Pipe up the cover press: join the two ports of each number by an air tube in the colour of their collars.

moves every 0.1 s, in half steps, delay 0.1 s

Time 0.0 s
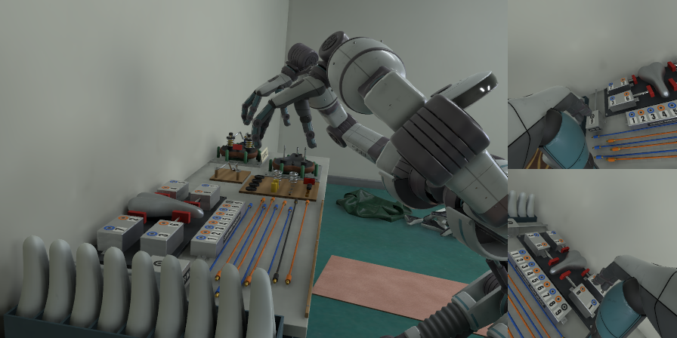C514 R517551648500600500402500483119t521486652i530630654m506630655e601566723 L525546534499600500598501518119t521514652i530370654m506370654e579524432

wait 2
L500502500
R500502500e505494502 Le501496497
Re508492503
Re511488504 Le503490497
Re512488503 Le501492497
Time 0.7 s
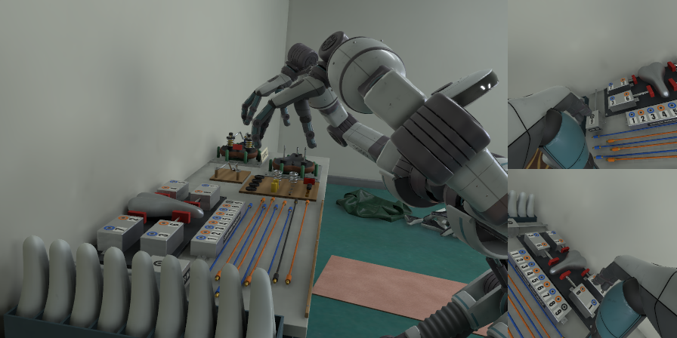C514 R517551648500600500402500483119t521486652i530630654m506630655e602564723 L525547534499600500598501518119t521514652i530370654m506370654e579523431

Re513484505 Le503488497
Re515484504 Le503486497
Re516480506 L500502500e502484495
R500502500e518478505 Le502484495
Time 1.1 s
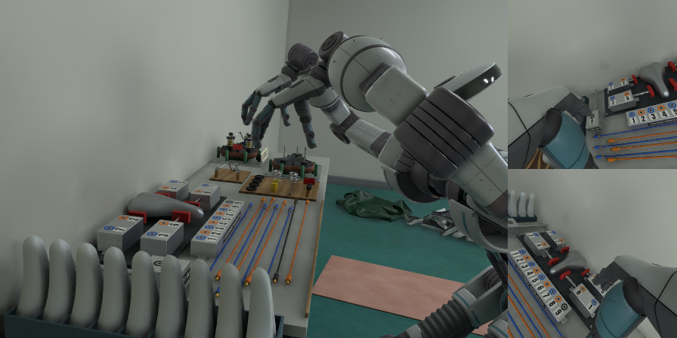C514 R517551648500600500402500483119t521486652i530630654m506630655e605560724 L525547534499600500598501518119t521514652i530370654m506370654e580520430

Re520476506 Le503482497
Re520476506 Le503482497
Re520474506 Le503478497
Re520472506 Le502478495
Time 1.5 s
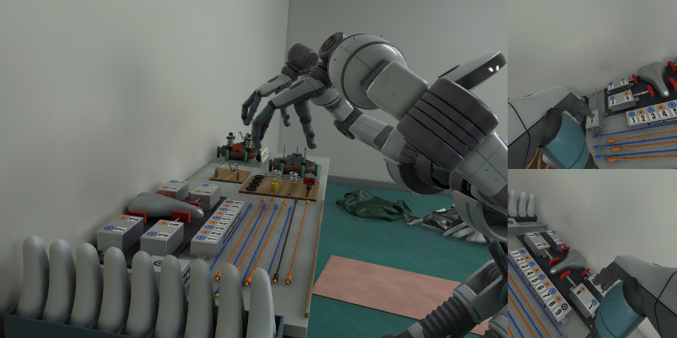C514 R517551648500600500402500483119t521486652i530630654m506630655e609555725 L525547534499600500598501518119t521514652i530370654m506370654e580516429

R500502500e520472506 Le502478495
Re520472506 Le502478495
Re520470506 Le502478495
Re520468506 Le503476497
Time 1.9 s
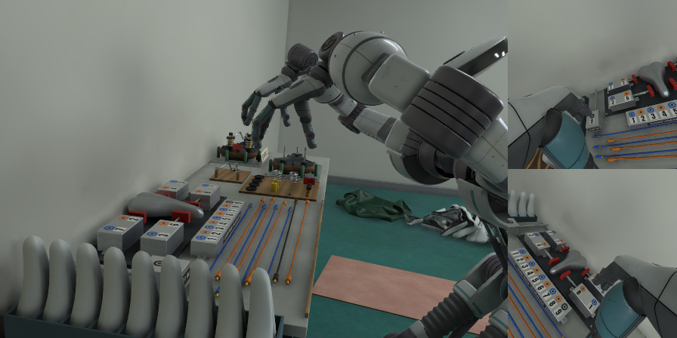C514 R517551648500600500402500483119t521486652i530630654m506630655e613549726 L525547534499600500598501518119t521514652i530370654m506370654e581511429

Re520468504 Le503476497
Re520468504 L502502499e503476497
Re520468504 Le503476497
Re520466504 Le503476497
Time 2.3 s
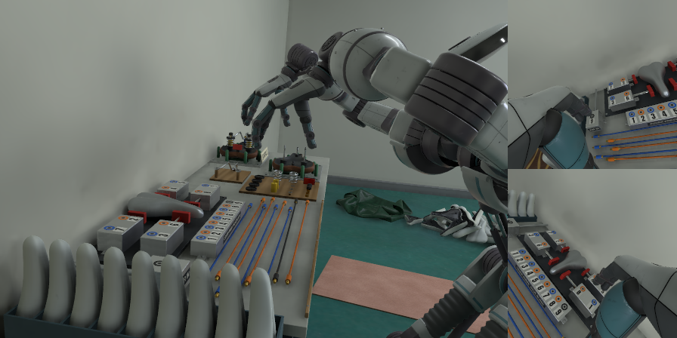C514 R517551648500600500402500483119t521486652i530630654m506630655e617542727 L525547534499600500598501518119t521514652i530370654m506370654e581506428

Re520464504 Le504474498
Re517464503 Le504472498
Re517464503 Le504472498
Re517460503 Le506470499
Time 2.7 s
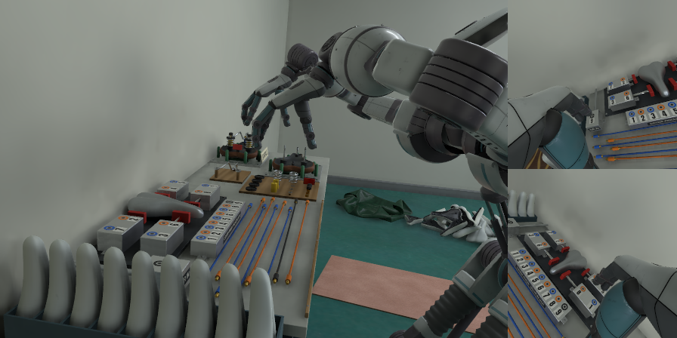C514 R517551648500600500402500483119t521486652i530630654m506630655e621534728 L525547534499600500598501518119t521514652i530370654m506370654e582500427

Re517458503 Le506468499
Re517456503 Le507468501
Re517456503 L500500500e509466500
Re512462503 Le510470502
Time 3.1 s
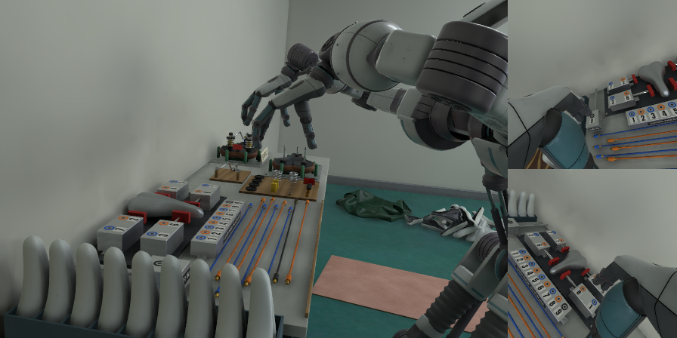C514 R517551648500600500402500483119t521486652i530630654m506630655e625524729 L525547534499600500598501518119t521514652i530370654m506370654e584493428

R500500500e510468502 Le507476501
R500498500e507472501 L500498500e507480501
R500496500e507476501 Le507480501
Re507480501 Le507484501
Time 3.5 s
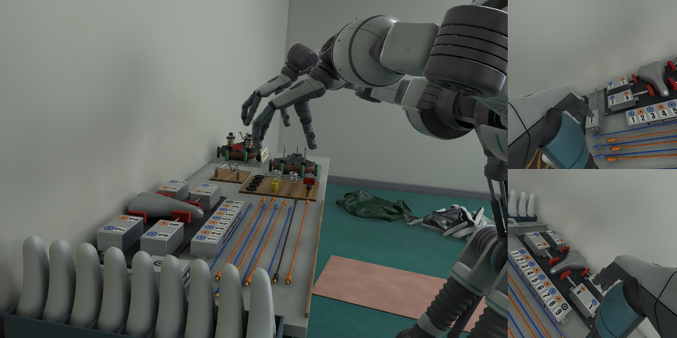C514 R517551648501600500402501483119t521486652i530630654m506630655e626518729 L525547534499600500598501518119t521514652i530370654m506370654e585488428

R500496500e504482500 L503498501e505488502
Re504486500 Le505488502
L500498500
hold
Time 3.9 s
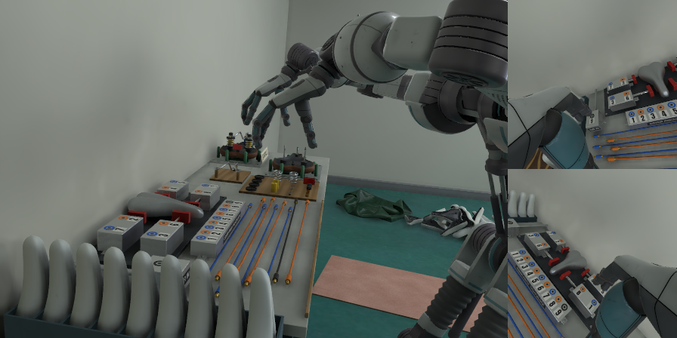C514 R517551648500600500402500483119t521486652i530630654m506630655e627515729 L525547534499600500598501518119t521514652i530370654m506370654e586486429

hold
hold
hold
hold
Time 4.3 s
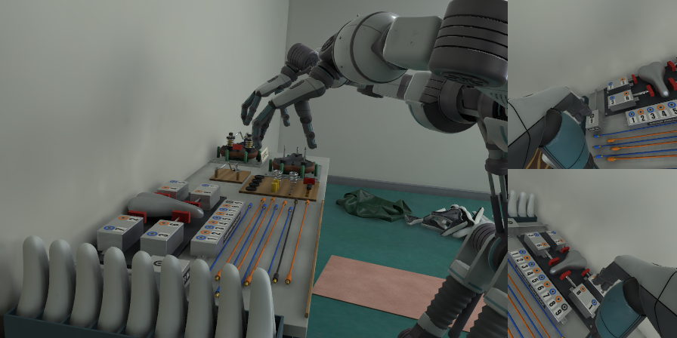C514 R517551648500600500402500483119t521486652i530630654m506630655e627515729 L525547534499600500598501518119t521514652i530370654m506370654e586486428

R500492500
R500486500
R500484500
R500486500
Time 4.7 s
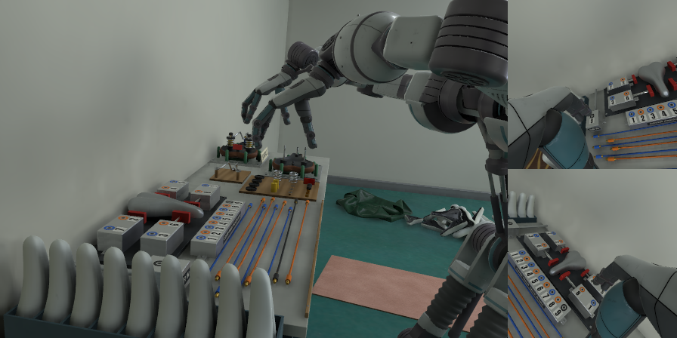C514 R517549648500600500402500483119t521486652i530630654m506630655e627515729 L525547534499600500598501518119t521514652i530370654m506370654e586486428

R500490500
hold
hold
R500498500
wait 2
B501500496
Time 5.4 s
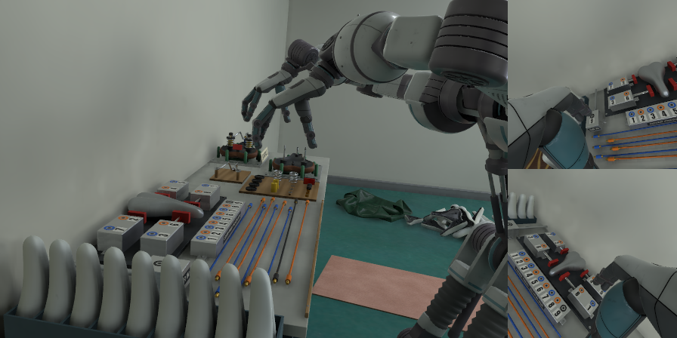C514 R517548648500600500402500483119t521486652i530630654m506630655e626515729 L525547534499600500598501518119t521514652i530370654m506370654e586486428

B505500484
B510499467
B515499451
B519498440
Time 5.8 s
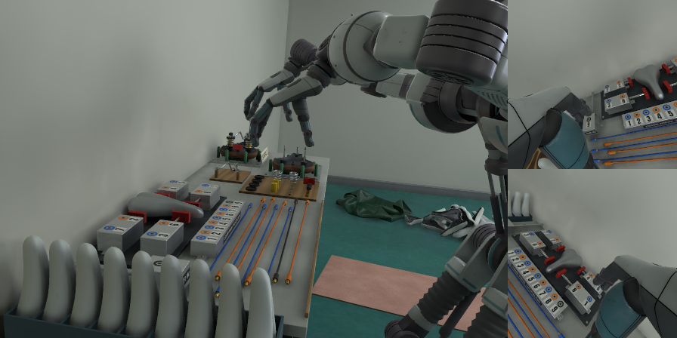C514 R521547657500600500401500489119t521486652i530630654m506630655e637515732 L522546543499600500599501512119t521514652i530370654m506370654e571486436

B521498433
B521497432
B519498436
B516498445
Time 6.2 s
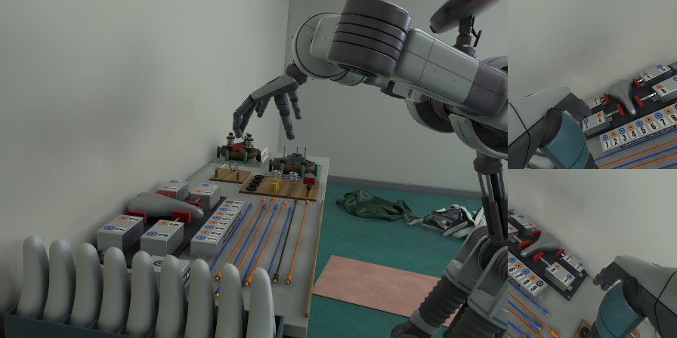C514 R533548686500600500400500509119t521486652i530630654m506630655e663515736 L511547574500600500600500492119t521514652i530370654m506370654e540486459

B513499458
B508499474
hold
hold
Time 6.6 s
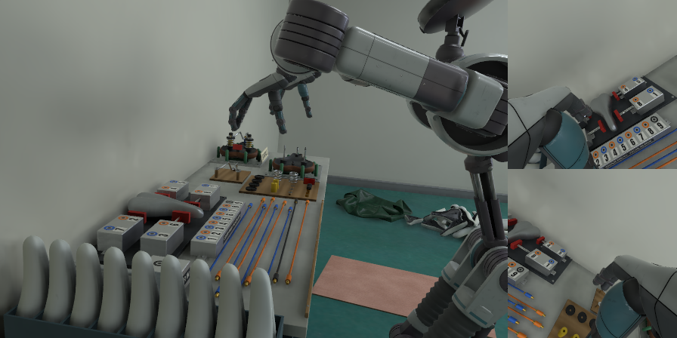C514 R543548700500600499402500520119t521486652i530630654m506630655e675515735 L509547591499600500598501481119t521514652i530370654m506370654e527486471

hold
hold
hold
hold
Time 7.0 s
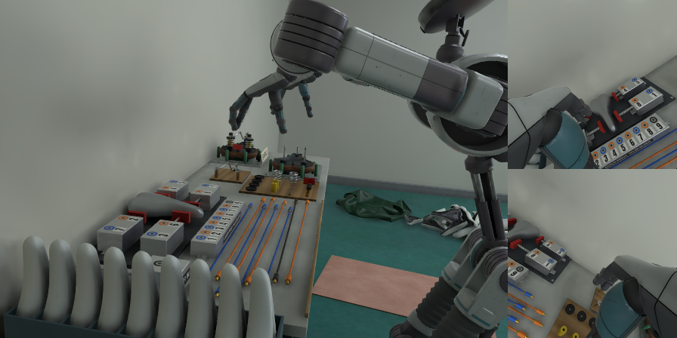C514 R543548699500600500402500519119t521486652i530630654m506630655e674515735 L509546590499600500598501481119t521514652i530370654m506370654e528486470

hold
Li498500500m500512500
Li495500500m500542491
Li493500499m501567464
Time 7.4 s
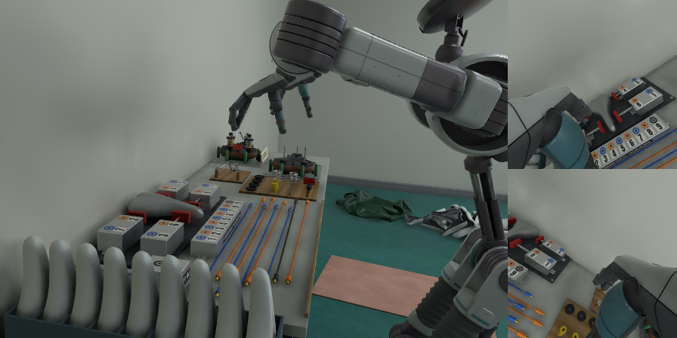C514 R543548700500600500402500520119t521486652i530630654m506630655e674515736 L509547591499600500598501481119t521514652i529370654m506378654e528486470

Li494500499m502557446
Lm501530456
Lm501508480
Lm501503491
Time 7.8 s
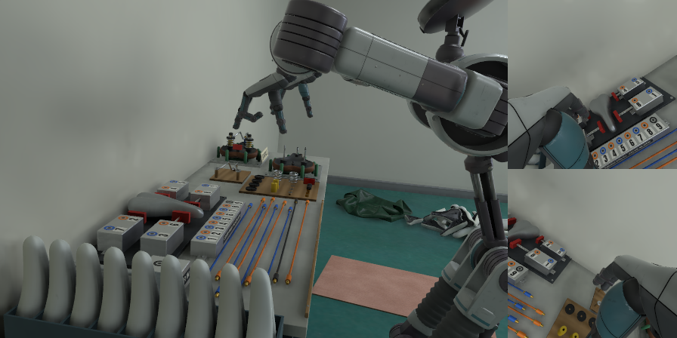C514 R543548700500600500402500520119t521486652i530630654m506630655e674515736 L509547591499600500598501481086t522514652i522371653m508445601e528486470

Lm501500493
hold
hold
Ri499500500m500492500
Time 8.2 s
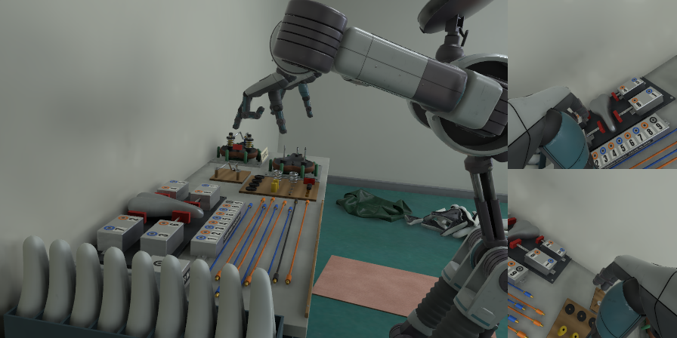C514 R543548699500600500402500520119t521486652i530630654m506630655e674515735 L509546591499600500598501481086t522514652i522371653m509445593e528486470

Ri496500500m500468494
Ri493500499m501439471
Ri493500499m502438446
Rm502463453
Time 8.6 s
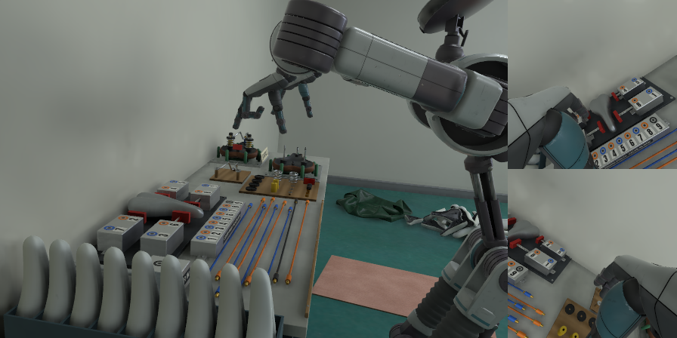C514 R543548700500600500402500520097t521486652i524629653m506578636e674515735 L509547591499600500598501481086t522514652i522371653m509445593e528486470

Rm501488474
Rm501497491
Rm501499493
hold
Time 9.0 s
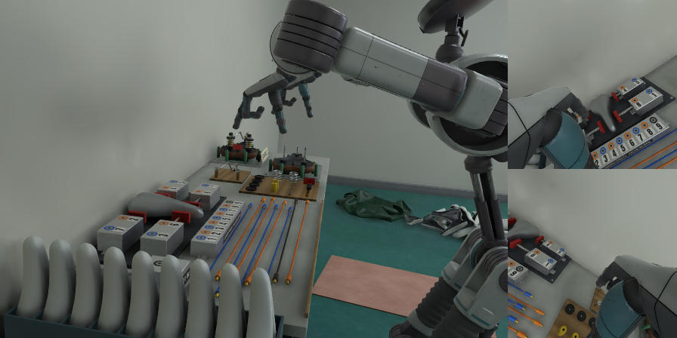C514 R543548700500600500402500520085t521486652i522629653m508555597e674515735 L509546591499600500598501481086t522514652i522371653m509445593e528486470

hold
hold
hold
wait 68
R497504488t500502501i500491502 L500500487502500499500t500498501i500509502
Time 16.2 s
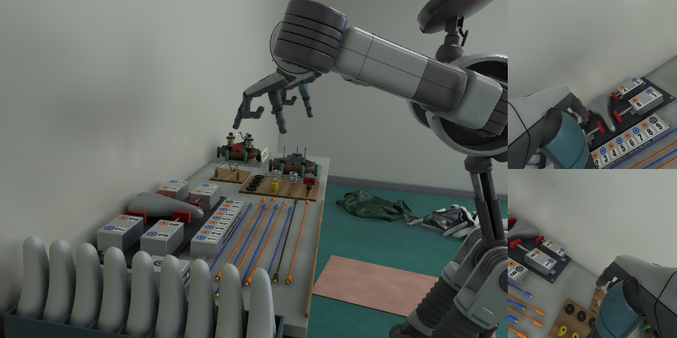C514 R543548700500600500402500520086t521486652i521629653m509555593e674515735 L509546591499600500598501481086t522514652i522371653m509445593e528486470

R492510473498502501500t500506501i500487502 L500500471t500494501i500513502
R485516452496504502500t500509501i500486501 L500498447506500499500t500491501i500514501
R479522435495506503500t500511501i500489500 L501496425508500498500t500489501i500512500e540516414
R473530418492508502500t500511501i500490500 L501496403510500498500t500489501i500510500e557522390
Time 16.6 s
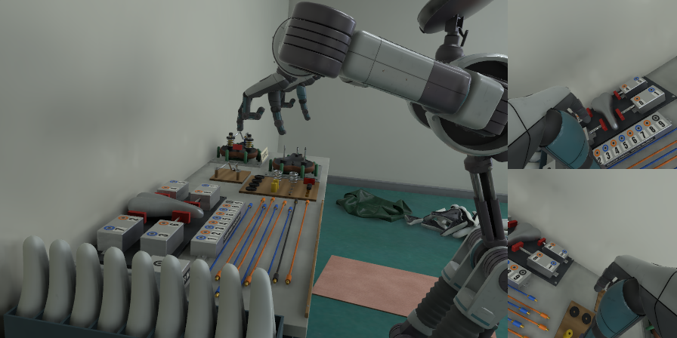C514 R540551691499600497403500522068t521495654i522613654m509555593e669514736 L509546581500600504598501482068t522505654i522387654m509445593e533489457

R469532404490508502500i500490498 L503496391512500497500i500510497e574530374
R468536398490508502500t500504499i501489492 L502498385512500497500t499496499i500510492e588538370
R468538398490510502500t500506499i502490486 L500496385512500497500t499494499i501510486e597540376
R469536404491510504500t500509500i503491484 L500496390512500497500t500491499i503509484e604538386
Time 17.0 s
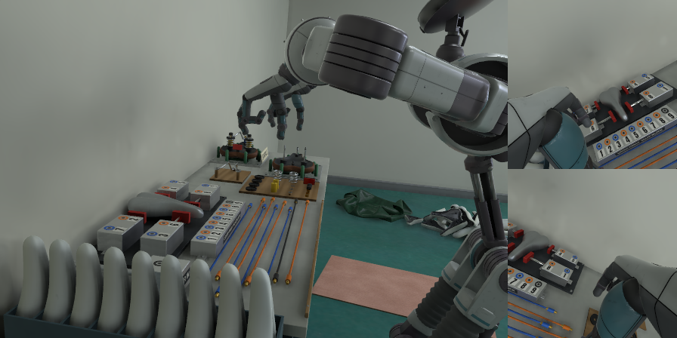C514 R533559669497599490404500529051t522504654i523597646m509555593e653510737 L510545557501599512598501482051t521496654i522402646m509445593e551496430

R471536408493508503500t500508498i502492489 L502498394512500497500t501492498i503509489e609538397
R470534406492508502500t500509492i501491495 L504498393512500497500t501491493i502509496e614542408
R468536402490508502500t502511484i501490499 L502496389512500497500t502490485i501510499e622540415
R467536399491508504500t502511482i501490500 L500498385512500497500t502489482i501510500
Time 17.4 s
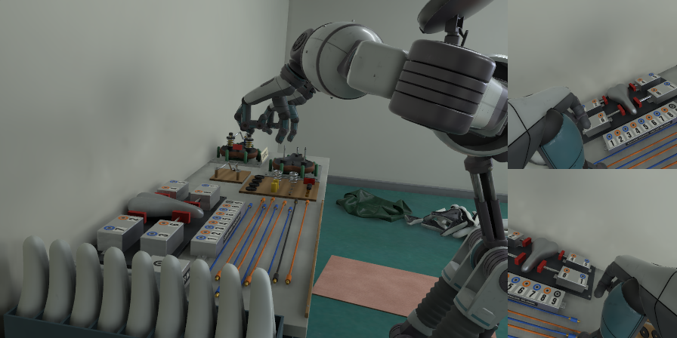C514 R526566648494599484406500535032t523518646i525586635m509555593e632509734 L511545534503598521598501481032t523482646i525415635m509445593e576505410

R467532399491508504500t501510488i501490500e390498471 L500496385512500497500t501490487i501510500
R468530402491508504500t501509495i501495500e392500466 L500498390510500498500t500490494i500505500
R470528406491510504500t500509499i500496500e394504461 L500496394510500498500t500491499i500504500
R469528404491510504500i500498500e391512453 L502498394512500497500i500502500
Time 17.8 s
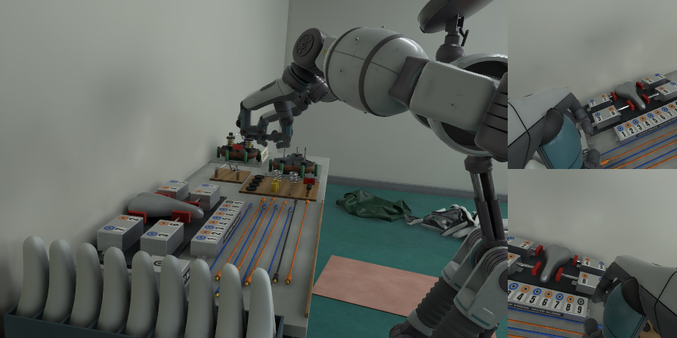C514 R519573627490597478409500541015t524530634i526577635m509555593e608509727 L511544510505596528598500481015t524469633i526423635m509445593e602513398

R468526400491508504500t500507499i500498500e392516446 L501496387512500497500t500493500
R468526398492508506500t500508500e392520437 L502498385512500497500t500492500
R468526398494508505500t500504500 L501496387512500497500t500496500
R470530401493508503500t500503500 L501500401510498498500t500497500
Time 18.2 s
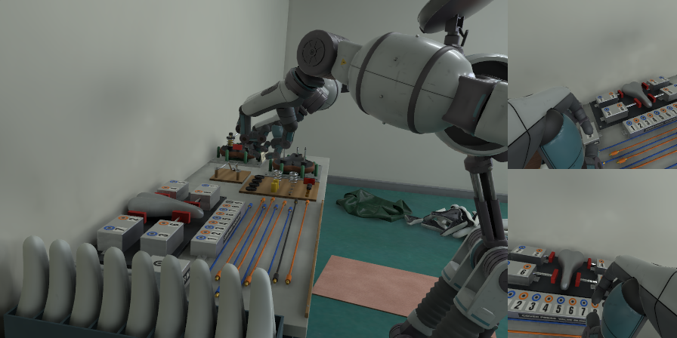C514 R512579605486595473412500547006t524539634i527575635m509555593e585514714 L512543486507593537598500481006t524461634i527425635m509445593e623519394

R469526404491508504500t500503500 L500498419508498498500t500500499
R467528405492510506500t501504498i501495498m500499499e416530422 L500500443505500497500t501496498i501505498m500500499
R468530402492510506500t500500499i500499500m500499500e417530415 L499498463t500499500i500501500m499500500e517512499
R469532400492508506500t500501500i500501500 L499500483502500499500t500497499i500502499
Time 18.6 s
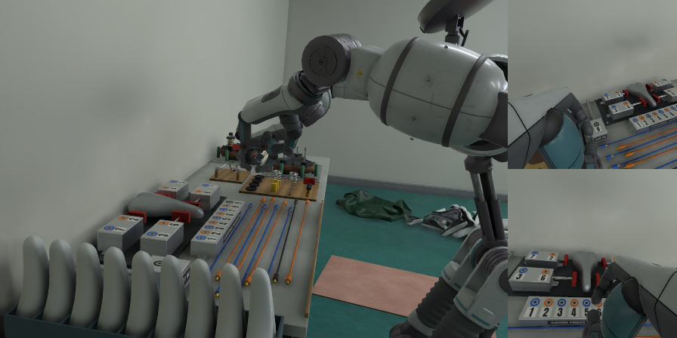C514 R505584584480593468415500553001t524542632i527572634m509554592e566520697 L512543473508591541598500481002t524459633i527428634m509445592e632521393

R469540400492508506500t500500501m500500501 Lt500500501i500498501m500500501
R470538406493510508500 L500498500
R473540411493510508500
R472542410492508506500
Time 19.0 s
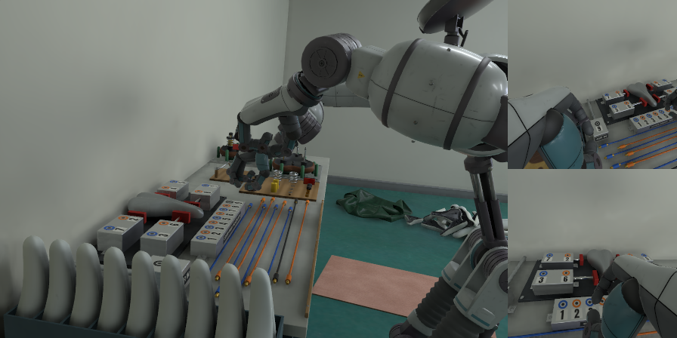C514 R498593563474590465419500559002t524542633i527575635m509554593e553530678 L512543472508591542598500481003t524459633i527426635m509445593e632522393

R472546405492508506500
R470546401493510508500
R469546404493510508500
R471544408493508508500
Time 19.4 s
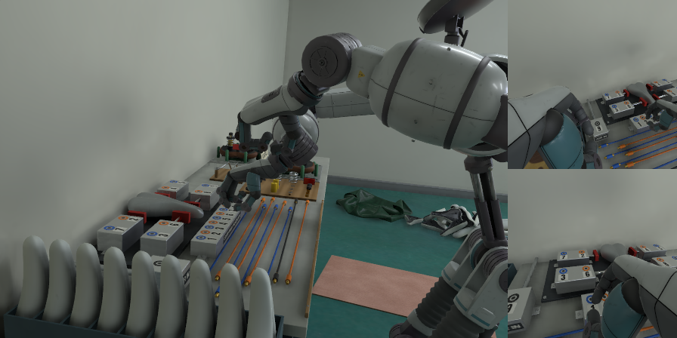C514 R492602542468587462423500564002t524542633i527575635m509554593e545541657 L512543472508591542598500482003t524459633i527426635m509445593e632522393

R473542411493508508500
R473544411492508506500
R472548414494508505500
R470550426494506507500
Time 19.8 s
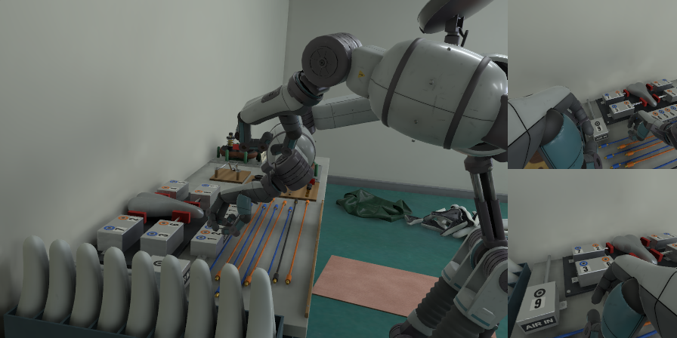C514 R485612523463584460427500568002t524542633i527575635m509554593e542550636 L512543473508591541598500482003t524459633i527426635m509445593e632522393

R472554438495504504500
R475552459e511546453
R480544476e518556472
R487534491e516542486
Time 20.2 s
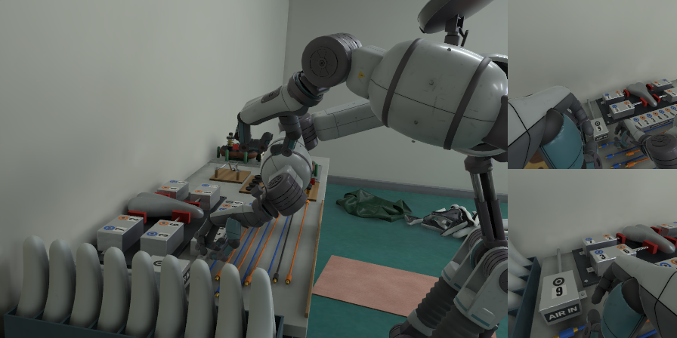C514 R480623512461582459428500570002t524542633i527575635m509554593e544559625 L512543472508591542598500482003t524459633i527426635m509445593e632522393

R491522495499500503500
R493508499
hold
hold
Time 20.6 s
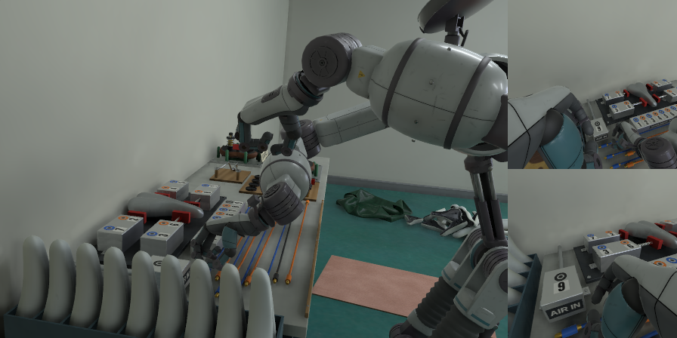C514 R479625511460582459428500570002t524542633i527575635m509554593e545562623 L512543472508591542598500482003t524459633i527426635m509445593e632522393

hold
R497510495500498500500e505514497
R497520488500494500500e510524493
R496530482500492500500e508522490
R495532480500492500500e505510487
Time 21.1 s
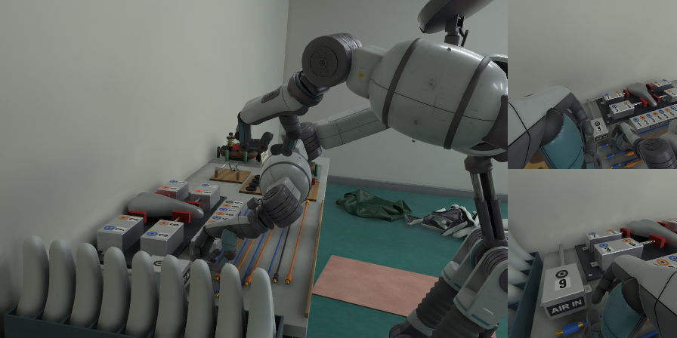C514 R478628510461582458426500568002t524542633i527575635m509554593e547565622 L512543472508591542598500482003t524459633i527426635m509445593e632522393

R500532485500494500500e501506488
R498520492e501502493
R499516498e500500496
R500512500
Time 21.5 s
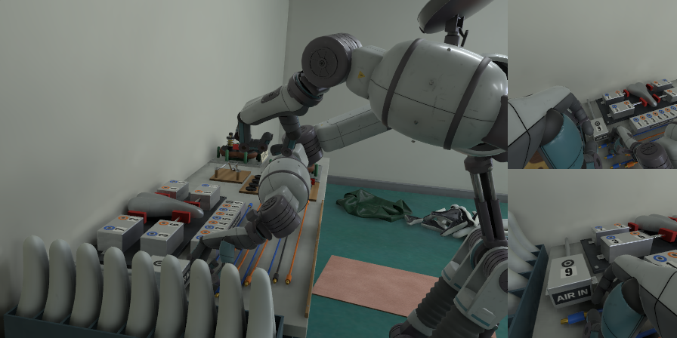C514 R478634507463582457424500565002t524542633i527575635m509554593e547566620 L512543472508591542598500482003t524459633i527426635m509445593e632522393

hold
hold
hold
hold
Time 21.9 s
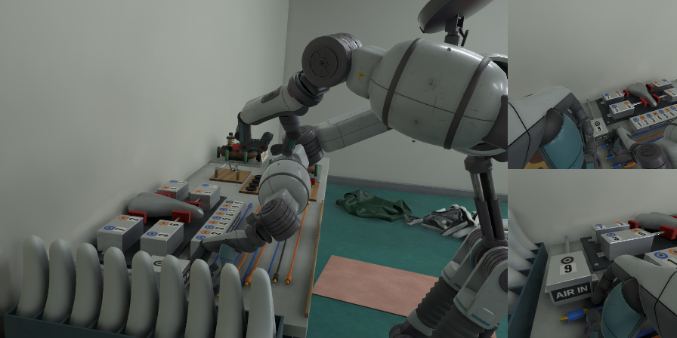C514 R478635507463582457424500565002t525542633i527575635m509554593e547566620 L512543472508591542598500482003t524459633i527426635m509445593e632522393

R500504500
R500506500
hold
hold
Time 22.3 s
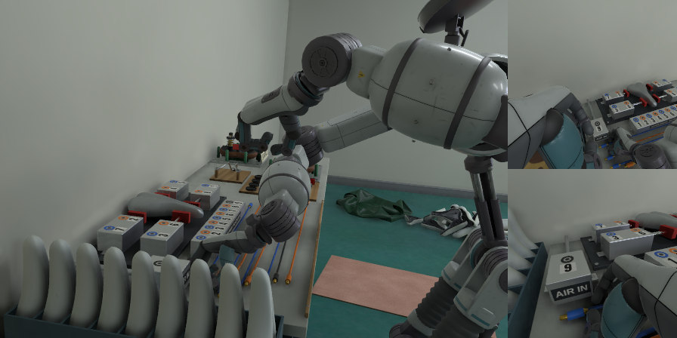C514 R478636507462582457424500565002t525542633i527575635m509554593e547567620 L512543472508591542598500482003t524459633i527426635m509445593e632522393

Rt499499500
hold
R500504500
R500508500
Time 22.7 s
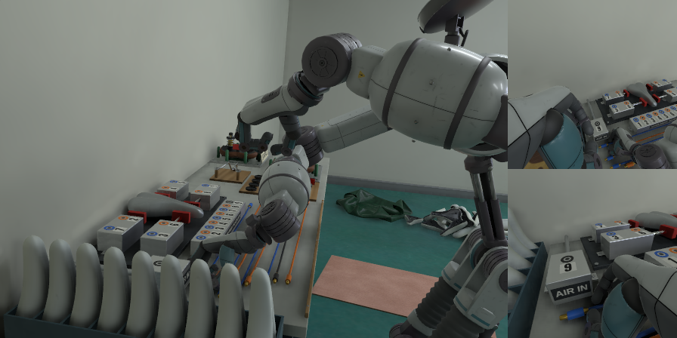C514 R478636507462582457424500565002t524542633i527575635m509554593e547567620 L512543472508591542598500482003t524459633i527426635m509445593e632522393

R500508500e497496499
hold
hold
R498508501t498499501
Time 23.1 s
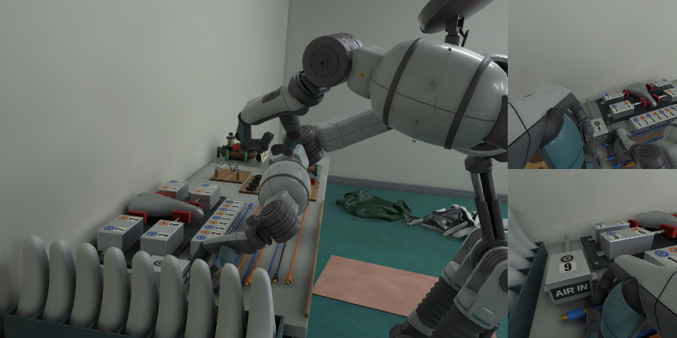C514 R478636507462582456424500565002t525542632i527575635m509554593e547566620 L512543472508591542598500482003t524459633i527426635m509445593e632522393

hold
Rm499501500
hold
Rt499502501i500498500
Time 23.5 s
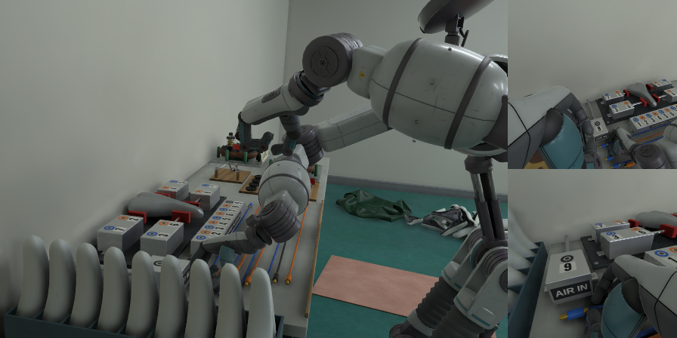C514 R478636507463582456424500565002t525542632i527575635m508554593e547566620 L512543472508591542598500482003t524459633i527426635m509445593e632522393

Rt499504501i500495500
Rm501500500
Rt499504500i501495500
R498508501i501495500
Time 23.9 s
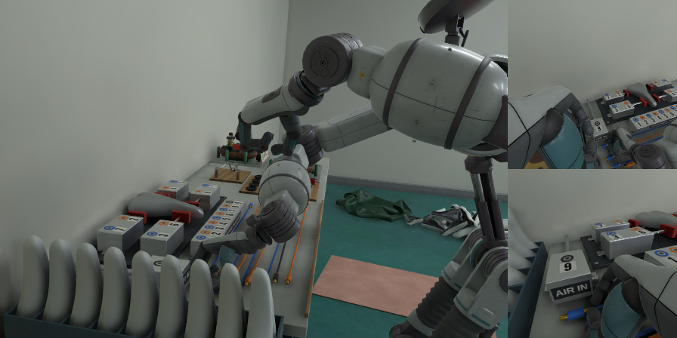C514 R478636507463582456424500565000t525545633i527571635m509555593e547566620 L512543472508591542598500482003t524459633i527426635m509445593e632522393

Rt499503500i501495500
Rt499504500i501495499
Ri500497499
Rt499504498i501494497m500499499
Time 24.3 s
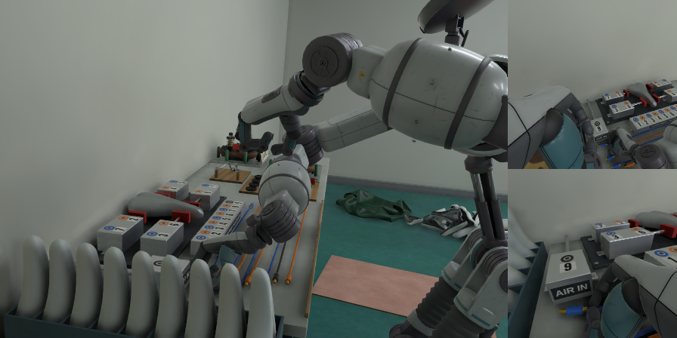C514 R478636507463582456424500565000t526546633i528568636m509555593e547566620 L512543473508591542598500482003t524459633i527426635m509445593e632522393

Rt500511494i502488493m500499496
Rt501517491i504483489
Ri503484490m500500496
R498504501m500500496
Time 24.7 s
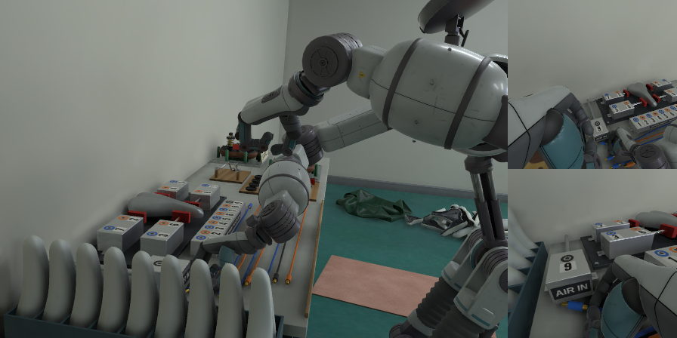C514 R478636507462582456424500565000t526547633i528566635m509554589e547566620 L512543472508591542598500482003t524459633i527426635m509445593e632522393

R498494501m500500496
R500480500500496500500i503484490m500500496
R502462499500490500500t500514493i503486492m500500496e499492522
R503450501500484500500t500510495i502489494m500500496e496486530
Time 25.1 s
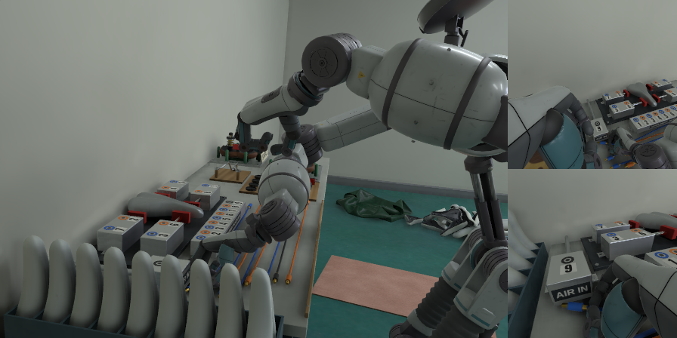C514 R478634507463582456423500564000t526547633i528566636m509554584e546565622 L512543472508591542598500482003t524459633i527426635m509445593e632522393

R504446500500482500500t499508496i502491495m500500496
R503456501500484500500m500501497
R502478499500490500500m500501498
Rm500502499
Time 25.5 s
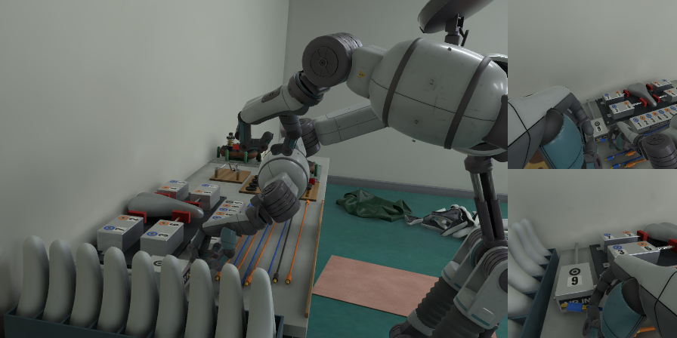C514 R479624507469582452416500554000t526547633i528566636m509555579e545560627 L512543473508591542598500482003t524459633i527426635m509445593e632522393

Rm500501499
hold
hold
hold
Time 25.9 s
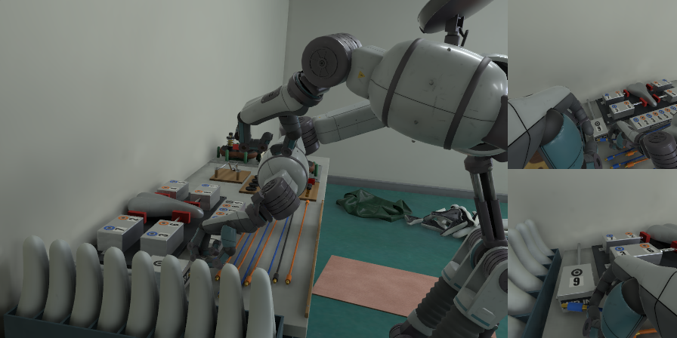C514 R479624507469582452416500554000t526547633i528566636m509556578e545560627 L512543472508591542598500482003t524459633i527426635m509445593e632522393

R503494505504500500500
R506488513510500502500
R509478524519500502500
R515472533528500503500
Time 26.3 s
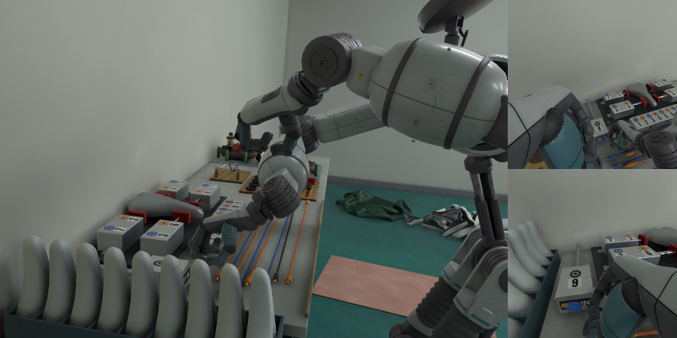C514 R480622509468584456416496554000t526547633i528566636m509556578e543557628 L512543472508591542598500482003t524459633i527426635m509445593e632522393

R517464541536500506500t499509496
R520464544537498505500t500511494i502489493
R518462544537496505500t500512493i502487492
R518464544537494505500t500514492i502486491
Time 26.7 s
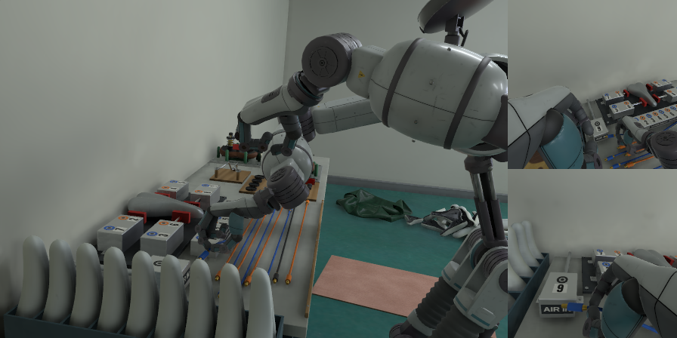C514 R483614518465591477416480550000t526547633i528566636m509556578e540545628 L512543472508591542598500482003t524459633i527426635m509445593e632522393

R519464546537492505500t500516492i502484490e483426497
R519466546537492503500t500517491i501483489e485418496
R518470549537490503500e488414497
R517476552538488500500t501517490
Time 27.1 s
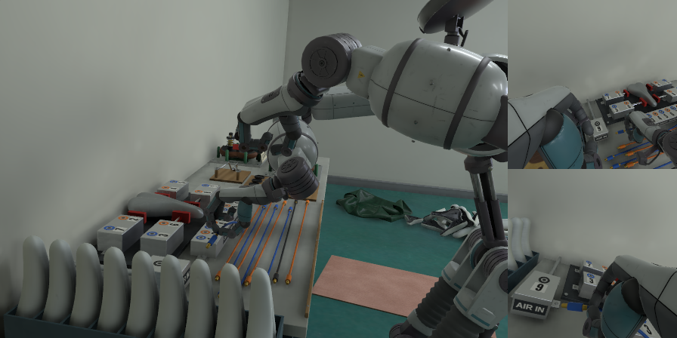C514 R487607529462592499414465537000t526547633i528566636m509556578e537529628 L512543472508591542598500482003t524459633i527426635m509445593e632522393

R514482555538486500500
R511486557535486499500
R511488559532484498500t501516491i504484490
R511488559532480498500t500512494i503488493m500500499
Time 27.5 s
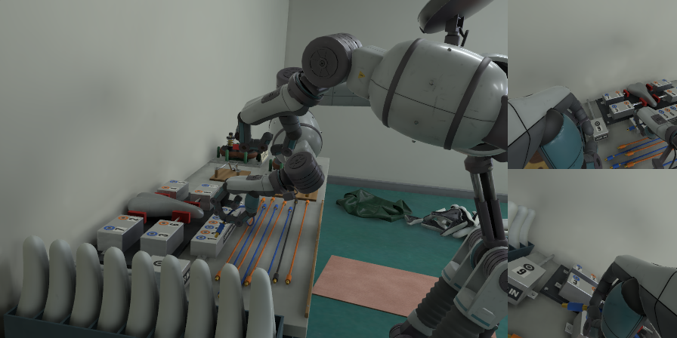C514 R490603542460590519412457518000t526547633i528566636m509556578e537516632 L512543472508590542598500482003t524459633i527426635m509445593e632522393

R512488556531478497500t499508496i502491495
R512490554531478495500e508450532
R509492553528480494500t499509495i501490494m500500501e509466540
R505492550526478495500t499508496i501491495e511468543
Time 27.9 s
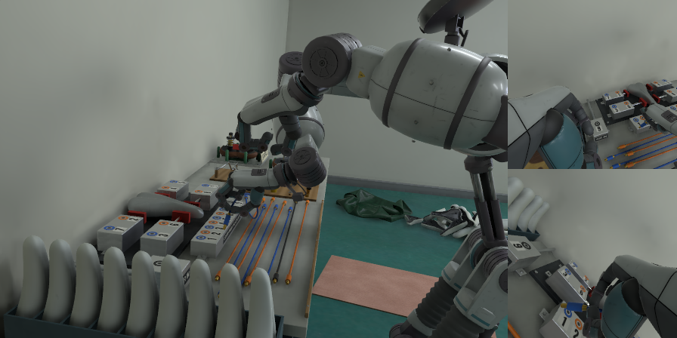C514 R492600554457585532410457493000t526547634i528566636m509556577e538506639 L512543472508590542598500482003t524459633i527426635m509445593e632522393

R498496549525476493500e513460542
R492496550524476491500
R488500550524474489500t499509495i502490494
R486500551522472490500e521470556
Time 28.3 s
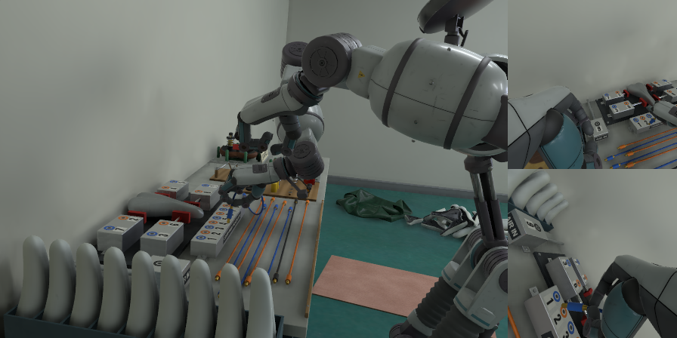C514 R492599565455580540411466469000t526547634i527566636m509556578e541497648 L512543473508591542598500482003t524459633i527426635m509445593e632522393

R483500550521472488500t500511494i503488493e524490572
R483502550520472486500t500513493i503487492e527498578
R483500550518472487500t499514492i500485490e528480562
R483500550517470485500t498516491i498485490e531464554
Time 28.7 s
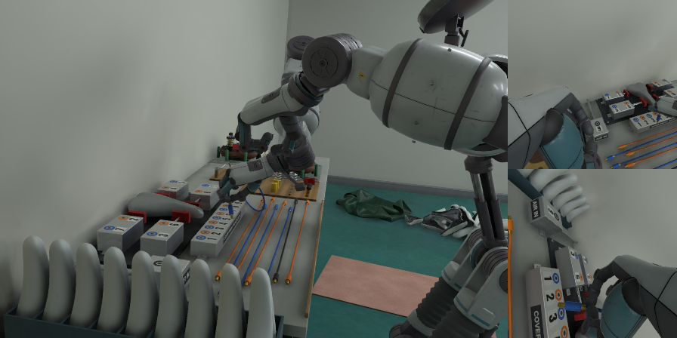C514 R488600576453577543418480447000t526547634i529566636m509556578e546494662 L512543473508591542598500482003t524459633i527426635m509445593e632522393

R483498545515470484500t502517490i504483488e533472557
R486502546514470483500e535490566
R484504547512472483500e535498566
R480502547510474484500e534500559
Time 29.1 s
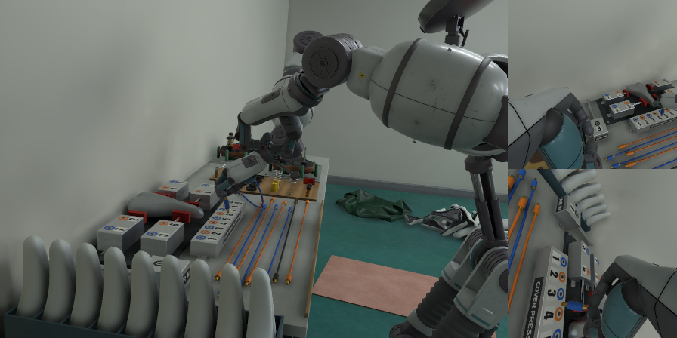C514 R485600586452577542431496428000t525547633i528566636m509556579e553490674 L512543472508590542598500482003t524459633i527426635m509445593e632522393

R478512543508478488500i504483489e527516549
R475522538505484491500e519532542
R474530530502492495500e511550534
R474530521t501514492i503486491e508554527
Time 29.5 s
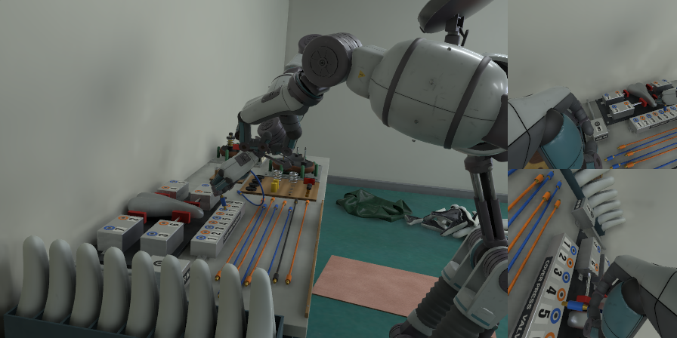C514 R480603595453579540442506419000t525547633i528566636m509556579e558496684 L512543473508591542598500482003t524459633i527426635m509445593e632522393

R483520515500500500500t501512494i503488493m500500499e505538515
R491510509t500508496i502491495
hold
R500500500
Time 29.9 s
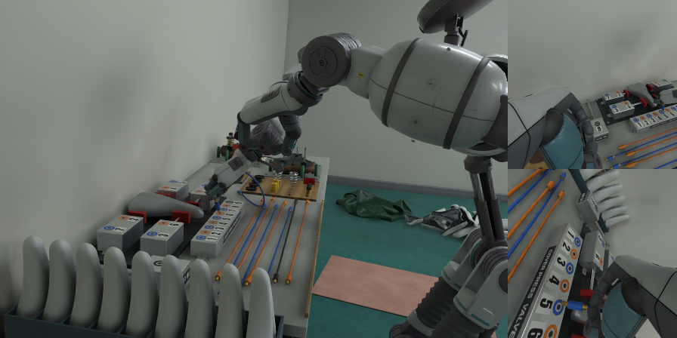C514 R476607598453579540442506419000t525547634i528566636m509556578e558501686 L512543473508591542598500482003t524459633i527426635m509445593e632522393

Rm500500501
hold
hold
hold
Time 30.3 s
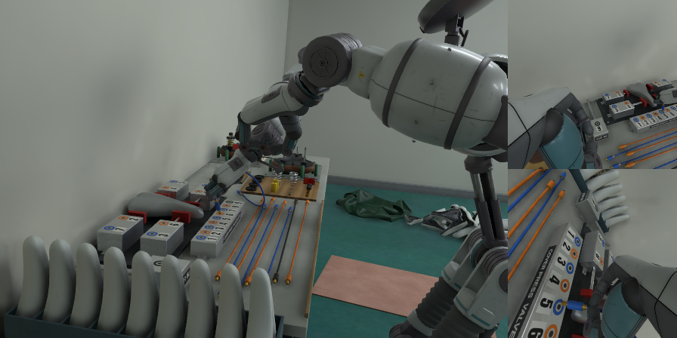C514 R476607598453579540442506419000t526547634i528566636m509556578e558501686 L512543472508591542598500482003t524459633i527426635m509445593e632522393

hold
hold
hold
hold
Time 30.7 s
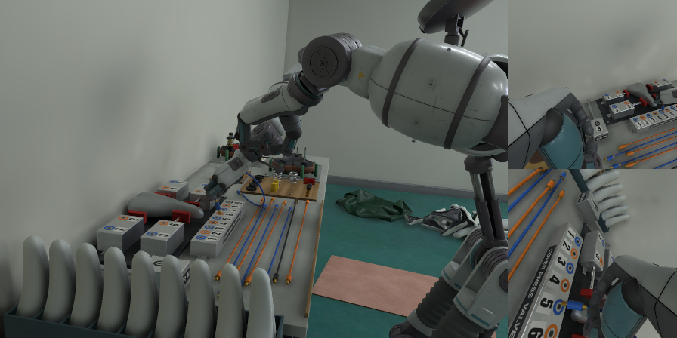C514 R476607598453579540442506419000t526547634i528566636m509556579e558501686 L512543472508591542598500482003t524459633i527426635m509445593e632522393

hold
hold
hold
hold
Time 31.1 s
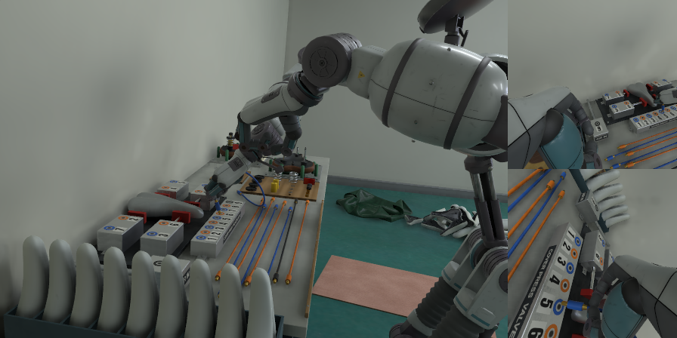C514 R476607598453579540442506419000t526547634i528566636m509556579e558501686 L512543472508591542598500482003t524459633i527426635m509445593e632522393

hold
R494508505
R487514510
R485518511
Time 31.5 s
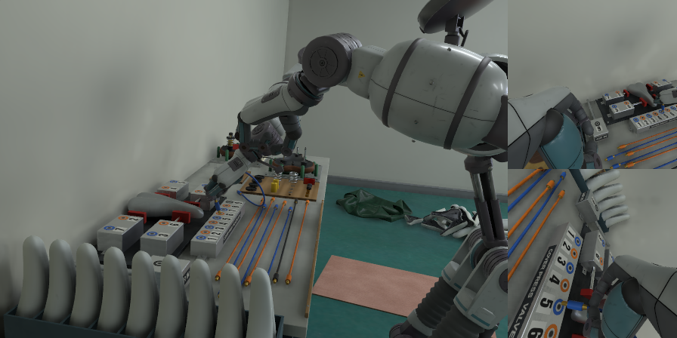C514 R476608598453579540442506419000t526547634i528566636m509556579e558502686 L512543472508591542598500482003t524459633i527426635m509445593e632522393

R486514508
R493512503
R497508499
R505506496502500504500
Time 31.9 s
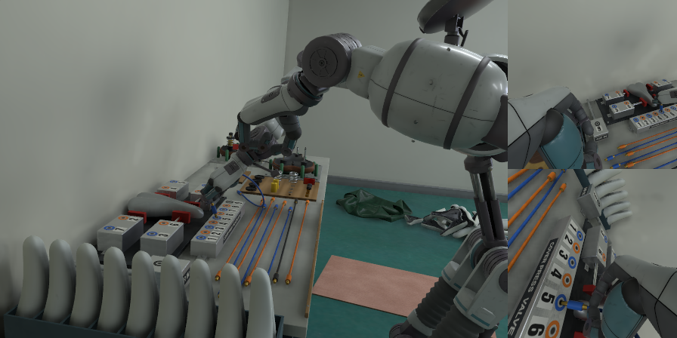C514 R473611600453579540442506419000t526547634i528566636m509556579e558504686 L512543472508591542598500482003t524459633i527426635m509445593e632522393

R511504495504500505500
R518504496505498506500
R522504494506498508500t500509495
R523506494506500508500t500511494i502489493
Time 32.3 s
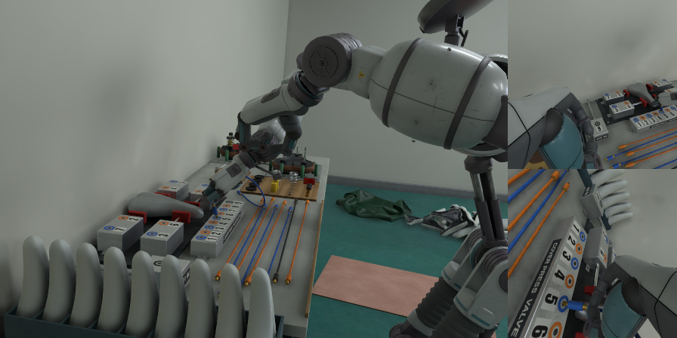C514 R476612599449575541442506419000t526547634i528566636m509556579e558506686 L512543472508591542598500482003t524459633i527426635m509445593e632522393

R521506493505500506500t500513493i502487492
R514506496504500505500t500514492i502485491
Rt500516491i501484489
Rt501517490i503483488
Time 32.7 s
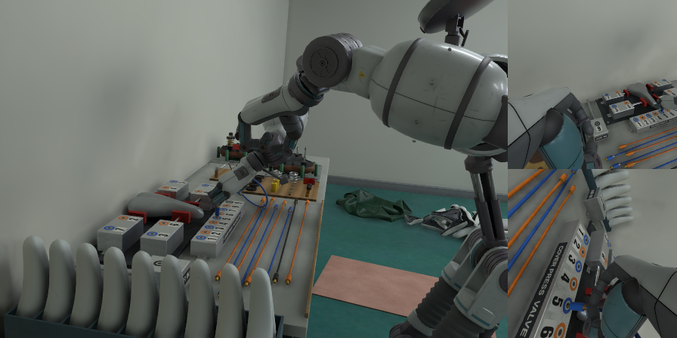C514 R479611598446572544442506419000t526547633i528566636m509556579e558508686 L512543472508591542598500482003t524459633i527426635m509445593e632522393

hold
Ri503483489
Ri504483489
R499510503
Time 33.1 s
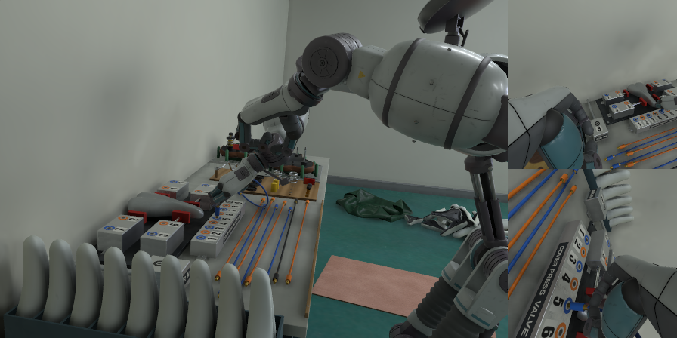C514 R479611598446572544442506419000t525547633i528566636m509556579e558508686 L512543472508591542598500482003t524459633i527426635m509445593e632522393

R498516505
R498520505
R500522504
R500524504
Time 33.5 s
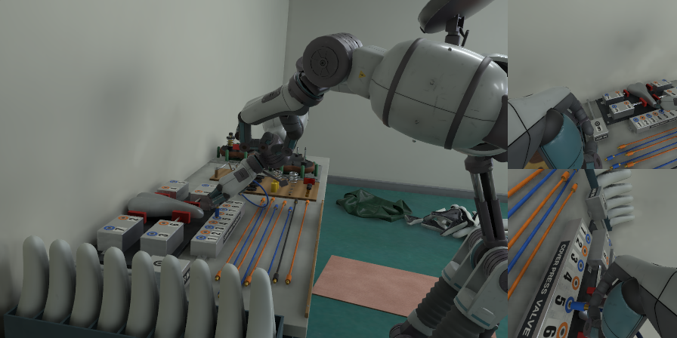C514 R479613598446571544442506419000t525547633i528566636m509556579e558509686 L512543472508591542598500482003t524459633i527426635m509445593e632522393

R500528504
R498526505
hold
R500518504
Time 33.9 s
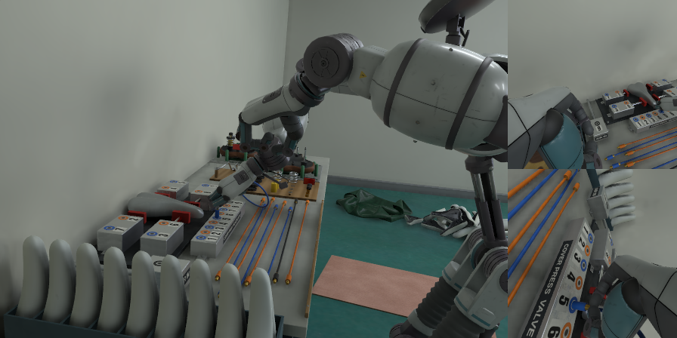C514 R478615598446572544442506419000t525547633i528566636m509556579e558510686 L512543472508591542598500482003t524459633i527426635m509445593e632522393

hold
hold
hold
R500522504
R499526507e503528507
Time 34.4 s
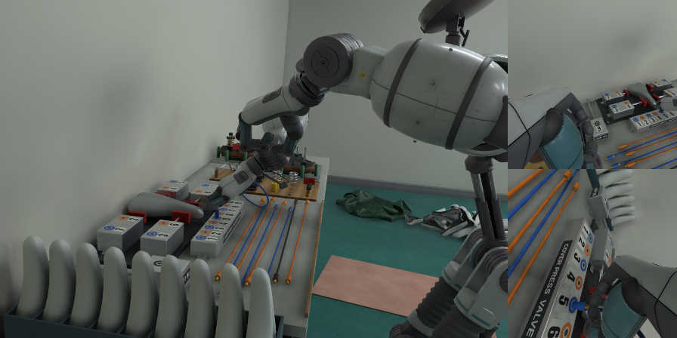C514 R478615598446572544442506419000t525547633i528566636m509556579e558511686 L512543472508591542598500482003t524459633i527426635m509445593e632522393

R501526506
R501526506
hold
hold
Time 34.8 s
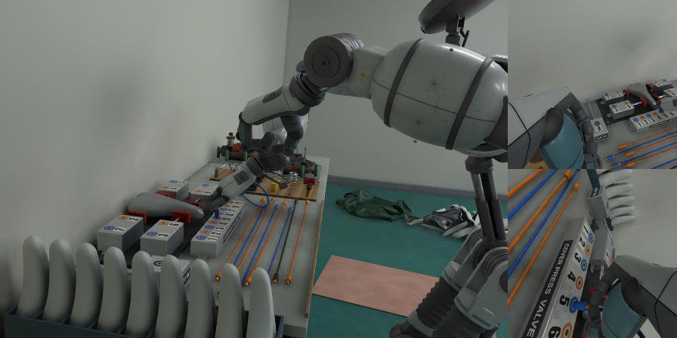C514 R478615599446572544442506419000t525548633i528566635m509556579e558513687 L513543472508591542598500482003t524459633i527426635m509445593e632522393

hold
R500514504
R501504502
R499502503
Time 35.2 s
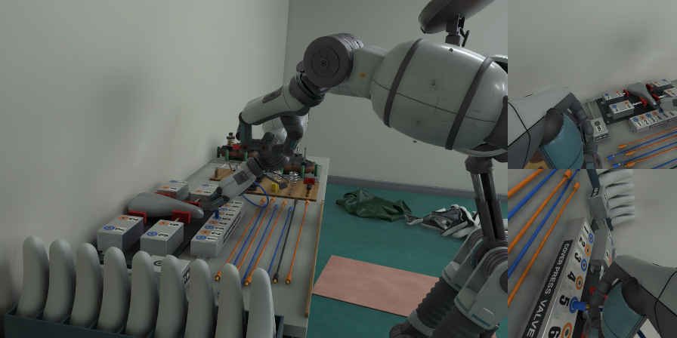C514 R478614598446572544442506419000t525547633i528566635m509556579e558512687 L513543472508591542598500482003t524459633i527426635m509445593e632522393

R499502503
R501502502
hold
hold
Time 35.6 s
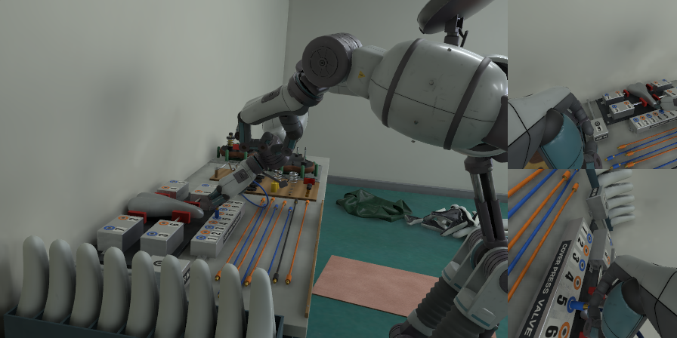C514 R478614598446572544442506419000t525547633i528566636m509556579e558511687 L512543472508591542598500482003t524459633i527426635m509445593e632522393

hold
hold
hold
R501502502
hold
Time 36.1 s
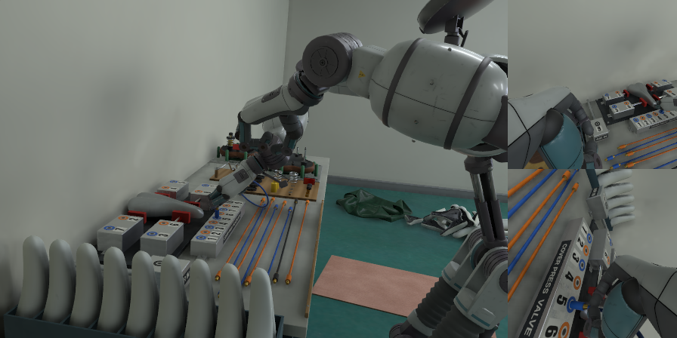C514 R478614598446571544442506419000t525547633i528566636m509556579e558511687 L512543472508591542598500482003t524459633i527426635m509445593e632522393

R499502503
hold
hold
L500506513
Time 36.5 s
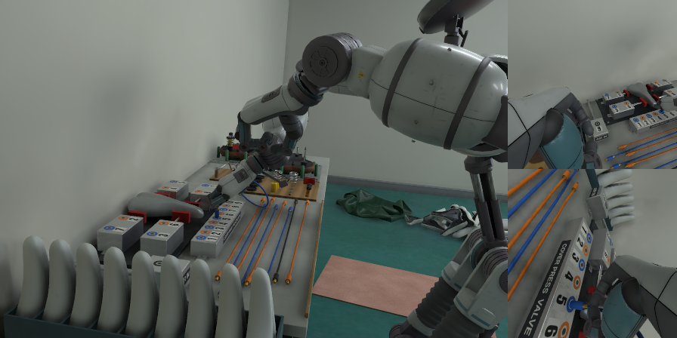C514 R478613599446572544442506419000t525547633i528566636m509556579e558511687 L512543472508591542598500482003t524459633i527426635m509445593e632522393

Rt501512493i503489492m500499503 L500512529
Rt499502498i500500497m500498509 L497520552500502500500
R501502502t498495500i498508499m500499509 L497526574502502499500
R504502498t496494500i494509500m499500508 L497534594502502499500
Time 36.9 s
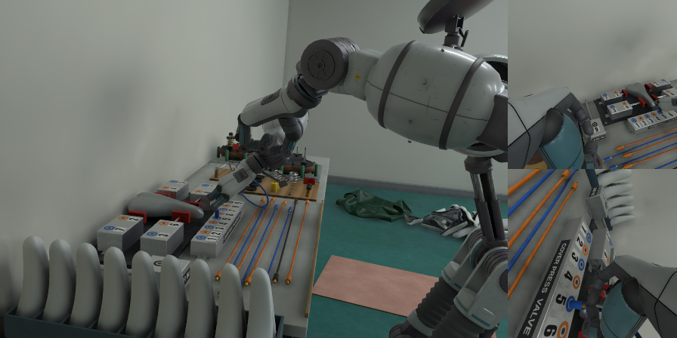C514 R478613599446572544442506419000t527547633i530568635m509554585e558511687 L512546480508590542598500481003t524459633i527426635m509445593e627520393

R506498495t497494501i496507500m499501508 L496536601503502501500
R512490488t499497500i498503500m499500508 L496536601503502501500
R520482482i500499500m500501506 L497536598504502498500
R530464475t501500500i500499500m500500501 L498536600504502498500
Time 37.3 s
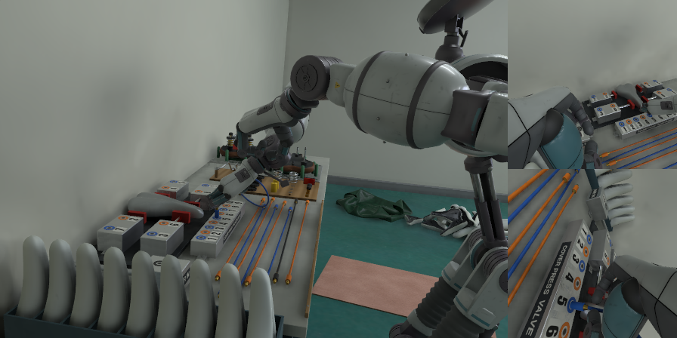C514 R480612597446572544442506419004t524541633i526576635m508554595e558510687 L511553502509590543598500479003t524459633i527426635m509445593e614517395

R539446469m500500498 L497538603503502501500
R544430471499502498500 L498536606503502501500
R548426480497504497500 L498536606503502501500e404484531
R546428505492510493500 L498536606503502501500
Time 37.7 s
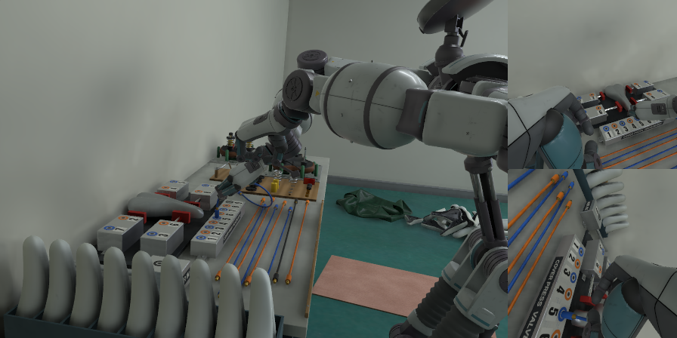C514 R489599591447572544441506419003t524541633i527575635m508554594e559501687 L510561524511589545597499477003t524459633i527426635m509445593e594514401

R546438534489514490500 L496534607503500501500
R544448563484520485500 L496538607504496498500
R544456581481526482500 L496534607503494501500
R544458590480528481500e586470577 L497532609503492501500e393500569
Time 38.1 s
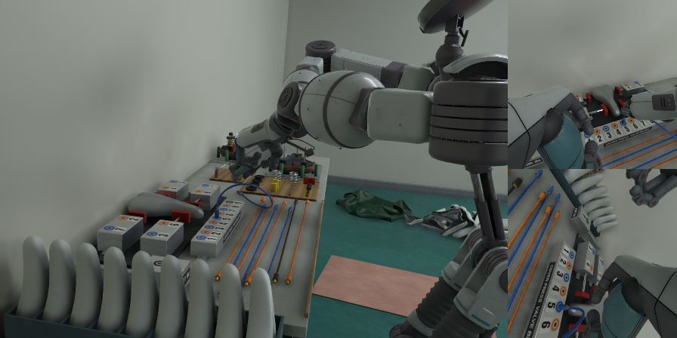C514 R499587600458580542433503426003t524541633i527575635m508554593e571494699 L509568547511588547598500478003t524459633i527426635m509445593e572513411

R544460592480528481500e594474576 L499532608503490501500e393504578
R543460593478528481500e601480577 L498530606503490501500e399514586
R543462593478526481500 L498532606502490499500e403524591
R541462589477526484500 L497530603502490499500e410526596
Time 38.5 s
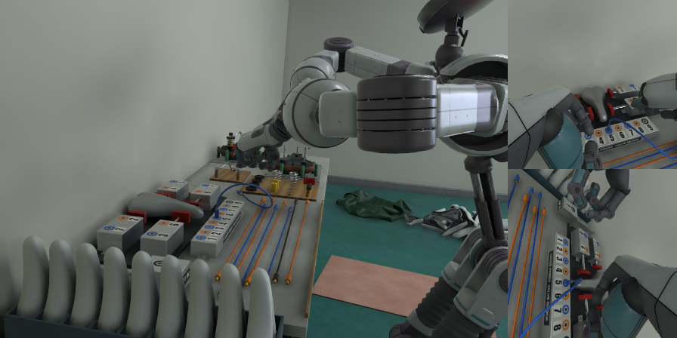C514 R510579619477591535420503441003t524541633i527575635m508554593e593489716 L508575570508587549599500485003t524459633i527426635m509445593e550516430

R541464589478526486500 L499530599503490501500e419528597
R544464590477526489500 L498530602503490501500e423530601
R544458592476526491500 L498528606503490501500e429532610
R545460594473526490500 L498532606503488501500e436536615
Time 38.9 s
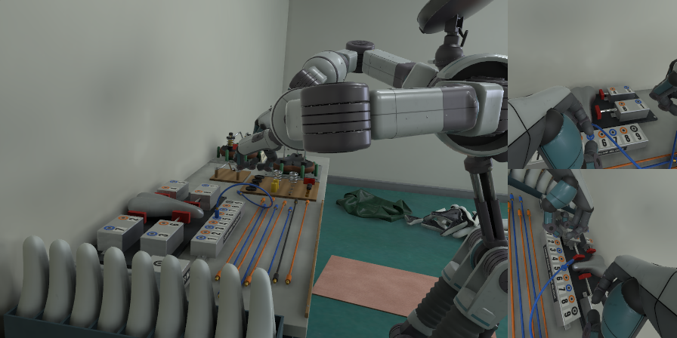C514 R520571637491597522410501456003t524541633i527575635m508554593e619493729 L507581593505586551600499492003t524459633i527426635m509445593e533522451

R546462595473526490500 L498534606503486501500e444540618
R546464595475526489500 L500540606503486501500e451544624
R545462594474526492500 L498538606501484502500e459544627
R547462593473526495500 L499542604501482502500e469548629
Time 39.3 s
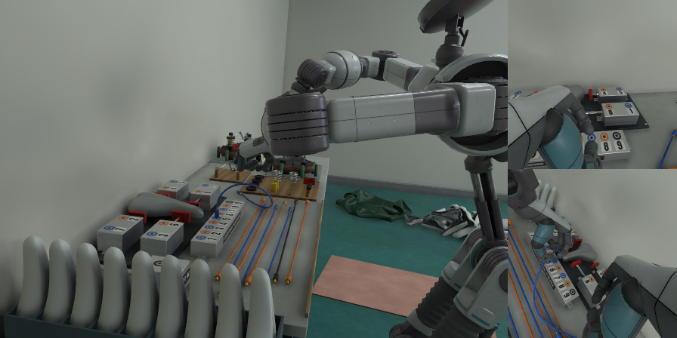C514 R530562657500600503403501474003t524541633i527575635m508554593e647502736 L507589616499585553600500501003t524459633i527426635m509445593e522530478

R550462594474526496500 L499542604503480501500e477548627
R550464594474526496500 L501544603503480501500e486548628
R550464594473526499500 L499544604503480503500e493548629
R548462595472526502500 L497542605503480503500e502544629
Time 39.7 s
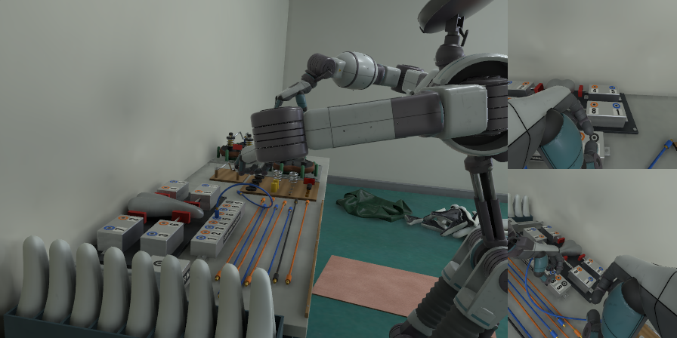C514 R541554676500599483400499493003t524541633i527575635m508554593e672516736 L506598638492584554599499516003t524459633i527426635m509445593e519540505

R550466594473524499500 L499544604501480502500e510544627
R546464587476522500500 L497540605501480502500e519540628
R541472576478522499500 L498544602503480501500e526540624
R530478556482516499500 L498544596503482503500e533538615
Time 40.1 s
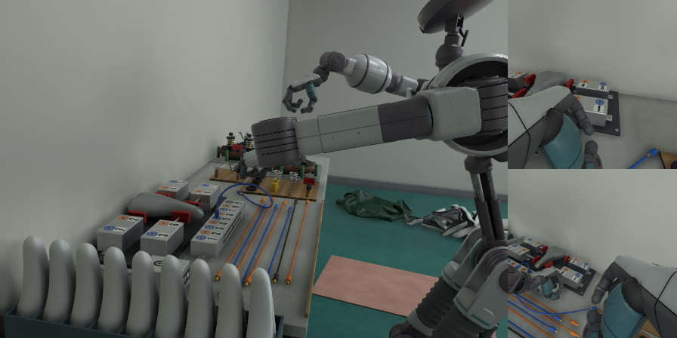C514 R551546694495593464401499511003t524541633i527575635m508554593e689528731 L505607661484583553595500530003t524459633i527426635m509445593e522549532

R519486537489510501500 L497542589502484504500e537540604
R508494518 L492546578501486502500e551568587
L490552569503490501500e561594566
R497498499 L488554550503494501500e556584545
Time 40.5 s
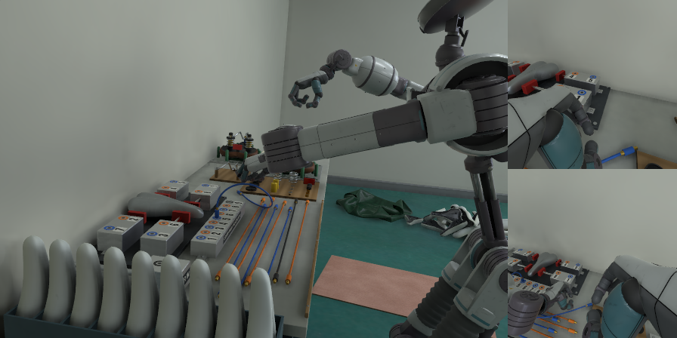C514 R555544701492590458402500518003t524541633i527575635m508554593e693531730 L504616680478583552592500540003t524459633i527426635m509445593e532563552

L488552532e546570529
L489538518e530544517
L493526508
L495510503
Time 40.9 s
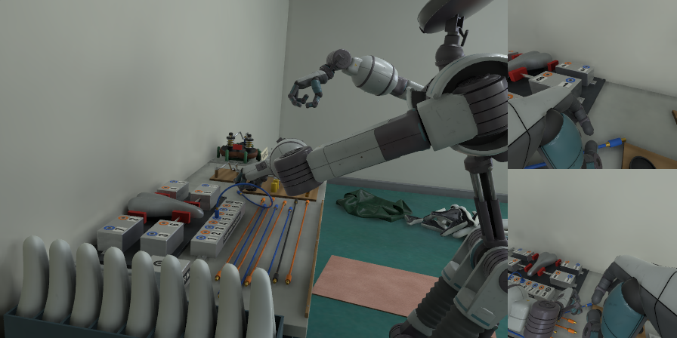C514 R554544701492591458402500518003t524541633i527575635m508554593e692531730 L502625687476582552591500542003t524459633i527426635m509445593e539572557

hold
hold
hold
hold
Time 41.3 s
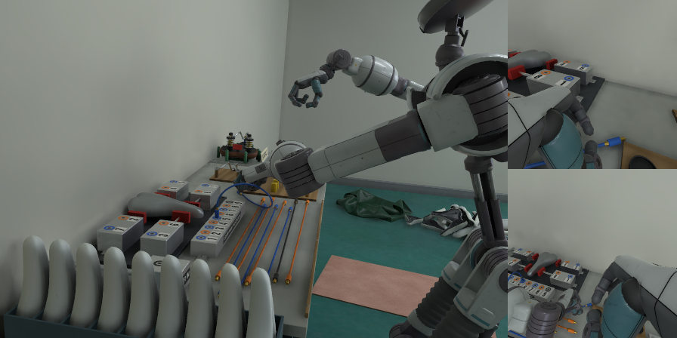C514 R554544701492591458402500518003t524541633i527575635m508554593e692531730 L502626687476582552591500542003t524459633i527426635m509445593e539573556

hold
L493510508500498500500
L488520517500496500500
L484530527500496500500
L483532530500496500500
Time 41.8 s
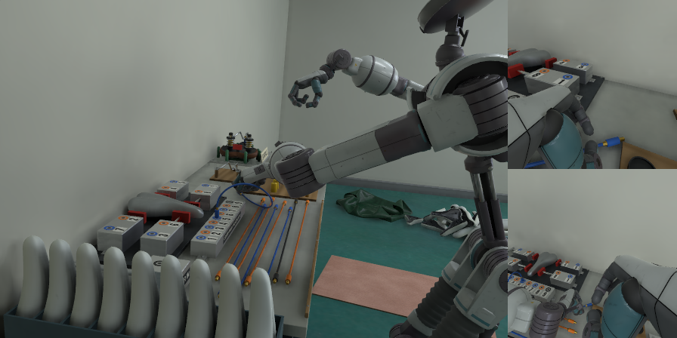C514 R554544701492591459402500518003t524541633i527575635m508554593e692531730 L500629689475582552590500543003t524459633i527426635m509445593e542574561

L486528522
L492524512
L497520503
L500514500e503500507
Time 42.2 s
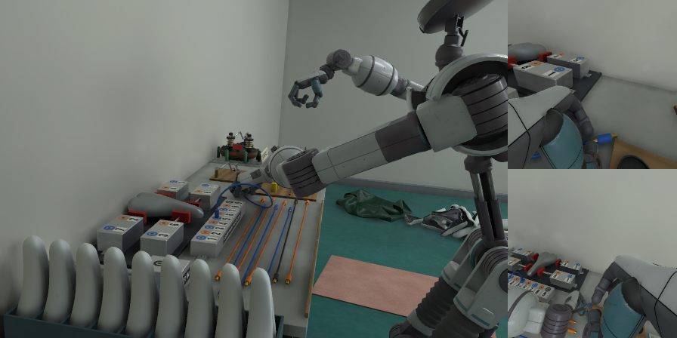C514 R554544701492591458402500518003t524541633i527575635m508554593e692531730 L497635694475582551590500544002t525458633i527426635m509445593e546575565

L497512499
L498510501498498501500i499499500
Lt498500501
hold
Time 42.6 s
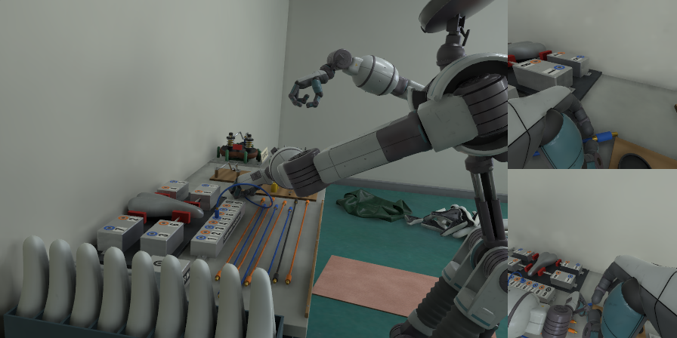C514 R555544701492591459402500518003t524541633i527575635m508554593e692531730 L497635694474582551589500545002t525458633i527426635m509445593e546575566

L497510499500500500500
Lt497501502
hold
Li499499501
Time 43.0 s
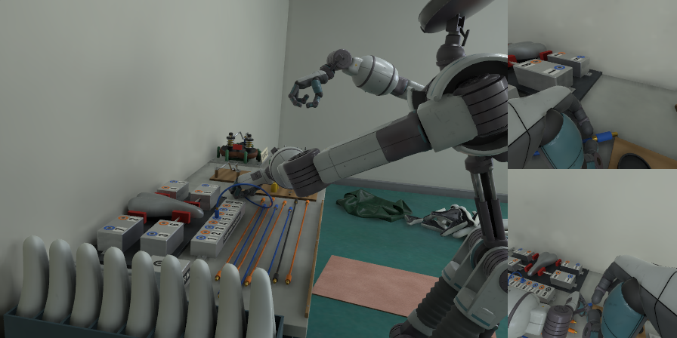C514 R555544701492591459402500518003t524541633i527575635m508554593e692531730 L497635694474582551589500545002t525458633i527425635m509445593e546575566

L498508501
hold
Lt497502501
L497508499t497502501
hold
Lt498500501i500501500
Lt499496500i501505500
hold
Lt499496500i500505500
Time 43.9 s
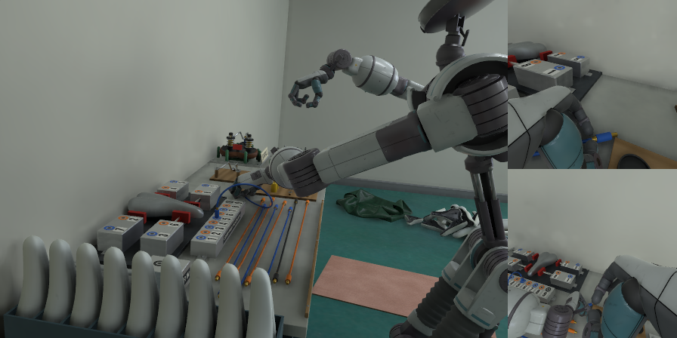C514 R555544701492591459402500518003t524541633i527575635m508554593e692531730 L497635694474582551589500545000t525457633i527428636m509445593e546575566

Lt499497501i500505500
Li501505500
Lt499497500i501505499
Lt499496500i501506499
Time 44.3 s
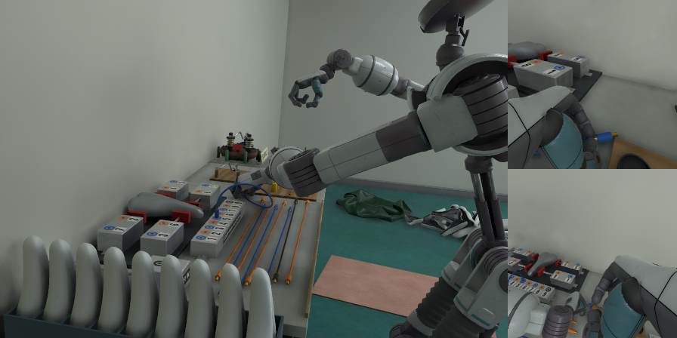C514 R555543701492591459402500518003t524541633i527575635m508554593e692531730 L497635694474582551589500545000t525455634i528432636m509445593e546575566

Lt499499499i500503498
Lt500492496i502509495m500500497
Lt501485492i503515490m500501496
Lt501482491i503517489m500501496
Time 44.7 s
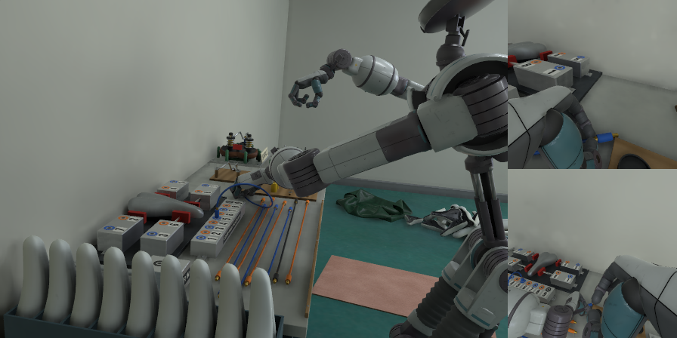C514 R554544701492591459402500518003t524541633i527575635m508554593e692531730 L497635694474582551589500545000t526454633i528435636m509445591e546575566

Lm500500496
L500498500m500500496
L501488502m500500496
L501470502m500500496
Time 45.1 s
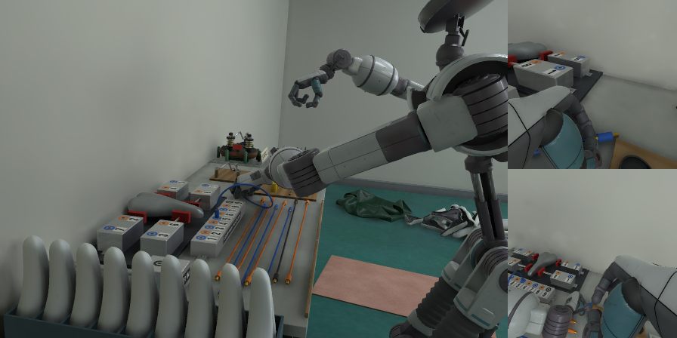C514 R554544701492591459402500518003t524541633i527575635m508554593e692531730 L497635693474582551589500545000t526453633i528435636m509446586e545574565

L501454502t500487493i502513492m500500496e485480496
L500446500t499492496i501509495m500500496e482476495
L499448498m500500496e485478496
L499468498m500499497e489486496
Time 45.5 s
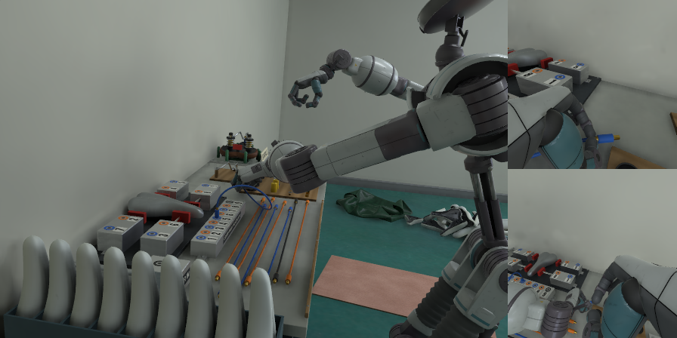C514 R554543701492591458402500518003t524541633i527575635m508554593e692531730 L497625694474582551589500545000t526454634i528435636m509446581e542570565

R500502500 L500488500
Lm500498499
hold
hold
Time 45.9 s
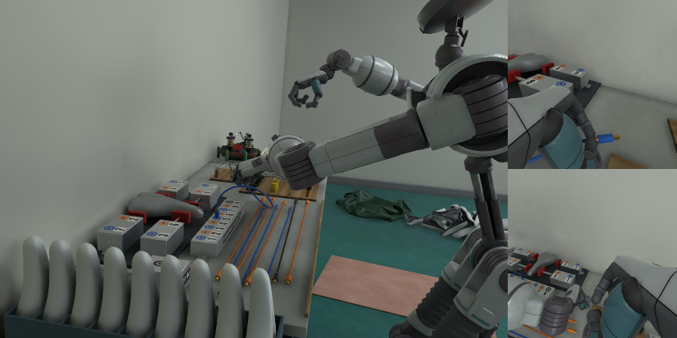C514 R554544701492591458402500518003t524541633i527575635m508554593e692531730 L497622694474582551589500545000t526454634i528435636m509444578e541569564

L497492499498506501500
L493480499496512502500
L483462497495518503500
L479448497493526503500e466460469
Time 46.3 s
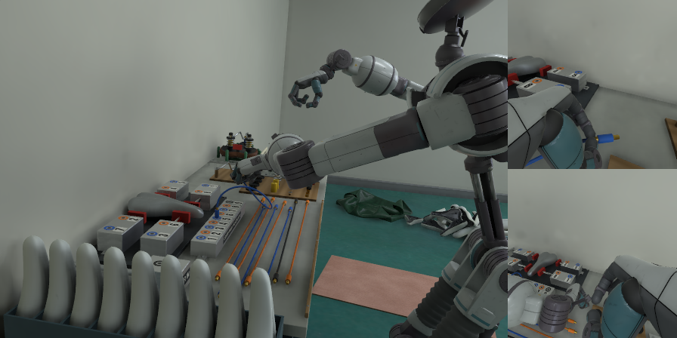C514 R554544701492591458402500518003t524541633i527575635m508554593e692531730 L496619693476583551592502540000t526454634i528435636m509444578e539567562

L473434495492532506500t500490495e459448464
L473430495490536507500e457444460
L473430495489538505500t500488494i503511493e460444461
L470428496489538505500t500487493i503513492e464442464
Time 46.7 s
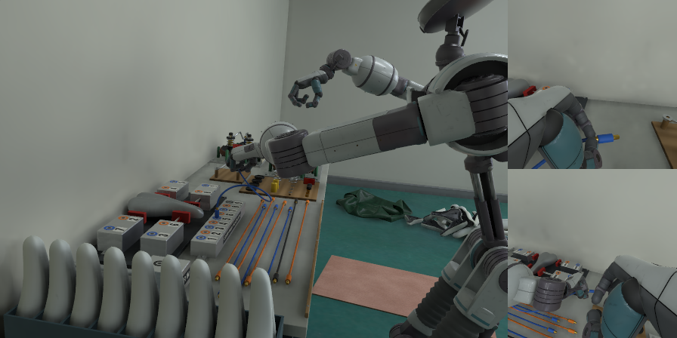C514 R554544701492591458402500518003t524541633i527575635m508554593e692531730 L491606692484586549598509517000t526454634i528435636m509444578e530555554

L470426496490538507500t499485492i500514491e467440467
L472428497490536507500t499483491i498515490e472442469
L472430497491534504500t501482490i502517488e476442471
L474430496491534504500e478442477
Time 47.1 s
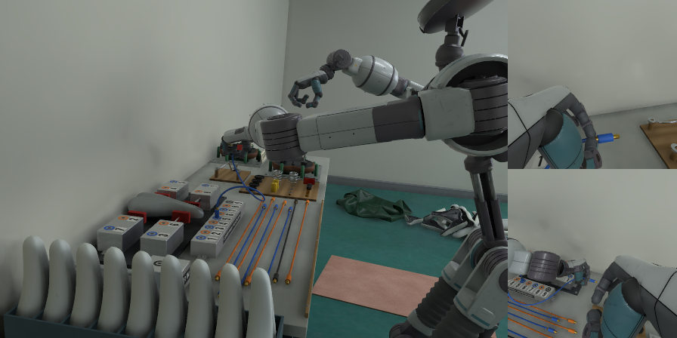C514 R554544701492591458402500518003t524541633i527575635m508554593e692531730 L485590692493589545598514489000t525453634i528435636m509444578e524542548

L473430495490534507500e482440480
L472424497487532510500e486434489
L471416498483528512500e490426502
L471412500479524516500t501484491i503516490e494422511
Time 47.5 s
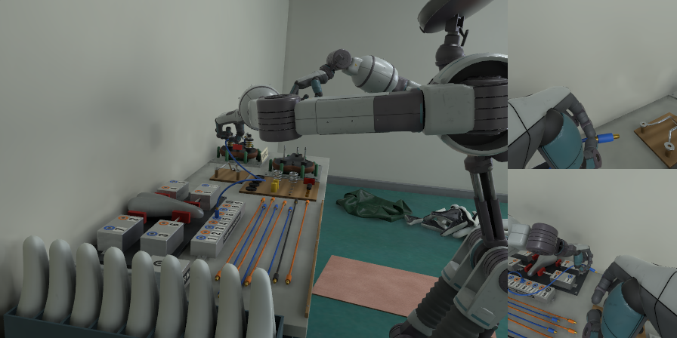C514 R554544701492591458402500518003t524541633i527575635m508554593e692531730 L480574690497593537592517465000t526453634i528435636m509444578e521528546

L472404502478522519500t500486492i502514491e499418518
L474404501477520522500t501484491i503515490e504418522
L472404502477518522500t500488494i502512493e509420524
L474406501475518522500t500490495i502510494e513424527
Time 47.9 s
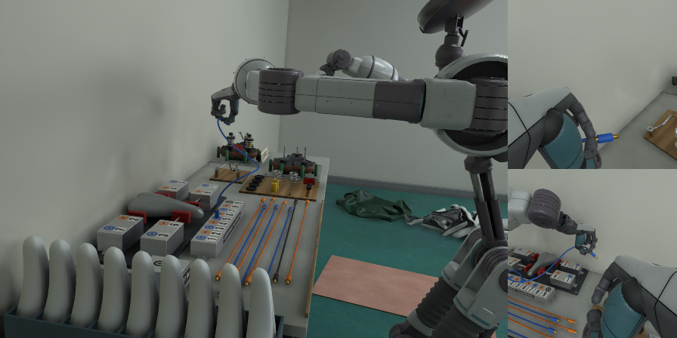C514 R554544701492591458402500518003t524541633i527575635m508554593e692531730 L474554690488597522582522447000t525453634i528435636m509444578e522511550

L473408499475518522500t499491495i500509494e514430526
L471416500477518522500t498489494i497510493e516438526
L466442494477520522500t499490495i499510494e513454518
L461472487474520521500t500489494i502511493
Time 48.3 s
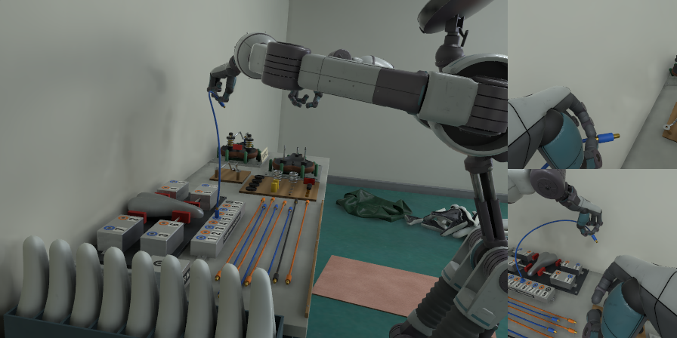C514 R554544701492591458402500518003t524541633i527575635m508554593e692531730 L467536689474596507570524433000t525454634i528434636m509444578e525498555

L452510478473520519500t501487493i503512492
L448534473474520516500t501486492i503514491
L445548470474520516500t501484491i503515490
L446550470473522517500t502483490i504517489
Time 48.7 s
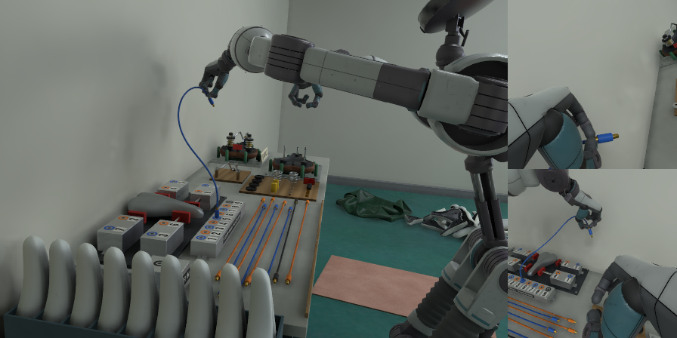C514 R554544701492591458402500518003t524541633i527575635m508554593e692531730 L456538684462592493556517419000t525453634i528435636m509444578e525499557

L448552469473522517500t502482489i504517488e498514501
L449552471474522516500e497518503
L449550471474520516500e497538503
L449556471474518516500e497548503
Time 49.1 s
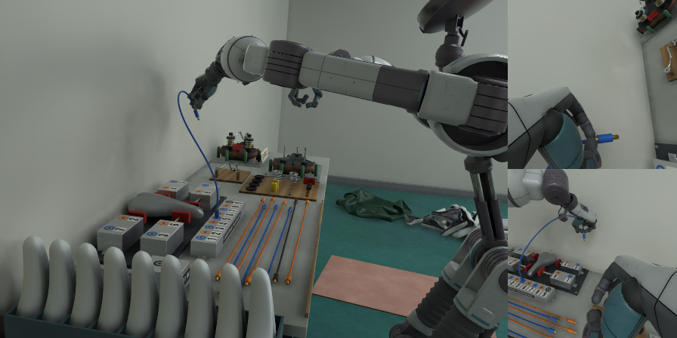C514 R554544701492591459402500518003t524541633i527575635m508554593e692531730 L444549677449584482540505409000t525453634i528435636m509444578e525504557

L456564476480516514500e497542503
L465570481484512509500e499538503
L476572487492506506500t501484491i503516490e499544503
L486578493t501488493i503512492m500500499e501562502
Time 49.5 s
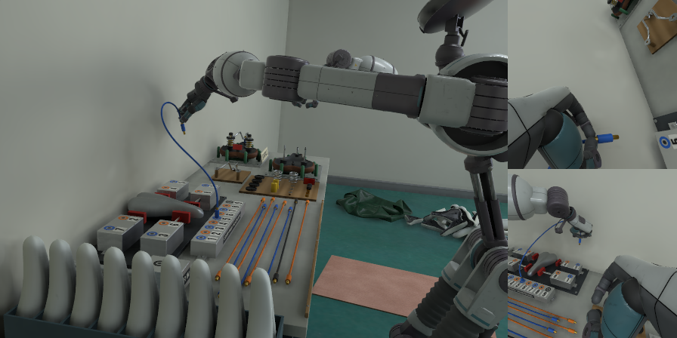C514 R554544701492591459402500518003t524541633i527575635m508554593e692531730 L435563671440577477531495405000t525453634i528435636m509444578e524513558

L489584496t500491496i502509495
L488588497
L487588495t500491495m500500501
L489586494
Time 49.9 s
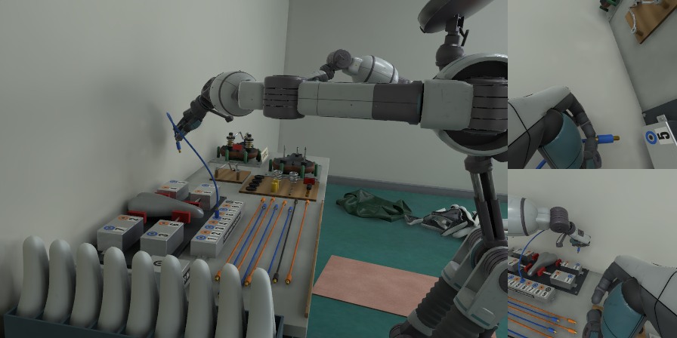C514 R554544701492591459402500518003t524541633i527575635m508554593e692531730 L432581670440576477531495405000t526454634i528434637m509444577e526526559

L489578496i501509494
L492566497
L497552497
L500538500e505514506
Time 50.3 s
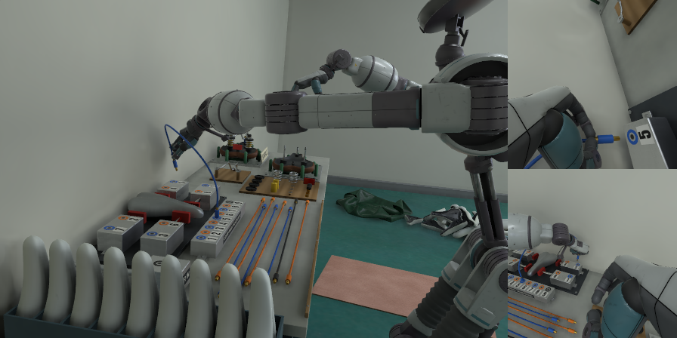C514 R554544701492591459402500518003t524541633i527575635m508554593e692531730 L430597669440576477531495405000t525454634i528435636m509444578e528535562

L500524500
L500514500
hold
hold
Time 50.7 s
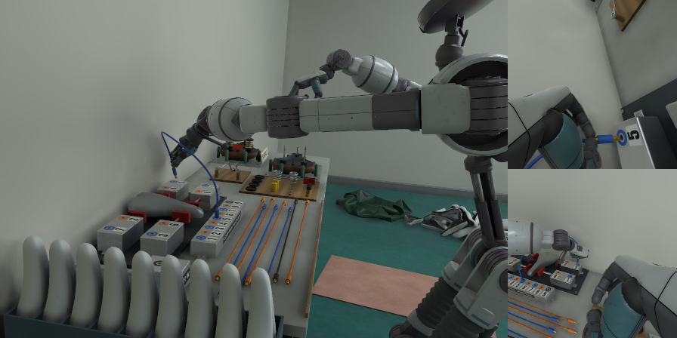C514 R554544701492591458402500518003t524541633i527575635m508554593e692531730 L430602669440576477530495405000t525454634i528435636m509444578e528536563

hold
hold
hold
hold
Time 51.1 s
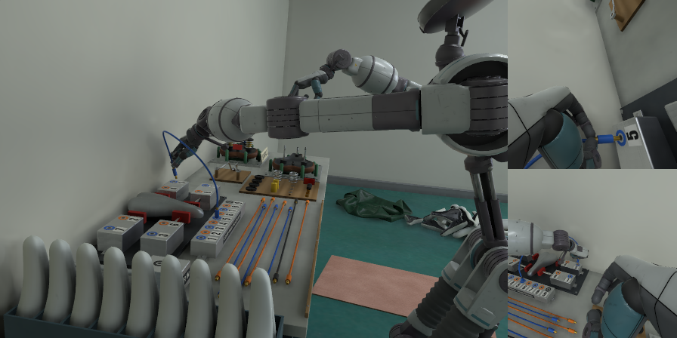C514 R554544701492591458402500518003t524541633i527575635m508554593e692531730 L430602669440576477530495405000t525454634i528435636m509444578e528536563

hold
L492506502
L485512505
L487514506
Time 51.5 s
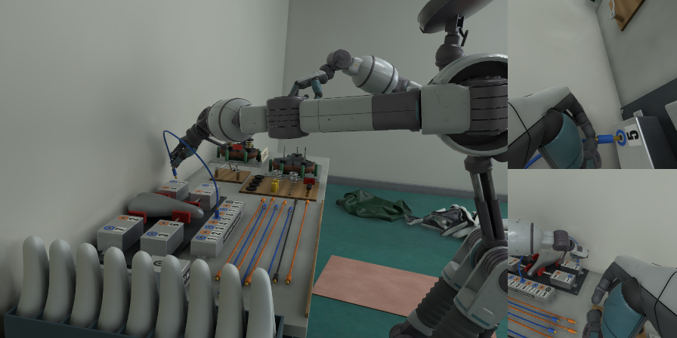C514 R554544701492591459402500518003t524541633i527575635m508554593e692531730 L429602669440576477530495405000t525454634i528435636m509444578e530537565

L492510506
L492508502
L496508500
L504506498499502503500
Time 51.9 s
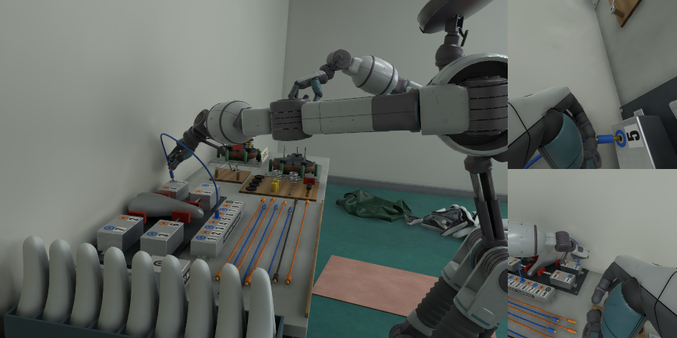C514 R554544701492591458402500518003t524541633i527575635m508554593e692531730 L427605670440576477531495405000t525454634i528435636m509444578e532538569

L512506497
L515506495498500505500
L515506495499500507500
L517506494498500505500t500489494i502511493e490512474
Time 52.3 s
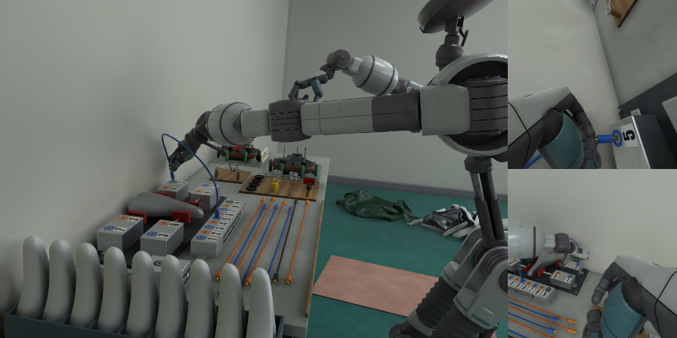C514 R554544701492591458402500518003t524541633i527575635m508554593e692531730 L429605670437574476530495405000t525454634i528434636m509444578e529538564

L516508492498500505500t501488494i503512493e493518475
L511510495t501486492i503514491e494514483
Lt501484491i503515490
Lt502483490i504517489
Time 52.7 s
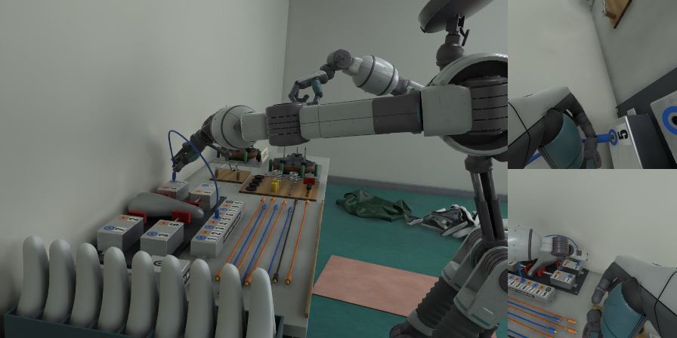C514 R555544701492591458402500518003t524541633i527575635m508554593e692531730 L432605669435572476530496405000t525453634i528434636m509444578e528540560

L497506499t502482490
hold
hold
hold
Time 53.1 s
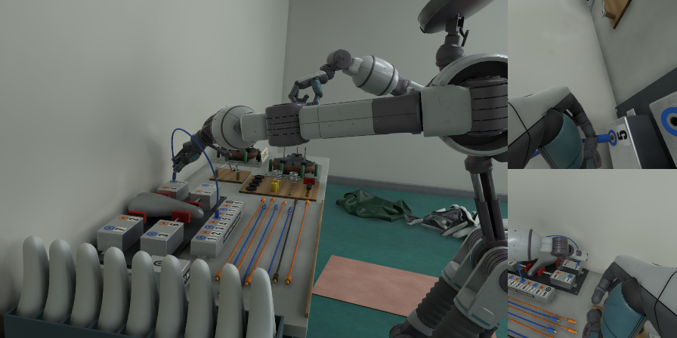C514 R555544701492591458402500518003t524541633i527575635m508554593e692531730 L432606669435572476530495405000t525453633i528434636m509444578e528540560

L494512496
L493518494
L494524496
L497524497
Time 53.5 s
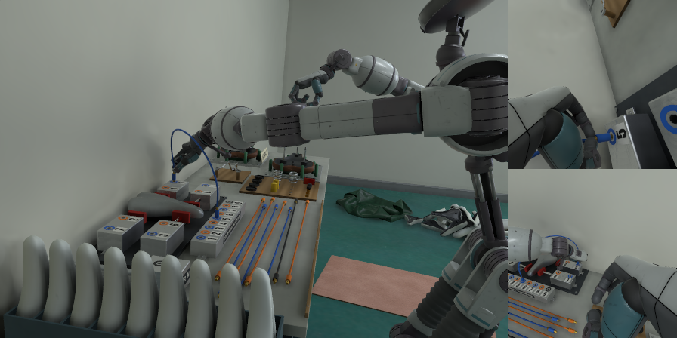C514 R555544701492591459402500518003t524541633i527575635m508554593e692531730 L431606668435572476530496405000t525453633i528434636m509444578e528541560

L496528495
L495532494
L494532496
hold
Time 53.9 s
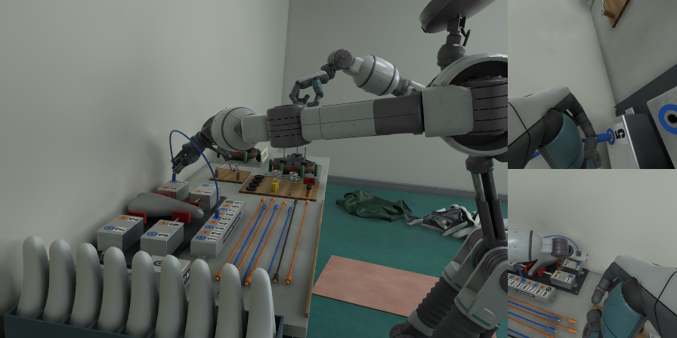C514 R555544701492591459402499518003t524541633i527575635m508554593e692531730 L431608668435572477530496405000t525453633i528434636m509444578e529542561

hold
L496524495
L496522495
L497514497
L495506498
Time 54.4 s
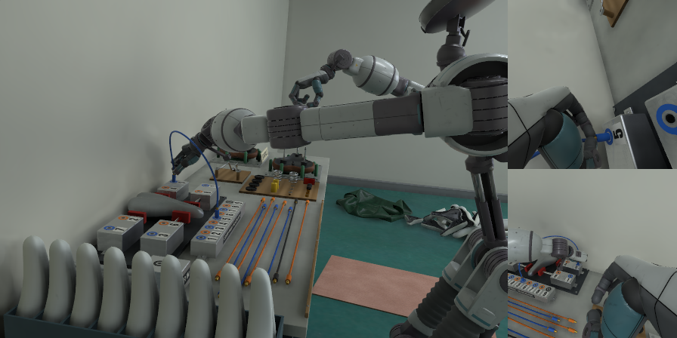C514 R555544701492591459402500518003t524541633i527575635m508554593e692531730 L431608668435572476530496405000t525453633i528434636m509444578e529542561

L495500498
L497496497498500501500
hold
L499498498
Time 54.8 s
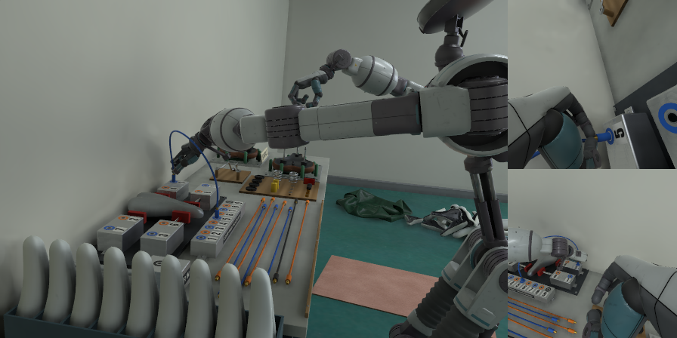C514 R554544701492591458402500518003t524541633i527575635m508554593e692531730 L431607668435572476530495405000t525453634i528434636m509444578e528542560

hold
hold
hold
hold
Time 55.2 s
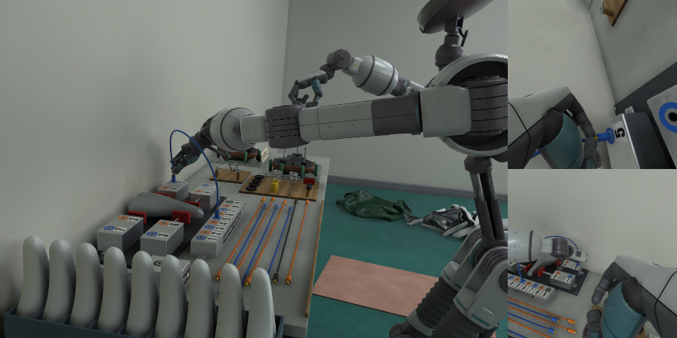C514 R554543701492591458402500518003t524541633i527575635m508554593e692531730 L431607668434572476530495405000t525453634i528434636m509444578e528542560

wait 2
Lt501486492i503514491m500501502
Lt500495496i501504496m500502508
Lt499503499i499493499m500501509
Lt499505499i499491499
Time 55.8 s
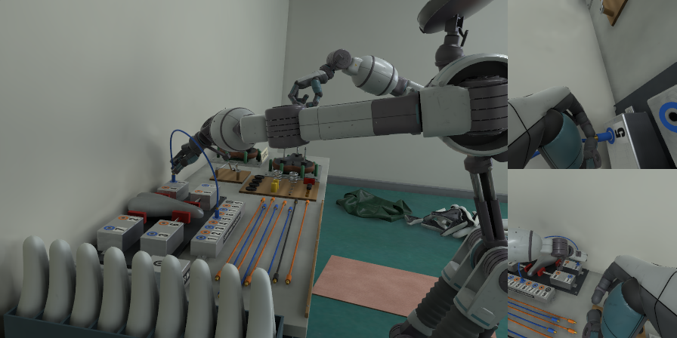C514 R554544701492591458402500518003t524541633i527575635m508554593e692531730 L431607668434571476530495405000t525453633i527432636m509446585e528542560

Lt499506500i499492500m500500503
Lm500500504
Lt500501500i500499500m500500504
Lm500500505
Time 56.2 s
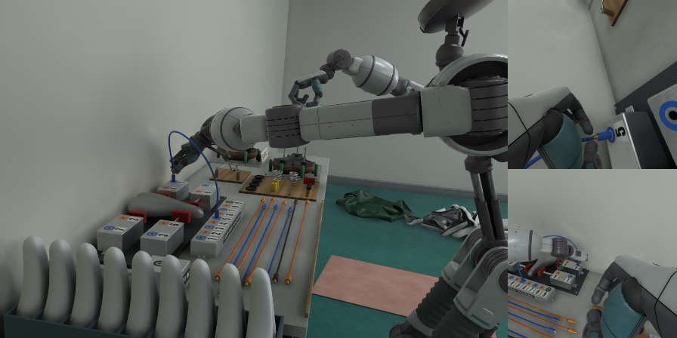C514 R554544701492591458402500518003t524541633i527575635m508554593e692531730 L431607668435572476530495405004t524459633i526424635m509446590e528541560

Li500501500m499500506
hold
L503500501
L505500502
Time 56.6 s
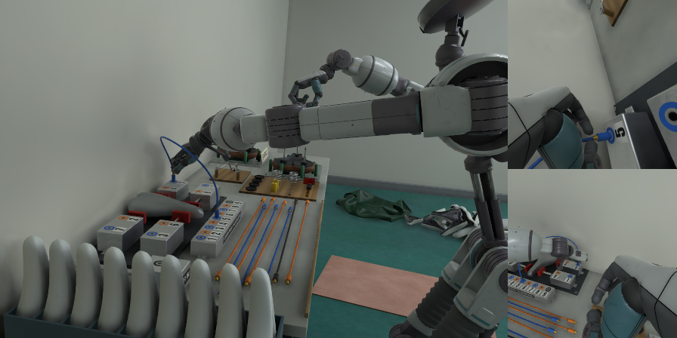C514 R554544701492591458402500518003t524541633i527575635m508554593e692531730 L431607668435572476530495405003t524458633i527425635m508446595e528541560

L509496505
L516490506501498497500
L525478511504496494500m501500498
L531468514506494489500
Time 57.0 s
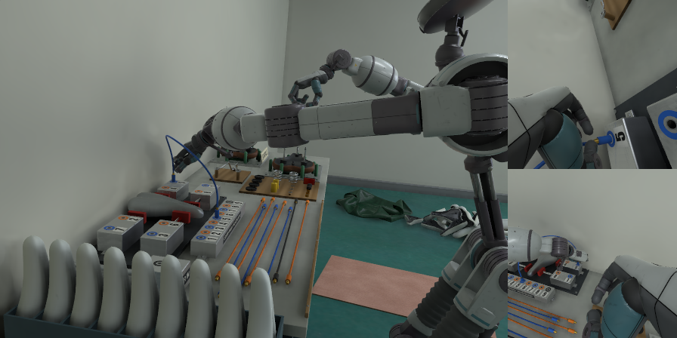C514 R554544701492591458402500518003t524541633i527575635m508554593e692531730 L434605670436573476531496405003t524458633i527425635m508446595e528540559

L533460518511490480500m500500498
L532454521514488474500e498474505
L529454520515486471500m500500499
L524454518516486473500
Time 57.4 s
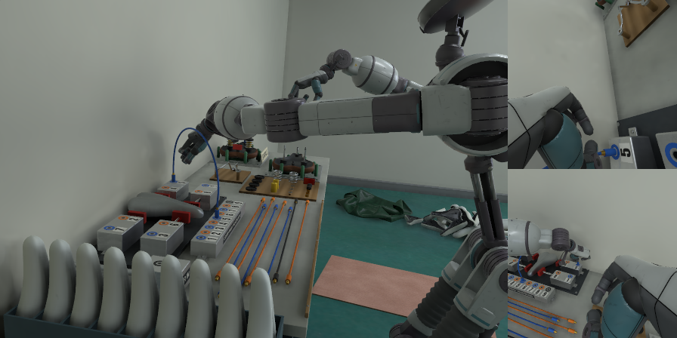C514 R554544701492591458402500518003t524541633i527575635m508554593e692531730 L442596674452585479538499408003t524458633i527425635m508446593e527536560

L520458519518486472500
L516458521521488473500
L515460524522488472500e499478507
L512464525523488474500e499472507
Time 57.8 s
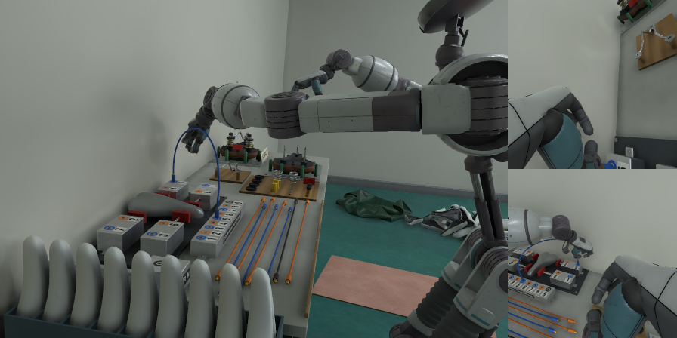C514 R554544701492591458402500518003t524541633i527575635m508554593e692531730 L447587679472595489547504412003t524458633i527425635m509446593e527532562

L511464524523488474500e501474506
L510466522523488474500e500480504
L511462524522488477500e500480504
L512458525521486475500e501474506
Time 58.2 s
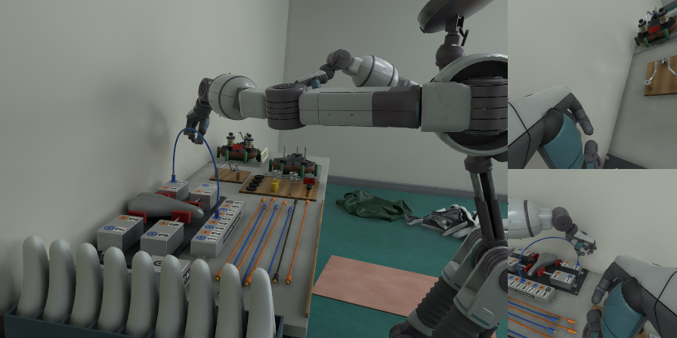C514 R554544701492591458402500518003t524541633i527575635m508554593e692531730 L450580685490599504556508418003t524458633i527425635m509446593e527527563

L514444526520484476500e502468508
L518438525517482475500e503472507
L531442514516482477500e491478484
L544456500511482482500
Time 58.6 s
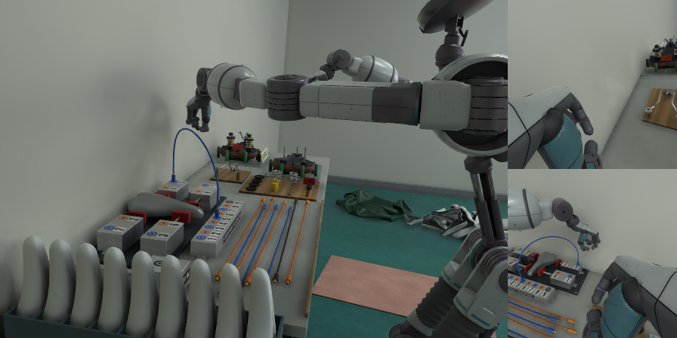C514 R554544701492591458402500518003t524541633i527575635m508554593e692531730 L455567690507598517568508427003t524458633i527425635m509446593e527521563

L561470479510482484500
L579484461509482487500
L588496451508482490500e468516396
L589498450508484490500e475518408
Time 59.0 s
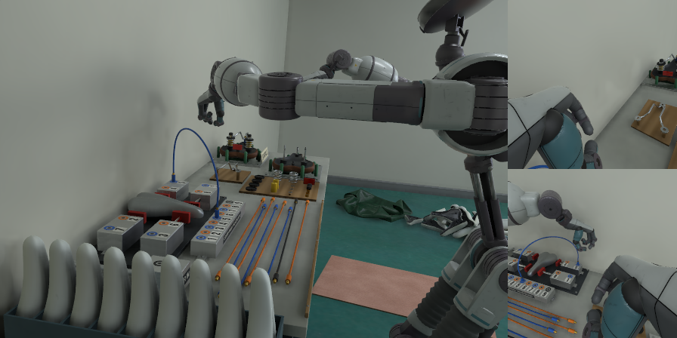C514 R554544701492591458402500518003t524541633i527575635m508554593e692531730 L471563684512596526578507438003t524458633i527425635m509446593e520521544

L589504450508484488500e481516416
L592508451508484488500e486514423
L588524453507484490500
L577542456507482492500
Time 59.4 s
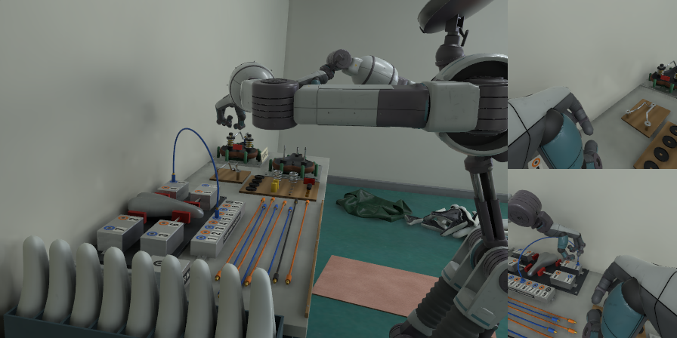C514 R554544701492591458402499518003t524541633i527575635m508554593e693531730 L490564674515593534586505449003t524458633i527425635m509446593e517525527

L561568465509482491500
L549584473509484491500e506566464
L542596476509484491500e511572471
L540600477509482491500e516582473
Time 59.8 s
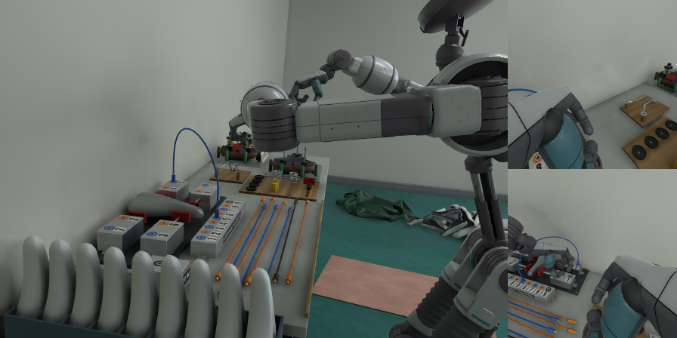C514 R554544701492591458402500518003t524541633i527575635m508554593e692531730 L502581668515589543592504461003t524458633i527425635m509446593e518539518

L540602477510482493500e521588475
L541600479510484493500e525588478
L539596480510484493500e530588480
L538598482508482494500e534588482
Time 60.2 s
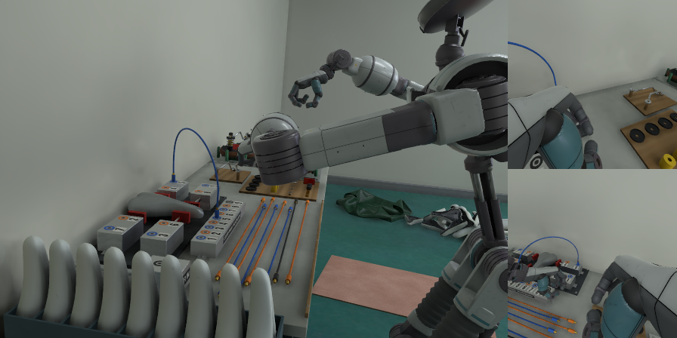C514 R554544701492591458402500518003t524541633i527575635m508554593e692531730 L510602664513585551596501473003t524458633i527425635m509446593e523558513

L533594491507484497500e534580493
L528588503505490497500e532570503
L520572515504494498500e526552514
L510558522e521536521
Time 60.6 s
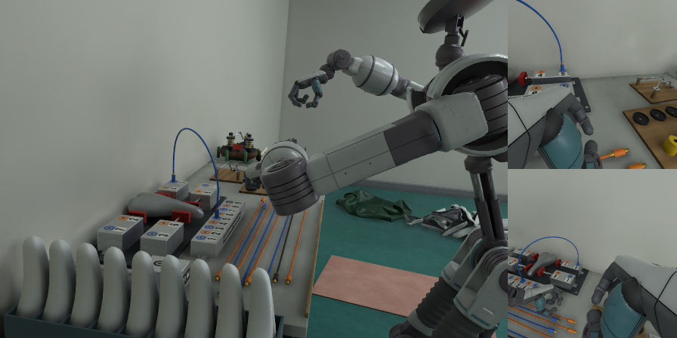C514 R554544701492591459402500518003t524541633i527575635m508554593e692531730 L516620664511582556598500482003t524458633i527425635m509446593e530573513

L505538520e513520518
L501526513e508514514
L502514508e503508507
L501506502e501504502
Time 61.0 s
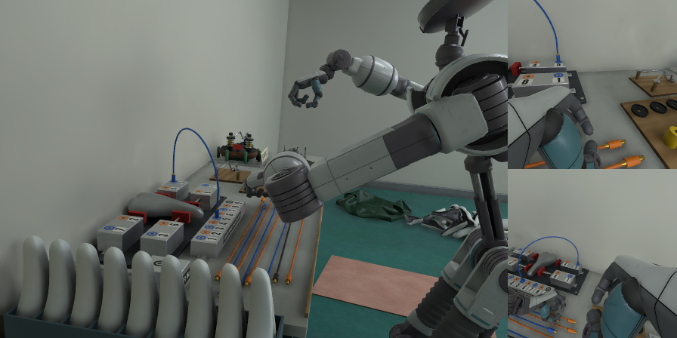C514 R554544701492591458402500518003t524541633i527575635m508554593e692531730 L516627667511582556598500482003t524458633i527425635m509446593e532576517

hold
hold
L500508509
L502516519
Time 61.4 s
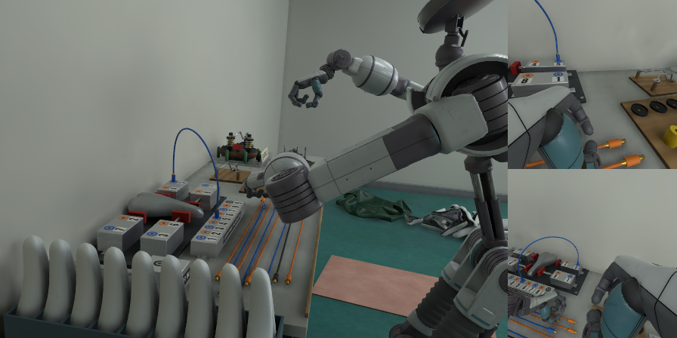C514 R554544701492591459402500518003t524541633i527575635m508554593e692531730 L516627668510582556598500482003t524458633i527425635m509446593e532577517

L504524527
L501528530e510512531
L501528522e508510523
L501522511e508508512
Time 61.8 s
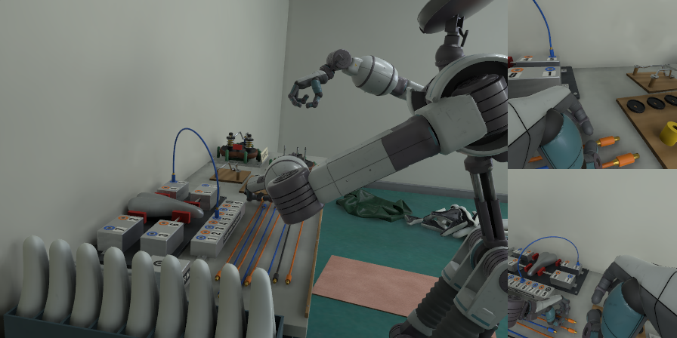C514 R554544701492591458402500518003t524541633i527575635m508554593e692531730 L517633673511582556598500482003t524458633i527425635m509446593e534579523

L500516504e507508506
L500512500e505506502
Le502506499
L500506500t499500501
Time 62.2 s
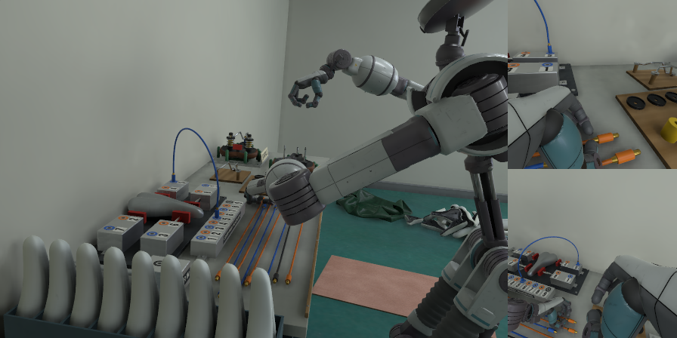C514 R554544701492591459402500518003t524541633i527575635m508554593e692531730 L517635674511582556598500482002t525458633i527425635m509446593e535580523

hold
hold
hold
Lt499499500i500502500
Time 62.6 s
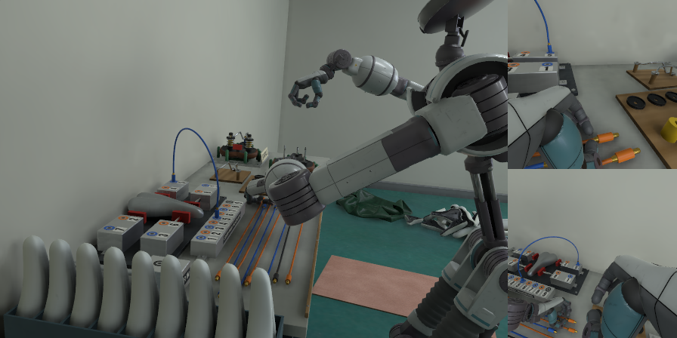C514 R554544701492591458402500518003t524541633i527575635m508554593e692531730 L517635674511582556598499482002t525458633i527425635m509446593e535580524

Lt499495500i500505500
hold
Lt499499500i500505500
Lt499501500i500505500
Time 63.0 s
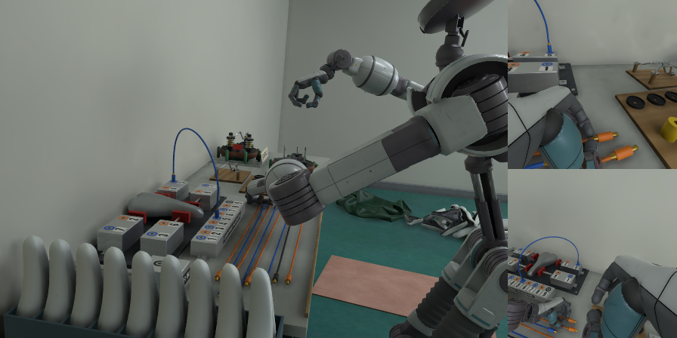C514 R555544701492591459402500518003t524541633i527575635m508554593e692531730 L517635674511582556598499482000t525456634i527430636m509446593e535580524

Lt499502500i500505500
L498504501i501505499
L500496500i501505499
L500484500t500495498i501503498
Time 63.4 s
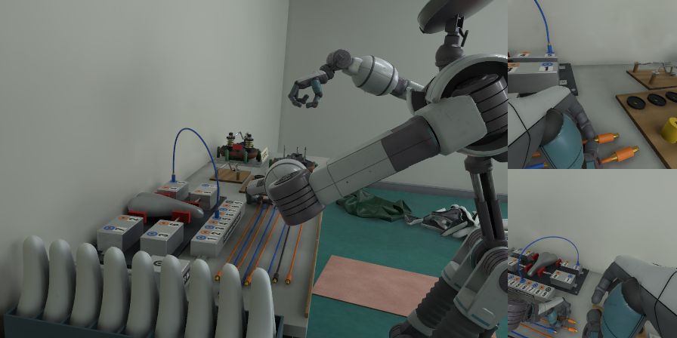C514 R554544701492591458402500518003t524541633i527575635m508554593e692531730 L517635674511582556598499482000t525458634i528435636m509446593e535580524

L500466500t501488495i502509494m500500497e490484498
L500450500t502482492i503514491m500501496e486476498
L500446500t502482491i503515490m500500496e486474498
L500452500m500500496e487476500
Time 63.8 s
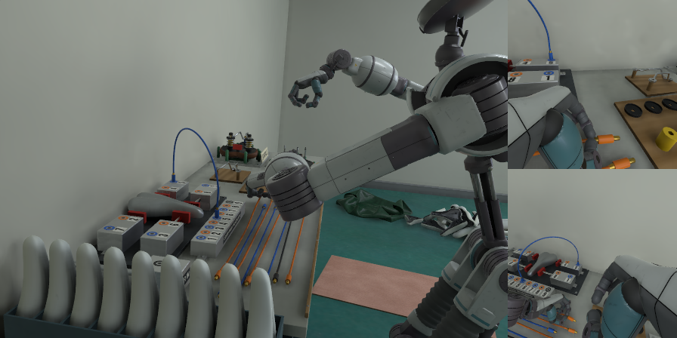C514 R554544701492591458402500518003t524541633i527575635m508554593e692531730 L517626674510582556598500482000t525455633i528436635m509446589e533576523

L500470500i504516490m500500496e491484500
Lt502483491m500500496e498494501
Lm500500496
Lm500500496
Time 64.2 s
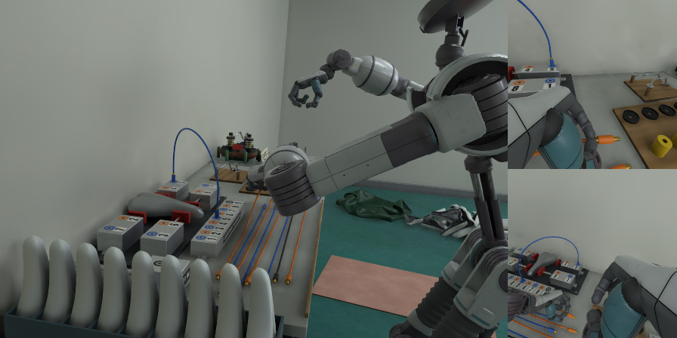C514 R554544701492591458402500518003t524541633i527575635m508554593e692531730 L517622674510582556598500482000t525455633i528436635m509446584e532574523

Lt502482490m500500496
hold
Lm500499498
L498496496499500503500m500499498
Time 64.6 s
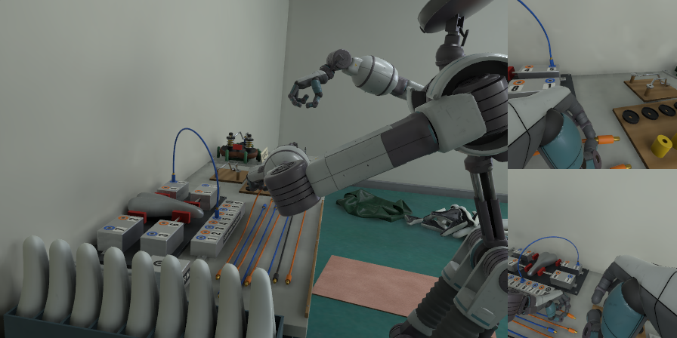C514 R554544701492591458402500518003t524541633i527575635m508554593e692531730 L517622674510582556598500482000t525455633i528436635m509446580e532574523

L496490491494498507500m500499498
L493482481489498514500i504516489m500499499
L494474472482500519500e478462501
L492468464476500524500
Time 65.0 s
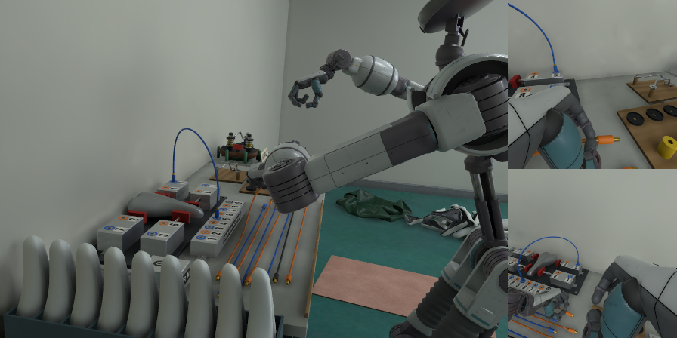C514 R554544701492591458402500518003t524541633i527575635m508554593e692531730 L515618670502587550598508483000t525455633i528436635m509444578e529570523

L489464461473502528500
L488464464475504527500
L488466464476504524500e479448503
L490468463474504525500e479444503
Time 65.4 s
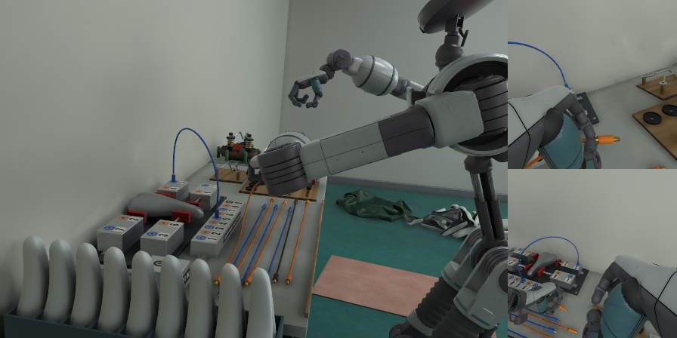C514 R554544701492591458402500518003t524541633i527575635m508554593e692531730 L512611661485593534595523478000t525455633i528436635m509444578e524560523

L489468461474506525500e480444500
L490474458472508526500e480448496
L491478456471510524500e483448492
L492482453472512521500e484450485
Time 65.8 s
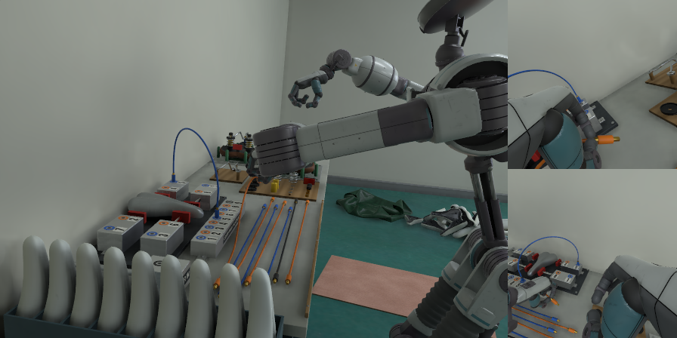C514 R554544701492591458402500518003t524541633i527575635m508554593e692531730 L510605651469593517588535467000t525455633i528436635m509444578e521549522

L492484453474514521500e486448480
L495490452473516519500e487452477
L492486453473518519500e488450475
L492490453474518516500e489452472
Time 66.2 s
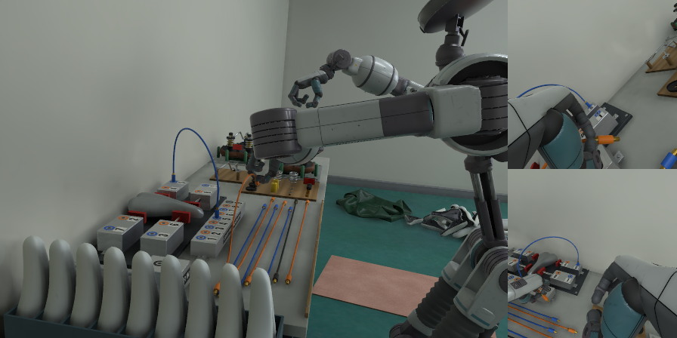C514 R554544701492591458402500518003t524541633i527575635m508554593e692531730 L507602640456590504577540450000t525455633i528436635m509444578e518538517

L493490457475520514500e491452471
L491492456475520512500e492450468
L486492456475522512500e495448465
L481496458476524511500e497448460
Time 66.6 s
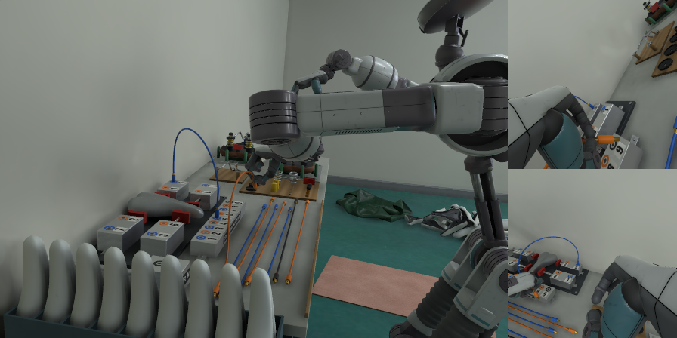C514 R554544701492591458402500518003t524541633i527575635m508554593e692531730 L505600631447584495564536432000t525455633i528436635m509444578e516527510

L475498461476526509500e499448459
L472502462477528506500e500450456
L468502464477528506500e500448458
L467504462478528504500e503448459
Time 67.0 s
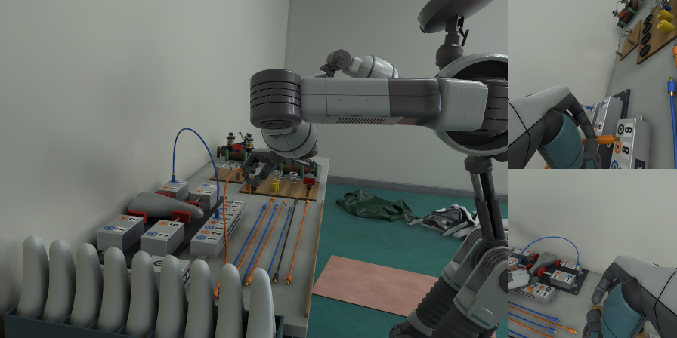C514 R554544701492591458402500518003t524541633i527575635m508554593e692531730 L499600622440579492546526415000t525454633i528436635m509444578e516517501

L468502464477528502500
L467500462478530499500
L468500464479530498500
L466504465481530498500e511444466
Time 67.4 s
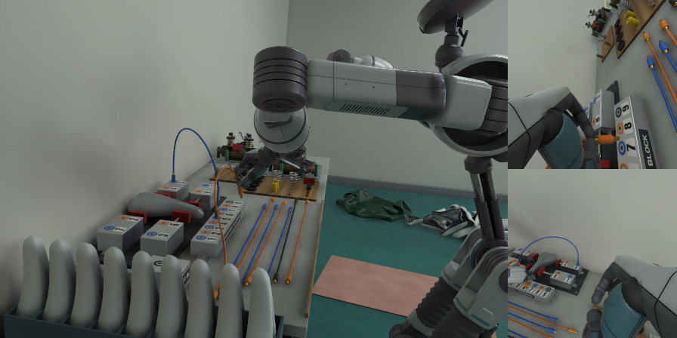C514 R554544701492591458402500518003t524541633i527575635m508554593e692531730 L492600614437577492525511404000t525454633i528436635m509444578e518506493

L467508467481528498500e511444480
L465512472486520498500e508460488
L465522481491514495500
L466528489494508496500
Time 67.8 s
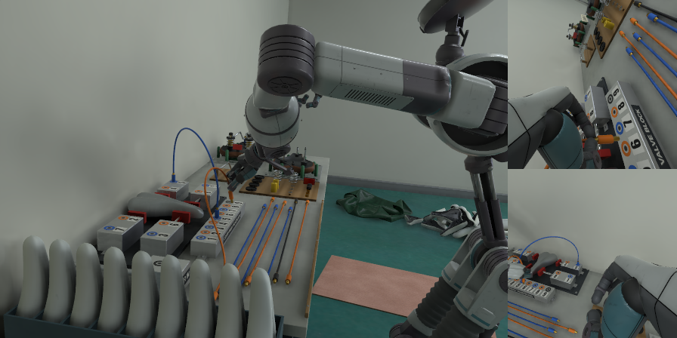C514 R554544701492591458402500518003t524541633i527575635m508554593e692531730 L485603608437577494510500400000t525454633i528436635m509444578e519498490

L467528495
L478522499500500500500
L487512500
L493504499
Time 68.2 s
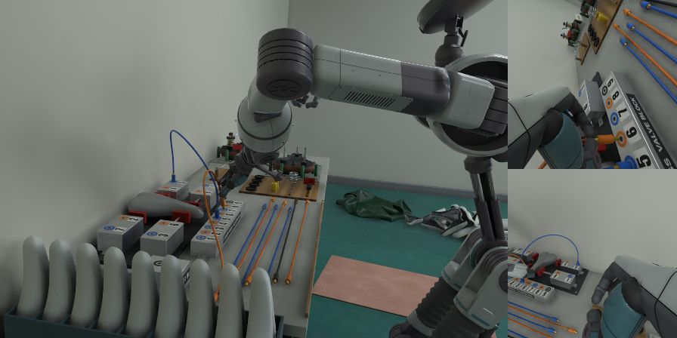C514 R554544701492591458402500518003t524541633i527575635m508554593e692531730 L479608608437578494508499400000t525454633i528436635m509444578e519500490

hold
hold
hold
hold
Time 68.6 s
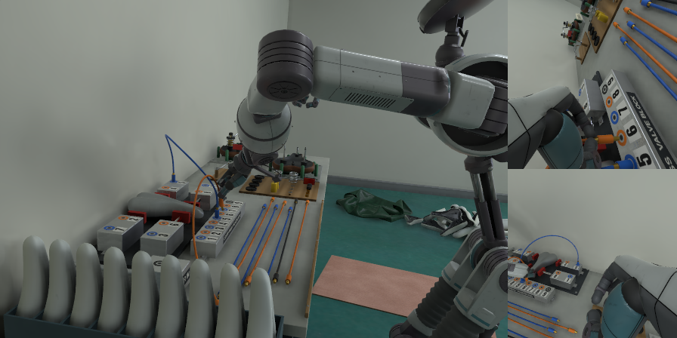C514 R554544701492591458402500518003t524541633i527575635m508554593e692531730 L479608608437577494508499400000t525454633i528436635m509444578e519501490

hold
hold
hold
hold
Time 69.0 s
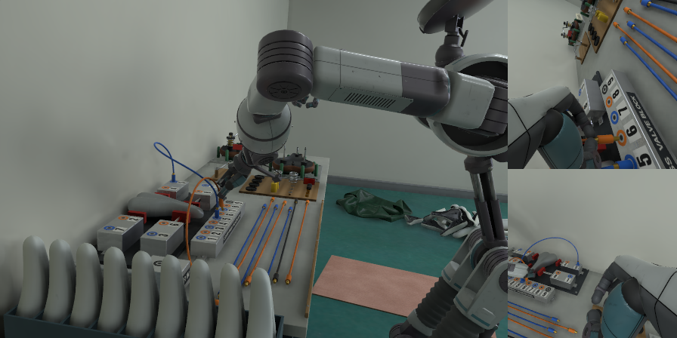C514 R554544701492591458402500518003t524541633i527575635m508554593e692531730 L479608608437577494508499400000t525454633i528436635m509444578e519501490

hold
hold
hold
hold
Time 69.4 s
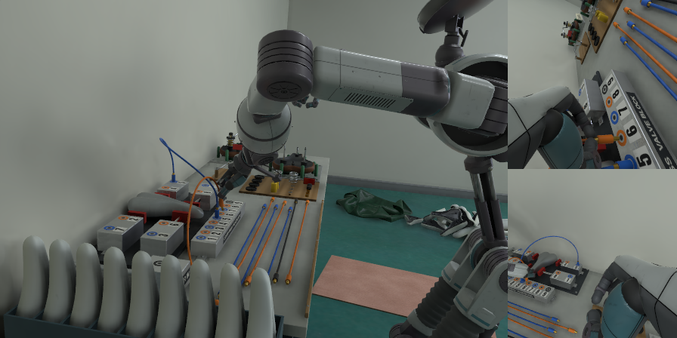C514 R554544701492591458402500518003t524541633i527575635m508554593e692531730 L479608608437577494508499400000t525454633i528436635m509444578e519501490

hold
hold
hold
L495506504
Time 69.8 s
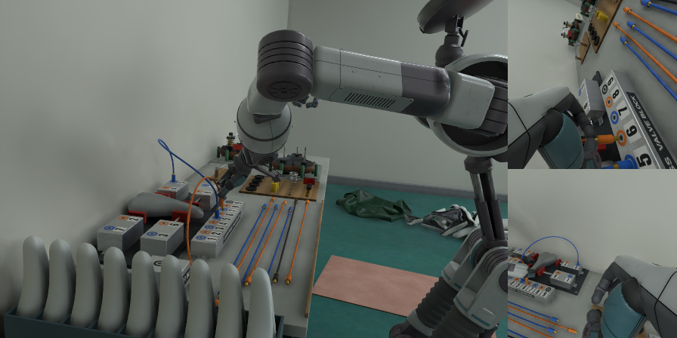C514 R554544701492591458402500518003t524541633i527575635m508554593e692531730 L479608608437577494508499400000t525454633i528436635m509444578e519501490

L491514509
L491516509
L492512506
L494508501
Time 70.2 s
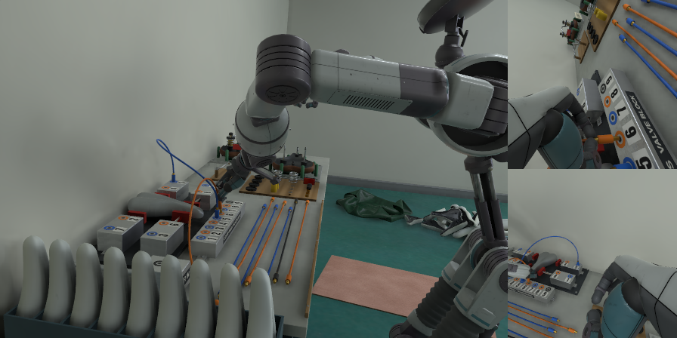C514 R554544701492591458402500518003t524541633i527575635m508554593e692531730 L477611609437577494508499400000t525454633i528436635m509444578e518503492

L499508498
L507508497500500504500
L513506494500500509500e500514496
L516508492499500512500
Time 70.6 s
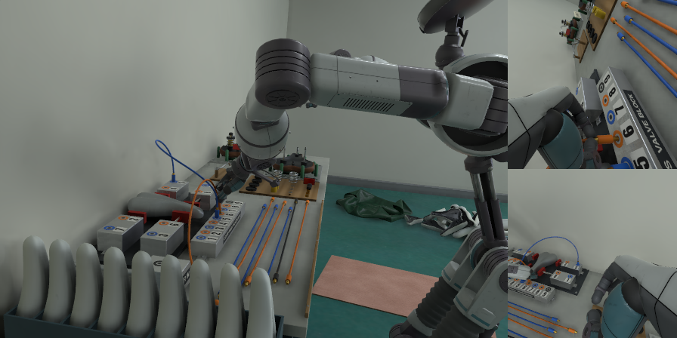C514 R554544701492591458402500518003t524541633i527575635m508554593e692531730 L478612609435576494508499400000t525454633i528436635m509444578e518506491

L516508492499500512500
hold
hold
L499506498
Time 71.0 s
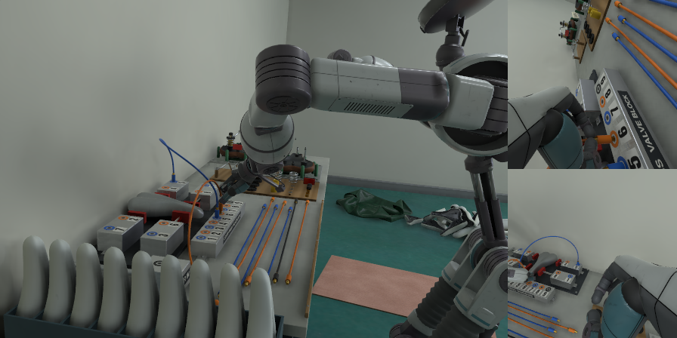C514 R555544701492591458402500518003t524541633i527575635m508554593e692531730 L480612608431572494508500400000t525454633i528436635m509444578e518508490

hold
hold
hold
hold
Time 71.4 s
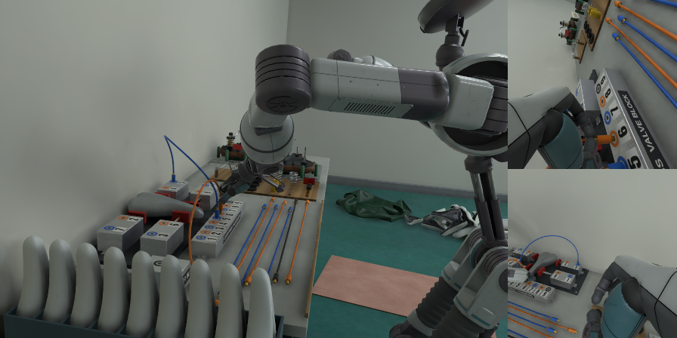C514 R555544701492591458402500518003t524541633i527575635m508554593e692531730 L480612608431572494508500400000t525454633i528436635m509444578e518508490

hold
hold
hold
hold
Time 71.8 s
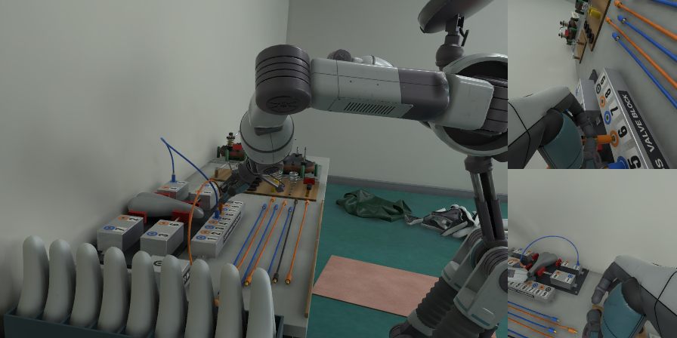C514 R555544701492591458402500518003t524541633i527575635m508554593e692531730 L480612608431572494508500400000t525454633i528436635m509444578e518508490

L496512500
L493518499
L493522499t502482491
L494524496
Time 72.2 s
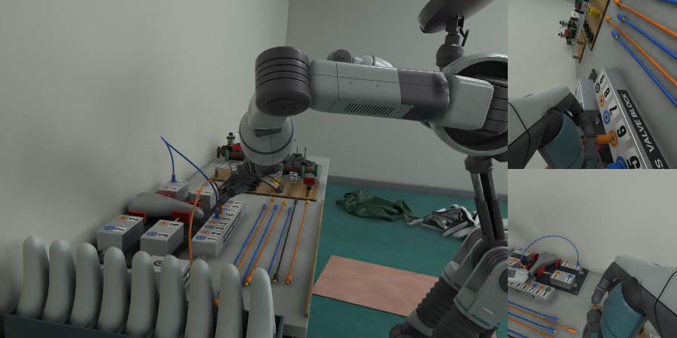C514 R555544701492591458402500518003t524541633i527575635m508554593e692531730 L479613608431572494508500400000t525454633i528436635m509444578e518509490

L496530495
L496532495
L495532494
hold
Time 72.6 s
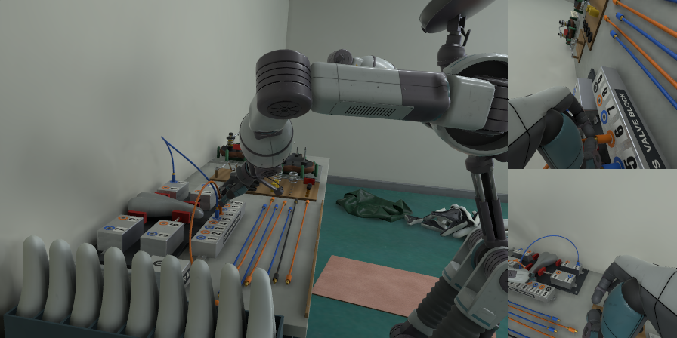C514 R555544701492591459402500518003t524541633i527575635m508554593e692531730 L479615608431572494508500400000t525454632i528435635m509444578e518511490

hold
L495530494
L495534494
hold
hold
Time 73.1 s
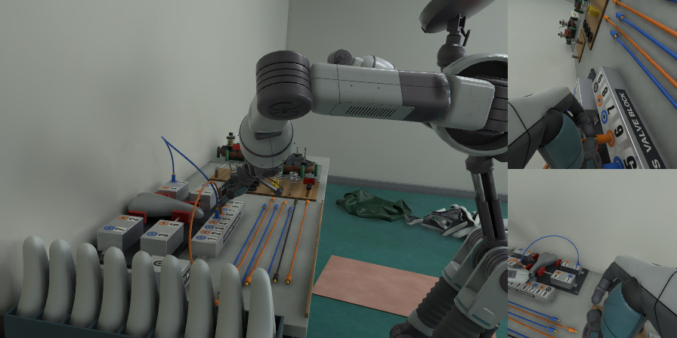C514 R555543701492591458402499518003t524541633i527575635m508554593e692531730 L479615608431572494508500400000t525454632i528435634m509444578e518511490

L493534494
hold
L495532494
L496522495e499504503
L496510495e500496504
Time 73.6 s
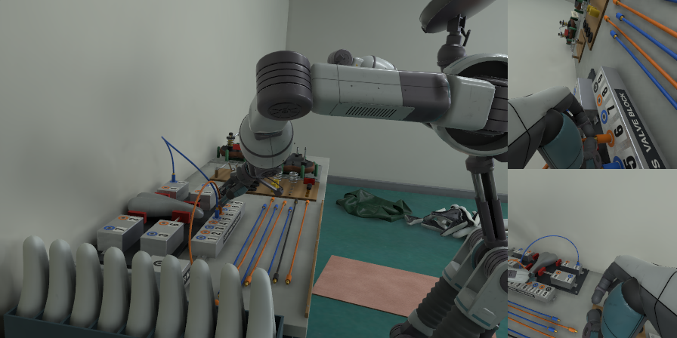C514 R555544701492591459402500518003t524541633i527575635m508554593e692531730 L479615608431572494508500400000t525454632i528435634m509444578e518510490

L495502498e500494500
L495496498e500492500
L497496499
L497498499
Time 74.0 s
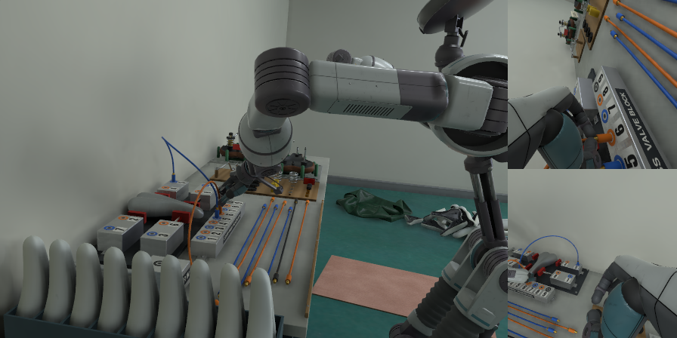C514 R554543701492591458402500518003t524541633i527575635m508554593e692531730 L479614607431572494508499400000t525454633i528435635m509444578e518509490

hold
hold
R496506491
R492512477 Lt501488493i502511492m500501503
R484518457500498500500 Lt500497497i500499497m500502509
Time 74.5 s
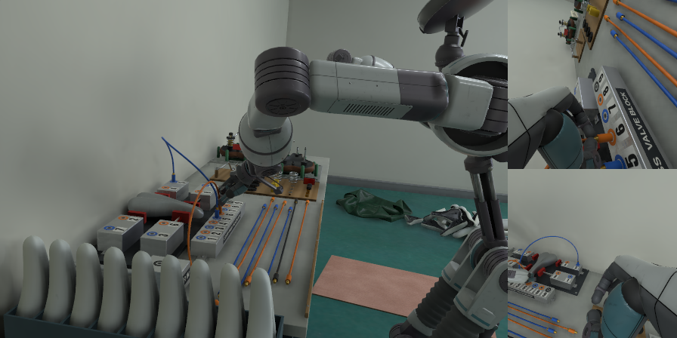C514 R554544700492591458402499518003t524541633i527575635m508554593e692531730 L479614607431572494508499400000t525454633i528435636m509444578e518509490

R481524439502496499500 L500500500t499504500i498491500m500501508
R475530426502494499500 L503500501t497505500i495490500m500501510
R471532417502494499500 L507496501t497505501i496492501m500500507
R471532412500494500500 L518490501i498497500
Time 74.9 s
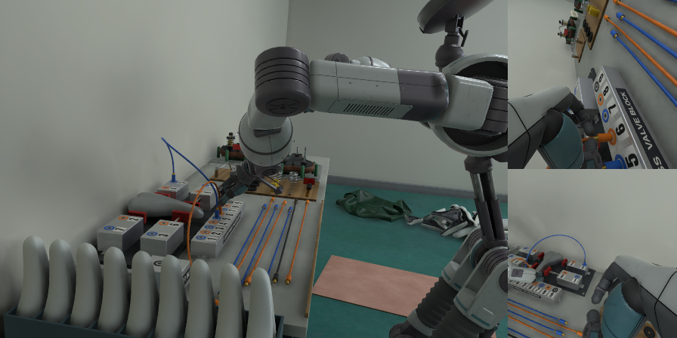C514 R549549686494591459401500515003t524541633i527575635m508554593e686525733 L479613608431572494509499400001t525457633i528426635m509446590e518508490

R471532412500494500500 L529482502t500501500i499500500
R472532414502494499500 L544460504i500501500
R472532414502494499500 L552444503t501499500i500501500e504454500
R472532414501496502500 L554428497499498498500e508438494
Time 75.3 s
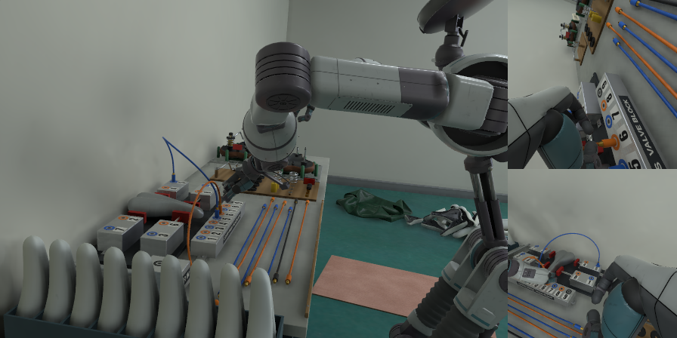C514 R543556667497592460401501510003t524541633i527575635m508554593e673517736 L487607608431572494508500400004t524459633i526424636m509446593e519502489

R472532414501496502500 L551424487500496496500e513436485
R473532413500494500500e417454505 L541430466502490490500e519440465
R471532412502494499500 L529442443505482482500e525448444
R468530411503494501500 L516452420506476480500e531458424
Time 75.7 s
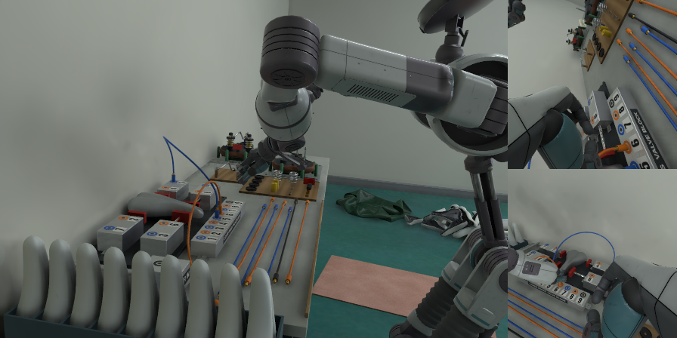C514 R537562649498592461400501506003t524541633i527575635m508554593e655507737 L497592603435575491513500401003t524458633i526425636m509446593e523490482

R470532410503494501500 L507458404507474477500e540462409
R471528412501494502500 L506462398508472474500e548462403
R471524412501494502500 L504458399507472472500e555464400
R471524412500494500500 L505458401507470472500e559476398
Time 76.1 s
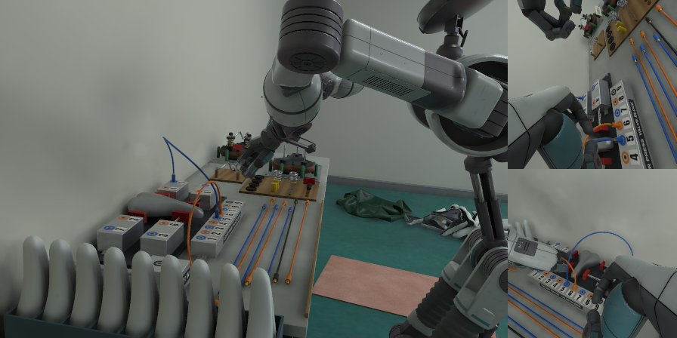C514 R530568630500593462400500501003t524541633i527575635m508554593e632499733 L500583583451586485532502405003t524458633i526425636m509446593e533482461

R472528414502496499500 L506464398508470474500e562510390
R471524412503496501500 L503462397509472476500e570516389
R470524410503494501500 L503462395511472477500e579514389
R470522410501494502500 L503460397514472478500e586516395
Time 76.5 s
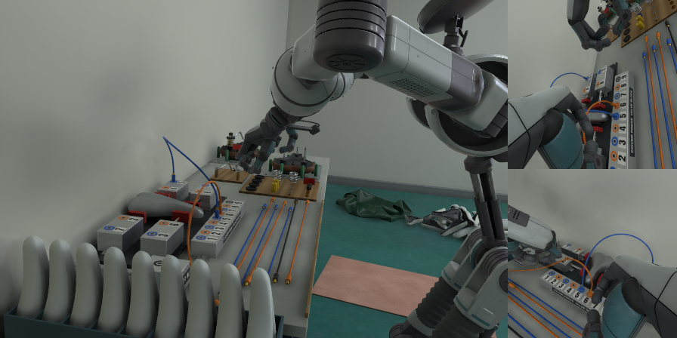C514 R524574611501593464400500497003t524541633i527575635m508554593e607495725 L502575562470594484551501414003t524458633i526425636m509446593e548484437

R473528413500494500500 L508466397517472479500e591544392
R472522414501494502500 L505460396518472481500e600552397
R471524412503494501500 L506462394517472479500e603548409
R470522410 L504460395517472479500e604544424
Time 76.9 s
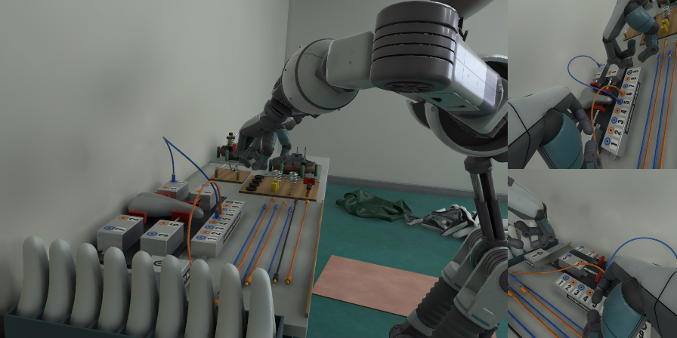C514 R518579592503593465400500493003t524541633i527575635m508554593e586495713 L504567539488599492568502427003t524458633i526425636m509446593e569494415

R471526412501494502500 L505464396518472481500e601550432
R471530412500494500500 L507466396518472483500e604558435
R468528411503494501500 L507462396519472485500
R469530409503494501500 L508462393520472486500
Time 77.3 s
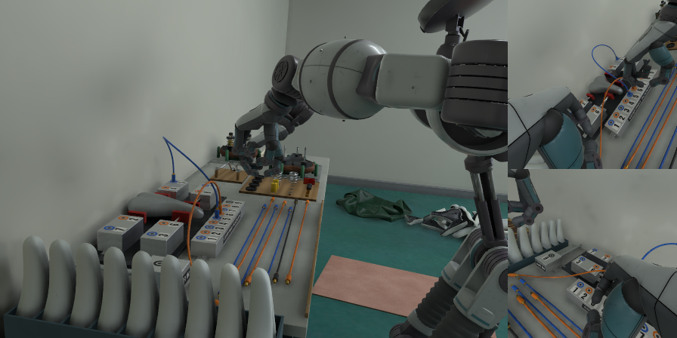C514 R511585573505594466401501489003t524541633i527575635m508554593e568498697 L507559518501600505582502443003t524458633i526425636m509446593e592506402

R469536404501494502500 L508464393521472488500
R468540402501494502500 L509466395524472489500
R467542403501494502500e436530408 L509466395524472489500e593574482
R467544403501494502500 L509466395522472490500
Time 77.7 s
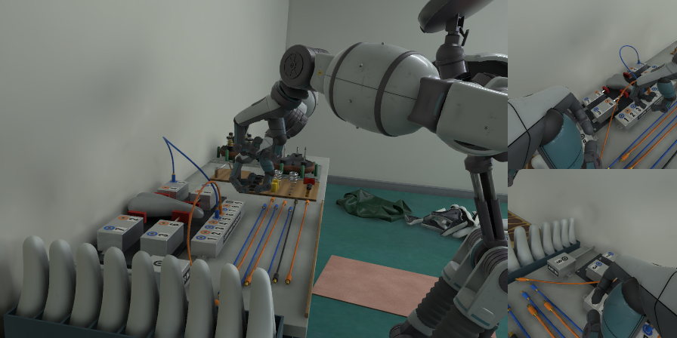C514 R505593552506594468401501484003t524541633i527575635m508554593e553505678 L509551495507597523592503462003t524458633i526425636m509446593e615522395

R468544400501494502500 L510466401522474490500
R468544400503494501500 L509474419517478490500
R466542401503494501500e459530400 L506480440512484492500
R465542404501494502500e465528399 L502488466507492497500
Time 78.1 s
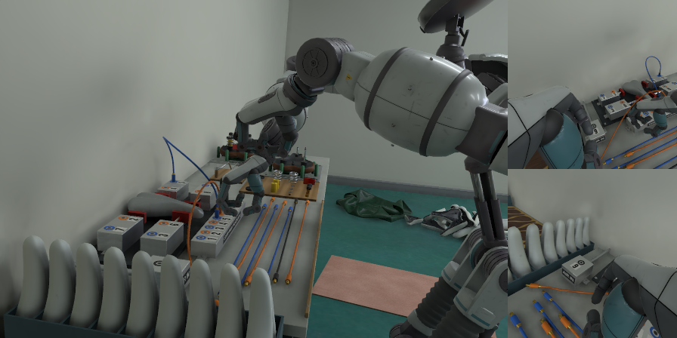C514 R498602531508595470402501479003t524541633i527575635m508554593e542512656 L511544477508592539598501479003t524458633i526425636m509446593e627532394

R465544404501494502500 L500494485504496498500
R467544405501492502500 L498500496
R470546410502494504500
R475552426502496504500 L500500500
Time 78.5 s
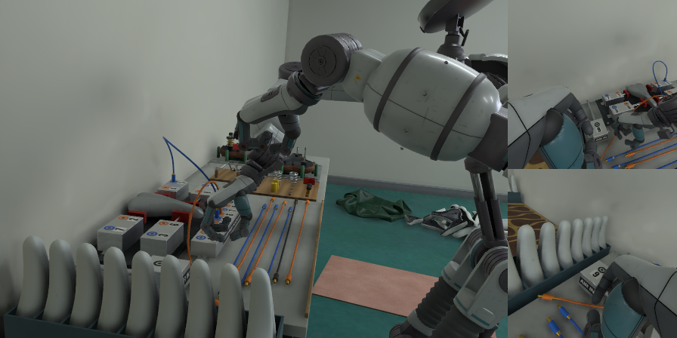C514 R491611510509595471404501473003t524541633i527575635m508554593e537519635 L511543473508591542598500482003t524458633i526425636m509446593e628532395

R483556439e495562441
R491556460499498503500e505590472
R499556478e513606494
R499540494e515582504
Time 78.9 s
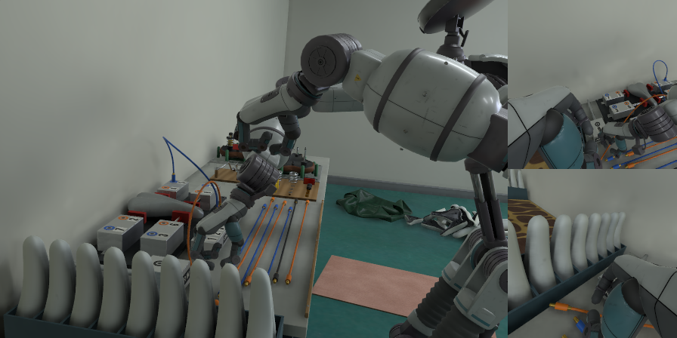C514 R488623497509596472404501471003t524541633i527575635m508554593e538536626 L512543473508591542598500482003t524458633i526425636m509446593e628533395

R502528499e512554503
R499512498e506526504
Re503512501
R500502500
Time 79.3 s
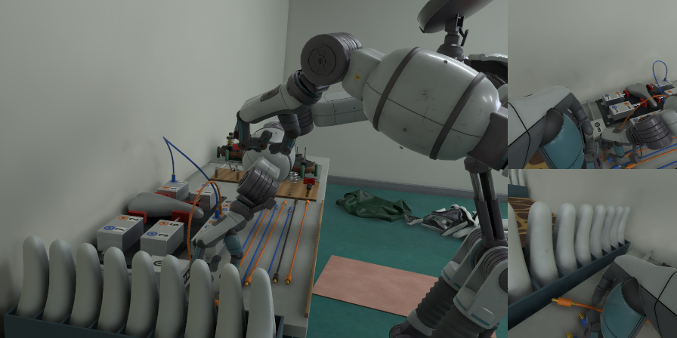C514 R488628497509596472404500471003t524541633i527575635m508554593e539543626 L512543473508591541598500482003t524458633i526425636m509446593e628533395

hold
R502502499
R501506484e506524489
R501510469e511548477
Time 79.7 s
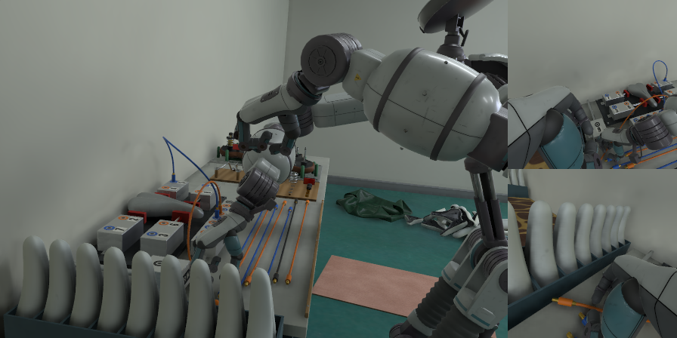C514 R488628496508596472404500471003t524541633i527575635m508554593e540545625 L512543473508591542598500482003t524458633i526425636m509446593e628533395

R501516460e514560469
R500516458500502500500e517560466
R500516458e518558463
R501514464e520554467
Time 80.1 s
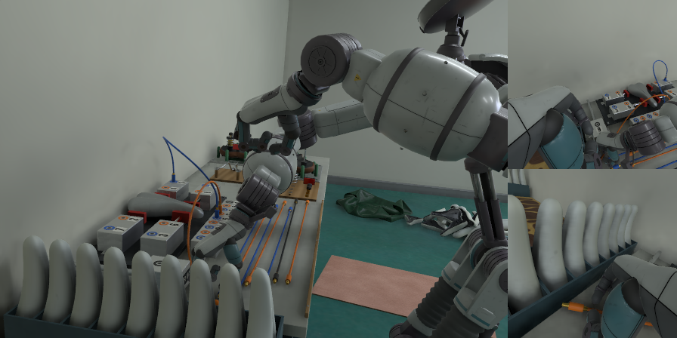C514 R488631488509596472404501472003t524541633i527575635m508554593e543557618 L511543473508591542598500482003t524458633i526425636m509446593e628533395

R503518477e519548478
R501518488e517538488
R492514493e513528490
R482504490e509518485
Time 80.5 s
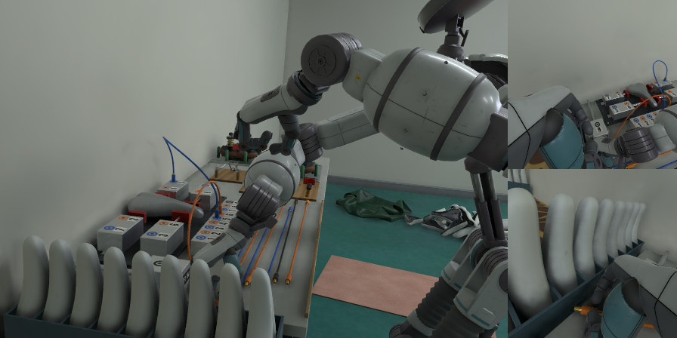C514 R489635483509596472404501472003t524541633i527575635m508554593e546565614 L512543473508591542598500482003t524458633i526425636m509446593e628533395

R479502488e505508482
R480502489
R482502504
R487506519
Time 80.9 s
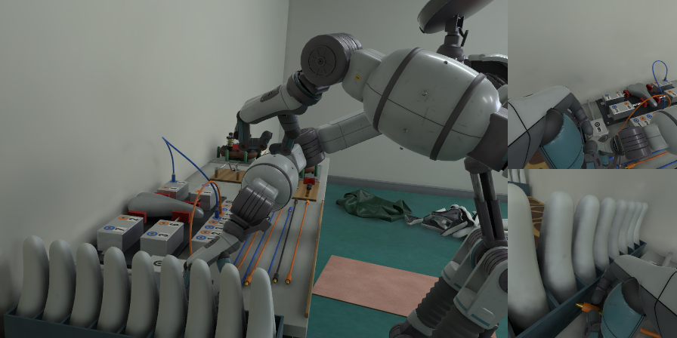C514 R484636481509596472404501472003t524541633i527575635m508554593e547566611 L512543473508591542598500482003t524458633i526425636m509446593e628533395

R491508524
R495508522
R497504512
Rt499500501
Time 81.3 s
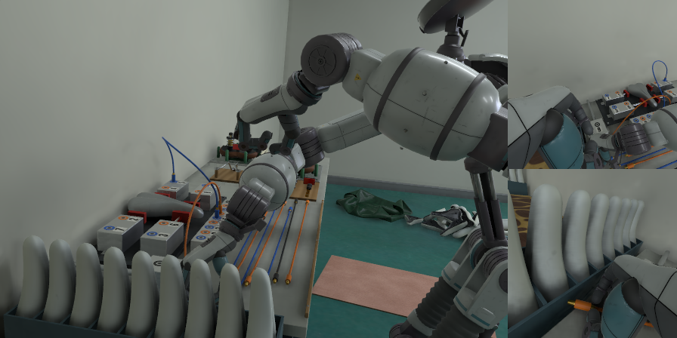C514 R483637486509596472404500472002t525542633i527575635m508554593e547566614 L512543473508591542598500482003t524458633i526425636m509446593e628533395

hold
hold
hold
Rt498499501
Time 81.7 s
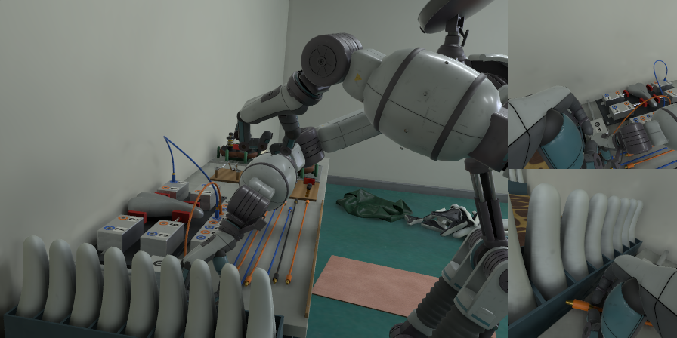C514 R483637486509596472404500472002t525542633i527575635m508554593e547566614 L512543473508591542598500482003t524458633i526425636m509446593e628533395

R498506501
R498508501
hold
hold
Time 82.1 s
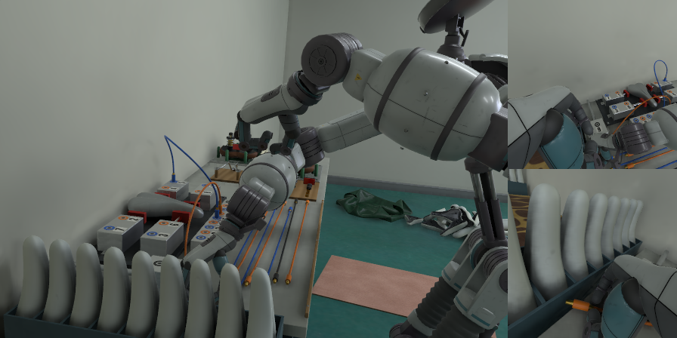C514 R483637486509596472404500472002t524542633i527575635m508554593e547566614 L512543473508591542598500482003t524458633i526425636m509446593e628533395

hold
Rt499500501i500498500
Rt499504501i500495500
hold
Ri501495500
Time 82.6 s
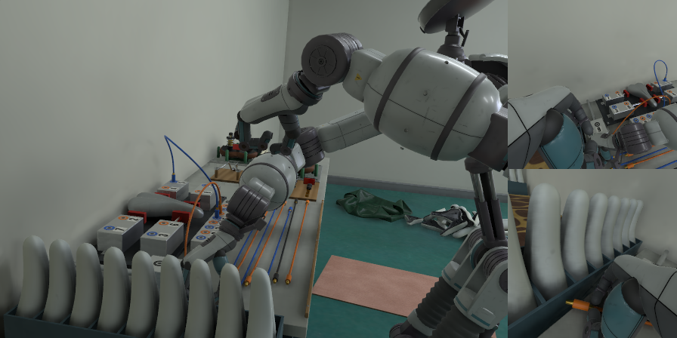C514 R483637486509596472404500472000t525545633i527571635m508554593e547566614 L512543473508591542598500482003t524458633i526425636m509446593e628533395

Rt500503500i501495500
Ri501495500
Rt499503500i500495499
Rt499501499i500497498
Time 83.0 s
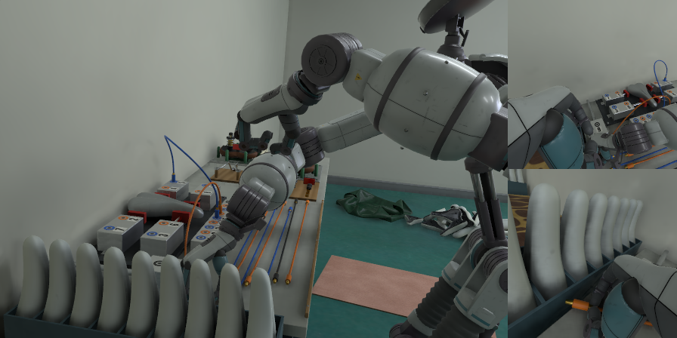C514 R483637486508596472404500472000t525546633i528568636m508554593e547566614 L512543473508591542598500482003t524458633i526425636m509446593e628533395

R498510501t501508496i502491495m500500497
Rt501514493i503486491m501499496
R498506501t502516492i503484490m501500496
R498498501i502486492m500500496
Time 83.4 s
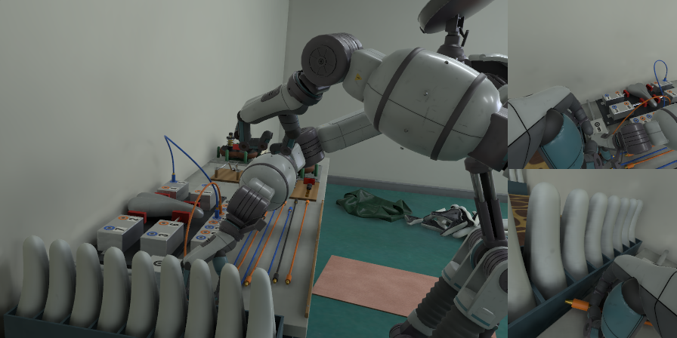C514 R483637486509596472404500472000t525547632i528565634m509554589e547566614 L512543473508591542598500482003t524458633i526425636m509446593e628533395

R498486501m500500496
R499466498m500500496
R499450498t501513494i501488493m500500496
R502446499t501510496i501491495m500500496
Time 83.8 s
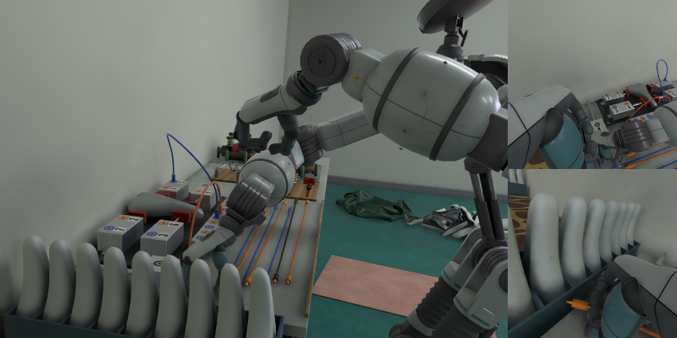C514 R482631486508596472404500472000t525547632i530565635m509554584e545563616 L511543473508591542598500482003t524458633i526425636m509446593e628533395

R502452499t501511495i500489494m500500496
R500470500t500511495i499490494m500500496
Rt500507497i499493496m500501497
R500502500
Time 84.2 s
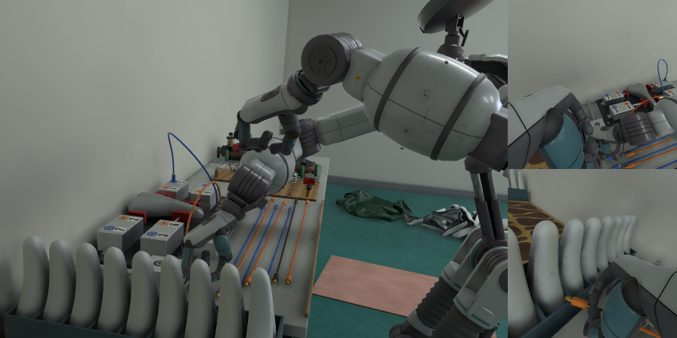C514 R483624486508596472404500472000t526548633i531565636m509554579e544560617 L512543473508591542598500482003t524458633i526425636m509446593e628533395

Rm500502499
hold
Ri502492495
hold
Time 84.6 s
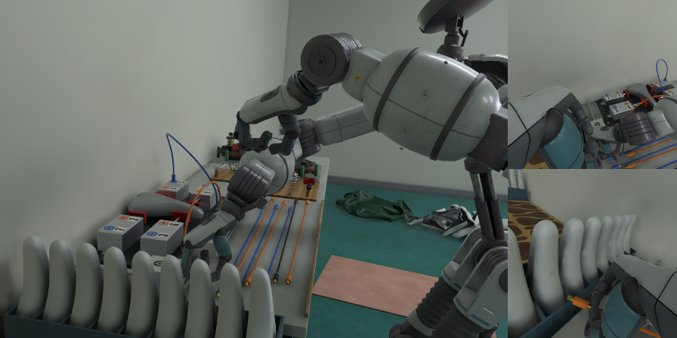C514 R482624486509596472404500472000t524547633i528566636m509556578e544560617 L512543473508591542598500482003t524458633i526425636m509446593e628533395

hold
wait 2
R502500499
R500498500
R497486503501500502500
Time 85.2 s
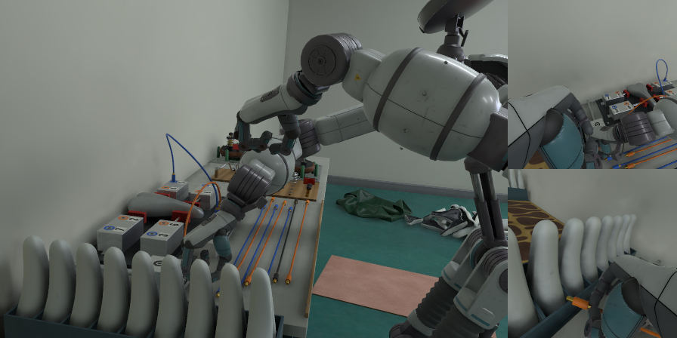C514 R483624486509596472404500472000t524547633i528566636m509556578e544560617 L512543473508591542598500482003t524458633i526425636m509446593e628533395

R493470510503498505500
R490448516503498512500
R487430519505496515500
R483412525506496517500e487456528
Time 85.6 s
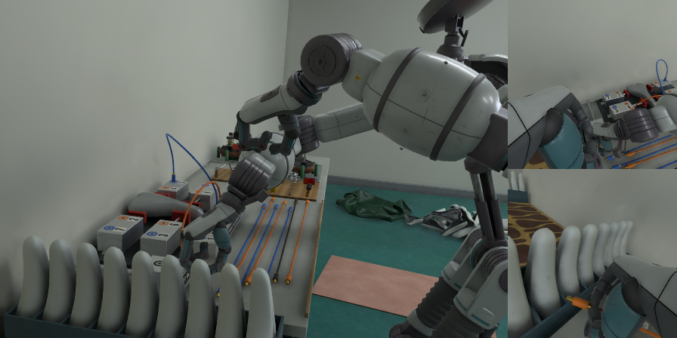C514 R481616488503596474404495471000t524547633i528566636m509556578e542554620 L511543473508591542598500482003t524458633i526425636m509446593e628533395

R480404529507496519500
R480404529507494521500
R481406526507494521500
R481406526507494519500
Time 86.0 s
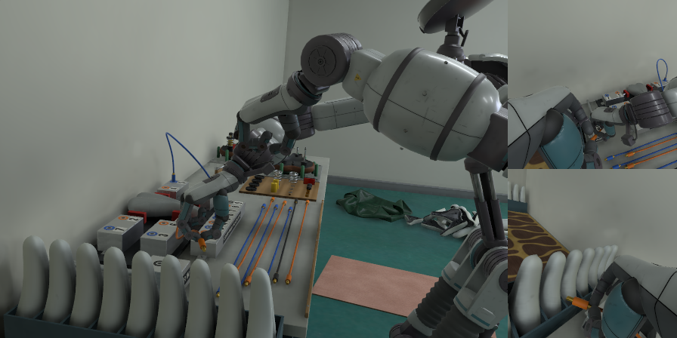C514 R476595494489597478407482467000t524547633i528566636m509556578e539542627 L512543473508591542598500482003t524458633i526425636m509446593e628533395

R481402526509494520500
R479402527512492521500
R481406522515488519500
R482412519519484518500
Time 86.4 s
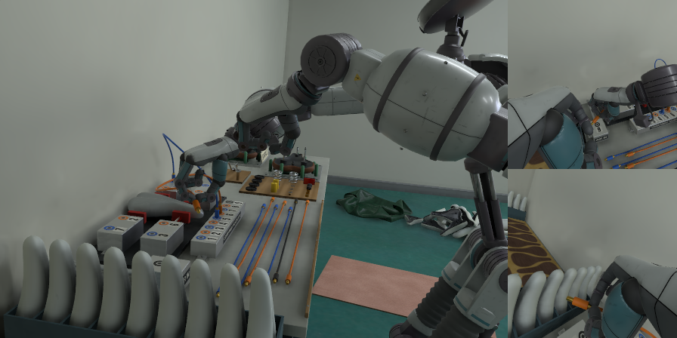C514 R471575500476596484413471460000t524547633i528566636m509556578e537527632 L512543473508591542598500482003t524458633i526425636m509446593e628533395

R482414517522482519500e498428510
R482416517524480518500
R483414516524480518500
R483414516522482519500t501509496i501491495
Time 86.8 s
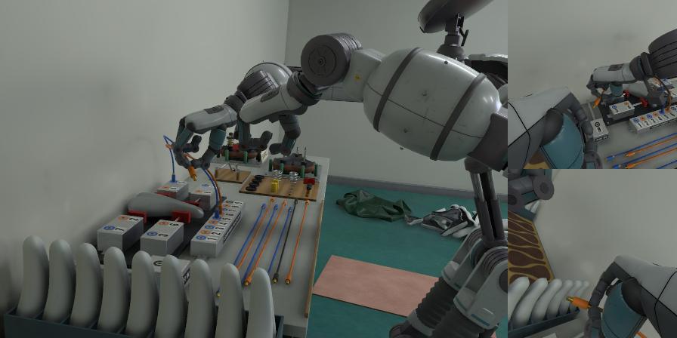C514 R467556505464593496424468443000t524547633i528566636m509556578e537510634 L512543473508591542598500482003t524458633i526425636m509446593e628533395

R484418518522482519500t501508496i501492495
R483420521524480518500
R481428526524478518500
R480454538523476516500
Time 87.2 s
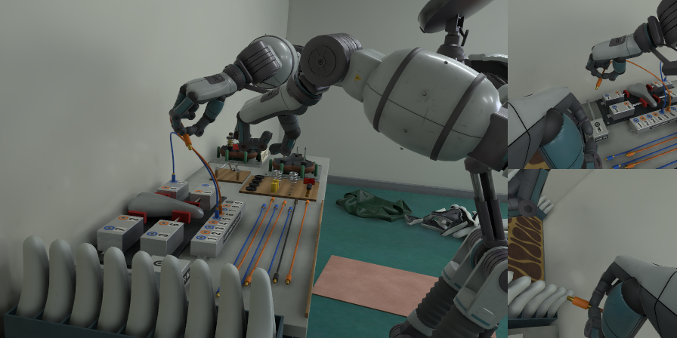C514 R463538509451587505438469428000t524547633i528566636m509556578e539495636 L512543473508591542598500482003t524458633i526425636m509446593e628532395

R480484551524476513500i501491495
R480514562523476511500
R477532570521474508500i501492496
R478544576523472507500
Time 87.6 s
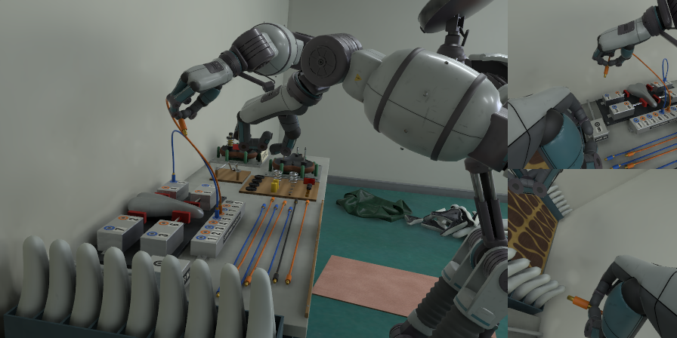C514 R458536521441580510455478413000t524547633i528566636m509556578e542491647 L512543473508591542598500482003t524458633i526425636m509446593e628533395

R478544576523472507500i502491495e524458548
R482544570520476506500t501510495i502489494e530420528
R483536563519478507500t502512494i503488493e537386499
R485540562520476506500t502515493i503486491e542364467 Le498504501
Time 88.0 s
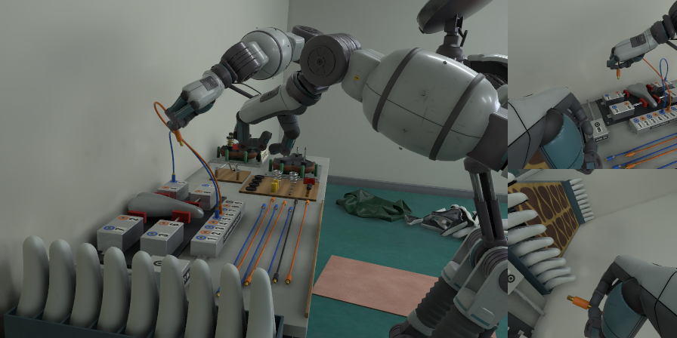C514 R453545536434575510474490404000t524547633i528566636m509556578e548477653 L511543474508591542598500482003t524458633i526425636m509446593e628533395

R481538568520476506500t503516492i504484490e545360440 Le500506500
R480548575522478505500t503517491i504484489e540386429
R476544577523476507500i504483489e528420432
R480556566520480504500e508468455
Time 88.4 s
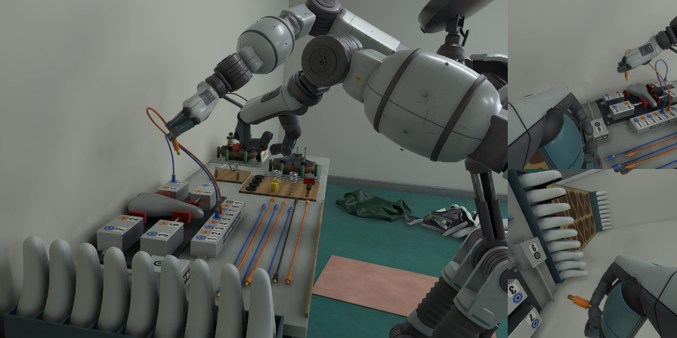C514 R449553551428569509492505400000t524548633i528566636m509556578e556454642 L512543473508591542598500482003t524458633i526425636m509446593e628533395

R482562548514486502500t502515492i503485490
R486570526509492500500t502513493i503486492
R485582511504496500500t502512494i503488493
R486588502t501508496i501492495m500500499e463584526
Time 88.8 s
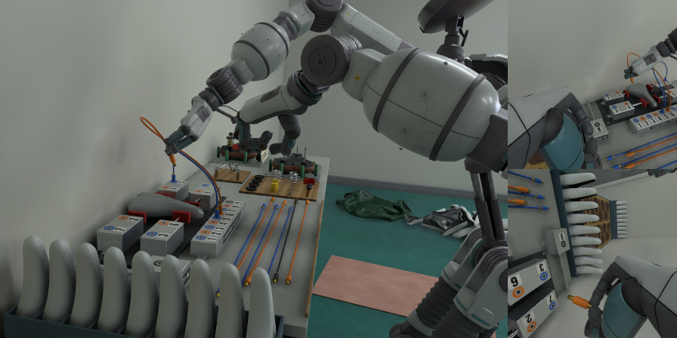C514 R445567560426567508502514401000t524548633i528566636m509556578e551462642 L512543473508591542598500482003t524458633i526425636m509446593e628533395

R485590500i502491495e466590527
R485586500i502492495m500499500e471588522
R487578500e475584518
R490572502t502510495i502490494m500500501e479580516
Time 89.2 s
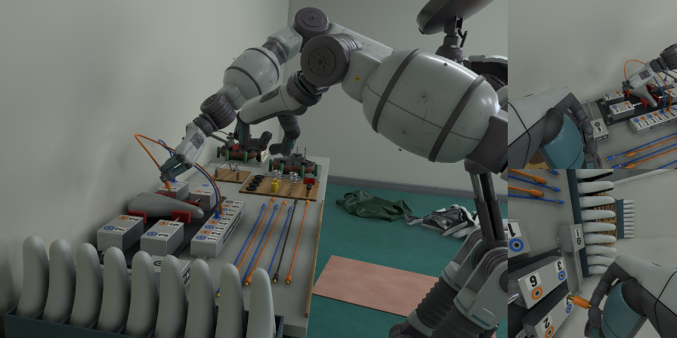C514 R441586560426567508502514401000t524548633i528566636m509556578e545480645 L511543473508591542598500482003t524458633i526425636m509446593e628533395

R496572500t502511494i502488493e483574515
R494556501t501510495i501489494e488560512
R497540499t501508496i501492495e493544510
R500524500e497528508
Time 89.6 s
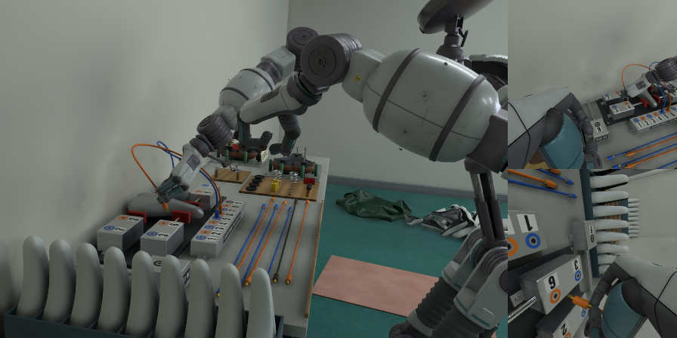C514 R440600560426567508502514401000t524548633i528566636m509556579e542492647 L511543473508591542598500482003t524458633i526425636m509446593e628533395

R502518499e498520505
R502512499e499512503
Re501502502 L500500500
hold
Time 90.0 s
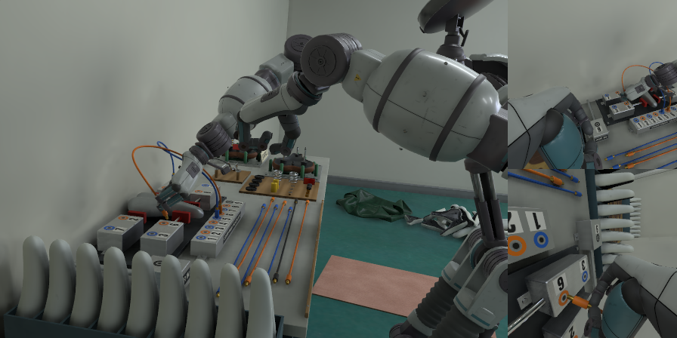C514 R440603560426566508502514401000t524548633i528566636m509556579e542495648 L512543473508591542598500482003t524458633i526425636m509446593e628533395

hold
hold
hold
hold
R493506499
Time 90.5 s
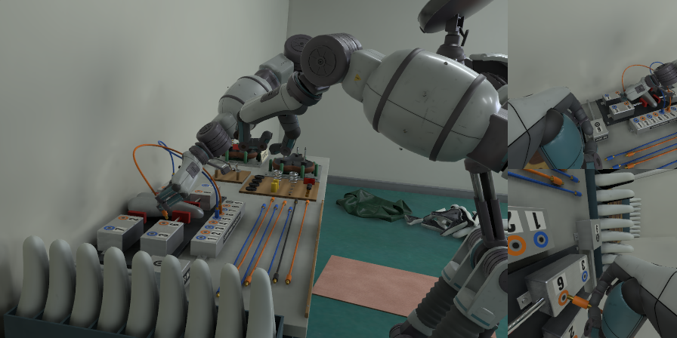C514 R440603560426567508502514401000t524548633i528566636m509556579e542495648 L512543473508591542598500482003t524458633i526425636m509446593e628533395

R487512500
R486516498
R490514498
R495512498
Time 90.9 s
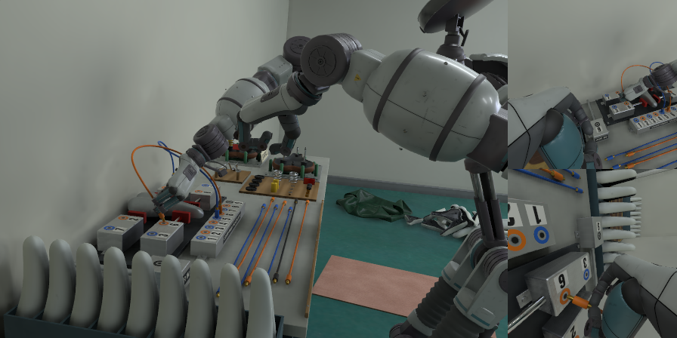C514 R437606560426567508502514401000t524548633i528566636m509556579e541497645 L511543473508591542598500482003t524458633i526425636m509446593e628533395

R498510501
R505506502
R512502503
R517502503
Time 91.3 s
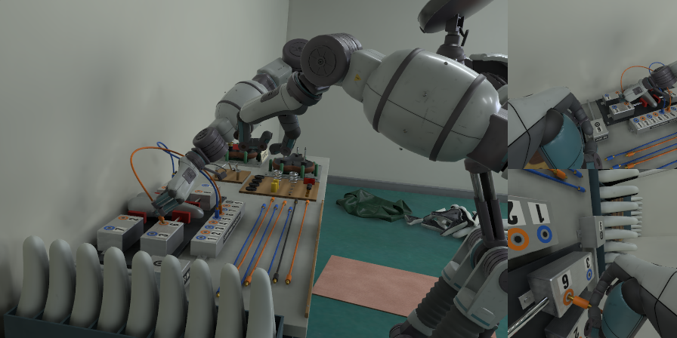C514 R438607560426567508502514401000t524548633i528566636m509556579e541499646 L512543473508591542598500482003t524458633i526425636m509446593e628533395

R520502504t501509496i501491495
R521506503t501510495i501489494
R520508504t502512494i502488493
R512508503t502514493i503486492
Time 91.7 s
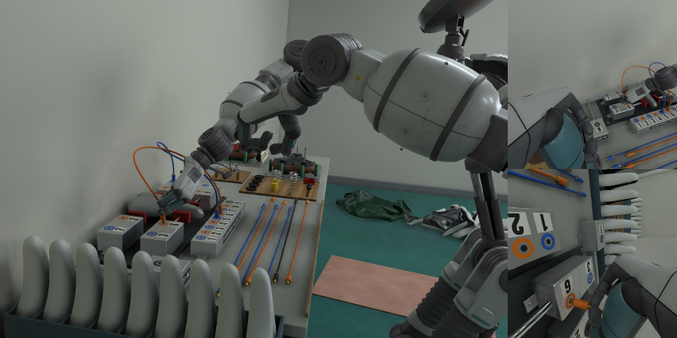C514 R442607561426566508502514401000t524548633i528566636m509556579e542500651 L512543473508591542598500482003t524458633i526425636m509446593e628533395

Rt502515492i503485490
Rt503517491i504483489
R501504502500500500500
hold
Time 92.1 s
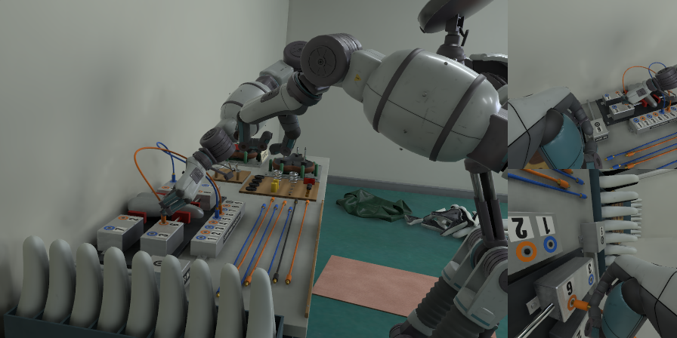C514 R442607561426566508502514401000t524548633i528566636m509556579e542500652 L512543473508591542598500482003t524458633i526425636m509446593e628533395

hold
R501510502
R501518502
R499522503
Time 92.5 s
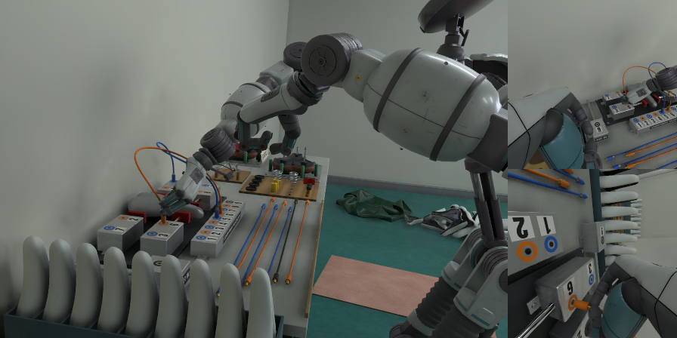C514 R443607561425566508502514401000t524548633i528566636m509556579e542501652 L512543473508591542598500482003t524458633i526425636m509446593e628533395

R498526505
R498532505
R498534505
R498528505
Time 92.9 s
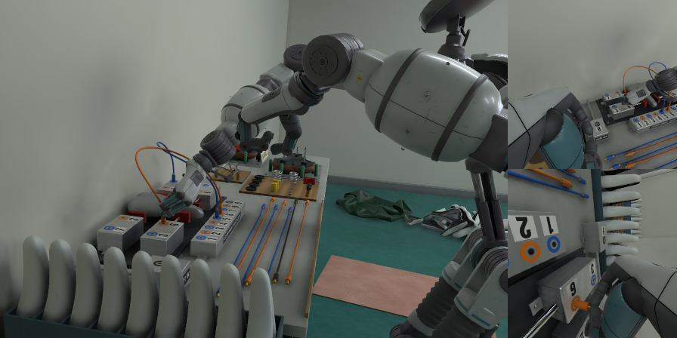C514 R443609561425566507502513401000t524548632i528565635m509556579e542503652 L512543473508591542598500482003t524458633i526425636m509446593e628533395

hold
hold
R495534504
R494538505
R494538505
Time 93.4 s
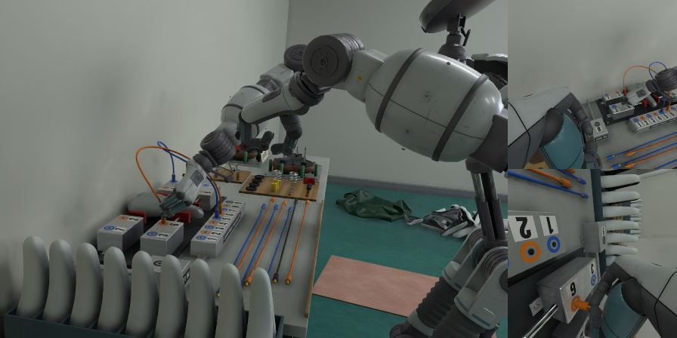C514 R443609561425566507502513401000t524548632i528565635m509556579e542504652 L512543473508591542598500482003t524458633i526425636m509446593e628533395

hold
hold
R495526504
R496514502
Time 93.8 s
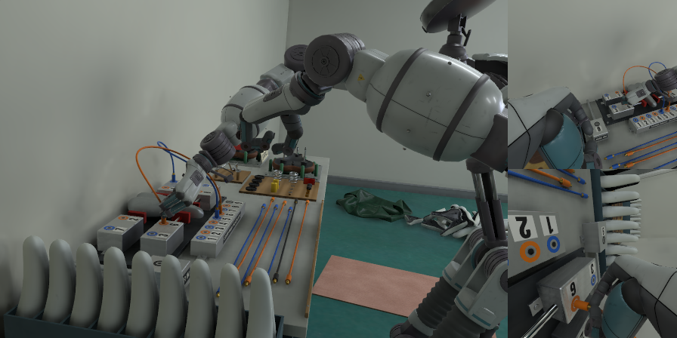C514 R443609561425566507502513401000t524548632i528565635m509556579e542503652 L513543473508591542598500482003t524458633i526425636m509446593e628533395

R496506502
R496500502
R496498502
hold
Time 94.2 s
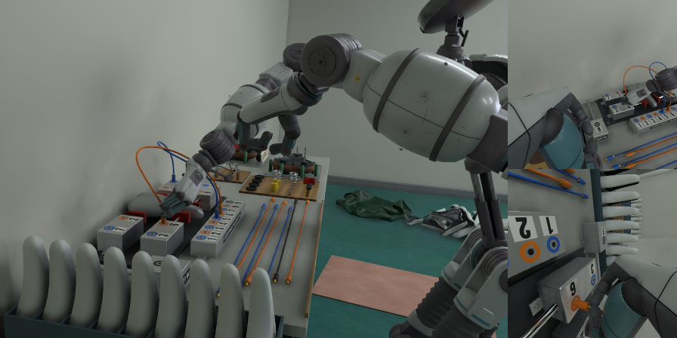C514 R442609561426567508502514401000t524548633i528565636m509556579e542502652 L512543473508591542598500482003t524458633i526425636m509446593e628533395

Rt502513493i503487492
hold
Rt502515492i503485491
Rt503517491i504483490
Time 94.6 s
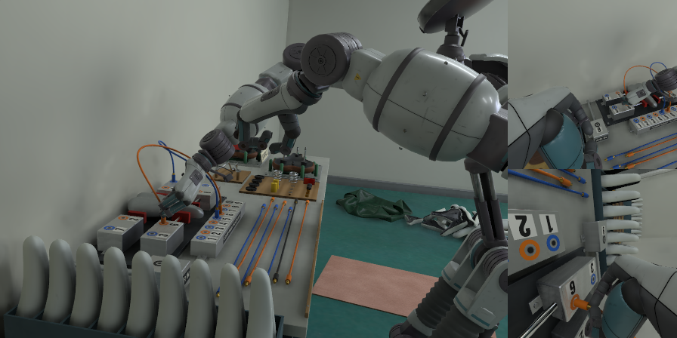C514 R442608561425566508502514401000t524548633i528565636m509556579e542502652 L512543473508591542598500482003t524458633i526425636m509446593e628533395

hold
Rt502513493i502488492m500499502
Rt501503497i501499496m500498508
Rt500495499i498508499m500499509
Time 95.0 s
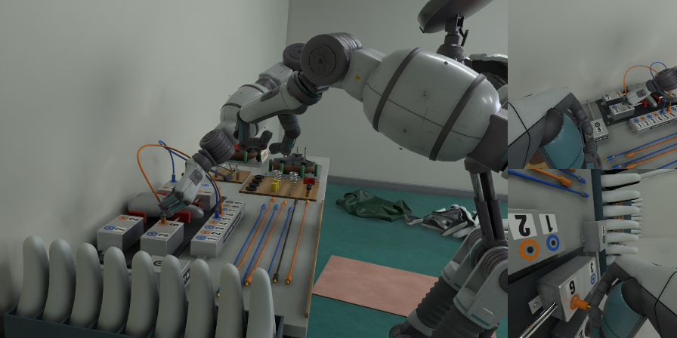C514 R442608561425566508502514401000t525548634i531565636m509555580e542502652 L512543473508591542598500482003t524458633i526425636m509446593e628533395

Rt499494499i496509500m500500508
Rt499494500i497507500m500500507
hold
Rt500499500i499500500
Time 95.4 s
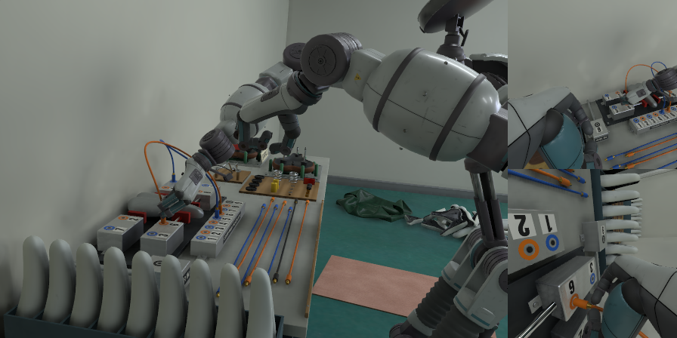C514 R442608561425566508502514401003t524542633i527575635m509554591e542501652 L512543473508591542598500482003t524458633i526425636m509446593e628533395

Ri500499500
hold
hold
R502500499
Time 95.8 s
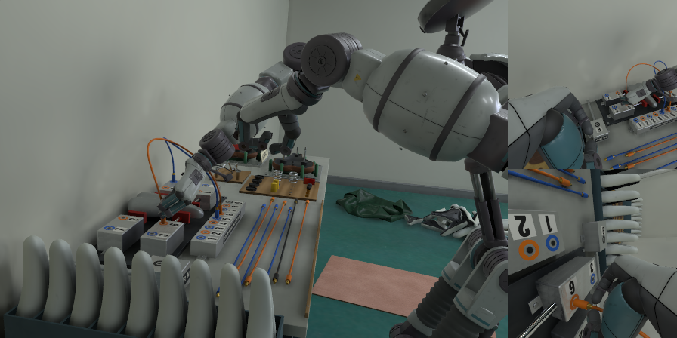C514 R442608561426566508502514401003t524541633i527575635m509554592e542501651 L512543473508591542598500482003t524458633i526425636m509446593e628533395

R506498499
R513494499499500498500
R521490497498500496500
R529480496496504491500
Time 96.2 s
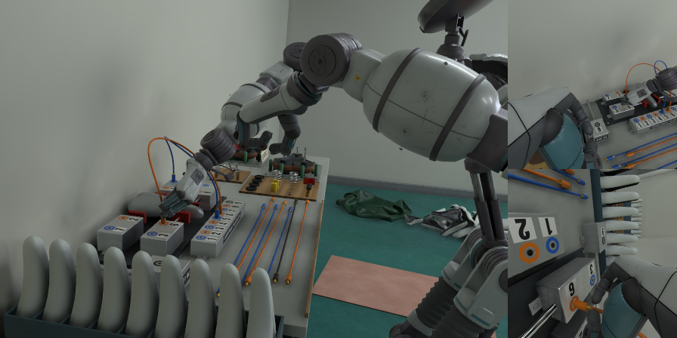C514 R444607561426567508502513401003t524541633i527575635m509554592e542500653 L512543473508591542598500482003t524458633i526425636m509446593e628533395

R534474493493506485500
R533464491492510477500
R531462490488512470500
R526460490488512468500
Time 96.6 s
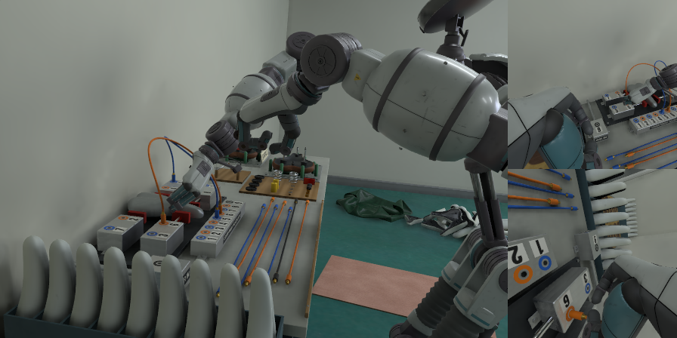C514 R451601559435576507498508400003t524541633i527575635m509554592e544483646 L512543474508591542598500482003t524458633i526425636m509446593e628533395

R524464491488512468500e517394402 L500504500
R518466492489512472500e516428429 L502504508e500504500
R516472492493510475500e513460461 L501506517e496496500
R515474493492510477500e509474481 L499508522e499496498
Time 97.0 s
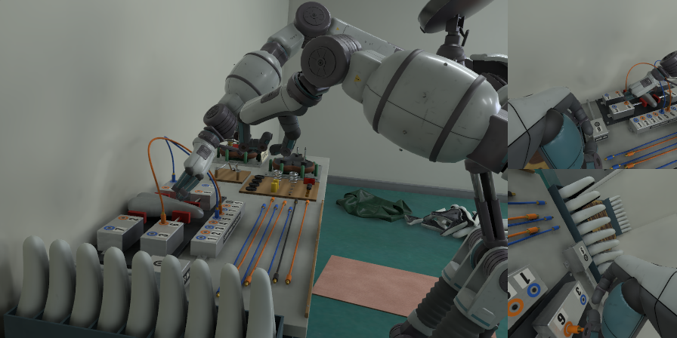C514 R457594557453588505490500400003t524541633i527575635m509554592e547467633 L512543474508591542598500482003t524458633i526425636m509446593e628533395

R517478490489510472500e506482484 L500518538
R514462483487512471500e506482489 L500520553503500501500
R517464479487512466500e505486487 L502530563
R519464478485512467500e501492488 L504532566502500499500
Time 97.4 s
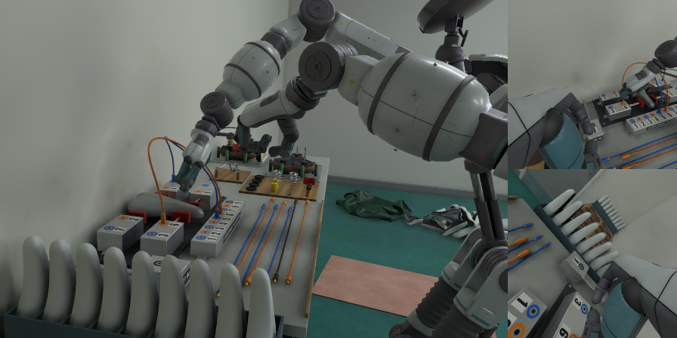C514 R461588554472596500482495402003t524541633i527575635m509554592e548464630 L512547483508590542598500481003t524458633i526425636m509446593e625531395

R517462479485512467500e502492490 L503530569502500499500
R517464479486512469500e502494495 L503528569
R516452477487514471500e504490500 L501528570504498500500
R525450478488516470500e507484497 L504536571
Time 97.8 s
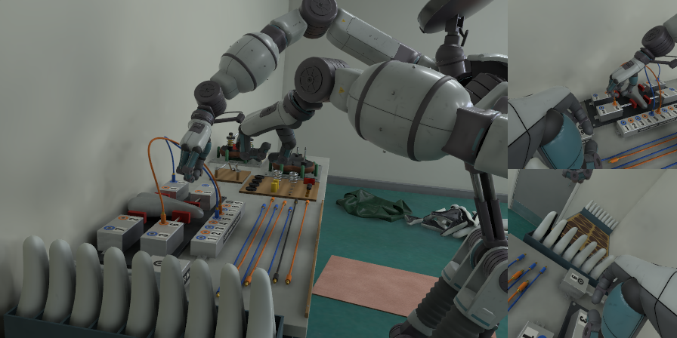C514 R466579549494599491472490405003t524541633i527575635m509554592e549462629 L512553498508590543598500481003t524458633i526425636m509446593e618525395

R526434486491520471500e519464498 L503530569
R530430497492522477500e532446507 L503530569503500501500
R538442525491526484500 L504530571
R545460554490530492500 L506532574502500499500
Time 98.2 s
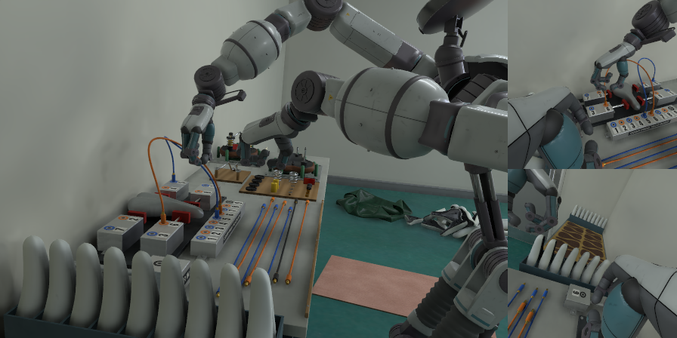C514 R473565547511598484456491411003t524541633i527575635m509554592e555451631 L512560513508589545598500482003t524458633i526425636m509446593e607517396

R547478578489532496500 L503532573502500499500
R545484587490532502500 L501528570503500501500
R534492564495522503500 L500518548
R516498526
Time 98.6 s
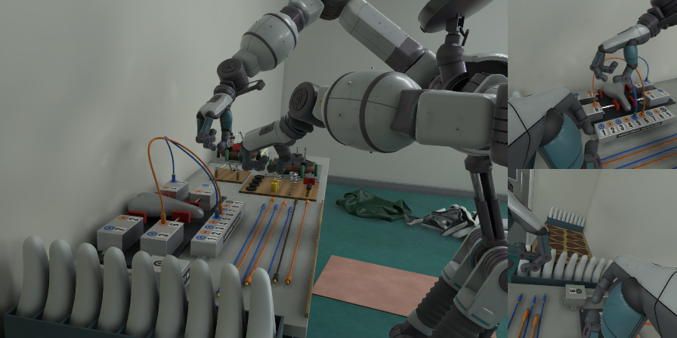C514 R482561563507596475436485425003t524541633i527575635m509554592e565445652 L513567529509588546598500482003t524458633i526425636m509446593e595510400

R501498497500500500500 L499500498502500499500
R498500490
hold
L501500502
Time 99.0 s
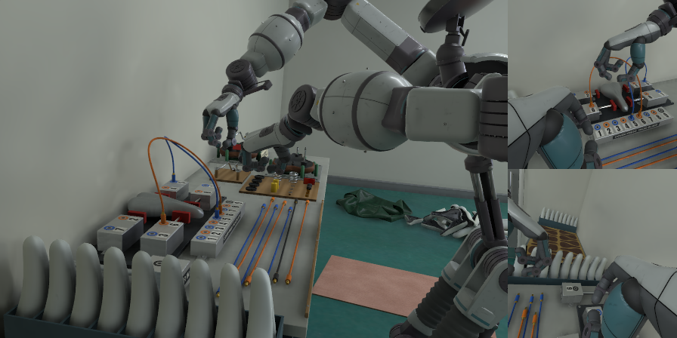C514 R483560563507596474435485425003t524541633i527575635m509554592e566445653 L513567529509588547598500482003t524458633i526425636m509446593e594510400

hold
R500500504
R499500503 L501500502
R499500503
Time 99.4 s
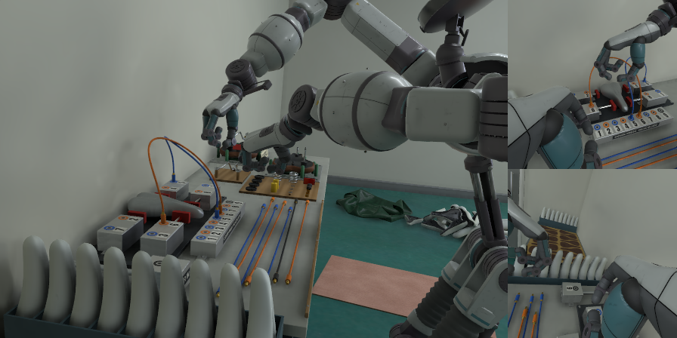C514 R483560564507596474435485425003t524541633i527575635m509554592e566445653 L513567530509588547598500482003t524458633i526425636m509446593e594510401

hold
hold
hold
R523494540496516502500 L502510532
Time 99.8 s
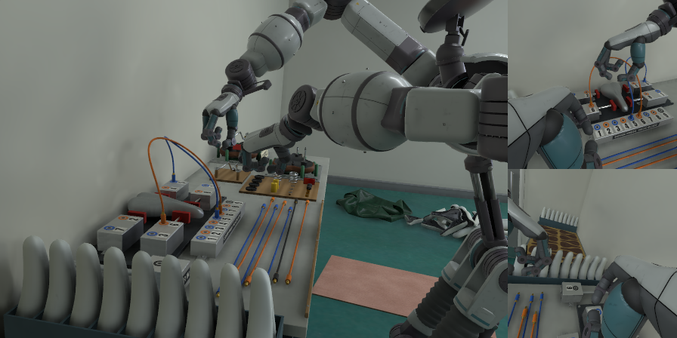C514 R483560564507596474435485425003t524541633i527575635m509554592e566445653 L513567530509588547598500482003t524458633i526425636m509446593e594510401

R544490581491530504500 L502522561
R553486606489536505500 L506526581502500499500
R555490609488536503500 L505526583
R552488599490534502500e587542643 L504526575
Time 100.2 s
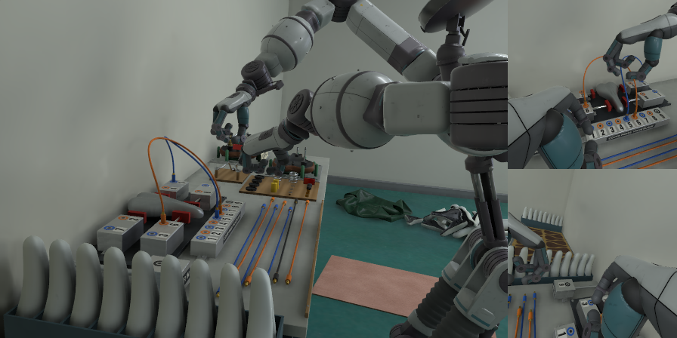C514 R491558580498595468421479442003t524541633i527575635m509554592e580447681 L514571542509587548598500482003t524458633i526425636m509446593e579505408

R551488591492532502500e590556633 L502526567503498501500
R554490594494530501500e601556625 L502526567
R555486596496526500500e606556612 L502524572502500499500
R551486596497522497500e604552593 L503524573502500499500
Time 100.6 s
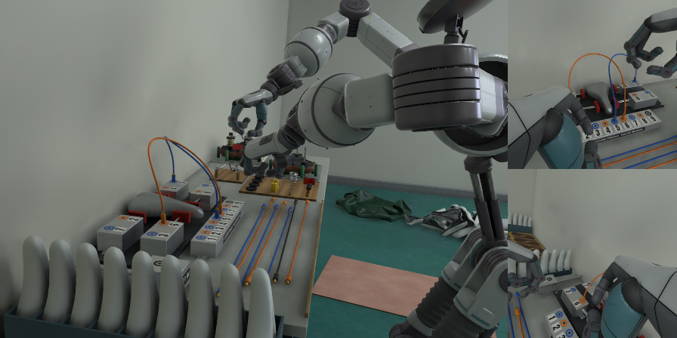C514 R502556601488593464411474463003t524541633i527575635m509554592e601460708 L514577558509587549598500483003t524458633i526425636m509446593e562503419

R548490595497520497500e606556583 L504524571
R550492594497520497500e613568578 L503526569503500501500
R550486594497520497500e619584573 L501524570503500501500
R551486596497520495500e623598567 L502528576
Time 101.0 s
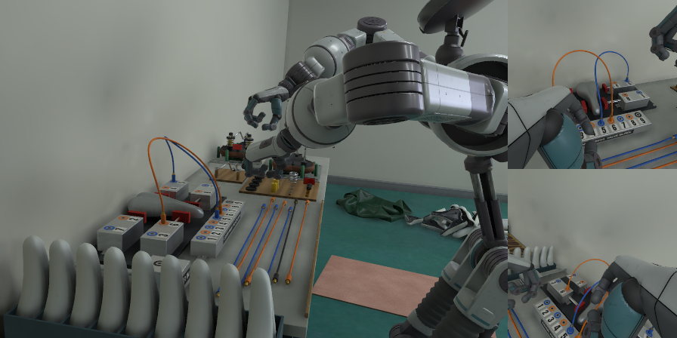C514 R513553622484592464406475479003t524541633i527575635m509554592e626476726 L514582573509586550598500482003t524458633i526425636m509446593e547505433

R552488599497520495500e623618556 L504534580502500499500
R551488602496520495500e623622543 L504540586504500498500
R550488600496518495500e616614528 L502542591504498500500
R548488595497516493500e605596513 L502546591
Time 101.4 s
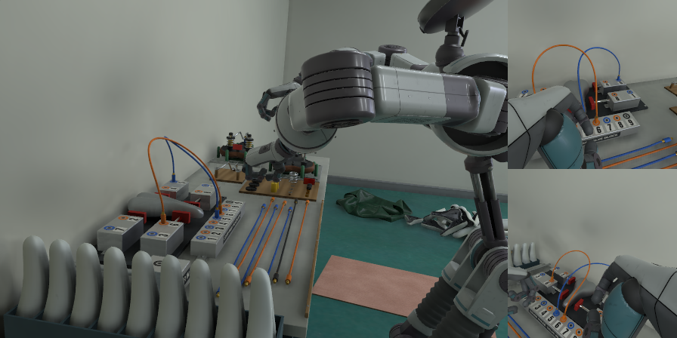C514 R524550643482591463403478494003t524541633i527575635m509554592e653501736 L515589591510585552598499482003t524458633i526425636m509446593e533512451

R546488591498514490500 L504548591503500501500
R545486594498512490500 L502550591504500500500e457550594
R547484597495510489500 L502550596e464548598
R548486599495510489500 L504552599503498501500e468556598
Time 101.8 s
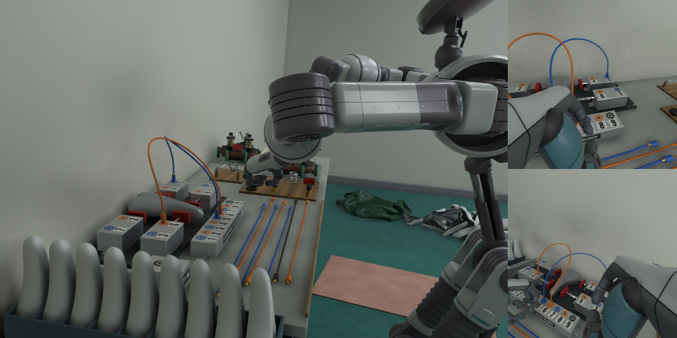C514 R534547663484591463401484504003t524541633i527575635m509554592e673517736 L515599611510584554598500483003t524458633i526425636m509446593e523522471

R549490601495510489500 L506556599503498501500e473560600
R547488602497510488500e559542484 L505554597504500500500e481556597
R547486597497510488500e551530486 L502552591e489554591
R543488588497510488500e538526487 L503554578503498501500e495554579
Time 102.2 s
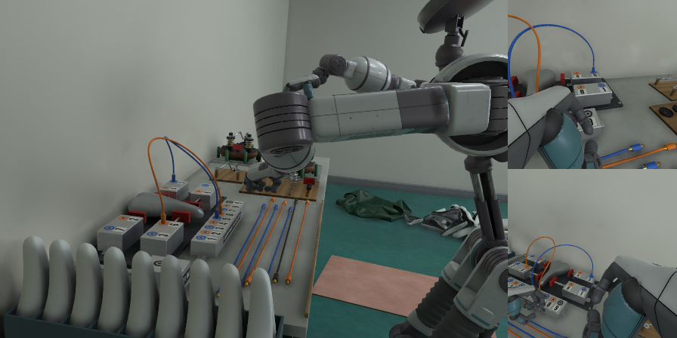C514 R545545685488591460401492512003t524541633i527575635m509554592e686528732 L516611633510583555598499483003t524458633i526425636m509446593e519534493

R535488576496508491500e526524490 L502554563503498501500e500550566
R525490559498506492500e516516492 L504552547e503546549
R517494541499504494500 L502548534e506542537
R509498520 L503538521e507532525
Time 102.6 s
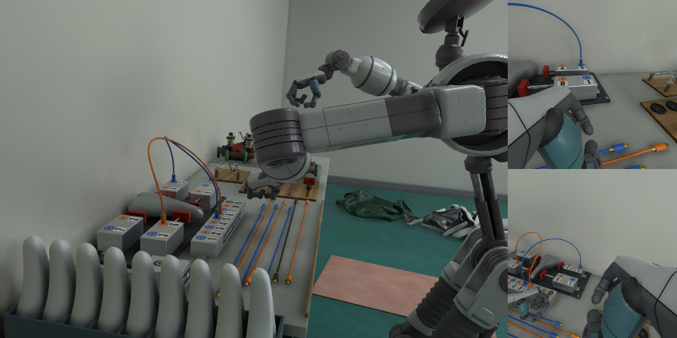C514 R553543700491590458402499517003t524541633i527575635m509554592e691532730 L517622646510582556599500483003t524458633i526425636m509446593e519543505

L501524513e505520515
L503512505
hold
R498498501500502500500
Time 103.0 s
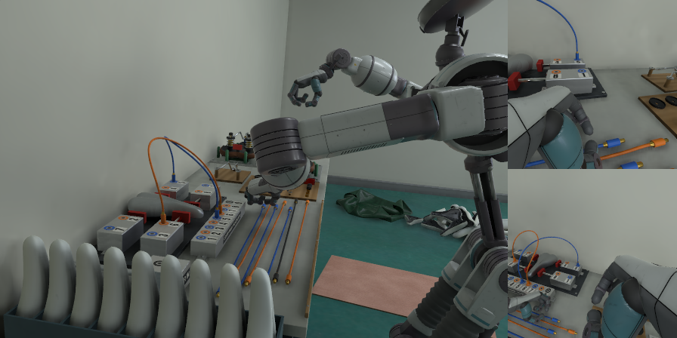C514 R554543701492591458402500518003t524541633i527575635m509554592e691532730 L518627648510582556599500483003t524458633i526425636m509446593e520546507

hold
hold
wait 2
R499502498 L497500499
R500502496 L497500497
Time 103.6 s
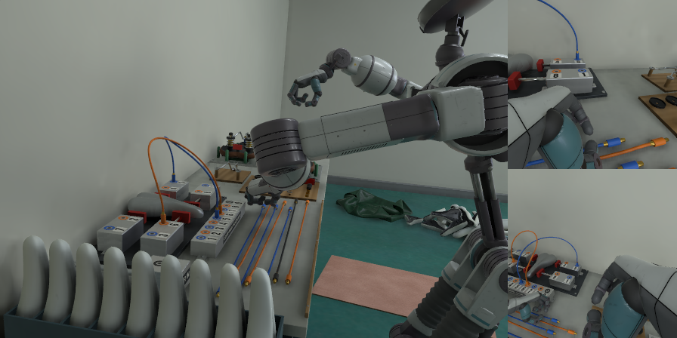C514 R553543701492590458402500519003t524541633i527575635m509554592e691532730 L517627648509582556599500483003t524458633i526425636m509446593e520546506

R500500496 L498500496
hold
hold
hold
L501504511
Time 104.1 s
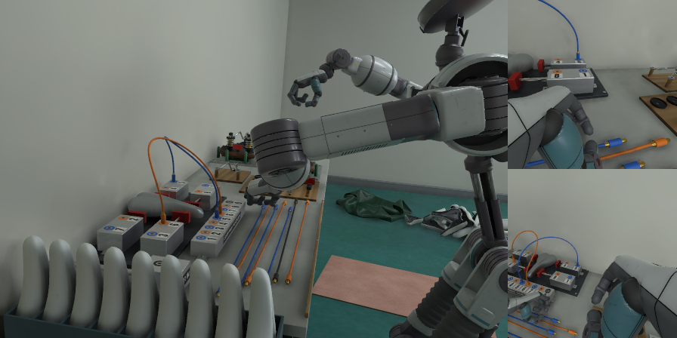C514 R554543701492591458402500519003t524541633i527575635m509554592e691532730 L517627648509582556599500483003t524458633i526425636m509446593e520546506

L504508522
L507514534e501510535
L504516538e503512540
L505516535e503514536
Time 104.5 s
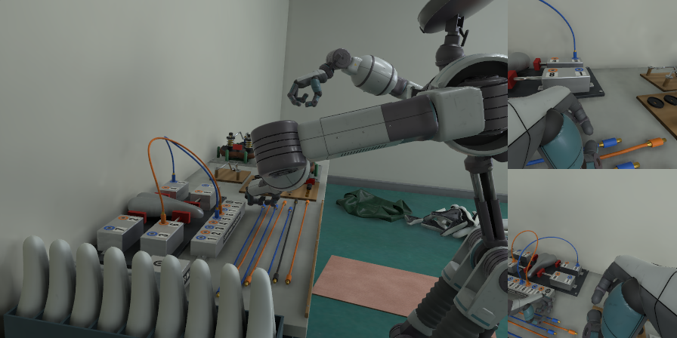C514 R554543701492591458402500519003t524541633i527575635m509554592e691532730 L518629653510582556599500483003t524458633i526425636m509446593e520548512

L504512527e504512529
L503516516e505514520
L500518509e505514511
L493518503e503510505
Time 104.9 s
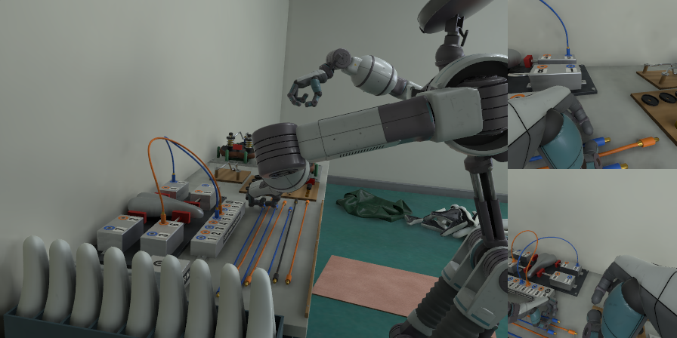C514 R554543701492591458402500519003t524541633i527575635m509554592e691532730 L518632658509582556599500483003t524458633i526425636m509446593e521551517

L486508502
R500500500 L487506495
L495508489
L499510483
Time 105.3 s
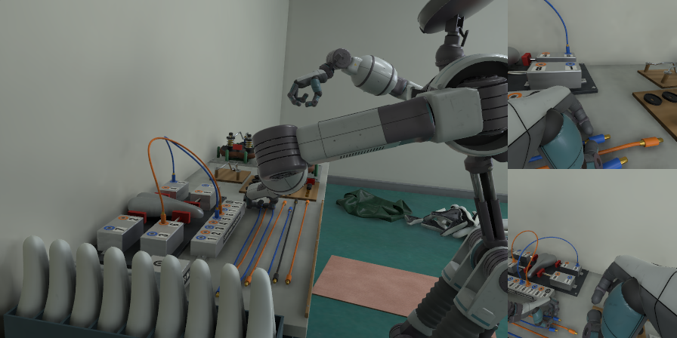C514 R554543701492590458402500519003t524541633i527575635m509554592e691532730 L517634658510582556599500483003t526459633i526425636m509446593e521552516

L500512480t497500500
L500510485
Lt494501501
hold
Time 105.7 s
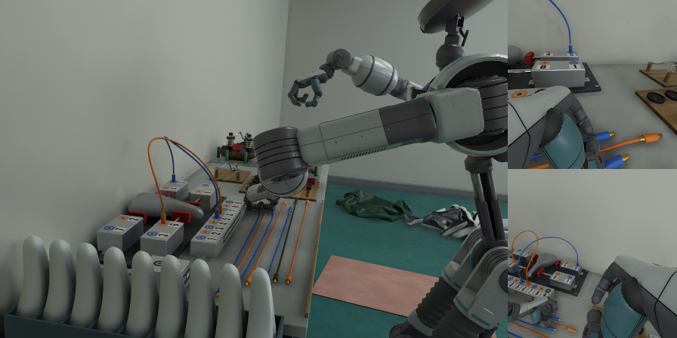C514 R554543701492590458402500519003t524541633i527575635m509554592e691532730 L517635656510582557599500484001t528457633i526425636m509446593e521552514

Lt493502501
Lt492502501
Lt494500501i500502500
Lt497497501i501505500
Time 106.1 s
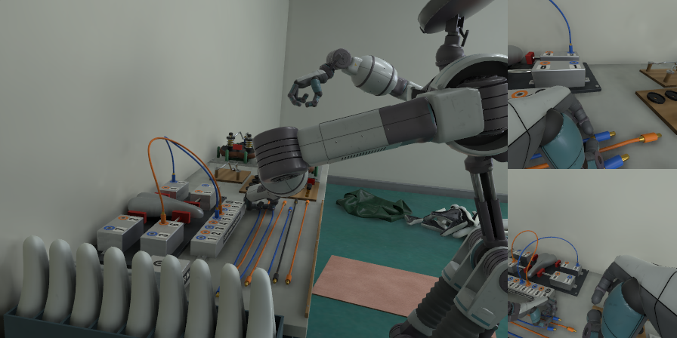C514 R554543701492590458402500519003t524541633i527575635m509554592e691532730 L517635656510582557599500484001t527457633i526425636m509446593e521552514

Lt497496501
Lt497500500i501505500
Lt497502500i500502500
Lt497495497i501506497m500500499
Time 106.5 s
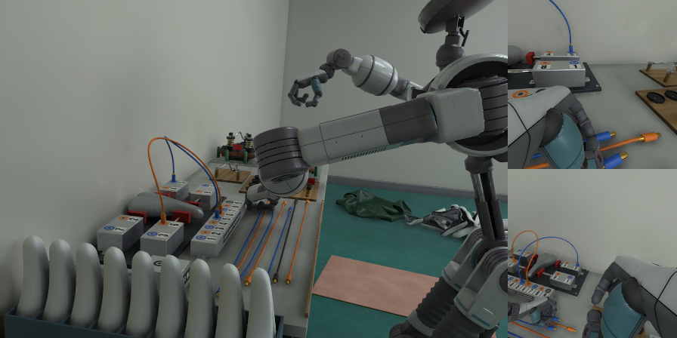C514 R554543700492591458402499519003t524541633i527575635m509554592e691532730 L517635655510582557599500484000t528456633i527430636m509446593e521552514

Lt498487494i502511493m500500496
Lt499482492i503516490
Lm500500496
L497498497m500500496
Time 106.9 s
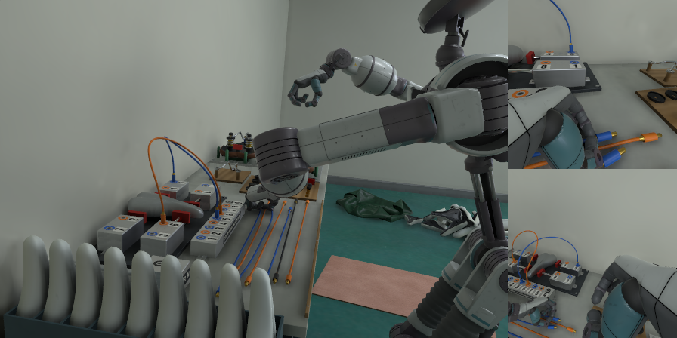C514 R554543700492591458402499519003t524541633i527575635m509554592e691532730 L517635655510582556599500484000t528452632i529433634m509446589e521552514

L497486499t499485492i502515491m500500496e496486500
L498468501m500500496e493474499
L500452500t498488494i501512493m500500496e492466497
L500446500t499492496i502509495m500500496e491464495
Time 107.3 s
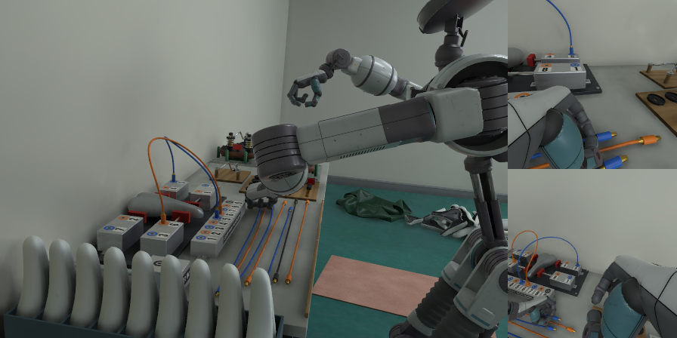C514 R553543701492590458402500519003t524541633i527575635m509554592e691532730 L516630655509582556599500484000t527452632i527432635m509446584e520548513

L503452501t498494497i501508496m500500496e492468497
L500472500m500499497e495480498
L500490500e497492499
Lt498493497m500499499
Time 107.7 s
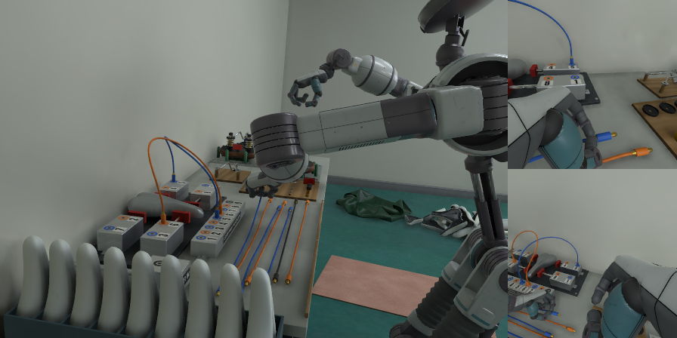C514 R554543701492590458402499519003t524541633i527575635m509554592e691532730 L516622655509582556599500484000t527452633i527432636m509445579e519543513

hold
hold
Li502508496
hold
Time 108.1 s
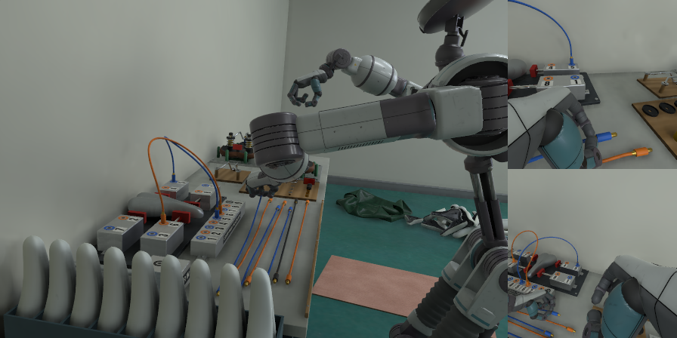C514 R554543701492590458402499519003t524541633i527575635m509554592e691532730 L517622655509582556599500483000t527452633i527432636m509444579e519543513

L499498498498500501500
L497494497494500505500t498492496i501509495
L495486494489498509500
L494482492484498514500
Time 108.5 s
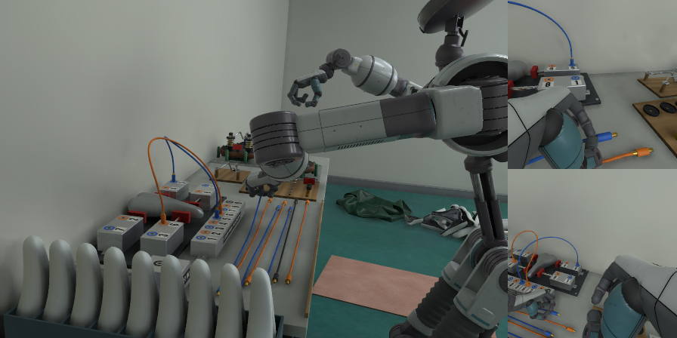C514 R553543701492591458402500519003t524541633i527575635m509554592e691532730 L516621654507584554599502484000t527452633i527432636m509444579e518541514

L492476488479500521500e493450532
L490472487473502523500e492438539
L489468485471502524500t499491495i502510494e492436541
L489472485471502524500t499489494i502512493e497440541
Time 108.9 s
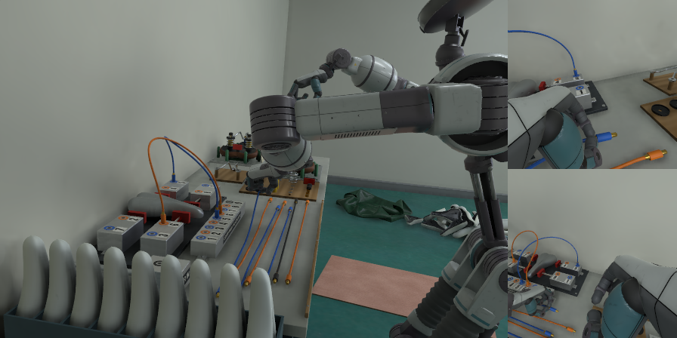C514 R554543701492591458402500519003t524541633i527575635m509554592e691532730 L514616651494591540597514482000t527452633i527432636m509444579e517529521

L487468486471504524500t499487493i503513492e499438540
L487468486471506524500t499486492i503515491e500438539
L491474484472508521500t500485491e502458528
L489472485472510521500t499486492e501480513
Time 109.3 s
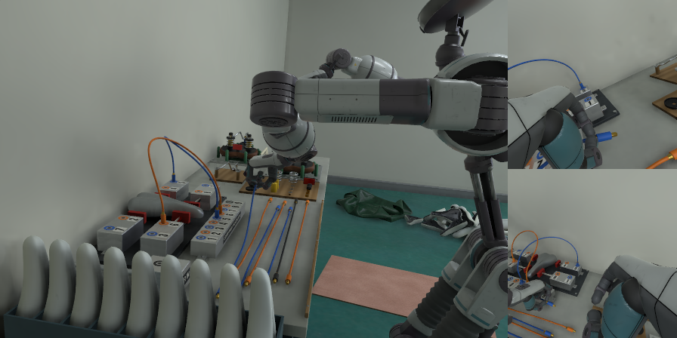C514 R554543701492591458402500519003t524541633i527575635m509554592e691532730 L510610647479595521593527475000t528451633i529432636m509444579e517518528

L490476483473510519500t498488493i501513492e501484506
L494482477473512519500t498492496i501510495m500499499e501482506
L495480474472514520500i500509495e499486498
L496486473471516518500e498486496
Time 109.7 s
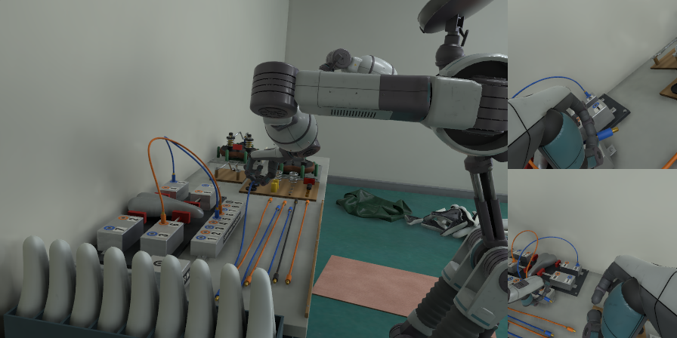C514 R553543701492590458402500519003t524541633i527575635m509554592e691532730 L508605642466594505586533461000t528452634i530433636m509444578e517515529

L496488471472518515500e498482492
L496486471472520515500m500501501e499488483
L496488471473520513500e498500472
L495490474476520511500e497508469
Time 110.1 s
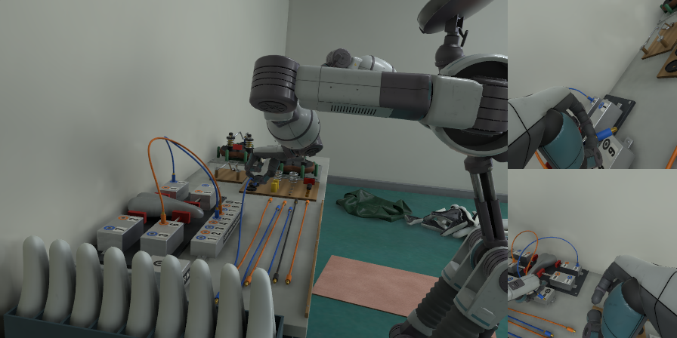C514 R554543701492590458402499519003t524541633i527575635m509554592e691532730 L507601635454589491575533443000t527451634i528433636m509444578e516513525

L491492476477522508500e497494470
L487498477475524507500e498488472
L480496481475526507500t498491495i501510494e498492466
R500502500 L478504481476526505500t498489494i501512493e498492466
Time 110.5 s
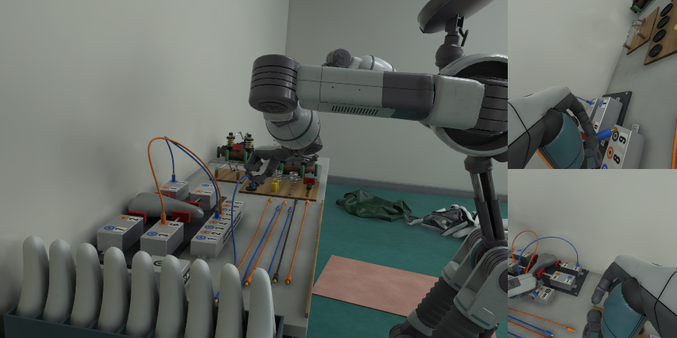C514 R553543701492590458402499519003t524541633i527575635m509554592e691532730 L504600630446583483562525426000t527451634i528433636m509445579e516512519

L474504481478528504500t499488493i502513492e500476471
L471498485478528504500t499486492i503515491e503458477
L475504483478528501500t500484491i504516490e503458479
L477502484479528498500t500483490i504518489e503458479
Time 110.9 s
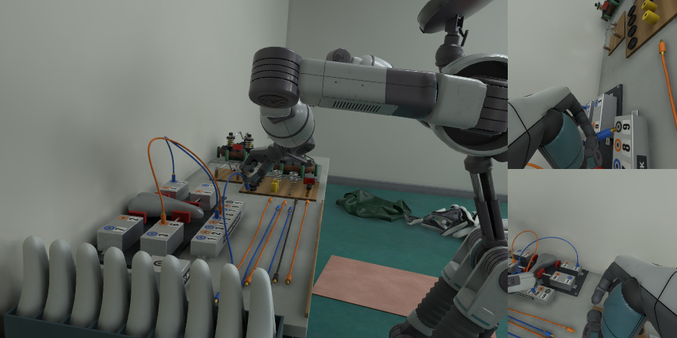C514 R553543700492590458402500519003t524541633i527575635m509554592e691532730 L498600626440578481545512411000t527451634i528433636m509445579e516505514

L476502482480528496500t500484491i504516490e504458476
L474502481480528496500t500483490i504518489e506454480
L472502482480530496500i504518488e508450483
L472506482480530496500e508454490
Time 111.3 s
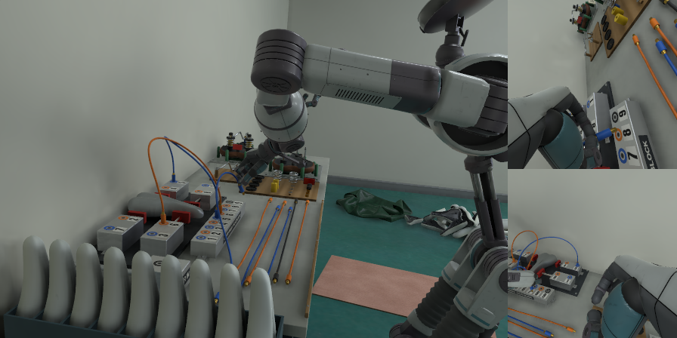C514 R553543701492590458402499519003t524541633i527575635m509554592e691532730 L493601622437576482525497403000t527451634i527433637m509445579e517495510

L468512484485524496500t500482489
L465520485489516496500
L467530486494508496500t500484491i504516490
L470528492t499488493i503512492m500499499
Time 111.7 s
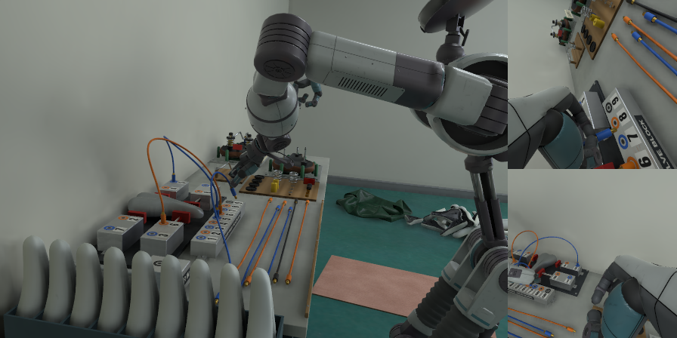C514 R554543701492590458402500519003t524541633i527575635m509554592e691532730 L486604619436575484509486401000t527451634i527433637m509445579e518492509

L478522495t499491495i502509494
L486512498
L493506499
Li501510494
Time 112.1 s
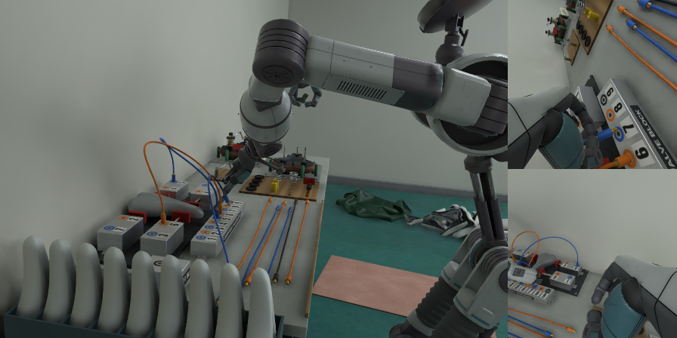C514 R553543700492591458402500519003t524541633i527575635m509554592e691532730 L481608618437576484508486401000t527451634i528433637m509444578e518495509

hold
Lm500501501
hold
hold
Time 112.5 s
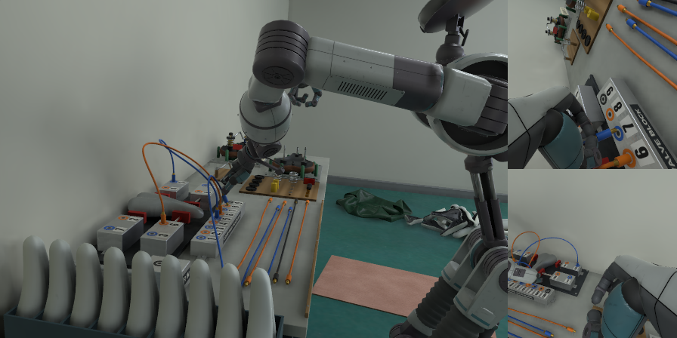C514 R553543701492590458402500519003t524541633i527575635m509554592e691532730 L481608618437576484508486401000t527451634i527433637m509445579e518495509

hold
L491504500
L483510497e497516493
L481514498e496528486
L484514499e496530486
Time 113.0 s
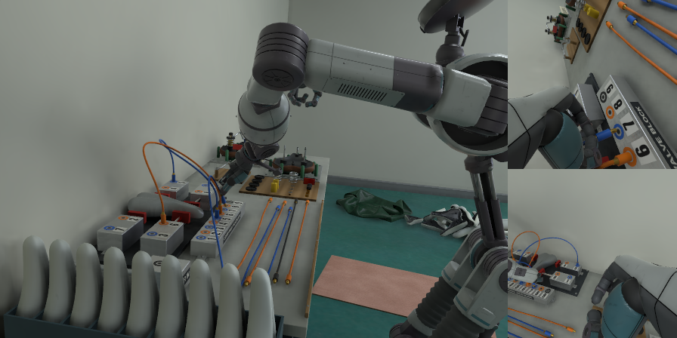C514 R554543701492590458402500519003t524541633i527575635m509554592e691532730 L479611617437576484508486401000t527451634i527433637m509445579e517498507

L487508501e498518492
L498512501500502500500
L505508502i502511494
L509506500500500504500i502510494
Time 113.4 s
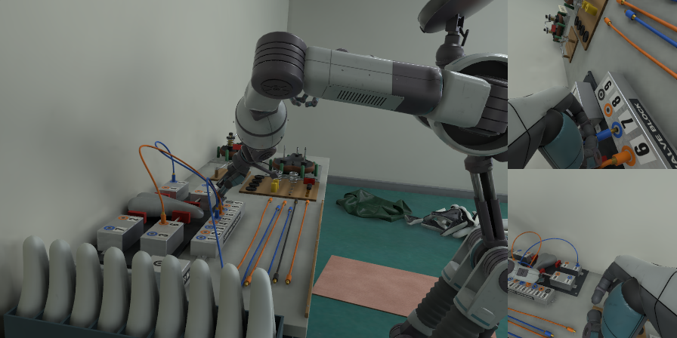C514 R554543701492590458402500519003t524541633i527575635m509554592e691532730 L478612618436576484508486401000t527451634i527433637m509445579e517501507

L515504500501500506500
L520504500501502506500i502511494
L522506499499502507500t499489494i503512493
L522508501498502505500t499487493i503514492
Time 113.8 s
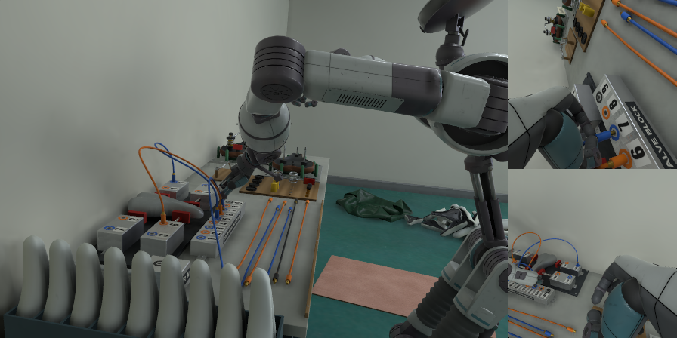C514 R553543700492591458402500519003t524541633i527575635m509554592e691532730 L481612618432572485508486401000t527451634i528433637m509445579e517504506

L518508501499500503500t499485491i502516490
Lt499484490i502517489
L502502499500500500500t500482490i503518488
hold
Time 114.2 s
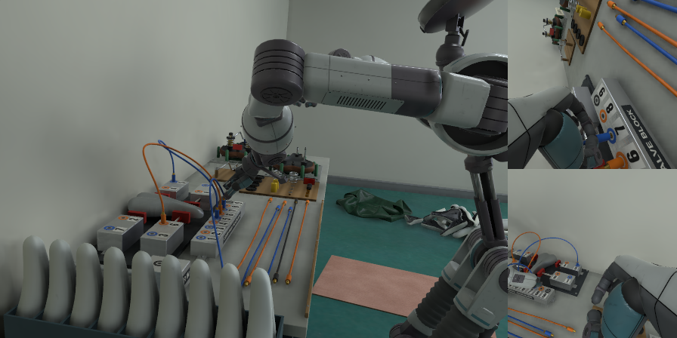C514 R553543701492590458402500519003t524541633i527575635m509554592e691532730 L483613618431571484508486401000t527451634i527433637m509445579e516505506

Lt500482489
Li504519488
hold
hold
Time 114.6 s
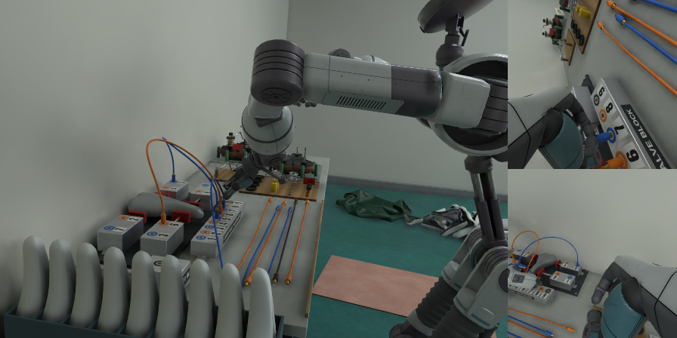C514 R554543701492590458402500519003t524541633i527575635m509554592e691532730 L483612618431571484508486401000t527451634i527433637m509445579e516505506

hold
L500508500
L498514501
L498520501
L499526498
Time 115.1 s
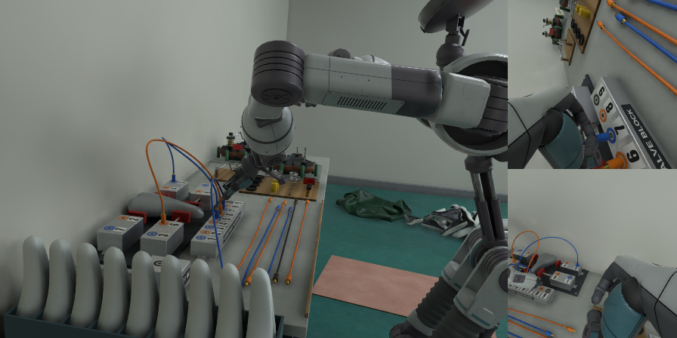C514 R554543700492591458402499519003t524541633i527575635m509554592e691532730 L483613618431571485508486401000t527451634i527433637m509445579e516506506

L498530496
L497532495e497516503
L496526495e498510505
hold
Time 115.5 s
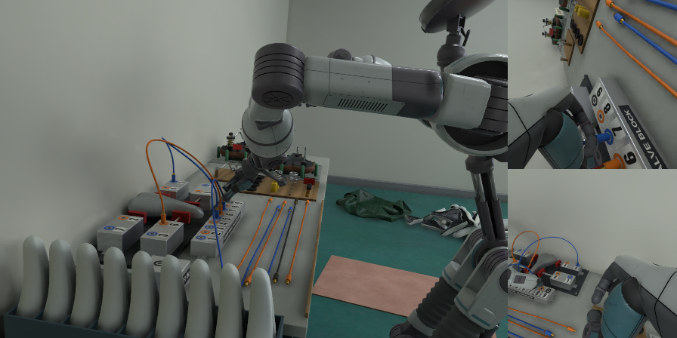C514 R554543700492591458402499519003t524541633i527575635m509554592e691532730 L483614618431571485508487401000t527451633i527433636m509445579e516507506

hold
L494532496
L493536494
Lt500482490
Li504518489
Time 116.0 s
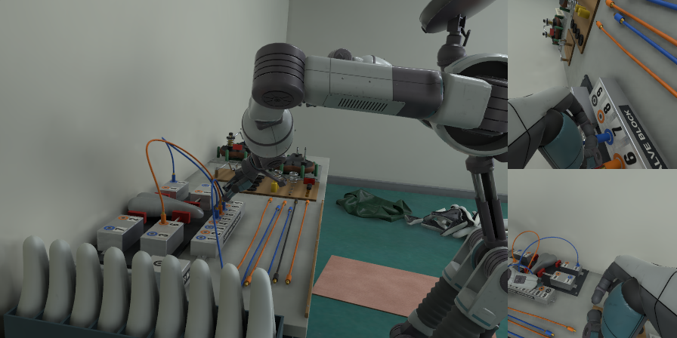C514 R554543700491591458402499519003t524541633i527575635m509554592e691532730 L483614618431571485508487401000t527451633i527433636m509445579e516507506

hold
hold
L494524496
L494512496
L495504498
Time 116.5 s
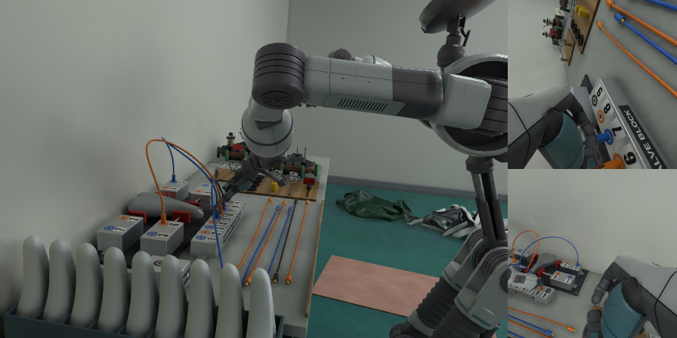C514 R554543700492591458402499519003t524541633i527575635m509554592e691532730 L483614618432571485508487401000t527451633i527433636m509445579e516507506

L495498498
L497498499
hold
Lt500484490i504517489
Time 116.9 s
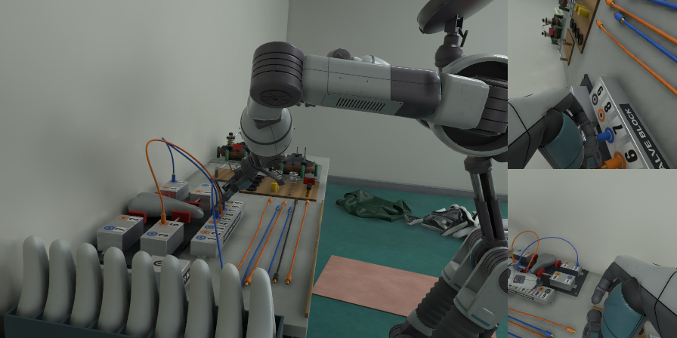C514 R553543701492590458402499519003t524541633i527575635m509554592e691532730 L482614618431571484508486401000t527451634i527433637m509445579e516506506

L498500501t499487493i503513492m500499499
Lt499490495i502511494
R499504498 Lt499490494i502511493
R496506491 Lt499494496i502507495m500501503
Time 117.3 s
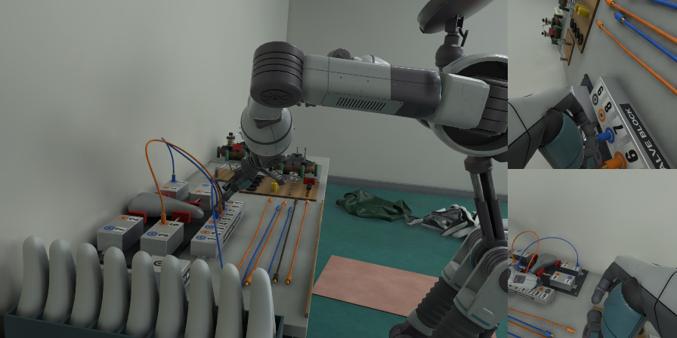C514 R553543700492590458402499519003t524541633i527575635m509554592e691532730 L482614618431571484508486401000t527451634i527433637m509444578e516506506

R493510479500498500500 Lt498501498i500499497m500501507
R489516461 Lt497506499i499493498m500502512
R484522446498498501500 Lt497507500i499493499m500499509
R479528430497498499500 L503500501t497507500
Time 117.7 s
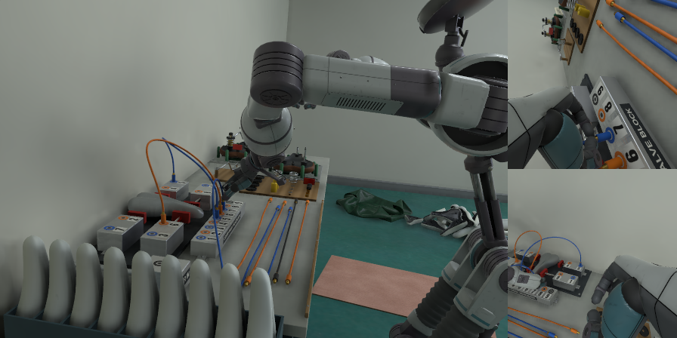C514 R551545693492590458402499517003t524541633i527575635m509554592e689530731 L482613618431571484508486401000t525456633i527427635m509445589e516506506

R474534419497496499500e467480511 L507500501m500500503
R472536414498496501500 L517494503t500501500m500501503
R472534414496496502500 L527484505m500501502e501484506
R473536413 L541464508t501499500e503470505
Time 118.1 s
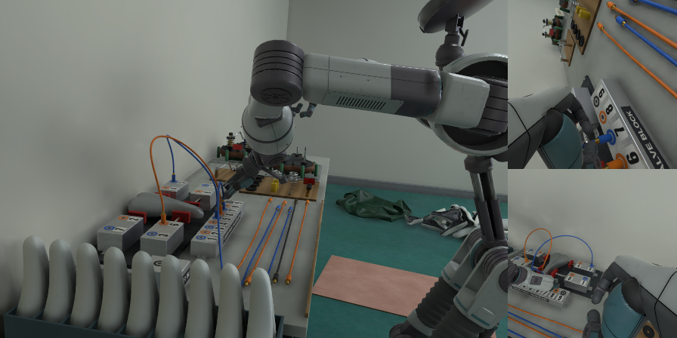C514 R545553675494590456401500515003t524541633i527575635m509554592e682524734 L485612619431571485508486401004t524459633i527425635m509445592e516504507

R476534414498496501500 L551446510e505458506
R477530416498496501500 L553434506e508450503
R477532420496496502500 L550434499500496496500e508446494
R474532419 L541434479503490492500e510448473
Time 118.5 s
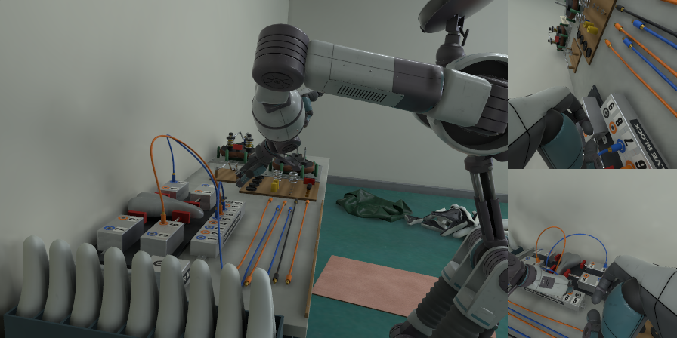C514 R540559657495589455401500512003t524541633i527575635m509554592e669515736 L496598620432572484509487401003t524459633i527425635m509445592e518494507

R472534416498498501500 L530438455505484487500e513454452
R473532411498496501500 L518450428506478484500e516462429
R473532411496496500500 L507458409508474479500e521470407
R472530416 L501466403508474479500e525478396
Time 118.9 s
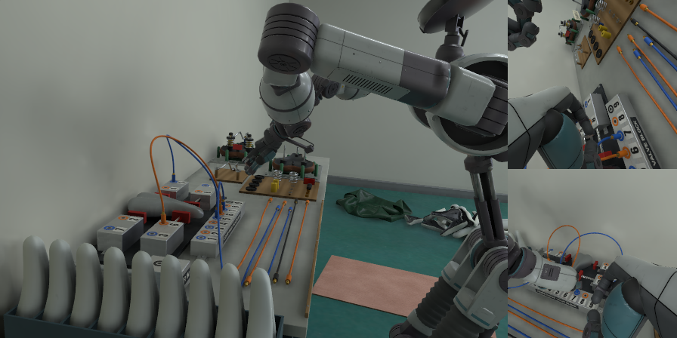C514 R534566638496588453400500509003t524541633i527575635m509554592e650505736 L502587606443580479522490403003t524459633i527425635m509445592e521486492

R473526418498498501500 L500464405508474479500e531476400
R475526417498496501500 L502466404507472477500e536480396
R474526415498496501500 L502464400509470476500e544482394
R473526413498496501500 L501464396510470478500e551486386
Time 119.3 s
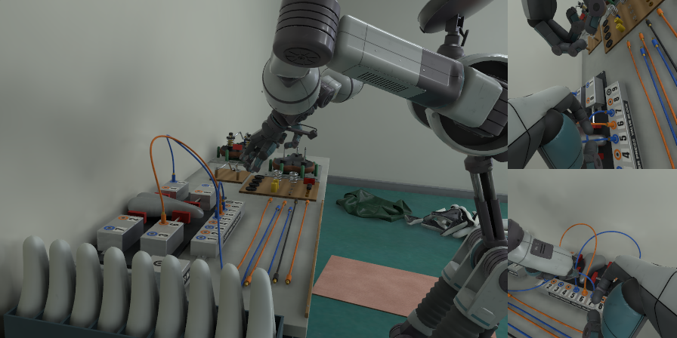C514 R529572620497587452400500507003t524541633i527575635m509554592e628498732 L503580585461589475539492408003t524459633i527425635m509445592e529482469

R473526411498496501500 L502466394512470479500e559492385
R473524413496496502500 L502466398513472481500
R475524417 L502466400513474481500
R475524417498498501500 L502464400516472482500e579516384
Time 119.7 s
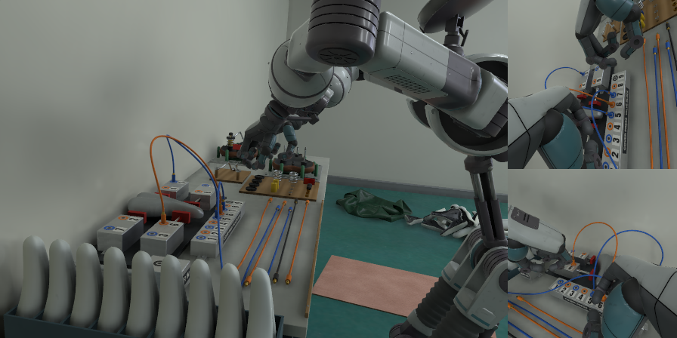C514 R523577602498587450400500504003t524541633i527575635m509554592e605499725 L505573563480596479556494417003t524459633i527425635m509445592e543482444

R474526415497496499500 L503464395517472484500e591520386
R473526411 L503464391518472483500e598532391
R472526410496498502500 L503464391518472481500e602540396
R472528410496496502500 L503464391518472483500e605546408
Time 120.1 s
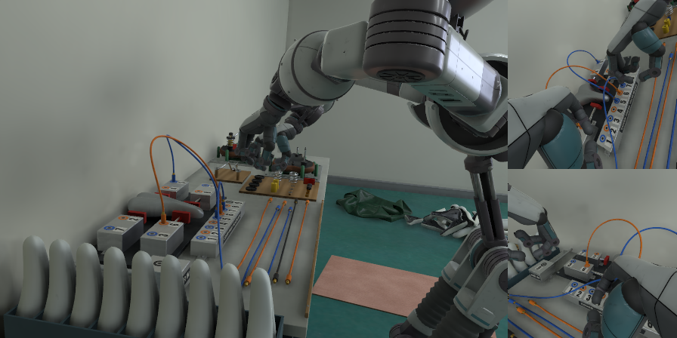C514 R517582583500586449400500502003t524541633i527575635m509554592e585503713 L506565541495599490571496430003t524459633i527425635m509445592e564489420

R473534411 L505468392517472484500e607554416
R471532412498496501500 L505466396517472485500e606560425
R473536413496496502500 L504468399519474489500e605566436
R471538408496496502500 L503466397520474491500
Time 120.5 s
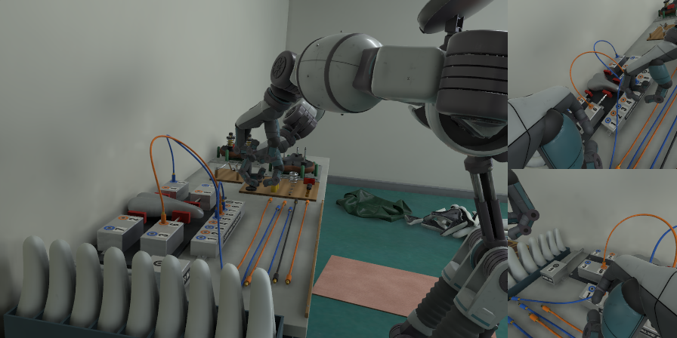C514 R511589563501585447400500498003t524541633i527575635m509554592e568510698 L508558519506600505584498445003t524459633i527425635m509445592e588502404

R472548405e430550420 L506468394522474490500
R470548401498496501500e435548416 L506466389523474492500
R468546402496496502500e444548416 L506466389523472492500
R470542406496496502500e451548417 L506466394523474492500
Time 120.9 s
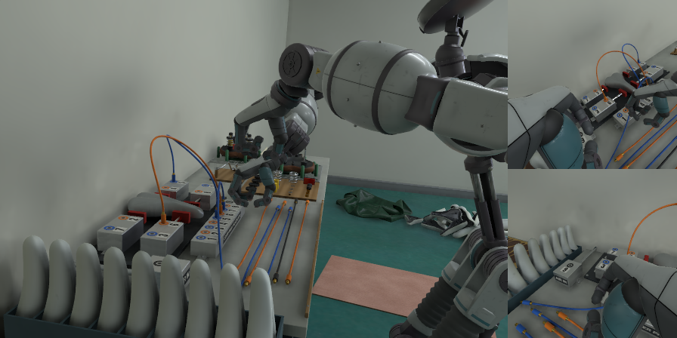C514 R505599542503584446400501495003t524541633i527575635m509554592e554520680 L510550496509597524593501463003t524459633i527425635m509445592e611519396

R472544410e458548418 L507470400521476493500e581556489
R472546410496498500500e462548416 L506474412517478494500e568544495
R468544407496496502500 L505476425515482495500
R470552406498496501500 L503488450511488495500
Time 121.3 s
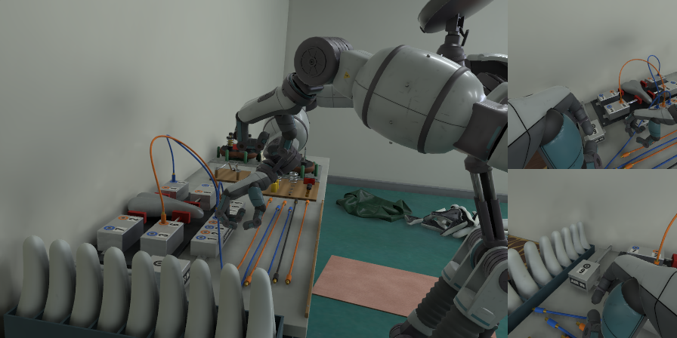C514 R499609522505583444400501492003t524541633i527575635m509554592e545529661 L511544477508592539598501478003t524459633i527425635m509445592e626530394

R471548408496498502500 L500490471505492497500
R479552421496498502500 L499496489
R487554438e491546433
R493550455e496540449 L501500502500500500500
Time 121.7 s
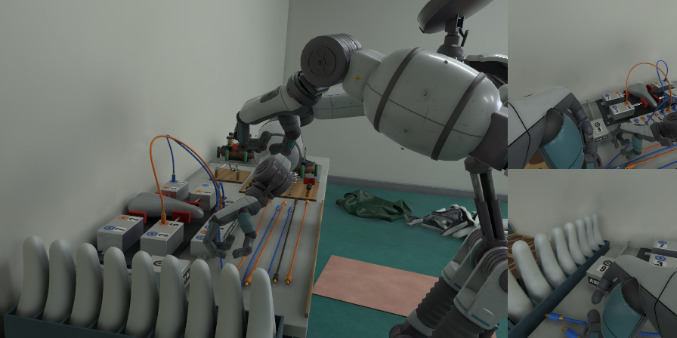C514 R494620504506582443401501490003t524541633i527575635m509554592e541539644 L511543473508591542598500482003t524459633i527425635m509445592e628532394

R497544470
R501536482
R499522489
R498510496500500500500
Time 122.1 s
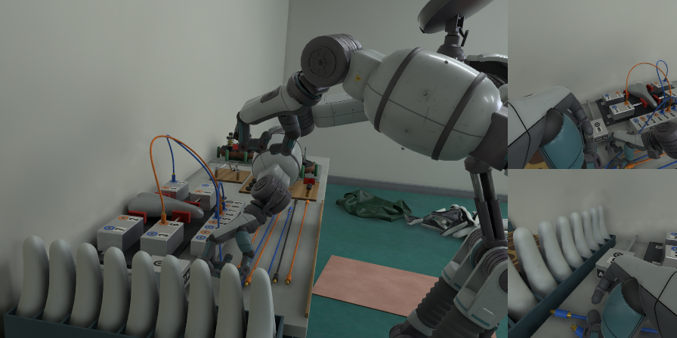C514 R494627499506582443400500490003t524541633i527575635m509554592e541546638 L512543473508590542598500482003t524459633i527425635m509445592e629532394

hold
hold
R503502501
R502502499
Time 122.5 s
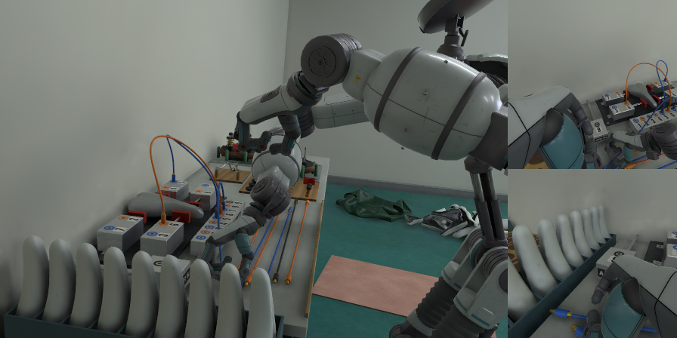C514 R494628499506582443401500490003t524541633i527575635m509554592e541546638 L512543473508590542598500482003t524459633i527425635m509445592e629532394

R502504486
R503508472500498500500
R506512460 L500500500
R505514458500498500500
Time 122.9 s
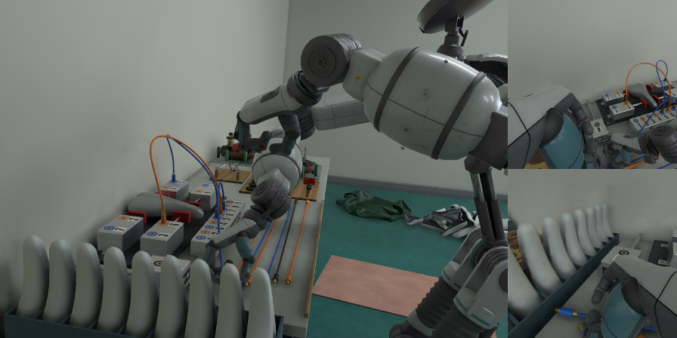C514 R495630494507582443401500489003t524541633i527575635m509554592e541548634 L512543474508590542598500482003t524459633i527425635m509445592e629532394

R506512455
R504512461500498500500e505526467
R505510463e510542473
R503512468501498502500e515550480
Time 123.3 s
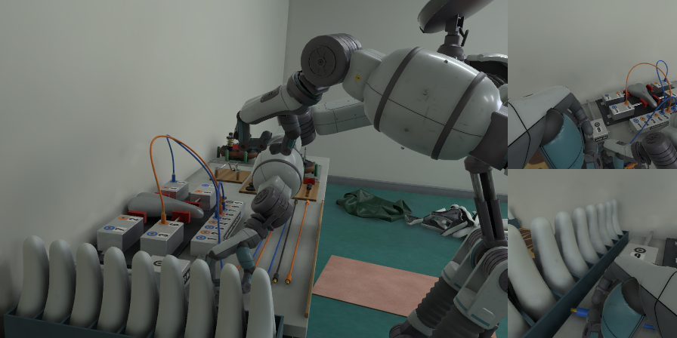C514 R496632485508582443401501487003t524541633i527575635m509554592e542553626 L512543473508591542598500482003t524459633i527425635m509445592e629532394

R503514479e516548486
R498516490498500501500e515540495
R485514496e515538495
R470506496e515534493
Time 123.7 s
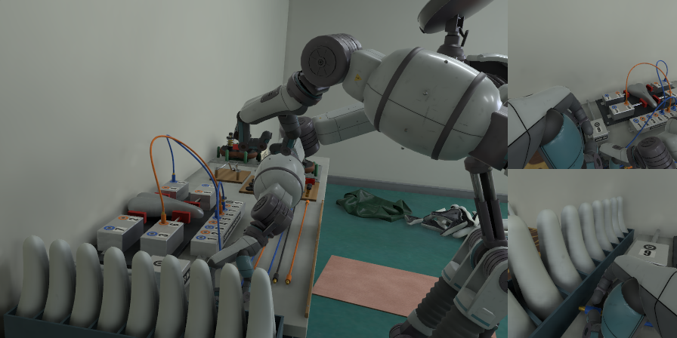C514 R495635482508582443401501486003t524541633i527575635m509554592e545562624 L512543474508590542598500482003t524459633i527425635m509445592e629532394

R463500495e513530490
R463502497e514532492
R475502512t500501501e519536507
R490506527e522540523
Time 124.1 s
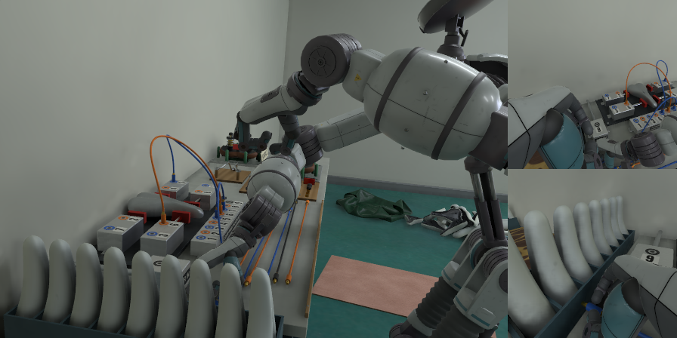C514 R488636482509582443401501486003t524541633i527575635m509554592e548568623 L511543473508590542598500482003t524459633i527425635m509445592e629532394

R499506531e517528527
R504508522
R501506513
hold
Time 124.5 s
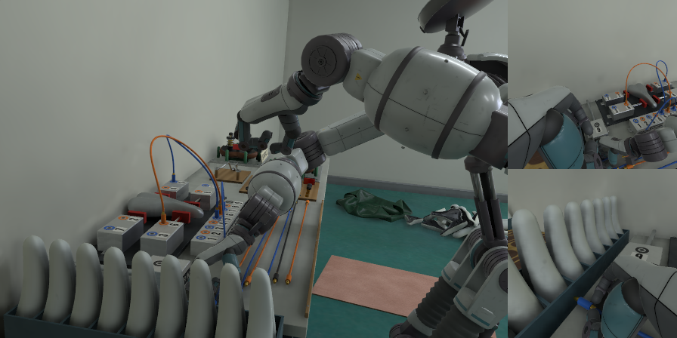C514 R488636487508582443401500487001t526543633i527575635m509554592e550572627 L512543474508590542598500482003t524459633i527425635m509445592e629531394

Rt498499500
Rt497498500
R500504500
R501500502
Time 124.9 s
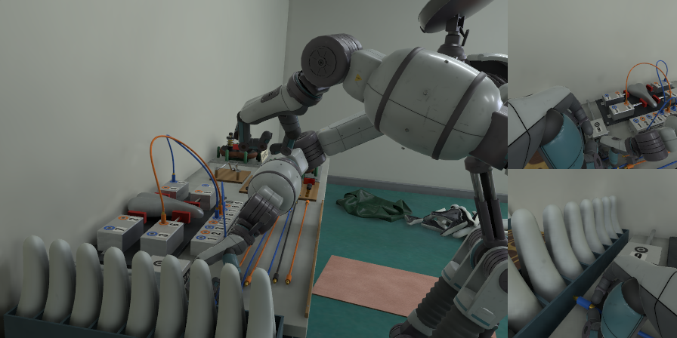C514 R488636487508582443401501487002t525542633i527575635m509554592e550572628 L512543474508590542598500482003t524459633i527425635m509445592e629531394

R504498505
R504502505t497498501
R503506503
hold
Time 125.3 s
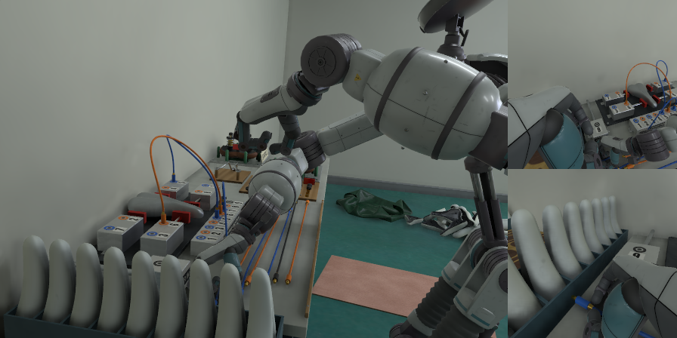C514 R489636488508582443401500487002t524542633i527575635m509554592e550572629 L512543474508590542598500482003t524459633i527425635m509445592e629531394

Rt498498501
hold
hold
hold
Rt499502501i500497500
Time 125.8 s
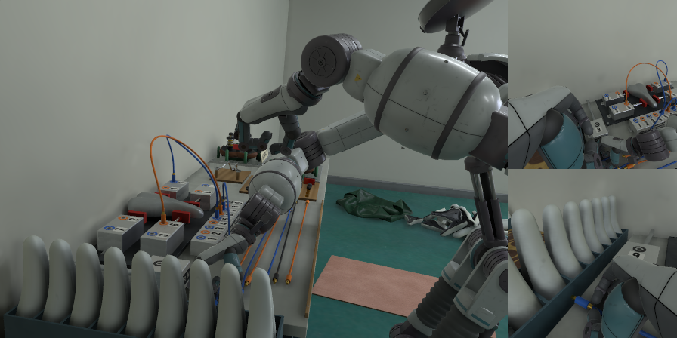C514 R489636488508582443401501487002t524542632i527575635m509554592e550572629 L512543474508590542598500482003t524459633i527425635m509445592e629531394

Rt500504501i501495500
hold
R500506500t500504500i501495500
Rt499503500i500495500
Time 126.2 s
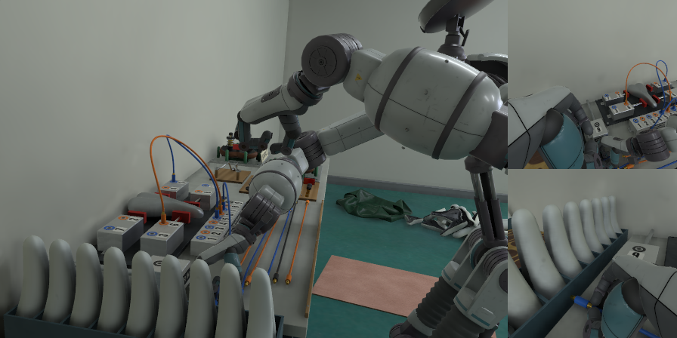C514 R489636488508582443401501487000t525546633i527570636m509554592e551572629 L512543474508590542598500482003t524459633i527425635m509445592e629532394

Rt499503500i500495500
Rt499504500i500495499
Rt500503498i501496497
Rt500510495i502490494m500500497
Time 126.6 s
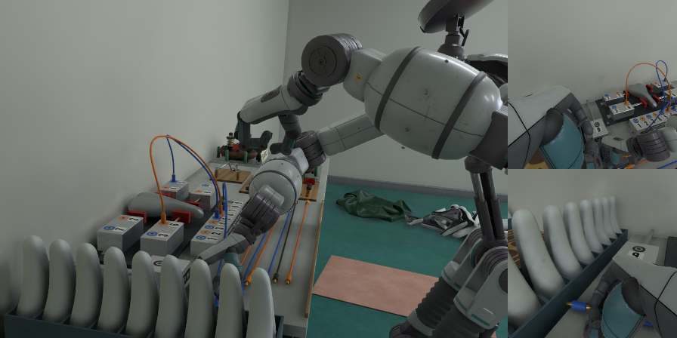C514 R489636488508582443401501487000t525546634i527567636m509554592e551572629 L512543474508590542598500482003t524459633i527425635m509445592e629531394

Rt501516491i503485490m500499496
R497500499t501517491i503484490m500500496
R499490498i503484490m500500496
R499474498m500500496
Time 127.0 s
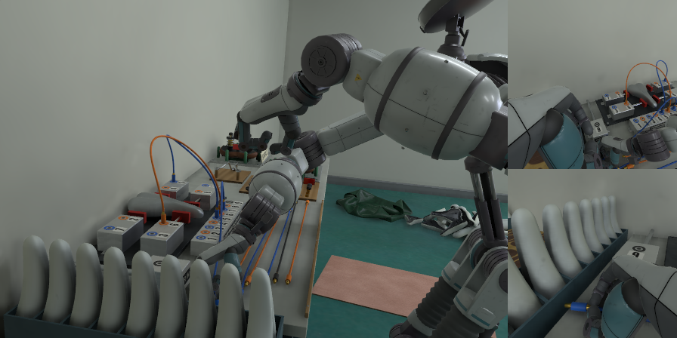C514 R489636488508582443401501487000t526547633i529566635m509554587e550572629 L512543474508590542598500482003t524459633i527425635m509445592e629532394

R500456500t501513493i502487492m500500496
R501448502t500509496i501491495m500500496
R502446499t500507497i502492496m500500496
R500460500m500500496
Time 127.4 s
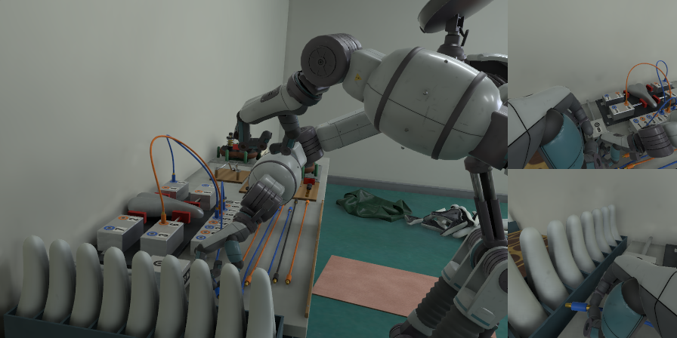C514 R489626488508582443401500487000t525547633i528567636m509554582e548567631 L512543474508590542598500482003t524459633i527425635m509445592e629532394

Rt500508496m500501497
hold
Rm500502499
hold
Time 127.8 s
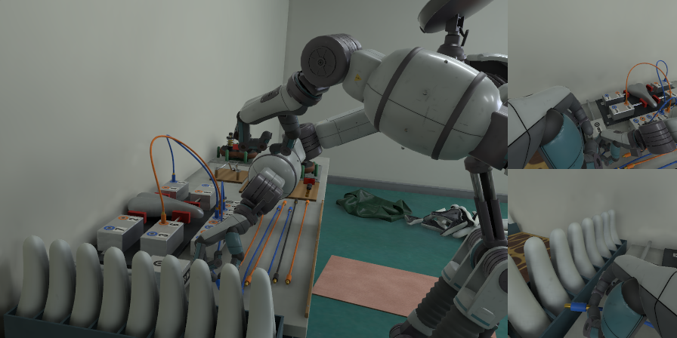C514 R489623488508582443401500487000t526547633i529567636m509556579e547565631 L511543473508590542598500482003t524459633i527425635m509445592e629532394

R500498500
R496492502501500502500
R491482504503500505500
R484464509503498512500
R478444514505496515500
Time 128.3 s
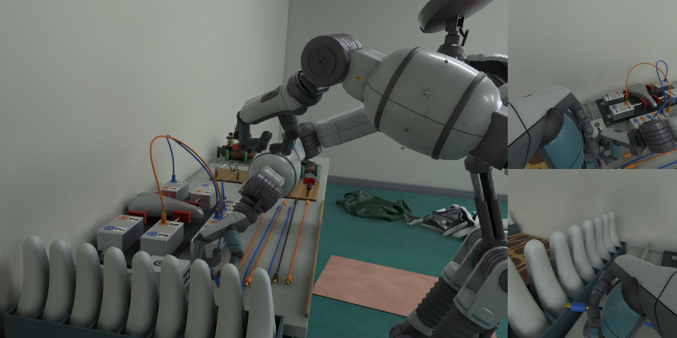C514 R487621489506583444401498486000t526547633i529567636m509556579e547563632 L512543473508590542598500482003t524459633i527425635m509445592e629532394

R469424519507496521500
R462410522507496525500
R460406523507496525500
R460408523507496525500
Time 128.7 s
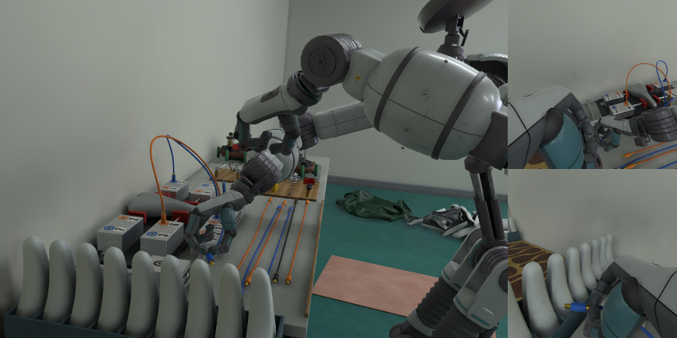C514 R480604493493585448403482483000t526547633i529567636m509556579e543552636 L512543474508590542598500482003t524459633i527425635m509445592e629532394

R461410520508496527500
R462408522508494527500
R461406525510492526500
R462408526512490525500
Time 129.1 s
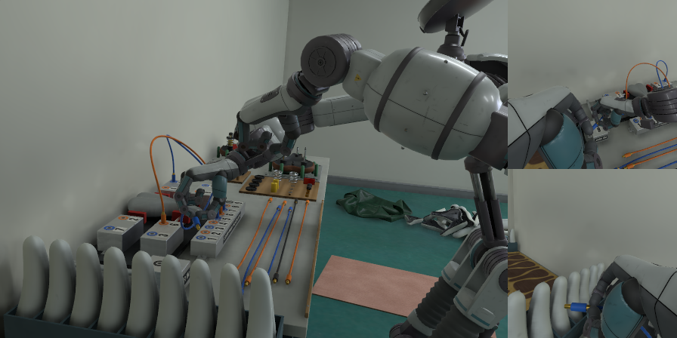C514 R471584498478585453409465478000t526547633i529567636m509556579e541540641 L512543473508590542598500482003t524459633i527425635m509445592e629532394

R466416527515488524500
R468424526517486523500
R469426528521484521500
R469424529521482521500e499398518
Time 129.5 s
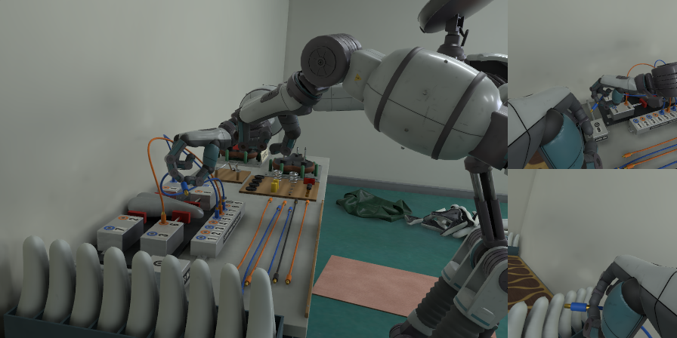C514 R463566504467586460419453464000t526547633i529567636m509556579e539523644 L512543474508590542598500482003t524459633i527425635m509445592e629532394

R469420529523480522500t500509496i501491495
R470422531523480522500t500508496
R469424529523480520500t500510495i501490494
R469430529522482519500t500509496m500500499
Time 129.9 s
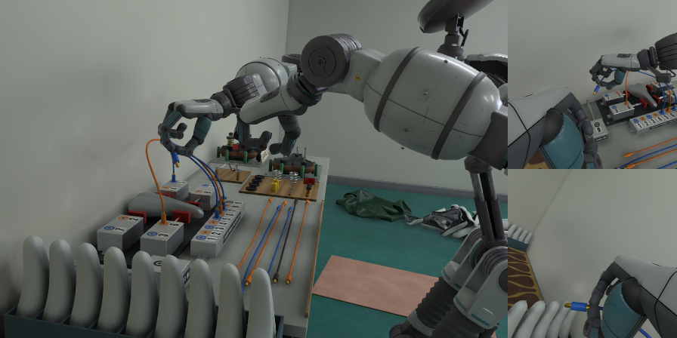C514 R456549511458585470434448445000t526547633i528567636m509556579e541500647 L512543474508590542598500482003t524459633i527425635m509445592e629531394

R468442530522480519500i501491495
R462460533524478518500t500508496
R457484535525478515500t500509496
R453506537526478512500t500510495i502489494
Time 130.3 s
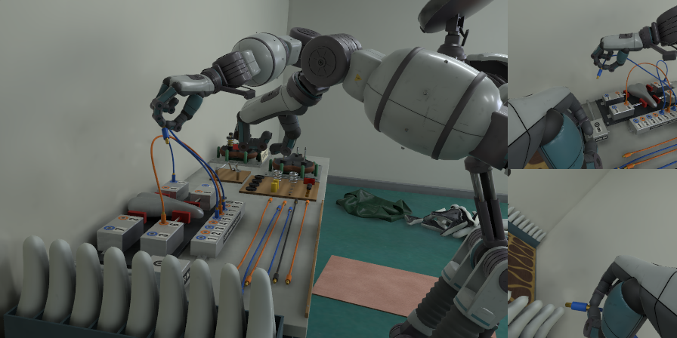C514 R448538518450583477452451428000t525547633i527567636m509556578e545480645 L512543474508590542598500482003t524459633i527425635m509445592e629531394

R451524538526476512500t501512494i503487493m500500501
R451526538525478511500t501514493i503486492
R451528538525478511500t501516491i503484490e520422396
R450526539527478512500t502518490i504483489e511458409 Le498504501
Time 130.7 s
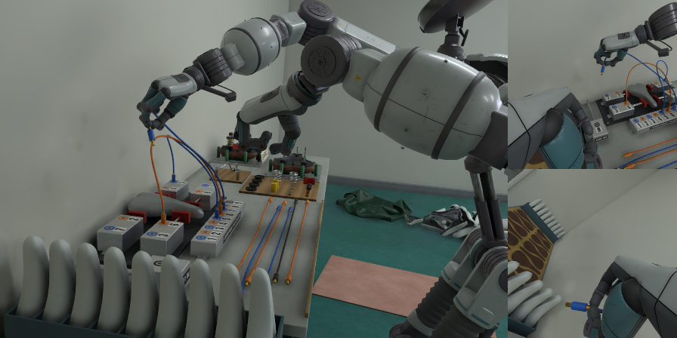C514 R437543526445582483470462413000t525547633i528566636m509556579e549462628 L511543474508591542598500482003t524459633i527425635m509445592e629531394

R452530540527476512500e496496434
R452534540527478510500e490518454
R450526540525478511500t501516491i503484490e484530470
R452538540527478510500e477550480 Le498506501
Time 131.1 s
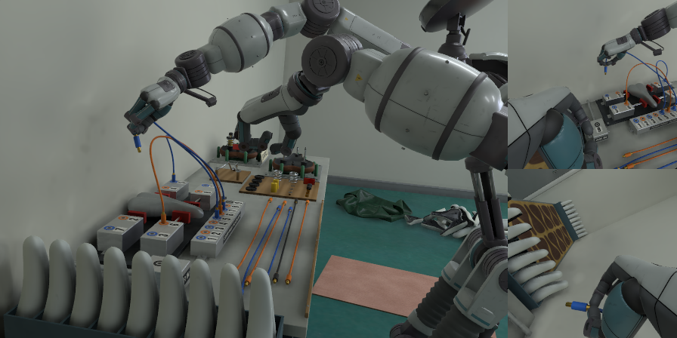C514 R426549535441580489488478403000t525547633i528566636m509556579e547466618 L512543473508591542598500482003t524459633i527425635m509445592e628532394

R449526537527478512500t502517490i504483489e476554487
R454538534527478510500e475566489 Le502494499
R461554529521482508500e473574495
R463546524515488509500
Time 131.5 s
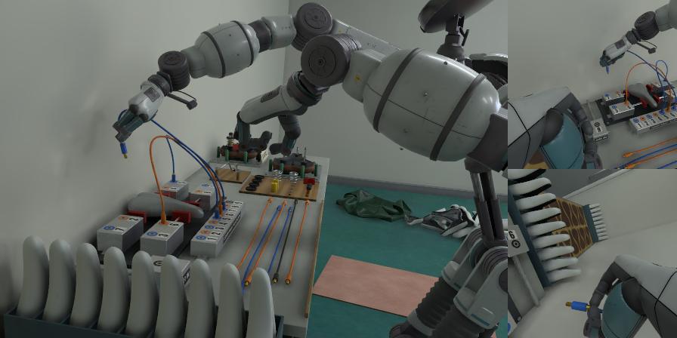C514 R416557543437577493506496400000t525547633i528566636m509556579e541479616 L512543473508590542598500482003t524459633i527425635m509445592e628532394

R474566514509492505500
R482576504
R486584498t501514493i503486492m500500499
R488586497t500511494i502489493
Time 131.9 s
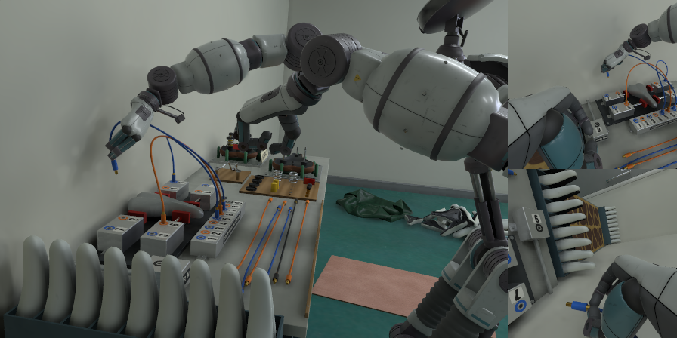C514 R410571546435576494512502401000t525547633i528566636m509556579e538494613 L512543474508591542598500482003t524459633i527425635m509445592e628532394

R486582498t500508496i502491495
R486582498
R490582498
R491572500t500509495i502490494
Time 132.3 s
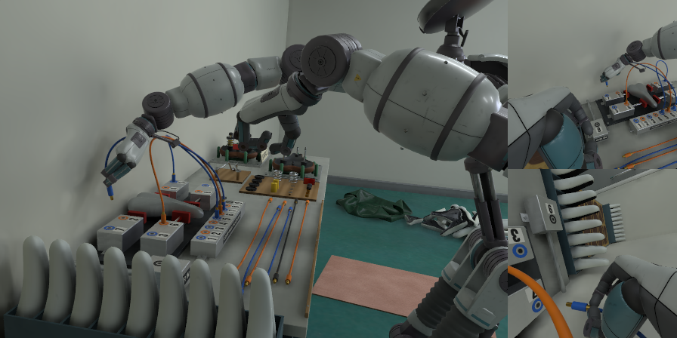C514 R408590545435576494511502401000t525547634i528566636m509556578e536511609 L512543474508591542598500482003t524459633i527425635m509445592e628532394

R494554501t500509496i501491495
R497540499
R499526498
R500518500
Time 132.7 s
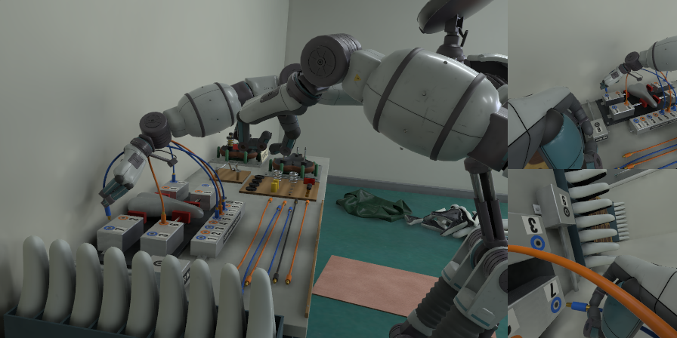C514 R406600545435576494511502401000t525547634i527566636m509556578e536520606 L511543474508590542598500482003t524459633i527425635m509445592e628532394

R500510500m500500501
hold
R500500500
hold
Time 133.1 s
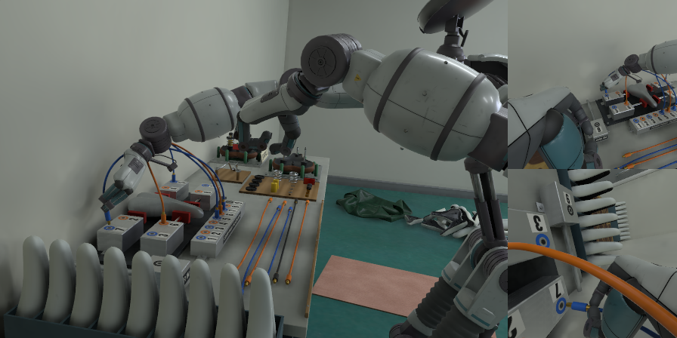C514 R406602545435575494511502401000t525547634i527566636m509556579e536522606 L512543474508590542598500482003t524459633i527425635m509445592e628532394

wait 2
R500506504
R499514507
R497516503
R497512499
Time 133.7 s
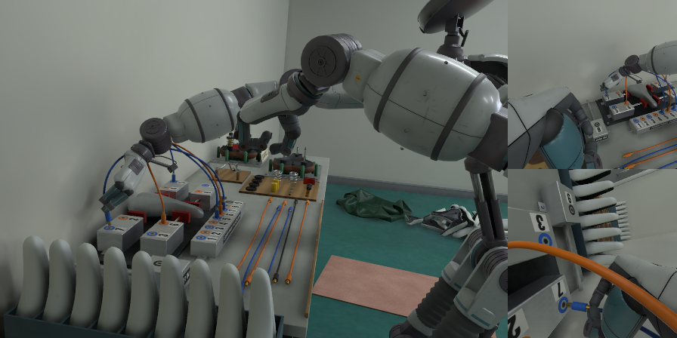C514 R406604546435575494511502401000t525547634i527566636m509556579e536524606 L512543474508590542598500482003t524459633i527425635m509445592e628532394

R502510499501500502500
R507510501500500504500
R512508503499500507500
R515510504499500507500
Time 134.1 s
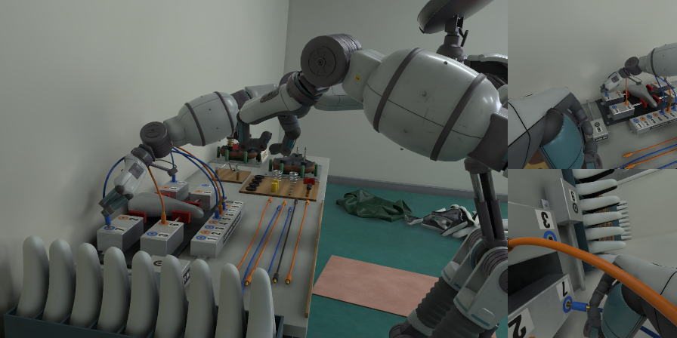C514 R407606546433574494511502401000t525547634i527566636m509556579e536522609 L512543473508590542598500482003t524459633i527425635m509445592e628532394

R510508502t500510495i502489494
R504508500t501512494i503488493
Rt501514492i503486491
Rt500515491i501485490
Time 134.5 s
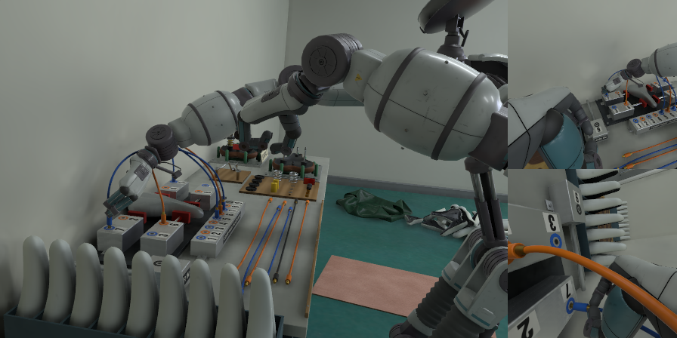C514 R408606546431572494511502401000t527547634i533566636m509556579e536520613 L512543474508590542598500482003t524459633i527425635m509445592e628532394

Rt500517490i498484489
Rt502518490i502483489
hold
Rt502517490
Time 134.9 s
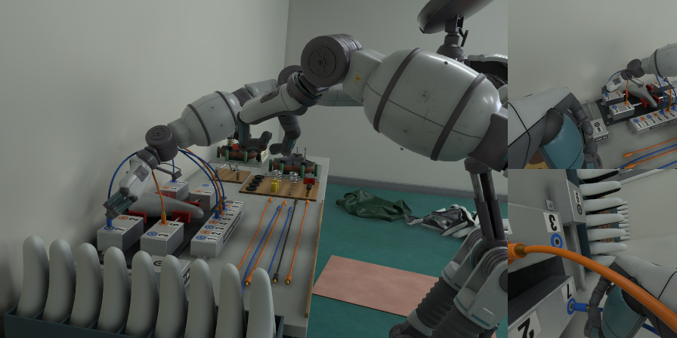C514 R409607546431572494511502401000t524548634i528566636m509556579e536520612 L512543474508590542598500482003t524459633i527425635m509445592e628532394

Rt502513493i503487492m500500499
R500506500
R501514502t501510495i502490494
R500520504t502512494i503488493
R500526504t502514493i503486492
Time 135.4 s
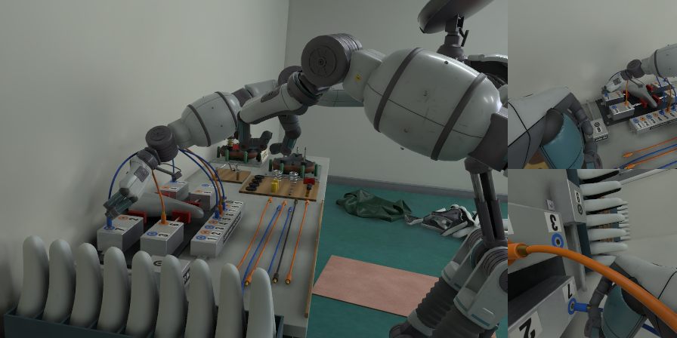C514 R409607547431572494511502401000t524548634i528566636m509556578e536521612 L512543474508590542598500482003t524459633i527425635m509445592e628532394

R499528503500500500500t502515492i503485491
R496528502t502517491i502483490
Rt503517490i504483489
Rm500500501
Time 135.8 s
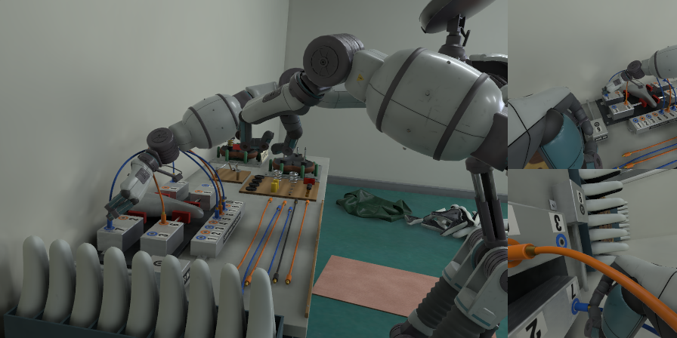C514 R409609547431572494511502401000t524548633i528566636m509556578e536522612 L512543473508590542598500482003t524459633i527425635m509445592e628532394

R498518501
hold
R498514501
R500506500
R500500500
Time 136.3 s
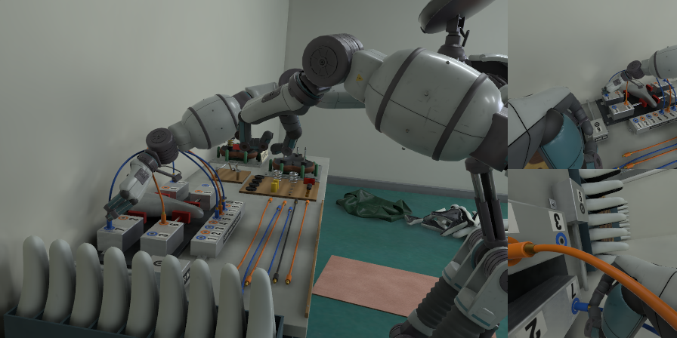C514 R409609547431572494511502401000t524548633i528566636m509556579e536522612 L512543473508590542598500482003t524459633i527425635m509445592e628532394

R500498500
hold
R501498502
hold
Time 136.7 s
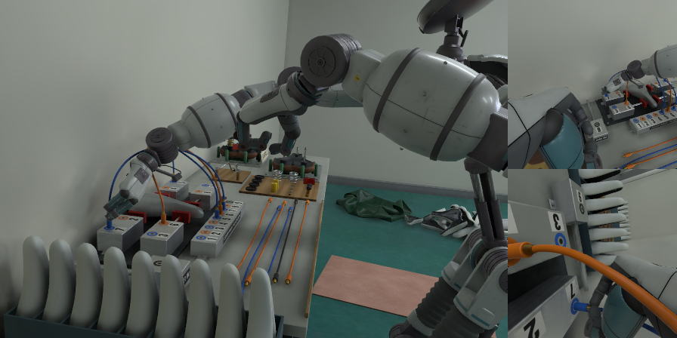C514 R409608547431572494511502401000t524548633i528566636m509556579e536521613 L512543474508590542598500482003t524459633i527425635m509445592e628532394

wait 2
Rt502515491i503485490m500499501
Rt501507495i501494495m500499506
Rt500498499i499505499m500500507
Rt500494500i499508500m500499510
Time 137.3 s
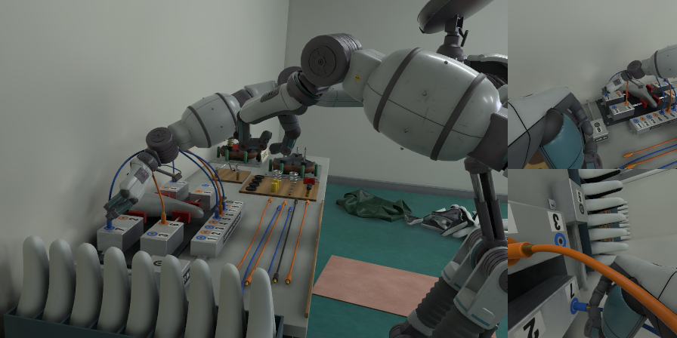C514 R409608547431572494511502401000t524547633i527567636m509555582e536521613 L512543473508590542598500482003t524459633i527425635m509445592e628532394

Rt500493501i499508500m500499508
Rm499500508
Rt500499500i500502500m499501506
Rm499501505
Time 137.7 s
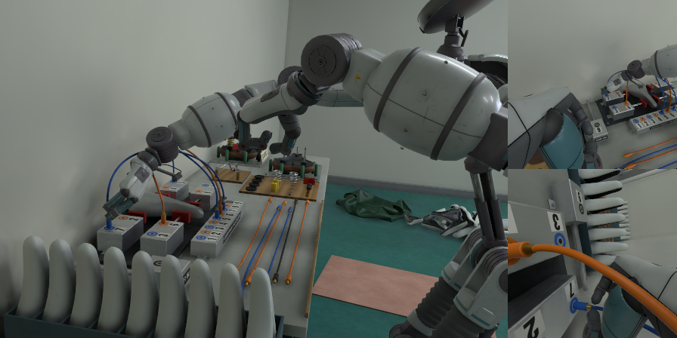C514 R409608547431572494511502401004t524541634i526576636m508554593e536521613 L512543474508590542598500482003t524459633i527425635m509445592e628532394

Ri500499500
Rm500500501
hold
R504500500m501500499
R513494500
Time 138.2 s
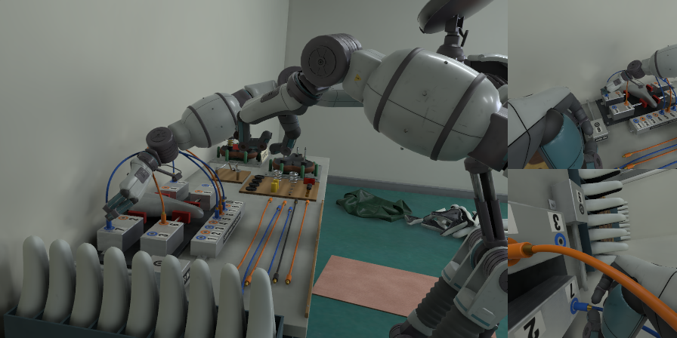C514 R409608547431572494511502401003t524542633i527575636m508555595e536520614 L512543474508590542598500482003t524459633i527425635m509445592e628532394

R521486502499500498500m500500499
R529476502497502493500m500500498
R535468499496506486500
R539458498493510479500
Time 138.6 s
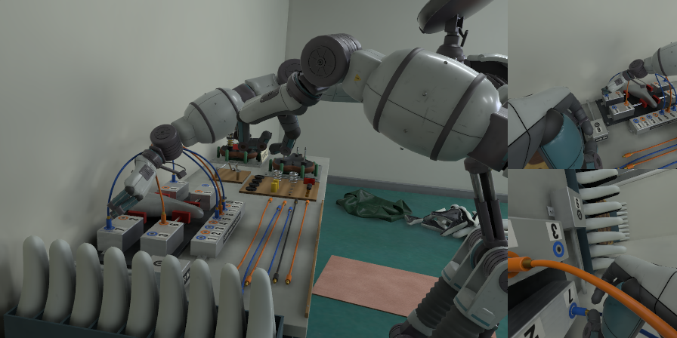C514 R414605547433574494510500400003t524542633i527575636m509555594e536510619 L511543474508590542598500482003t524459633i527425635m509445592e628532394

R541450494489512472500e504436509
R537448494489512467500e508442503
R533448491489512466500e508450494
R530454488487512466500e506464493
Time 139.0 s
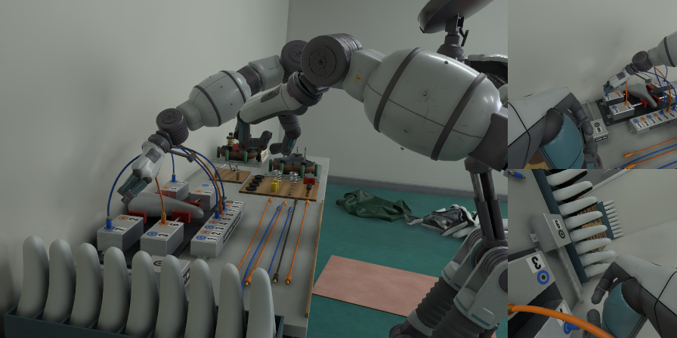C514 R423594546449586493500492400003t524542633i527575636m509555593e537497620 L512543474508590542598500482003t524459633i527425635m509445592e628532394

R526454484484512465500e504478494
R523460483484510465500e501492493
R520462482482508466500e499500494
R521458479482510466500e500498496
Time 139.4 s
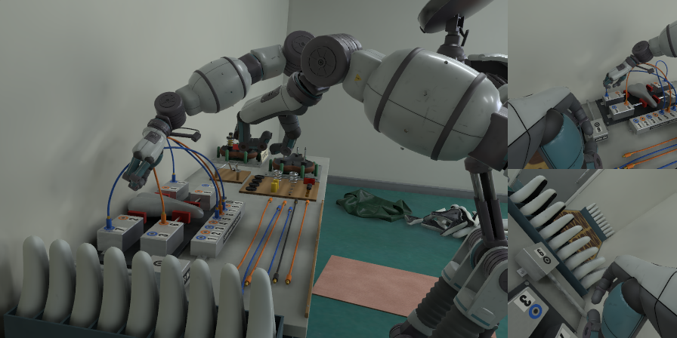C514 R429585542470595487488483402003t524542633i527575636m509555593e538493619 L512543474508590542598500482003t524459633i527425635m509445592e628532394

R523452478485512467500e499494498
R526440479488512468500
R531434481490514469500
R536432481493518470500
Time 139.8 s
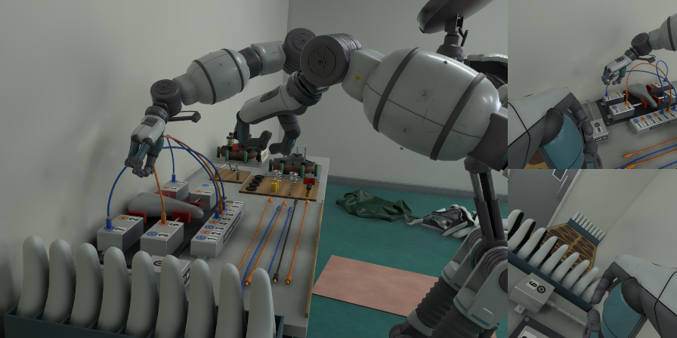C514 R436574537492597478475477406003t524542633i527575636m509555593e539488618 L511543474508590542598500482003t524459633i527425635m509445592e628532394

R543438484496524473500e520430515
R553454491498528477500e524426533
R559468499497530479500e532418536
R563478504498532481500e533420533
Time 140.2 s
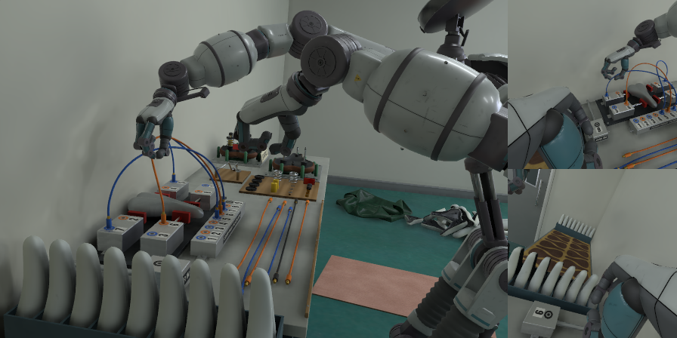C514 R446562534506597475454481413003t524542633i527575636m509555593e544472623 L511543473508590542598500482003t524459633i527425635m509445592e628532394

R567486507500532480500e535428532
R563478504499532483500
R563492504497532484500
R563506504495530485500e535440495
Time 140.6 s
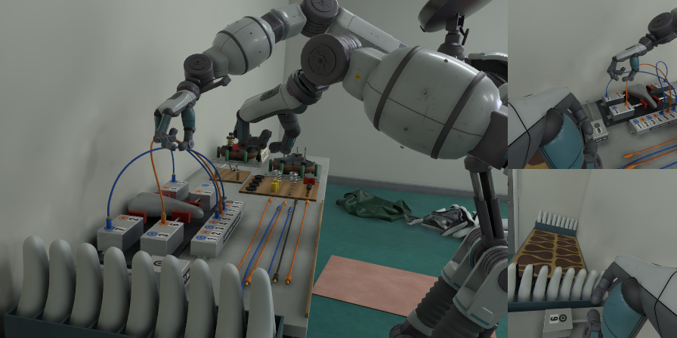C514 R460558535512595471432487428003t524542633i527575636m509555593e552457628 L512543474508590542598500482003t524459633i527425635m509445592e629531394

R560498506495532485500e539438498
R564502506495532485500e536448506
R564498506493532485500
R565510508493532485500
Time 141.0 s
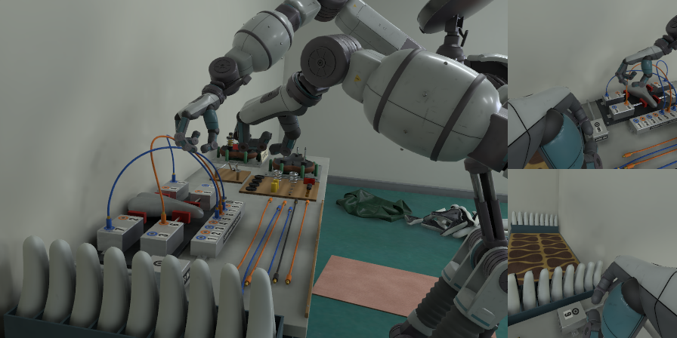C514 R474558536515592464416493447003t524542633i527575636m509555593e559445630 L511543473508590542598500482003t524459633i527425635m509445592e628532394

R557506505494528487500
R544502504495522489500
R529504502497516493500
R515502500498508496500
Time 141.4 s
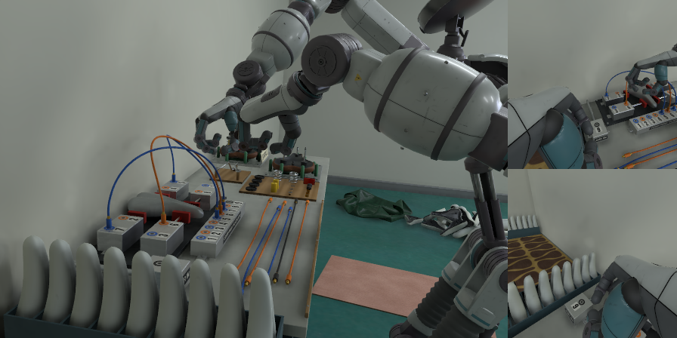C514 R485559537515589457406498465003t524542633i527575636m509555593e563441634 L512543474508590542598500482003t524459633i527425635m509445592e628532394

hold
hold
R500500500
hold
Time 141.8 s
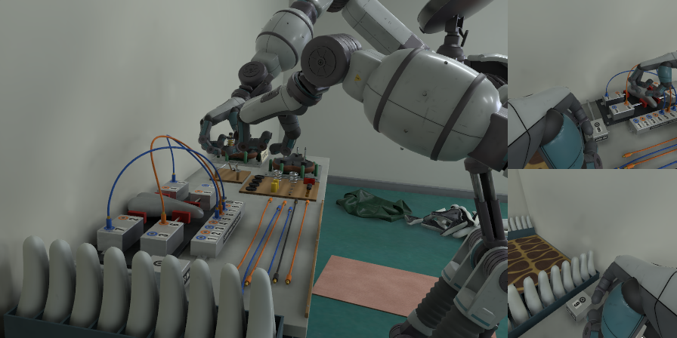C514 R487559536515589456406499467003t524542633i527575636m509555593e564440634 L512543474508590542598500482003t524459633i527425635m509445592e628532394

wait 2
R502500499499502498500
R502502495495504494500
R507504490491506489500
R511506486488510483500
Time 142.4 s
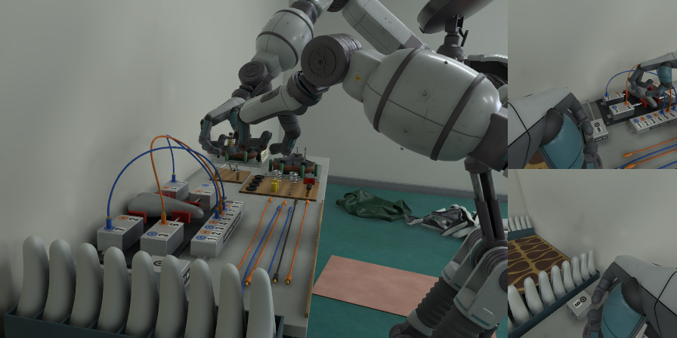C514 R487559535517587453405501469003t524542633i527575636m509555593e563441634 L512543473508590542598500482003t524459633i527425635m509445592e628532394

R515506480483516477500
R519506474478520471500
R520506471473524466500
R521504468471526461500
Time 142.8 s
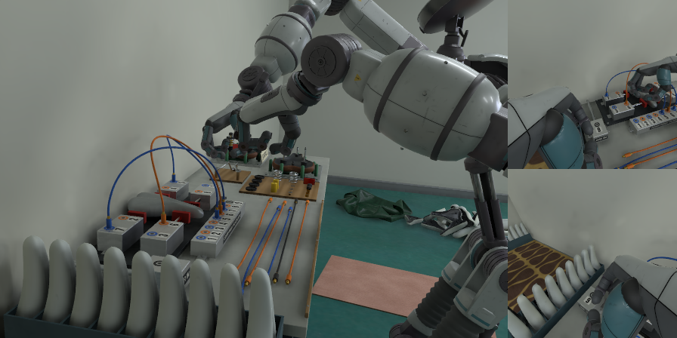C514 R491560530525575439403516479003t524542633i527575636m509555593e560445636 L512543473508590542598500482003t524459633i527425635m509445592e628532394

R521502464468530453500
R522500461462534447500
R519498460460536441500
R516496462459538435500
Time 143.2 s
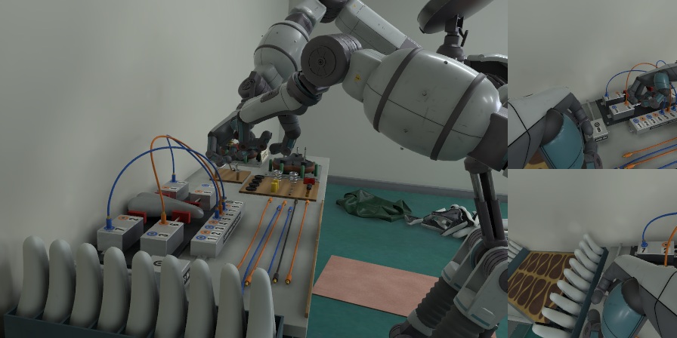C514 R496559521530546417412547494003t524542633i527575636m509555593e556452639 L512543473508590542598500482003t524459633i527425635m509445592e628532394

R510492465458542431500
R506492466455544426500e476552524
R500494471453544421500e477552522
R495494476450546415500e477554517
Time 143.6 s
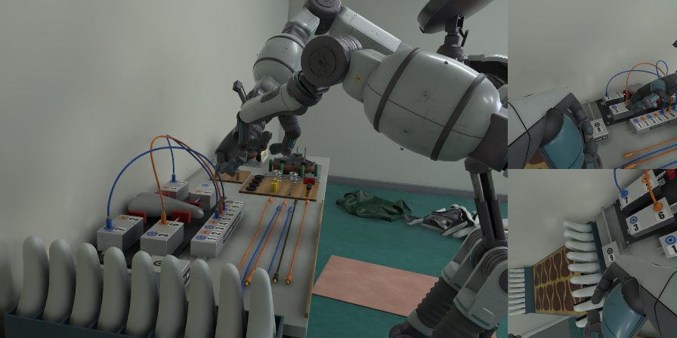C514 R497556513514503401446584495003t524542633i527575636m509555593e551462643 L512543474508590542598500482003t524459633i527425635m509445592e628532394

R489498481450546411500e478560523
R483502488449546409500e479564525
R480508494448546405500e481564526
R478516501446544402500e483566525
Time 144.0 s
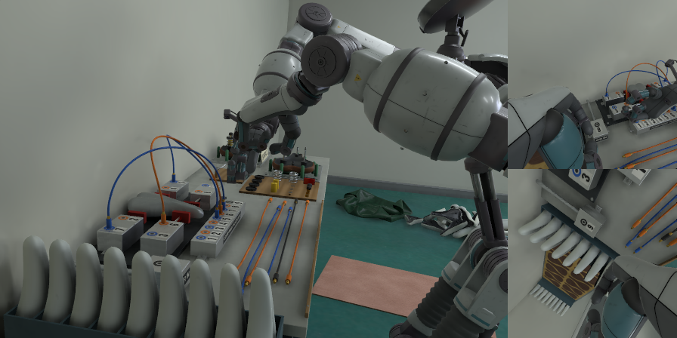C514 R492554510470471409504595468003t524542633i527575636m509555593e547475648 L512543473508590542598500482003t524459633i527425635m509445592e628533394

R477518506445544400500e486564522
R478532510444544398500e486568522
R478540514443544399500e489570523
R481546520442544401500e491572524
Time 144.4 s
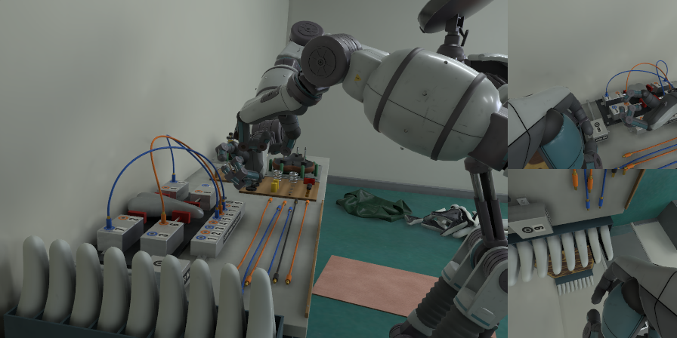C514 R485560513423481439545551427003t524542633i527575636m509555593e544489652 L512543474508590542598500482003t524459633i527425635m509445592e628532394

R484550523440544402500e494568520
R490558522441542404500e495572522
R495560522440542407500e498570521
R500564524440544409500e501570522
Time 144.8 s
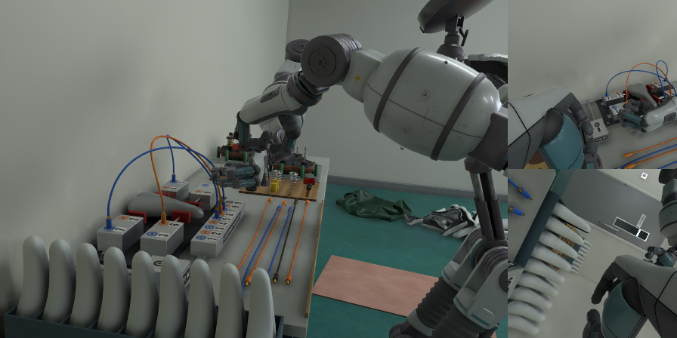C514 R482574518409525467529482406003t524542633i527575636m509555593e543504657 L512543474508590542598500482003t524459633i527425635m509445592e628532394

R505562524443544414500e503566521
R511568524445544418500e504568518
R513564523444544422500e506562517
R514562522449544427500e508558516
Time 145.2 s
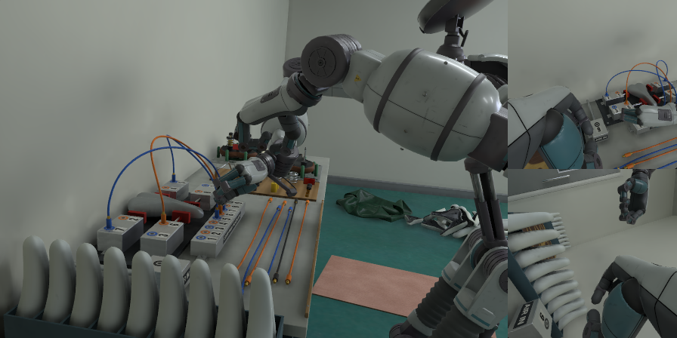C514 R484589524431567474473442423003t524542633i527575636m509555593e544517661 L512543474508590542598500482003t524459633i527425635m509445592e628532394

R519564522453544431500e508558514
R521558521456544437500e510552513
R521556521460542441500e509546511
R524554518464540446500e509544509
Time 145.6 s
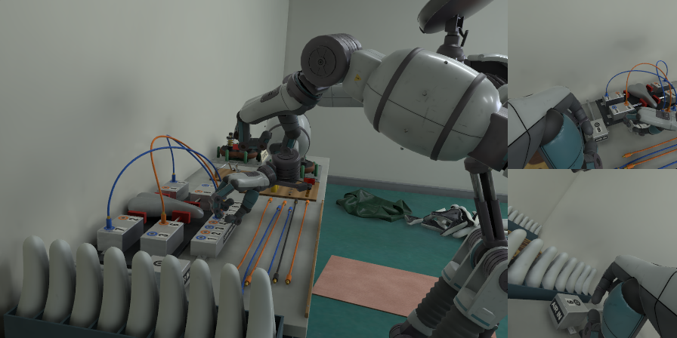C514 R489603528460585464424448461003t524542633i527575636m509555593e546529664 L512543474508590542598500482003t524459633i527425635m509445592e628532394

R524548518469538451500e510540508
R523542516474536457500e510534507
R522540514476534463500e509530505
R522538514480530465500e507528506
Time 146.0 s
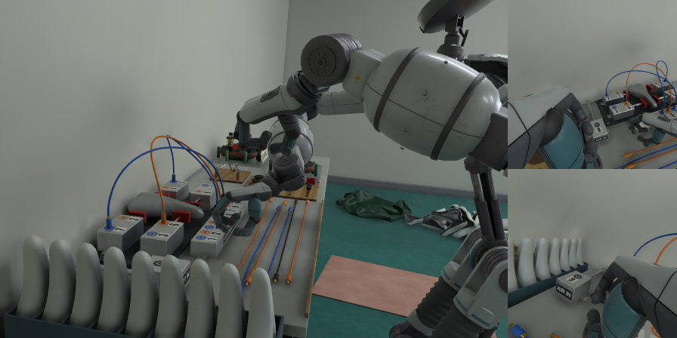C514 R495613532479586452404474495003t524542633i527575636m509555593e548537666 L512543474508590542598500482003t524459633i527425635m509445592e628532394

R518528511485524472500e507522506
R518524510487520477500e506518504
R512516508490516483500e503512503
R509516505494512487500e503510501
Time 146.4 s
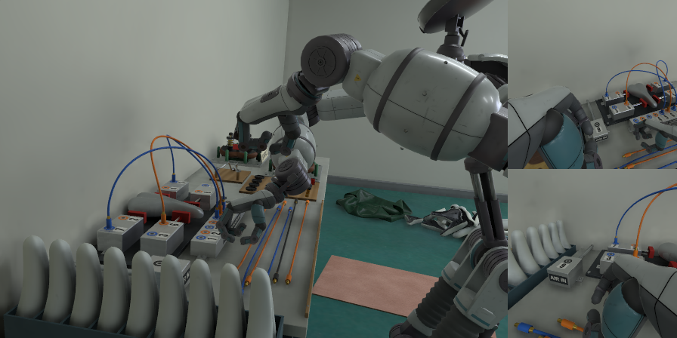C514 R499619534487583445401495515003t524542633i527575636m509555593e550541667 L512543474508590542598500482003t524459633i527425635m509445592e628532394

R505510502497508493500e502506499
R500502500498502496500
hold
hold
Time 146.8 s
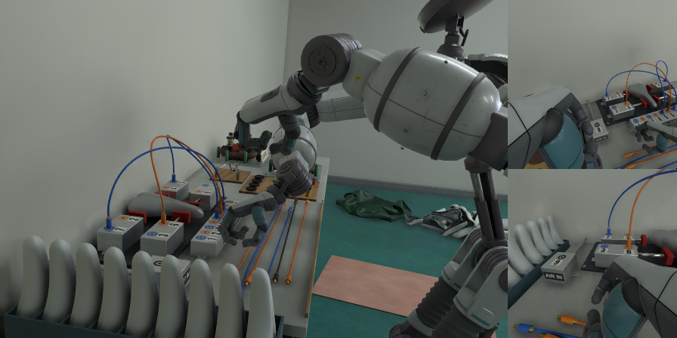C514 R500621534489582443402500519003t524542633i527575636m509555593e550542667 L512543474508590542598500482003t524459633i527425635m509445592e628532394

hold
R499508489
R496520478500502500500
R495528469
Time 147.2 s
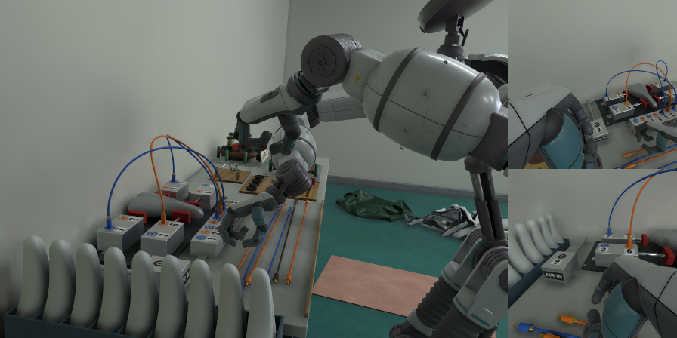C514 R500622533489582444402500519003t524542633i527575636m509555593e550544665 L512543474508591542598500482003t524459633i527425635m509445592e628532394

R493530466e490524463
R493528466501500502500e490520463
R493526470e492522464
R494524472501502502500e494522468
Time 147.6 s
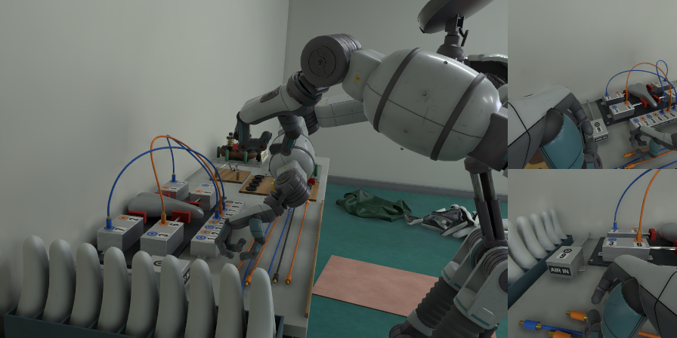C514 R498629526489582444402500520003t524542633i527575636m509555593e548549657 L511543473508590542598500482003t524459633i527425635m509445592e628532394

R495526476e496522471
R498524481
R497520493
R491512500
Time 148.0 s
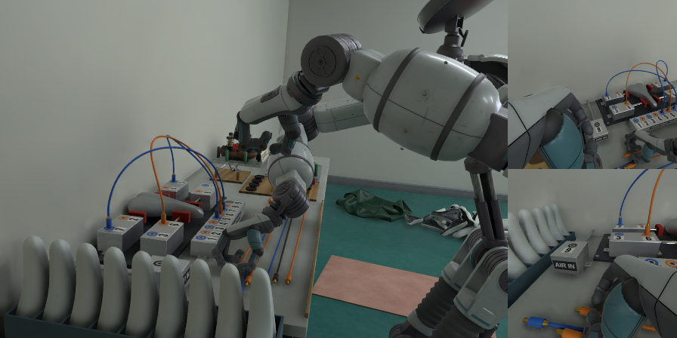C514 R498634521488582444402499520003t524542633i527575636m509555593e547553653 L512543473508590542598500482003t524459633i527425635m509445592e628532394

R486506504
R491504509
R501506513
R505508515e504498514
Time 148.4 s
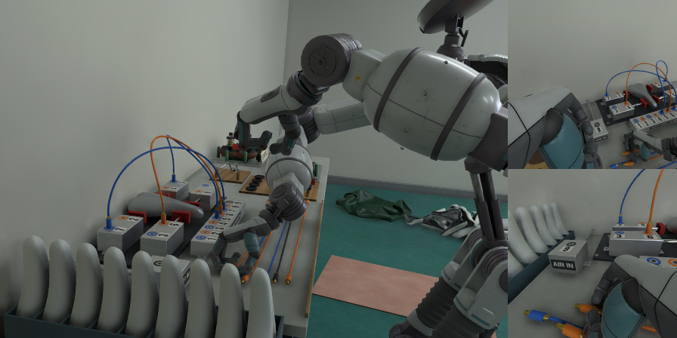C514 R496635522488582444402499521003t525542633i527575636m509555593e548554654 L512543474508590542598500482003t524459633i527425635m509445592e628532394

R508508516t499500500
R506506513
R503506505
Rt497499500
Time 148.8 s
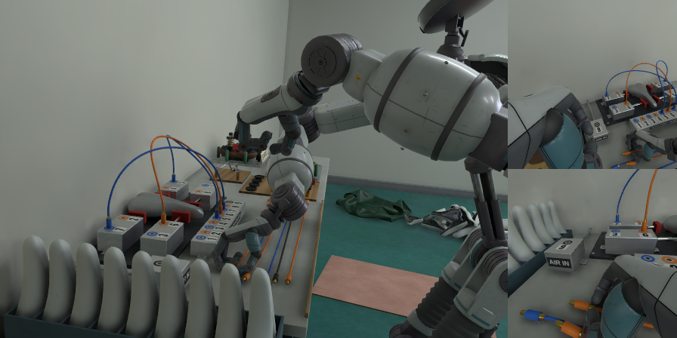C514 R497636525488582444402500521002t526542633i527575636m509555593e549554656 L512543474508590542598500482003t524459633i527425635m509445592e628532394

Rt496499500
hold
Rt497501500i500498500
Rt498504500i501495500
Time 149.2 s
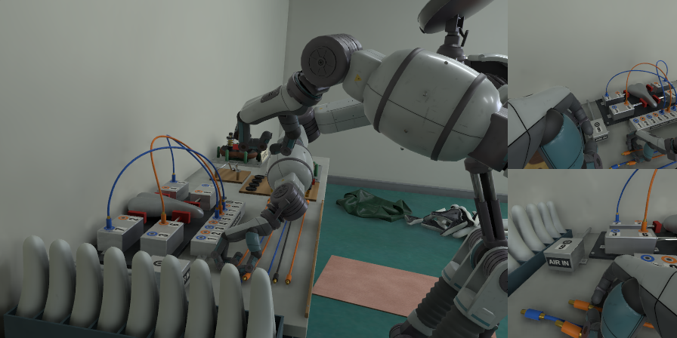C514 R497636525488582444402500521002t526542633i527574636m509555593e548554656 L512543473508590542598500482003t524459633i527425635m509445592e628532394

Ri501495500
Rt498504500i501495500
Rt498499500i500495500
Rt498502498i500497498
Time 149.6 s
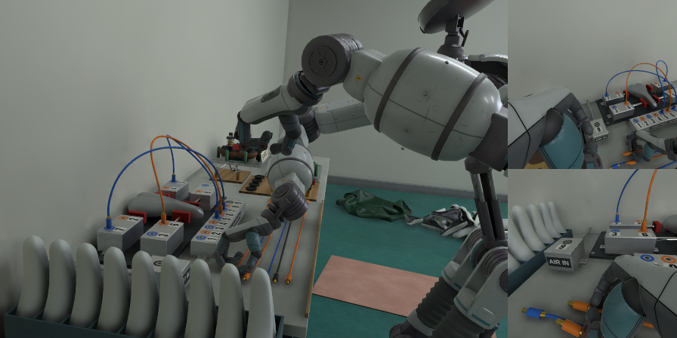C514 R497636525488582444402500521000t526543634i527569636m509555593e548554656 L512543474508590542598500482003t524459633i527425635m509445592e628532394

Rt499510495i502491494m500500497
Rt500517492i503486491m500499496
R498502501t500519491i503484490m500499496
R498494501m500500496
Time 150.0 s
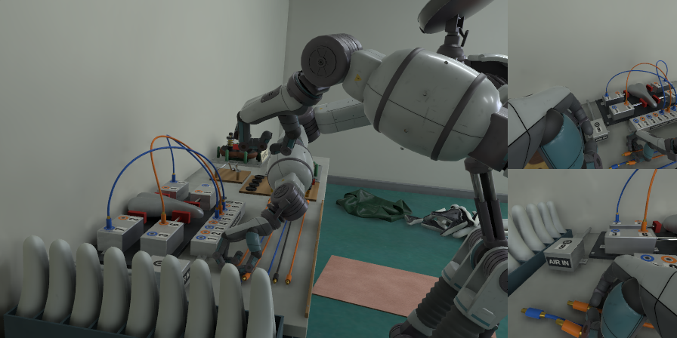C514 R497636525488582444402500521000t526544633i528569636m509554589e548554656 L512543474508590542598500482003t524459633i527425635m509445592e628532394

R498484501m500500496
R498468501t501516492i502485490m500500496e495476504
R500452500t500512494i501488493m500500496e492464506
R500444500t500508496i501491495m500500496e492462506
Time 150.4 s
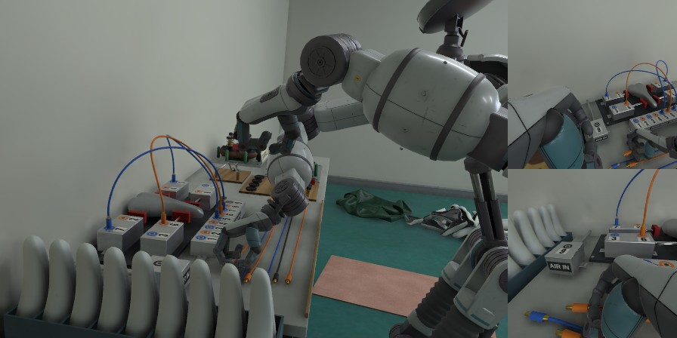C514 R497629525487582444402499521000t525547632i528567635m509554584e548549657 L511543474508590542598500482003t524459633i527425635m509445592e628532394

R502452499t500507497i501493496m500500496e492468506
R500470500m500500496
Rm500501497
Ri501492496
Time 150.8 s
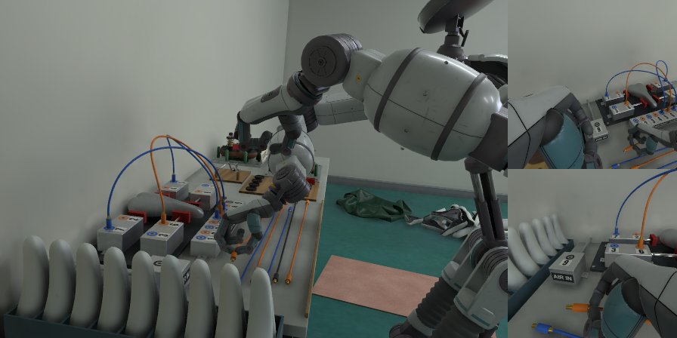C514 R497623525488582444402499521000t525547633i528567636m509555579e547545658 L512543473508590542598500482003t524459633i527425635m509445592e628532394

Rm500501499
hold
hold
R499496503504500500500
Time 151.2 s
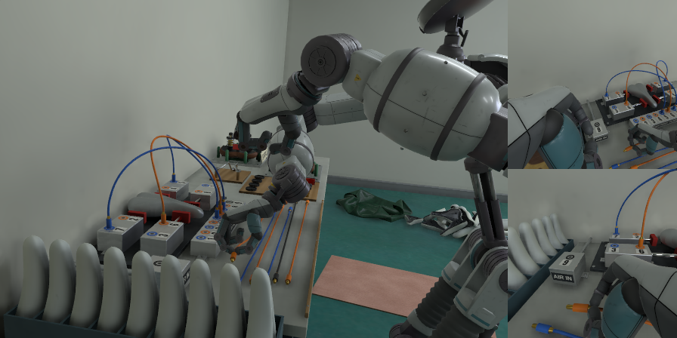C514 R497623525488582444402499521000t525547633i527567636m509556578e547545658 L512543474508590542598500482003t524459633i527425635m509445592e628532394

R497490508508500503500
R497482512515500509500
R496478520523502511500
R496470524528502513500t501509496i502491495e483448482
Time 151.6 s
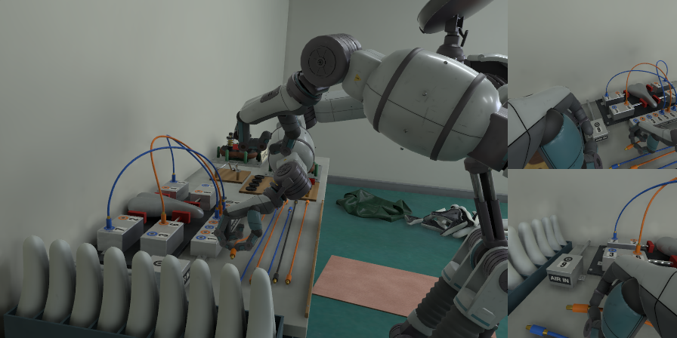C514 R496619528483587453403492521000t525547633i527567636m509556578e545540656 L512543474508590542598500482003t524459633i527425635m509445592e628532394

R495468527531500514500e481438478
R495468527533498514500t501511495i502490494
R495470527533498514500t501513494i502488493
R495466527533496514500t501514493i502486492
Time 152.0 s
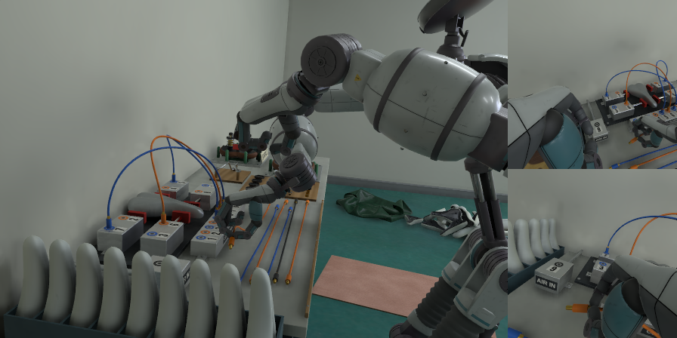C514 R494613535473593473404477516000t525547633i527567636m509556578e541528652 L512543473508590542598500482003t524459633i527425635m509445592e628532394

R494468529534494513500t502516491i504485490
R494470529533492514500t501513493i502487492e494456487
R497474528532492512500t499508496i500491495m500501499e499478498
R499478531532490512500m500501500e501480502
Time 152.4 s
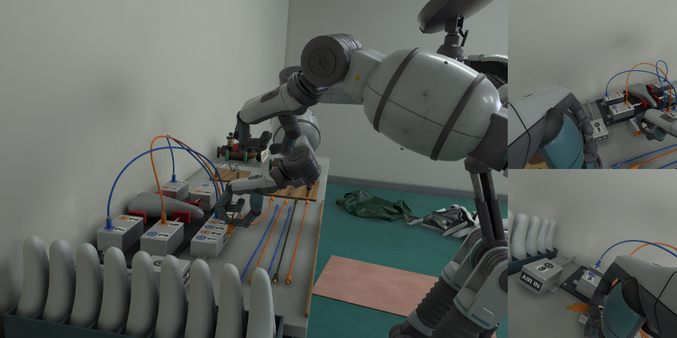C514 R493606542465594494406465504000t525547633i527567636m509556578e540519650 L512543473508590542598500482003t524459633i527425635m509445592e628532394

R499482536532488512500t501508496e502482508
R500486538531486510500e505494520
R503490536529486506500e508506527
R502488539529484506500e511502528
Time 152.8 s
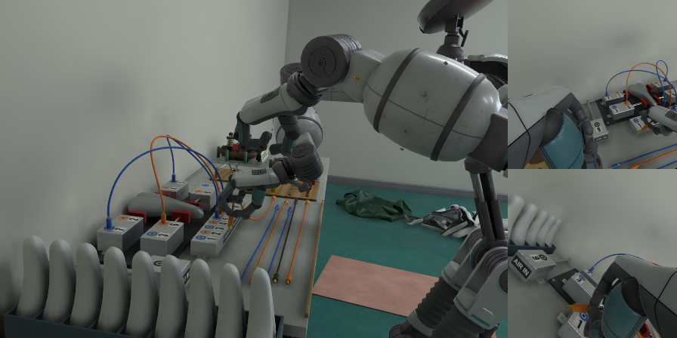C514 R493603550458590511410460486000t525547634i527567636m509557578e541518654 L512543473508590542598500482003t524459633i527425635m509445592e628532394

R502488539529482506500e510482526
R502490539529482506500
R501490535527480505500
R498494534525478502500
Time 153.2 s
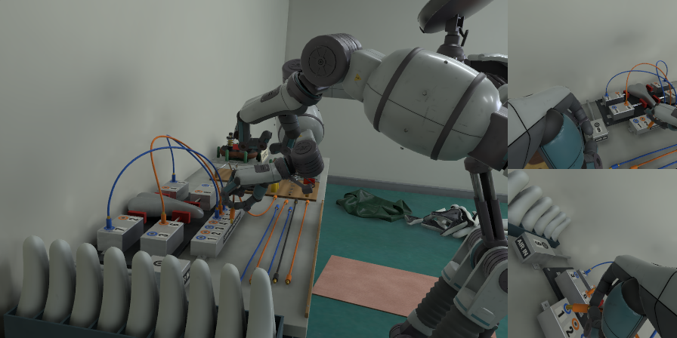C514 R493600559451584524415460465000t525547634i527567636m509557578e543512659 L512543474508590542598500482003t524459633i527425635m509445592e628532394

R493496538526478499500e512448521
R489498538526478499500t501510495i502490494e511448519
R485500535524476500500e513452518
R485506535522474496500t501511494i502489493
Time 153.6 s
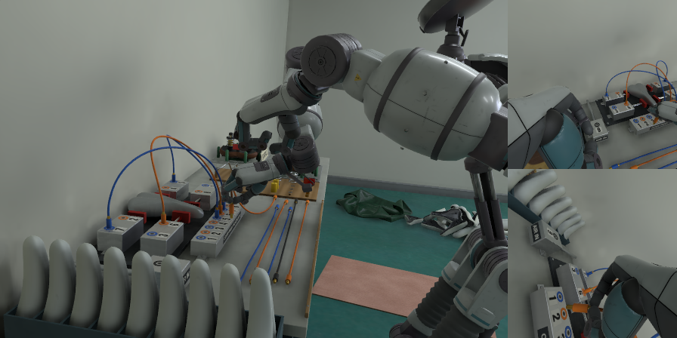C514 R491600567446579530423469444000t525547634i527567636m509557578e546502663 L512543474508590542598500482003t524459633i527425635m509445592e628532394

R484502536522474496500t501509495i502490494e520470535
R484506536522472494500t501511494i502489493e524492548
R484504536519472493500t501513493i503487492e528502556
R482502537518472492500t501515492i503486491e529496553
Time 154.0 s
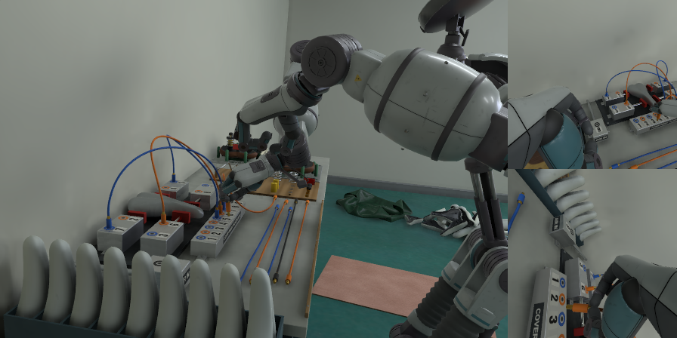C514 R487601575442575532436482425000t525547634i527567636m509557578e550498672 L512543473508590542598500482003t524459633i527425635m509445592e628532394

R482504537518472492500t502516491i504484490e525480539
R481504535516472492500t502518490i504483489e523480531
R481506531514476492500e521490532
R476516529510482493500e513500523
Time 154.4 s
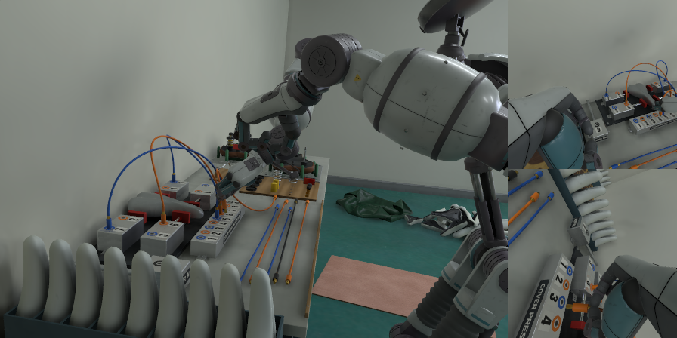C514 R483601582440574530451496413000t525547633i527567636m509557578e555495679 L512543473507590542598500482003t524459633i527425635m509445592e628532394

R472528526506486495500e508516516
R470528520503492497500t502516491e507534519
R474524514t501513493i503486492e504534514
R484526509t501515492i503485491e498528505
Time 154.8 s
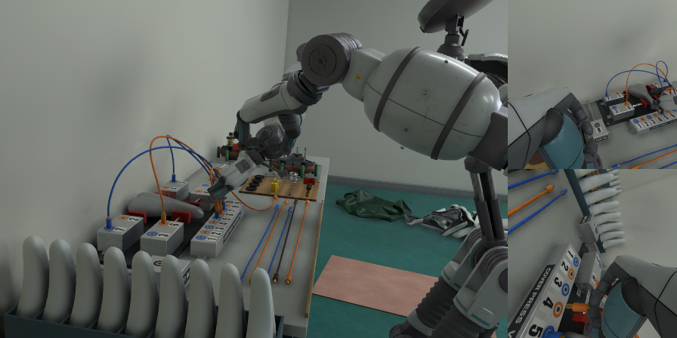C514 R477608587441576528457500410000t525547634i527567636m509557578e556501683 L512543474508590542598500482003t524459633i527425635m509445592e628532394

R487506506501500502500t502517490i504483489
R496504502t501514492i503486491
Rt501510495i502490494m500500499
Rt501509496i502491495
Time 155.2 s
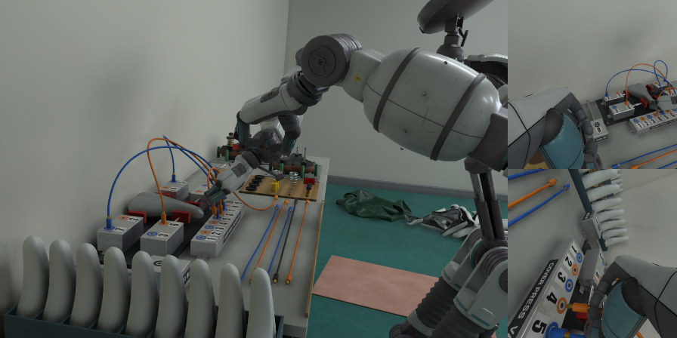C514 R476609587440575528457500410000t525547634i528567636m509557578e556502683 L512543473508590542598500482003t524459633i527425635m509445592e628532394

Rm500499500
hold
hold
R496510500
R490518498
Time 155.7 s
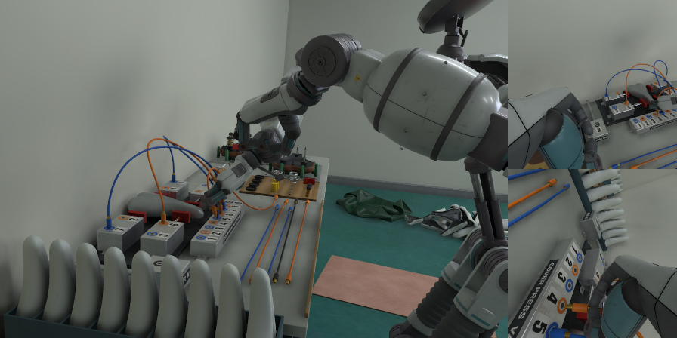C514 R475609587440575528457500410000t525547634i528567637m509556578e556503683 L512543474508590542598500482003t524459633i527425635m509445592e628532394

R489520496m500500501
R488514499
R493512499
R497508499
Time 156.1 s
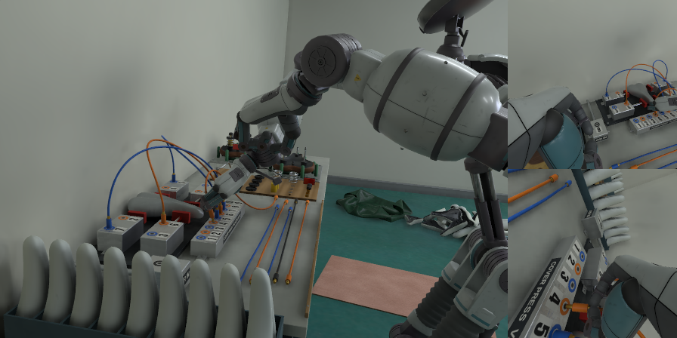C514 R473613587440575528457500410000t525547634i528567637m509556579e555506681 L511543473508590542598500482003t524459633i527425635m509445592e628532394

R506506499501500502500
R514506502503500505500
R521508502503500505500t501510495i502490494
R521510502503500505500t501511494i502488493
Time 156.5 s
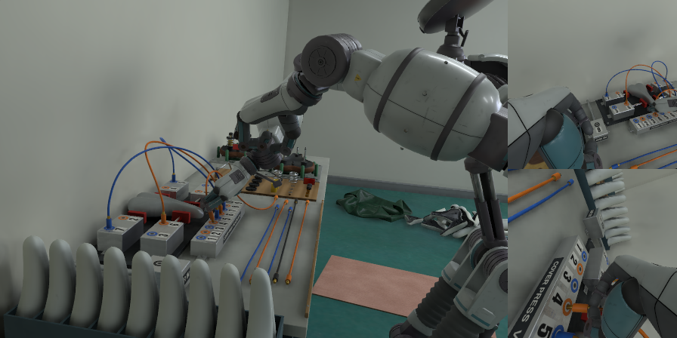C514 R475613587438573529457500410000t525547634i528567637m509556579e555508683 L512543473508590542598500482003t524459633i527425635m509445592e628532394

R516512501t501513493i502486492
Rt501514492i502485491
R502510504t502516491i503483490
Rt502518490i503482488
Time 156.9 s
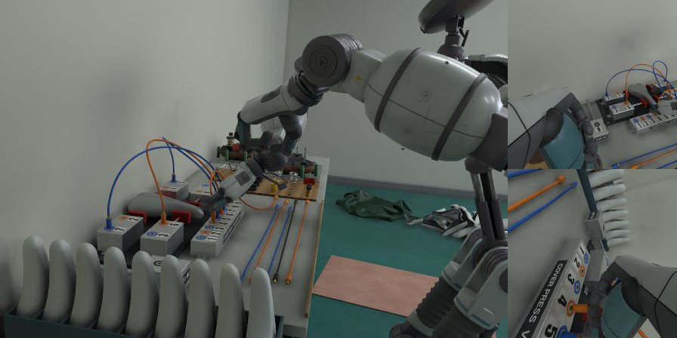C514 R477613587437572530457500410000t525548634i528567636m509556579e556509683 L512543473508590542598500482003t524459633i527425635m509445592e628532394

hold
hold
hold
R497512503
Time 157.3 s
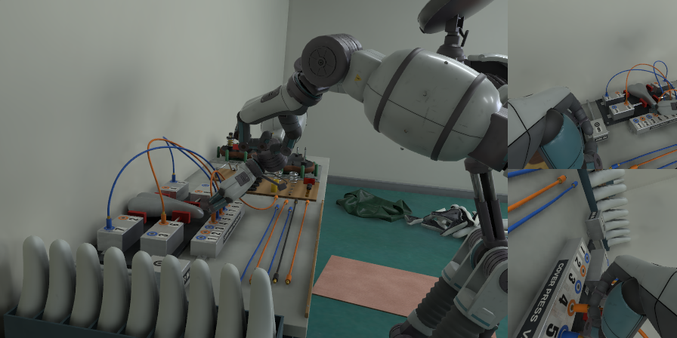C514 R477614587437572530457500410000t525548634i528567636m509556579e556510683 L512543473508590542598500482003t524459633i527425635m509445592e628532394

R494518507e498508496
R495524509e498512496
R497530508t502517490e499518498
R499530507i503482489e498518501
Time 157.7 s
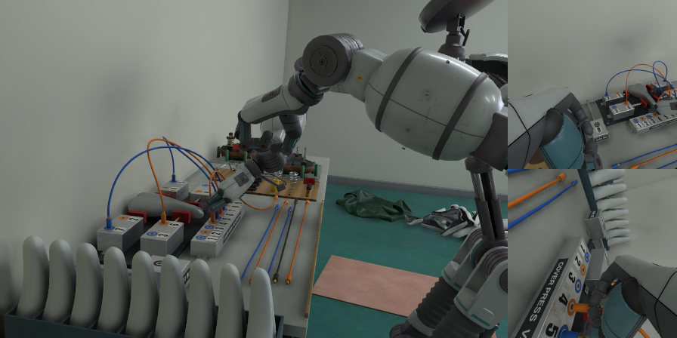C514 R476615587437572529457499410000t525548633i528567636m509556579e556510683 L512543473507590542598500482003t524459633i527425635m509445592e629532394

Re498516501
R500528509502500499500
hold
hold
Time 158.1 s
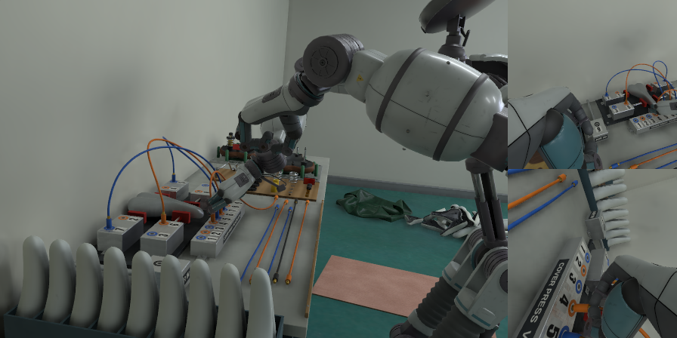C514 R476615587436572529458499409000t525548633i528567636m509556579e556511683 L512543473508590542598500482003t524459633i527425635m509445592e628532394

hold
hold
hold
hold
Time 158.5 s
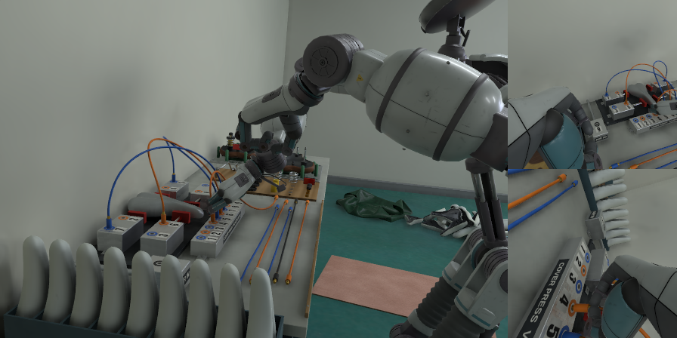C514 R476615587436572529457499409000t525548633i528567636m509556579e556511683 L512543473507590542598500482003t524459633i527425635m509445592e628532394

hold
hold
hold
R497532512
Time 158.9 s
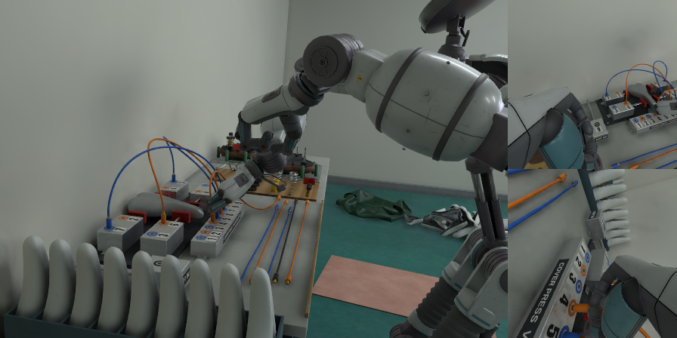C514 R476615587436572529457499409000t525548633i528567636m509556579e556511683 L512543473507590542598500482003t524459633i527425635m509445592e628532394

R498536514
R499538516
hold
R496530511
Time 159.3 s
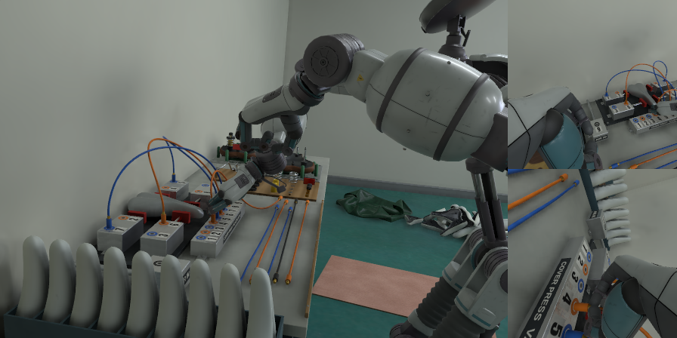C514 R477616587436572529458499409000t525548632i528567635m509556579e556512684 L512543473507590542598500482003t524459633i527425635m509445592e628532394

hold
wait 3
R495518509
R497506508
R496500506
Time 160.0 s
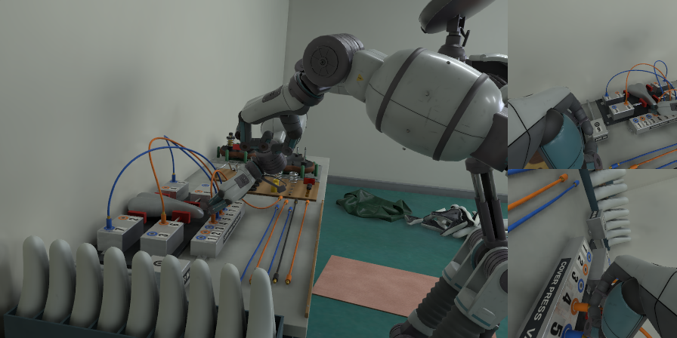C514 R477616588437572529458499409000t525548633i528567636m509556579e556511684 L512543473508590542598500482003t524459633i527425635m509445592e628532394

R496494506e498486496
hold
hold
hold
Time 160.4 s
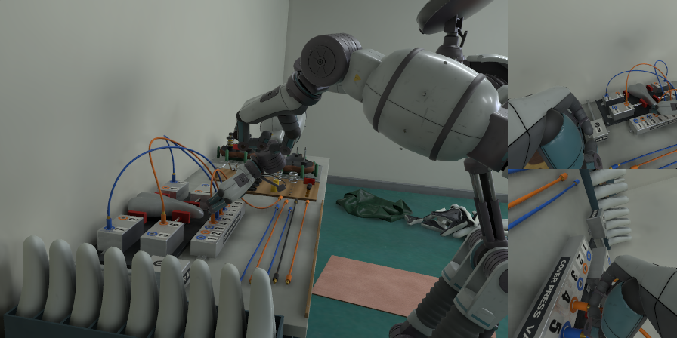C514 R476615588437572530457500410000t525548634i528567637m509556579e556510684 L511543473507590542598500482003t524459633i527425635m509445592e628533394

hold
L501508511500502500500
Rt501512493i502488492m500499503 L503512525
Rt500502497i500499496m500500507 L506520546501506497500
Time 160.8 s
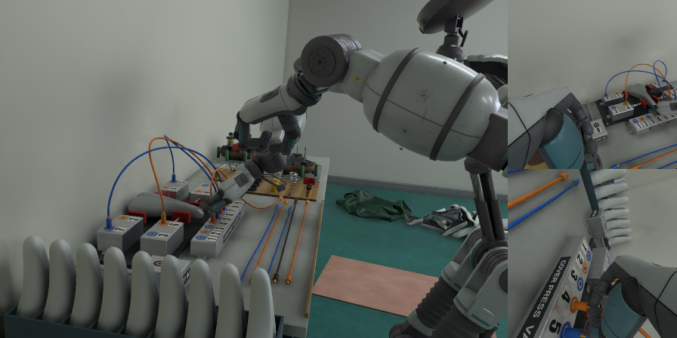C514 R476615588437571530457500410000t525548634i528567637m509555579e556510684 L512544476508590542598500481003t524459633i527425635m509445592e628532394

R499496503t499495499i499507498m500497510 L507526563502508499500
R501494502t499494500i499508499m500499510 L507530578502510499500
R505492497t498493500i499507500m500500507 L509534586502510499500
R518492492t499495501i499503501m500500503 L510536590502512499500
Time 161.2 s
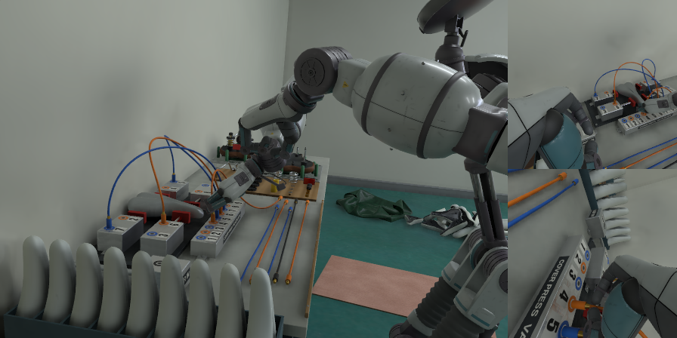C514 R477614588437571530457500410002t524542633i527575635m509554591e556509684 L513549492512590542597500474003t524459633i527425635m509445592e622526394

R529482487t500499500m500501502 L508536589504512498500
R540462482i500499500 L508536589504510498500
R547444478e506456499 L510534588504510500500
R549432482499502498500e509444500 L511532587503510501500
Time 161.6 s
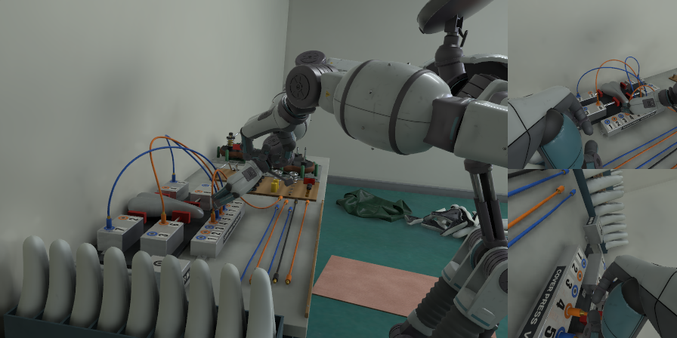C514 R485606585437571530457500410003t524541633i526575635m509554593e557504685 L515557511516589542594499466003t524459633i527425635m509445592e610519396

R546430490497504499500e514446507 L510532584503510501500
R541442508492510497500e523462520 L508534584502510499500
R530444528488518497500 L507532587504510498500
R523456551484526494500 L507532592504510498500e416456532
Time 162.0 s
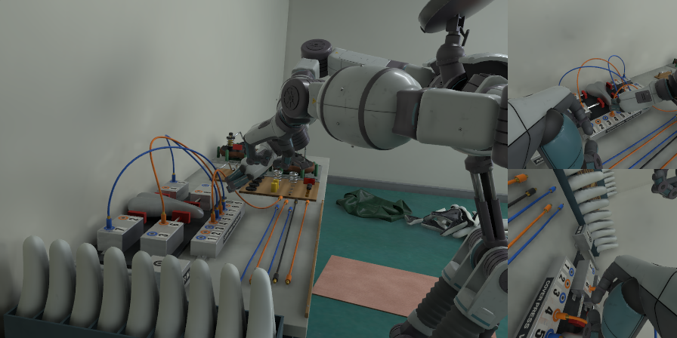C514 R493592585440574530451495413003t524541633i527575635m509554593e562494689 L517563529520588542591500458003t524459633i527425635m509445592e595511400

R519468566481530493500 L509534592502508499500e416456537
R516470572479530492500 L509528591503504501500e413458546
R515466575480530494500 L511528592
R516468572480532494500e561500556 L510528590502500499500
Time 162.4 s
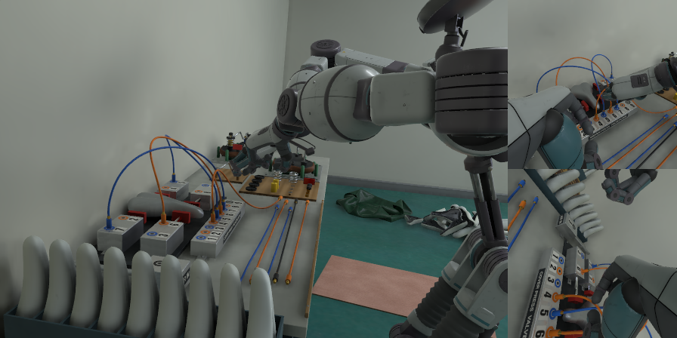C514 R498585601451581531432486427003t524541633i527575635m509554593e574495703 L519570549522588543589500455003t524459633i527425635m509445592e576502410

R516470572480532494500e561498551 L510528590502500499500
R514470573480532494500e563500550 L509528591504500498500
R517474576479530492500e571504553 L509530591
R521466579479530492500e580498555 L509524591
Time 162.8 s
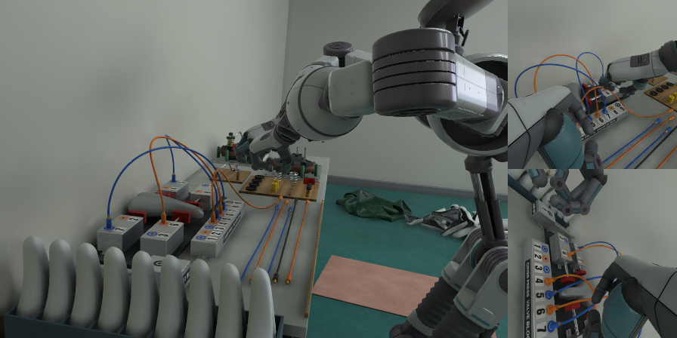C514 R502579616462588527417480448003t524541633i527575635m509554593e589495714 L521576569524587544589499454003t524459633i527425635m509445592e557499424

R528462584477528493500e594498556 L511524592503500501500
R539466590477526493500e609506560 L513530591
R541462594477524493500e618510556 L510528590504498500500
R544460596476522491500e630514553 L509528591
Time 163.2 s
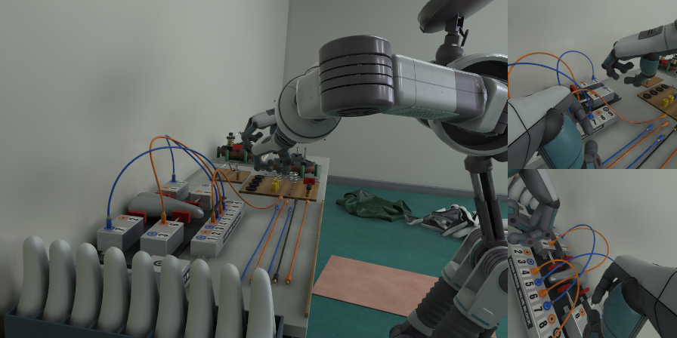C514 R509571635471594518408477469003t524541633i527575635m509554593e611496727 L523582589524586545589500455003t524459633i527425635m509445592e540504441

R546460595474522492500e635520546 L509530592502498499500
R547458597474522492500e636528537 L510532594502498499500
R548462599476522491500e632536528 L513540595502494499500
R551462596474520492500e630542520 L512542598504492500500
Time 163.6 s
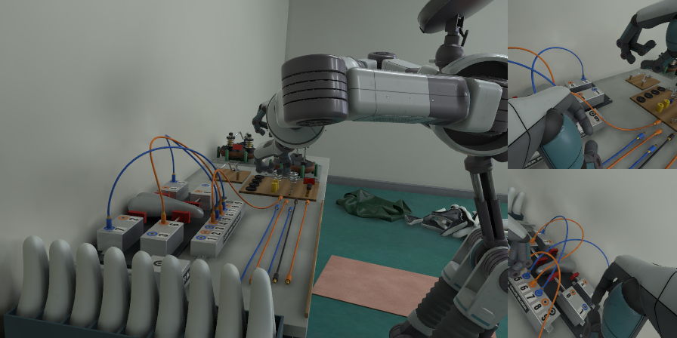C514 R520563655479598504403479489003t524541633i527575635m509554593e641502735 L525589609524585547590499456003t524459633i527425635m509445592e528513461

R553458592473518490500 L512540602504492500500
R560466591473514488500 L514552602502490499500e465574606
R561460589473512490500 L512544602503490501500e473564609
R560464587475512489500 L512544598503490501500e480562606
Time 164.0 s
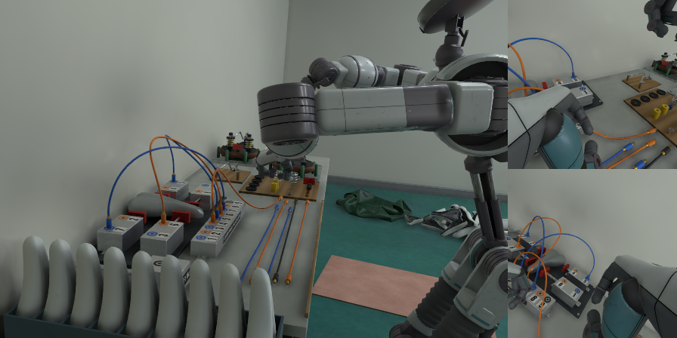C514 R533554674485598486401485504003t524541633i527575635m509554593e668513736 L527598631521584550593499462003t524459633i527425635m509445592e520527484

R560470583475510489500 L512546593503490501500e487562601
R560466583473510490500 L510546594503490501500e495560604
R561466584473510490500 L510546599503490501500e502558605
R556470578477510489500 L511548601503490501500e506558605
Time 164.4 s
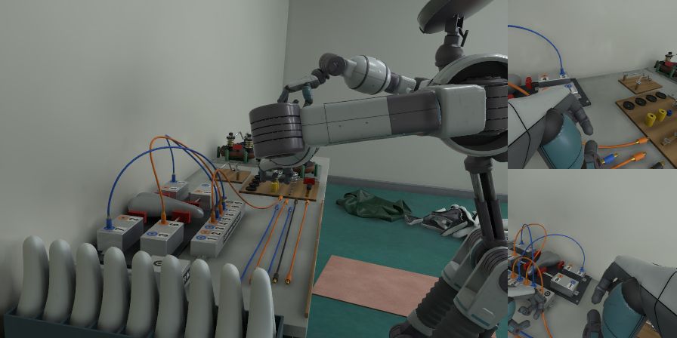C514 R546547691489594468401493513003t524541633i527575635m509554593e686526733 L530607653518583553595499468003t524459633i527425635m509445592e518539506

R545476565481508491500 L511550596503490501500e513556600
R528484542488506492500 L512556583502492499500e519556588
R515490524494502496500 L508554569503494501500e520550572
R505496506498500496500 L507554549e521546554
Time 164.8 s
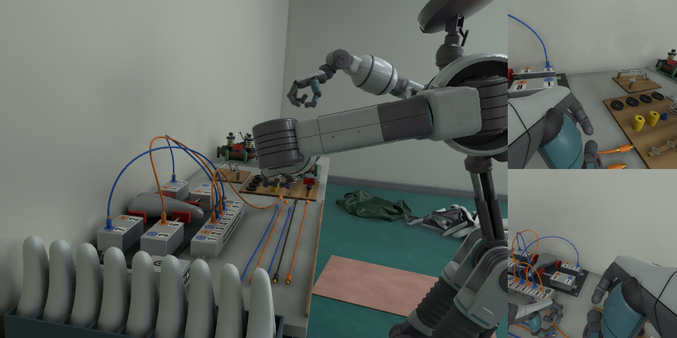C514 R554543701492591458402499518003t524541633i527575635m509554593e692530730 L532618672516582555596499474003t524459633i527425635m509445592e521550526

L506552532500498500500e518540538
L505538520e513526523
L502526510e508518514
R501500502 L500510504e504508505
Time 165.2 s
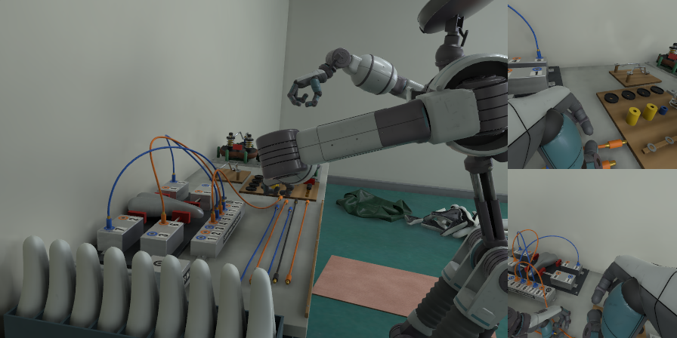C514 R554543701493591458402500518003t524541633i527575635m509554593e691530731 L533627677515582555597499475003t524459633i527425635m509445592e524556532

Le501504502
hold
hold
L503504516
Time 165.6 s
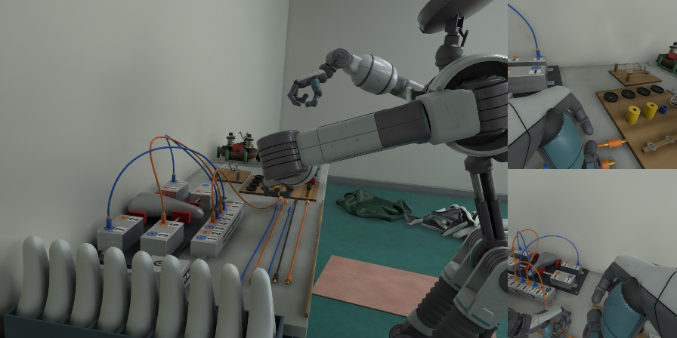C514 R554543701493591458402500518003t524541633i527575635m509554593e691530731 L533627677515582555597499475003t524459633i527425635m509445592e524556532

L509510533501502502500
L513516547501504502500e513508542
L513516551501504502500e514504549
L513512547e514506544
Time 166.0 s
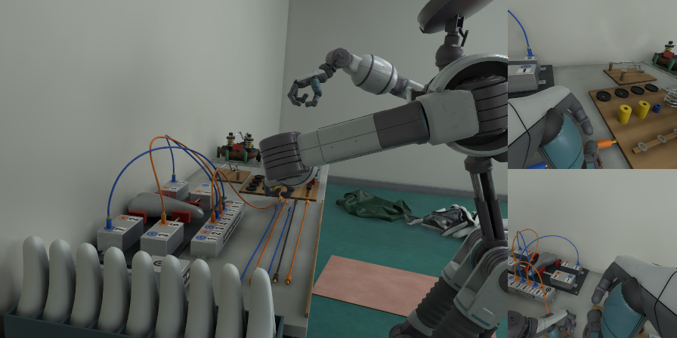C514 R554543701493591458402500518003t524541633i527575635m509554593e691530731 L535630686516582555596500472003t524459633i527425635m509445592e527558540

L511514539500502500500
L506516523
L501520511
L489514505
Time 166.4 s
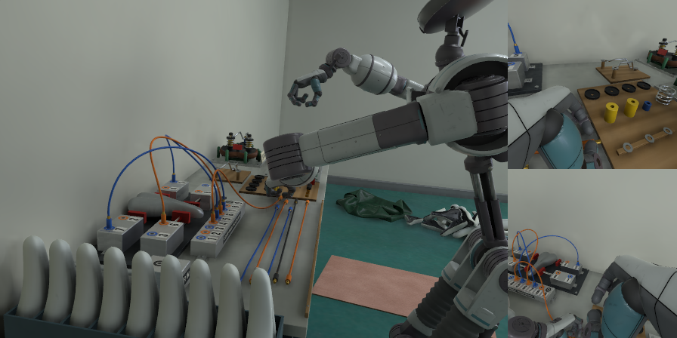C514 R554543701493591458402500518003t524541633i527575635m509554593e691530731 L537633692516582555596500472003t524459633i527425635m509445592e529561546

L477504508e505512497
L469500510e508522494
L471500504e507518492
L476500487e497506479
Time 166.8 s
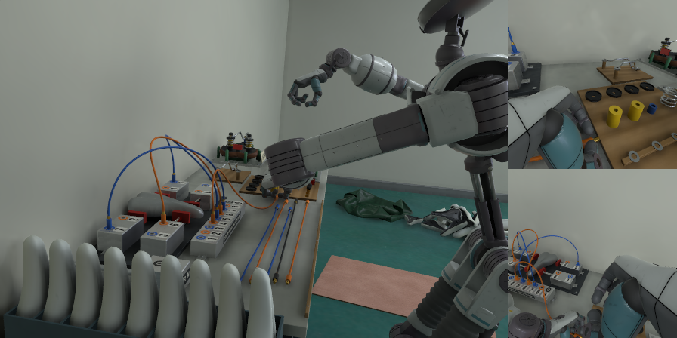C514 R554543701493591458402500518003t524541633i527575635m509554593e691530731 L531634693516582555596500471003t525459633i527425635m509445592e531564545

L482498471e489498467
L492506468
L494504478
L499506483
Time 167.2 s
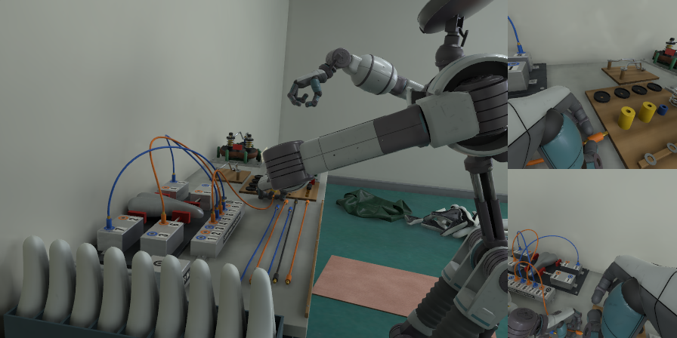C514 R554543701493591458402500518003t524541633i527575635m509554593e691530731 L529634688516582555596500472003t525459633i527425635m509445592e529564540

L499508483
L499506489
hold
Lt499500501
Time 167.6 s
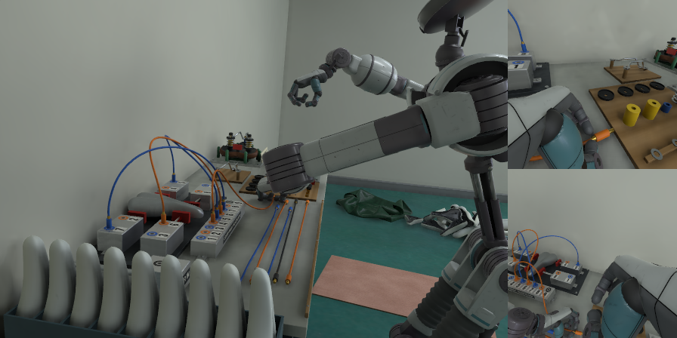C514 R554543701493591458402500518003t524541633i527575635m509554593e691530731 L529635686516582555596500472003t525458633i527425635m509445592e529565537

hold
Lt499499500i500502500
Lt499496500i501505500
hold
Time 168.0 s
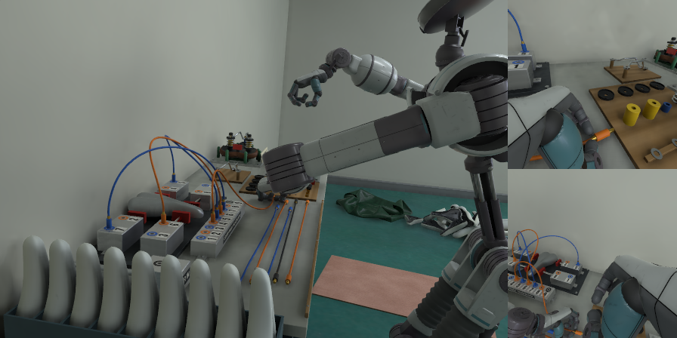C514 R554543701493591458402500518003t524541633i527575635m509554593e691530731 L529635685516582555596500472000t525457633i527427635m509445592e529565537

Lt499496500i501505500
Lt499496500i500500499
hold
Lt499496500
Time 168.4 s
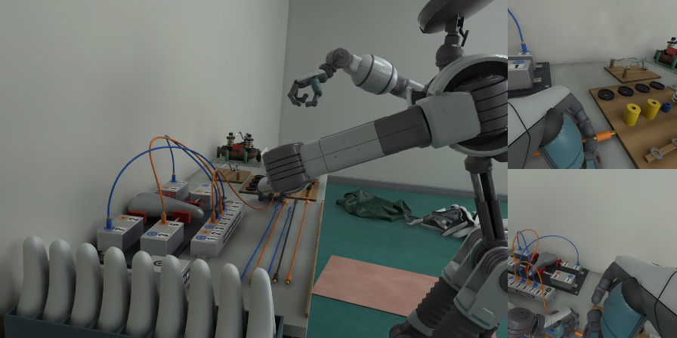C514 R554543701493591458402500518003t524541633i527575635m509554593e691530731 L529635685516582555596500472000t525454633i527428635m509445592e529565537

Lt499496500
Lt499501500
Lt500495497i501507497m500500498
Lt501489493i502513493m500501496
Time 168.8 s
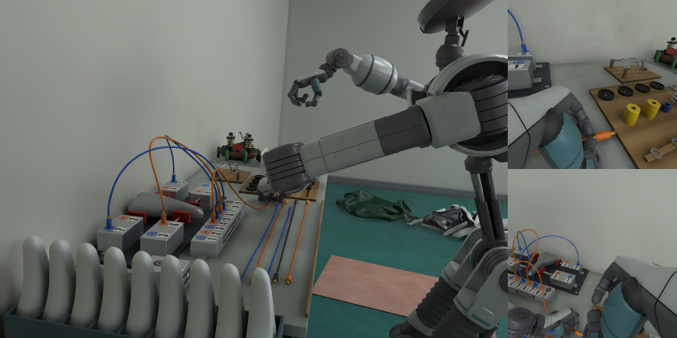C514 R554543701493591458402500518003t524541633i527575635m509554593e691530731 L529635685516582555596500472000t525453633i527428635m509445592e529565537

Lt502484491i503517491
L500502500m500500496
L500494500m500500496
L500482500t502484491m500500496e494484501
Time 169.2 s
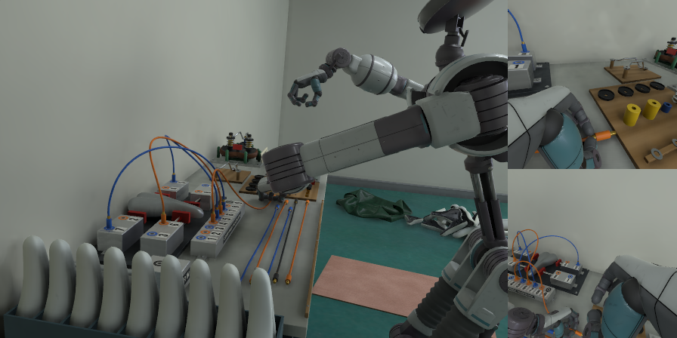C514 R554543701493591458402500518003t524541633i527575635m509554593e691530731 L529635685516582555596500472000t526449631i528432634m509446587e529565537

L498464501t501487493i503514492m500500496e488474499
L500452500t500490496i502510495m500500496e486468498
L500448500t499494498i501507497m500500496e488470497
L500450500t499495498i501506497m500500496e488470499
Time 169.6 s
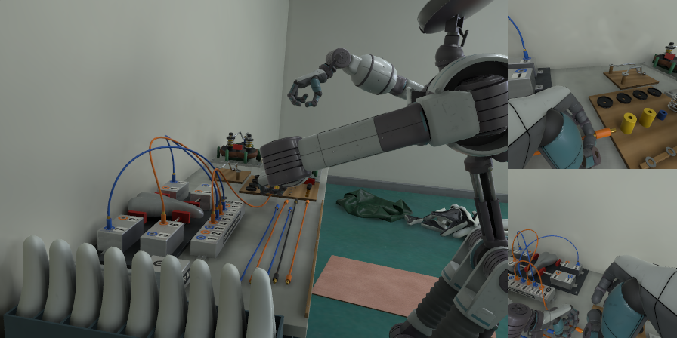C514 R554543701493591458402500518003t524541633i527575635m509554593e691530731 L529626685516582555596500472000t526449632i527432635m509446581e526559537

L498470501m500499497
L501492502
Lm500499499
L500498500m500499500
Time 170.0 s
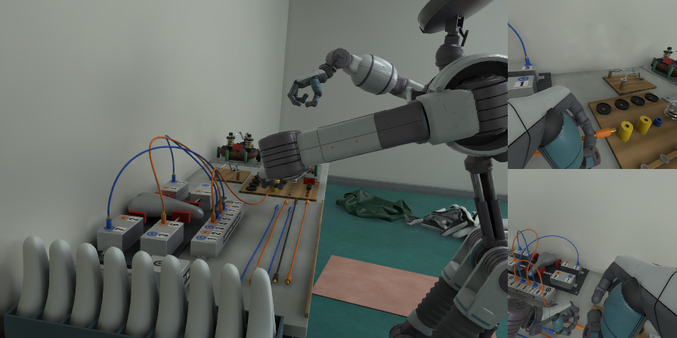C514 R554543701493591458402500518003t524541633i527575635m509554593e691530731 L529622686516582555596500472000t526449632i527431635m509444578e525557537

hold
hold
L493488499499504503500
L484472499497508503500
L470448496494514505500t500494497i502508496e478434495
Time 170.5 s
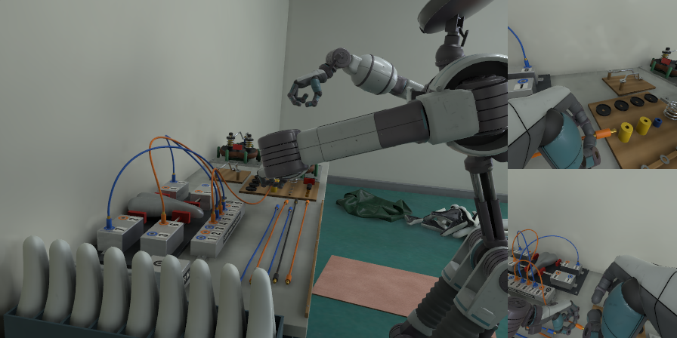C514 R554543701493591458402500518003t524541633i527575635m509554593e691530731 L527619685516583554595502469000t526449632i527431635m509444579e524554536

L460430494491518509500t500494498i502507497e473408495
L451414494490522511500t500494497i502508496e472394493
L450414492488524512500t500492496i501509495e477392493
L446410492488524512500t500490495i501511494e482388495
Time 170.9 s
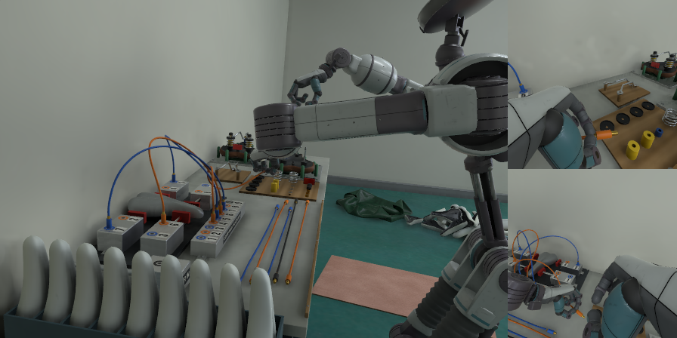C514 R554543701493591458402500518003t524541633i527575635m509554593e691530731 L518603684517588545589506455000t526449632i528432636m509444579e519533535

L444404493488524512500t500488494i502513493e489384496
L444402493488524512500t501487493i503514492e495386498
L446402492486524513500t501485492i502516490
L447402494484522514500
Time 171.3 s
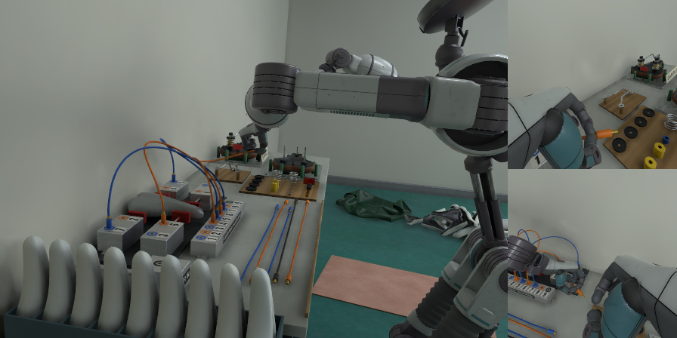C514 R554543701493591458402501518003t524541633i527575635m509554593e691531731 L506582681516593533579509439000t526448632i527432635m509444579e518510534

L450400497482518517500e513406514
L454406497481516520500e517412518
L458410500481514522500e519422522
L458410500480512523500t500489494i502513492e521430526
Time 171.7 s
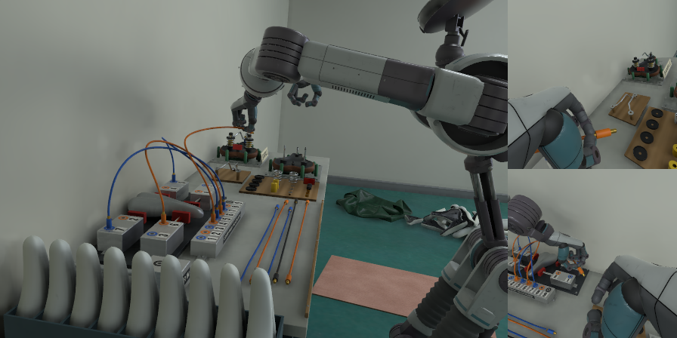C514 R554543701493591458402500518003t524541633i527575635m509554593e691530731 L495562680506598519569510428000t526448632i528432636m509444579e521491537

L455406499479512525500e522434529
L453400499479512525500t500490495i502512494e525436530
L455404499479512525500t500492496i502510495e526442532
L452418496479512525500t500490495i502512493
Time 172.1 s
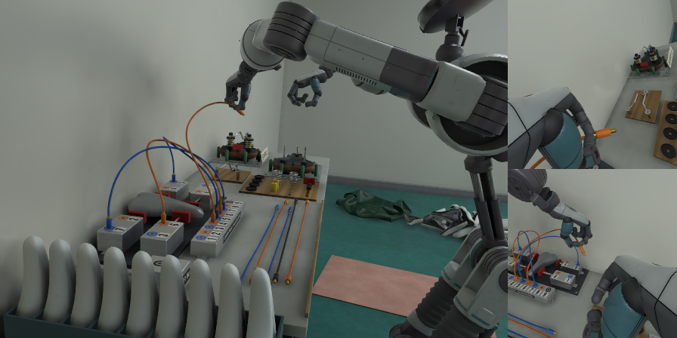C514 R554543701493591458402500518003t524541633i527575635m509554593e691530731 L485542679489599503560510421000t525448632i527432636m509444579e526478543

L447436489479512525500t501488494i503514492e511484524
L436474476478512523500t501486493i503515491e498514510
L427508465479514521500t502485491i504517489e493520499
L424530460481514520500
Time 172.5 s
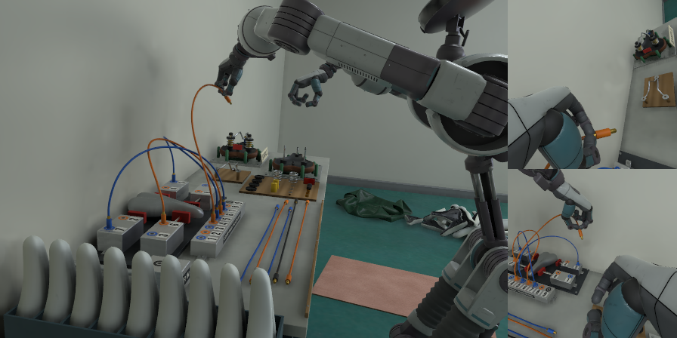C514 R554543701493591458402500518003t524541633i527575635m509554593e691530731 L471534674472595490551506414000t526448632i528432636m509444579e527478546

L425544455480514518500t501485491
L425546455480514518500
L422548454481514520500t501489494i503513492e491522491
L421552453481514520500t501488494e491522491
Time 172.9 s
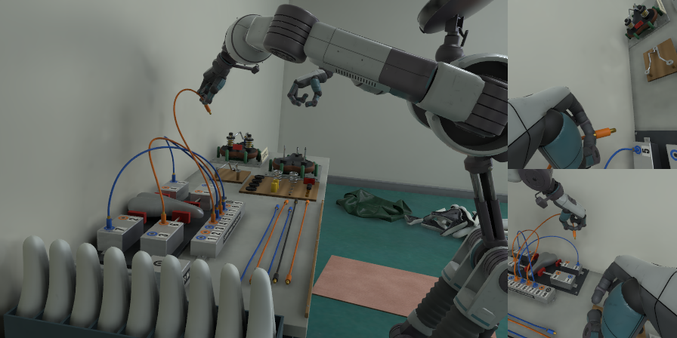C514 R554543701493591458402500518003t524541633i527575635m509554593e691530731 L454544664458588479541498409000t526448632i528432636m509444579e524483544

L418550452481514520500t501487493i503515491e492522493
L421552453480516518500t500482489i501518489
L426552455482514517500
L441560463485510516500
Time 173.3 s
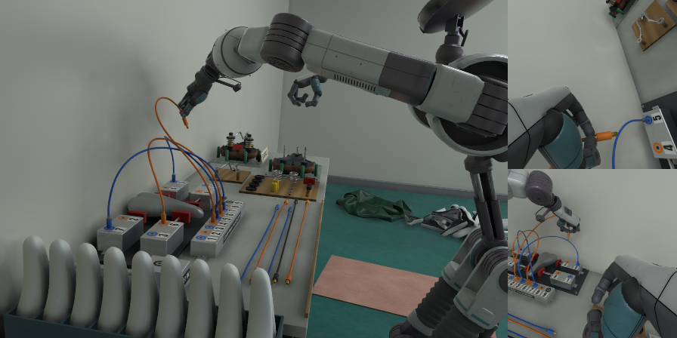C514 R554543701493591458402500518003t524541633i527575635m509554593e691530731 L437554653444578472532490406000t526450634i528431636m509444579e522490543

L455566474490508511500
R500500500 L472574487e494540505
L482584490t501486491i502515491e493542510
L489588494498500501500t500489493i501512493m500500499e497546508
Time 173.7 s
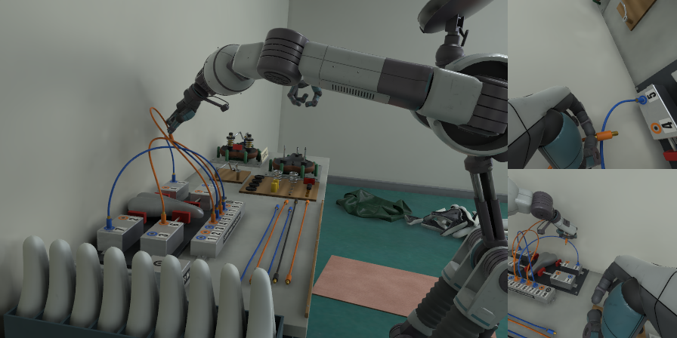C514 R554543701493591458402500518003t524541633i527575635m509554593e691530731 L429570649440574471529487405000t526450634i528431636m509444579e521498543

L489592494t500491495i501509495e497554508
L487588495t500491495e500552509
L489584494e500550509
L490574493m500500501e502544508
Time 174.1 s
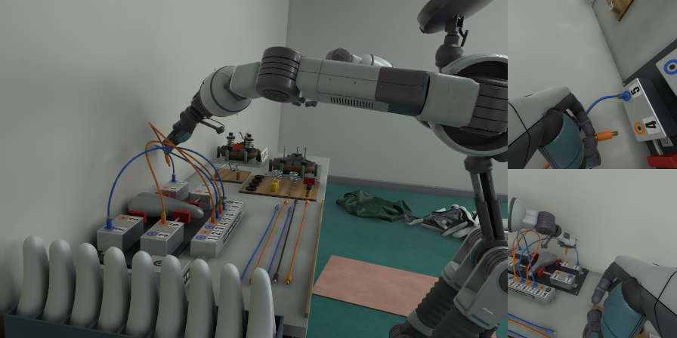C514 R554543701493591458402500518003t524541633i527575635m509554593e691530731 L426589647440574470530486406000t526451634i528431636m509444578e520510546

L494562496
L497544499e500540500
L500536500e499544494
L500524500501500502500
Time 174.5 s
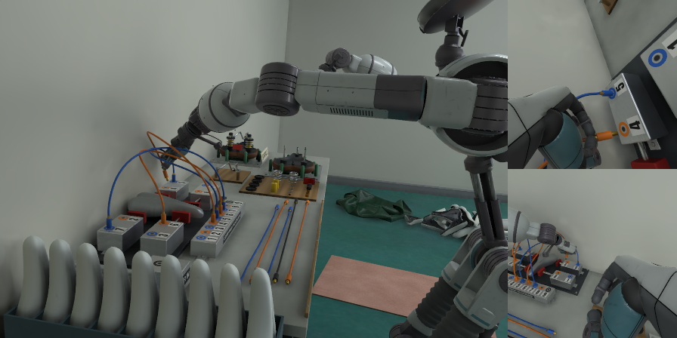C514 R554543701493591458402500518003t524541633i527575635m509554593e691531731 L426600647440574470530486406000t526451634i528431636m509444579e520519546

L500512500
L502508499
hold
hold
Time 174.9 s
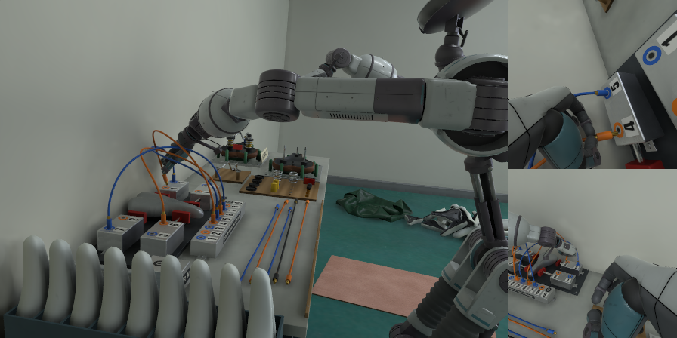C514 R554543701493591458402500518003t524541633i527575635m509554593e691530731 L426602647439573470530486405000t526451634i528431636m509444579e520521546

hold
hold
hold
hold
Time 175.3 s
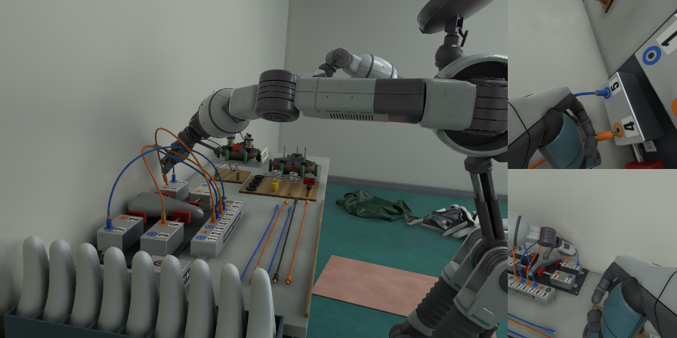C514 R554543701493591458402500518003t524541633i527575635m509554593e691530731 L425602647439573470530486405000t526451634i528431636m509444579e520521546

hold
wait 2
L496504506
L492508512e507524515
L492510512e507532515
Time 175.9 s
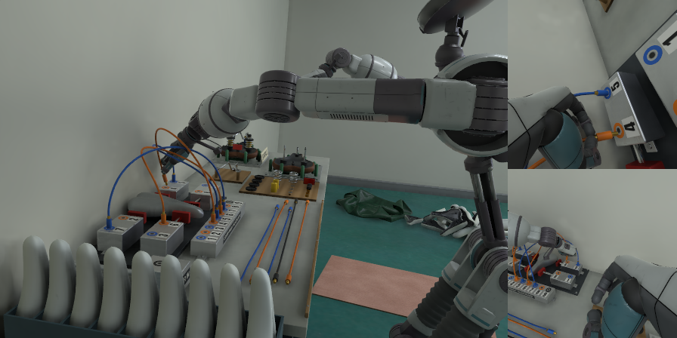C514 R554543701493591458402500518003t524541633i527575635m509554593e691530731 L425603648439574470530486405000t526451634i528431636m509444579e521523548

L490510507e506526508
L492508502e503522503
L497510499e502520499
L503506497e498514492
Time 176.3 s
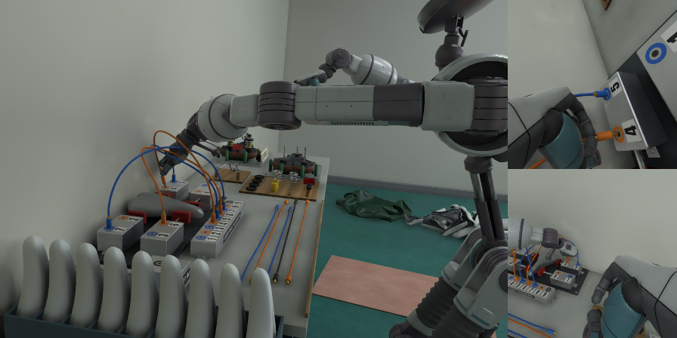C514 R554543701493591458402500518003t524541633i527575635m509554593e691530731 L423605649439574470530486405000t526451634i528431636m509444579e522528549

L509504496499502503500e498510486
L514502496e496506482
L516502497499500503500e494498483
L518508496499500503500e495498485
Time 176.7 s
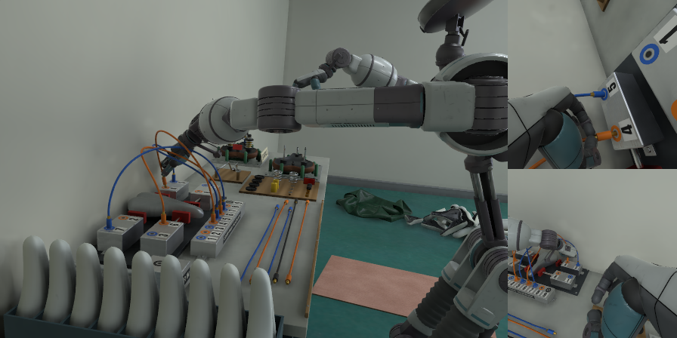C514 R554543701493591458402500518003t524541633i527575635m509554593e691530731 L426605648438572470529486405000t526450634i528431636m509444579e521529546

L518508496499500503500t500489494i501511494
Lt500487493i501513493
L504506498t501486492i503514492
Lt501484491i503516491
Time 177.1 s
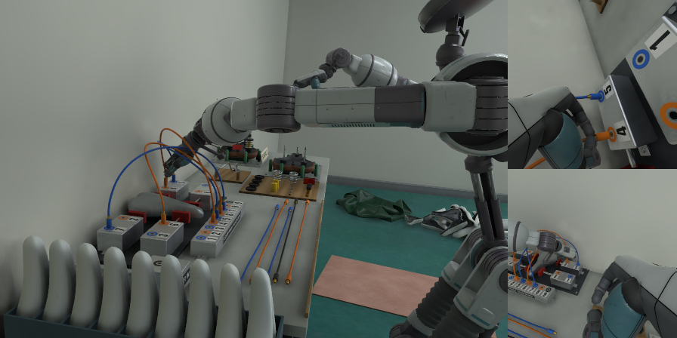C514 R554543701493591458402500518003t524541633i527575635m509554593e691530731 L428605648437571470530487405000t526450634i529431636m509444579e520529544

L502506499t501483489i502517489
Lt498481488
Li500518489
Lt501482489
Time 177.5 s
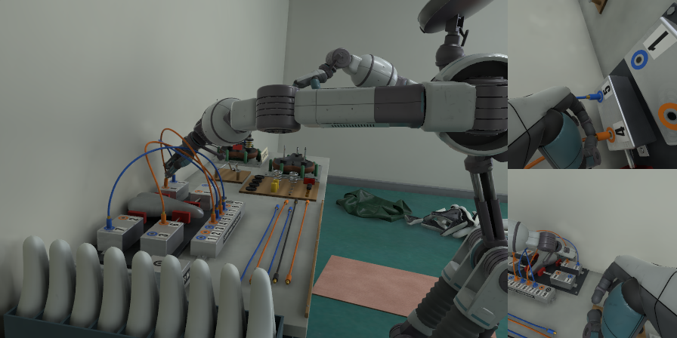C514 R554543701493591458402500518003t524541633i527575635m509554593e691530731 L428606648437572470530487405000t525450634i528431636m509444579e520529544

hold
hold
hold
hold
L500506500
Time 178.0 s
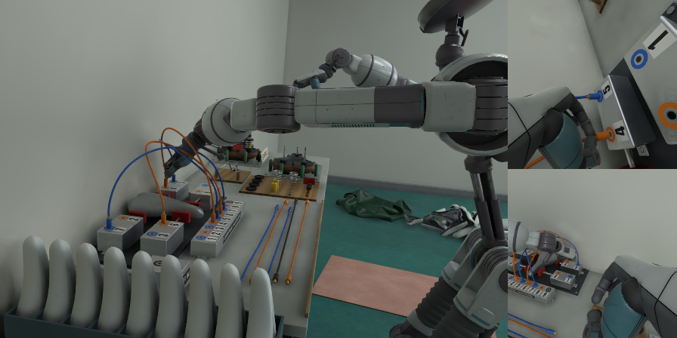C514 R554543701493591458402500518003t524541633i527575635m509554593e691530731 L428606648437571470530487405000t525450634i528431636m509444579e520529544

L497512499
L498518496
L498524496
L497528495
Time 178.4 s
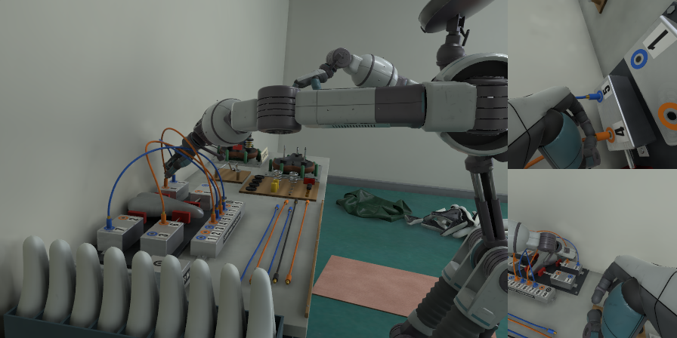C514 R554543701493591458402500518003t524541633i527575635m509554593e691530731 L428606648436571471529487405000t525450634i527431636m509444579e521530544

L495530494
L495530494
hold
hold
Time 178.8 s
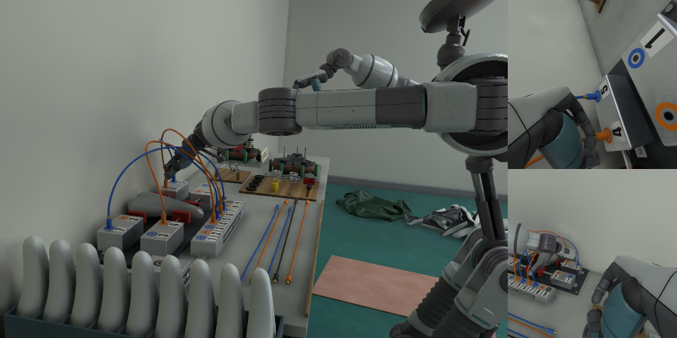C514 R554543701493591458402500518003t524541633i527575635m509554593e691530731 L428608648437572471529488405000t525450634i527431636m509444579e521531544

hold
L496512495
L497504497
L497500497
L499496498
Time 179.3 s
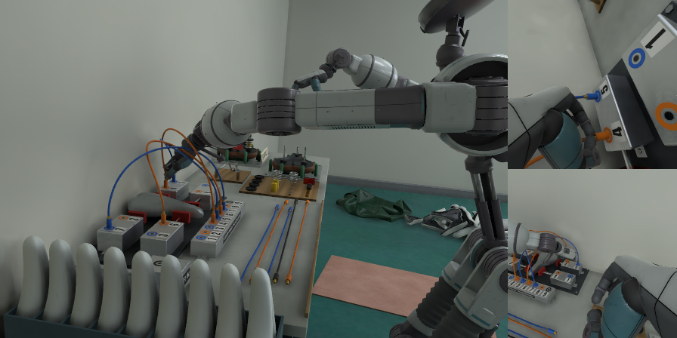C514 R554543701493591458402500518003t524541633i527575635m509554593e691530731 L428607647437572470529487405000t525450634i528431636m509444579e521530544

L499496498
hold
hold
hold
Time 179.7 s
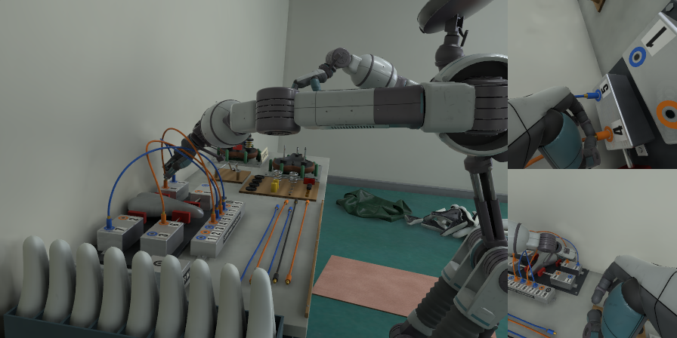C514 R554543701493591458402500518003t524541633i527575635m509554593e691530731 L427607647437571470529486405000t525450634i528431636m509444579e521530544

hold
hold
Lt501488492i502512492m500501503
Lt499499496i500502496m500502509
Lt499507499i499495499m500501509
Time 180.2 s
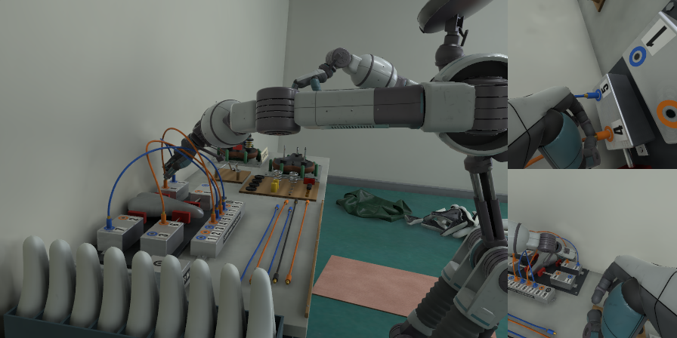C514 R554543701493591458402500518003t524541633i527575635m509554593e691530731 L427607647437571470530486405000t525450634i527431636m509445581e521530544

Lt499508499i499494499m500500508
Lt499508500i500494500m499500507
Lt500504500i500497500
Lt500501500i500500501
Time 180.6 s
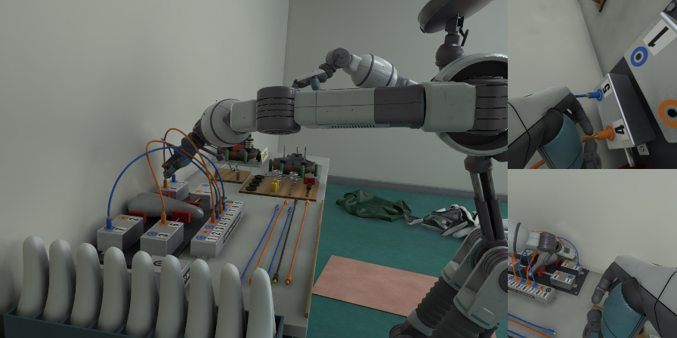C514 R554543701493591458402500518003t524541633i527575635m509554593e691530731 L428606647437571470530487405003t524459633i527424635m508446592e521530544

Lt500499500i500501500
hold
L503500501
L505498502
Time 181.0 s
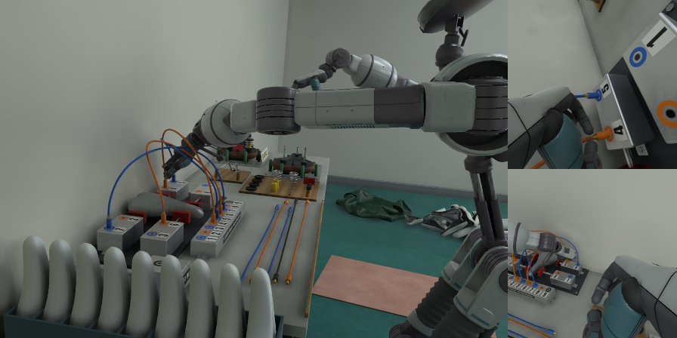C514 R554543701493591458402500518003t524541633i527575635m509554593e691530731 L428607647437572470529486405003t524458633i527425635m508446593e521530544

L506496504
L511492506
L520486511503498497500
L526476514507494492500e496482495
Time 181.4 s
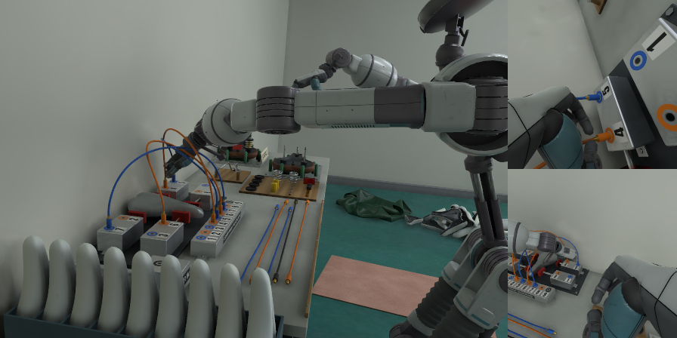C514 R554543701493591458402500518003t524541633i527575635m509554593e691530731 L430605648437572470529487405002t524458633i527425635m508446593e520529543

L531468519512492488500e496478495
L529458520516490482500
L527454521520486477500
L524454520523484474500
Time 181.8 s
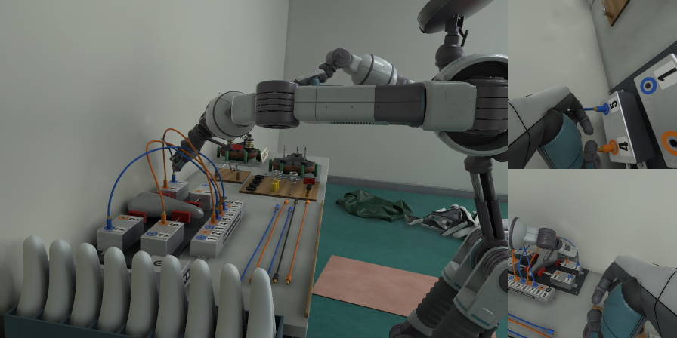C514 R554543701493591458402500518003t524541633i527575635m509554593e691530731 L436598653447581474535493406002t524458633i527425635m508446593e519525542

L523456520523486474500
L519456522523486474500
L515460524523486474500
L511464524523488474500e501498502
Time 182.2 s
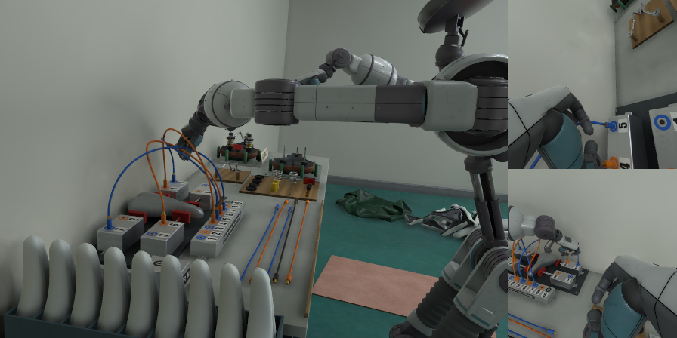C514 R554543701493591458402500518003t524541633i527575635m509554593e691530731 L442589658466593485544501410002t524458633i527425635m508446593e519524540

L509466524522488477500
L510466526524488476500
L512466525523488474500
L510460526523486474500
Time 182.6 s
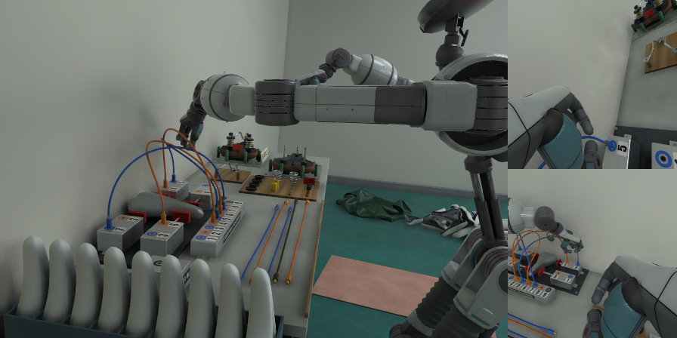C514 R554543701493591458402500518003t524541633i527575635m509554593e691530731 L445582664485599499553508416002t524458633i527425635m508446593e519525541

L511450528521486475500
L515442528520484476500
L523438527518482476500e500478504
L539444513514480478500e493474481
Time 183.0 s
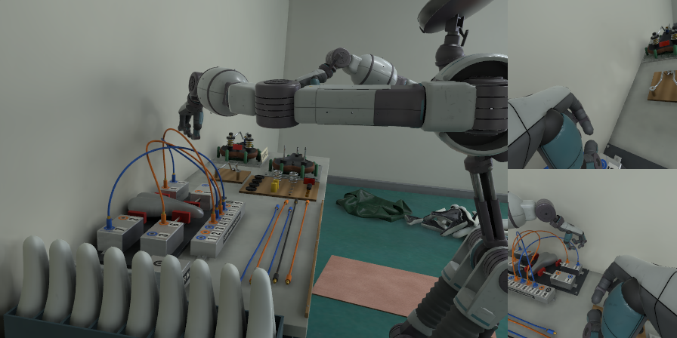C514 R554543701493591458402500518003t524541633i527575635m509554593e691530731 L449571670502599514564509424002t524458633i527425635m508446593e520523543

L557458496511480482500e487482453
L577480476510482484500e483494424
L589490464509482487500
L593510457508482490500
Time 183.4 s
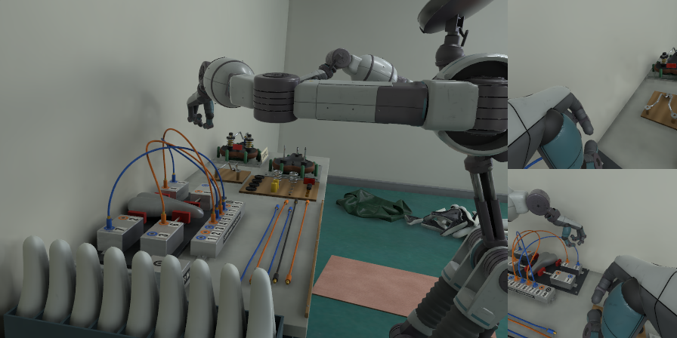C514 R554543701493591458402500518003t524541633i527575635m509554593e691530731 L463563669512596524575507434002t524458633i527425635m508446593e517520529

L591530458507484490500
L581550465507484490500e498530437
L570562470508484490500e502540446
L565578470508484490500e505554454
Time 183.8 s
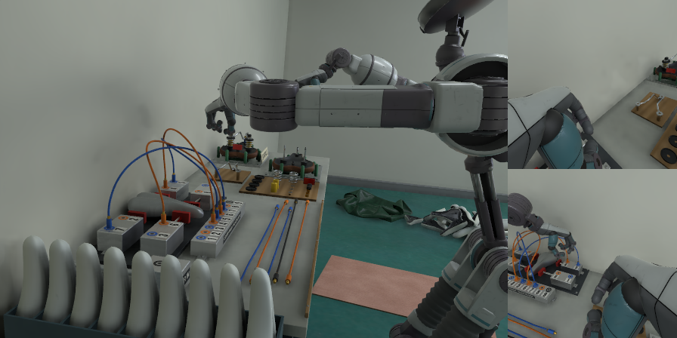C514 R554543701493591458402500518003t524541633i527575635m509554593e691530731 L481570661514594532584506446002t524458633i527425635m508446593e516527514

L563586469507484490500e509566456
L565588470509484491500e513572461
L568586471509482491500e516576462
L571582467509482491500e520578462
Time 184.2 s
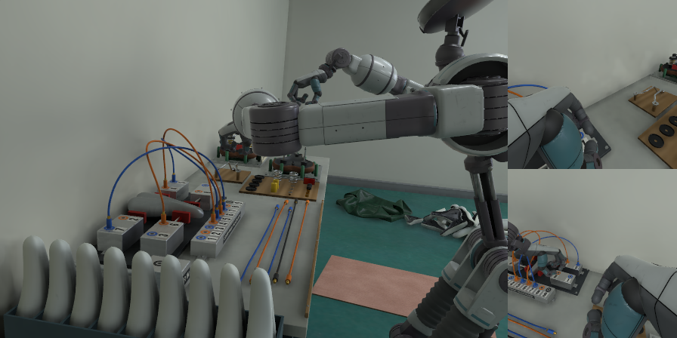C514 R554543701493591458402500518003t524541633i527575635m509554593e691530731 L495588655515590540590504457002t524458633i527425635m508446593e519542505

L577580467510482493500e525582462
L581568465510482493500
L584564463508482494500
L581560465508484494500e536576468
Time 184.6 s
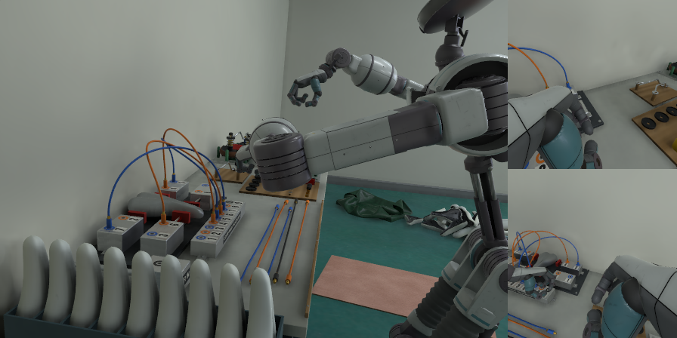C514 R554543701493591458402500518003t524541633i527575635m509554593e691530731 L512603648514586549595502470002t524458633i527425635m508446593e525560497

L577558471509486496500e535570475
L562558482507488497500e534564487
L549562497505490496500e531562501
L530556513e525546515
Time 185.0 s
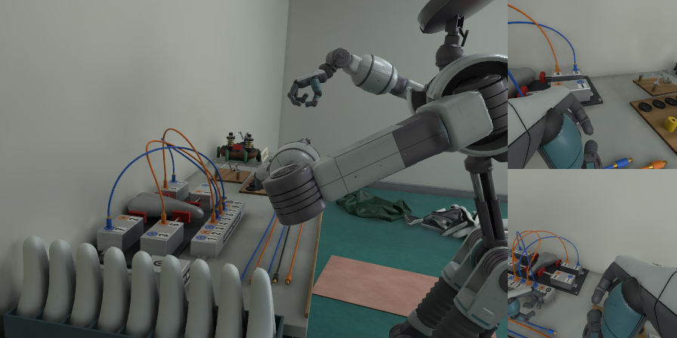C514 R554543701493591458402500518003t524541633i527575635m509554593e691530731 L526616643510582556598501481002t524458633i527425635m508446593e532574494

L516554521502498499500e518534520
L507538519
L506524513
L500510504
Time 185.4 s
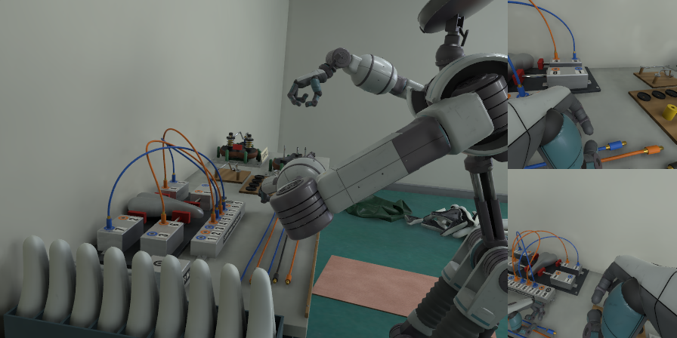C514 R554543701493591458402500518003t524541633i527575635m509554593e691530731 L530625647510582557598500482002t524458633i527425635m508446593e535580497

hold
hold
hold
L501504513
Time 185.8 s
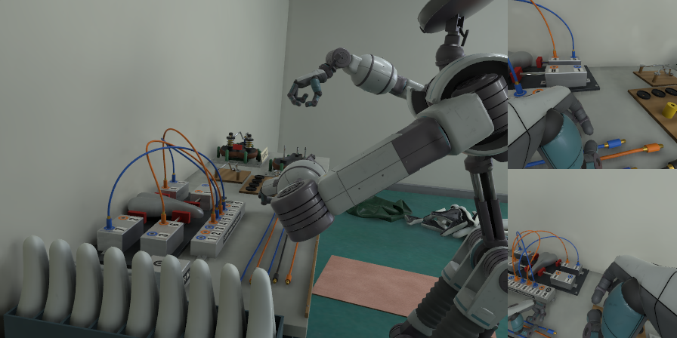C514 R554543701493591458402500518003t524541633i527575635m509554593e691530731 L530626647510582557598500482002t524458633i527425635m508446593e536580497

L505510524
L506514532
L505516535e500510539
L504514533e500506538
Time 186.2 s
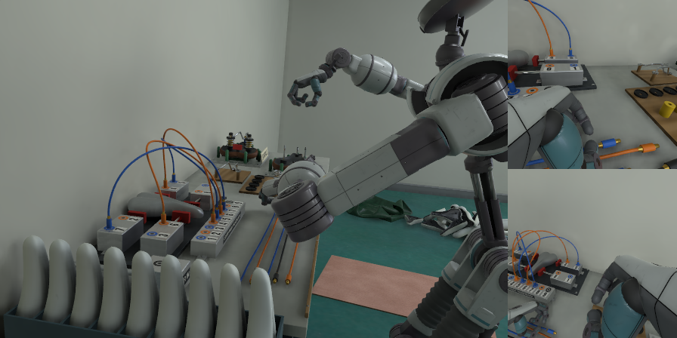C514 R554543701493591458402500518003t524541633i527575635m509554593e691530731 L531628653510582557598500482002t524458633i527425635m508446593e536582504

L504512529500498500500
L501516517
L502522508
L493516503
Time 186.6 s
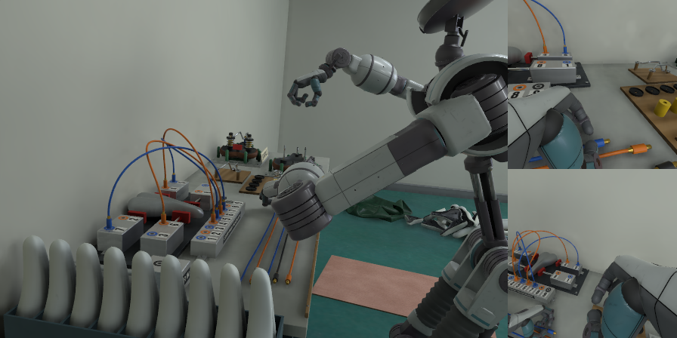C514 R554543701493591458402500518003t524541633i527575635m509554593e691530731 L531632658510582557599500483002t524458633i527425635m508446593e537584508

L484508503
L478504504e495490503
L479502503
L487502495
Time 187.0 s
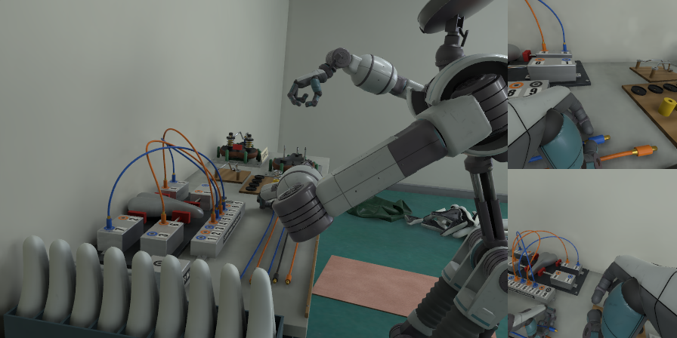C514 R554543701493591458402500518003t524541633i527575635m509554593e691530731 L528634659510582557599500483002t524458633i527425635m508446593e537583509

L496506486
L501506482
L501506484
L502504490
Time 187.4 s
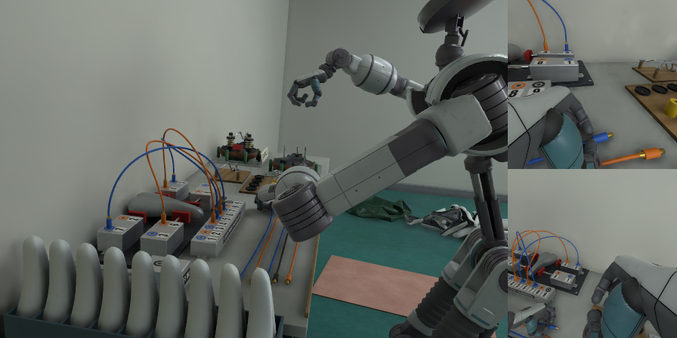C514 R554543701493591458402500518003t524541633i527575635m509554593e691530731 L527635656510582557599500483002t525458633i527425635m508446593e537584506

hold
hold
hold
Lt498501501
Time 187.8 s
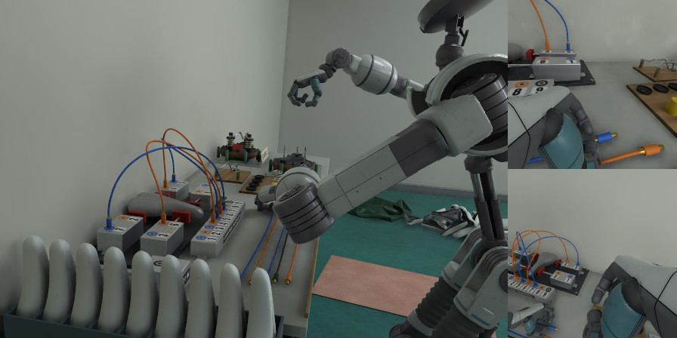C514 R554543701493591458402500518003t524541633i527575635m509554593e691530731 L527635655510582557599500483002t525458633i527425635m508446593e537584505

Lt499500500i500502500
Lt499496500i500505500
hold
Lt499496500i501505500
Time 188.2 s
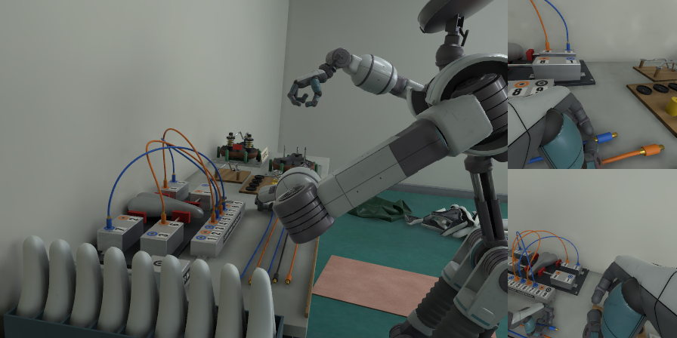C514 R554543701493591458402500518003t524541633i527575635m509554593e691530731 L527635655510582557599500483000t525457633i527428636m508446593e537584505

Lt499496500i501505500
Li501505500
Lt499496500i500505500
L497494499t499500500i500505499
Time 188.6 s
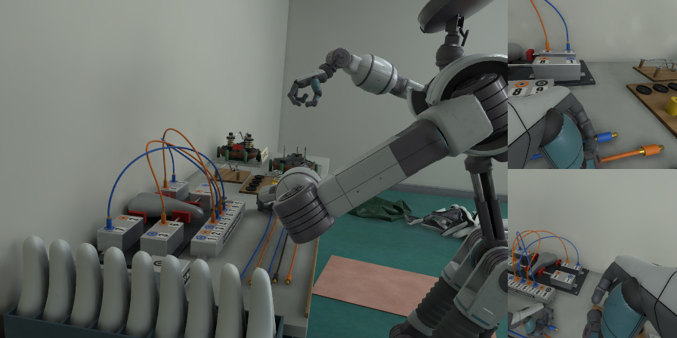C514 R554543701493591458402500518003t524541633i527575635m509554593e691530731 L527635655510582557599500483000t525454634i528433636m508446593e537584505

L497482499t499499499i500502499e491488500
L498466501t500492496i501507496m500500498e485480500
L500452500t502485492i503513492m501501496e483476501
L502446499t503481490i504517489e485476500
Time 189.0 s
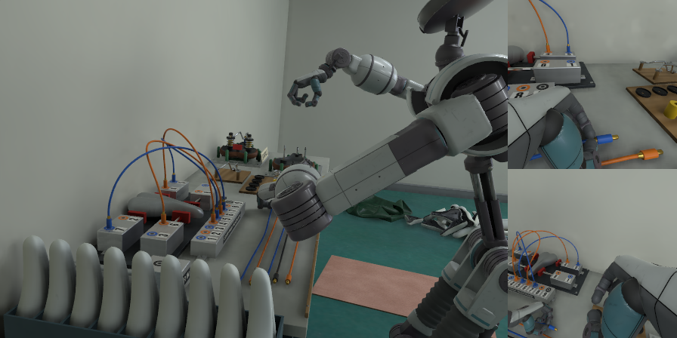C514 R554543701493591458402500518003t524541633i527575635m509554593e691530731 L527630655510582557599500483000t524454634i528434636m508446592e535581505

L500450500m500500496e487476501
L500470500m500500496
Lm500500496
Lm500500496
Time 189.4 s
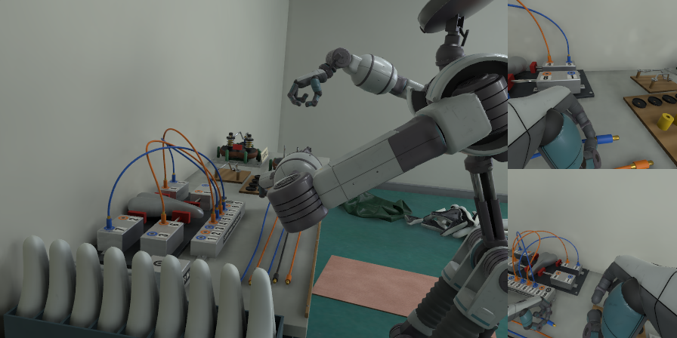C514 R554543701493591458402500518003t524541633i527575635m509554593e691530731 L527621655510582557599500483000t525453634i528435636m509447587e533578505

L498500501m500500496
Lm500500496
Lm500500497
Lm500499497
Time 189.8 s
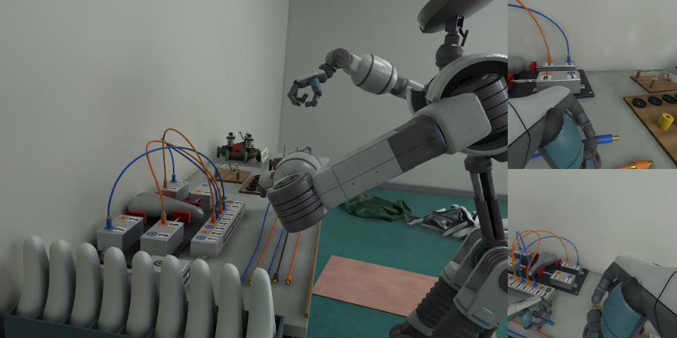C514 R554543701493591458402500518003t524541633i527575635m509554593e691530731 L527622655510582557599500483000t525453634i528435636m509447582e533577505

L499494498499502503500
L495484494495504504500m500498498
L492466486489508509500
L486446478484512514500e466438494
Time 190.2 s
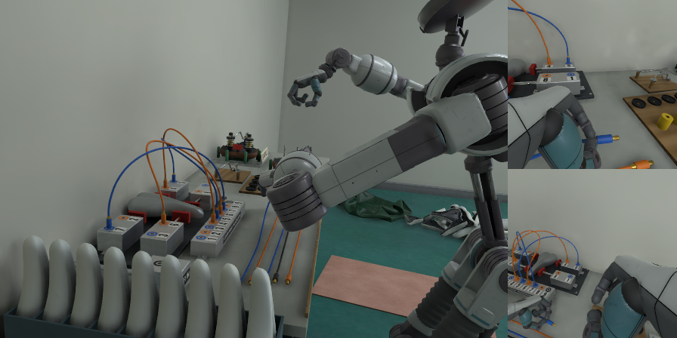C514 R554543701493591458402500518003t524541633i527575635m509554593e691530731 L526619654509583555598502481000t525453634i528435636m509445579e531574505

L482430471480516518500e459418492
L478420466477518522500e460408490
L478416466475518522500e463404491
L478416466475518522500e466402489
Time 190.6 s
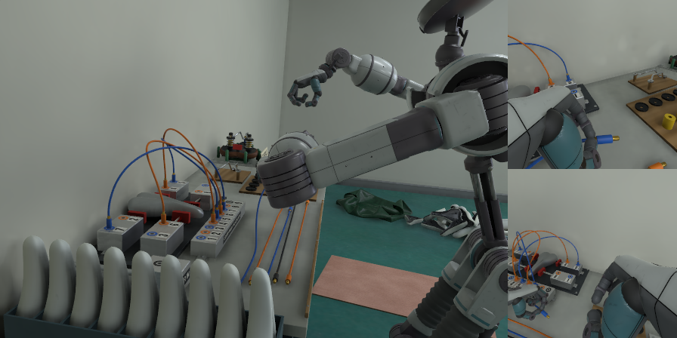C514 R554543701493591458402500518003t524541633i527575635m509554593e691530731 L522604647502591541594512469000t525453634i528435636m509444578e523556502

L480418465475520522500e472402487
L480418465475520522500e476400487
L480420465477518522500e483404486
L481424467478518519500e488410483
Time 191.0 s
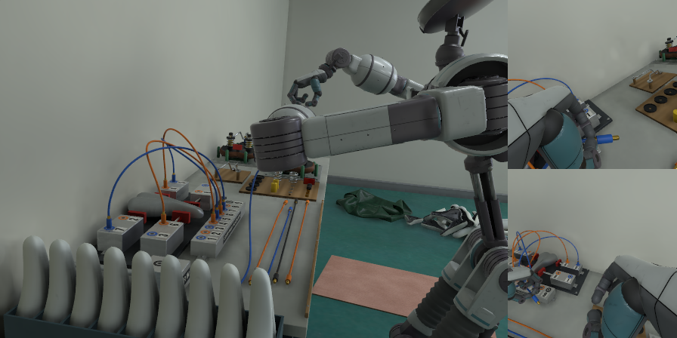C514 R554543701493591458402500518003t524541633i527575635m509554593e691530731 L517587639490596525586521453000t525453634i528435636m509444578e518535499

L481424463478518519500e492414477
L478426453478520519500e499418463
L474430439480520518500e505422443
L476432428484522518500e513428423
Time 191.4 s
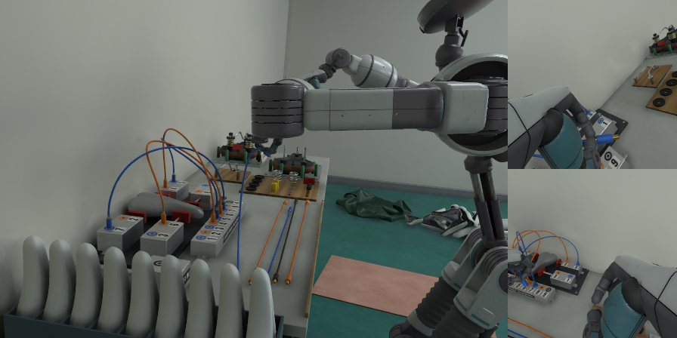C514 R554543701493591458402500518003t524541633i527575635m509554593e691530731 L512571629478597511575524438000t525453634i528435636m509444578e518517491

L476440419485522516500e522438413
L474438415487522515500e530442403
L473438413486522513500e536446402
L473442413486522513500e543452401
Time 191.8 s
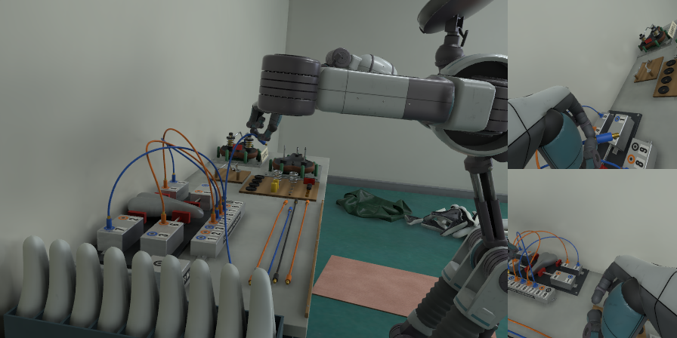C514 R554543701493591458402500518003t524541633i527575635m509554593e691530731 L506557611467594506560526424000t525453634i528435636m509444578e524505471

L474440415487522515500t502483491i504515490e549454405
L474440415485522516500t502482490i504516489e551460406
L475444412484522514500i504517489e556464411
L473442413486522513500t502482489e560466415
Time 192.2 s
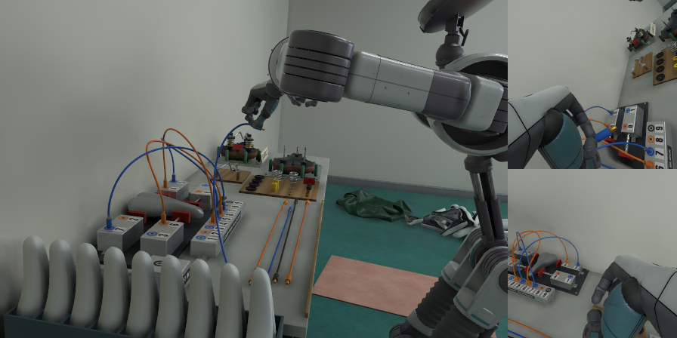C514 R554543701493591458402500518003t524541633i527575635m509554593e691530731 L501544592457590502544523413000t525453634i528435636m509444578e535497451

L472440416487524515500
L474450419486524513500
L480472432486522513500
L486508451487522510500
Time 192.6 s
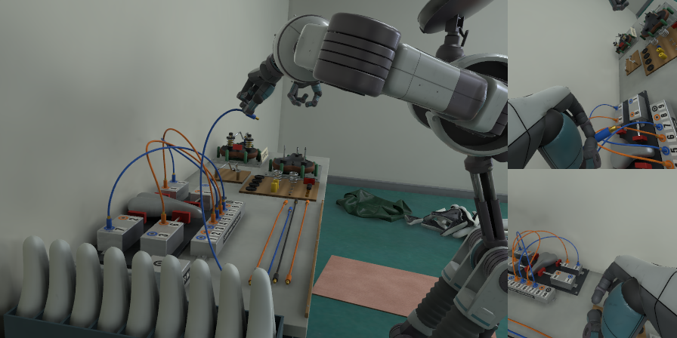C514 R554543701493591458402500518003t524541633i527575635m509554593e691530731 L495533574448585502526517405000t525453634i528435636m509444578e548493435

L492550473490522507500e521518473
L498584492492520506500e506528489
L503604503491520504500
L505612506491522504500
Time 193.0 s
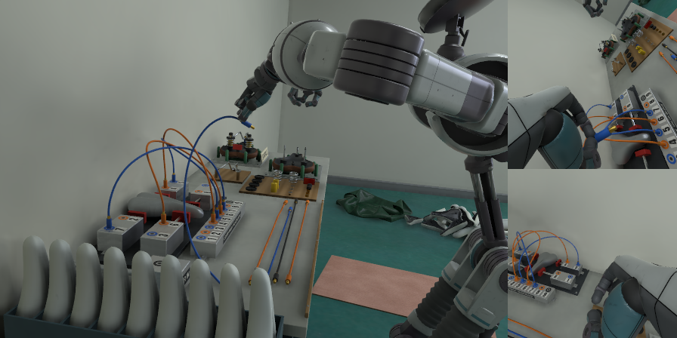C514 R554543701493591458402500518003t524541633i527575635m509554593e691530731 L494545570443582504509511401000t525453634i528435636m509444578e550499431

L505612506491522504500
L506610508493522503500e487536506
L505606506493520503500e487532510
L501600506494520505500e487534510
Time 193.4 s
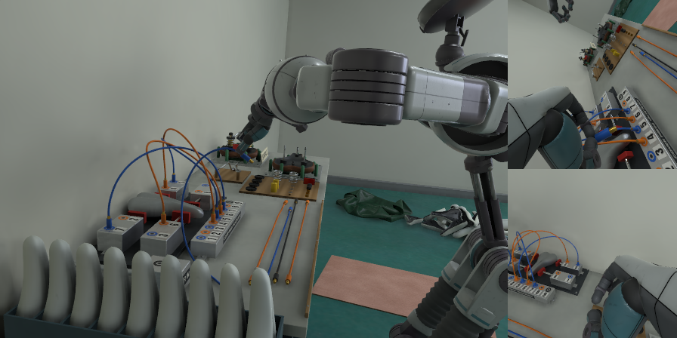C514 R554543701493591458402500518003t524541633i527575635m509554593e691530731 L495569571442581508493504400000t525453634i528435636m509444578e547508433

L490592507494516507500e486536513
L477592508497510508500e483544516
L461580511500506513500e484548518
L450574510502504514500
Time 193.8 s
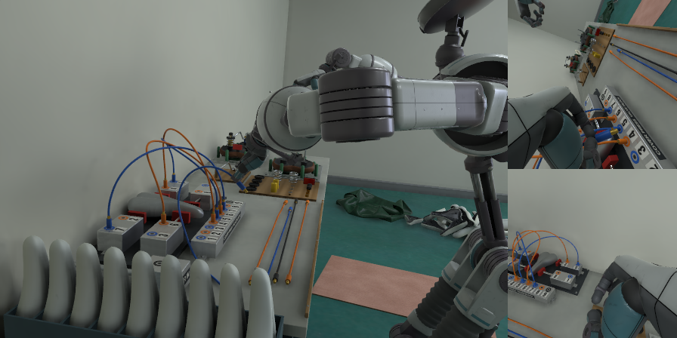C514 R554543701493591458402500518003t524541633i527575635m509554593e691530731 L491589573438578511483500401000t525453634i528435636m509444578e543517437

L445564510504502514500
L448560511503500512500
L453552508
L461540507
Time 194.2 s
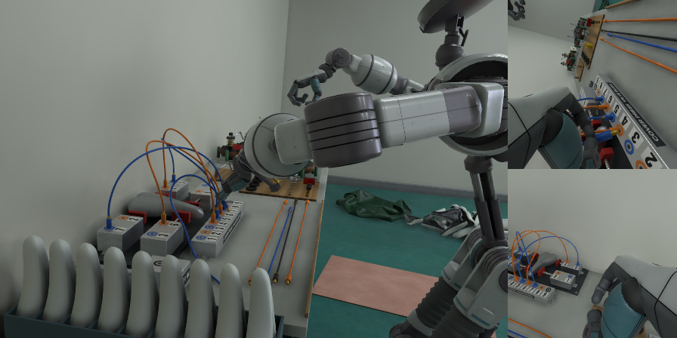C514 R554543701493591458402500518003t524541633i527575635m509554593e691530731 L480603575432572513481500402000t525453634i528435636m509444578e540527441

L472524506501500502500
L484514503
L492506502
hold
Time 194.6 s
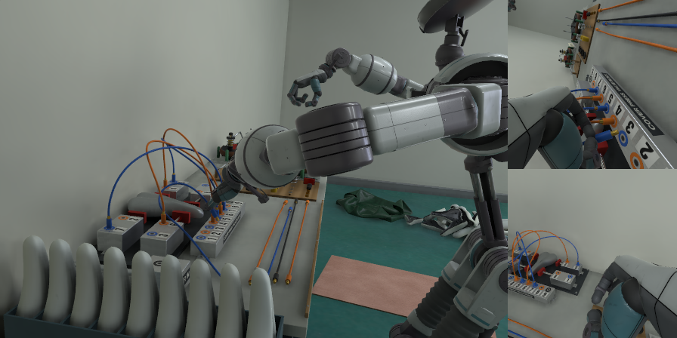C514 R554543701493591458402500518003t524541633i527575635m509554593e691530731 L474608576431572513481500402000t525453634i528435636m509444578e539529443

hold
hold
hold
hold
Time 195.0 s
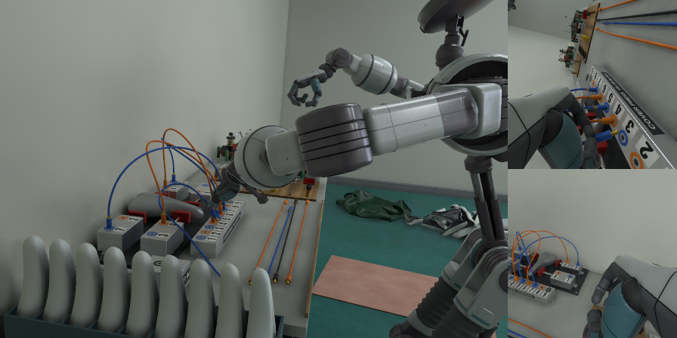C514 R554543701493591458402500518003t524541633i527575635m509554593e691530731 L474608577431572513481500402000t525453634i528435636m509444578e539529443

L497502499505500511500
L497506499510498522500
L497510495513498527500
L495506494513498529500
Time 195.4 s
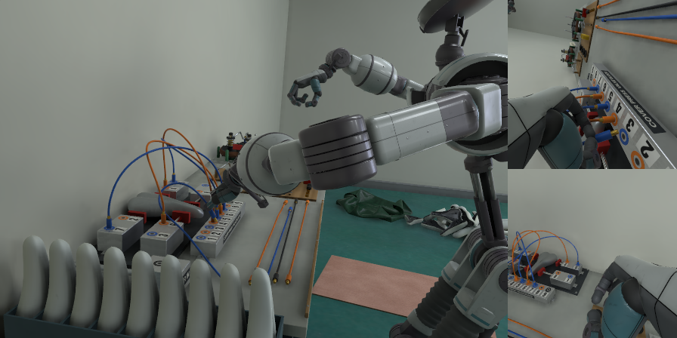C514 R554543701493591458402500518003t524541633i527575635m509554593e691530731 L474608577425564515482502402000t525453634i528435636m509444578e544542440

L496506495511500528500
L498508496510500526500
L499504498508498518500
hold
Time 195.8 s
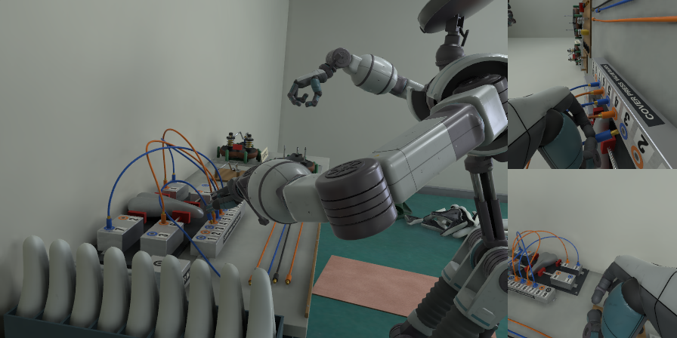C514 R554543701493591458402500518003t524541633i527575635m509554593e691530731 L472609576415548519482506402000t525453634i528435636m509444578e553558437

hold
hold
hold
hold
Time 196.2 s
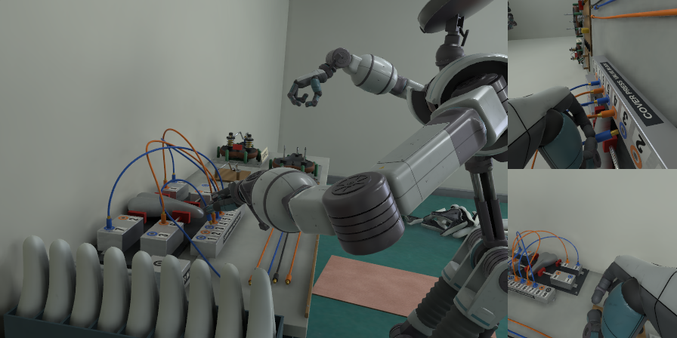C514 R554543701493591458402500518003t524541633i527575635m509554593e691530731 L472609576414547519482507402000t525453634i528435636m509444578e554559437

L495506503
L492512506
L492514506
L494514505
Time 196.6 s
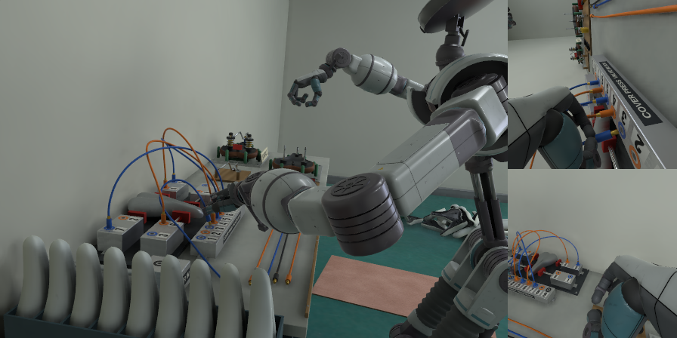C514 R554543701493591458402500518003t524541633i527575635m509554593e691530731 L471610577414546519482507402000t525453634i528435636m509444578e553560438

L497512503
L503512501
L509510496
L515508495
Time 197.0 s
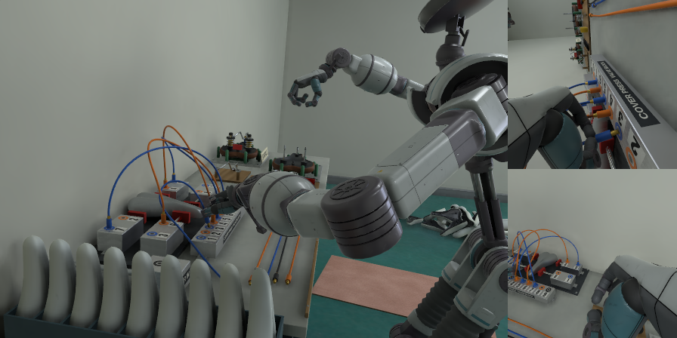C514 R554543701493591458402500518003t524541633i527575635m509554593e691530731 L471612577414546520482508402000t525453634i528435636m509444578e554561438

L519508493
L519510493e505496491
L513510494e502494495
Le501498497
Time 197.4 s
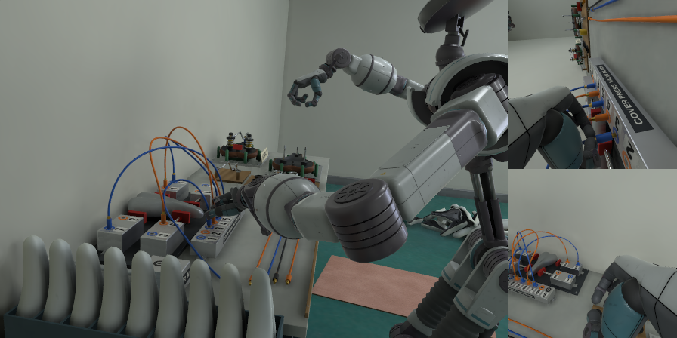C514 R554543701493591458402500518003t524541633i527575635m509554593e691530731 L475612576413546519482507402000t525453634i528435636m509444578e555561437

hold
hold
hold
hold
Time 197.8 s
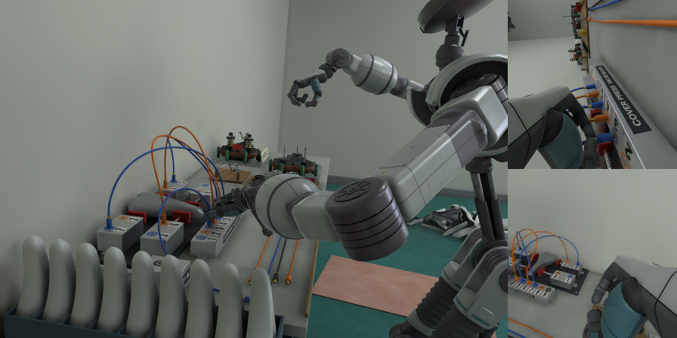C514 R554543701493591458402500518003t524541633i527575635m509554593e691530731 L475612576413546519482507402000t525453634i528435636m509444578e555561436

hold
hold
hold
hold
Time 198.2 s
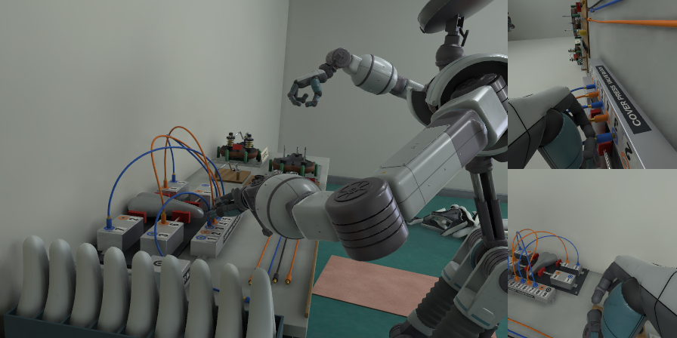C514 R554543701493591458402500518003t524541633i527575635m509554593e691530731 L475612576413546519482507402000t525453634i528435636m509444578e555561436

L501510497
L501516497
L499522498
L498526496
L497530495
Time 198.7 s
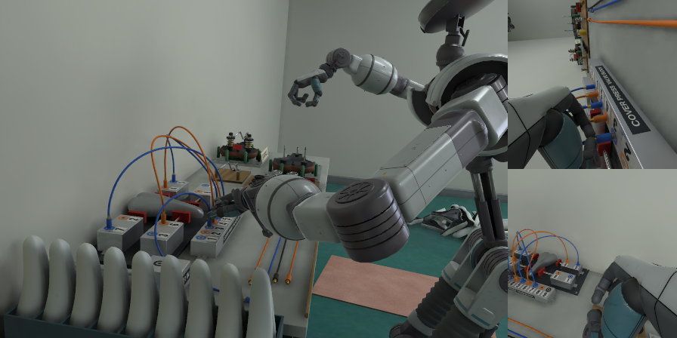C514 R554543701493591458402500518003t524541633i527575635m509554593e691530731 L475613576413546520482508402000t525453634i528434636m509444578e556562437

L496528495
L496526495497500499500
hold
hold
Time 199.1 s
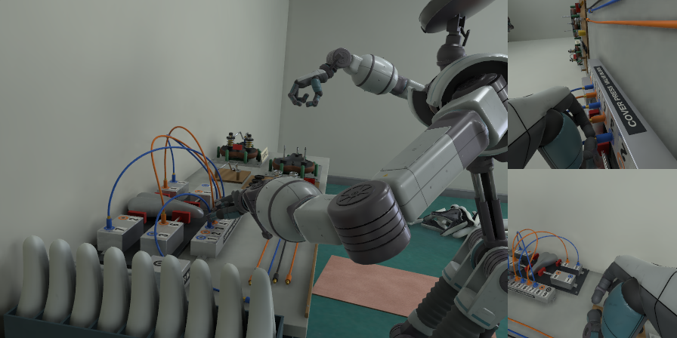C514 R554543701493591458402500518003t524541633i527575635m509554593e691530731 L475614576413546520481507402000t525453634i528434636m509444578e556562437

hold
L498514496
L499504498
L499496498
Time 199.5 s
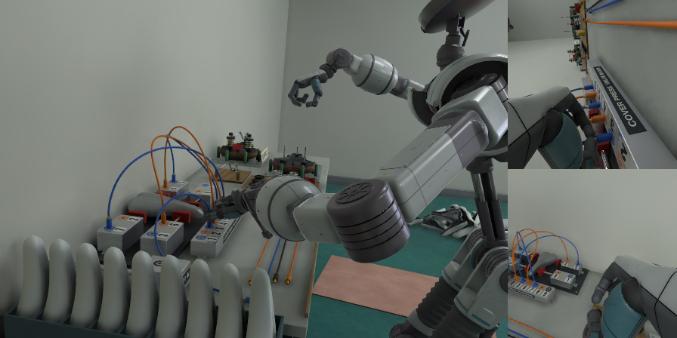C514 R554543701493591458402500518003t524541633i527575635m509554593e691530731 L475614576414546519482507402000t525453634i528435636m509444578e555562437

L499492498
L499490498
L500492500
hold
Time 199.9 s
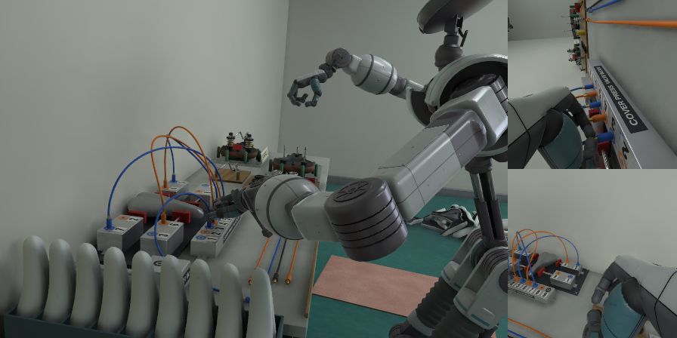C514 R554543701493591458402500518003t524541633i527575635m509554593e691530731 L475613575414546519482507402000t525453634i528435636m509444578e555561436

Li504517488
R501502497
R499506487 Lt501487492i502511492m500501503
R493512475500496500500 Lt500497497i500500497m500502509
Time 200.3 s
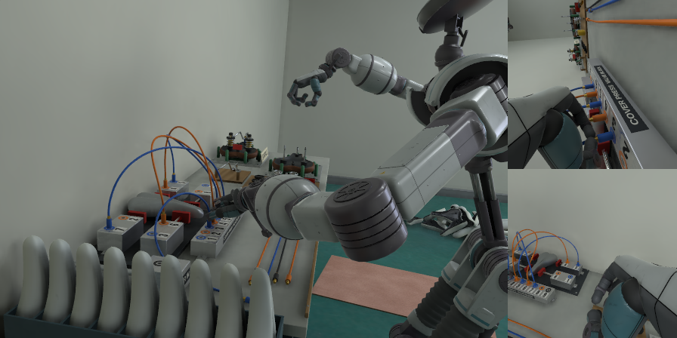C514 R553543700493591458402500518003t524541633i527575635m509554593e691530731 L475613575413546519482507402000t526453634i529435636m509445579e555561436

R486520456498492501500 Lt499504499i498492499m500501509
R482526436498490501500 Lt497506499i495491499m500500508
R475532417498488501500 L505502497i497491501m500499507
R470536406497486499500 L507504497t499503500i499497500
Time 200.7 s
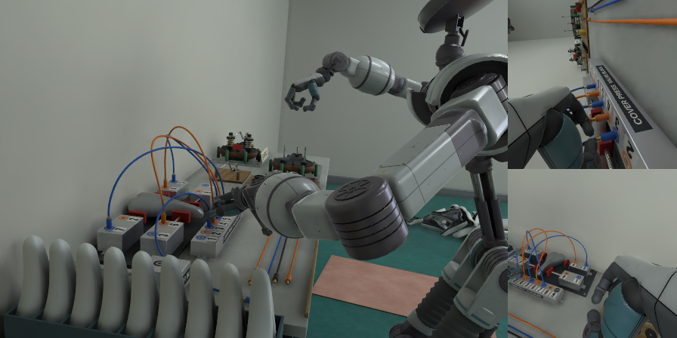C514 R549548687495590457401500511003t524541633i527575635m509554593e687526732 L475612575413546519482507402002t524458633i527425635m509446590e555561436

R468538402497486499500 L515496495
R469536404496486502500 L526488495i500501500
R471536403496486502500 L543476489
R471536399496486500500 L561464485t500499500
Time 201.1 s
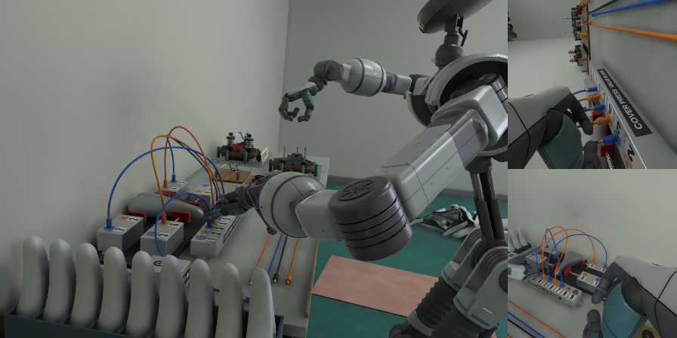C514 R543556666501589455400501500003t524541633i527575635m509554593e674518735 L481609574413546519482507402004t524459633i527425635m509445593e557559433

R468538398496486502500 L572452480501498497500
R468538398496484502500e407454508 L571448476500496496500
R468536402498486501500e404448502 L557450471500492491500
R467532405498488501500 L541454464500488485500
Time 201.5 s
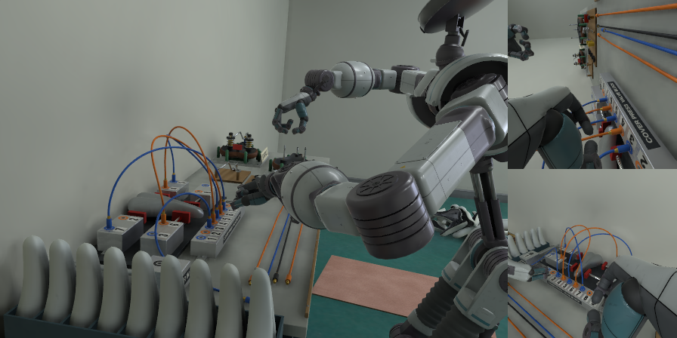C514 R537563644506589454401500489003t524541633i527575635m509554593e655508737 L495598569414549516485508401003t524458633i527425635m509445593e563553425

R468534402496486500500 L526460455500482480500
R468532400496484500500 L512460448500478476500
R468530400496486502500e384468476 L506464447501476473500
R468526402498488501500e385466469 L504464447501476473500
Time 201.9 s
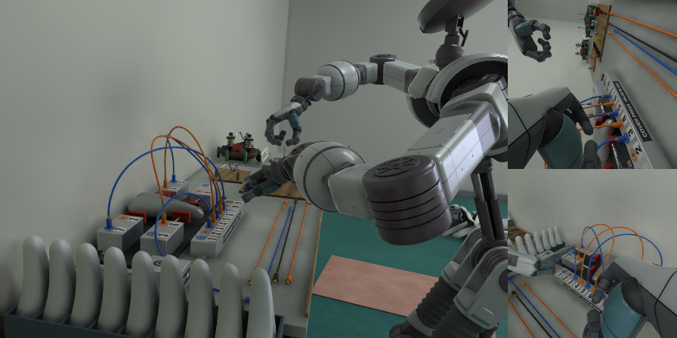C514 R530570623511587453402501478003t524541633i527575635m509554593e630500733 L499591558422562504502509400003t524458633i527425635m509445593e566544419

R468526400498486501500e381476462 L504464447501476473500
R466526397496486502500e381482456 L503458444501474473500
R466534397496486500500e380494449 L506468442500474471500
R464528398496486502500e386496444 L503462444500474471500
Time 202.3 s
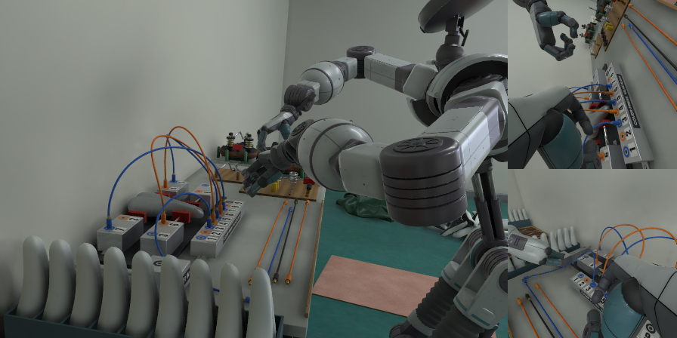C514 R524577601517587453405501467003t524541633i527575635m509554593e604496724 L501584545436577492522508403003t524458633i527425635m509445593e570535415

R468526400498486501500 L502462446503474472500
R468526402498486501500 L503464448506474475500
R468528400497486499500e400514431 L505466443509474476500
R465528399496486500500e404514425 L504464441513474476500
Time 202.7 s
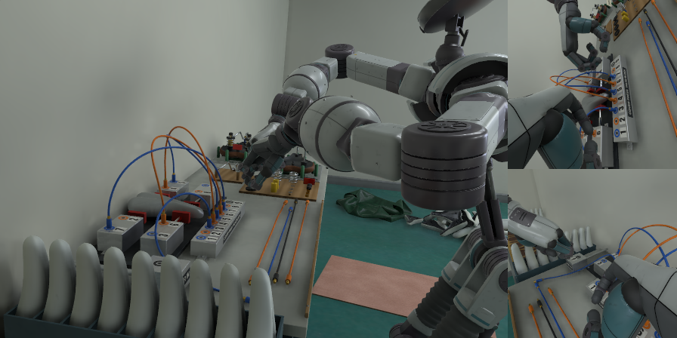C514 R517583579523586454410501457003t524541633i527575635m509554593e582497710 L503576533454588485541506409003t524458633i527425635m509445593e576528410

R464532398496486502500e409518421 L503462439513474476500
R467536399498486501500e414526418 L503464439513474476500
R467538403498488501500e421532420 L503466444514476478500
R466540408497488499500e431536422 L501468445512476479500
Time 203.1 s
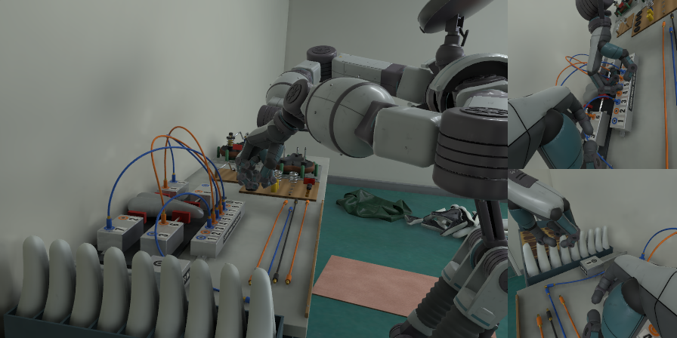C514 R511590558528585455415501447003t524541633i527575635m509554593e563502692 L505569521473595488559507419003t524458633i527425635m509445593e586522404

R468542407497486499500e436546419 L503468444512474479500
R466540406496486502500e443556418 L504464441514474478500
R468544407498488501500e448568420 L506468440515476480500
R468542407497488499500e455572422 L505468443516476482500
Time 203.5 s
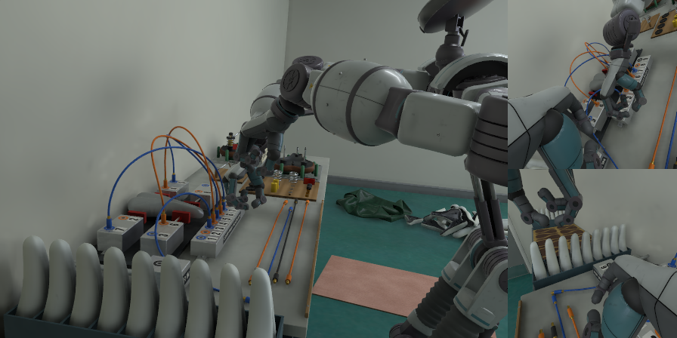C514 R505599537534584457421501438003t524541633i527575635m509554593e550514675 L507562509489599495574504432003t524458633i527425635m509445593e596517400

R468542407497486499500e462578416 L504468441519476485500
R467542403496486502500e468582411 L505466438522474486500
R468544400496486502500e474584404 L507468438522474486500
R470546401497488499500e478582400 L508468435522474486500
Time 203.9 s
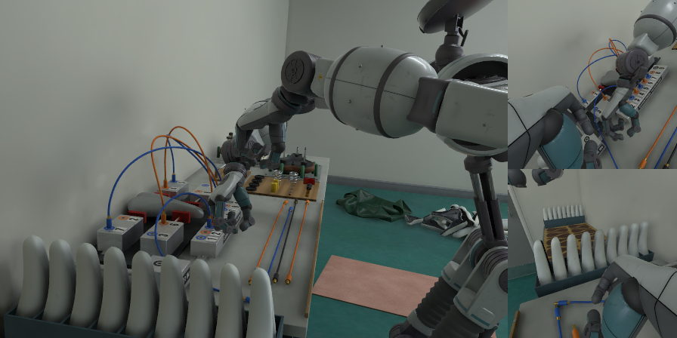C514 R498608517540583460429500430003t524541633i527575635m509554593e543532655 L508555496500600510585505448003t524458633i527425635m509445593e610513396

R474546411498490501500e484572404 L507470438523474487500
R480546423498490501500e492560416 L506470440524474489500
R492550440498494501500 L506470442523476487500
R505554454498496501500 L508468441523476487500
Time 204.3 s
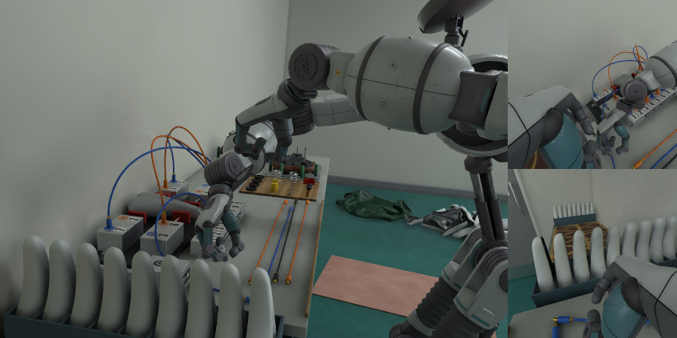C514 R495619500544582462434501425003t524541633i527575635m509554593e541547636 L510548484506596527594504466003t524458633i527425635m509445593e624510394

R513548470 L507472448519476489500
R512538483 L506476455516480491500
R510524493 L506484469512486492500
R505516497 L502490479507492497500e517506499
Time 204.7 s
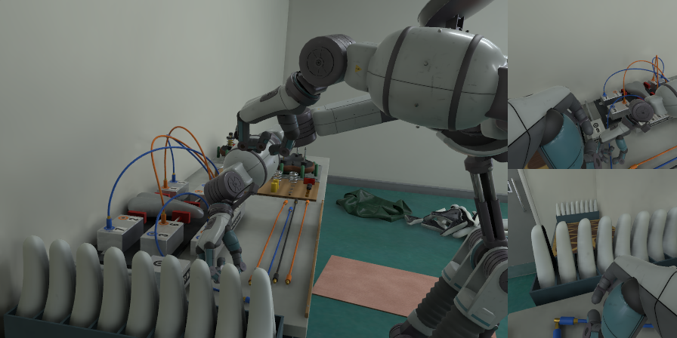C514 R498627495544582462435500424003t524541633i527575635m509554593e542553632 L512543475508591540598500480003t524458633i527425635m509445593e633507393

L499496489504496498500e504508500
R500502500 Le500504500
hold
hold
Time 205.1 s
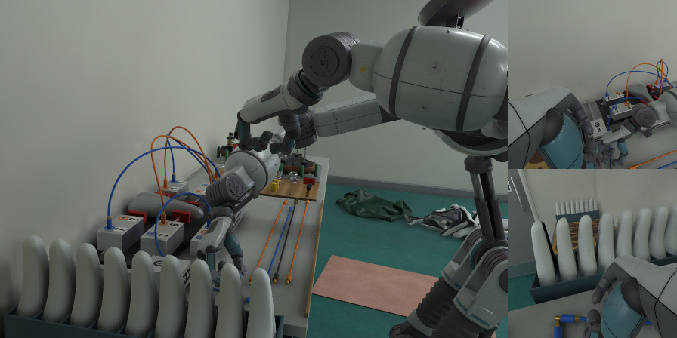C514 R498628495544582462435500424003t524541633i527575635m509554593e543553631 L512542473508590542598500482003t524458633i527425635m509445593e634509393

L501500502
hold
hold
L501502502
hold
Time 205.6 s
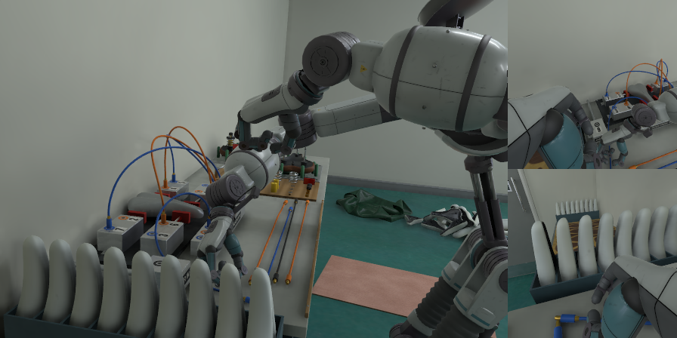C514 R498628495544582462435500424003t524541633i527575635m509554593e543553631 L512542473508590542598500482003t524458633i527425635m509445593e634509393

hold
hold
R507506497
R516516491
R525524486503502501500e497494493
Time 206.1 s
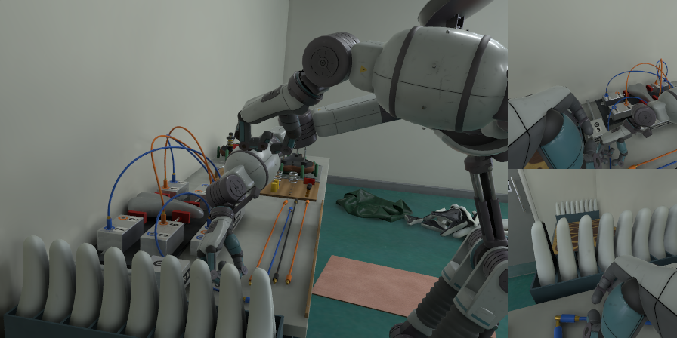C514 R499629494544582462435500424003t524541633i527575635m509554593e543554631 L512543474508591542598500482003t524458633i527425635m509445593e634509393

R526528486e496492491
R519526489500502500500e498500492
R512524492e504510494
R504518498e503510497
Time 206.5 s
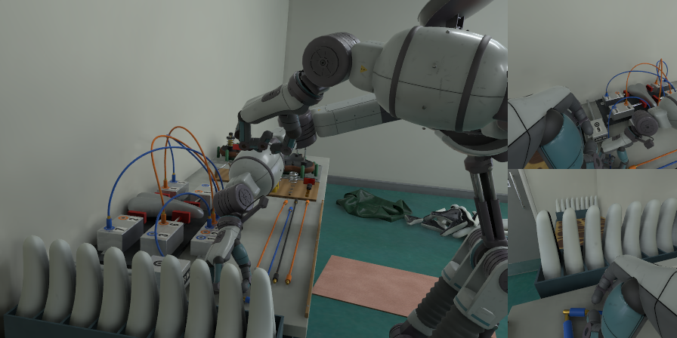C514 R503635492543582462434500425003t524541633i527575635m509554593e543554629 L512543474508591542598500482003t524458633i527425635m509445593e634509393

R502512499e503508497
Re502506499 L500500500
hold
hold
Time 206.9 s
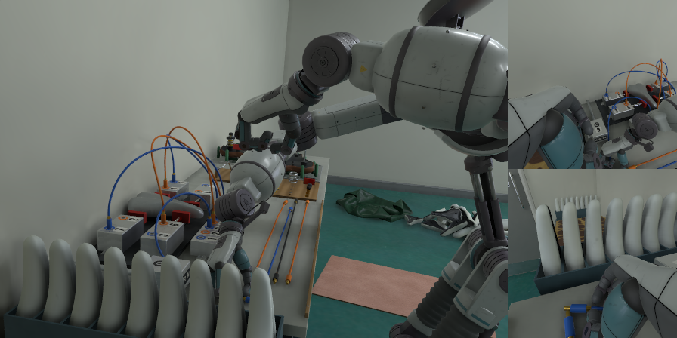C514 R504636492543582462434500425003t524542632i527575635m509554593e543555629 L512542474508591542598500482003t524458633i527425635m509445593e634509393

Rt500500501
hold
Rt499499501
Rt499503501i500496500
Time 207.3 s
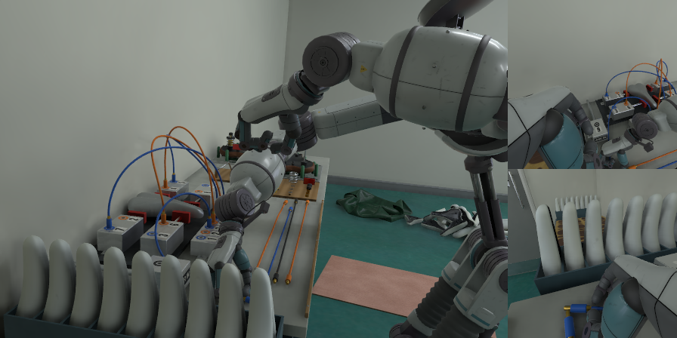C514 R504636492543582462434500425003t525542633i527575635m509554593e543555629 L512542474508591542598500482003t524458633i527425635m509445593e634509393

Rt500504500i501495500
Rt500504500i501495500
Rt499503500i500495500
Rt499503500i500495500
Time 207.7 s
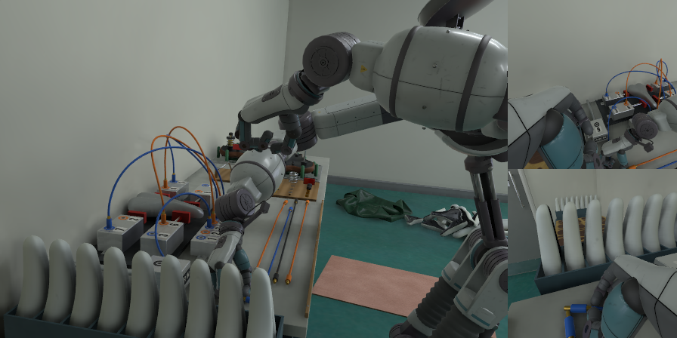C514 R504636492543582462434500425000t525545633i527570635m509554593e543555629 L512542474508591542598500482003t524458633i527425635m509445593e634509393

Ri500495500
Rt499504500i501495499
Rt499500500i500498499
Rt500507496i502492495m500500497
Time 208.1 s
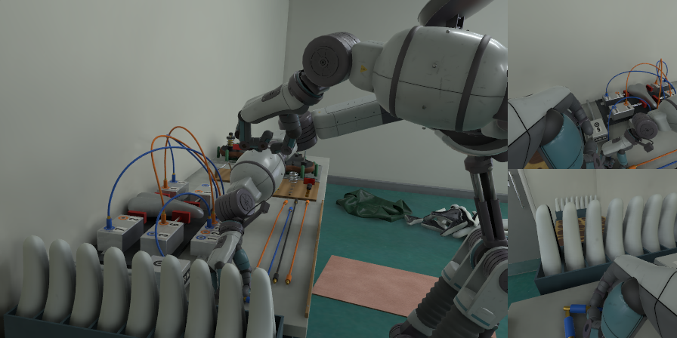C514 R504636492543582462434500425000t525546634i527567636m509554593e543555629 L512542474508591542598500482003t524458633i527425635m509445593e634509393

Rt501514493i503486492m500499496
Rt501518490i503483489m500499496
Rt501517491i503484490m500500496
R500496500m500500496
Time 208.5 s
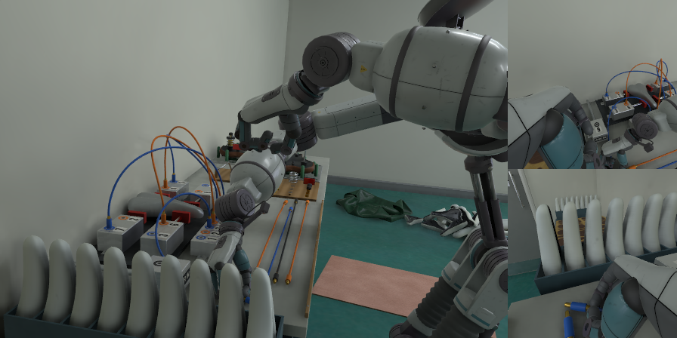C514 R504636492543582462434500425000t526547633i528566635m509554589e543555629 L512542474508591542598500482003t524458633i527425635m509445593e634509393

R500486500m500500496
R500470500t500514492i502486491m500500496
R500454500t499511495i501489494m500500496
R500446500t499508497i501492496m500500496
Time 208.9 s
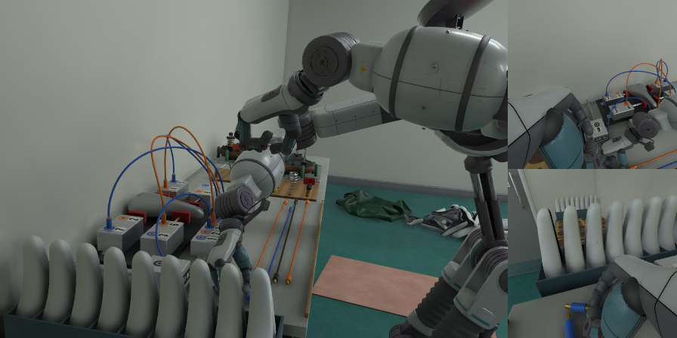C514 R504632492543582462434500425000t526547633i528566636m509554584e542551631 L512542474508590542598500482003t524458633i527425635m509445593e634509393

R500448500m500500496
R500464500t500508496m500501497
R500486500e496482500
Ri501491495m500502499e497490499
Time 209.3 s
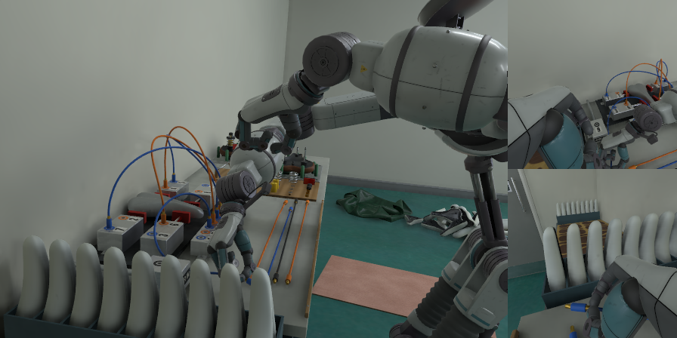C514 R504623492543582462434500425000t526547634i528566636m509555579e540545632 L512542474508590542598500482003t524458633i527425635m509445593e634509393

hold
hold
hold
hold
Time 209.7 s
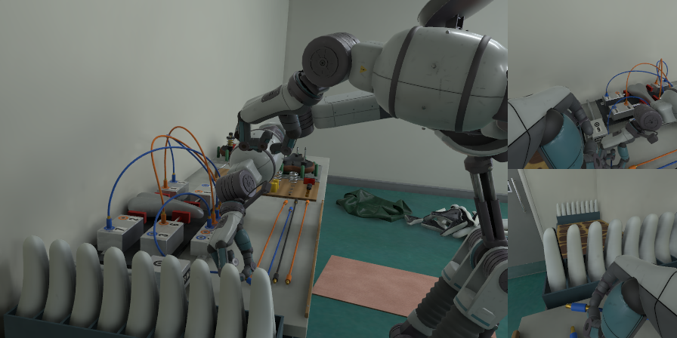C514 R504623492543582462434500425000t526547634i528566636m509556578e540545632 L512542474508590542598500482003t524458633i527425635m509445593e634509393

hold
hold
hold
hold
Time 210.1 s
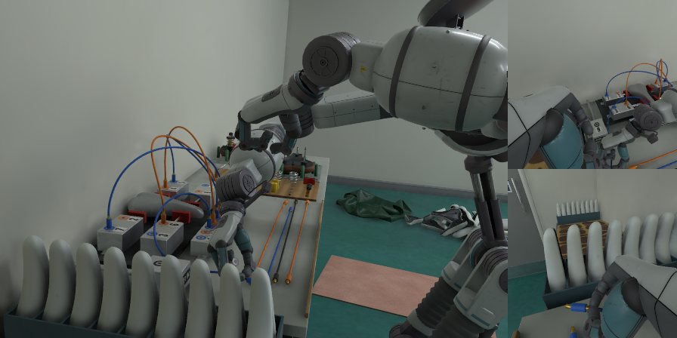C514 R504623492543582462434500425000t526547634i528566636m509556578e540545632 L512542474508591542598500482003t524458633i527425635m509445593e634509393

hold
hold
hold
hold
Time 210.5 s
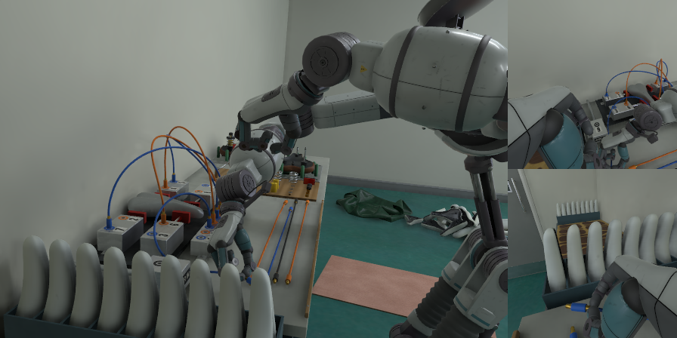C514 R504623492543582462434500425000t526547634i528566636m509556578e540545632 L512542474508591542598500482003t524458633i527425635m509445593e634509393

hold
R495486503501502502500
R490470507502506504500
R482450513503510505500t500509495
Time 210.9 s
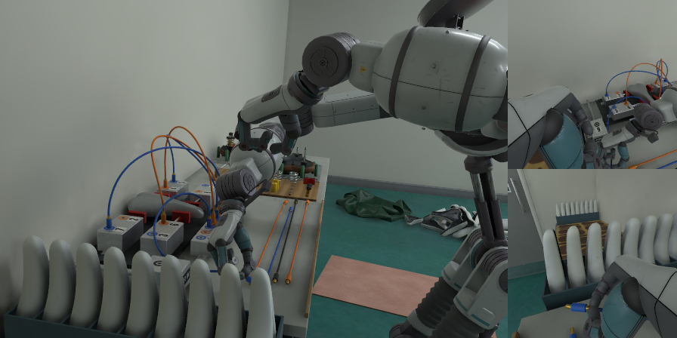C514 R502620492541583462432500426000t526547634i528566636m509556578e539541633 L512542474508590542598500482003t524458633i527425635m509445593e634509393

R478434514502512508500t500508496
R471414518502516510500e487378510
R468406521502518510500e492352502
R468404521504518509500t500509495e500372504
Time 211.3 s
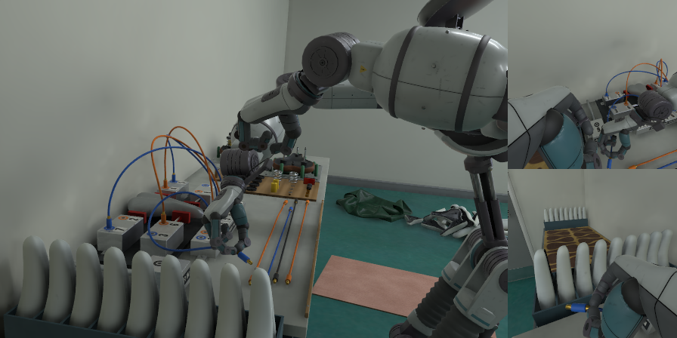C514 R496603496531586458424496435000t526547634i528566636m509556578e537516635 L512542474508590542598500482003t524458633i527425635m509445593e634509393

R471408518504518509500t500508496e507412515
R469408519504518509500e508426518
R465398520503516512500t500510495i502490494e512420517
R464398519508512514500t500512494i502488493e515418509
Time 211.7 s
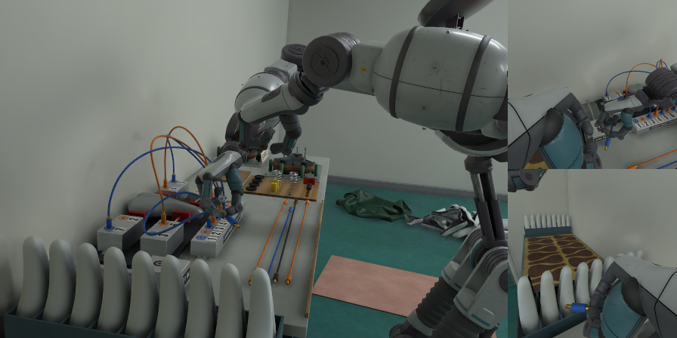C514 R489583500519589458417491445000t526547634i528566636m509556578e539498638 L512543474508590542598500482003t524458633i527425635m509445593e634509393

R465396514516506515500t500508496i502491495e516414492
R469402510522498514500e518414481
R471406509525494515500e520416477
R469404510528492518500e520424471
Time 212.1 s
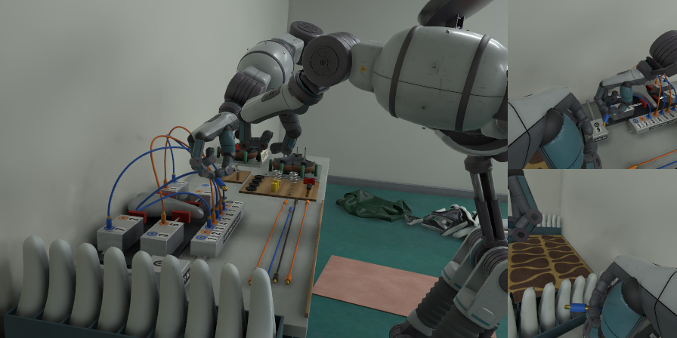C514 R481561503508595470418490444000t526547634i528566636m509556578e543480635 L512543474508590542598500482003t524458633i527425635m509445593e634509393

R466398511529490520500e520432471
R466396511530490517500e522436470
R466402513530490517500e520444467
R467420515530490517500t499509495i501490494
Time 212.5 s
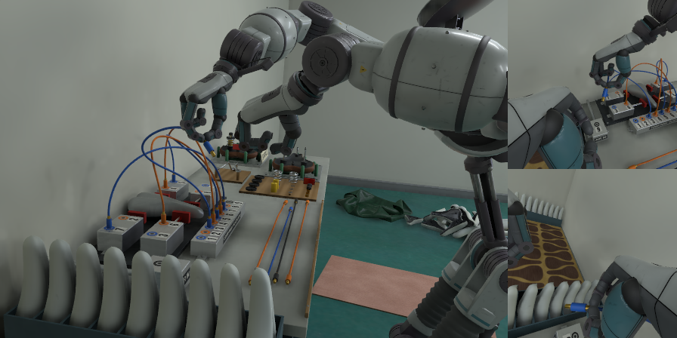C514 R473540507497600491424492436000t526547634i528566636m509556578e547467629 L512543474508591542598500482003t524458633i527425635m509445593e634509393

R464448521528490518500e505482478
R456494533528492518500t500511494i502489493e492512488
R447522547531492519500t500510495i502490494e486528498
R446544551531490519500t500508496i502491495e483538501 Le500498500
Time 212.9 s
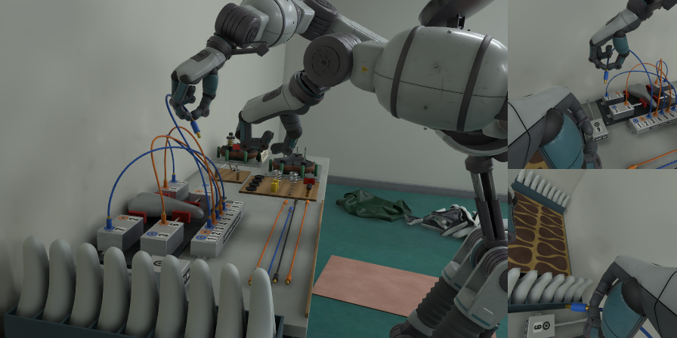C514 R464536515484598512429497429000t526547634i528566636m509556578e546467626 L512543474508591542598500482003t524458633i527425635m509445593e634509393

R447552553529490520500t500510495i502490494e486534502
R447550553529490520500t500512494i502488493e486538502
R449566556531490519500t501513493i503487492e484544503
R448564555530490522500t501515492i503485491e485544505
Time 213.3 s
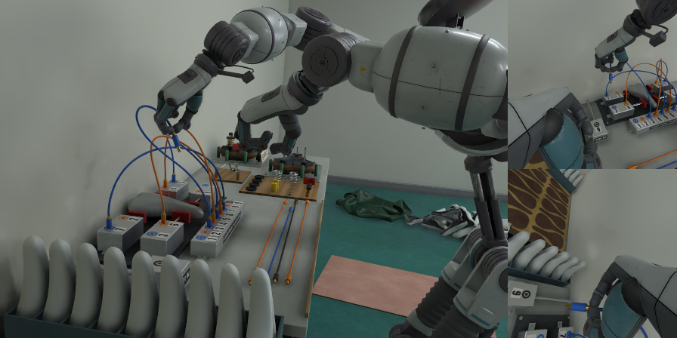C514 R452547527469590531435503424000t526547634i528566636m509556578e543476627 L512542474507591542598500482003t524458633i527425635m509445593e634508393

R449568552528492518500t501517491i504484490e483554506
R457568542522494514500t501517490i504483489
R470572531513496509500t501516491i503484490
R484580518507498506500
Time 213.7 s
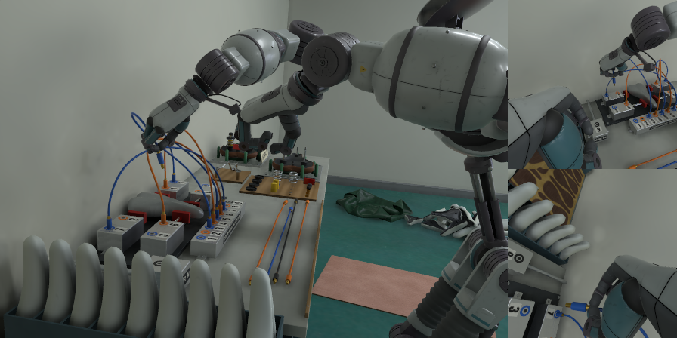C514 R442562537458580543438509422000t526547634i528566636m509556578e540486628 L512543474508591542598500482003t524458633i527425635m509445593e634509393

R490586511e486572508
R491590509t500513493i502487492e486580508
R488590512t500512494i502488493e491566504
R488584512t499508496i501491495e493552499
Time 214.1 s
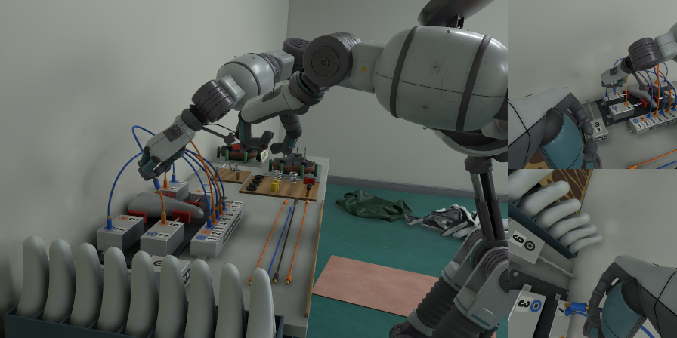C514 R439580540458579544438510422000t526547634i528566636m509556578e537501628 L512542474507591542598500482003t524458633i527425635m509445593e634508393

R493580508e494550496
R495572504e496556500
R495558503e498564505
R497548503e501554506
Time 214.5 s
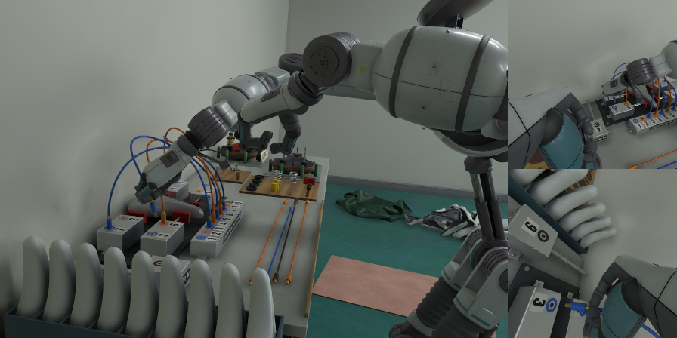C514 R438596541458579544438510422000t526547634i528566636m509556578e536513628 L512542474507591542598500482003t524458633i527425635m509445593e634509393

R499536503
R498518501
R502516499
hold
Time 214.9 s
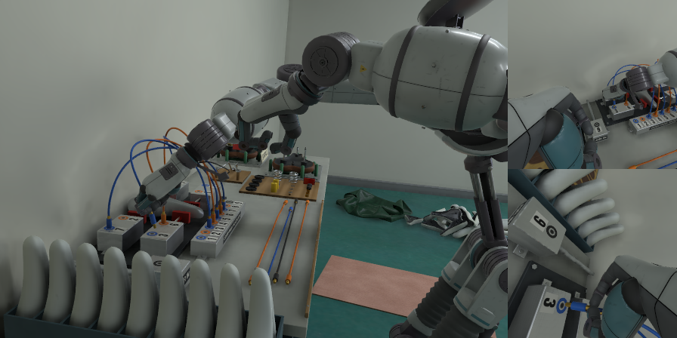C514 R438602542458579544438510422000t526547634i528566636m509556578e536518628 L512542474508591542598500482003t524458633i527425635m509445593e634508393

hold
hold
hold
hold
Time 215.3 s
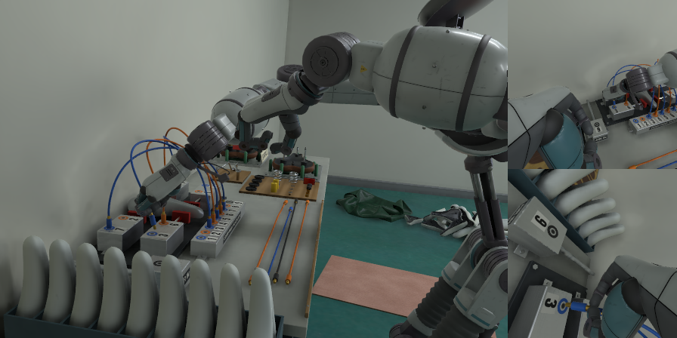C514 R438602541457579544438510422000t526547634i528566636m509556578e536518628 L512542474508591542598500482003t524458633i527425635m509445593e634508393

hold
hold
hold
hold
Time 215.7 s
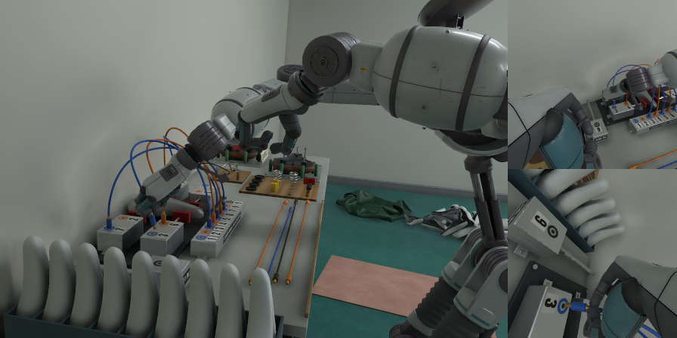C514 R438602541457579544438510422000t526547634i528566636m509556578e536518628 L512542474508591542598500482003t524458633i527425635m509445593e634508393

R495508503
R489516505
R487518506
R489514505e501524502
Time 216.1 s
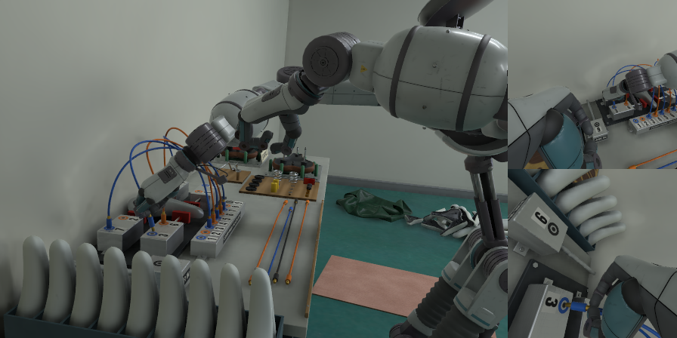C514 R436604542458579544438510422000t526547634i528566636m509556578e536520627 L512543474508591542598500482003t524458633i527425635m509445593e634508393

R495512503e503530505
R500512500501500502500e503528505
R507506497503498507500
R517506494507498510500
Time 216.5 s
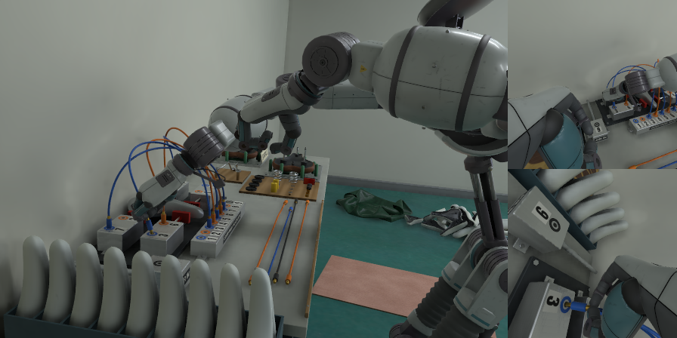C514 R436606542456578544438509422000t526547634i528566636m509556578e537525628 L512542474508591542598500482003t524458633i527425635m509445593e634509393

R522506494510498513500
R520508495510500513500t500510495i502490494
R512508497t500512494i502488493
Rt501513493i503486492
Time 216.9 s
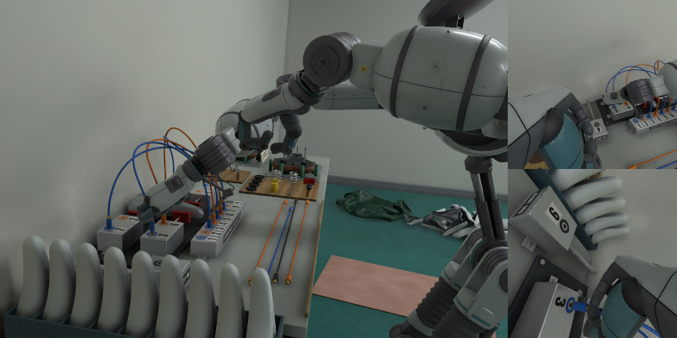C514 R439606541450572548438509422000t526547634i528566636m509556578e537525628 L512542474507591542598500482003t524458633i527425635m509445593e634508393

R499504503t501515491i503485490
Rt501517490i504484489
Ri504483489
hold
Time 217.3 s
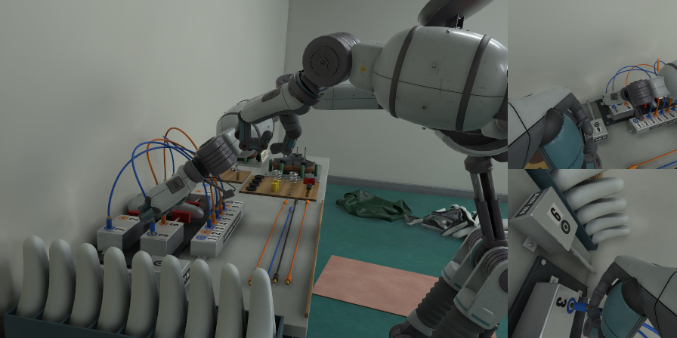C514 R439606541450572548438509422000t526547633i528566636m509556578e537525628 L512542474508591542598500482003t524458633i527425635m509445593e634508393

hold
R497512503
R496518506
R496522506
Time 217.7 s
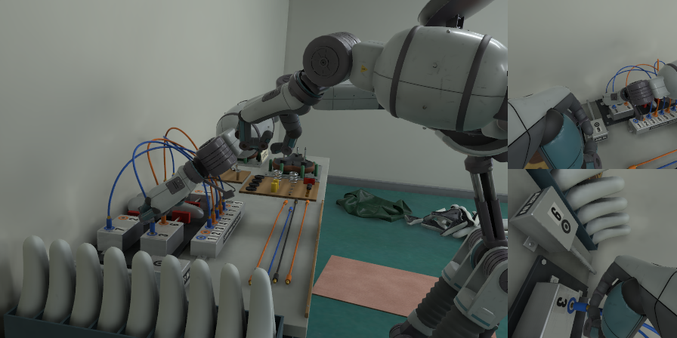C514 R439608542450572548438509422000t526547633i528566636m509556578e537526628 L512542474507591542598500482003t524458633i527425635m509445593e634508393

R498524505
R500530504
R500534504502500499500
hold
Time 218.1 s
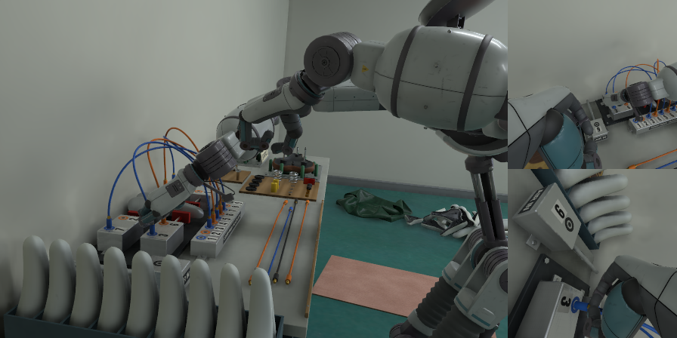C514 R439609542449571548438508422000t526548633i528566635m509556578e537528628 L513542474507591542598500482003t524458633i527425635m509445593e634508393

hold
hold
R499516503
R499504503e500490500
R498498501
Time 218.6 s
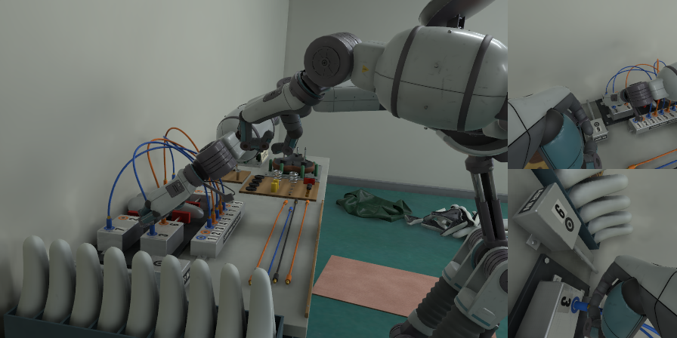C514 R439609542449571548438509422000t526548633i528566636m509556578e537527628 L512543474508591542598500482003t524458633i527425635m509445593e634509393

R498496501
hold
hold
Rt501514493i503486492
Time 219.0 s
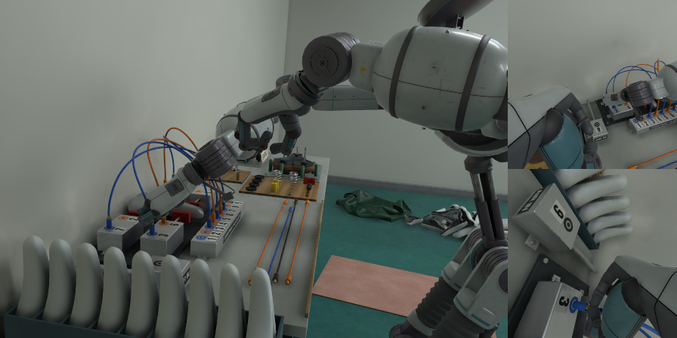C514 R439608542450571549438509422000t526548633i528566636m509556578e537526628 L512542474508590542598500482003t524458633i527425635m509445593e634508393

Rt500510495i502490494m500500499
Rt500508496i502491495
R501498502
R501496502
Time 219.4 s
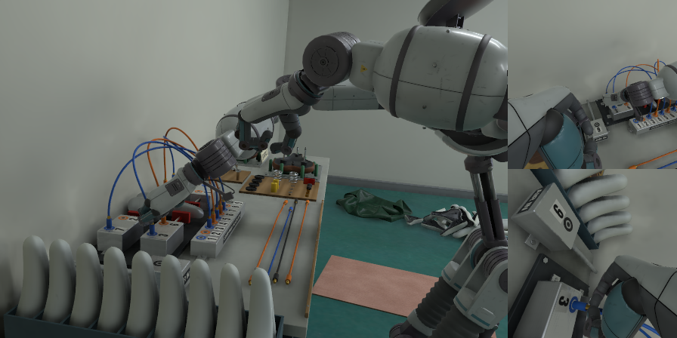C514 R439608542450571549438509422000t526547634i528566636m509556578e537526628 L512542474507590542598500482003t524458633i527425635m509445593e634508393

Rm500500501
Rt500510495i502490494
R500498500t500512494i502488493
Rt500513492i502486491
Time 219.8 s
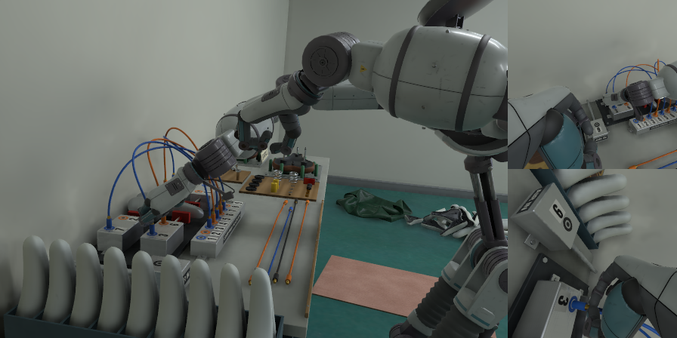C514 R439608542450571549438509422000t527547634i530566637m509556578e537526628 L512542474507590542598500482003t524458633i527425635m509445593e634508393

Rt500515492i501485490
Rt500516491i502484489
Rt500511493i502490492m500499503
Rt499501497i500500497m500499507
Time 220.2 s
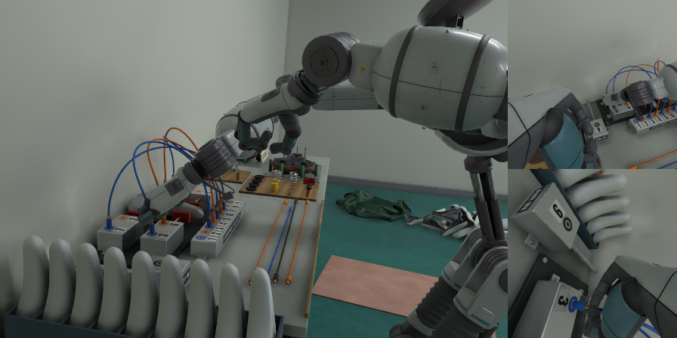C514 R439608542450571549438509422000t525548634i527566636m509556579e537526628 L512542474508590542598500482003t524458633i527425635m509445593e634508393

Rt499495499i499508499m500497511
Rt498494500i499509500m500499511
Rt498494501i499507500
Ri500503500
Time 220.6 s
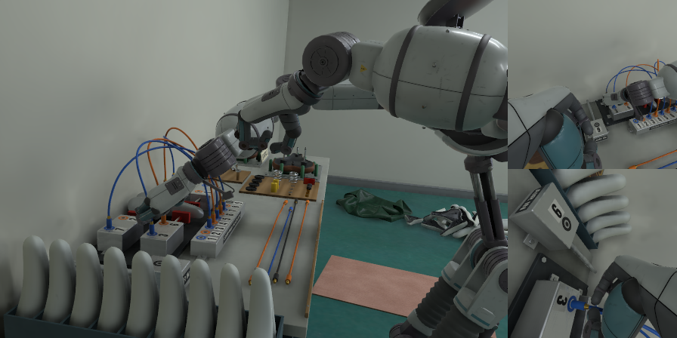C514 R439607542449571549438509422002t524542633i527575635m509554592e537525628 L512542474507591542598500482003t524458633i527425635m509445593e634508393

Rt500499500
Ri500499500
hold
Rt500501500
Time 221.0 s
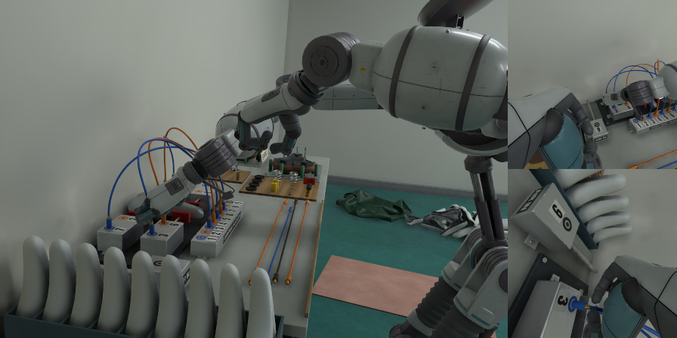C514 R439608542450571549438509422003t524541633i527575635m509554593e537525628 L512542474508591542598500482003t524458633i527425635m509445593e634508393

R502498499
R505496496
R510492489497500499500
R517486484497502497500
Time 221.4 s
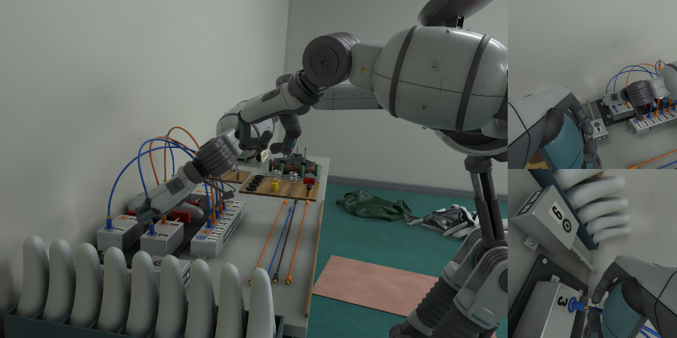C514 R440607541450572548438509422002t524542633i527575635m509554593e537525628 L512542474508591542598500482003t524458633i527425635m509445593e634508393

R520478477493504494500
R522470472488506492500
R521460473481510487500e500484504
R519454474475514483500e499484507
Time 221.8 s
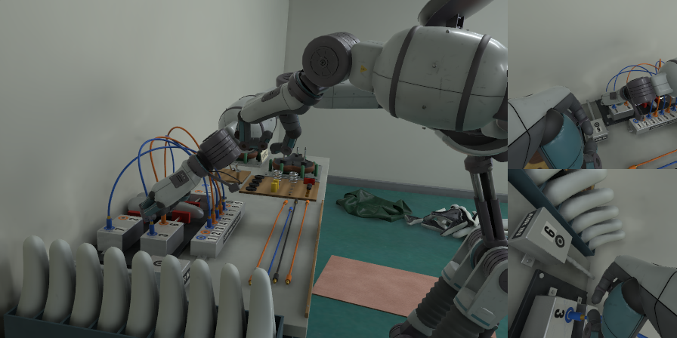C514 R445601535457579544435506425002t524542633i527575635m509554593e536523628 L512542474508590542598500482003t524458633i527425635m509445593e634508393

R515452471470514483500e500490509
R515456471469514481500
R510454473469514481500
R507460472470514483500
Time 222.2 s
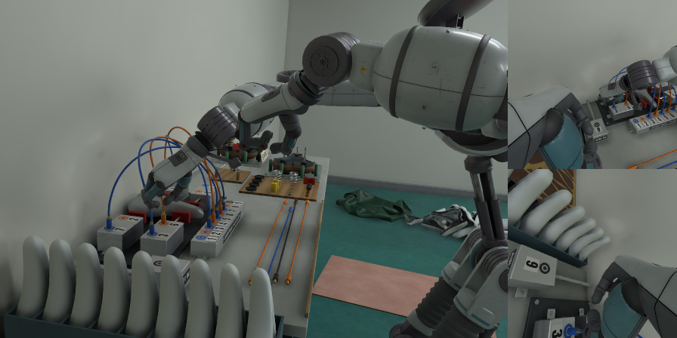C514 R448591529472592529427499432002t524542633i527575635m509554593e537522630 L512542474507590542598500482003t524458633i527425635m509445593e634508393

R504464474469512486500
R502466475469510486500
R500466476469512486500
R499464474469512486500e502508504
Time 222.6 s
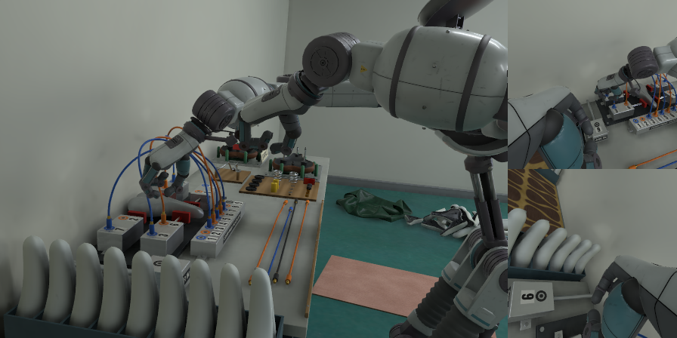C514 R450583522484598509421493439002t524542633i527575635m509554593e537524632 L512542474508590542598500482003t524458633i527425635m509445593e634508393

R500458471468514484500e501504502
R502452471470514483500e500504500
R504446470473516484500e498500496
R509440472476516487500e498492496
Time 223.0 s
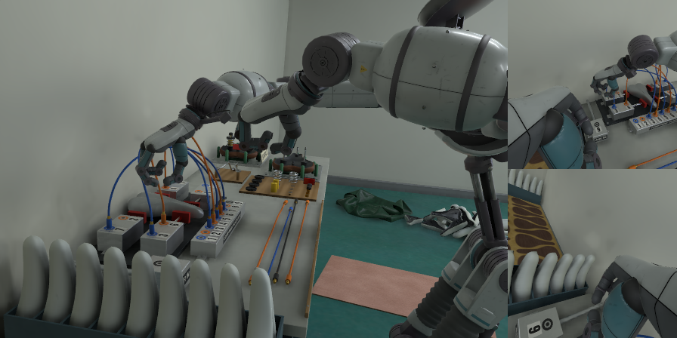C514 R450574515496599488414491450002t524542633i527575635m509554593e537525632 L512543474508591542598500482003t524458633i527425635m509445593e634509393

R527442483481518487500
R547456498483520486500
R567478517484520490500
R582498530485518491500
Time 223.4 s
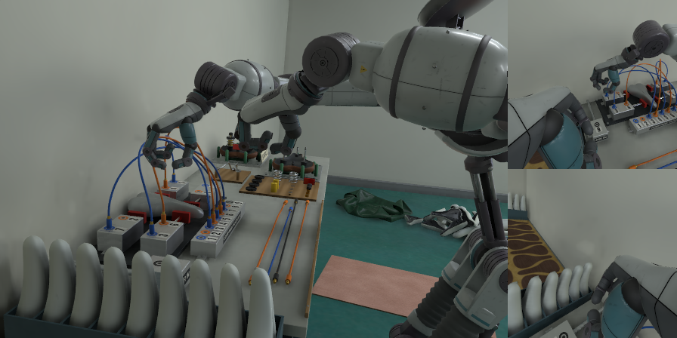C514 R460564513502597475407493464002t524542633i527575635m509554593e538524638 L512543473508590542598500482003t524458633i527425635m509445593e634508393

R581522533486518493500e520528572
R571542531488518492500
R565568527488518492500
R560590525488518492500
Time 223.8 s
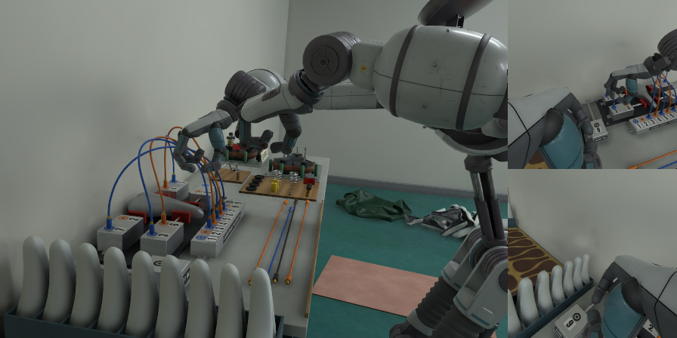C514 R476572520502593464402494479002t524542633i527575635m509554593e543534652 L512542474507590542598500482003t524458633i527425635m509445593e634508393

R557596524487518495500e531580543
R556596525487520495500e534580540
R560594525487520495500e539584537
R564590528487518495500e545588536
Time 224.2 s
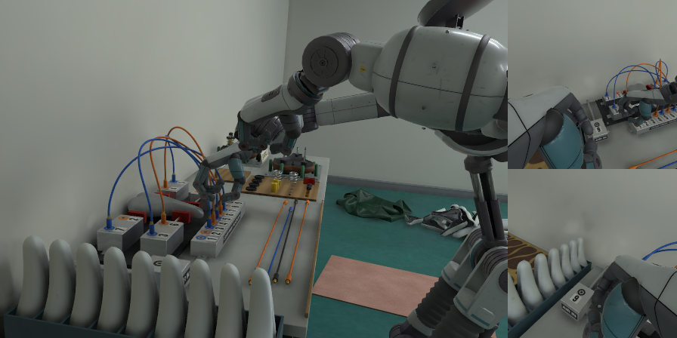C514 R488592525500589455400496494002t524542633i527575635m509554593e550552661 L512543474508590542598500482003t524458633i527425635m509445593e634508393

R566580529488518497500e550582537
R570576527488518497500e555580534
R571570525488518497500e558578531
R568570524488518499500e561578527
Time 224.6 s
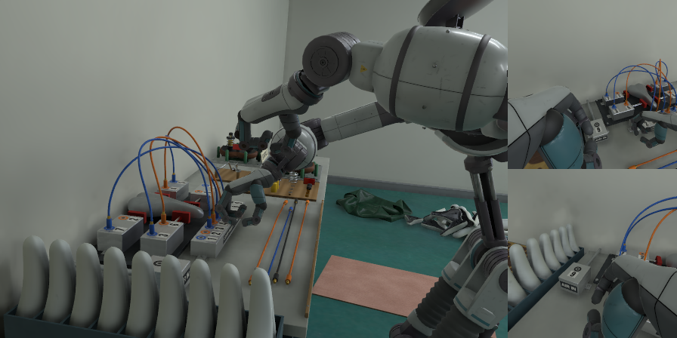C514 R503608530495585447400498508002t524542633i527575635m509554593e562569669 L512542474507590542598500482003t524458633i527425635m509445593e634508393

R556572512490514498500e552570513
R537568499493510499500e539558500
R517558485
R503548479
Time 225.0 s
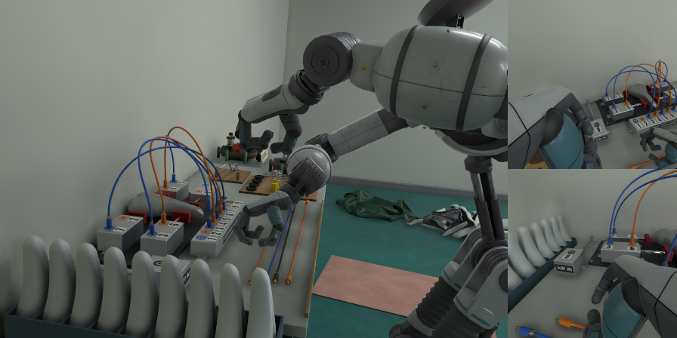C514 R512622531491582443401500516002t524542633i527575635m509554593e571582670 L512542474508591542598500482003t524458633i527425635m509445593e634508393

R498532481
R499524487
hold
hold
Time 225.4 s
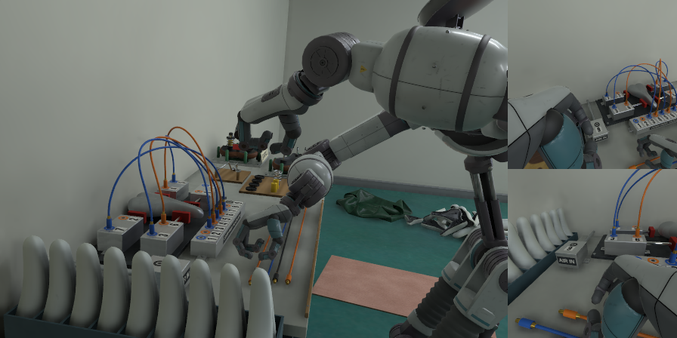C514 R511628528491582443401500515002t524542633i527575635m509554593e572586666 L512542474508591542598500482003t524458633i527425635m509445593e634508393

hold
hold
R498508492500502500500
R496516482e496508482
R496524473500502500500e494512472
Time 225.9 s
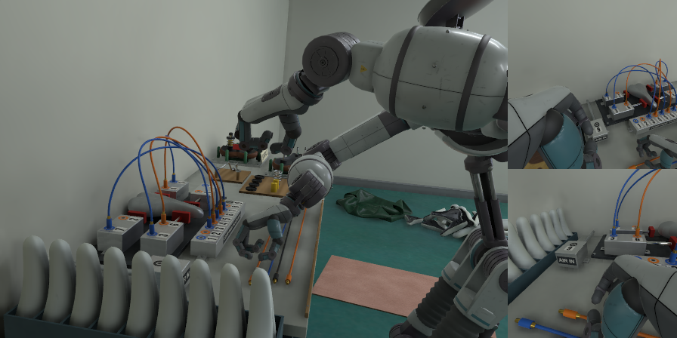C514 R511629527490582443401500516002t524542633i527575635m509554593e571587664 L512542474508591542598500482003t524458633i527425635m509445593e634508393

R497526470500502500500e497516469
R498530477e502518475
R498524486e503514483
R498518496500502500500e506510493
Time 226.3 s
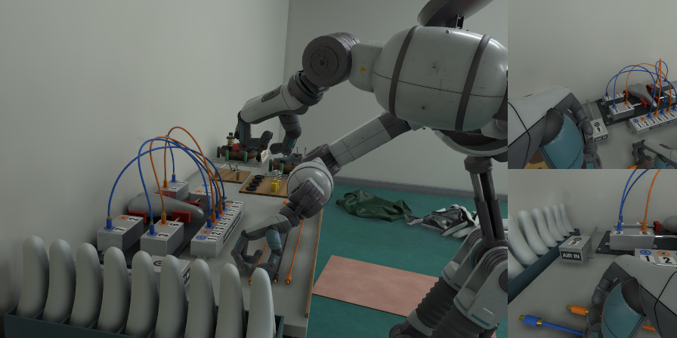C514 R510634521490582443401500517002t524542633i527575635m509554593e571590659 L512543474508591542598500482003t524458633i527425635m509445593e634508393

R500512500e504506498
R500506500
hold
hold
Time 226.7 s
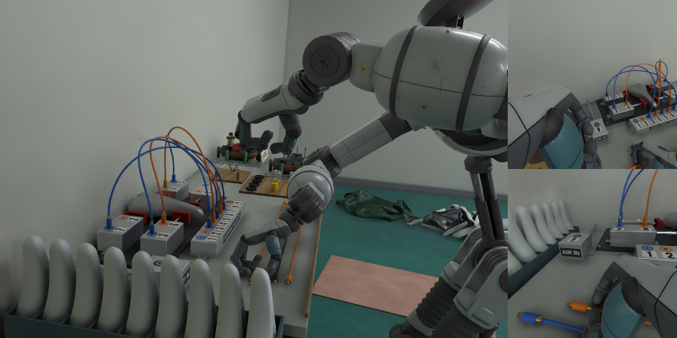C514 R510636521490582443402500518002t524542633i527575635m509554593e571590659 L512542474508591542598500482003t524458633i527425635m509445593e634508393

Rt499501500i500498500
Rt500504500i501495500
hold
Rt500505500i501495500
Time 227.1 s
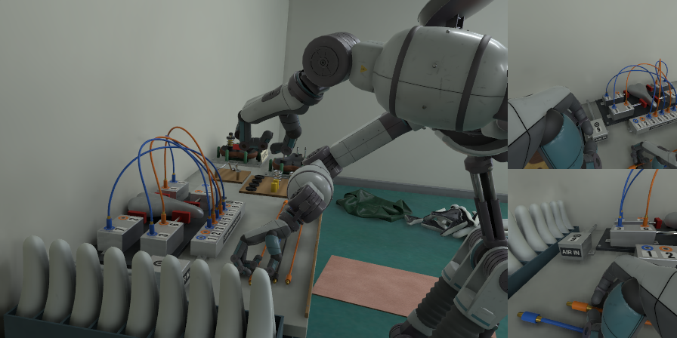C514 R511636521490582443402500518000t525543633i527572635m509554593e571590659 L512542474508591542598500482003t524458633i527425635m509445593e634508393

Ri500495500
Rt499504500i500495500
R497502499t499499499i500495499
R497494499i501495498
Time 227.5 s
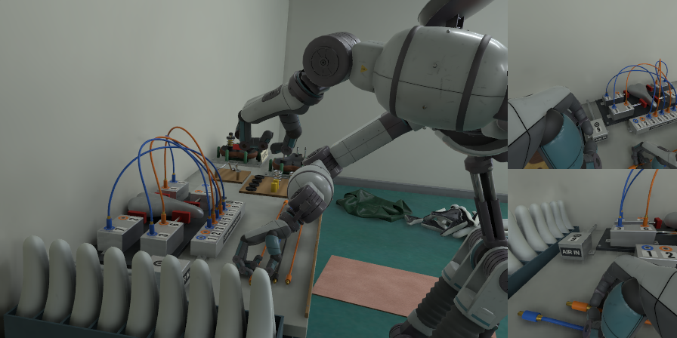C514 R511636521490582443402500518000t525545634i527567636m509554593e571590659 L512542474508591542598500482003t524458633i527425635m509445593e634508393

R500482500t500504498i501497498
R500464500t501511495i502492495m500500497
R500452500t502517492i503487492m500499496e485478505
R500448500t502518491i503485490m500500496e482474504
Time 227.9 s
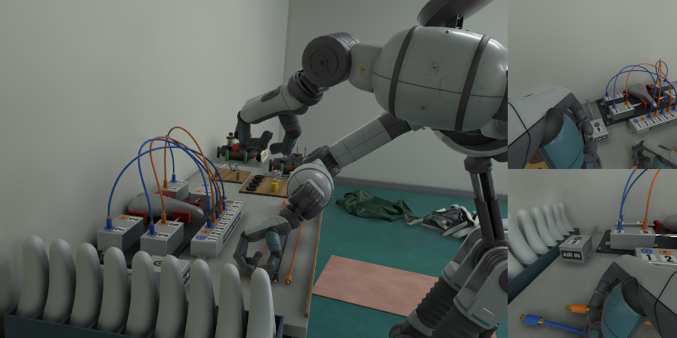C514 R510631521490582443402500518000t525545633i528565635m509554591e570588659 L512542474508590542598500482003t524458633i527425635m509445593e634508393

R502452499m500500496e484478503
R500470500m500500496
Ri503484490m500500496
R500500500m500500496
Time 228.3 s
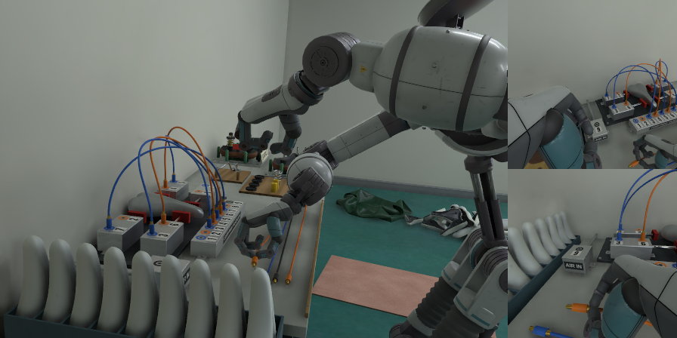C514 R510623521489582443402500518000t525546633i528565635m509554586e567585660 L512543474508590542598500482003t524458633i527425635m509445593e634508393

Rt502518490m500500496
Rm500500496
Rm500501497
R501498502
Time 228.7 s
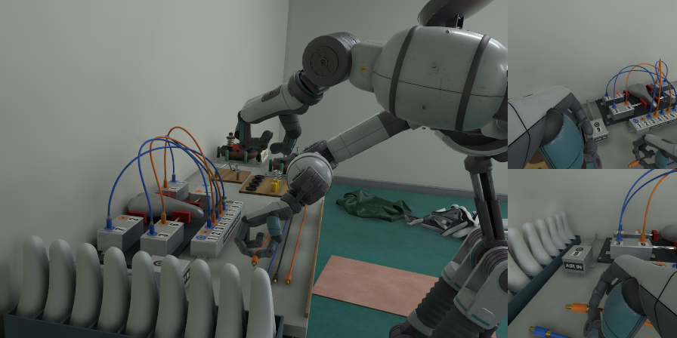C514 R510623521490582443402500518000t525546634i529565636m509554580e567585660 L512542474508591542598500482003t524458633i527425635m509445593e634508393

R499488507503496503500m500502498
R498472514509492505500m500501499
R495452527516490506500e474448521
R494436536521486508500e467428528
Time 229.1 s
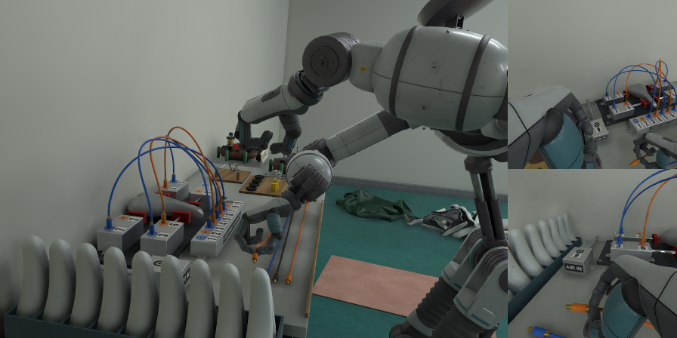C514 R510619523490584447401497514000t525546634i529565636m509556579e565579662 L512542474508590542598500482003t524458633i527425635m509445593e634508393

R494422545524482509500e464410536
R494416549528480509500e465402538
R493410552531478510500e467396537
R494408549529478511500e472394535
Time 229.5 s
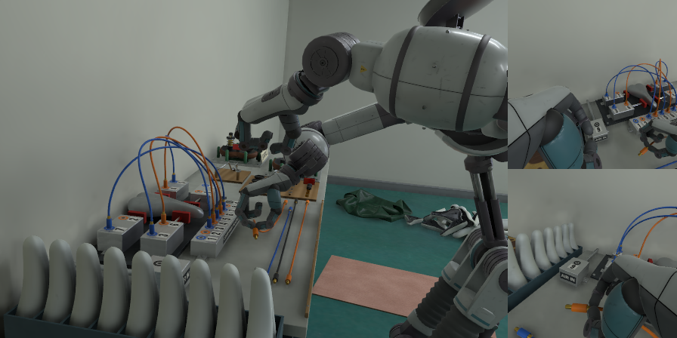C514 R509602534489592462401488500000t525546634i529565636m509556579e558559670 L512542474508590542598500482003t524458633i527425635m509445593e634508393

R495410551529478511500e479394536
R493410552529478511500e486394533
R495414551529480511500e493400532
R495420551527480510500e502408534
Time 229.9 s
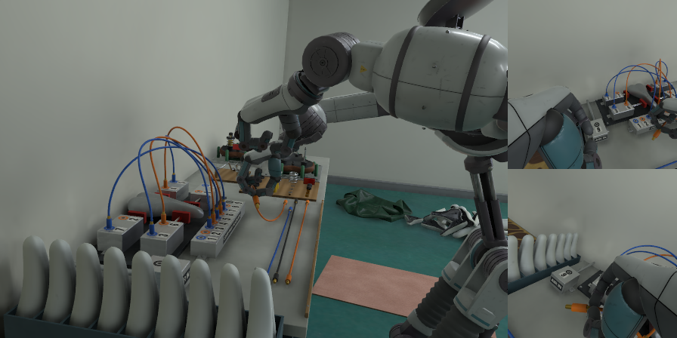C514 R507583545485597480404481481000t525546634i529565636m509556579e555538678 L512542474508590542598500482003t524458633i527425635m509445593e634508393

R495426562524480509500e515416546
R496430572522480510500e529422559
R497438585519478509500e545434570
R498442591517478508500e559440576
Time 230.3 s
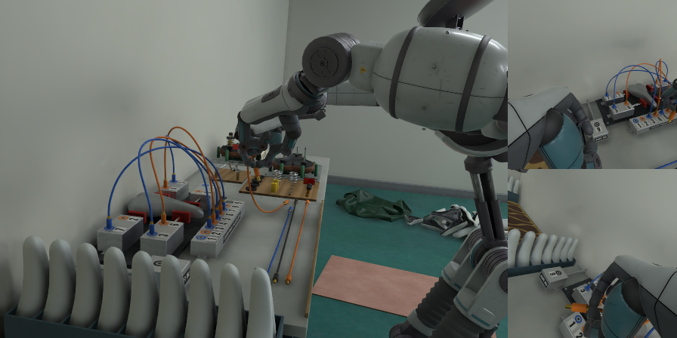C514 R506567560479598494410478463000t525546634i529565636m509556579e561521690 L512543474508590542598500482003t524458633i527425635m509445593e634508393

R500450590516480506500e563450575
R498448587517482508500e564452567
R498450587517480508500e570456567
R497446589515480509500e577458566
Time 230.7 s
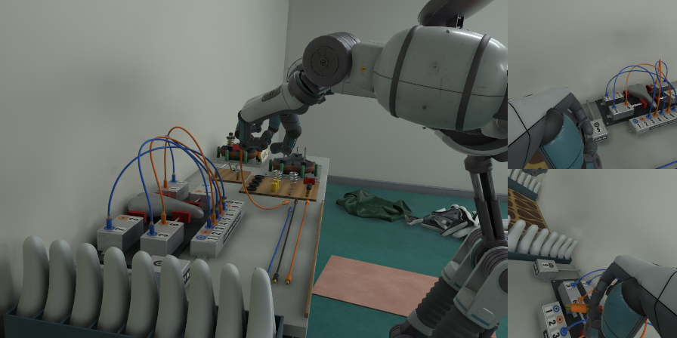C514 R506556580473596503418479447000t525547634i529565636m509556579e575511705 L512542474507590542598500482003t524458633i527425635m509445593e634508393

R500448595515480509500e579466561
R500448595517480508500e580468558
R498448591516480506500e578468550
R498448587514480507500
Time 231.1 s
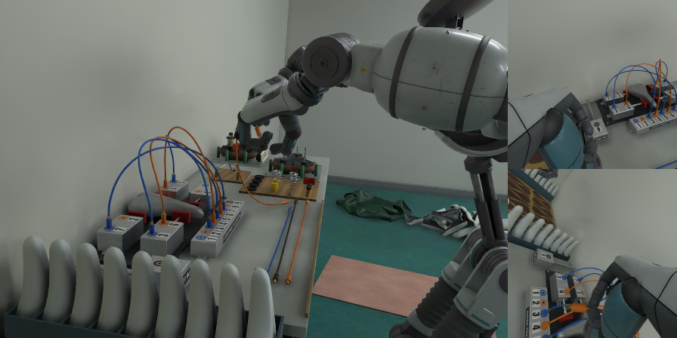C514 R505545600466594509429481433000t525547634i529565636m509556579e592504718 L512542474508590542598500482003t524458633i527425635m509445593e634508393

R498450587517480508500
R499454589517480508500
R497462585517480508500
R498482573514480507500e558498526
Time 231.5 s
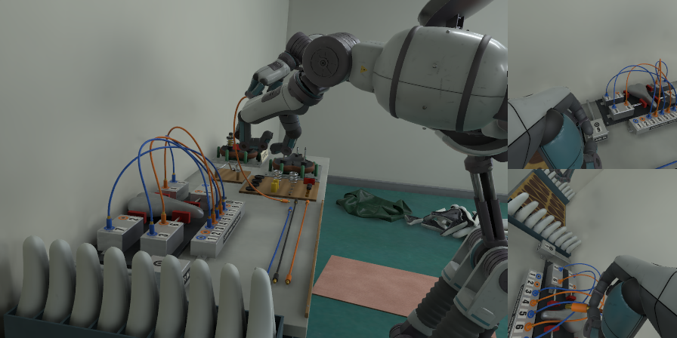C514 R504534619459590514441485421000t525547634i529565636m509556579e607502726 L512542474507590542598500482003t524458633i527425635m509445593e634508393

R500522548513480505500e539508517
R500556524512480503500e520522511
R499584503511480499500e502530504
R498594492509480500500e496528500
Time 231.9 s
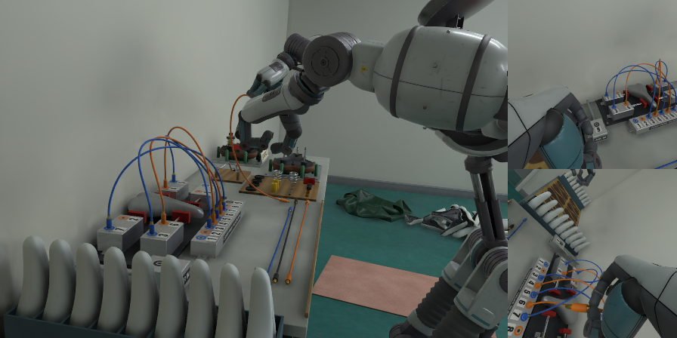C514 R504540628453587515454491412000t525547634i529565636m509556579e613506729 L512542474507591542598500482003t524458633i527425635m509445593e634508393

R499606489509480500500
R502608490509480500500
R502612490509480500500
R500608491510480502500e488534497
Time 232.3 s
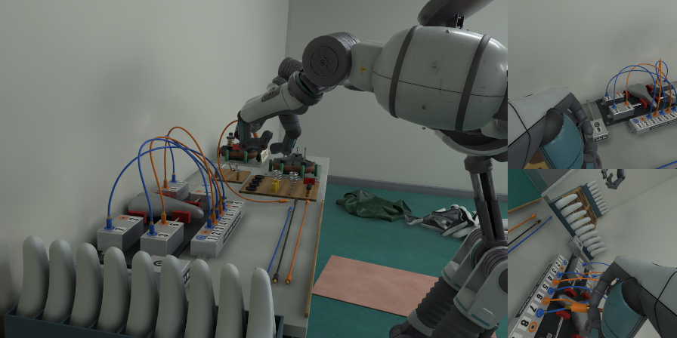C514 R504563626451586514468497405000t525547634i529565636m509556579e611514728 L512542474508591542598500482003t524458633i527425635m509445593e634508393

R498602490508482503500e484530494
R490592493506484504500e483530492
R478586499505488506500
R463578506505492511500
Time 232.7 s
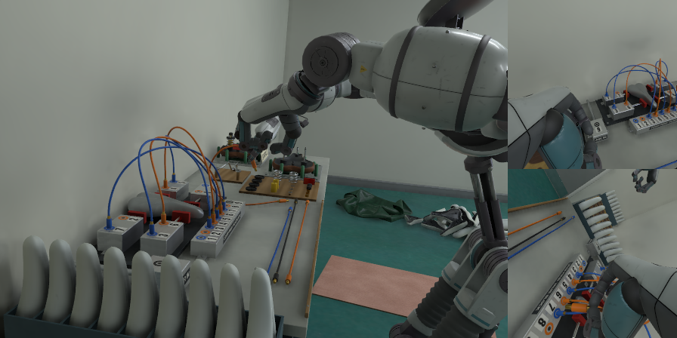C514 R503584624447584513480502402000t525547634i529565636m509556579e607521727 L512542474507591542598500482003t524458633i527425635m509445593e634508393

R451576509504496514500
R446568512504500514500
R446562512503500512500
R452552511502500508500e475524485
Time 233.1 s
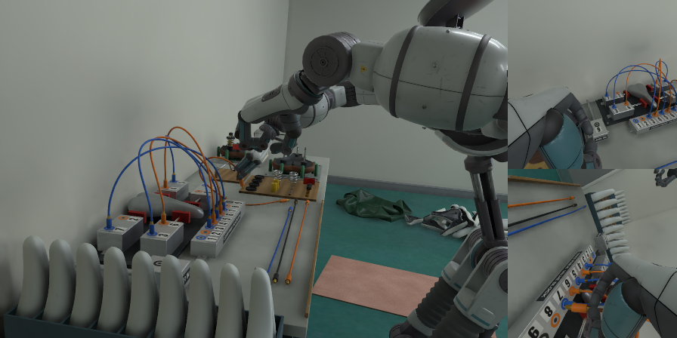C514 R492600626440579514482504402000t525547634i529565636m509556579e602529723 L512542474508591542598500482003t524458633i527425635m509445593e634508393

R462540509e479514488
R472528506e484510490
R480516505e490506493
R488508503e494502496
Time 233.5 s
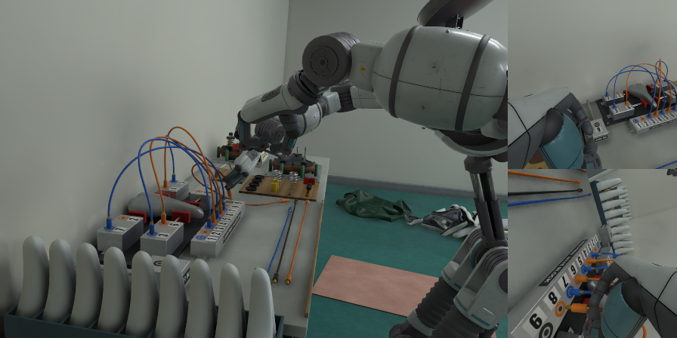C514 R484608628438577514482504402000t525547634i529565636m509556579e598531721 L512542474507591542598500482003t524458633i527425635m509445593e634508393

Re497502499
R498502501501500502500
R500500500
hold
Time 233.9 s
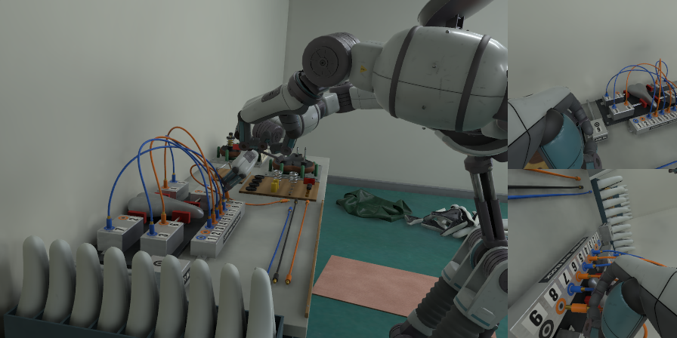C514 R483609628437577514482504402000t525547634i529565636m509556579e598532721 L512543474508591542598500482003t524458633i527425635m509445593e634508393

hold
hold
hold
hold
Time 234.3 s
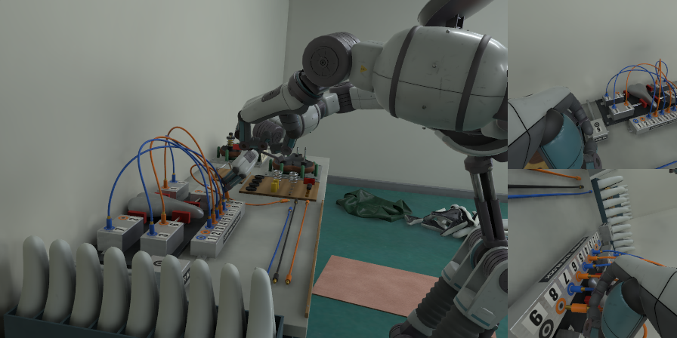C514 R483609628437577514482504402000t525547634i529565636m509556579e598532721 L512542474508591542598500482003t524458633i527425635m509445593e634508393

hold
hold
hold
R497508497
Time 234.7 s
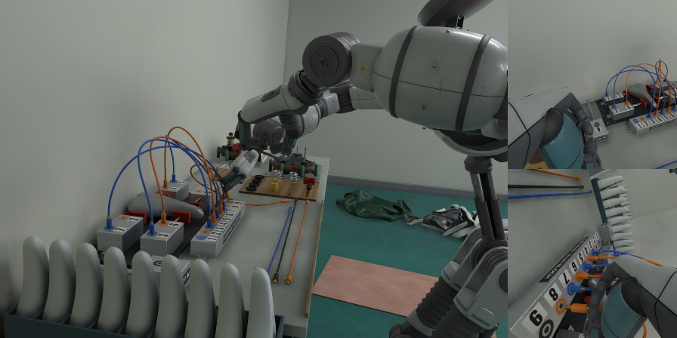C514 R483609628437577514482504402000t525547634i529565636m509556579e598532721 L512542474508591542598500482003t524458633i527425635m509445593e634508393

R493518494
R491522495
R492518497
R495516498
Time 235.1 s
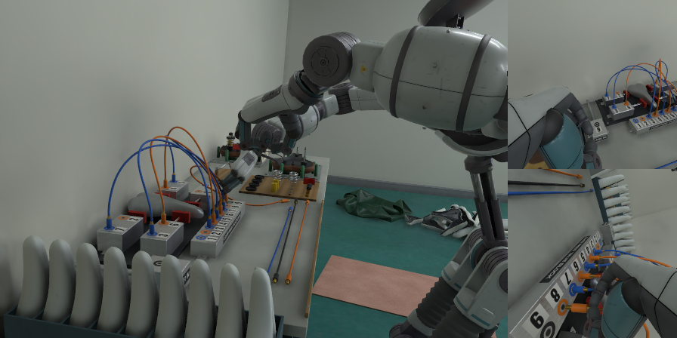C514 R482611627437577514482504402000t525547634i529565636m509556579e596534720 L512542474508591542598500482003t524458633i527425635m509445593e634508393

R498514501
R507514506502500504500
R513514509503500507500
R518514510504500509500
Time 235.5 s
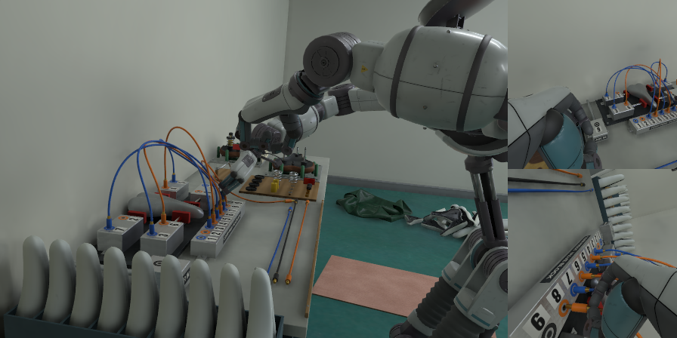C514 R483613628436576514482503402000t525547634i528565635m509556579e598536720 L512543474508590542598500482003t524458633i527425635m509445593e634508393

R515510509503500507500
R511510506502500504500
hold
hold
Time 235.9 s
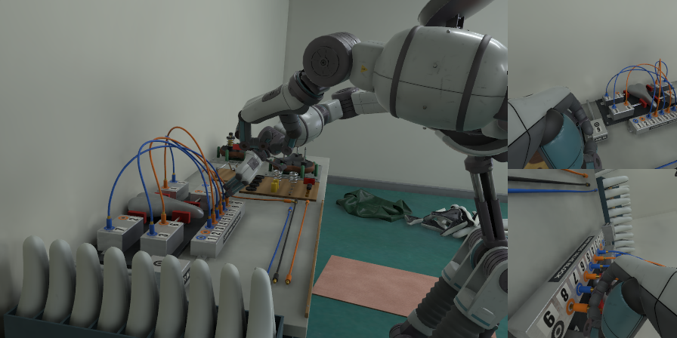C514 R485614629433572514482503402000t525547633i529565635m509556579e601538722 L512542474507590542598500482003t524458633i527425635m509445593e634508393

hold
hold
R499508503
R496514502
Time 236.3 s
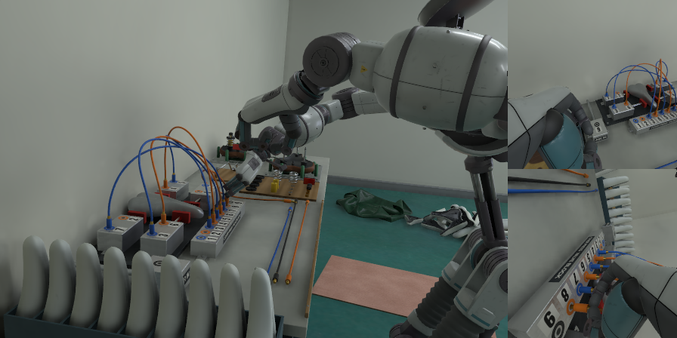C514 R485614629433572515482503402000t525547633i529565635m509556579e601538722 L512542474508590542598500482003t524458633i527425635m509445593e634508393

R493520503
R493526503
R497528503
R498532505
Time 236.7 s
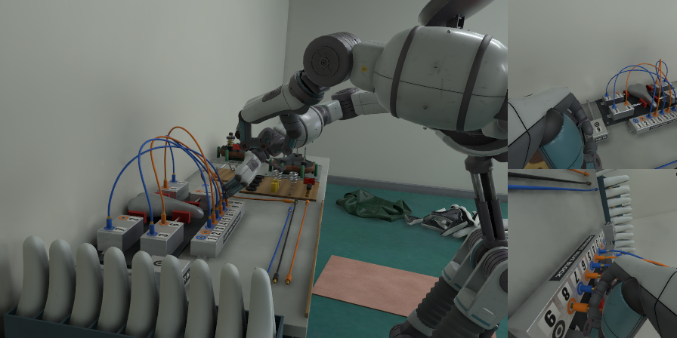C514 R484615629432572514483503402000t525547633i529565635m509556579e600539721 L512542473507590542598500482003t524458633i527425635m509445593e634508393

R499538507
hold
R498536510502502499500
Re499510498
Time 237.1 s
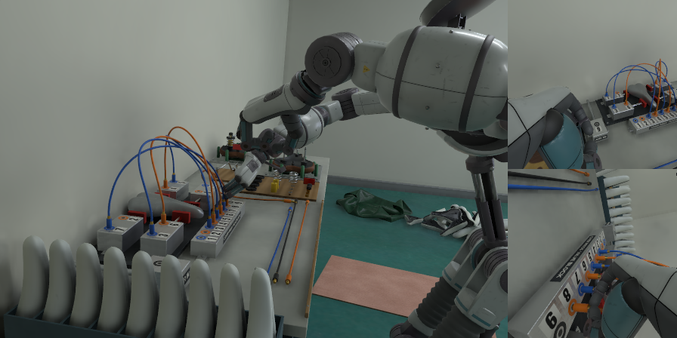C514 R484616629432572514482503402000t525547632i529565634m509556579e601540721 L513543473507590542598500482003t524458633i527425635m509445593e634508393

hold
hold
R496518506
R497508503
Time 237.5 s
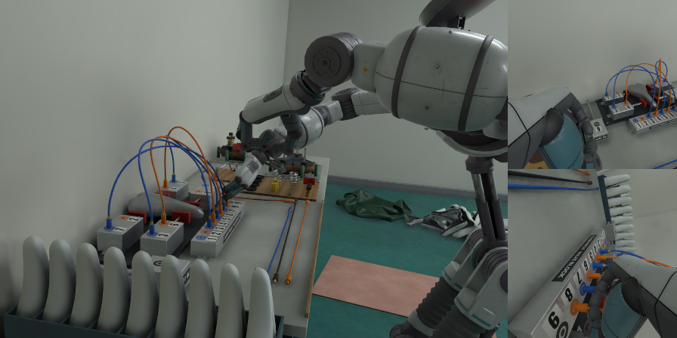C514 R484616629432572515482503402000t525547633i529565634m509556579e600539721 L513542473507590542598500482003t524458633i527425635m509445593e634509393

R497500503
R497496503
R496496502
hold
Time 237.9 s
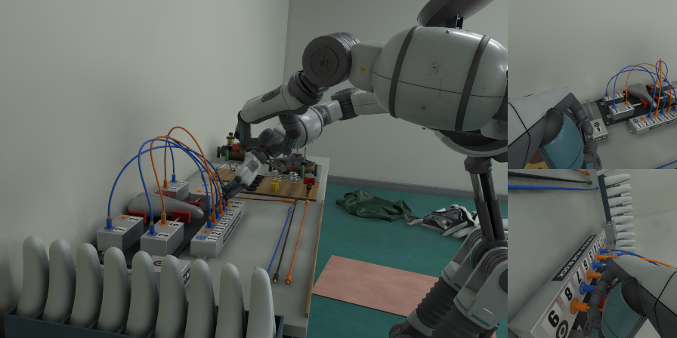C514 R484615629433572515482504402000t525547633i529565635m509556579e601538721 L512542474508591542598500482003t524458633i527425635m509445593e634509393

hold
hold
hold
Rt501512493i502490493m500499503
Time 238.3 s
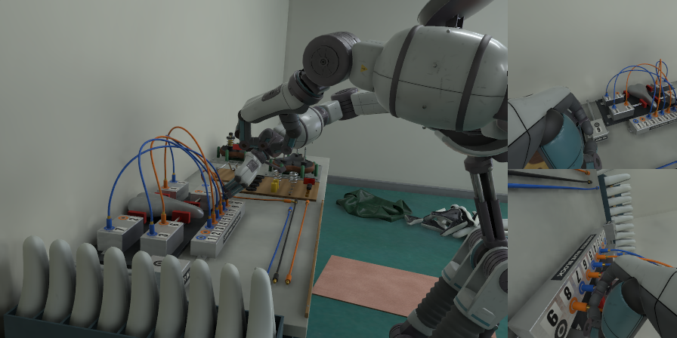C514 R484615629432572515482504402000t525547633i529565635m509556579e601539721 L512542474507591542598500482003t524458633i527425635m509445593e634509393

Rt500503497i500501497m500498509
Rt498496500i496508500m500499509
Rt496495500i493510500m499500508
Rt497494501i496508501m499501509
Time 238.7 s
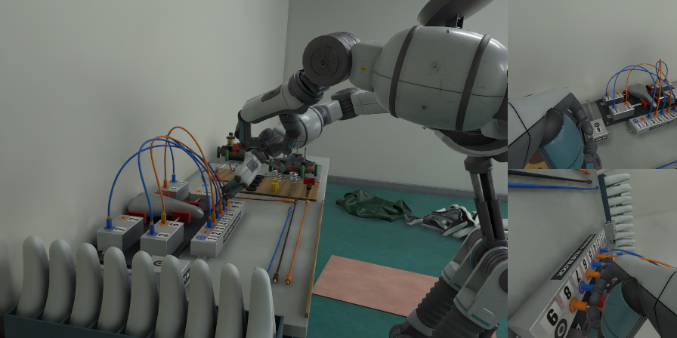C514 R484615630432572515482504402000t525544633i528571635m509554588e601538721 L512542474507591542598500482003t524458633i527425635m509445593e634509393

Ri497506500m499501509
R498498496t500499500i497505501
hold
hold
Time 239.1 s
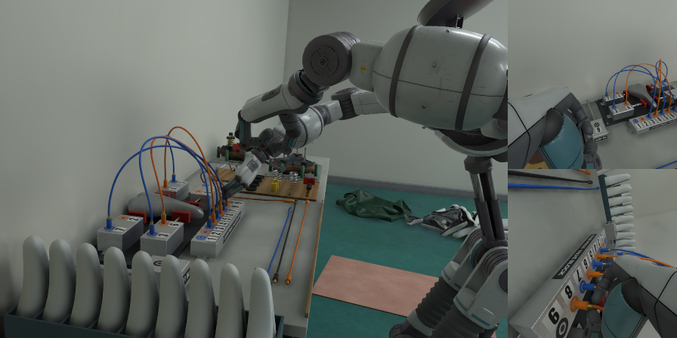C514 R484615630433572515482504402003t524541633i527575635m508554596e601538721 L512542474507591542598500482003t524458633i527425635m509445593e634509393

Rt500501500m500501501
R502496495m500501500
R506492493i497503502
R517484490m500501499
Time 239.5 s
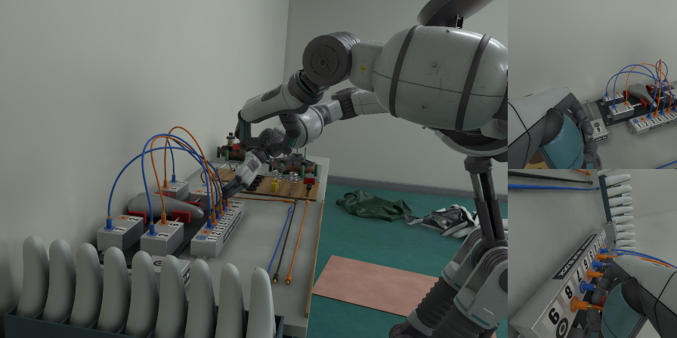C514 R485615630432572515482504402003t524542633i527575635m508555595e601538722 L512542474507591542598500482003t524458633i527425635m509445593e634509393

R530476488
R542458487m501500498
R552442489i500498499m500499498
R556430492499502498500
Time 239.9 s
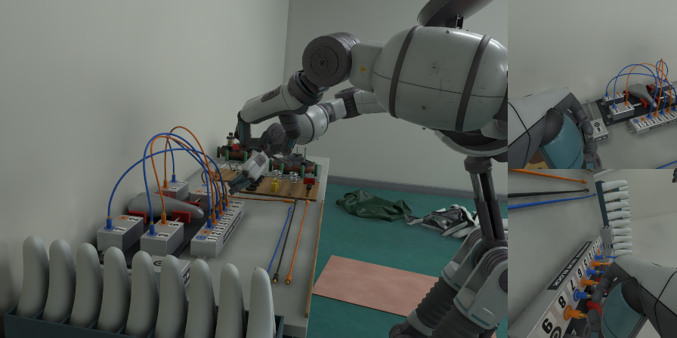C514 R493606627432572515482504402004t524542633i526578637m509555594e607536725 L512542473508590542598500482003t524458633i527425635m509445593e634509393

R555424499497504495500i500497499
R549430511496512491500
R541442523494518487500
R536454534490524483500e536468516
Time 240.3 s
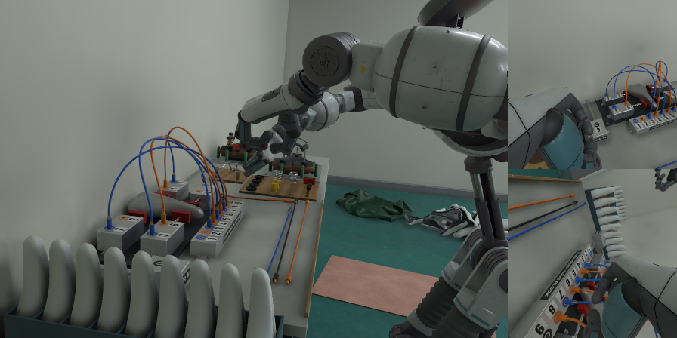C514 R504592629438576518474502403002t524542633i526575636m508554593e615530729 L512542474508590542598500482003t524458633i527425635m509445593e634509393

R532460545489528481500
R531464548490530478500
R531466549490530478500
R530464550490530478500
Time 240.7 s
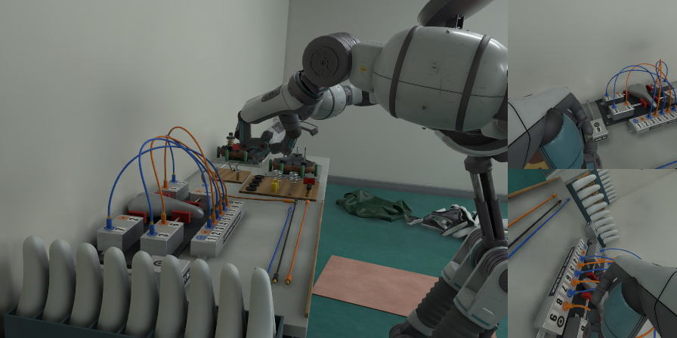C514 R511584639454586523454500411002t524542633i526575636m508554593e623524732 L512542474508590542598500482003t524458633i527425635m509445593e634509393

R530466550490532478500
R529464548488532479500
R530466550487530482500
R530464550485530483500
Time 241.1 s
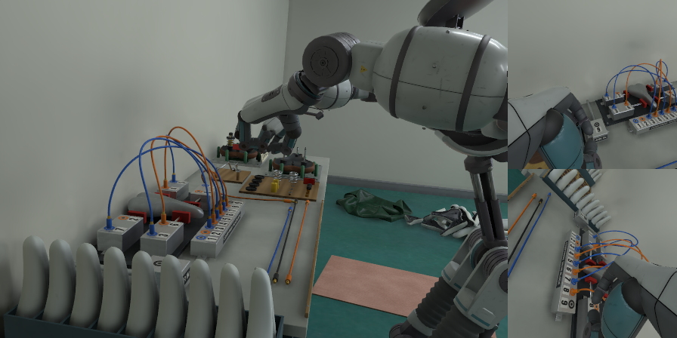C514 R519577650473593523435500424002t524542633i526575636m508554593e632520735 L512543474508590542598500482003t524458633i527425635m509445593e634509393

R530466552482530484500
R530466552481530487500
R531466554483530486500
R531466554483530486500
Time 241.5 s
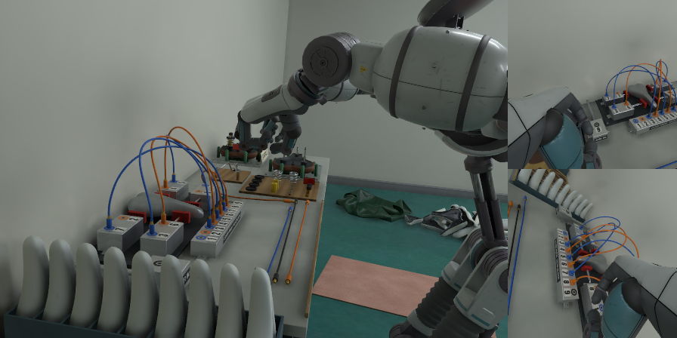C514 R526569661488598515420499440002t524542633i526575636m508554593e644518736 L512542474508590542598500482003t524458633i527425635m509445593e634509393

R530466552481530487500
R530466552481530487500
R531466554480530489500
R534468555480530489500
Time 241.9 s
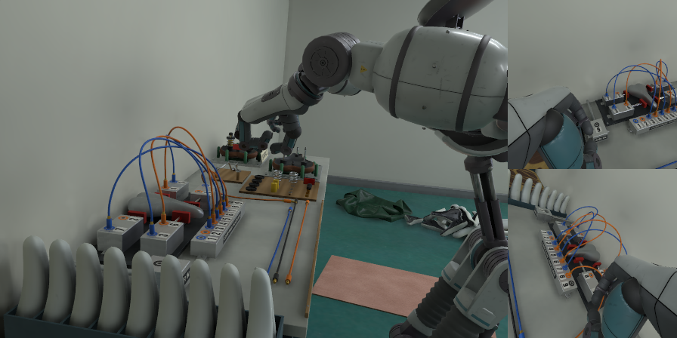C514 R534562672498600501408499460002t524542633i526575636m508554593e657516737 L512542474508590542598500482003t524458633i527425635m509445593e634508393

R534466555479530492500
R534466555478528495500
R536468554477530497500
R536468554477530497500
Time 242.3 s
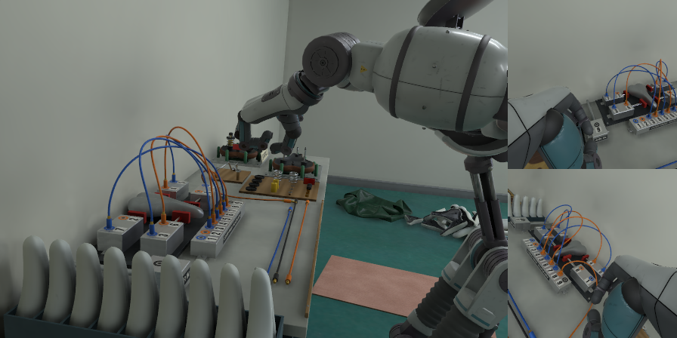C514 R541555683501599484402498482002t524542633i526575636m508554593e672514736 L512542474508590542598500482003t524458633i527425635m509445593e634509393

R536468554477530497500
R537468556478530499500e570502485
R536468554478530499500e565508483
R533470549479526498500
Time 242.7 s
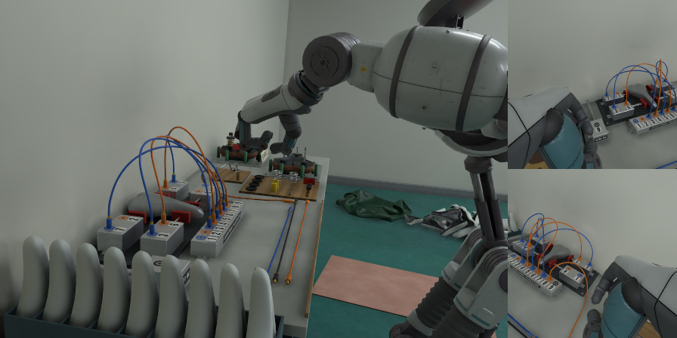C514 R549547694496595468400497504002t524542633i526575636m508554593e688514733 L512542474508590542598500482003t524458633i527425635m509445593e634508393

R528476542481522498500
R520484530487516500500
R513490518493512499500
R506494508497506499500
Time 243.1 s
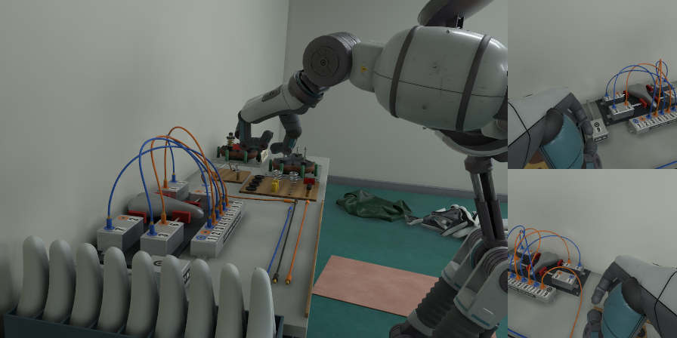C514 R554543700492591459402499518002t524542633i526575636m508554593e696515730 L512542474508590542598500482003t524458633i527425635m509445593e634509393

R501498502
hold
hold
L501504513500502500500
L502510528500506500500
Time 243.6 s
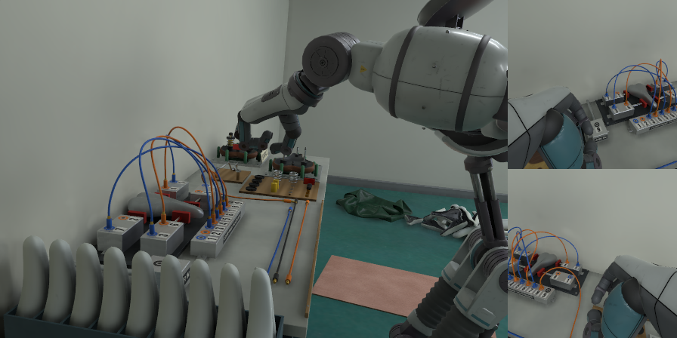C514 R554543700492591459402500518002t524542633i526575636m508554593e696515730 L512543475508590542598500482003t524458633i527425635m509445593e634509393

L502518552500510500500
L503526573500514500500
L503532593502518499500
L506534603502522499500
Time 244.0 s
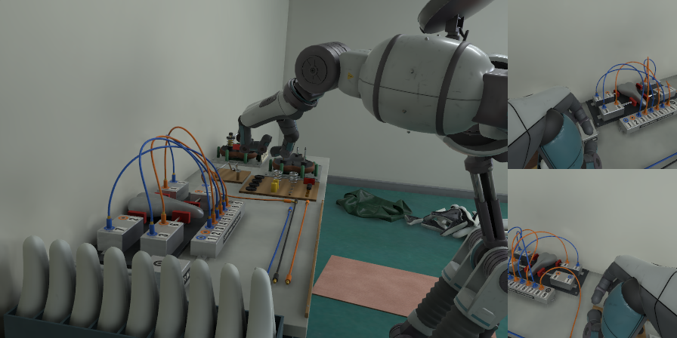C514 R554543700492591459402500518002t524542633i526575636m508554593e696515730 L513548489512590541596500472003t524458633i527425635m509445593e625510394

L506536603502522499500
L507534600502520499500
L507534600502520499500
L506534605501520502500
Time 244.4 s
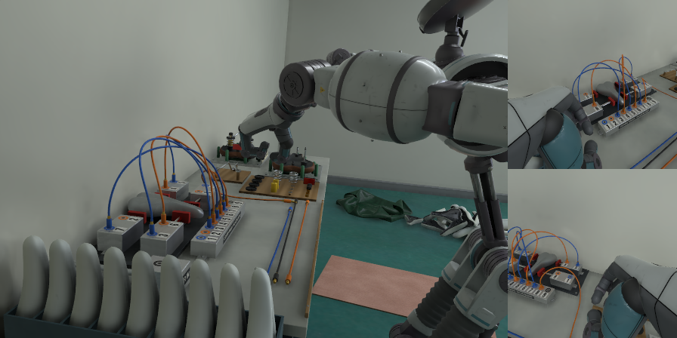C514 R554543700492591459402500518002t524542633i526575636m508554593e696515730 L514555511519590539590499457003t524458633i527425635m509445593e607514396

L505536608501522502500
L505538608502522499500e402530536
L505536608502520499500e404528540
L505534608502520499500e403532547
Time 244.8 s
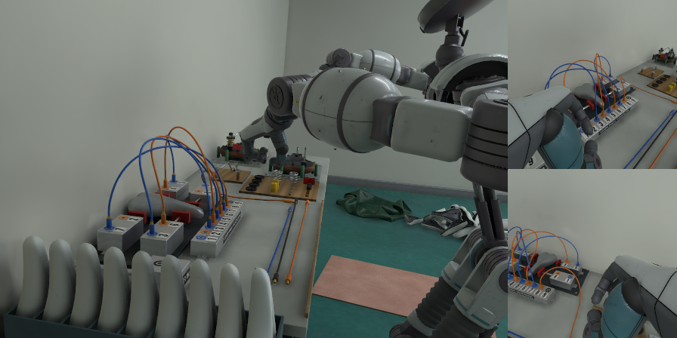C514 R554543700492591459402500518002t524542633i526575636m508554593e696514730 L516563534525590536582500443003t524458633i527425635m509445593e586521404

L506536609502522499500e400536555
L506532609503522501500e403534562
L506532609501520502500e406534568
L506530609502520499500e409536575
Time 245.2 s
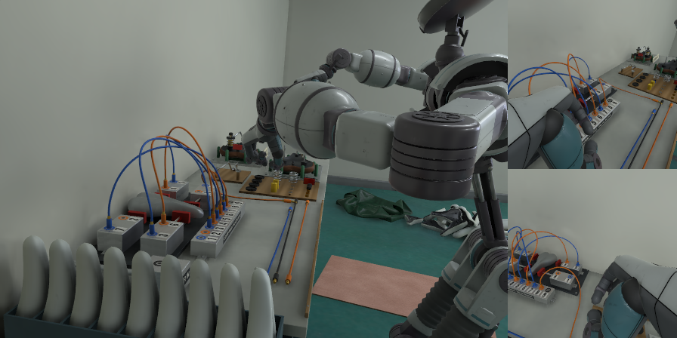C514 R554543700492591459402500518002t524542633i526575636m508554593e696514730 L517570558531590532572500430003t524458633i527425635m509445593e565528417

L506532609502522499500e411536580
L506528609502522499500e416534585
L506528605500520500500e424532588
L507528602501518502500e433530588
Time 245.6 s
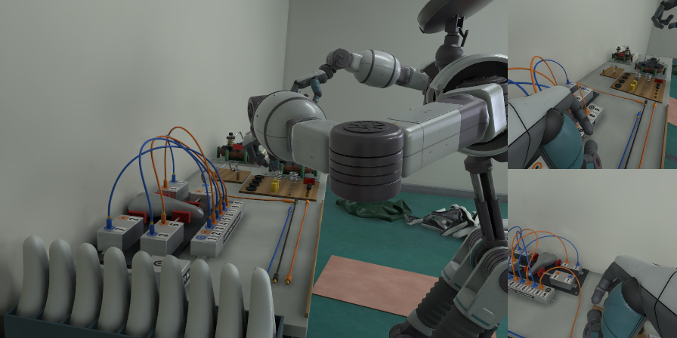C514 R554543700492591459402500518002t524542633i526575636m508554593e696514730 L518577581537589527560499420003t524458633i527425635m509445593e546536436

L506528603503518501500e437530593
L507532607502520499500e439532598
L506530609502522499500e443530605
L506532609503522501500e451530608
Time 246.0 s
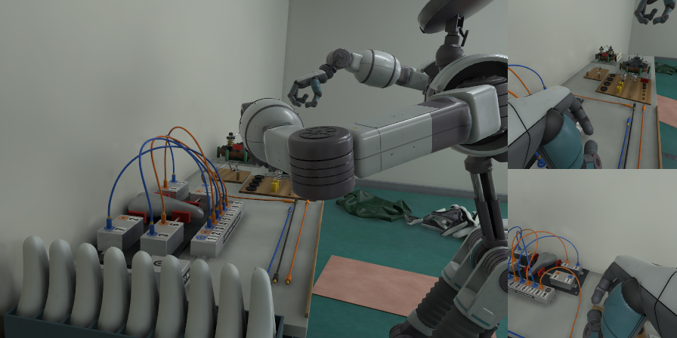C514 R554543700492591459402500518002t524542633i526575636m508554593e696514730 L520583604541589521546499411003t524458633i527425635m509445593e533542457

L506536609501520502500e458532610
L505536608500520500500e464530613
L507540607502520499500e471530614
L507542607502520499500e478532616
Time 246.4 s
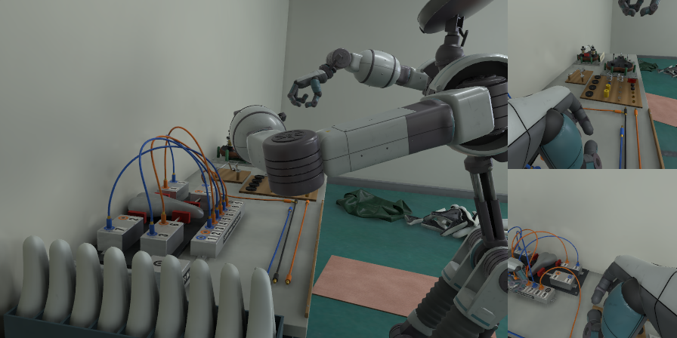C514 R554543701492591459402500518002t524542633i526575636m508554593e696514730 L521591627545588514531499405003t524458633i527425635m509445593e524549482

L507544607501520502500e486532619
L507544607501520502500e492530622
L507542607503520501500e499526623
L507544607502520499500e506526627
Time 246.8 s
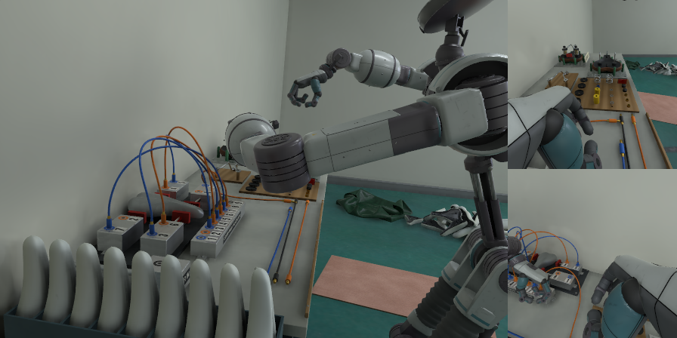C514 R554543700492591459402500518002t524542633i526575636m508554593e696514730 L523601650547588507516500401003t524458633i527425635m509445593e523555509

L506542605500520500500e514524630
L506542605501520502500e522520633
L507542600501520502500e528514628
L510544590501518502500e528500619
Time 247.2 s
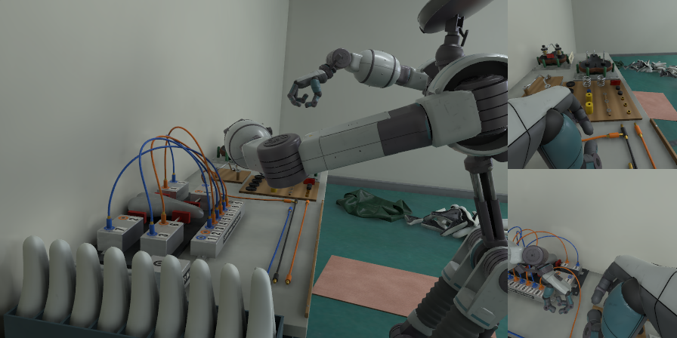C514 R554543701492591459402500518002t524542633i526575636m508554593e696514730 L524610672549587500500500400003t524458633i527425635m509445593e527560538

L513548571501514502500e525492597
L515550552501508502500e526500572
L519554527501504502500e523518540
L520550511e517524512
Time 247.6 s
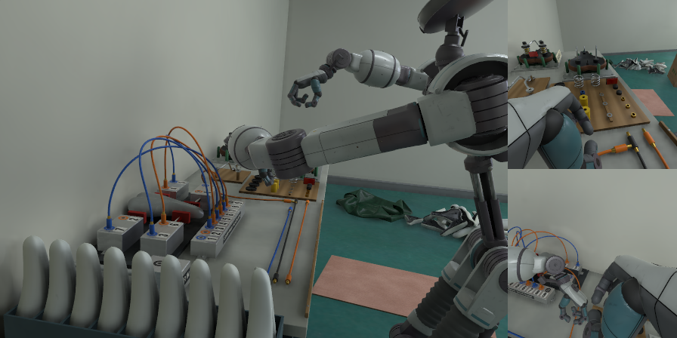C514 R554543701492591459402500518002t524542633i526575636m508554593e696514730 L528621684549587496492500400003t524458633i527425635m509445593e533561555

L515538500e508520498
L513524499e505514496
L504510500e501506497
L500504500
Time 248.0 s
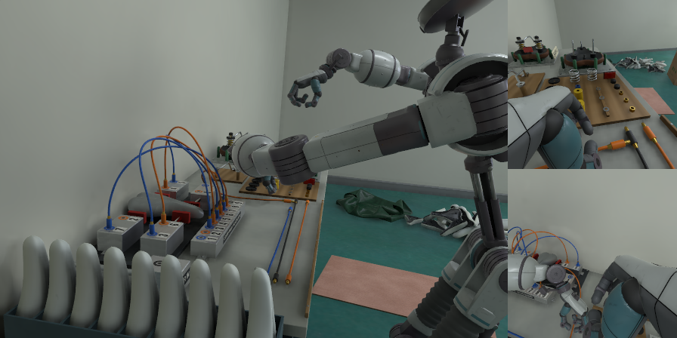C514 R554543700492591459402500518002t524542633i526575636m508554593e696514730 L530627684548588496492500400003t524458633i527425635m509445593e534564555

hold
hold
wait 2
L499500498
hold
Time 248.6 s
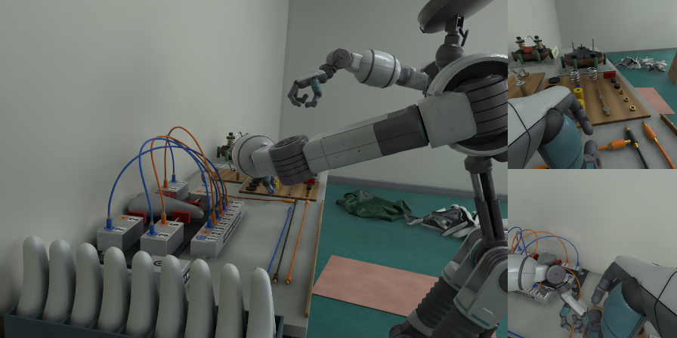C514 R554543701492591459402500518002t524542633i526575636m508554593e696514730 L530627684548588496492500400003t524458633i527425635m509445593e534564555

hold
hold
L507506497
L517514494500498500500
L525524493500496500500
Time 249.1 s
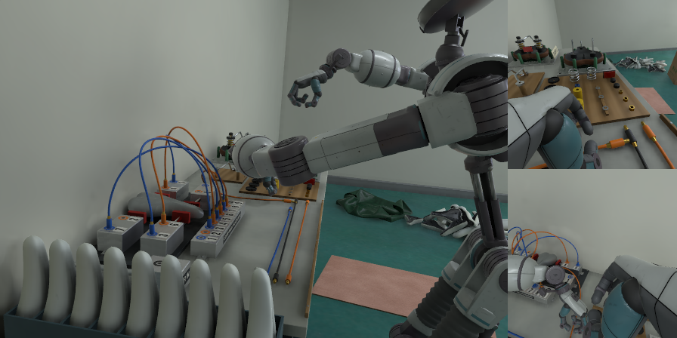C514 R554543701492591459402500518002t524542633i526575636m508554593e696514730 L532628683548588496493500400003t524458633i527425635m509445593e534565553

L530526493500496500500
L523528494
L514526496500498500500
L506520499
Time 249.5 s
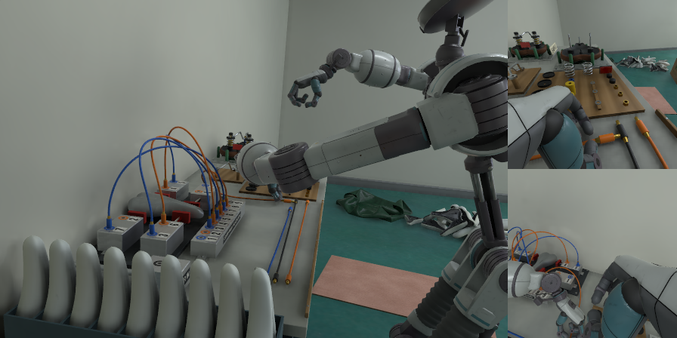C514 R554543700492591459402500518002t524542633i526575636m508554593e696514730 L536634682548588497495500400003t524458633i527425635m509445593e535569550

L502514499
hold
L500502500
hold
hold
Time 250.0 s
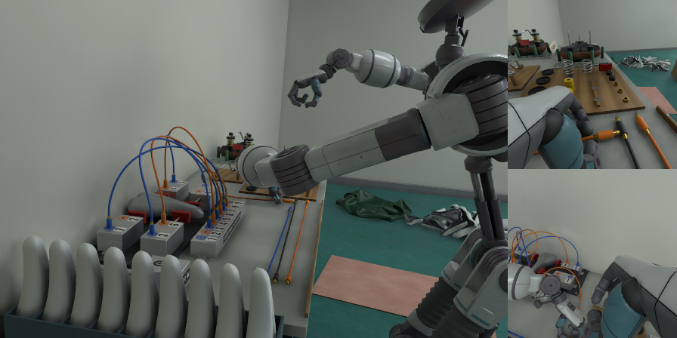C514 R554543700492591459402500518002t524542633i526575636m508554593e696514730 L536635682548588497495500400002t524458633i527425635m509445593e535570550

Lt500498500i500504500
Lt500496500i501505500
Li501505500
Lt500496500i501505500
Li500505500
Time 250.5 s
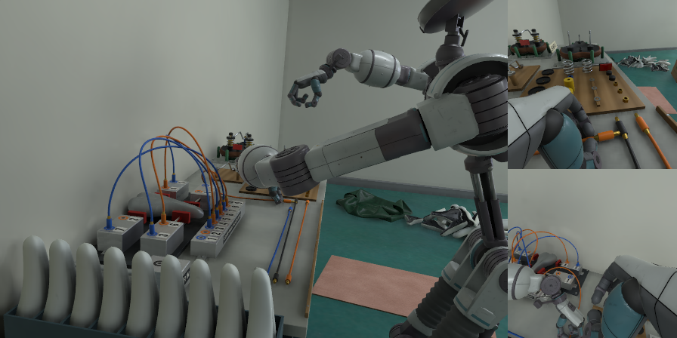C514 R554543700492591459402500518002t524542633i526575636m508554593e696514730 L536635682548588497495500400000t525454633i528431636m509445593e535570550

Lt499497500i500505499
Lt500496500i501506499
Lt500497499i501504498m500500499
Lt500490495i502510494m500501497
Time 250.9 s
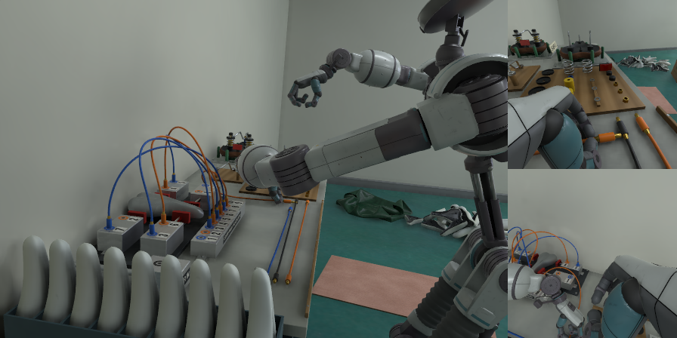C514 R554543700492591459402500518002t524542633i526575636m508554593e696514730 L536635682548588497495500400000t525454634i528433637m509445593e535569550

Lt501484491i503516490m500501496
L500496500t502483491i504517489m500500496
L500486500m500500496e492488497
L500472500t501485492i503515490m500500496e489482494
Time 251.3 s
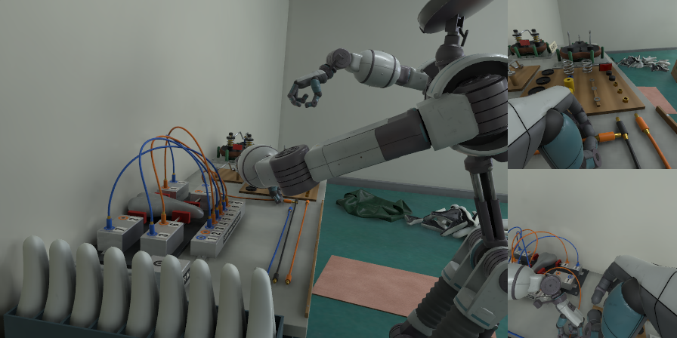C514 R554543701492591459402500518002t524542633i526575636m508554593e696514730 L537634682548588497495500400000t526452633i528434636m509446588e535569550

L500458500t500489494i502512493m500500496e486478493
L498448501t500493496i502508495m500500496e485474491
L500446500m500500496e486474493
L500460500m500500496e489480496
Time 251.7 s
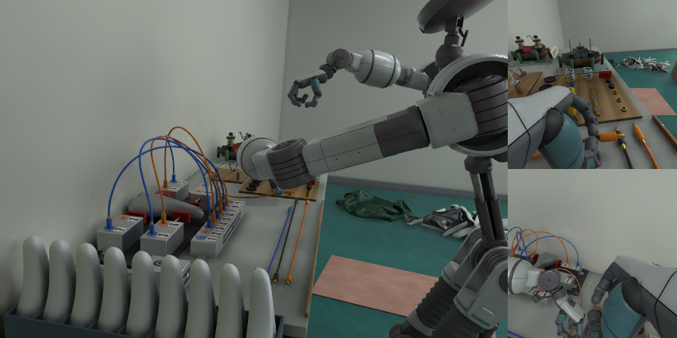C514 R554543700492591459402500518002t524542633i526575636m508554593e696514730 L536624682548588498495500400000t525452633i530434636m509446583e531563548

L500480500m500500497
L500498500m500499497
hold
Lm500499499
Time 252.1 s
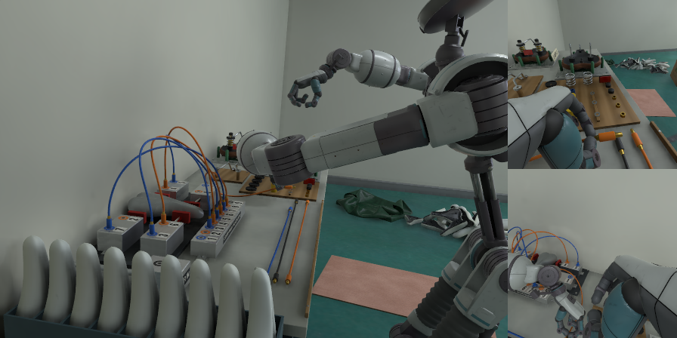C514 R554543701492591459402500518002t524542633i526575636m508554593e696514730 L536622682548588497495500400000t525452632i529434636m509445579e531562548

hold
hold
hold
hold
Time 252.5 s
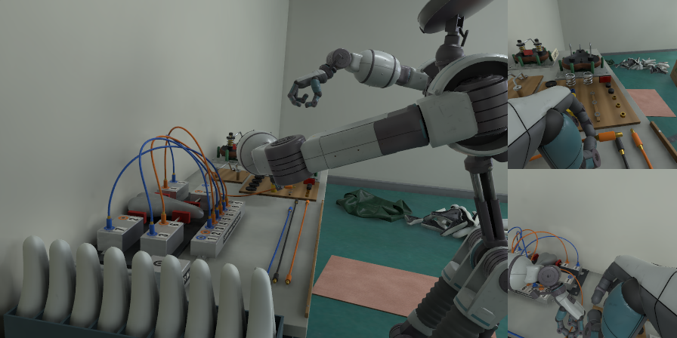C514 R554543700492591459402500518002t524542633i526575636m508554593e696514730 L536622682548588497495500400000t525452632i529434636m509444578e531562548

hold
hold
hold
hold
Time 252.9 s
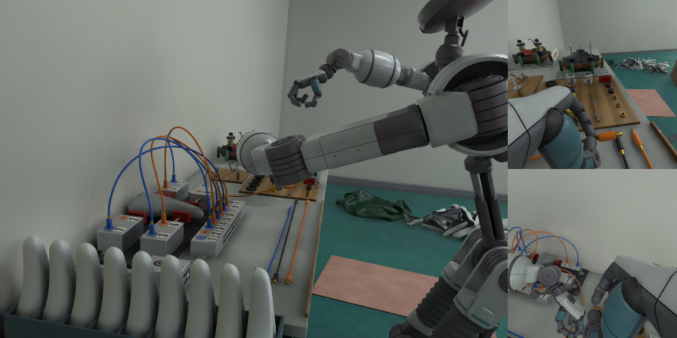C514 R554543701492591459402500518002t524542633i526575636m508554593e696514730 L536622682548588497495500400000t525452632i529434636m509444578e531562548

hold
hold
hold
L497492499501496502500
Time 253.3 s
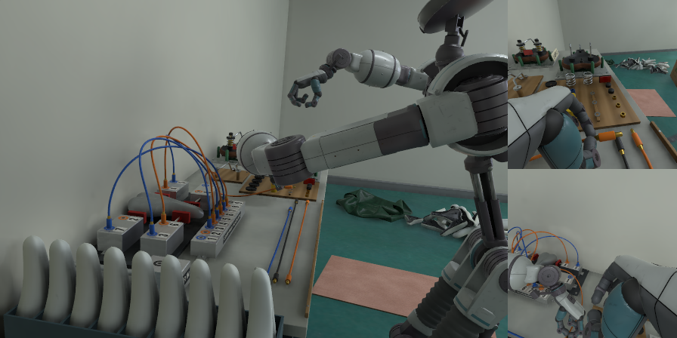C514 R554543701492591459402500518002t524542633i526575636m508554593e696514730 L536622682548588497495500400000t525452632i529434636m509444578e531562548

L492480497500490504500
L484462494500482509500
L479448492500476513500
L477440489498472514500t501492497i501509495e463428458
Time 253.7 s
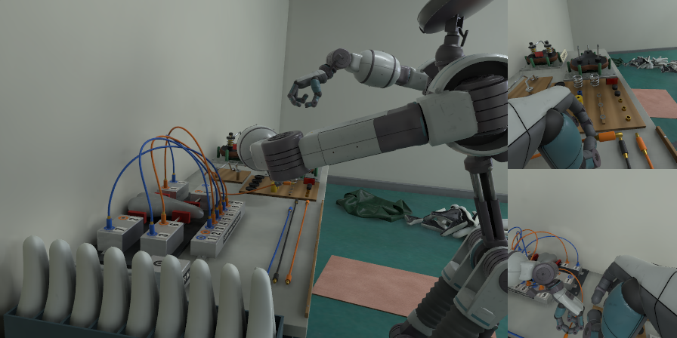C514 R554543701492591459402500518002t524542633i526575636m508554593e696514730 L533615681542591503507500400000t525452632i529434636m509444578e526556542

L477438489498470514500t501491496i501511494e465418463
L475436489499468516500t501489495i501512493
L474434492499468518500t502487493i503514491
L474432492498466519500t502485492i502515490
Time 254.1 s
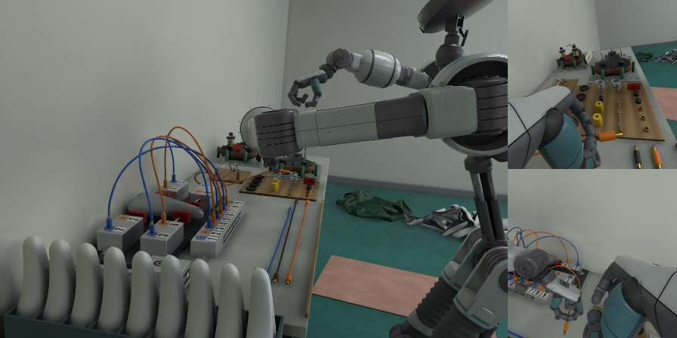C514 R554543701492591459402500518002t524542633i526575636m508554593e696514730 L527601679530595510530501405000t526452633i532435636m509444578e520538535

L473432490497466517500t501483491i499516489
L473432490497466517500i503517488
L474434492498468519500e495438498
L475434494498470519500e497440503
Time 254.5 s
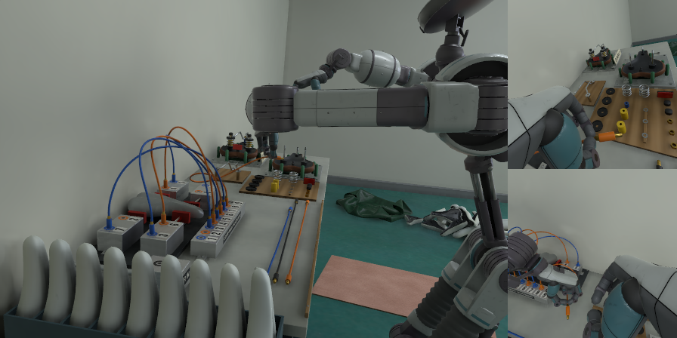C514 R554543700492591459402500518002t524542633i526575636m508554593e696514730 L521587677514598514553505415000t524452633i528434636m509444578e518524532

L475436494497472517500e500444509
L473430495493478519500e501438517
L470418496489484523500e505424524
L468408497484492527500e511412528
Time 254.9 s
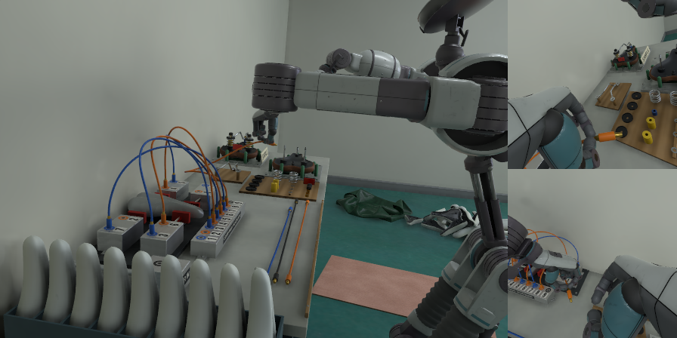C514 R554543700492591459402500518002t524542633i526575636m508554593e696515730 L514571676498599511565510425000t524452633i528434636m509444578e518510535

L466402498480500529500e515406528
L466398498478504528500e520404530
L465402496478504528500t503485492i503516489e523412531
L463398497479504527500t503487493i503515491e527410525
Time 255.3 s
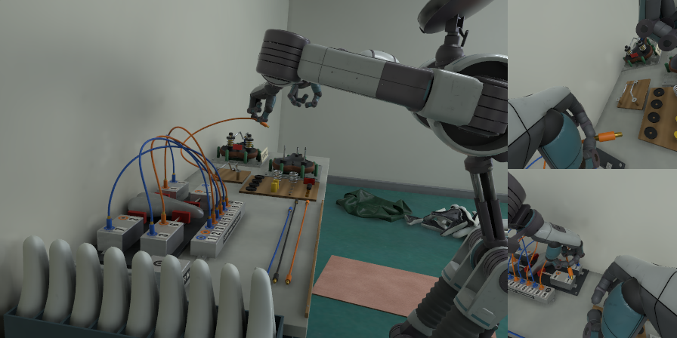C514 R554543701492591459402500518002t524542633i526575636m508554593e696514730 L506549674477597497562512422000t524452633i528434637m509444578e522491541

L463408495479506527500t503486492i503515490
L457428489479506525500t503486493
L454458481481504522500t503489494i503512492
L444496469483504521500t503487493i503514491
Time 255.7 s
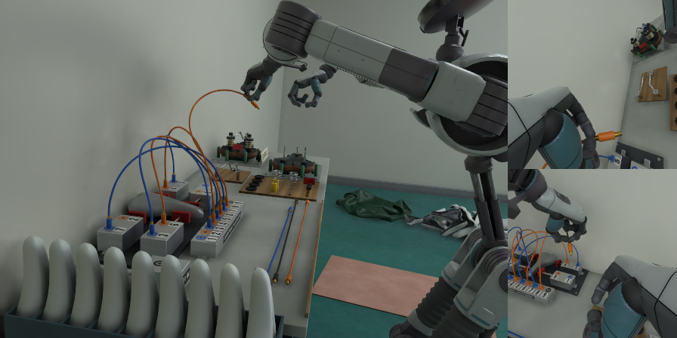C514 R554543701492591459402500518002t524542633i526575636m508554593e696514730 L497534671460590484557511418000t523452633i527434637m509444578e526478544

L432524457482506519500t503488494i503513492e496494478
L425546446482506517500t502492496i502509494m500499499e492504473
L424552445483506516500e488512470
L426556444483506516500e487520471
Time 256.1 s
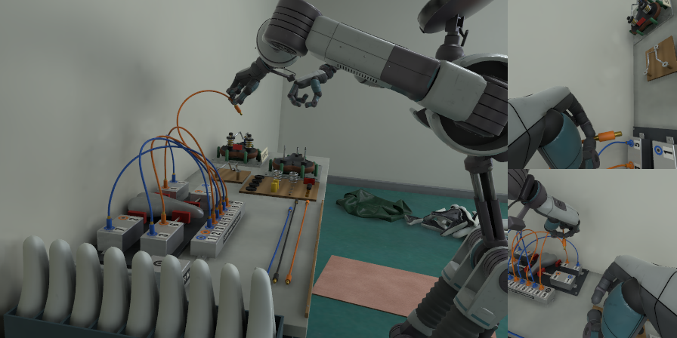C514 R554543700492591459402499518002t524542633i526575636m508554593e696514730 L481541661447581475552507415000t523452633i527434637m509444578e524478539

L426558444483508516500m500500501e486524474
L427554447483508516500t502490495i502511493e489518472
L433562449484506514500t502491496i502510494e489524481
L444564460488504512500t502492496i502509494e490528487
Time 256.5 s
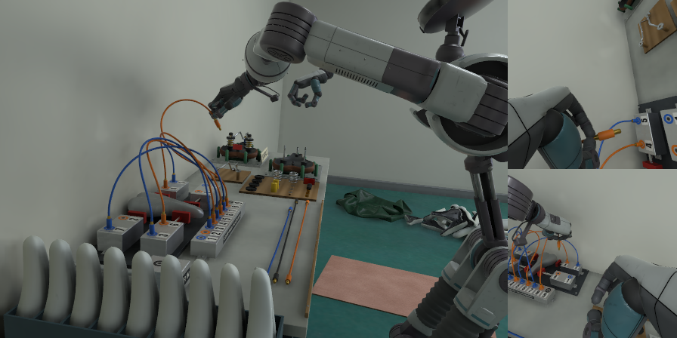C514 R554543700492591459402500518002t524542633i526575636m508554593e696514730 L465553649437571468547502412000t523452633i527434637m509444579e522483533

L457568469491502509500e490532493
L472576482495502504500t502491496i502510494e489542501
L482584490t502492496i502509494e489550501
L488590492e490554507
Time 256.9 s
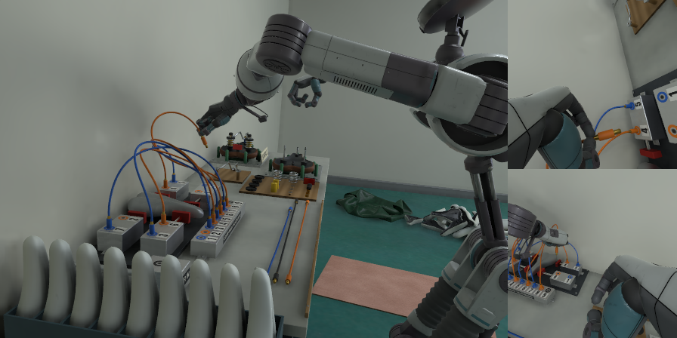C514 R554543701492591459402500518002t524542633i526575636m508554593e696514730 L457569644434567466546500411000t523452633i527434637m509444579e520492532

L488590492501500502500e493554508
L488588492e493556508
L490584493t502491496i502510494e494554507
L491576495e496548506
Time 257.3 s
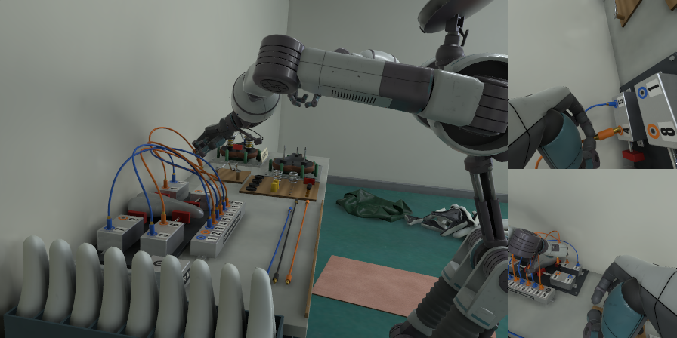C514 R554543700492591459402500518002t524542633i526575636m508554593e696514730 L455589642434567465546500411000t523452633i528434637m509444579e518504534

L493558499
L499548498
L499536498t502492496i501509494
L500524500
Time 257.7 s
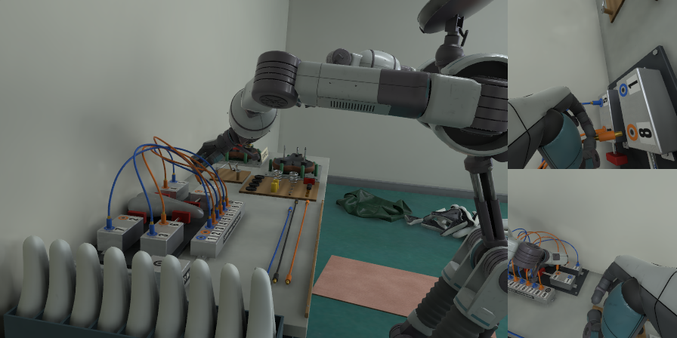C514 R554543701492591459402500518002t524542633i526575636m508554593e696514730 L454599642434567466546500411000t524452633i528434637m509444579e518511535

L502514499e498522496
L503506501e497516495
Le499508498
hold
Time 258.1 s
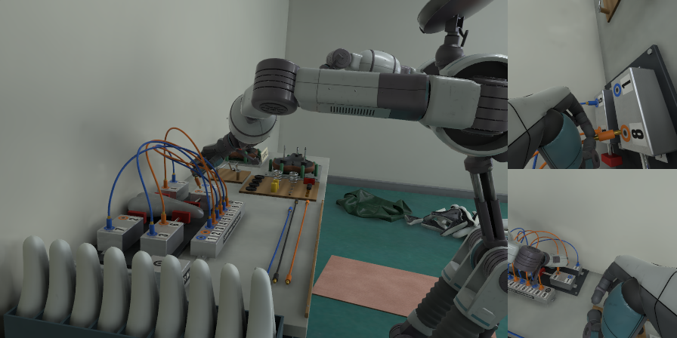C514 R554543700492591459402500518002t524542633i526575636m508554593e696515730 L454602642434567466546500411000t523452633i527434637m509444579e518515535

hold
hold
hold
hold
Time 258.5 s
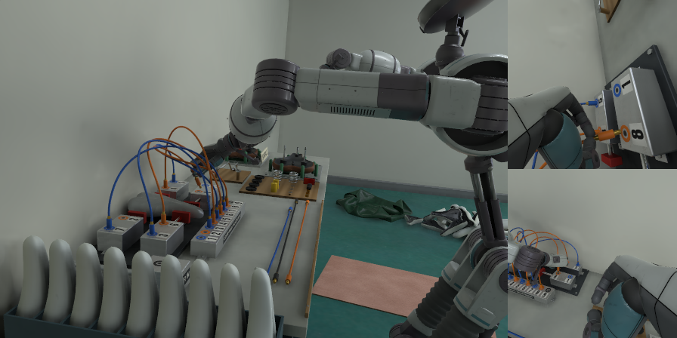C514 R554543701492591459402500518002t524542633i526575636m508554593e696514730 L454601642434567466546500411000t523452633i527434637m509444579e518514535

hold
hold
hold
hold
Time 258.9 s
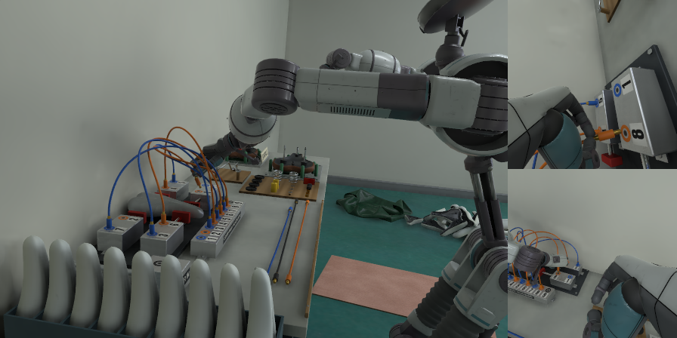C514 R554543701492591459402500518002t524542633i526575636m508554593e696514730 L454601642434567466546500411000t523452633i527434637m509444579e518514535

hold
hold
hold
hold
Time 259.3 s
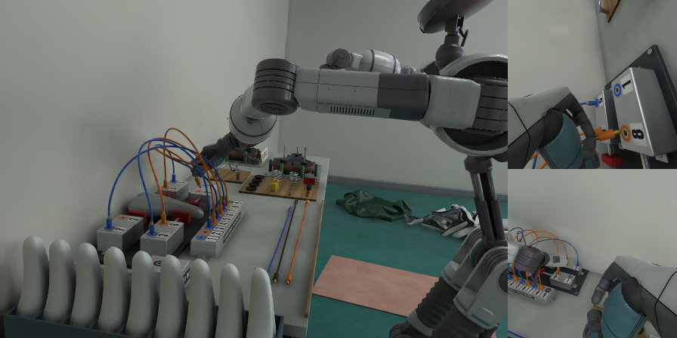C514 R554543701492591459402500518002t524542633i526575636m508554593e696514730 L454601642434567466546500411000t523452633i527434637m509444579e518514535

L493508494
L489514490
L490516492
L493514499
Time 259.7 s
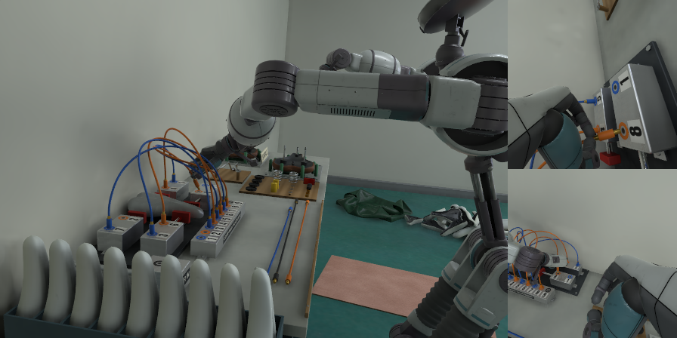C514 R554543700492591459402500518002t524542633i526575636m508554593e696514730 L452603641434567466546500411000t523452633i527434637m509444579e518516534

L496512502
L503510501
L510504502
R500500500 L517500503
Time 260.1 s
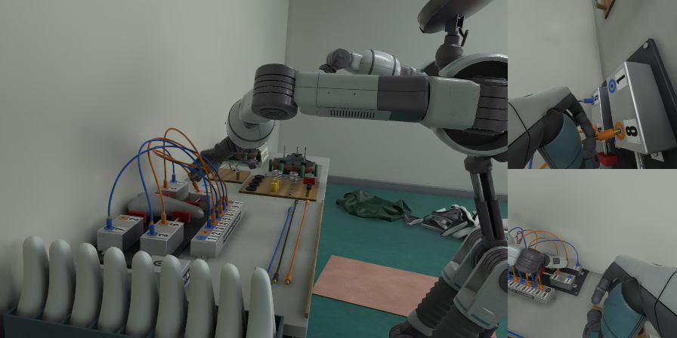C514 R554543701492591459402500518002t524542633i526575636m508554593e696514730 L453605641434567466546500411000t523452633i527434637m509444579e518517534

L520500504
L522502505t502490495i502511493
L522504505t503489494i503512492
L520504506t503487494i503514491e502494508
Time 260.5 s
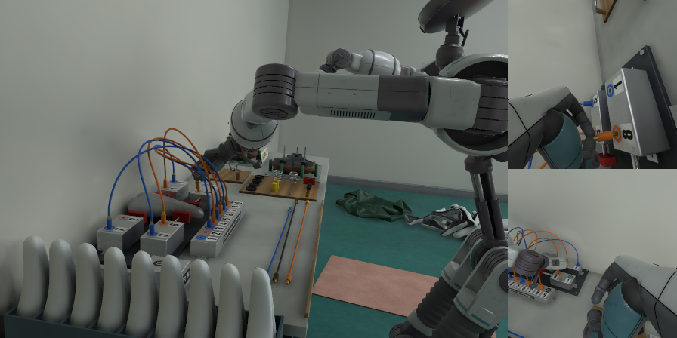C514 R554543700492591459402500518002t524542633i526575636m508554593e696514730 L457605642434567466546500411000t523452633i527434636m509444579e518517534

L512504503t503485493i503515490
Lt504484492i504517489
Lt503483491i503518488
hold
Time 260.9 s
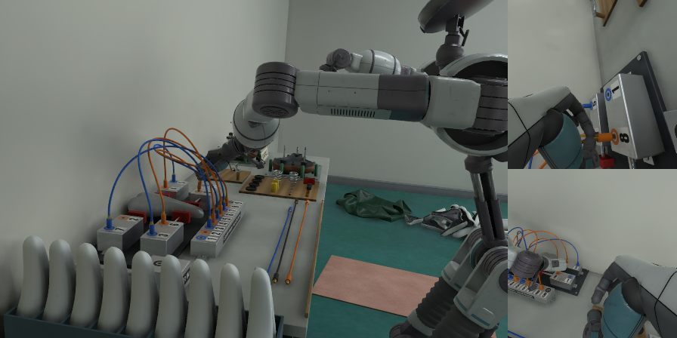C514 R554543701492591459402500518002t524542633i526575636m508554593e696514730 L458605642434567466546500411000t524452633i528434636m509444579e518516535

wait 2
L500506500
L496512500
L492518497
L491524495
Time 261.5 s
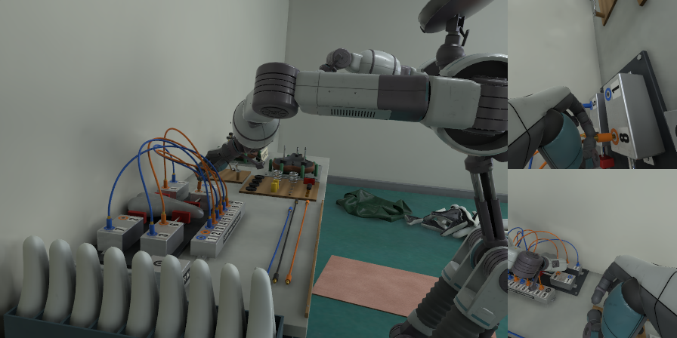C514 R554543701492591459402499518002t524542633i526575636m508554593e696514730 L458606642434567466546500411000t524451633i528434636m509444579e518517535

L494526496
L498532496
L501534497
L498530496
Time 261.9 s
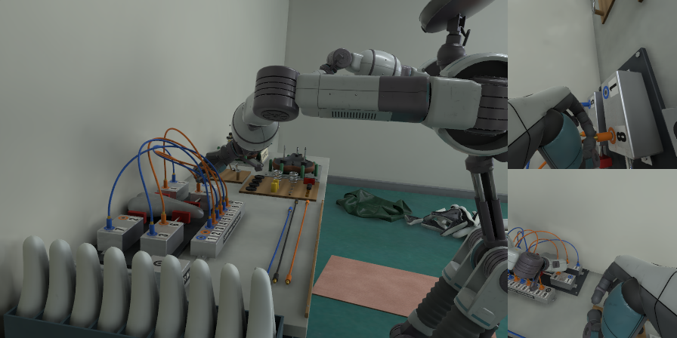C514 R554543700492591459402499518002t524542633i526575636m508554593e696514730 L457607642434567466546501411000t524451632i528434636m509444579e518519535

hold
hold
L497516499
L498504501t503484492
L498498501
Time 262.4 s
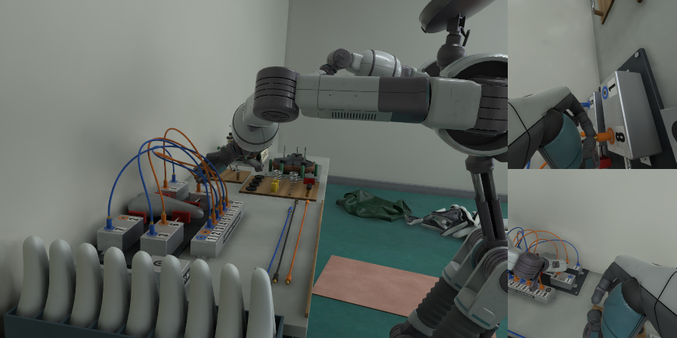C514 R554543700492591459402500518002t524542633i526575636m508554593e696514730 L457607642434567466546501411000t524452632i528434636m509444579e518519535

L497496499e499488503
L497498499
hold
Lt503485492i503516489
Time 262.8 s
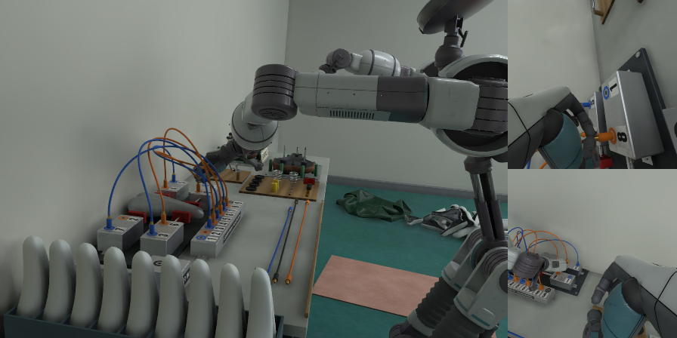C514 R554543701492591459402499518002t524542633i526575636m508554593e696515730 L457606642434567466546500411000t524452633i528434636m509444579e518518535

Lt502487493i502515490
L500500500t503485492i503516489
L500498500t503487493i503515490
L500496500t502490495i502511493m500500499
Li502512493
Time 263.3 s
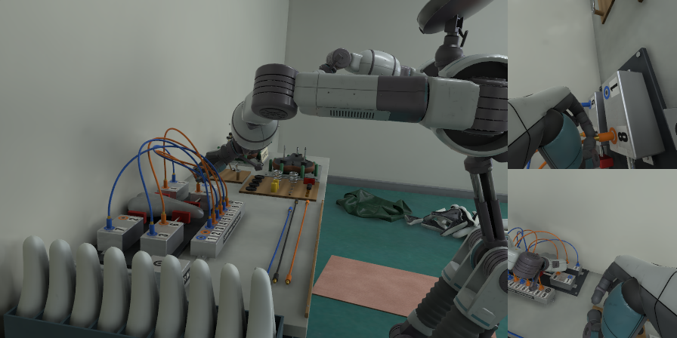C514 R554543701492591459402499518002t524542633i526575636m508554593e696515730 L457606642434566466546500411000t524452633i529434637m509444578e518517535

Lt502488494i502513492
Lt501486493i500515490m500501500
Lt503485492i503516489
Lt504483491i504518488
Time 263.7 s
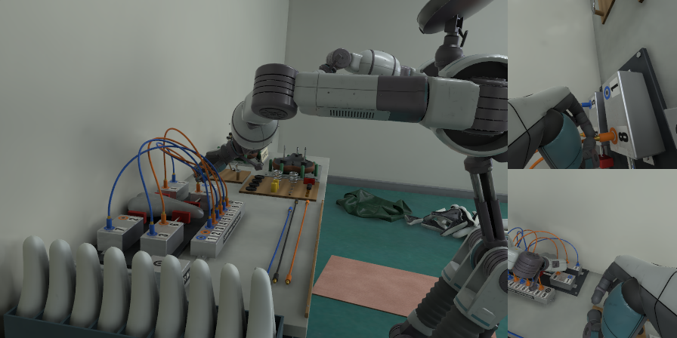C514 R554543701492591459402499518002t524542633i526575636m508554593e696515730 L457606642434567466546500411000t523452633i528434637m509444578e518517535

hold
hold
hold
hold
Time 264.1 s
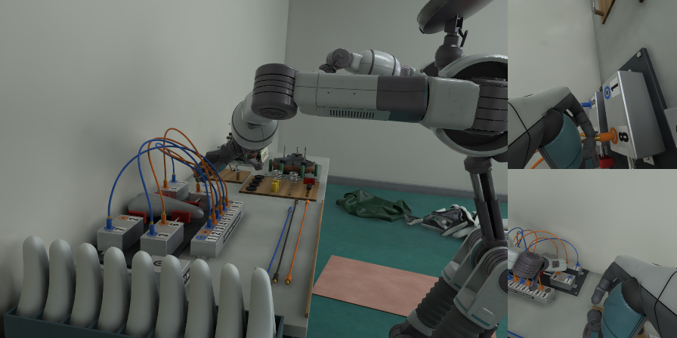C514 R554543701492591459402500518002t524542633i526575636m508554593e696515730 L457606642434567466546500411000t523452633i528434637m509444578e518517535

Lt503484491i503517488m500500501
Lt502490494i502509492m500501505
Lt501500499i500498497m500502509
Lt500506500i498491498m500500508
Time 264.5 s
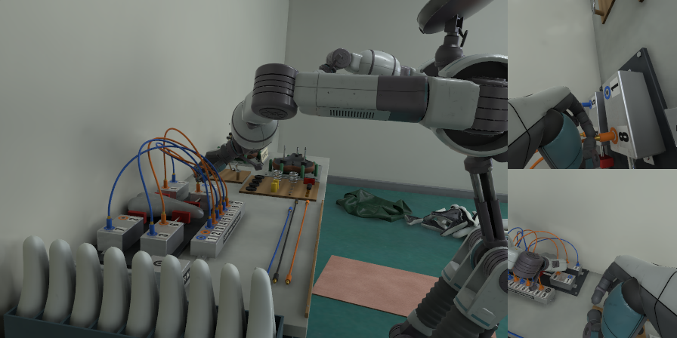C514 R554543701492591459402500518002t524542633i526575636m508554593e696515730 L457606642434567466546500411000t523452633i528433636m509446583e518517535

Lt501507501i499491499m500500508
Lt500507501m499500507
Lt500503500i499498500
Li500500501m500500502
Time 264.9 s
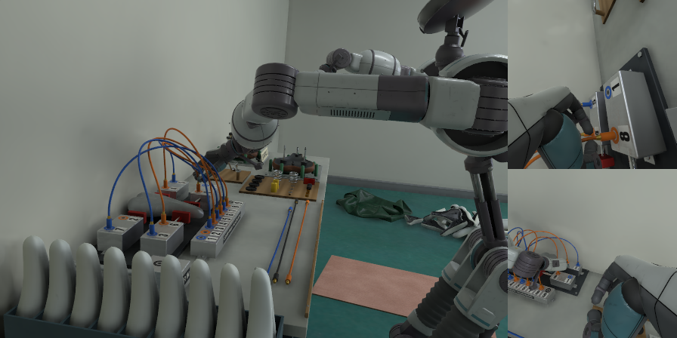C514 R554543701492591459402500518002t524542633i526575636m508554593e696515730 L457606642434567466546500411004t524459633i526424635m508446592e518517535

Lt500499500
Li500501500
hold
L503498501
L509494505
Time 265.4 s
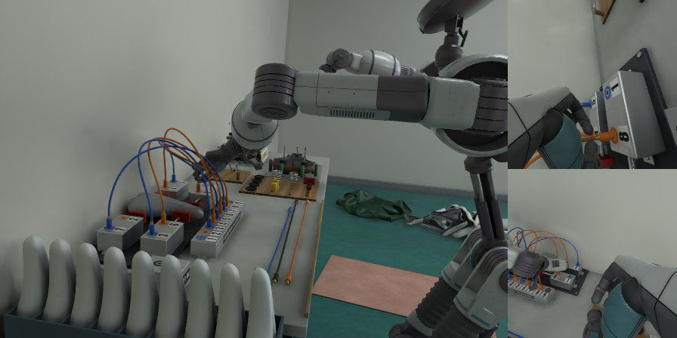C514 R554543701492591459402500518002t524542633i526575636m508554593e696515730 L457606642434567466546500411003t524458633i527425635m509446593e518517535

L518490510501500497500
R499500498 L524482513504498494500
R498504490 L528472518506494489500
R496508478498496501500 L529464520511492482500
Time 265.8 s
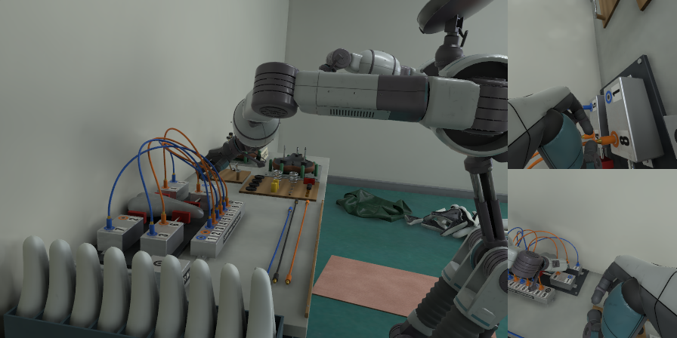C514 R553543700492591459402500518002t524542633i526575636m508554593e695515730 L461603644436569466547500412003t524458633i527425635m509446593e518515536

R493516461498494501500 L525460521515490475500e499480494
R489522448498494501500 L520456519517488470500e499480489
R486524436497492499500 L518454520519488469500e499486487
R486526432497490499500 L517458518519488469500e498494486
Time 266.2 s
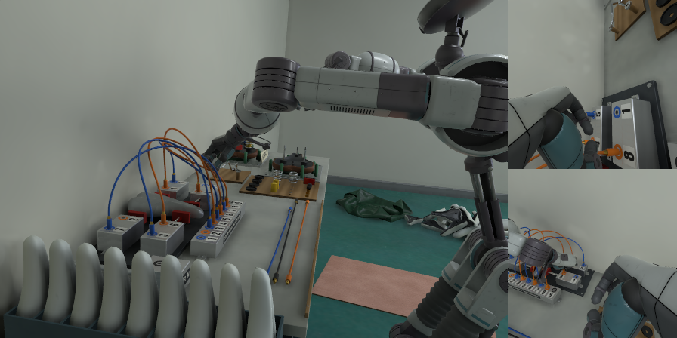C514 R552547691493590457401499514002t524542633i526575636m508554593e692514731 L467595649453583471554501416003t524458633i527425635m509446593e517512534

R486528432498490501500 L515462519521488473500e497500484
R486528432498492501500 L512462521524490476500e496504482
R486528432498492501500 L509464524527490477500e498510481
R485526430498490501500 L506462523528488479500e498512481
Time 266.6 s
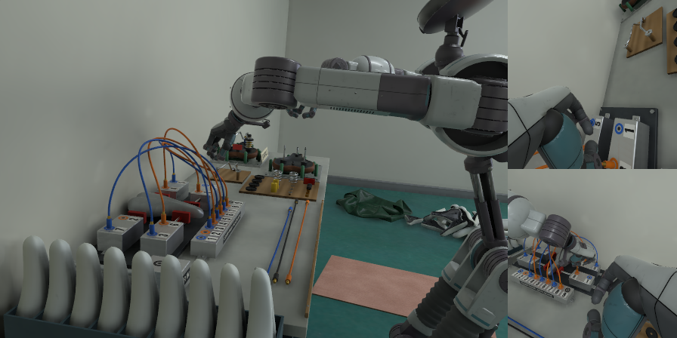C514 R549553676497590456400500507002t524542633i526575636m508554593e685514733 L471587654473595483561503421003t524458633i527425635m509446593e517513530

R484528428497490499500 L505464524528486479500e498514481
R484530428497492499500 L507466525529488478500e497518484
R484528428498492501500 L505460526528488479500
R485526430498490501500 L507452525526486479500
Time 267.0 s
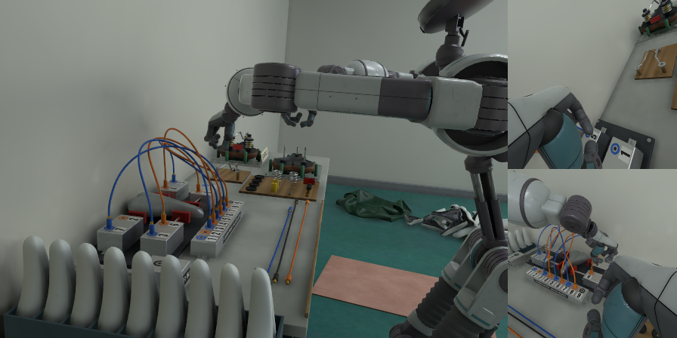C514 R546559661500589455400500501002t524542633i526575636m508554593e674515735 L473579660489599501569508428003t524458633i527425635m509446593e517515527

R487528429498490501500 L512446525523482478500
R486528427496490500500 L513442518521482479500
R484528428496492500500 L514446496516484482500e496488478
R484528428498494501500 L515456467511486486500e496486453
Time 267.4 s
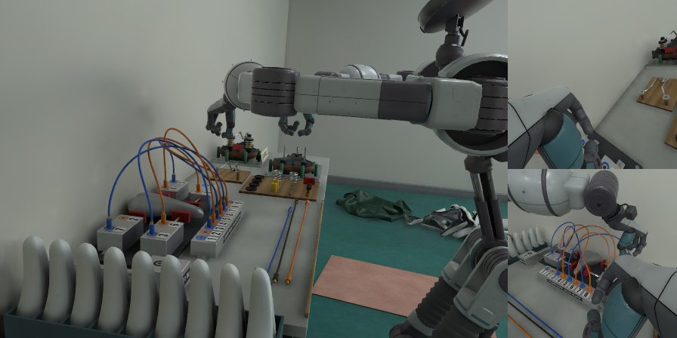C514 R543565645503588453400500493002t524542633i526575636m508554593e661517737 L476567665503598517578508439003t524458633i527425635m509446593e516515525

R485524425498496501500 L517468433509490491500e495490423
R487520424 L518476404506492495500e498494400
R487524424e428510496 L517488389502492495500e502498389
R487518433498500501500e434506495 L517488402500494496500e507496404
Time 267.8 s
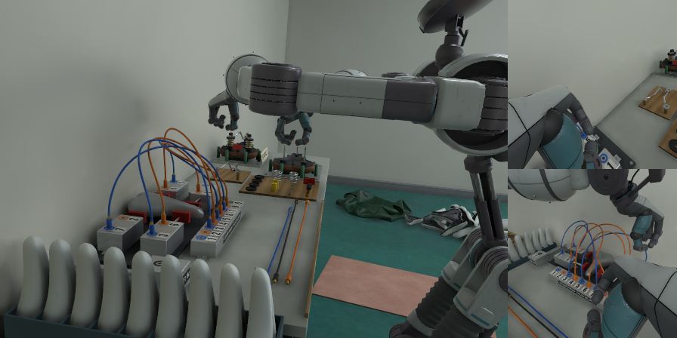C514 R540570629505588452400500491002t524542633i526575636m508554593e646519736 L480561650507597523584507446003t524458633i527425635m509446593e516514505

R492510464 L510496445e505498445
R498504492 L504502485499500498500e501500484
hold
hold
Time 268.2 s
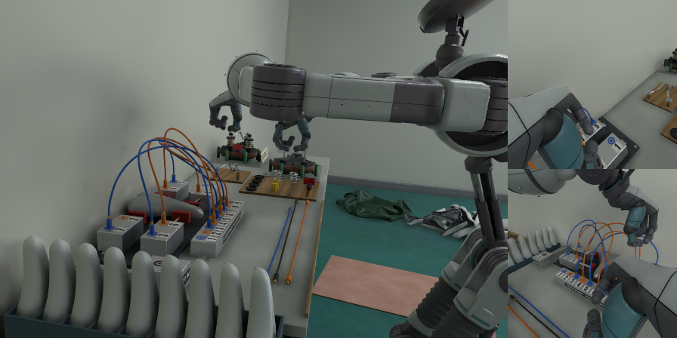C514 R538572622505587451400500491002t524542633i526575636m508554593e641520736 L482560639508597524585506447003t524458633i527425635m509446593e517514498

hold
hold
R498500496 L497500495
L498500496
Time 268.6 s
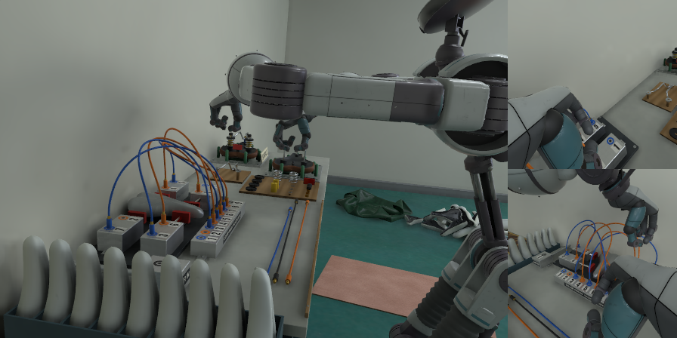C514 R538572622504587451400500491002t524542633i526575636m508554593e641520736 L482560640508597524585506447003t524458633i527425635m509446593e517514498

hold
hold
R500500500
hold
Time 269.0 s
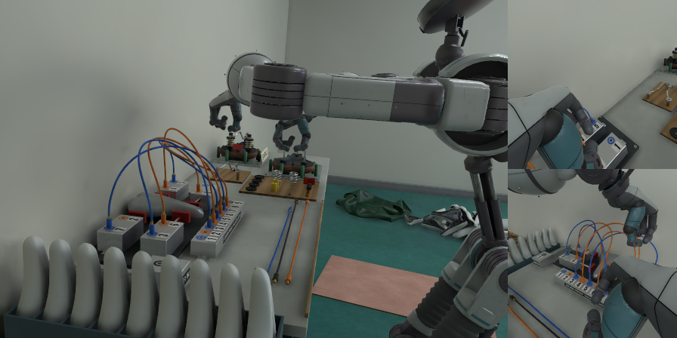C514 R538572622504587451400500491002t524542633i526575636m508554593e641520736 L482560639508597524585506447003t524458633i527425635m509446593e517514498

R495506480 L504498470500498500500
R490514450 L511494424501496497500
R486522427497500499500 L517490393503494497500e521496393
R485522419 L516488382505494496500e528494388
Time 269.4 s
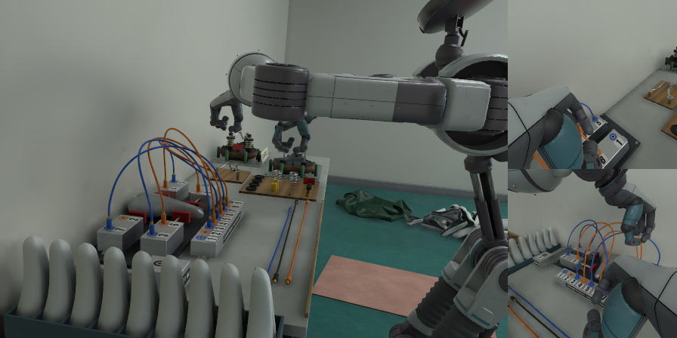C514 R537574616504587451400500491002t524542633i526575636m508554593e631523734 L484559630508597524586505449003t524458633i527425635m509446593e519514484

R486522423 L517486384503494497500e533496390
R488522426498500501500 L520488390502492495500e539498394
R487522429 L521488392502494495500e546498395
R484522428498500501500 L520488390501494497500e551498395
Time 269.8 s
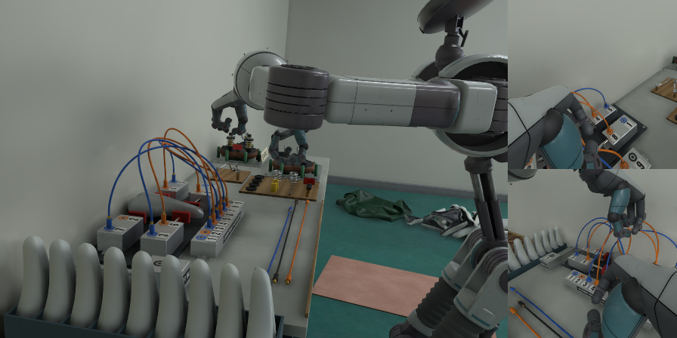C514 R534579599505586450400500490002t524542633i526575636m508554593e613528728 L488556605509596528589505454003t524458633i527425635m509446593e528513461

R485524425 L518490386501494497500e556500397
R485522423497502499500 L518488386503494497500e563498398
R486524421 L518486386503494497500e571496401
R487532418498504501500 L519490388502492495500e574500407
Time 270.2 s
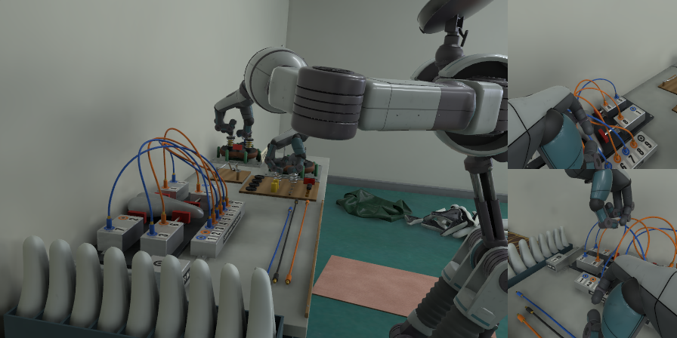C514 R530584583505585448400501491002t524542633i526575636m508554593e596536719 L492554581509595530591505458003t524458633i527425635m509446593e541513439

R485536414498506501500 L520488390502492495500e578502411
R482542409496508502500 L519490388502494495500e587498412
R483542405496508502500 L518488391503494497500
R483544406498510501500e433564416 L516488396503494497500
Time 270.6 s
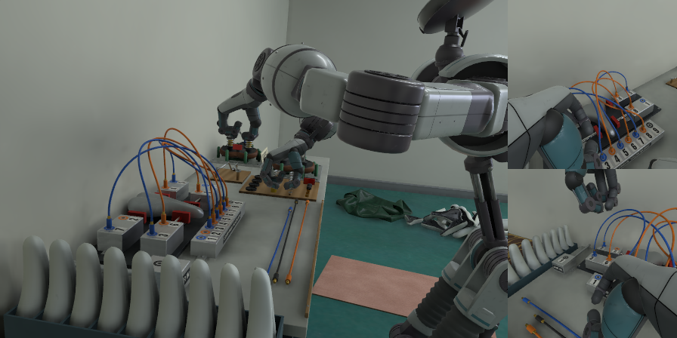C514 R527592564503584446400500495002t524542633i526575636m508554593e580549704 L496552557509594532593503464003t524458633i527425635m509446593e560513420

R483548406498510501500e438564412 L518490395503494497500
R483546405496510502500e444564407 L516488391503494497500
R484548402496510502500e450566402 L518488391503494497500
R483548400498510501500e458566398 L520488390503494497500
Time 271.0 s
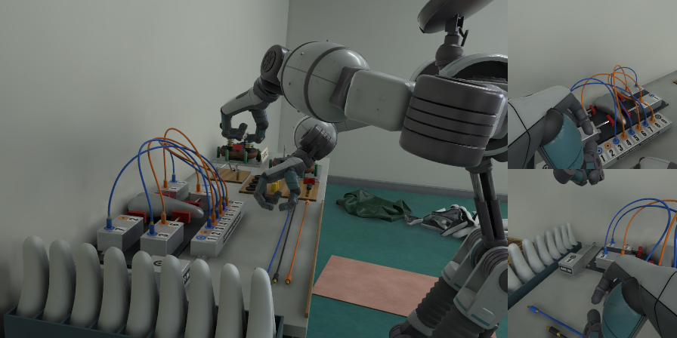C514 R523602543499583445400500502002t524542633i526575636m508554593e568562684 L500549534510593535595502468003t524458633i527425635m509446593e581514406

R481550401498512501500e465562395 L520488390501492497500
R482550403496512502500e472558396 L517488389503492497500
R484552408496510502500e480554404 L518490391504494498500
R487554418498508501500e489550415 L518490391504494498500
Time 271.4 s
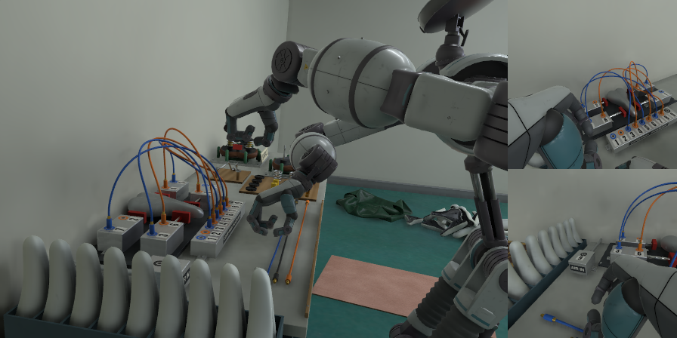C514 R519612522495582443400500510002t524542633i526575636m508554593e561574662 L505547511509592538596501474003t524458633i527425635m509446593e604514397

R488554435e497542431 L520488390503494497500
R492556453e503536450 L518488391503492497500
R495550469e506528466 L516490396501492497500
R497534479e505520478 L515488407501494497500
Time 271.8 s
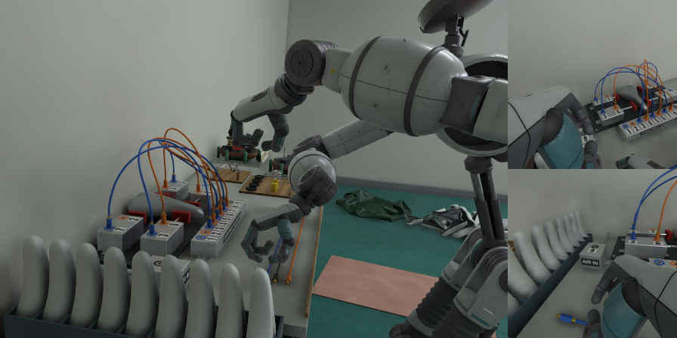C514 R517624509494582443401501512002t524542633i526575636m508554593e561582650 L509545487508591541598501479003t524458633i527425635m509446593e624515394

R498520490e504512489 L511492429502496499500
R499510498e503506497 L507496453502498499500
Re502500499 L504498474
hold
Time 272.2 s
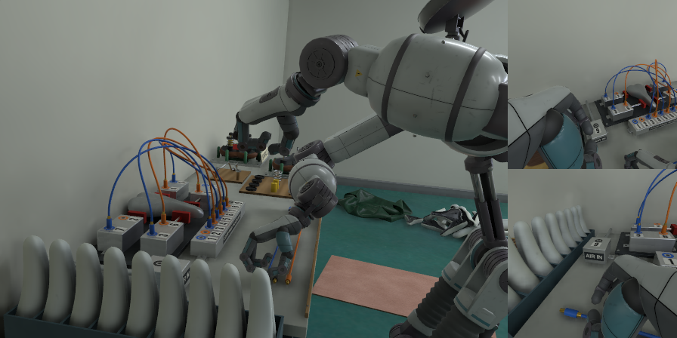C514 R517628507493582443401500512002t524542633i526575636m508554593e562583649 L511543473508590542598501481003t524458633i527425635m509446593e633516393

hold
hold
hold
hold
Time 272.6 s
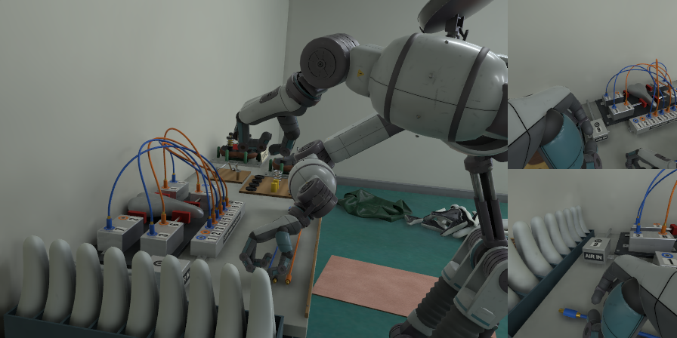C514 R517628507493582443401500512002t524542633i526575636m508554593e562583649 L511543473508590542598500481003t524458633i527425635m509446593e633516393

L502500504
R501500502
hold
R500500500500502500500
R500500500
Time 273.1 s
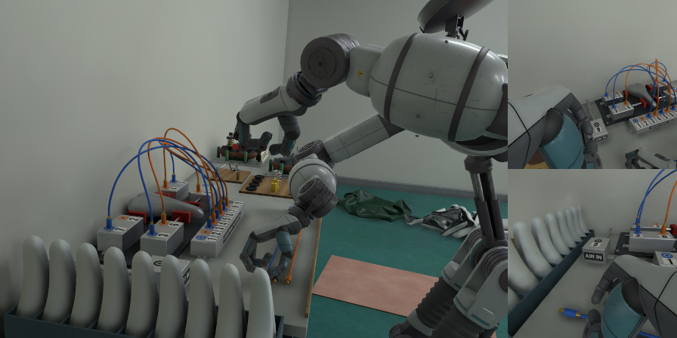C514 R517628507493582443401500512002t524542633i526575636m508554593e562583649 L512543473508590542598500481003t524458633i527425635m509446593e633516393

L502500499
R499506494
R499514483
R497522475e499512474
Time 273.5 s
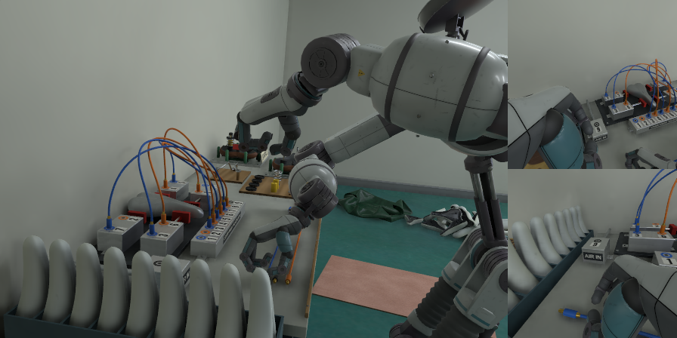C514 R517628506493582443401500513002t524542633i526575636m508554593e562585647 L512543473508590542598500481003t524458633i527425635m509446593e633516393

R497528469500502500500e498512468
R496528473
R499526483
R500522496
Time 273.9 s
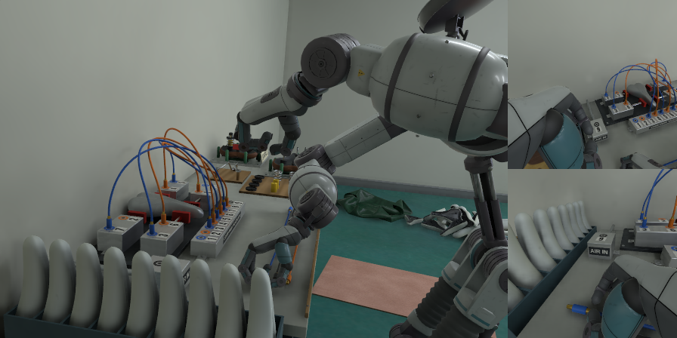C514 R516634500492582443401500514002t524542633i526575636m508554593e563587641 L512543473508590542598500481003t524458633i527425635m509446593e633516393

R500514500
R498506501
hold
hold
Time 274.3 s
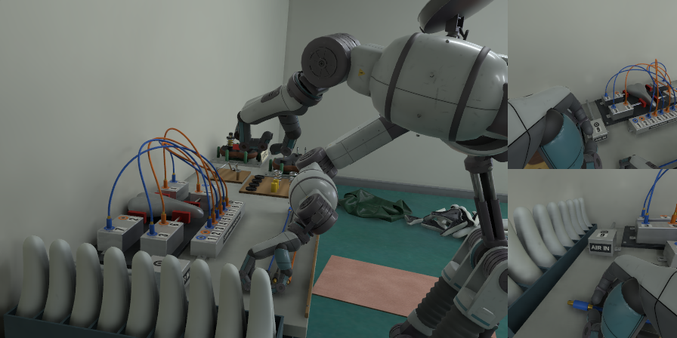C514 R516636500492582443401500514002t525542633i526575636m508554593e563588641 L512543474508590542598500481003t524458633i527425635m509446593e633516393

hold
Ri500498500 L498500501
Rt500503501i501495500
Ri501494500
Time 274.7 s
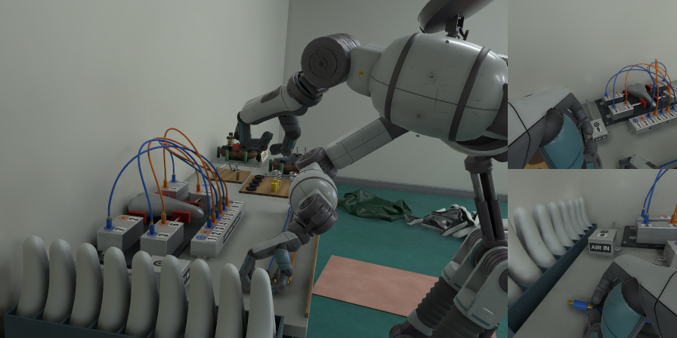C514 R516636500492582443401500514001t525542633i527573636m508554593e563588641 L512543474508590542598500481003t524458633i527425635m509446593e633516393

Rt500504500i501494499
Rt499504500i500494500
Ri501495500
Rt499504500i501495499
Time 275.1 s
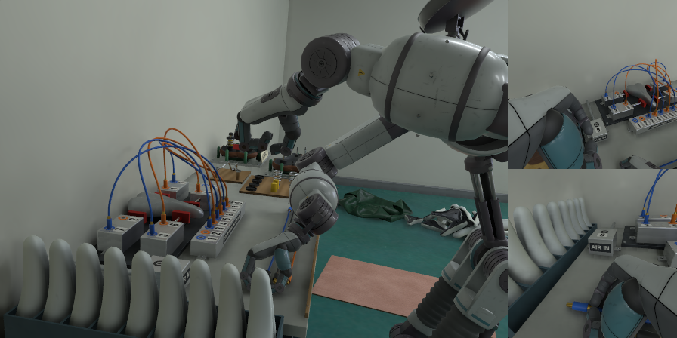C514 R516636500492582443401500514000t525545634i527567636m508554593e563588641 L512543474508590542598500481003t524458633i527425635m509446593e633516393

Rt499502499i500497498
Rt500509495i502491494m500500497
Rt501515492i503485491m500499496
Rt501518490i503483489m500500496
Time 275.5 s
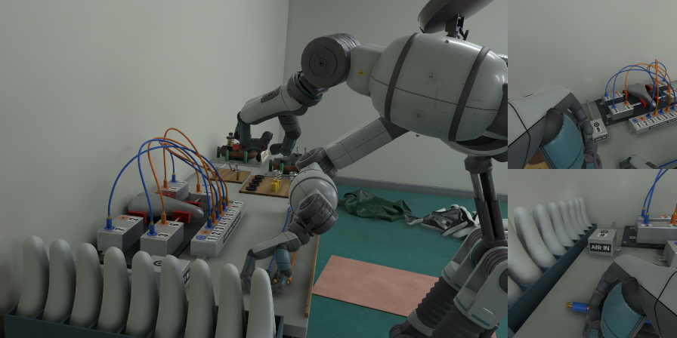C514 R516637500492582443401500514000t526546633i529565635m508554590e563588641 L512543473508590542598500481003t524458633i527425635m509446593e633516393

R498496501t501517491m500500496
R500484500m501500496
R500468500i503485490m501500496e488484503
R500454500t500513494i502488493m500500496e484476503
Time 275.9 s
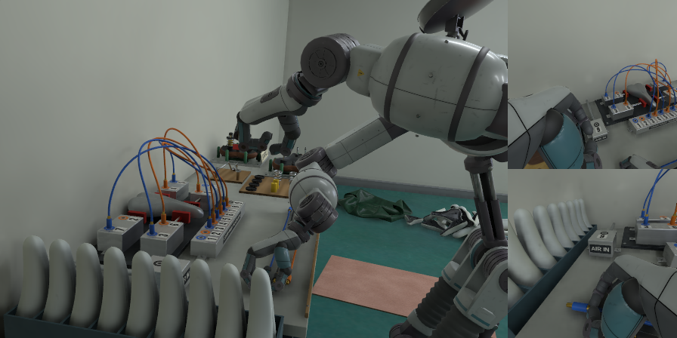C514 R516633500492582443401500514000t526546633i528565635m509554585e562587641 L512543474508590542598500481003t524458633i527425635m509446593e633516393

R500448500t500509496i502492496m500500496e484476503
R500448500i502492496m500500496e485478500
R500466500i502492495m500500497e489486501
Rm500501498e496494500
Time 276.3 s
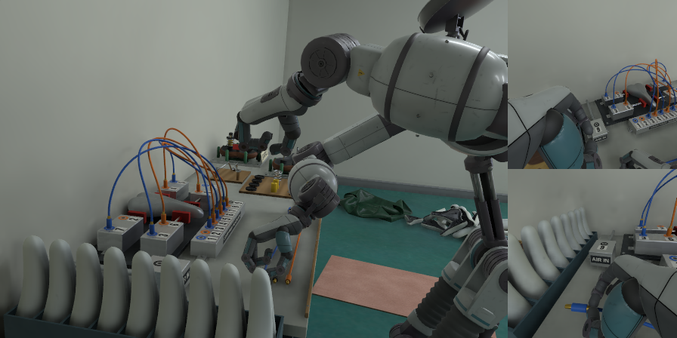C514 R516623500492582443401500514000t526546634i529565636m509554580e559583642 L512543473508590542598500481003t524458633i527425635m509446593e633516393

R500500500m500502498
hold
hold
hold
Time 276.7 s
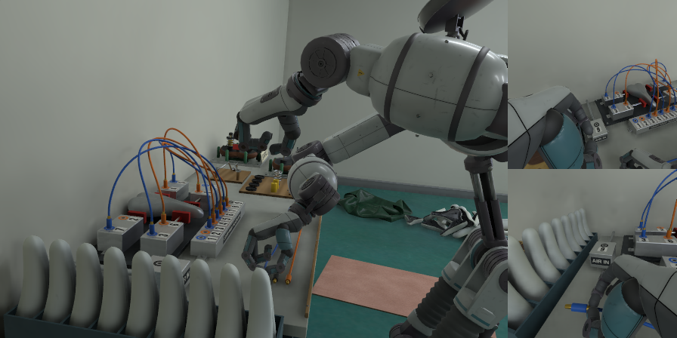C514 R516623500492582443401500514000t526546634i529565636m509556578e559583642 L512543473508590542598500481003t524458633i527425635m509446593e633516393

R497494503503500503500
R494488507509500505500
R489478514518502510500
R484472518526502512500e468456484
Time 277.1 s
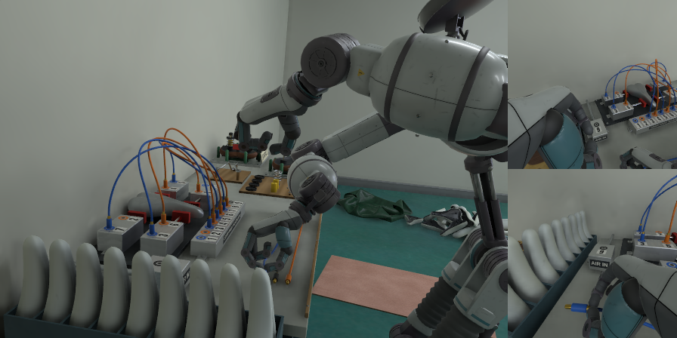C514 R514621502489585449401495514000t526546634i529565636m509556578e557580641 L512543474508590542598500481003t524458633i527425635m509446593e633516393

R481466522531500514500t499510495i500491495e463444482
R479464525533500515500t500512493i501489493e462442480
R480468524533498515500t500510495i501491495e467444480
R480468523533496514500t500512494i502489494e469446481
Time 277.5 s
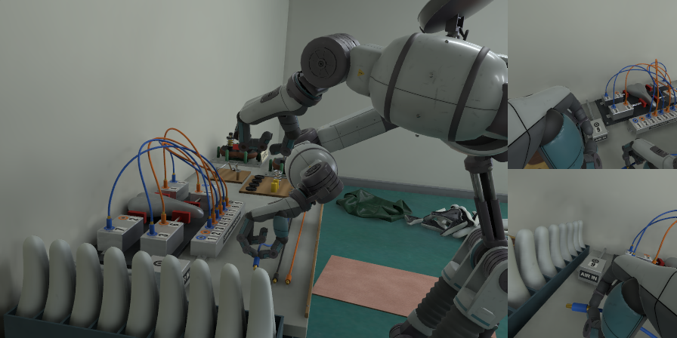C514 R510614508478593469402481511000t526546634i529565636m509556578e550568637 L512543473508590542598500481003t524458633i527425635m509446593e633516393

R480468524533496514500t500511494i501490494e471442485
R480470524533494515500t500509495i502491495e471440485
R477468526533492515500e474438488
R476474529534490513500e479440492
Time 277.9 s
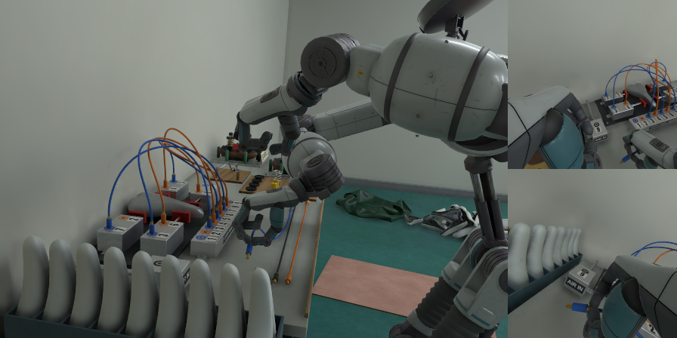C514 R505607514469595491405469501000t525546634i528565636m509556578e544556635 L512543473508590542598500481003t524458633i527425635m509446593e633516393

R474478530534488511500e481442498
R475486531533486509500e484444503
R474488534533484509500e486444508
R474488534533484509500e490444511
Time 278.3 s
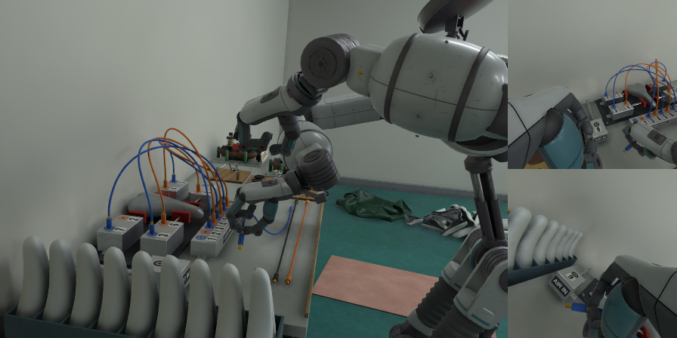C514 R499603522461592510409463482000t526546634i529565636m509556578e540543635 L512543473508590542598500481003t524458633i527425635m509446593e633516393

R475488531529482506500e491446513
R477490531528480505500e492448517
R476492533528480505500e495450522
R473488532528478503500e497446523 L500498500
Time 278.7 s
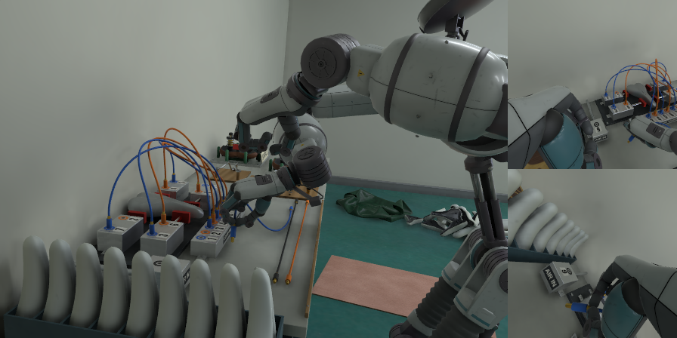C514 R493601530454586524415465462000t526546634i529565636m509556578e539532638 L512543473508590542598500481003t524458633i527425635m509446593e633516393

R474494534527476501500e499446527
R476498533526474499500t500510494i501491494e503450530
R476500533524474500500t500512494i501489493e503454531
R474500534523472498500t500514493i502488492e506452532
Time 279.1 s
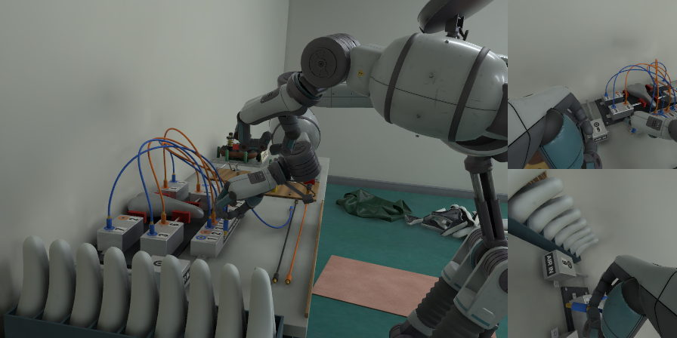C514 R487599537448579531424474440000t525546634i528565636m509556578e539521644 L512543473508590542598500481003t524458633i527425635m509446593e633516393

R475506536522472496500t501513493i503488493e507454534
R473502537522472494500t501514493e509450533
R475504536521470493500t501515492i503486491
R473502537520470491500t501517491i503485490e514472540
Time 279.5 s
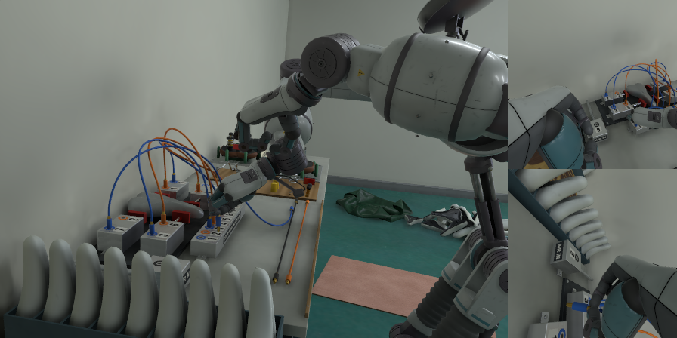C514 R481600545443576533439488422000t525546634i528565636m509556578e541511651 L512543473508590542598500481003t524458633i527425635m509446593e633516393

R474506534518472492500t502518490i504483489e515490542
R473510532516474491500e512488536
R471518529512480492500e507484521
R470522525506486495500e504490509
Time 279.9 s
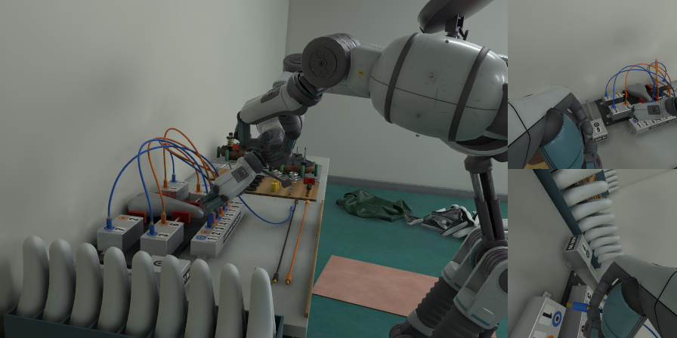C514 R475603552442575531454501411000t525546634i528565636m509556578e543508657 L512543474508590542598500481003t524458633i527425635m509446593e633516393

R471526518t501517491i503484490e502504504
R474528514t501515492i503486491
R481522511500500500500t500511494i502490494m500500499
R488510508t500509495i501491495
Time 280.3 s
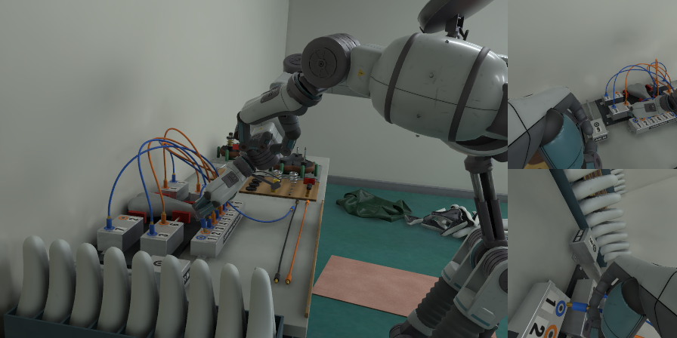C514 R470608555442575531457503410000t525546634i528565636m509556578e543510658 L512543473508590542598500481003t524458633i527425635m509446593e633516393

R496504502
Rm500500501
hold
hold
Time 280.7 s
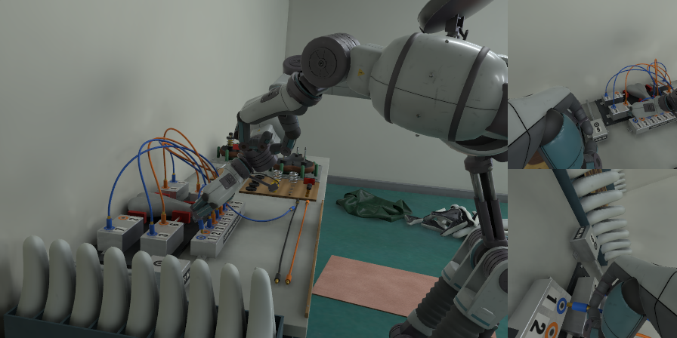C514 R469609555441575531457503410000t525546634i528565636m509556578e543511658 L512543473508590542598500481003t524458633i527425635m509446593e633516393

hold
hold
R500508504
R499516507
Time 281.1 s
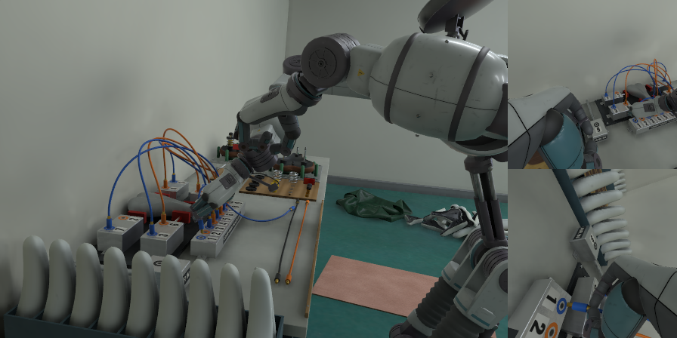C514 R469609555441575530457503410000t525546634i528565636m509556578e543511658 L512543473508590542598500481003t524458633i527425635m509446593e633516393

R495516504
R492510502
R494510501
R497510499
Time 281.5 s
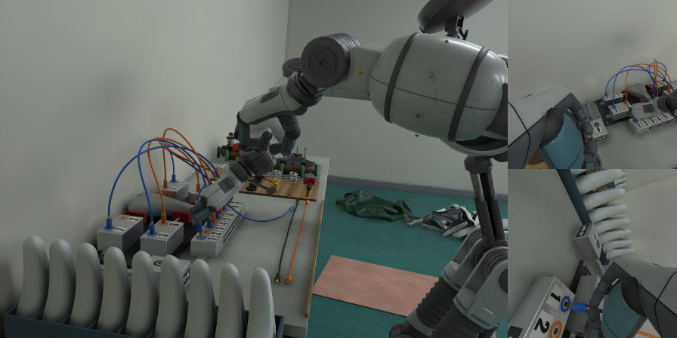C514 R468612556441575531457503410000t525546634i528565636m509556578e543514658 L512543473508590542598500481003t524458633i527425635m509446593e633516393

R503508497501500502500
R509506496502500504500
R514508496503500505500
R515508495503500505500t500510494i502490494
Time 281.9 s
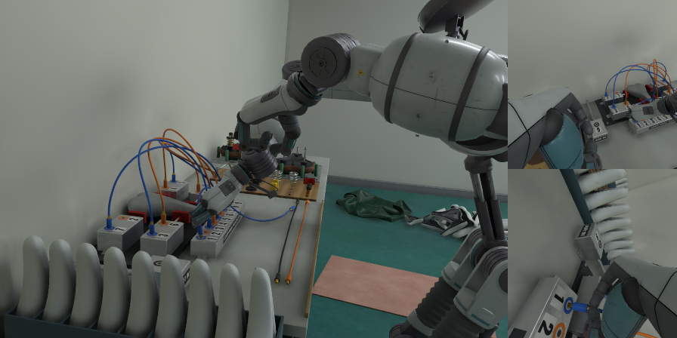C514 R469613555440573531457503410000t525546634i528565636m509556578e543516658 L512543473508590542598500481003t524458633i527425635m509446593e633516393

R512508497502500504500t500512494i502489493
Rt501514493i503487492e498500496
Rt501515492i503486491
Rt501517491i503484490
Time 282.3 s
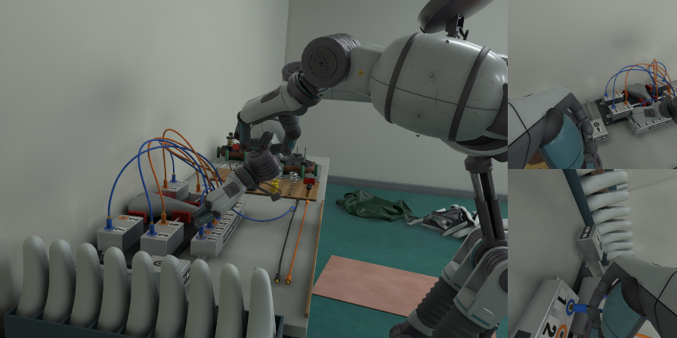C514 R471613555438572532457502410000t525546634i528565636m509556578e543516658 L512543473508590542598500481003t524458633i527425635m509446593e633516393

Rt502519490i504483489
R501508502
R499514503
R500520504
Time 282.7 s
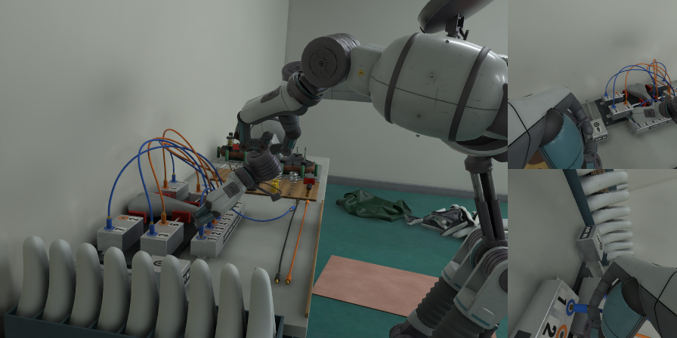C514 R471614555438572532457502410000t525546634i528565636m509556578e543516658 L512543473508590542598500481003t524458633i527425635m509446593e633516393

R500526504
R500528504
R498532505
R499536507
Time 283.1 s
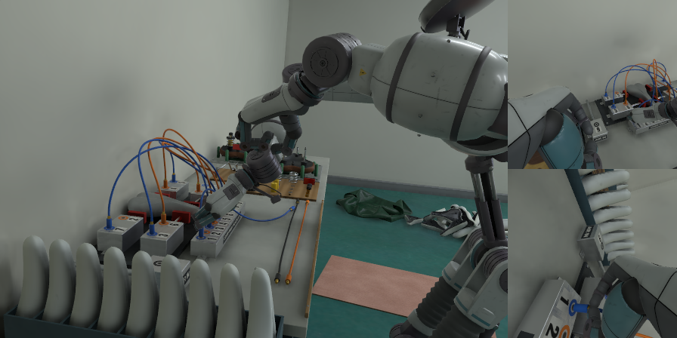C514 R471616555438572531457502410000t525546634i528565635m509556579e543519658 L512543473508590542598500481003t524458633i527425635m509446593e633516393

hold
hold
R498518505
R499506503
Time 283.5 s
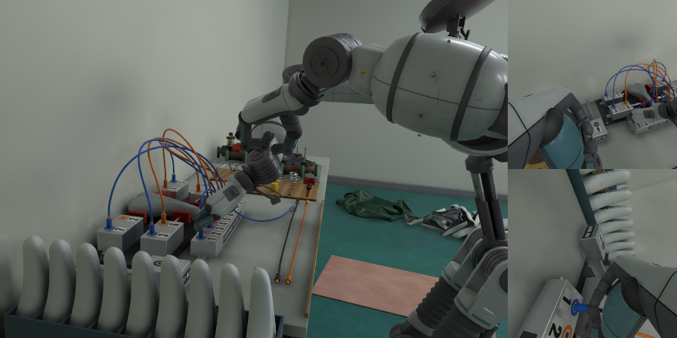C514 R471616555438572531457502410000t525547634i528565635m509556579e543519658 L512543473508590542598500481003t524458633i527425635m509446593e633516393

R499500503e498488496
R499496503e498486496
R498496501e499492498
Rt501516491i503484490e500498500
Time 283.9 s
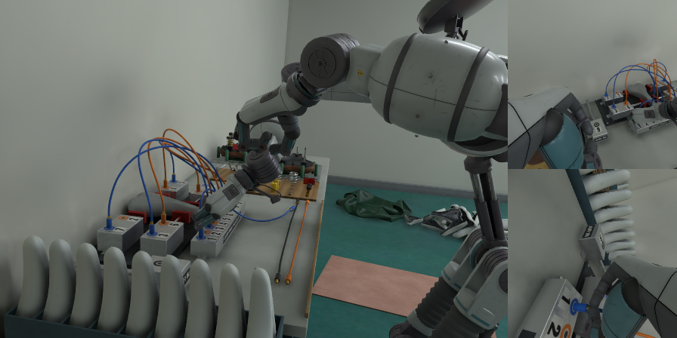C514 R471615555439572532457503410000t525547634i528566636m509556579e543517658 L512543473508590542598500481003t524458633i527425635m509446593e633516393

Rt501512493i503488493m500500499
R500498500t500510494i502490494
Rt500511493i502489493
Rt501512493i503488493 L501502502
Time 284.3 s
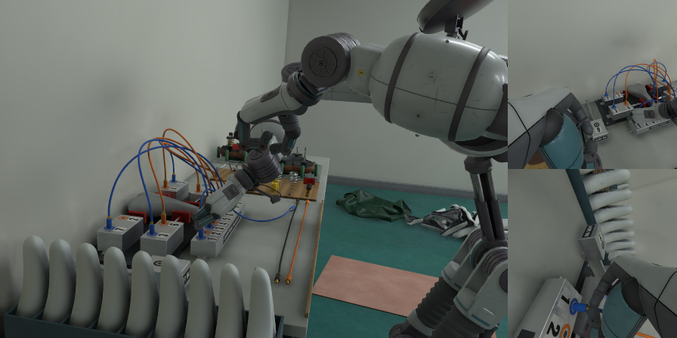C514 R471615555438572532457503410000t525546634i528566636m509556578e543517658 L512543473508590542598500481003t524458633i527425635m509446593e633516393

Rt500509495i502493495m500499504 L502504508
Rt499501498i500502498m500499507 L504510518500502500500
Rt499496499i499508499m500498511 L505518535502506499500
Rt499495499i499509499m500500507 L507524549501510497500
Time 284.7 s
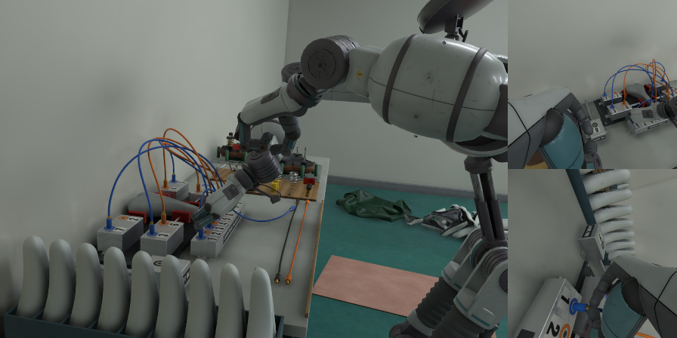C514 R471615555438572532457503410000t525545634i527569635m509554585e543517658 L512545477509590542598500479003t524458633i527425635m509446593e631516393

R504498498t499495499i499508500m499500507 L509528562502512499500
R507498497t499498500i499503501m499500505 L510532570502512499500
R516490492m500500503 L511532572502512499500
R527478487t500501500i500499500m500500501 L512532574502514499500
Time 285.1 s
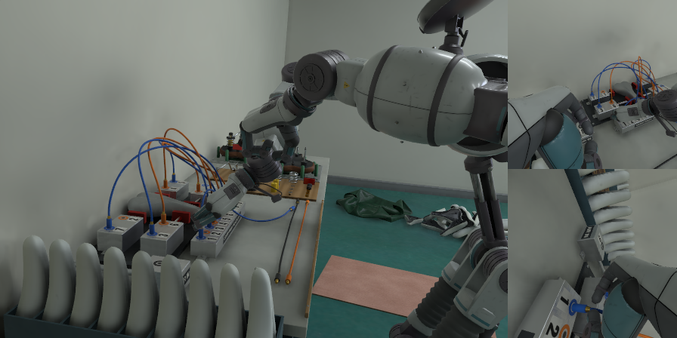C514 R472614555438572532457503410004t524541633i526576636m508554592e543516658 L515551492514590542596499470003t524458633i527425635m509446593e624515394

R539460480m500500501 L511532572502512499500
R546444476e500458496 L511532572504512498500
R549432482e504446498 L509528568504512500500
R549430493498504496500e507446506 L510530566503512501500
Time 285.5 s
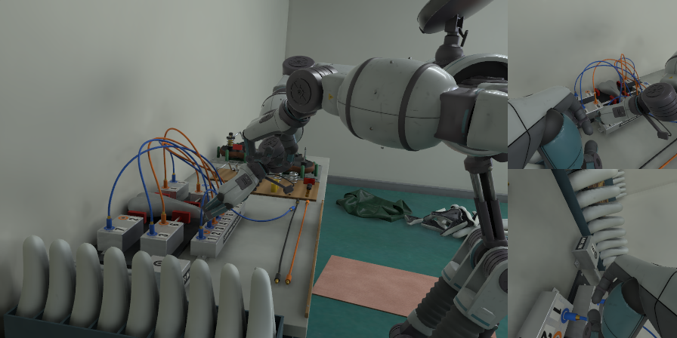C514 R481602550438572532457502410002t524542633i527575635m508554593e543508658 L517557507518589542592499462003t524458633i527425635m509446593e614515395

R547436516496508491500e514452526 L512532569502512499500
R544444544493514490500e523458551 L511532572502512499500
R541452574490520487500e535464572 L510530575502512499500
R540460592487524482500e547472588 L510530575502512499500
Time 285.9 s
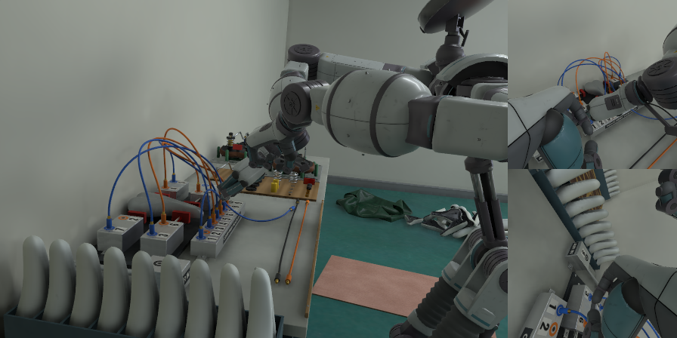C514 R492590558446578533449501414002t524542633i527575635m508554593e548499667 L519564522522588541588499453003t524458633i527425635m509446593e602516398

R540462601485526481500e557474595 L512528574502510499500
R540464602485526483500e563474594 L512526574502506499500
R540468602487526482500e569478594 L512528574502504499500e436506523
R538466601486526480500e575478591 L512526574502502499500e435504530
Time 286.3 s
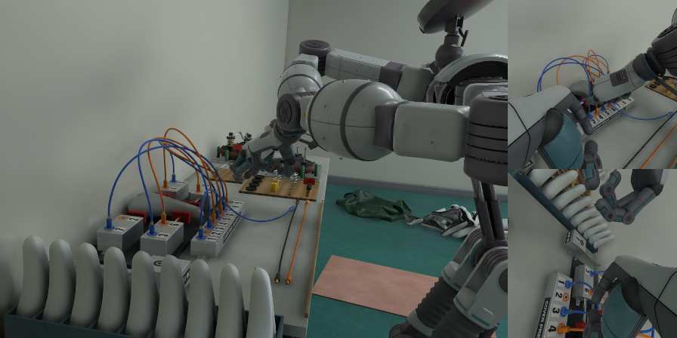C514 R501582580463587532434500425002t524542633i527575635m508554593e561494688 L522570538525588541586499448003t524458633i527425635m509446593e588518403

R536466602485526481500e582480588 L512526574502502499500
R539466603484526483500e592484590 L512526574502502499500
R539466605484526485500 L512526574502502499500
R541466604483524486500 L513526576502502499500
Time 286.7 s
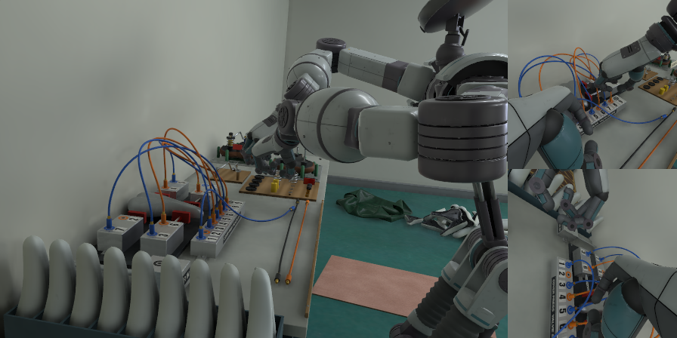C514 R510575601479594527421500438002t524542633i527575635m508554593e581491707 L524576554527587542585499447003t524458633i527425635m509446593e574520411

R541468604481524487500e615506583 L513526576502502499500
R539466605479526488500e624506577 L512524574503502501500
R539468605479526488500e626514568 L512526574503502501500
R541464604480524489500e630516559 L512524574502502499500
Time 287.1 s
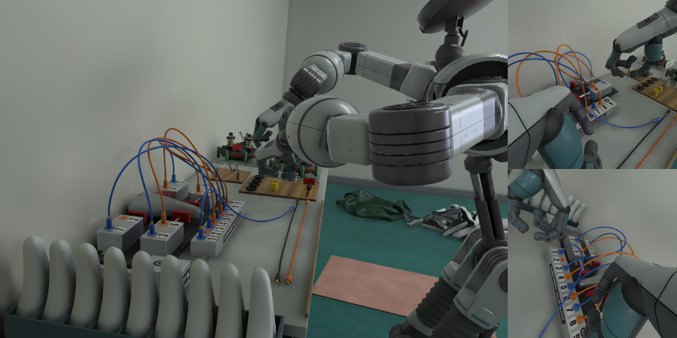C514 R520568623491599514411499454002t524542633i527575635m508554593e607494724 L526581571528586542584500445003t524458633i527425635m509446593e560525421

R543468603482524489500 L513530576502500499500
R541466604480524489500 L512530578502500499500e441532562
R541468604481526491500 L515536586504498498500e440540571
R541468604479526492500 L516542592504496498500e444554579
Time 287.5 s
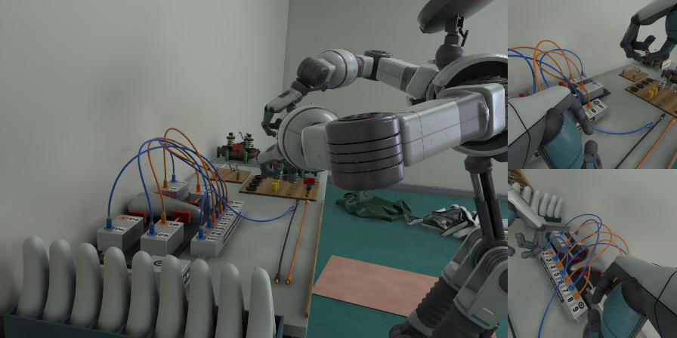C514 R529561645499600500404499471002t524542633i527575635m508554593e636500734 L529588588529585544584499445003t524458633i527425635m509446593e546532435

R541468604480524494500 L517548594502494499500e447566586
R542468602479522497500 L517550595503492501500e454572592
R541470598479522498500 L517552594503492501500e461574593
R542472595479522498500 L516550592502492499500e469572591
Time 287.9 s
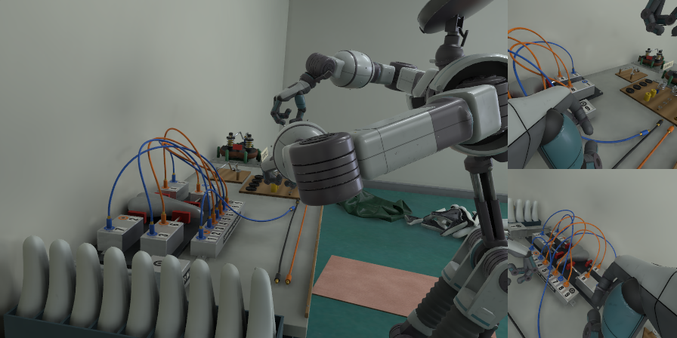C514 R538554666500599484401498488002t524542633i527575635m508554593e663511737 L532598609528584546586499449003t524458633i527425635m509446593e536547454

R542472597479524498500 L517550594504492498500e477574594
R541468600479524498500 L516550596504492500500e483574598
R543470599479524498500 L516554596503492501500e490572599
R542470597480522500500 L517556594502492499500e498570596
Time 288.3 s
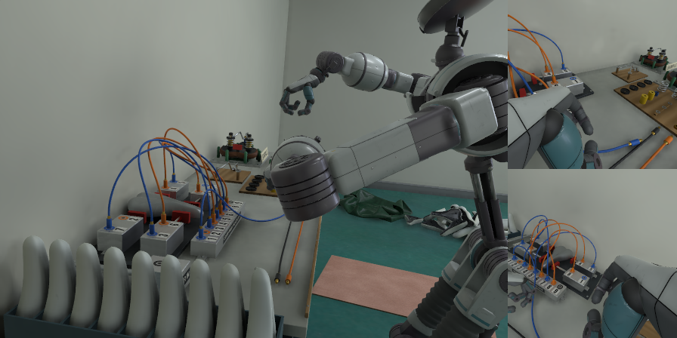C514 R547548686496595468400498506002t524542633i527575635m508554593e683522734 L536609629527583549589499454003t524458633i527425635m509446593e531562475

R536476583482518499500 L518556582502492499500e506564585
R527484563486514498500 L517558567e512560569
R515488537493510499500 L514556549503496501500e514550551
R506494517497506499500 L511552533
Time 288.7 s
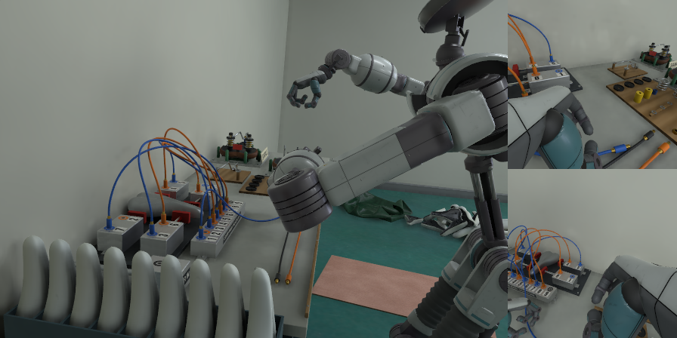C514 R554543700492591459401500517002t524542633i527575635m508554593e692527731 L539621645525582551590499457003t524458633i527425635m509446593e533573491

L508538518
R500498500500500500500 L505524511
hold
hold
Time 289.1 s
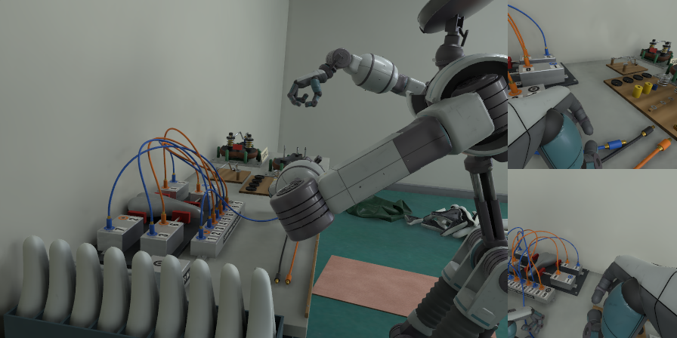C514 R554543701492591459402500518002t524542633i527575635m508554593e693527730 L540627648525582552590499457003t524458633i527425635m509446593e535578494

hold
R500502500
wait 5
L504506509
L509512520
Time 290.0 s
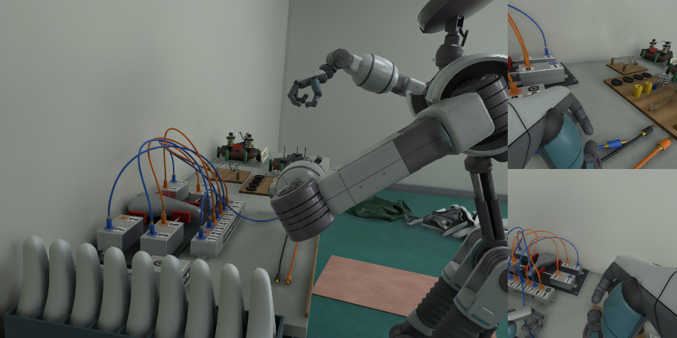C514 R554543701492591459402500518002t524542633i527575635m508554593e693527730 L540627648525582552591500458003t524458633i527425635m509446593e535578494

L514516531
L517516536e502514539
L516514535
L512514525
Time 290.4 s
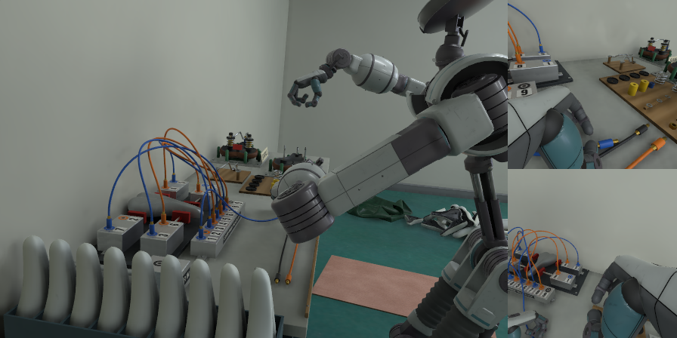C514 R554543701492591459402500518002t524542633i527575635m508554593e693527730 L543630654525582552591499457003t524458633i527425635m509446593e536582501

L507516515
L503520507
L488516508
L478510510
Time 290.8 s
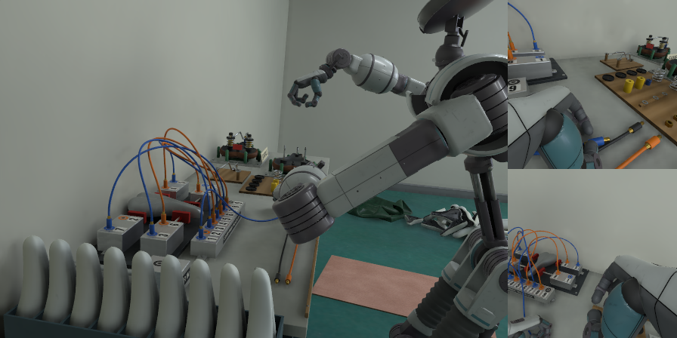C514 R554543701492591459402500518002t524542633i527575635m508554593e693527730 L544634657525582552591499457003t524458633i527425635m509446593e537584504

L481508502e496492502
R498502501 L490510492
L492512482
L493514479t497499500
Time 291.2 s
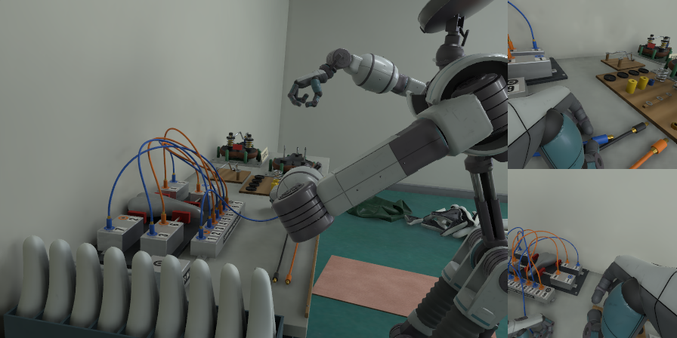C514 R554543701492591459402500518002t524542633i527575635m508554593e693527730 L542635658525582552590499457003t527459633i527425635m509446593e537583503

Lt495500500
R498500501 Lt493501501
Lt492501501
Lt491502501
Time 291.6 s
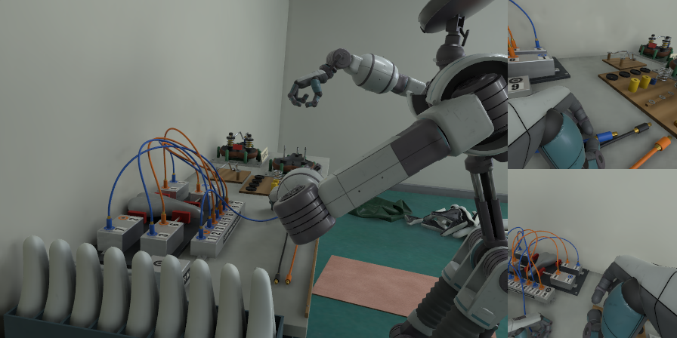C514 R554543701492591459402500518002t524542633i527575635m508554593e693527730 L541635656525582552591499457001t529457632i527425635m509446593e537583502

Lt493501501i500502500
L495510494t496497501i501505500
hold
Lt496502501i500505500
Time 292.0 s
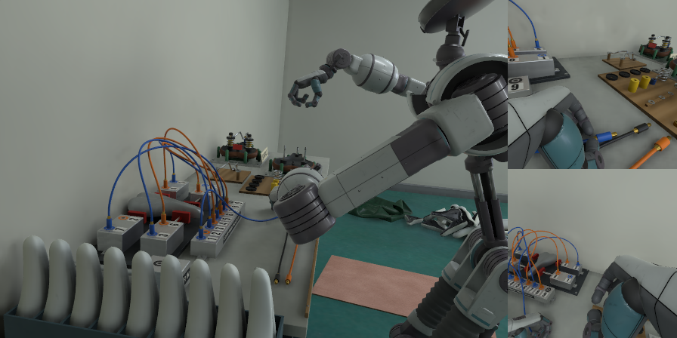C514 R554543701492591459402500518002t524542633i527575635m508554593e693527730 L541635656525582552591499458000t528456633i527428635m509446593e537583502

Li500505500
Li500505500
Li500505500
Li501505499
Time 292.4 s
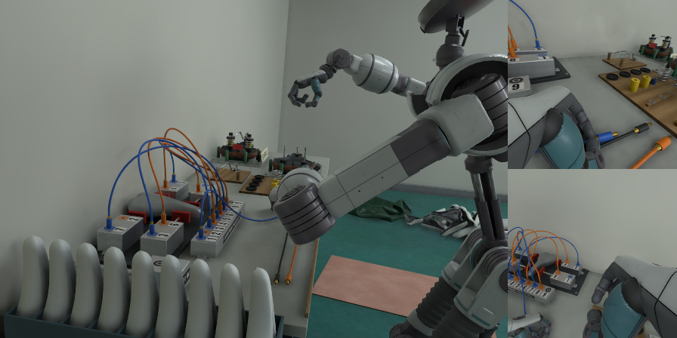C514 R554543701492591459402500518002t524542633i527575635m508554593e693527730 L541635656525582552591499458000t529457633i528434636m509446593e537583502

L496508495t495499500i500501499
L496500495t496492497i501507495m500500498
L496488495t498485494i503512492m500501496
L497470497t499483492i503515490e488482499
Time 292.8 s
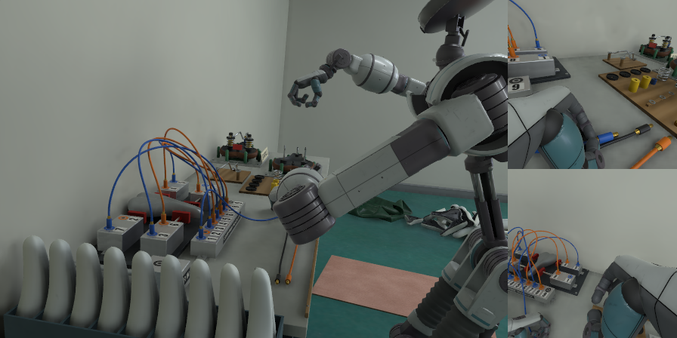C514 R554543701492591459402500518002t524542633i527575635m508554593e693527730 L541634655525582552591499458000t528455632i528436635m509446592e537583501

L500452500t499483492m500500496e483474501
L502448499t499483491i504516489m500500496e483472501
L502452499i503517489m500500496e486476502
L500470500m500500496
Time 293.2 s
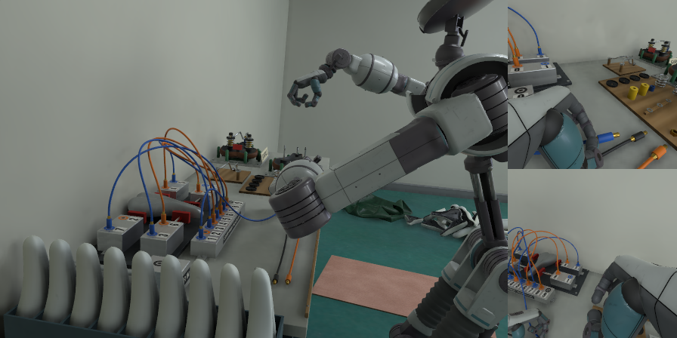C514 R554543701492591459402500518002t524542633i527575635m508554593e693527730 L541625655525582552591500458000t528454633i528435636m509447586e534577501

Lm500500496
L500500500m500500496
Lt499483491i503517488m500499497
L500498500m500499498
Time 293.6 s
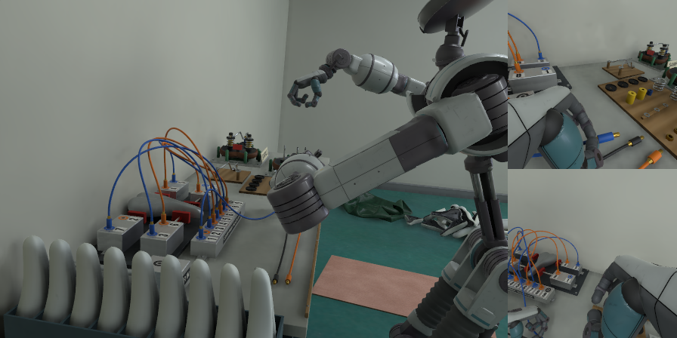C514 R554543701492591459402500518002t524542633i527575635m508554593e693527730 L541622655525582552591500458000t528454633i528436636m509446581e533577501

Lt499483490m500499498
L498498501498500501500m500498498
L495488503497502503500
L488472503495506504500
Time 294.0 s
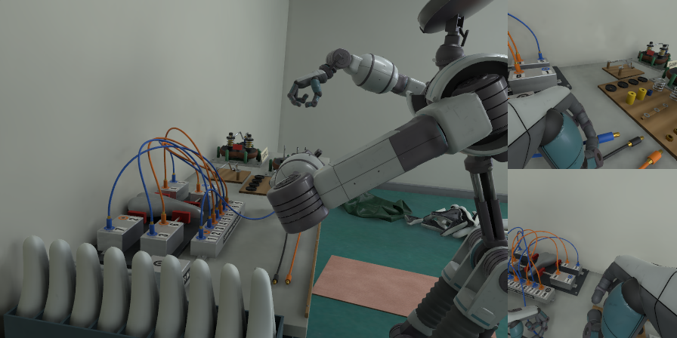C514 R554543701492591459402500518002t524542633i527575635m508554593e693527730 L540622655524582551591500457000t528454634i528435636m509444579e532576502

L476446505491512509500e465434514
L466424507487518515500e453404522
L458406510484522518500e450386525
L457404511483522516500e453382528
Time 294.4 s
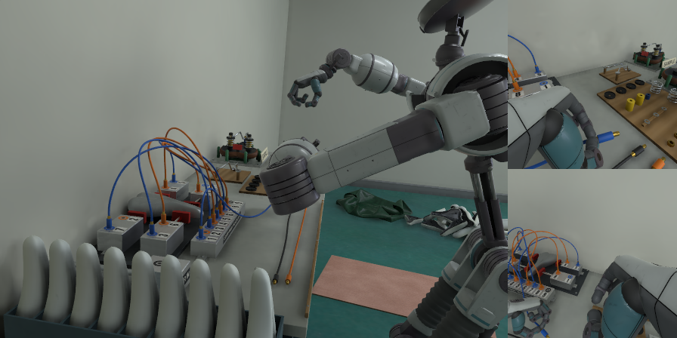C514 R554543701492591459402500518002t524542633i527575635m508554593e693527730 L535609656522588543586504449000t528454634i528436636m509444578e524558506

L458402513483522516500e462382526
L458406510483522516500e470386525
L458402510484522518500e479386525
L458402508482522519500e483390525
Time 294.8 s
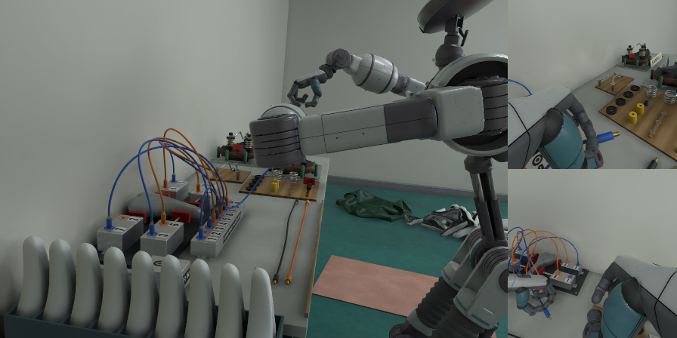C514 R554543701492591459402500518002t524542633i527575635m508554593e693527730 L525589658516594529575507435000t528453634i528436636m509444578e517534511

L457398507481520522500e491388528
L458402504480518523500e495394528
L460398503479516525500e501394530
L461406500477514526500e505402531
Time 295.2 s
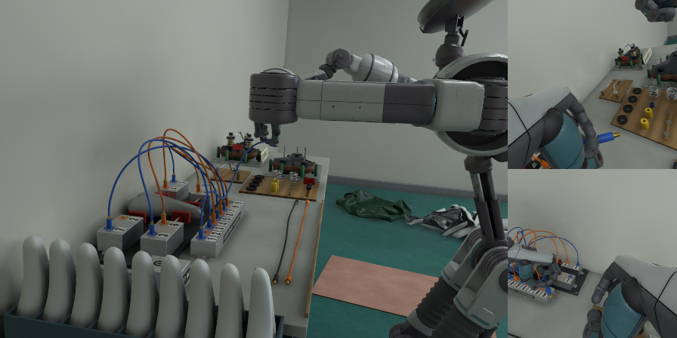C514 R554543701492591459402500518002t524542633i527575635m508554593e693527730 L516567658503599513564508423000t528453634i528436636m509444578e516511517

L459402501478514528500e512404530
L459404501478514528500e515408528
L459410501478514528500e517416527
L457422502478514528500e517428527
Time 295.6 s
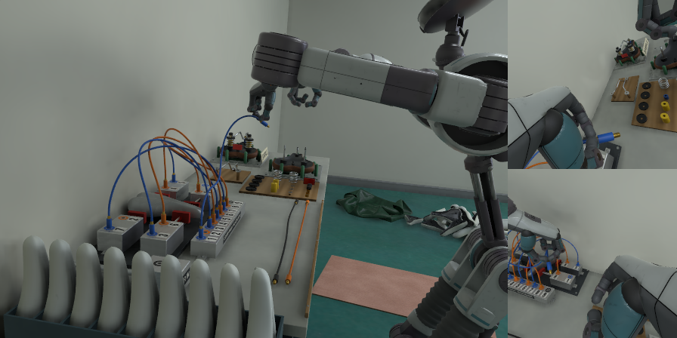C514 R554543701492591459402500518002t524542633i527575635m508554593e693527730 L506547658484599497554506416000t528453634i528436636m509444578e519491523

L452446506479514527500t499483490e516446530
L446480512479512527500e513466534
L438514518480512529500e509486540
L430540521480512529500e506504546
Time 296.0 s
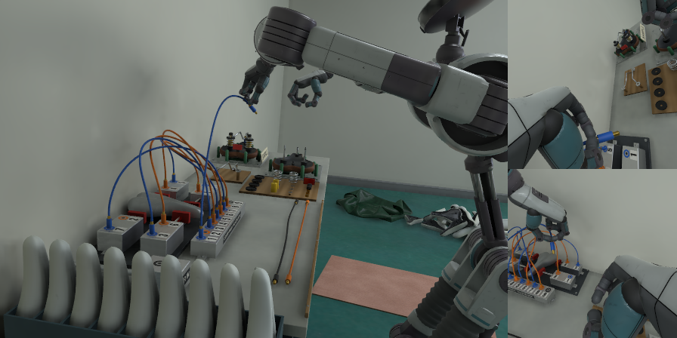C514 R554543701492591459402500518002t524542633i527575635m508554593e693527730 L495537659463592484544502410000t528453634i528436636m509444578e521483530

L428554524480512529500e505514548
L426558525478514530500e505518550
L427558523480514529500e505522548
L432560520481512526500e505526544
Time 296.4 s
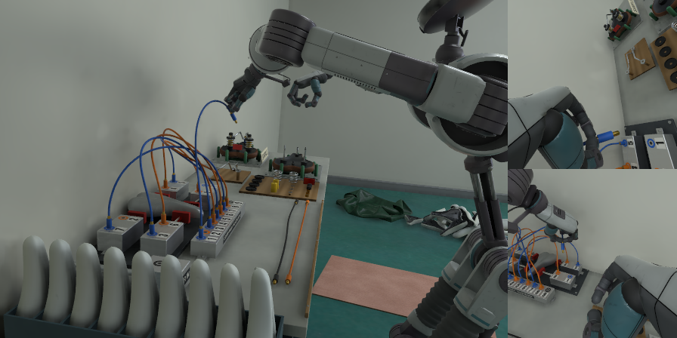C514 R554543701492591459402500518002t524542633i527575635m508554593e693527730 L478548663444579475536496407000t528453634i528436636m509444578e523487541

L443566515486510522500e502532539
L454574510490508518500e498544529
L469584503493506510500e488578508
L481590498
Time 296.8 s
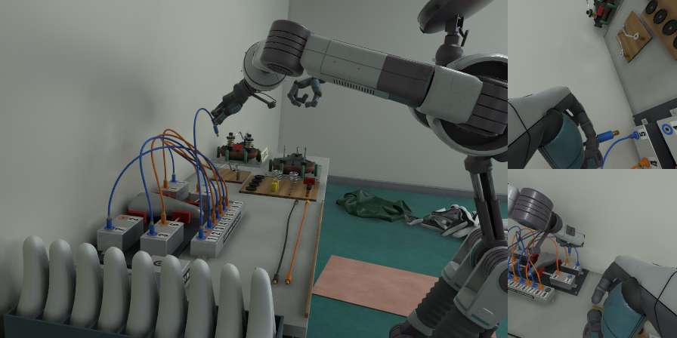C514 R554543701492591459402500518002t524542633i527575635m508554593e693527730 L466561666432567471531490405000t528453634i528435636m509444578e522497547

L486596493501500502500
L487588495
L491588495
L491580495e497564499
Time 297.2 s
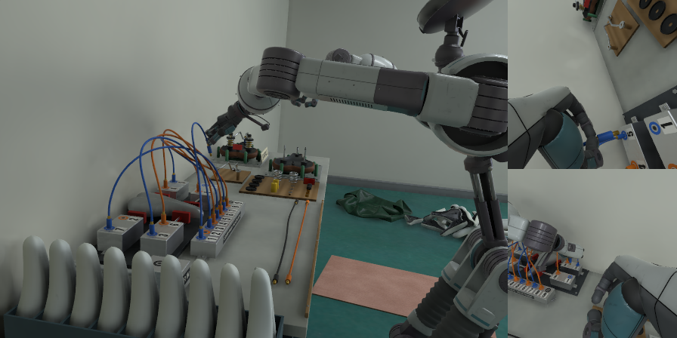C514 R554543701492591459402500518002t524542633i527575635m508554593e693527730 L462581665431566471531490405000t528453634i528435636m509444578e521511547

L492572497e499572494
L492566497e501562497
L494554496e503538501
L499538498
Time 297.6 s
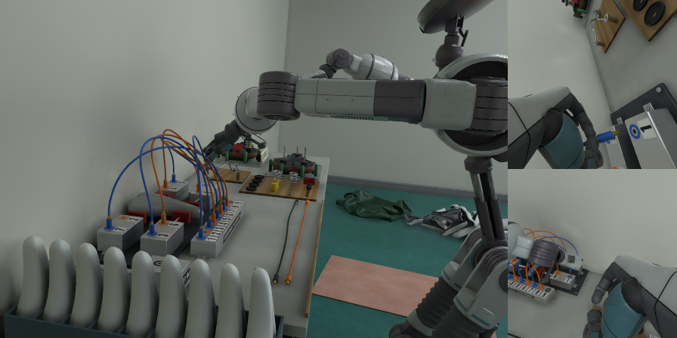C514 R554543701492591459402500518002t524542633i527575635m508554593e693527730 L460596664431566471531490405000t528453634i528435636m509444578e521523547

L502524499
L503514501
L500506500
hold
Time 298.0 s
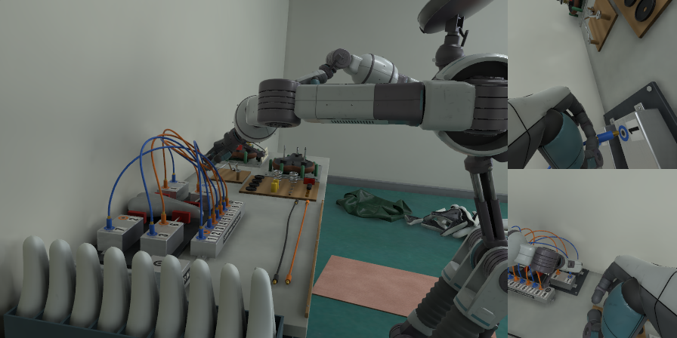C514 R554543701492591459402500518002t524542633i527575635m508554593e693527730 L461601664431566471531491405000t528453634i528436636m509444578e521526548

hold
hold
L498508496
L494514496
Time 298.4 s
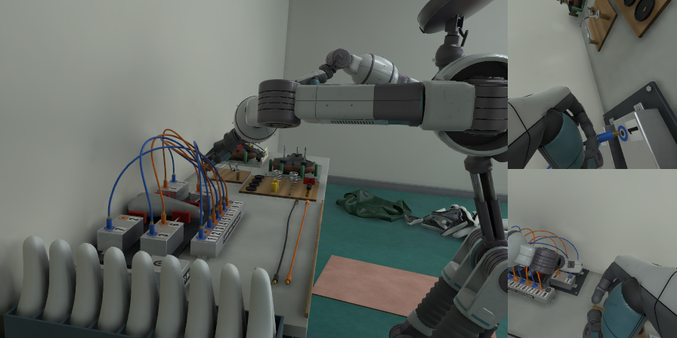C514 R554543701492591459402500518002t524542633i527575635m508554593e693527730 L460601664431566471531491405000t528453634i528435636m509444578e521526547

L492514497
L492510502e501522497
L495508503e502530495
L500510500e502528495
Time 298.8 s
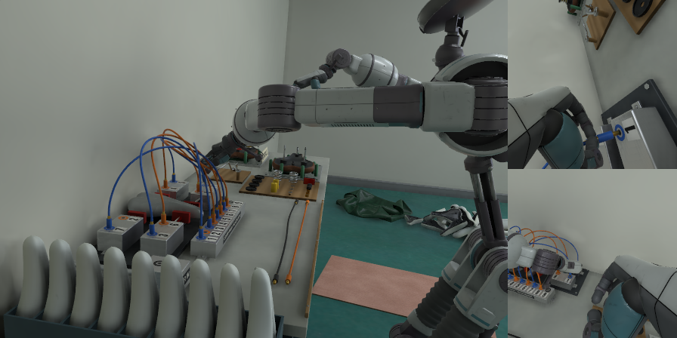C514 R554543701492591459402500518002t524542633i527575635m508554593e693528730 L459604664431567471531490405000t528453634i528436636m509444578e521531547

L507504501
L515506500
L520506500
L520508500
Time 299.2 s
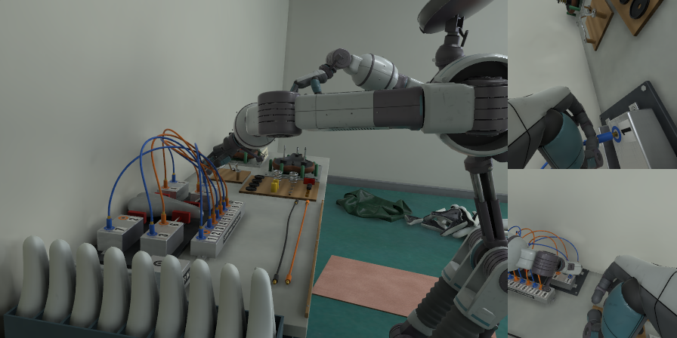C514 R554543701492591459402500518002t524542633i527575635m508554593e693527730 L461605664431566471531491405000t528453634i528435636m509444578e522533546

hold
hold
hold
hold
L499512498
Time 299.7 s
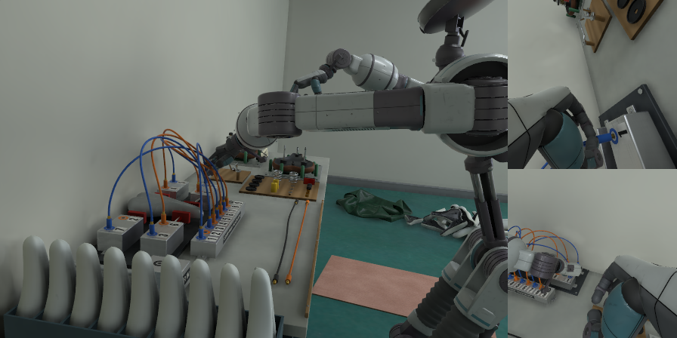C514 R554543701492591459402500518002t524542633i527575635m508554593e693527730 L462605664431566471531491405000t528453633i528435636m509444578e522533546

L497520497
L497524497
L499526498
L499530498i504518488
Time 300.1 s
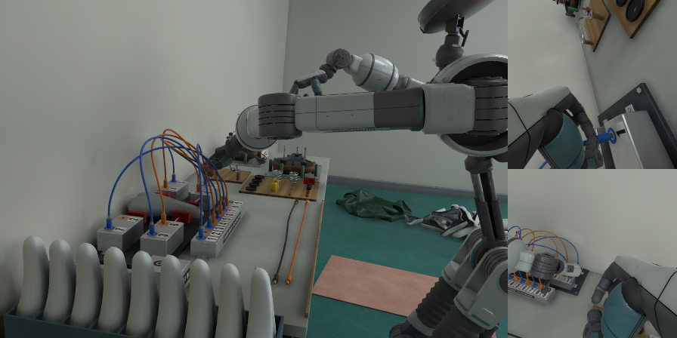C514 R554543701492591459402500518002t524542633i527575635m508554593e693527730 L462606663431566471531491405000t528453633i528435636m509444578e522534546

L498532496
L498528496
hold
hold
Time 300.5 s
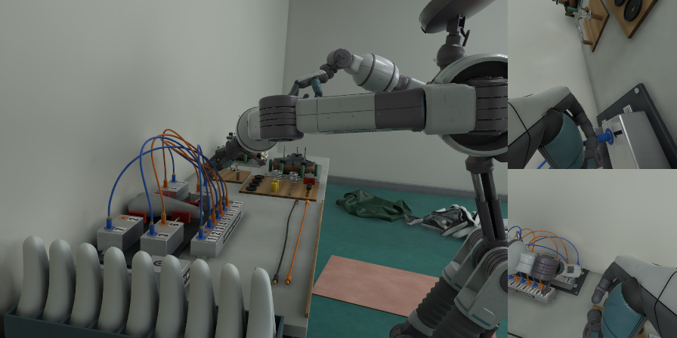C514 R554543700492591459402500518002t524542633i527575635m508554593e693527730 L462607663431566472531491405000t528453633i528435636m509444578e522535546

L497516499
L497506499
L498500501
L498496501
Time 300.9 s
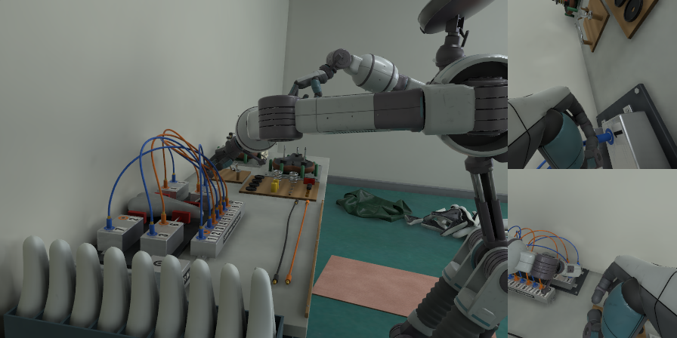C514 R554543701492591459402500518002t524542633i527575635m508554593e693528730 L462607664431566471531491405000t528453633i528436636m509444578e522535546

hold
hold
L499500498t498486492i503515490
Lt498490495i502511493m500500499e500492500
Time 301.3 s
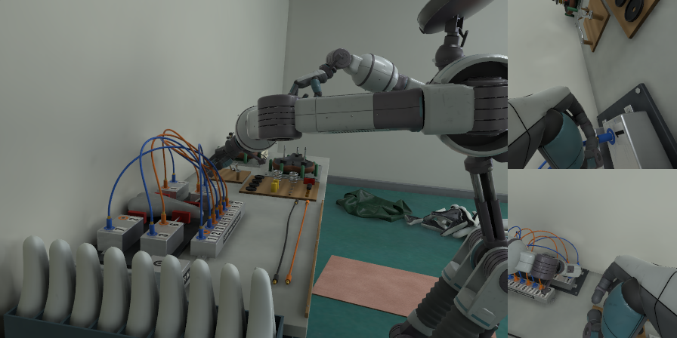C514 R554543701492591459402500518002t524542633i527575635m508554593e693528730 L462607664431566471531491405000t528453634i528436636m509444578e522535546

Lt498492496i502510494
hold
Lm500500501
hold
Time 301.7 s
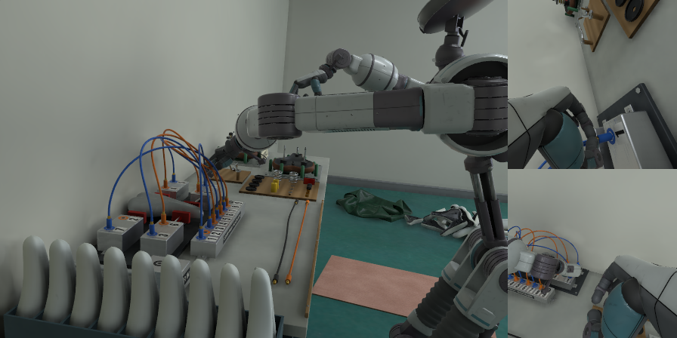C514 R554543701492591459402500518002t524542633i527575635m508554593e693527730 L462607664431566471531491405000t527454634i528435637m509444578e522534546

L500498500t498491495
L500496500t498489494i502512492
Lt499488493i503513491
Lt498486492i502515490
Lt498484491i501516488
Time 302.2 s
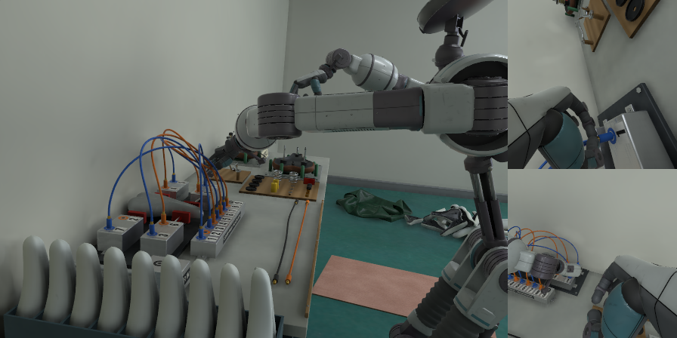C514 R554543701492591459402500518002t524542633i527575635m508554593e693527730 L462606664431566471531491405000t528454634i529435637m509444578e522534546

Lt499482490i503518487
Li504518487
Lt499485491i503514489m500501502
Lt498494495i501503494m500502508
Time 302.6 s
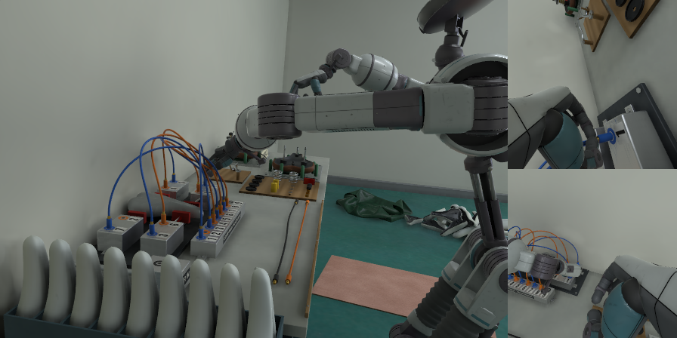C514 R554543701492591459402500518002t524542633i527575635m508554593e693527730 L462606664431566471531491405000t527453634i528435637m509444578e522534546

Lt497503498i499493498m500500509
Lt497505499i499490499m500500508
Lt496507501i498490501m500500507
Li499495501m500501505
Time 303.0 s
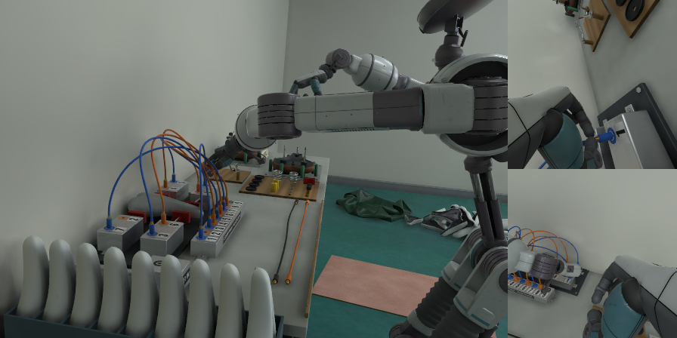C514 R554543701492591459402500518002t524542633i527575635m508554593e693527730 L462606664431566471531491405000t525456632i527427635m509445589e522533546

Lt499502500i500499500m500500502
Lt500499500i500501500m500500501
Lt501499500
hold
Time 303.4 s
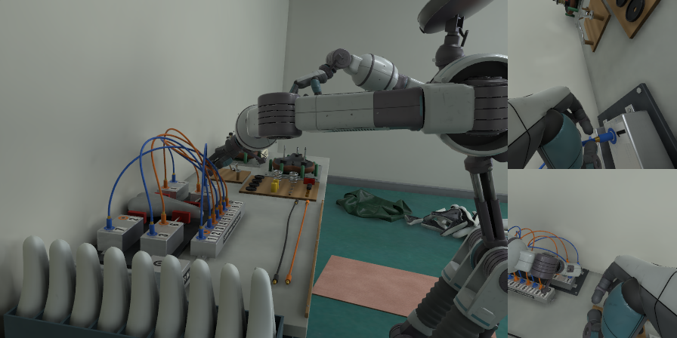C514 R554543701492591459402500518002t524542633i527575635m508554593e693527730 L462606664431566471531490405004t523459633i526425635m509446592e522533546

L503498501
L505498502
L511494504
L519490507501500497500
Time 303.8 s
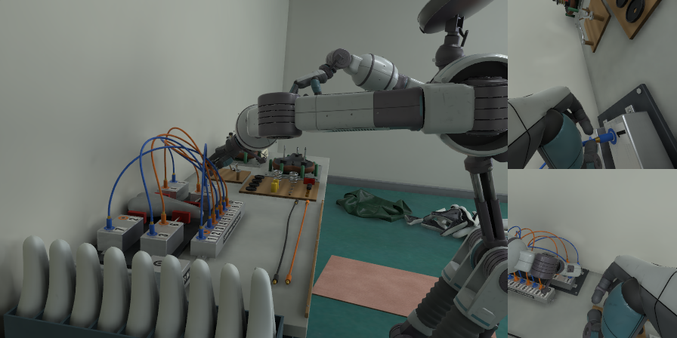C514 R554543701492591459402500518002t524542633i527575635m508554593e693527730 L463606664431566471531491405003t524458633i527425635m509446593e522533546

L525480511506498493500
L526474514508494488500
L527466516511492482500
L526462519516490477500e499488498
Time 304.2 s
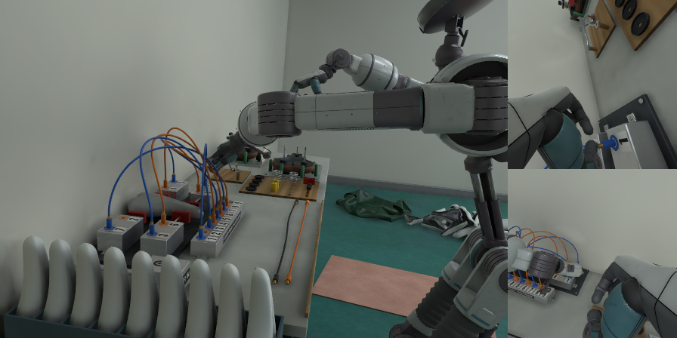C514 R554543701492591459402500518002t524542633i527575635m508554593e693527730 L468602666436572472532493406003t524458633i527425635m509446593e521532546

L523458516519486474500e497488495
L521458517520486471500
L519462518520488471500
L515460517521488473500
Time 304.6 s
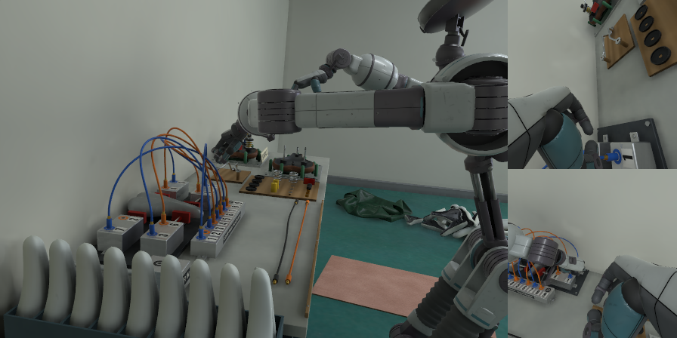C514 R554543701492591459402500518002t524542633i527575635m508554593e693527730 L474594671454586479540499408003t524458633i527425635m509446593e521531545

L514462520521488475500
L513466523523488474500
L512464525523488474500
L511464524523488474500e501506497
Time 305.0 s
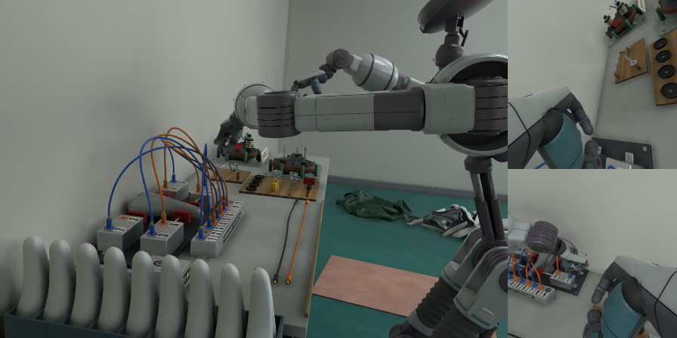C514 R554543701492591459402500518002t524542633i527575635m508554593e693527730 L478586676473596490548505413003t524458633i527425635m509446593e521533544

L511464524524488476500e501506497
L508464523524488476500e501510497
L512460525521486475500e502510504
L513450527520484476500e502502510
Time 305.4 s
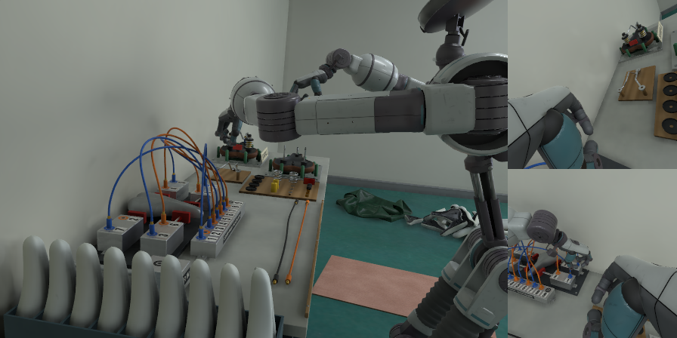C514 R554543701492591459402500518002t524542633i527575635m508554593e693527730 L481578681492600506558509419003t524458633i527425635m509446593e521534544

L519448527518484476500e502498510
L523452522514484478500
L536478507513482481500
L549504493512480483500
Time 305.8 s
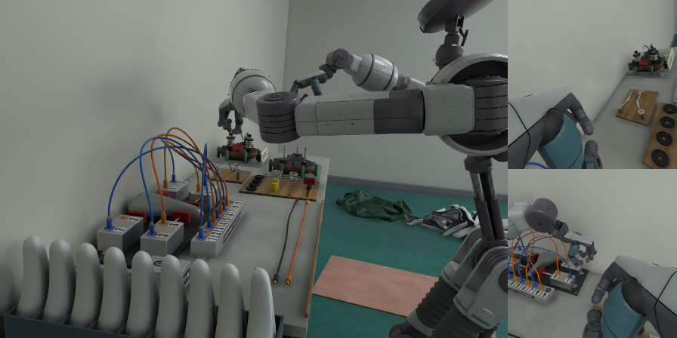C514 R554543701492591459402500518002t524542633i527575635m508554593e693527730 L486568687508598518569508428003t524458633i527425635m509446593e522535545

L564534477511480486500
L575554466511482486500e499558450
L577568462509482487500e504564446
L576566463510482489500
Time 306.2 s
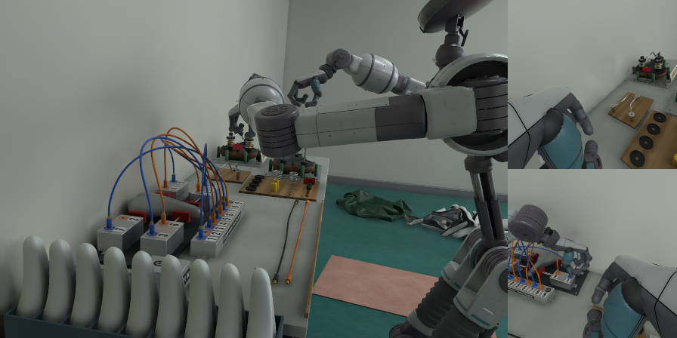C514 R554543701492591459402500518002t524542633i527575635m508554593e693527730 L501576682514595528579506439003t524458633i527425635m509446593e522547535

L578566464508482490500
L579570461508482490500
L581572461510482489500e526580455
L582572458512482488500e530580455
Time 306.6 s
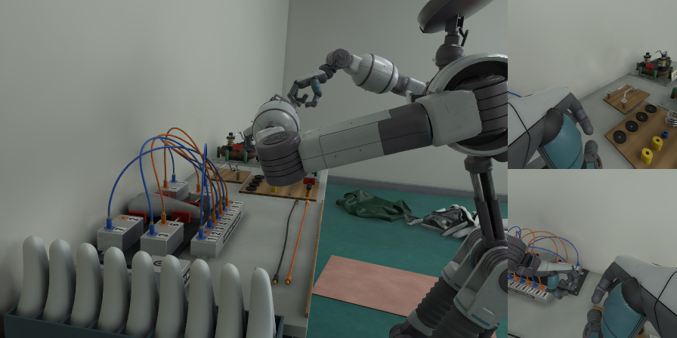C514 R554543701492591459402500518002t524542633i527575635m508554593e693527730 L517590675516591538587504452003t524458633i527425635m509446593e526564525

L581568461511482491500e536580459
L576566465510482493500e541580466
L574566468510482493500e547580468
L574570468512484492500e552582470
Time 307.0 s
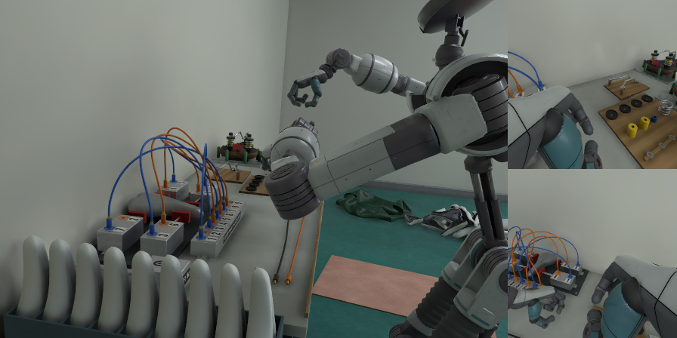C514 R554543701492591459402500518002t524542633i527575635m508554593e693527730 L534604667516586548593503465003t524458633i527425635m509446593e535581517

L565570479510486493500e552572478
L549570493506490495500e547560492
L533558509503494497500e536542506
L519554518e526530512
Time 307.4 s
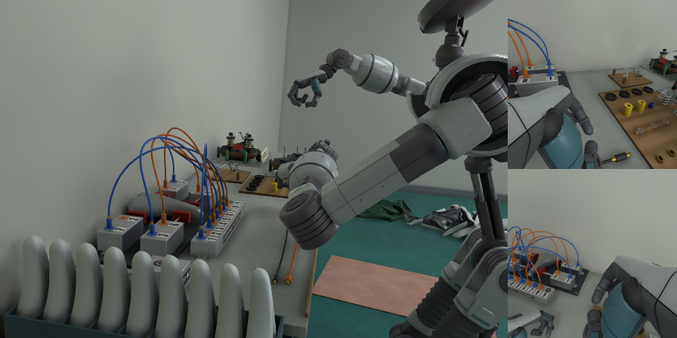C514 R554543701492591459402500518002t524542633i527575635m508554593e693527730 L547619664515582555596501473003t524458633i527425635m509446593e545595515

L508538518e516516515
L504526514e509508511
L502512508e505504506
Le503502503
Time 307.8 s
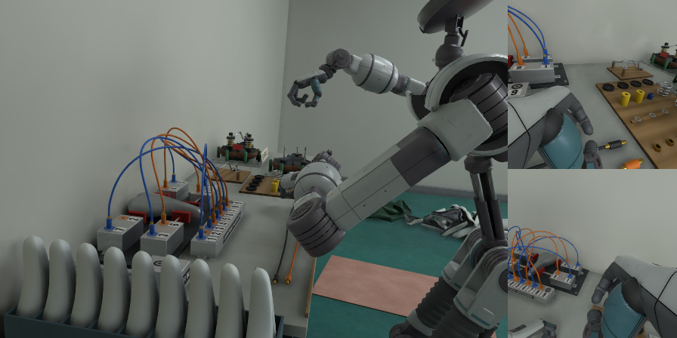C514 R554543701492591459402500518002t524542633i527575635m508554593e693527730 L549626667515582555597500474003t524458633i527425635m509446593e548597517

L500502500
hold
hold
hold
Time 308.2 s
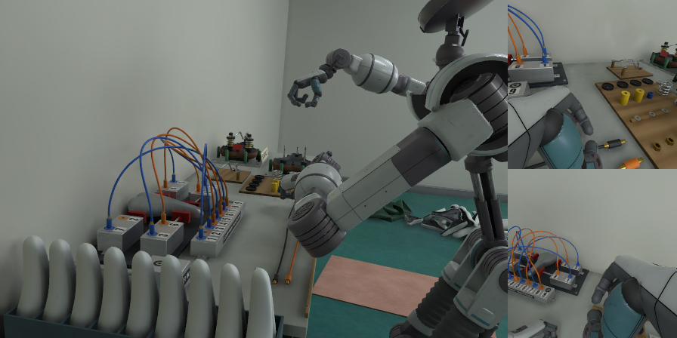C514 R554543701492591459402500518002t524542633i527575635m508554593e693527730 L549627667515582555597500474003t524458633i527425635m509446593e548597517

hold
hold
L498500501
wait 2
L502506508
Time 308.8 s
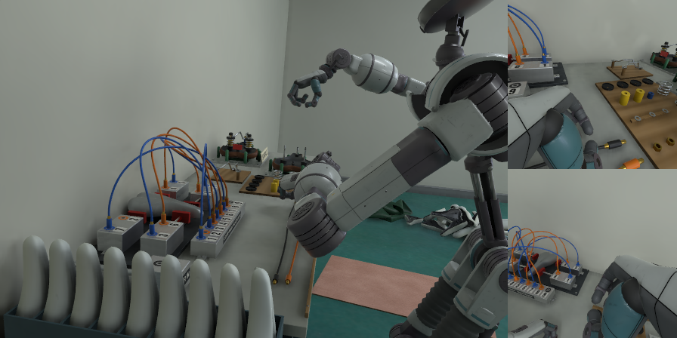C514 R554543701492591459402500518002t524542633i527575635m508554593e693527730 L548626668515582555597500474003t524458633i527425635m509446593e548597517

L506514517
L507524525500502500500e505506520
L507528530e506506522
L505528524501502502500e508508518
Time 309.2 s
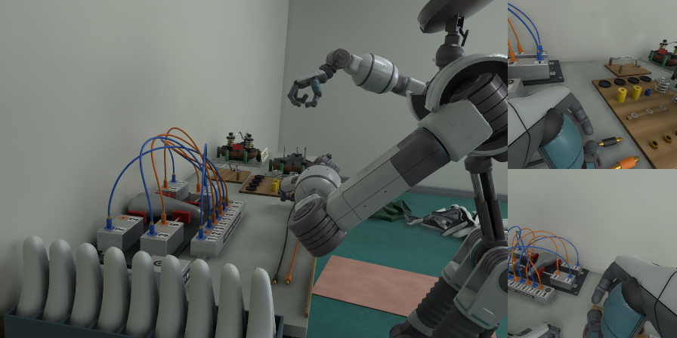C514 R554543701492591459402500518002t524542633i527575635m508554593e693527730 L550631672516582555596500473003t524458633i527425635m509446593e549598521

L501524513e508508507
L502518504
L501514502
hold
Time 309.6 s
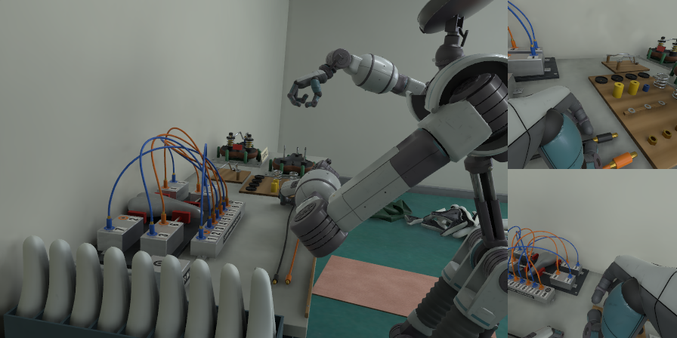C514 R554543701492591459402500518002t524542633i527575635m508554593e693527730 L550635674515582555596501472003t524459633i527425635m509446593e551600523

hold
hold
hold
Lt499499500
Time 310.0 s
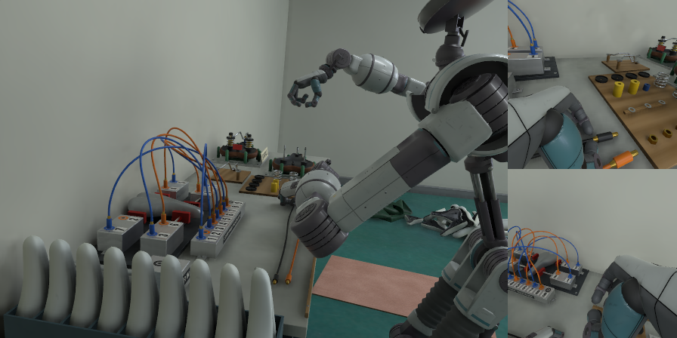C514 R554543701492591459402500518002t524542633i527575635m508554593e693527730 L550635674516582555596500472003t525459633i527425635m509446593e551600523

L500504500500500500500t499500500
Lt499497500i500504500
Lt500495500i501505500
Li501505500
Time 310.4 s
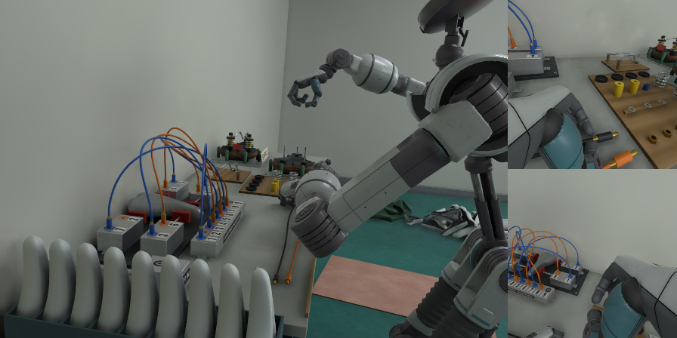C514 R554543701492591459402500518002t524542633i527575635m508554593e693527730 L550635674516582555596500472000t525457633i527428636m509446593e551600523

Li501505500
Lt499496500i500505500
Li500505500
Lt499500500i501505499
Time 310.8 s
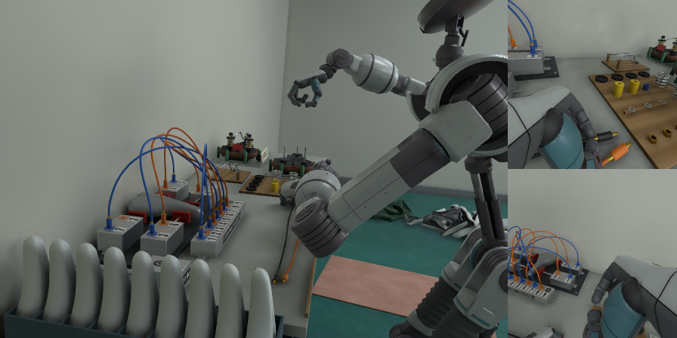C514 R554543701492591459402500518002t524542633i527575635m508554593e693527730 L550635674516582555596500472000t525455634i527433636m509446593e551600522

Lt499499499i500502499
L501504502t500492495i502508495m500500498
Lt501485492i503513491m500501496
Lt501481490i503516489
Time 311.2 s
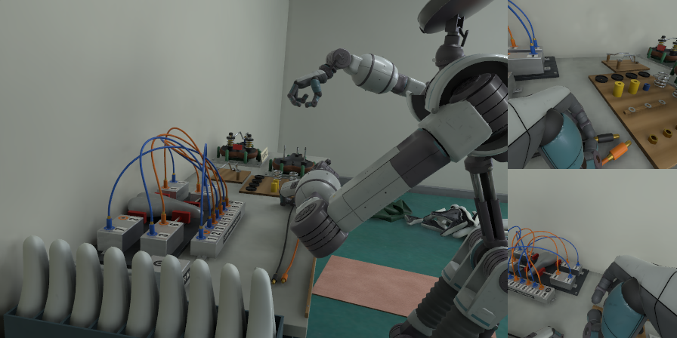C514 R554543701492591459402500518002t524542633i527575635m508554593e693527730 L550635674516582555596500472000t525454633i528435635m509446591e551600523

Lm500500496
L500496500m500500496
L500488500i503516490m500500496
L500472500t500485492i502514491m500500496
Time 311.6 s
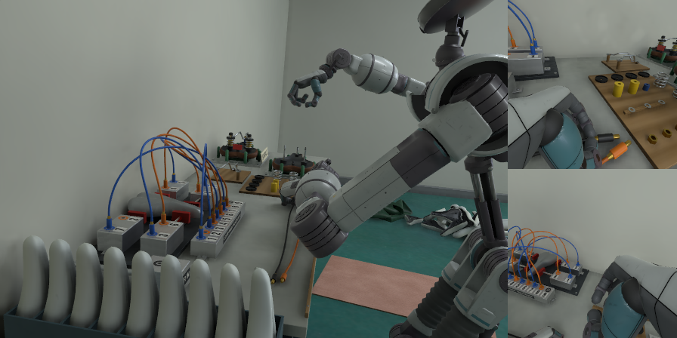C514 R554543701492591459402500518002t524542633i527575635m508554593e693527730 L550634674516582555596500472000t526453633i528434635m509446585e550600523

L500456500t500489494i502511494m500500496e485482505
L498446501t500492496i502508496m500500496e481478507
L499446503m500500496e482480508
L500464500m500499497e489488505
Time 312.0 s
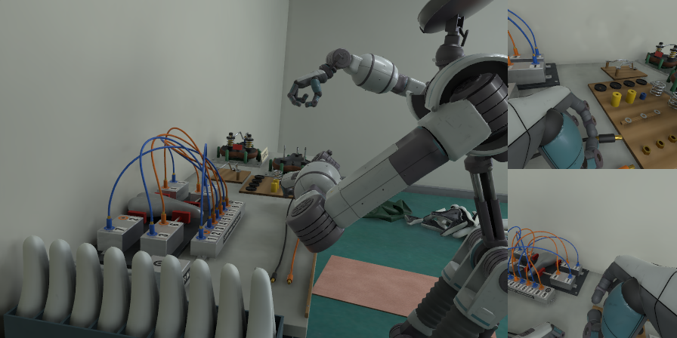C514 R554543701492591459402500518002t524542633i527575635m508554593e693527730 L550624674516582555596500472000t526454634i530434636m509446580e547596524

L500482500i499508495e495492503
Lm500498499
hold
Lt500491496
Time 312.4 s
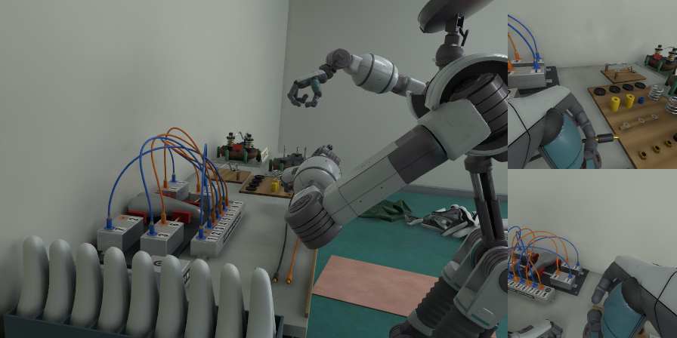C514 R554543701492591459402500518002t524542633i527575635m508554593e693527730 L550622674516582555596500472000t525454634i528434636m509444578e547595524

hold
hold
L497496497497500503500
L491490495493500508500
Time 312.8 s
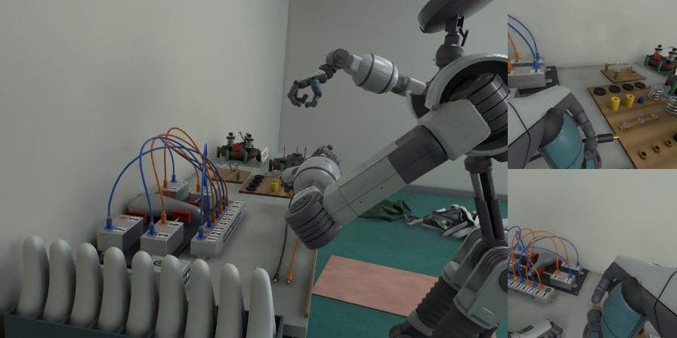C514 R554543701492591459402500518002t524542633i527575635m508554593e693527730 L549622674515582555596501472000t525454634i528434636m509444578e546595524

L485482491489500514500
L479476488484500518500
L472470487480500524500
L469466486475500527500t500490495i502509495e463448530
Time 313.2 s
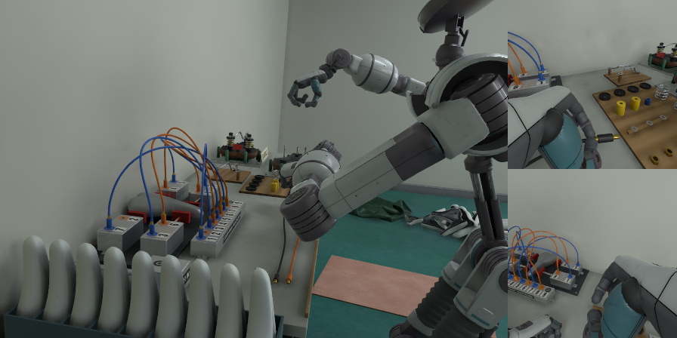C514 R554543701492591459402500518002t524542633i527575635m508554593e693527730 L545617671503589546595511472000t525454634i528434636m509444578e542589527

L468464484473502528500t500491496i502508496e461440531
L468464484473504528500t500490495i502510495e464440527
L469466486475504527500i501509495e469444523
L471470485476506524500t500491495e472446520
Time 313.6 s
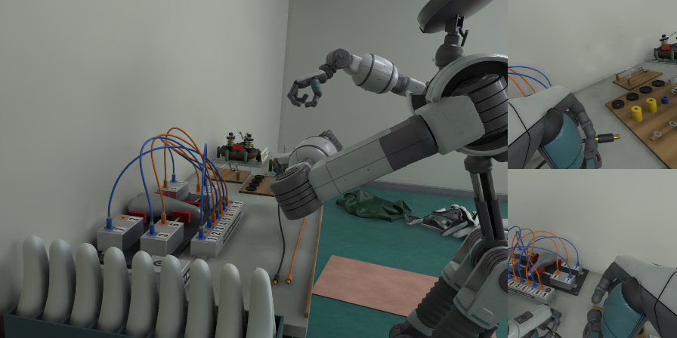C514 R554543701492591459402500518002t524542633i527575635m508554593e693527730 L537610667485595528591524467000t525454634i528434636m509444578e534577533

L468472484474508525500e472444515
L466474483474510525500e472442511
L465480481473512523500e474442505
L462486480472514521500e475444498
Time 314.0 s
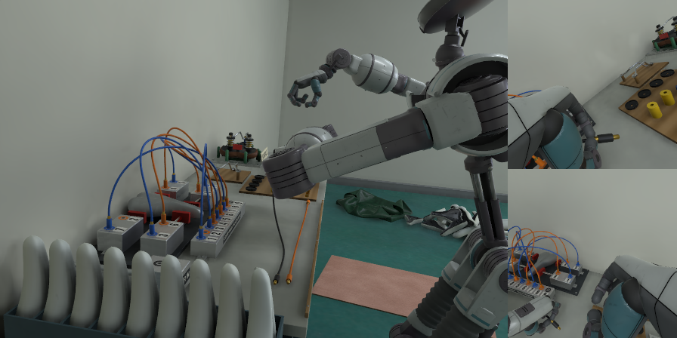C514 R554543701492591459402500518002t524542633i527575635m508554593e693527730 L529604662469594512583533455000t525454634i528434636m509444578e528565535

L462488480474514521500e478448495
L464490479475516518500e478450490
L464488479477518517500e478448486
L461490478474520516500
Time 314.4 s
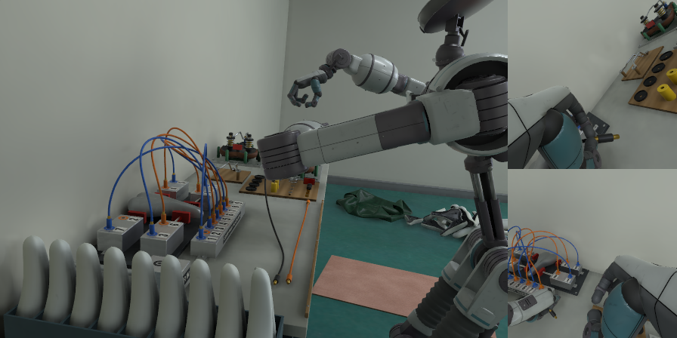C514 R554543701492591459402500518002t524542633i527575635m508554593e693527730 L521602657456590499572534439000t525454634i528434636m509444578e524553533

L461490478474522516500
L464490479475524514500
L464492479478524510500
L464496479477522508500t500489494i502510494e486450474
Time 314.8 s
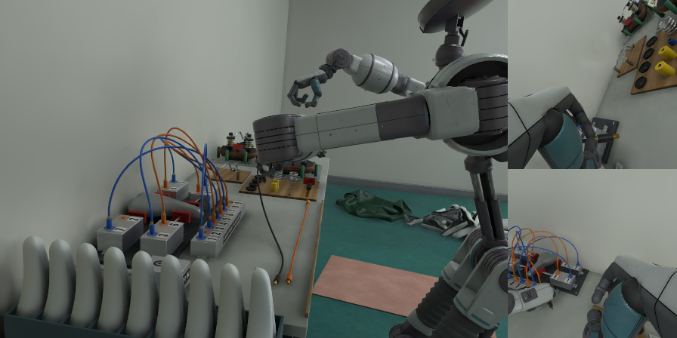C514 R554543701492591459402500518002t524542633i527575635m508554593e693527730 L512599652446584491556528422000t525454634i528434636m509444578e520543528

L464500479479524507500t501488494i503512493e486450474
L461502478479526507500t500489494i502510494
L462504475478528506500t501488494i503512493
L461500476478530504500t501486493i503513492
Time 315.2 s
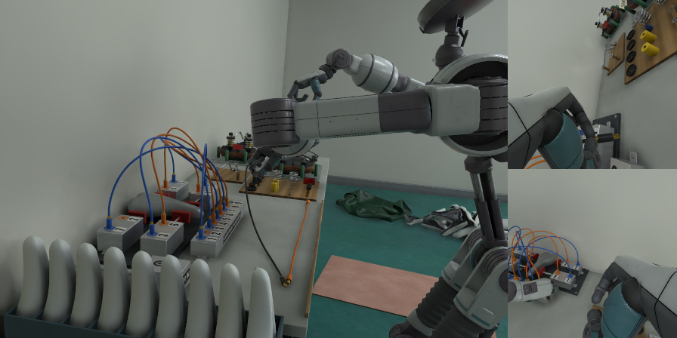C514 R554543701492591459402500518002t524542633i527575635m508554593e693528730 L504600648439578488539517409000t525454634i528434636m509444578e517533522

L463502477478528501500t501484492i503515491
L464502479480528500500t502483490i504516489e494450472
L464504479481528498500t502482490i504517489e496448473
L461508478481526498500e497454475
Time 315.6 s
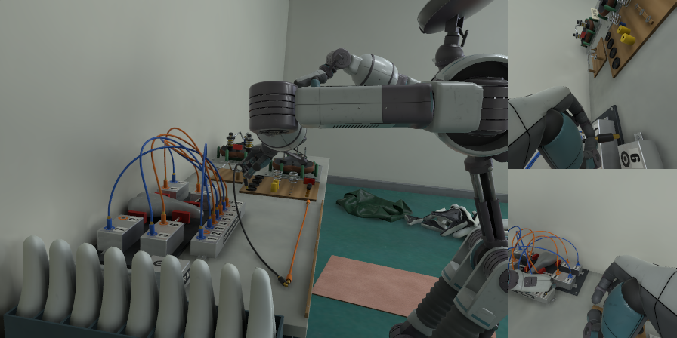C514 R554543701492591459402500518002t524542633i527575635m508554593e693527730 L496600643436576489519502402000t525453634i528434636m509444578e516522516

L459516482486520498500e498472481
L458526486492514497500e499490487
L464526493t501484491i503516490e501502493
L471526494497502499500t501485492i503514491
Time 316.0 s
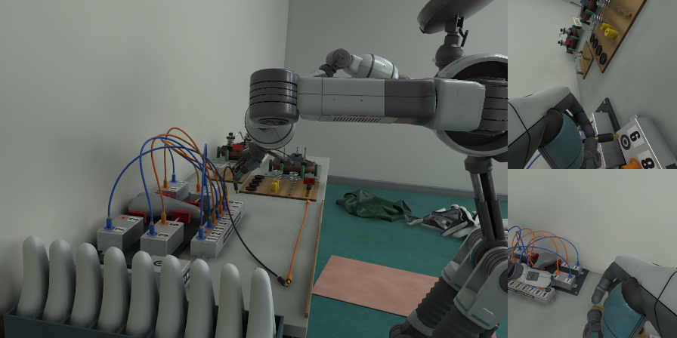C514 R554543701492591459402500518002t524542633i527575635m508554593e693527730 L487605640436576491508495400000t525453634i528434636m509444578e516519513

L481520498t500489495i502511494m500500499
L490512498500500500500t500491495i501509495
L496504500
Lm500500501
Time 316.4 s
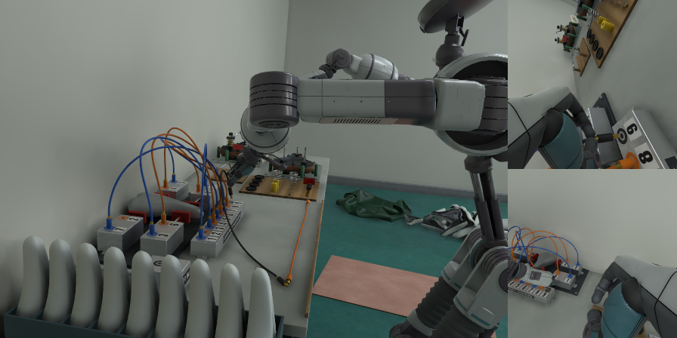C514 R554543701492591459402500518002t524542633i527575635m508554593e693527730 L485608639436576490508494400000t525453634i528434636m509444577e516521513

hold
hold
L496508502
L493514503
L491518504
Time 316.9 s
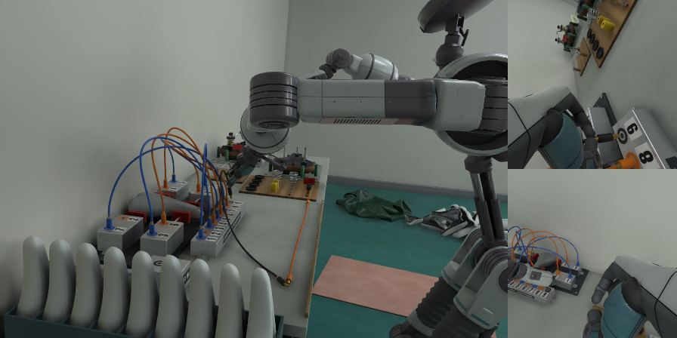C514 R554543701492591459402500518002t524542633i527575635m508554593e693527730 L484609640436576491508494400000t525453634i528434636m509444578e516522513

L493514503
L496512502
L502508499501500502500
L509506496500500504500
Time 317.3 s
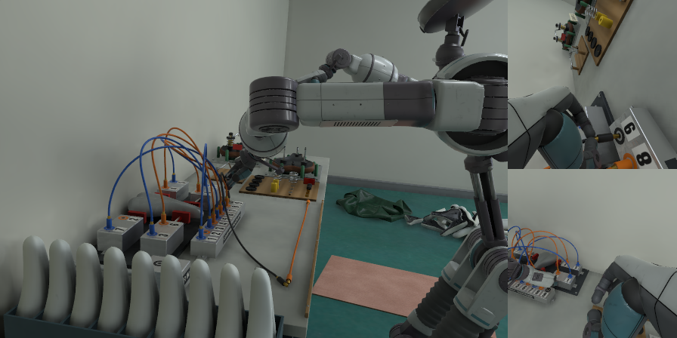C514 R554543701492591459402500518002t524542633i527575635m508554593e693527730 L483611640436576491508494400000t525453634i528434636m509444578e516524514

L515506495499502507500
L517506494499502507500
L515508493501500506500t500489494i502511493
L509506496t501488493i503512492
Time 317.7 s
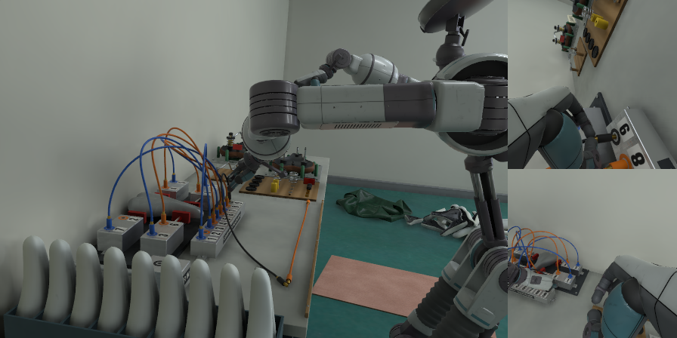C514 R554543701492591459402500518002t524542633i527575635m508554593e693527730 L486612639432573491507494400000t525453634i528434636m509444578e516526513

Lt501486492i503514491
Lt501484491i503515490
Lt502483490i504516489
L500506500t501482490i503517489
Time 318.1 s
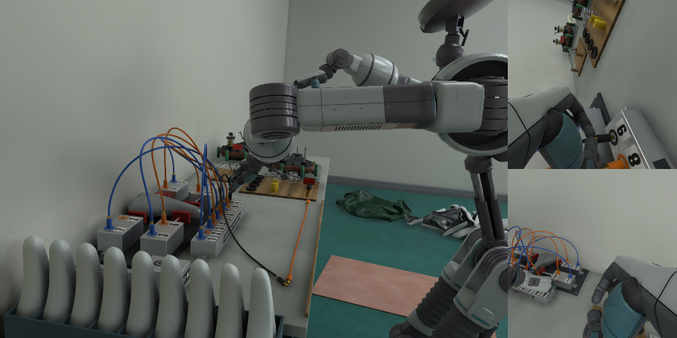C514 R554543701492591459402500518002t524542633i527575635m508554593e693527730 L486612639431572491507495400000t525453634i528434636m509444578e516527512

L499512498e500500504
L497518497i504517489
L496520495
L497526495
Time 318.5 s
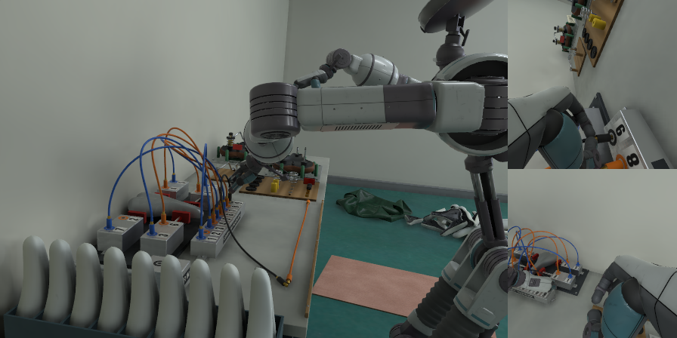C514 R554543701492591459402500518002t524542633i527575635m508554593e693527730 L486613639431572491507495400000t525453634i528434636m509444578e516527513

L496528495
L494530496
L496526495
hold
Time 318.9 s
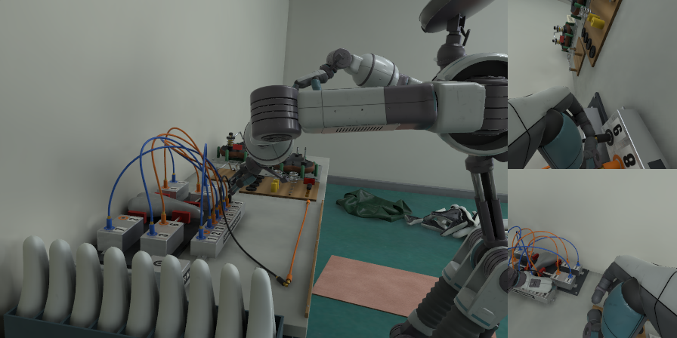C514 R554543701492591459402500518002t524542633i527575635m508554593e693527730 L486615639431572492507496400000t525453633i528434635m509444578e517528513

hold
L498514496
L499504498
L497498499498500501500
L497492499
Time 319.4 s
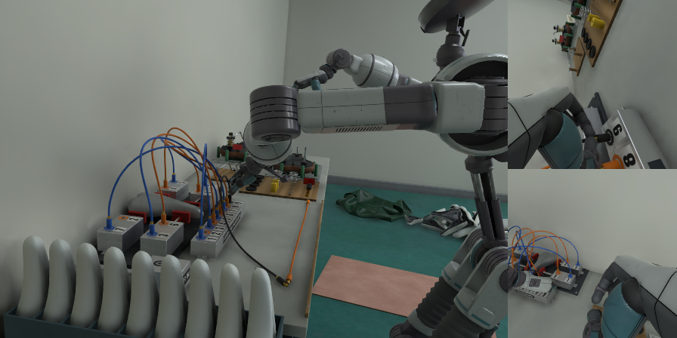C514 R554543701492591459402500518002t524542633i527575635m508554593e693527730 L486614639432573491507495400000t525453634i528434636m509444578e516528513

hold
Lt501484491i503516490
Lt502483490i504517489
Li504518488
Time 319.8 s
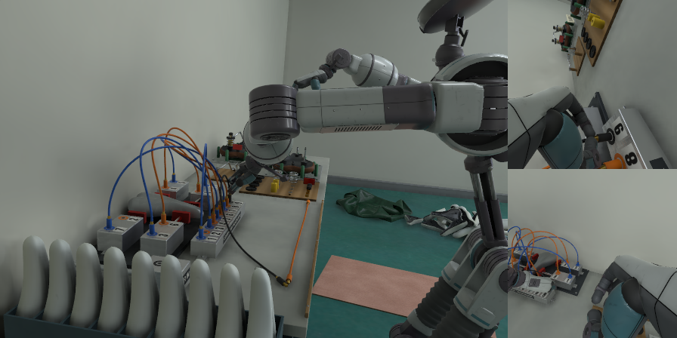C514 R554543701492591459402500518002t524542633i527575635m508554593e693527730 L486614639431572491507495400000t525453634i528434636m509444578e516528512

R499502498
R498504492500498500500 Lt501488493i503511492m500501503
R498508481 Lt500498497i501500497m500502509
R494516468500496500500 L502498499t498505499i498492499m500501508
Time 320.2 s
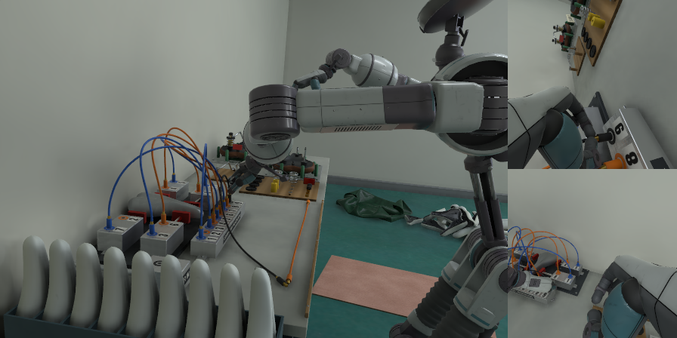C514 R553543700492591459401500517002t524542633i527575635m508554593e692527731 L485613639431572491508495400000t528453634i533434636m509445580e516527512

R491522456498492501500 L504500498t496506499i494491499m500501510
R487526442497490499500 L504498500t496506500i496493500m499500507
R485530434497490499500e475494507 L507498501t499502500i498497500
R484532431498490501500 L516492501i499500500e498488505
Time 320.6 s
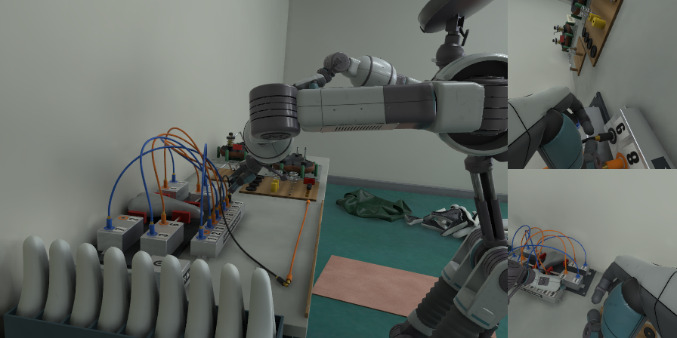C514 R551548689495590457401500512002t524542633i527575635m508554593e689525732 L486613639431572491507495400004t524459633i527424635m508446592e516527513

R484530431498490501500 L528482503i500501500
R484530428497488499500 L542462505
R485532430496488500500 L551448505
R486530432496490502500 L552434503e497456503
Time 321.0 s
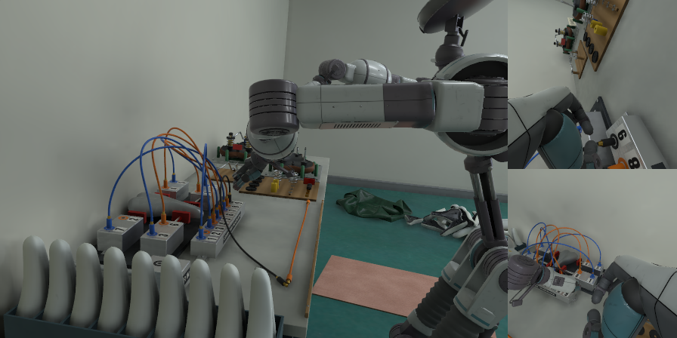C514 R548555674499590456400501503002t524542633i527575635m508554593e681521734 L493607640431572491507495400003t524459633i527425635m508446593e516523513

R486528436498492501500 L548430495499496498500e497450499
R487530433498490501500 L538432474501492493500e500454476
R484532432498490501500 L529440449503486488500e502462453
R482530427496490500500 L514450421505480482500e504470428
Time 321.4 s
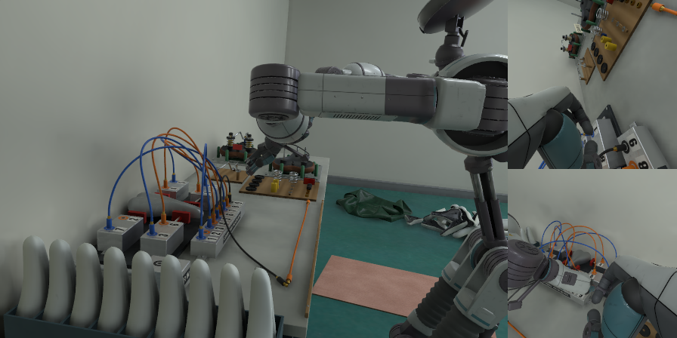C514 R545561660502589454400500496002t524542633i527575635m508554593e672516736 L503592636434574490511496401003t524459633i527425635m508446593e516513508

R484530426497490499500 L506462403506476480500e507478409
R484528431498490501500 L501468396506476480500e512484402
R485524434498490501500 L500468399506476480500e518482401
R486526432497490499500 L499466397505474478500e524482399
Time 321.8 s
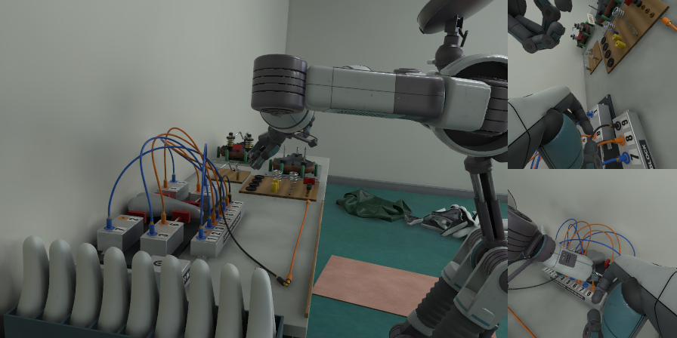C514 R541567644506588453401500488002t524542633i527575635m508554593e658512737 L505585616447583484526498403003t524459633i527425635m508446593e518509488

R484526428498488501500 L500466394505474478500e530482394
R484526426498488501500 L498468391507474477500e538484390
R484524426497490499500 L496466390508474479500e545486387
R483524429497490499500 L498470391510474478500e551492391
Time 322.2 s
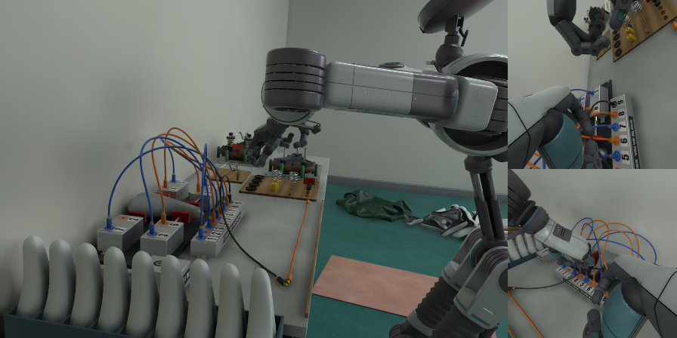C514 R538573629510588453402500480002t524542633i527575635m508554593e641507736 L506577593464591481543498410003t524459633i527425635m508446593e526506464

R484522432498490501500 L500470394511474480500e556494393
R486522432497490499500e419486482 L500470394511476482500e565498389
R484522428497490499500e415488477 L499468393514476483500e577500385
R482522427498490501500e413492474 L499466388514474483500e586500390
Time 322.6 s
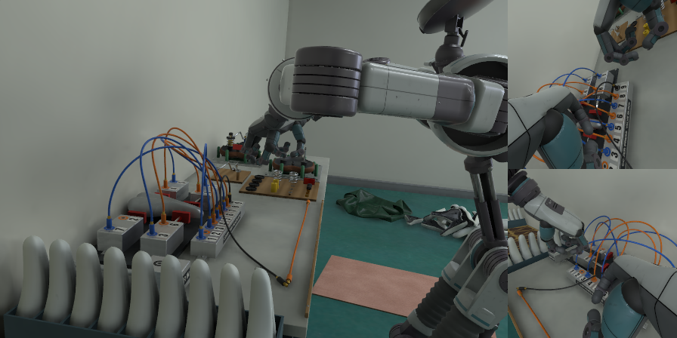C514 R535578614514587452404501472002t524542633i527575635m508554593e622504732 L507571571480597484558499419003t524459633i527425635m508446593e541505440

R484526426498490501500e414500471 L500468385514474483500e594504393
R484526426497488499500e414504467 L501468387516474482500e599508399
R484526426497488499500e415508464 L500468390517474484500e603510409
R482526427496490502500e418510461 L500468394515476484500e602510420
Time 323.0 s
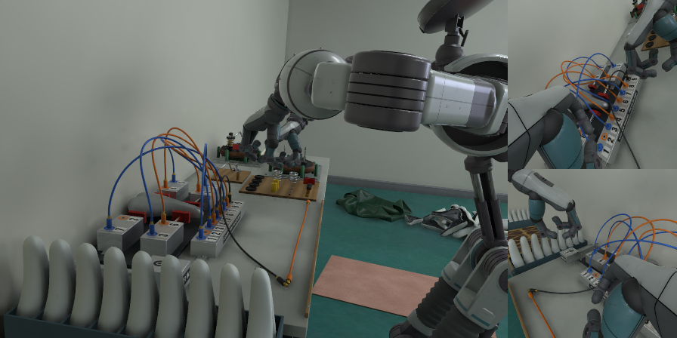C514 R532583597519586452407501464002t524542633i527575635m508554593e604505724 L508564547494600494573500431003t524459633i527425635m508446593e562507418

R483532424497490499500 L502470398513478485500e603512426
R482538418497488499500 L501470396516476486500
R479544411497486499500 L500470390519476489500
R478552404497486499500 L503472386520476491500
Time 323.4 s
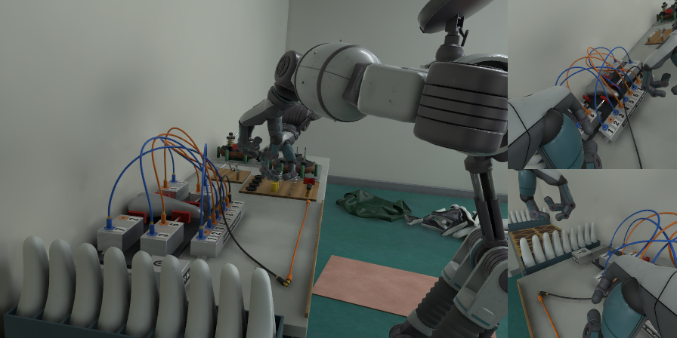C514 R528590580524585453410501456002t524542633i527575635m508554593e584509713 L509557525504600506583500445003t524459633i527425635m508446593e586511404

R477550403497486499500e409534427 L504468388520476491500
R479550406497486499500e417530424 L504470393518476492500
R479548411496486500500e425528422 L503472397518478492500
R477550412496486500500e427526417 L503472395518478492500
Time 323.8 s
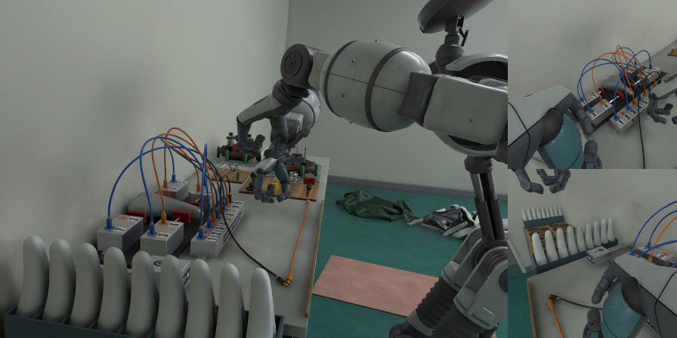C514 R524601560530584454416501446002t524542633i527575635m508554593e566515696 L510551502508597522592502460003t524459633i527425635m508446593e610515396

R478552409497486499500e428526410 L504472393520476491500
R479552406498486501500e435528407 L504474399518478492500
R481552410498488501500e445532409 L503476411517480494500e566520494
R492556425497490499500e459542424 L502482437512486497500e543518498
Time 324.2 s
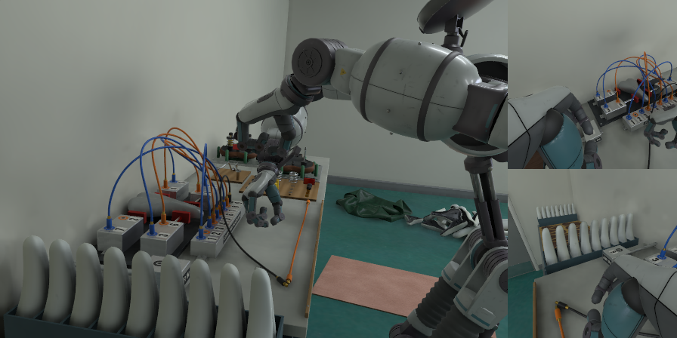C514 R520612540536582456422500437002t524542633i527575635m508554593e551520676 L511545481509593537597501476003t524459633i527425635m508446593e628520393

R500558443497494499500e471548443 L500490462507492497500
R505552463498498501500 L500494485
R510544478
R511532486
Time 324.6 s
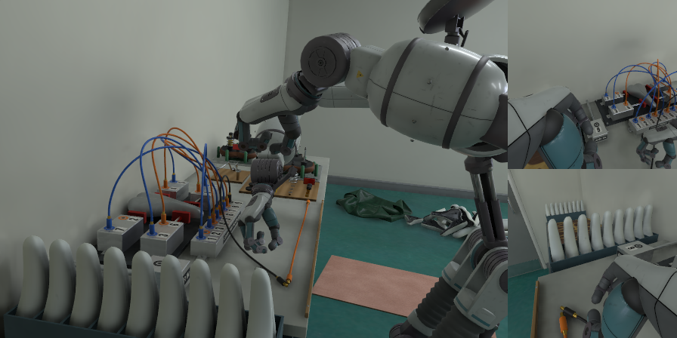C514 R520624528539582457425500434002t524542633i527575635m508554593e547529666 L512543473508590542598500481003t524459633i527425635m508446593e631521393

R507522492
R503510497
hold
hold
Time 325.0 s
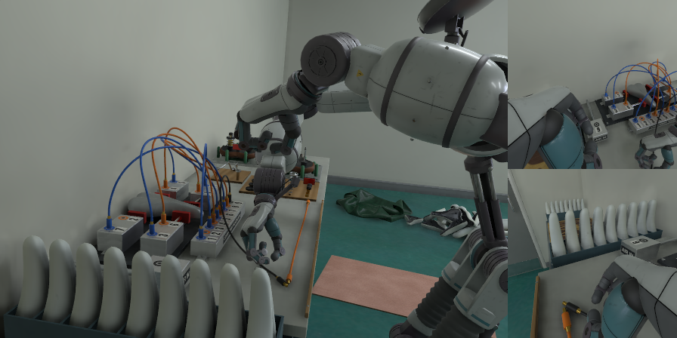C514 R522628526538582457425500434002t524542633i527575635m508554593e547533666 L512543473508590542598500481003t524459633i527425635m508446593e631521393

hold
R503508492
R508516483
R511524475500502500500
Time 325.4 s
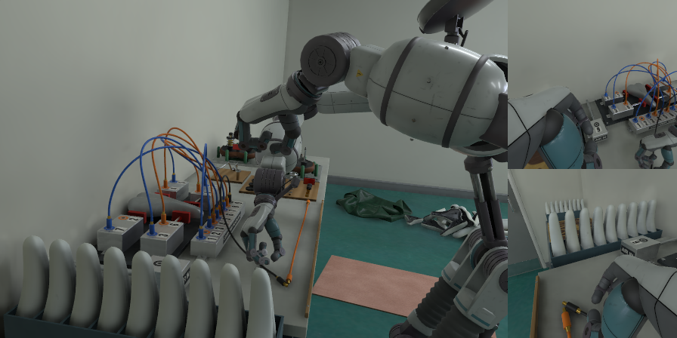C514 R522629525538582457425500434002t524542633i527575635m508554593e547535665 L512543473508590542598500481003t524459633i527425635m508446593e631521393

R511526471e508554490
R511528475500502500500e508548488
R507524486501502502500e506534493
R502520495
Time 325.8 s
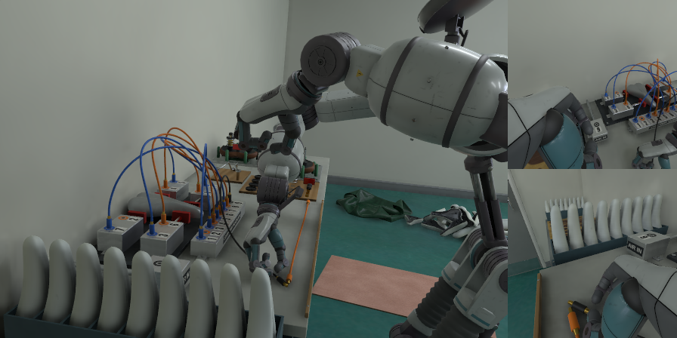C514 R524634520538582457424500435002t524542633i527575635m508554593e548545662 L512543473508590542598500481003t524459633i527425635m508446593e631521393

R500514500
Rt500500501
hold
R500506500t499501500i500497499m500500499
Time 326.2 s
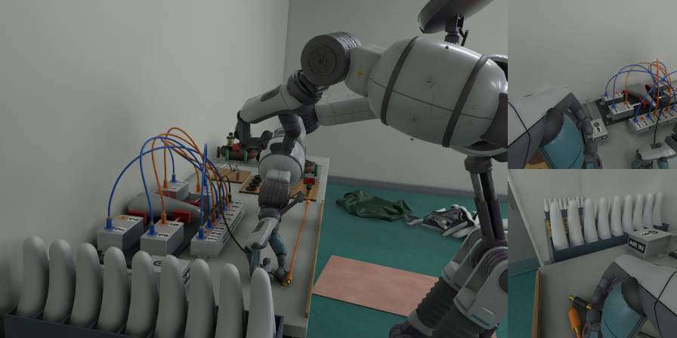C514 R524636520537582457424500435002t525542632i527575635m508554593e549546662 L512543474508590542598500481003t524459633i527425635m508446593e631521393

Rt500505498i501493497m500500496
Rt500508497i502491496
Rt498498501i499503501m500500501
Rt498494503i499506503
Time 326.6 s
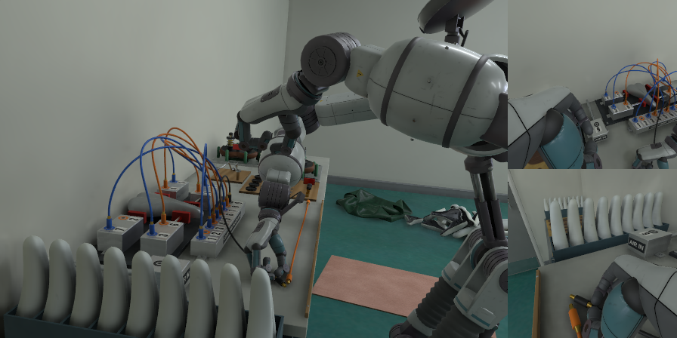C514 R525637520537582457424500435000t526547631i528569633m508554590e549546662 L512543473508590542598500481003t524459633i527425635m508446593e631521393

Rt498497503i499502503
Rt499502502i500497501
Rt499504501i500495500
Ri501495500
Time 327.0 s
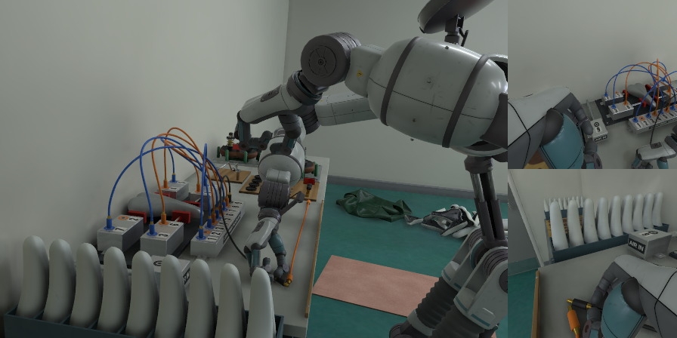C514 R524636520537582457424500435000t525545633i527571636m508554592e549546662 L512543473508590542598500481003t524459633i527425635m508446593e631521393

Rt499503501i501495500
Rt499503500i501495499
Rt499499500i500499499
Rt499506497i501493496m500500499
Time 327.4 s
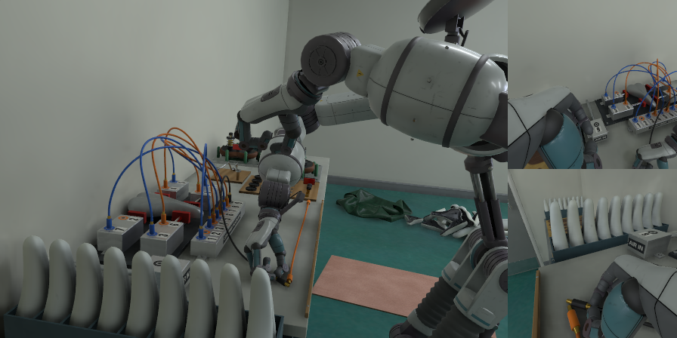C514 R524636520537582457424500435000t526547633i528569636m508554592e549546662 L512543474508590542598500481003t524459633i527425635m508446593e631521393

Rt500512493i502487492m500500496
Rt501517491i503483490
R500504500m500500496
R500496500m500500496
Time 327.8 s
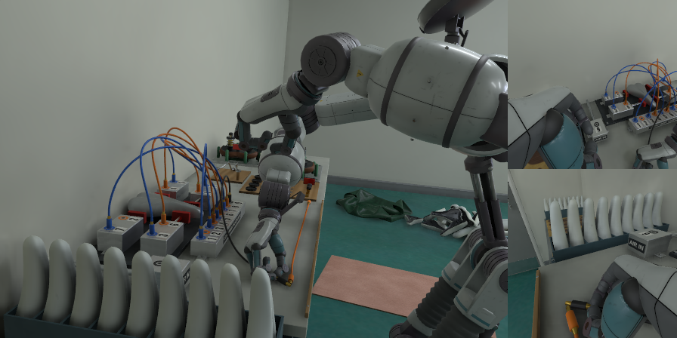C514 R524636520537582457424500435000t526548632i528567635m508554589e549546662 L512543473508590542598500481003t524459633i527425635m508446593e631521393

R500484500m500500496
R500466500t500514492i502485491m500500496
R501452502t499510495i501489494m500500496
R502446499t499507497i501492496m500500496
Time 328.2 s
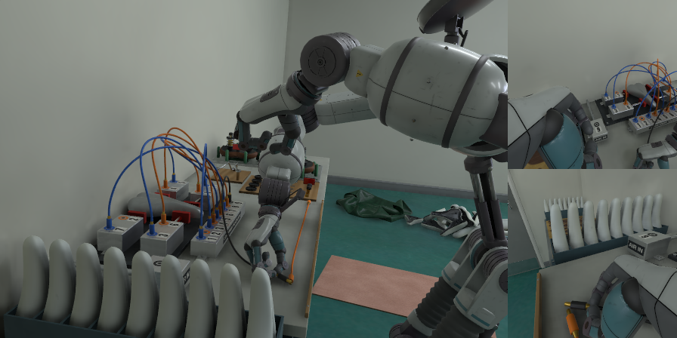C514 R524632520537582457424500435000t526548633i528567635m508554583e548543664 L512543473508590542598500481003t524459633i527425635m508446593e631521393

R500450500m500500496e494462505
R502470499m500501497e496472502
R500490500
Rm500501499
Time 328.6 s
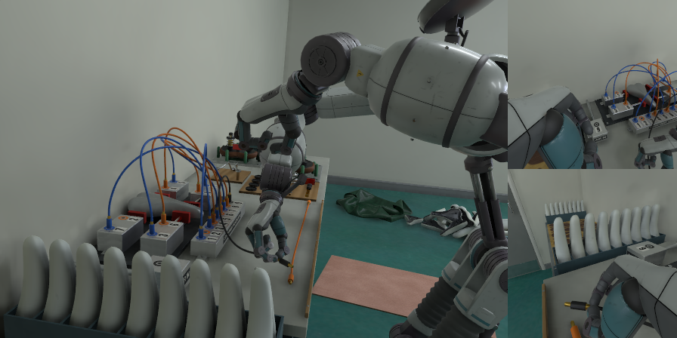C514 R524623520537582457424500435000t526548633i528567636m508555579e548538665 L512542473508590542598500481003t524459633i527425635m508446593e631521393

hold
hold
hold
hold
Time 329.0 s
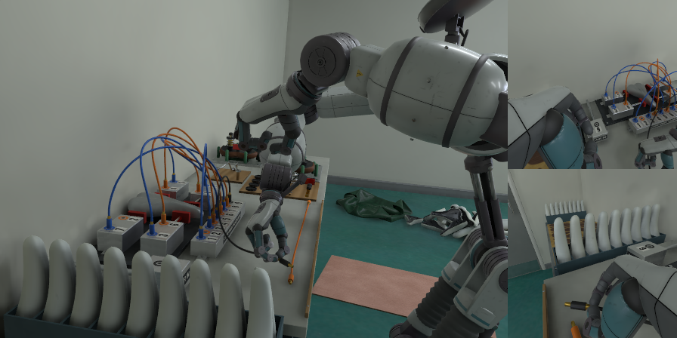C514 R524623520537582457424500435000t526548633i528567636m508555578e548538665 L512543473508590542598500481003t524459633i527425635m508446593e631521393

R495490498503500503500
R487474495508502507500
R479452492513502514500t499508496i501491495
R473438488519502518500t499507496i501492495e482452480
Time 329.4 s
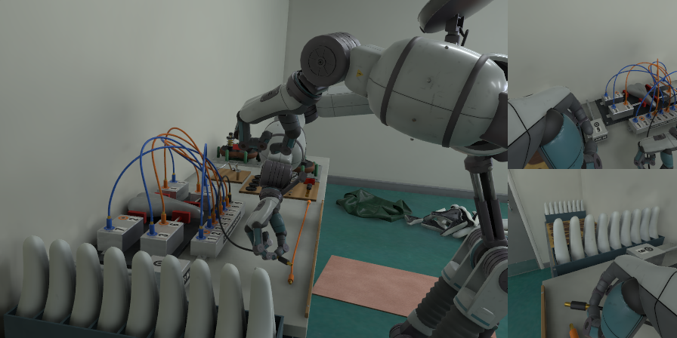C514 R522620519534585459423500436000t526548633i528567636m508555578e547535664 L512543473508590542598500481003t524459633i527425635m508446593e631521393

R467428486523502522500t499508496i501491495e477432469
R467426485526502523500e475424461
R467422485526502523500i501492496e477416455
R467424485527502525500t500509496i502490495e480410447
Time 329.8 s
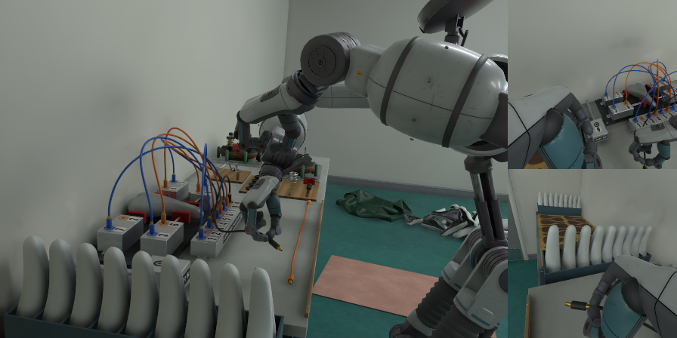C514 R515605517519595474423498437000t526548633i528567636m508555578e542520656 L512543473508590542598500481003t524459633i527425635m508446593e631521393

R464422484528502527500t500507497i502492496e484404441
R465426485528500527500t500509496i502490495e488406435
R461432487529500524500t500511494i502489493e492412440
R455436492529498524500t499508496i501492495e497418442
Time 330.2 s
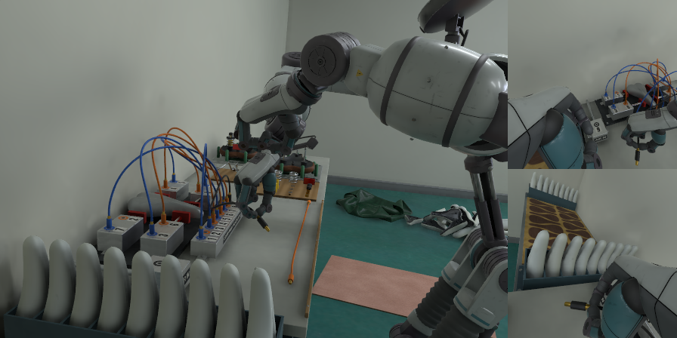C514 R506589515500600494423496437000t526548633i528567636m508555578e540500644 L512543473508590542598500481003t524459633i527425635m508446593e631521393

R447442496527496525500t500510495i502490494e502422442
R441448501526496523500t500509496i502491495m500501500
R434452504528496522500t499508496i501492495
R427454503528494522500t499508496i501492495
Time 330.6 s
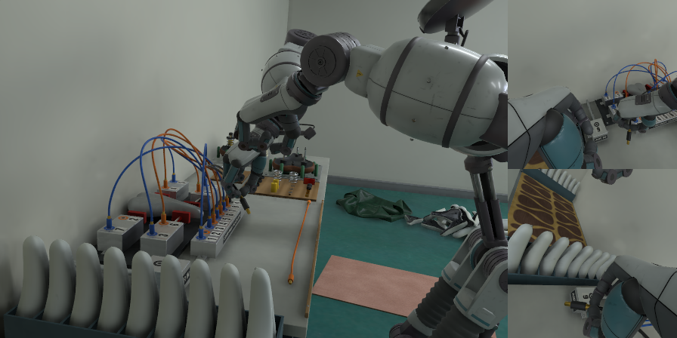C514 R494577515483598513425496434000t526548633i528567636m508556578e540486632 L512543473508590542598500481003t524459633i527425635m508446593e631521393

R422466494527492521500t500510495i502490494e498488453
R422482483526490519500t500511494i502488493e487536458
R422506470526490519500t501513493i503487492e478578448
R424524458524488518500t501514492i503486491e478602442
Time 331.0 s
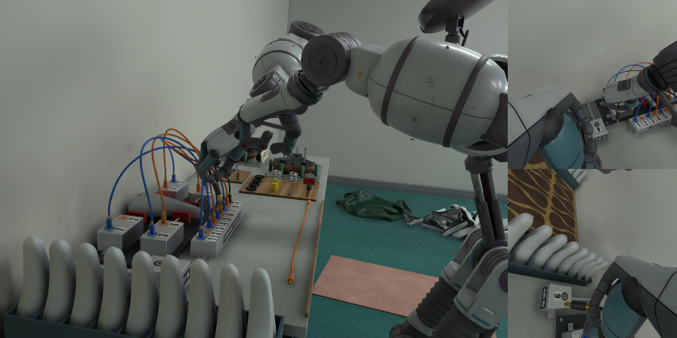C514 R477570514468590531430499429000t526548633i527567636m508556578e538491622 L512543473508591542598500481003t524459633i527425635m508446593e631521393

R429536451522488514500t501516491i504484490e482614438
R432538452519488513500t501517491e489616439
R440542460517490512500e497608440
R446548470513492509500i504483489e503598448
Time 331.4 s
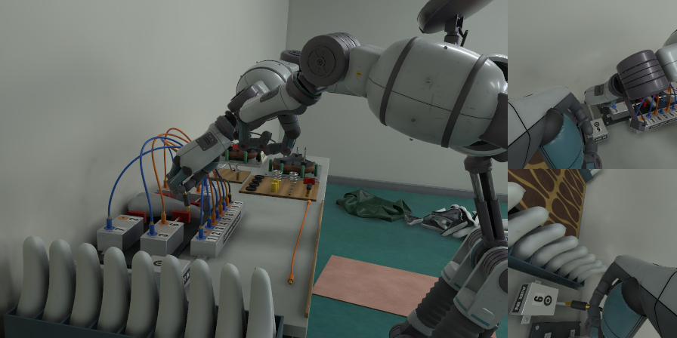C514 R461577505458581541435505424000t526548633i527567636m508556578e536514609 L512543473508591542598500481003t524459633i527425635m508446593e631521393

R460556485510494507500e507596468
R472562497504496505500e509600487
R479564507e511590499
R483566512
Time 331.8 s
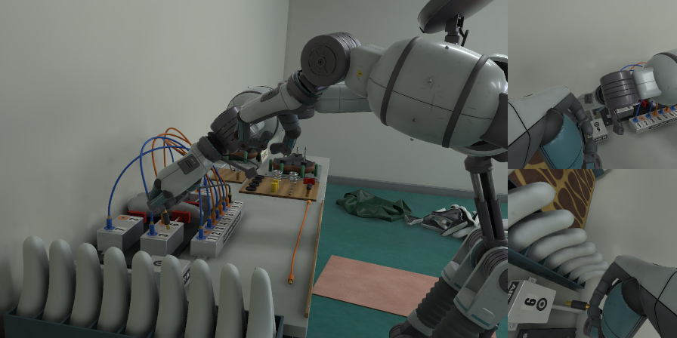C514 R453588503454577544438508422000t526548633i527566636m508556578e538534604 L512543473508591542598500481003t524459633i527425635m508446593e631521393

R489558509
R494548507
R497540503
R498534501
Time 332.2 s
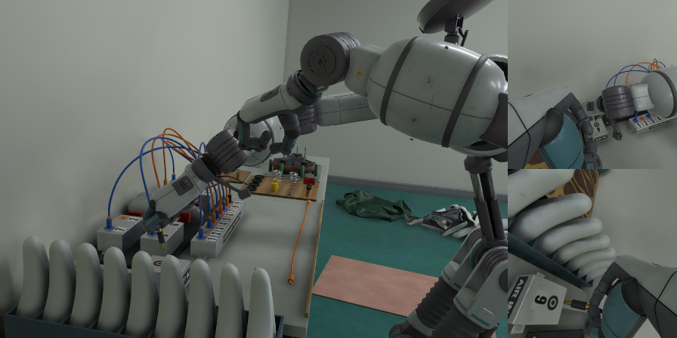C514 R450600505453577544438507422000t526549633i527567636m508556578e539541604 L512543473508590542598500481003t524459633i527425635m508446593e631521393

R500524500t501515491i504484490
R500516500t500511494i502488493m500500499
Rt500508496i502492495
hold
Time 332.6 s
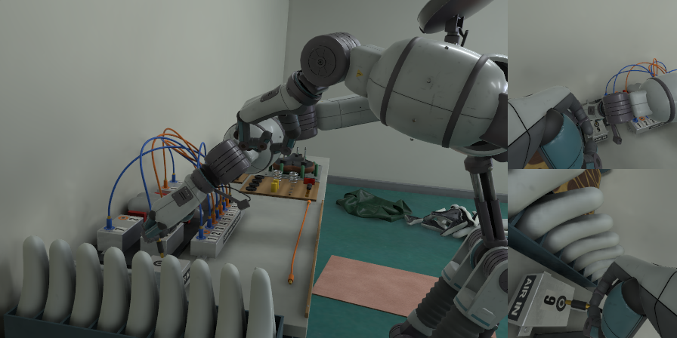C514 R450605505453577544438507422000t526548633i527567636m508556578e540543604 L512543473508590542598500481003t524459633i527425635m508446593e631521393

Rm500500501
hold
Rt499508496i501491495
hold
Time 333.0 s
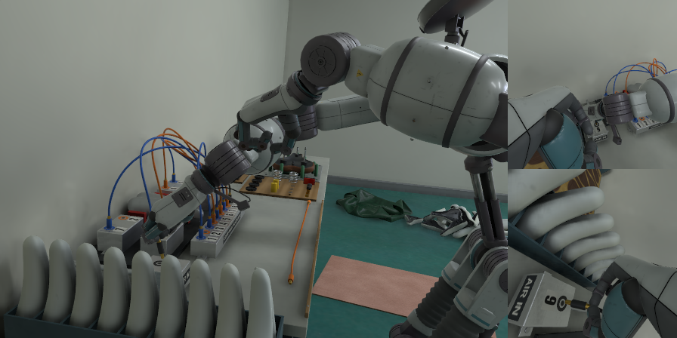C514 R450605505453577544438507422000t526548633i528567636m508556578e540543604 L512543473508590542598500481003t524459633i527425635m508446593e631521393

hold
hold
hold
hold
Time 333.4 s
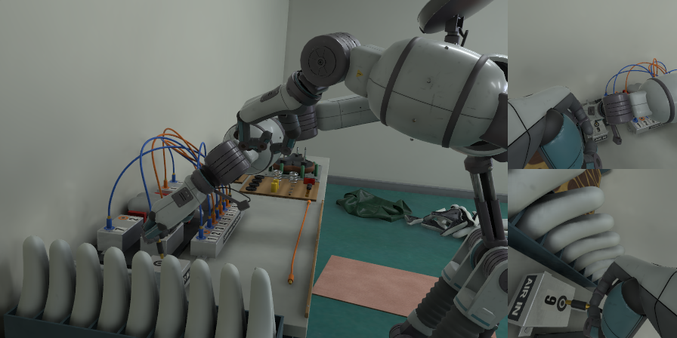C514 R450605505453577544438507422000t526548633i527567636m508556578e540543604 L512543473508590542598500481003t524459633i527425635m508446593e631521393

R500502500
R496508502
R494512505e504518500
R494514505e506526499
R493514503e507524497
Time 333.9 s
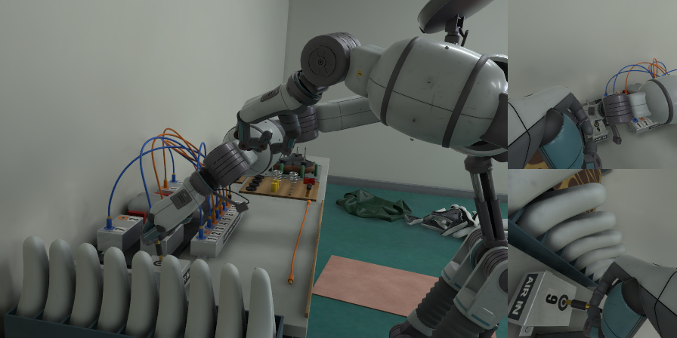C514 R449607506454577544438507422000t526548633i527567636m508556578e540546604 L512543473508590542598500481003t524459633i527425635m508446593e631521393

R492510502e505516496
R494508501501500502500
R501508497
R505506496503498503500 L500500500
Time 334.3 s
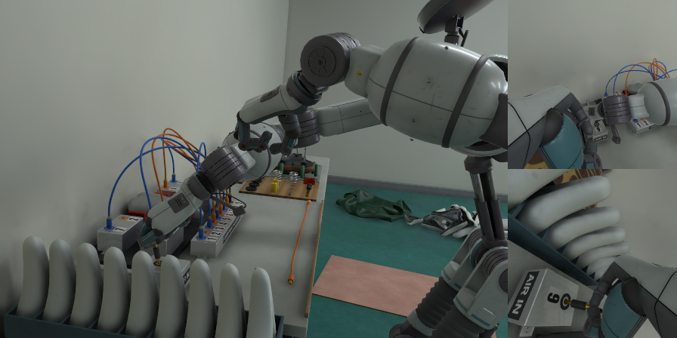C514 R448609506453576544438507422000t526548633i527567636m508556578e541549603 L512543473508590542598500481003t524459633i527425635m508446593e631521393

R511504495504498505500
R515504493505500506500
R516506492505500506500t500509496
R516506491504500505500t500510495i502489494
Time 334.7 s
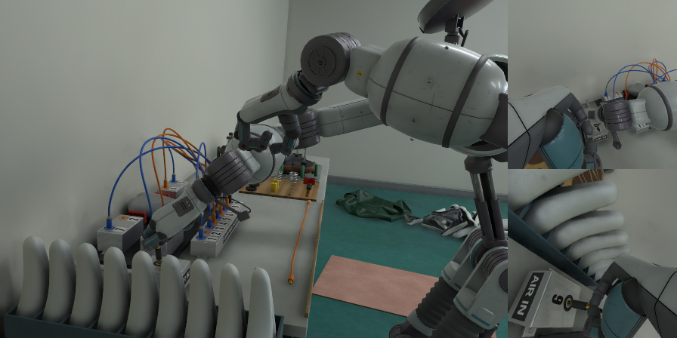C514 R451609505449573546438507422000t526548633i527567636m508556578e541549602 L512543474508590542598500481003t524459633i527425635m508446593e631521393

R511506495503500503500t500512494i502487493
Rt500514492i503486491
Rt500516491i501484490
Rt499518490i497484489
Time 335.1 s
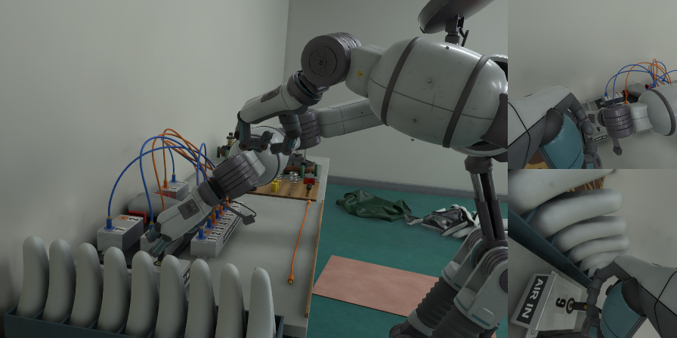C514 R452610504448571547438507422000t526548633i529566636m508556578e542550602 L512543473508590542598500481003t524459633i527425635m508446593e631521393

hold
hold
R498504501
R495510504
R492518506
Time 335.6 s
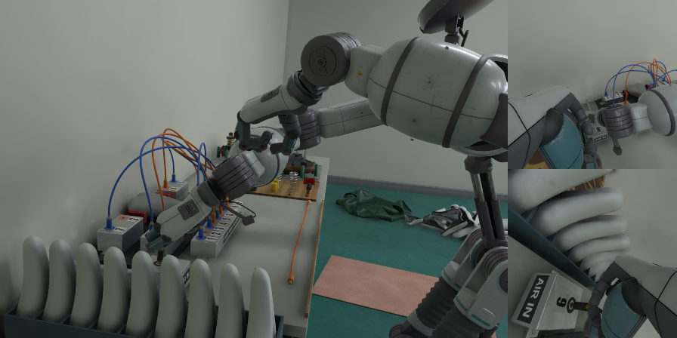C514 R452610504448571547438507422000t526549633i529566636m508556578e542550602 L512543473508590542598500481003t524459633i527425635m508446593e631521393

R493522508
R496524506e507522501
R496528506e512532501
R496534506e511534499
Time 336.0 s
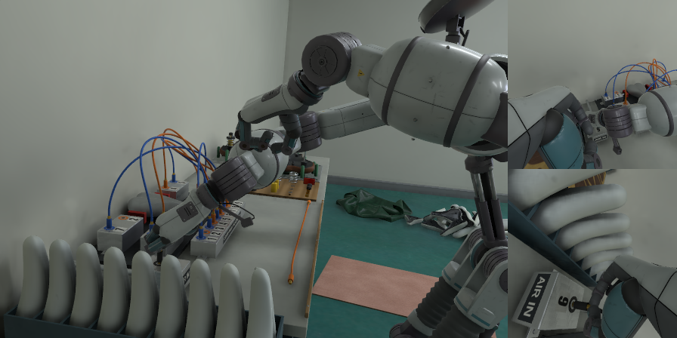C514 R451611505448572547438506422000t526549633i528566635m508556578e543553602 L512543474508590542598500481003t524459633i527425635m508446593e631521393

Re507524501
hold
hold
R495514504
R497504503
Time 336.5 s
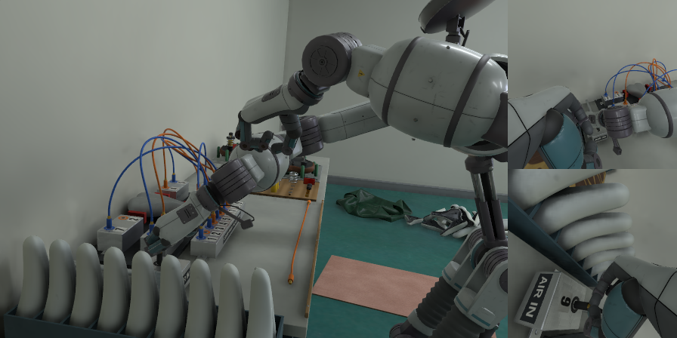C514 R451612505448572547438506422000t525549633i528566635m508556578e543555602 L512543474508591542598500481003t524459633i527425635m508446593e631521393

R496500502i503483490
R496496502
hold
hold
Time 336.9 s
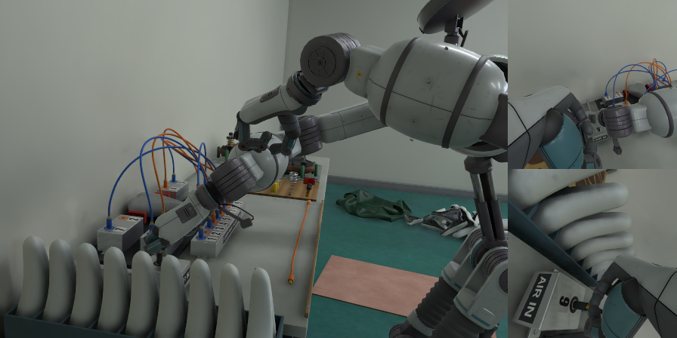C514 R451612505449572547438507422000t525549633i528566636m508556578e543555602 L512543473508590542598500481003t524459633i527425635m508446593e631521393

hold
hold
hold
Rt501511493i502489493m500499503
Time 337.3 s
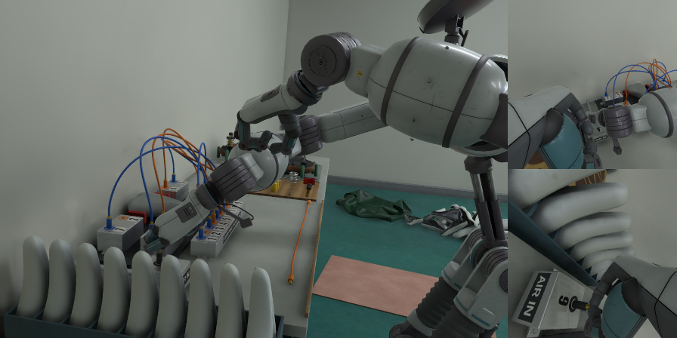C514 R451611505448571547438507422000t525549633i528566636m508556578e543554602 L512543473508590542598500481003t524459633i527425635m508446593e631521393

Rt500501497i501500497m500500507
Rt499494500i499508500m500498511
Rt499493500i499509500m500499506
Rt499493501i499507500m500500503
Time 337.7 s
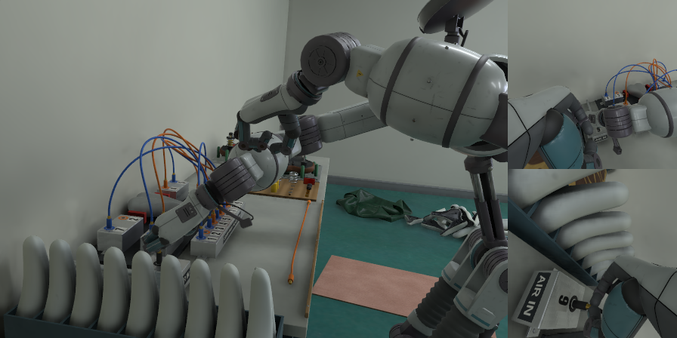C514 R451611505448571547438507422000t525545632i527571635m509554587e543554602 L512543473508590542598500481003t524459633i527425635m508446593e631521393

Rt499495501i500503500m500500503
Rt500499500i500500501m500500503
R500500500t500501500i500499500m500500503
Rm500500502
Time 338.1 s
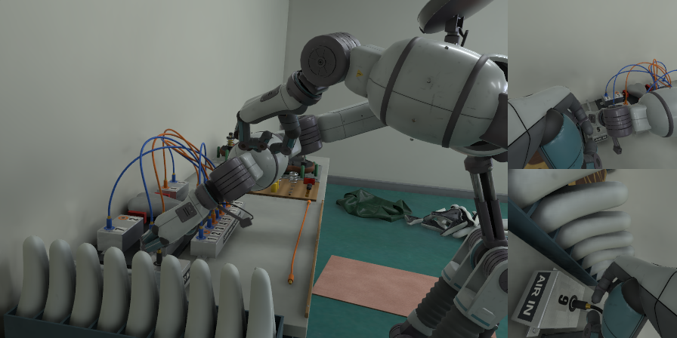C514 R451611505448571547438507422004t524540633i527576636m509554591e543554602 L512543473508590542598500481003t524459633i527425635m508446593e631521393

R502500499m500500502
R504500498
R506498495
R512490488
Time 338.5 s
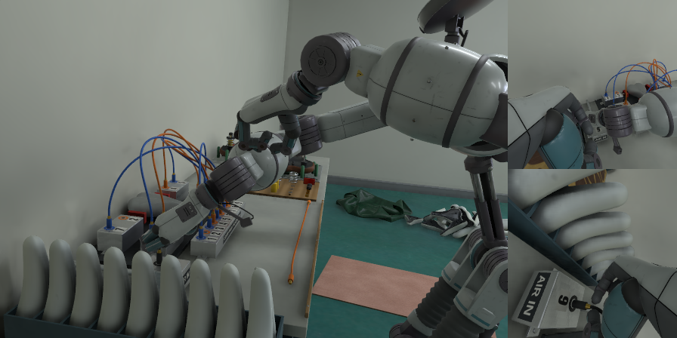C514 R451611505448571547438507422003t524541633i527575635m509554593e543554602 L512543473508590542598500481003t524459633i527425635m508446593e631521393

R520480482
R530464473
R537446465
R542426463499502498500e492464484
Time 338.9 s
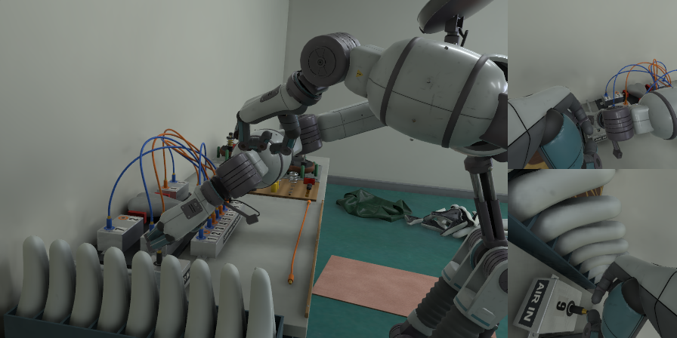C514 R456605500448571547438507422003t524541633i527575635m509554593e542552600 L512543473508590542598500481003t524459633i527425635m508446593e631521393

R545414464e492458482
R545406468496506495500e492456482
R544404475495508494500e487440486
R540396486491512491500e483416492
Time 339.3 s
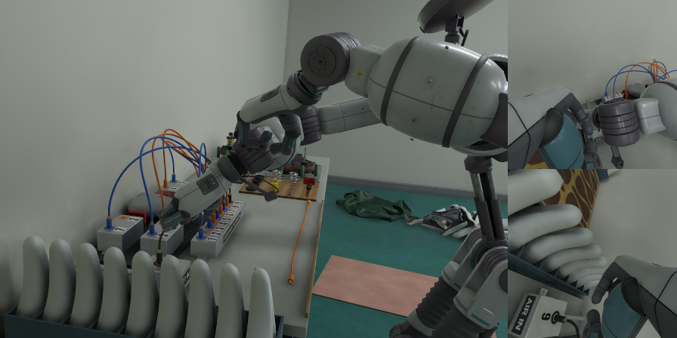C514 R466587493451574547436506423003t524541633i527575635m509554593e540542597 L512543473508590542598500481003t524459633i527425635m508446593e631521393

R539394493491514489500e483394497
R537402505491516489500e485386507
R540418519488516488500e489410523
R538440544488516488500e489430549
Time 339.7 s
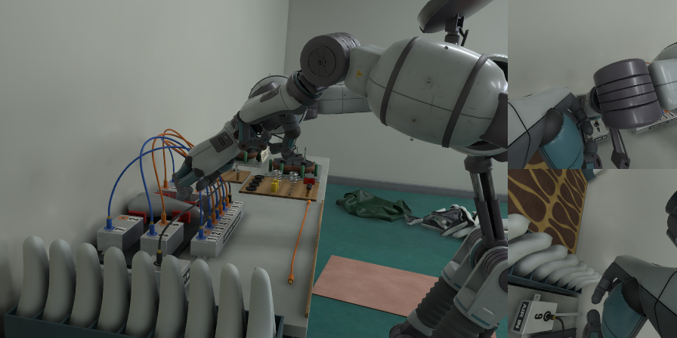C514 R475565493460580546429505429003t524541633i527575635m509554593e537521599 L512543473508590542598500481003t524459633i527425635m508446593e631521393

R535462567489514490500e491452570
R536478587489514490500e494458593
R539486603487516491500e499462608
R539490610487516491500e504480615
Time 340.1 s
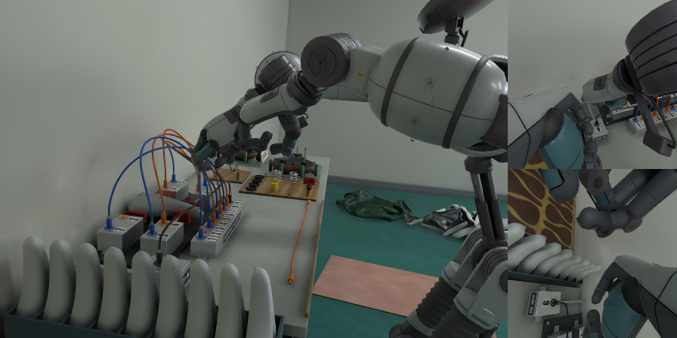C514 R483558507470586541423504436003t524541633i527575635m509554593e536511618 L512543473508590542598500481003t524459633i527425635m508446593e631521393

R541492609486516489500e508504613
R541492609488516488500e513512611 L501502506
R539492610489516490500e520514610 L501506513
R539492610489516490500e524514610 L503512530500502500500
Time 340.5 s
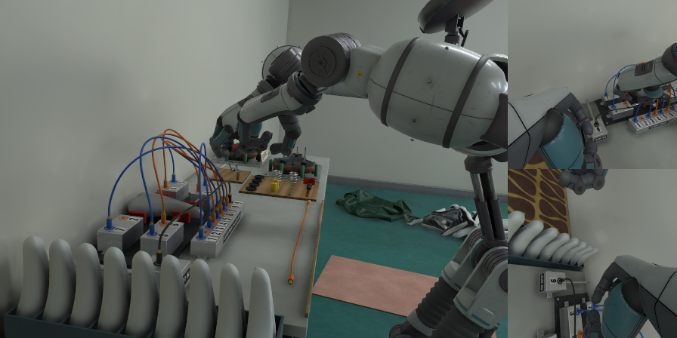C514 R493556530479591535417503444003t524541633i527575635m509554593e539512642 L512543474508590542598500481003t524459633i527425635m508446593e631521393

R540494611488516488500e530516609 L503518545500506500500
R539494610486516489500e538518610 L505520559502508499500
R538490610487516491500e546516609 L506522570502508499500
R538496606488514492500e548518605 L507528572502508499500
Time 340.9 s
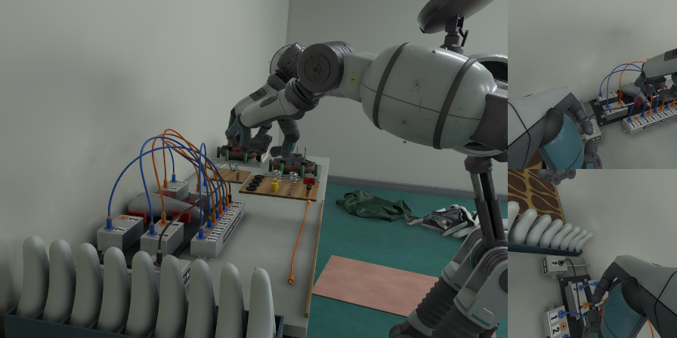C514 R502554552489596527411502454003t524541633i527575635m509554593e546516666 L513547485510590542597500477003t524459633i527425635m508446593e626520394

R536492602488514492500e553516601 L508528569502508499500
R535494605488514492500e563518603 L508528569502508499500
R535490609487516495500e573514607 L507526572502508499500
R537494613484516494500e584516607 L507528574502508499500
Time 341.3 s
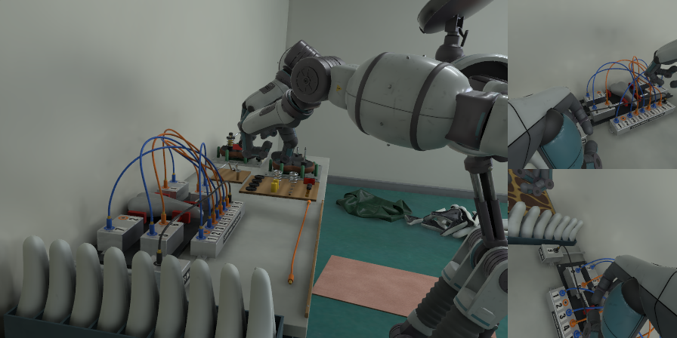C514 R510552574495598518407502462003t524541633i527575635m509554593e560520689 L514553500513590542596500471003t524459633i527425635m508446593e617517395

R537494613484514494500e591522603 L508528575502508499500
R537490613487514495500e597530596 L507526574502508499500
R534494603487514495500 L508528569502508499500
R522496562 L504514542503506501500
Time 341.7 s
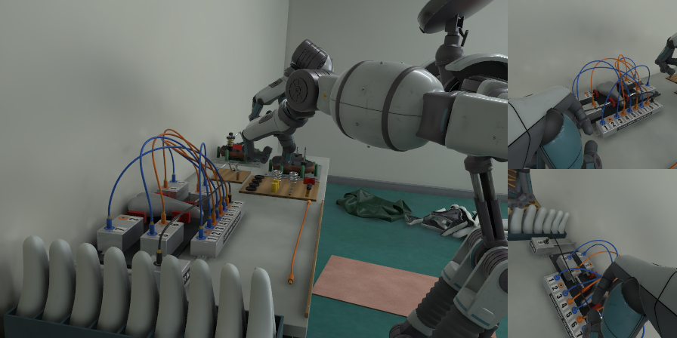C514 R518551598499600507404501472003t524541633i527575635m509554593e580525710 L516559516516589542594499465003t524459633i527425635m508446593e605516397

R507500521 L501506513
hold
hold
R499500498
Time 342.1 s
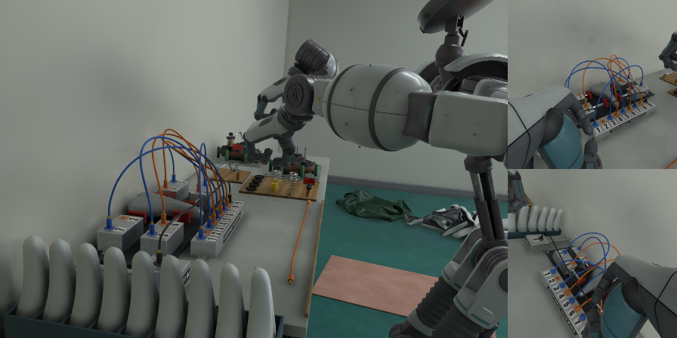C514 R520551603500600505403501474003t524541633i527575635m509554593e583526712 L516560519517589543593500464003t524459633i527425635m508446593e604515397

hold
R501498506 L502500504
L502500504
hold
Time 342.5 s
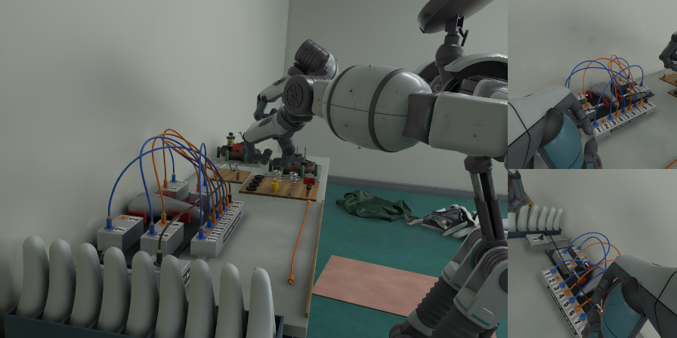C514 R520550603500600505403501475003t524541633i527575635m509554593e583525712 L516560520517589543593500464003t524459633i527425635m508446593e604515397

hold
R500500500
hold
R510498526496504500500 L501506517500502500500
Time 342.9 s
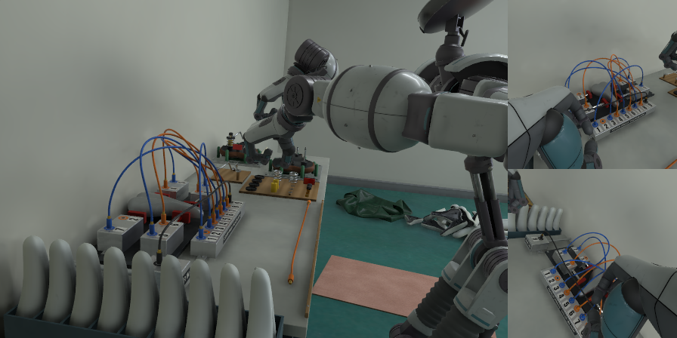C514 R520550603500600505403501474003t524541633i527575635m509554593e583525712 L516560520517589543593500464003t524459633i527425635m508446593e604515397

R523496569490510498500 L504516547500504500500
R534494603485514496500 L508524571502508499500
R538492617483514497500e640494574 L511526581502508499500
R540492616485514496500e645486567 L514528577502506499500
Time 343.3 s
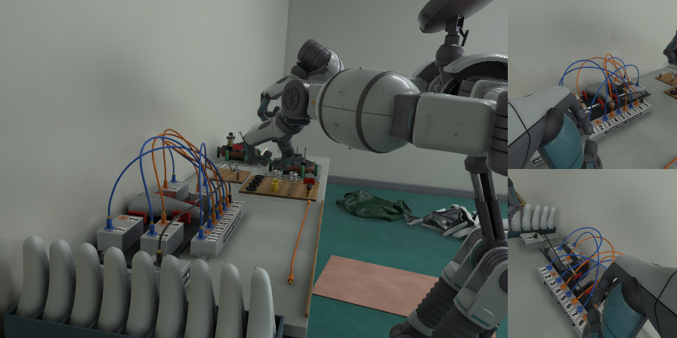C514 R525549618502600497402501482003t524541633i527575635m509554593e605526725 L517564530519588543592500460003t524459633i527425635m508446593e593515401

R539492610485514496500e649484555 L514526573502504499500
R536492602484514499500e647484542 L516526568
R532492600485512500500e647476534 L515520566
R534496603485512500500 L518524569502500499500
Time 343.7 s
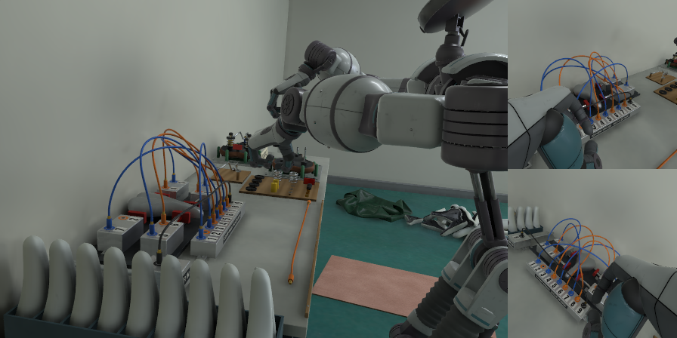C514 R533547641502599486400501492003t524541633i527575635m509554593e637522735 L520569546521588543591499458003t524459633i527425635m508446593e579514407

R537492609485514500500 L520520572e437498536
R538492610485514500500 L521522574502500499500e433502542
R538492610486514502500 L521522574502498499500e431506547
R537494609485514500500 L520524572502498499500e431512551
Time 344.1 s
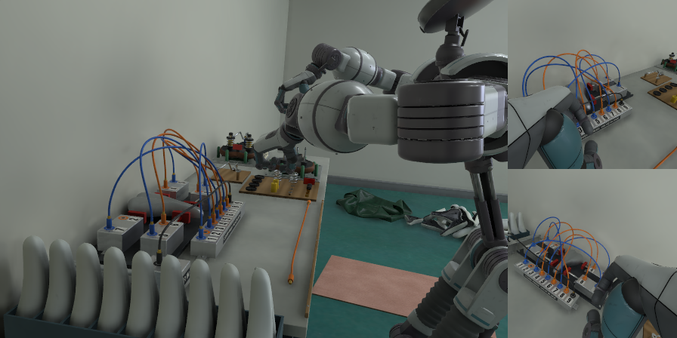C514 R541546664499597475400500501003t524541633i527575635m509554593e668514736 L524574562521587544591499458003t524459633i527425635m508446593e565515416

R535494609485514500500 L520522572e433516551
R534494608485514500500 L518524573502500499500e434522557
R536494607486514502500 L518524573e436524562
R533494595487512501500 L518524573502498499500e439526563
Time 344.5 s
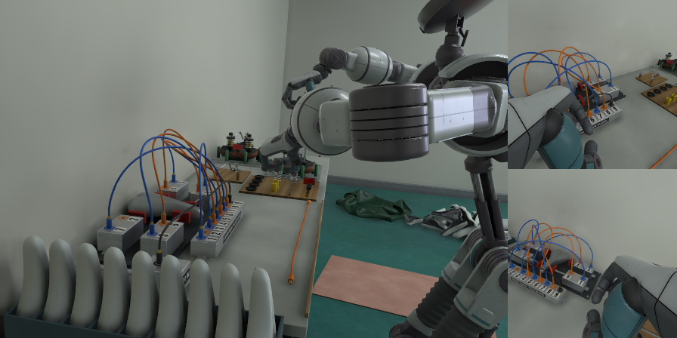C514 R549544686496593464401500512003t524541633i527575635m509554593e690507732 L528579577522586546591499458003t524459633i527425635m508446593e550519429

R526494576489510501500 L521522574e441528567
R516498550493506499500 L520524572503498501500e446534569
R507498525496504500500 L519522570503498501500e450534569
R502500508 L524528571502496499500e451540575
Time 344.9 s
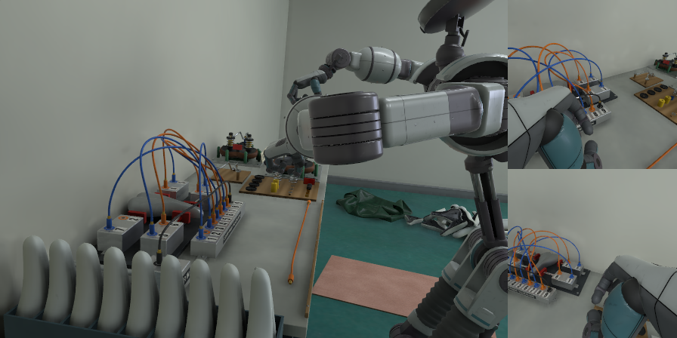C514 R554543701493590458402500518003t524541633i527575635m509554593e697505729 L533584593521586547591500459003t524459633i527425635m508446593e538526444

L530534579502494499500e452550586
L535538585503492501500e453560599
L540540592503492501500e458568610
L543546593502490499500e465574615
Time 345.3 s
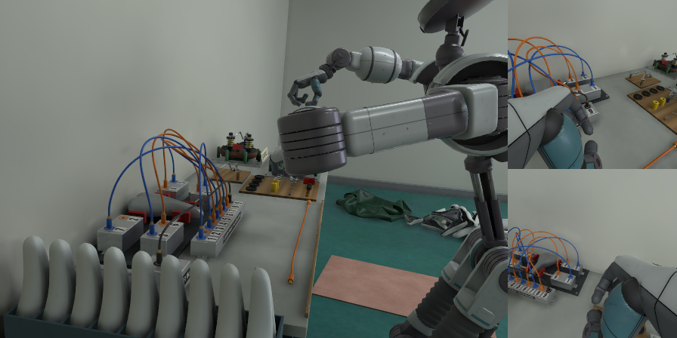C514 R554543701492590458402500518003t524541633i527575635m509554593e697505729 L539591611520585549593500464003t524459633i527425635m508446593e528538465

L542544595504488500500e474572620
L543546593503488501500e483572620
R500502500 L543546593503490501500e492572621
L543544595503490501500e500570621
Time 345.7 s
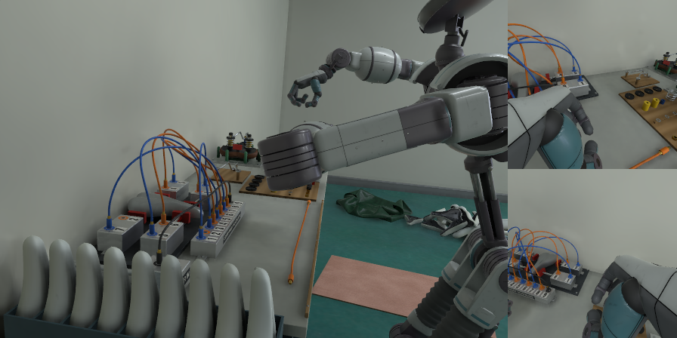C514 R554543701492590458402500518003t524541633i527575635m509554593e697505729 L548601631516584552596500471003t524459633i527425635m508446593e524553490

L543546595502488499500e509568619
L542546591502488499500e517562613
L538544584503490501500e523556602
L533546577503492501500e526550589
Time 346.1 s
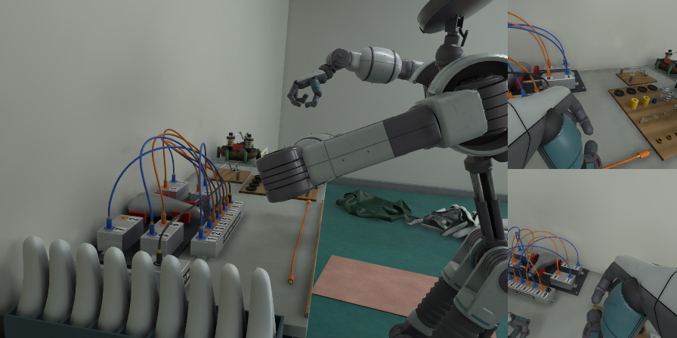C514 R554543701492590458402500518003t524541633i527575635m509554593e697505729 L556610651513583555598499478003t524459633i527425635m508446593e527566515

L529552568503494501500e526546576
L521554556502494499500e527540558
L512552541e523534540
L506542528e517524523
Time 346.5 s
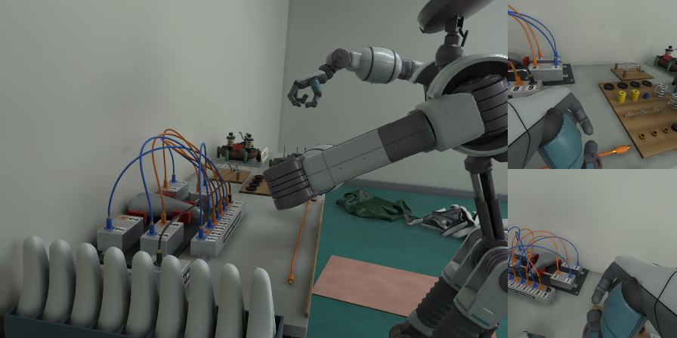C514 R554543701492590458402500518003t524541633i527575635m509554593e697505729 L561621665510582556599499483003t524459633i527425635m508446593e532574528

L503532516e510516513
L502514508
L501506502
hold
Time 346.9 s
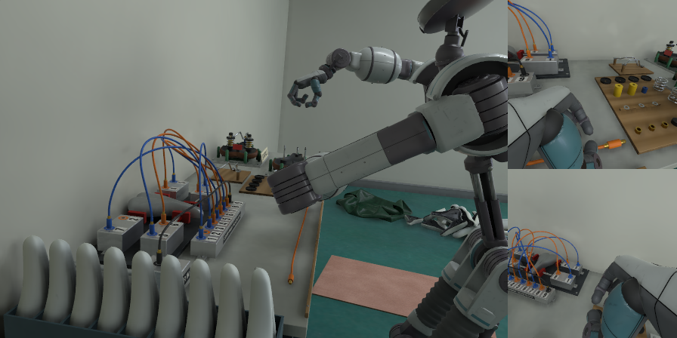C514 R554543701492590458402500518003t524541633i527575635m509554593e697505729 L562627669510582556599499483003t524459633i527425635m508446593e534577530

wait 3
R499500498 L499500498
R500500496
L499500498
R500500500
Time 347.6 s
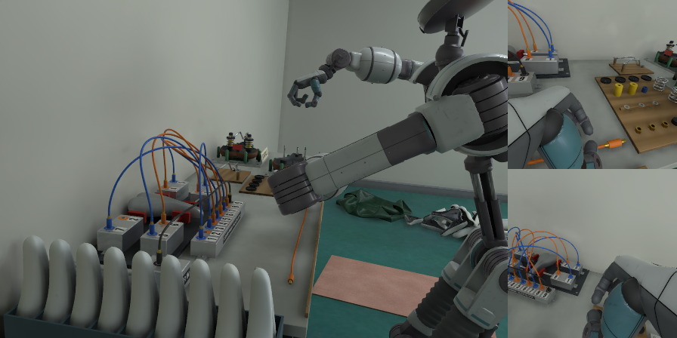C514 R554543701492590458402500518003t524541633i527575635m509554593e697505729 L562627668510582556599499483003t524459633i527425635m508446593e534577530

hold
L501502502
L502508508
L501516517
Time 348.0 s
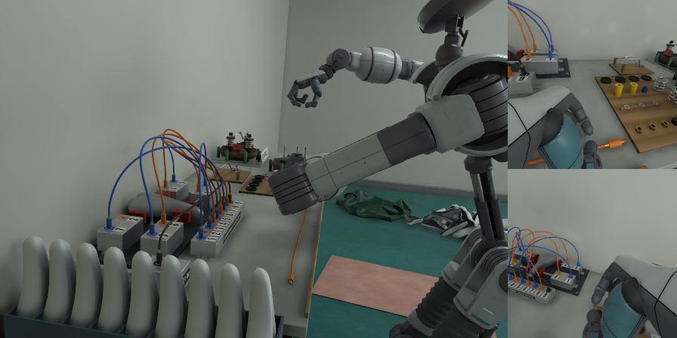C514 R554543701492590458402500518003t524541633i527575635m509554593e697505729 L562627669510582556599499483003t524459633i527425635m508446593e534577531

L501522526
L501528530e513512527
L503528525e513510523
L502526514e510510513
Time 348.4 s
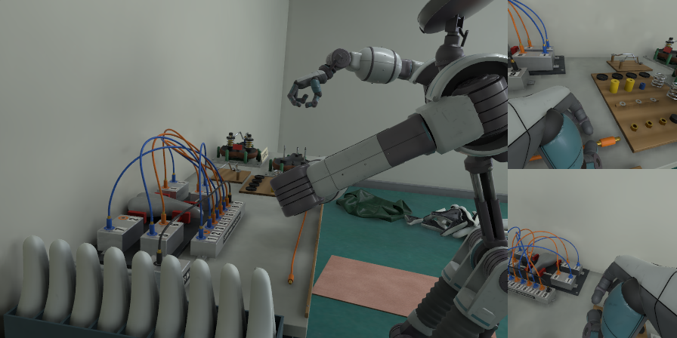C514 R554543701492590458402500518003t524541633i527575635m509554593e697505729 L562633675510582556599499483003t524459633i527425635m508446593e537580535

L500520504501498502500e507508506
L502512499
L502506499
hold
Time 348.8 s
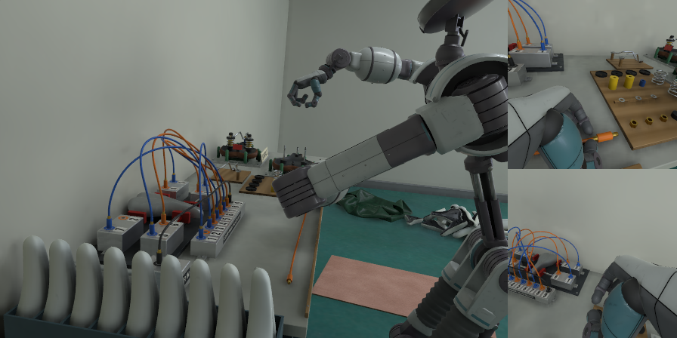C514 R554543701492590458402500518003t524541633i527575635m509554593e697505729 L562635675510582556599500484001t525457632i527425635m508446593e537581536

Lt499502501
hold
Lt499501501i500501500
Lt499497501i500505500
Lt499496501
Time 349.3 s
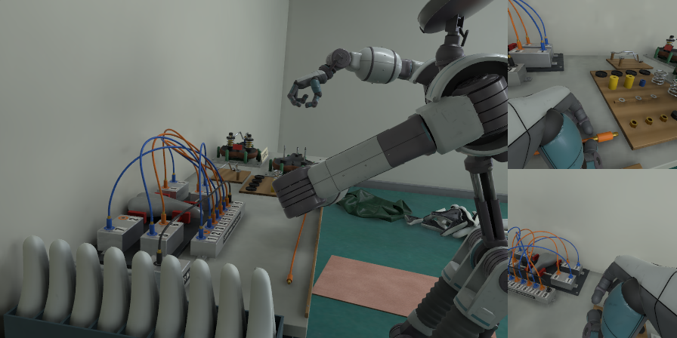C514 R554543701492590458402500518003t524541633i527575635m509554593e697505729 L562635675510582556599500484001t525457633i527425635m508446593e537581536

Li500505500
Lt499497500i501505500
Lt499497500i501505500
Li501505500
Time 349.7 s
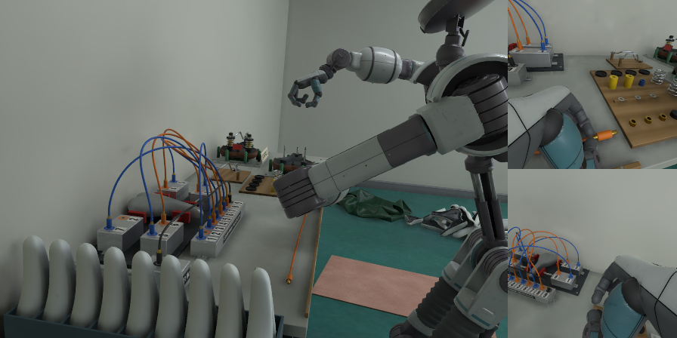C514 R554543701492590458402500518003t524541633i527575635m509554593e697505729 L563635675510582556599500484000t525454633i527431636m508446593e538581536

Lt499500500i500501499
Lt500493497i501507496m500500498
Lt500487493i502513492m501501496
Lt501483491i503517490
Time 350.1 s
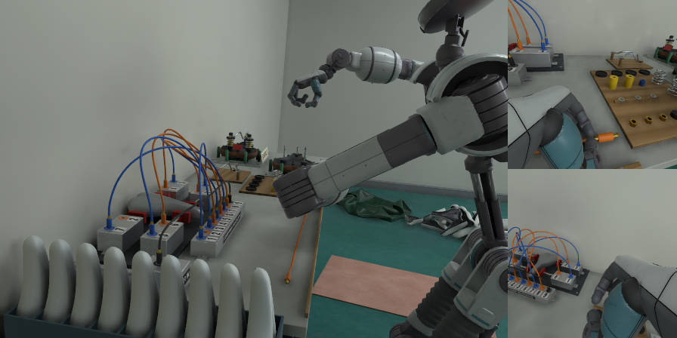C514 R554543701492590458402500518003t524541633i527575635m509554593e697505729 L563635675510582556599500484000t526453633i528433635m508446592e538581536

L498494501m500500496
L498484501m500500496
L498464501t500485492i502514491m500500496
L500452500t499489495i501511494m500500496e486476504
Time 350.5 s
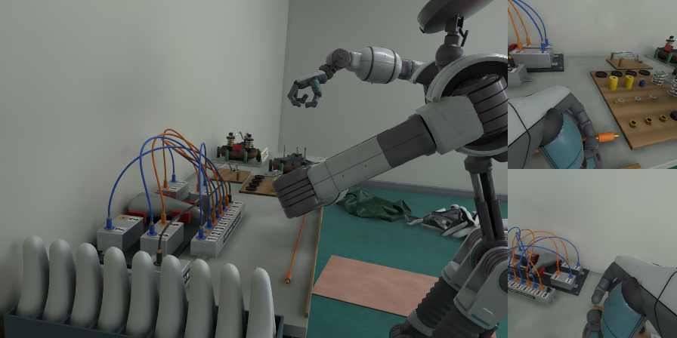C514 R554543701492590458402500518003t524541633i527575635m509554593e697505729 L562633675509582556599500484000t526452633i529434635m509446586e537580536

L500446500t498493497i500508496m500500496e483472506
L500452500m500500496e487476506
L501470502t500492496m500500496
Lm500499497
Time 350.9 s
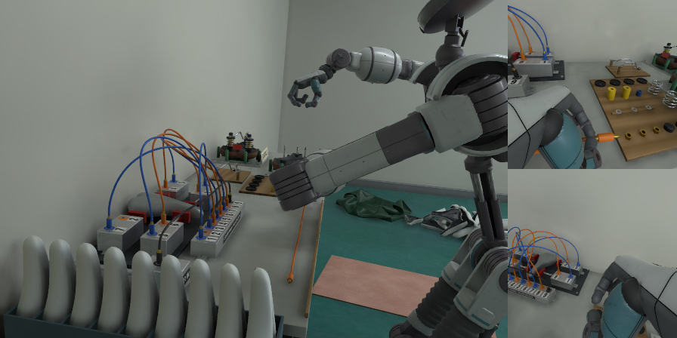C514 R554543701492590458402500518003t524541633i527575635m509554593e697505729 L562623675509582557599500484000t526453633i527433636m509446581e534575537

L502502499m500498498
hold
hold
hold
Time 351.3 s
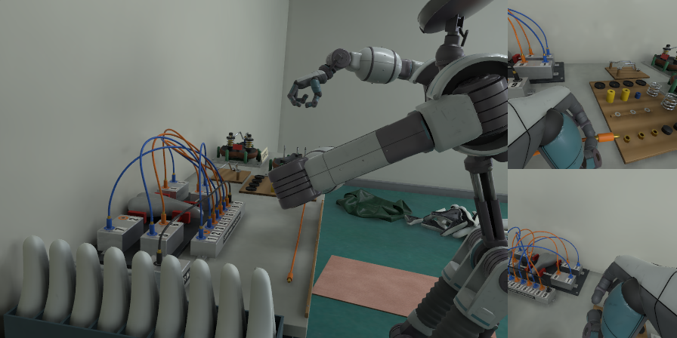C514 R554543701492590458402500518003t524541633i527575635m509554593e697505729 L562622675509582556599500484000t526453633i527433636m509444578e534575537

L497488493496504502500
L491474484494506505500
L483448468485512511500t500491495i502509495e466440489
L476428454479518516500t500492496e453410484
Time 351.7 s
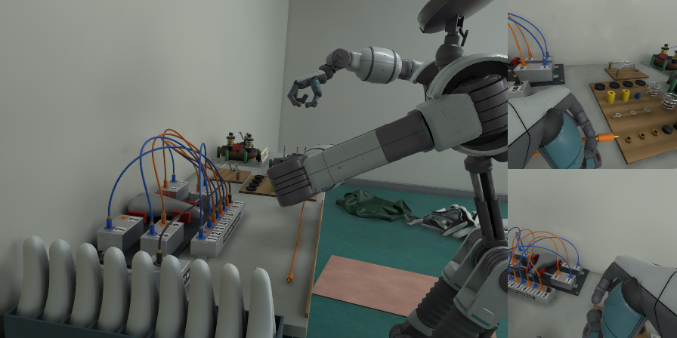C514 R554543701492590458402500518003t524541633i527575635m509554593e697505729 L561619673509584553598502481000t526453633i527433636m509444578e531569536

L471414447476520520500t500491495e449392480
L472412444473522519500t500489495i502511494e454390477
L471406443472522520500t500488494i502512493e460384475
L471404441472524520500t500486492i502514491e465378472
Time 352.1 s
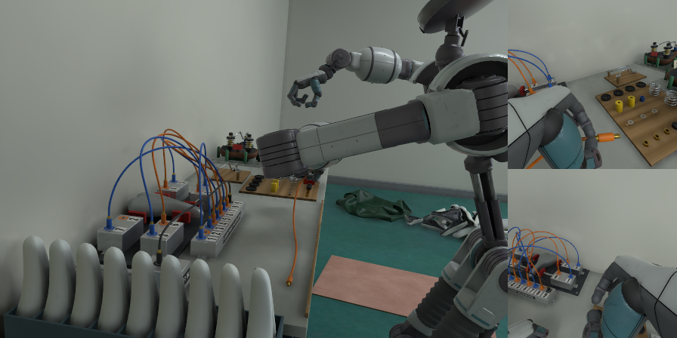C514 R554543701492590458402500518003t524541633i527575635m509554593e697505729 L555601661503593537593511465000t526452634i528433636m509444578e521546530

L471406441472522521500t501484491i503516490e472378469
L471410443474522521500t501483490i503517489e481384467
L468412440473522519500e484386457
L465418433473522519500e489394443
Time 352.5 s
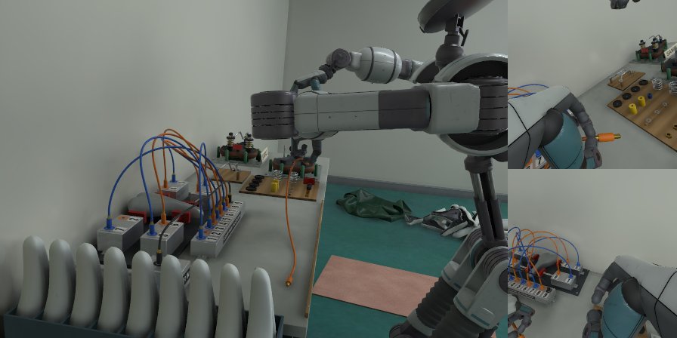C514 R554543701492590458402500518003t524541633i527575635m509554593e697505729 L549581647492598519584517448000t526452633i528434636m509444578e516522523

L458426427479520516500e496410425
L452438423484520514500e503426406
L446448415486520513500e508440388
L441450410488518512500t500486493i503514492e515450379
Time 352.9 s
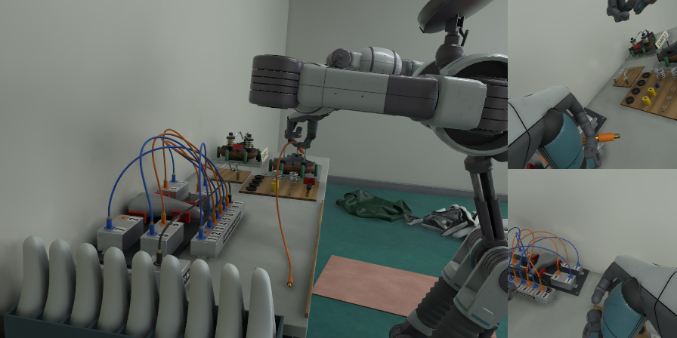C514 R554543701492590458402500518003t524541633i527575635m509554593e697505729 L539567631482598507573518434000t526452633i528434636m509444578e517505503

L441454410490518511500t500490495i502510494m500499499e523456377
L443454414490518511500e530458378
L443454414490518511500t500488494i503512493e538462381
L439452411490518511500t500487493i503514492m500501501e547466382
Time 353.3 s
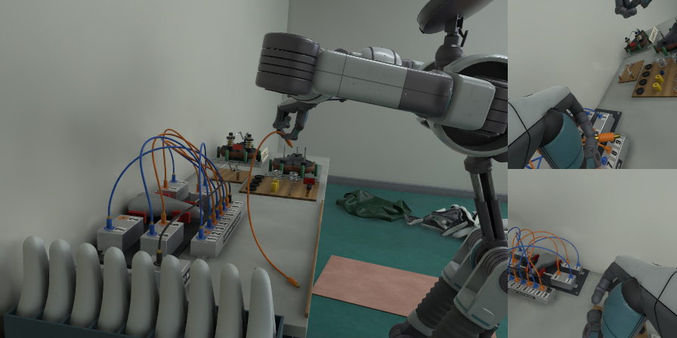C514 R554543701492590458402500518003t524541633i527575635m509554593e697505729 L527557611473596502561518423000t526452634i528433636m509443578e523496477

L442456412490518511500t500485491i501515490e550474384
L443454414490516511500t499483490i498516489e553478394
L442456412490516511500t501482490i503517489e557484399
L441454410490518511500e563486403
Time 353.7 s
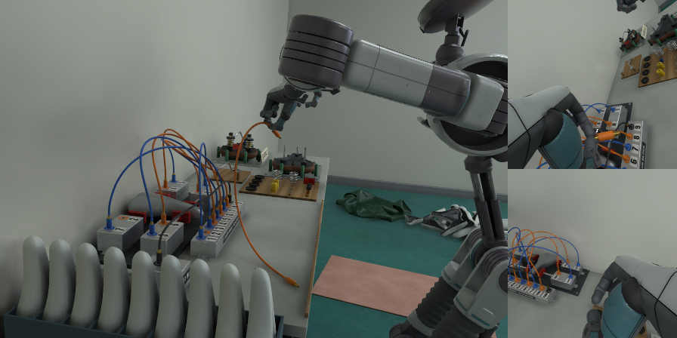C514 R554543701492590458402500518003t524541633i527575635m509554593e697505729 L514547592465594499549517414000t525452634i528434636m509444578e535492453

L442454412490518511500e564488409
L443454414490518511500
L446458415490516511500
L445458419490516511500
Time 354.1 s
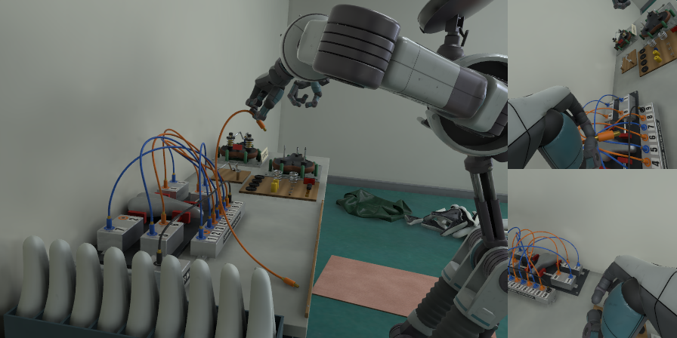C514 R554543701492590458402500518003t524541633i527575635m509554593e697505729 L502537573457590497535514408000t525452634i527434636m509444579e548491435

L451478428490518511500e547506450
L460504441489518509500
L477544469490518507500
L490576493492518506500t501484491i503516490
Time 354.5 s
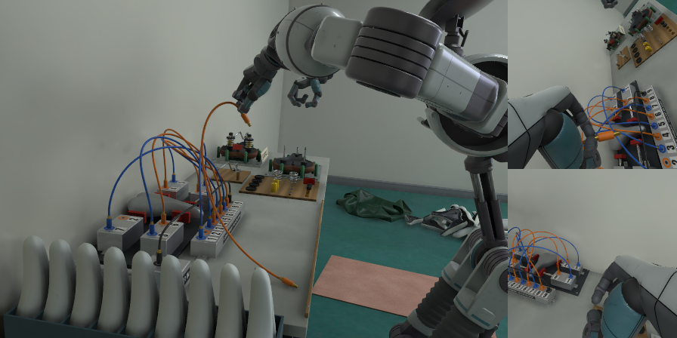C514 R554543701492590458402500518003t524541633i527575635m509554593e697505729 L492534559450586497522509403000t525452634i527434636m509444578e556494426

L500604509491518504500t501486493i503514492e488534503
L503614516489518505500t500490495i502510494m500499499e481532511
L506614517491518504500t500491495e480532514
L507612515493518503500t500489494i502511493e480540514
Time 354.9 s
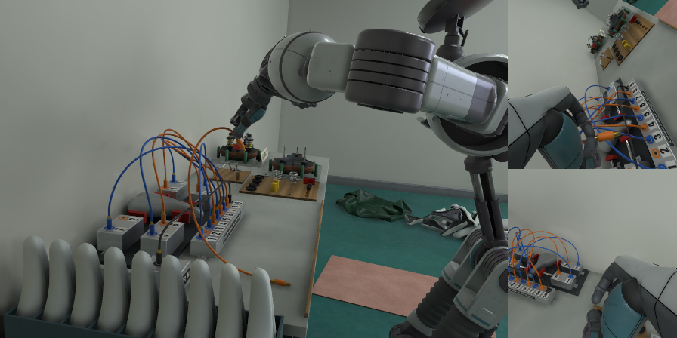C514 R554543701492590458402500518003t524541633i527575635m509554593e697505729 L492556561446584498508503400000t525452634i527434636m509444578e552502428

L504612514493518503500t501488493i503513492m500500501e479540516
L502614514493518503500i503512493e476542520
L489600514495514509500t500490495i502510494e480540518
L476596509496510511500t500489494i501512493
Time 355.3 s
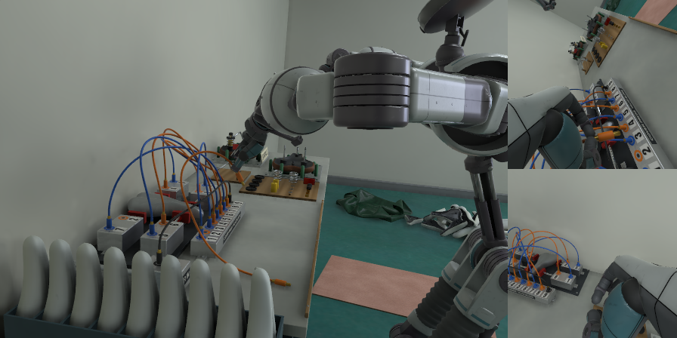C514 R554543701492590458402500518003t524541633i527575635m509554593e697505729 L492580564444583500495497400000t527452634i532434637m509444579e547510432

L457580507500506513500t499487493i498513492
L444578504502502514500t502485492i503515491
L442568503504500514500t502484490i503516489
L445558501503500512500t501482489i502518488
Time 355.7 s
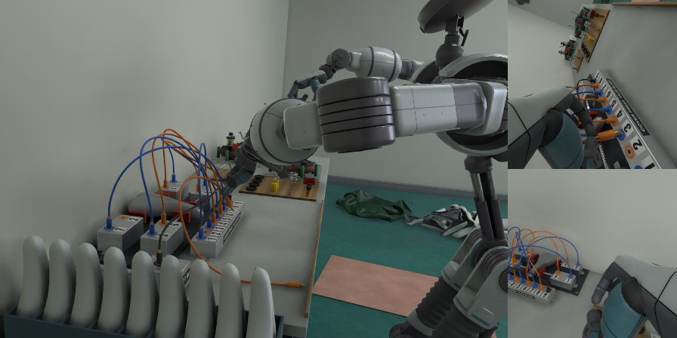C514 R554543701492590458402500518003t524541633i527575635m509554593e697505729 L482598565436577502492496400000t525452634i528434636m509444579e544521436

L452546500
L463538501e488516517
L475522503501500502500e491506513
L487512500t501486492i503514491m500500499
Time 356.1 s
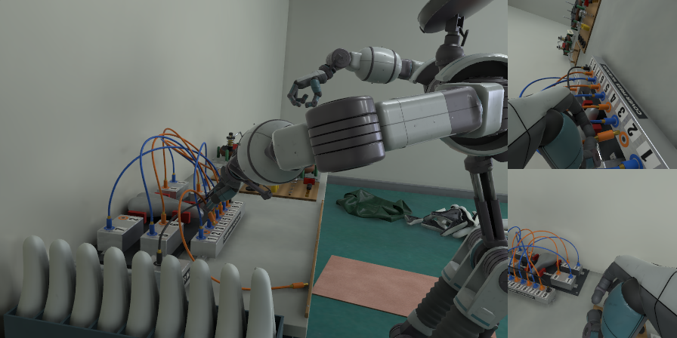C514 R554543701492590458402500518003t524541633i527575635m509554593e697505729 L472607566434575503492497400000t525452634i527434636m509444579e542526439

L493502499t501490495i502511494
Lt501491496i502509495
Lt501491495
hold
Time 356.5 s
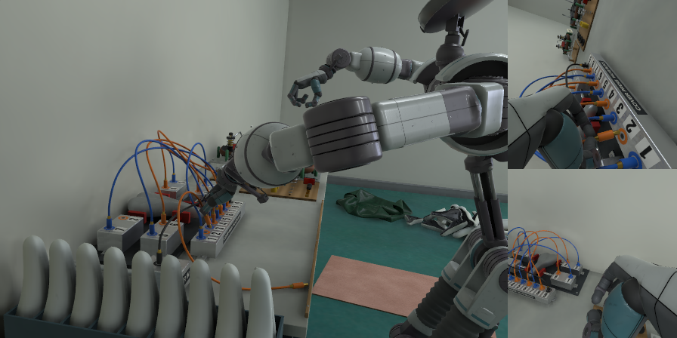C514 R554543701492590458402500518003t524541633i527575635m509554593e697505729 L471608566433574503492497400000t525452634i528434637m509444578e542526439

hold
hold
Lm500501501
hold
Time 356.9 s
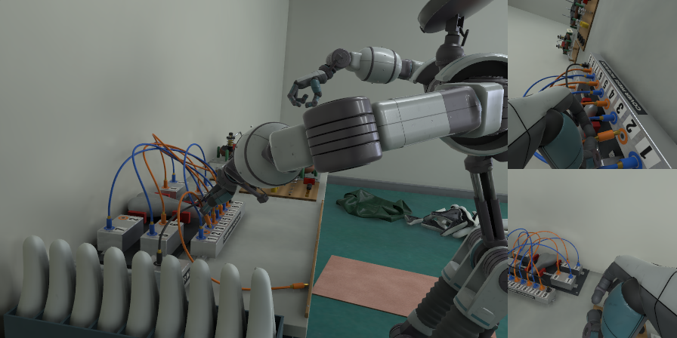C514 R554543701492590458402500518003t524541633i527575635m509554593e697505729 L471608566433574503492497400000t525452634i528434637m509444578e542526439

hold
hold
hold
hold
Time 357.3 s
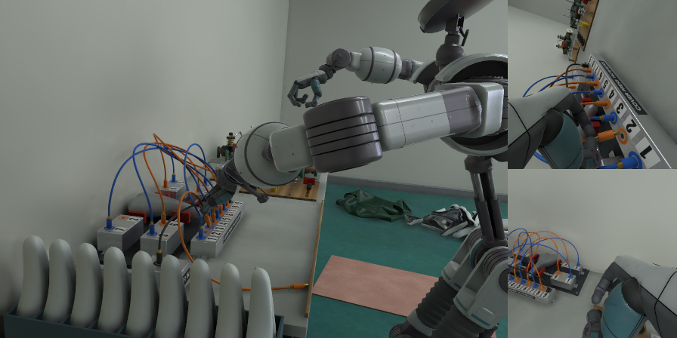C514 R554543701492590458402500518003t524541633i527575635m509554593e697505729 L471608566433574503492497400000t525452634i528434637m509445579e542526439

hold
hold
L491506500
L484512499
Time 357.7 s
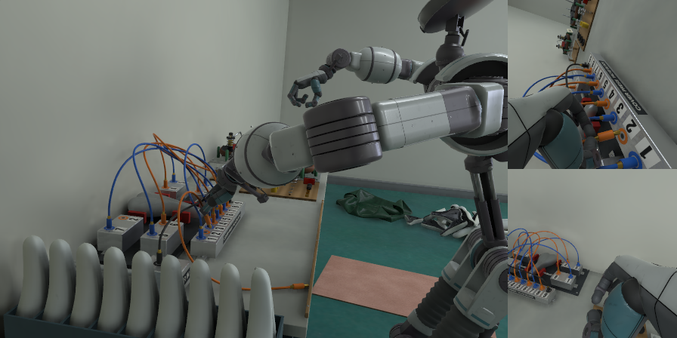C514 R554543701492590458402500518003t524541633i527575635m509554593e697505729 L471608566433574503492497400000t525452634i528434637m509445579e541526440

L480514500
L481516502i502510494
L486516504t501488494i502512493
L490516502t501487493i502513492
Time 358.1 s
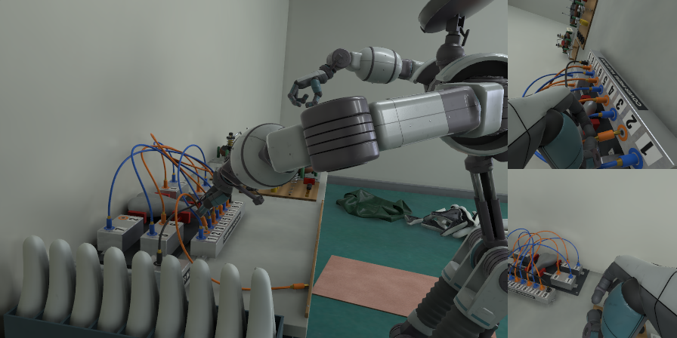C514 R554543701492590458402500518003t524541633i527575635m509554593e697504729 L468610566433574503492497400000t525452634i529434637m509444579e540527442

L494518501t501485491i502515490
L497516497t502483490i503516489
L505512496499500503500t502482489i504517488
L512510492
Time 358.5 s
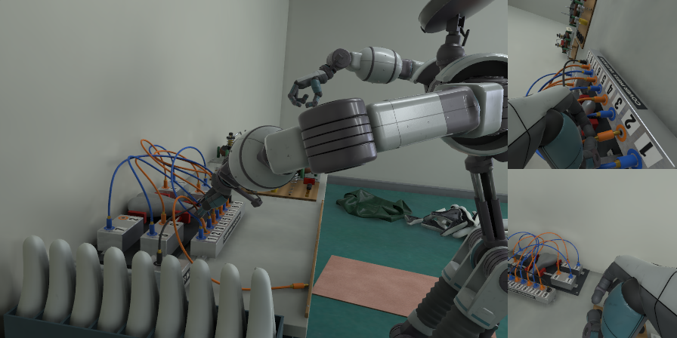C514 R554543701492590458402500518003t524541633i527575635m509554593e697504729 L468611567433574503492497400000t525452634i527434636m509444579e540528442

L517510490500498504500
L520510491
L521510493500500504500
L515504493
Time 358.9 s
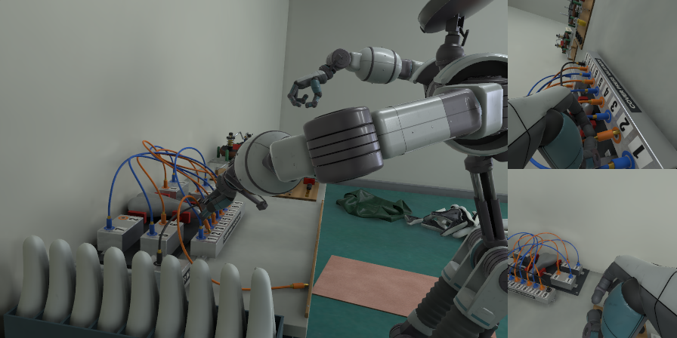C514 R554543701492590458402500518003t524541633i527575635m509554593e697505729 L471612565431573503493497400000t525452634i527434636m509444579e543532438

L511504495
hold
hold
hold
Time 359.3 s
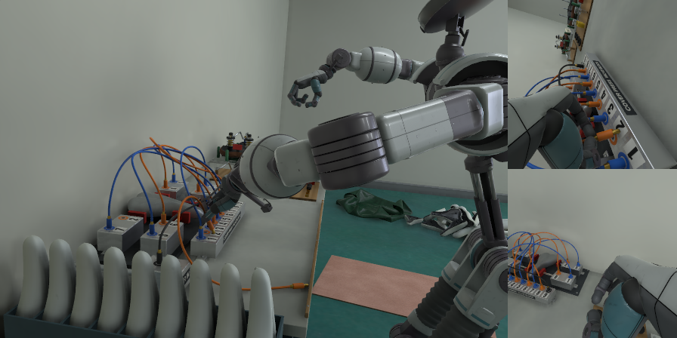C514 R554543701492590458402500518003t524541633i527575635m509554593e697505729 L473612564430572503493497400000t525452634i527434636m509444579e544532437

hold
L498496501
L495490503
L486486504499500498500t502484491i504516490
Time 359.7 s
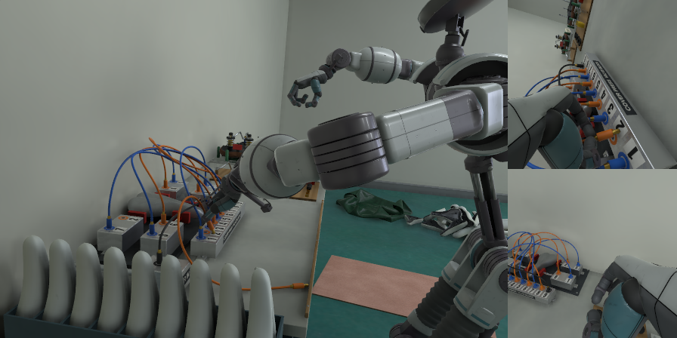C514 R554543701492590458402500518003t524541633i527575635m509554593e697505729 L473612564431572503493497400000t525452634i527434636m509444579e544531437

L480488505500500496500t501488493i502512492m500499499
L478490504500500496500t501491496i502509495
L481492502498500496500
L487492501t498490495
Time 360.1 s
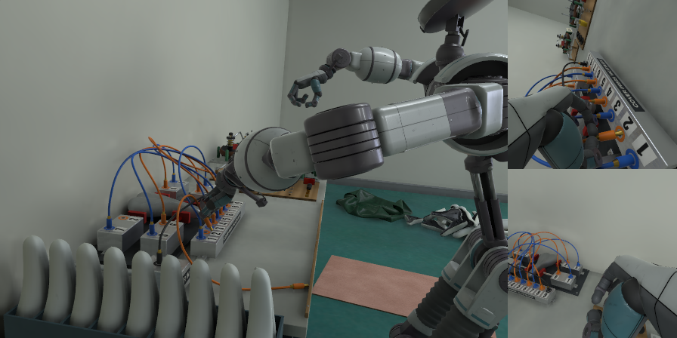C514 R554543701492590458402500518003t524541633i527575635m509554593e697505729 L469609565432574503493497400000t526452634i532434637m509444578e541527440

Lt501489494i500512493
L498502501t501490494i501511493
Lt502489494
Lt503486493i503513492
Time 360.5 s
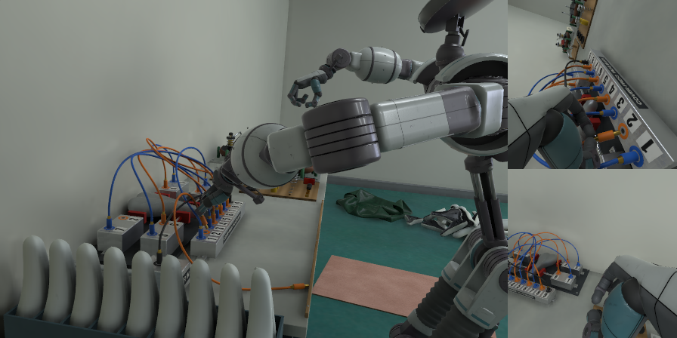C514 R554543701492590458402500518003t524541633i527575635m509554593e697505729 L468609565433574502493496400000t523453634i527434637m509444578e541527440

Lt503484491i503515490
Lt503483491i503516490m500501501
Lt503481489i504517488
hold
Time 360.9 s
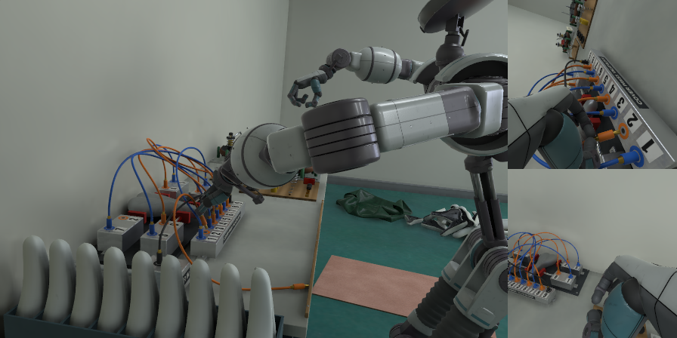C514 R554543701492590458402500518003t524541633i527575635m509554593e697505729 L468608565433574502493497400000t524453634i529434637m509444578e541527440

hold
Lt503483490i503516489
Lt503482490i504517489
Lt503481489
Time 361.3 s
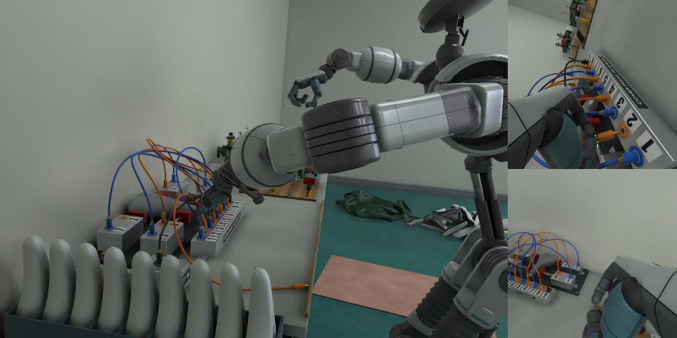C514 R554543701492590458402500518003t524541633i527575635m509554593e697505729 L468609565433574502493496400000t524453634i528434636m509445579e541527440

Li503518488
hold
L502502499502496504500
L505502497502492508500
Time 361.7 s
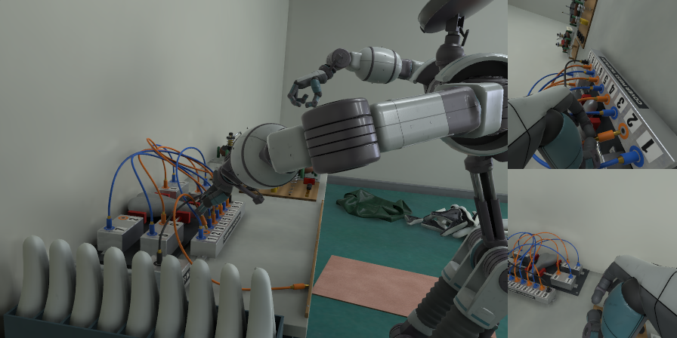C514 R554543701492590458402500518003t524541633i527575635m509554593e697504729 L468608565432574502493497400000t524453634i528434637m509445579e542528440

L511502495502488514500t503483490i503516489
L513502494502484519500t503482489i503518488
L513502494502484519500e519554489
L509498496503488516500
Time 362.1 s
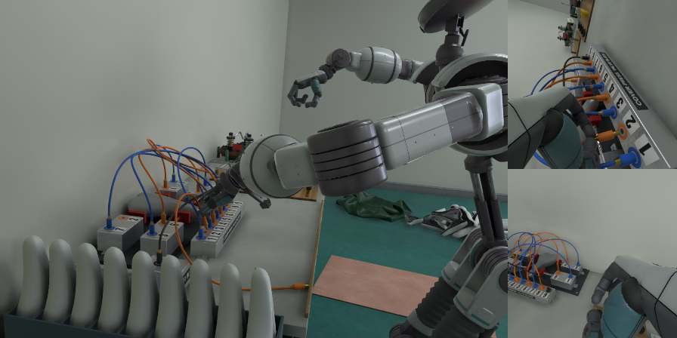C514 R554543701492590458402500518003t524541633i527575635m509554593e697505729 L470609564425566496503498400000t524453634i527434636m509445579e546539437

L505500497501492513500t503484491i503515490m500499499
Lt503486493i503513492
Lt502490495i502509494
Li502510494
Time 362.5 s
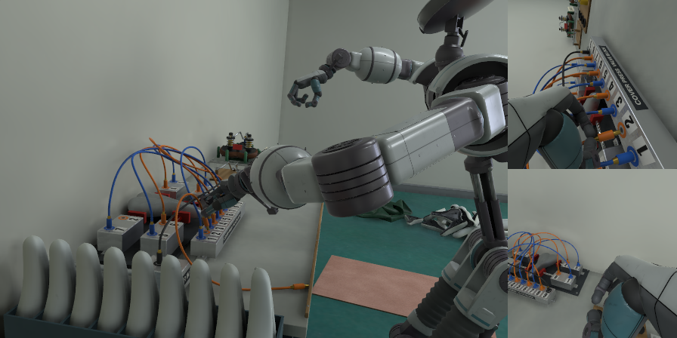C514 R554543701492590458402500518003t524541633i527575635m509554593e697505729 L471608564421561493508499400000t523453634i527434637m509444578e547543437

Li502509494
hold
hold
L495504503
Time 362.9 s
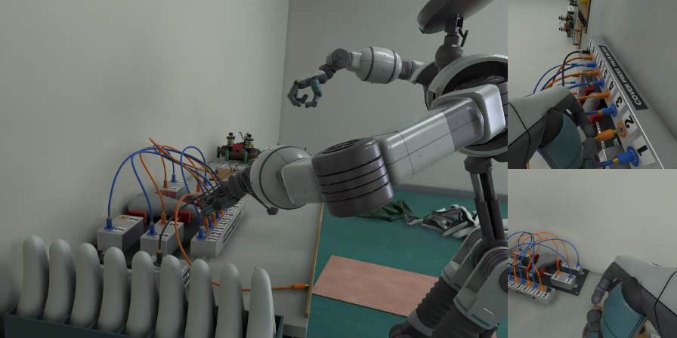C514 R554543701492590458402500518003t524541633i527575635m509554593e697505729 L471608564421561493508499400000t523453634i527433637m509444578e547543437

L491510504
L491512504
L493512503i502511494m500501501
L495510503t502488494i502512493
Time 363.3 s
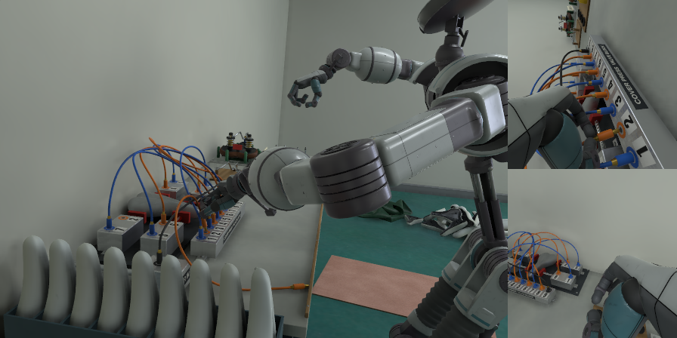C514 R554543701492590458402500518003t524541633i527575635m509554593e697505729 L469610564421561493508499400000t523453634i527433637m509444578e546544438

L496510502t503486493i503514492
Lt503485491i503515490
Lt503483490i503517489
Lt504481489i504518488
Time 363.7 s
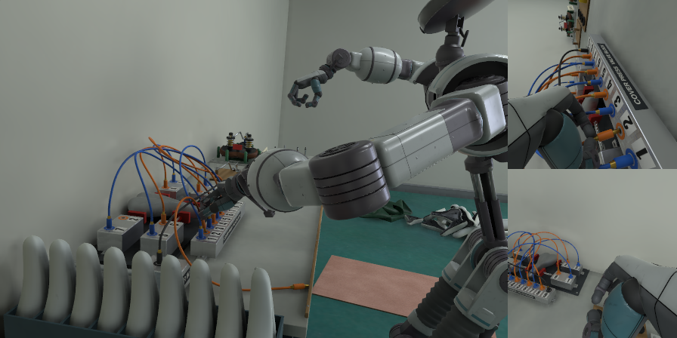C514 R554543701492590458402500518003t524541633i527575635m509554593e697505729 L469610565421561494508500400000t524453634i528433636m509445579e546545438

hold
hold
hold
hold
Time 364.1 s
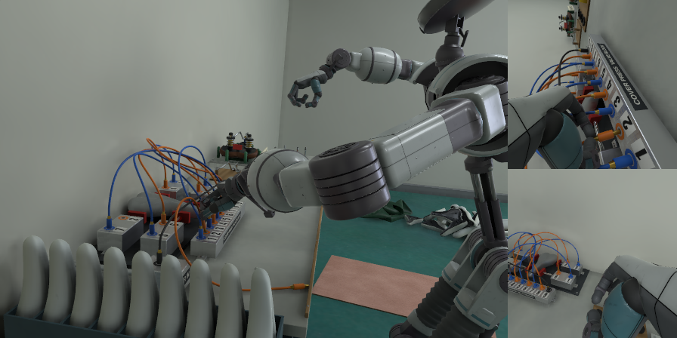C514 R554543701492590458402500518003t524541633i527575635m509554593e697505729 L469611565421561494508500400000t523452634i527434636m509445579e546545438

hold
hold
L497500499
L496496500
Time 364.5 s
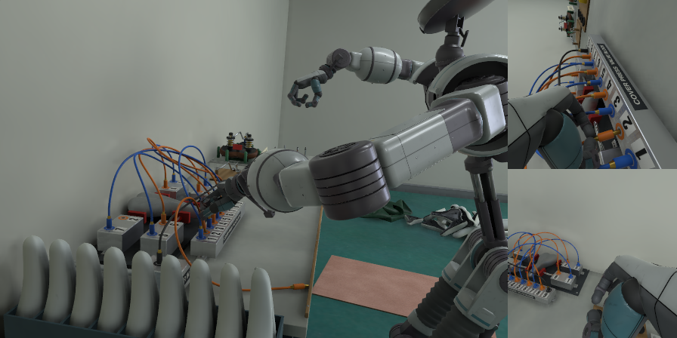C514 R554543701492590458402500518003t524541633i527575635m509554593e697505729 L469611565421561494508500400000t523452634i527434636m509445579e546545438

L494496501
L492500502
L494504501
L496506500
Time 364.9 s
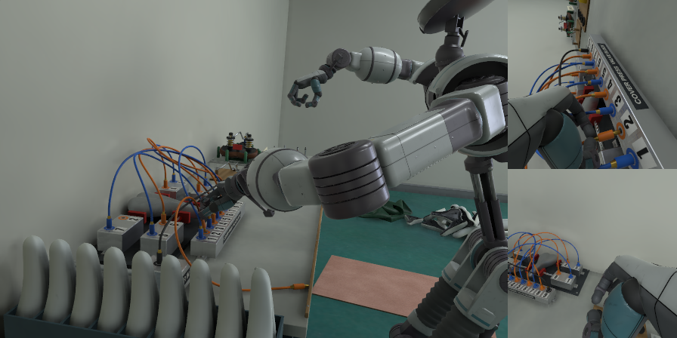C514 R554543701492590458402500518003t524541633i527575635m509554593e697505729 L468610565421561494508499400000t524452634i528434636m509445579e546545439

L496506500
hold
hold
hold
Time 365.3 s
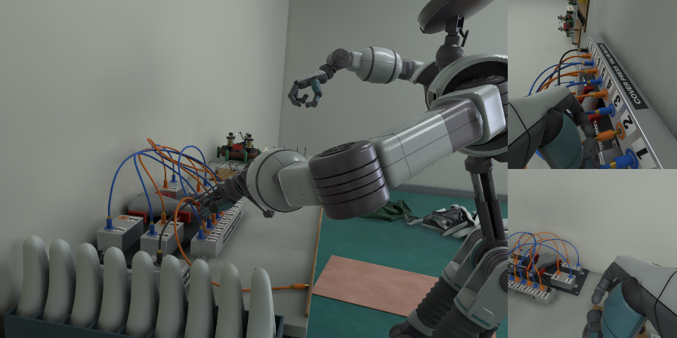C514 R554543701492590458402500518003t524541633i527575635m509554593e697505729 L468611565421561494507499400000t523452634i527434636m509445579e546545439

hold
hold
hold
hold
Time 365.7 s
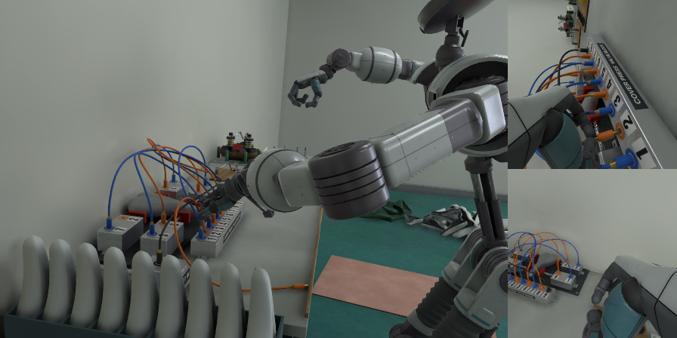C514 R554543701492590458402500518003t524541633i527575635m509554593e697505729 L468611565421561494507499400000t523452634i527434636m509445579e546545439

hold
L497500499
L500498500
L500502500
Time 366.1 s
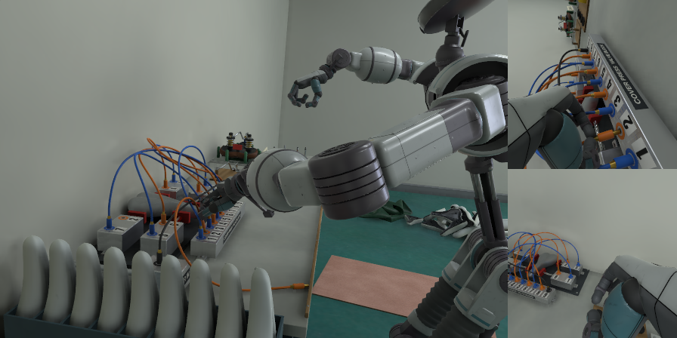C514 R554543701492590458402500518003t524541633i527575635m509554593e697505729 L468610565421561494508499400000t523452634i527434636m509445579e546545438

L499506498
hold
hold
hold
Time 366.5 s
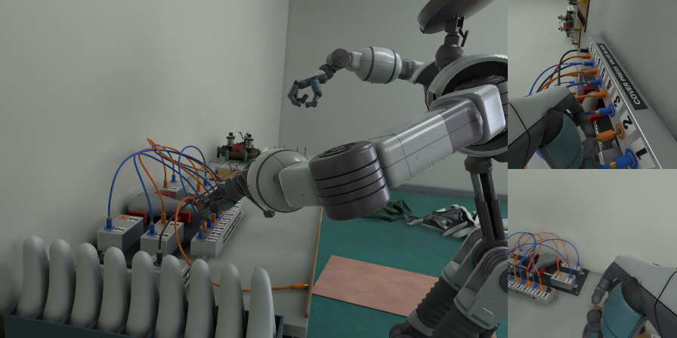C514 R554543701492590458402500518003t524541633i527575635m509554593e697505729 L469611565421561494508500400000t523452634i527434636m509445579e546545438

hold
L504506500
L509506500
L515508500
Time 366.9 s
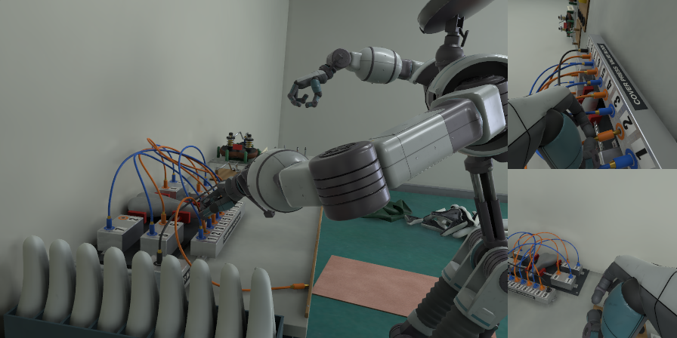C514 R554543701492590458402500518003t524541633i527575635m509554593e697505729 L469611565421561494508500400000t523452634i527434636m509445579e547545438

L517508499
L517510499
L515512500
L511512499
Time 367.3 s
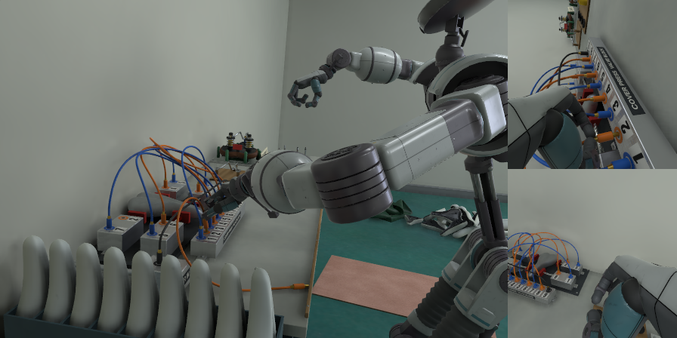C514 R554543701492590458402500518003t524541633i527575635m509554593e697505729 L472611565421561494508500400000t523452634i527434636m509445579e548546437

hold
hold
L501512497499500498500
hold
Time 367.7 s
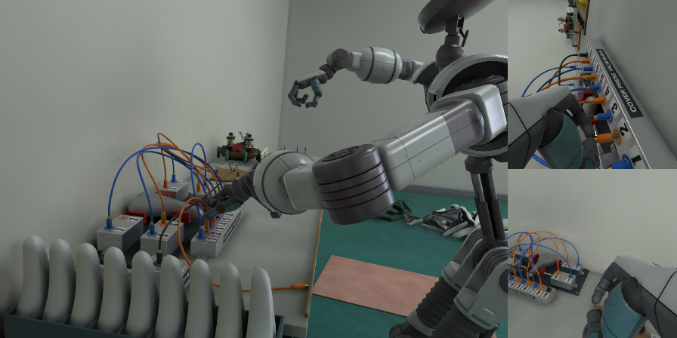C514 R554543701492590458402500518003t524541633i527575635m509554593e697505729 L473611565421561493508500400000t523452634i527434636m509445579e548546437

hold
hold
hold
L500504500
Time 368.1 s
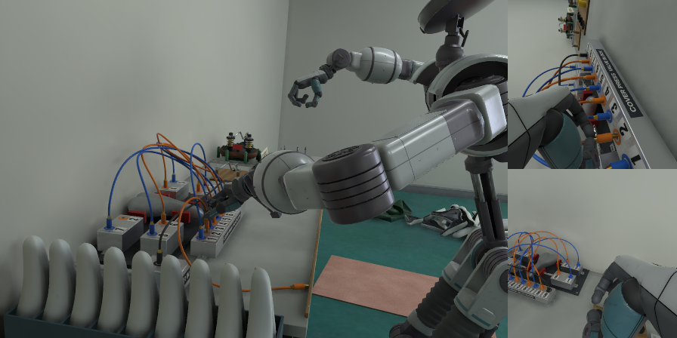C514 R554543701492590458402500518003t524541633i527575635m509554593e697505729 L473611565421561493508500400000t523452634i527434636m509445579e548546437

L499498498
L494494496
L489490496
L487488495t503483491i503516490
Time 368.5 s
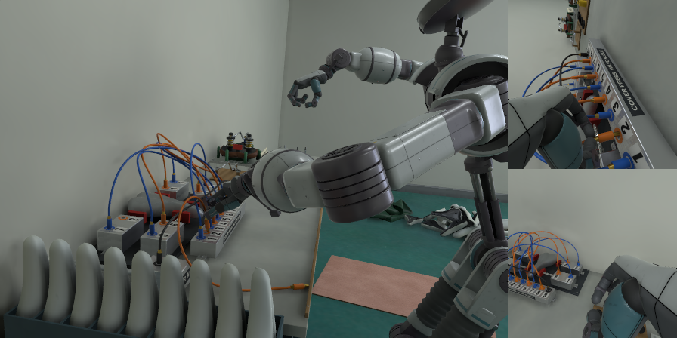C514 R554543701492590458402500518003t524541633i527575635m509554593e697505729 L472609564421561493508499400000t523452634i527434636m509445579e547545437

L487488495t503487493i503513492m500499499
L490494498t502491495i502509495
hold
L500502500
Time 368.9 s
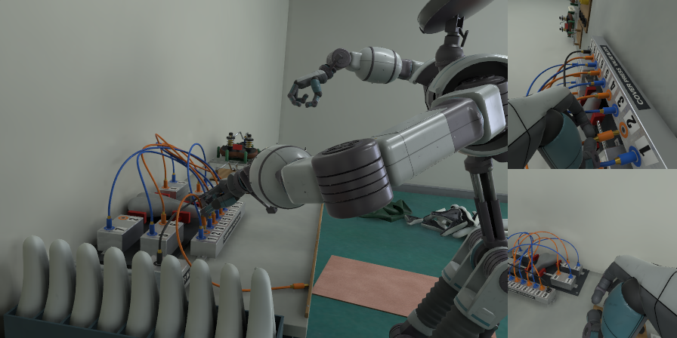C514 R554543701492590458402500518003t524541633i527575635m509554593e697505729 L470608564421561493508499400000t524453634i529434637m509444578e547544437

hold
hold
hold
hold
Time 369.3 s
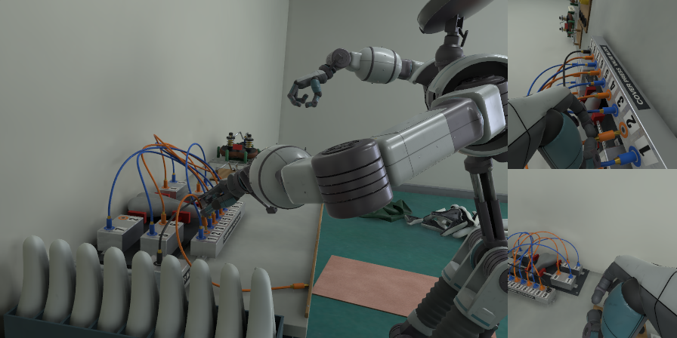C514 R554543701492590458402500518003t524541633i527575635m509554593e697505729 L470608564421561493508499400000t524453634i529434636m509444578e547544437

L500502500
Lm500501501
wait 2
L499506503
L496512506
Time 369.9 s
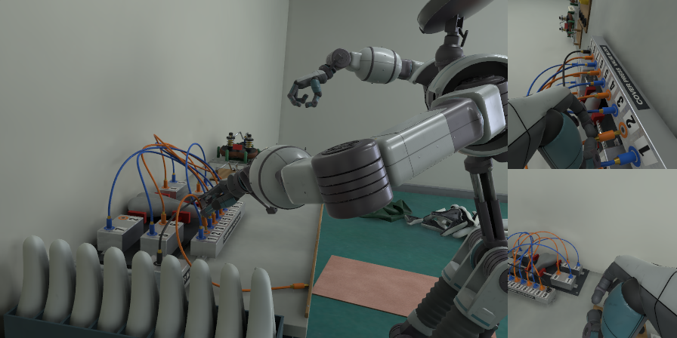C514 R554543701492590458402500518003t524541633i527575635m509554593e697505729 L470608564421561493508499400000t524453634i529434636m509445579e547544437

L494514507
L494510505t501489494i500511494e494500507
L495510503t502487493i501512492e496498506
L496508502t502485492i502514491
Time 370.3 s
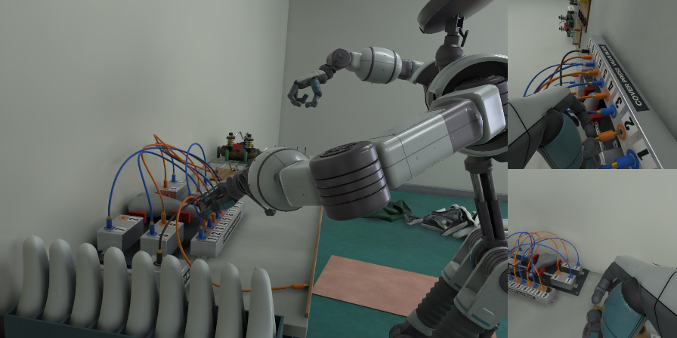C514 R554543701492590458402500518003t524541633i527575635m509554593e697505729 L469610565421561494508499400000t523453634i527434637m509445579e546545438

L498506501t503483491i503515490
Lt504482490i504517489
Lt503481489i503518488
hold
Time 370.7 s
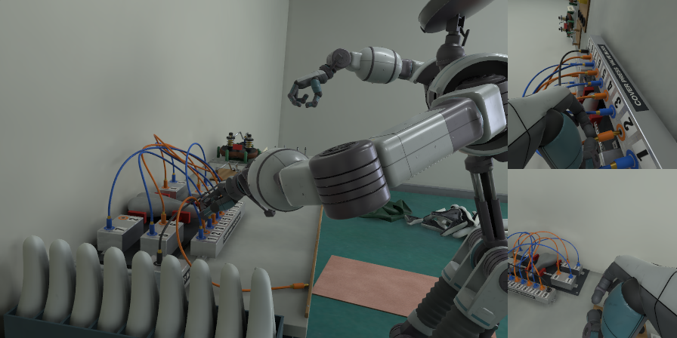C514 R554543701492590458402500518003t524541633i527575635m509554593e697505729 L469610565421561494508500400000t523453634i528434636m509445579e546545439

hold
hold
hold
L501504497
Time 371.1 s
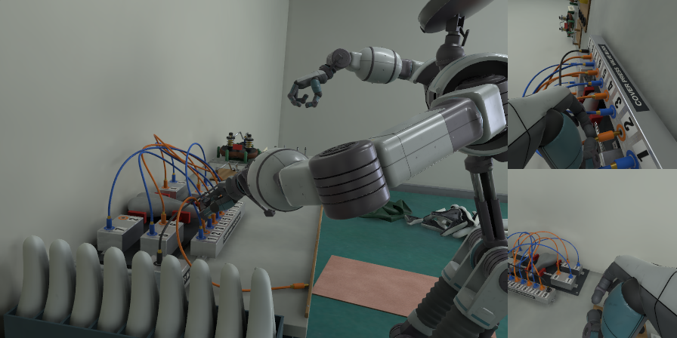C514 R554543701492590458402500518003t524541633i527575635m509554593e697505729 L469610565421561494508500400000t524453634i528434636m509445579e546545439

L502500495
L502504495
L501508497
hold
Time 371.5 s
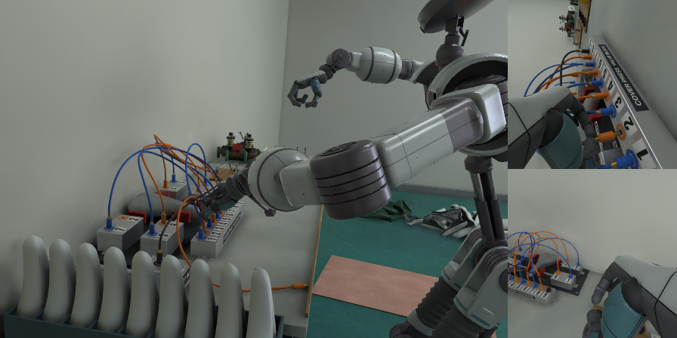C514 R554543701492590458402500518003t524541633i527575635m509554593e697505729 L469610565421561494508500400000t524453634i528434636m509445579e547545438

hold
L499506498
hold
hold
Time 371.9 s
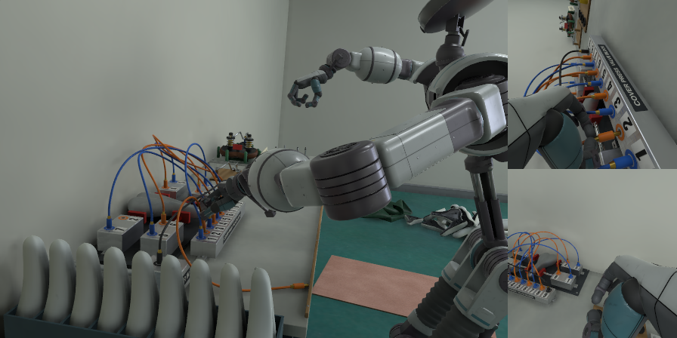C514 R554543701492590458402500518003t524541633i527575635m509554593e697505729 L469610565421561494508500400000t524453634i528434636m509445579e547545438

hold
hold
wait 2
L501508497
L501510497
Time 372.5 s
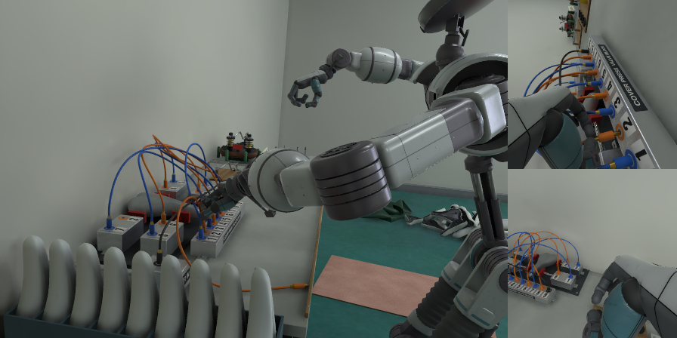C514 R554543701492590458402500518003t524541633i527575635m509554593e697505729 L469610565421561494508500400000t524453634i528434636m509445579e547545438

L499510498
hold
hold
hold
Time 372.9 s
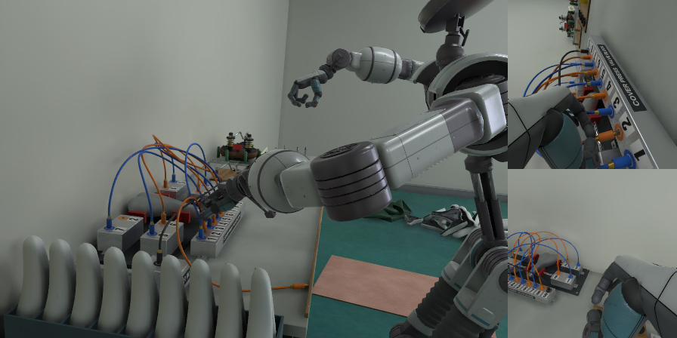C514 R554543701492590458402500518003t524541633i527575635m509554593e697505729 L469611565421561494508500400000t524453634i528434636m509445579e547545438

L505508497
L512510497
L515510495
L517510494
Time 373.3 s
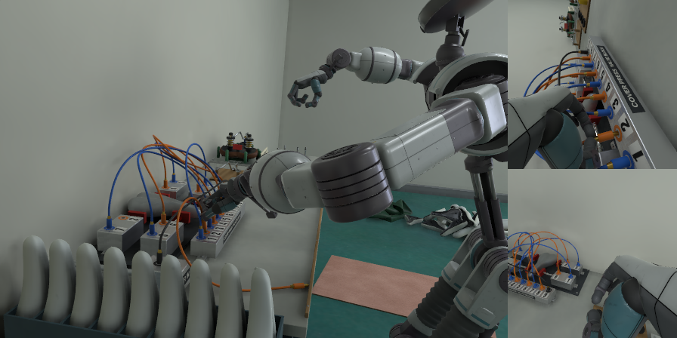C514 R554543701492590458402500518003t524541633i527575635m509554593e697505729 L471611564421561494508500400000t524453634i528434636m509445579e548546437

L516512497
L514510496
hold
hold
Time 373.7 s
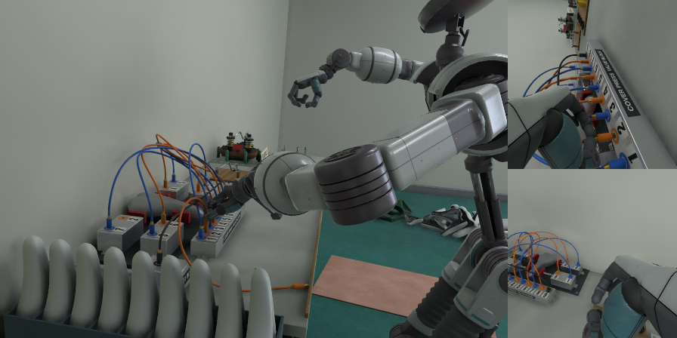C514 R554543701492590458402500518003t524541633i527575635m509554593e697505729 L474611564421561494508500400000t524452634i529434636m509445579e549546436

hold
hold
L497514499
L493520499
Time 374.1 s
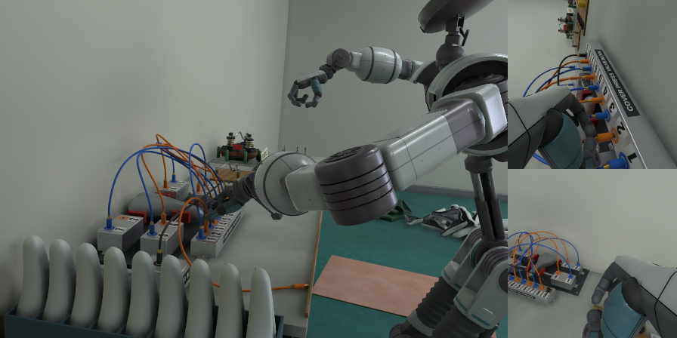C514 R554543701492590458402500518003t524541633i527575635m509554593e697505729 L474612564421561494508500400000t524452634i529434636m509445579e549546437

L493526499
L495528498
L498532496
L497536495i503517489
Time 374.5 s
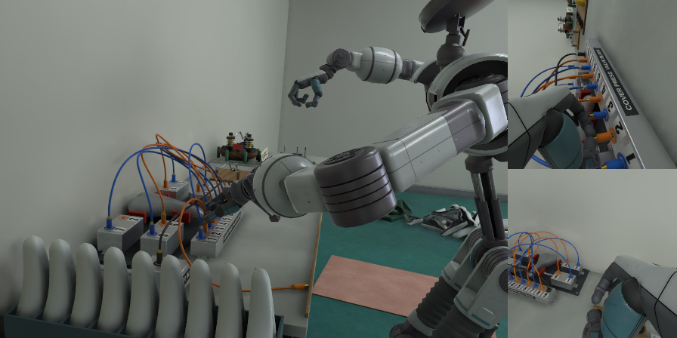C514 R554543701492590458402500518003t524541633i527575635m509554593e697504729 L473613564421561494508500400000t524452633i528434636m509445579e549548437

hold
hold
hold
hold
L497516497
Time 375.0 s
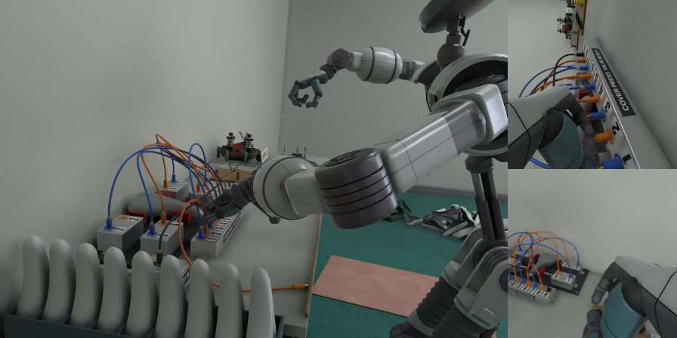C514 R554543701492590458402500518003t524541633i527575635m509554593e697505729 L473614564421561494507500400000t524452633i528434636m509445579e549548437

L497506497
L497500497e496492500
L499498498
L499500498
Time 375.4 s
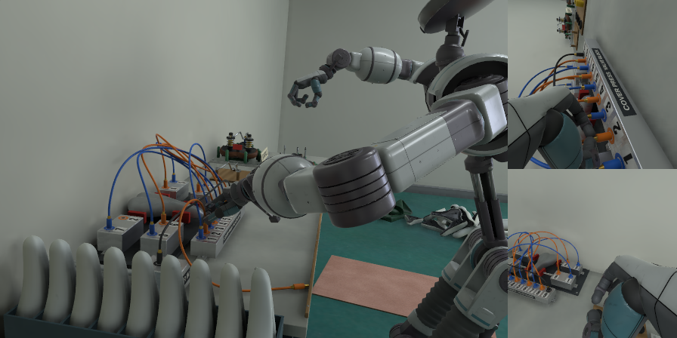C514 R554543701492590458402500518003t524541633i527575635m509554593e697505729 L473614564421561494507499400000t524452634i528434636m509445579e548547437

hold
Lt503484491i504516490
Lt503483490i504517489
R499504498 Lt503485491i503515490
R497506488500496500500 Lt502490494i502510493m500500503
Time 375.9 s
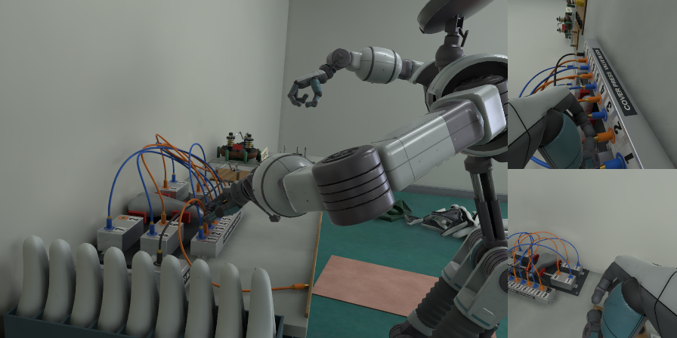C514 R554543701492590458402500518003t524541633i527575635m509554593e697505729 L473613564421561493508499400000t524452634i528434636m509445579e548547437

R494512472500492500500 Lt501499497i500499497m500502508
R487520449500486500500 Lt500506499i499492499m500501509
R484528428499478498500 L500500500t501507500i499491499
R482536409497472499500 L503498501t501507501i499492500m500500503
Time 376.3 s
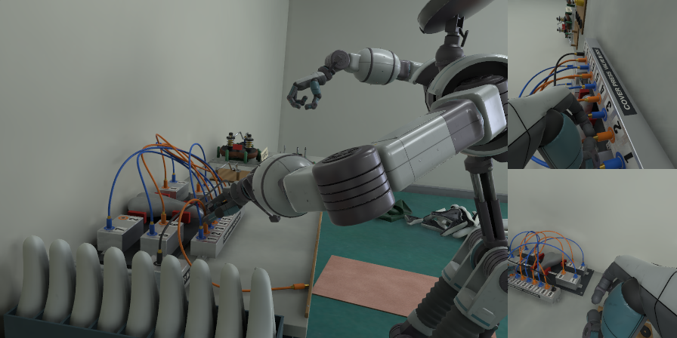C514 R552546693496590457401500510003t524541633i527575635m509554593e692506731 L473614564421561493508499400000t524455632i527430634m509446587e548547437

R481540401497470499500 L508496503t500503501i499493501m500500503
R479542397498470501500 L519488507i499494502
R479540397496470502500 L532478507t500499500m500500503
R481540396496468500500 L550462508t500499500i499496502m500500503
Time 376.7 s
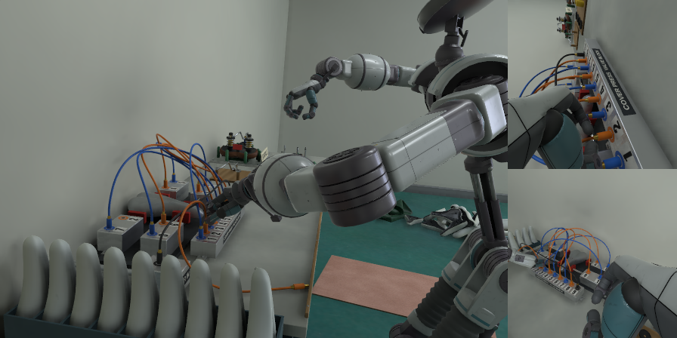C514 R548554671505590456401500488003t524541633i527575635m509554593e678512735 L475612564421561493508499400004t524459633i526424635m509446591e549546436

R480540395497470499500 L560450506i500500501
R480540395497470499500 L564438499501498497500i500503500
R479540393497470499500e399540505 L560434492502496495500e509466481
R478538394498470501500 L548438480502490490500e510460478
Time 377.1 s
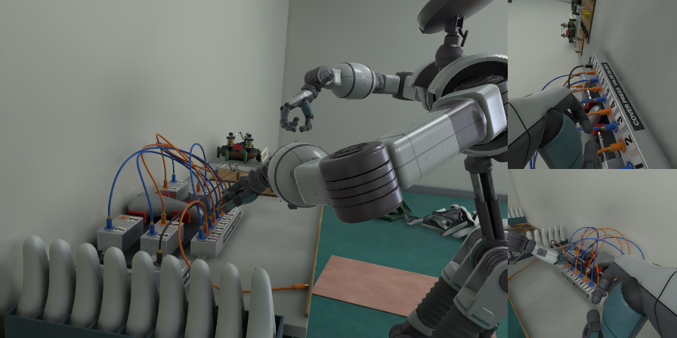C514 R545563649516589457406501466003t524541633i527575635m509554593e657521737 L488600565422562493509500400003t524458633i526423636m509446593e551541432

R478534394498470501500 L534446464503484483500i500501499
R479536393497470499500 L522454452505478478500
R479534393497468499500 L513460441508476474500
R479532393499470498500 L507460438508474474500
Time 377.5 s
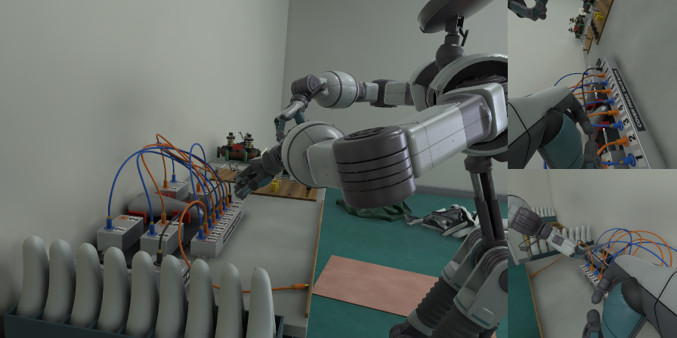C514 R541570626526588461416500445003t524541633i527575635m509554593e632531734 L495589556431571486521501402003t524458633i527425635m509446593e556533425

R479530393499470498500e381544460 L507460438507474472500
R479530391497470499500e382540453 L507460438507472472500
R479530393497470499500e385540445 L507462438507474472500
R481532396499472498500e391542440 L507466439508474474500
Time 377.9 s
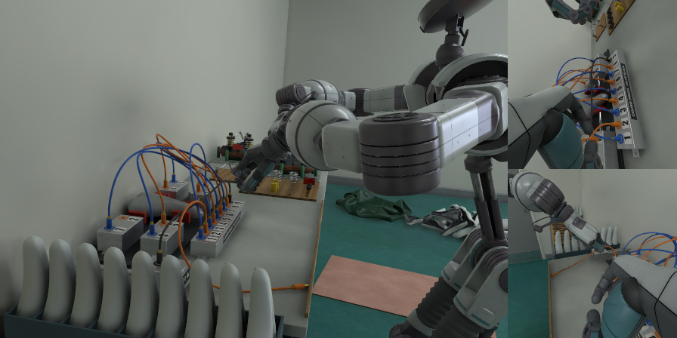C514 R536577603536587467431501427003t524541633i527575635m509554593e606540723 L498582542450584479540501408003t524458633i527425635m509446593e563526418

R482528398498472501500e397538435 L506462440511476477500
R482530398498472501500e400538427 L507466438514476478500
R482530394497472499500e400536416 L506462436515474480500
R481536392499470498500e403536408 L508462435517474479500
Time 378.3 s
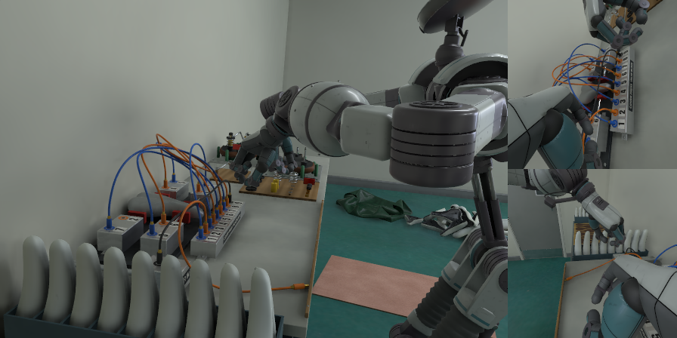C514 R533583581543587474448500414003t524541633i527575635m509554593e584548707 L500574529469593480556502417003t524458633i527425635m509446593e574521410

R479540393500470500500e408534401 L507462433519474478500
R480542395500470500500e415534396 L507464433519474478500
R483544396499470498500e421532391 L507464433517474479500
R483546396499470498500e428530386 L509464432518474481500
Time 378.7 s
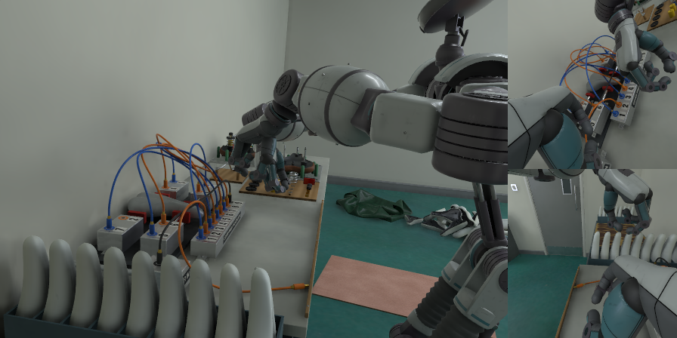C514 R529592558549586485470500405003t524541633i527575635m509554593e565556684 L503566515487599489571502430003t524458633i527425635m509446593e588517403

R481546396500470500500e436526380 L509462432520474482500
R481546396500470500500e442524375 L510464431521474484500
R483546396500470500500e449520369 L510464431522474486500
R483548396500472500500e455516364 L510466431525474486500
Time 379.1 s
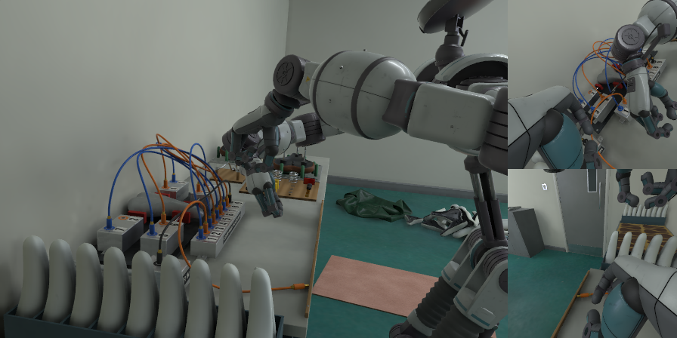C514 R525602537553585496492500400003t524541633i527575635m509554593e552561657 L506559501500600503584502445003t524458633i527425635m509446593e603515398

R483546396500472500500e464512358 L509464430525474488500
R485546399500472500500e473508356 L511466429525474488500
R490548406500472500500e476494361 L512466431524474489500
R497552427500478500500e482484389 L513466432524474489500
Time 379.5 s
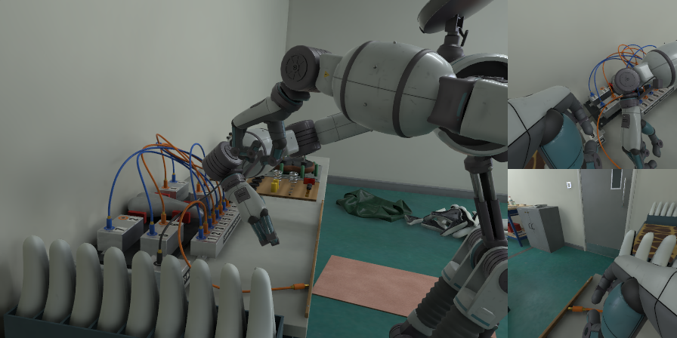C514 R522612515554584508514500401003t524541633i527575635m509554593e546563626 L508551487506597523593503463003t524458633i527425635m509446593e620513394

R505556449501484502500e495496421 L511468438524476489500
R513552476499492503500e507514462 L509472447520480491500
R522548494499496503500e511524491 L507482464515486493500
R518538505e510520507 L503490479507490497500
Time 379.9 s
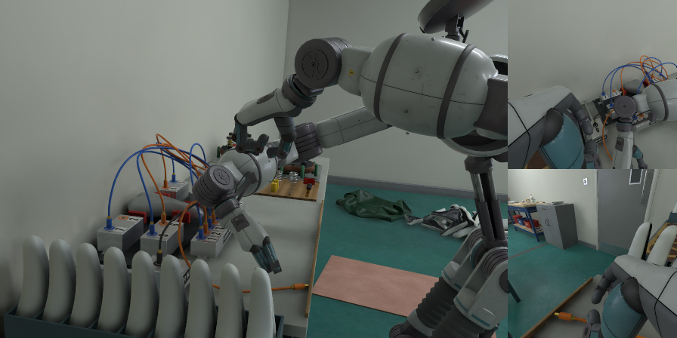C514 R524624506553584513524500403003t524541633i527575635m509554593e546564615 L511544475508592539598501479003t524458633i527425635m509446593e632513393

R511524504 L500496491
R503510503
hold
L500500500502500499500
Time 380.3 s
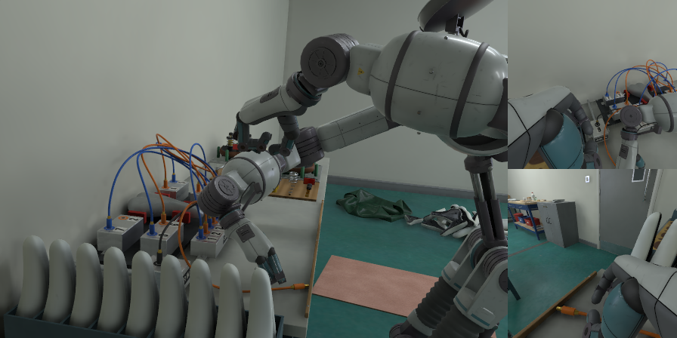C514 R526628506552584513525500403003t524541633i527575635m509554593e547566616 L511543473508591541598500482003t524458633i527425635m509446593e633513393

hold
hold
R507508501
R517516503500498500500
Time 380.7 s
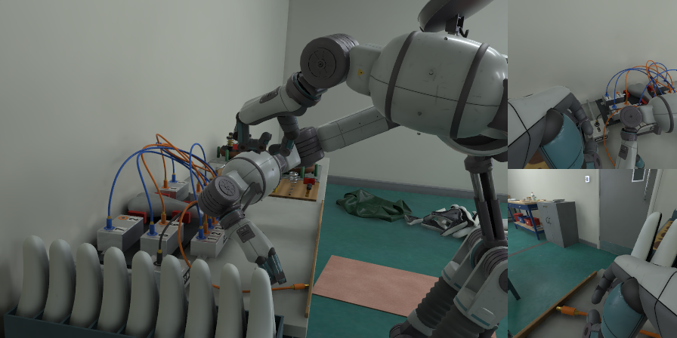C514 R526628506552584513525500403003t524541633i527575635m509554593e547566616 L511543473508590542598500482003t524458633i527425635m509446593e633513393

R526524504500494500500
R530526504500494500500
R525526502
R514524502500498500500
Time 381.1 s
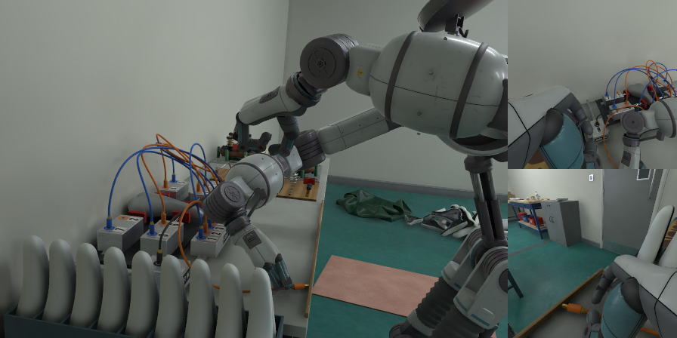C514 R531633507552584515528500404003t524541633i527575635m509554593e549570617 L511543473508590542598500482003t524458633i527425635m509446593e633513393

R505518502
R500514500
hold
hold
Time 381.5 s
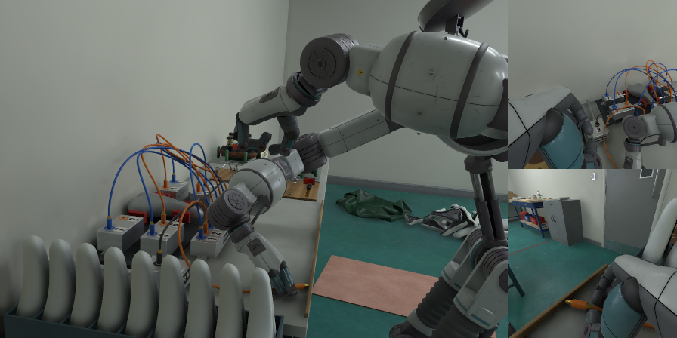C514 R532636507552584515528500404003t526541633i527575635m509554593e550571617 L511543473508590542598500482003t524458633i527425635m509446593e633513393

R502504499
Rt498500501
Ri500499500
Rt499504500i501495500
hold
Rt499504500i501495500
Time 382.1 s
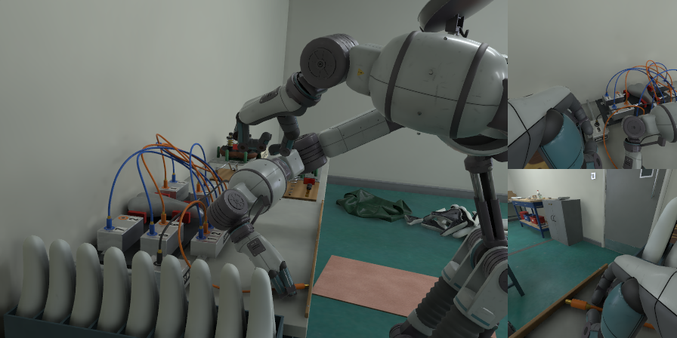C514 R532636507552584515528500404000t525543633i527572635m509554593e550571617 L511543473508590542598500482003t524458633i527425635m509446593e633513393

R500504500i500495500
Rt498503500i500495500
Rt498503501i500495500
Rt499504500i501495499
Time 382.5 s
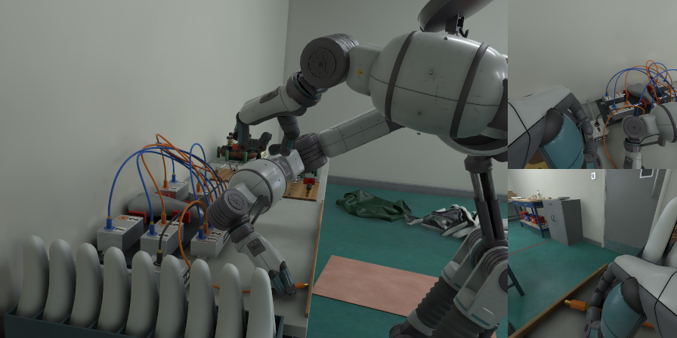C514 R532636507552584515528500404000t526545633i527567636m509554593e550571617 L511543473508590542598500482003t524458633i527425635m509446593e633513393

Rt498500500i500499499
Rt499506497i501493496m500500498
Rt500513493i503487492m500499496
Rt501518491i504483489
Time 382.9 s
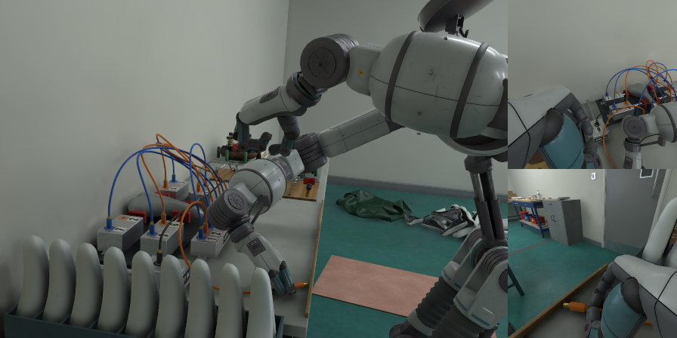C514 R532636508552584515528500404000t526546633i528566636m509554592e550572617 L511543473508590542598500482003t524458633i527425635m509446593e633513393

R500502500m500500496
R502494499m500500496e496492500
R502482499m500500496e493486503
R500464500t500515492i503485491m500500496e491482509
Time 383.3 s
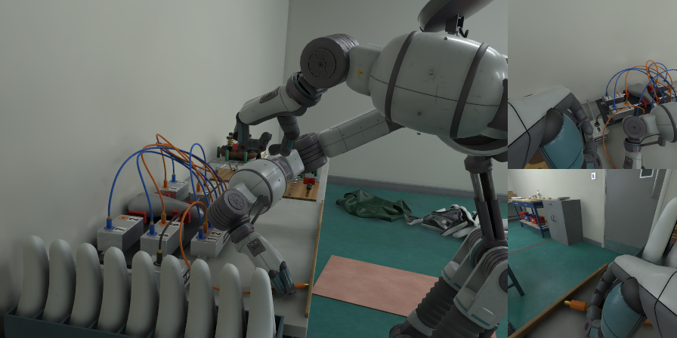C514 R533636507552584515528500404000t526547633i528565635m509554586e549570617 L511543473508590542598500482003t524458633i527425635m509446593e633513393

R500454500t499511495i502489494m500500496e490480511
R500448500t499507497i502492496m500500496e489478509
R498450501m500500496e489478509
R500470500t499508496m500501497
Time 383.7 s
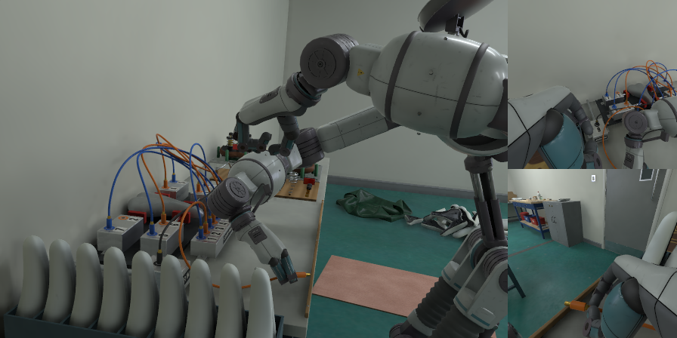C514 R532626507551584515528500404000t526547633i528565636m509554581e547565620 L511543473508590542598500482003t524458633i527425635m509446593e633513393

hold
R500500500m500502499
Rm500501499
hold
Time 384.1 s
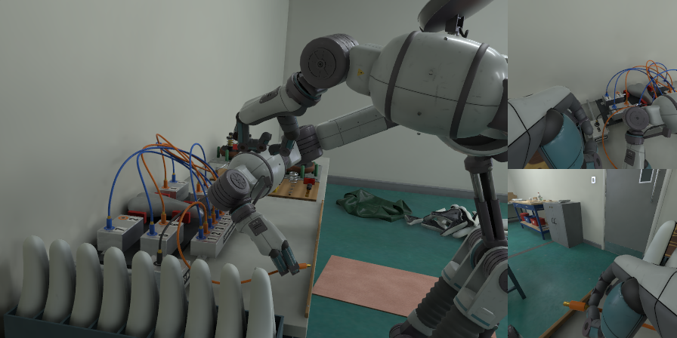C514 R532623507552584515528500404000t527547633i529565636m509556579e546565620 L511543473508590542598500482003t524458633i527425635m509446593e633513393

hold
hold
R500500500
hold
R495492503500504500500
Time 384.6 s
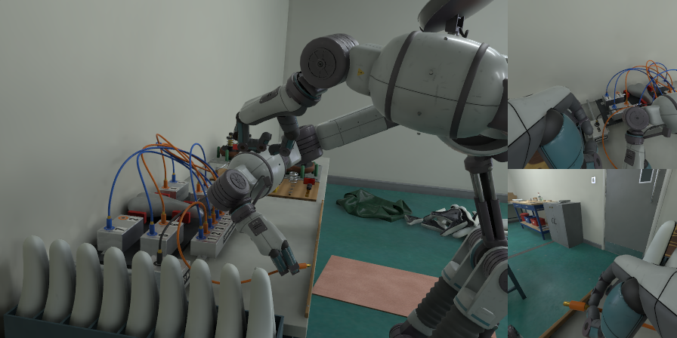C514 R532623507552584515528500404000t527547633i529565636m509556578e546565620 L511543473508590542598500482003t524458633i527425635m509446593e633513393

R489484505499508503500
R479468512496518506500
R468452517495528509500
R460442523494534511500t499509495i501490494
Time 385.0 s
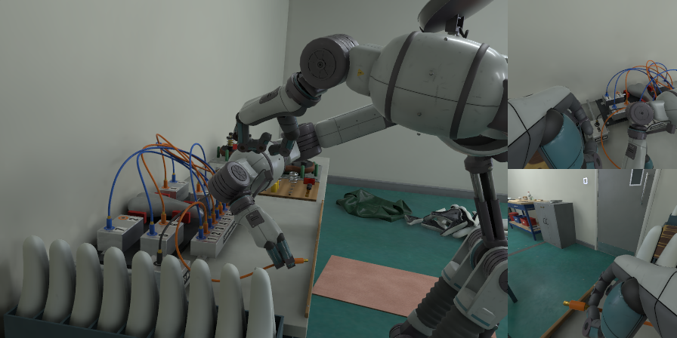C514 R528617509550587507516499401000t527547633i529565636m509556578e546563628 L511543473508590542598500482003t524458633i527425635m509446593e633513393

R460438523494536511500t499508496i501491495e498468578
R457436522492538512500t499509495i501490494e501464579
R457434522492538512500i500491495e502462576
R459436521492538512500t498510495i499489493e504462571
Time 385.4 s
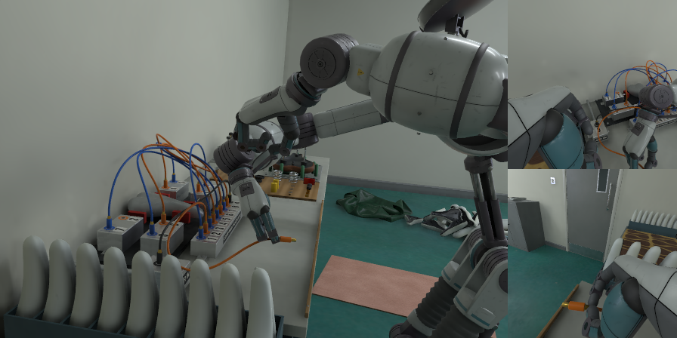C514 R518603513541591491489495401000t527547633i531565636m509556578e546555645 L511543473508590542598500482003t524458633i527425635m509446593e633513393

R461438520492536512500t498509495i498491494
R459438521492536512500t499509496
R461440520494536511500t500510495i502489494
R459438521494536511500t500508496i502492495
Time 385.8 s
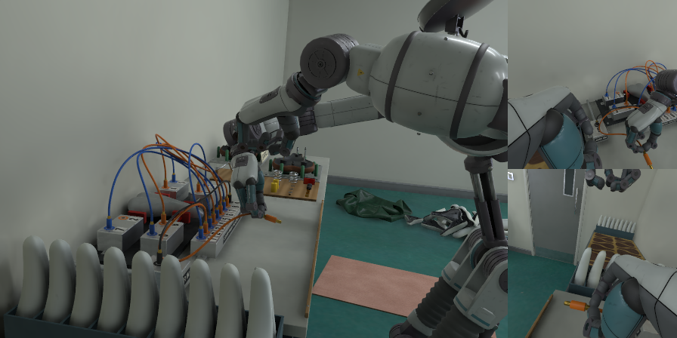C514 R509590517529593477463489408000t526547633i528565636m509556578e547546657 L511543473508590542598500482003t524458633i527425635m509446593e633513393

R458436519493538514500t500509495i502490494e506444546
R458434519496534515500t500508496i502491495
R458428519499528518500t500510495i502489494
R451420518504522522500
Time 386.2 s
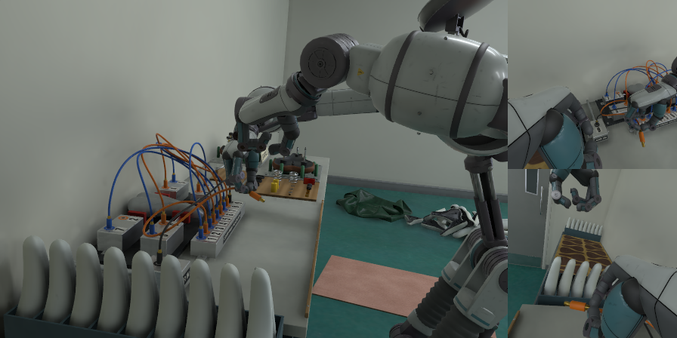C514 R499575521512595470444481420000t526547633i528565636m509556578e547535665 L511543473508590542598500482003t524458633i527425635m509446593e633513393

R445408519509516529500t500508496i502492495e492426506
R444404517513510529500t500510495i502490494e490418498
R446408516516508530500t500508496i502492495e492422493
R444406517516508530500e493426490
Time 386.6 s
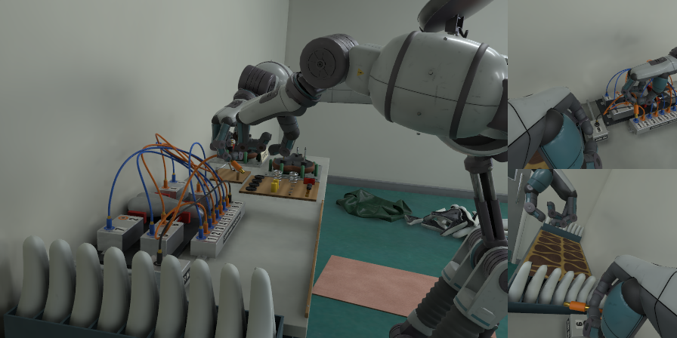C514 R486556525489597477441475423000t526547633i528565636m509556578e546519665 L511543473508590542598500482003t524458633i527425635m509446593e633513393

R443404520516508530500t500510495i502490494e497426488
R441410520516508530500t499508496i501491495e499430487
R441418520516506530500t499510495i501490494e500434487
R437452527518502525500t500511494i502488493e499456489
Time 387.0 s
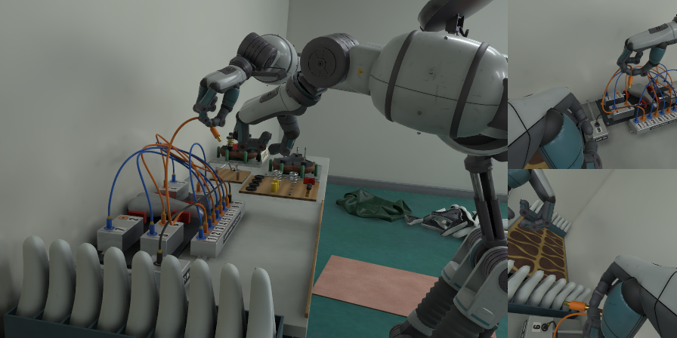C514 R473536530467594490443472423000t526547633i528565636m509556578e545504662 L511543473508590542598500482003t524458633i527425635m509446593e633513393

R430478534519498522500t501513493i503487491e498472492
R419514544524494518500t501515492i503485490e499488494
R411536552527490516500t500517491i502484489e498494492
R410542554527488516500i503483489e496502491
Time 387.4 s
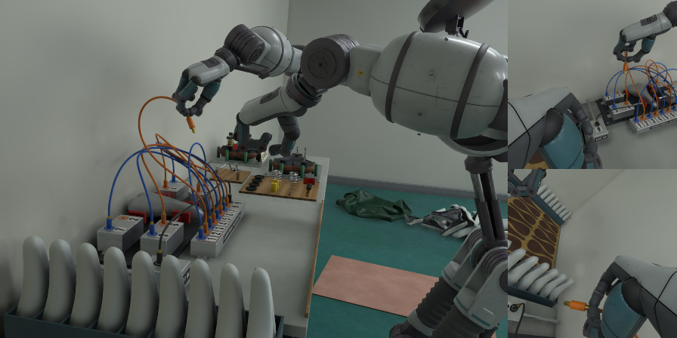C514 R455537539455589504450478416000t526547633i528565636m509556578e545500660 L511543473508590542598500482003t524458633i527425635m509446593e633513393

R413548555526488514500e492512488
R412548553526488514500e493510485
R410544554526488514500t501517490e493506481
R413548555526488514500e490514478
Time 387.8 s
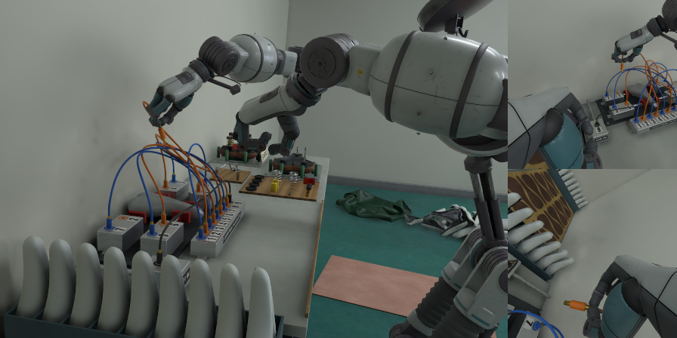C514 R436546552445582516460491409000t526547633i528565636m509556578e543502657 L511543473508590542598500482003t524458633i527425635m509446593e633513393

R415550554526488514500e489520476
R421556549524490513500e488524475 L500500500
R430562543520492511500
R450572530514494507500
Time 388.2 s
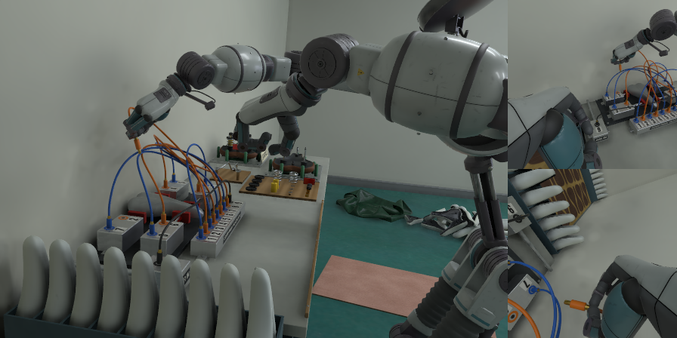C514 R418558563437573525467504406000t526547633i528565636m509556578e541507651 L511543473508590542598500482003t524458633i527425635m509446593e633513393

R468580517507498506500
R480586509e496546486
R485590507501500502500i503483488e496546486
R486590504e497548484
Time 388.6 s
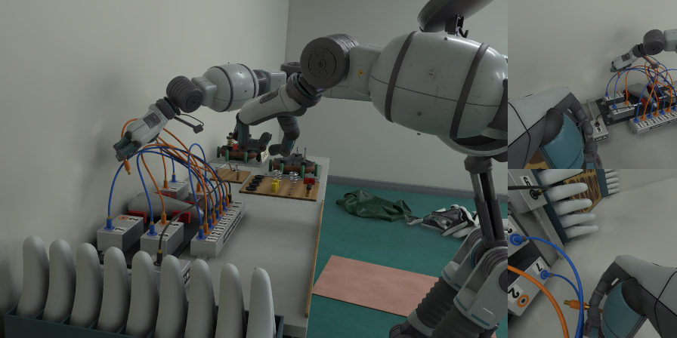C514 R413575566435571527468506405000t526547633i528565636m509556578e540517648 L511543473508590542598500482003t524458633i527425635m509446593e633513393

R489600505t501515492i503485490e496556482
R488586503t500512494i502487492
R492576502
R496558502t501514493i503486491
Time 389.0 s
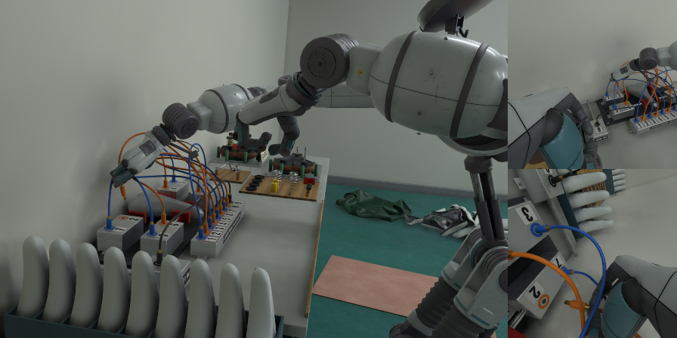C514 R410595567435571527468507405000t526547634i528565636m509556578e539528644 L511543473508590542598500482003t524458633i527425635m509446593e633513393

R496544502
R500530500t500510495i502489494m500500499
R500520500t500509495i502491494
R500506500t499508496
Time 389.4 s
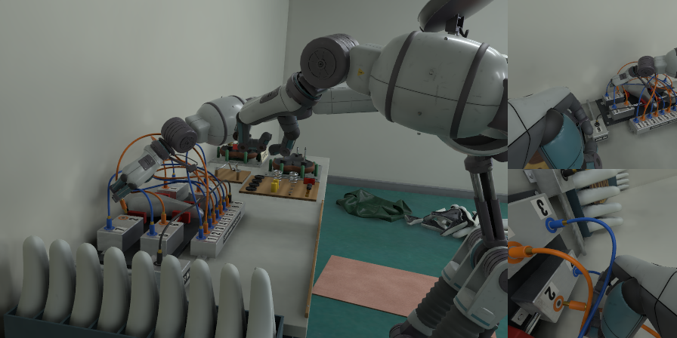C514 R410602567435571527468506405000t527547634i531565637m509556578e540532642 L511543473508590542598500482003t524458633i527425635m509446593e633513393

Ri498491494m500500501
hold
hold
hold
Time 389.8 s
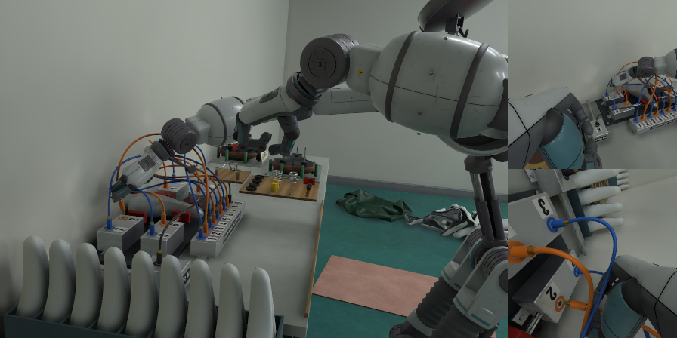C514 R410602567435571527468506405000t525547634i527566637m509556578e540532642 L511543473508590542598500482003t524458633i527425635m509446593e633513393

hold
hold
hold
hold
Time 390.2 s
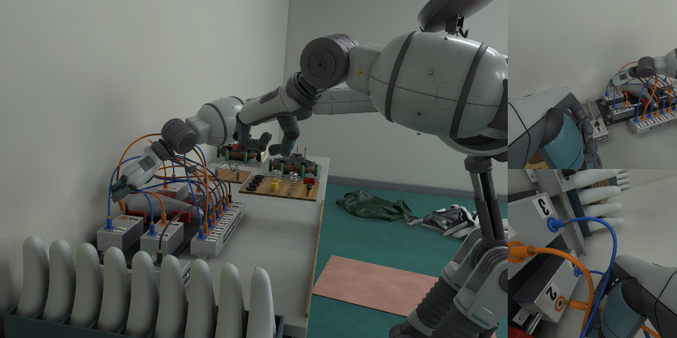C514 R410602567435571527468506405000t525547634i527566637m509556578e540532642 L511543473508590542598500482003t524458633i527425635m509446593e633513393

hold
hold
hold
R496508502
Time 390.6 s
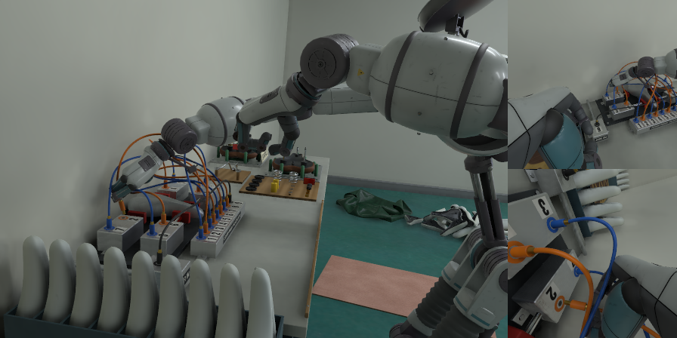C514 R410602567435571527468506405000t525547634i527566637m509556578e540532642 L511543473508590542598500482003t524458633i527425635m509446593e633513393

R494516505
R493518503
R493514499
R497510497
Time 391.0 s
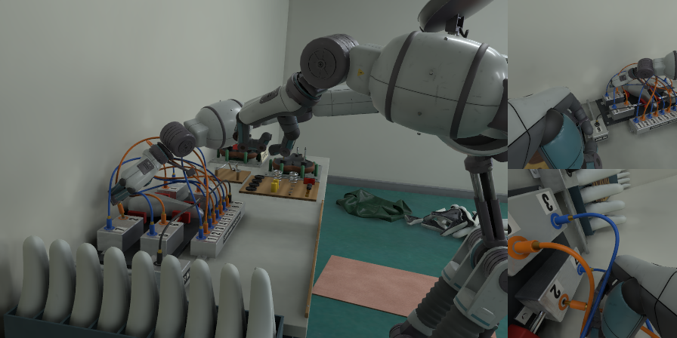C514 R408605567435571527468506405000t525547634i527566637m509556578e540535641 L511543473508590542598500482003t524458633i527425635m509446593e633513393

R502508499
R510504502e501494511
R517506503e502492519
R519506502t501511495i503488493
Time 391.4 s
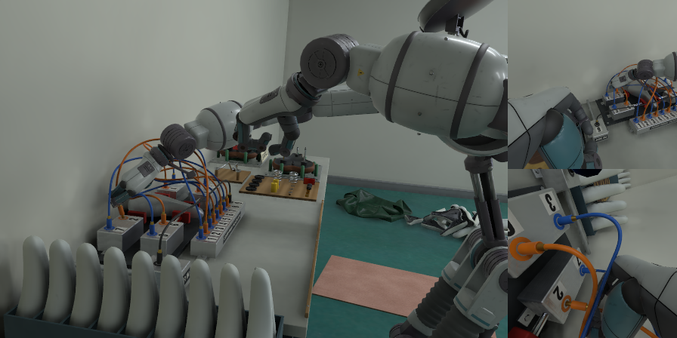C514 R410606568435571527468506405000t525547634i527566637m509556578e540534642 L511543473508590542598500482003t524458633i527425635m509446593e633513393

R519508502t501512494i503487492
R512508501t500514493i501486491
Rt499516492i498485490
Rt502517491i504483488
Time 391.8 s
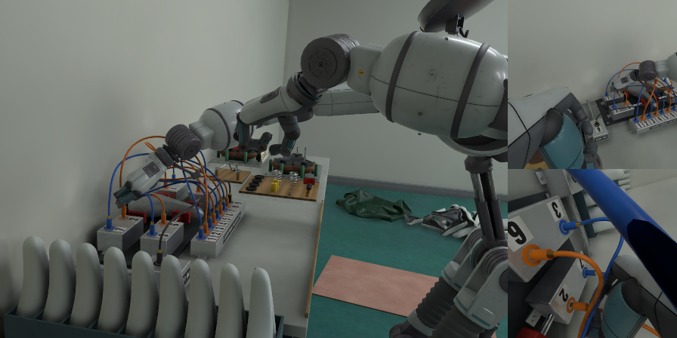C514 R413606568435571527468506405000t525547633i527566637m509556578e540534645 L511543473508590542598500482003t524458633i527425635m509446593e633513393

Rt502518490i504482487
hold
Ri504482488
hold
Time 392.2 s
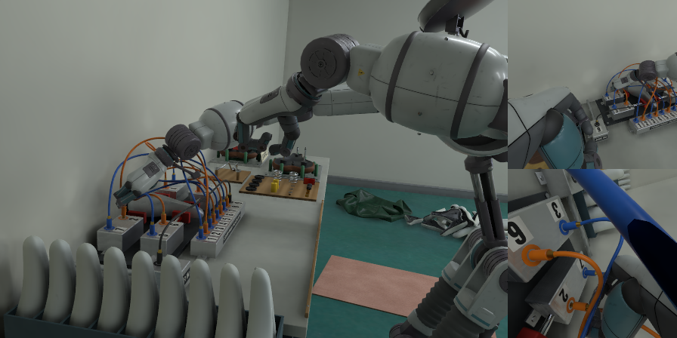C514 R413606568435571527468506405000t525547633i528566636m509556578e540534645 L511543473508590542598500482003t524458633i527425635m509446593e633513393

hold
R498512501
R495520503
R495526503
R496526502
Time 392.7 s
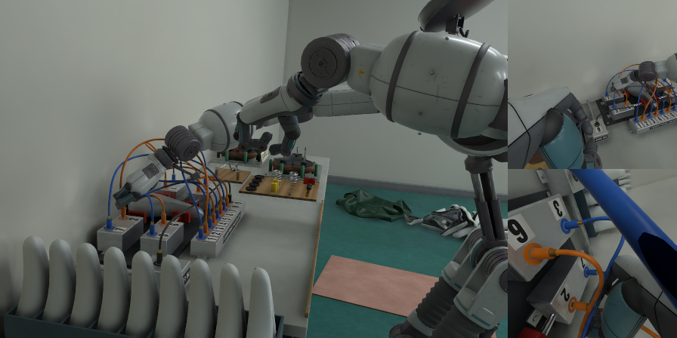C514 R412608568435571527468506405000t525547633i528566636m509556578e540535644 L512543473508590542598500482003t524458633i527425635m509446593e633513393

R497530503
R498534505
R498534505
hold
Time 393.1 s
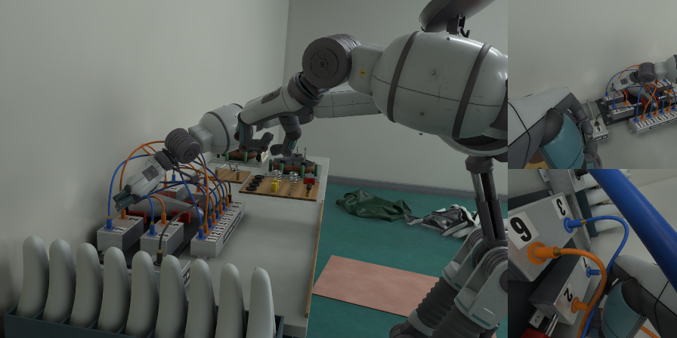C514 R412609568434571526468506405000t525547633i528566636m509556578e540536643 L512543473508590542598500482003t524458633i527425635m509446593e633513393

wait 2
R497516503
R498508501
R498502501
R498500501
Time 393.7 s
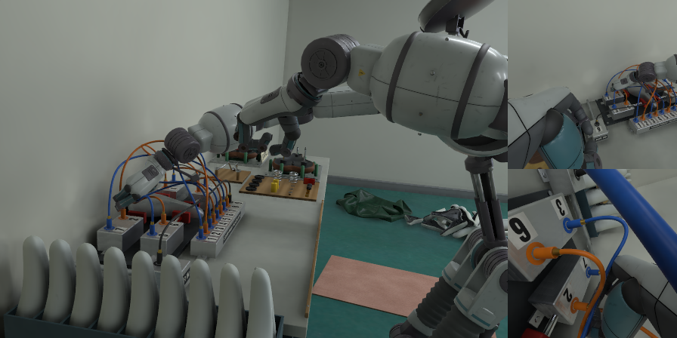C514 R412609568435571527468506405000t525547633i528566636m509556578e540536644 L511543473508590542598500482003t524458633i527425635m509446593e633513393

R498500501
hold
hold
hold
R499500503
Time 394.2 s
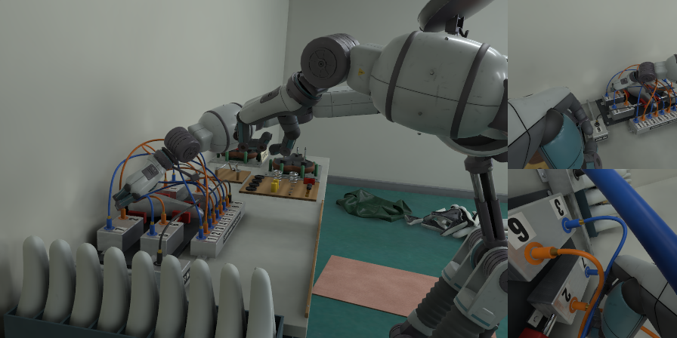C514 R412608568435571527468506405000t525547633i528566637m509556578e540536644 L511543473508590542598500482003t524458633i527425635m509446593e633513393

hold
R500500500
R500500500
hold
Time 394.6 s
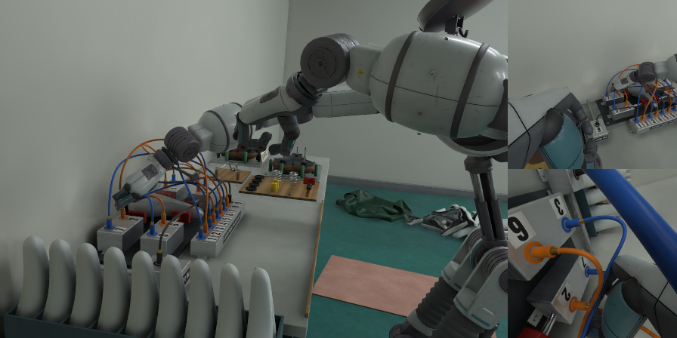C514 R412608568435571527468506405000t525547633i527566637m509556578e540535644 L511543473508590542598500482003t524458633i527425635m509446593e633513393

hold
hold
Rt501512493i503488491m500499503
Rt500502497i501500496m500498509
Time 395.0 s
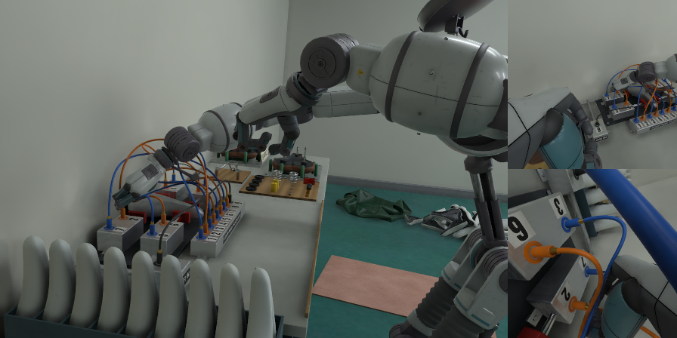C514 R412608568435571527468506405000t525547633i527566637m509555579e540535644 L511543473508590542598500482003t524458633i527425635m509446593e633513393

Rt499496500i499508499m500499509
Rt499494500i499509499
Rt499494501i499508500m500500503
Rt500495501i500503500m500500503
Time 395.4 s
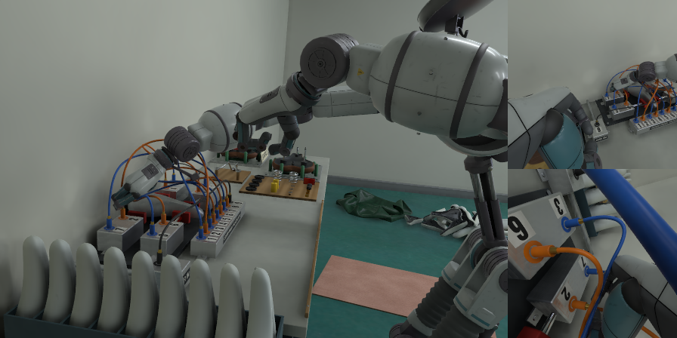C514 R412608568435571527468506405002t524542633i527575635m509554588e540535644 L511543473508590542598500482003t524458633i527425635m509446593e633513393

Rm500500506
Ri500499500m500501506
Rm500501505
hold
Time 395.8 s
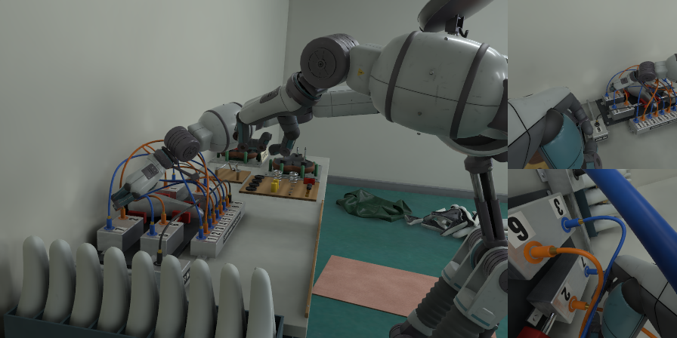C514 R412608568435571527468506405005t524540634i527575635m509554594e540535644 L511543473508590542598500482003t524458633i527425635m509446593e633513393

R504500498t500501500m499500500
R507496497t501506498i501495498m500499497
R515490493499500498500t501511495i501492496m500499496
R524484489498502496500t501512495i501491496m500499496
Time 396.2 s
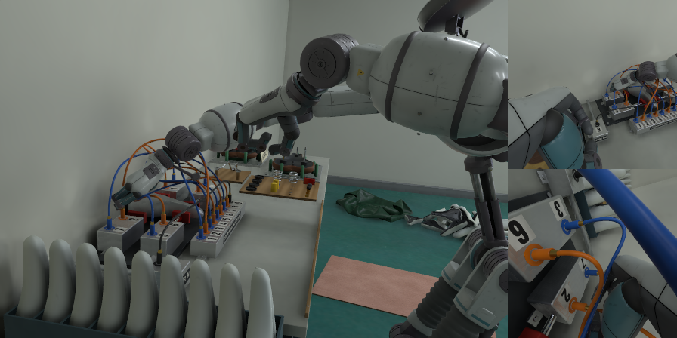C514 R414607568435571527468506405000t525545632i527571633m509554592e541535646 L511543473508590542598500482003t524458633i527425635m509446593e633513393

R528476485494504492500t501506498i501495499m500500496e501478513
R530468484491508484500t500501501i500499501m500500496
R529458482487510477500t499492504i498507504m500500503
R530458480483512473500t499490504m500500503
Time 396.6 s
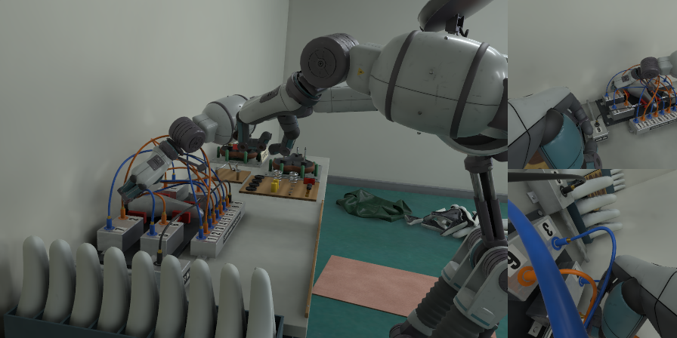C514 R420600564444579525464504407000t524548631i528569634m509553589e541530648 L511543473508590542598500482003t524458633i527425635m509446593e633513393

R525452478480514472500t500490503i499506502
R523454478480516472500t501493501m500501502
R520456477480514472500
R516460477479512472500t501499500
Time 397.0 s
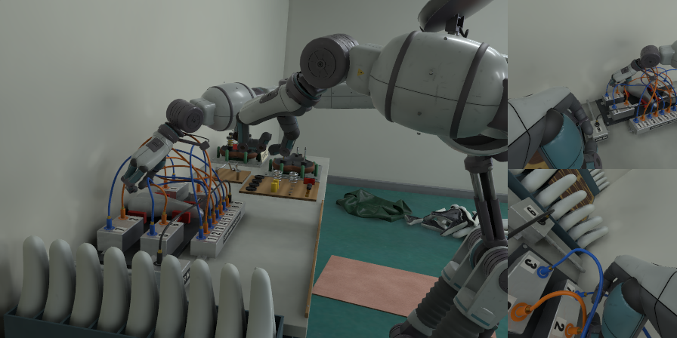C514 R426591559464592517455499411007t523537634i527575636m509554593e540526647 L511543473508590542598500482003t524458633i527425635m509446593e633513393

R512462474475512474500t501501500
R511464475475514474500t501502500
R511464475475514474500t502503500e493496485
R510464473475512474500e495496485
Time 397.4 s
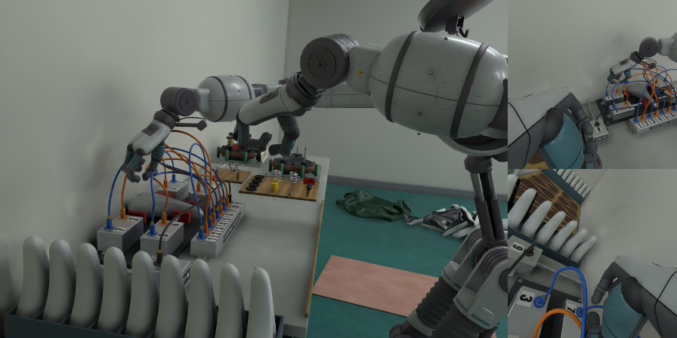C514 R430583553484599502446493416005t524539634i527575636m509554593e539526644 L511543473508590542598500482003t524458633i527425635m509446593e633513393

R510456473478514475500t501502500
R512446473479516474500t501502499
R519438474481516478500
R526436479484518479500t500501499
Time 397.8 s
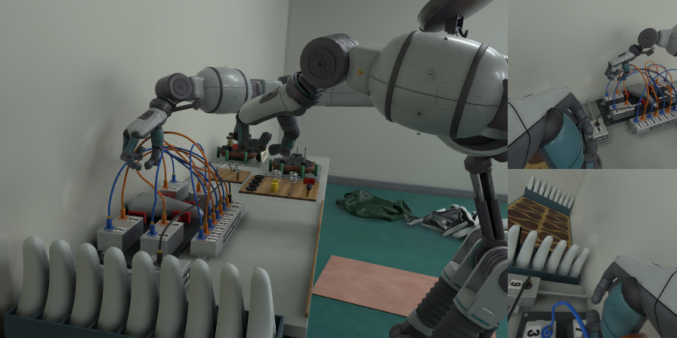C514 R433572546502599487435491424003t525541633i527575636m509554593e538524641 L511543473508590542598500482003t524458633i527425635m509446593e633513393

R540434491487520482500e507462534
R556438503492520486500t499500500e514456560
R576442522495518489500e525456588
R590452533494518492500e533460601
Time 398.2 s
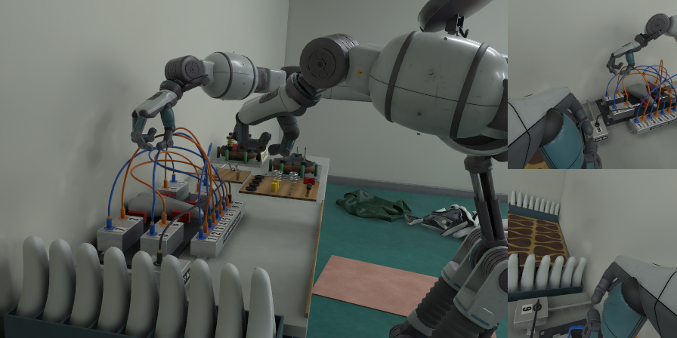C514 R445559546510597479424494435002t524542633i527575636m509554593e541515653 L511543473508590542598500482003t524458633i527425635m509446593e633513393

R596456542495520494500
R591462540496518495500
R556482527498510496500
R519496509
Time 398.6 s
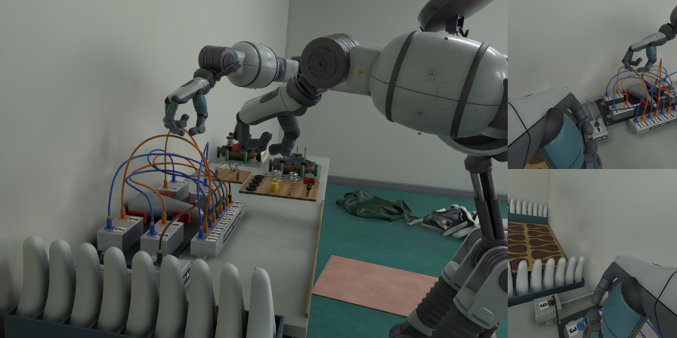C514 R463551554509596475416493446002t524542633i527575636m509554593e549508672 L512543474508590542598500482003t524458633i527425635m509446593e633513393

R499502498
hold
hold
hold
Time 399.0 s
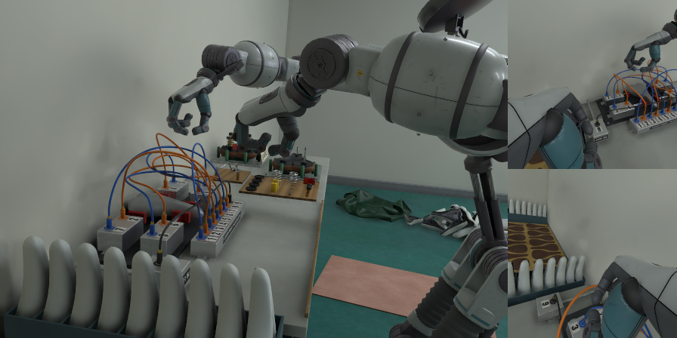C514 R462551553510596475417494445002t524542633i527575636m509554593e549508672 L511543473508590542598500482003t524458633i527425635m509446593e633513393

R503498503
hold
hold
hold
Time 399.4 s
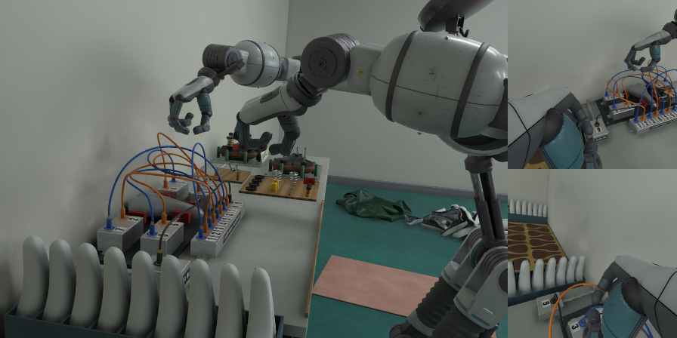C514 R463551554510596475417494445002t524542633i527575636m509554593e549508672 L511543473508590542598500482003t524458633i527425635m509446593e633513393

R500500500
R507498506499502498500t500498500i500502500 Lt500502500i500498500
R540490525498508496500t500495500i499505499 Lt500506500i499495500
R576484546497516497500t500492500i499508499e545474574 Lt500509500i499492500
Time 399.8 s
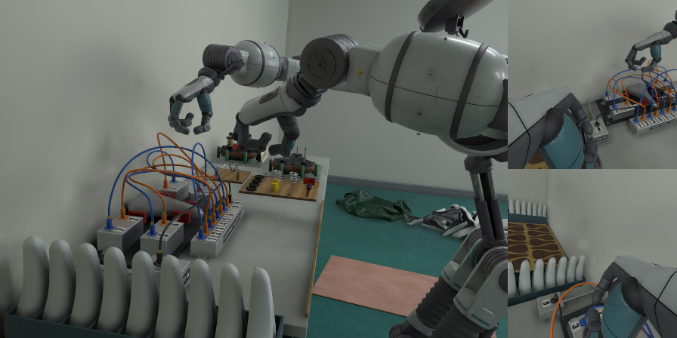C514 R466550555511596474415495447005t524540633i526577635m509554593e551508675 L511543473508590542598500482006t524460633i526423635m509446593e633513393

R596480560497518497500t500489501i499510500e561468591 Lt500511500i499490500
R599480562496518495500t500489501i499510500 Lt500511500i499489500
R595484562496518495500t500489502i499510502 Lt499511503i498489503
R591488564495520494500t497489508i497510508 Lt497511509i497489508
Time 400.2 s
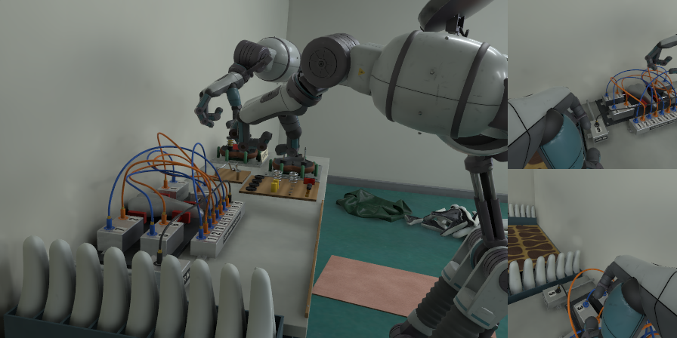C514 R487546568508595470408495460025t524527634i525590636m509554593e565503694 L512543473508590542598500482026t524474634i525409636m509446593e633513393

R585490569495520494500i497509509e575490578 Lt497508509i498492508
R581490575496518495500i498505506e580492573 Lt499505506i499496506
R578490583496518495500t500498503e589498574 Lt498501502
R575488587496518495500e594500571
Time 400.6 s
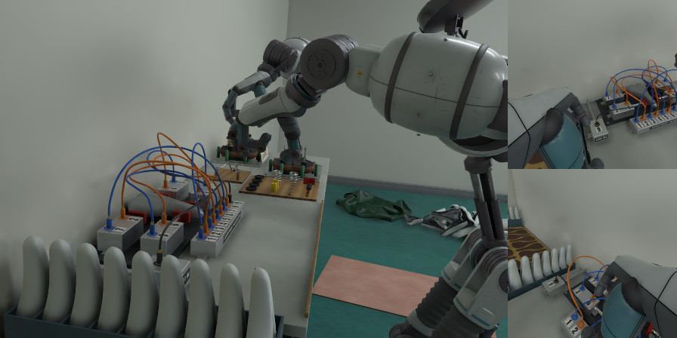C514 R504544584505593465403496474037t521519642i522599644m509554593e583502711 L511543473508590542598500482039t521482643i522401645m509446593e633513393

R571492586496518495500t500499501e596504566 Lt501500500
R567496584496518495500t501500500e597510559
R567492584496518495500e607504556
R570492585496518495500
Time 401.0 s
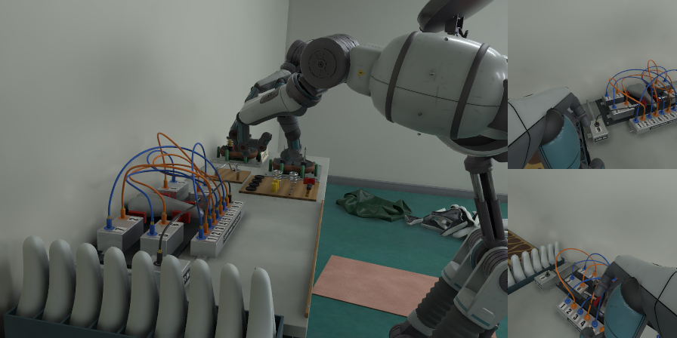C514 R519542602502592461401497488038t522518643i522598645m509554593e605503725 L511543473508590542598500482038t522482643i522401645m509446593e633513393

R565492580496516495500
R557494571496514495500
R539496552498512496500
R523498531
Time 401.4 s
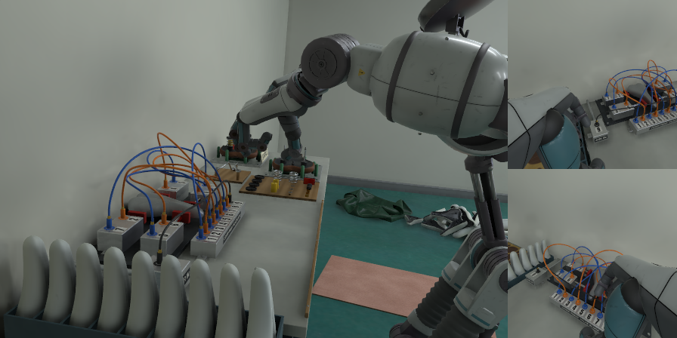C514 R531541617499590457400499499038t522518643i522598645m509554593e626506733 L512543474508590542598500482038t522482643i522401645m509446593e633513393

R508500514501502497500
hold
hold
R500498500500500500500
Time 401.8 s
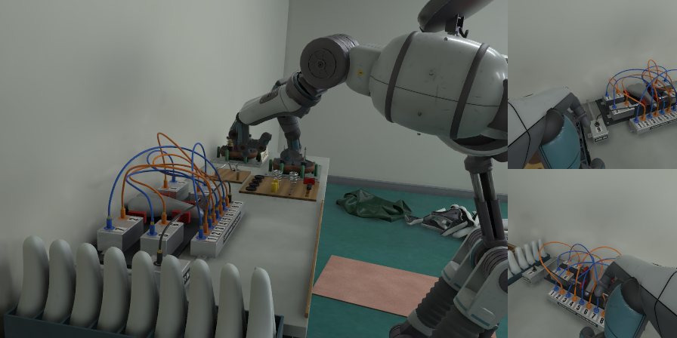C514 R532541618500591458400500500038t522518643i522598645m509554593e628507733 L511543473508590542598500482038t522482643i522401645m509446593e633513393

hold
hold
R499502498
L500500500
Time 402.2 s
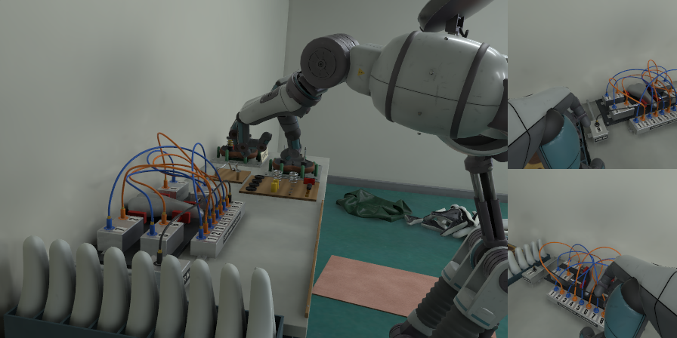C514 R532540618500591458400500501038t522518643i522598645m509554593e628507733 L511543473508590542598500482038t522482643i522401645m509446593e633513393

hold
hold
hold
hold
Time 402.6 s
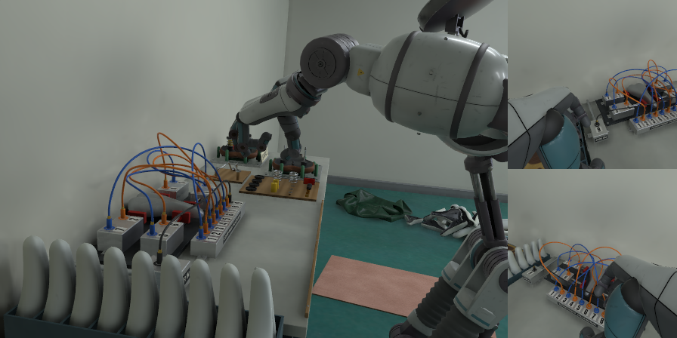C514 R532541618500591458400500501038t522518643i522598645m509554593e628507733 L511543473508590542598500482038t522482643i522401645m509446593e633513393

hold
hold
hold
hold
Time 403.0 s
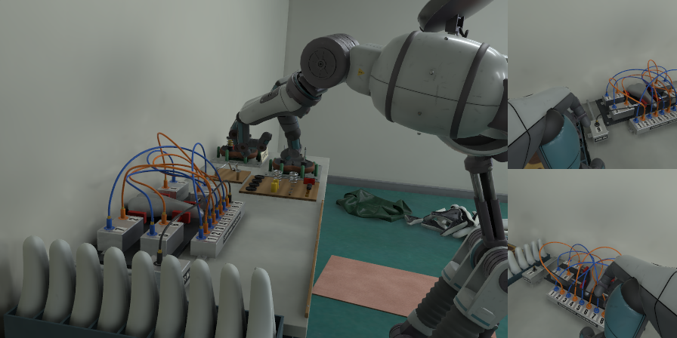C514 R532541618500591458400500501038t522518643i522598645m509554593e628507733 L511543473508590542598500482038t522482643i522401645m509446593e633513393

done
